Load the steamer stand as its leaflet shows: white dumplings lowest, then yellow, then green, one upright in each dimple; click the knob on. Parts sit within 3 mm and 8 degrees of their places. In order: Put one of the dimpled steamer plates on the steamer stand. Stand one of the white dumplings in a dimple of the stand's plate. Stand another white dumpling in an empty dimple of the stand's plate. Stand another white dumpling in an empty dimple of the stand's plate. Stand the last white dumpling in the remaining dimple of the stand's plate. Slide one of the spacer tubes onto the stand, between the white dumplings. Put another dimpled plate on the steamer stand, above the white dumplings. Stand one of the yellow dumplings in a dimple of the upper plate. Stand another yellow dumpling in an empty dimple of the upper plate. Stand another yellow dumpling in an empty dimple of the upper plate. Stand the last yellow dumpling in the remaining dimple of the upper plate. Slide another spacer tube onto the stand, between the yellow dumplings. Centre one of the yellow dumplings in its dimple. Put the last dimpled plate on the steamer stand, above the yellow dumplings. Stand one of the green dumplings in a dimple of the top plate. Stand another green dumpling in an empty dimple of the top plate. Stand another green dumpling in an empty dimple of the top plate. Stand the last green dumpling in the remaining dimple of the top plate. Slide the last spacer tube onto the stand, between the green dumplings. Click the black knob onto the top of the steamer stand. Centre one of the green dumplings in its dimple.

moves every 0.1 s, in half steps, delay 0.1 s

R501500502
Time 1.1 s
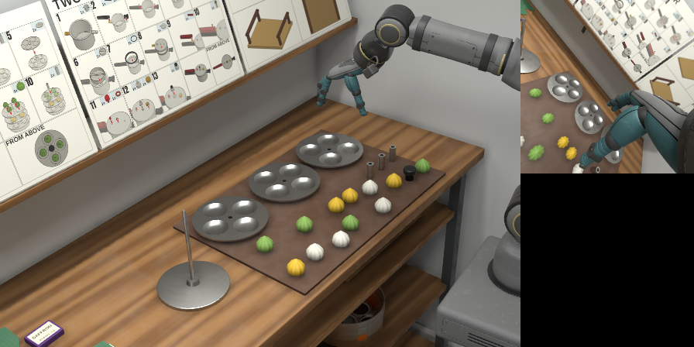C532 R533675597500600500418500557080t513490603i518589604m503590605e625651554

R501496502
R501486502e500486500
R499470502e500470500
R499454502e500454500
R499440502e498446501
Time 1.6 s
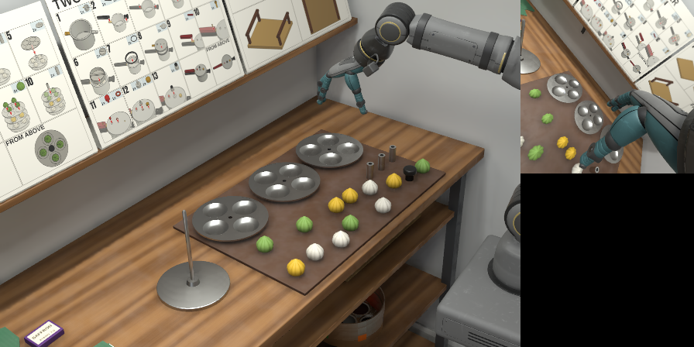C532 R533674597500600500418500557080t513490603i518589604m503590605e625649554

R501432502e496444501
R501434502e498444501
R501440502e498444501
R501442502e500444500
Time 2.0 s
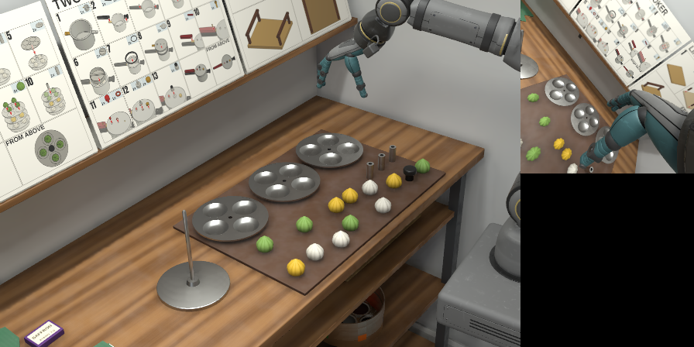C532 R533664598500600500418500557080t513490603i518589604m503590605e624641554

R499444502e500444500
R498444501e500444500
R498444501e500444500
R500444500e500444500
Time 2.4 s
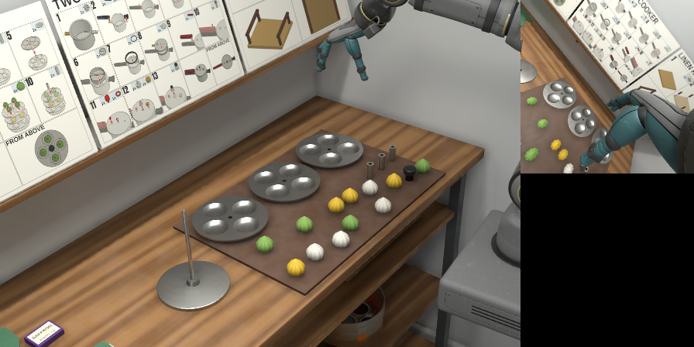C532 R533655598500600500418500557080t513490603i518589604m503590605e624632554

R501444502e500444500
R501446502e502444499
R501446502e502444499
R501452502e502444499
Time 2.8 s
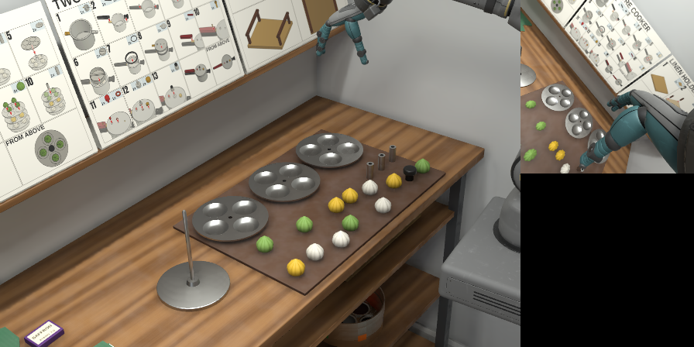C532 R533646597500600500418500557080t513490603i518589604m503590605e624623554

R501464502e504452499
hold
hold
hold
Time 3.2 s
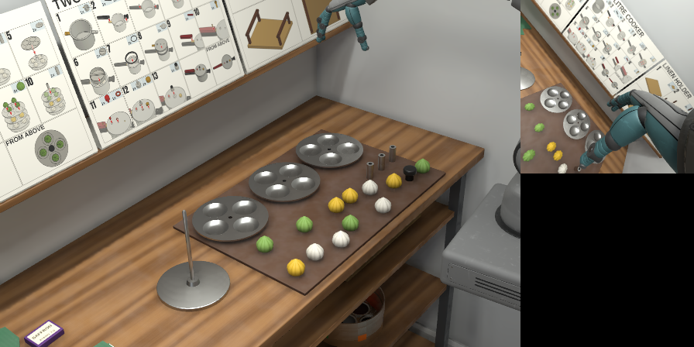C532 R533640597500600500418500557080t513490603i518589604m503590605e625615554

R499498502
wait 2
R487490491500512500500t500504501i500497501m500496500
R473486481500524500500t500509501i500491501m500491500
R462492472500538500500t500511501i500489501m500488500
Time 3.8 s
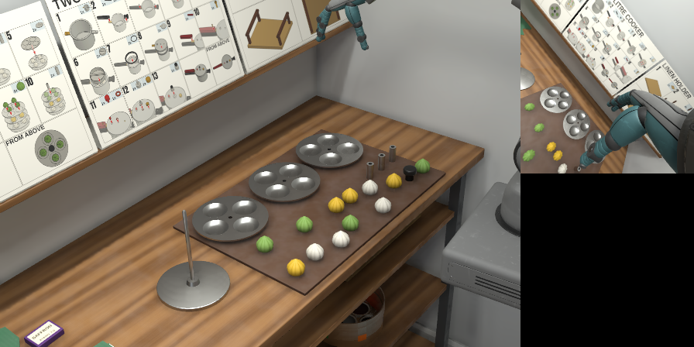C532 R532639597500600500419500559080t513492604i518587605m503587605e623615555

R460506471500544500500t500513500i500488500m500488500
R465528473500548500500t500511500i500490500m500488500
R470546476500550500500t500511500i500489500m500488500
R473566481501550502500t500511500i500489500m500489500
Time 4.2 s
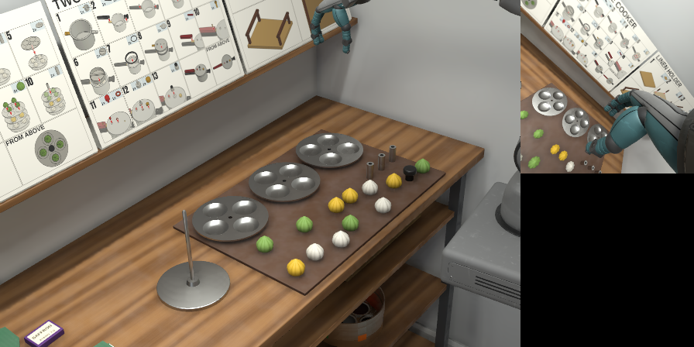C532 R527640593500600500433500574056t513505605i518573606m503574605e619615556

R479580486501552502500i500496500m500498500
R482594489500550500500t500500499i500498500m500499500
R486600490500550500500t500502500i500498500m500497500
R486604490500550500500t501510498i500491498m500494499
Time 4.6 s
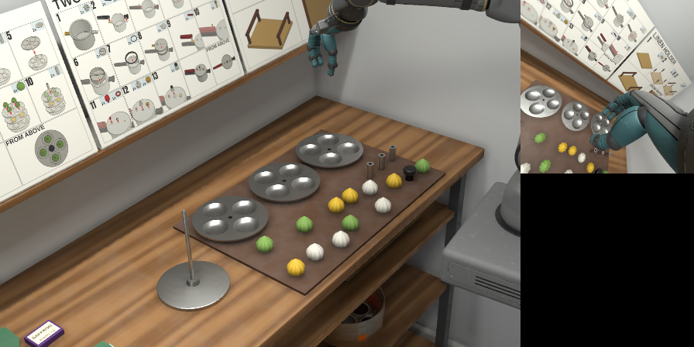C532 R523651590500600500456500590038t513515604i518565606m503566605e614616557

R486606490500550500500t500501500i500498500m500498500
R487606491500552500500t500506499i500496499m500497499
R487606491500552500500t499497501i500503501m500501501
R487606491500552500500m500501500
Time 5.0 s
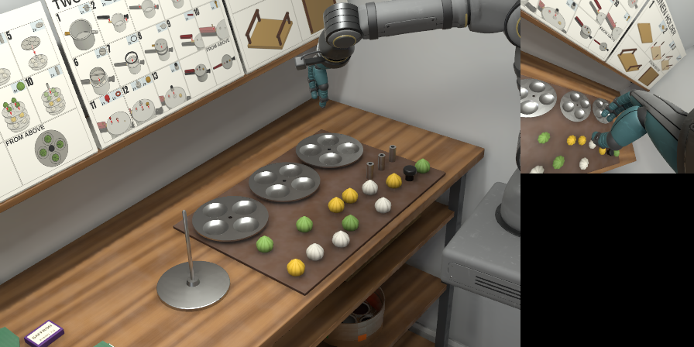C532 R521668588500600500482500598029t513519604i518560605m503562605e607617558

R487604491500550500500
R489598491500546500500i500501500
R490586495500540500500t500499500
R493558496501528502500
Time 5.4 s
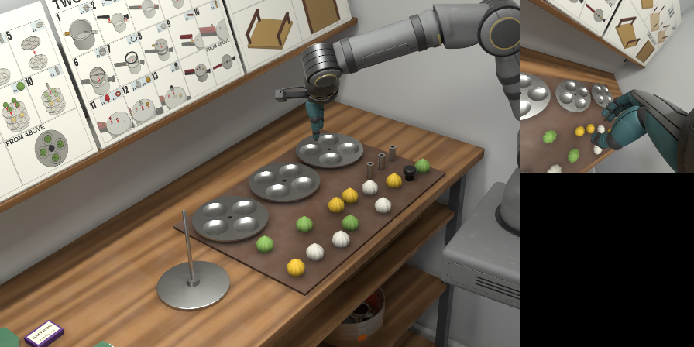C532 R519684586500600500509500600033t512517605i518562606m503563605e596622560

hold
R500510500
R502500501500500500500
hold
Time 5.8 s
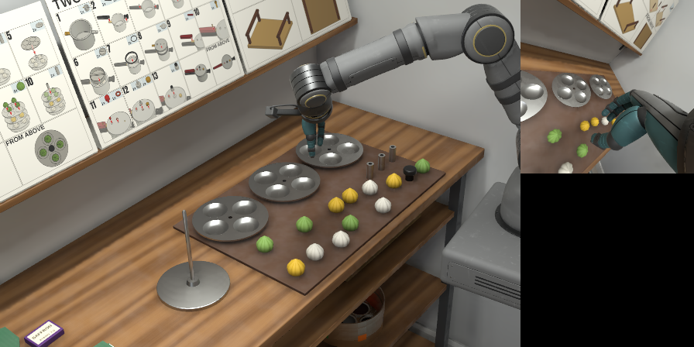C532 R518692586500600500522500598033t512516605i518562606m503563605e591624561

hold
B501502500
B503509498
B505520496
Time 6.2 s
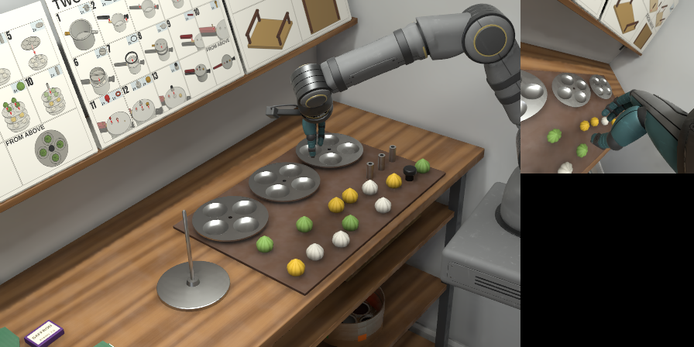C532 R518692585500600500521500598033t512516605i518562606m503563605e591624560

B508532495
B511542493
B515551492
B517558490
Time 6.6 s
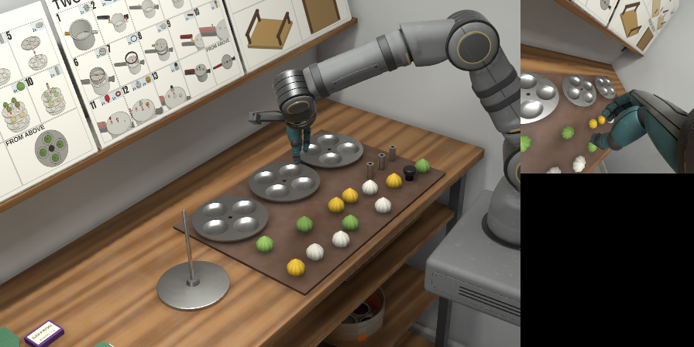C532 R506692577500600500523500597033t512516605i518562606m503563605e578624551

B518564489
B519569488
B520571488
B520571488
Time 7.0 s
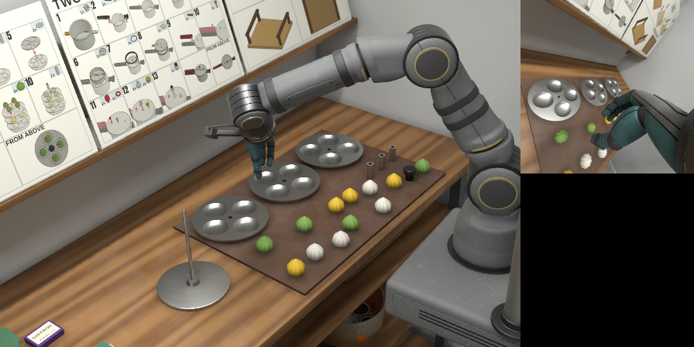C532 R488692565500600500526500597033t512516605i518562606m503563605e563624539

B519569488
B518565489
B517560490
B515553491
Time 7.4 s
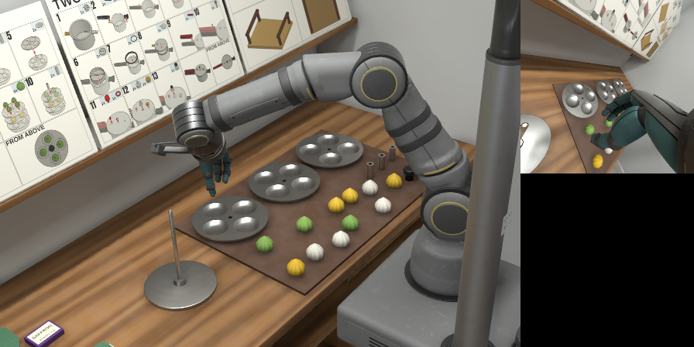C532 R467692552500600500529500596033t512516605i518562606m503563605e540624523

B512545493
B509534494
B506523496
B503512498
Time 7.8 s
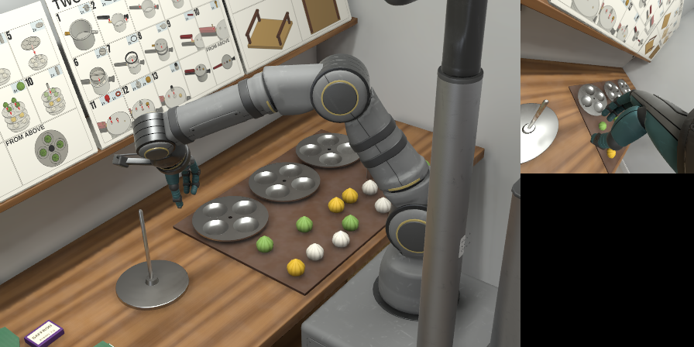C532 R454692545500600500531500595033t512516605i518562606m503563605e525624513

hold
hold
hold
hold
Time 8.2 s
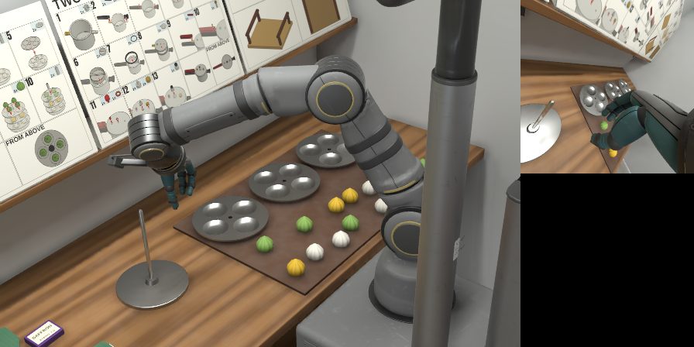C532 R453692544500600500531500595033t512516605i518562606m503563605e523624512

hold
R501500502
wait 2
R510510526498490499500t500496500i500504500m500503500
R522522550493478498500t500491500i500509500m500509500
R535536581491464497500t500486500i500514500m500514500
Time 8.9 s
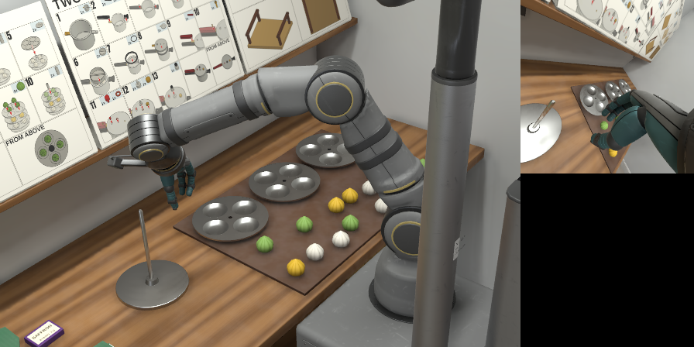C532 R452692544500600500530500595035t512516605i518563606m503563605e523624512

R542546598487456498500t500483500i500516500m500517500
R546550609487450498500t500482499i500516499m500517500
R547552613486448496500t501487498i500512498m500513500
R547552613486448496500
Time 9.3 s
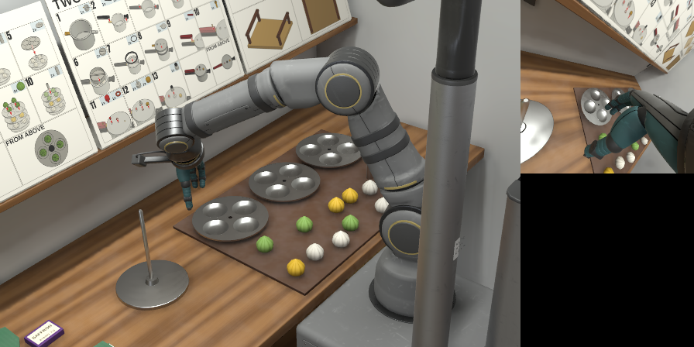C532 R458699557502600494509506599073t512497605i518582606m503582605e528622515

R547554613486448496500
R547554613487450498500
R547552613487450498500t500499500
R547552613489450499500
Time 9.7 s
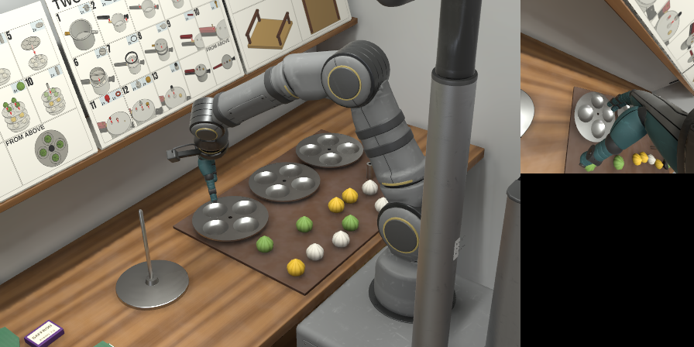C532 R466707575508599488481514597080t513490603i518589604m503589605e531622521

R547552611492448500500
R545550605497450503500
R543546600500454506500
R540542588505458511500
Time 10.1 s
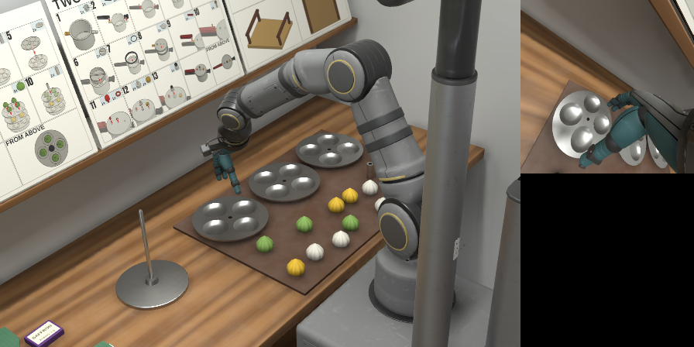C532 R473715592512598485455519588080t513489603i518589604m503589605e534626533

R537538581510462514500
R534536569513466515500
R529534560515470516500
R524532551513476515500
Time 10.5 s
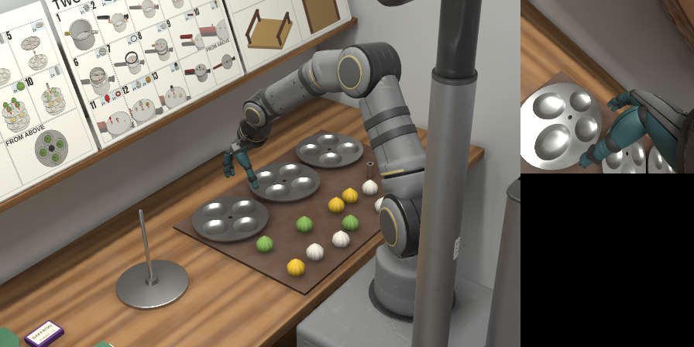C532 R479723607508599492435511575080t513489603i518589604m503589605e542633545

R521534542510480514500
R516538533509484510500
R511542524507488508500
R507532515
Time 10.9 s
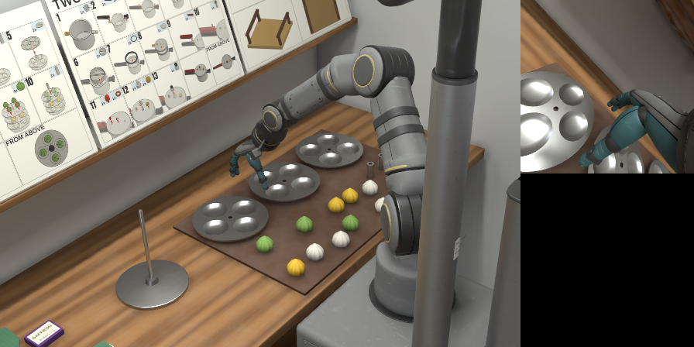C532 R482727613502600498427503568080t513489603i518589604m503589605e547636550

hold
hold
hold
hold
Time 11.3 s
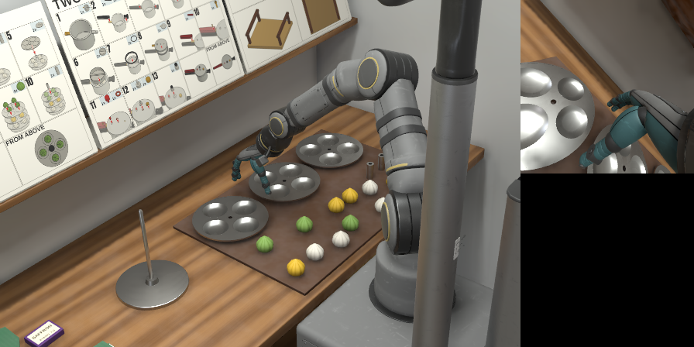C532 R483731615500600500425500566080t513489603i518589604m503589605e549639553

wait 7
R500526500
R502550499
R499568496
R496564493
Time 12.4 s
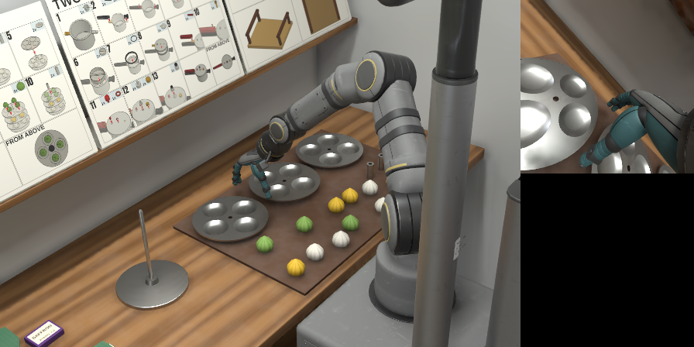C532 R483736615500600500425500566080t513489603i518589604m503589605e548641554

R488544481500502500500
R480524469500504500500
R472508456500508500500
R468502451500510500500
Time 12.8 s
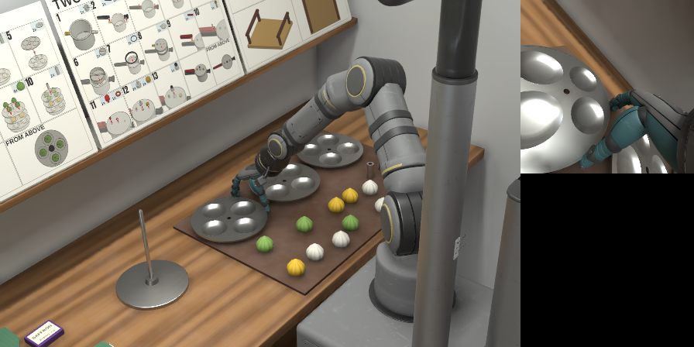C532 R481743612500600500426500567080t512489603i517589604m503589605e544643556

R471500452500512500500
R474500458500512500500
R481498464500510500500
R485498473500508500500
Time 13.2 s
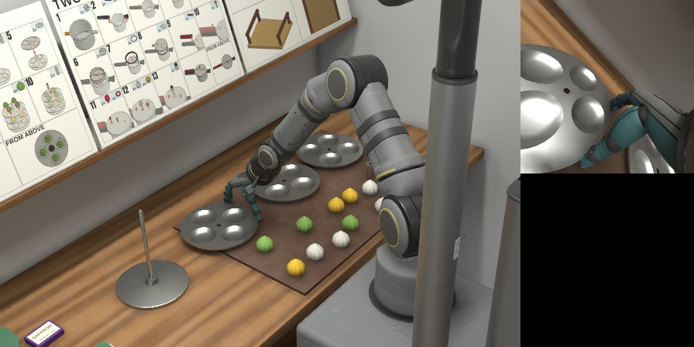C532 R476743604500600500430500572080t512489603i517590604m503590605e533639548

R490498482t502502500
R496496493t502502501i501499500
R501480502i501498500
R507464508
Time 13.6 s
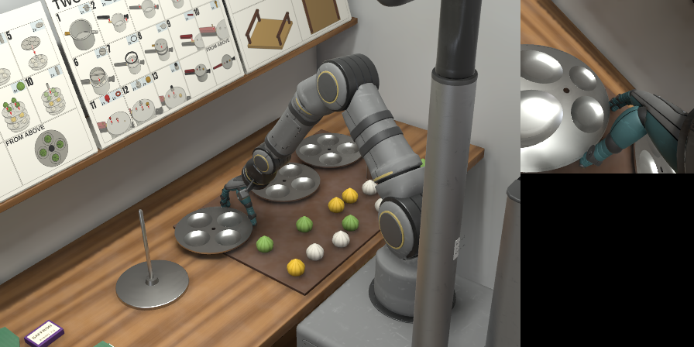C532 R475743602500600500432500573080t513489603i518589604m503590605e530638546

R507464508t501501500i500498501
Rt499500500i500500501
Rt499499500i500501501
Ri500501500
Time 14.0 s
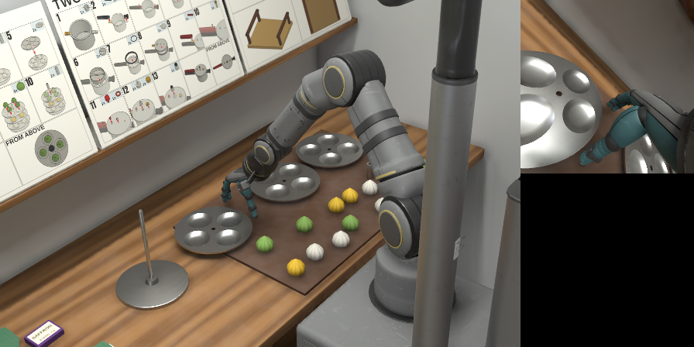C532 R476738603500600500432500573080t514490604i518588604m503590605e533636545

hold
hold
R497476497496494495500t500509501i500495500m500494500
R496458493493486490500t500515501i500490500m500489500
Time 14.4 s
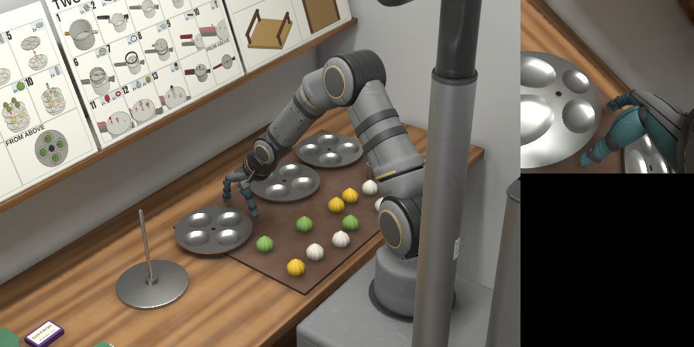C532 R476738603500600500432500573080t513490603i518586605m503589605e533635545

R489456485485466479500t500514501i500491500m500488500
R486470475480448469500t499511500i500494499m500488500
R481484466479434465500t499512500i500493499m500488500e529536546
R479492460483426464500t500512500i500490500m500488500e513542542
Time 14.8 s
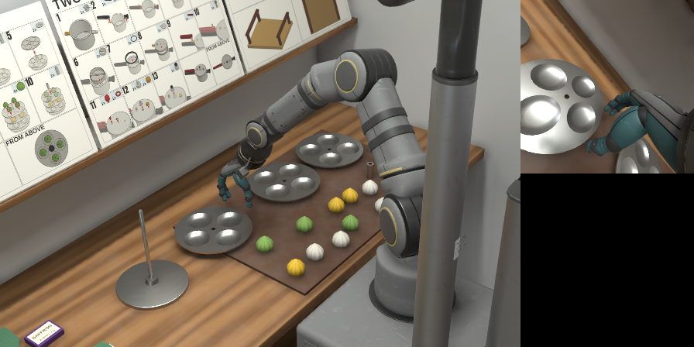C532 R475732599515599493418517555052t512509605i518574606m503573605e539637549

R480496454488420468500t500511500i500489500m500488500
R479498452494418473500t500510500i500488500m500488500
R480500450499416477500t500508500i500488500m500490500
R480500448502416480500t501507498i500494499m500497499
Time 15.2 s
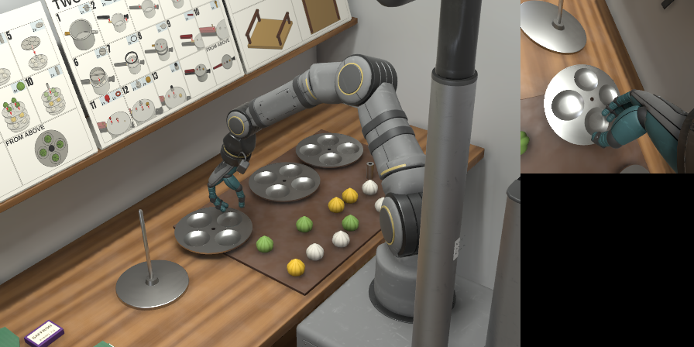C532 R472731593532595497407532520027t512520605i518561606m503559605e539641552

R480500448505414484500t500501500i500497500m500498500
R480500448506414486500t500504499i500495499m500498500
R482500447507414488500t501514496i499488497m500494499
R484500446509414487500t500502500i500498500m500499500
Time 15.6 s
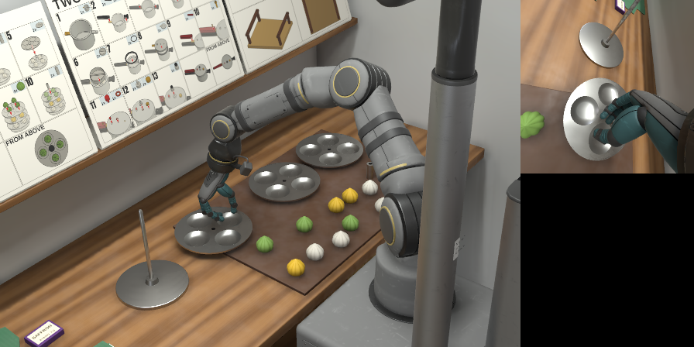C532 R469731585537591517411540478016t513525604i518554605m503555605e537644554

R484500446509414487500t500496501i500503501
R484500446509414487500m500501501
R484500446507414488500
R486500448507414488500
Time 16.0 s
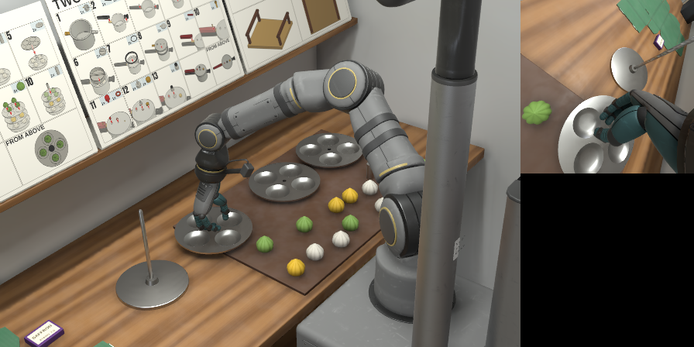C532 R466731578531587538434548443016t513525604i518554605m503555605e534644553

R486500448507414488500
R487500452509416489500e484504496
R488502455507422489500
R490504461507432489500
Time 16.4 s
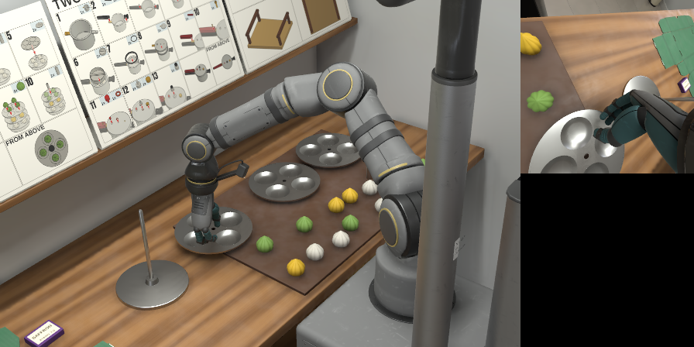C532 R463731570515584552470554422017t513524604i518554605m503554606e531645552

R493512469504448493500
R495520476505460494500
R498518486501476498500
hold
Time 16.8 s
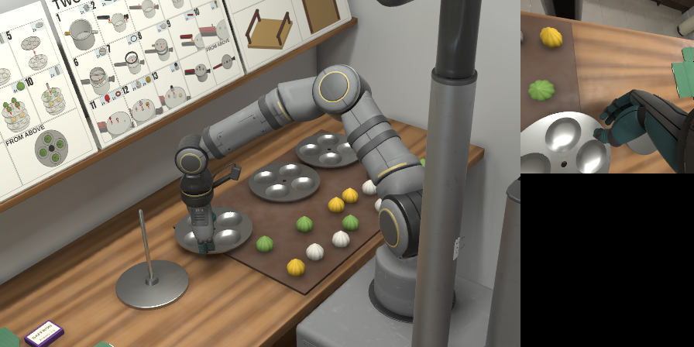C532 R462733565502582557496557418017t513524604i518554605m503554606e529646552

hold
R500500500
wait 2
R499522504
R499542509
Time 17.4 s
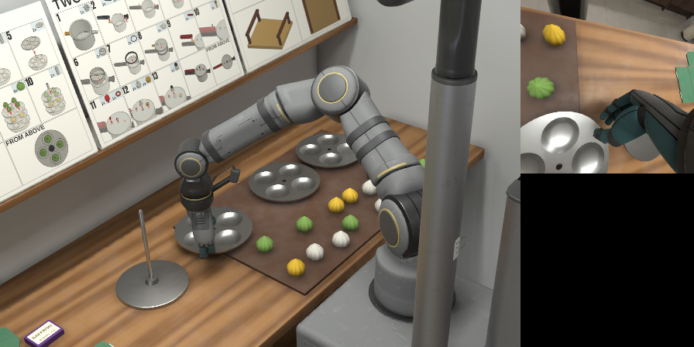C532 R462734565501582557499557418017t513524604i518554605m503554606e528646552

R500552513502500499500
R500546515504498499500
R501528518508498500500
R501514523513500500500
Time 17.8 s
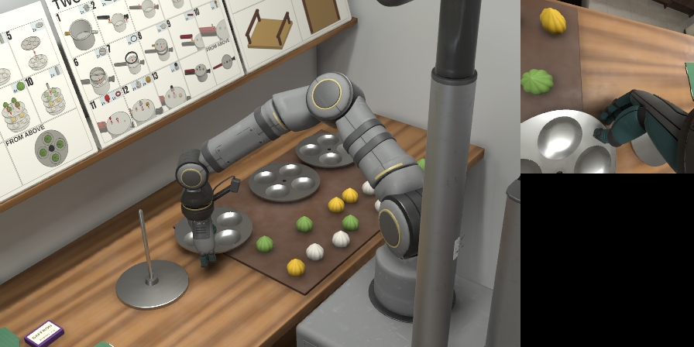C532 R461742567501581558499558419017t513524604i518554605m503554606e526650553

R501502523525500501500
R501494516535500500500
R501492510546500501500
R500490506550500499500m500501500
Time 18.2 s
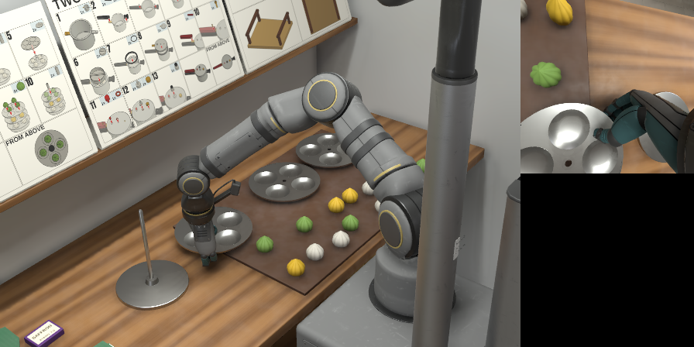C532 R462742570501573568499568427017t513524604i518554605m503554605e524649551

R501490502552500499500
R501490502548500500500
R500492500535500500500
hold
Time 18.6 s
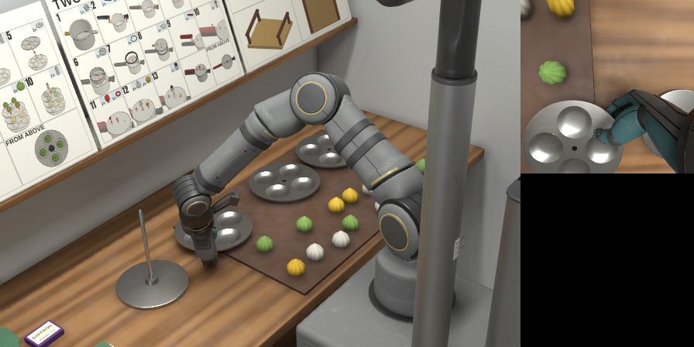C532 R462740571501552586500586448018t513524604i518555605m503555605e519644543

hold
hold
hold
Rt500502500i500497500m500497500
Rt500504500i500494500m500494500
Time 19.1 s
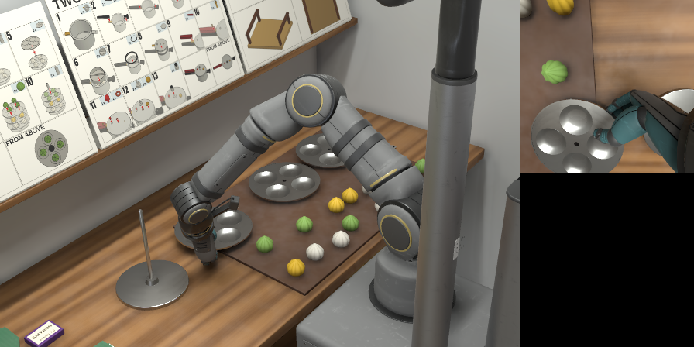C532 R461740571501547588500588453018t513524604i518555606m503555606e517643540

Rt500504500
Rt500504500i500494499m500494499
Rt500504500i500494499m500494499
Rt500504500i500494500m500494500
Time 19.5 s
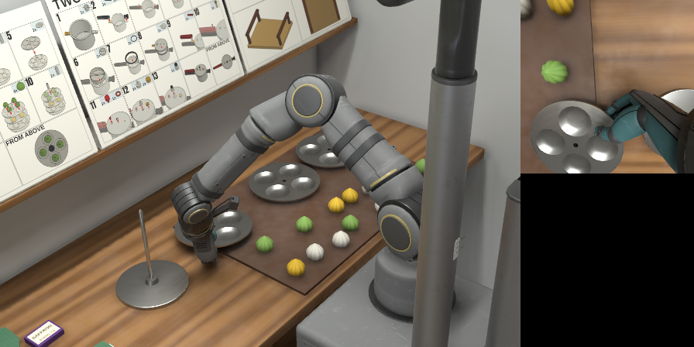C532 R461740571501547588500588453005t513529604i518547605m503547605e517643540

Rt500504500m500495500
Rt500504500i500496500m500499500
Rt501511496i499492497m500496498
Rt502523489i498485492m501493495
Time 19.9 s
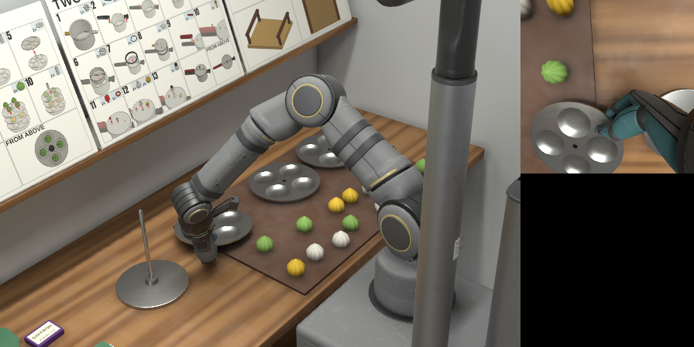C532 R461740571501547588500588453001t513531605i518545606m503544606e517643540

Rt504531482i498479487m501489493
Ri497481489m501490494
Rt503528484
Ri497480489
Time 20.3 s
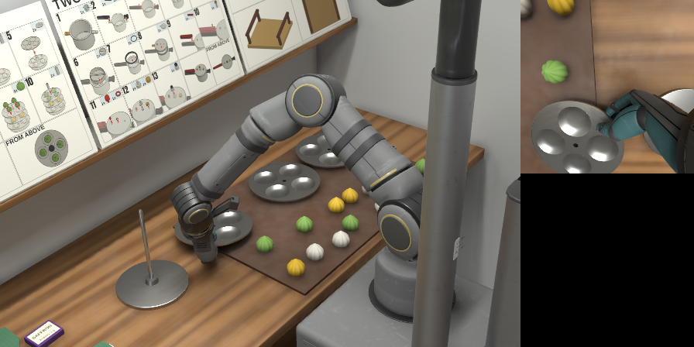C532 R461740571501547588500588453000t513534603i518544605m507544605e517643540

R502496499t504527485
R501482502502500501500
R501464504509500501500e513482494
R502442506515500500500
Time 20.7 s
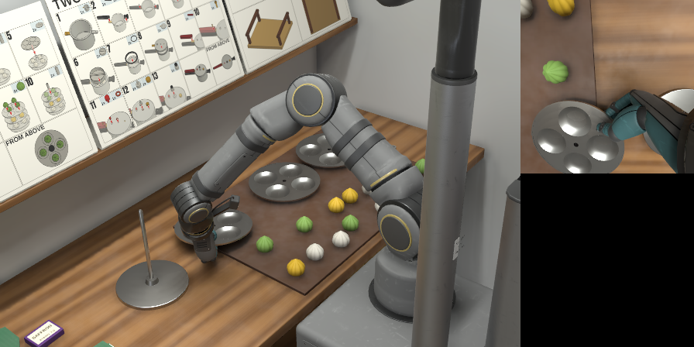C532 R462738571501546589500589454000t513534603i518543605m507544605e517643540

R502426506521500500500m497489494
R501408504529500499500
R499396498537500499500
R492390488542498500500t505528484i498482490
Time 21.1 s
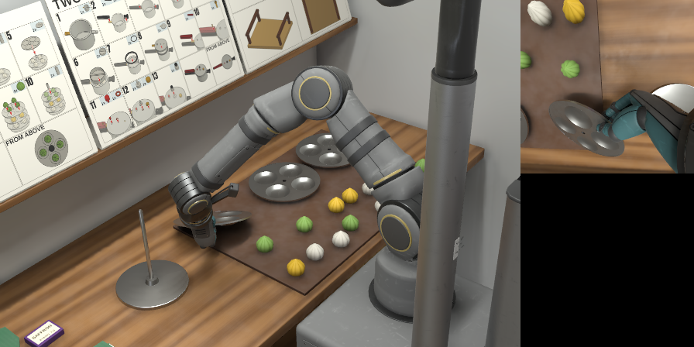C532 R462725572501533594500594467000t513533604i518542605m506543604e520636535

R484388474542498500500
R473392454538496501500
R464398438536494502500
R457406427532492501500
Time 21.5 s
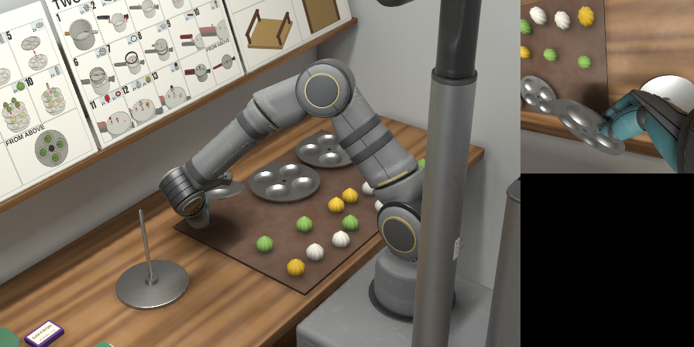C532 R459709568499515599500599485000t513533604i517542604m506543604e520631528

R453412420530492501500t506530483
R450424417527492500500
R449434415525494501500e467514468
R447454416521494500500
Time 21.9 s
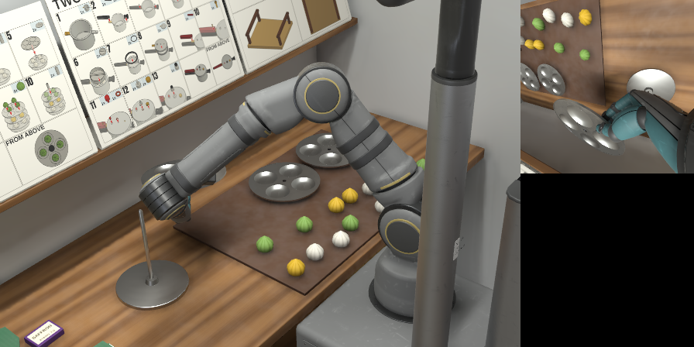C532 R451695555495499600500600501000t513533604i517542604m506543604e518630521

R448472420515496502500
R450488425511498501500
R454500432
R459508441504498501500
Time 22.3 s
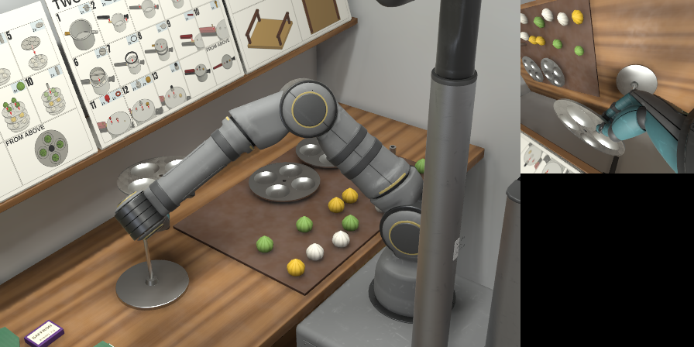C532 R442690541493491599499600509000t513533604i517542604m506543604e509635515

R465512448
R470514457
R474512462
R479510471
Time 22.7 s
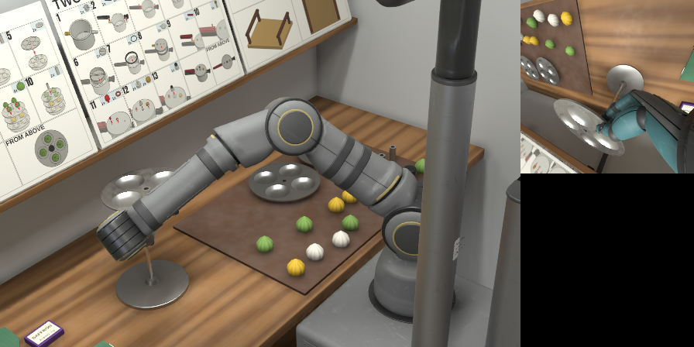C532 R437692534492490599499599510000t513533604i517542604m506543604e505639512

R485508477
R492504488
R496502495
hold
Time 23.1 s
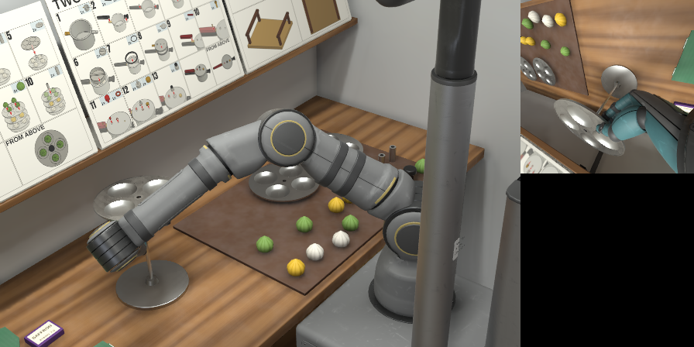C532 R434693530492490599499599510000t513533604i517542604m506543604e502643510

hold
hold
Rt507530482i499483491m498489494
hold
hold
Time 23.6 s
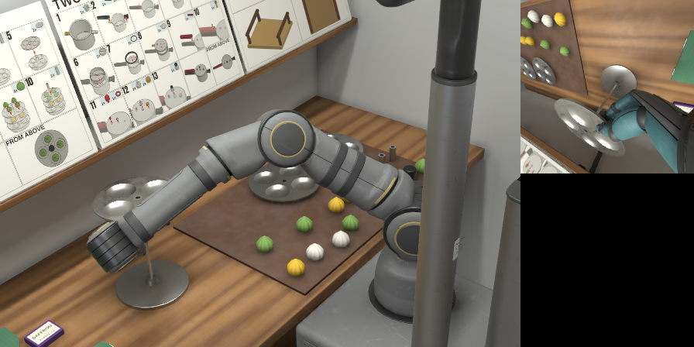C532 R434693530492490599499599510000t514533604i517542605m505542604e502643509

Rm499491494
R501496504
hold
hold
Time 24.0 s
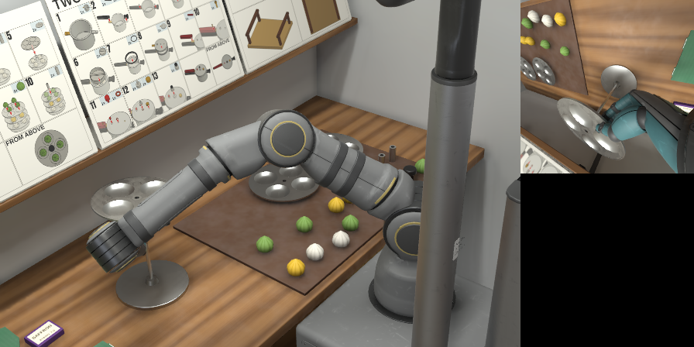C532 R434693530492490599499599510000t514533604i517542605m505543604e502643509

hold
R501510502502506499500
R498520501504510501500
R498528501504512501500
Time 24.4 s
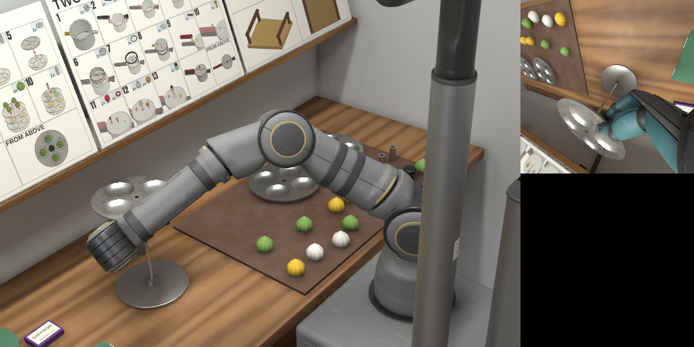C532 R434694530493490599499599510000t514533604i517542605m505543604e502643509

R496528501
R499524502502506499500
R501522502
R501520502m499491496
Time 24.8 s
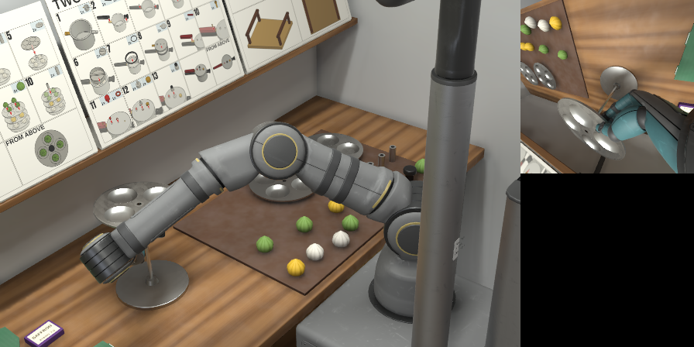C532 R434698530498488599500599512000t514533604i517542605m505543604e499648508

R501518502
R501512502
hold
hold
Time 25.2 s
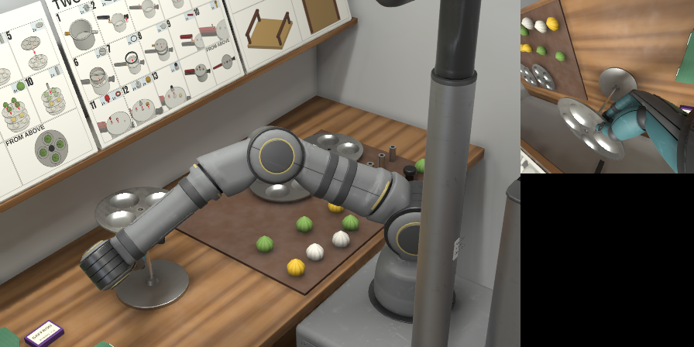C532 R434701530499488599500599512000t514533604i517542605m505542604e498650508

hold
R502520501490500501500t505528485i499484492m499493497
R502542501479500500500t504521490i500489495m499496498
R502566501468498499500t503516493i500492496m499498499e497512530
R502578501462498499500t503513495i499495498m500499500
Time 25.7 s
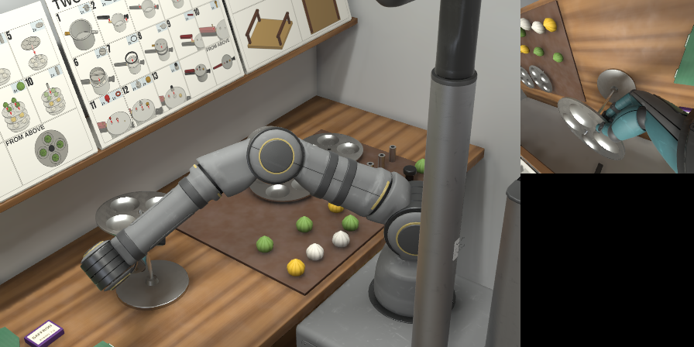C532 R434704530499492600500600508000t514533604i519543605m504543604e498650509

R502584501458498500500t502511496i497498499
R502586501456500499500t502508497m500499499
R502586501456500499500t501506498
R503588503456500499500t500505498m500499499
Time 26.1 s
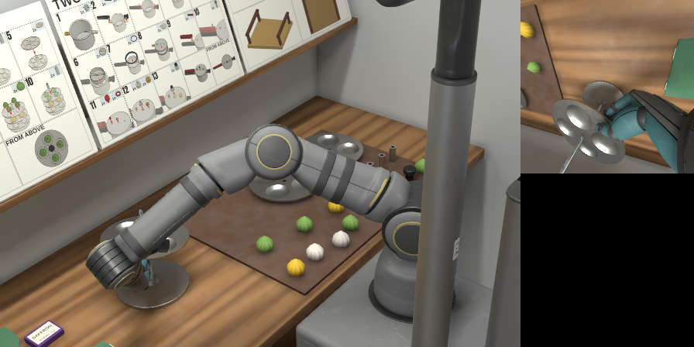C532 R434717530498513599500599487000t515533604i518545605m504544605e497652514

R501588504456498501500t500504499i500496499
R501586504458498500500t500503499
R501574504460498500500
R501558504466500500500i500497499
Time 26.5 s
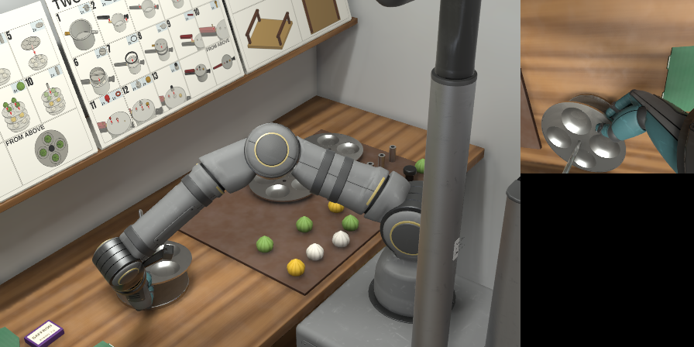C532 R434732530498535593501594465000t514532604i518544606m504545605e497656520

R501536502475500499500
R502518501t500503499i499498499
hold
Rm500499500
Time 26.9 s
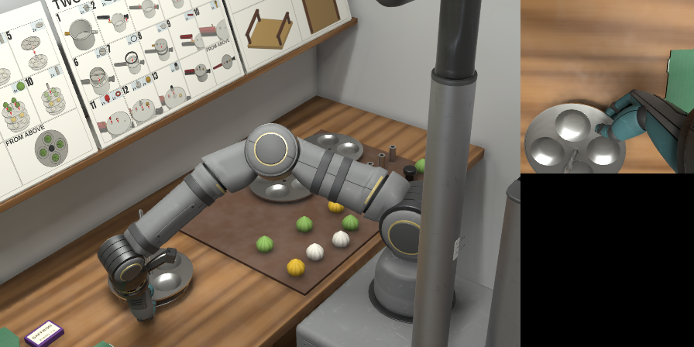C532 R434740530498549587501587451001t514531604i518545606m504545605e498659525

hold
Rt500504499
R501500502t500502500i500498500
Rt501500500i500499500m500500499
R501502502t500499500i500501500m500501500
Rt500498500i500501499m500502500
R501498489494500500500i500502499m500503500
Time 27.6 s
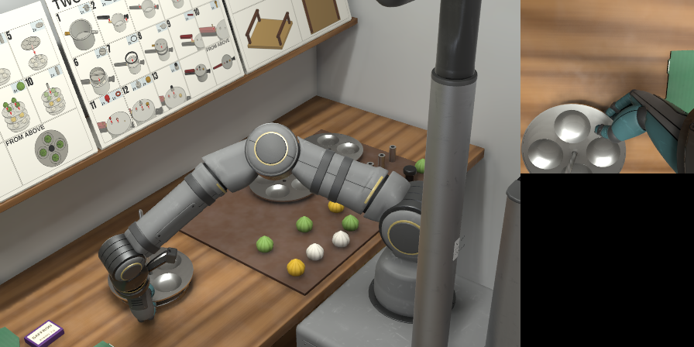C532 R434740530497550587501587450003t514530604i518547606m504545605e498659525

R501494470485500500500t500497500i500503500m500504500e502500508
R502486451475500499500t500491500i500510500m500510500e507498515
R503478443464500498500t499486500i500514500m500513500
R505466448456500499500t499483500i500517500m500516500
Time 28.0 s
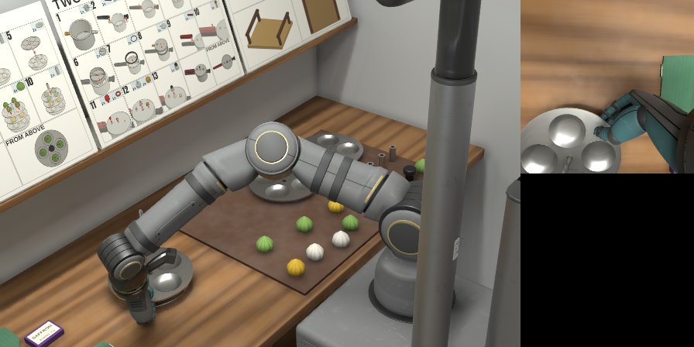C532 R434740526497555584502584445012t514526604i518551606m504551605e498659526

R507456460452502500500t499484500i500516500m500516500
R519452480450506501500t500491500m500512500
R535454500451512503500
R561462523456520507500
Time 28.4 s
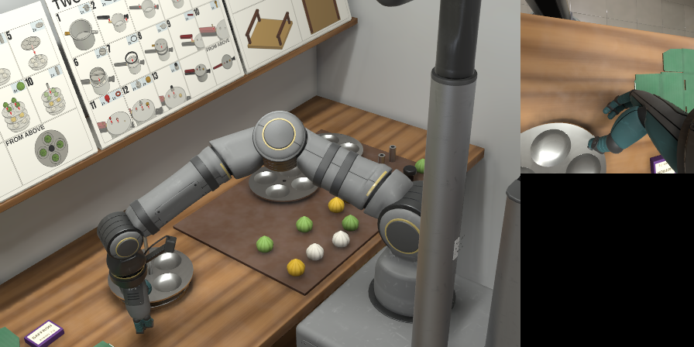C532 R435735518498573568501568427049t512508605i518570606m503570605e502656531

R590472548463530509500
R612482566470538511500
R623488575472542511500e642448580
R628492578472544513500e650456567
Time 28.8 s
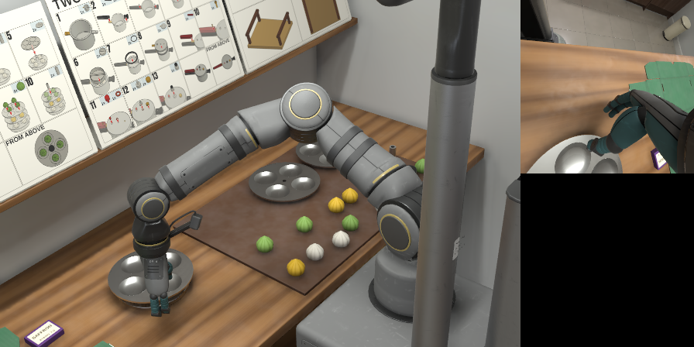C532 R446730523502586551488550415052t513507605i518572605m503572605e516649544

R629492580472544513500e657466554
R631494579474544512500e663474540
R631492579474544510500
R628494576474542510500
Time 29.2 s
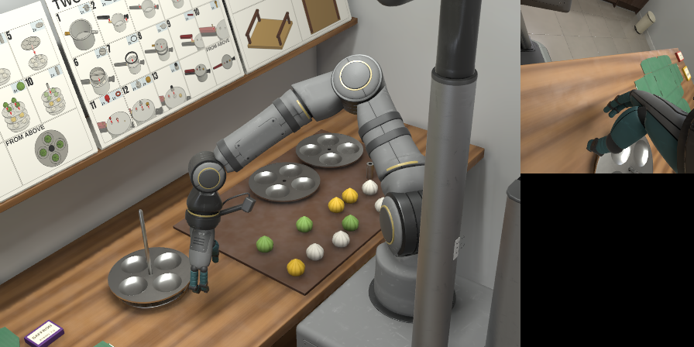C532 R466729535505593537464536414052t513507605i518572605m503572605e540642554

R623492575476542510500
R615494569476540510500
R608494565478538509500
R600496561480534508500
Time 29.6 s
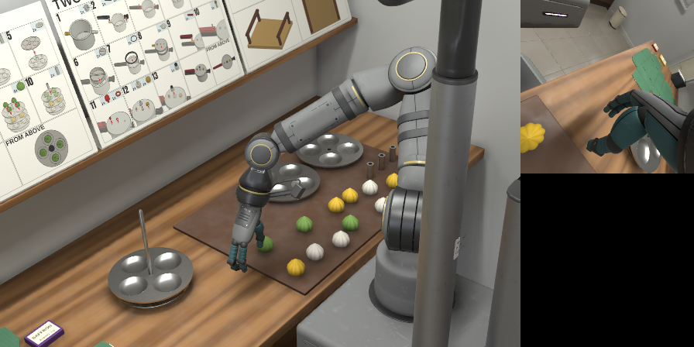C532 R486728546506597522443522421052t513507605i518572605m503572605e565642555

R593494557481530508500
R585496551483528507500
R575496546485526507500
R567498540487522506500
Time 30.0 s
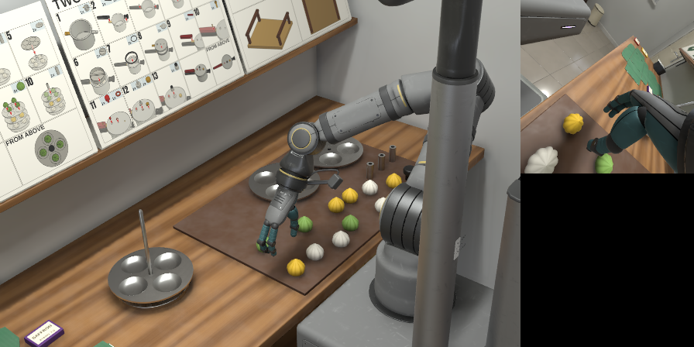C532 R501727555504599511429510430052t513507605i518572605m503572605e584645550

R559502536489520505500
R552506532491516505500
R544510528490514503500
R534516523492512502500
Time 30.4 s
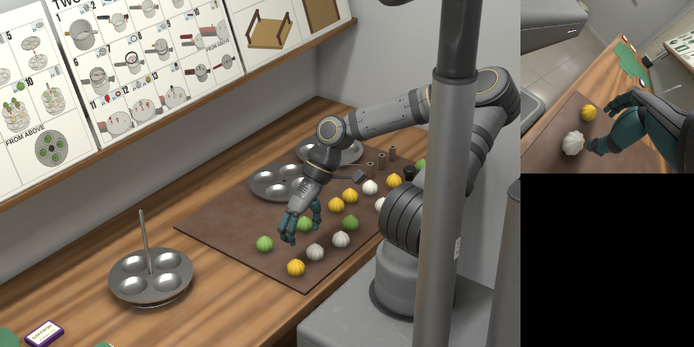C532 R511728560501600504421503439052t513507605i518572605m503572605e594649545

R526524517494510502500
R516524512
R508518506
hold
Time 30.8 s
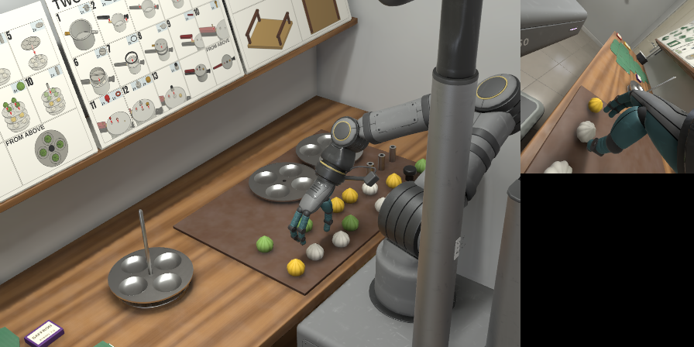C532 R516731563500600500418500443052t513507605i518572605m503572605e597652544

hold
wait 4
R498500501
Re502508501
hold
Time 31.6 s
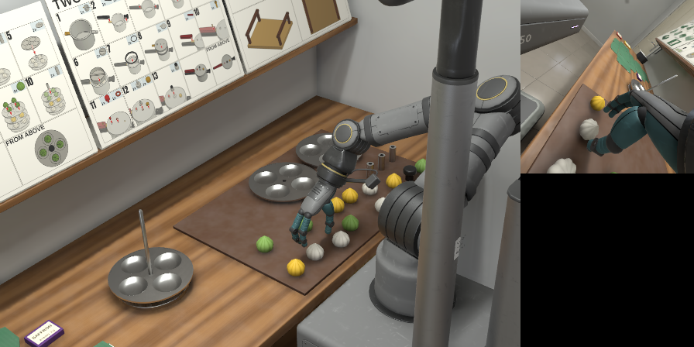C532 R517732564500600500418500443052t513507605i518572605m503572605e597652544

hold
R498498501
hold
hold
R499518498t500506500i500496500m500495500
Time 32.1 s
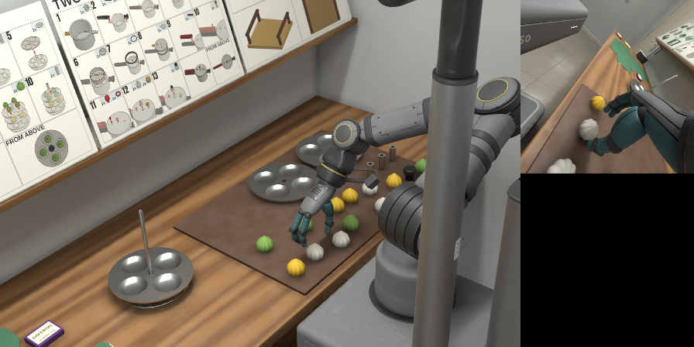C532 R516732564500600500418500443052t513507605i518572605m503572605e598653545

R499536498
R499552498i500495500m500495500
R499554498t500504500i500495500m500495500
R498540499t500504500i500495500m500495500
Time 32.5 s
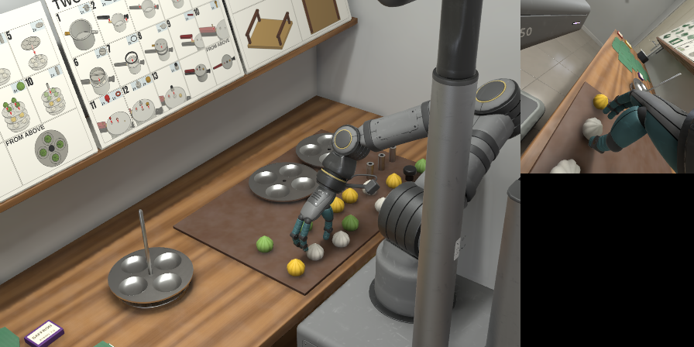C532 R516736563500600500418500443043t513512605i518568605m503567605e597655546

Rt500504500i500495500m500495500
Rt500504500i500495500m500495500
Rt500504500i500494500m500495500
R500500500t500499500i500499500m500495500
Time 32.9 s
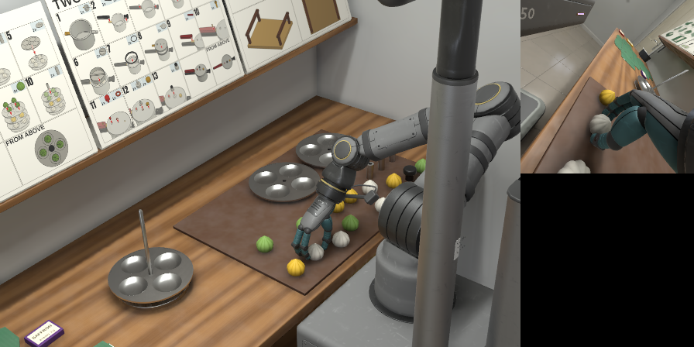C532 R516741563500600500418500443032t513516605i518562606m504561605e596657548

Rt500502500i500498500m500499500
Rt500507499i500496499
Rt500507499
Ri500496499m500498499
hold
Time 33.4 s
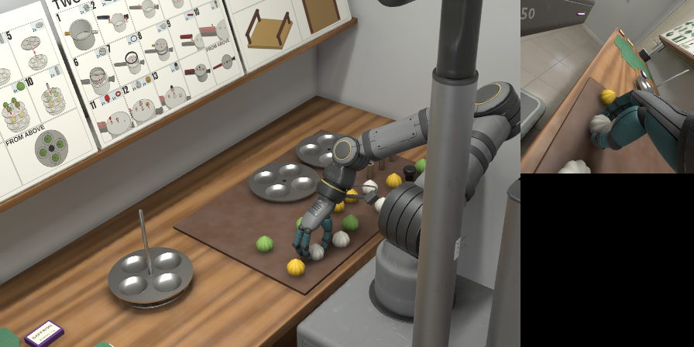C532 R516741563500600500418500443030t513517605i518560606m503560606e596657548

R498482501
R498454501
R483426493499506498500
R458410479500516494500
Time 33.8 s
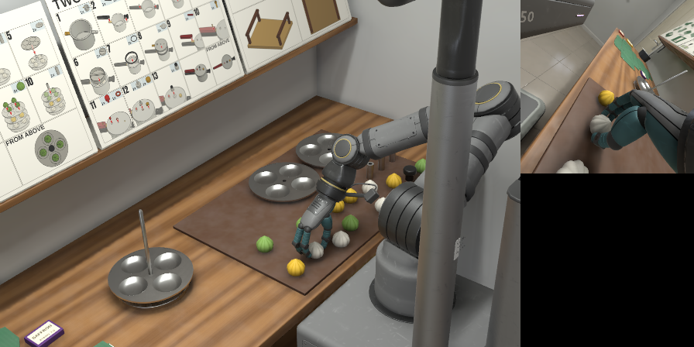C532 R516739563500600500418500443029t513517604i518560605m503559605e597656547

R428420463502528487500
R406446451503536482500t501506499i500496499
R391472444502542480500
R383488440503544482500
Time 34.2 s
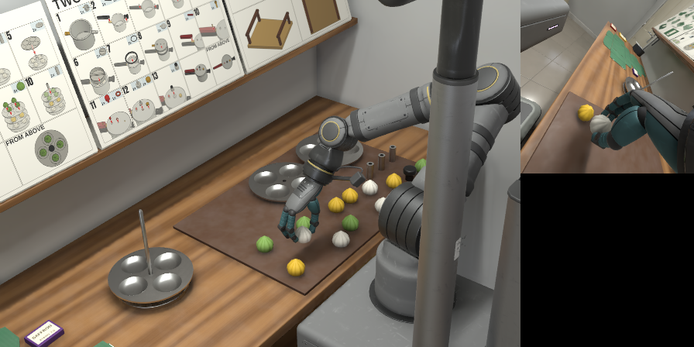C532 R508726559506600501412506454028t513518604i518559605m503559605e591644544

R381492440505546482500m500498500
R379494441505546482500
R379494441504546480500
R379494441505546482500
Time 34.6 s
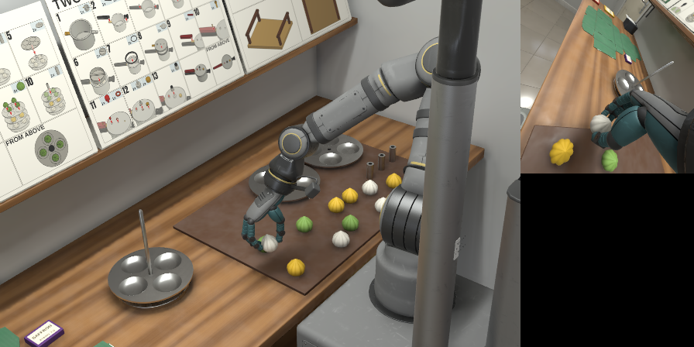C532 R488725548519598500404518479028t513518604i518559605m503558605e563628541

R379492441505546482500
R380490443505546484500
R378490443505546484500
R381492445505546484500e386518468
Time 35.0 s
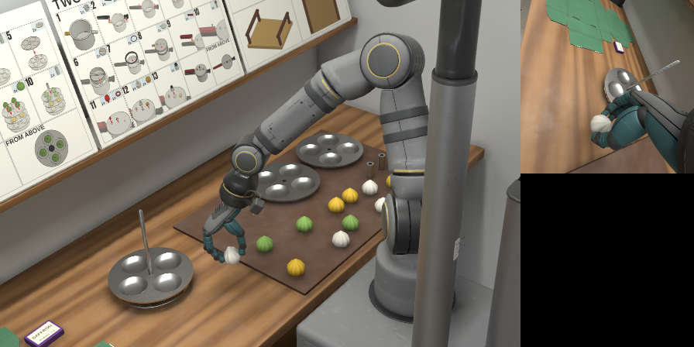C532 R472724540528596496404528501027t513519604i518559605m503558605e545624534

R382494450507546488500e394528476
R385496460508546491500
R390496475511546501500
R398498489511544509500
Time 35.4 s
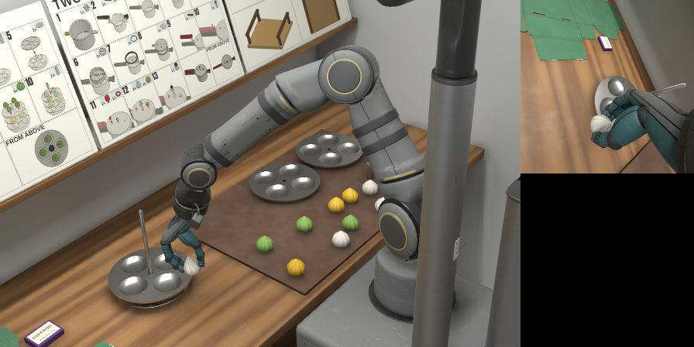C532 R451723531534593490411535528027t513519604i518559605m503558605e524629529

R409498505514540519500
R419500516514536525500
R430502525515532529500
R440504531516528531500
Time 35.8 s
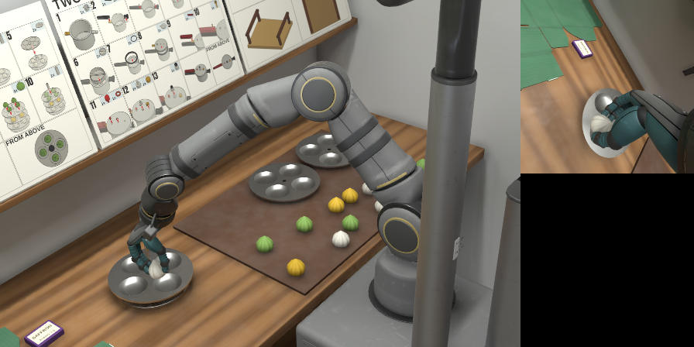C532 R437722531526596490416527547027t513519604i518559605m503558605e518632525

R452506534515522529500
R461512531515518527500
R469522528511514522500
R475536522510512518500
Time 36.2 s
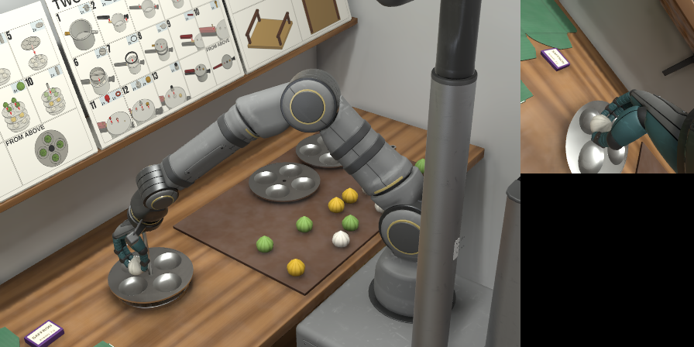C532 R428723535510599496421510560027t513519604i518559605m503558605e513633521

R482550518507510515500
R489564512
R495562506
R499542502
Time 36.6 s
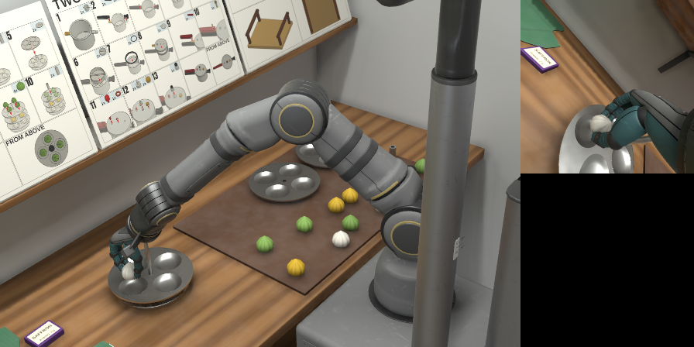C532 R424730538501600499424501565027t513519604i518559605m503558605e509637517

R501520502
hold
hold
hold
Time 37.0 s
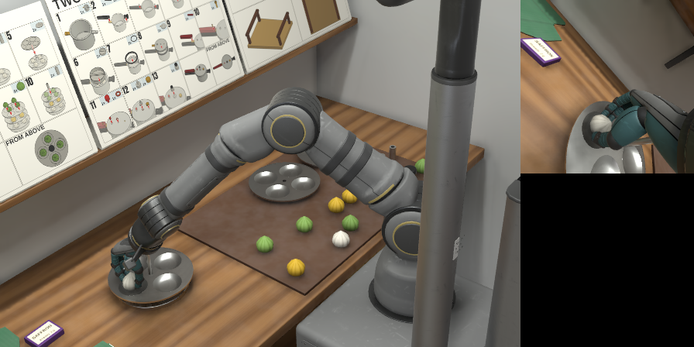C532 R424736538500600500424500565027t513519604i518559605m503558605e506639516

hold
hold
R503498503
hold
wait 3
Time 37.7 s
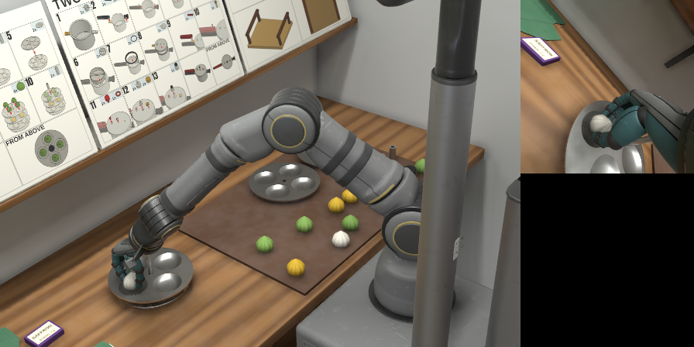C532 R424736539500600500424500565027t513519604i518559605m503558605e506639516

R502500501
R502502501
R502506501
R502510499
hold
R500506500
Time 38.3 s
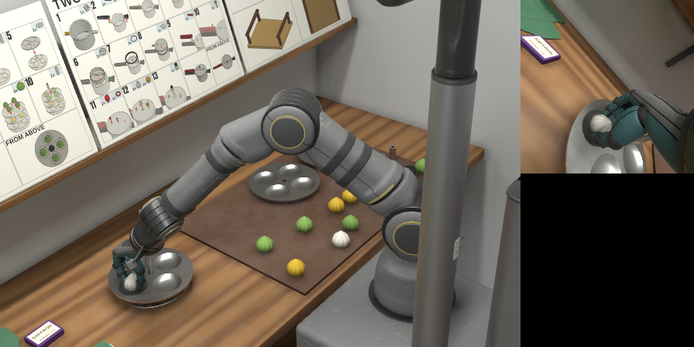C532 R424737539500600500424500565027t513519604i518559605m503558605e506639516

hold
R501500502
hold
hold
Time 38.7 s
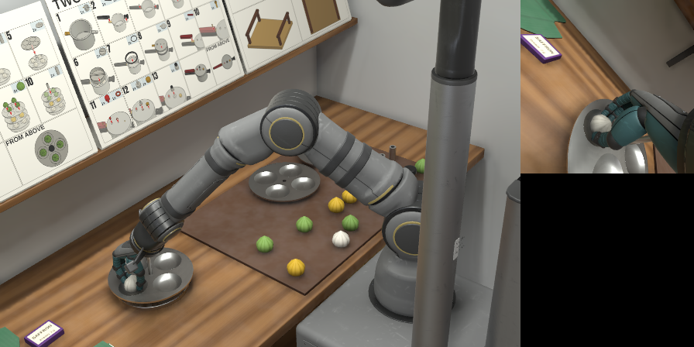C532 R424737539500600500424500565027t513519604i518559605m503558605e506640516

R502500501500498500500t501502500i500498500
R501500502500496500500t500499500i500499500m500499500
R501498502i500501500m500501500
R501492502t500499500i500502500m500502500
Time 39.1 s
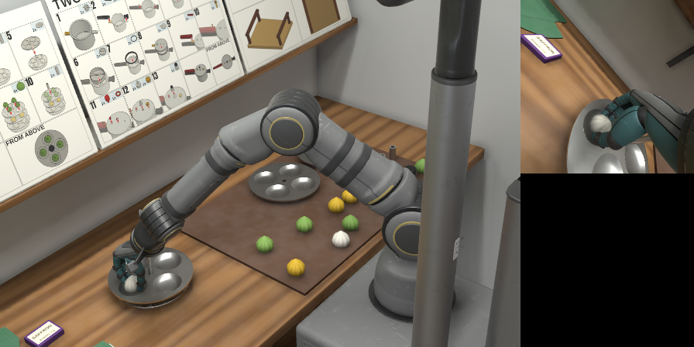C532 R424737539500600500423500564029t513517604i518559605m503558605e506640516

R502466499t500498500i500503500m500503500
R506440498499498498500t500497500i500503500m500504500
R521424487495492489500t500492500i500508500m500510500
R540430475489486476500t500491500i500510500m500511500
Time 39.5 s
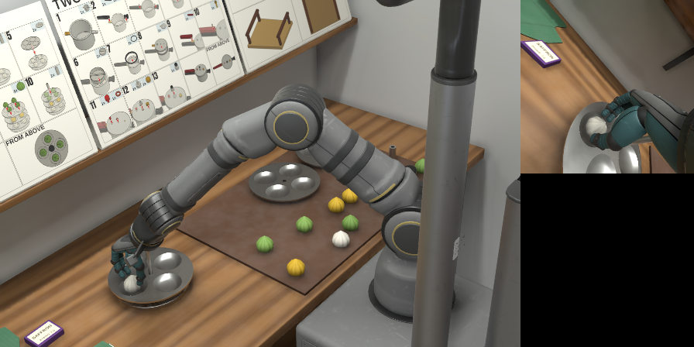C532 R425732538500600500423500563035t513515604i518563605m503562605e507638516

R558450463484478467500
R567472461481472464500e544480547
R581488465481468464500
R594494478482464468500
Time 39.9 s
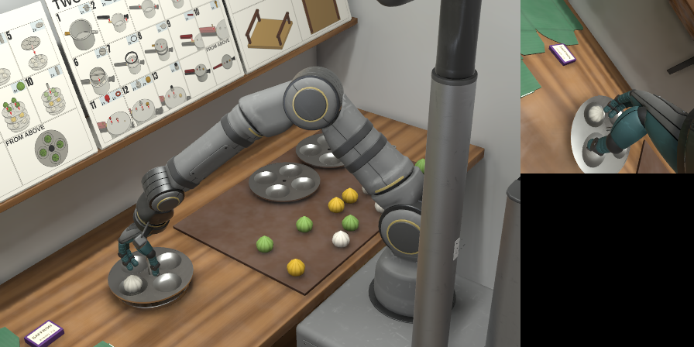C532 R434725533517598493418518554052t513507604i518572605m503571605e515632521

R610498496484460476500
R621498513486456483500
R632502535490454495500
R635502551492454502500
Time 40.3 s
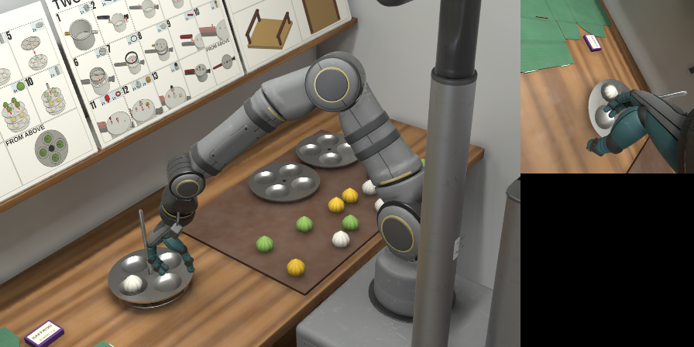C532 R451724532531595491411532533052t513507604i518572605m503572605e524628527

R634504563493456511500
R634504568494456514500e624486537
R632506570495456516500e634500547
R633506572497456518500e646518554
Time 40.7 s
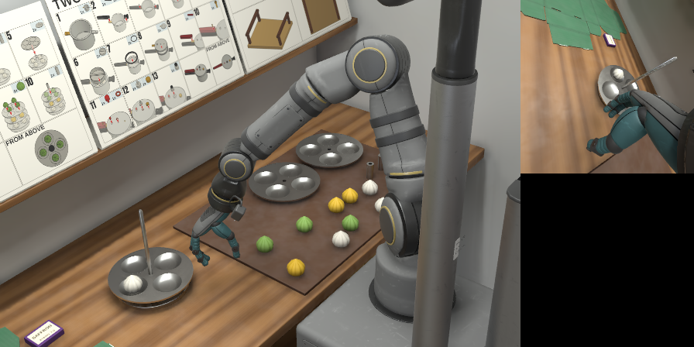C532 R471725541527596495404528509052t513507604i518572605m503572605e541623531

R630504571497456518500
R629502572497458518500
R624500569497458518500
R619500566496460516500
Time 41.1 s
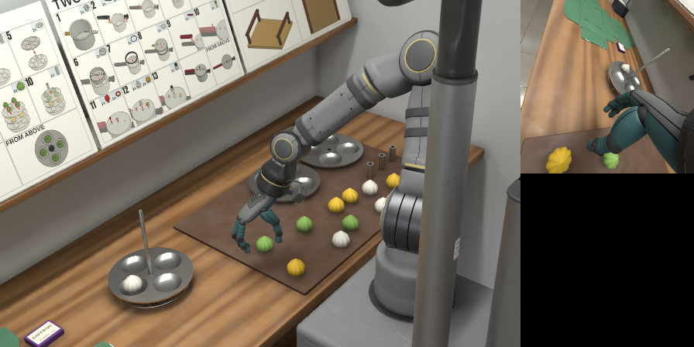C532 R492726552519598499403518486052t513507604i518572605m503572605e565627539

R611502562498464515500
R604504558498466513500
R596504552497468511500
R588504548497470509500
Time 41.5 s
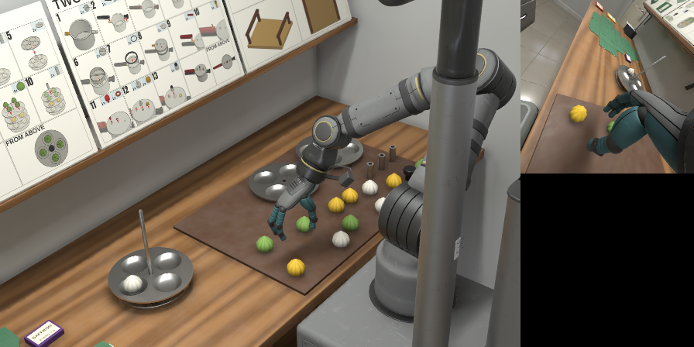C532 R509726562510600501406509467052t513507604i518572605m503572605e587638541

R580504542499474509500
R571506539499476509500
R563508535498480507500
R553510530497482505500
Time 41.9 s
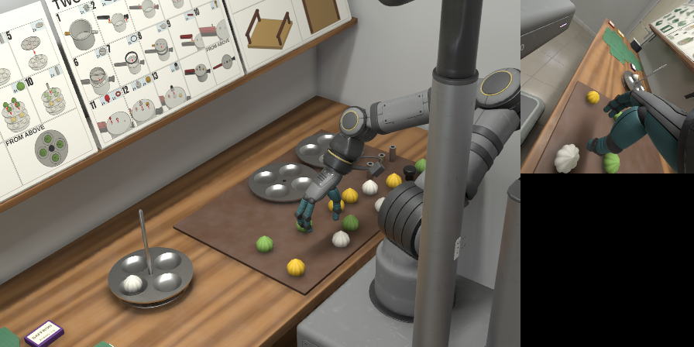C532 R521726568504600501412504453052t513507604i518572605m503572605e598647540

R546512526497484505500
R538516522499486504500
R529522518
R521528513501494502500
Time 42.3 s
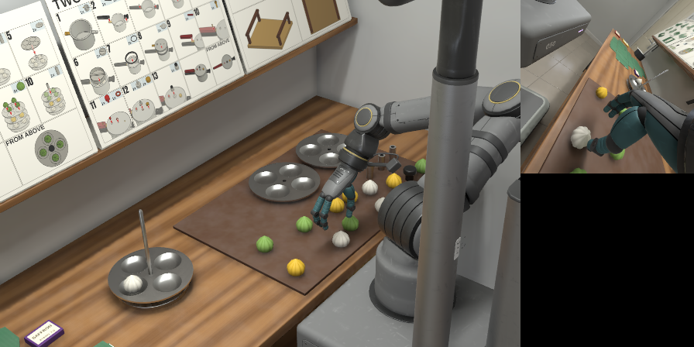C532 R529728572500600500416500446052t513507604i518572605m503572605e601652540

R511522509500496500500
hold
hold
R500500500
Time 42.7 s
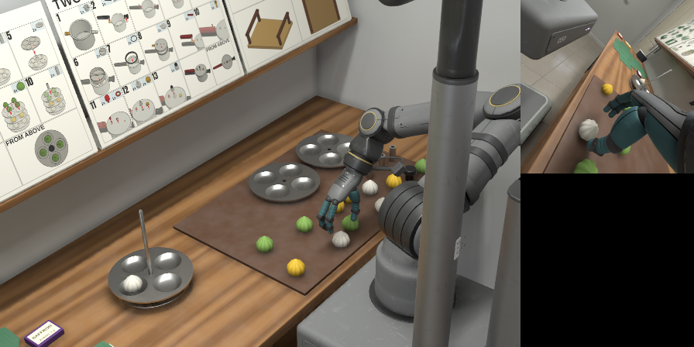C532 R531732574500600500417500444052t513507604i518572605m503572605e602654541

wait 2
R498518501t500506500i500495500m500495500
R498536499
R498552499t500506500i500495500m500495500
R499554496t500504500i500495500m500495500
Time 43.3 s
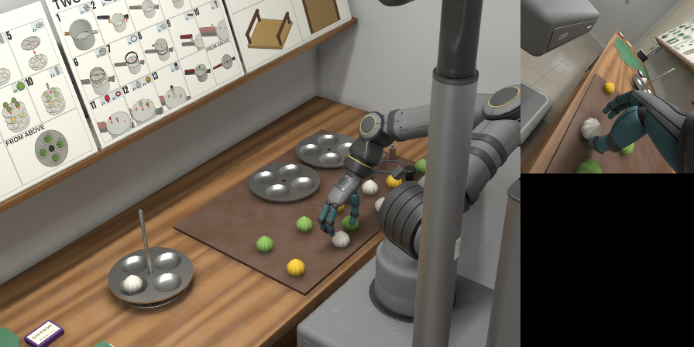C532 R531736573500600500417500444042t513512604i518567605m503567605e602656542

R499540498t500504500i500495500m500495500
Rt500504500i500495500m500495500
R498508501t500504500i500495500m500495500
Rt499504500i500495500m500495500
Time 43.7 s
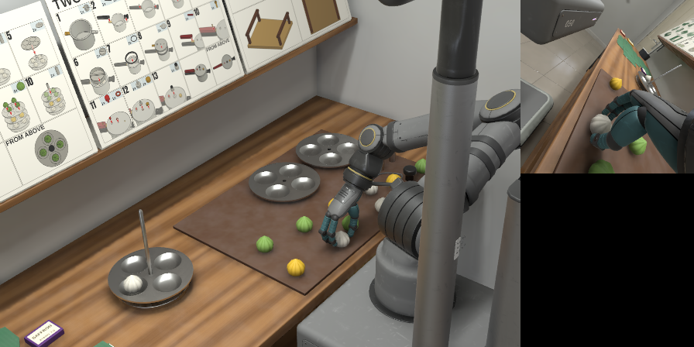C532 R531741573500600500417500444033t513516604i518562605m503562605e602658543

Rt499500500i500499500m500499500
Rt500505499i500498499m500499499
hold
Rt500506499i499497499m500498499
Rm500497500
Ri500496500
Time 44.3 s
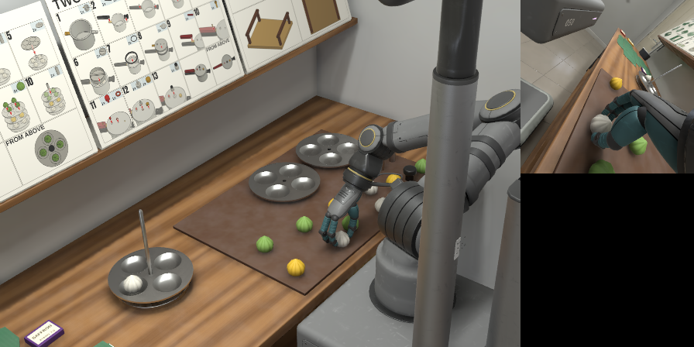C532 R531741573500600500417500444030t513518604i518560605m503560605e602658543

hold
Ri500497500
R498500499
hold
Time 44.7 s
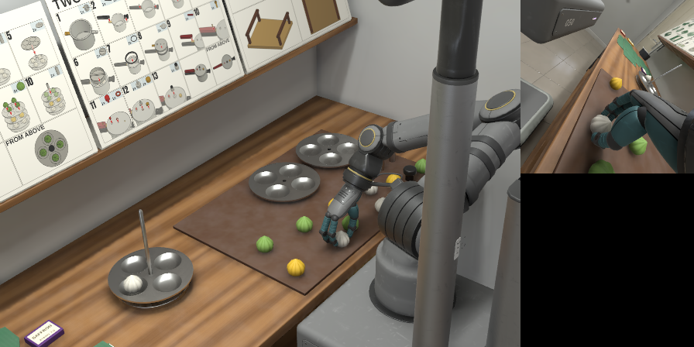C532 R531741573500600500417500444029t513518604i518559605m503559605e602658543

hold
hold
R498502501t501506499
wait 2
R498468501
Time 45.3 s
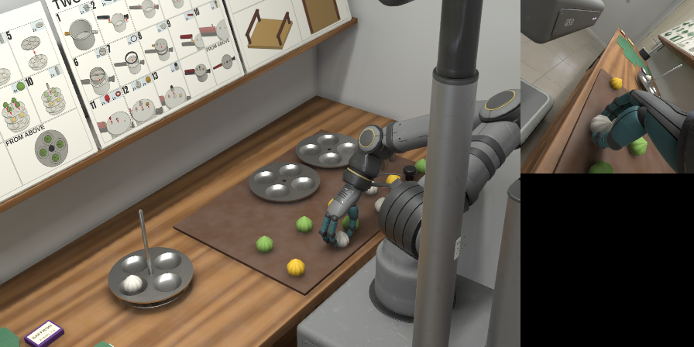C532 R531741573500600500417500444028t513518604i518559605m503559605e602658544

R491436499500502500500e503476482
R463412495499508498500
R429412488499518496500
R392436481498526494500
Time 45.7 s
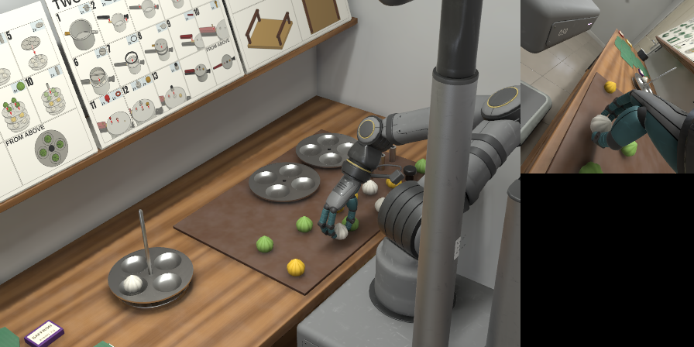C532 R529734573500600500417500445028t513519604i518559605m503559605e602655542

R367462476498532492500
R354482474498534492500
R349492473498536492500i500496499m500497499
R348494473500538494500
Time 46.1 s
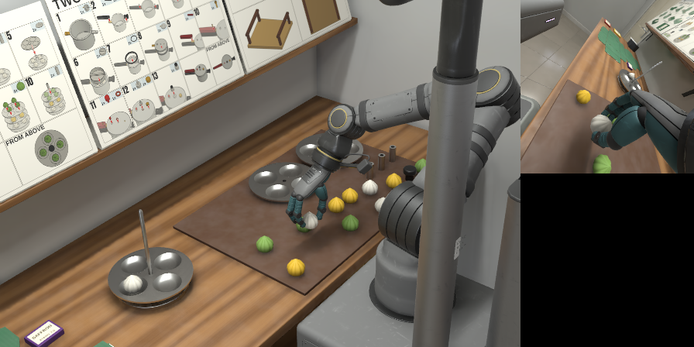C532 R511726570505600499409504458027t513519604i518559605m503559605e592647546

R348494473500538494500
R350494475500538494500
R353494476498536494500
R359494476498536494500
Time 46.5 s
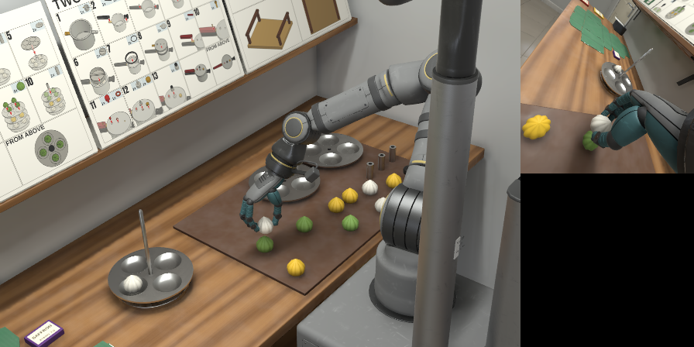C532 R488725565509600497403508477027t513519604i518559605m503558605e573639551

R368494478501534496500
R378496479501530498500
R388496482504528501500
R399496483503524503500
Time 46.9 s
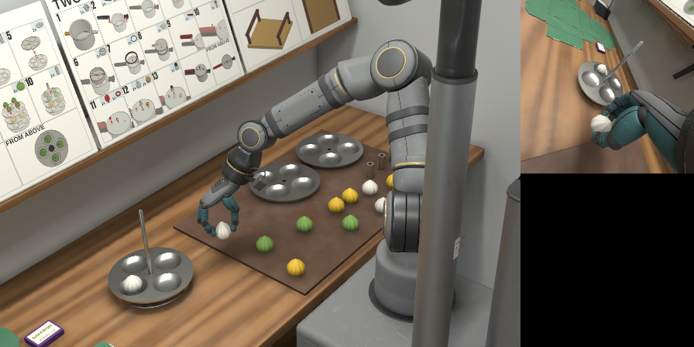C532 R467724562512599494401511495027t513519604i518558605m503558605e552635550

R410496486506524506500
R421496487507520508500
R429498488507518510500
R440500489508516512500
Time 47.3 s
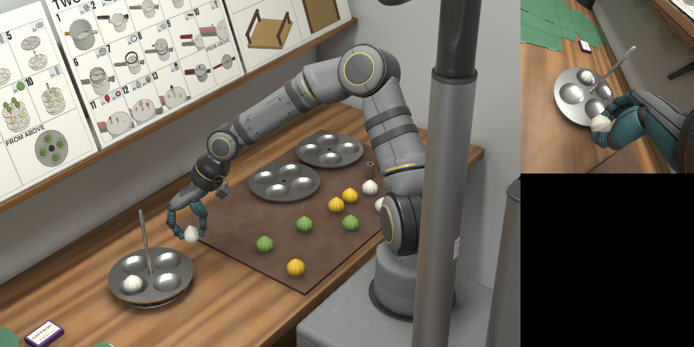C532 R452724559509599495401509508027t513519604i518558605m503558605e539634546

R449506491508514512500
R460520491507510510500
R469538493507508508500
R478558496
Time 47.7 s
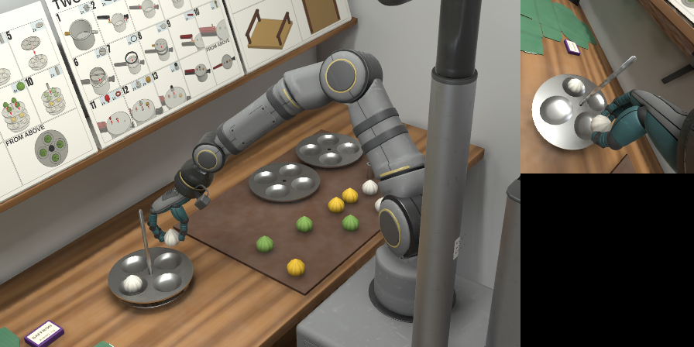C532 R442724557503600498401503516027t513519604i518558605m503558605e531633541

R487570500
R496556501
hold
hold
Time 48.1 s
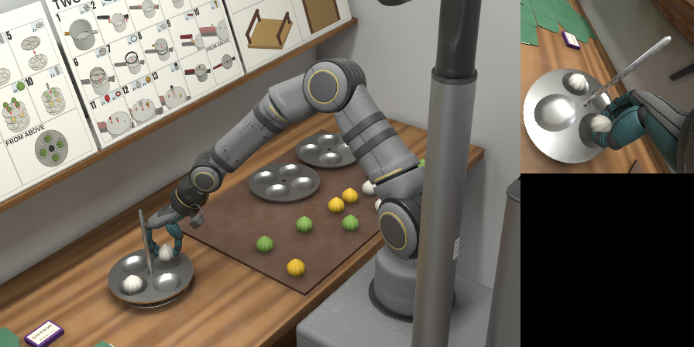C532 R439734557501600500402501518027t513519604i518558605m503558605e524637541

R500502500t499505500
R500500500
hold
hold
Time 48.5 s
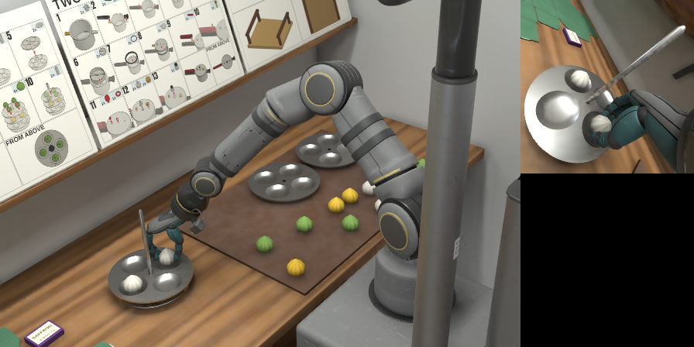C532 R439736557500600500402500518027t512519605i518558605m503558605e523637541

R502502499
R501504498
R501510498
R500510500
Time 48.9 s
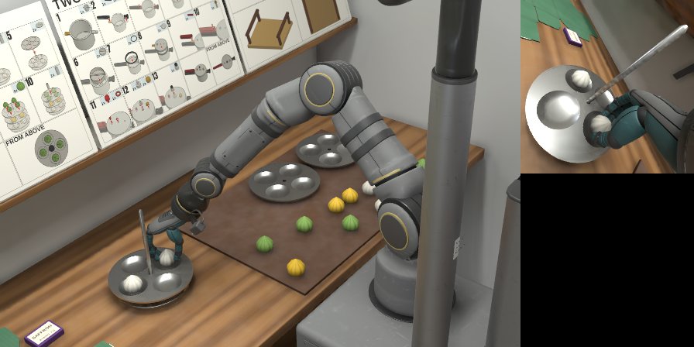C532 R440736556500600500402500518027t512519605i518558605m503558605e523638540

hold
hold
hold
R500500500500504500500t501504499i500498500m500499500
Rt500501500i500499500
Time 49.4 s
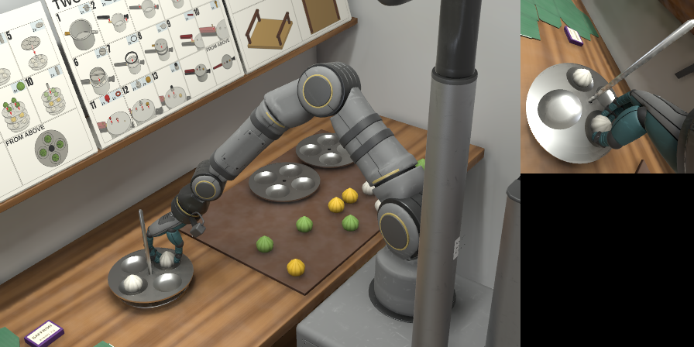C532 R439737556500600500402500518027t512519605i518558605m503558605e522638541

R500498500500504500500t500499500i500501500m500501500
R502492501t500499500i500501500m500501500
R505466503t500498500i500502500m500502500
R512438505498500499500t500497500i500503500m500503500
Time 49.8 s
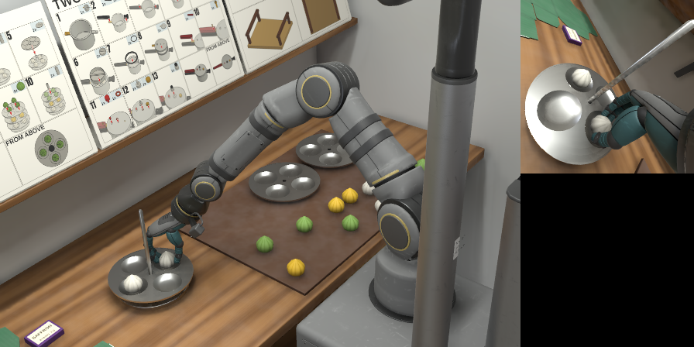C532 R439737556500600500402500520029t512517605i518559605m503559605e522637539

R539426519493498492500t500494500i500506500m500506500
R575434533488496483500t500490500i500511500m500511500
R609458548485492477500
R628480555485490477500m500506500
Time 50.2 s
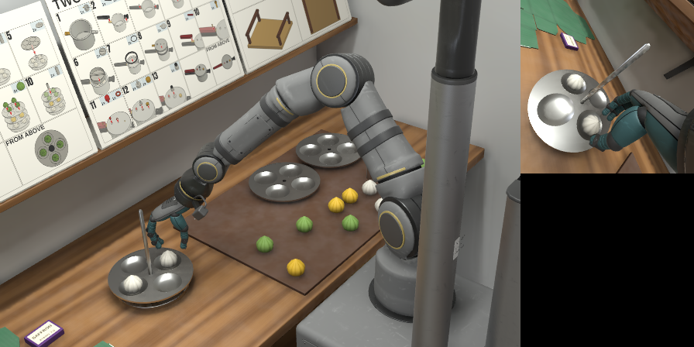C532 R444728558504600498402504520042t512512605i518566605m503566605e530634541

R637494558486490483500e608504540
R642500559493490490500e612504531
R643502559497490497500
R645502556501490502500
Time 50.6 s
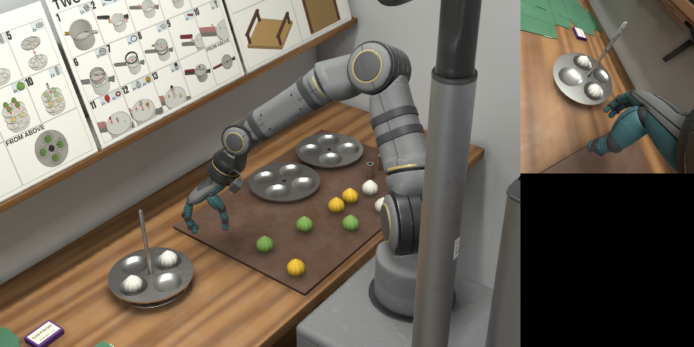C532 R465725567514599492402515514052t512506605i518571605m503572605e546633547

R643502557502490506500
R643502557502490506500
R643502557502490506500
R643502557502490508500
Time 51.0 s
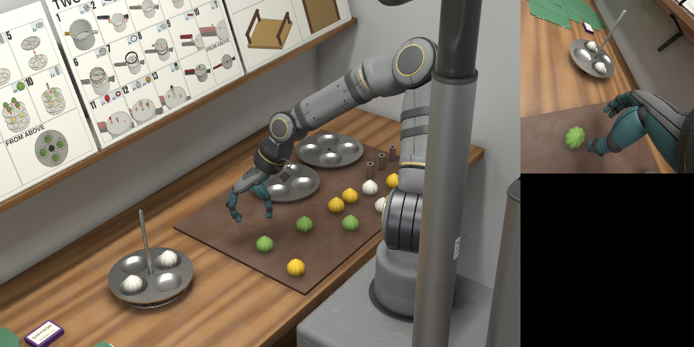C532 R487726576512599493401513509053t512506605i518572605m503572605e566634548

R643502557502490508500
R641502557502490508500
R638502556504490505500
R632502554504490505500
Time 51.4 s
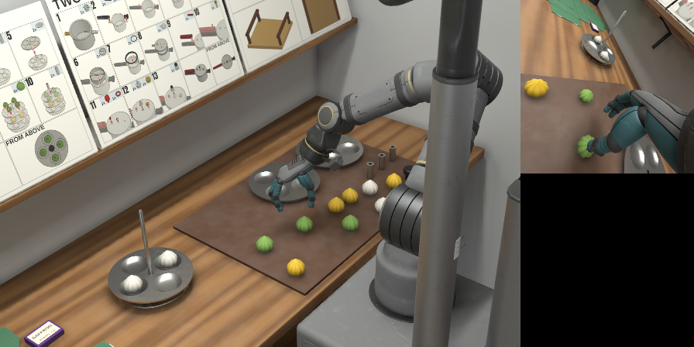C532 R510726585508600495400508504053t512506605i518572605m503572605e584639545

R624502550504492505500
R617502546502492506500
R607502543502494506500
R598502539501494504500
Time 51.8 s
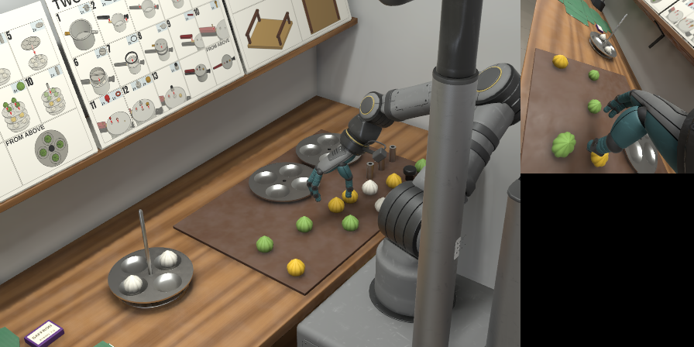C532 R532726594504600498400504498053t512506605i518572605m503572605e598647540

R588502536501494504500e534536488
R579502532501494504500
R570504529501494504500
R560506526
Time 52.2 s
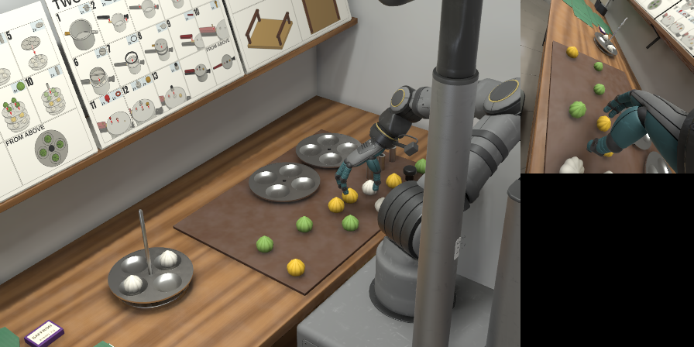C532 R545727599502600499400502495053t512506605i518572605m503572605e602651538

R551512522502496501500
R543516518
R531522513
R522526510
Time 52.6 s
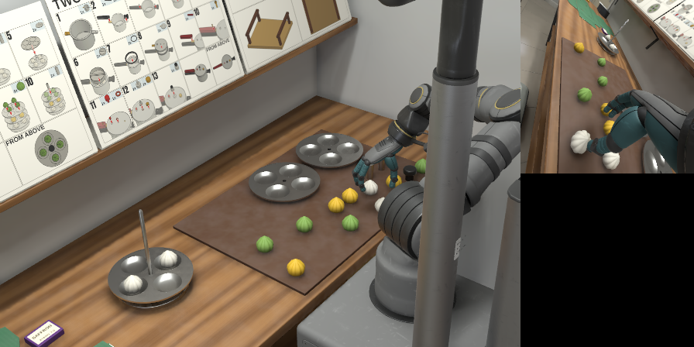C532 R554728602500600500400500493053t512506605i518572605m503572605e605655538

R512522507
hold
R502504501500500500500
hold
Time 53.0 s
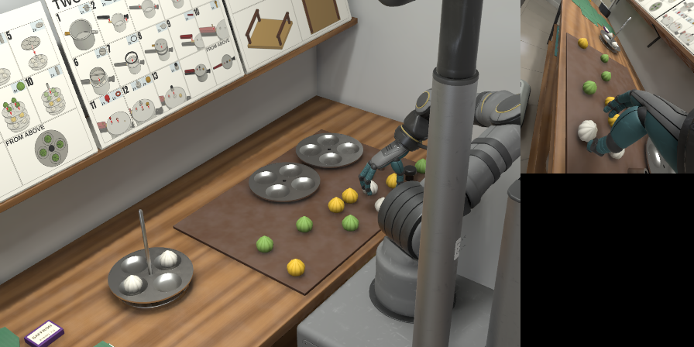C532 R557732604500600500400500493053t512506605i518572605m503572605e605658539

hold
hold
R498518501t500504500i500495500m500495500
R499536498
R499552498i500495500m500495500
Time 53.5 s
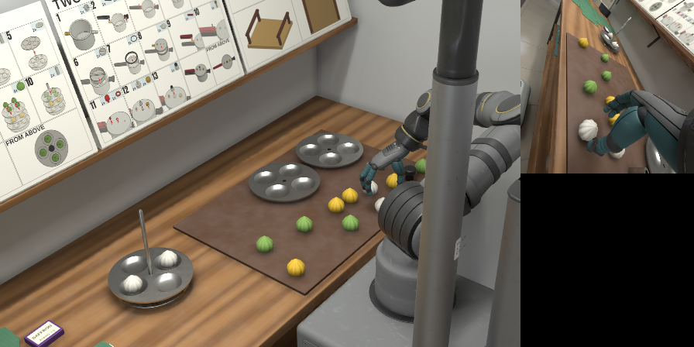C532 R557733604500600500400500493049t512508605i518569605m503569606e605659539

R499554496t500504500i500495500m500495500
R498540499i500495500m500495500
R498524499t500504500i500495500m500495500
Rt500504500i500495500m500494500
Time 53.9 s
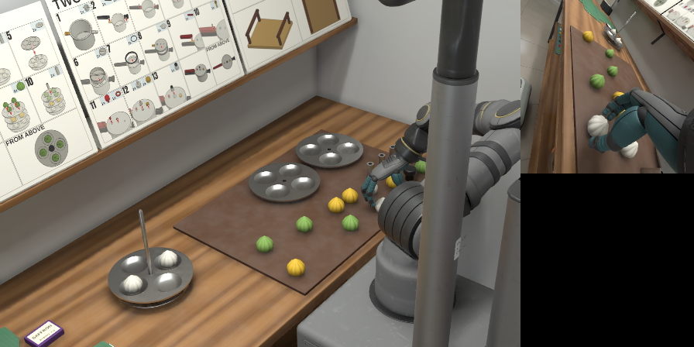C532 R557740603500600500400500493039t512512605i518564605m503564605e606662540

Rt500505500i500496500m500494500
Rt500505500i500496500m500494500
Rt500502499i500499500m500499499
Rt501506499i500497500m500498499
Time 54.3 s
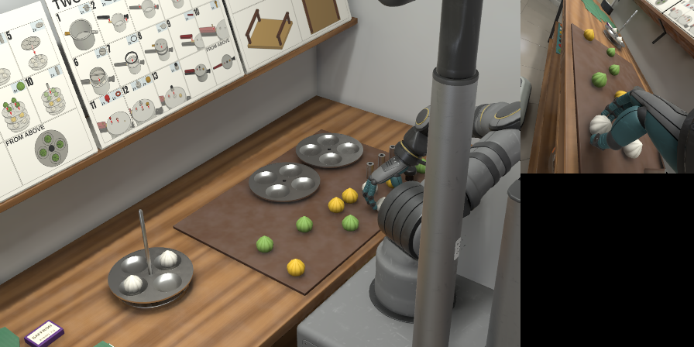C532 R557741603500600500400500493031t512515605i518559605m503558606e606662541

Ri500498499
Rt500507499i500496499m500497499
hold
R498482501
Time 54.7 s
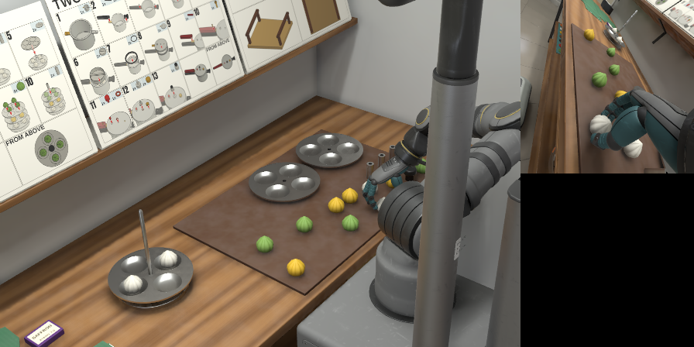C532 R557741603500600500400500493030t513516604i518559605m503558605e606662541

R496450499
R479422494500498500500
R447410485500494500500e490454486
R410422473500490500500
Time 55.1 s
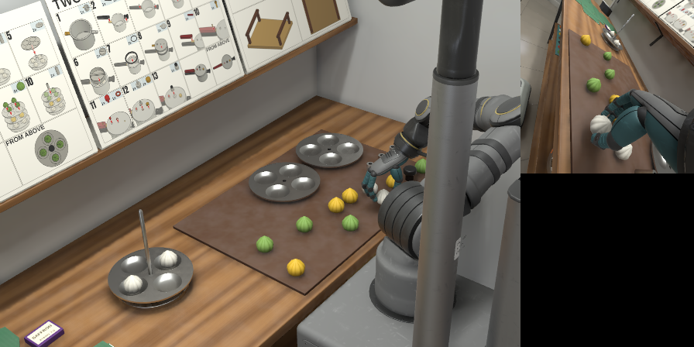C532 R555732602500600500400500492029t513517604i518558605m503558605e605657539

R380448464500486500500
R363472456500484500500
R354488455500484500500
R354494453499484502500
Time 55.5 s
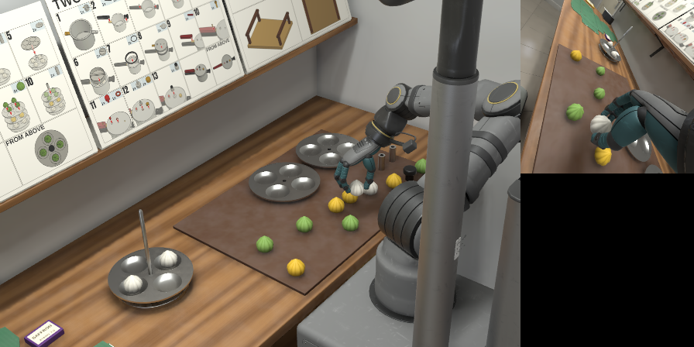C532 R538725597501600500401501485028t513517604i518558605m503558605e601652540

R352494453499484502500
R352494453501484502500
R352494453500484500500
R353494451500484500500
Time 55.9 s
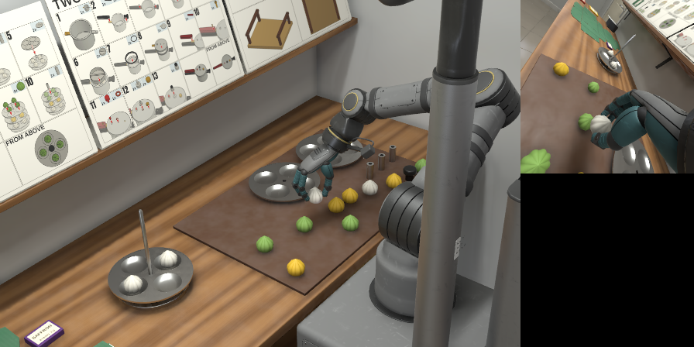C532 R515724590500600500403500477028t513517604i518558605m503558605e593650547

R353494451500484500500
R354494453501484502500
R352494453501484502500
R352494453501484502500e397514540
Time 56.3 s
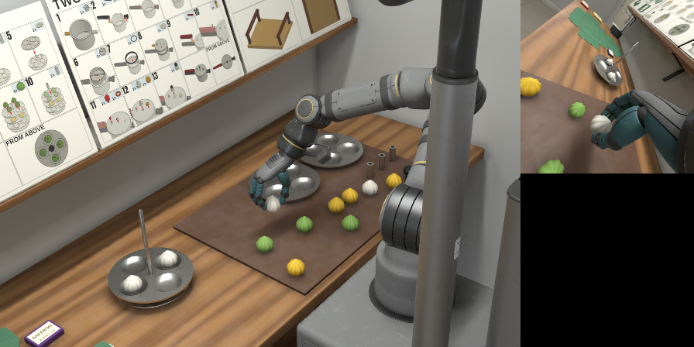C532 R492724583500600500405500468028t513517604i518558605m503558605e579648555

R352494453501484502500
R354494453500484500500
R358494453500484500500
R362494452501484502500
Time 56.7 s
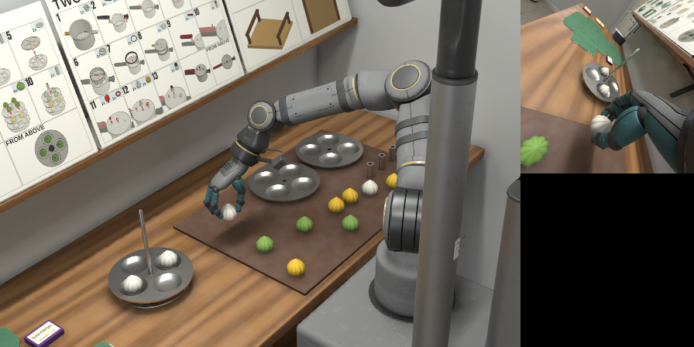C532 R469723575501600500408500460028t513517604i518558605m503558605e562650561

R370496452501486502500
R379498453501486502500
R390500454501488502500
R401502455501490502500
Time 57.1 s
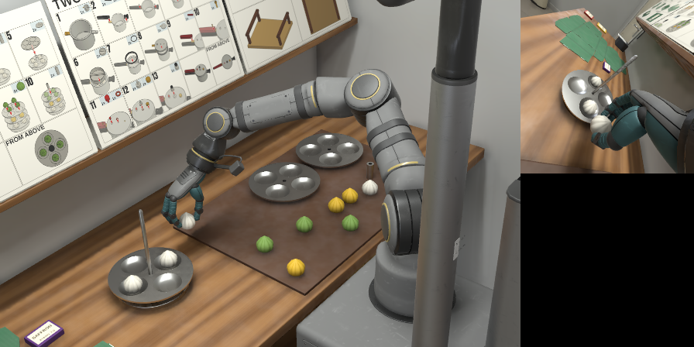C532 R448722568500600500412500452028t512517604i518558605m503558605e544654562

R409502457501490502500
R421502459501492502500
R430502463500492500500
R440506468500492500500
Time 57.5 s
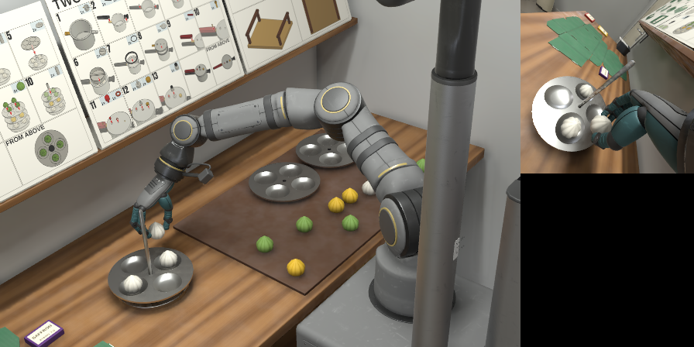C532 R434723561500600500415500447028t512517604i518558605m503558605e530659559

R448510472
R457522476502494501500
R465532481
R474548485
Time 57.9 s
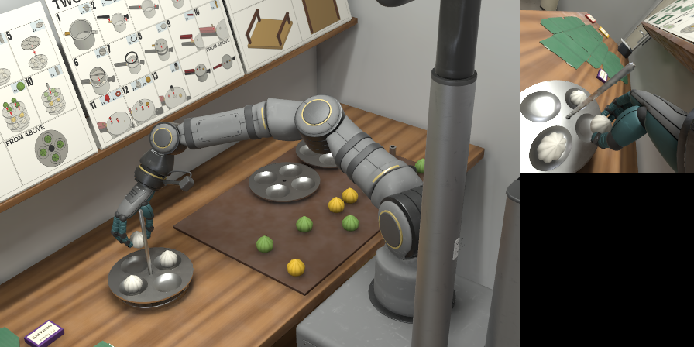C532 R425725557500600500417500444028t513517604i518558605m503558605e521663555

R485564492500498500500
R493562496
R498544499
hold
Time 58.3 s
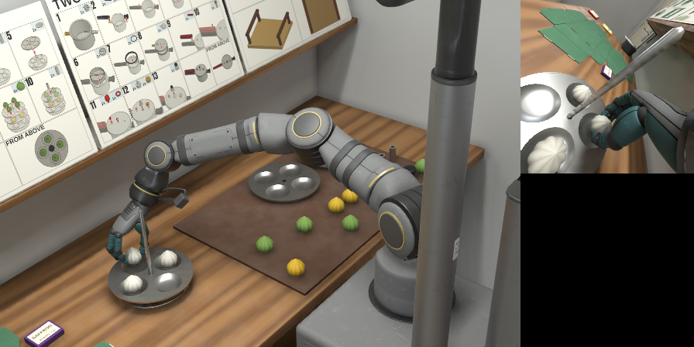C532 R422734555501600500418500443028t513517604i518558605m503558605e516668554

hold
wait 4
R502496501
hold
hold
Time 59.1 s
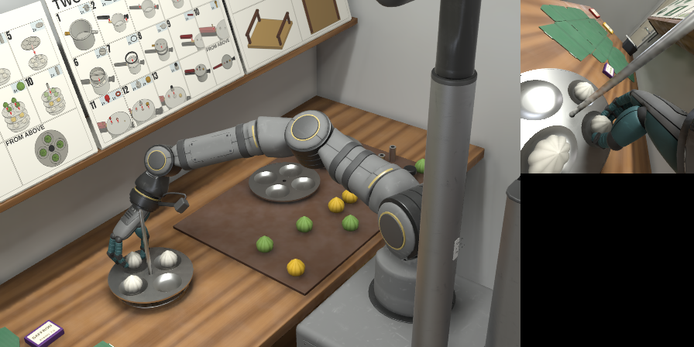C532 R422736555500600500418500443028t513517604i518558605m503558605e516670554

R502498499
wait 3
R502500499
R502502499
R502508499
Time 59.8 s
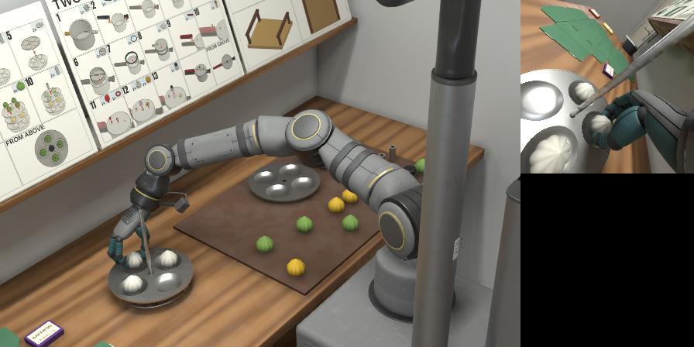C532 R423736555500600500418500443028t513517604i518558605m503558605e516669554

R502512499
hold
R500506500
hold
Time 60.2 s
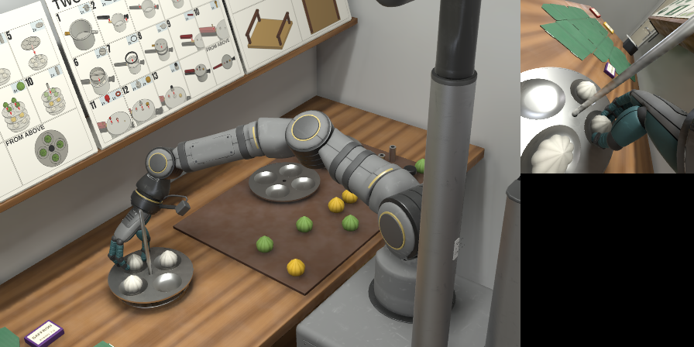C532 R423737555500600500418500443028t513517604i518558605m503558605e516670554

hold
hold
R502500501500502500500t500503500
R502500501500504500500t500501500i500499500m500499500
R502498501t500499500i500501500m500501500
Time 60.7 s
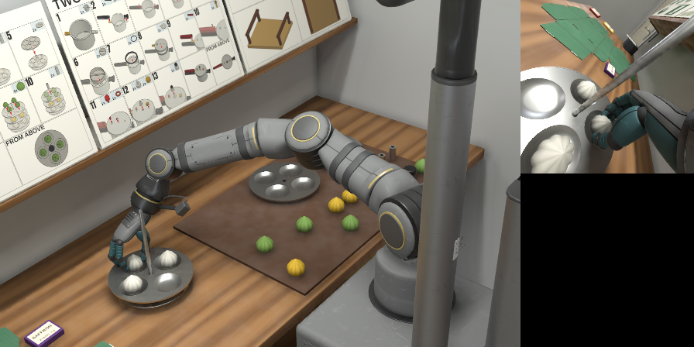C532 R423738555500600500417500444028t512517604i518558605m503558605e516670554

R501492502t500499500i500502500m500502500
R502466501500502500500t500498500i500502500m500502500
R510438505t500497500i500503500m500503500e521470506
R537426520501508502500t500494500i500506500m500507500
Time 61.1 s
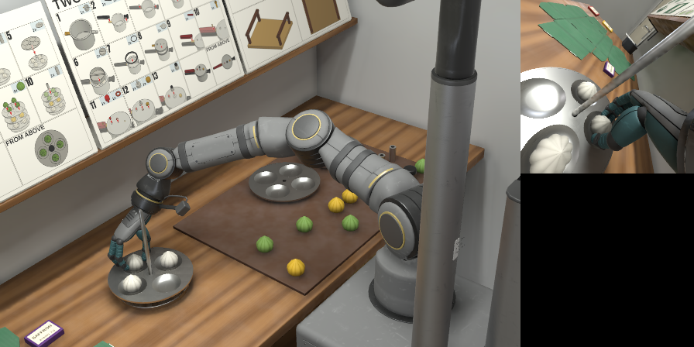C532 R423737555500600500417500445031t512516604i518560605m503559605e516669554

R572432537500514500500t500491500i500511500m500512500
R603456556500522500500t500493500
R622478563498524501500i500506500
R632494568500526500500
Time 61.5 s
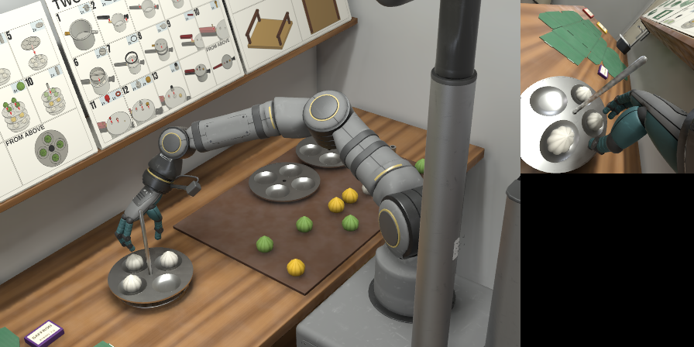C532 R431726559500600501413500450049t512508605i518569605m503570605e527660558

R634500568499526498500
R634500568499526498500
R632500568499526498500
R632500570498526501500
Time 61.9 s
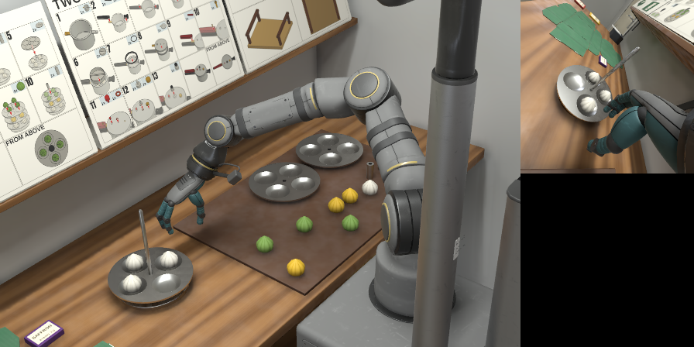C532 R452725570500600501407500463052t512507605i518572605m503572605e546652561

R632502570498526499500
R632502570499526498500e604490485
R632502568499526498500e600492478
R632502568500526500500
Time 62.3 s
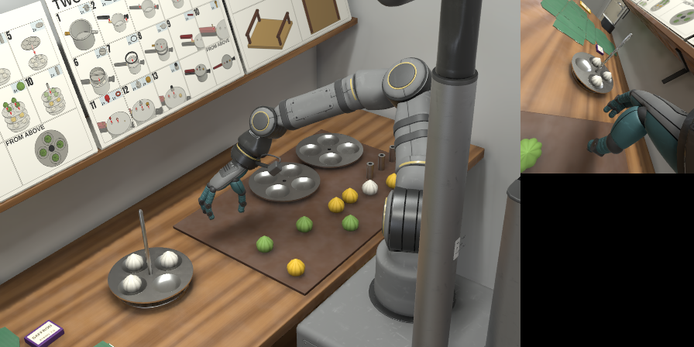C532 R473726581500600500403500477052t512507605i518572605m503572605e563648559

R632502568500526500500
R632500568500526500500
R632500568499526498500
R630502571499526498500
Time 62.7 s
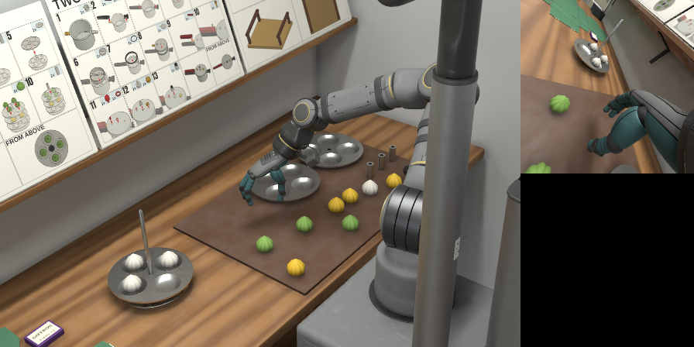C532 R493726592499600500400499491052t512507605i518572605m503572605e578648555

R630502569499526498500
R625502568499524498500
R620502564500524500500
R612500560500522500500
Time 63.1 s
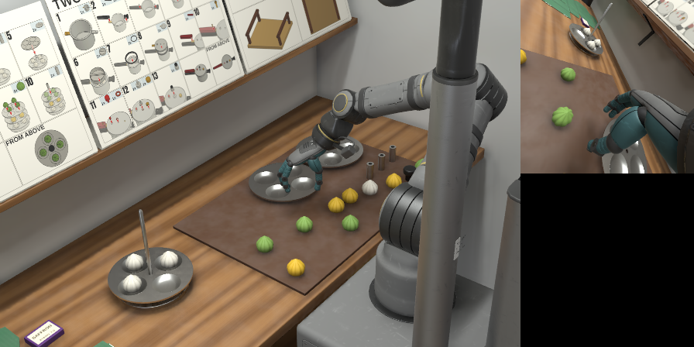C532 R514726602500600500400500505052t512507605i518572605m503572605e588649550

R605502556500522500500
R597500550499520498500
R589502546499518498500
R580502542499516498500
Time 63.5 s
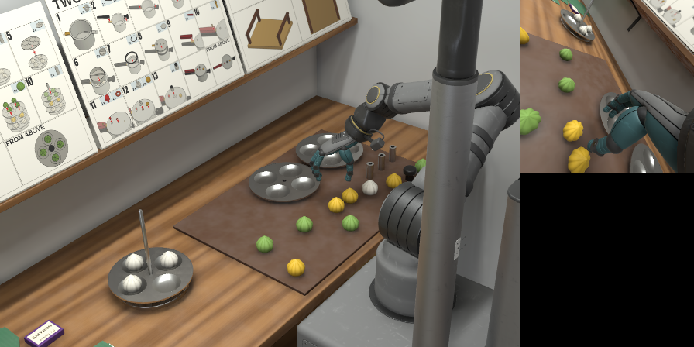C532 R531726611499600500401499517052t512507605i518572605m503572605e594651547

R571502539500514500500
R563504535500514500500e518520497
R556506531500512500500
R547510525502510499500
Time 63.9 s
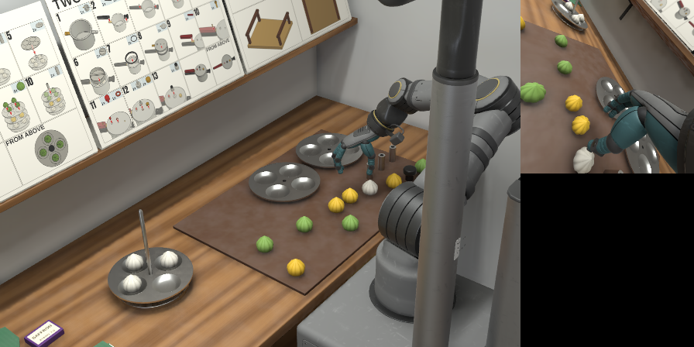C532 R544727618500600500403500525052t512507605i518572605m503572605e597653546

R538516522502508499500
R530522516
R521526513500504500500
R512520507
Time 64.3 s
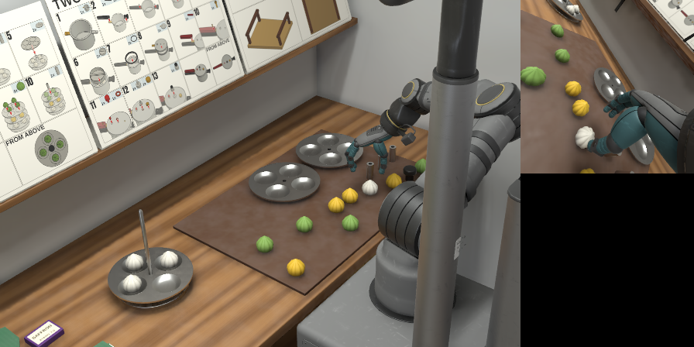C532 R551729621500600500405499530052t512507605i518572605m503572605e599656546

hold
hold
R500502500
hold
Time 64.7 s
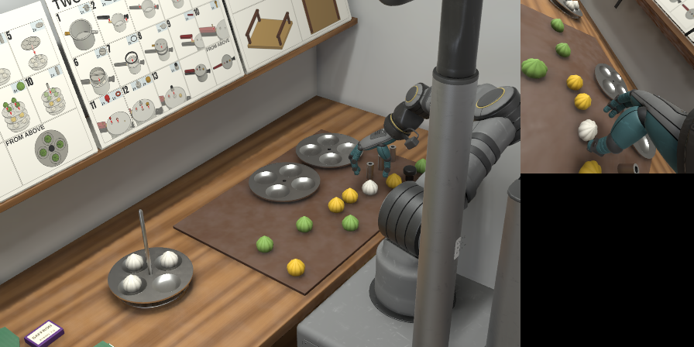C532 R552731622499600500405499531052t512507605i518572605m503572605e599658546

hold
hold
hold
R496500501
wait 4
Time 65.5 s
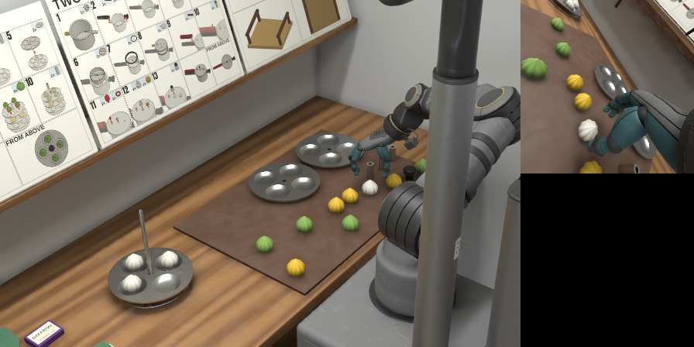C532 R552732622500600500405500531052t512507605i518572605m503572605e599658546

R498518499t501506500i500495500m500495500
R498536499
R497552497i500495500m500495500
R498554499t500505500i500495500m500495500
R498540499i500495500m500495500
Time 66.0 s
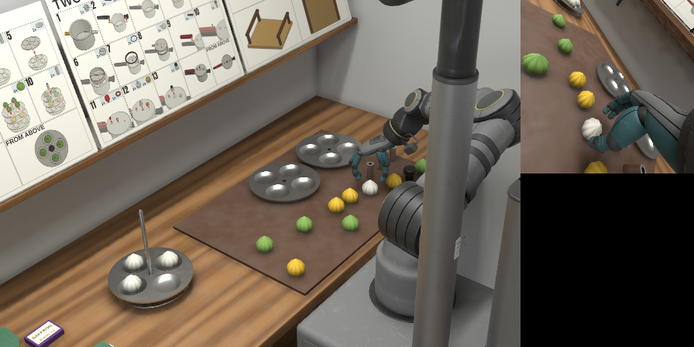C532 R552736622499600500405499531043t513512605i518567605m503567605e599660547

R498524499t500504500i500495500m500495500
Rt500504500i500495500m500495500
Rt500504500i500495500m500495500
Rt500499500i500501500m500495500
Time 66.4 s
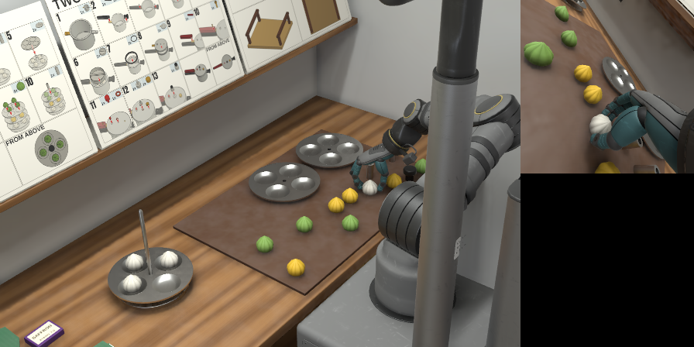C532 R552741622500600500405499531033t513516605i518561605m503561605e599663548

Rt500502500i500499500m500499500
Rt500506499i500497499
Rt500506499
Rm501498499
hold
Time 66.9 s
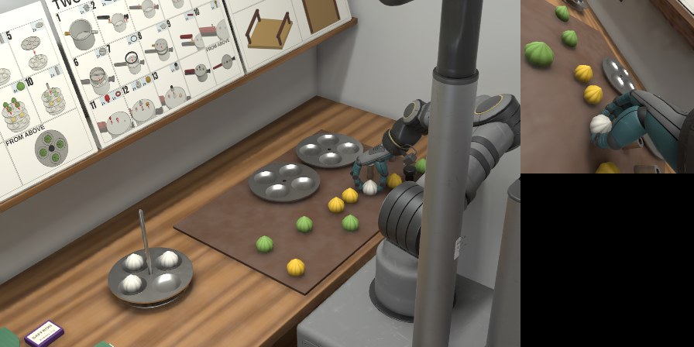C532 R552741622500600500405500531030t513517604i518560605m503560606e599663548

R498482501
R498450499499502498500
R484422490496508495500
R461410474493518490500
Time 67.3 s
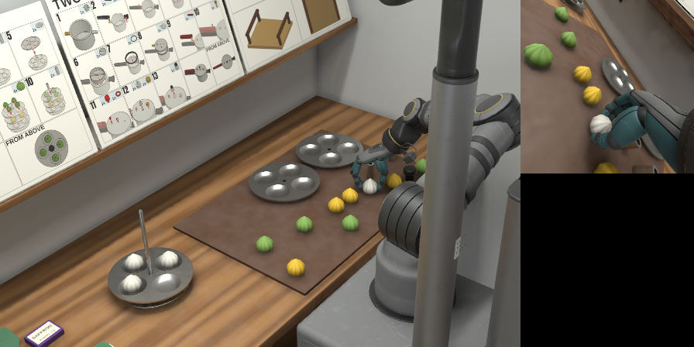C532 R552739622500600500405500531030t513517604i518560605m504559605e599661548

R435424457490530486500i499497500
R416452444486538483500t501505500
R410478438485544479500
R407492434483544480500t501506499i500496499m500498499
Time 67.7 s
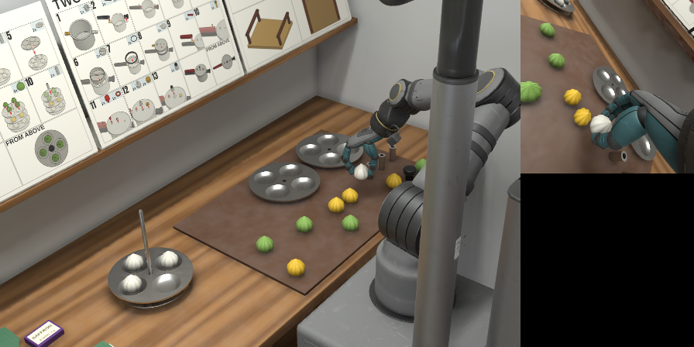C532 R544727617506600495410507543029t513517604i518559605m504559605e593646544

R407496434483546478500
R407498434485546479500
R407498436485546477500e383442481
R407496436485546479500
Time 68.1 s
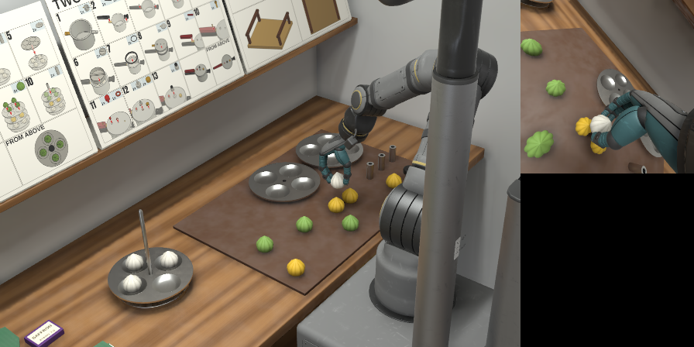C532 R530726606515598484425522562028t513518604i518559605m504559605e576632542

R407496436485546479500
R407496434488548481500
R404496431490548482500
R401496430495550485500
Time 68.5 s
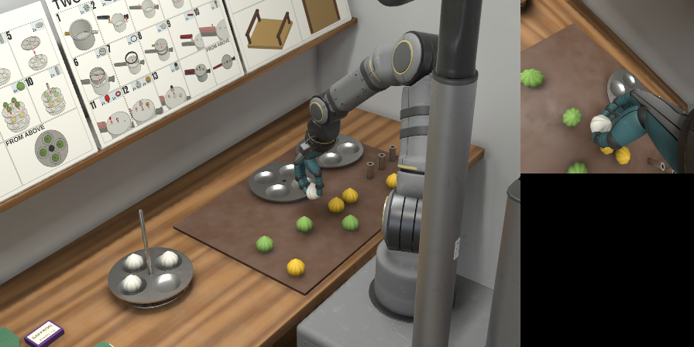C532 R515725595520594472445535576028t513518604i518559605m504559605e559626539

R401496428501550489500
R400496426508552493500
R402496425513552496500
R404496425518550497500
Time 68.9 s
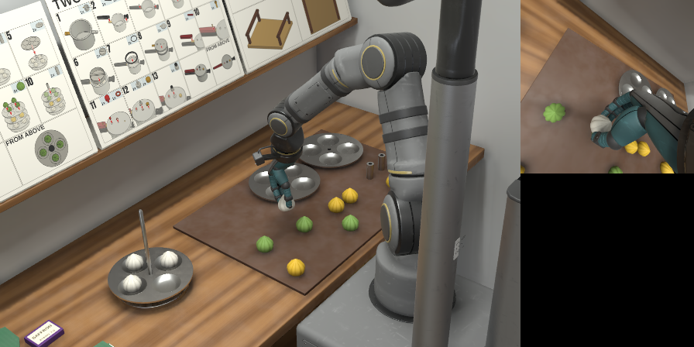C532 R500725584518592466470538587027t513519604i518559605m504559605e546624534

R404496427520550498500e442502474
R404496427521548500500e442508480
R405496429521550500500e439514485
R404496427521548500500e433522487
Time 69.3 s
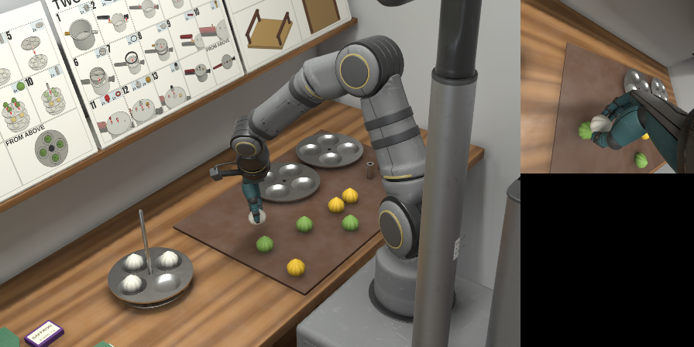C532 R484724572511595471496530595027t513519604i518559605m504559605e537624529

R404496427521550500500
R404496427521548500500
R407496428521548500500
R409498429519546500500
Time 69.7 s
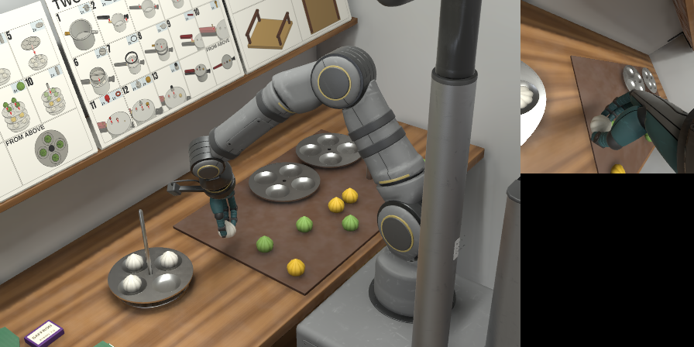C532 R467724560504598481525517595027t513519604i518559605m504559605e523629527

R417498433519544500500
R423498440517540501500
R431498446515536500500
R437498452515532500500
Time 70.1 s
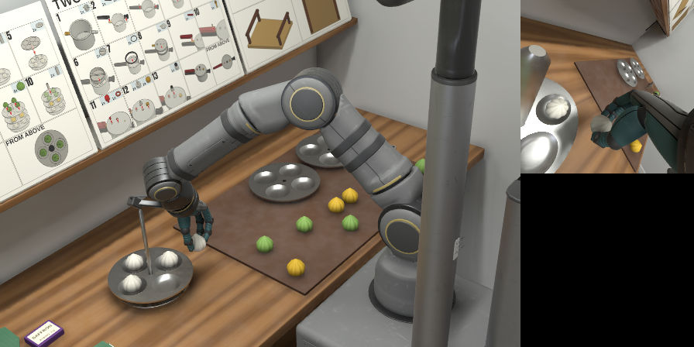C532 R455724551501599490545509589027t513519604i518559605m504559605e513635524

R445504458513528500500
R453510464511522501500
R462520470508518500500
R470530476506516500500
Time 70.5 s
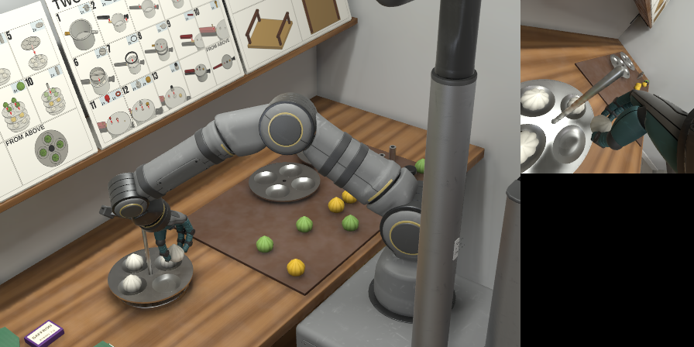C532 R446724544500600497559503581027t513519604i518559605m504559605e504644520

R478546484504512501500
R486562490
R494560495t499504499i500497500m499498500
R498542499
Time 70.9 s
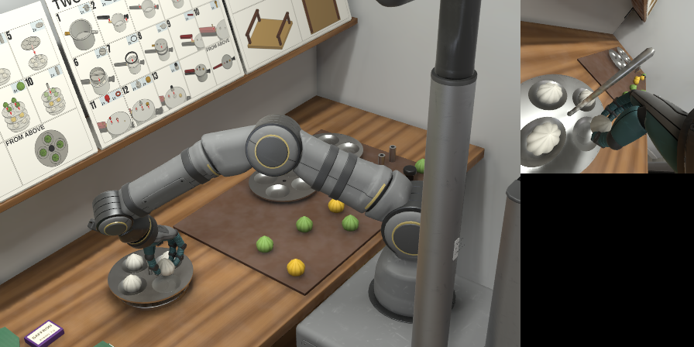C532 R441730540500600500565500576027t513519604i518559605m504559605e498652518

R500520500
hold
hold
hold
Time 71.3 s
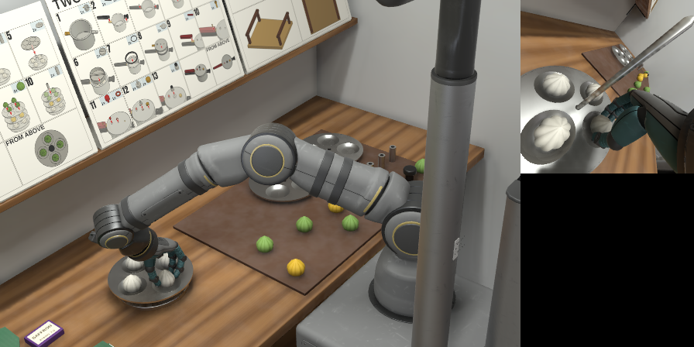C532 R441736540500600500565500576027t512518604i518558605m503558605e497655517

hold
hold
R503498503t501505499
hold
R503498503500502500500
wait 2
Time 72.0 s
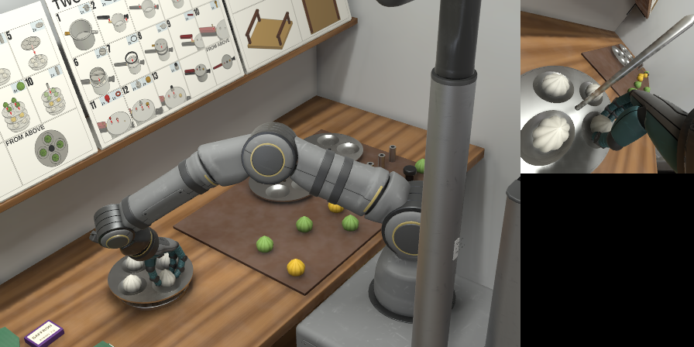C532 R441736540500600500565500576027t513519604i518559605m503558605e497655518

hold
R501500502
R498502501
R498506501
R500510500
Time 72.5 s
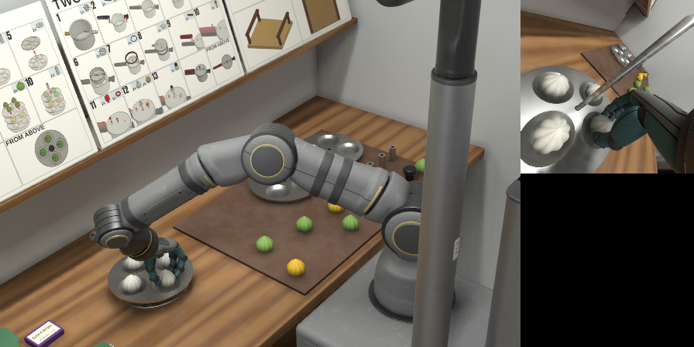C532 R441736540500600500565500576027t513519604i518559605m503558605e497655518

Re498508507
hold
hold
hold
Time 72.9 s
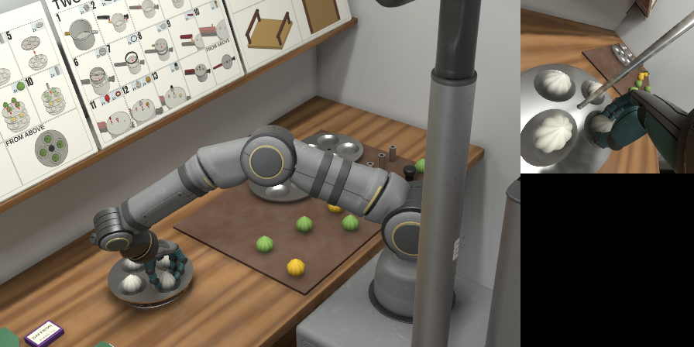C532 R441737540500600500565500576027t513519604i518559605m503558605e497656518

hold
R501500502500498500500t500503500
R501498502500496500500t500501500i500499500m500499500
Rt500499500i500501500m500501500
R501492502500496500500t500499500i500502500m500502500
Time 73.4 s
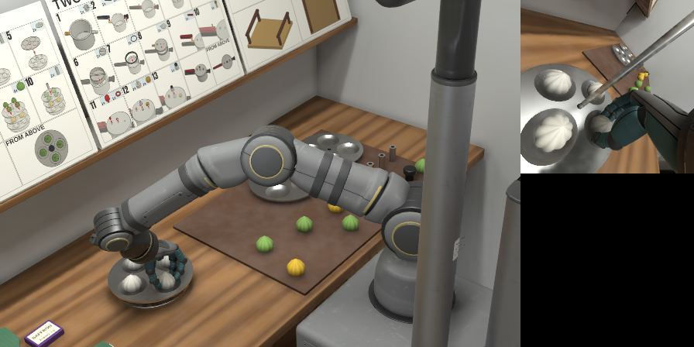C532 R441737540500600500565500576028t513518604i518559606m503558605e497656518

R503464503t500498500i500502500m500503500
R509436510500496500500t500498500i500503500m500503500
R535420531500490500500t500495500i500506500m500506500
R564426558500482500500t500497500
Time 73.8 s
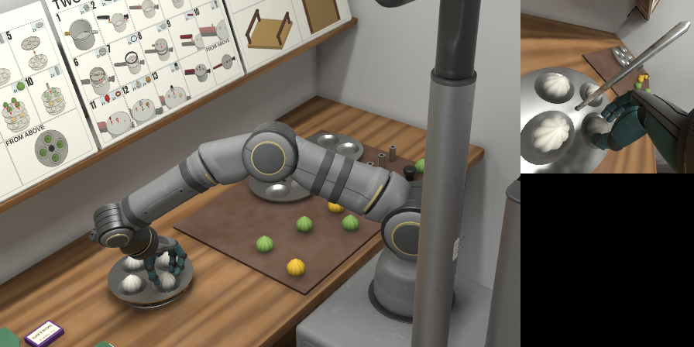C532 R441733540500600500563500577032t513516604i518561606m503561605e498653518

R592446583500474500500t500498500
R608464594500468500500t500499500m501501500
R615478601500466500500e596414525
R617482602499464498500
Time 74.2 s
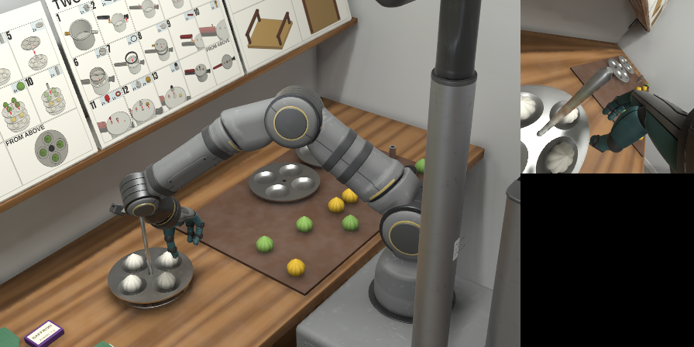C532 R452724551500600500554500584040t512513604i518566606m503566605e509638522

R618484604499466498500
R617486602499464498500
R617486602500466500500
R617486602500466500500
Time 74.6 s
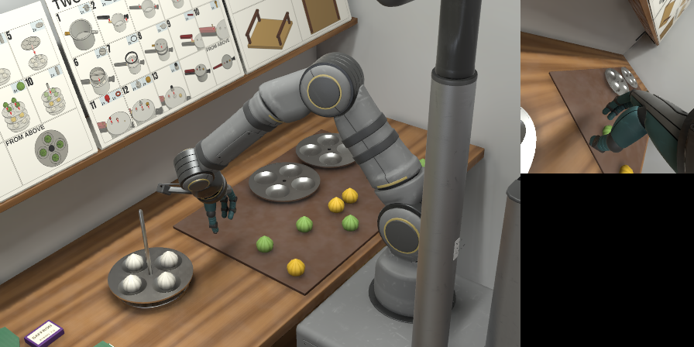C532 R471721567500600500536500593041t512513604i518566606m504566605e524627524

R617486602498466499500
R615486603496466499500
R616490605489464499500
R614494605482466497500
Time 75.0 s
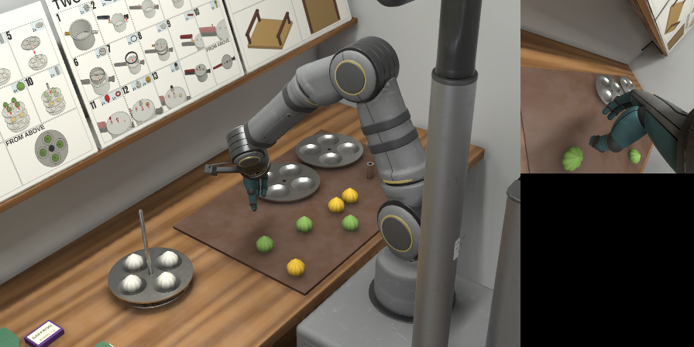C532 R489719583500600499518501598041t512513604i518566606m504566605e536621523

R611498604474466496500
R607502603467468493500
R604506600463468495500e559530582
R601510599463468495500
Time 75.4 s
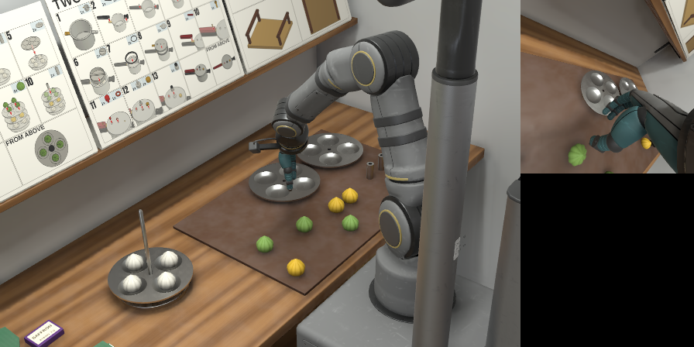C532 R507718598503599487500513599041t512513604i518566606m504566605e544621528

R603512598470466499500
R608514599484464501500
R611514598500464506500
R610514594513466509500
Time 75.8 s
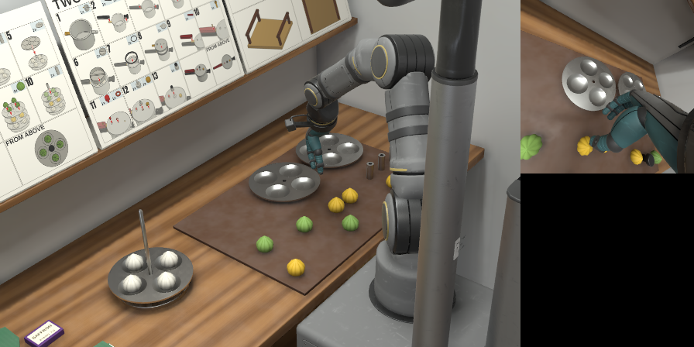C532 R525720615510595470481531593041t512513604i518566606m504566605e557630544

R604514587520468511500
R596512581522470512500
R590512575522474512500
R582510571521476513500
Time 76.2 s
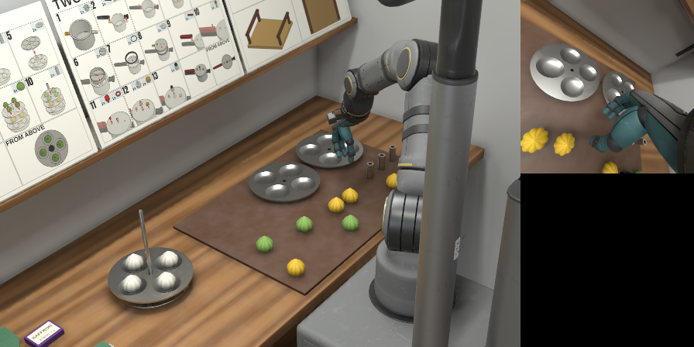C532 R540723628509597479465522591041t512513604i518566606m504566605e566634548

R574510563520478511500
R566510557517480509500e572560516
R559510549515482508500
R553512542514484506500
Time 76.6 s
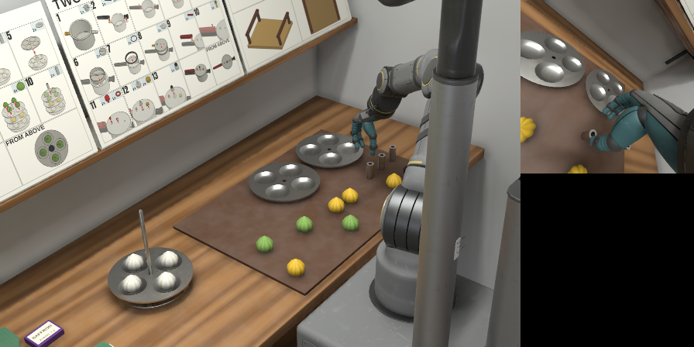C532 R552724639504599491453510588041t512513604i518566606m504566605e578643551

R545516537512488507500
R535520531510490505500
R527526525507492504500
R520528517505494503500
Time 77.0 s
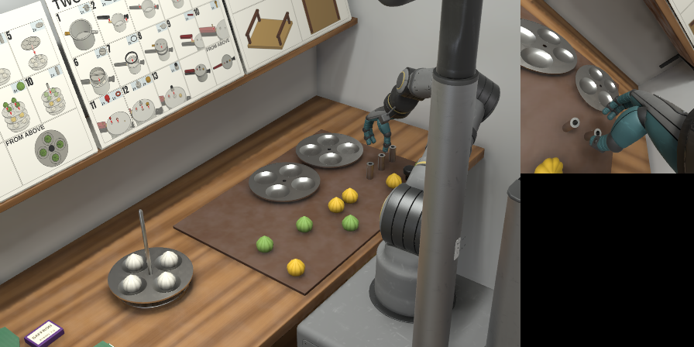C532 R560727645501600498446503584041t512513604i518566606m504566605e585652553

R511524509
hold
hold
hold
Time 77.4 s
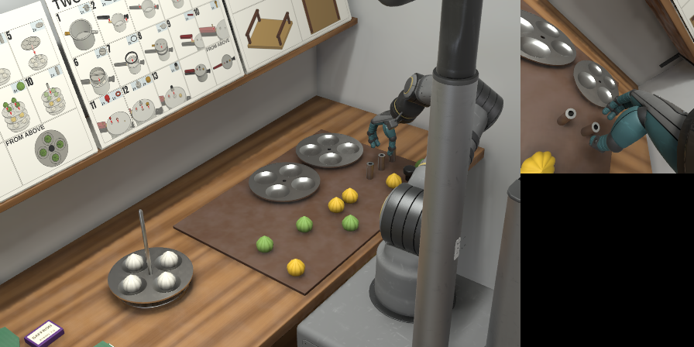C532 R562731648500600500444500583041t512513604i518566606m504566605e587657555

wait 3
R496498501
hold
hold
R498500499
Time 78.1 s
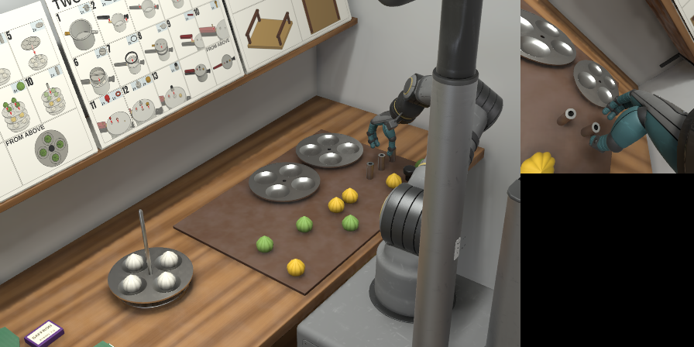C532 R562731648500600500444500583041t512513604i518566606m504566605e587656555

hold
hold
hold
R500514500t500505500i500495500m500495500
R500528500
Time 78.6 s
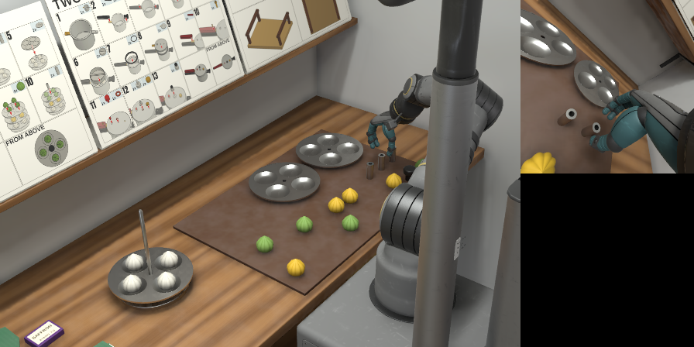C532 R562731648500600500444500583040t512513604i518566606m504566605e587656555

R500540500t500505500i500494500m500495500
R500542500t500504500i500494500m500495500
R500530500t500504500i500494500m500495500
Rt500504500i500494500m500495500
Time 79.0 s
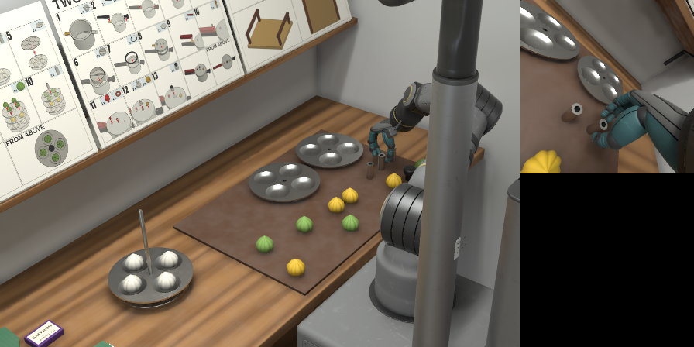C532 R562736648500600500444500583027t513519604i518559606m504559605e587659556

Rt500504500i500494500m500495500
Rt500504500i500494500m500495500
Rt500504500i500494500m500495500
Rt500504500i500493500m500495500
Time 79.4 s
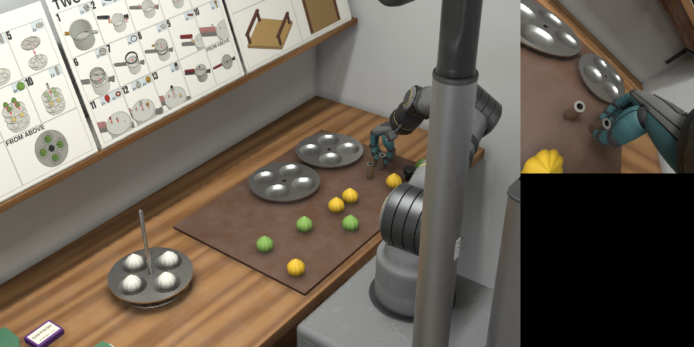C532 R562738648500600500444500583016t513523604i518551606m504553605e587660556

Rt500504500i500493499m500495500
Rt500499500i500498499m500495500
Rt500502500i499496499m500499500
Rt501507498i499494498m500500499
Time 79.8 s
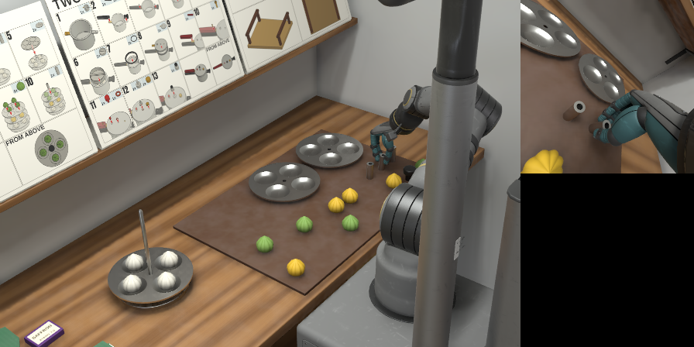C532 R562738648500600500444500583012t513524605i518548606m504548606e587660556

Rt501509498
Rt500506498m500499499
R500502500
hold
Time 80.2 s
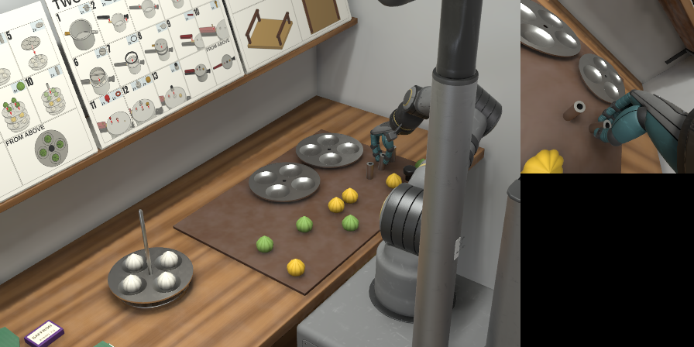C532 R562738648500600500444500583010t512525604i518547606m504549605e587660556

hold
Rt501506499
Rt501507499m500498499
Ri499494498
Rt501507498
R500490500
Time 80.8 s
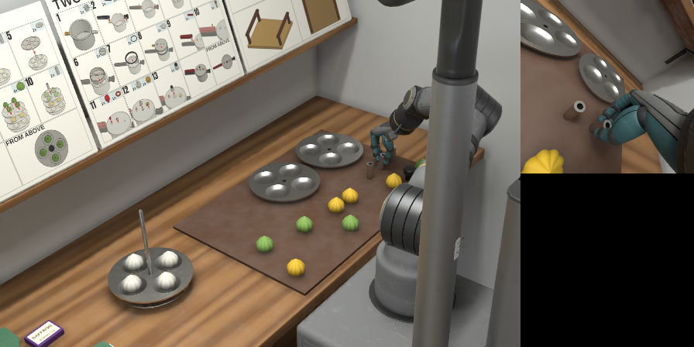C532 R562738648500600500444500583010t512525605i518547606m503549605e587660556

R500470500i500493498
R494440494500498500500
R481408485500494500500
R457400467500488500500
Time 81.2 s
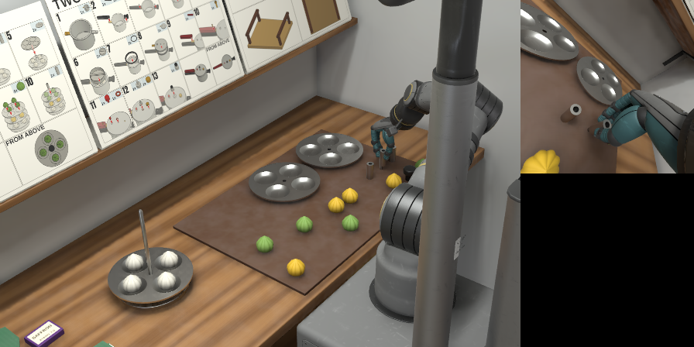C532 R562733647500600500444500583010t512525604i518547606m503549605e587658555

R427414445500482500500
R404438425500476500500
R388456413500470500500
R383464410500468500500
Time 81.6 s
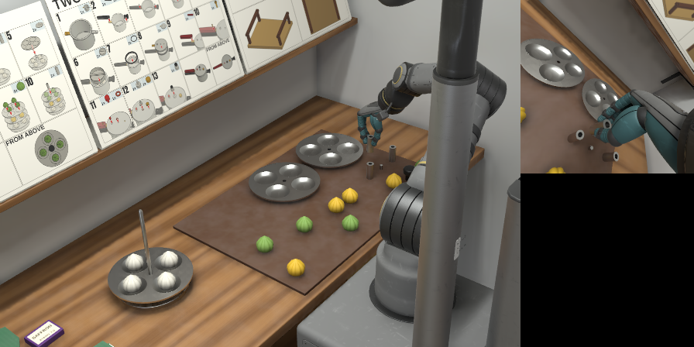C532 R551720639500600500436500577010t512525604i518547606m503548605e586647550

R380466409498468501500
R380466409498468501500e482456470
R381466407498470501500e481460472
R381466407498470501500
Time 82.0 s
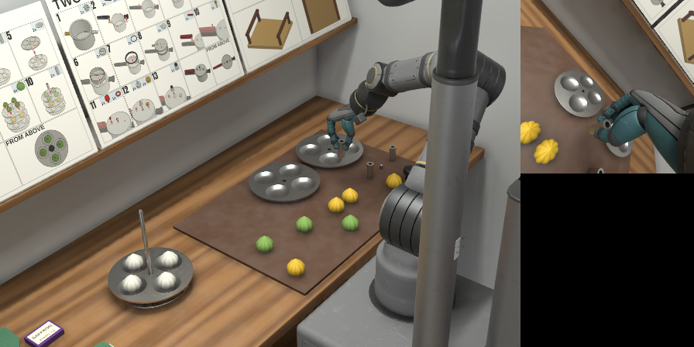C532 R533714625500600500424500565010t512525604i518547606m503548605e583638544

R382466409498468501500
R380466409498468501500
R380466409500468500500
R380466409500468500500
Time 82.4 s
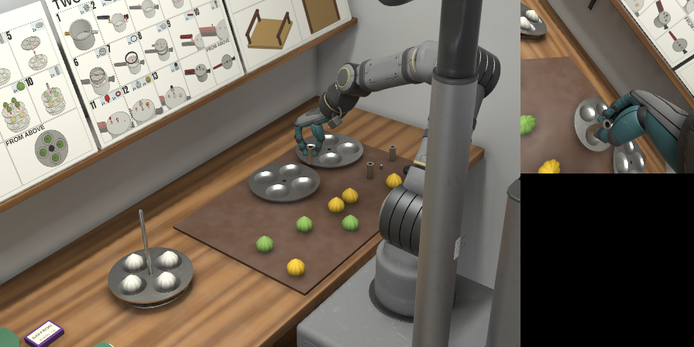C532 R514709610500600500414500551010t512525604i518547606m503548605e579632540

R382466409500470500500
R382466409498470501500
R382466409498470501500
R382466409498468501500
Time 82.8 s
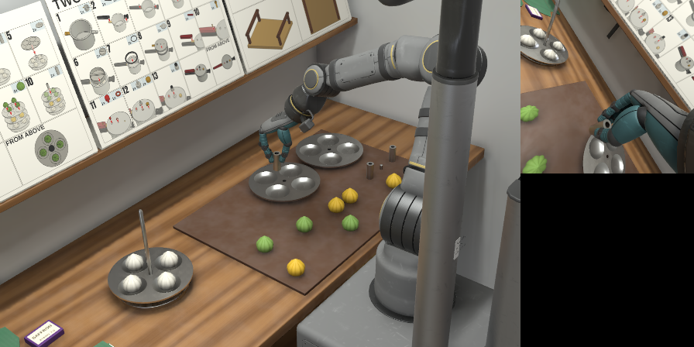C532 R495704596500600500407500536010t512525604i518547606m503548605e573628538

R383466410500468500500
R383464410501468502500
R383466410501470502500
R385466410498470501500
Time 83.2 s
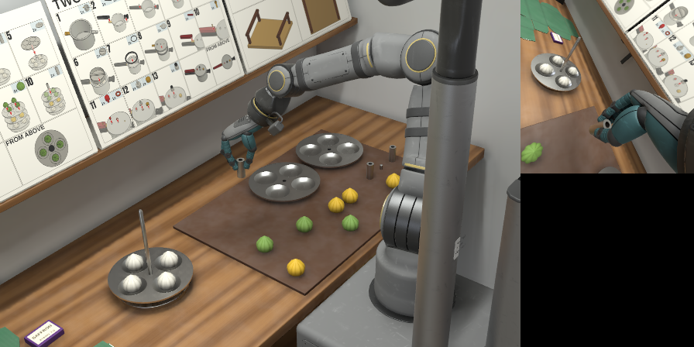C532 R477698582500600501402500519010t512525604i518547606m503548605e565626538

R385466412498470501500
R391468416500472500500
R397470423501474502500e440514516
R407472428501476502500
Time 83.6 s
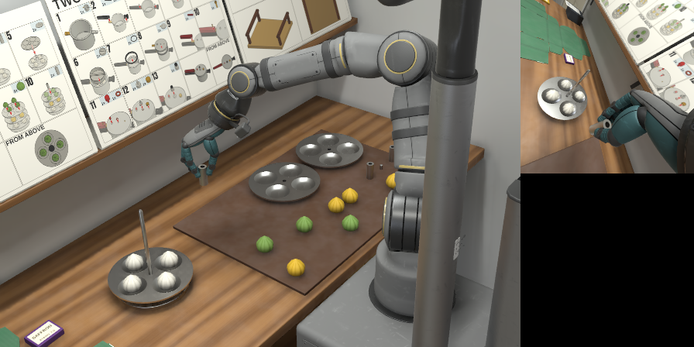C532 R459693568501600500400501503010t512525604i518547606m503548605e555626539

R413474435501478502500
R423476440500480500500
R429480444500482500500
R437482450498482501500
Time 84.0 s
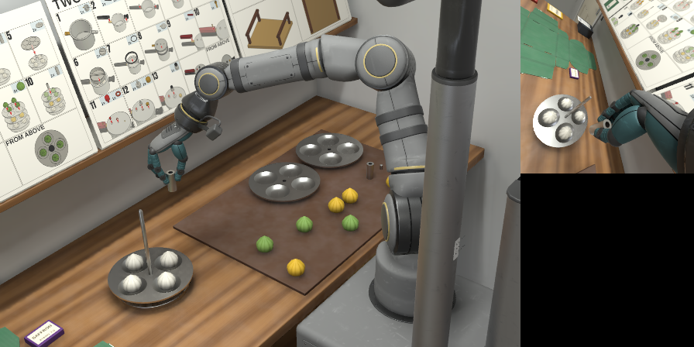C532 R445689557501600500400501491010t512525604i518547606m503548605e546628541

R445486458500484500500
R453490464501488502500
R462496470501490502500
R468506476501492502500
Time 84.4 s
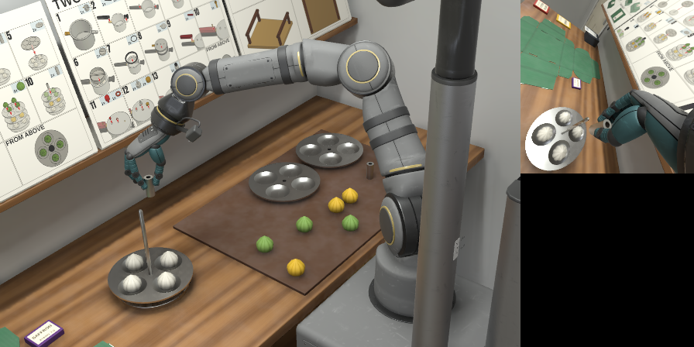C532 R436687551501600500401501483010t512525604i518547606m503548605e538631542

R476520482
R484524488500496500500t502507499
R492518494
hold
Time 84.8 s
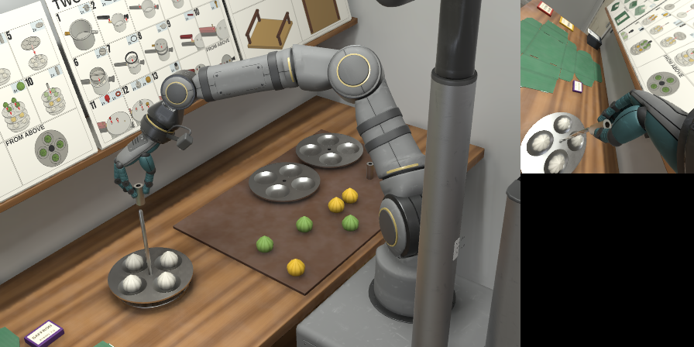C532 R432690547500600500402500480010t513525605i518547606m503548605e534633543

R500502500
hold
hold
R503502495
R505506488
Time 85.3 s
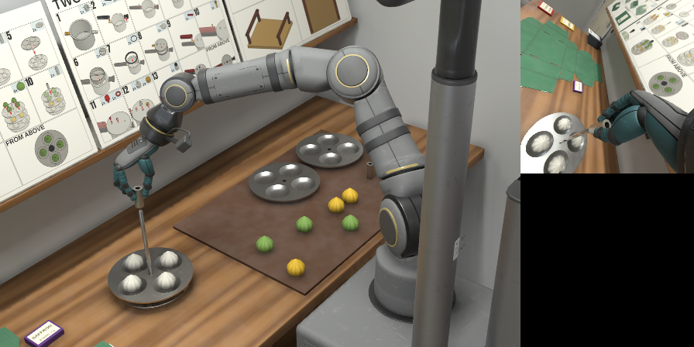C532 R432691547500600501402500480010t513525605i518547606m503548605e534633543

R504512486
R503516489
R501518496
R502518499
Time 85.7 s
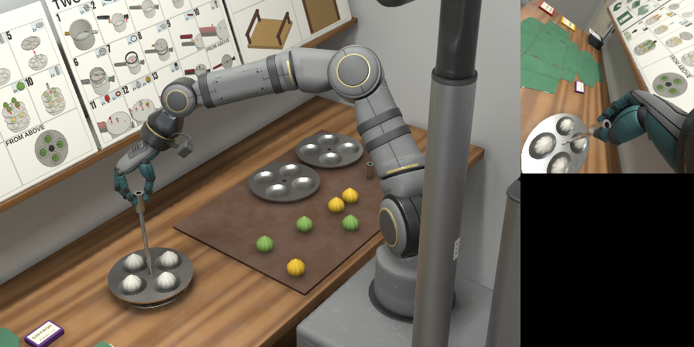C532 R432693545500600501402500480010t513525605i518547606m503548605e534633542

R502514501
hold
Rt501507498m500500501
hold
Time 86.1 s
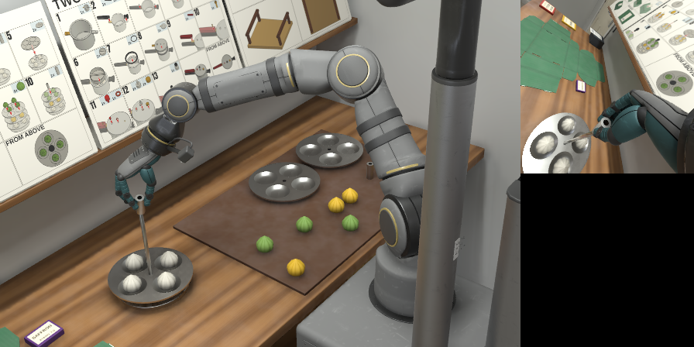C532 R433695545500600501402500480009t513525605i518547606m503548605e534633543

Rt500505498i499495498
hold
Rm500499499
hold
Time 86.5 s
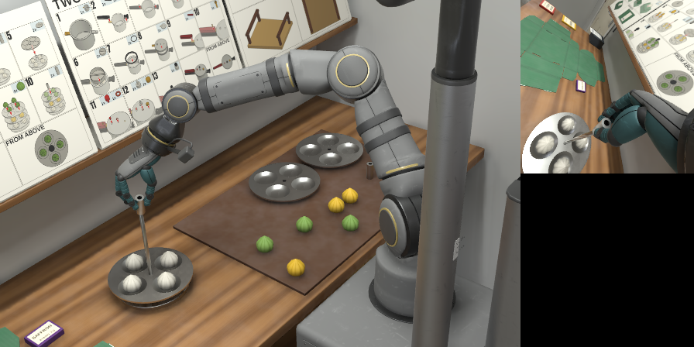C532 R433695545500600501402500480010t512525604i518547606m503549606e534633543

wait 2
R502486501
R502476501
R502476501
hold
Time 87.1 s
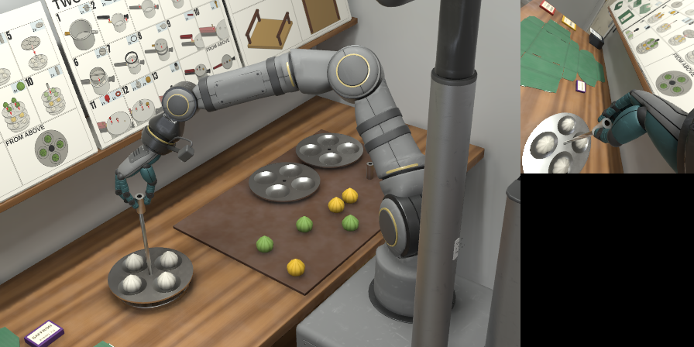C532 R433694545500600500402500480010t512525604i518547606m503549605e534633542

hold
hold
R500498500
Rt502506499
hold
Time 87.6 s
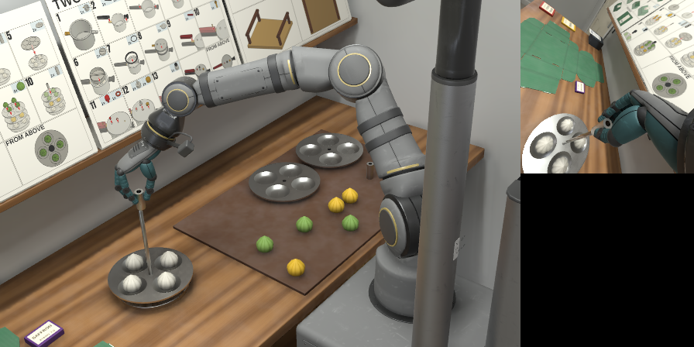C532 R433692545500600501402500480010t512525604i518547606m503549605e534633542

hold
R497504503t501507499
R494510506
R494514506t501507498i499494498
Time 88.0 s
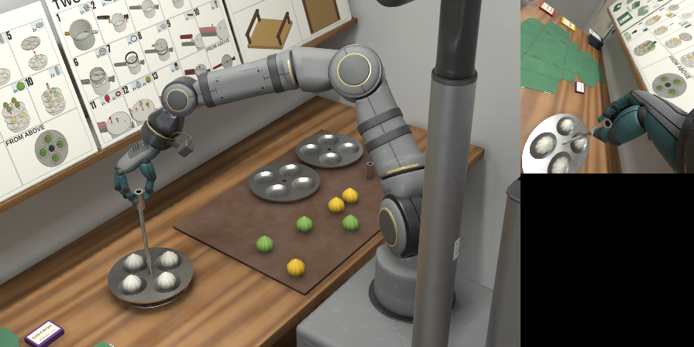C532 R433692545500600501402500480010t513525604i518547606m503549605e534633542

R495516506
R499516502
R501516502
R500512500
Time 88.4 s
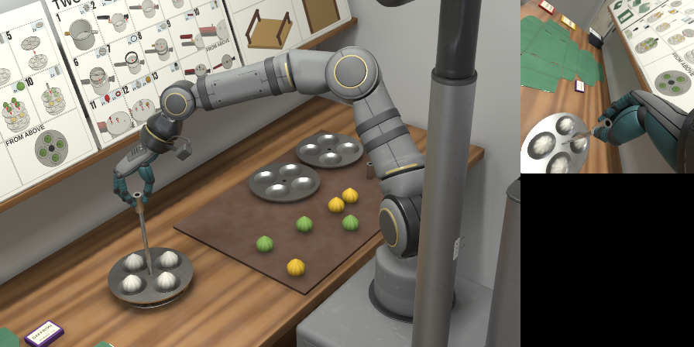C532 R432694546500600501402500480010t513526604i517547606m503549605e533634543

Rm500498500
hold
hold
hold
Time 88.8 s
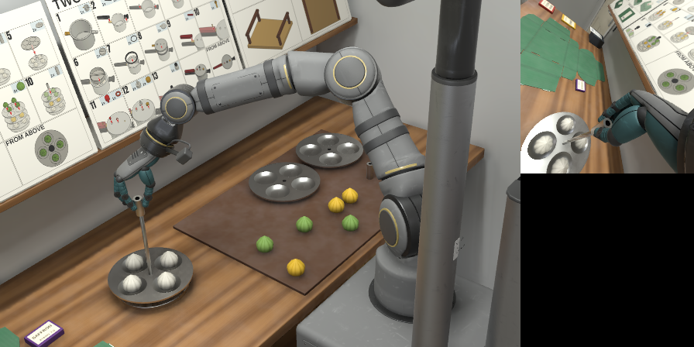C532 R432696546500600501402500480010t513526604i517547606m503549606e533634543

R502518506494500500500
R502538508487500498500
R502550512474500496500
R499552511462500493500
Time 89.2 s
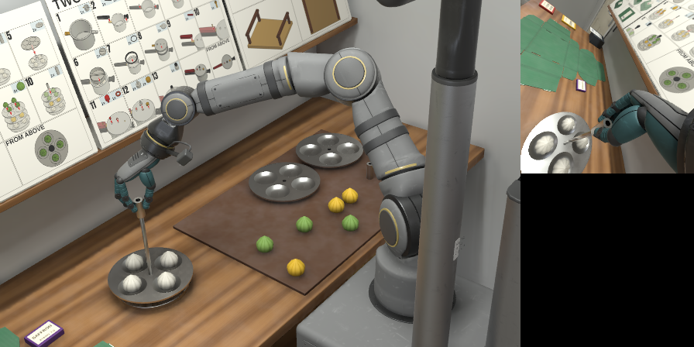C532 R432698546500600498402500480010t513525604i517547606m503549606e533635544

R499548511453500491500
R499548509451500490500
R500556506453500489500t500507498i500494498m501498499
R500566506460500491500
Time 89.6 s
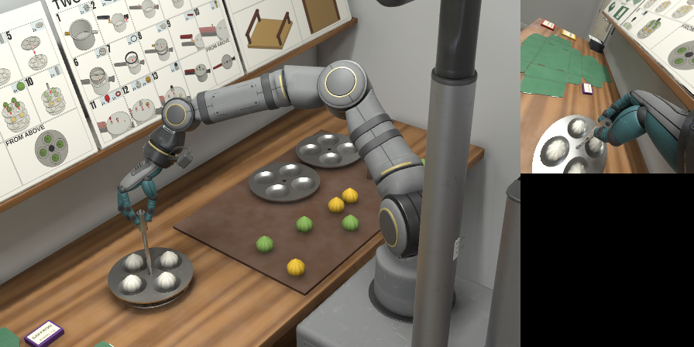C532 R432706547505597476402500480010t513525604i517547606m503549606e530646552

R501580504473500494500
R501590502t500505499i500496498m500499499
R502596499e489560520
R500596500498500501500e490556516
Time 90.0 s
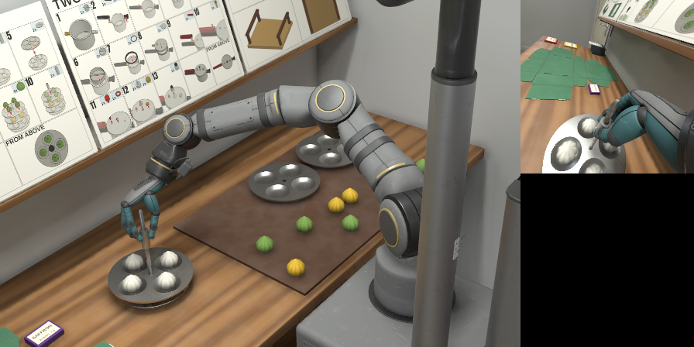C532 R432717547509591459402500479010t512525604i518546606m504549605e527657557

R500580500t501506499i499496499e493548512
R500560500t501507498
R502534499t501506499
hold
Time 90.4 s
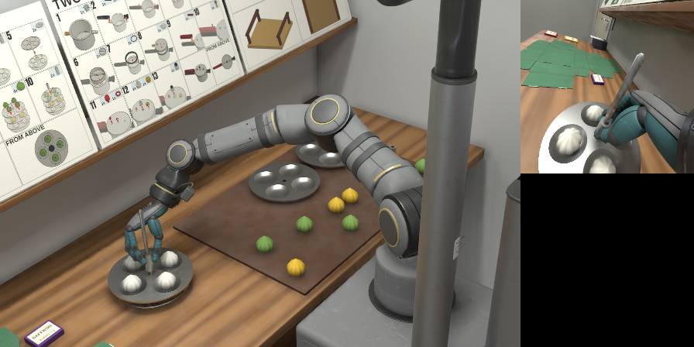C532 R432731547509591458402500479010t512525604i518547606m503549605e525665559

Rt501505499
hold
hold
R501502502t501503499i500498499m500499500
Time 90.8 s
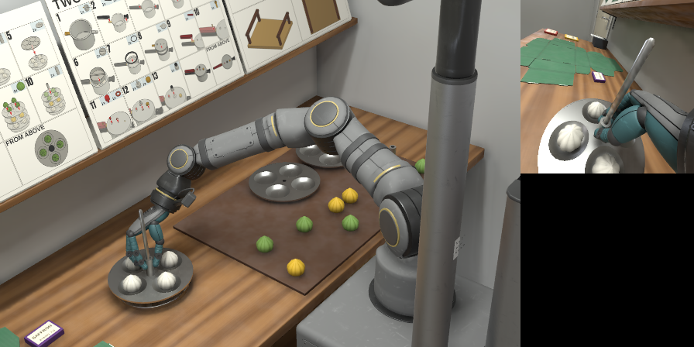C532 R432733547508591459402500479010t512525605i518547606m503549605e525666559

Rt499500500i500499500m500499500
Rt500499500i500501500m500501500
Rt500498500i500502500m500502500
R501496502t500498500i500503500m500503500
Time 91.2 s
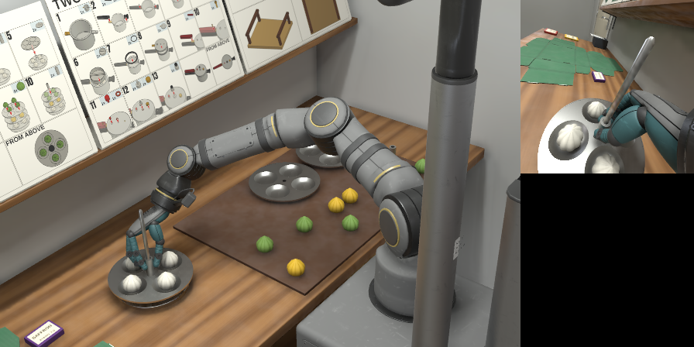C532 R432733547508591459402500479012t512524605i518547606m503550605e525666559

R498490507t500497500i500503500m500503500
R495470525t500493500i500512500m500508500
R493452546t501488500i500516499m500513500
R504438574502504499500t501485500i500519499m500515500
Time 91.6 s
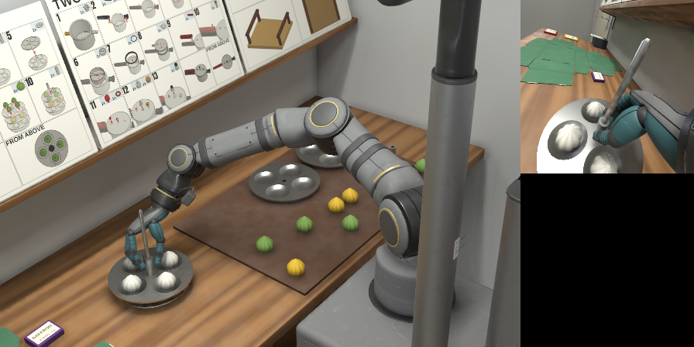C532 R431731549508591459402500480025t512519605i518556606m503557605e525666559

R523438595506510498500t501483500i500518500m500517500
R549456606510516497500t500482500i500518500m500518500
R574476611511522496500t500483498i500514500m500519500
R590494609513526496500i500510499m500514500
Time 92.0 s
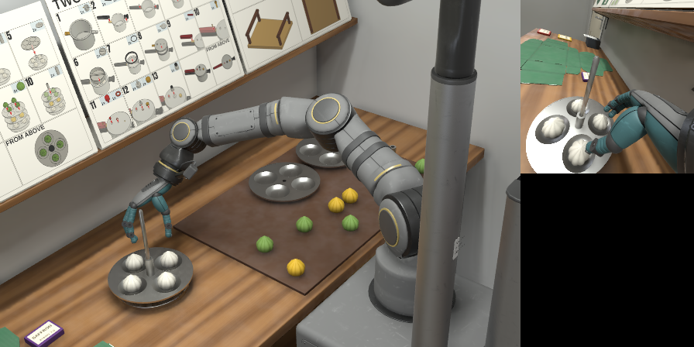C532 R434723561507592460401501484063t513501605i518577606m503575606e527663559

R596500609514528498500i500507499
R598504608514528498500
R598504608514528498500
R598506608515528495500e569482506
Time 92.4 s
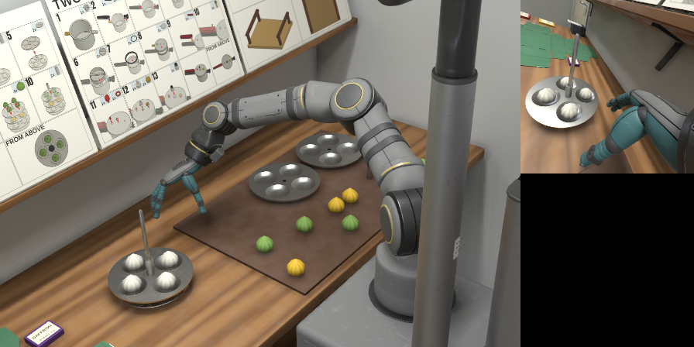C532 R448722579503594466400503498080t513490603i518588604m503589606e539658562

R600506607515528495500
R598506608515528495500
R598504608513528496500
R598504608515528495500
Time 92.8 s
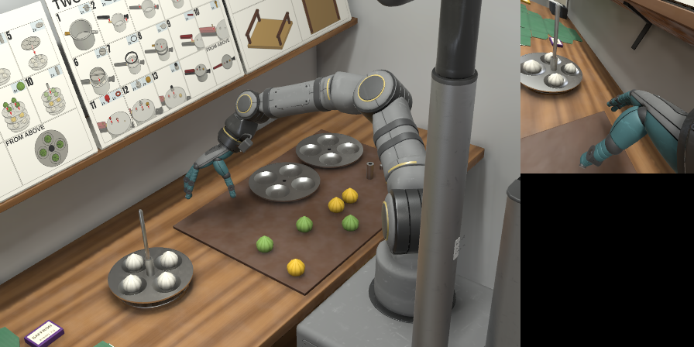C532 R463724596500596474401504514080t513490603i518589604m503589606e550655563

R597504606515528495500
R597504606515528495500
R595504605513526496500
R592504602514526498500
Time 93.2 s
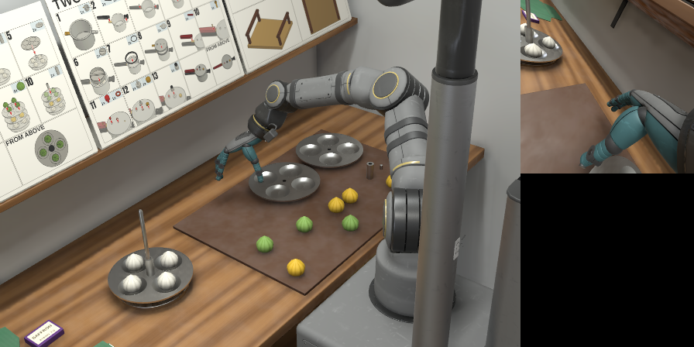C532 R479724613499598482404505529080t513490603i518589604m503589606e556654563

R586504597514526498500
R582504590514524498500
R576504583511522496500
R570504577511520496500
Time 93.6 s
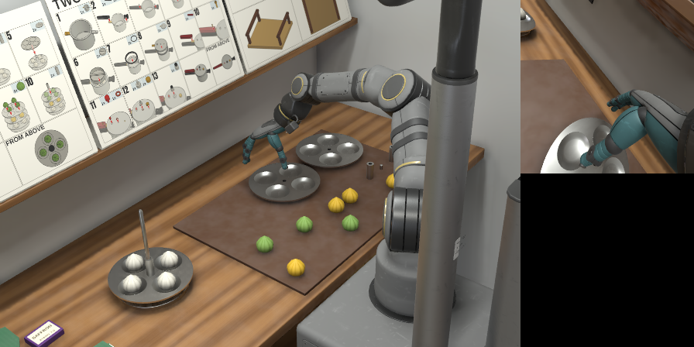C532 R493725629498599489410503543080t513490603i518589604m503589606e560656563

R564504572510520497500
R557504564510518497500
R552504559508516498500
R545506551508514498500
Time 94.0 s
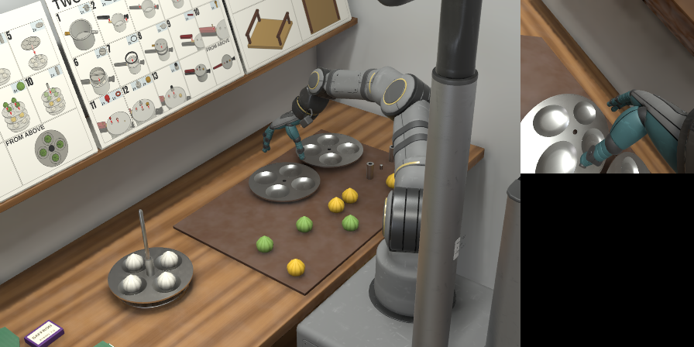C532 R503726641499600494415502552080t513490603i518589604m503589606e562659564

R539508545508512498500
R535512538506510498500
R528516531506508498500
R522522525504506499500
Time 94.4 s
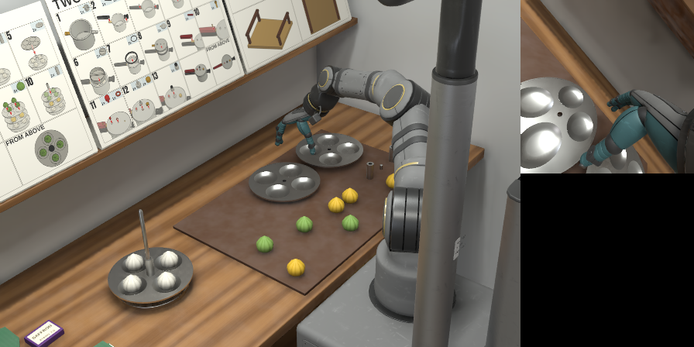C532 R510727648500600498419501558080t513490603i518589604m503589606e561663565

R516526518
R510522512502502499500
hold
hold
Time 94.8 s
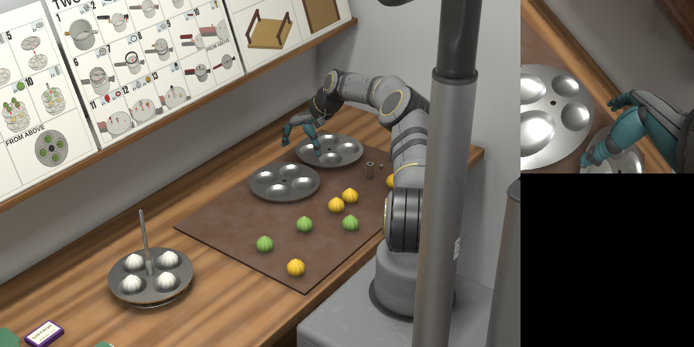C532 R513731652500600500420500560080t513490603i518589604m503589606e561666566

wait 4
R498498499
hold
hold
hold
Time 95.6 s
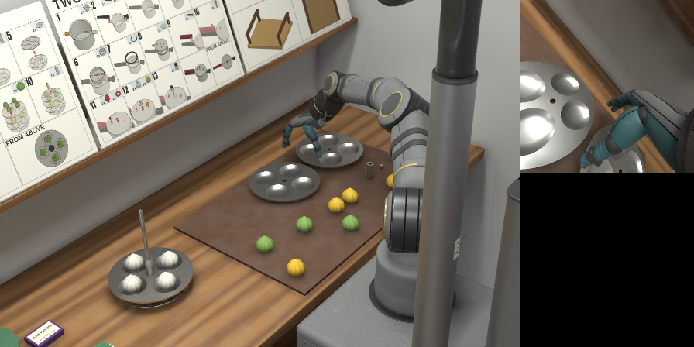C532 R513731652500600500420500560080t513490603i518589604m503589606e561667567

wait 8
R500526500
R499552498
R496568495
R493564490
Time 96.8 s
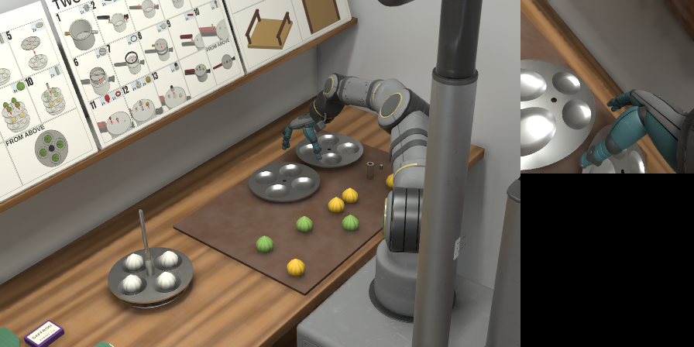C532 R513734652500600500420500560080t513490603i518589604m503589606e561668567

R485542477500502500500e511504501
R474522464500504500500e515476493
R463506447500508500500e515450489
R452502433500510500500
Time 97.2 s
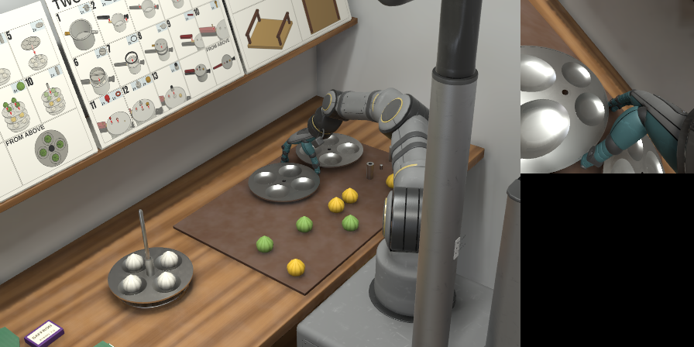C532 R512742649500600500421500561080t511489603i518589604m503589606e562670567

R449500423500512500500t502500500
R446500420500514500500
R448500420500514500500t503500500
R449500422500514500500
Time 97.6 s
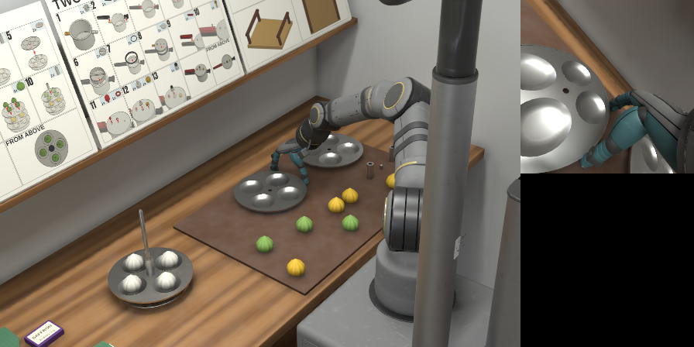C532 R503743637500600500425500566080t512489603i518589604m503589606e560656563

R449500422498514501500
R449500422498514501500t501501500
R447500422500514500500t501502500
R447498422500512500500
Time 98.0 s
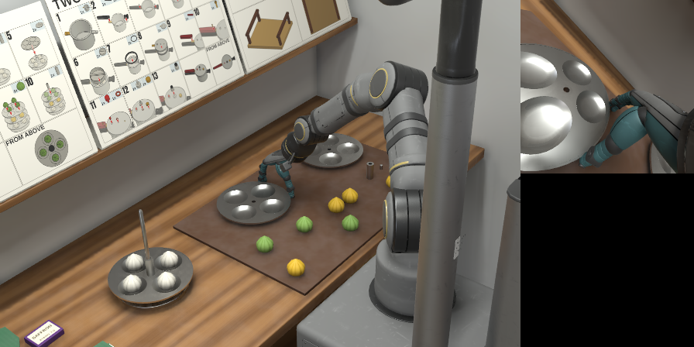C532 R496743626500600500430500571080t513490603i518589604m503589606e554648560

R450498425499512498500t501503501m500501500
R454498431499512498500t501504501
R457500434499512498500t501504501
R458498438500510500500t501504501
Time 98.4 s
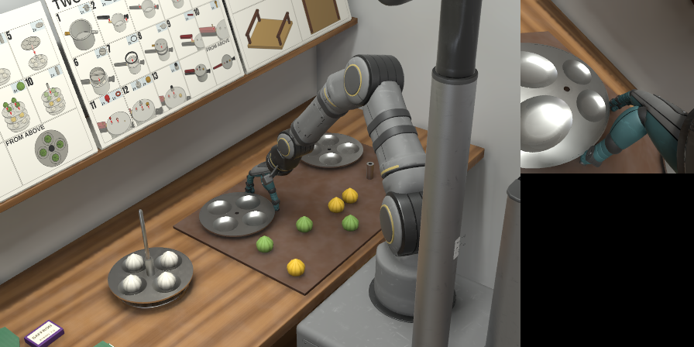C532 R487743613500600500436500577080t514493603i518590604m503590606e538639551

R459498441500510500500
R463498447500510500500t500501500
R466498452500508500500
R473500458500508500500
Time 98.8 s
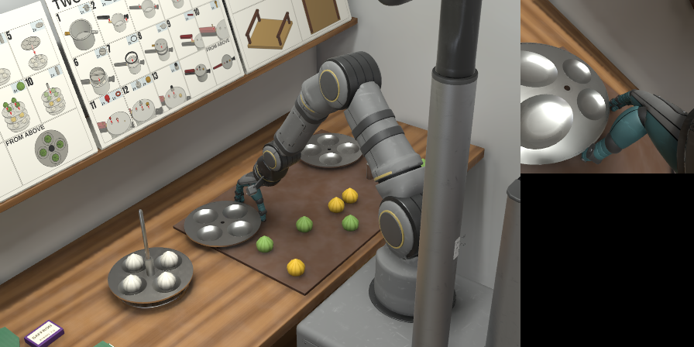C532 R482743605500600500440500580080t514495604i518590604m503590606e530637544

R477500467
R482500474500504500500t500497500i501498500
Rt500496500
R496496493t499496500
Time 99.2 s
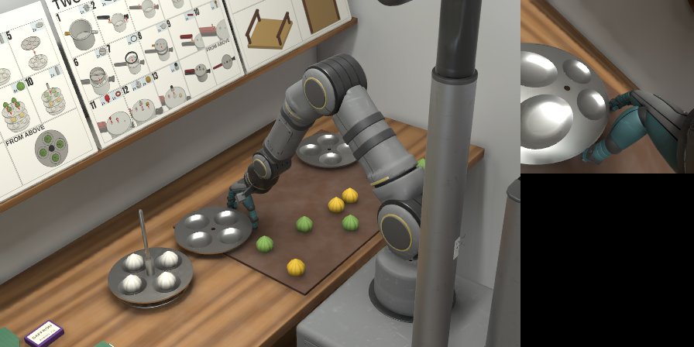C532 R477743599500600500443500582080t513494603i518589604m503590606e524635539

R502480501t499497500
R506464506
R507464508i500499501
Ri500501501
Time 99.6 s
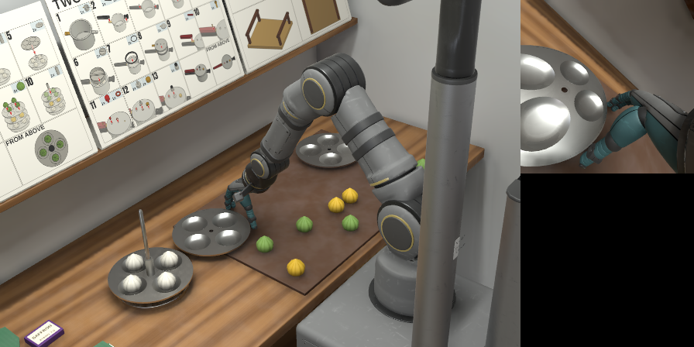C532 R477741598500600500443500582080t513490603i518588604m503590606e524634537

hold
Ri499501500
hold
hold
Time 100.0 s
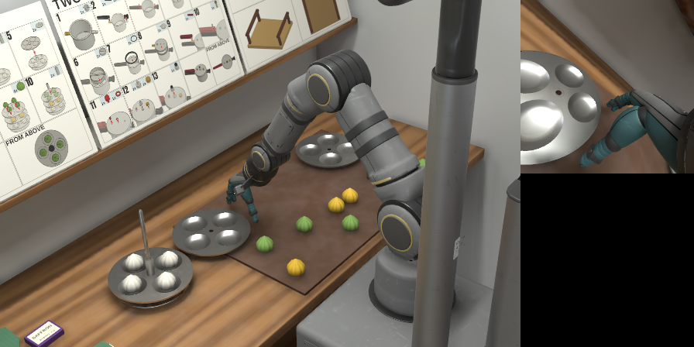C532 R478738599500600500443500582080t513490603i518588605m503590606e526633537

R499478498496494495500t500510501i500493501m500494500
R496458495490486488500t500515501i500487501m500489500
R492456488480468477500t500515501i500486501m500489500
R488470481474452468500t500512500i500489500m500489500
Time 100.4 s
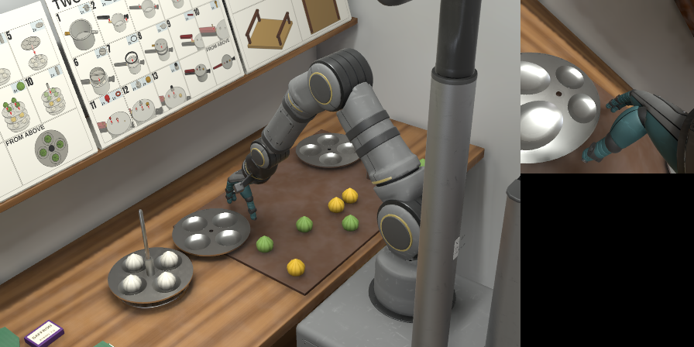C532 R477735599502600499441502581072t513498604i517581606m503584606e527632536

R484486476472436463500t500512500i500489500m500489500
R480494470474428462500t500512500i500490500m500488500
R481496464481422466500t500512500i500489500m500488500
R480498462487418471500t500510500i500488500m500487500
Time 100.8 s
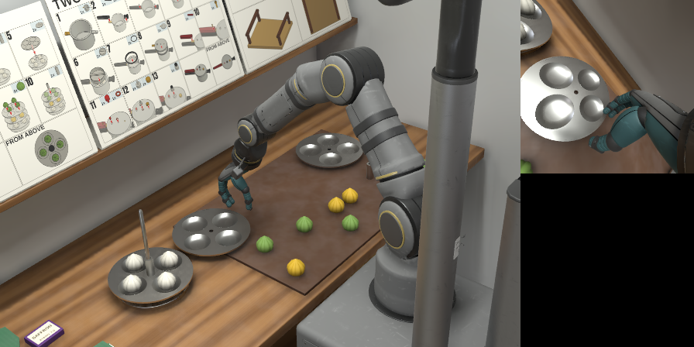C532 R476732594525596489420527554039t513515605i517565606m503568606e532635544

R481498460492416475500t500505500i500494500m500488500
R483500457495414478500t500503500i500495500m500494500
R484500455499414484500t500503499i500496499m500499499
R484500455502414487500t501512497i500490497m500497498
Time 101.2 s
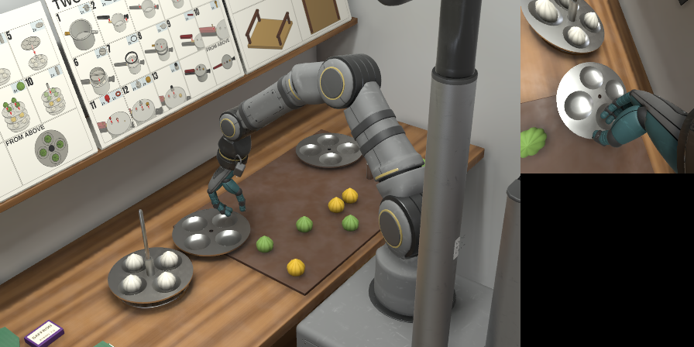C532 R473731589540592498410540518022t513522605i517557606m503556606e531637546

R484500455503414491500t500501500i500498500m500499500
R486498454503412491500t501506498i500496499m500496499
R486500454504412493500t500496501i500504501m500500501
R488500455506412492500
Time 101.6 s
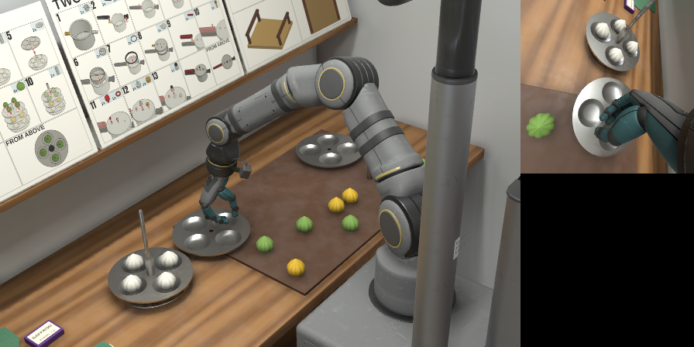C532 R471731582542589519414546476012t513528603i517551605m503554605e530638546

R488500455506412492500
R488498455506412492500
R488498455503412491500
R489500457503412491500
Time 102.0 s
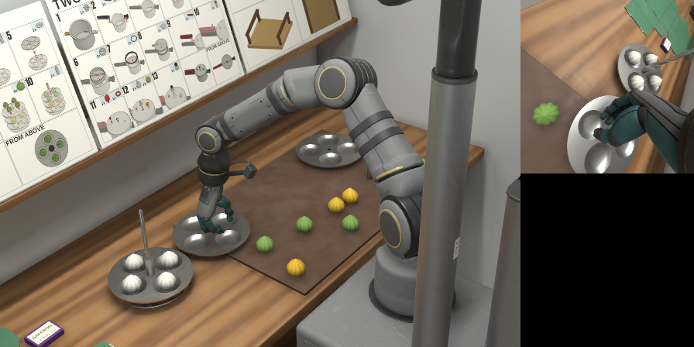C532 R469731576531586541437551441017t513525604i517554605m503554605e530638546

R489500457503414491500
R490500459506414492500
R492500461506418492500
R491502465504424493500
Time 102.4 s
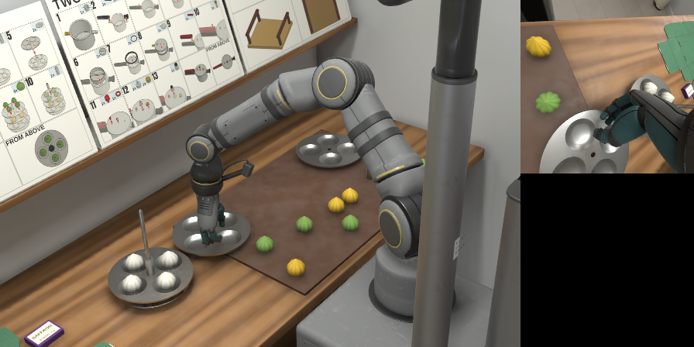C532 R466731569513584553474555421017t513525604i517554605m503554605e529638546

R493512471503438495500
R495520478503452495500
R498518486
hold
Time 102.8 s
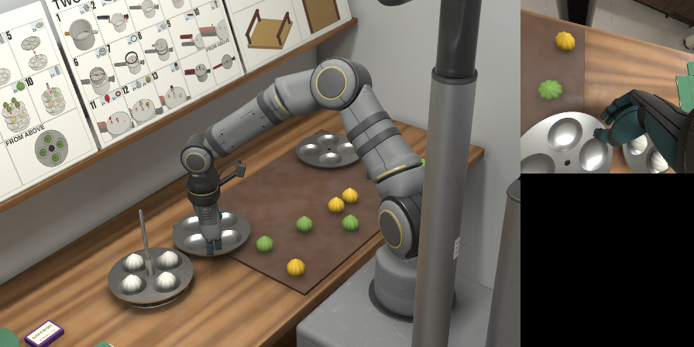C532 R464733564495582557506557418017t513525604i517554605m503554605e528639545

R499504498500496500500
hold
hold
hold
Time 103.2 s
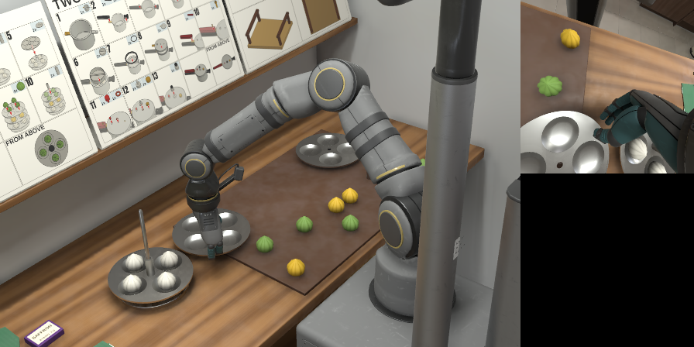C532 R464734563492582557512557419017t513525604i517554605m503554605e527639545

R501522504
R500544508
R499554511502500499500
R498548515504500501500
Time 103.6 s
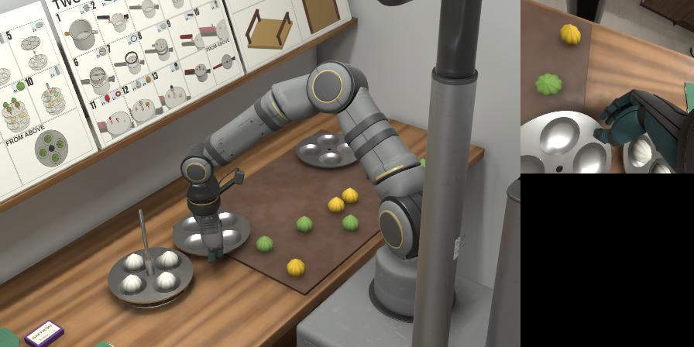C532 R464738564492582557511557419017t513525604i517554605m503554605e526641546

R498530520509500501500
R497514524513500502500
R498502521524500503500
R498496515535500504500
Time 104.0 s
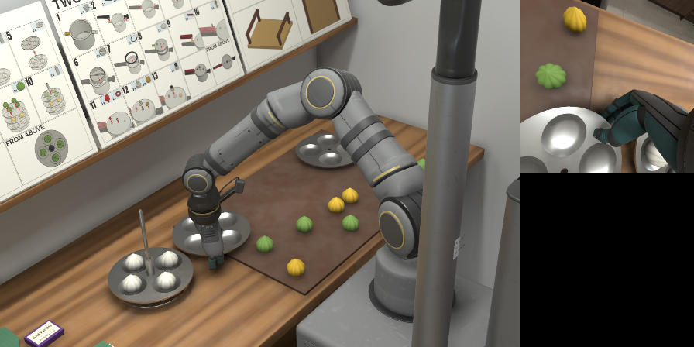C532 R463743567492579560511561422017t513525604i517554605m503554605e524644547

R499492511544500507500
R500492506549500508500
R499490504550498508500m500501500
R500490500548500506500
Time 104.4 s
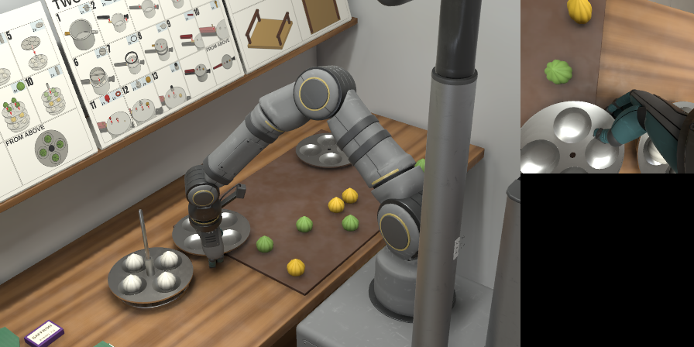C532 R463741569489563577509578438017t513524604i517555605m503554605e521639540

R499492498535500506500
R500494500
hold
Ri501500500
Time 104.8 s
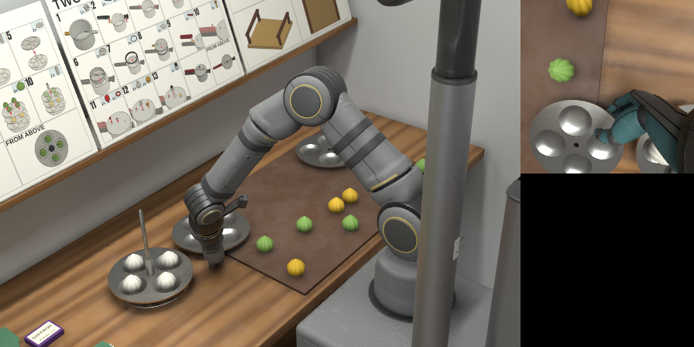C532 R463740570487547587507588453018t513524604i517555605m503555605e516637532

hold
hold
Ri500499500
hold
R502500501
hold
Ri499499500
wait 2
Rt500504500m500495500
hold
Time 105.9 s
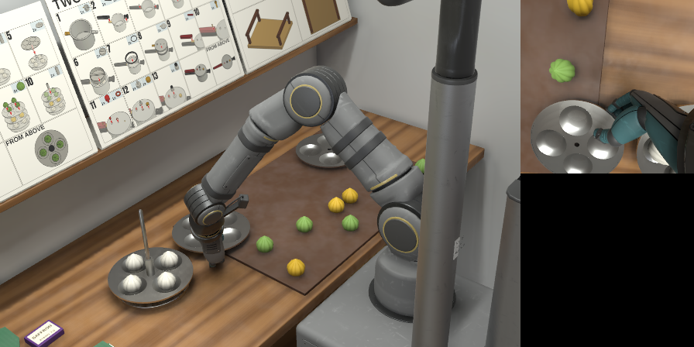C532 R463740570488547587507588453017t513524604i517554606m503555605e516636531

Rt500504500m500494500
Rt500504500m500500499
hold
Rt500504500
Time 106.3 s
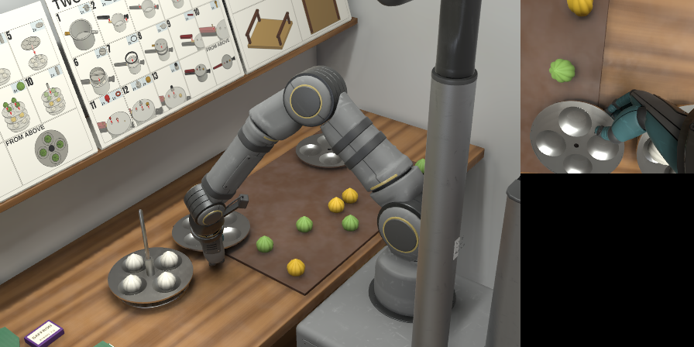C532 R463740570488547587507588453010t513530604i517554605m503551605e516636531

Rt500504500
hold
Rt499504500
Rt499504500
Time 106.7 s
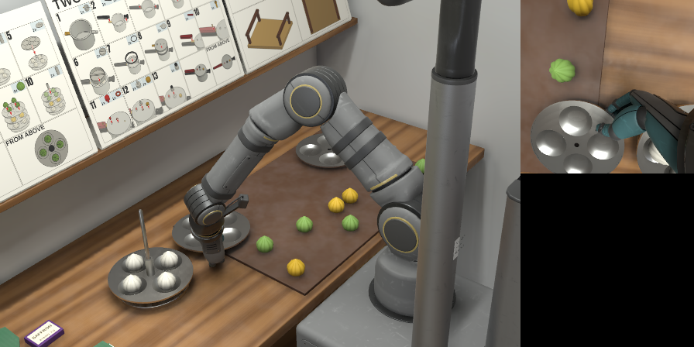C532 R463740570488547587507588453007t513534604i517554605m503553605e516636531

Rt500506497i500494498m500498499
Rt502515493i500487496m500494498
Rt504524486i499481492m501490496
Rt504524485i499482492m501490496
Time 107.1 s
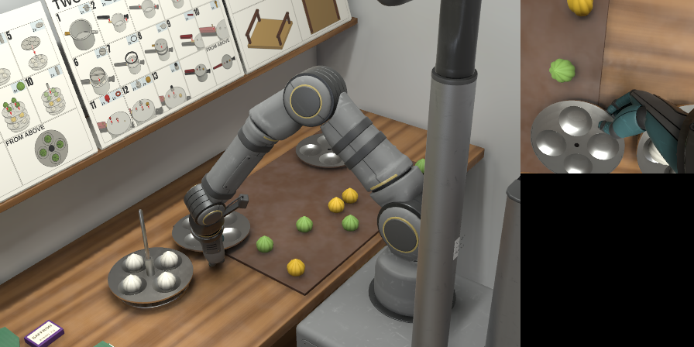C532 R463740570488547587507588453000t513539602i517550604m503551604e516636531

Ri500482492
hold
Ri503481492
Rt505522487
R501490502502500499500
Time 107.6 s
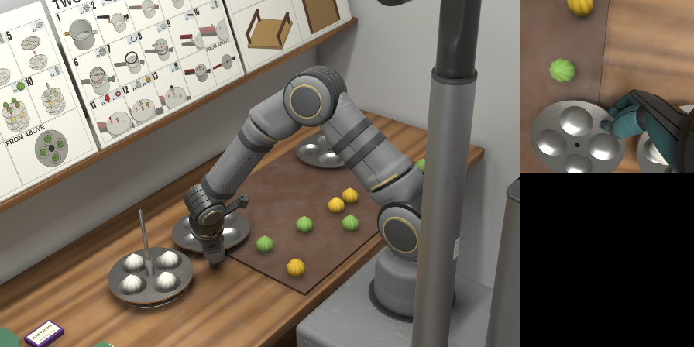C532 R463740570488547587507588454000t512541602i514550604m504550605e516636531

R501472504506500500500
R500452506511500501500
R500434506516500504500
R498418507525500505500
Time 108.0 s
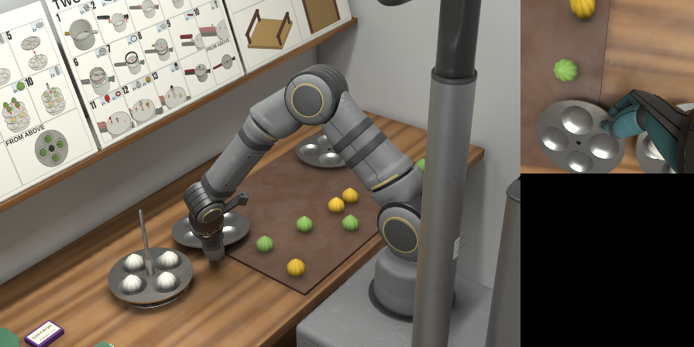C532 R463735570488544589507590457000t512540602i513549604m504550604e518634529

R499404502533500505500
R496392495539500505500
R488386483542502506500t503524485i503482491e523468453
R477388467542504506500
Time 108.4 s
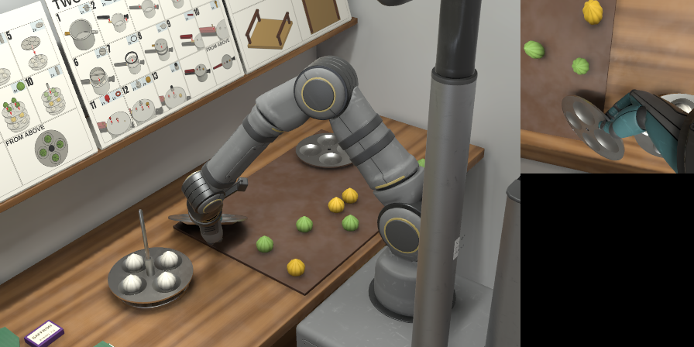C532 R463720571486528595504596472000t513538603i514548604m504548604e522627522

R464396450537506505500
R453402437535506504500t503526484i499486494
R447408428530508503500
R445416423528508502500
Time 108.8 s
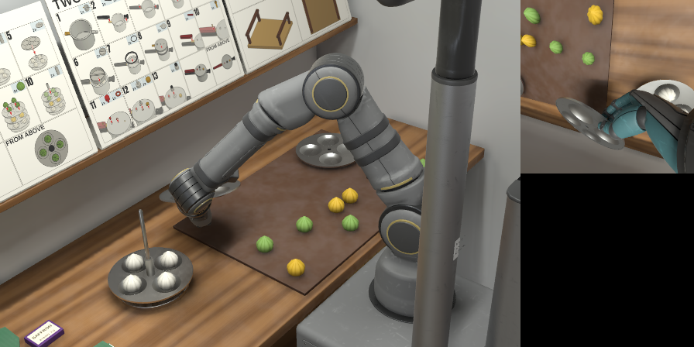C532 R458705565488510599501599490000t513537603i517547603m504549604e522626517

R442426419526508503500i501485493
R441442418524508503500
R442462419520506502500
R445480423513504502500
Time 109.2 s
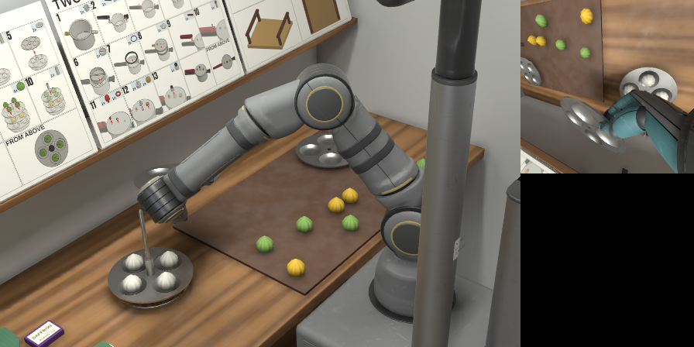C532 R448691550493495600500600505000t513538603i515548604m504548604e515630511

R449494430509502501500
R455504436
R460510443
R466514452
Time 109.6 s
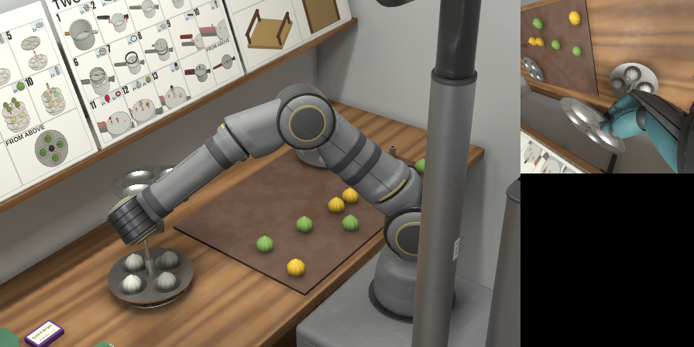C532 R441690540494490599499600510000t513538603i515548604m504548604e509634508

R471514459
R477512467
R482508474
R486506483
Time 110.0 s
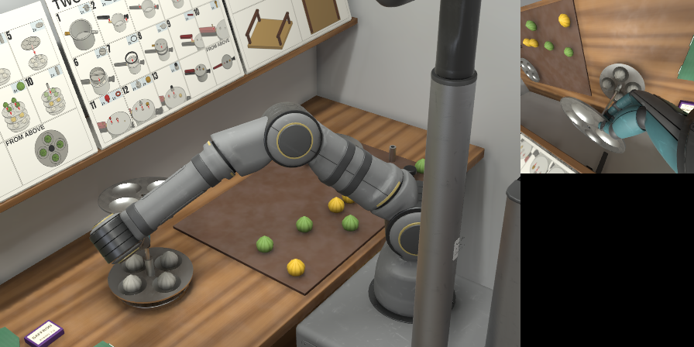C532 R436692533494490599499599510000t513538603i515548604m504548604e504640505

hold
hold
hold
hold
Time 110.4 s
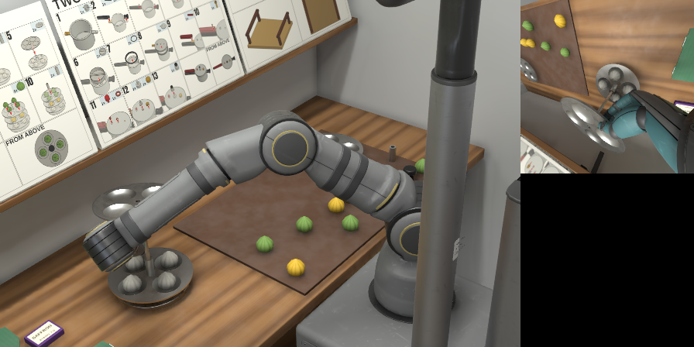C532 R434693530494490599499599510000t513538603i515548604m504548604e503642503

hold
R501508498511502501500
R501518496519504500500
R501524496521504500500
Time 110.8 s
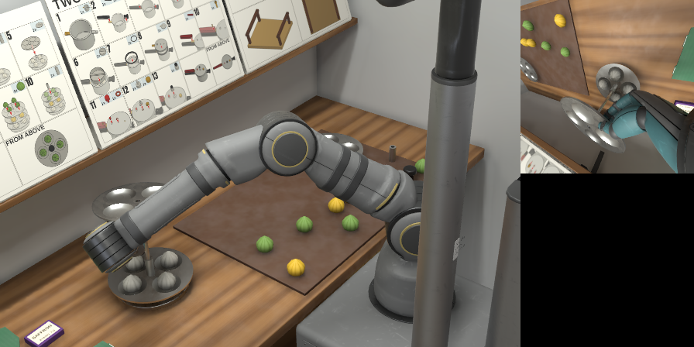C532 R434694530495488599499599512000t513538603i515548604m504548604e502642503

R501524498515504500500
R502520501
R502516501
R501516502
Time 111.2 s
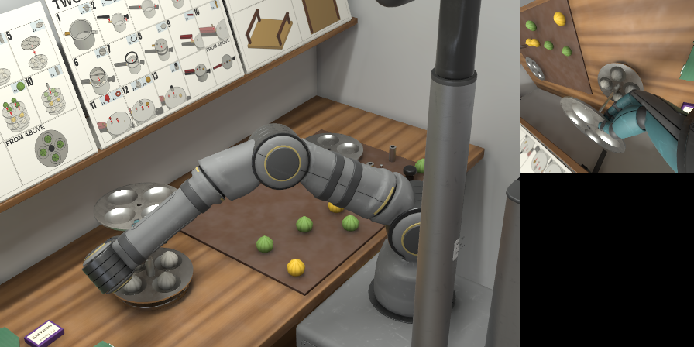C532 R434697529497480598500598520000t513538603i515548604m504548604e499646501

R501516502
hold
hold
hold
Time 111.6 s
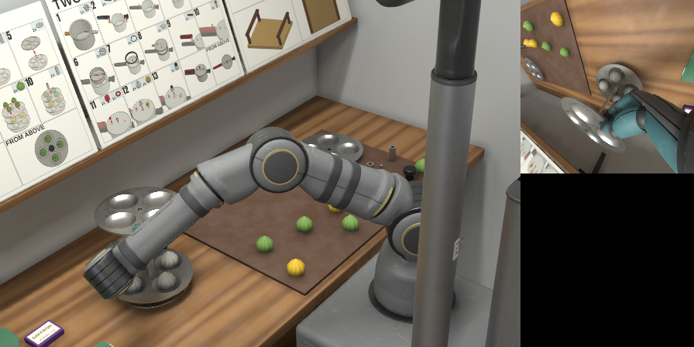C532 R434700529497480598500598520000t513538603i515548604m504548604e499648501

hold
R501516502492500500500t502523487i502486494m499495498
R501536502484500501500t500516492i502491497m499498499
R501556502473500500500t499512495i501496499m499499500
R501568502468502499500t499509497i499500500m500499500
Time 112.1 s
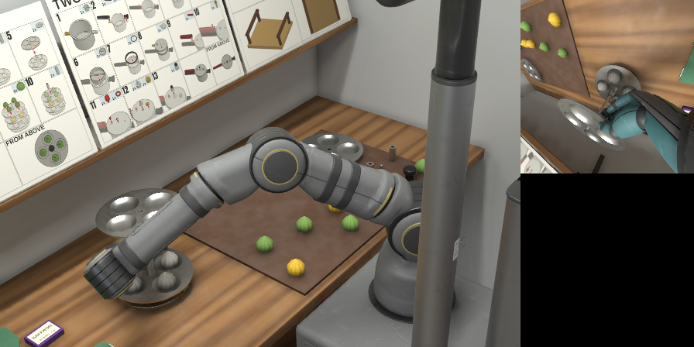C532 R434702529497483599500599517000t512538603i519547604m503549604e498648501

R501572502464502498500t500506498i499500500m500499500
R501576502464500498500t500504498m501500500e493514533
R501576502462500499500t500503499i499499500
R502574501464500498500t500502499
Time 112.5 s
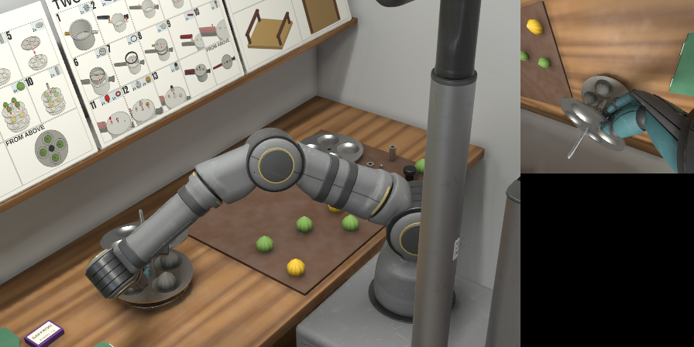C532 R434713530497501600500600499001t511538603i518550605m503551605e497650505

R501562502466500500500
R501548504471500501500t501501500
R501528504479500500500t502501500
hold
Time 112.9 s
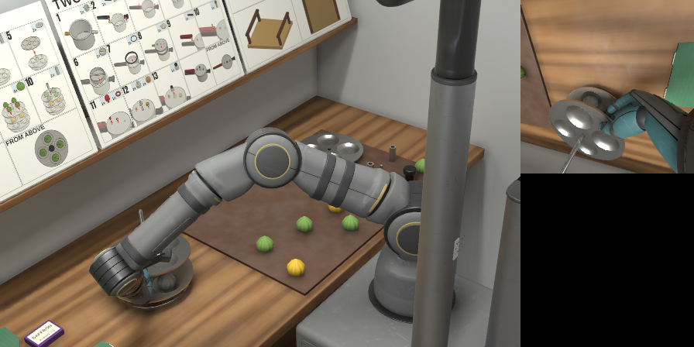C532 R434725530497519598501598481001t511538603i517551605m504551605e497652510

hold
hold
R501500502t500501499
hold
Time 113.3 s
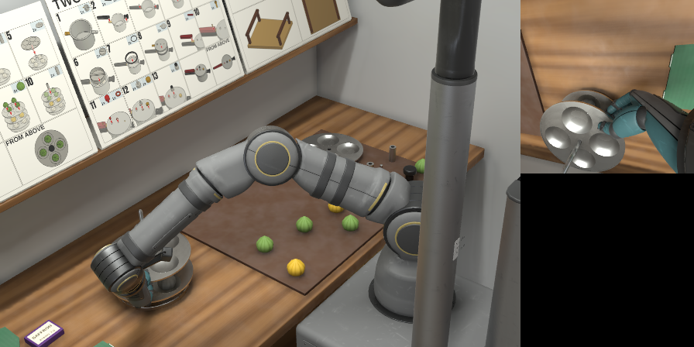C532 R434727530498524597501597476001t512537603i517550605m504551605e497652511

Rt500501500i500499500
R501500502t500501500i500501500m500501500
Rt500499500
R500500500t500498500i500502500m500502500
R501498489494500500500t500497500i500503500m500503500
R503494468485500500500t500497500i500503500m500503500
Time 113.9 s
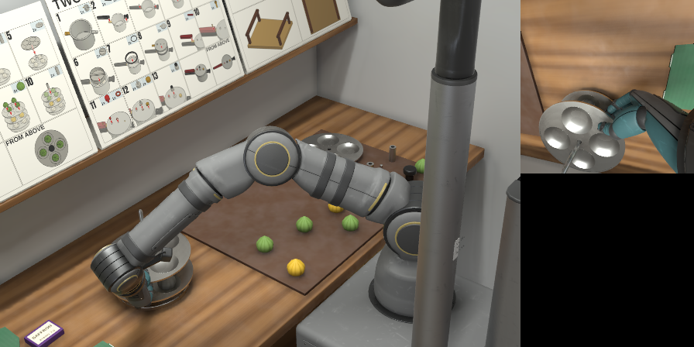C532 R434727530498524597501597476003t512536603i518552605m504552605e497652511

R502484451473500500500t500487501i500508500m500509500
R503474443462500499500t500482501i500513500m500513500
R505464448456500499500t500478501i500517500m500516501
R507456462452502500500t500482500i500514500m500514500
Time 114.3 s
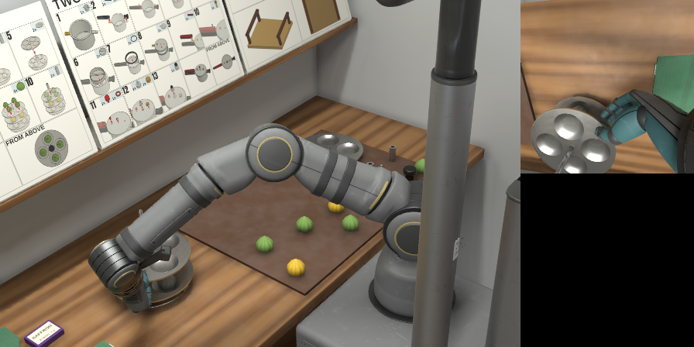C532 R434726523497535594501594465023t512525604i518560605m504561605e498650512

R519456480450504501500i500507500m500507500
R532460496449508503500i500501500m500501500
R557472516449512505500
R583486537452518508500
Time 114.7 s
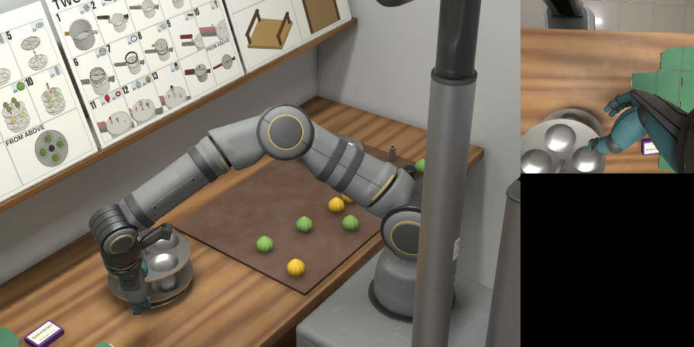C532 R437720518499561579499579439052t512507604i518572605m504573605e506641521

R604500554455524510500
R618508564455528512500e617440569
R623512567455528512500e621448561
R624512569457528511500e625458554
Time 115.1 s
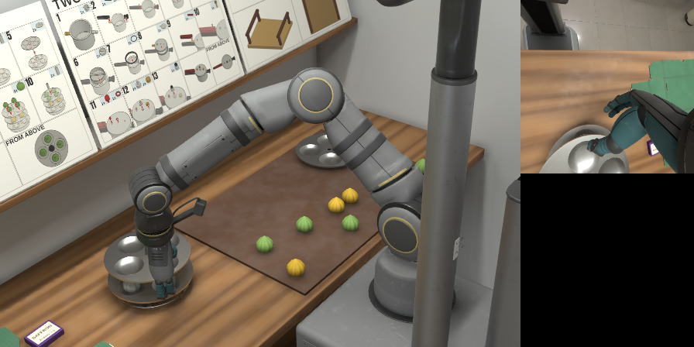C532 R450719524502577564489564424052t512507604i518572605m504572605e518633529

R624512569457528511500
R623514567457528509500
R620514566459528510500
R615514563459526508500
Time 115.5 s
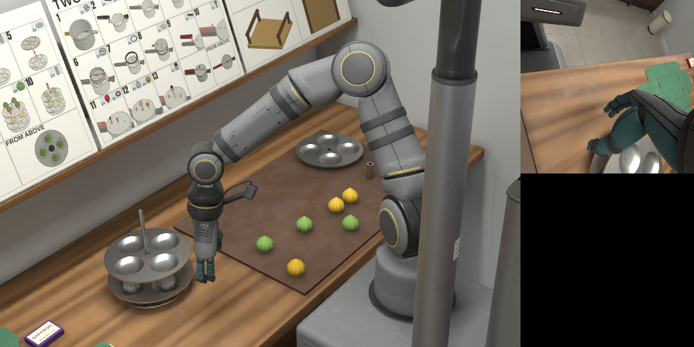C532 R469722533505590544473544414052t512507604i518572605m504572605e538627536

R605512558463524509500
R597510552465522509500
R587510546469520507500
R580510542473518506500
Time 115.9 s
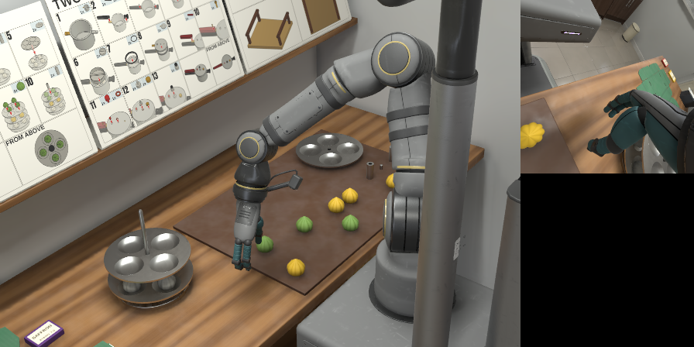C532 R486724542504597524460524412052t512507604i518572605m504572605e555628542

R571510539475516506500
R563512535478514505500
R553514530480512504500
R546518526485510505500
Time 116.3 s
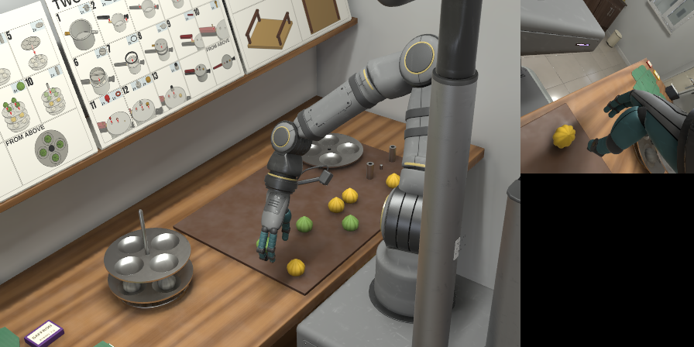C532 R499726548502600508450508414052t512507604i518572605m504572605e569632545

R536524520489508504500
R528530517490506503500
R518528511
hold
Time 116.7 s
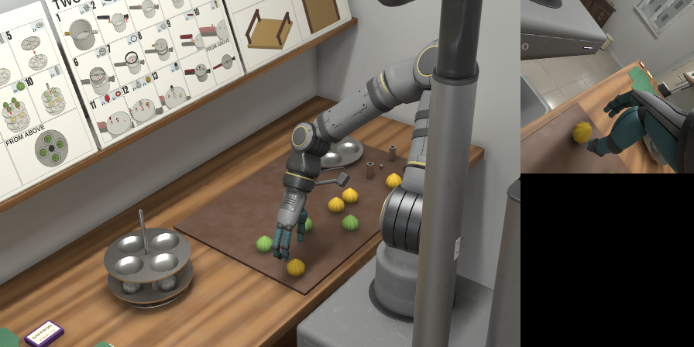C532 R505730551500600501446501416052t512507604i518572605m504572605e573636548

hold
hold
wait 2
R500500500500502500500
R500510500t501506500i500495500m500495500
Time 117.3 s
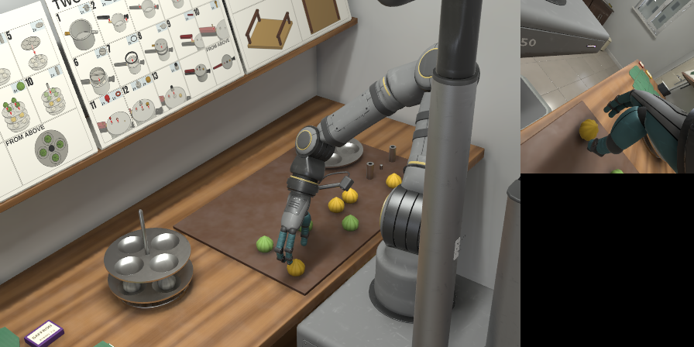C532 R506732551500600500446500416052t512507604i518572605m504572605e573637548

R500526500
R500544500t500506500i500495500m500495500
R500554500t500504500i500495500m500495500
R499548498t500504500i500495500m500495500
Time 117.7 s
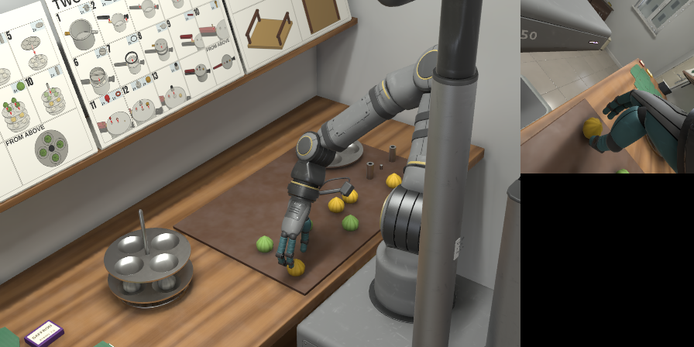C532 R506736551500600500445500416041t513513604i518567605m504567605e573638550

R499532498t500504500i500495500m500495500
Rt500504500i500494500m500495500
R500504500t500504500i500495500m500495500
Rt500499500i500500499m500495500
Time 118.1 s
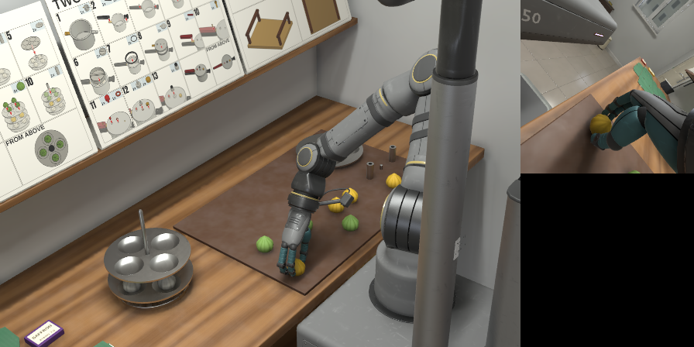C532 R506741551500600500445500416031t513516605i518561605m504560606e572642553

Rt500503499i500497499m500499499
Rt500506499i500496499
Rt500505499i500497500
Ri500497500
Rm500499500
Rt501504500
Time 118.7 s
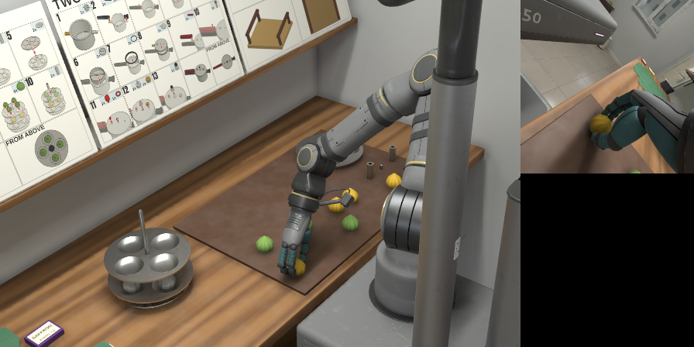C532 R506741551500600500445500416030t513517604i518560605m504560605e572642553

Rm500498500
Rt501505500i500496500
R498500501i500496499
Rt500506499m500498499
Ri500496499m500498500
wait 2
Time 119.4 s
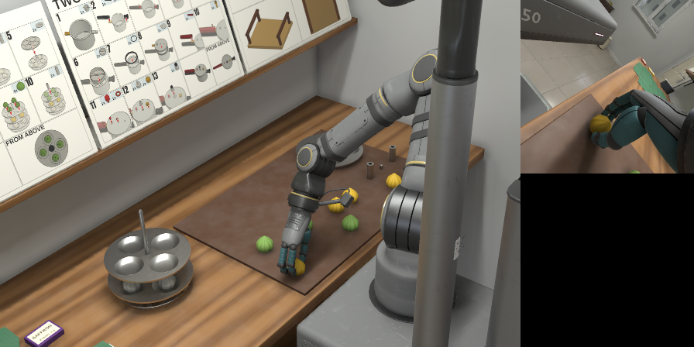C532 R506741551500600500445500416028t513518604i518559605m504559605e572642553

R498468499
R493436498499502498500
R476408491501514496500
R454404481502526493500
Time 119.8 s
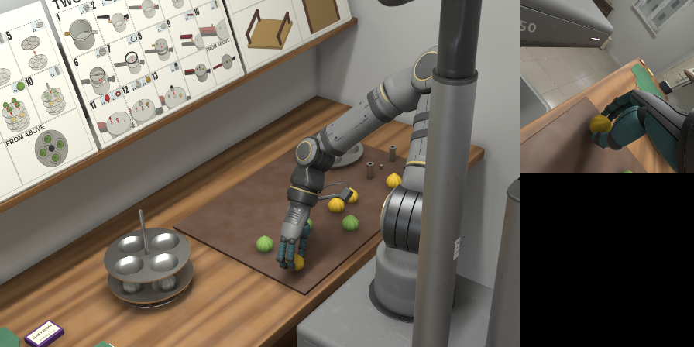C532 R506736551500600500445500417027t513518604i518559605m504559605e572640551

R433420472503538491500
R419444466503544491500
R412462464505548490500
R410472465505550490500
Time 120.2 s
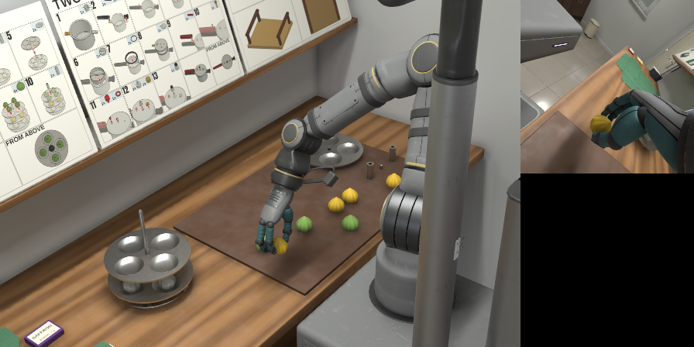C532 R496724547505600502430505429027t513519604i518559605m504559605e569630543

R412476464505550490500
R412476464505550490500
R412478464505550490500
R410476465505550488500
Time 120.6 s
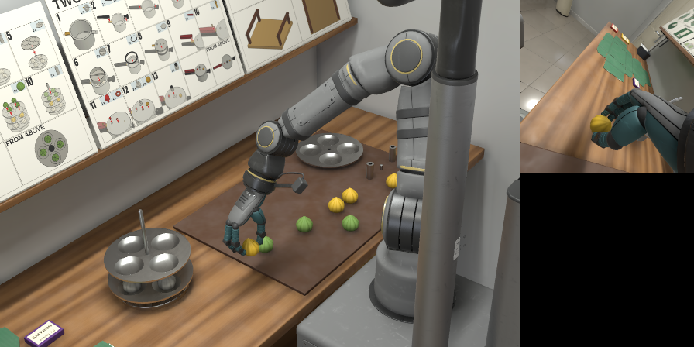C532 R482720541512599503414512451027t513519604i518558605m504559605e558624536

R410478467505552488500
R410476467505552490500
R410476467506552492500
R410474467506550492500
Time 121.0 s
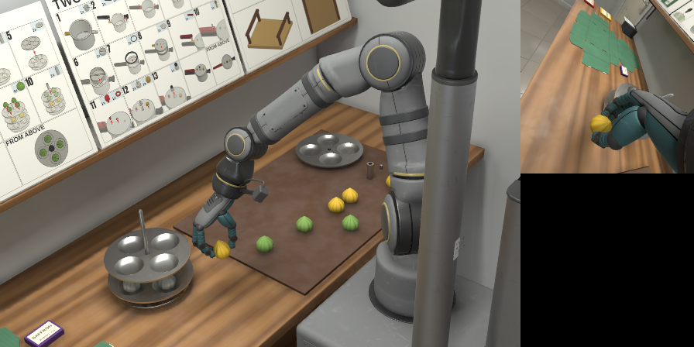C532 R466716535520598501404520480027t513519604i518558605m504559605e544620526

R411476469506550492500
R412476473506550494500
R414480478505552496500
R414482486506552500500
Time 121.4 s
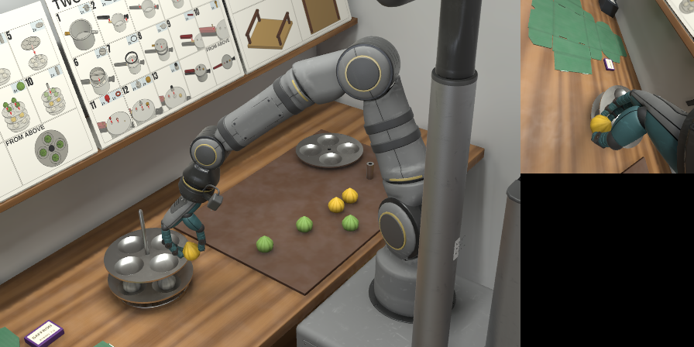C532 R454713531524597498403524504027t513519604i518558605m504559605e536621523

R417486496508552506500
R418488506509550510500
R423490515509550514500
R427494522510548518500
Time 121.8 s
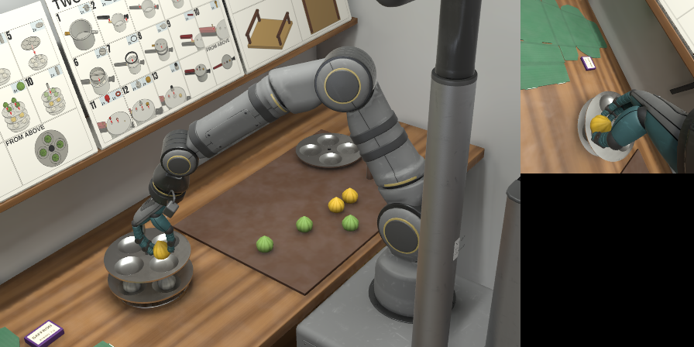C532 R441710530521598495407521531027t513519604i518558605m504558605e527624519

R435498528510544520500
R443502532511538522500
R453508531508532520500
R461516531508528519500
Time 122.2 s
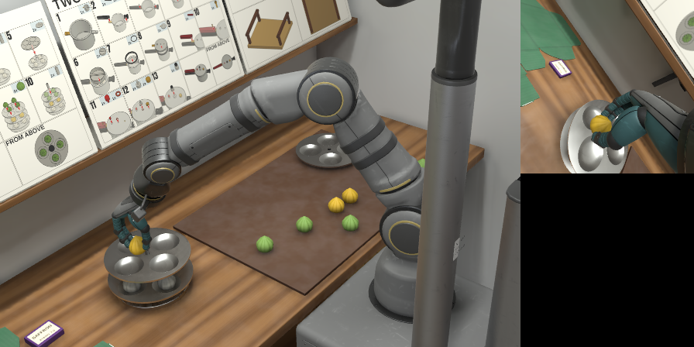C532 R430710534510599497416510553027t513519604i518558605m504558605e520627516

R468528526507522515500
R475540520506518513500
R483558514
R492568509502506506500
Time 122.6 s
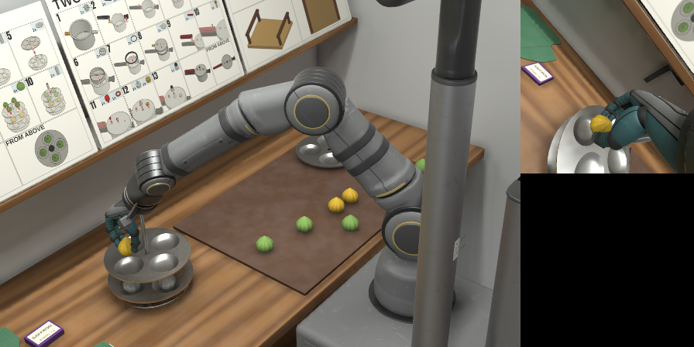C532 R424716538501600499423501564027t513519604i518558605m504558605e514631513

R497556505
hold
hold
hold
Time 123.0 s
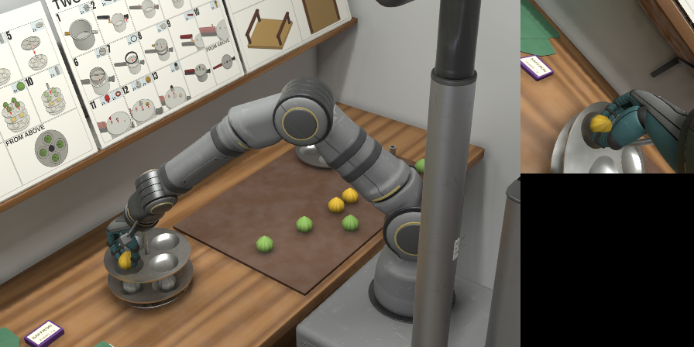C532 R424723539500600500424500565027t513519604i518558605m504558605e511633512

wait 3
R502498501
Rt501504500m500498499
hold
hold
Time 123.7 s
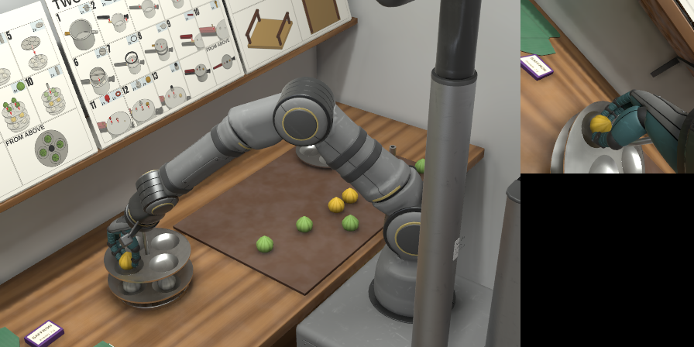C532 R424723539500600500424500565027t513518605i518558605m504558605e511633512

Rt501506499i499496500m500498500
hold
hold
R502500501
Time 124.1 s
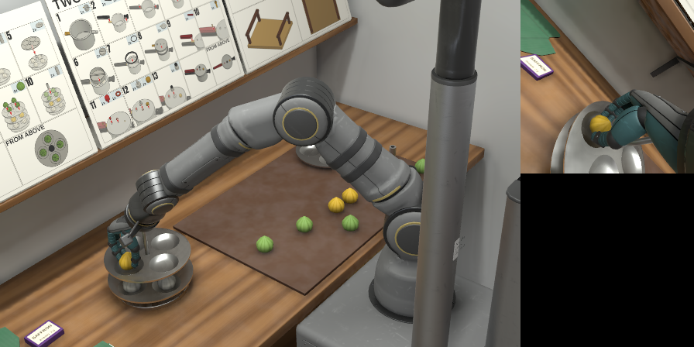C532 R424723539500600500424500565027t513519605i517558606m504558605e511633512

R502502501
R502506501
R502508499
hold
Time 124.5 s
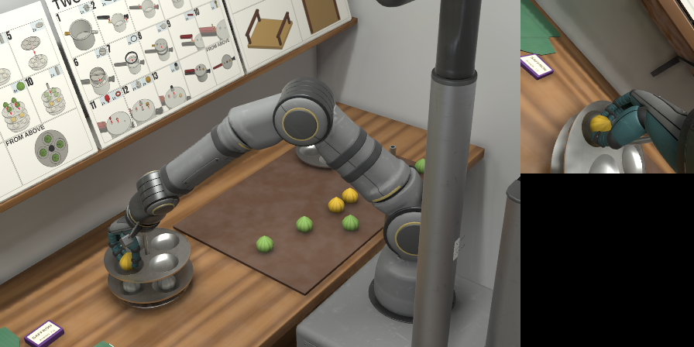C532 R424723539500600500424500565026t514519605i517558606m504558605e511633512

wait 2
R501500502
hold
Rt499506499m500498499
Rt500503499i500498499m500499499
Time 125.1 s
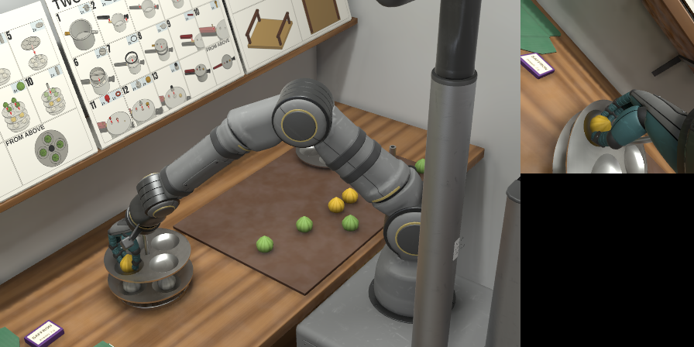C532 R424724539500600500424500565026t514519605i517558606m504558605e510634512

R501498502500498500500t501500500i500501500m500500501
R501498502500496500500t500499500m500501500
Rt500498500i500502500m500502500
R502480501t500498500i500502500m500503500
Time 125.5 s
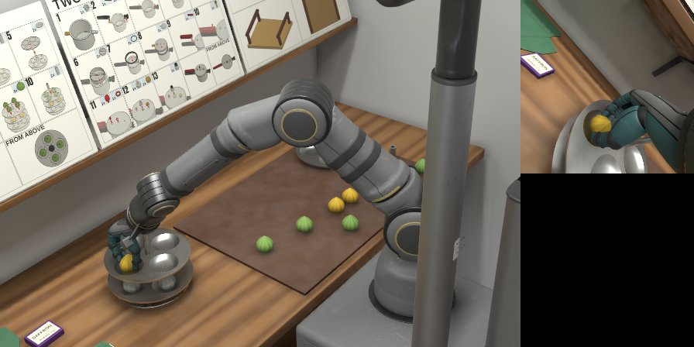C532 R424724539500600500423500564029t514518605i517559606m504559606e510634512

R504450499t500497500i500503500m500503500
R522426489t500493500i500509500m500508500
R553422469t500490500i500511500m500511500
R589442456497498497500t499492500
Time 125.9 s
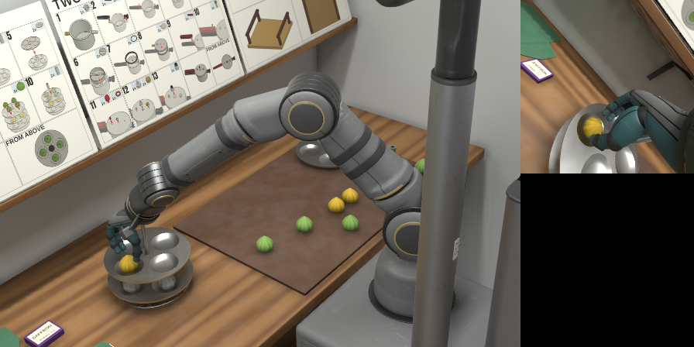C532 R425717538500600500423500563040t513512605i517566606m504565606e513631512

R617466460494496494500
R634490486490496488500
R639504522486496483500
R634514555481496479500
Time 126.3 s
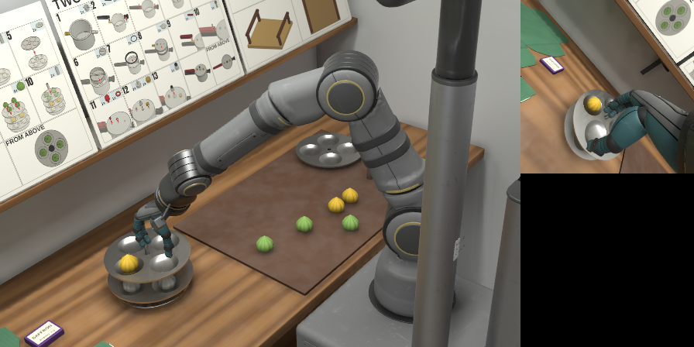C532 R443711532503600497422504562053t513506605i517572606m504572606e527622509

R623518581478496477500
R615520596478496475500
R611522604478496475500
R609520605478496475500
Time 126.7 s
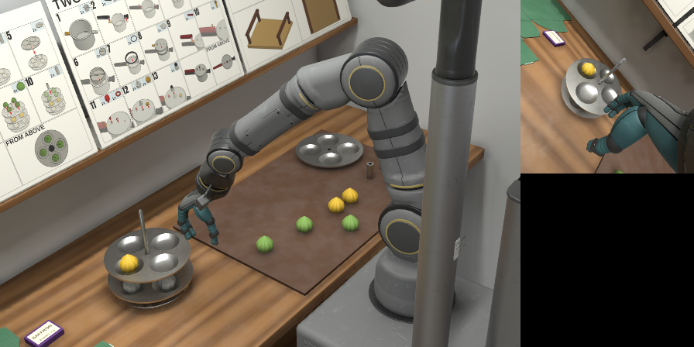C532 R463714544515598487422520559053t513506605i517572606m504572606e537618512

R609522605478496477500
R609520605482496481500
R609520605
R611520604495496497500
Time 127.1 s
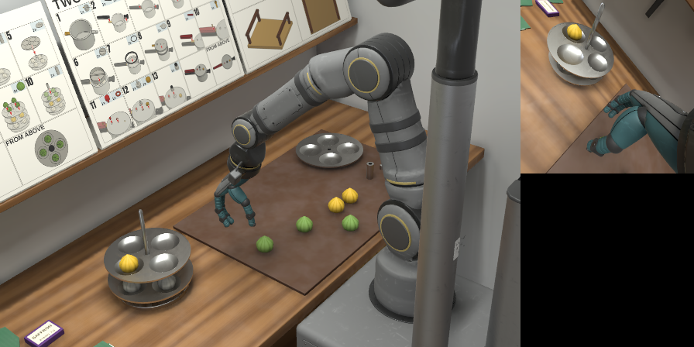C532 R480717560526594476424535555053t513506605i517572606m504572606e540619519

R613520601504496505500
R612518600510496514500
R609518596516496518500
R605516591518498519500
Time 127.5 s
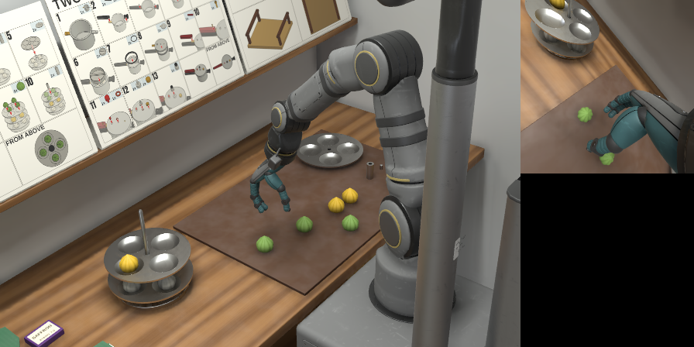C532 R498720576524595478422532554053t513506605i517572606m504572606e544620524

R599516585520498519500e554506532
R591516579518498518500
R583514573518498518500
R577512566515498516500
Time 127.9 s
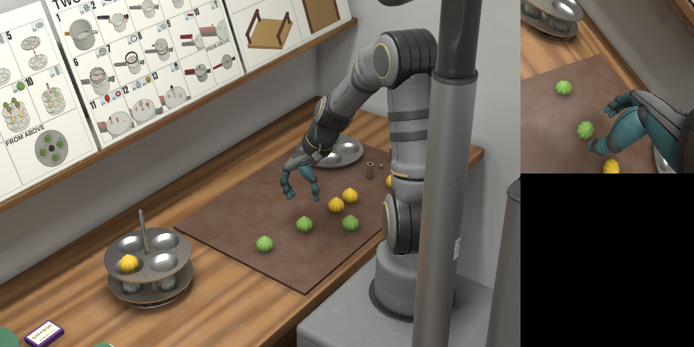C532 R513723589514598487419518555053t513506605i517572606m504572606e552620529

R569512561515498514500
R563512554512498513500
R553514549510498512500
R546516540509498510500
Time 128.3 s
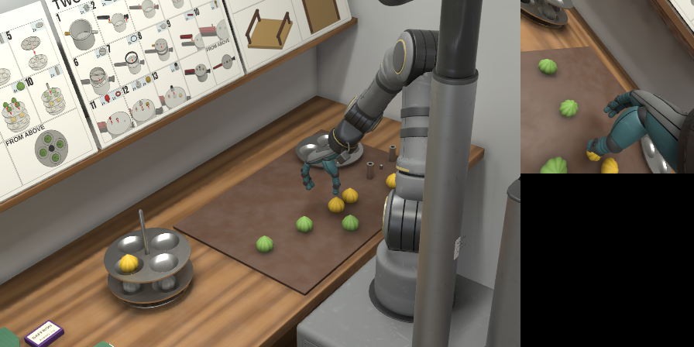C532 R524725599506600495417507555053t513506605i517572606m504572606e560623534

R538520534509498508500
R532522528
R523528522506500505500
R515528514503500503500
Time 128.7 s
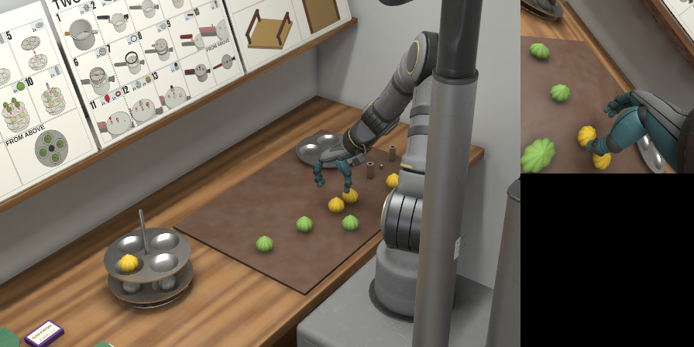C532 R530729605501600499416501555053t513506605i517572606m504572606e568627539

hold
R503510503
hold
hold
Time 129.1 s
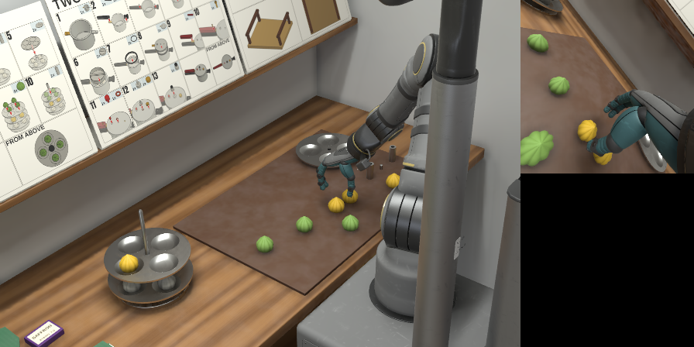C532 R531731606500600500416500555053t513506605i517572606m504572606e570629541

hold
hold
hold
R498500499
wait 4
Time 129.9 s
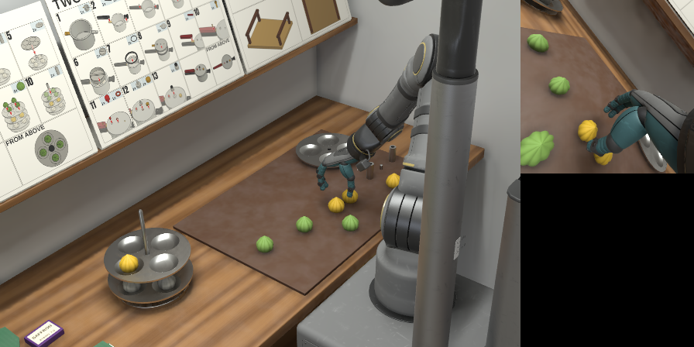C532 R531732606500600500416500555053t513506605i517572606m504572606e570629541

R499518498t500505500i501497500m500495500
R499536498
R499552496t500505500i500497500m500495500
R497554497t500504500i500496500m500494500
R497540497t500504500i500496500m500494500
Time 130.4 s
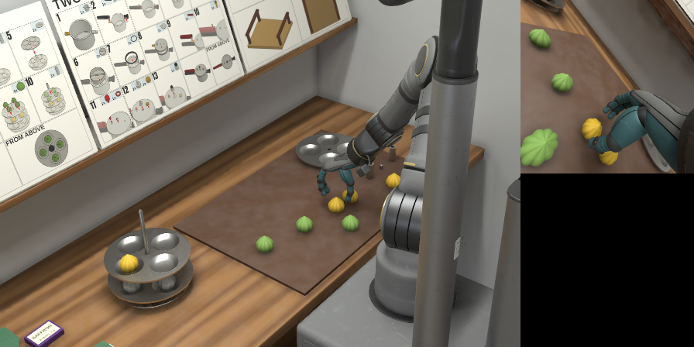C532 R531736605500600500416500555045t513511605i518569606m504567606e572632543

R498524499t500504500i500495500m500494500
Rt500504500i500494500m500494500
Rt500504500i500494500m500494500
Rt500501500i500493500m500499500
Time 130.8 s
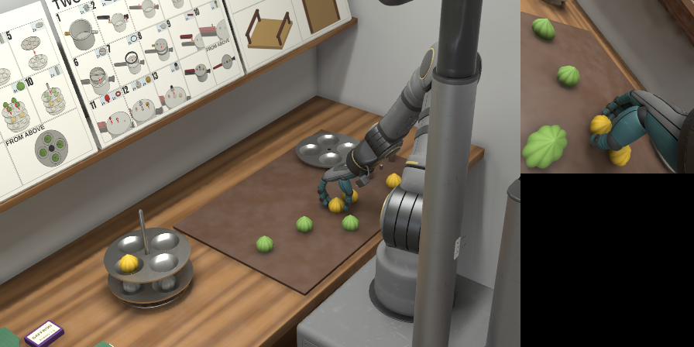C532 R531741605500600500416500555034t513515605i518564606m504560606e574635546

Rt500499500i500493500m500500499
hold
Rt500506499i500497499m500496499
Rt500508499
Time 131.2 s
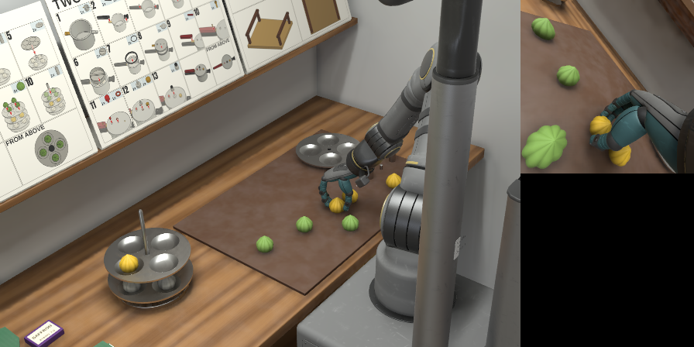C532 R531741605500600500416500555030t513514605i518557606m504558605e574635546

hold
R500482500
R498452501
R483422493497502497500i500497499
R456404478491504492500
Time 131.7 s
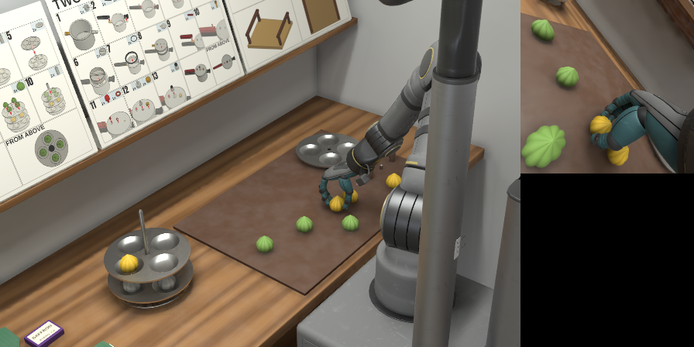C532 R531739605500600500416500555029t513516605i518558606m503558605e573633545

R421412461485508486500
R392434447482512481500
R375456440478516475500t501505499m500497499
R366470437477516473500t501506499
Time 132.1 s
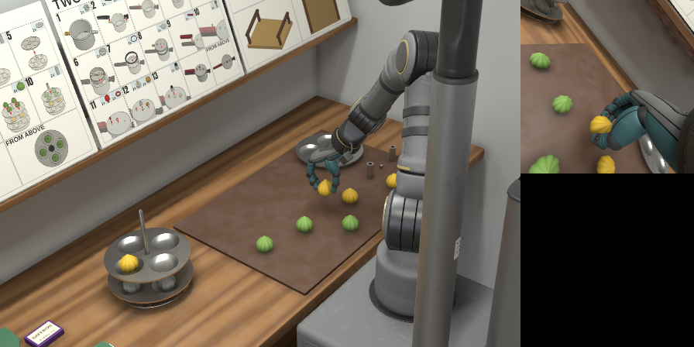C532 R519725599507599493419510558028t513517604i518557605m503557605e555623534

R363474435477518473500
R362476433478518475500
R362476433483518480500i499497499
R364476433489518485500
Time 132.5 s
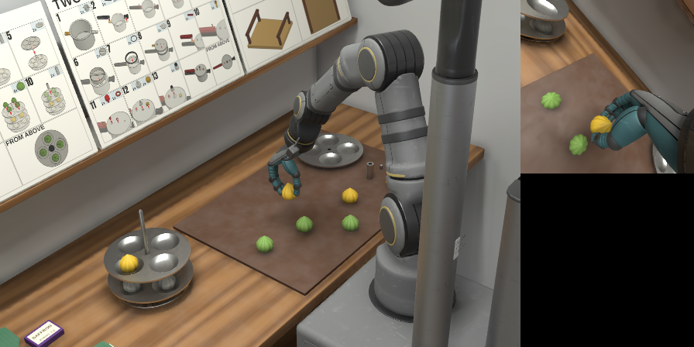C532 R501721590519596481426527562027t513517604i518557605m503557605e544622530

R366478430498516492500
R370478429505516503500
R376478431514516510500
R384478435519516515500
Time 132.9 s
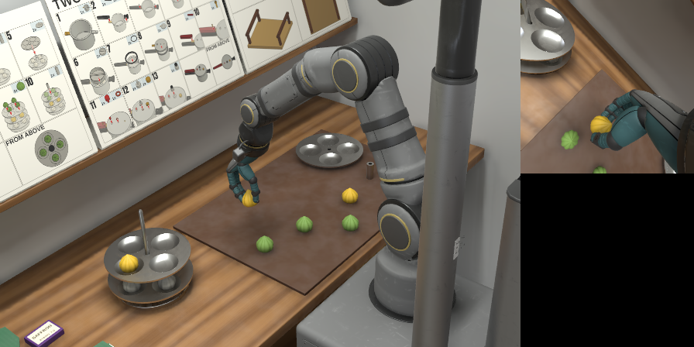C532 R480717579523594475434534567027t513517604i517557605m503557605e534623527

R391478439522514516500
R399480443520512517500
R406482447520512517500
R416484452517510516500
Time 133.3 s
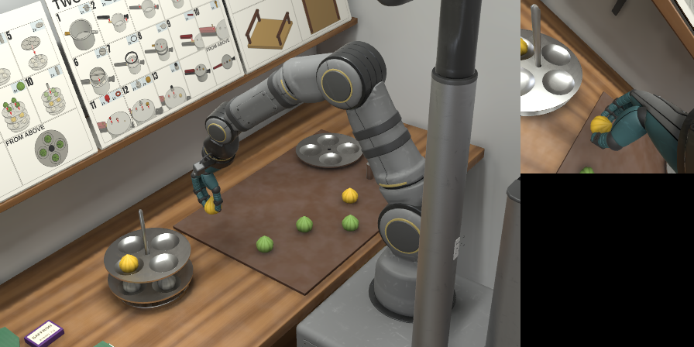C532 R462714569514598484437521575027t513517604i517557605m503557605e529623520

R424486456517510514500
R432488462514508512500
R442494468514508510500
R450502473511506509500
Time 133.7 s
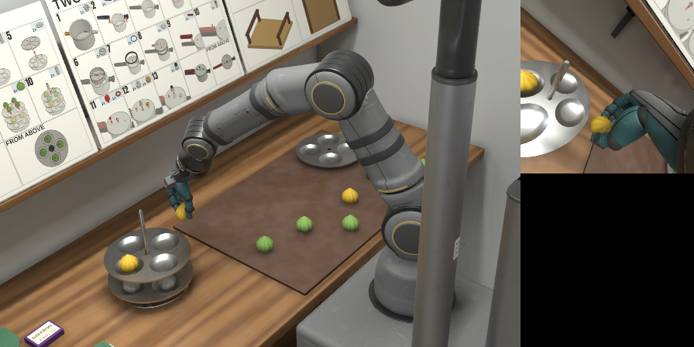C532 R449712562506600493440509580027t513517604i517557605m503557605e524624514

R459514477511506507500
R467526481508504506500t499505499i501498500
R475542487
R485560492503502503500
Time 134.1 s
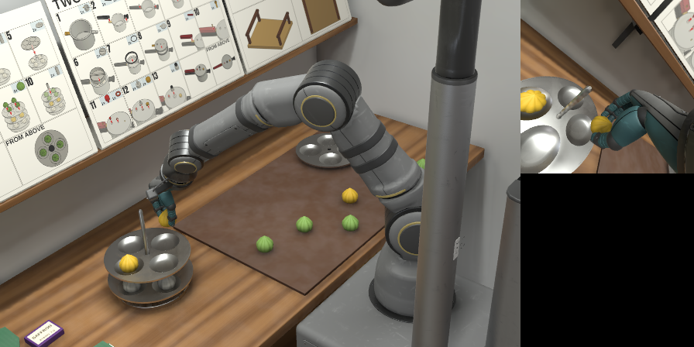C532 R441713558501600499443502582027t513517604i517557605m503557605e519626509

R493560498
R498542501
R501520502
hold
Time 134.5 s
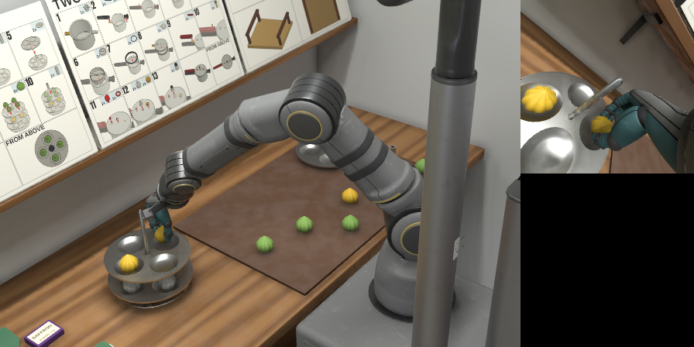C532 R439722557500600500443500583027t512518604i518557605m503557605e513630507

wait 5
R502498501
hold
hold
hold
R500500500t501504500m500497499
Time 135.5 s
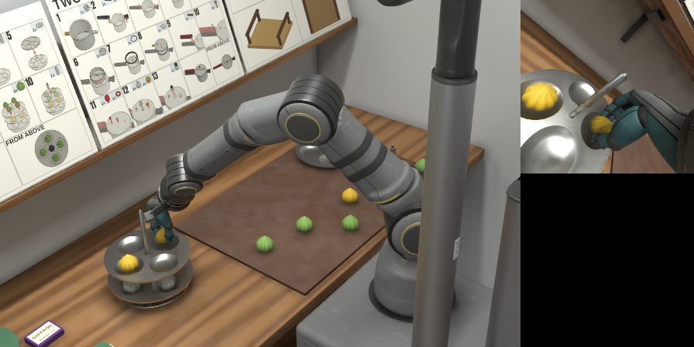C532 R439723557500600500443500582027t512518604i518557605m503557605e513630507

R501504498
R501508498
R502512499t500506499i499497500m500496499
hold
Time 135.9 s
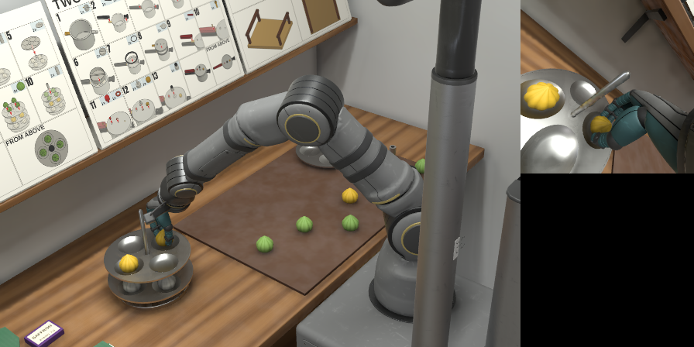C532 R439724557500600500443500583027t513517605i518557605m503556605e513631507

R501506502
hold
hold
hold
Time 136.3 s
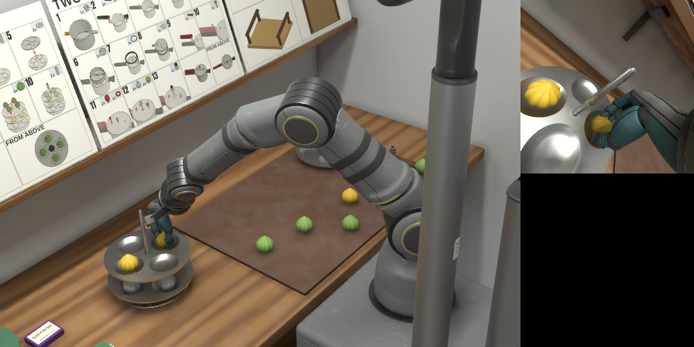C532 R439725557500600500443500582026t513517604i517556606m503556605e512631507

R501500502500498500500t500503500i500498500m500499500
R501500502500496500500t500499500i500501500m500501500
R501498502
R502492501t500498500i500502500m500502500
R503464503t500498500i500502500m500502500
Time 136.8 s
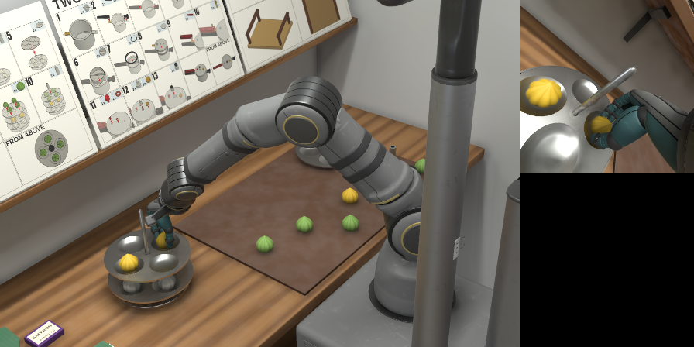C532 R439724557500600500442500582029t513516605i517558606m503557605e512631507

R511438507498498499500t500497500i500503500m500503500
R539430526491492492500t500493500i500510500m500510500
R575444546483486486500t500490500i500513500m500513500
R606472566476480482500t500493500
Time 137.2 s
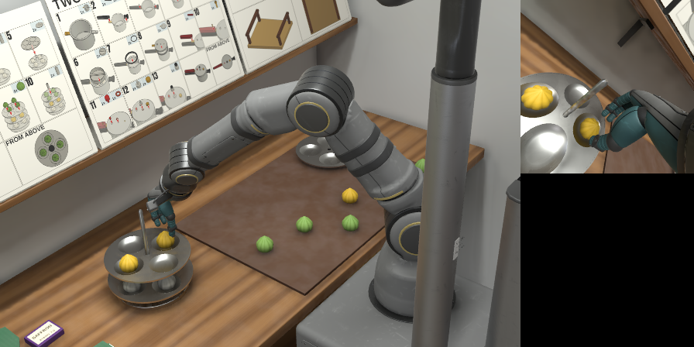C532 R442717558502600498441502580041t513511605i517565606m503564605e517628509

R621496576471478482500t500497500
R627510580471476480500
R628516582471476480500
R629518580474474483500
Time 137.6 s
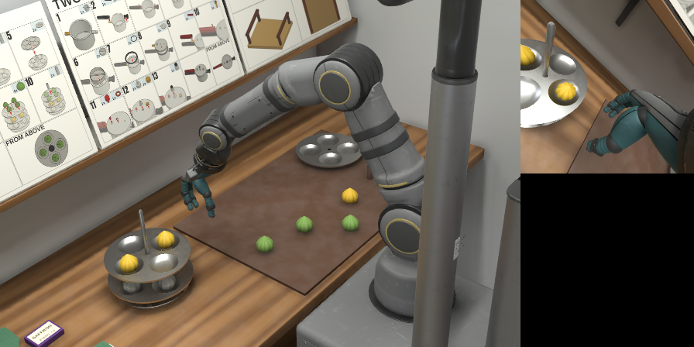C532 R461715570513598485433520572053t513506605i517572606m503572605e528623520

R629518580479474487500
R631520579488474493500
R633520579494476500500
R634518576502476508500
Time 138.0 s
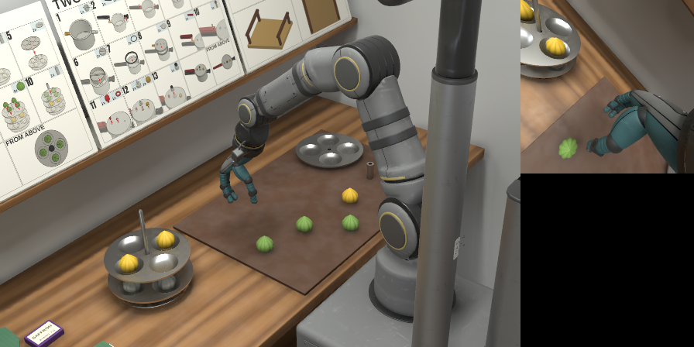C532 R482718582522595477426531559053t513506605i517572606m503572605e536624529

R634518574508476512500
R631516573514476517500
R626518570514478519500
R621516568514478519500
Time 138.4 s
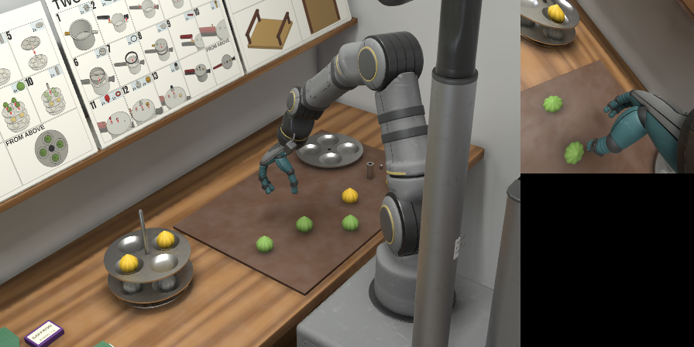C532 R502721593518597483417524550053t513506605i517572606m503572605e546624535

R614516564514480517500
R604514558511482515500
R596512552510484514500
R586510547510484512500
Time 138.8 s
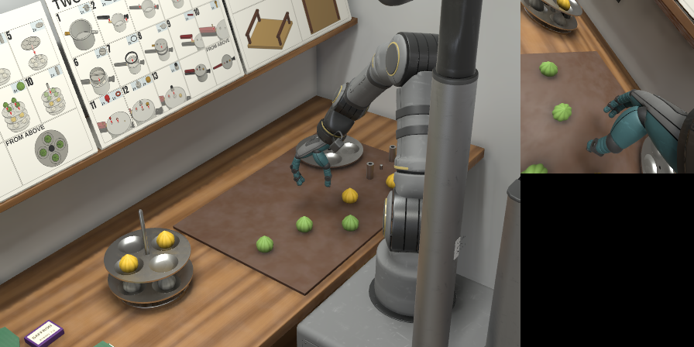C532 R522724605509599492410512541053t513506605i517572606m503572605e561627541

R576510542510486512500
R568512538507488510500
R559514534507490510500
R551518528506492506500
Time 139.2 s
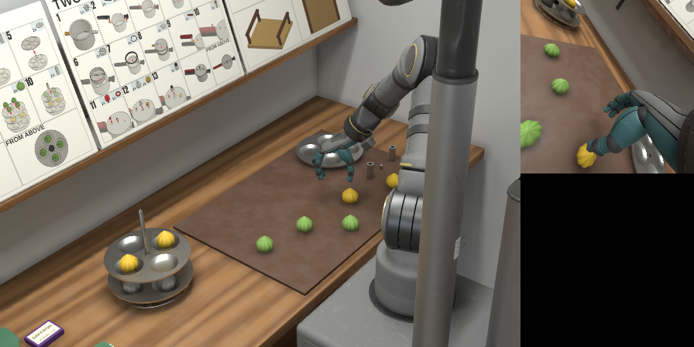C532 R532726610504600497407505536053t513506605i517572606m503572605e567630543

R541522523506492506500
R532526517
R523530514503496503500
R515524508
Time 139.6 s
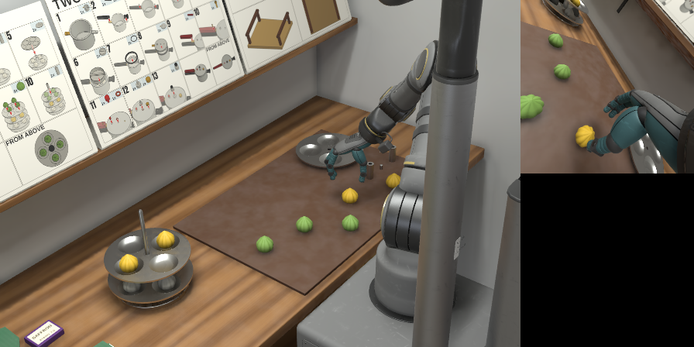C532 R538729614501600500405501532053t513506605i517572606m503572605e572635546

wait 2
R500500500500500500500
R498500501
hold
R498510501t500505500i500497500m500495500
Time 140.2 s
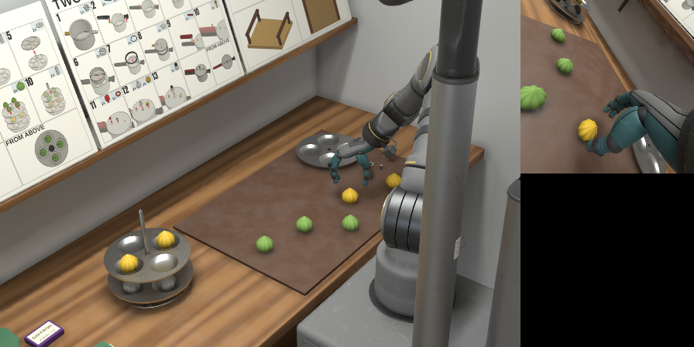C532 R540731615500600500405500531053t513506605i517572606m503572605e574637548

R498528499
R499544496t500505500m500495500
R499556496t500504500i500496500m500495500
R499548496t500504500m500495500
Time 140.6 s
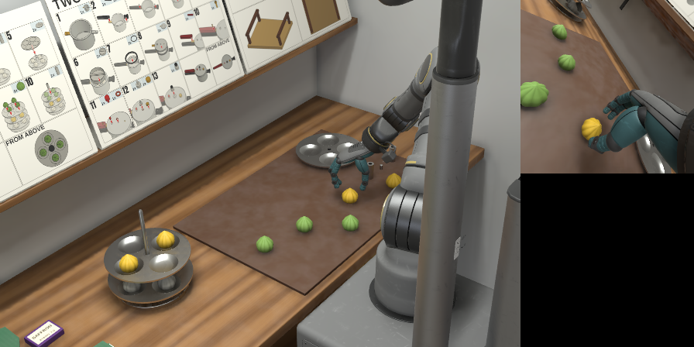C532 R540736615500600500405500531044t513511605i517569606m503567605e575639549

R499532498t500504500i500495500m500495500
Rt500504500i500494500m500495500
Rt500504500i500494500m500495500
Rt500504500i500493500m500495500
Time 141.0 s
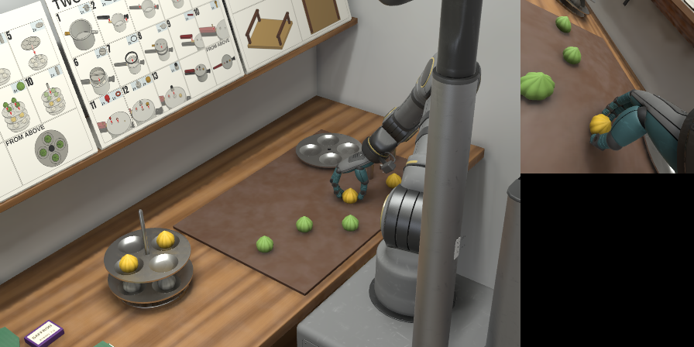C532 R540741614500600500405500531034t513515605i517563606m503561605e576642552

Rt499500500i500493500m501500500
Rt500504499i500496499m500499499
Rt500507499m500498499
Rt501506499m500499500
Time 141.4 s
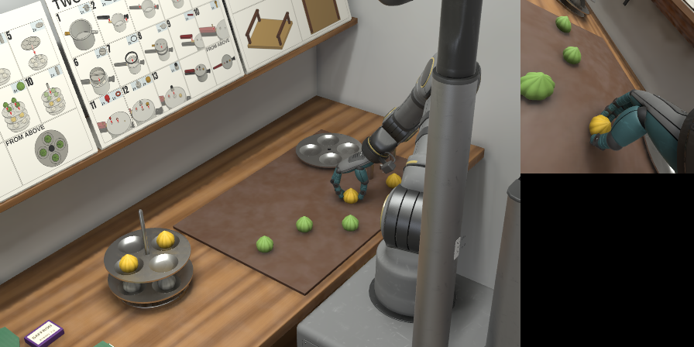C532 R540741614500600500405500531031t513516605i518559606m503559605e576642552

R498500501
hold
Rm500498499
hold
R496500499
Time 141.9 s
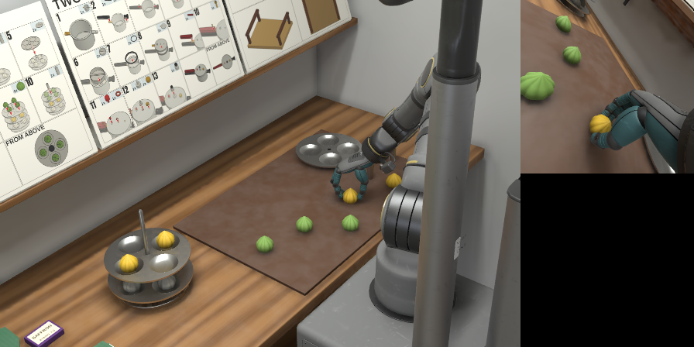C532 R539741614500600500405500531030t513517604i518560606m503559605e576642552

hold
hold
hold
hold
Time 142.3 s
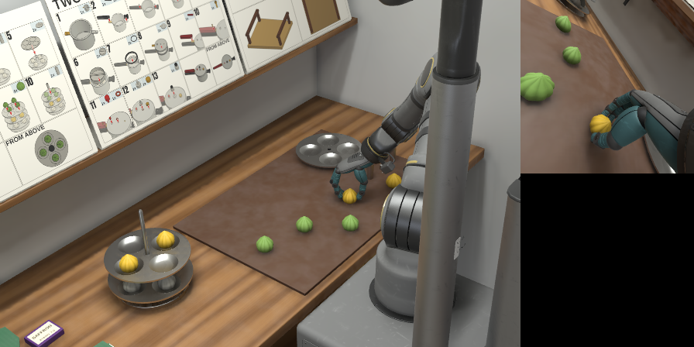C532 R539741614500600500405500531029t513517604i518559605m503558605e576642552

R498466501
R493434496500498500500
R468408485500492500500
R438406469500486500500
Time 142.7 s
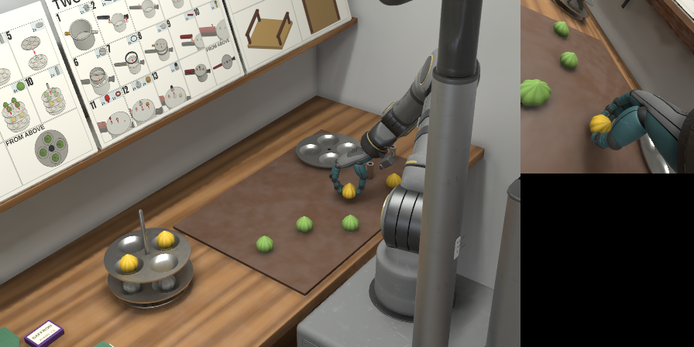C532 R539736614500600500405500531029t513517604i518559605m503558605e575640550

R404426452500478500500
R381450440500474500500
R369470433500470500500i500497499
R364478433498470501500
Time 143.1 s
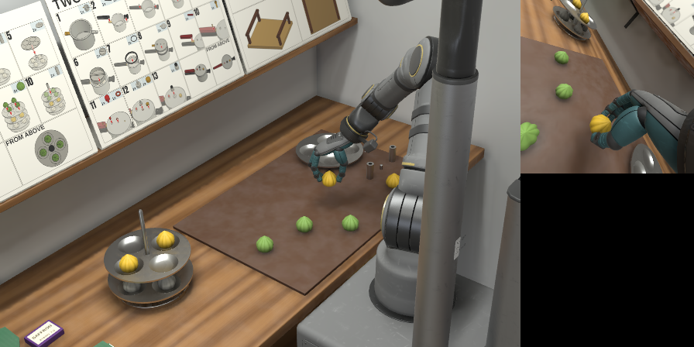C532 R522724605500600501402500518029t513517604i518559605m503558605e567630544

R362480431498468501500
R362482431498468501500i500497500
R364482431500468500500
R364482431500470500500
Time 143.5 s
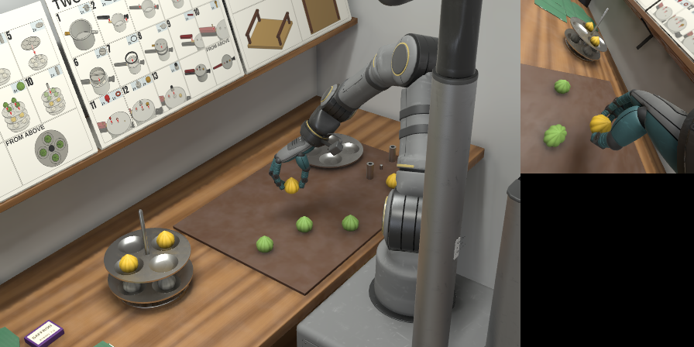C532 R503721596500600500400500503029t513517604i518559605m503558605e561629543

R364480431500470500500
R364480431500470500500
R362480431500468500500
R364482431501468502500
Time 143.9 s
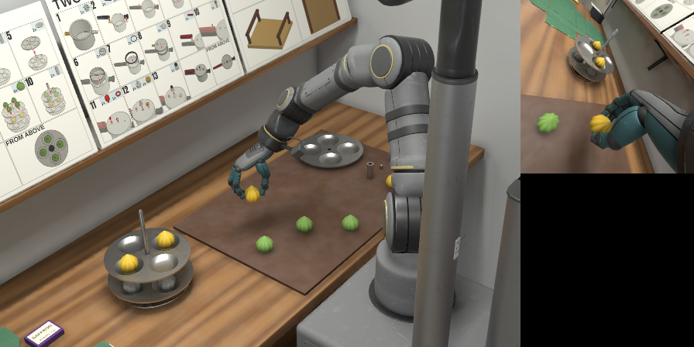C532 R481718585501600500401501486028t513517604i518559606m503558605e553629543

R364482433501470502500
R368482432499470502500
R374482436500472500500
R379482439500472500500
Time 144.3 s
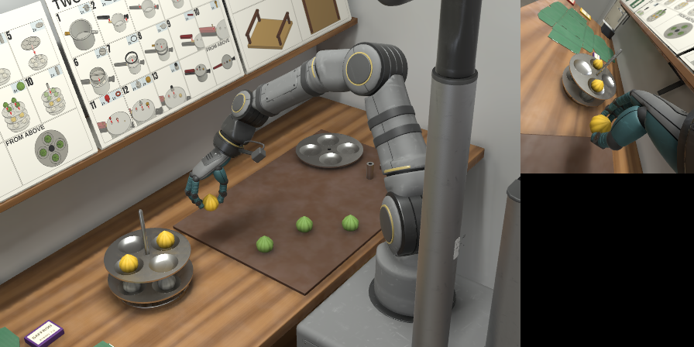C532 R460716575500600500405500470028t513517604i518559606m503558605e542632545

R389484444500476500500t500505499m500498500
R398486448501478502500i500496499
R408486453501480502500t500506499
R416488457501480502500
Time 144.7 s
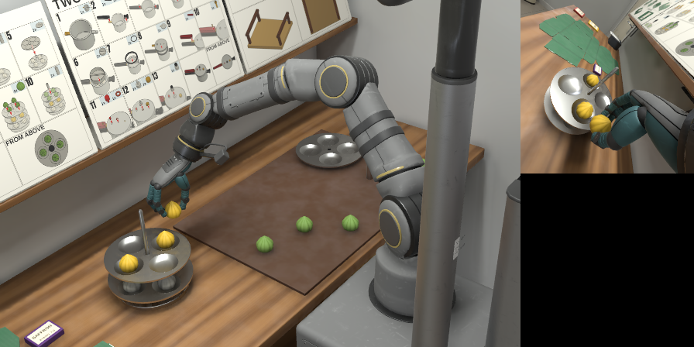C532 R442713566501600500410501457028t513518604i518558605m503558605e530638546

R426490462500482500500
R433494466500484500500
R443500471500488500500
R451508477501490502500
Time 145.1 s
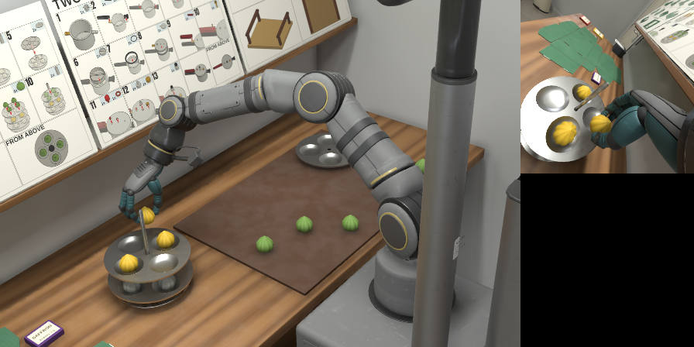C532 R429712559501600500415501448027t513518604i518558605m503558605e519645544

R461520481501492502500t500504500
R469532487501492502500i499497500
R480550489
R488564495
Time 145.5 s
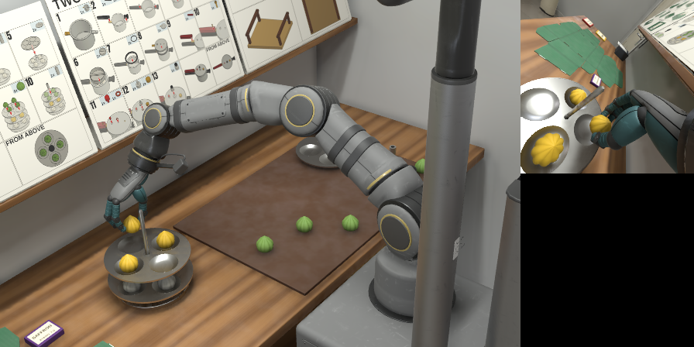C532 R424715556500600500417500444028t513518605i517558606m503557605e514650544

R496554499i500497499
hold
R500510500
hold
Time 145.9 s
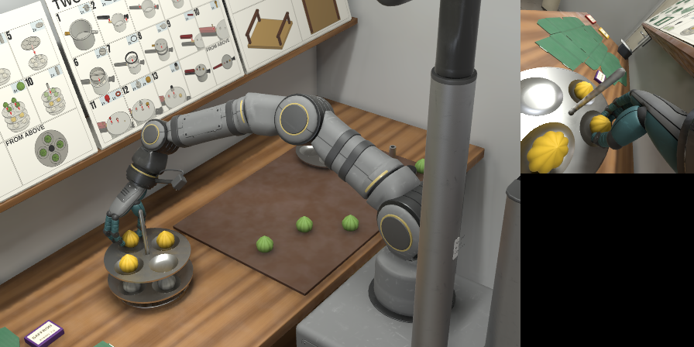C532 R422723556500600500417500443027t513518605i517558605m503557605e512654545

hold
hold
hold
R502498501
R504498501
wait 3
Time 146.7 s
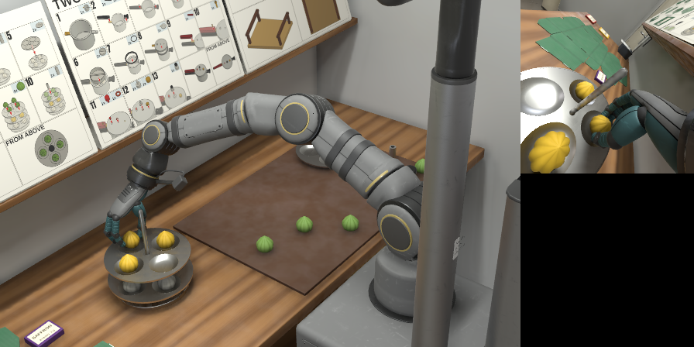C532 R423723556500600500417500444027t513518605i517558605m503557605e512654545

R502500499
R503502497
R503506497
R503508497
R502508499
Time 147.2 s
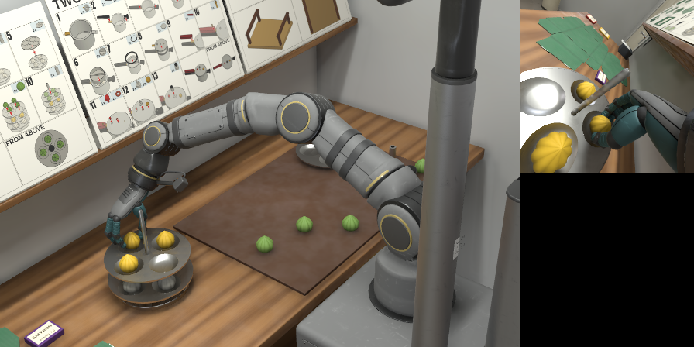C532 R423724555500600501417500444027t513518605i517558605m503557605e513654545

hold
hold
hold
R501498502500502500500t500503500i500498500
R501498502500504500500t500501500i500499500m500499500
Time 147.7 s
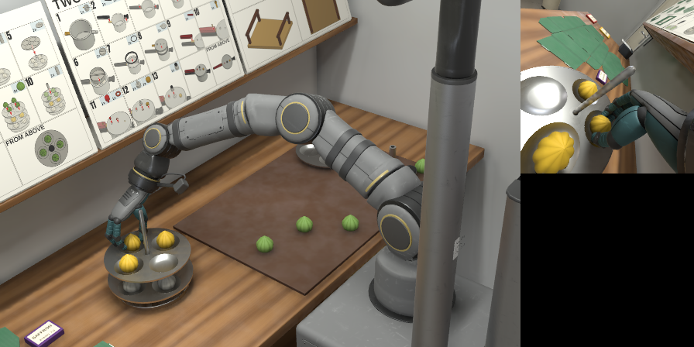C532 R423725555500600501417500444027t513518605i517558605m503557605e513654545

Rt500499500i500501500m500501500
R502492499t500499500i500501500m500502500
R502466501500502500500t500498500i500502500m500503500
R510438505500504500500t500497500i500503500m500503500
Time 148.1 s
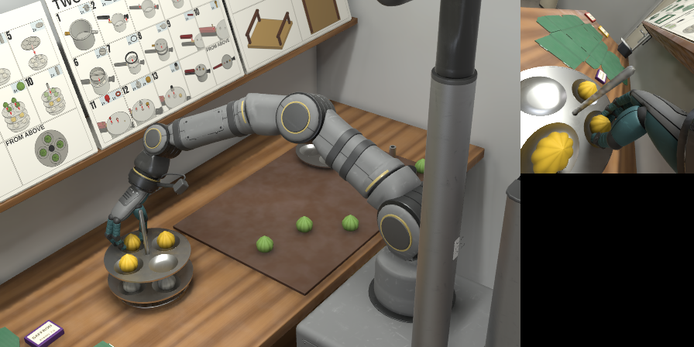C532 R423724555500600501417500445030t513517605i518560606m503558605e513654545

R540428521498512501500t500495500i500506500m500506500
R577440539498522501500t500490500i500511500m500511500
R609466556498530501500t500492500m500510500
R626490564500534500500
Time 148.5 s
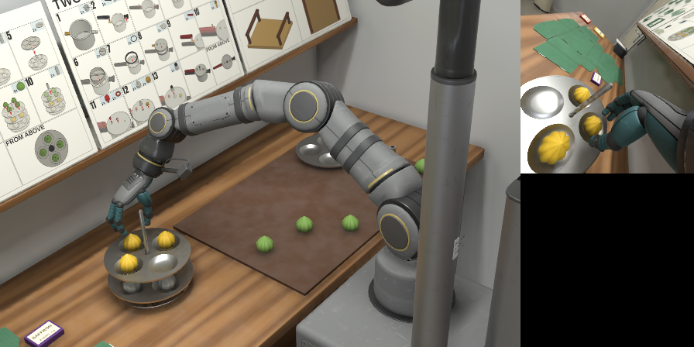C532 R427715558500600500414500449042t513511605i518566606m503566605e518646544

R634506568499536498500
R636512567499538498500
R636512569499538498500
R636514569499538498500t500501500
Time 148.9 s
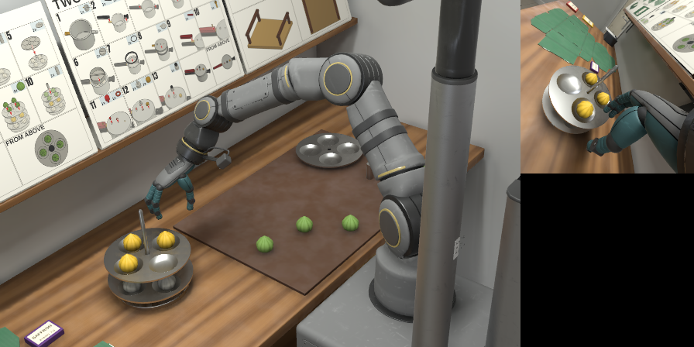C532 R450715569499600500405499469053t513506605i518572606m503572605e537633544

R636514569499538498500
R634514570499538498500
R634514570500538500500
R634512570500538500500
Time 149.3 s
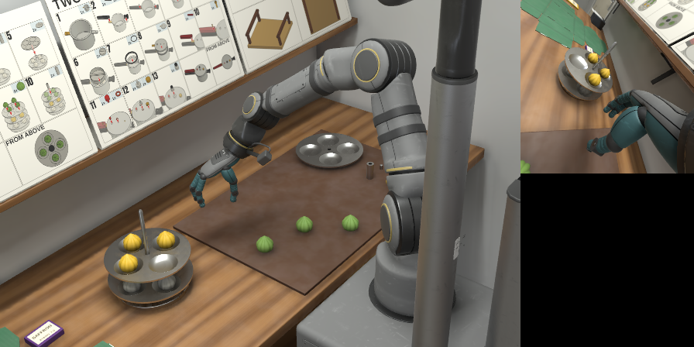C532 R469717579500600500401500487052t513507605i518572606m503572605e547629543

R636514569500538500500
R634512570499538498500
R634514568499538498500
R634514568499538498500
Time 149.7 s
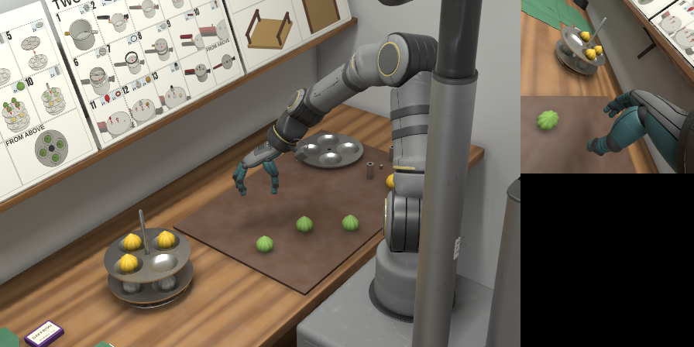C532 R490719590499600500400499508052t513507605i518572606m503572605e556627540

R634514570500538500500
R636514569500538500500
R634514570500538500500
R634512568499538498500
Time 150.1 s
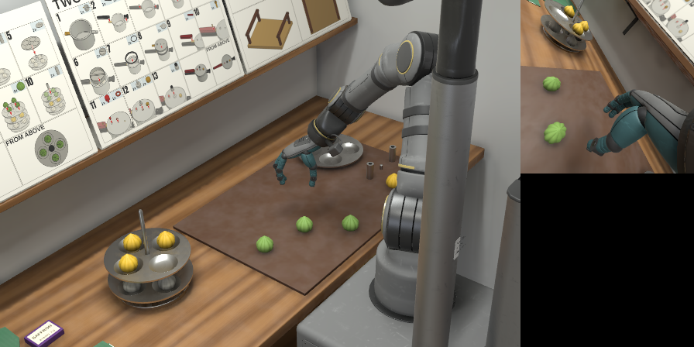C532 R511721600499600500404499529052t513507605i518572606m503572605e564627539

R629512567499538498500
R624512564499536498500
R617512560500534500500
R609512556500532500500
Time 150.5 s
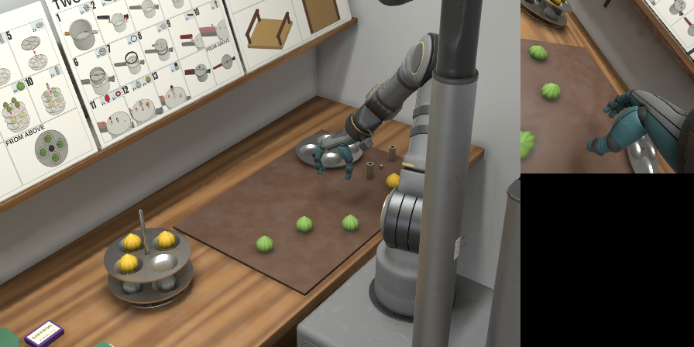C532 R532723611500600500412500548052t513507605i518572606m503572605e570629540

R601510551500528500500
R594510549501526498500
R584508543501524498500
R574508538502522499500
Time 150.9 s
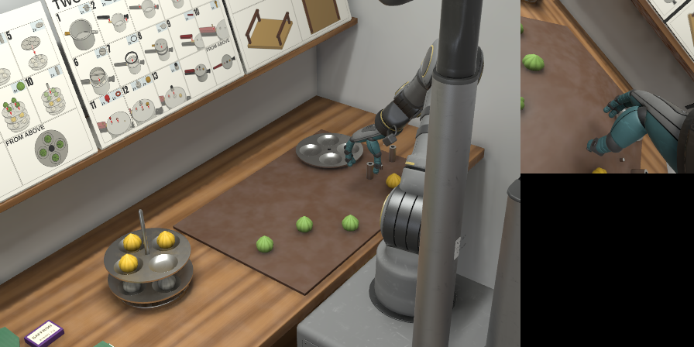C532 R549725619500600500421500561052t513507605i518572606m503572605e574632543

R565510535500520500500
R557512531500518500500
R548514527500514500500
R540518521500512500500
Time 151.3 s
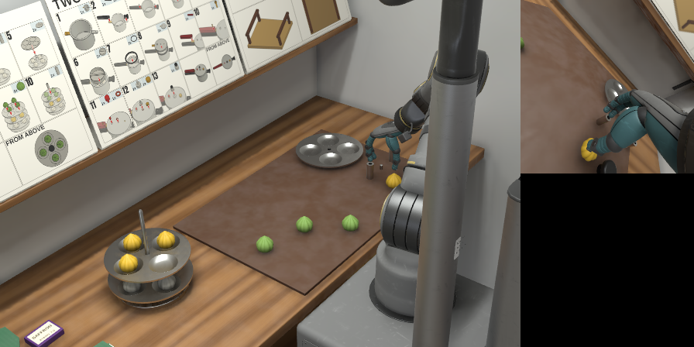C532 R561726625500600500428500570052t513507605i518572606m503572605e577635545

R530524516
R522528512502506499500
R512524507
R506514505
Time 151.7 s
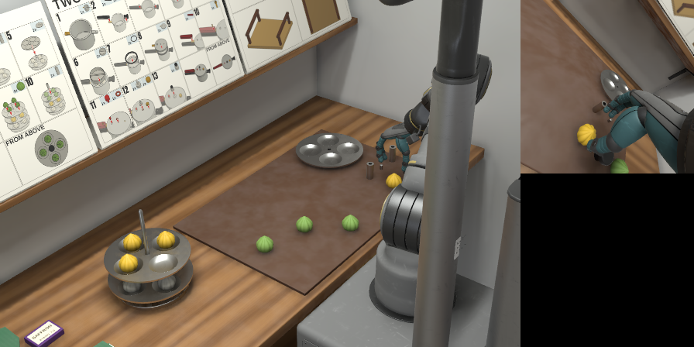C532 R566730628500600500432500574052t513507605i518572606m503572605e579638547

R501506502499502498500
hold
hold
R500498500500500500500
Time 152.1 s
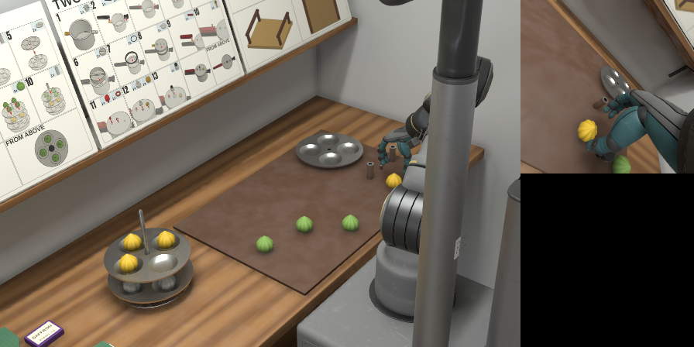C532 R567732629500600500433500574052t513507605i518572606m503572605e580639548

R498508499t500503500i500496500m500495500
R498526499
R497544497t500503500m500495500
R497554497t500503500i500495500m500495500
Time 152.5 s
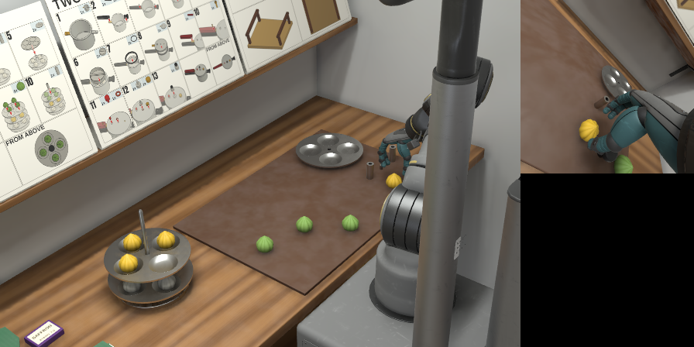C532 R567735628500600500433500574046t513509605i518568606m503567605e581641549

R497548497t500503500i500495500m500495500
R498532499t500503500i500495500m500495500
Rt500504500i500494500m500495500
Rt500505500i500494500m500495500
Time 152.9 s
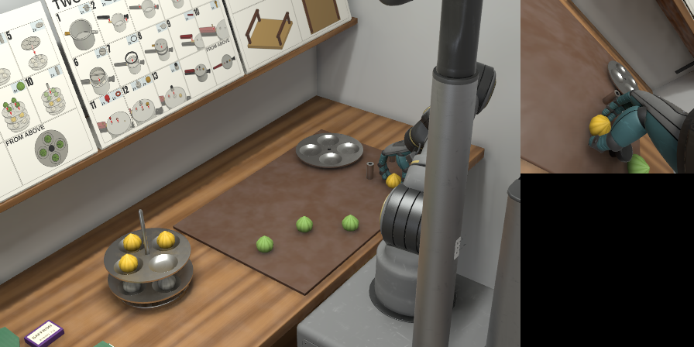C532 R567741628500600500433500574037t513512605i518563606m503562605e582644550

Rt500505500i500494500m500495500
Rt500501500i500498500m500495500
Rt500504499i500497499m500499500
Rt500508498i500495498m500500499
Ri500496499
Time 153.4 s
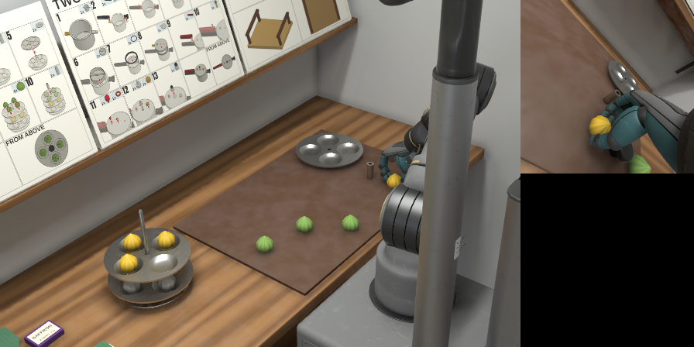C532 R567741628500600500433500574031t513514605i518559606m503557606e582644550

Ri500495499m500498499
hold
Rm500497499
hold
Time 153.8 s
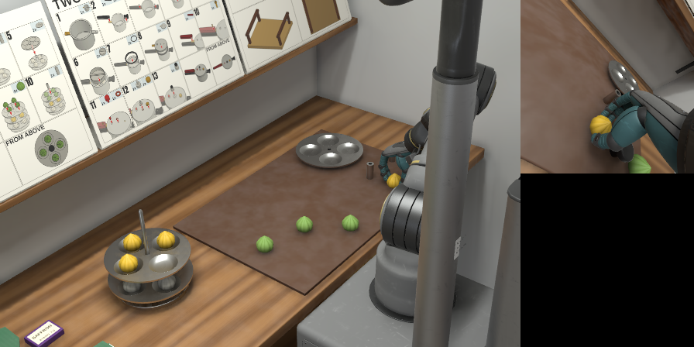C532 R567741628500600500433500574029t513516604i518558605m503558605e582644550

R498500499
hold
hold
hold
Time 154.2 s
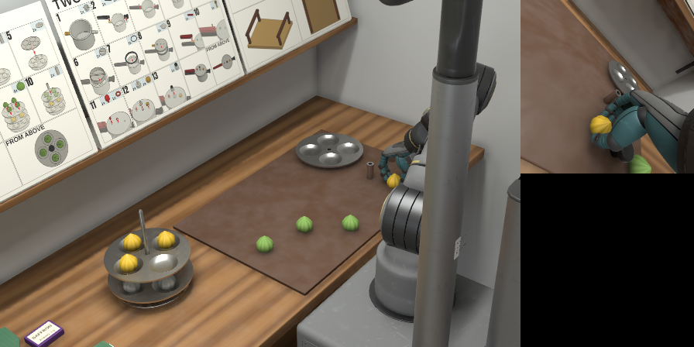C532 R567741628500600500433500574028t513517604i518558605m503557605e582644550

R498466501
R493434496500498500500
R469408480500488500500
R442406459500476500500
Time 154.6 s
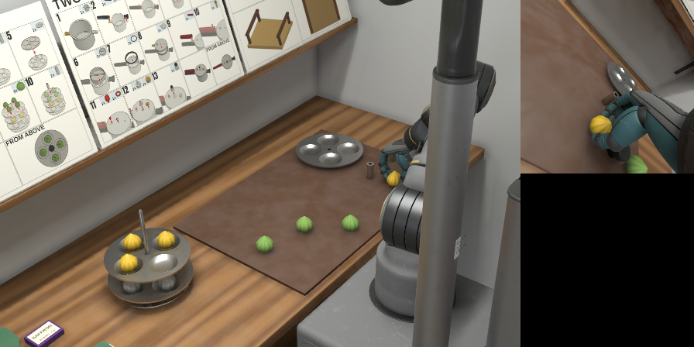C532 R566737628500600500433500574027t513517604i518557605m503557605e581642549

R412428439500464500500
R393452424500454500500
R381472417498450501500
R375482413498448501500
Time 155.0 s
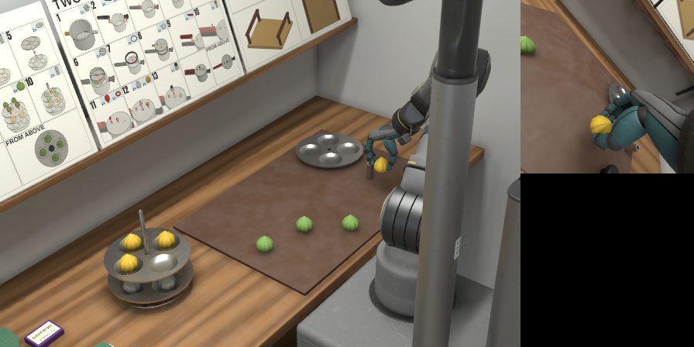C532 R555725620500600501422500563027t512517604i518557605m503557604e577633542

R374484411498448501500
R374486411498446501500
R374484411500446500500t501505500
R375484413500446500500
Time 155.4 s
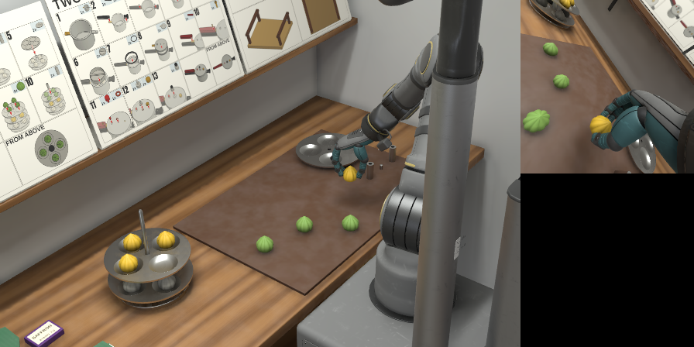C532 R536722606500600500408500539027t513517604i518557605m503557604e572628538

R377484412500448500500
R377484412498448501500
R377484412498448501500
R375484413498448501500
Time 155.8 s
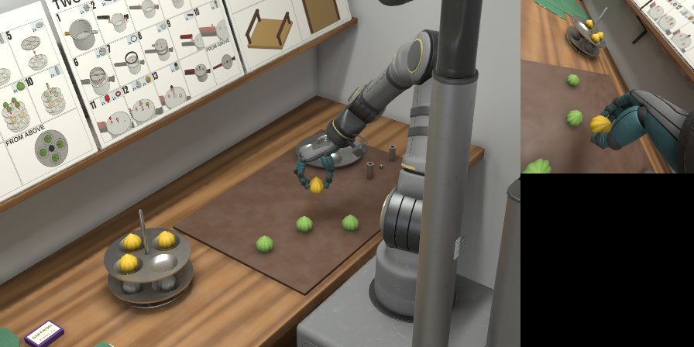C532 R514719591500600501400500507027t513517604i518557605m503557604e564624536

R375484413500448500500
R375484413500448500500
R375484413500448500500
R375484413498448501500
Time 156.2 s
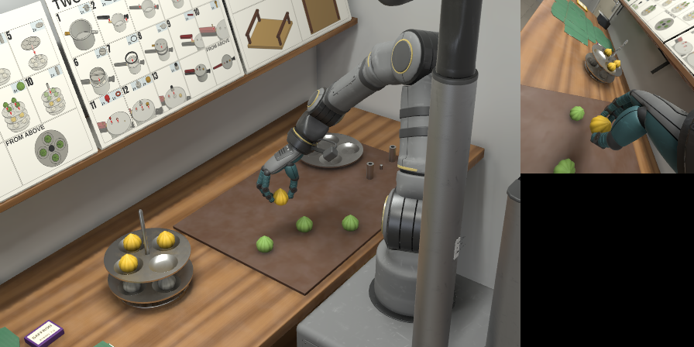C532 R494717577501600501402501479027t513517605i518557605m503557604e558624537

R377484414498448501500
R380484415498448501500
R385484418501452502500
R392486422501454502500
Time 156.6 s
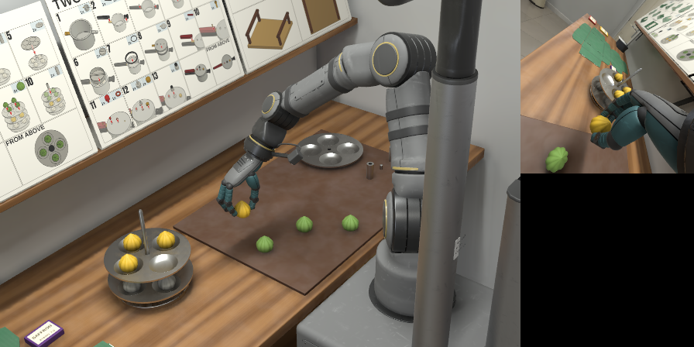C532 R477715565501600500411501455027t513517605i518557605m503557604e551626540

R401488428501458502500
R407488434500460500500
R415488440500464500500
R423490446500468500500
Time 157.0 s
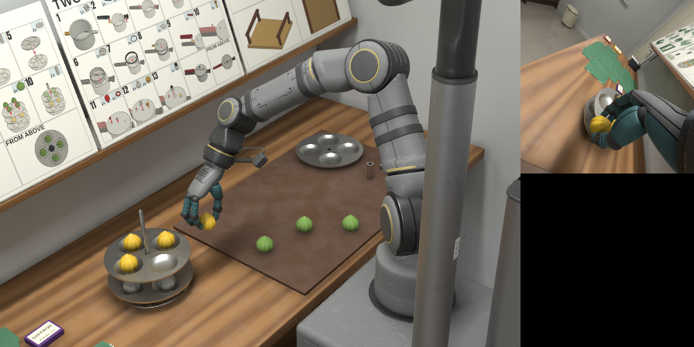C532 R459713552500600500426501433027t513517605i518557605m503557604e539632544

R433492452499472502500
R441494457499476502500
R449500463501478502500
R455508470500482500500
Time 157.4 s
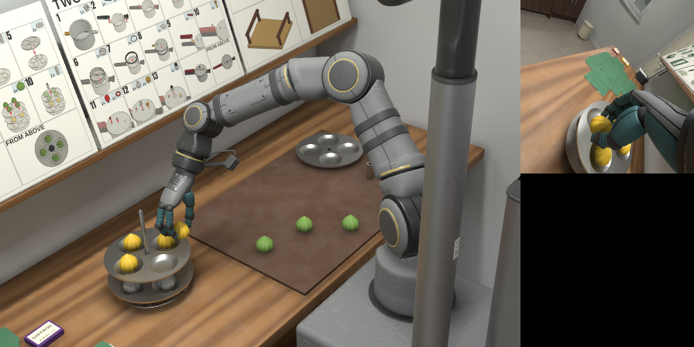C532 R449712545500600500436500423027t513517605i518557605m503557604e532636544

R463522476500484500500
R471534482500488500500
R481552487
R489564493
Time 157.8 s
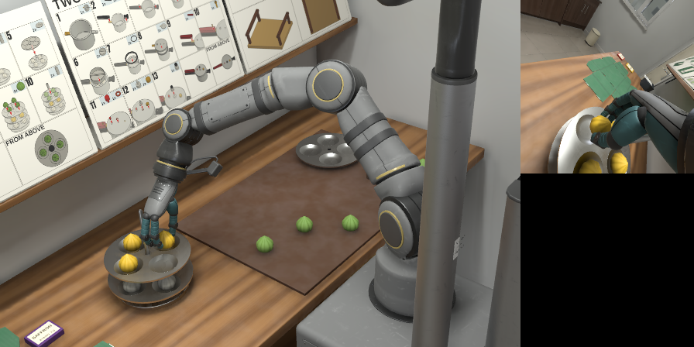C532 R442714541500600500444500417027t513517605i518557605m503557604e525640545

R496552495
R500532500
hold
hold
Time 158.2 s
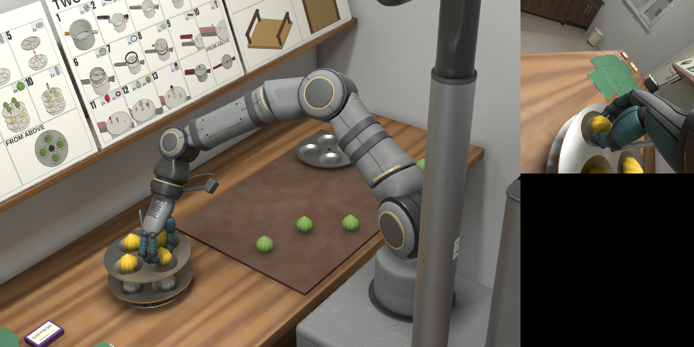C532 R441722540500600500445500416027t513517605i518557605m503557604e522644547

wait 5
R502498501
hold
hold
hold
R499500498
R501502496
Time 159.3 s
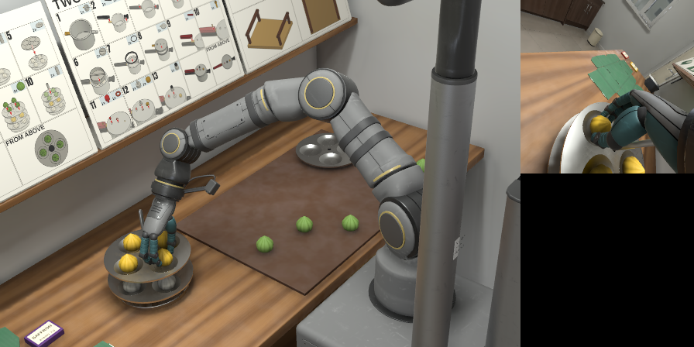C532 R441723540500600500445500416027t513517605i518557605m503557604e523645547

R501506496
R501510498
hold
R501506502
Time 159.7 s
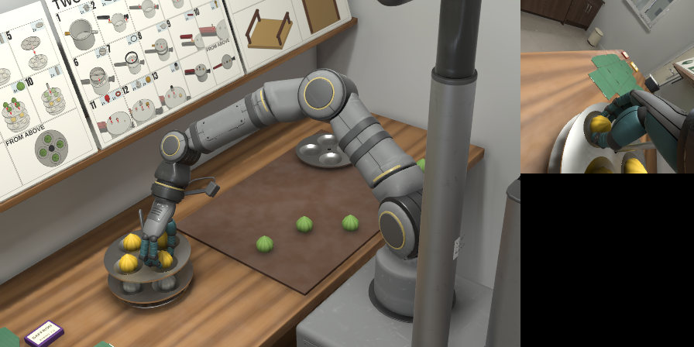C532 R441724539500600500445500416027t513517605i518557605m503557604e522645547

hold
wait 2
R500498500500502500500t501504499m501499500
R500498500500504500500t500501500i500499500m500499500
Rt500499500i500501500m500501500
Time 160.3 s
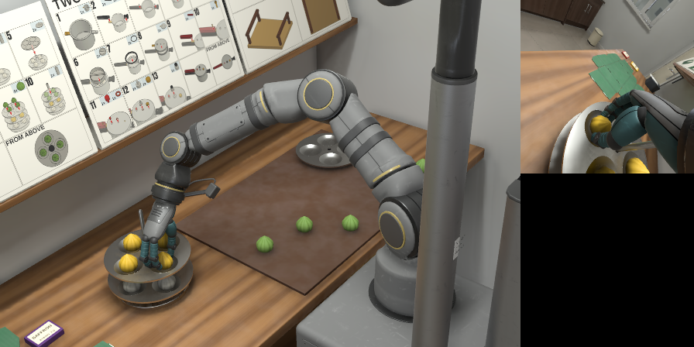C532 R441725539500600500445500416027t513517604i518557605m503557604e522645547

R502492501t500499500i500502500m500502500
R503464503t500498500i500502500m500503500
R509436508500504500500t500498500i500503500m500503500
R532428530500516500500t500495500i500507500m500506500
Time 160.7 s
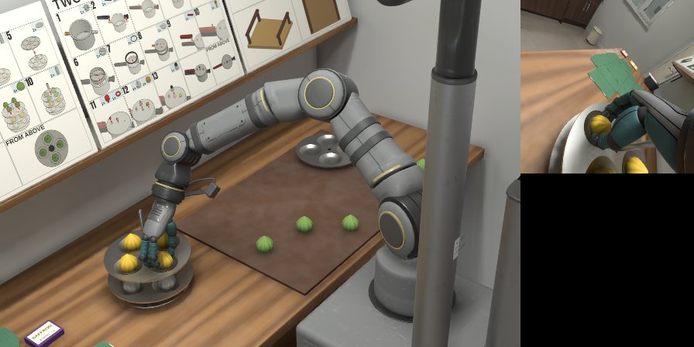C532 R441723539500600500444500417031t513516605i518559605m503559605e523644547

R561440555500532500500t500497500m500506500
R584466577498544501500
R596488590498550501500
R601504592500552500500
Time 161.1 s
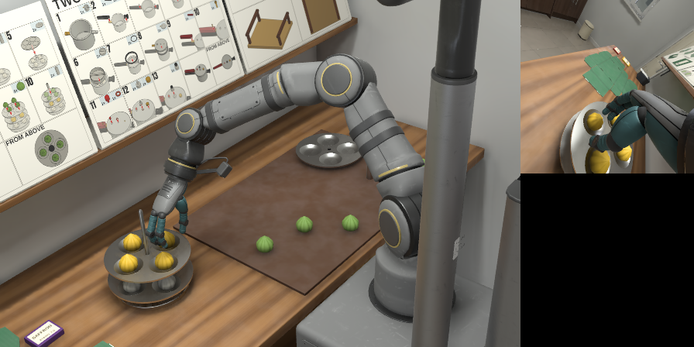C532 R448713546500600501433500425041t513512605i518566605m503565605e532636545

R602510594500552500500m500501501
R604510594499552498500
R602510594499552498500
R602510594499554498500
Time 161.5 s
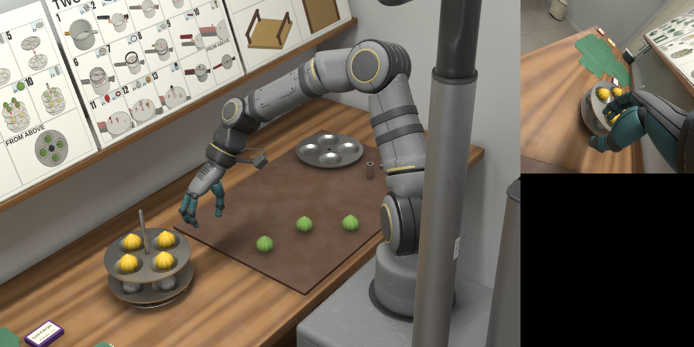C532 R464714560499600500415500447042t513512605i518566605m503566605e545630543

R602512594500554500500
R602512594500554500500
R602510594500552500500
R602510594500552500500
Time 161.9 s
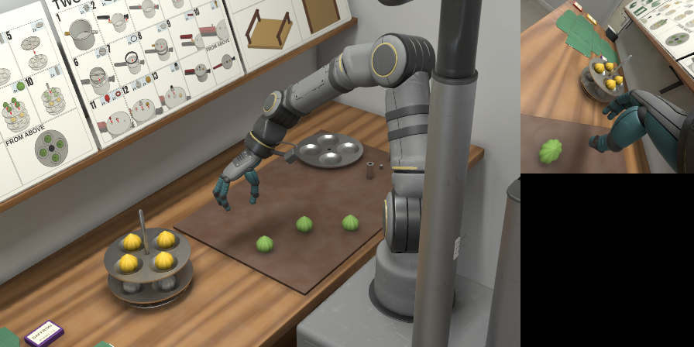C532 R480716575500600500403500474042t513512605i518566605m503566606e553627541

R602510594499552498500
R602510594499554498500
R602510594501554498500
R601510592502554499500
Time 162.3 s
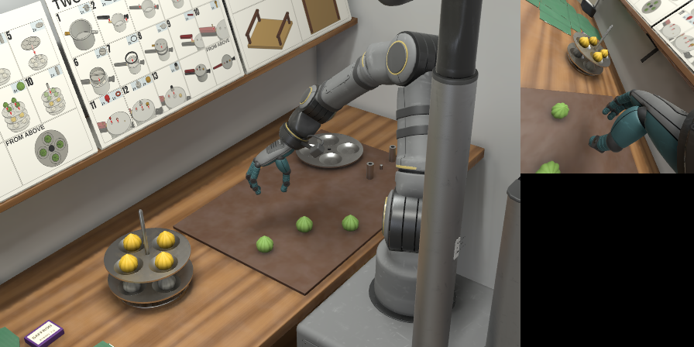C532 R496718590500600500400500502042t513512605i518566605m503566606e559626540

R601510592502552499500
R602510594500552500500
R602510594500554500500
R602512594500554500500
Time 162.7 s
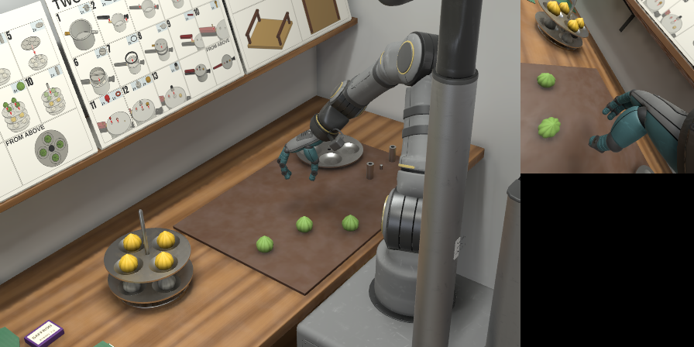C532 R512719604500600500405500531042t513512605i518566605m503566606e564627541

R601512592500554500500
R601512592502552499500
R600510595502552499500
R600510593501552498500
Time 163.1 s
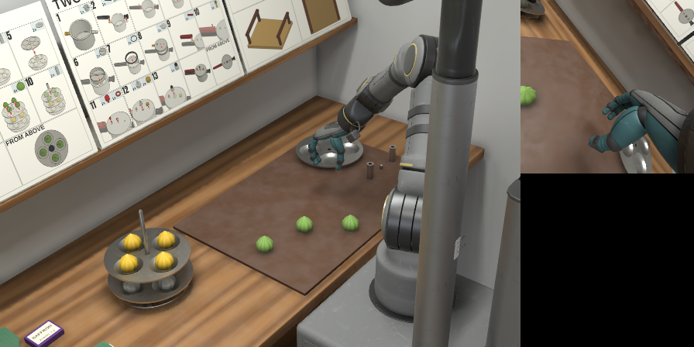C532 R529721619499600500418500557042t513512605i518566605m503566606e567631544

R600510593499554498500
R596510590499552498500
R591510585500550500500
R585508579502544499500
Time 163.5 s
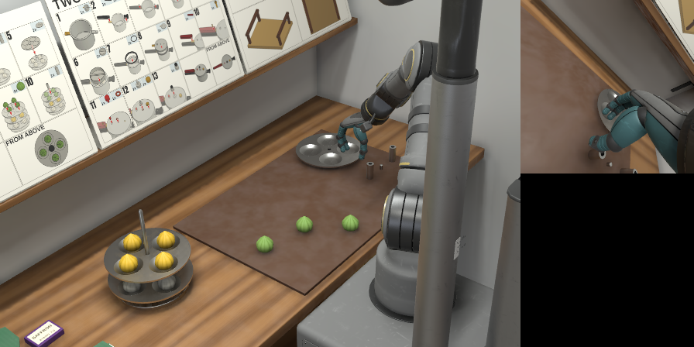C532 R545723634500600499438501578042t513512605i518566605m503566606e567635549

R577508573502542499500
R570506566502538499500
R562508560502534499500
R556508552502530499500
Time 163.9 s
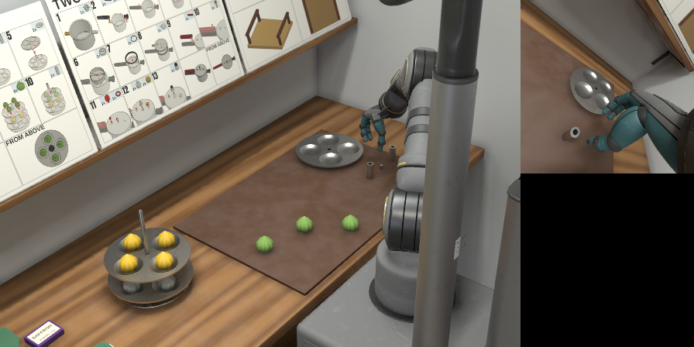C532 R559724647500600499460500592042t513512605i518566605m503566606e567643555

R548510546501526498500
R541514540501522498500
R533518534500518500500
R527524525500514500500
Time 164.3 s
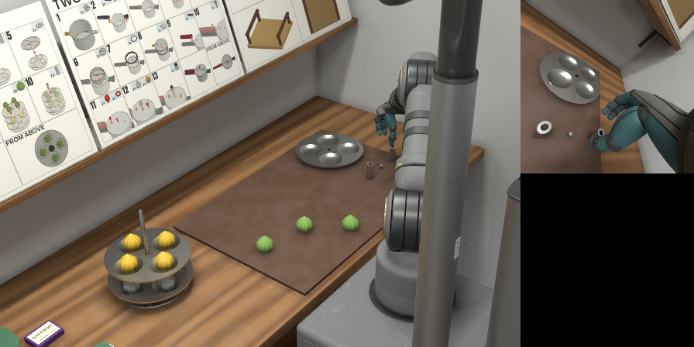C532 R566726653500600500472500596042t513512605i518566605m503566606e566647558

R520528517500510500500
R512522511
R504514505502504499500
hold
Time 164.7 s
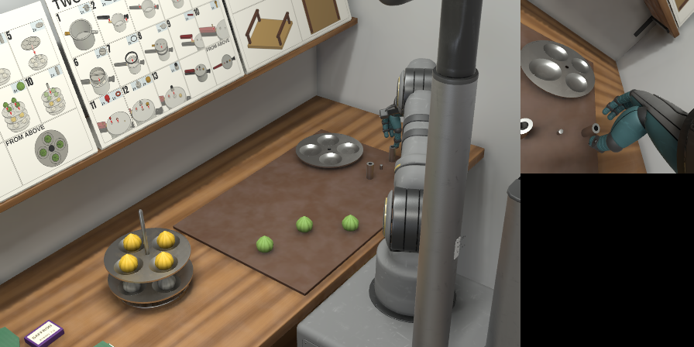C532 R570730657500600499479501598042t513512605i518566605m503566606e566652561

hold
hold
hold
hold
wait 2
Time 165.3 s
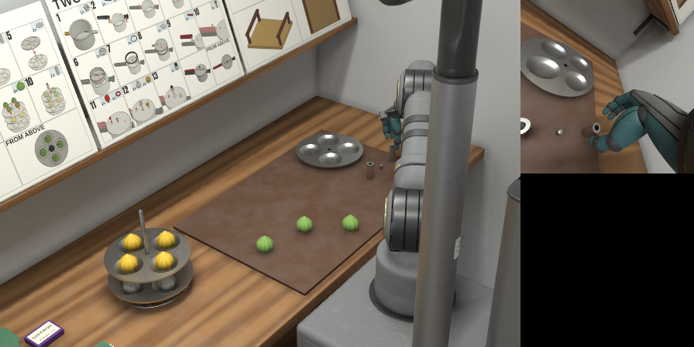C532 R570731657500600500480500598042t513512605i518566605m503566606e566653561

hold
R499512498t500505500i500495500m500494500
R500526500
R500540500t500505500i500495500m500494500
R500542500t500505500i500495500m500494500
R502532499t500504500i500495500m500494500
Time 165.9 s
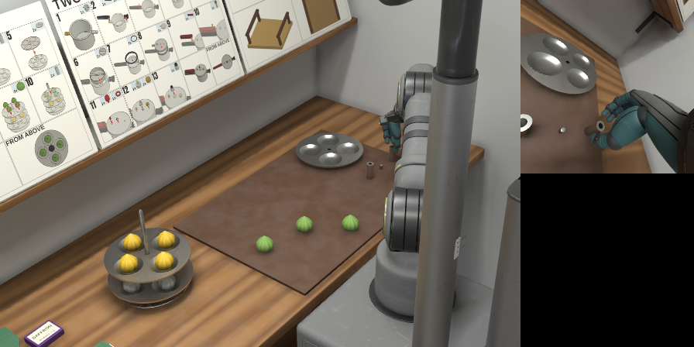C532 R570736657500600500480500598029t513517605i518560605m503559606e567655562

Rt500504500i500495500m500494500
Rt500505500i500495500m500494500
Rt500505500i500495500m500494500
Rt500505500i500494500m500494500
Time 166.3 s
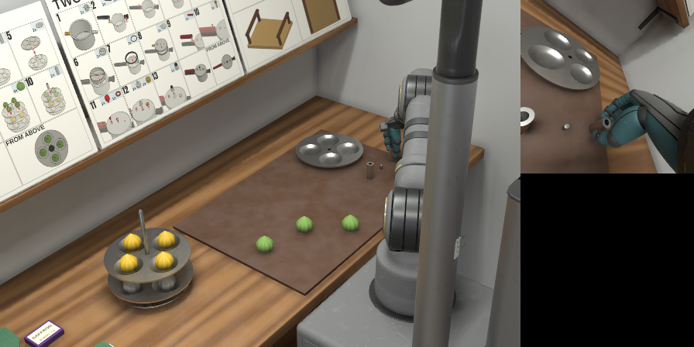C532 R570738657500600500480500598019t513522605i518555606m503552606e567656563

Rt500505500i500494500m500494500
Rt500505500i500494500m500494500
Rt500502499i500498499m500498499
Rt500506498i499496498m500498498
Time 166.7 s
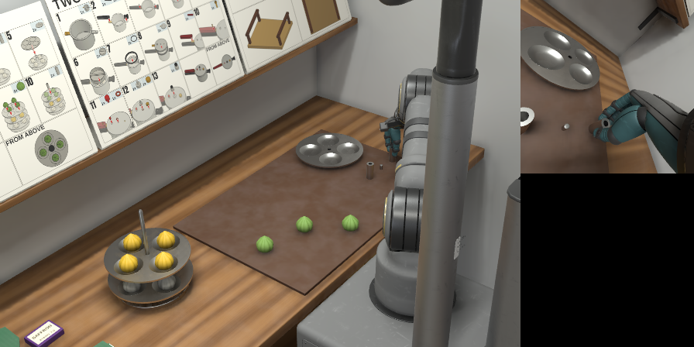C532 R570738657500600500480500598011t513525605i518550606m503547607e567656563

Rt500508497i499495498
R498488499t500509498m500497499
R498468499
R492440494t500507498i500494498
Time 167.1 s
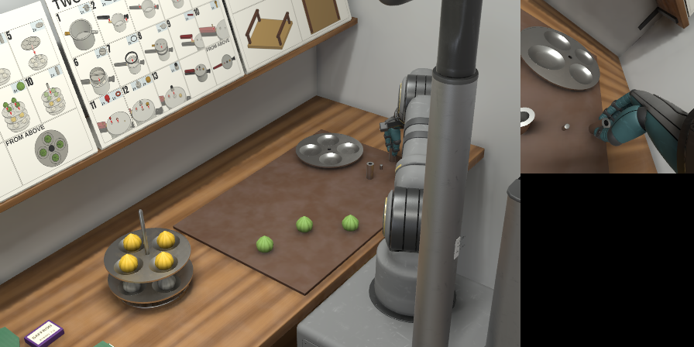C532 R570737657500600500480500598010t513526604i517550606m503547606e567656563

R481410487498500499500
R459402469493500498500
R427416445488502495500
R402440425484502496500
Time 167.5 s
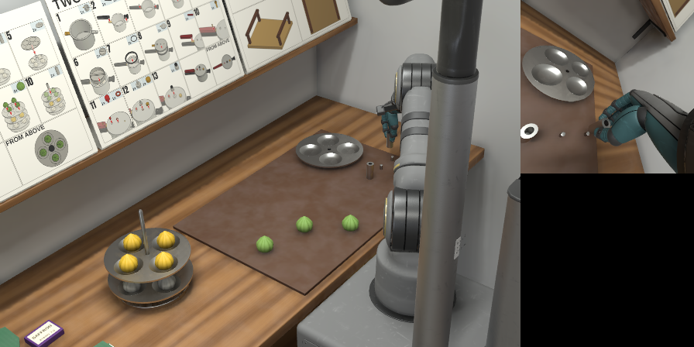C532 R567725654500600499480501598009t513526604i518550605m503546606e564649559

R388456415482504495500
R383464410482504495500
R382466409482504495500
R380468409482502495500
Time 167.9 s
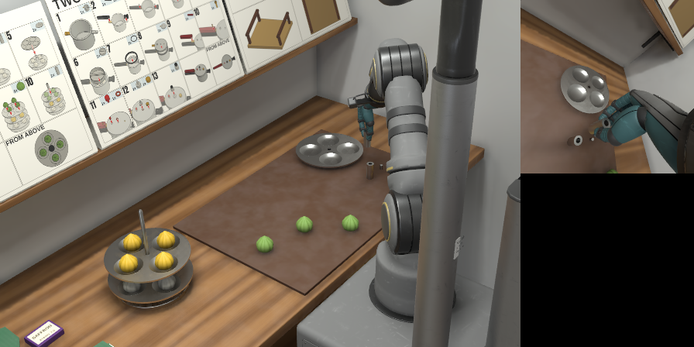C532 R550717641503599490482510598009t513526604i518550605m503546606e554636551

R382468409482502495500
R381468407484502495500
R381468407486504496500
R381468407
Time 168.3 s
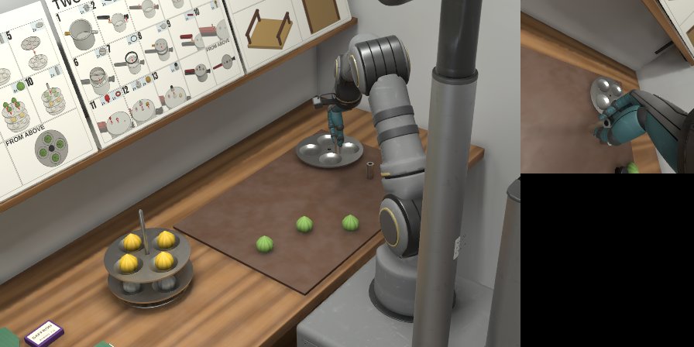C532 R531712627505598481483519597009t513526604i518550605m503546606e543629541

R382468409498504499500
R384468408
R383468406504504501500
R383468406506504500500
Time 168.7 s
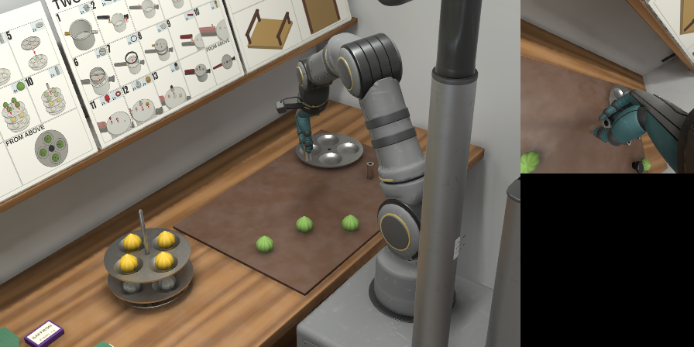C532 R513707612505598480485521597009t513526604i518550605m503546606e538623530

R383468406507504502500
R383468406509502501500
R383468406507502502500
R384468408509504501500
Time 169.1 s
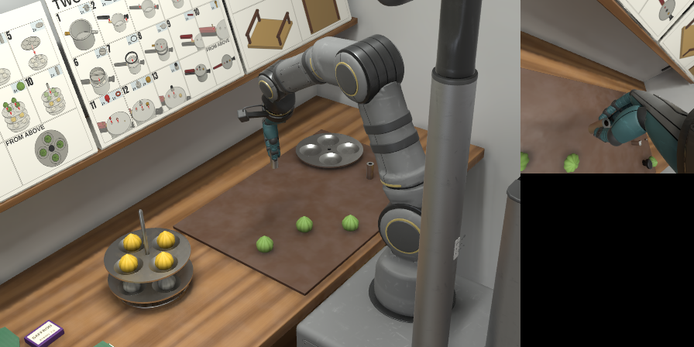C532 R494702597504599484487516598009t513526604i518550605m503546606e536620519

R384468408507504504500
R384466408509504503500
R383466406
R384468408509502501500
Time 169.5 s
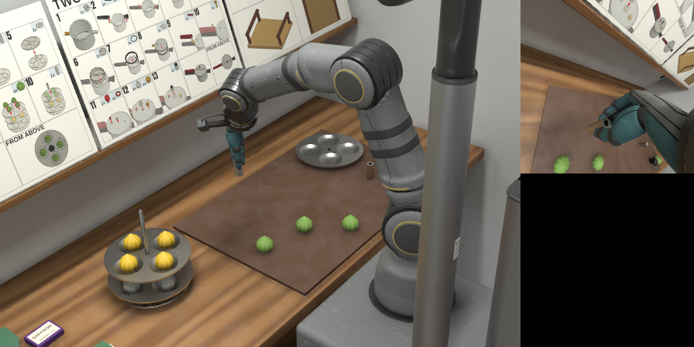C532 R476697583503599489489511599009t513526604i518550605m503546606e534619513

R387470411507502502500
R393472416509504501500
R400472420507504502500
R408474426507502502500
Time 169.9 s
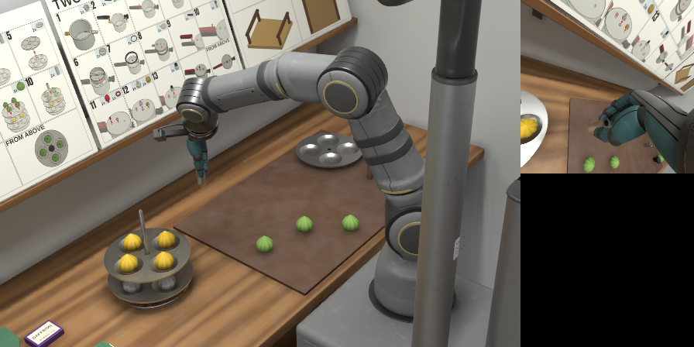C532 R458692569502600493490507599009t513526604i518550605m503546606e529621509

R416476432507502502500
R422478438
R431482444505502503500
R437484450
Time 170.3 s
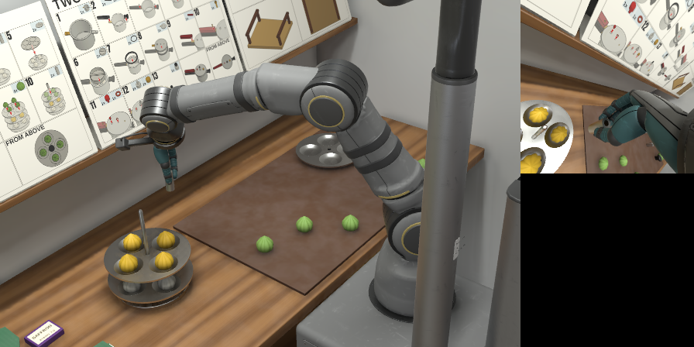C532 R445689558501600497491503600009t513526604i518550605m503546606e522624506

R447486458504502501500
R453492464
R462498470502500501500
R470510476502500501500
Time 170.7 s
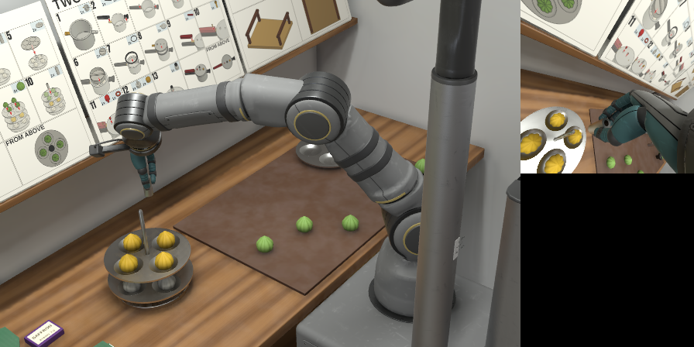C532 R436687551501600499492501600009t513526604i518550605m503546606e516628504

R478520482
R484524488
hold
hold
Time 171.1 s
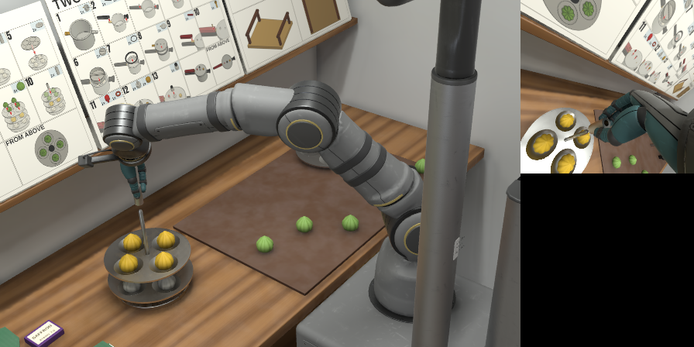C532 R432690548501600500492500600009t513526604i518550605m503546606e512631503

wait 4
R503498503
R504498505
hold
R503500503
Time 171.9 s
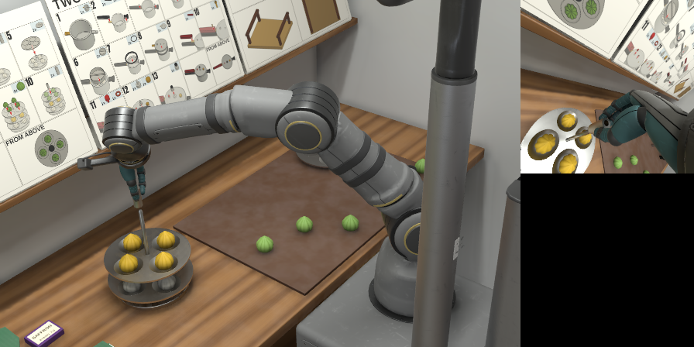C532 R432690548500600500492500600009t513526604i518550605m503546606e512631503

hold
hold
hold
R502508501
R504516499
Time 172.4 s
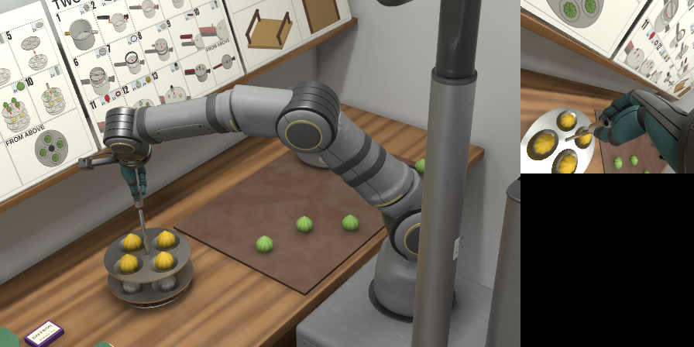C532 R432690548500600500492500600009t513526604i518550605m503546606e512631503

R504524499
R502524499
hold
hold
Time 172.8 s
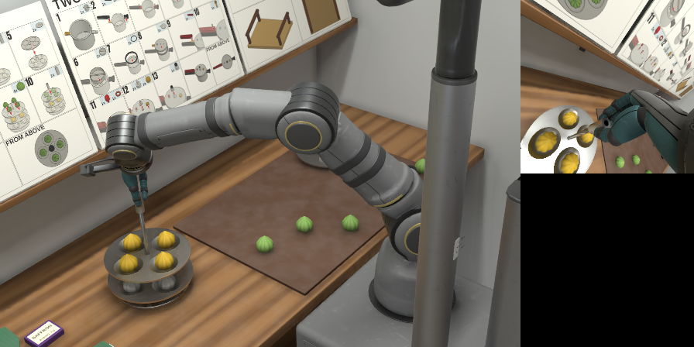C532 R432694548500600500492500600009t513526604i518550605m503546606e512631503

R501502502
hold
hold
R501516504501500502500
R501534504499500504500
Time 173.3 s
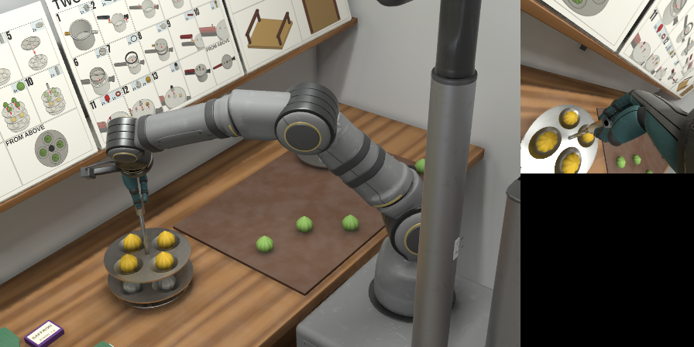C532 R432695548500600500492500600009t513526604i518550605m503546606e511632503

R504548505499500517500
R506552505498500528500
R507548504498500540500
R507546504498500547500
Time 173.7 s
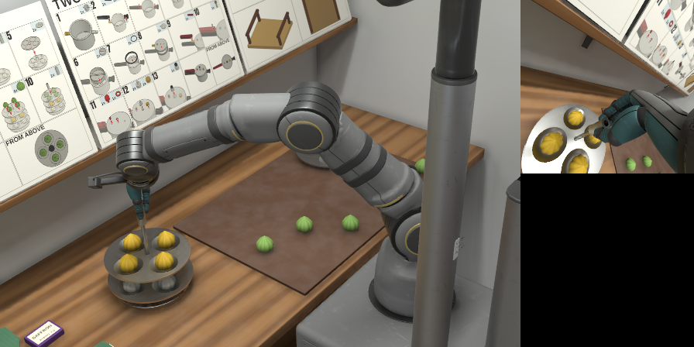C532 R432702548491600500492500600009t513525604i518549605m503546606e512631502

R507546504496500549500e526482475
R507548502496500547500
R507558502495500537500
R504568501496500526500t502508498
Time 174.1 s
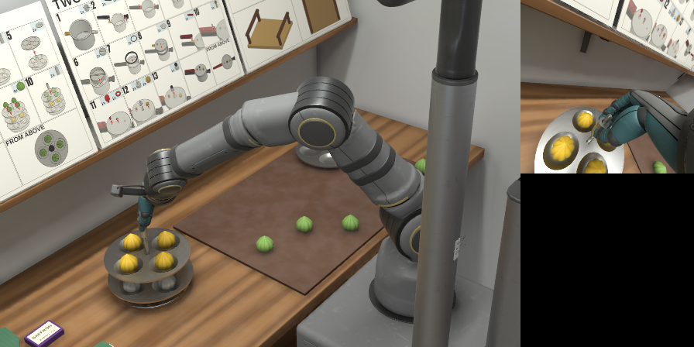C532 R432709548466594498492499600010t512525604i518548605m503546605e516628499

R502564501
R501550502
R501530502
hold
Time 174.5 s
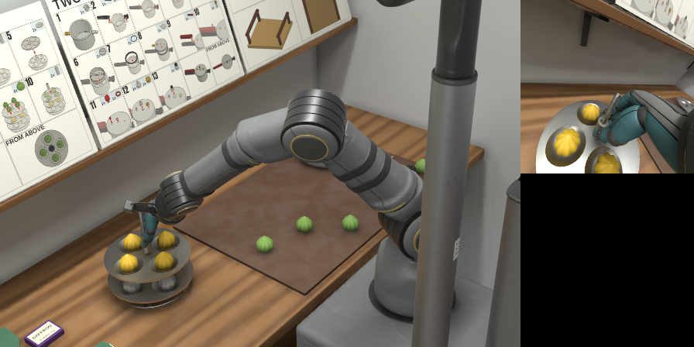C532 R433718548458591497492500600010t513525604i518549605m503546605e513631495

hold
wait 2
Rt500504499i500498499m500499499
R501502502t499500500i500499500m500499500
R501500502t500499500i500501500m500501500
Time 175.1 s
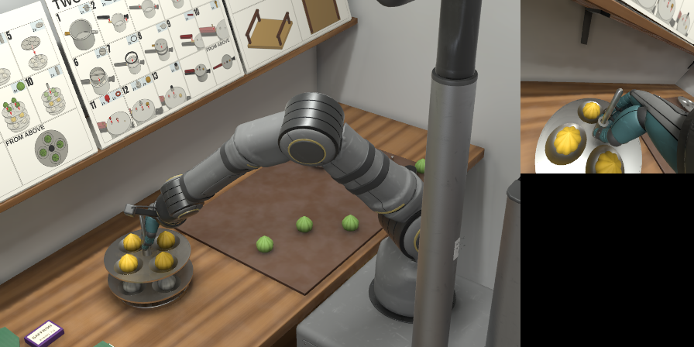C532 R433720548458591497492500600010t513524604i518549605m503546605e512632494

Rt500498500i500502500m500502500
R502496501t500498500i500503500m500503500
R507492502t500497500i500503500m500503500
R524474503t500493500i500509500m500512500
R541458504500502500500t500488500i500514500m500513500
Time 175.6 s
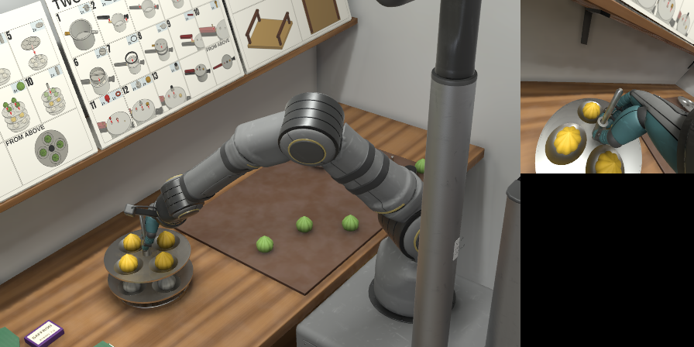C532 R433719548458591497492500600016t513522605i518552605m503549605e513631494

R552446501498510494500t500489500i500514500m500516500
R551448497496518489500t500494500
R539464492496528480500t500499500m501506500
R523482487494536475500i500501500
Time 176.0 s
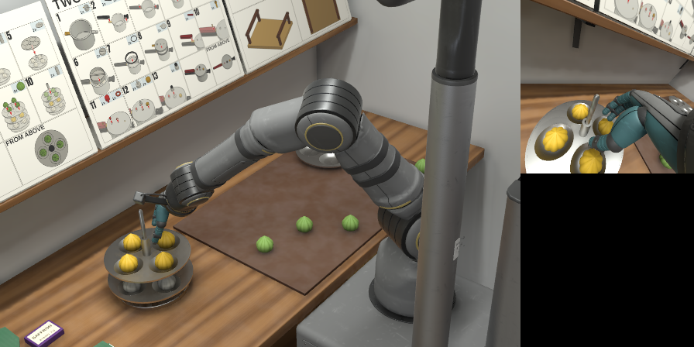C532 R439712548460591498496501600043t513510605i518567605m503565605e520626495

R509498481494540473500
R500506479491542471500
R496512480491542471500
R494514481491542471500
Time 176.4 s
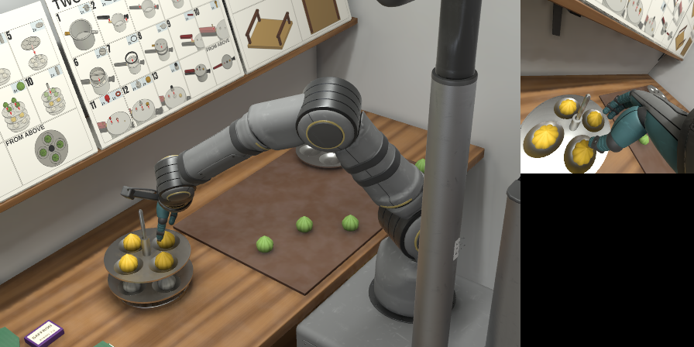C532 R443711546472596502517503599044t513511605i518568605m504567605e518627495

R494516481491542471500
R494516481492542473500
R494516481492540473500
R495514485494536475500
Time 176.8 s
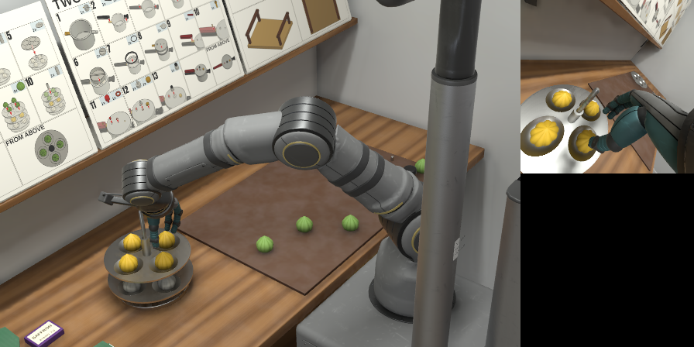C532 R442713543488599502539503592044t513511605i518568605m504567605e509635495

R496510489494526481500
hold
R500500500499506496500
hold
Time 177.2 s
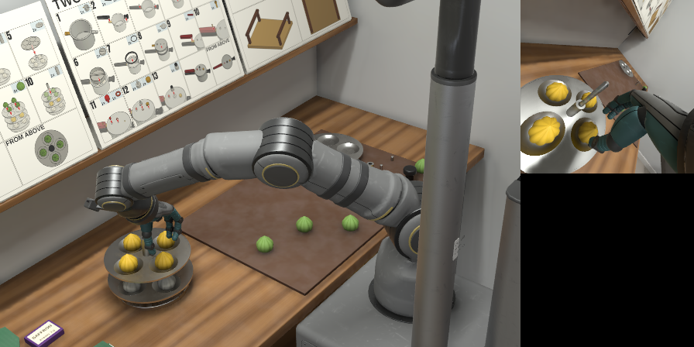C532 R442715540500600500554500584044t513511605i518568605m504567605e502643497

hold
hold
R500518500
R499536498
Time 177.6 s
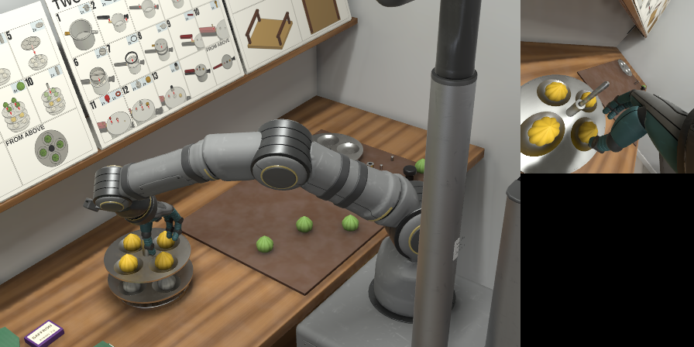C532 R442715540500600500555500584044t513511605i518568605m504567605e501644497

R501552498
R501554498
R502538499
R502522499
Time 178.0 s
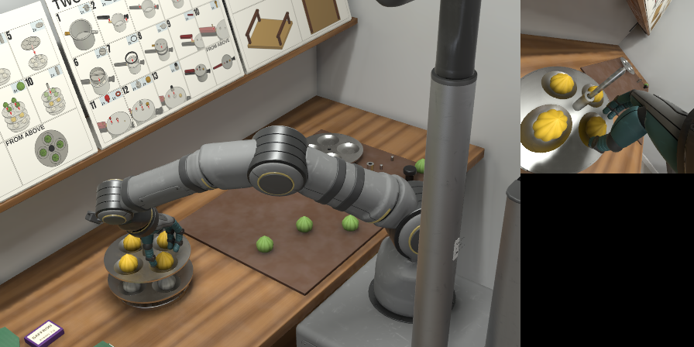C532 R441722540500600500555500584044t513511605i518568605m504567605e500646497

hold
hold
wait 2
Rt500505500i500495500m500495500
hold
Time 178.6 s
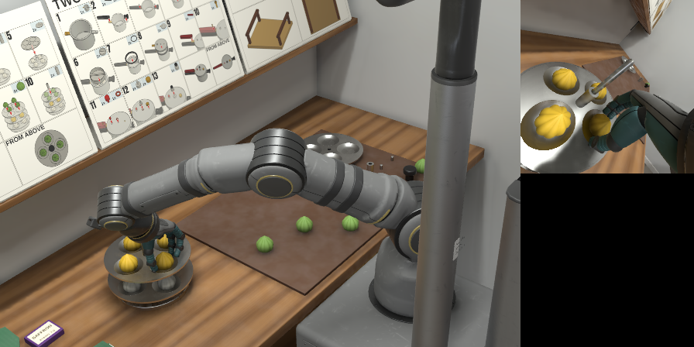C532 R442724539500600500555500584044t513511605i518568605m504567605e499647496

Rt500505500i500495500m500495500
Rt500505500i500495500m500495500
Rt500504500i500495500m500495500
Rt500500499i500499500m500495500
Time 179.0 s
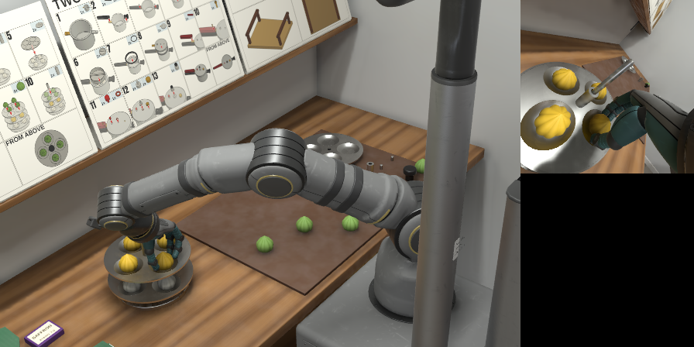C532 R442724539500600500555500584033t513516605i518562605m504561605e499647496

Rt500502500i500499500m500499500
Rt500507499i500496499m500499499
Rt500508499
Ri500496499m500498499
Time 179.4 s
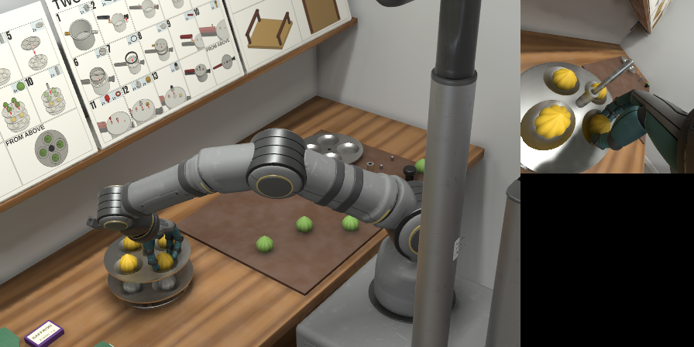C532 R441724539500600500555500584031t513517605i518561606m504559606e499647496

hold
Rt501506499
hold
hold
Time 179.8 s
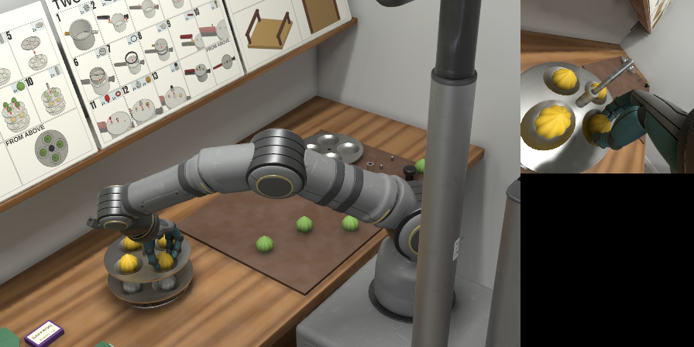C532 R441724539500600500555500584029t512518604i518560605m504559605e499647496

R501494502
R501490502
hold
R501492502
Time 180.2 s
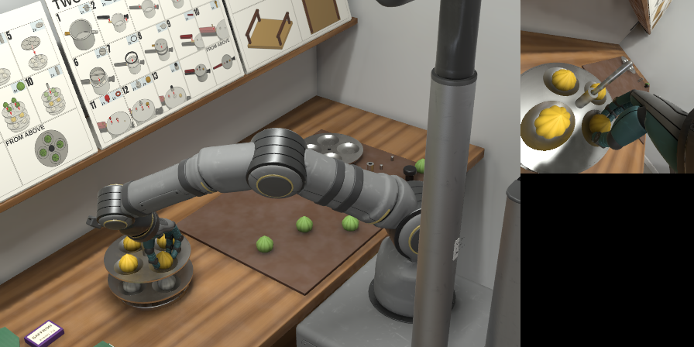C532 R441724539500600500555500584028t513519604i518560605m504559605e499647496

hold
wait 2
R501500502
R499502502
R499506502
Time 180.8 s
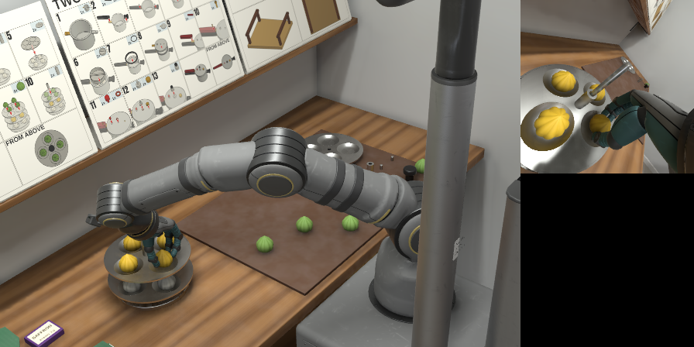C532 R441723539500600500555500584027t513519604i518560605m504558605e500647497

R499508502
R501508502
hold
hold
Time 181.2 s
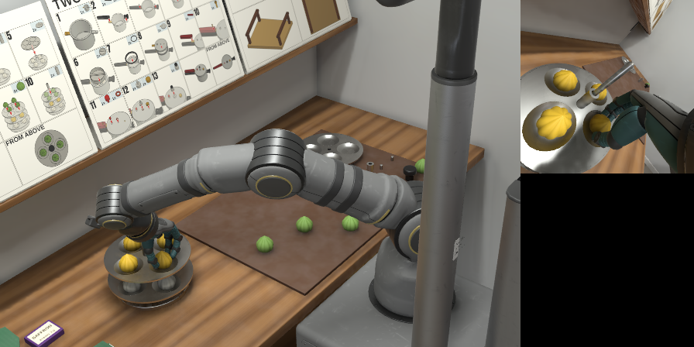C532 R441724540500600500555500584027t513519604i518560605m504558605e499648497

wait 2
R501500502500498500500t500502500i500498500m500499500
R501498502500496500500t500499500i500500501m500500501
Ri500501500m500501500
R502492501t500498500i500502500m500502500
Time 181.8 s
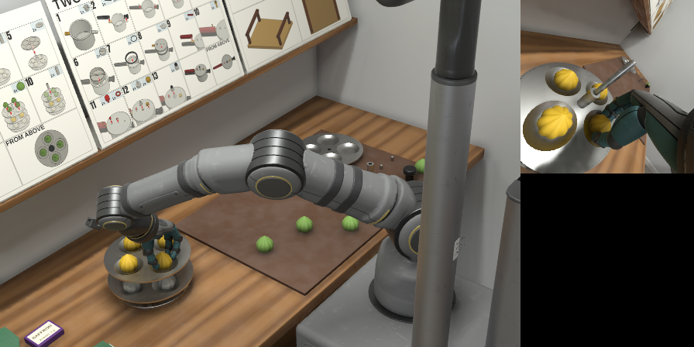C532 R441724540500600500554500584029t513518604i518560606m504559606e499647497

R503466503498498501500t500498500i500503500m500503500
R505440509498496501500t500497500i500503500m500503500
R516430533494484500500t500492500i500508500m500509500
R531442560491470499500t500487500i500513500m500514500
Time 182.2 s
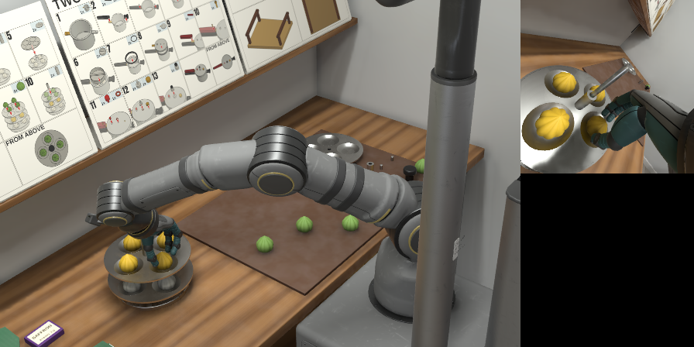C532 R441721540500600500553500585033t512516604i518563606m504561605e500645497

R544470583487460498500t500484500i500517500m500517500
R550492596487454498500t500483500i500518499m500518500
R551508599485452498500t500485498i499513498m500515499
R551512599485452498500
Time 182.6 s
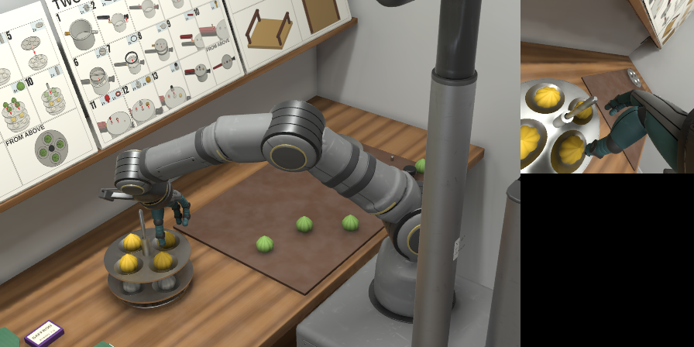C532 R447714550501600494536505593070t512499605i518582606m504580606e507636501

R551514599485452500500
R551514599485452500500m500502500
R549516600485450500500i500501500
R549516600485450498500
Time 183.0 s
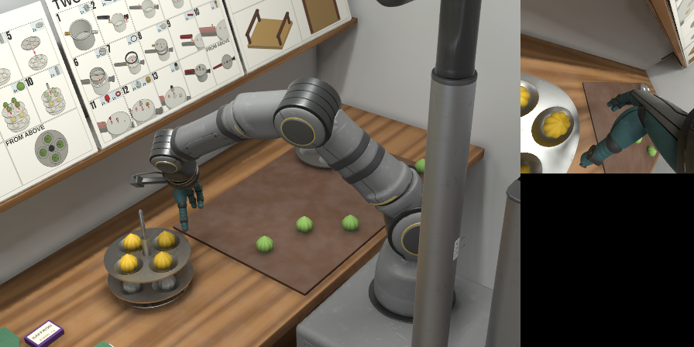C532 R456717567505599486508514599080t512490603i517589604m504590605e514631511

R549516600485450498500
R551516599485452498500
R551514599485452500500
R549514600485452500500
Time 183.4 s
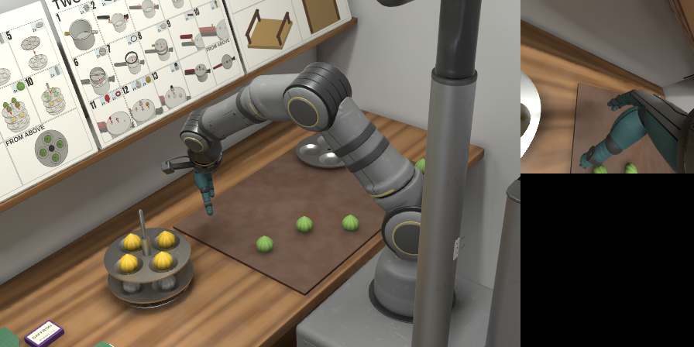C532 R462719580510597480485521596080t512490603i517589604m504590605e517630520

R549514600488450502500
R551516599490450503500
R551516599495450506500
R553516597499450509500
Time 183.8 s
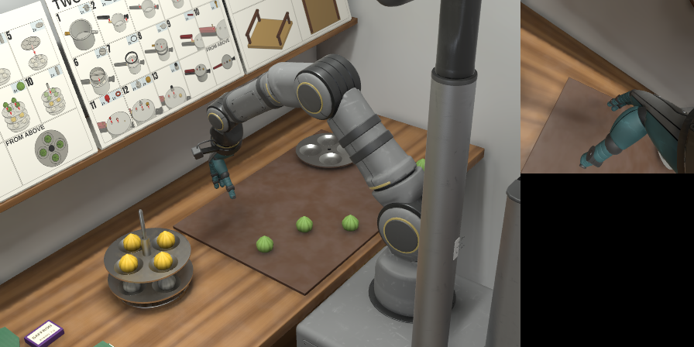C532 R471722598517596477457528586080t512490603i517589604m504590605e523634536

R552514595504450511500
R551514593507452515500
R550514589512452517500
R549514585512456519500
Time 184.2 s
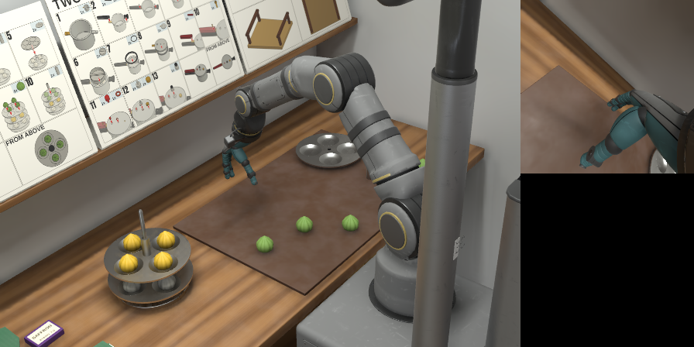C532 R478724611517597481437525573080t512490603i517589604m504590605e530637545

R545512578515458521500
R541512573512462519500
R536510564512466519500
R533510559511470515500
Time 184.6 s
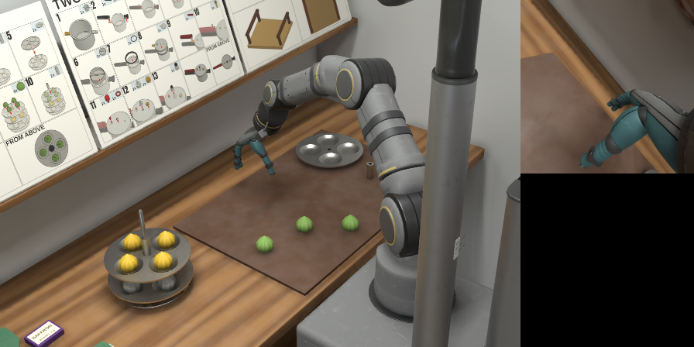C532 R485726624510599491419513557080t512490603i517589604m504590605e540643555

R530506549510474514500
R526506542508478512500
R521504533505482511500
R515504527504488507500
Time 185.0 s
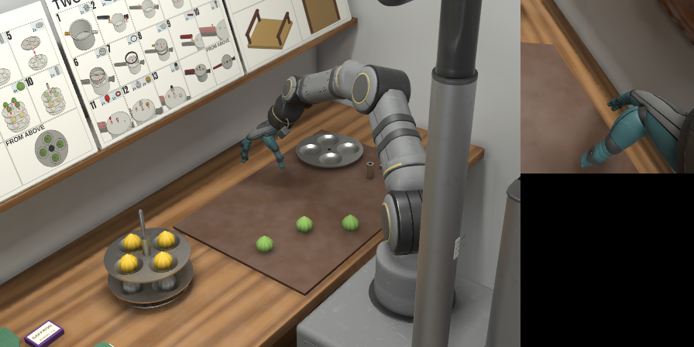C532 R490727633503600498411504545080t512490603i517589604m504590605e548651561

R509502516504492505500
hold
hold
R500500500
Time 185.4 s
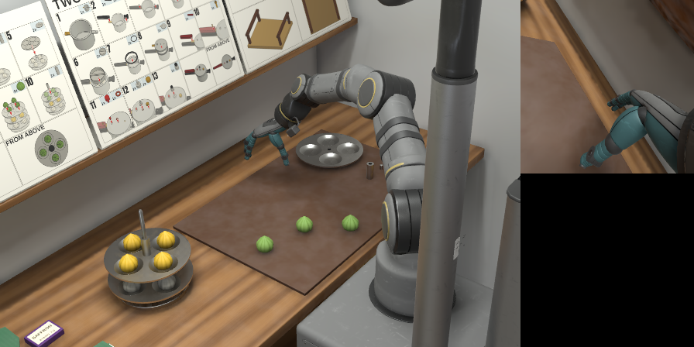C532 R492728636500600500408500539080t512490603i517589604m504590605e550655563

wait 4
R497500497
hold
hold
hold
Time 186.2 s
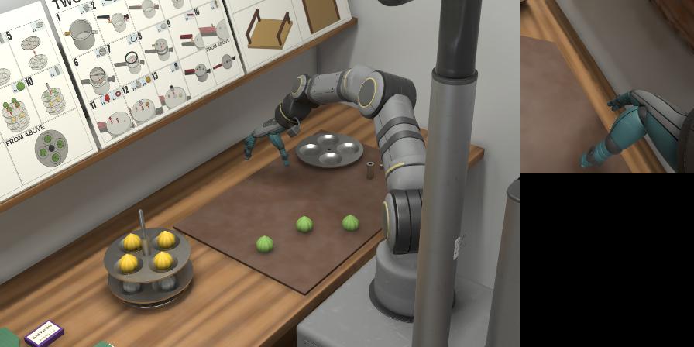C532 R492728636500600500408500539080t512490603i517589604m504590605e550655563

hold
hold
B500498500
B500490500
B500478500
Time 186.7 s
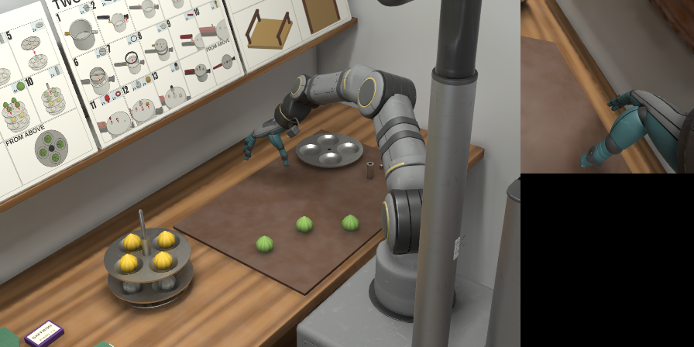C532 R492728636500600500408500539080t512490603i517589604m504590605e550655563

B500464499
B500452499
B500443499
R501500502 B499436499
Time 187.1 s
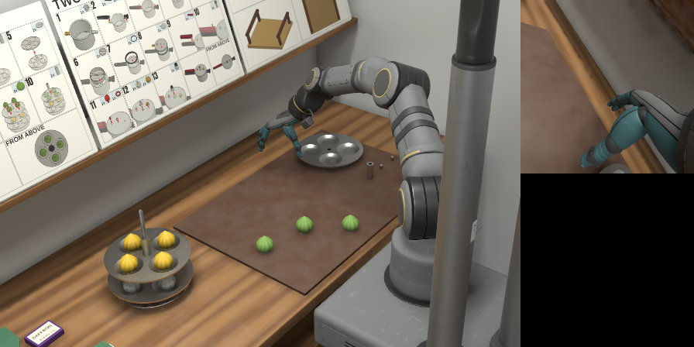C532 R502728648500600500408500539080t512490603i517589604m504590605e559655572

B499432499
B499429499
B500430499
B500434499
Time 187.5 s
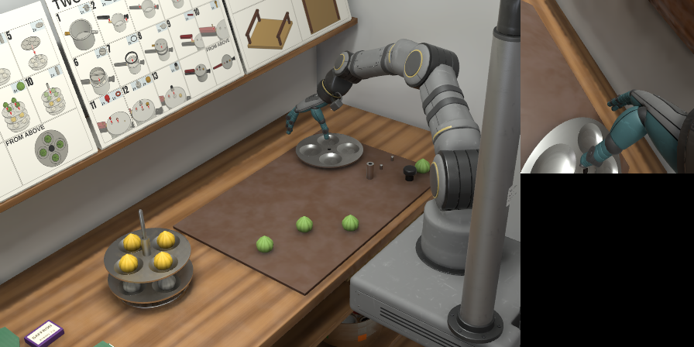C532 R520728668500600500408500540080t512490603i517589604m504590605e576655592

B500441499
B500449499
B500459499
B499472499
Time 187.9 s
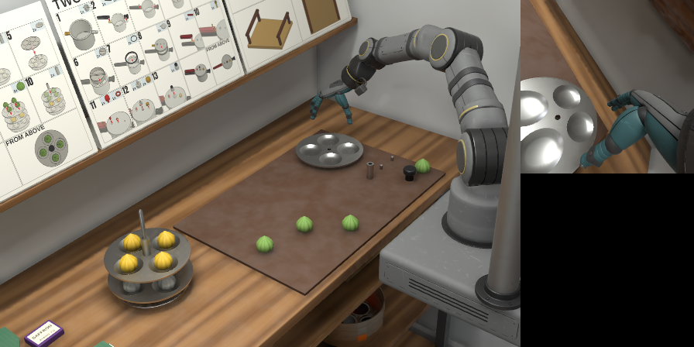C532 R536728686500600500408500540080t512490603i517589604m504590605e592655611

B499486499
hold
hold
hold
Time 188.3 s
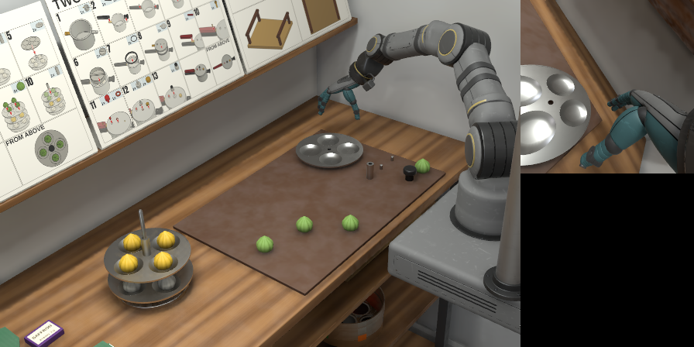C532 R539728690500600500408500540080t512490603i517589604m504590605e597654616

hold
hold
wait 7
R498530499
R495560497
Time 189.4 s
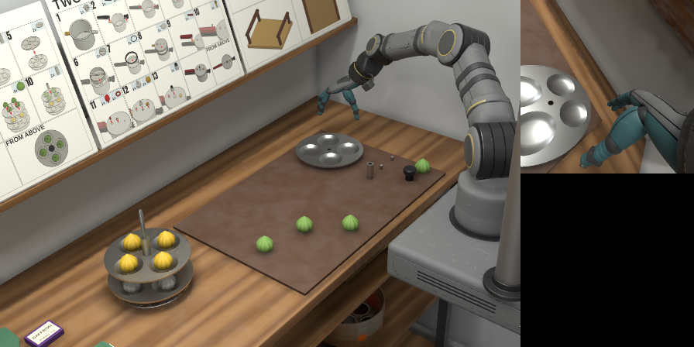C532 R539728690500600500408500540080t512490603i517589604m504590605e597655616

R495584497
R497582497
R491558486
R485534471500502500500
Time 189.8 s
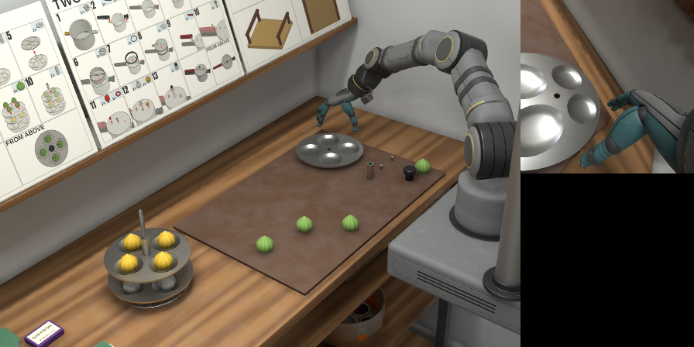C532 R539739690500600500408500540080t512490603i517589604m504590605e597660618

R472512450500506500500
R461504435500512500500
R454500424500516500500t502500500
R451500421500518500500
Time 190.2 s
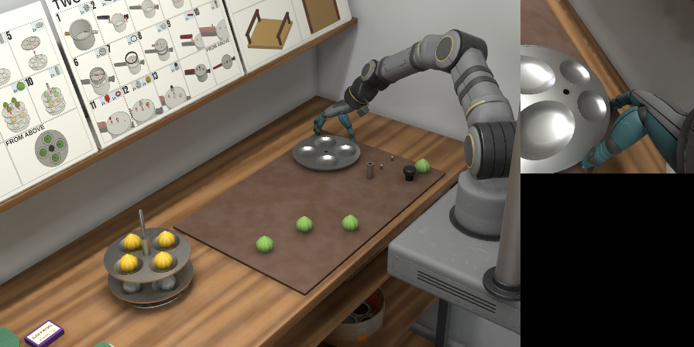C532 R535743684500600500409500542080t511489603i517590604m504590605e596657617

R450500419500518500500t503500500
R450500419500518500500
R450500419500518500500t503501500i501499500
R450498419498518501500
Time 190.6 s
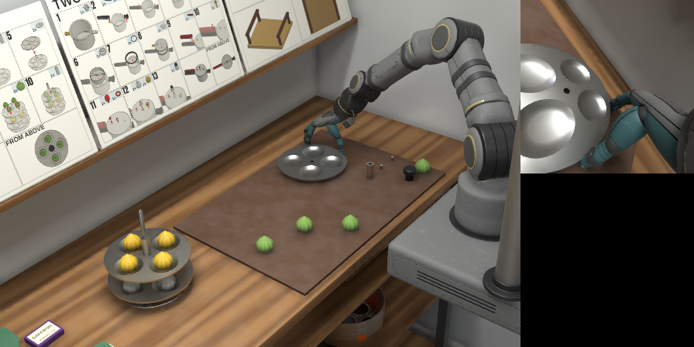C532 R528743671500600500414499551080t512489602i517590604m504590605e592649613

R450498419499518498500t502503501
R450498419499520498500t502503501
R450500419499518498500t502504501
R450500419500518500500t501504501
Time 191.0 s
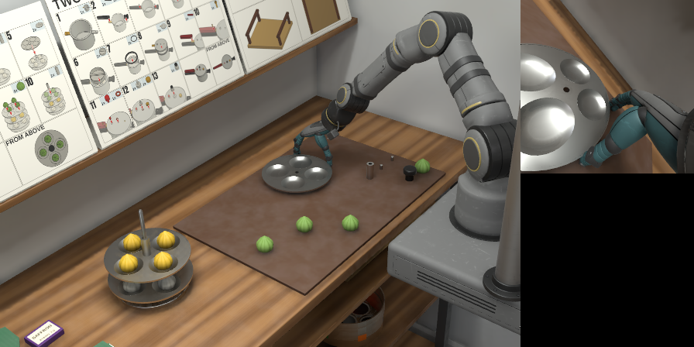C532 R519743657500600500420500561080t514491603i518589604m504590605e580641603

R451500421500518500500t501504501
R451498421500518500500t501504501
R450498419500518500500
R450500419500518500500t500502500i500498500
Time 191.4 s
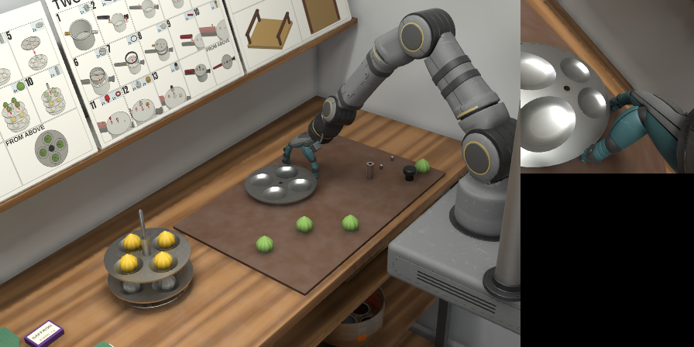C532 R512743646500600500426500567080t514494604i518589604m504590605e572638596

R450500419500520500500t500501500i500497501
R451500421500518500500t500499499i500496501
R451500423499518498500t500498499i500495501
R452500427499516498500i500494502
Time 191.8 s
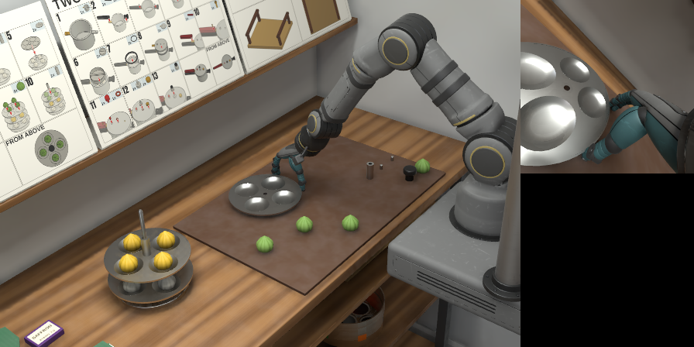C532 R504743633499600500433500575080t514495604i518587604m503590605e561636581

R456500430499516498500i500495502m500499501
R456500432500514500500i500495501
R457500434500514500500i501495501m500498501
R457500436500514500500
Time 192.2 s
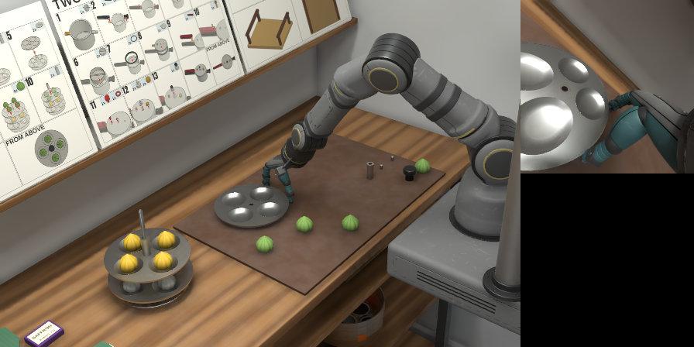C532 R497743622500600499441500580080t513493603i517582606m503591605e551639563

R457500436501514498500i501496501m501498500
R457500436501514498500i500497501m501497500
R457500436502512499500i500498500m501498500
R459500435500512500500i500500499e496570405
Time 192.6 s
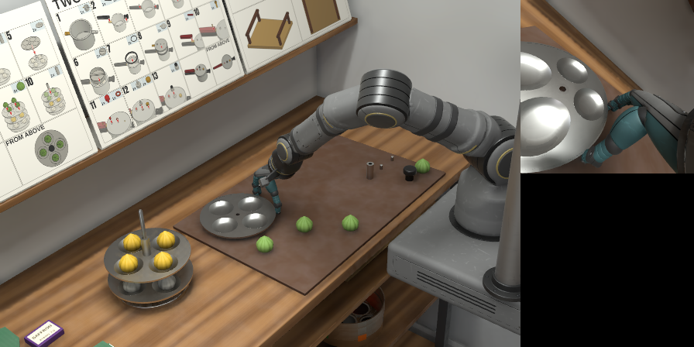C532 R490743612500600500447500585078t513493603i518579607m503589605e546648544

R462500438500512500500i500501500m500501500e500566418
R463500442500512500500i500502500
R468500449500512500500t499497501
R473500458500510500500t499496501
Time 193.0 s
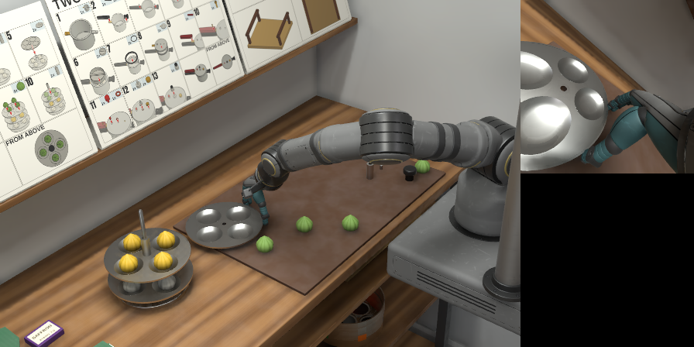C532 R484743602500600500453500588079t514493603i517580606m504589605e546658530

R479500467500508500500
R484500474
R491500484500504500500
R496496493
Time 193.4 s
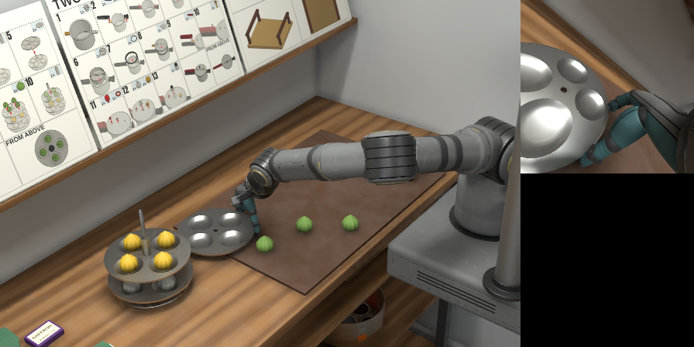C532 R480743596500600500458500591080t513490603i517581606m504589605e546664525

R503480503i501500500
R507464510
R507464510i501501500
Ri500506499
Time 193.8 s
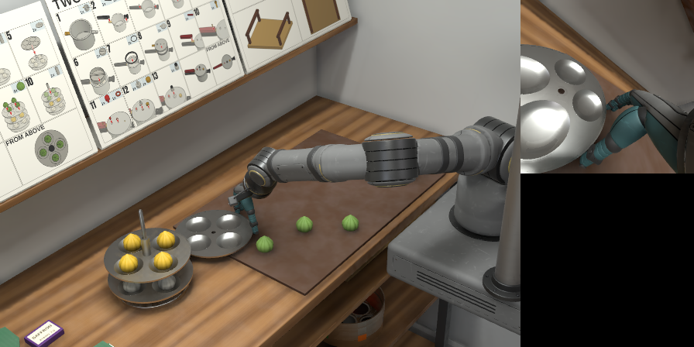C532 R480741595500600500459500591080t513490603i518581606m504589605e547663524

Ri500508498
hold
hold
hold
hold
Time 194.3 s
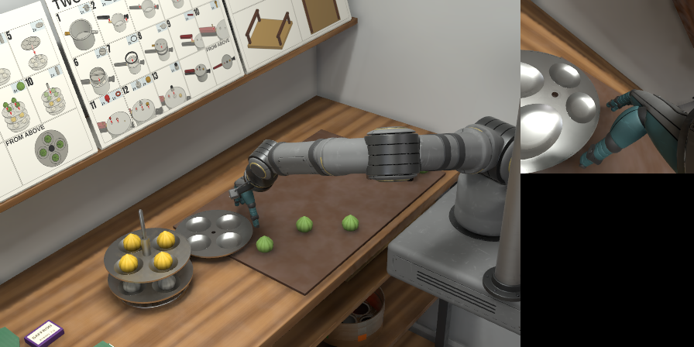C532 R480738596500600500459500591080t513490603i518587605m504589605e547662524

R501498504
R503498503
hold
R503500503
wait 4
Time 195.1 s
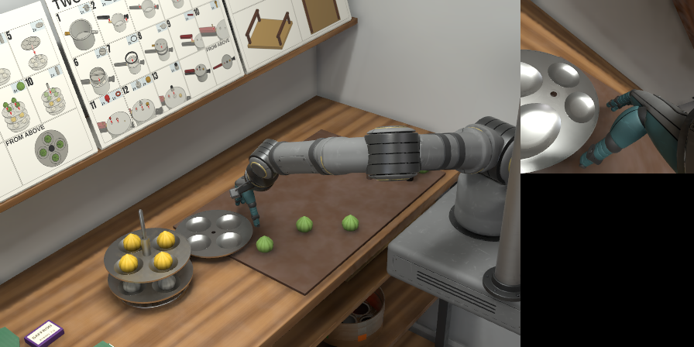C532 R481738596500600500459500591080t513490603i518588605m504589605e548661524

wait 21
R503476503499490496500t500509502i500496501m500496500
R506456506497476490500t500515502i500490501m500490500
R512452511495456478500t500515501i500490500m500488500
R517466514493436471500t500511500i500493499m500488500
R519482515493424462500t500508499i500493499m500488500
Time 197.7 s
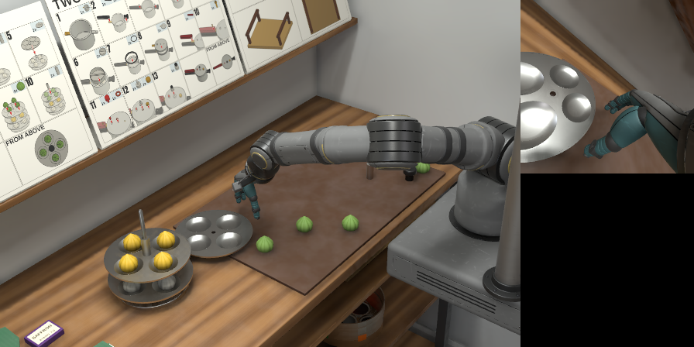C532 R481733597504600499450503587064t513502605i518577606m504580605e548655527

R522490516493416462500t500511500i500490500m500488500e504440582
R522492516493414462500t500512500i500489500m500488500
R524494516493412464500t500511500i500488500m500488500
R526494515494412466500t500510500i500488500m500489500
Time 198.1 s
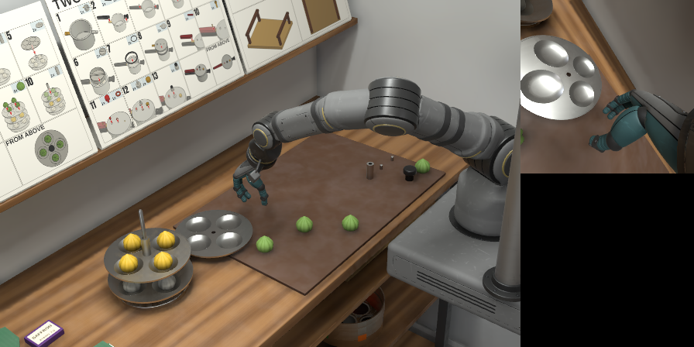C532 R485731599524597502421519558039t513515605i518567606m504565606e549645539

R527494515496412468500t500506498i500495499m500497499
R527496515498410471500t500500499i500498500m500498500
R529496514498410473500t500501500i500498500m500499500
R529496514499410477500t501512497i500490498m500494499e509484543
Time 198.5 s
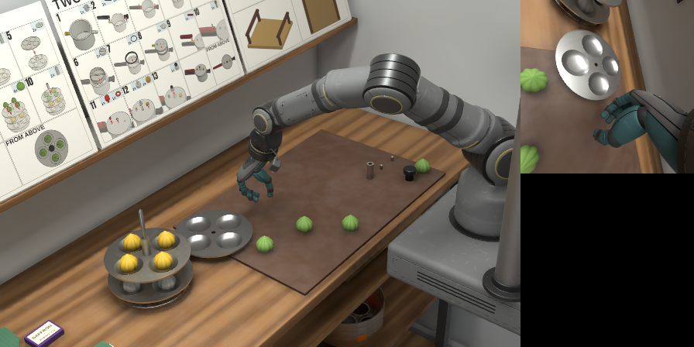C532 R490730602539591518408537509022t513523604i518558605m504557605e551640552

R531496513500408479500t500499501i500498500m500498500e509486537
R531494513500408481500t500501500i500498500m500499500
R533496513500408481500t500496502i500503501
R534494515500408481500
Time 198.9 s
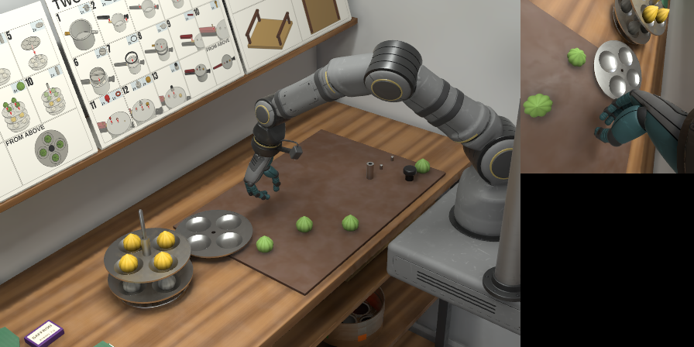C532 R494730604536587534417547470015t513526604i518553605m504554605e552638557

R536496516501408483500
R536496516501406483500
R536496516499408484500
R536494516500408481500e512492517
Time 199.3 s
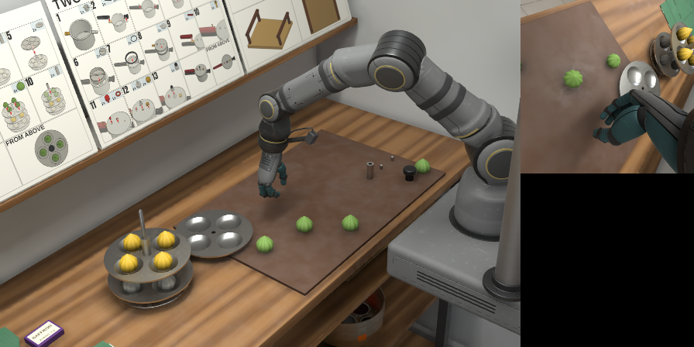C532 R499729607523583550446554435017t513524605i518554605m504554605e554635562

R534494517501410483500e510494514
R532496515502418485500e509494510
R527496513500430487500e507494510
R517496509499454490500
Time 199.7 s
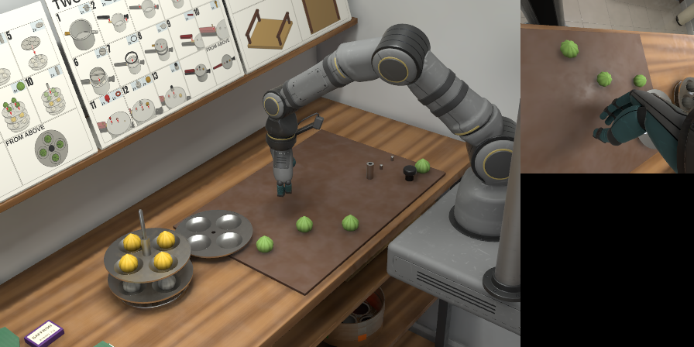C532 R504728609503582558488558419017t513524605i518554605m504554605e556634565

R510498505
R503500503499490498500
hold
hold
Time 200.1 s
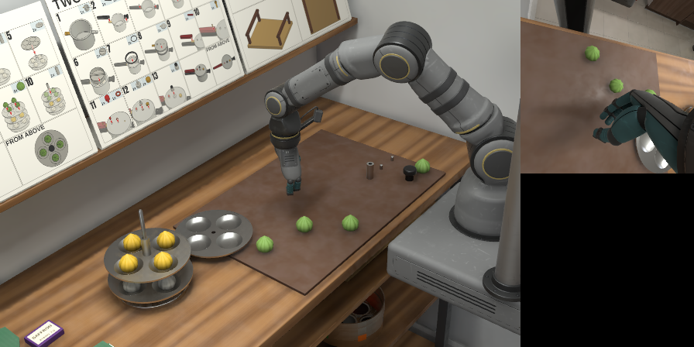C532 R506728610495582557507557418017t513524605i518554605m504554605e557633566

hold
B500503500
B500512500
B500525501
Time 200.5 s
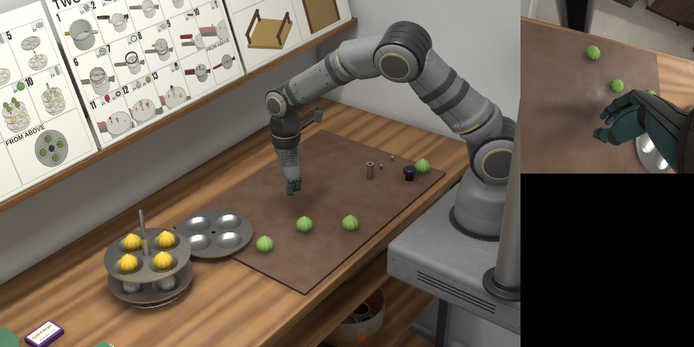C532 R506728610495582557507557418017t513524605i518554605m504554605e557633565

B500539501
B500551501
B500561501
B500566502
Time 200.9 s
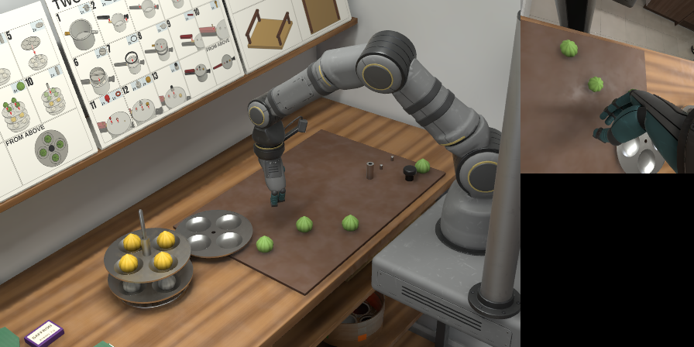C532 R495728598494582557507557418017t513524605i518554605m504554605e548633555

B499569502
B499568501
B500565501
B500557501
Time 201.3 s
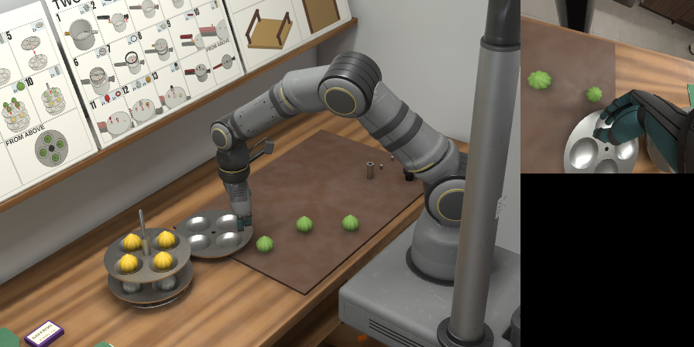C532 R477728576494582557508557419017t513524605i518554605m504554605e531633534

B500548501
R503498503 B500535501
B500522501
hold
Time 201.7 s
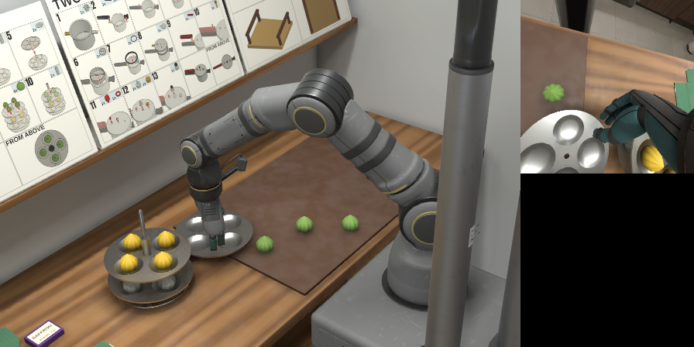C532 R465728562494582557508558419017t513524605i518554605m504554605e518633519

hold
hold
hold
hold
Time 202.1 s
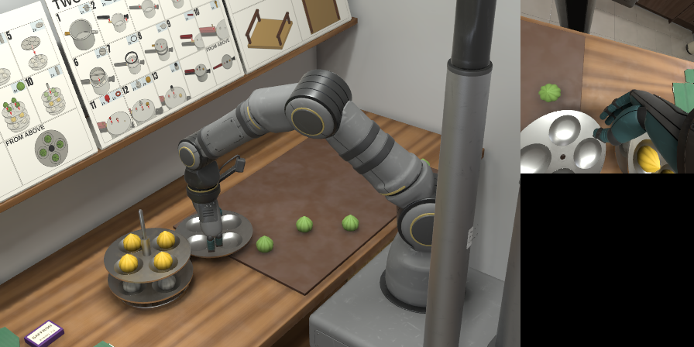C532 R465728562494582557508557418017t513524605i518554605m504554605e516633518

hold
hold
R499524502
R499548504
R498570507
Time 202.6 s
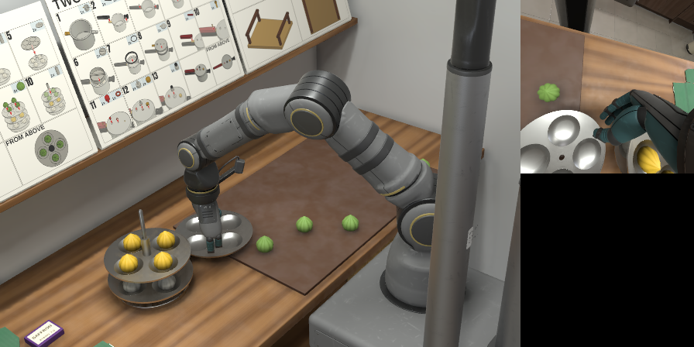C532 R465729562494582557508557418017t513524605i518554605m504554605e516634518

R498574507
R499562509502500501500
R498546513504500501500
R498526520509500501500
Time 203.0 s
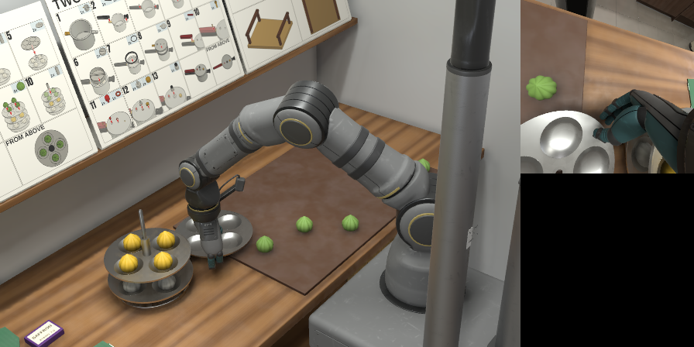C532 R464740563494582558508558419017t513524605i518554605m504554605e512639520

R499512523513500502500
R498500521524500503500
R501494516537500503500
R501492510545500505500
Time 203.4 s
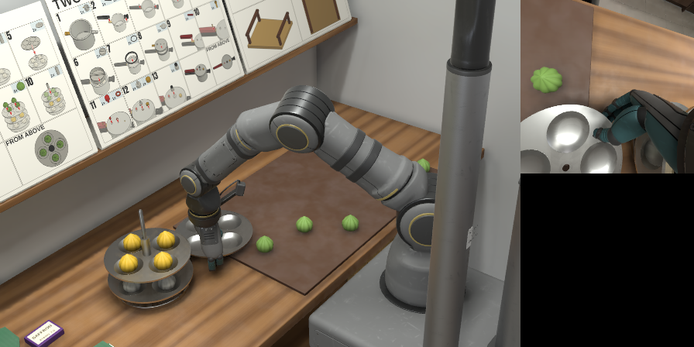C532 R464742566494576564507564424017t513524605i518554605m504554605e510641520

R501492504550500506500
R501490502550500506500
R500490500547500504500
R500492500535500504500
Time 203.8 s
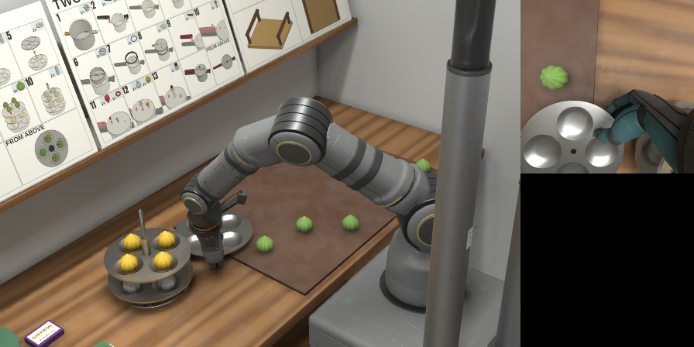C532 R464741568492557582505582443017t513525605i518555605m504554605e509641509

hold
hold
R501498502
hold
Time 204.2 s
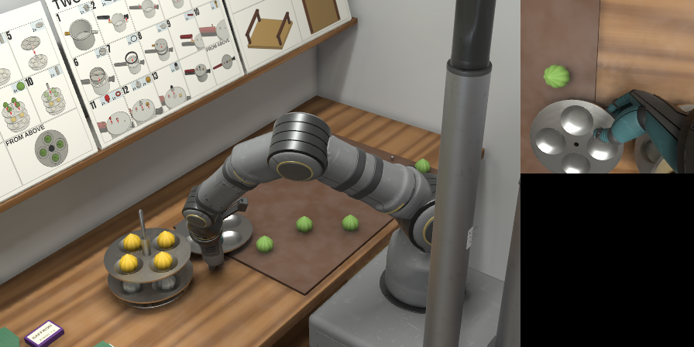C532 R464740568491547588504588453017t513525605i518555605m504554605e508643501

Rm499500500
Rt500507500i500495500
hold
Rt500507500
Rt500506500i500501500m501500500
Rt500506500
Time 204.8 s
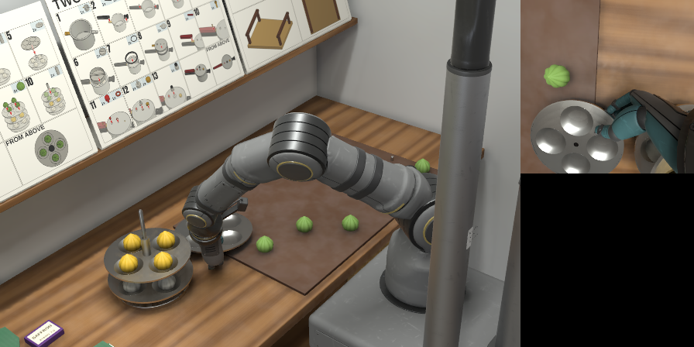C532 R464740568491547588504588453009t513531605i518551606m503555605e508643500

Rt500508497i499493498m501497499
Rt502517491i499484494m500493497
Rt503525485i499479491m500490496
Rt504526484i499479490m500492497
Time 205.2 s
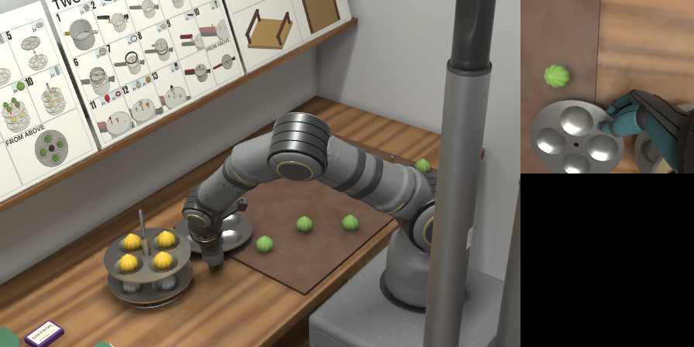C532 R464740568491547588504588453000t513538603i517549605m504552604e508643501

Rt504524485
Ri500479490m500492497
Rt504523486
R501490502502500499500
R502474506506500500500e507494483
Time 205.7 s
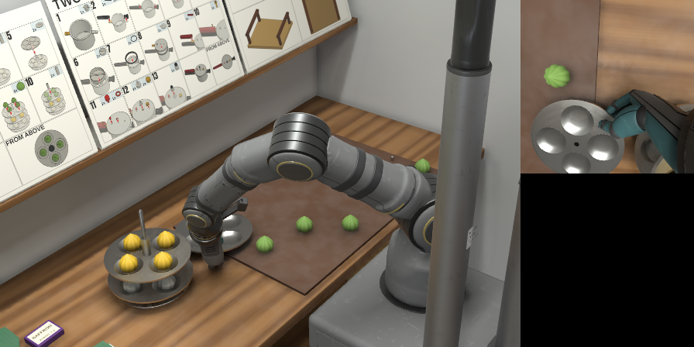C532 R464740568491547588504588453000t513540602i518549605m503550604e508643500

R502452508511500501500e514490471
R502434508517500501500e519486461
R502418506524500503500e526484448
R501404502532500503500
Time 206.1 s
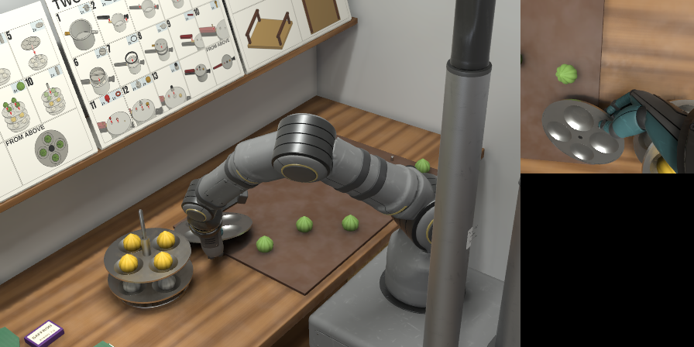C532 R464732569491541591504591459000t513539603i518548605m503550604e510641497

R496394495539500505500
R489388485543500504500
R478390469541500504500
R466396452539500503500t504526484i498482491m501494497
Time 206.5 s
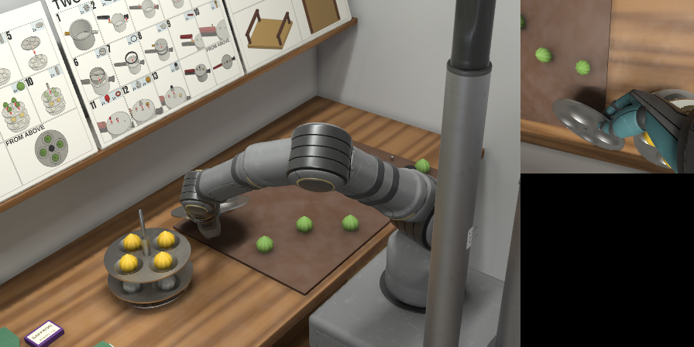C532 R462713567490520597502598480000t513538603i518547604m503549604e516640483

R456402438535500504500e525528425
R452408431532500503500
R446416427530500503500
R445426423526500504500
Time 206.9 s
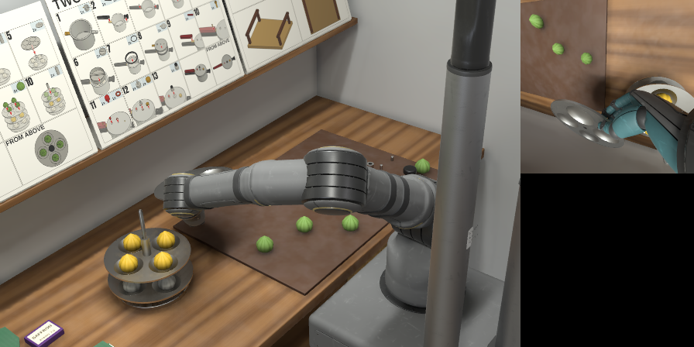C532 R456699558490505599501600495000t513538603i519546604m504549603e519642475

R443444423522498504500
R443462423518498503500
R444480427513498500500
R448496432508500500500e479544487
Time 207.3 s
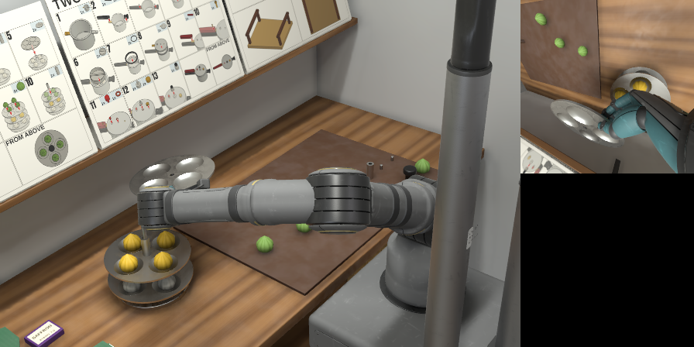C532 R447690546489493599499600507000t513538603i519546604m504549603e520647470

R453506441506500500500
R459512448
R466514456
R470514463
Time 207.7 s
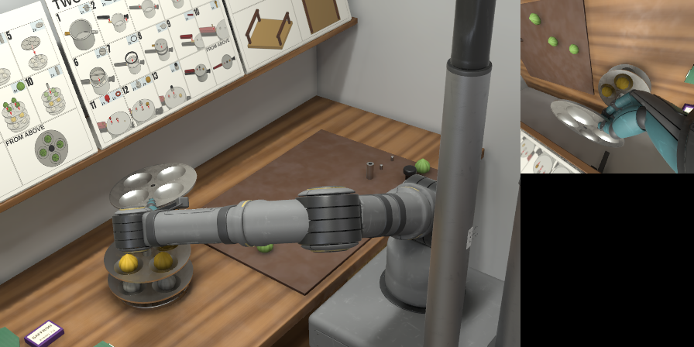C532 R440691536489490599499599510000t513537603i519546604m504549603e517653468

R476512470
R480510477
R486506483
hold
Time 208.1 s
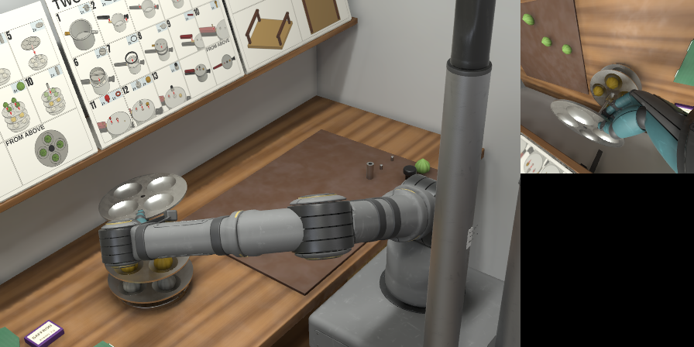C532 R435693531489490599499599510000t513537603i519546604m504549603e514657469

hold
hold
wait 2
R498506501502498499500
R496516499502496501500
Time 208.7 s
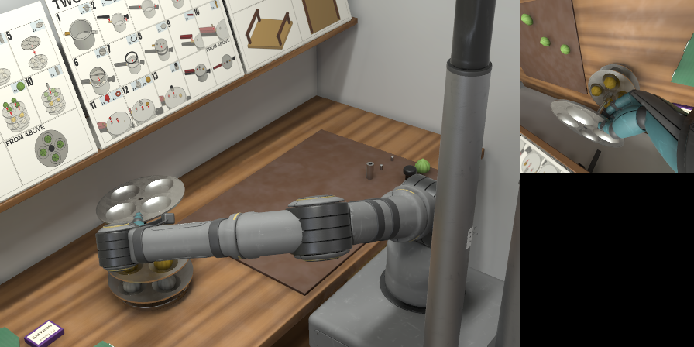C532 R435693530489490599499599510000t513537603i519546604m504549603e513658469

R494522500
R496522499t505526484
R498518501502498499500
R501518502
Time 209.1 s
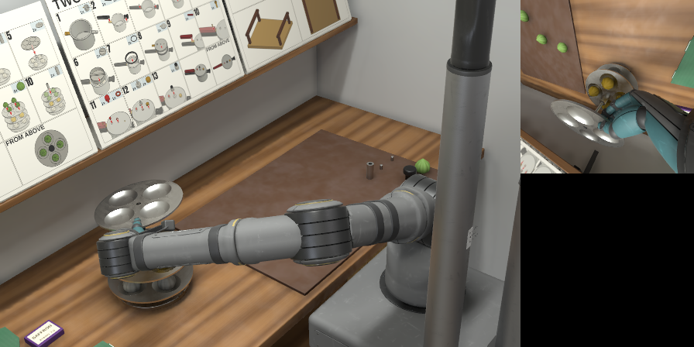C532 R434696530487488599498599511000t513537603i519546604m504549603e513659469

R501516502
R501516502
hold
R501506502
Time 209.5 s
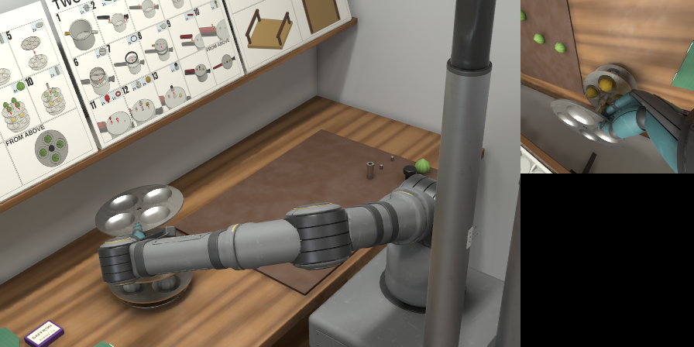C532 R434699529487488598498599512000t513537603i519546604m504549603e513661468

hold
hold
hold
R501516504489498499500t505523487i497484492
R503534503479498498500t504516492i498488495m500496498
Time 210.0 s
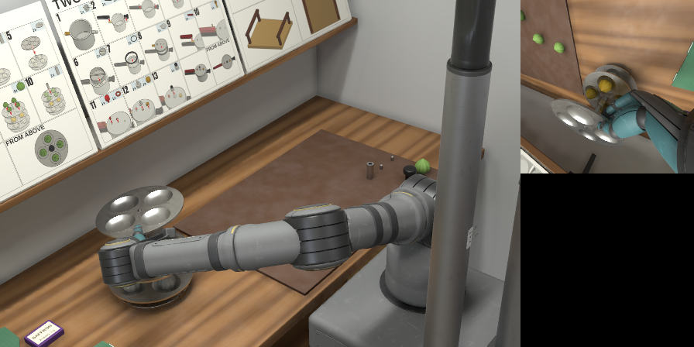C532 R434700529487488598498599512000t513537603i519546604m504549603e513661468

R503554503467498495500t503511495i497492496m500498499
R503562503461498495500t502508497i496494498m499500500
R501560504462498493500t501506498i498495499m500501501
R500558506465498494500t499512496i500501501m500503502
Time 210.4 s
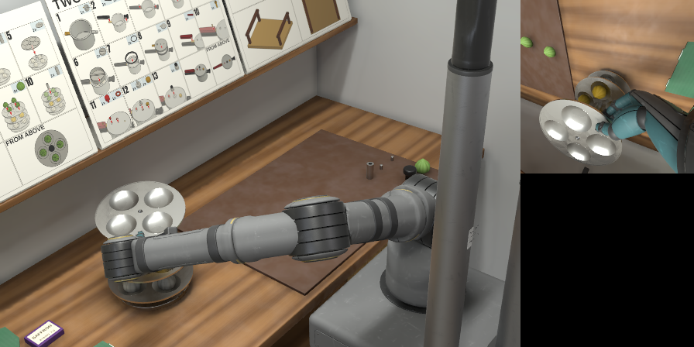C532 R434706529485501599500600499003t515530605i517542603m504548603e512658471

R499546511475498495500t499519495i500503501e491494517
Rt499526495i500503501m500502501
Rt500530496i500503501
hold
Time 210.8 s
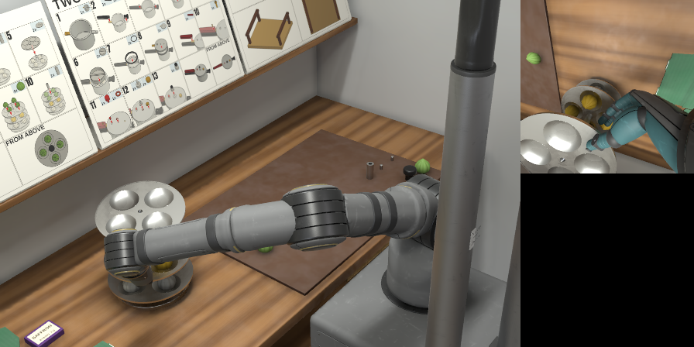C532 R434711528484515598502599485029t513506607i517544604m504551605e511656473

Rt501534496
R497502505500500500500m500501500
hold
hold
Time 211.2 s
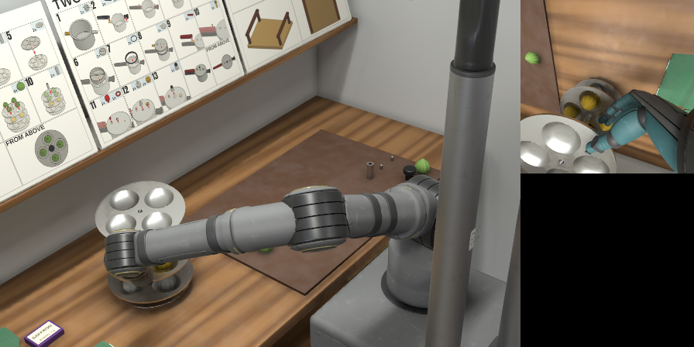C532 R434712528484514598501599486031t512505607i517546604m504552605e511656473

Rt501532496
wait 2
R500510506
Rt501529496
hold
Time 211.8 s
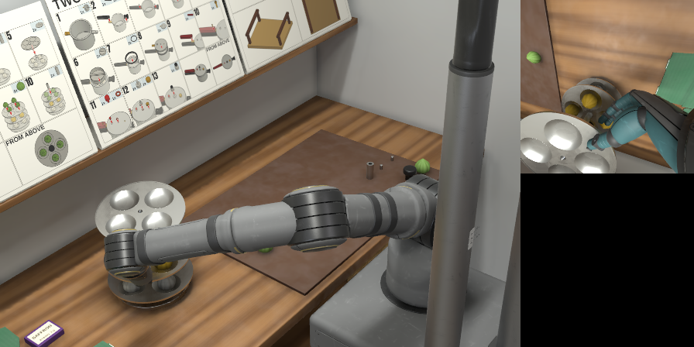C532 R434711528484514598501599486028t513508607i517546604m504552605e512656472

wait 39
R498502507502500499500
R499494509508500500500
R499486511513500500500
R499482511515500500500
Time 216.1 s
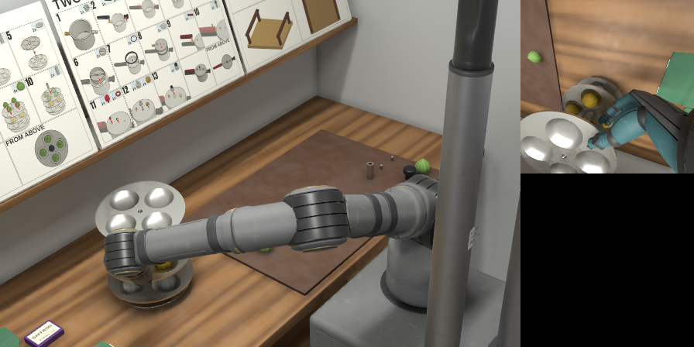C532 R434710528484512598501599488025t513512607i517546604m504552605e512656472

R499480511515500500500t500522496
R499480509515500500500
R500482508513500500500
R500482506511500501500
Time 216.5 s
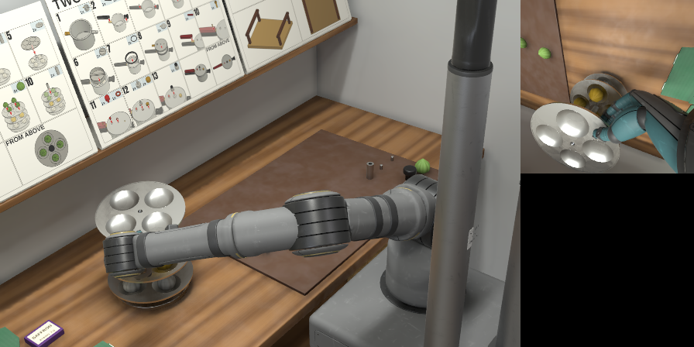C532 R434706529484504599501600496010t513526606i517546604m504552605e512657471

R501482504509500501500
R501484502509500501500
R501488502
hold
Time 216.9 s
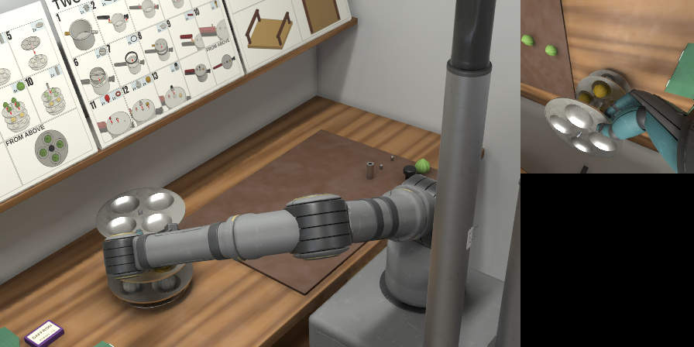C532 R434703530484498599500600502003t513534604i517548605m504552605e513658470

Rt500501500
R501496502t500501500i500497499
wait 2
R501510502494500500500
R501522504487500498500
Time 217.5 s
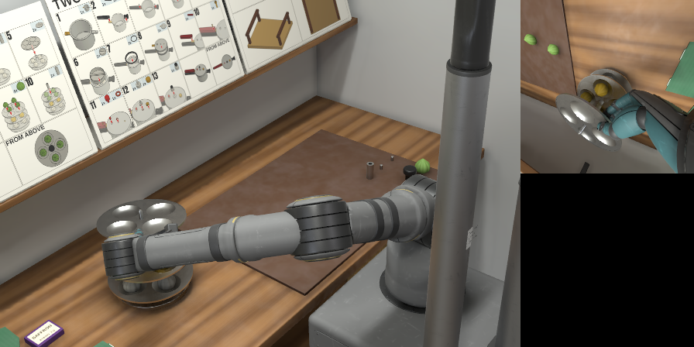C532 R434703530484497599500600503002t513536603i517551606m504552605e513658469

R501532504482500497500
R501536504480500496500t500502499
R499536504478500496500
R501536504478500496500
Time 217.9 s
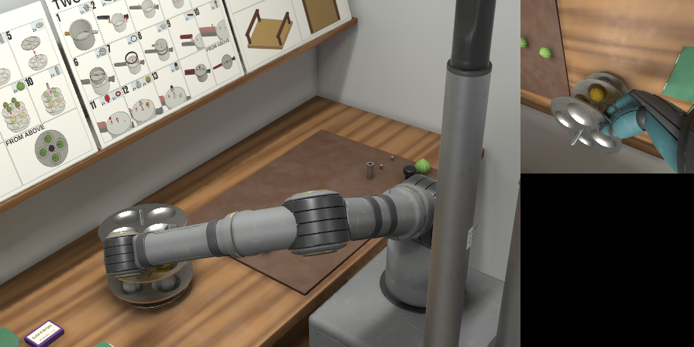C532 R434708530484506599501600495002t513536603i517549605m504552605e512657471

R499530504478500496500
R501524502480500498500
R501514502487500498500
R501508502
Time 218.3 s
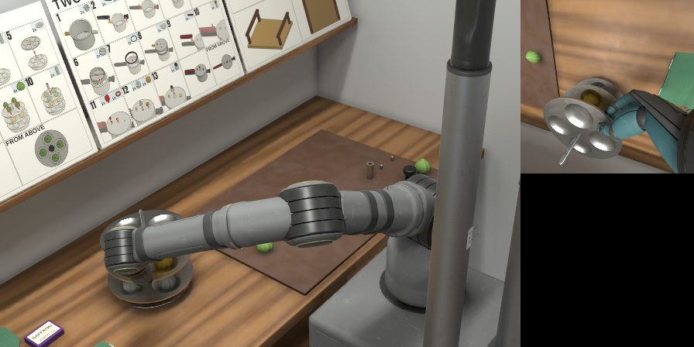C532 R434713530484517597503599483002t513536603i517549605m504552605e511655474

Rt500501500
hold
hold
hold
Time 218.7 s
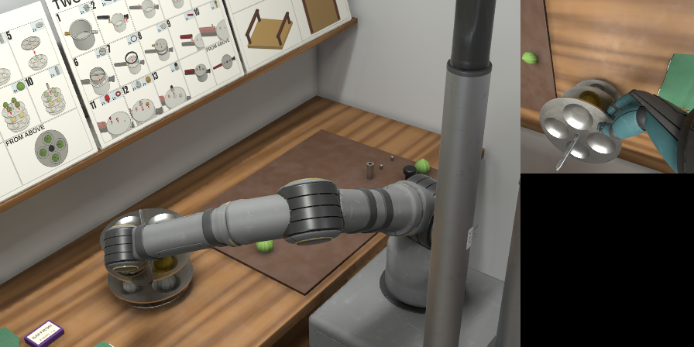C532 R434714530484519597504598481002t513536603i517549605m504552605e510655475

R503498503500496500500
R507498504500492500500
hold
R507500502500494500500i500498500
hold
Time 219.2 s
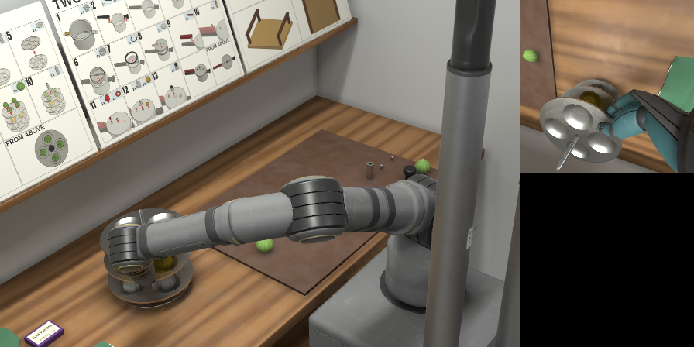C532 R434713530481519596504598482002t513536604i517549605m504552605e512654474

R501500502t501502499
Ri500498499
hold
Rt500501500i500499500
R501502502t499500500i500500501
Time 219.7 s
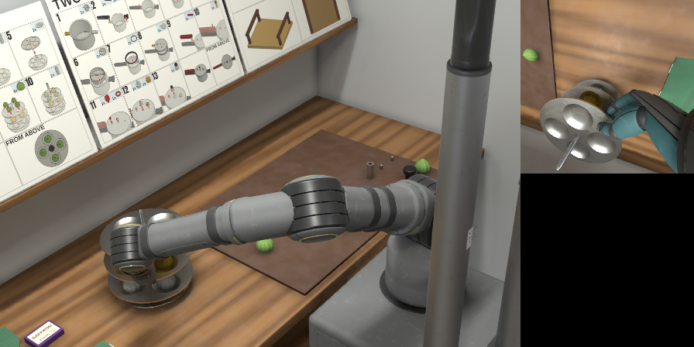C532 R435714530480519596504598482002t513536603i518549605m504552605e512653474

Rt500499500i500501500m500501500
Rt500498500i500502500m500502500
R503498491494500500500t500497500i500502499m500503500
R508494470484500496500t500496500i500503500m500504500e510486499
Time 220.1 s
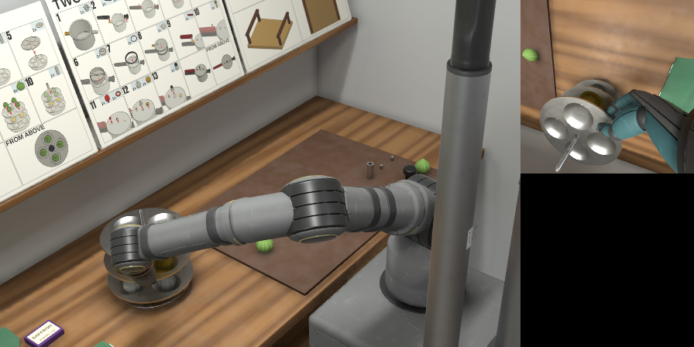C532 R435714530480519596504598482005t513534603i518550606m504553605e512653474

R511484453474500496500t500489501i500509500m500509501
R514476443464500492500t500483501i500513500m500513500
R513464448458500492500t500480501i500516499m500517500
R514458462453502491500t500482501i500514500m500514500
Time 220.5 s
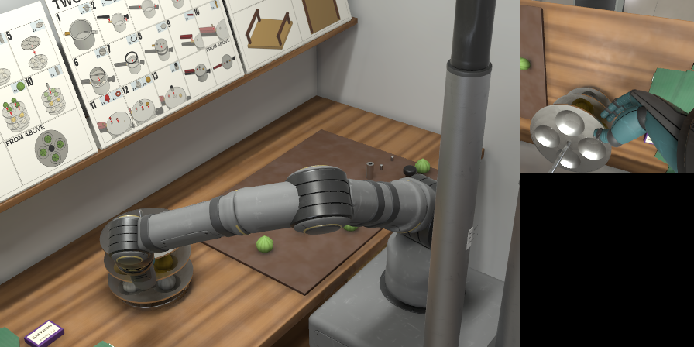C532 R436712523481532593507595468029t513521604i518561606m504565605e514650475

R518458482450504492500t500489500m500507500
R523464501450508494500m500501500
R537480524451516498500m500497500
R549498546455522503500t500499500
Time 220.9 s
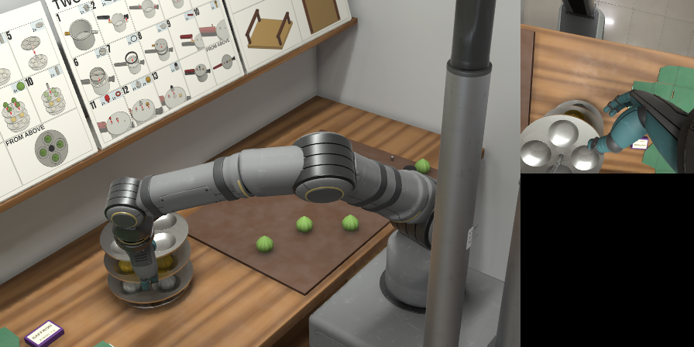C532 R439707519484556581509583445053t513508605i518572606m504574605e516641482

R561514563458528507500t500499500
R567522576459532508500
R571526581461532510500e523460556
R571528581461534510500
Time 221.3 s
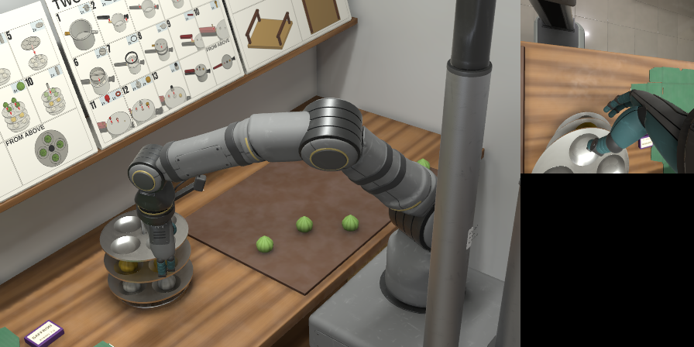C532 R449709528493573568497568427052t513507605i518572606m504572605e519633491

R571528581461534510500
R571530581461534510500
R571530583461534510500
R571530583463534509500
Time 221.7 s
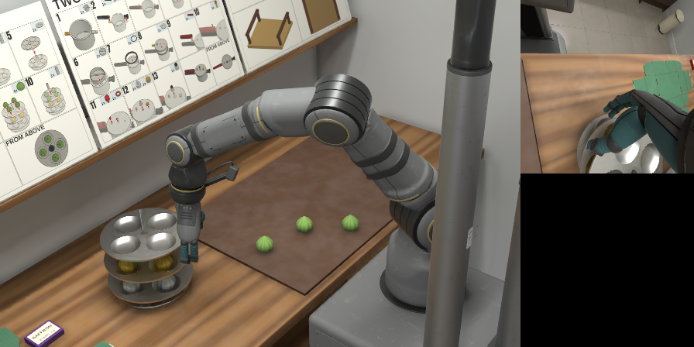C532 R460715540500586552479550416053t513507605i518572606m504572605e523628501

R571530583463532509500
R571530583463532509500e496506562
R571528583463532509500e490512562
R568528580463532509500e486518563
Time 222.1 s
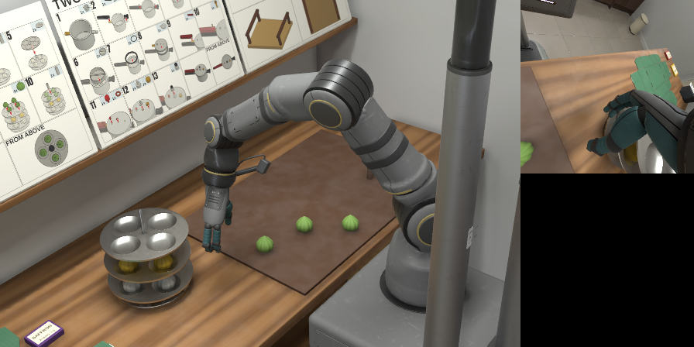C532 R472720553503595531460529413053t513507605i518572606m504572605e523627513

R565528574465530509500e484522565
R560526567469528509500e486526565
R554526561473524506500
R548524554475522506500
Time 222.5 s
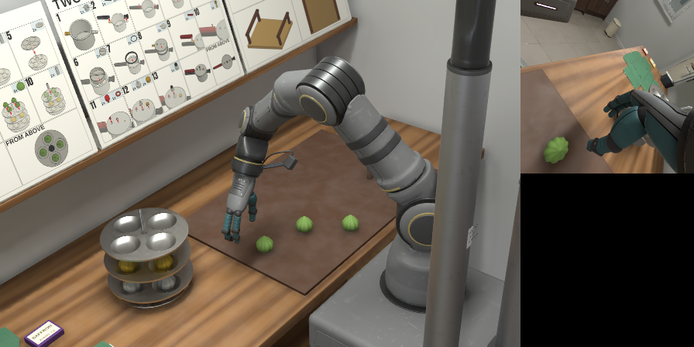C532 R481724563502599514447513417053t513507605i518572606m504572605e521630521

R541526546478518505500
R535528539483516505500
R528530531487512504500
R522534525489510504500
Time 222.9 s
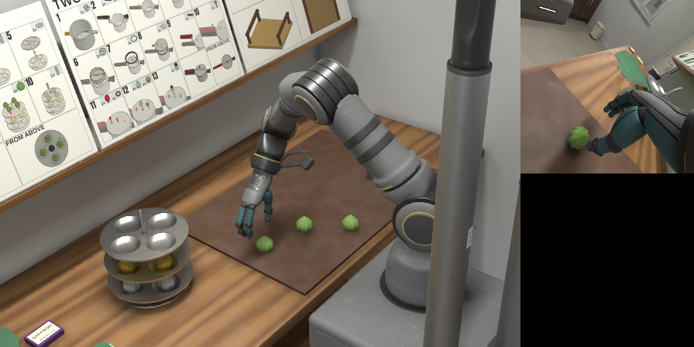C532 R488728569500600503438502422053t513507605i518572606m504572605e520634530

R514530517
R509522510
hold
hold
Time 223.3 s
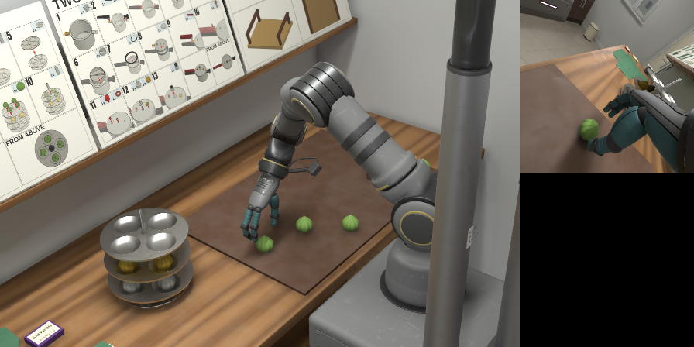C532 R490733572499600498435498424053t513507605i518572606m504572605e519638535

R500500500
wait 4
R499498498
hold
hold
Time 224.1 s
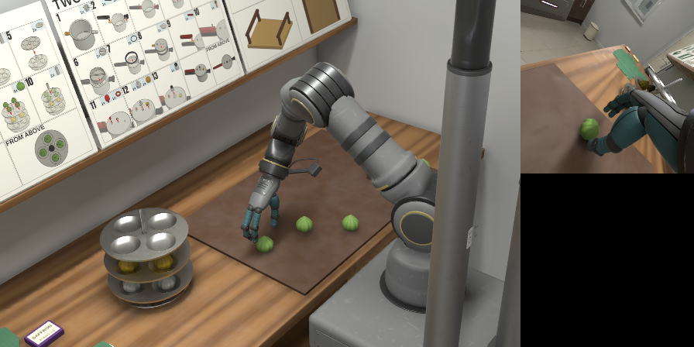C532 R490733572499600499435498424053t513507605i518572606m504572605e519638535

hold
hold
R500516500t500504500i500497500m500495500
R502532499
R502546499t500504500m500495500
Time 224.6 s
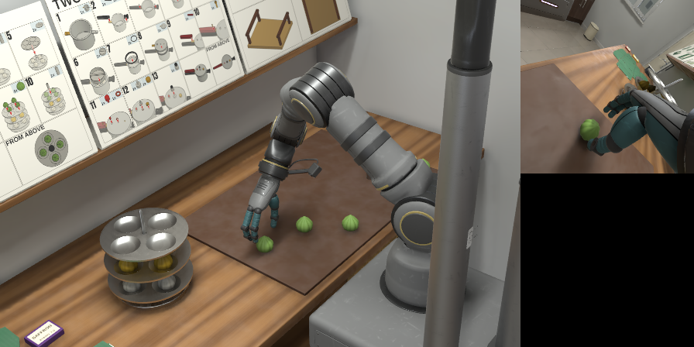C532 R490734572499600499435498424049t513509605i518571606m504569605e519638535

R504546499t500504500i500497500m500495500
R502534499t500504500i500496500m500495500
Rt500504500m500495500
Rt500504500i500495500m500495500
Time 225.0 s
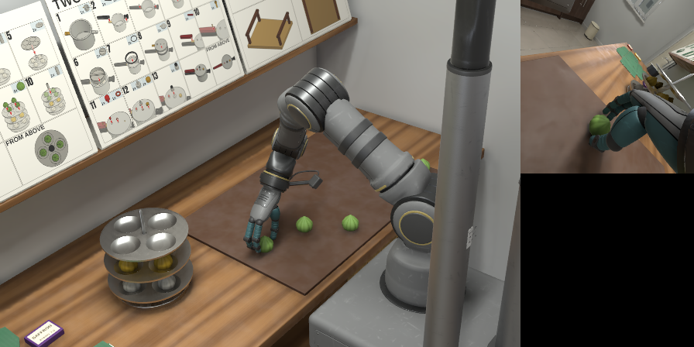C532 R490741571499600498435498424039t513513605i518567606m504563605e517642538

Rt500504500i500494500m499495500
Rt500504500i500494500m499495500
Rt500499500i500493500m500500499
Ri500493499m500501499
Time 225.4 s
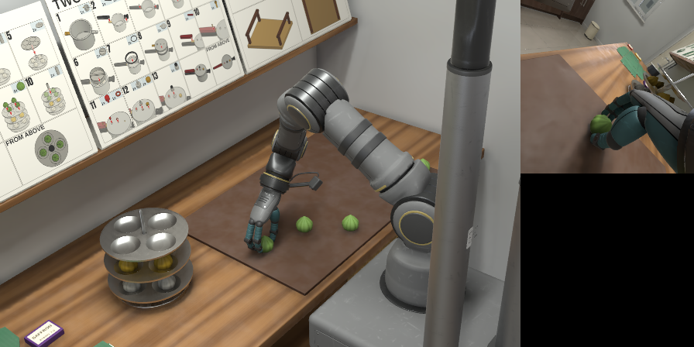C532 R490741571499600499435498424032t513516605i518561606m503559606e517642538

R501500502t500505499i500497499m500498499
Rt500508499i500498499m500496500
Rm500497500
Rt500506499
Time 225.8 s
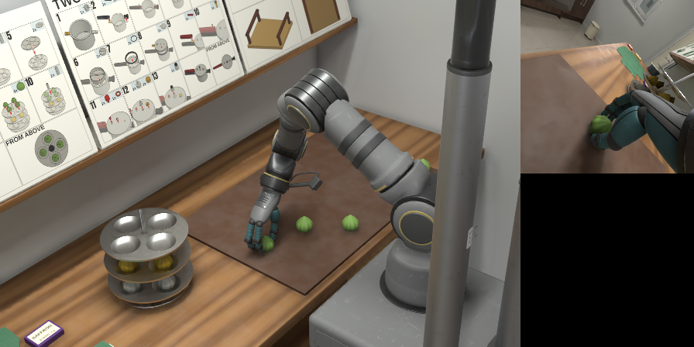C532 R490741571499600499435498424030t513516605i518559606m503558605e517642538

R500494500
R500470500e504486486
R497438497500502500500e513468473
R485406484500508500500
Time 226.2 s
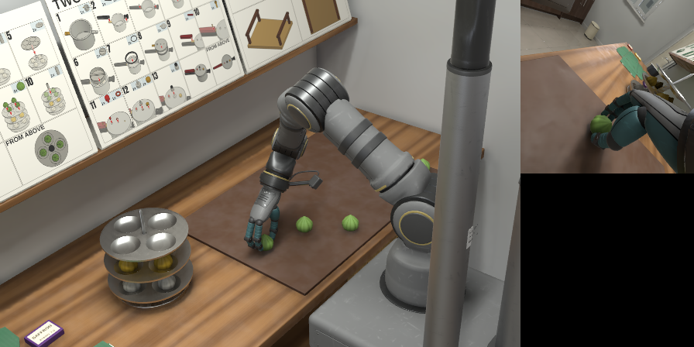C532 R490739571499600499435498424029t513517604i518559605m503558605e517642537

R469390468500514500500
R446396446500522500500
R430408427498528501500i500497499m500498499
R418422416498534501500t501505499m500497499
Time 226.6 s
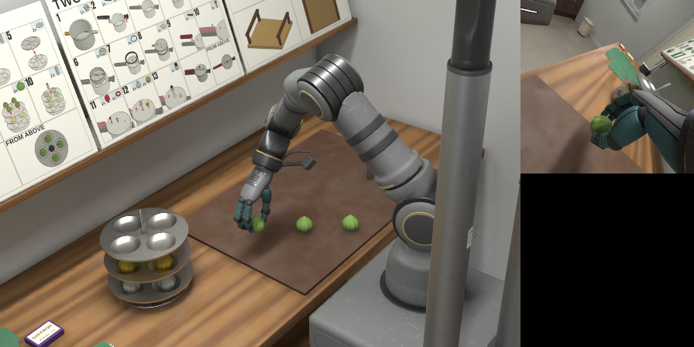C532 R485723566499600499430499429029t513517604i518559605m503558605e522632529

R412428410498536501500t501506499i500496499
R409430409500536500500e547460433
R409430409500536500500
R407434414498538501500t500505500i500498500
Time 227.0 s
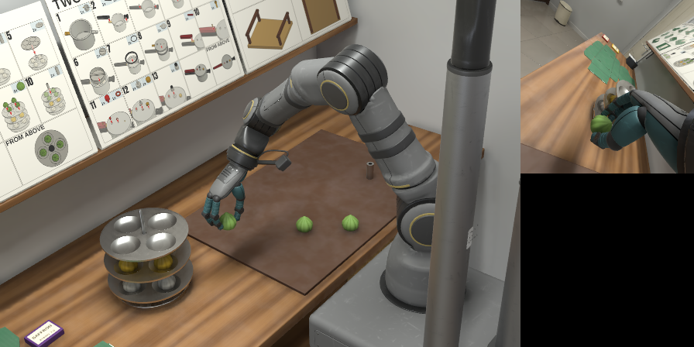C532 R469711550499600500416499446028t513517604i518558605m503558605e531623516

R402438419498538501500t500504500
R398446435499538502500
R394456449501536502500
R395468465501534502500
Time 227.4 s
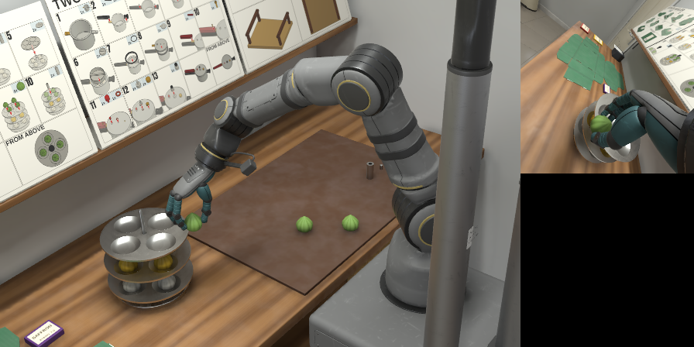C532 R455702540499600499408499462028t513517605i518558605m503558605e534621511

R399478479500530500500t500506499i499496499m501497499
R407488491498526501500
R416494500499524502500
R425500506501520502500e447536483
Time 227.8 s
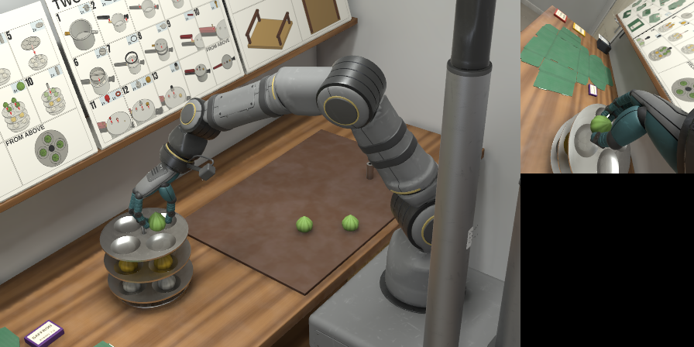C532 R440699536499600499403499478027t513517605i517558605m504557605e528624507

R434504510501518502500
R443510511501514502500
R453518510501512502500i500498500
R461530510501510502500t500505499
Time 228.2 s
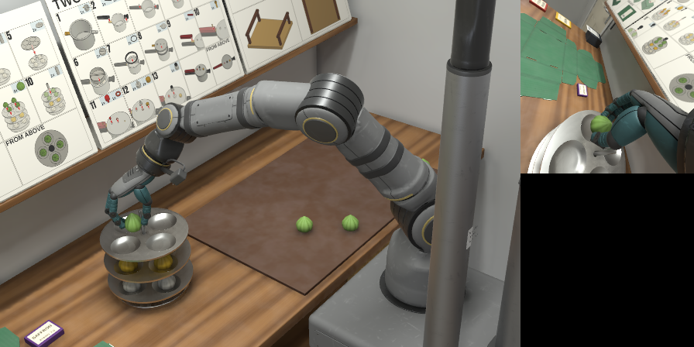C532 R429700537498600500401498487027t513518605i517558605m504557605e520629505

R471540507500508500500
R480556504500506500500
R489564504
R497552503
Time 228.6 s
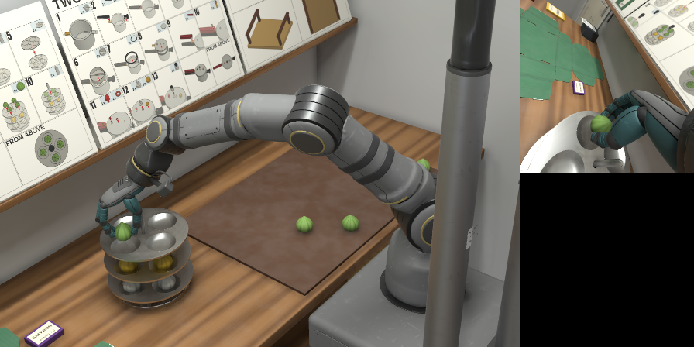C532 R424708538499600500400499492027t513518604i517558605m504557605e514635506

R499530502
hold
hold
hold
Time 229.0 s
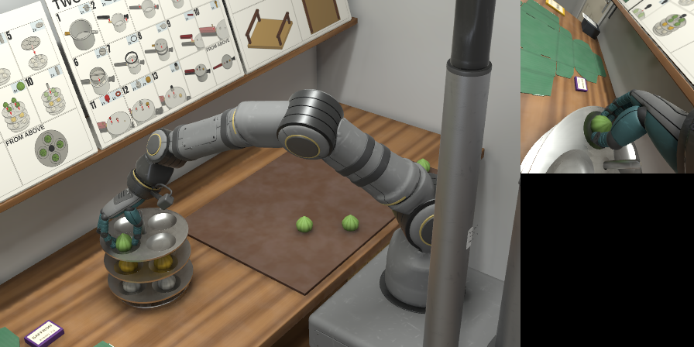C532 R424712538498600500400498492027t513518604i517558605m504557605e513636506

R504500501
R509500501
R509498501
R505494503
R502494501
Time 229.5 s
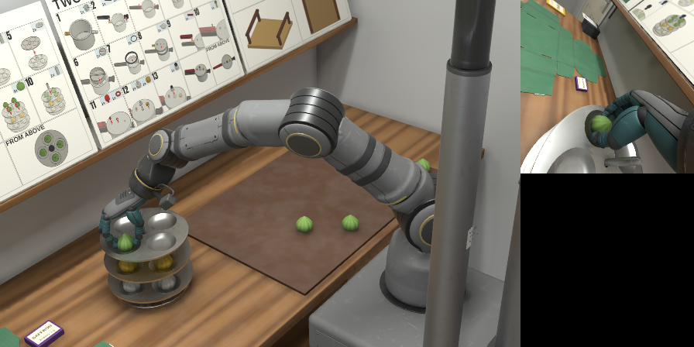C532 R424712538498600500400498492027t513518604i517558605m504557605e513636506

hold
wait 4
R501498502500502500500t500502500i500499500m500499500
R501498502500504500500t500499500i500499500m500499500
Ri500501500m500501500
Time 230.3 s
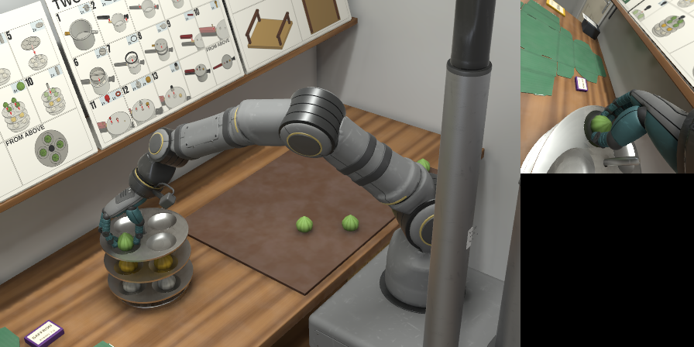C532 R424711538498600500400498492028t513518605i517558606m504557605e514635506

R502492501t500499500i500502500m500502500
R503468503t500498500i500503500m500503500
R507440508t500497500i500503500m500503500
R523424535t500492500i500509500m500509500e523476501
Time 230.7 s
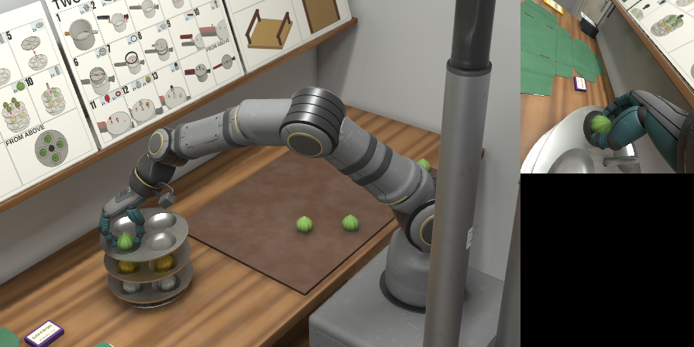C532 R425710538498600500400498493031t513516605i518560606m504559605e514635506

R545428564t500491500i500511500m500512500
R565450591
R579472608t500497500
R588492611
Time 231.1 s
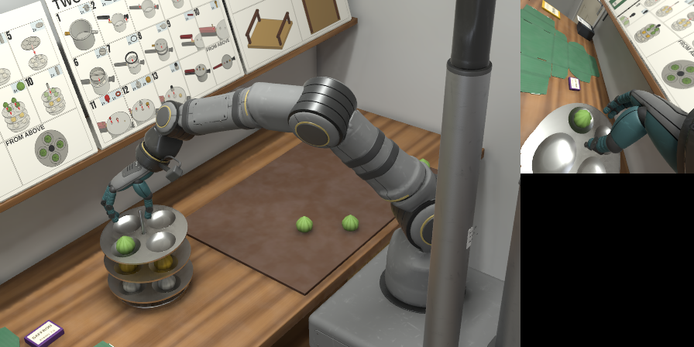C532 R431699548498600500400498493052t513507605i518571606m504571605e519630509

R596504609
R604516600e526484538
R611526589e527486534
R617534575e530486529
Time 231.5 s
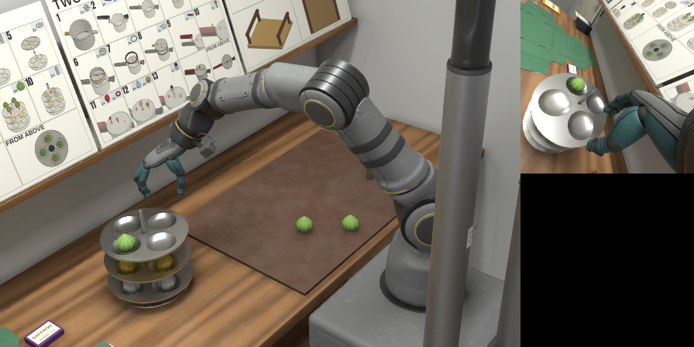C532 R444699562498600500400498493053t513507605i518572606m504572605e523627514

R622544563e532486528
R627550551500498500500e529486527
R627556545
R626556541
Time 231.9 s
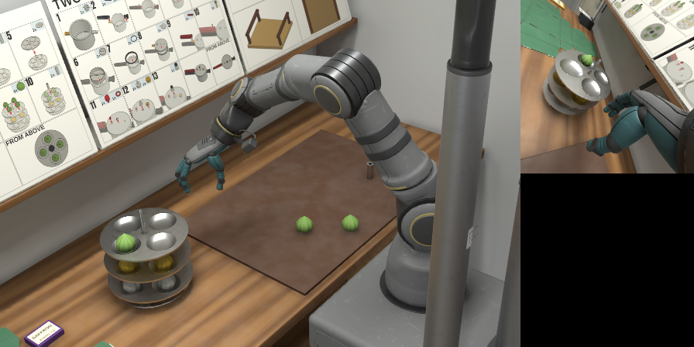C532 R465707574498600500400498493053t513507605i518572606m504572605e529624520

R621556538
R616552536
R609550534
R599546530
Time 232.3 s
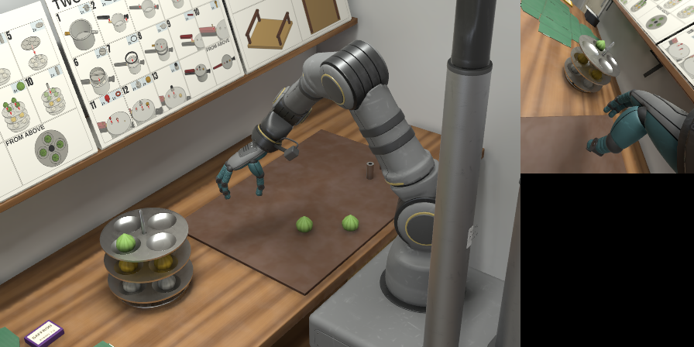C532 R482714579498600500400498492053t513507605i518572606m504572605e531624524

R592542528
R581538525
R574536523
R565534522e491520532
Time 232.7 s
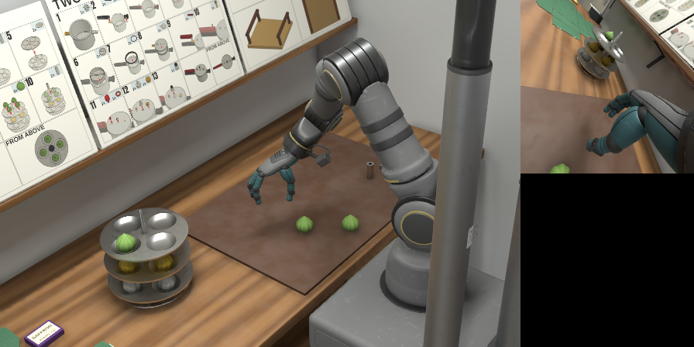C532 R497721584498600500400498492053t513507605i518572606m504572605e532625529

R558534520
R549532516
R541534512
R532536509
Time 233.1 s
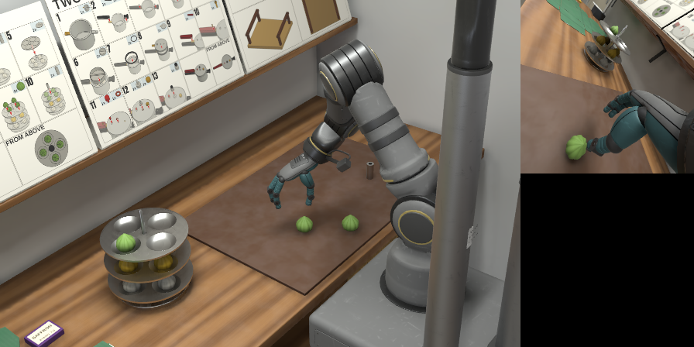C532 R507727587498600500400498492053t513507605i518572606m504572605e531628534

R523536508
R514528506
hold
R502506501
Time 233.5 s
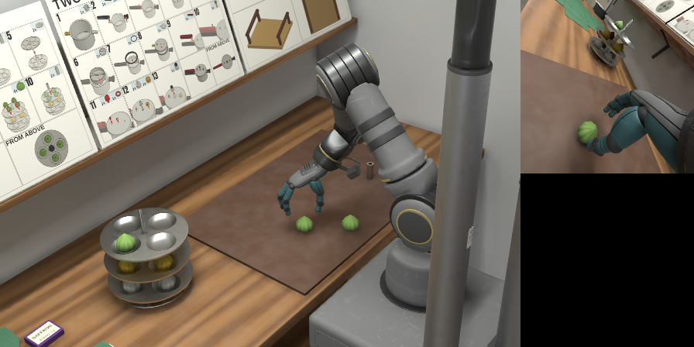C532 R511732588498600500400498492053t513507605i518572606m504572605e530631538

hold
hold
R500514500t500505500i500496500m500495500
R502530499
R502544499t500505500i500496500m500495500
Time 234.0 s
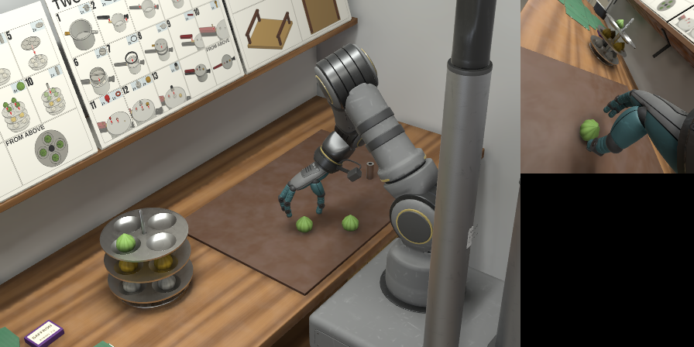C532 R512733588498600500400498492051t513507605i518571606m504571605e529632539

R502546499t499504500i500495500m500495500
R502534499t499504500i500495500m500495500
R502520499t500504500i500495500m500495500
Rt500504500i500494500m500495500
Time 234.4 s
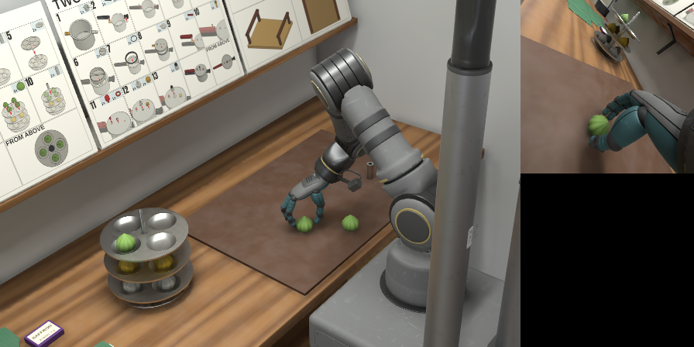C532 R512740588498600500400498492039t513513605i517565606m504564605e527635542

Rt500504500i500494500m500495500
Rt500504500i500494500m500495500
Rt500502499i500497499m499500500
Rt501506499i500496499m500500499
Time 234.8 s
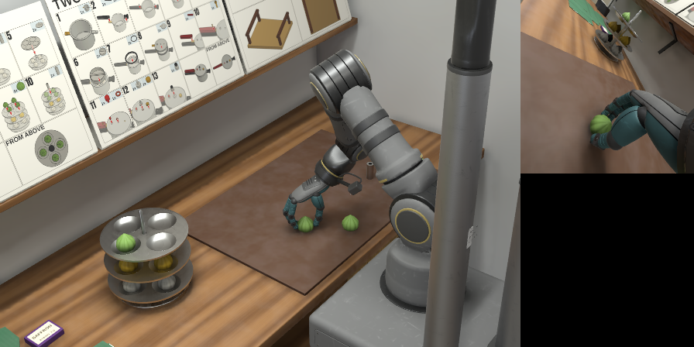C532 R512741588498600500400498492031t513516605i518560606m504559605e527636543

hold
Rt501507499i500495499m500498500
hold
R498482501
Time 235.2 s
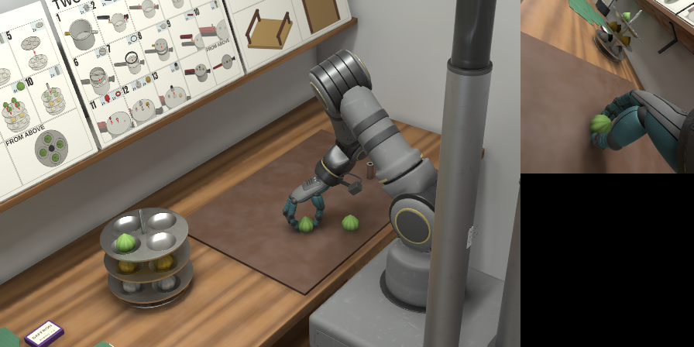C532 R512741588498600500400498492029t513517604i518559605m503559605e527636543

R498450501
R484418495e520454450
R459396483498502501500e526442429
R427398468498506501500
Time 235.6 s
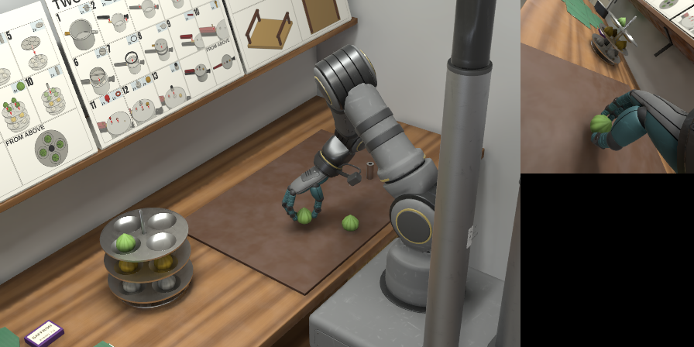C532 R511734588498600500400498492029t513517604i518559605m503558605e529633540

R399414456498510501500
R380434449500512500500
R370446444500514500500
R367450442500514500500
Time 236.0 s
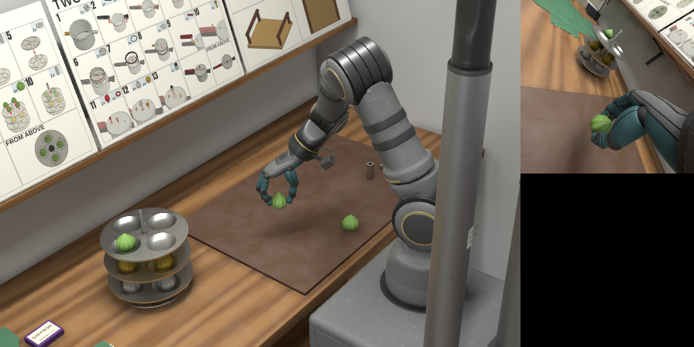C532 R496720581498600500400498497028t513518604i518559605m503558605e533624527

R367450442500514500500
R370450444500514500500
R375452446501514502500t500505499i500495499m500498499e486500460
R382454450501512502500
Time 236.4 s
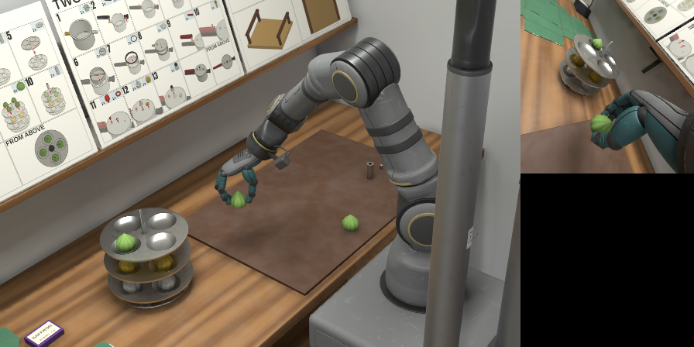C532 R475713572499600500400499505028t513518604i518559605m503558605e535621519

R389458452501512502500
R399462458500510500500
R409466461498510501500
R419468466501508502500
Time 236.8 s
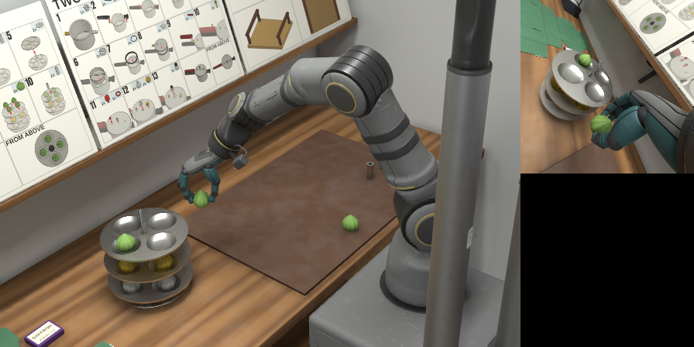C532 R457706565499600500401499512027t513518604i518558605m503557605e531622514

R427474468501508502500
R437480473501506502500
R445490477500506500500
R455502482
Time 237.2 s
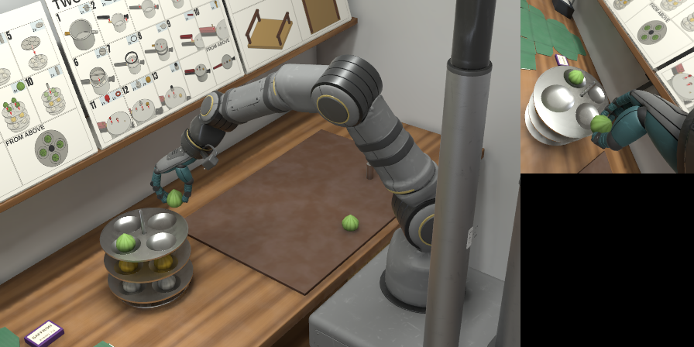C532 R445702559499600500401498516027t513518604i518558605m503557605e526625510

R464518486500504500500
R474538489
R484558495e471522501
R493560498
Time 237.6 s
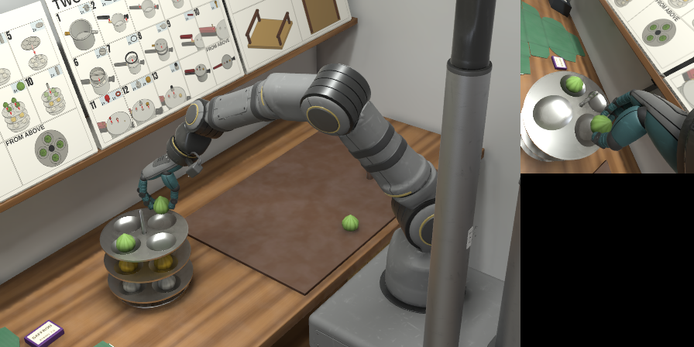C532 R440705557499600500402499518027t513518604i518558605m503557605e523627509

R498542501
hold
hold
hold
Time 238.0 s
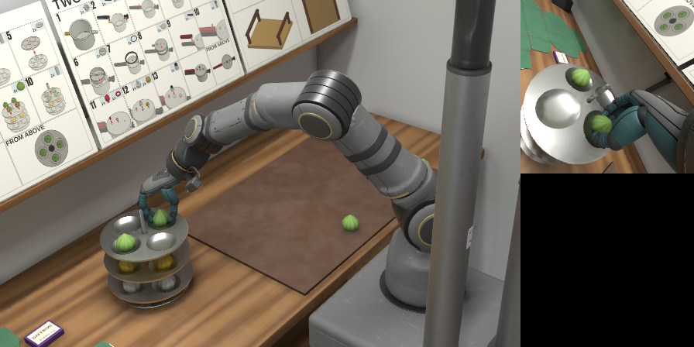C532 R439712557499600500402499518027t513518604i518558605m503557605e519630509

hold
R502500499
R504502499
hold
R502500501
hold
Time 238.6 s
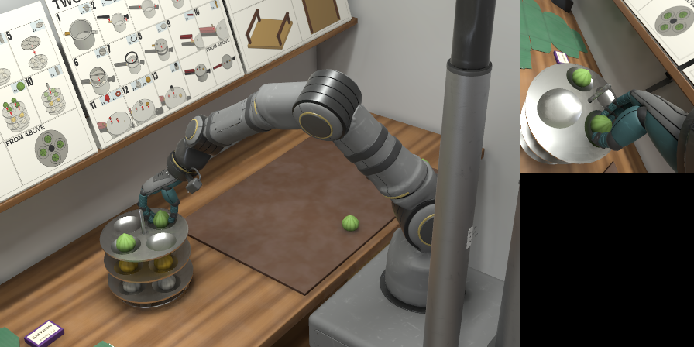C532 R440712557498600501402498518027t513518604i518558605m503557605e519630509

R501498502
hold
hold
R500500500500502500500t500504500i499497500
R501500502500504500500t500501500i500499500m500499500
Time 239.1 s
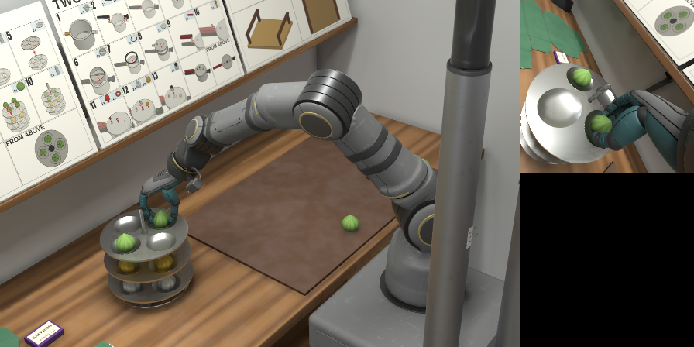C532 R440712557499600501402498518027t513518604i518558605m503557605e519630509

R501498502t500499500i500501500m500501500
R502492501t500499500m500502500
R505464503t500498500i500502500m500503500
R512438505t500498500i500503500m500503500
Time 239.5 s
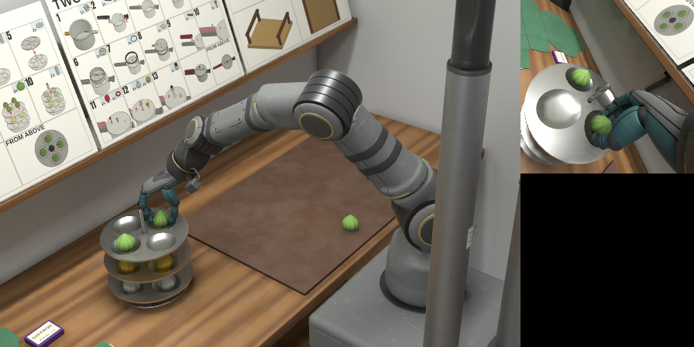C532 R440712557499600501402499519030t512517604i518559606m503559605e520630509

R547438517500492500500t500495500i500507500m500507500
R583458527498484501500t500490500i500511500m500511500
R619494539498476501500t500492500m500510500
R633518545498474501500i500506500e561468536
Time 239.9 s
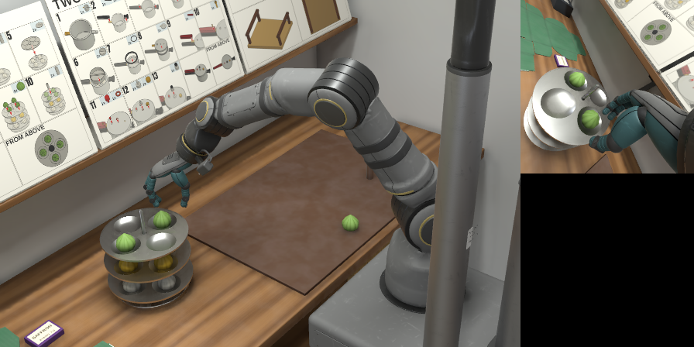C532 R447703559498600500401498515046t512510604i518568606m503568605e526625509

R639534545500472500500e550478533
R640538547500472500500
R642540547500472500500
R642540547500472500500
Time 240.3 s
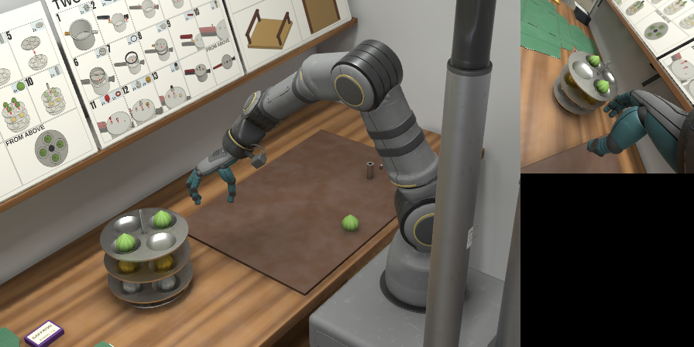C532 R469708566498600500400498500052t512507604i518572606m503572605e535621515

R642542547499472498500
R640542547499472498500
R637542546499472498500
R635540544500472500500
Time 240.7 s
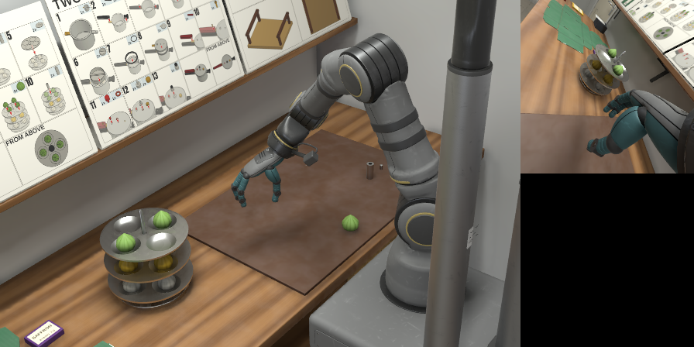C532 R491715573498600500401498485053t512507604i518572606m503572605e538620521

R627538540500474500500e479526555
R621534538499476498500
R609532536499478498500
R600530534499480498500
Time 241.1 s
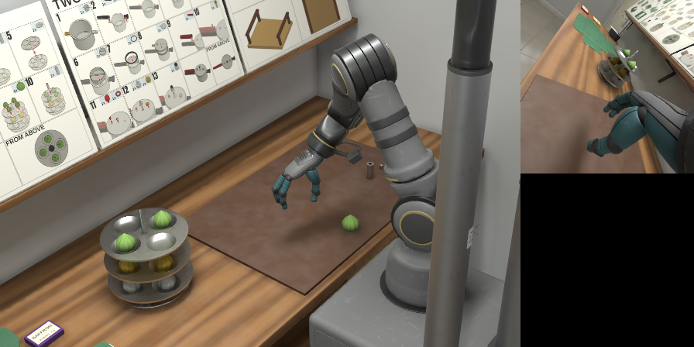C532 R511721579498600500404498471053t512507604i518572606m503572605e535624529

R593528530499482498500
R584524529500484500500
R572524524500486500500
R563524521500488500500
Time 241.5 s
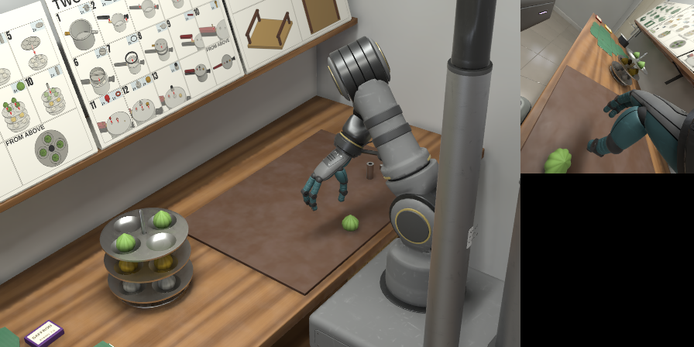C532 R526725584498600500408498461053t512507604i518572606m503572605e534628538

R553526517499490498500
R545528516499490498500
R535532512
R526534509500494500500
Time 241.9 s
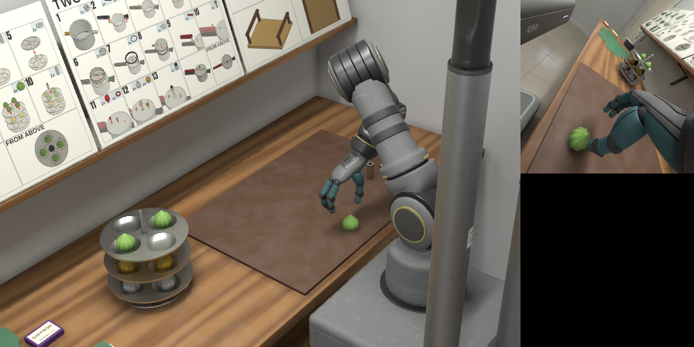C532 R534729587498600499410498456053t512507604i518572606m503572605e535633545

R514526506
R507516502
hold
hold
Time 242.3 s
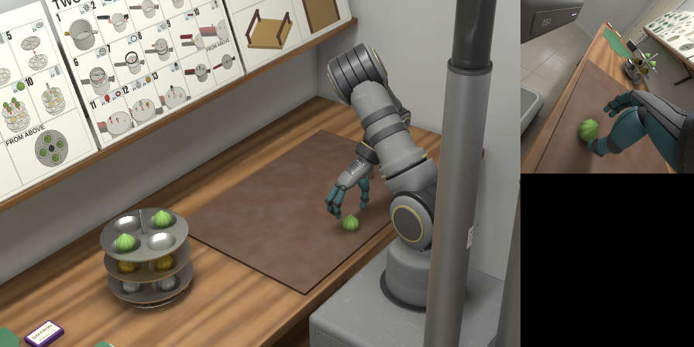C532 R537733588498600499411498454053t512507604i518572606m503572605e535636549

hold
R500514500t500504500i500498499m500497500e492512507
R502528499t500506500i500496499m500495500
R504542499i500495500
R504546499t500505500i500495500m500495500
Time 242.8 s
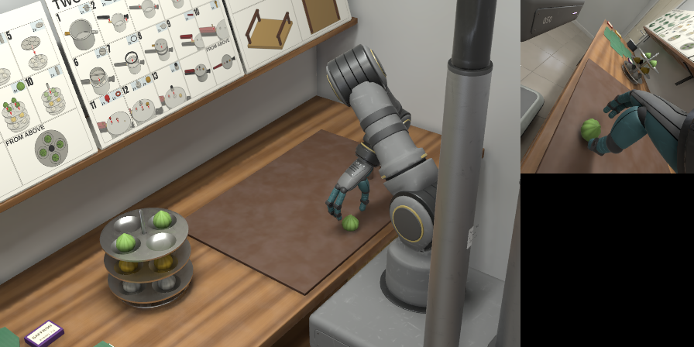C532 R537735587498600499411498454047t512509604i518570605m503569605e534637550

R502534499t500504500i500495500m500496500
R500520500t500504500i500495500m500496500
Rt500504500i500495500m500496500
Rt500504500i500496500m500496500
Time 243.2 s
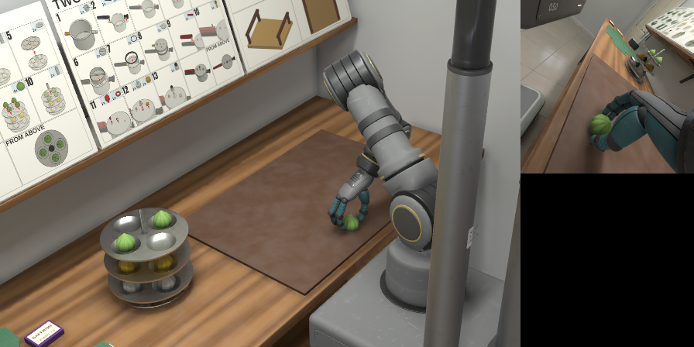C532 R537741587498600499411498454036t512515604i518564605m503564605e534641553

Rt500504500i500499500m500496500
Rt500499500i500501500m500496500
Rt500502500i500499500m500501500
Rt501506499i500496500m500500499
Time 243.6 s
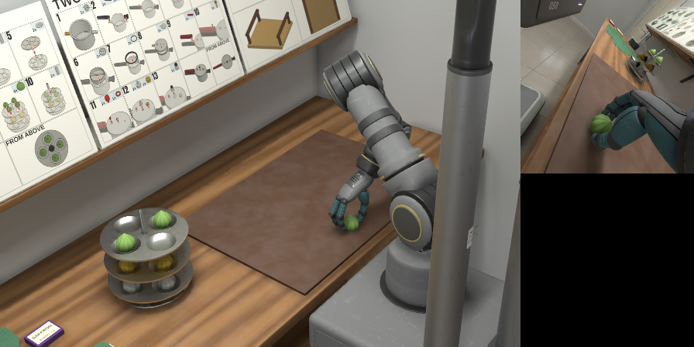C532 R537741587498600499411498454033t512516605i518562605m503560605e534641553

Rt501505499i500497500
Rm500498500
R500482500i500497499
R498452501
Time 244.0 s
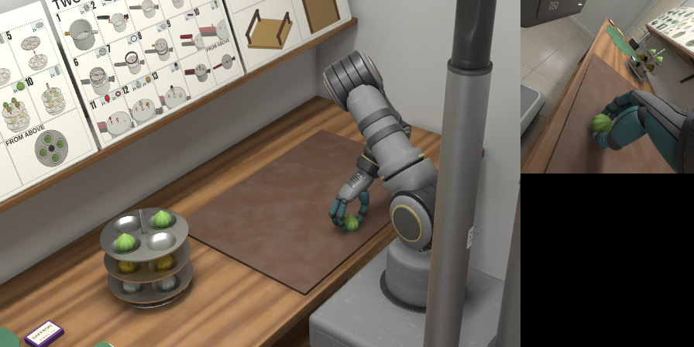C532 R537741587498600499411498454030t513518604i518561605m503561605e534641553

R484422496t500503500
R460400491e502442437
R426402485
R397418477t500504499
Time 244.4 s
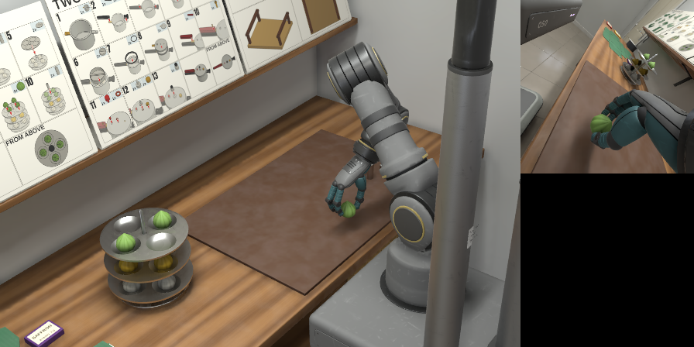C532 R533727586498600500411498454030t513518604i518560605m503560605e534632544

R375438473t500505499i500497500
R365452470
R362456471m500498500
R362456471
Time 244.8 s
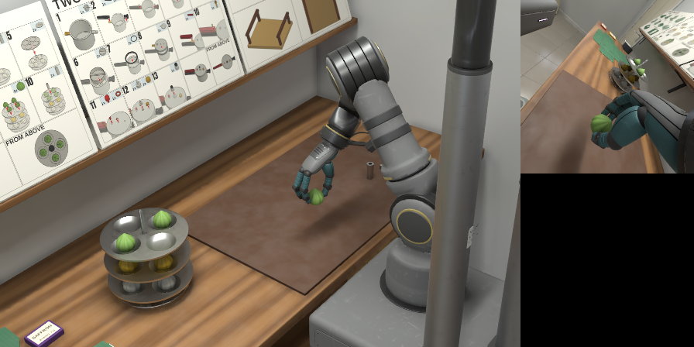C532 R515719583499600499411499454029t513518604i518560605m503560605e534627536

R362456471e481494458
R360456472t500505499i499496499
R362458471
R361458469
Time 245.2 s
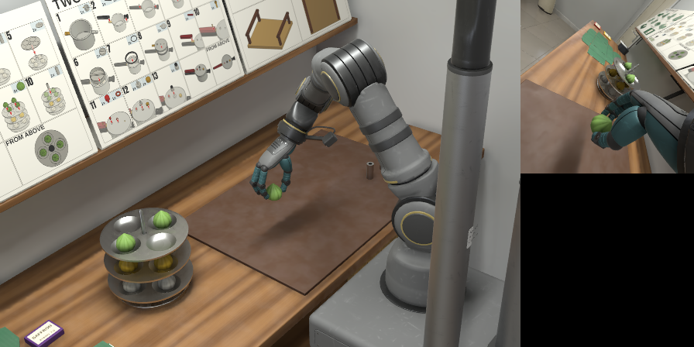C532 R493712578499600499411499454028t513519604i518560605m503559605e531626529

R362456471
R361456469
R362458471
R365462468
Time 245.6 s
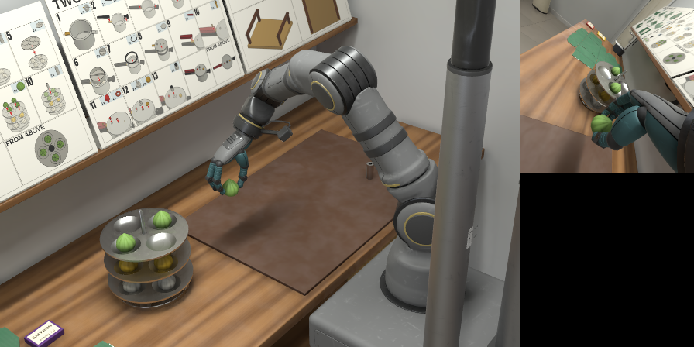C532 R471706574499600499411499454028t513519604i517559605m503559605e527627525

R369466467e453532489
R378470464e453536489
R386478462
R396484461
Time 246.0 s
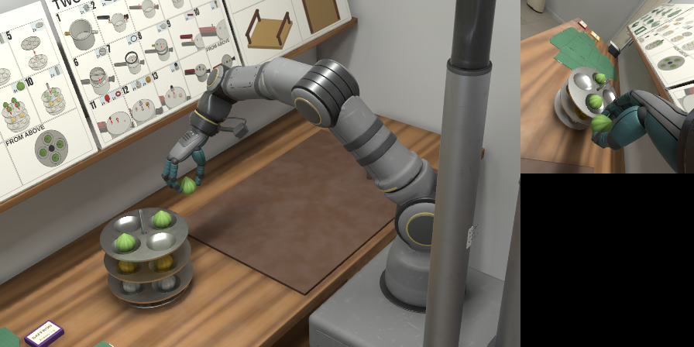C532 R451700568499600499411499454027t513519604i517559605m503559605e520632524

R407490464
R416494463
R427498466
R436500467t499504500m500498499
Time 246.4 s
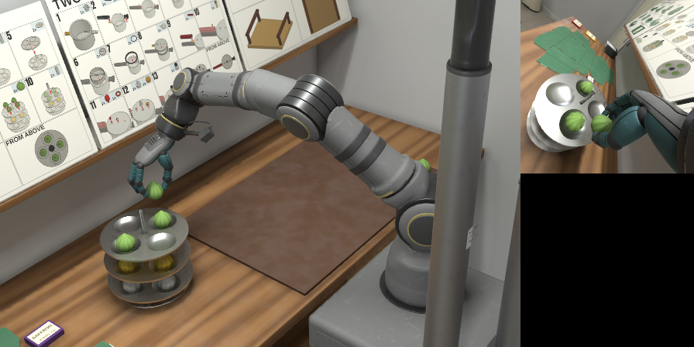C532 R436699562499600499411499454027t513519604i517559605m503559605e514638523

R445506471
R453512475
R460522479
R468534483t500506499
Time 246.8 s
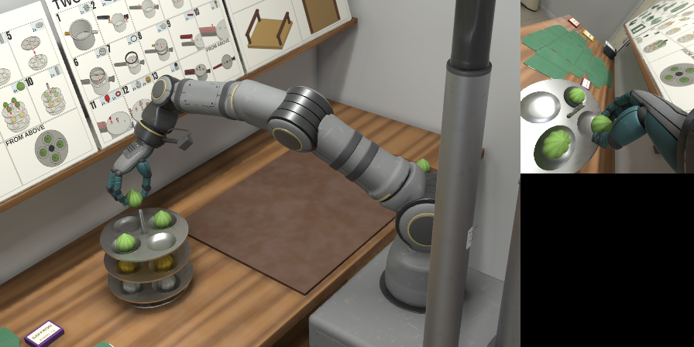C532 R427700557499600499411498454027t512519605i517559605m503559605e510643523

R478548488
R488562493
R495560497
R498542501
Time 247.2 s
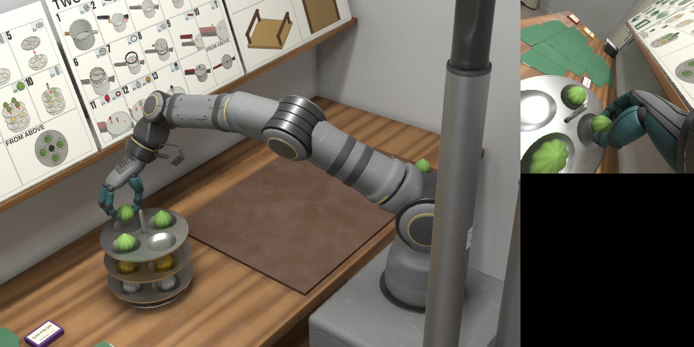C532 R423709555498600499411498454027t511519604i517559605m503559605e506648524

hold
hold
hold
hold
R506500500
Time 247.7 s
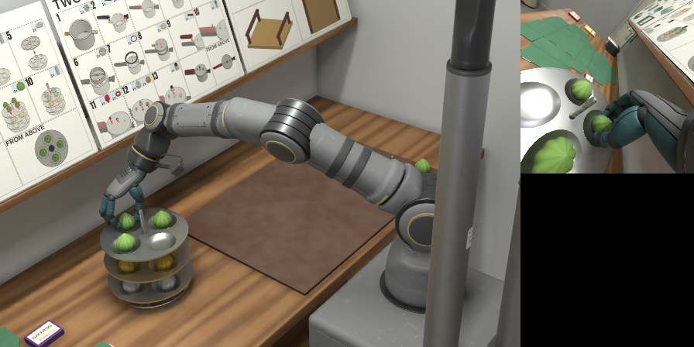C532 R423712555498600499411498454027t511519604i517559605m503559605e506649524

R510500499
R510498497
R506494498
hold
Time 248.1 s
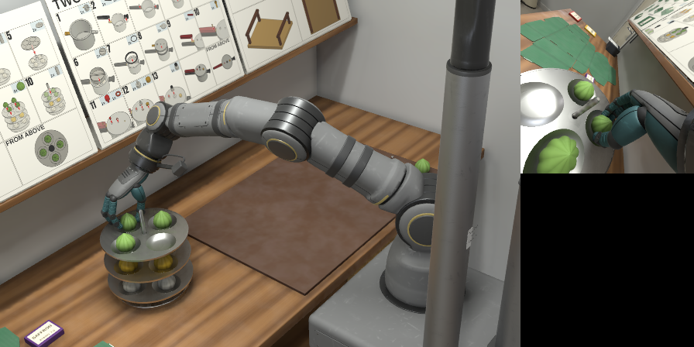C532 R424712555498600499411498454027t511519604i517559605m503559605e506647524

hold
Rt502505499m500498499
hold
hold
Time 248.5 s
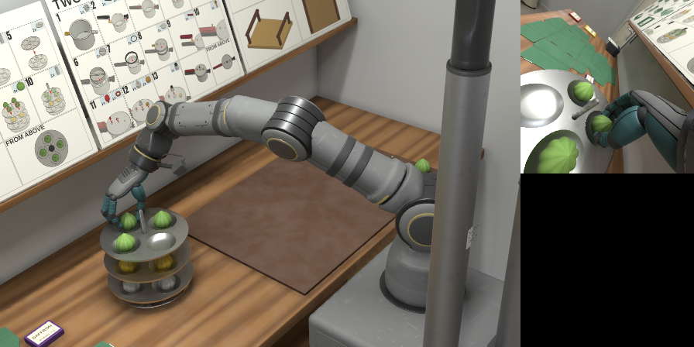C532 R424711555498600499411498454027t512519604i517559605m503559605e507647523

hold
R501498502500502500500t500504499i500498500e496502493
R501498502500504500500t500501500i500499500m500499500
Rt500499500i500501500m500501500
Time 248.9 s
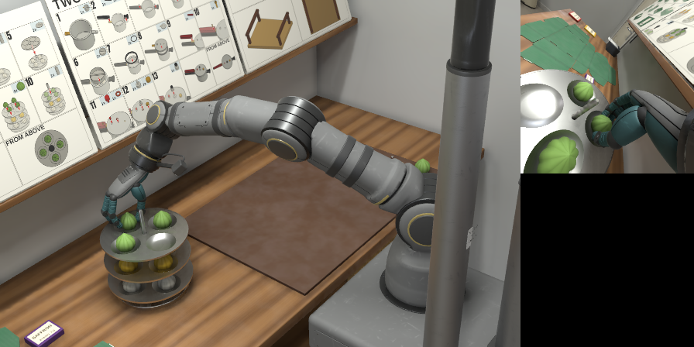C532 R424711555498600499411498455027t513519604i517559605m503558604e507647523

R502492499t500499500i500501500m500502500
R505466503500502500500t500498500i500502500m500502500
R512438507500502500500t500498500i500503500m500503500
R543432524500508500500t500494500i500506500m500506500
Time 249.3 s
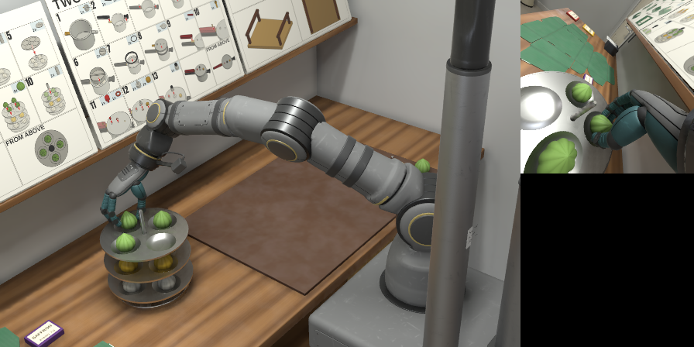C532 R424709555498600499410498456031t513517604i517561605m503560604e506647522

R576446544500516500500t500490500i500510500m500510500
R609476561500522500500t500491500m500509501
R624500569500526500500e556436491
R632514570499526498500e553446496
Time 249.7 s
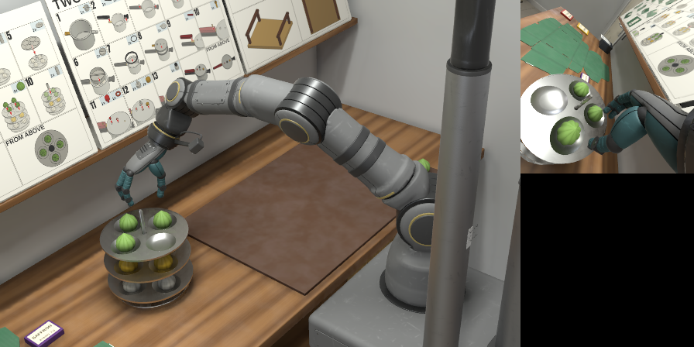C532 R435701562498600500407498464050t513508605i517571605m503570605e513638521

R633522572499526498500e551456501
R633524572499526498500e549462508
R633524572499526498500e546470513
R633522572499528498500e540474515
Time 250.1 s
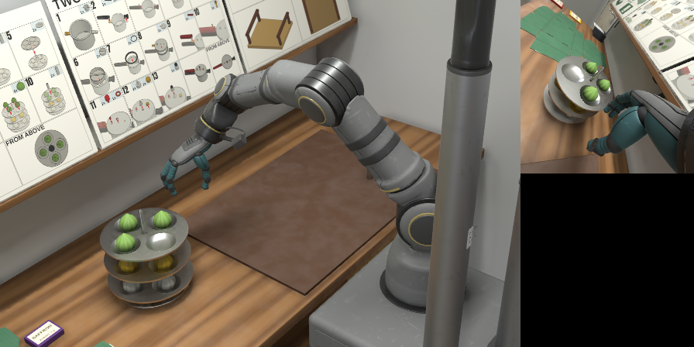C532 R456705573498600500403498478052t513507604i517571605m503572606e521630521

R633522572499528498500e537480518
R633524572500528500500e532484522
R634524574500526500500
R632524575500526500500
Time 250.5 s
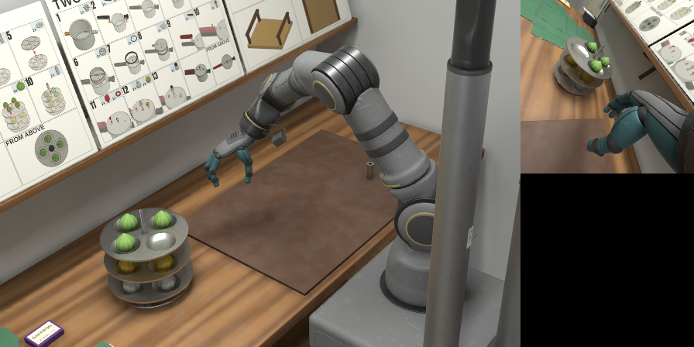C532 R477708584498600500400498493052t513507604i517571605m503572606e527626524

R634524574499526498500
R631524573499528498500
R633524572499528498500
R631524573500528500500e510516547
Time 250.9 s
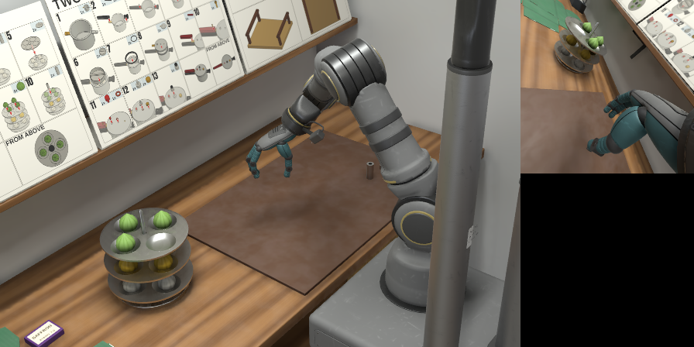C532 R500713597498600500400498509052t513507604i517571605m503572606e532626531

R633524572500526500500e508522552
R631524573500526500500e507528558
R633522572499526498500e513530563
R631522573500528500500e519534568
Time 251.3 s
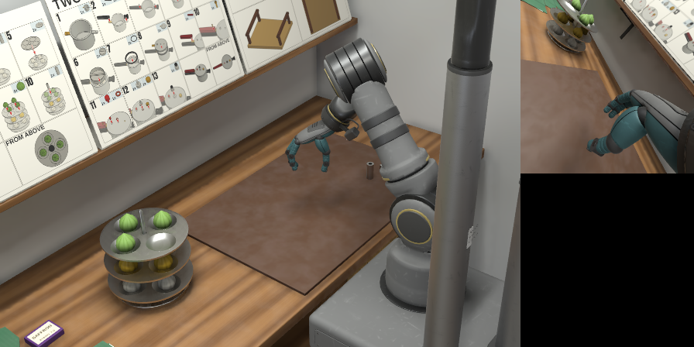C532 R518716607498600500402498522052t513507604i517571605m503572606e533629537

R633524572500528500500e525538570
R631524573502528499500e532542570
R631524573501528498500e538546570
R628524570502526499500e542550569
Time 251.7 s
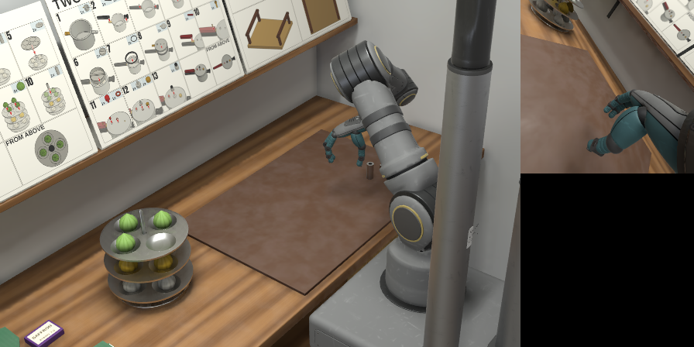C532 R542720620498600500407498538052t513507604i517571605m503572606e538636551

R623522567500526500500
R617522562500524500500
R608520559500522500500
R600518555502520499500
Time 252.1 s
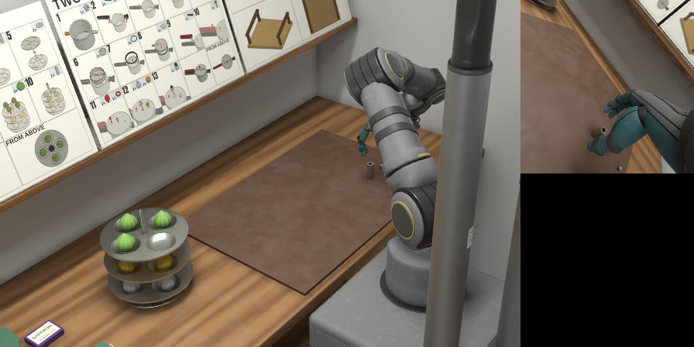C532 R559723629498600500413498548052t513507604i517571605m503572606e544643559

R592516549502520499500
R583514546502518499500
R575514540502516499500
R566514536502514499500
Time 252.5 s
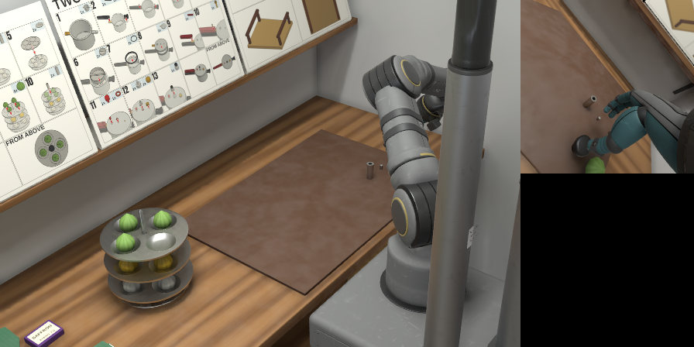C532 R573726637498600501418498557052t513507604i517571605m503572606e553650566

R558516532501512498500
R548518527499510498500
R541522523500508500500
R531528518500506500500e521536513
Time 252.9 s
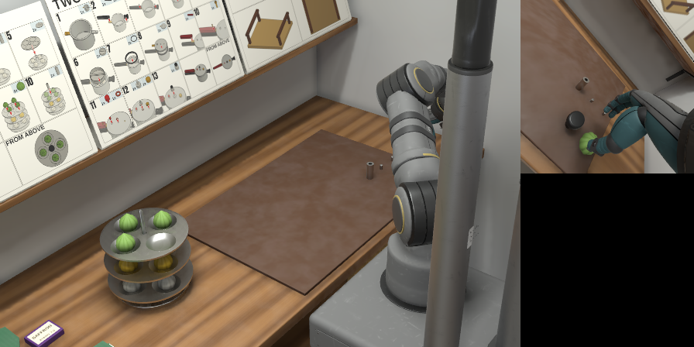C532 R583729642499600501422498562052t513507604i517571605m503572606e560655569

R522530512502506499500
R512524507
hold
hold
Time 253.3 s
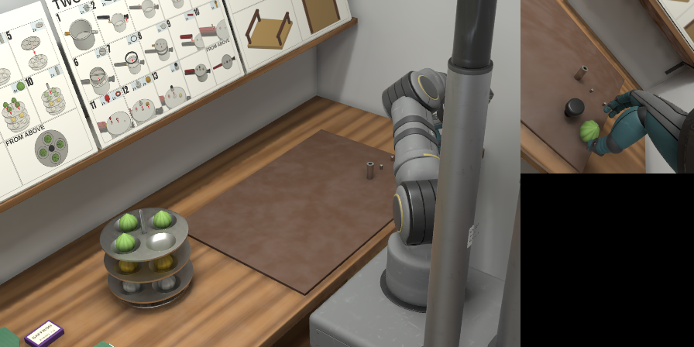C532 R586733644499600501424498565052t513507604i517571605m503572606e563660571

R500502500500500500500
hold
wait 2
R498514501t500506500i500495500m501495500
R498528499
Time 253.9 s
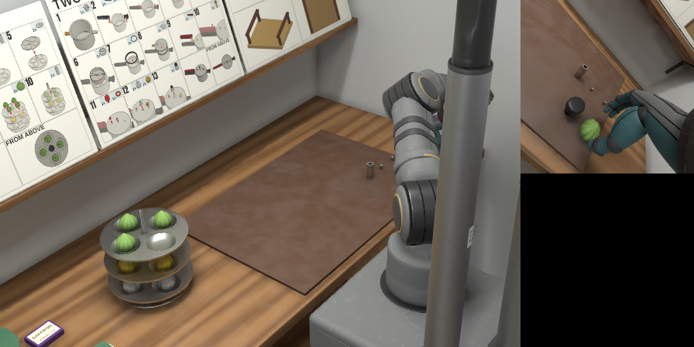C532 R587733644499600501424498565052t513507604i517571605m503572606e563661571

R498542499i500495500m500495500
R499542498t500505500i500495500m500494500
R499532498i500495500m500495500
Rt500504500i500495500m500494500
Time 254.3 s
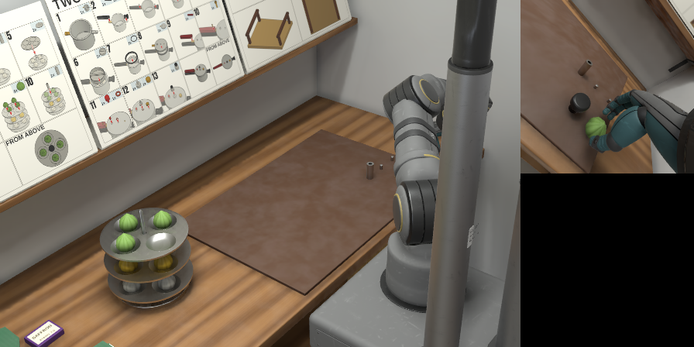C532 R586739643498600501424498565040t513513605i517565605m503565606e564663572

Rt500504500i500495500m500494500
Rt500504500i500496500m500494500
Rt500502500i500499500m500499500
Rt500505499i500498500m500499499
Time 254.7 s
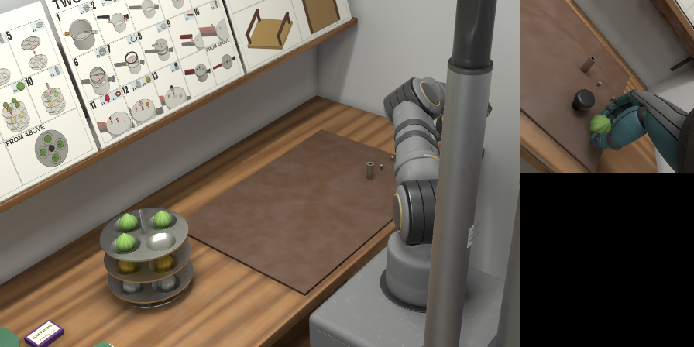C532 R586741643499600501424498565031t513517604i517561605m503560606e564664572

hold
Rt500507499i500496499m500497499
Rm500496499
hold
R498482499
R498450499
R482420489500494500500
R458404471500486500500
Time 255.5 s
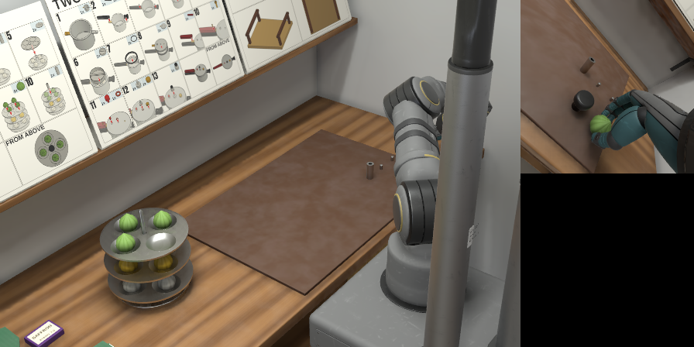C532 R586739643499600501424498565029t513518604i517559605m503559605e563663572

R428412449500476500500e439424466
R401434430500466500500e426424458
R385456418498462501500e423430453
R377468412498458501500e427432447
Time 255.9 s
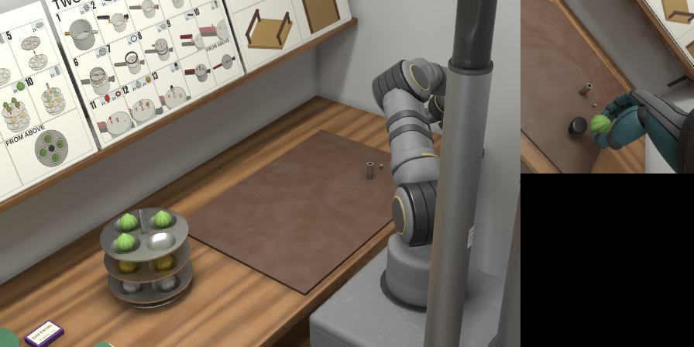C532 R578725637499600502418498557028t513518604i517559605m503558605e556652567

R374474411498458501500e432436441
R374476409498456501500
R374478409498456501500
R374476409498456501500
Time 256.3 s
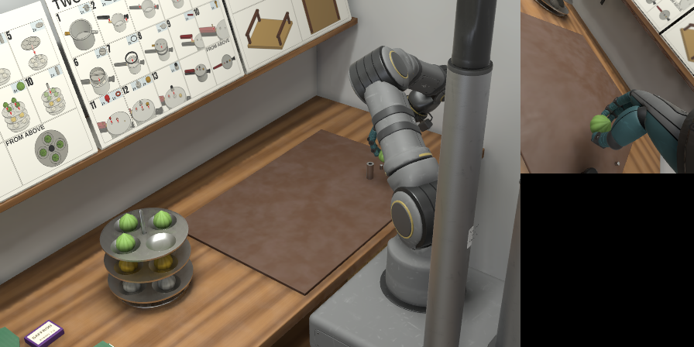C532 R556720622498600501406498535028t513518604i517559605m503558605e543639555

R374476409498456501500e459450427
R374476409498456501500
R374478411498456501500
R374478411500458500500
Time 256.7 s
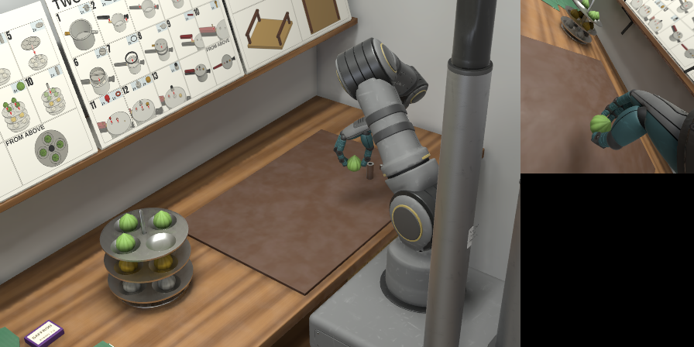C532 R539717609498600501401498515028t513518604i517559605m503558605e538632547

R374476411500458500500
R376476410500458500500e490470432
R376476410498458501500
R376478410498458501500
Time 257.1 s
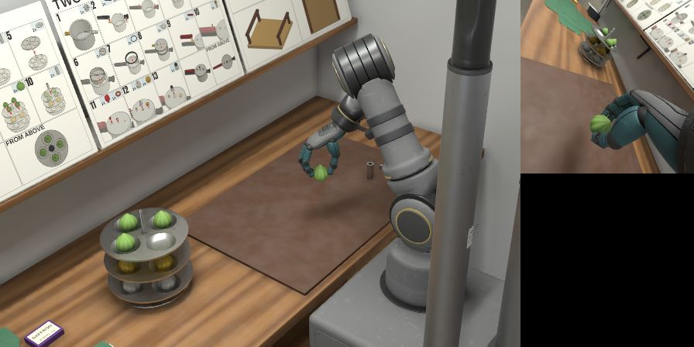C532 R519713596498600501400498492028t513518604i517559605m503558605e536626535

R374476411498458501500
R376476410498458501500
R377476412500458500500
R377476412500458500500e477500467
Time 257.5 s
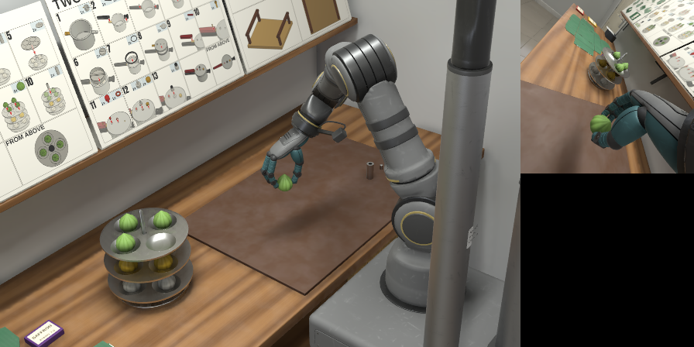C532 R499710581498600500405498469028t513518604i517559605m503558605e535623527

R377476412500458500500e470506471
R377476412498458501500e465512475
R382478415498460501500e464516480
R387478419498462501500e461520483
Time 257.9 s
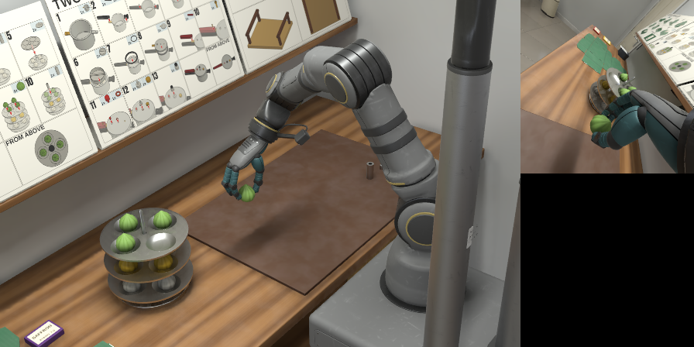C532 R480706568499600499414499448028t513518604i517559605m503558605e531623522

R396480425500464500500
R404482431501466502500
R411484435501470502500
R420484443499472502500
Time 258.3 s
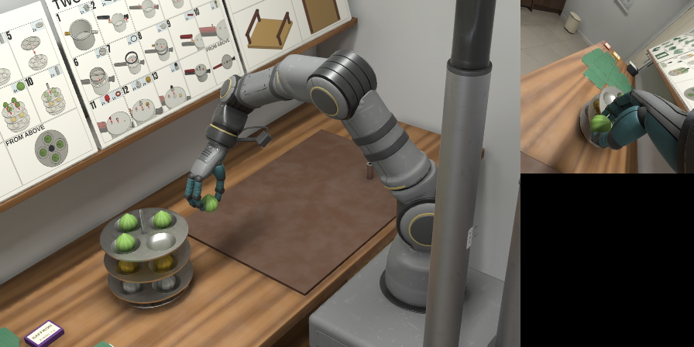C532 R462703555500600499427499432028t513518604i517559605m503558605e525627519

R428486449498476501500
R436488455498478501500
R443494459500482500500
R450500465501484502500
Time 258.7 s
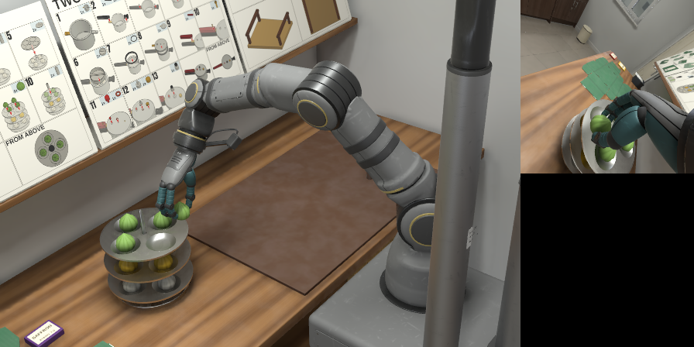C532 R450701546500600498437498422028t513518604i517559605m503558605e519631519

R460512471501486502500
R468524478499488502500
R477542486
R485560492500496500500e473528500
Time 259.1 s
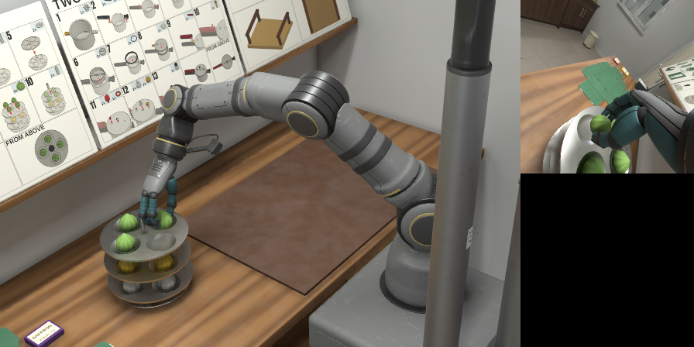C532 R443702541499600499444499417028t513518604i517559605m503558605e515635519

R493560496500498500500e477524499
R498542499e484516496
R501520502
hold
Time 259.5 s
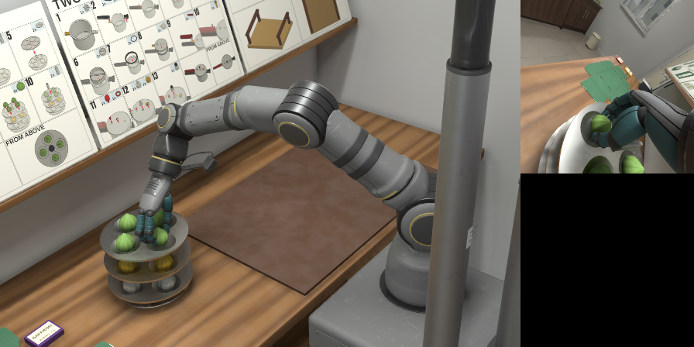C532 R441711540499600498446498416028t513518604i517559605m503558605e511639519

R502500501
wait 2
R502500501
R504502501
R505500503
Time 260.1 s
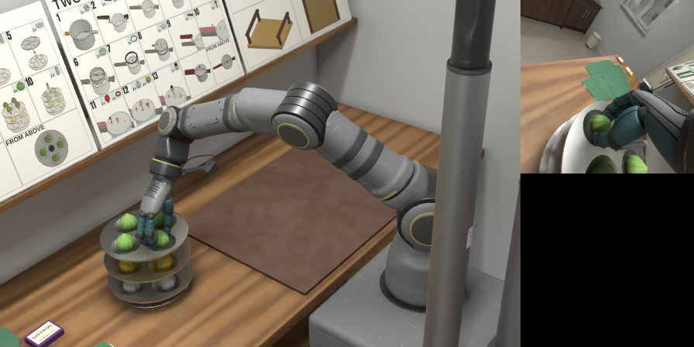C532 R441712540499600498446498416028t513518604i517559605m503558605e511639519

R504498501
Rt501505499m500499500
hold
R501498502
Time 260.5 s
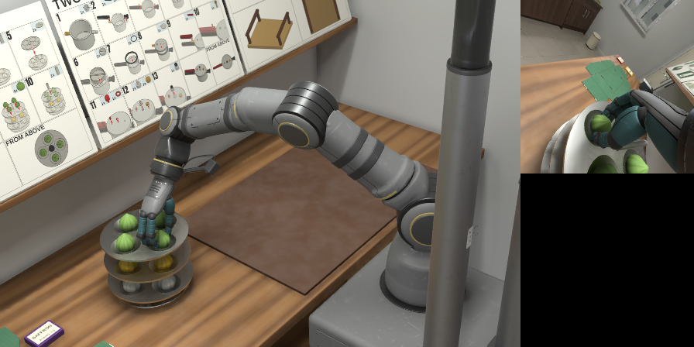C532 R442712540499600498446498416027t513519604i517559605m503558605e511639519

hold
hold
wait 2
R502498501500502500500t500503500
R502498501500504500500t500501500i500499500m500499500
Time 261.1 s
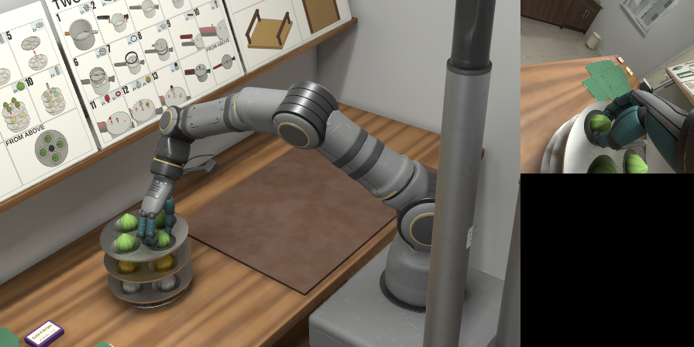C532 R441712540499600498446498416027t513519604i517559605m503559606e511639519

Rt500499500i500501500m500501500
R501492502t500499500i500502500m500502500
R501464502500502500500t500498500i500502500m500503500
R509438508500504500500t500498500i500503500m500503500
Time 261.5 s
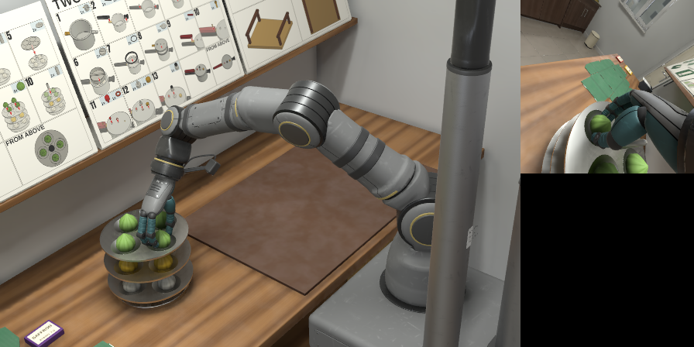C532 R442710540499600498444498417031t513517605i518561605m503561606e512638519

R535432531500510500500t500495500i500505500m500506500
R568450559500518500500t500496500i500504500
R592480583500526500500
R606506595500532500500e546464513
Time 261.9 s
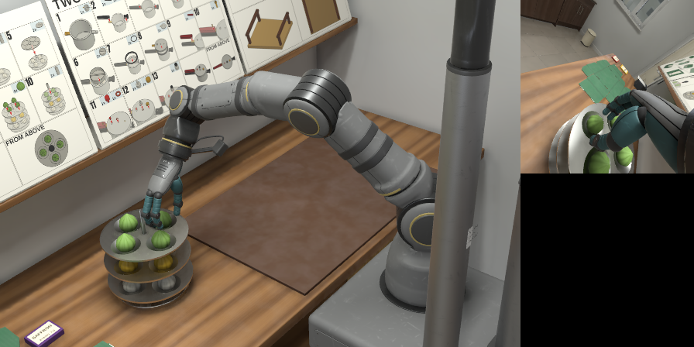C532 R447702545499600499439498421040t513513605i518565605m503566606e516634519

R611520598500534500500e539474517
R614526599500534500500e533482519
R615528601500532500500
R615528601499532498500
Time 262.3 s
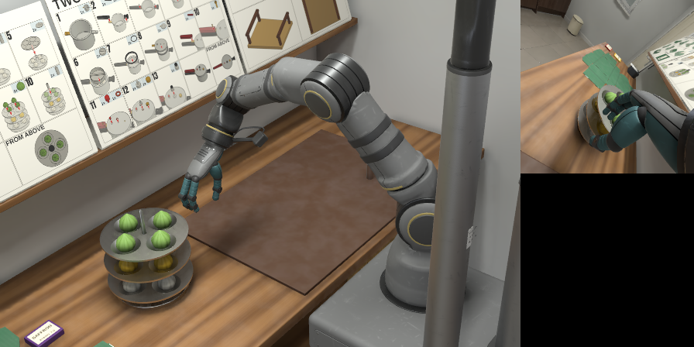C532 R465705560498600499426498433041t513513605i518566605m503566606e523628521

R612528600499532498500
R612528600499534498500
R614528599500534500500
R614528599500534500500e508512546
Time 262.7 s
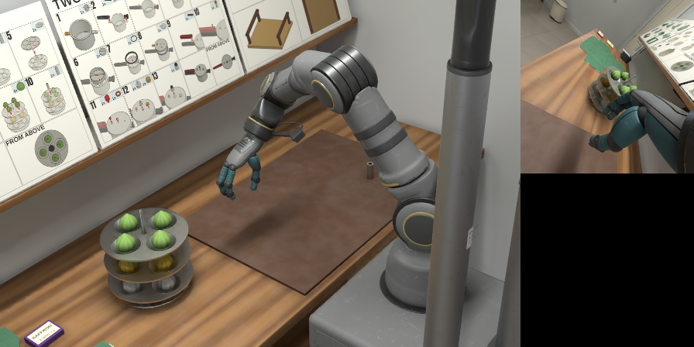C532 R485710578498600499414498449041t513513605i518566605m503566606e528628529

R612528600500534500500e505518551
R612528600499534498500e504524555
R612528600501534498500e508528560
R614528599502532499500e512534565
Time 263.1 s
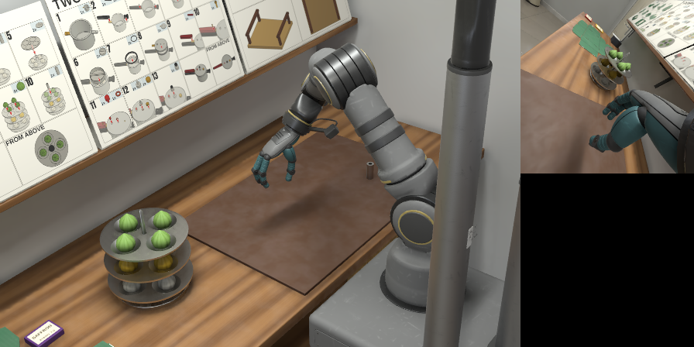C532 R502714593498600499406498466041t513513605i518566605m503566606e529631537

R612528600502532499500
R612528600500532500500
R609528596500534500500
R608526593500532500500
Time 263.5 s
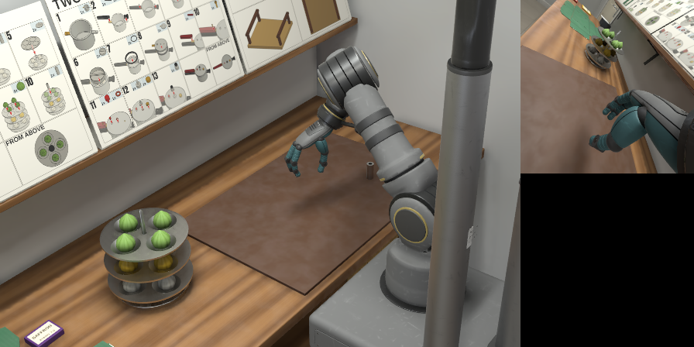C532 R518718607498600499402498481041t513513605i518566605m503566606e531636546

R600524589502530499500
R594522582502528499500e535550560
R585522574502526499500
R580520570502524499500
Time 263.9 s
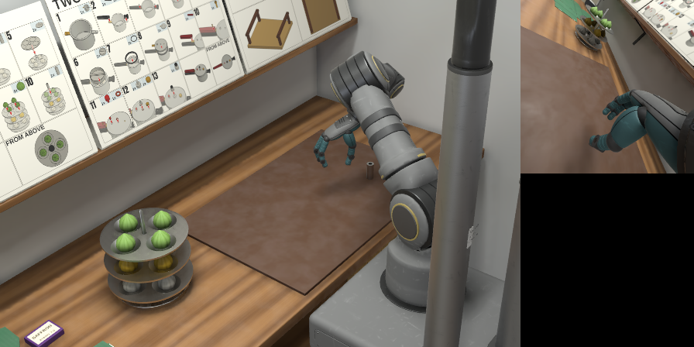C532 R535723622498600499400498499041t513513605i518566605m503566606e538645559

R571518562502522499500
R564518558500520500500
R557518549500518500500
R549520544500514500500
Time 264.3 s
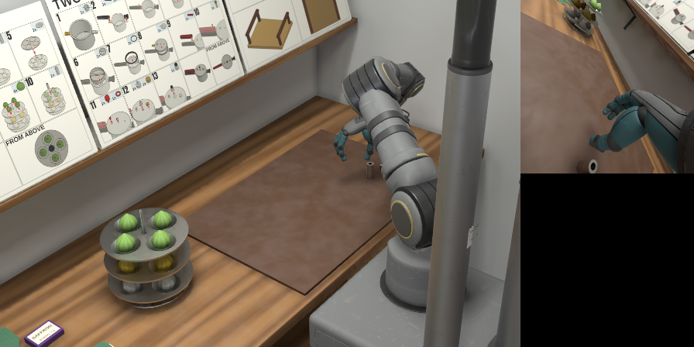C532 R545725631498600500400498509041t513513605i518566605m503566606e543650564

R540520536502512499500
R534522529502510499500
R526528523502508499500
R520532517500506500500
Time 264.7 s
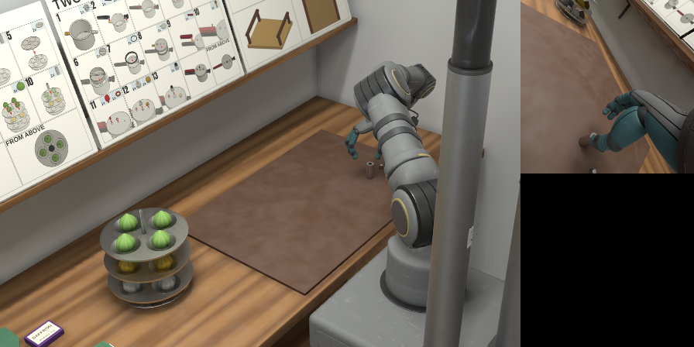C532 R552729636498600500401498516041t513513605i518566605m503566606e549656568

R512524511500504500500
hold
hold
hold
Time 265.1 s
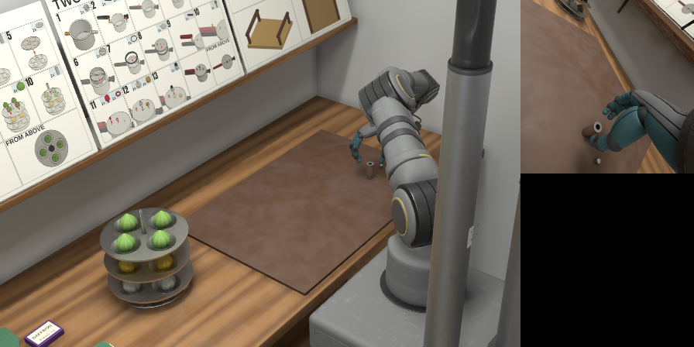C532 R554732638498600500402498518041t513513605i518566605m503566606e551659570

R500500500
hold
R500506500t500506500i500495500m500494499
R500516500
R500526500t500506500m500495500
R500532500t500505500i500496500m500495500
R500528500t500504500i500496500m500495500
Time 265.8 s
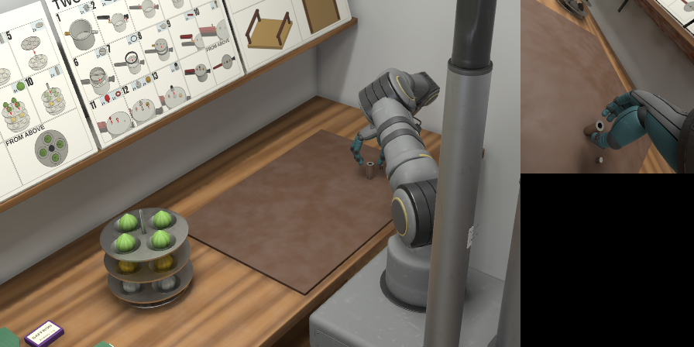C532 R554735638498600500402498518029t513519605i518561605m503561605e552661570

Rt500504500i500496500m500495500
Rt500504500i500496500m500495500
R498502501t500504500i500496500m500495500
Rt500504500i500496500m500495500
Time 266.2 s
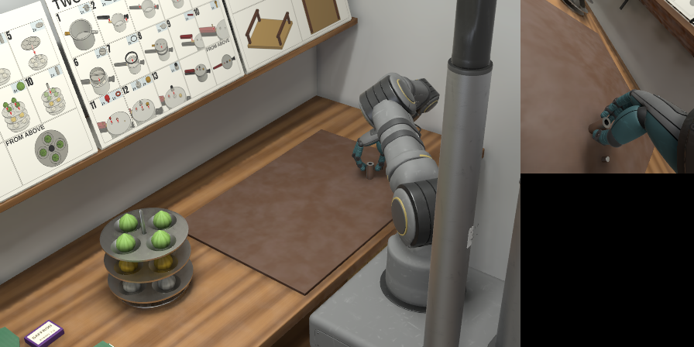C532 R554738638498600500402498518020t513523605i517556605m503555605e552662571

Rt500505500i500496500m500495500
Rt500505500i500496500m500495500
Rt499500500i500498500m500495500
Ri500501500m500495500
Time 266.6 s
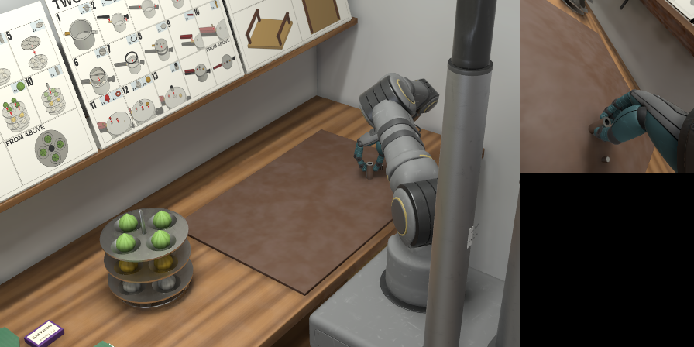C532 R554738638498600500402498518011t513527605i518553605m503549605e552662571

Rt500506498i500498499m500500499
R500496500t501509498i500497499
R500480500t501507498e493494496
R498456499t500505499m500499500
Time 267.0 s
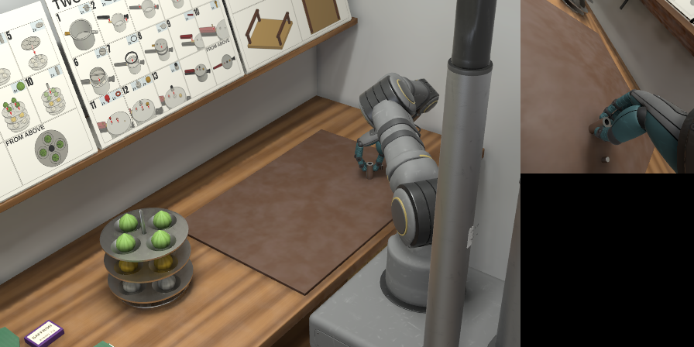C532 R554738638498600500402498518010t513528605i518552605m503549605e552662571

R487424491m500498499
R473402479500498500500t500505499i500496499
R443406457500494500500
R416424436500492500500t501506498e436418440
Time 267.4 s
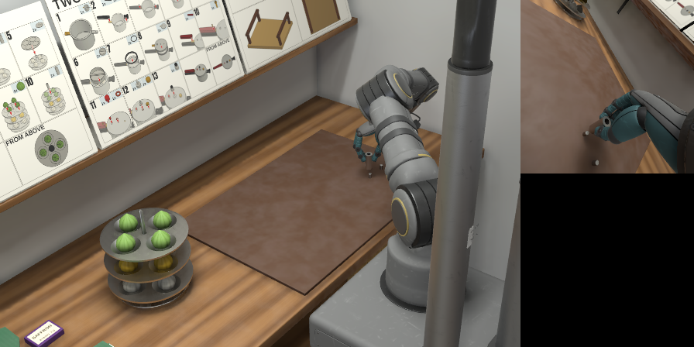C532 R552729638498600500402498518010t513528605i518552605m503548605e550657568

R392446420500490500500t501507498i499495499m501498499
R383458412498490501500
R380464409498488501500
R380466409498488501500e453436414
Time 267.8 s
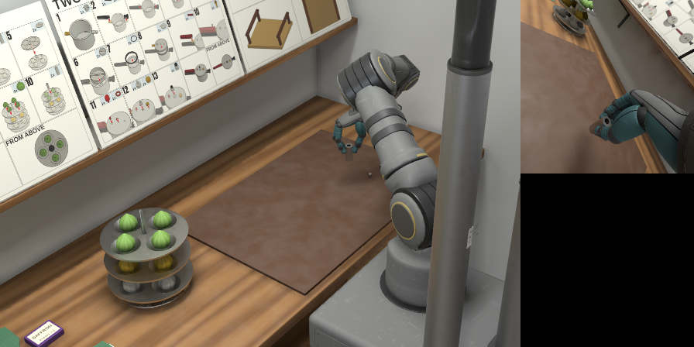C532 R538718627498600501401498513009t513528604i518552606m504548605e539644558

R380464409498488501500e460442412
R381464411498488501500e469446411
R381464411498488501500e480450414
R381464411500488500500e489454417
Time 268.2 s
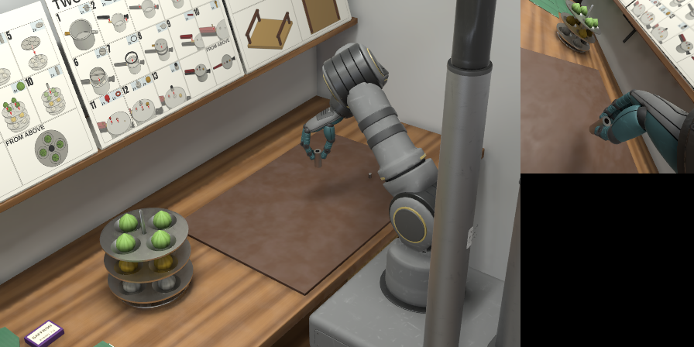C532 R519713613498600500400498507009t513528604i517552606m504548605e532634544

R381466411500488500500e496460420
R381466411500488500500
R381464411498488501500
R383464410498490501500
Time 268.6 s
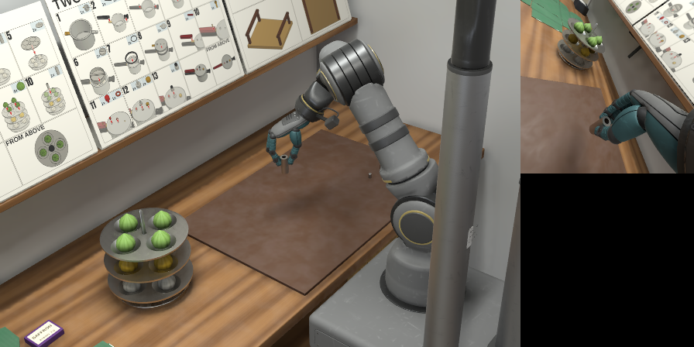C532 R500707599498600501400498501009t513528604i517552606m504548605e531627531

R383464410498490501500
R383464410500490500500
R381464413500488500500e495492456
R381464413500488500500e488498460
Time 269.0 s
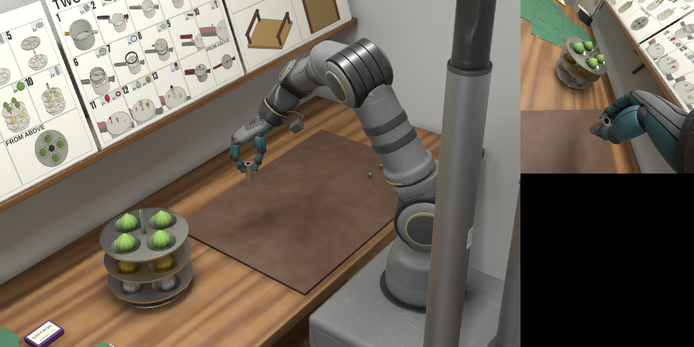C532 R482702585498600500400498495009t513528604i517552606m504548605e533623522

R384466414500488500500e481502464
R389466417498490501500e480506469
R394468421499490502500
R401470428501490502500
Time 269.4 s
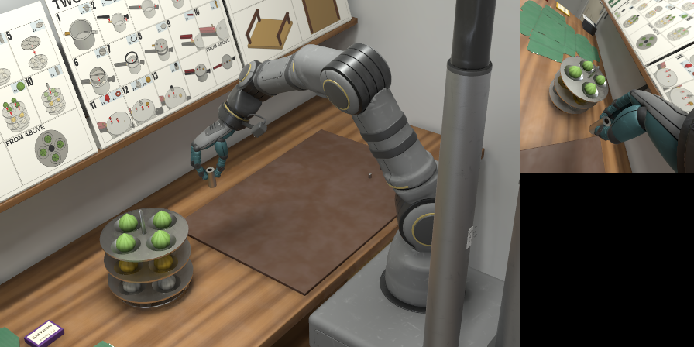C532 R463696571499600500401499489009t513528604i517552606m504548605e530623516

R408472432501492502500
R416474438500492500500
R426476443498494501500
R434480449500494500500
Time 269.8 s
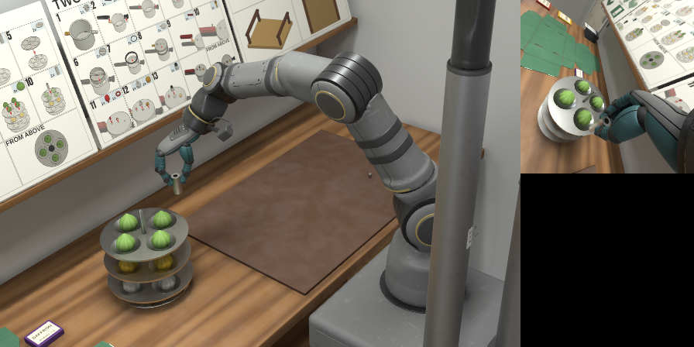C532 R448692560498600500401498484009t513528604i517552606m504548605e527625513

R440482456501494502500
R449486463501494502500
R457494469
R465502473i500494498m500498500
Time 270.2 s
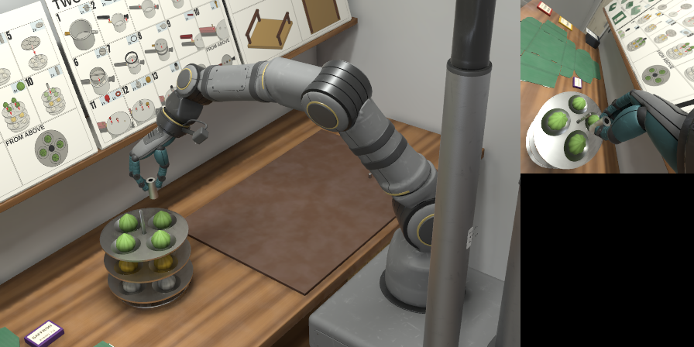C532 R438689552499600500402499481009t513528604i517552606m504548605e523627511

R473514481500498500500e479516492
R479522486
R488520493
hold
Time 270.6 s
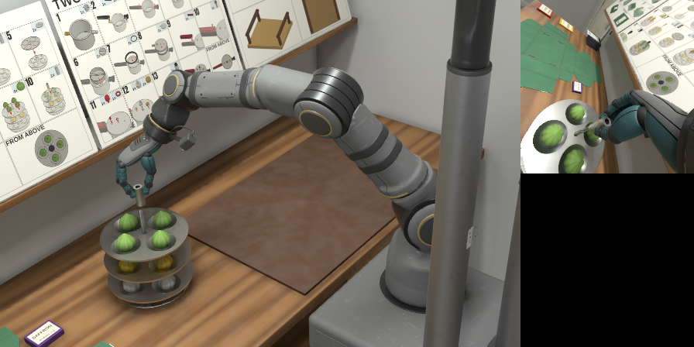C532 R433690548499600500402499479009t513528604i518552605m504548606e519630510

R500504500
hold
hold
hold
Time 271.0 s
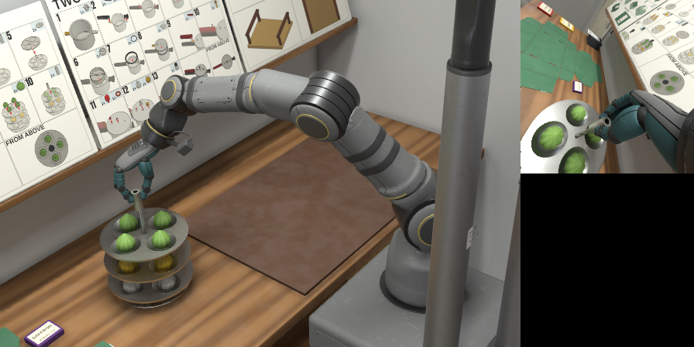C532 R432692548499600500402499479009t513528605i518552605m504548606e519630510

R502502501
R505508503
R505514503
R503516503
R502514501
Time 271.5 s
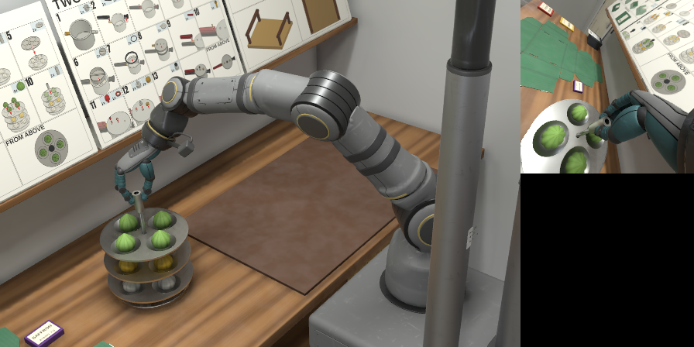C532 R432693548498600500402498479009t513528605i518552605m504548606e519630510

hold
hold
hold
R501498502
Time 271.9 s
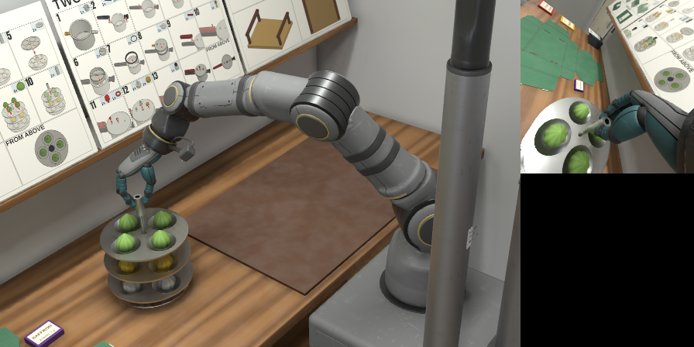C532 R432695548498600500402498479009t513528605i518552605m504548606e519630510

hold
R501508502
R501524502
R501542504
R501556504
R501556504
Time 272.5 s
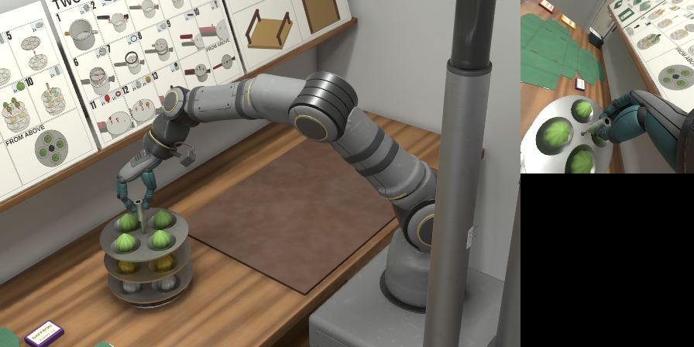C532 R432700548499600500402499479009t513528605i518552605m504548606e517632511

R502546501
R502530501
hold
hold
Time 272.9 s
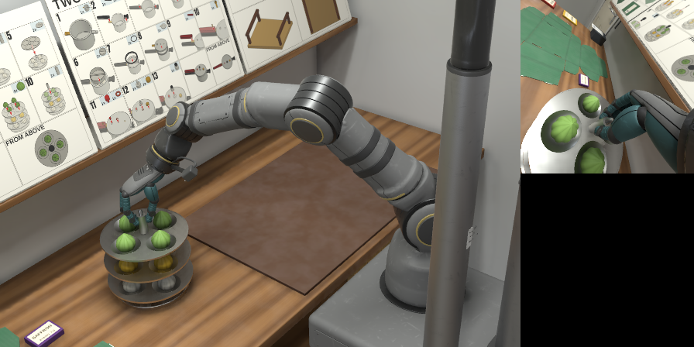C532 R432706548499600500402499479009t513528605i518552605m504548606e516633511

hold
hold
R500500500t500503499i500497499m500499499
Rt500501500i500499500m500499500
Rt500499500i500501500m500501500
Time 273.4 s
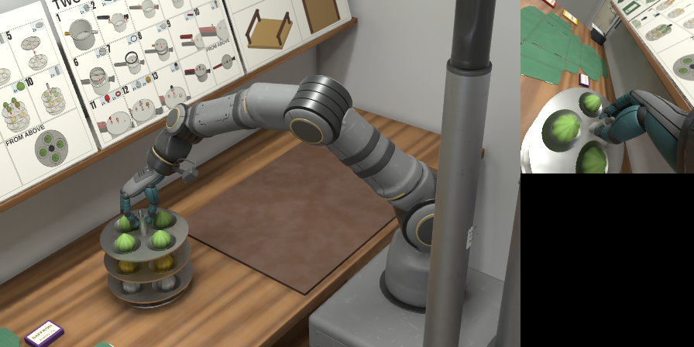C532 R432707548498600500402498479010t513527605i518552605m504548605e516633511

R501494502t500499500i500502500m500502500
R501466502t500498500i500503500m500503500
R506436505t500497500i500503500m500504500e517486493
R529420520500502500500t500492500i500508500m500511500e532472494
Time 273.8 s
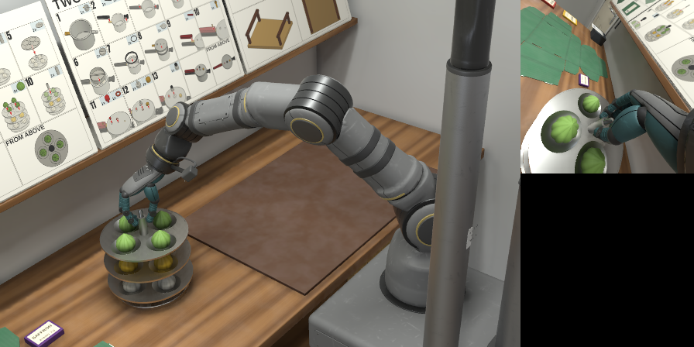C532 R432705548498600500402498479014t513525605i518554605m503550605e516633511

R562428538500506500500t500488500i500513500m500514500e546462499
R592460555498510501500t500485500i500515500m500515500e556456506
R613494568498512501500i500509500m500511500
R623518575500512500500
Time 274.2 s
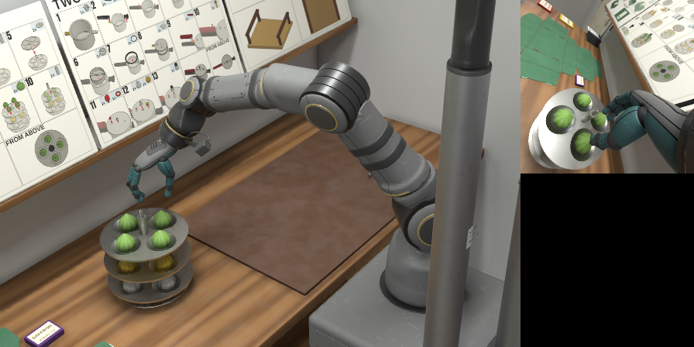C532 R441695553498600500402498483043t513512605i518569606m503566606e522627511

R626528578500512500500
R628532578499512498500
R628532578499512498500
R628532578499514498500
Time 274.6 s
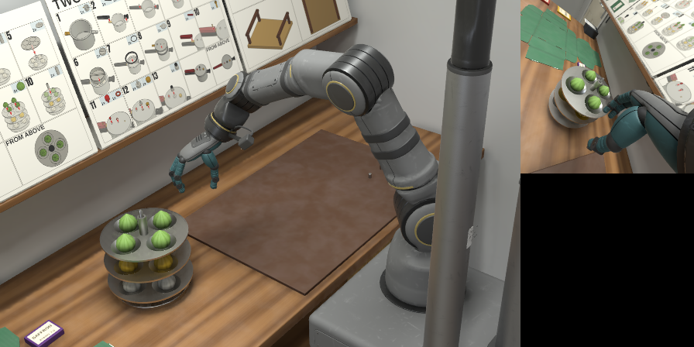C532 R461699565498600500401498489049t513508605i518570606m503570606e531622514

R626532576499514498500e523494522
R626530576500514500500e513498523
R626532578500512500500
R626530578500512500500
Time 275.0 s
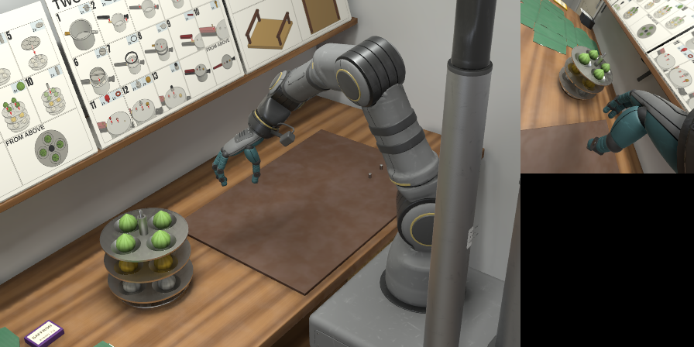C532 R481704577498600500400498497050t513508605i518570606m503570605e536621518

R628532578499514498500
R626532578499514498500
R628532576499514498500
R626532578500514500500
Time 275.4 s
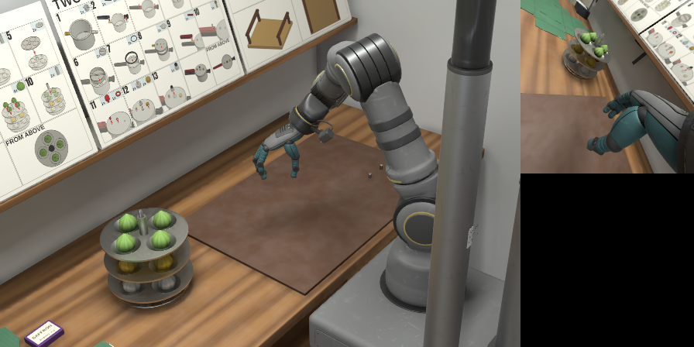C532 R501709589498600500400498504050t513508605i518570606m503570606e536622524

R628532578500514500500e488534569
R626532578502514499500
R626532576501512498500
R626532576501512498500
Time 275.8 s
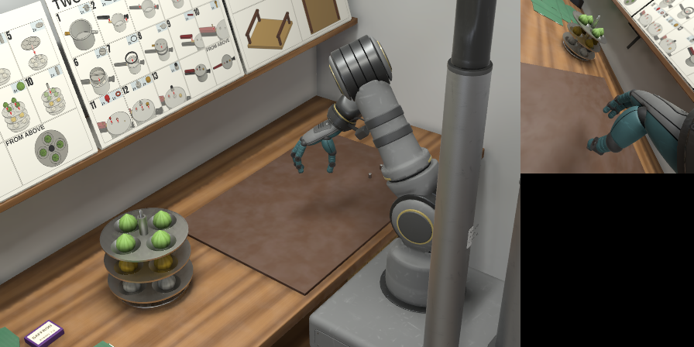C532 R521714602497600500401497511050t513508605i518570606m503570605e535627535

R626532576499512498500
R623530575500514500500e529556587
R620530572500514500500e536558583
R613528568502512499500e542558575
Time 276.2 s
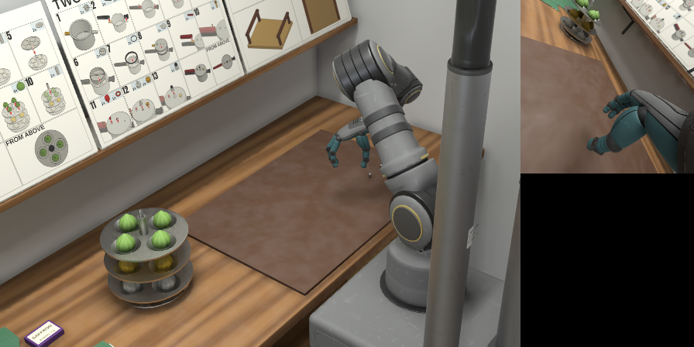C532 R543719615498600500402498519050t513508605i518570606m503570605e539637552

R607528563502512499500e548558567
R597524558502510499500
R590522554500510500500
R580520549500508500500
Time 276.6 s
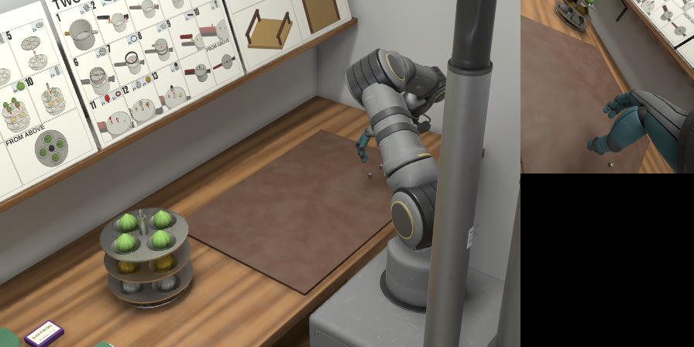C532 R558723623498600500403498524050t513508605i518570606m503570605e544644560

R572520545500508500500
R564520539502508499500
R556520533
R546520528502506499500
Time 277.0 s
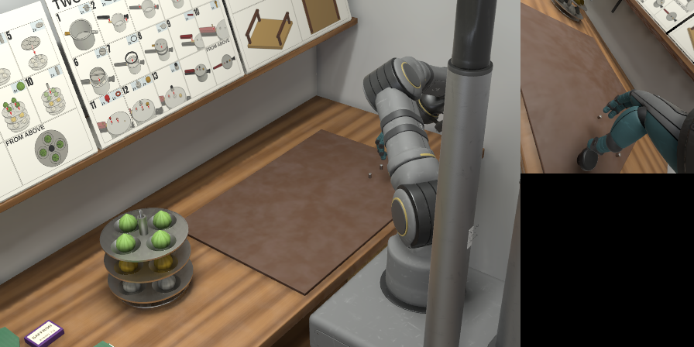C532 R570726630498600500404498528050t513508605i518570606m503570606e553651566

R539524524
R529528518500504500500
R521532514
R513524509
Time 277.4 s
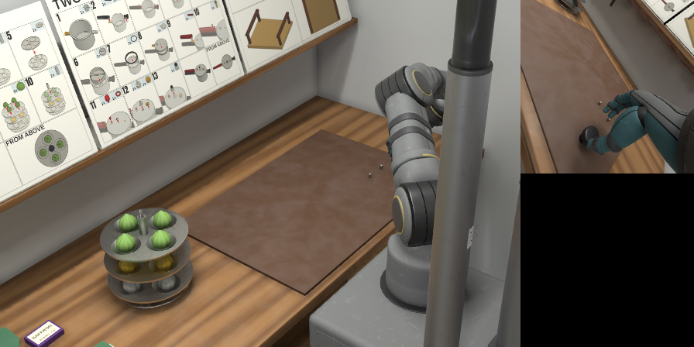C532 R576730634498600500405498530050t513508605i518570606m503570606e559657569

hold
hold
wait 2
R500510500t500504500i500495500m500495500
R499522498
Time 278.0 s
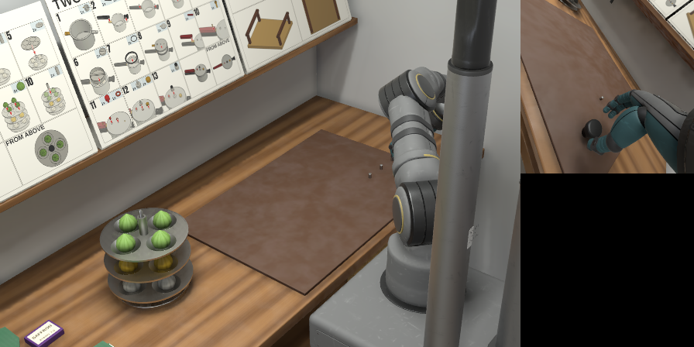C532 R577733635498600500405498530049t513508605i518570606m503570606e561659570

R499532498t500504500i500495500m500495500
R501532498t500504500i500495500m500494500
R501524498t500504500i500494500m500494500
Rt500504500i500494500m500494500
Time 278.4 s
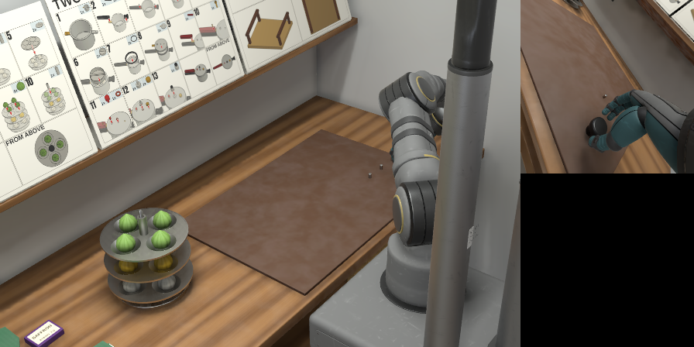C532 R577737635498600500405498530039t513512605i518564606m503564606e561661571

Rt500505500i500494500m500494500
Rt500505500i500494500m500494500
Rt499505500i500494500m500494500
Rt500506499i499496499m500498499
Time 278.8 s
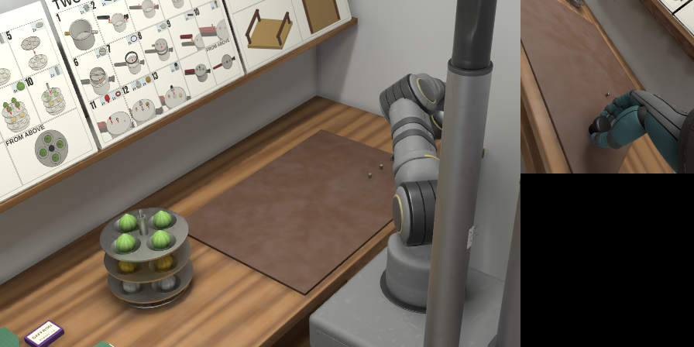C532 R577739634498600500405498530028t513517605i518557606m503557606e562662571

Rt501518495i499490496m500495497
Rt503528491i499484494m500492496
Rt503530489i499482493m501490496
Rt503530489i499480493m501489496
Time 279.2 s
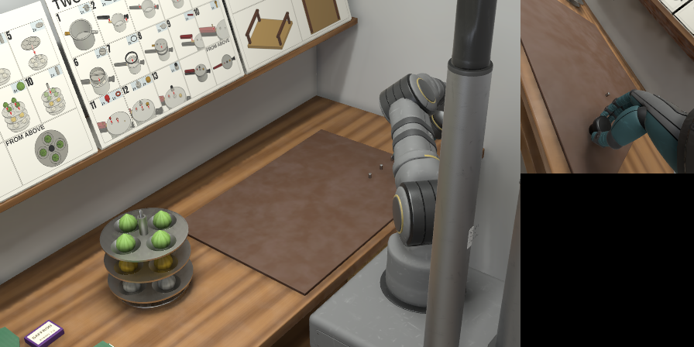C532 R577739634498600500405498530024t513519605i518556605m503556605e562662571

R498480501e491494499
R498450501e489478493
R485420492e476454484
R462402478500496500500e459430469
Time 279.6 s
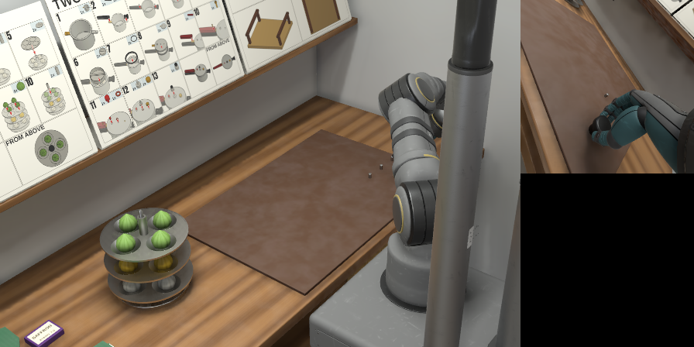C532 R577736634498600500405498530023t513520605i519555605m503556605e561661571

R429408459500492500500e437418457
R401428443500490500500e423414446
R382450429500488500500e417418435
R372462424500486500500e421422428
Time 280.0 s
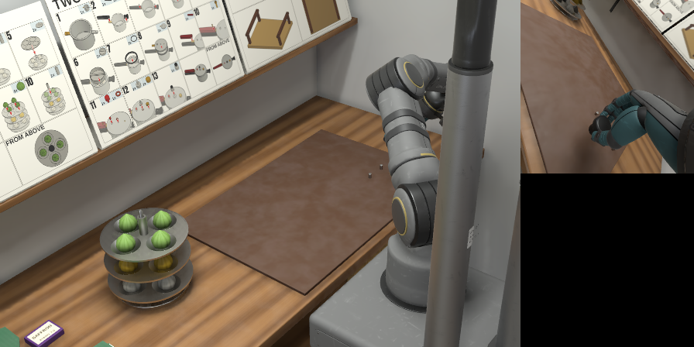C532 R569722630498600501404498528023t513520605i519555605m503556605e553649566

R371466420498486501500e430428421
R369468421498486501500e441434416
R369468421498486501500e452438412
R370470423498486501500e462442409
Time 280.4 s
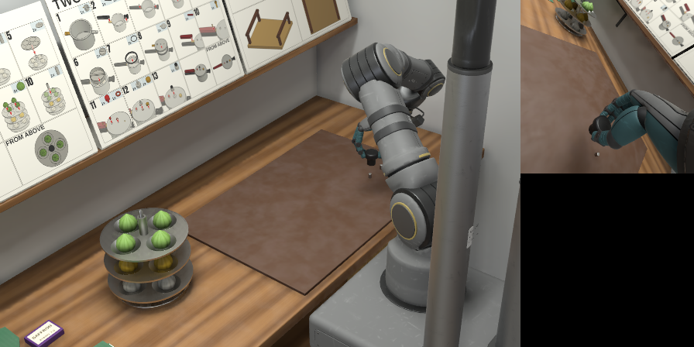C532 R547716616498600501402498520023t513520605i519555605m503556605e539635550

R370468423498486501500e474446410
R372468422498486501500e485450410
R372468422498486501500e494454412
R372468422498486501500e502460418
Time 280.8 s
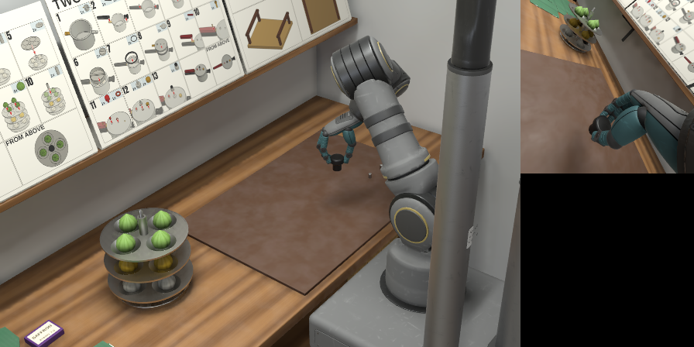C532 R529712606498600501401498514023t513520605i519555605m503556605e536628539

R372468422500486500500e510466424
R372468422500486500500
R372468422500486500500
R372468422498486501500
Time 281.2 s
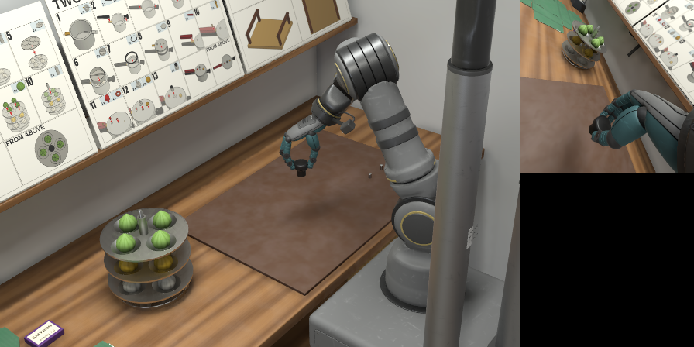C532 R508707593498600501400498507023t513520605i519555605m503556605e537622526

R370468425498486501500
R370468425498486501500
R372468424501486502500
R372468422501488502500e482502470
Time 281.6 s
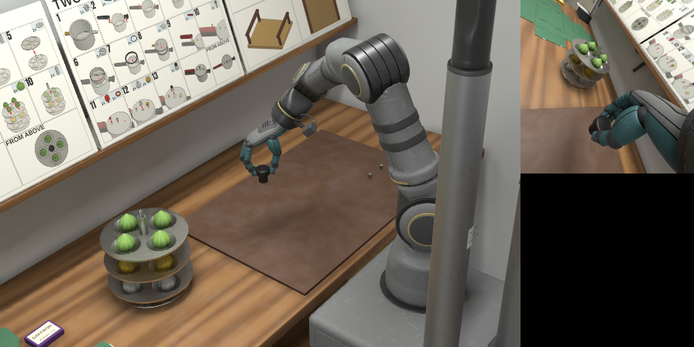C532 R488702581499600500400499499023t513520605i519555605m503556605e538620519

R374468424501488502500e472506471
R377470425500488500500
R382470429500488500500
R390472433500488500500
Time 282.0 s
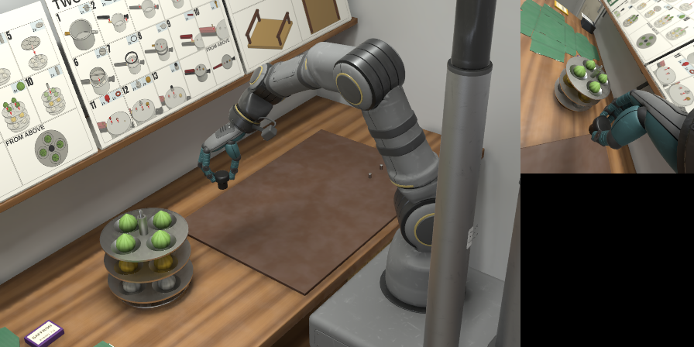C532 R468697569499600500400499492023t513520605i519555605m503556605e535621515

R397474437499488502500
R405476443499490502500
R413480449499490502500
R421480455501492502500
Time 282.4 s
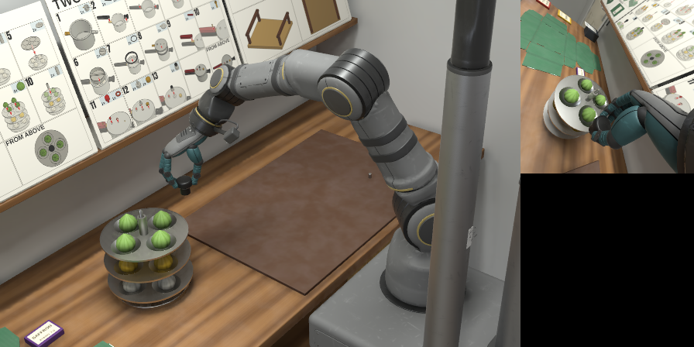C532 R451693559499600500401499486023t513520605i519555605m503556605e529623512

R431484460500494500500
R441486464500494500500e467524487
R449492470
R457498476501496502500
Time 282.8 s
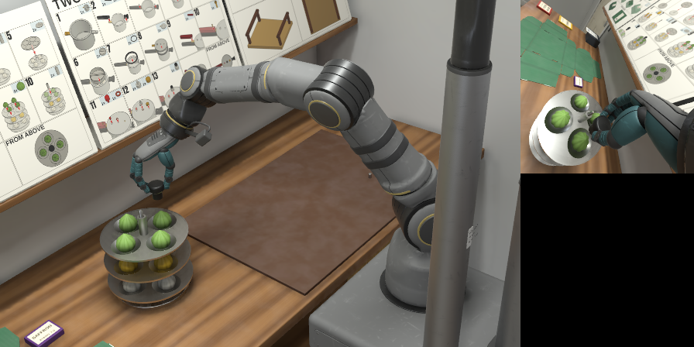C532 R439690552499600500402499482023t513520605i519555605m503556605e523627511

R464508480501496502500
R474520485
R484524490
hold
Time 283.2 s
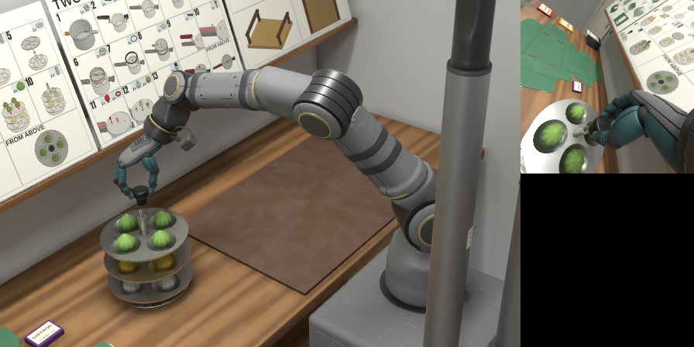C532 R433691548499600500402499480023t513520605i519555605m503556605e519630510

R498508501
hold
R501500502
hold
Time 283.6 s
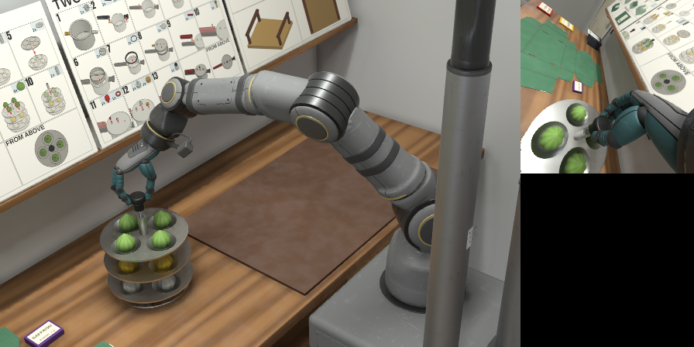C532 R431693548498600500402498479023t513520605i519555605m503556605e518631510

hold
R504500501
R506504500
R506508500
R504514501
hold
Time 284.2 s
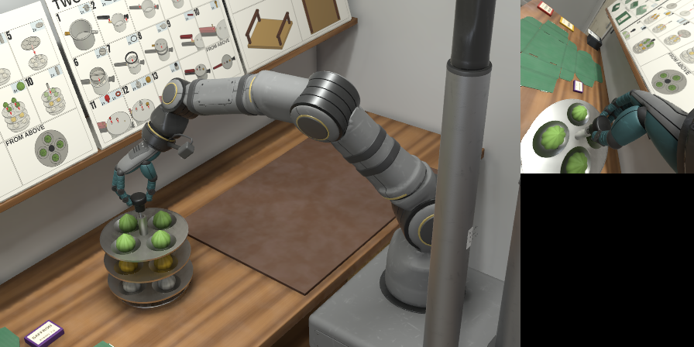C532 R432694547498600500402498479023t513520605i519555605m503556605e519630510

R501508502
hold
hold
hold
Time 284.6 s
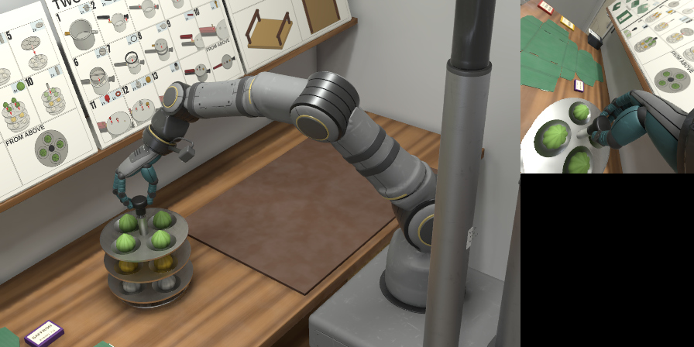C532 R432695547498600500402498479023t513520605i519555605m503556605e518631510

R501506502
R501514502
R501522502
R502524501
R502522501
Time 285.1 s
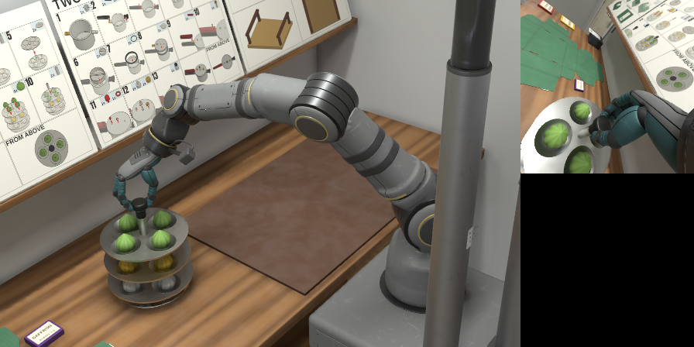C532 R432697547498600500402498479023t513520605i519555605m503555605e518631510

hold
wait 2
R502512501
R502506501
R502498501
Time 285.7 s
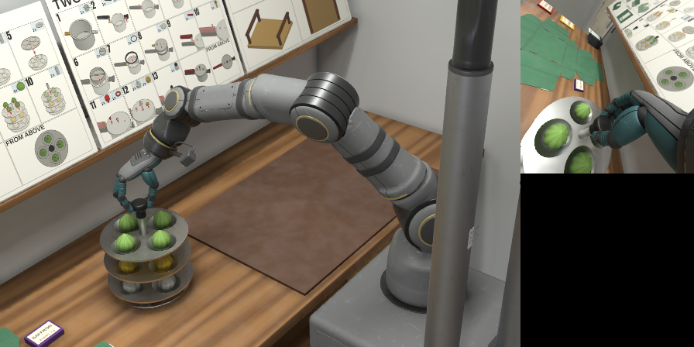C532 R432697547497600500402497480023t513520605i519556605m503556605e518631510

R502494501
R502494501
hold
hold
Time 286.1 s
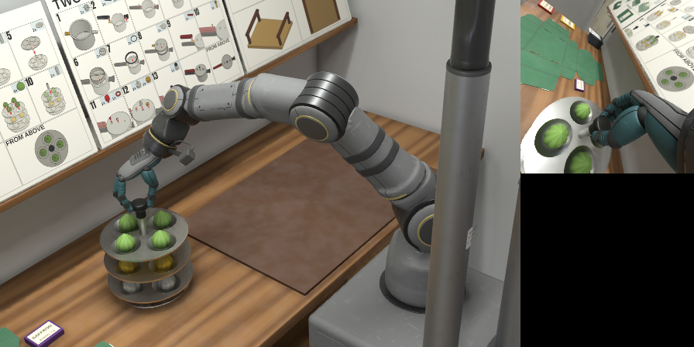C532 R432697547498600500402498479023t513520605i519556606m503556605e518631510

Rt502523493i499485495m500491497
R502498501t500508498i499495498m500497499
Rt500499500i500501500m500501500
R502494501t500499500i500501500
R502472501t500498500i500501500m500501500
R503444503t500498500i500502500m500502500
R517414514t500495500i500505500m500505500
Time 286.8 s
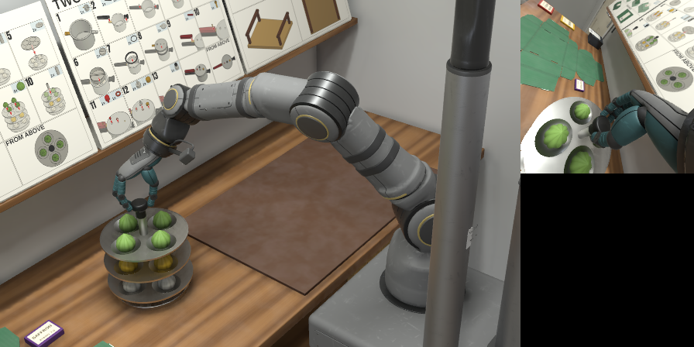C532 R432695547498600500402498479028t513518605i519558606m503558606e519630510

R531400526t500491500i500510500m500510500e526478503
R550414539t500488500i499514500m500514500
R558434545t500488499i499513499m500513499
R561458548
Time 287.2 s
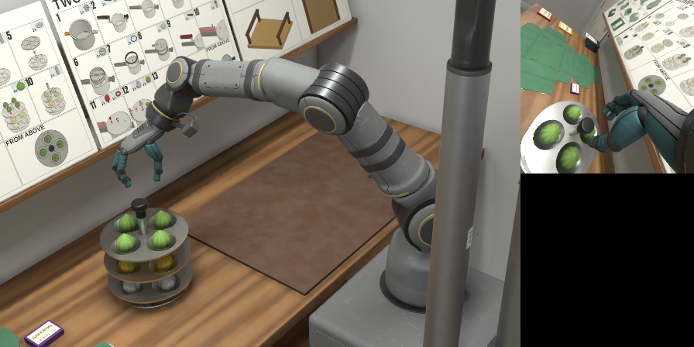C532 R436682550498600500402498479046t513510605i519568606m503568606e522627510

R558472547t500496500i500504500
R553478542
R547482538
R539486532
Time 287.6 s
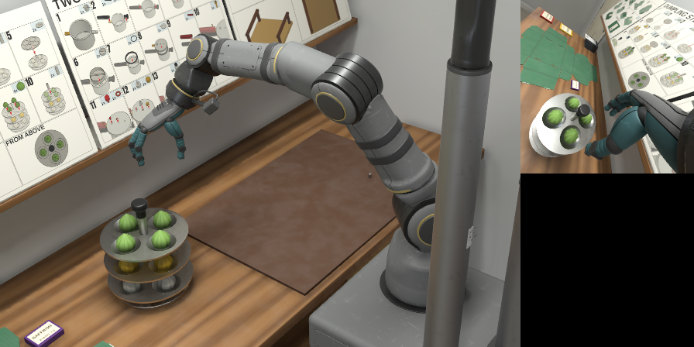C532 R445676557498600500402498480062t513502604i518577605m503576605e528624512

R533488527
R528490523
R520492519
R514494510
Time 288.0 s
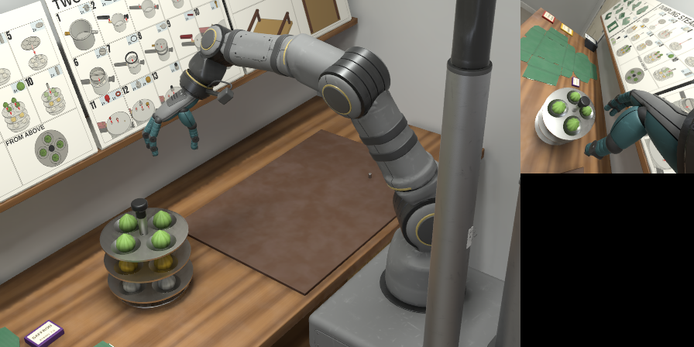C532 R451674562498600500402498479062t513502605i518577606m503576605e530623514

hold
R503498503
hold
hold
hold
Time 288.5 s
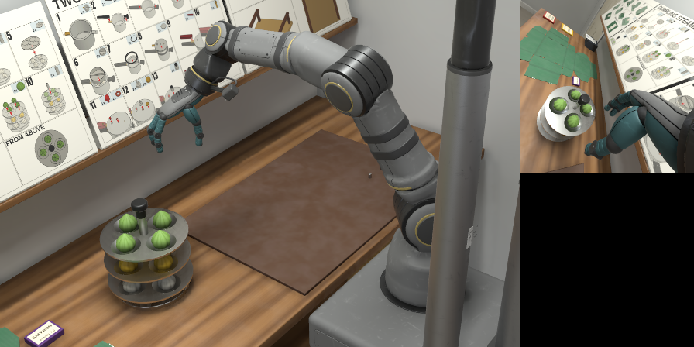C532 R452674563498600500402498479062t513502605i518577606m503576605e531622514

R482518497500494500500t500503500i500499500m500497500
R462536491500490500500t500505500i500496500m500495500
R437558484500484500500
R423568482500480500500t500505500i500496500m500496500
R421574480500480500500i500496500e427556516
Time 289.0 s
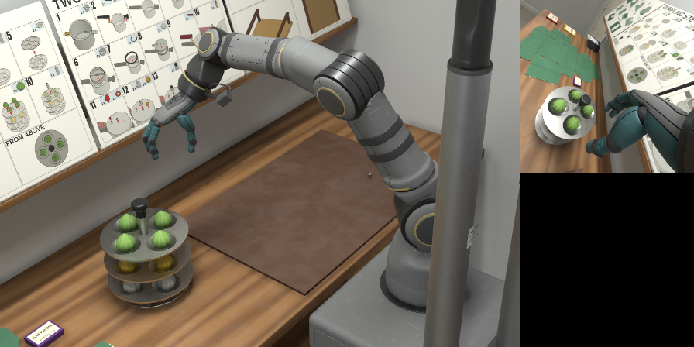C532 R446679561499600500403499474054t513506605i518573606m503572605e524627516

R423572480498480501500i500499500e432560517
R429566480499482502500t500513499i499493499m500495499
R436560482499484502500t500502500i500499500m500499500
R443554486501486502500t500498500
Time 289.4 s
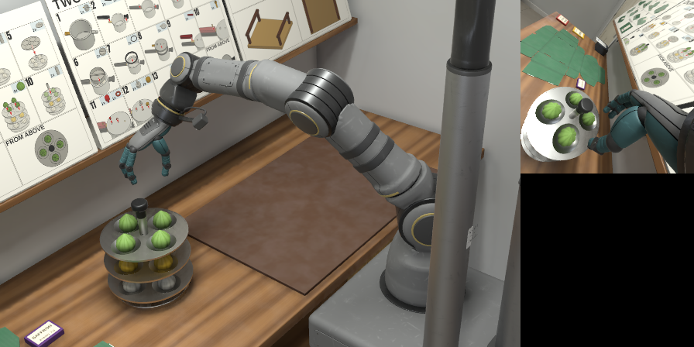C532 R435689558499600499406499465045t513511605i518570605m503569605e516634518

R450550488500486500500i500502500
R459548490500488500500
R467546493501490502500
R475546495
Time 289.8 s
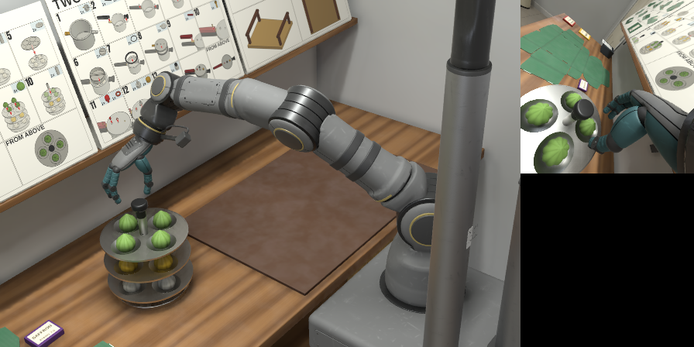C532 R427698556499600499410499457047t513510605i518569605m503569605e509642521

R482544497501496502500
R489532497
hold
R498506501
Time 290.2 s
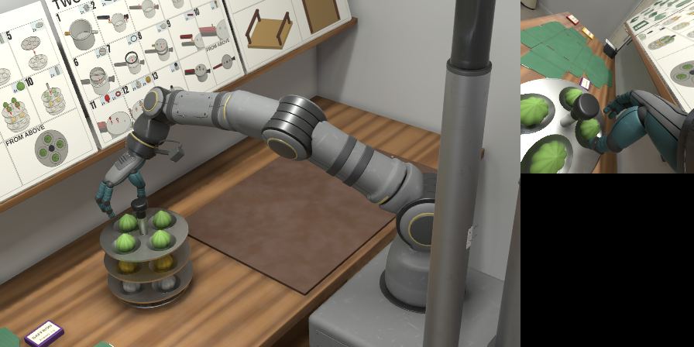C532 R423705555498600499411498455047t513509605i518569605m503569605e507647523

hold
hold
hold
R502510501
R504520501
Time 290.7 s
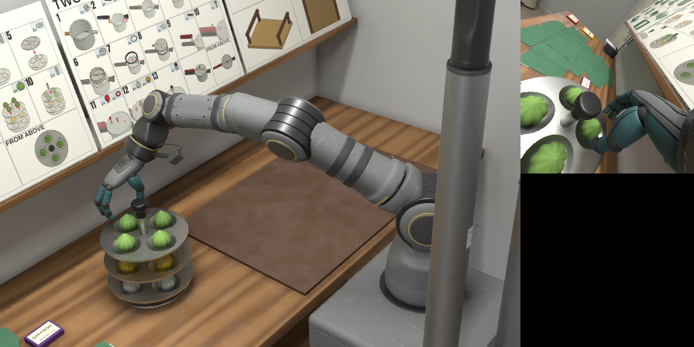C532 R423706555498600499411498455047t513509605i518569605m503569605e506647523

R504530499
R504532499
R504524499
hold
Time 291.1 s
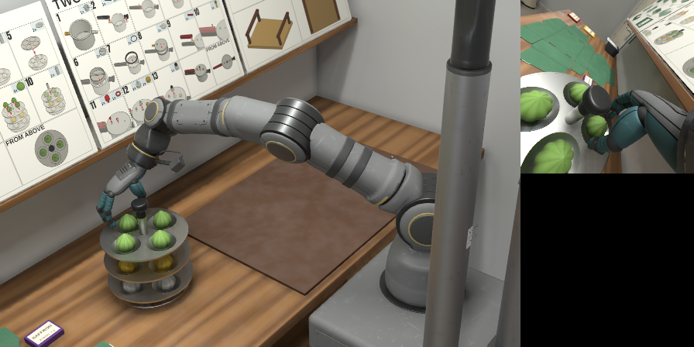C532 R423710555498600499411498455047t513509605i518569605m503569605e506648523

R502504501
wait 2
Rt500506500i500495500m500495500
hold
Ri500495500m500495500
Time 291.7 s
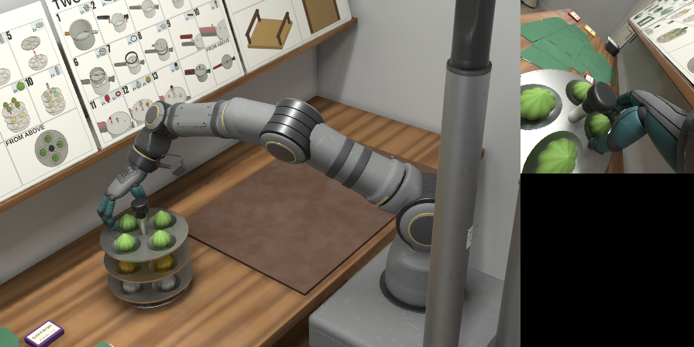C532 R423711555498600499411498455045t513510605i518568605m503568605e506648523

Rt500504500i500495500m500495500
Rt500504500i500495500m500495500
Rt500504500i500495500m500495500
Rt500499500i501500500m500495500
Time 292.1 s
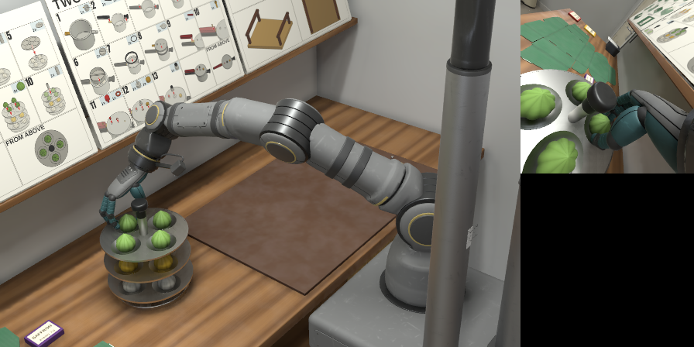C532 R423711555498600499411498455033t513516605i517562605m503561605e506648523

Rt500501500i500499500m501500500
Rt500506499i500497500m501500500
hold
Ri500497499m500498499
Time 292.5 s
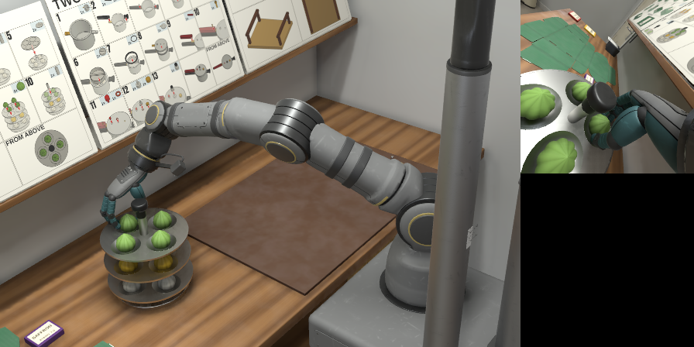C532 R423711555498600499411498455030t513517605i518561606m504559605e506648523

Ri500496499
hold
hold
R501498504
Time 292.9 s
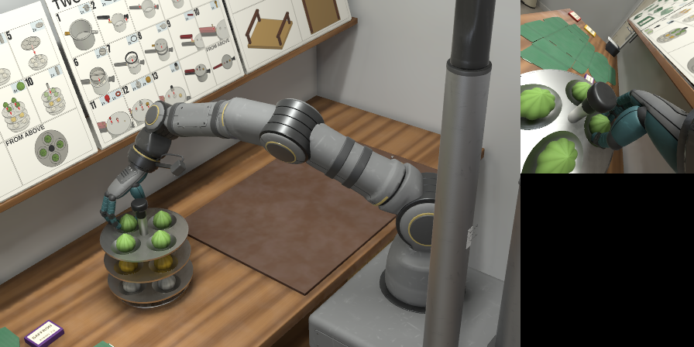C532 R423711555498600499411498455029t513517604i518560605m504559605e506648523

R500498506
hold
Rt501505499
hold
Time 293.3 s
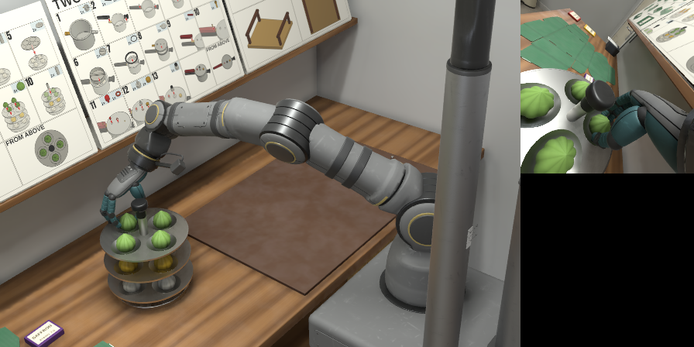C532 R423711555498600499411498455029t513518604i518560605m504559605e506648523

hold
R501498502500498500500t500502500i500499500m500499500
R501498502500496500500t500499500i500499500m500499500
Ri500501500m500501500
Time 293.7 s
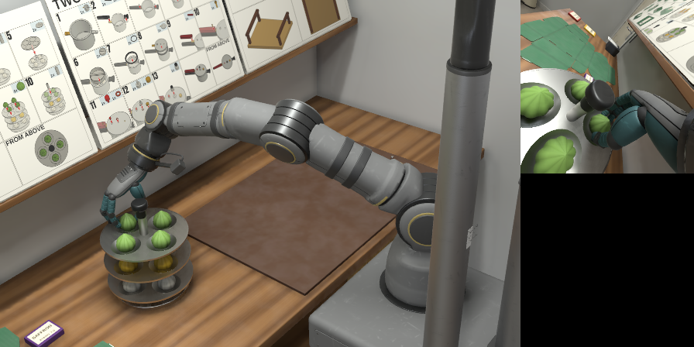C532 R423711555498600499411498454028t513518604i518560605m504559605e506648523

R501492502t500498500i500502500m500502500
R502466501500498500500t500498500i500503500m500503500
R502434501t500497500i500503500m500504500
R502398501t500492500i500508500m500509500e510482499
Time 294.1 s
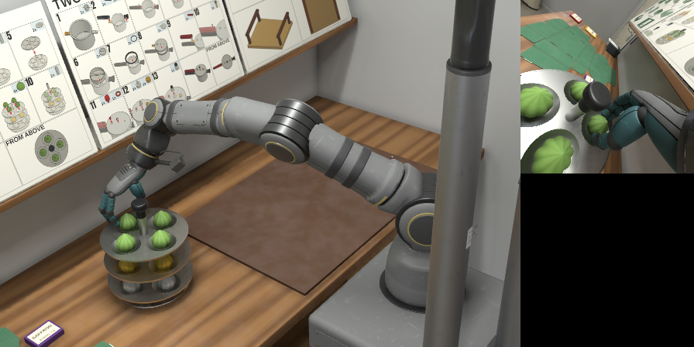C532 R423709556498600499412498453033t513516604i518562605m504561605e506648524

R505376503m500508500
R519376507m500506500
R538386515i500502500
R560414526
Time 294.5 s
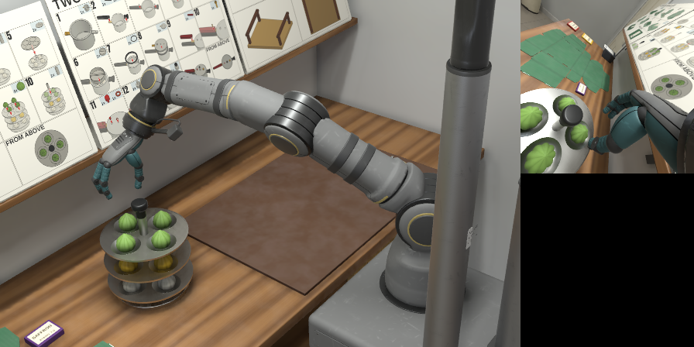C532 R424691556498600499412498453048t513509604i518569605m504569605e508645524

R575442533
R579464532
R577476533
R568480530
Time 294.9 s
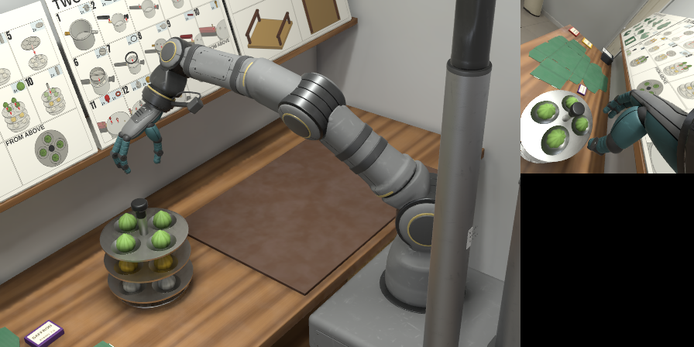C532 R435681561498600499412498453049t513508604i518570605m504570605e514637523

R561482527
R551484522e519480494
R543486518
R534488515
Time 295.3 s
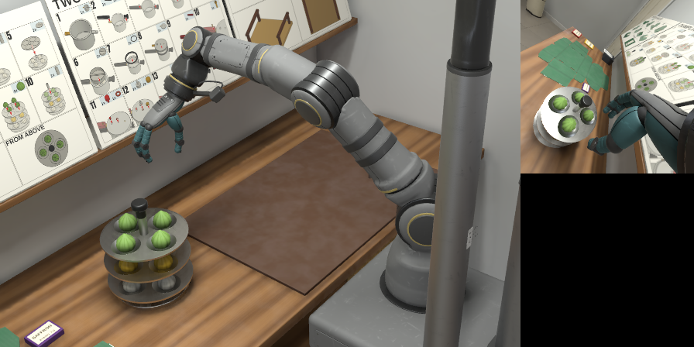C532 R444679565498600499412498453049t513508604i518570605m504570605e520632523

R527492513
R519494509
hold
hold
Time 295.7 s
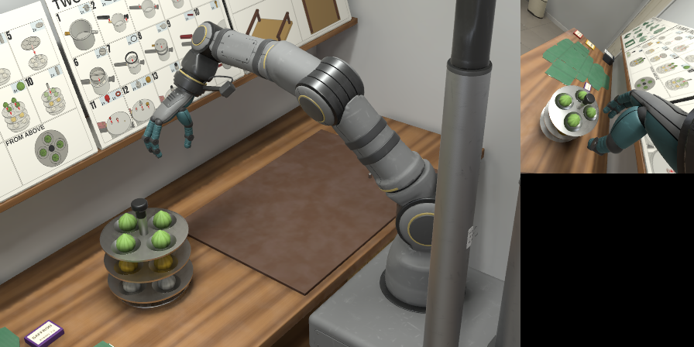C532 R449677566498600499412498453049t513508604i518570605m504570605e521630522

hold
hold
hold
hold
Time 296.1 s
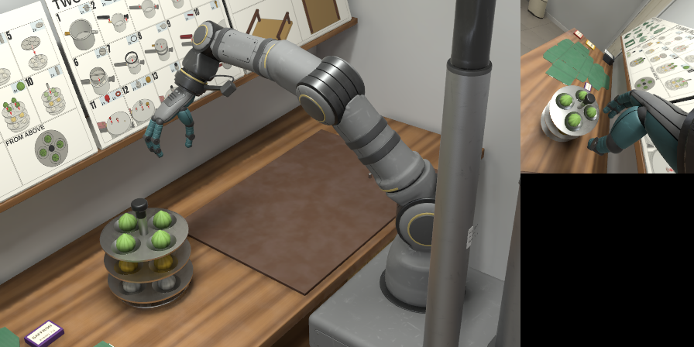C532 R449677566498600499412498453049t513508604i518570605m504570605e522630522

hold
hold
hold
hold
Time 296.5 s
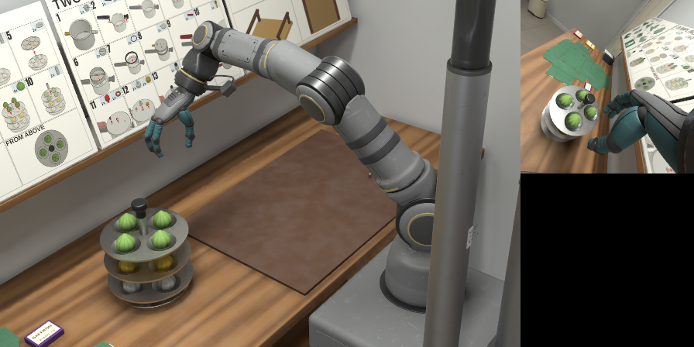C532 R449677566498600499412498453049t513508604i518570605m504570605e521630522

done
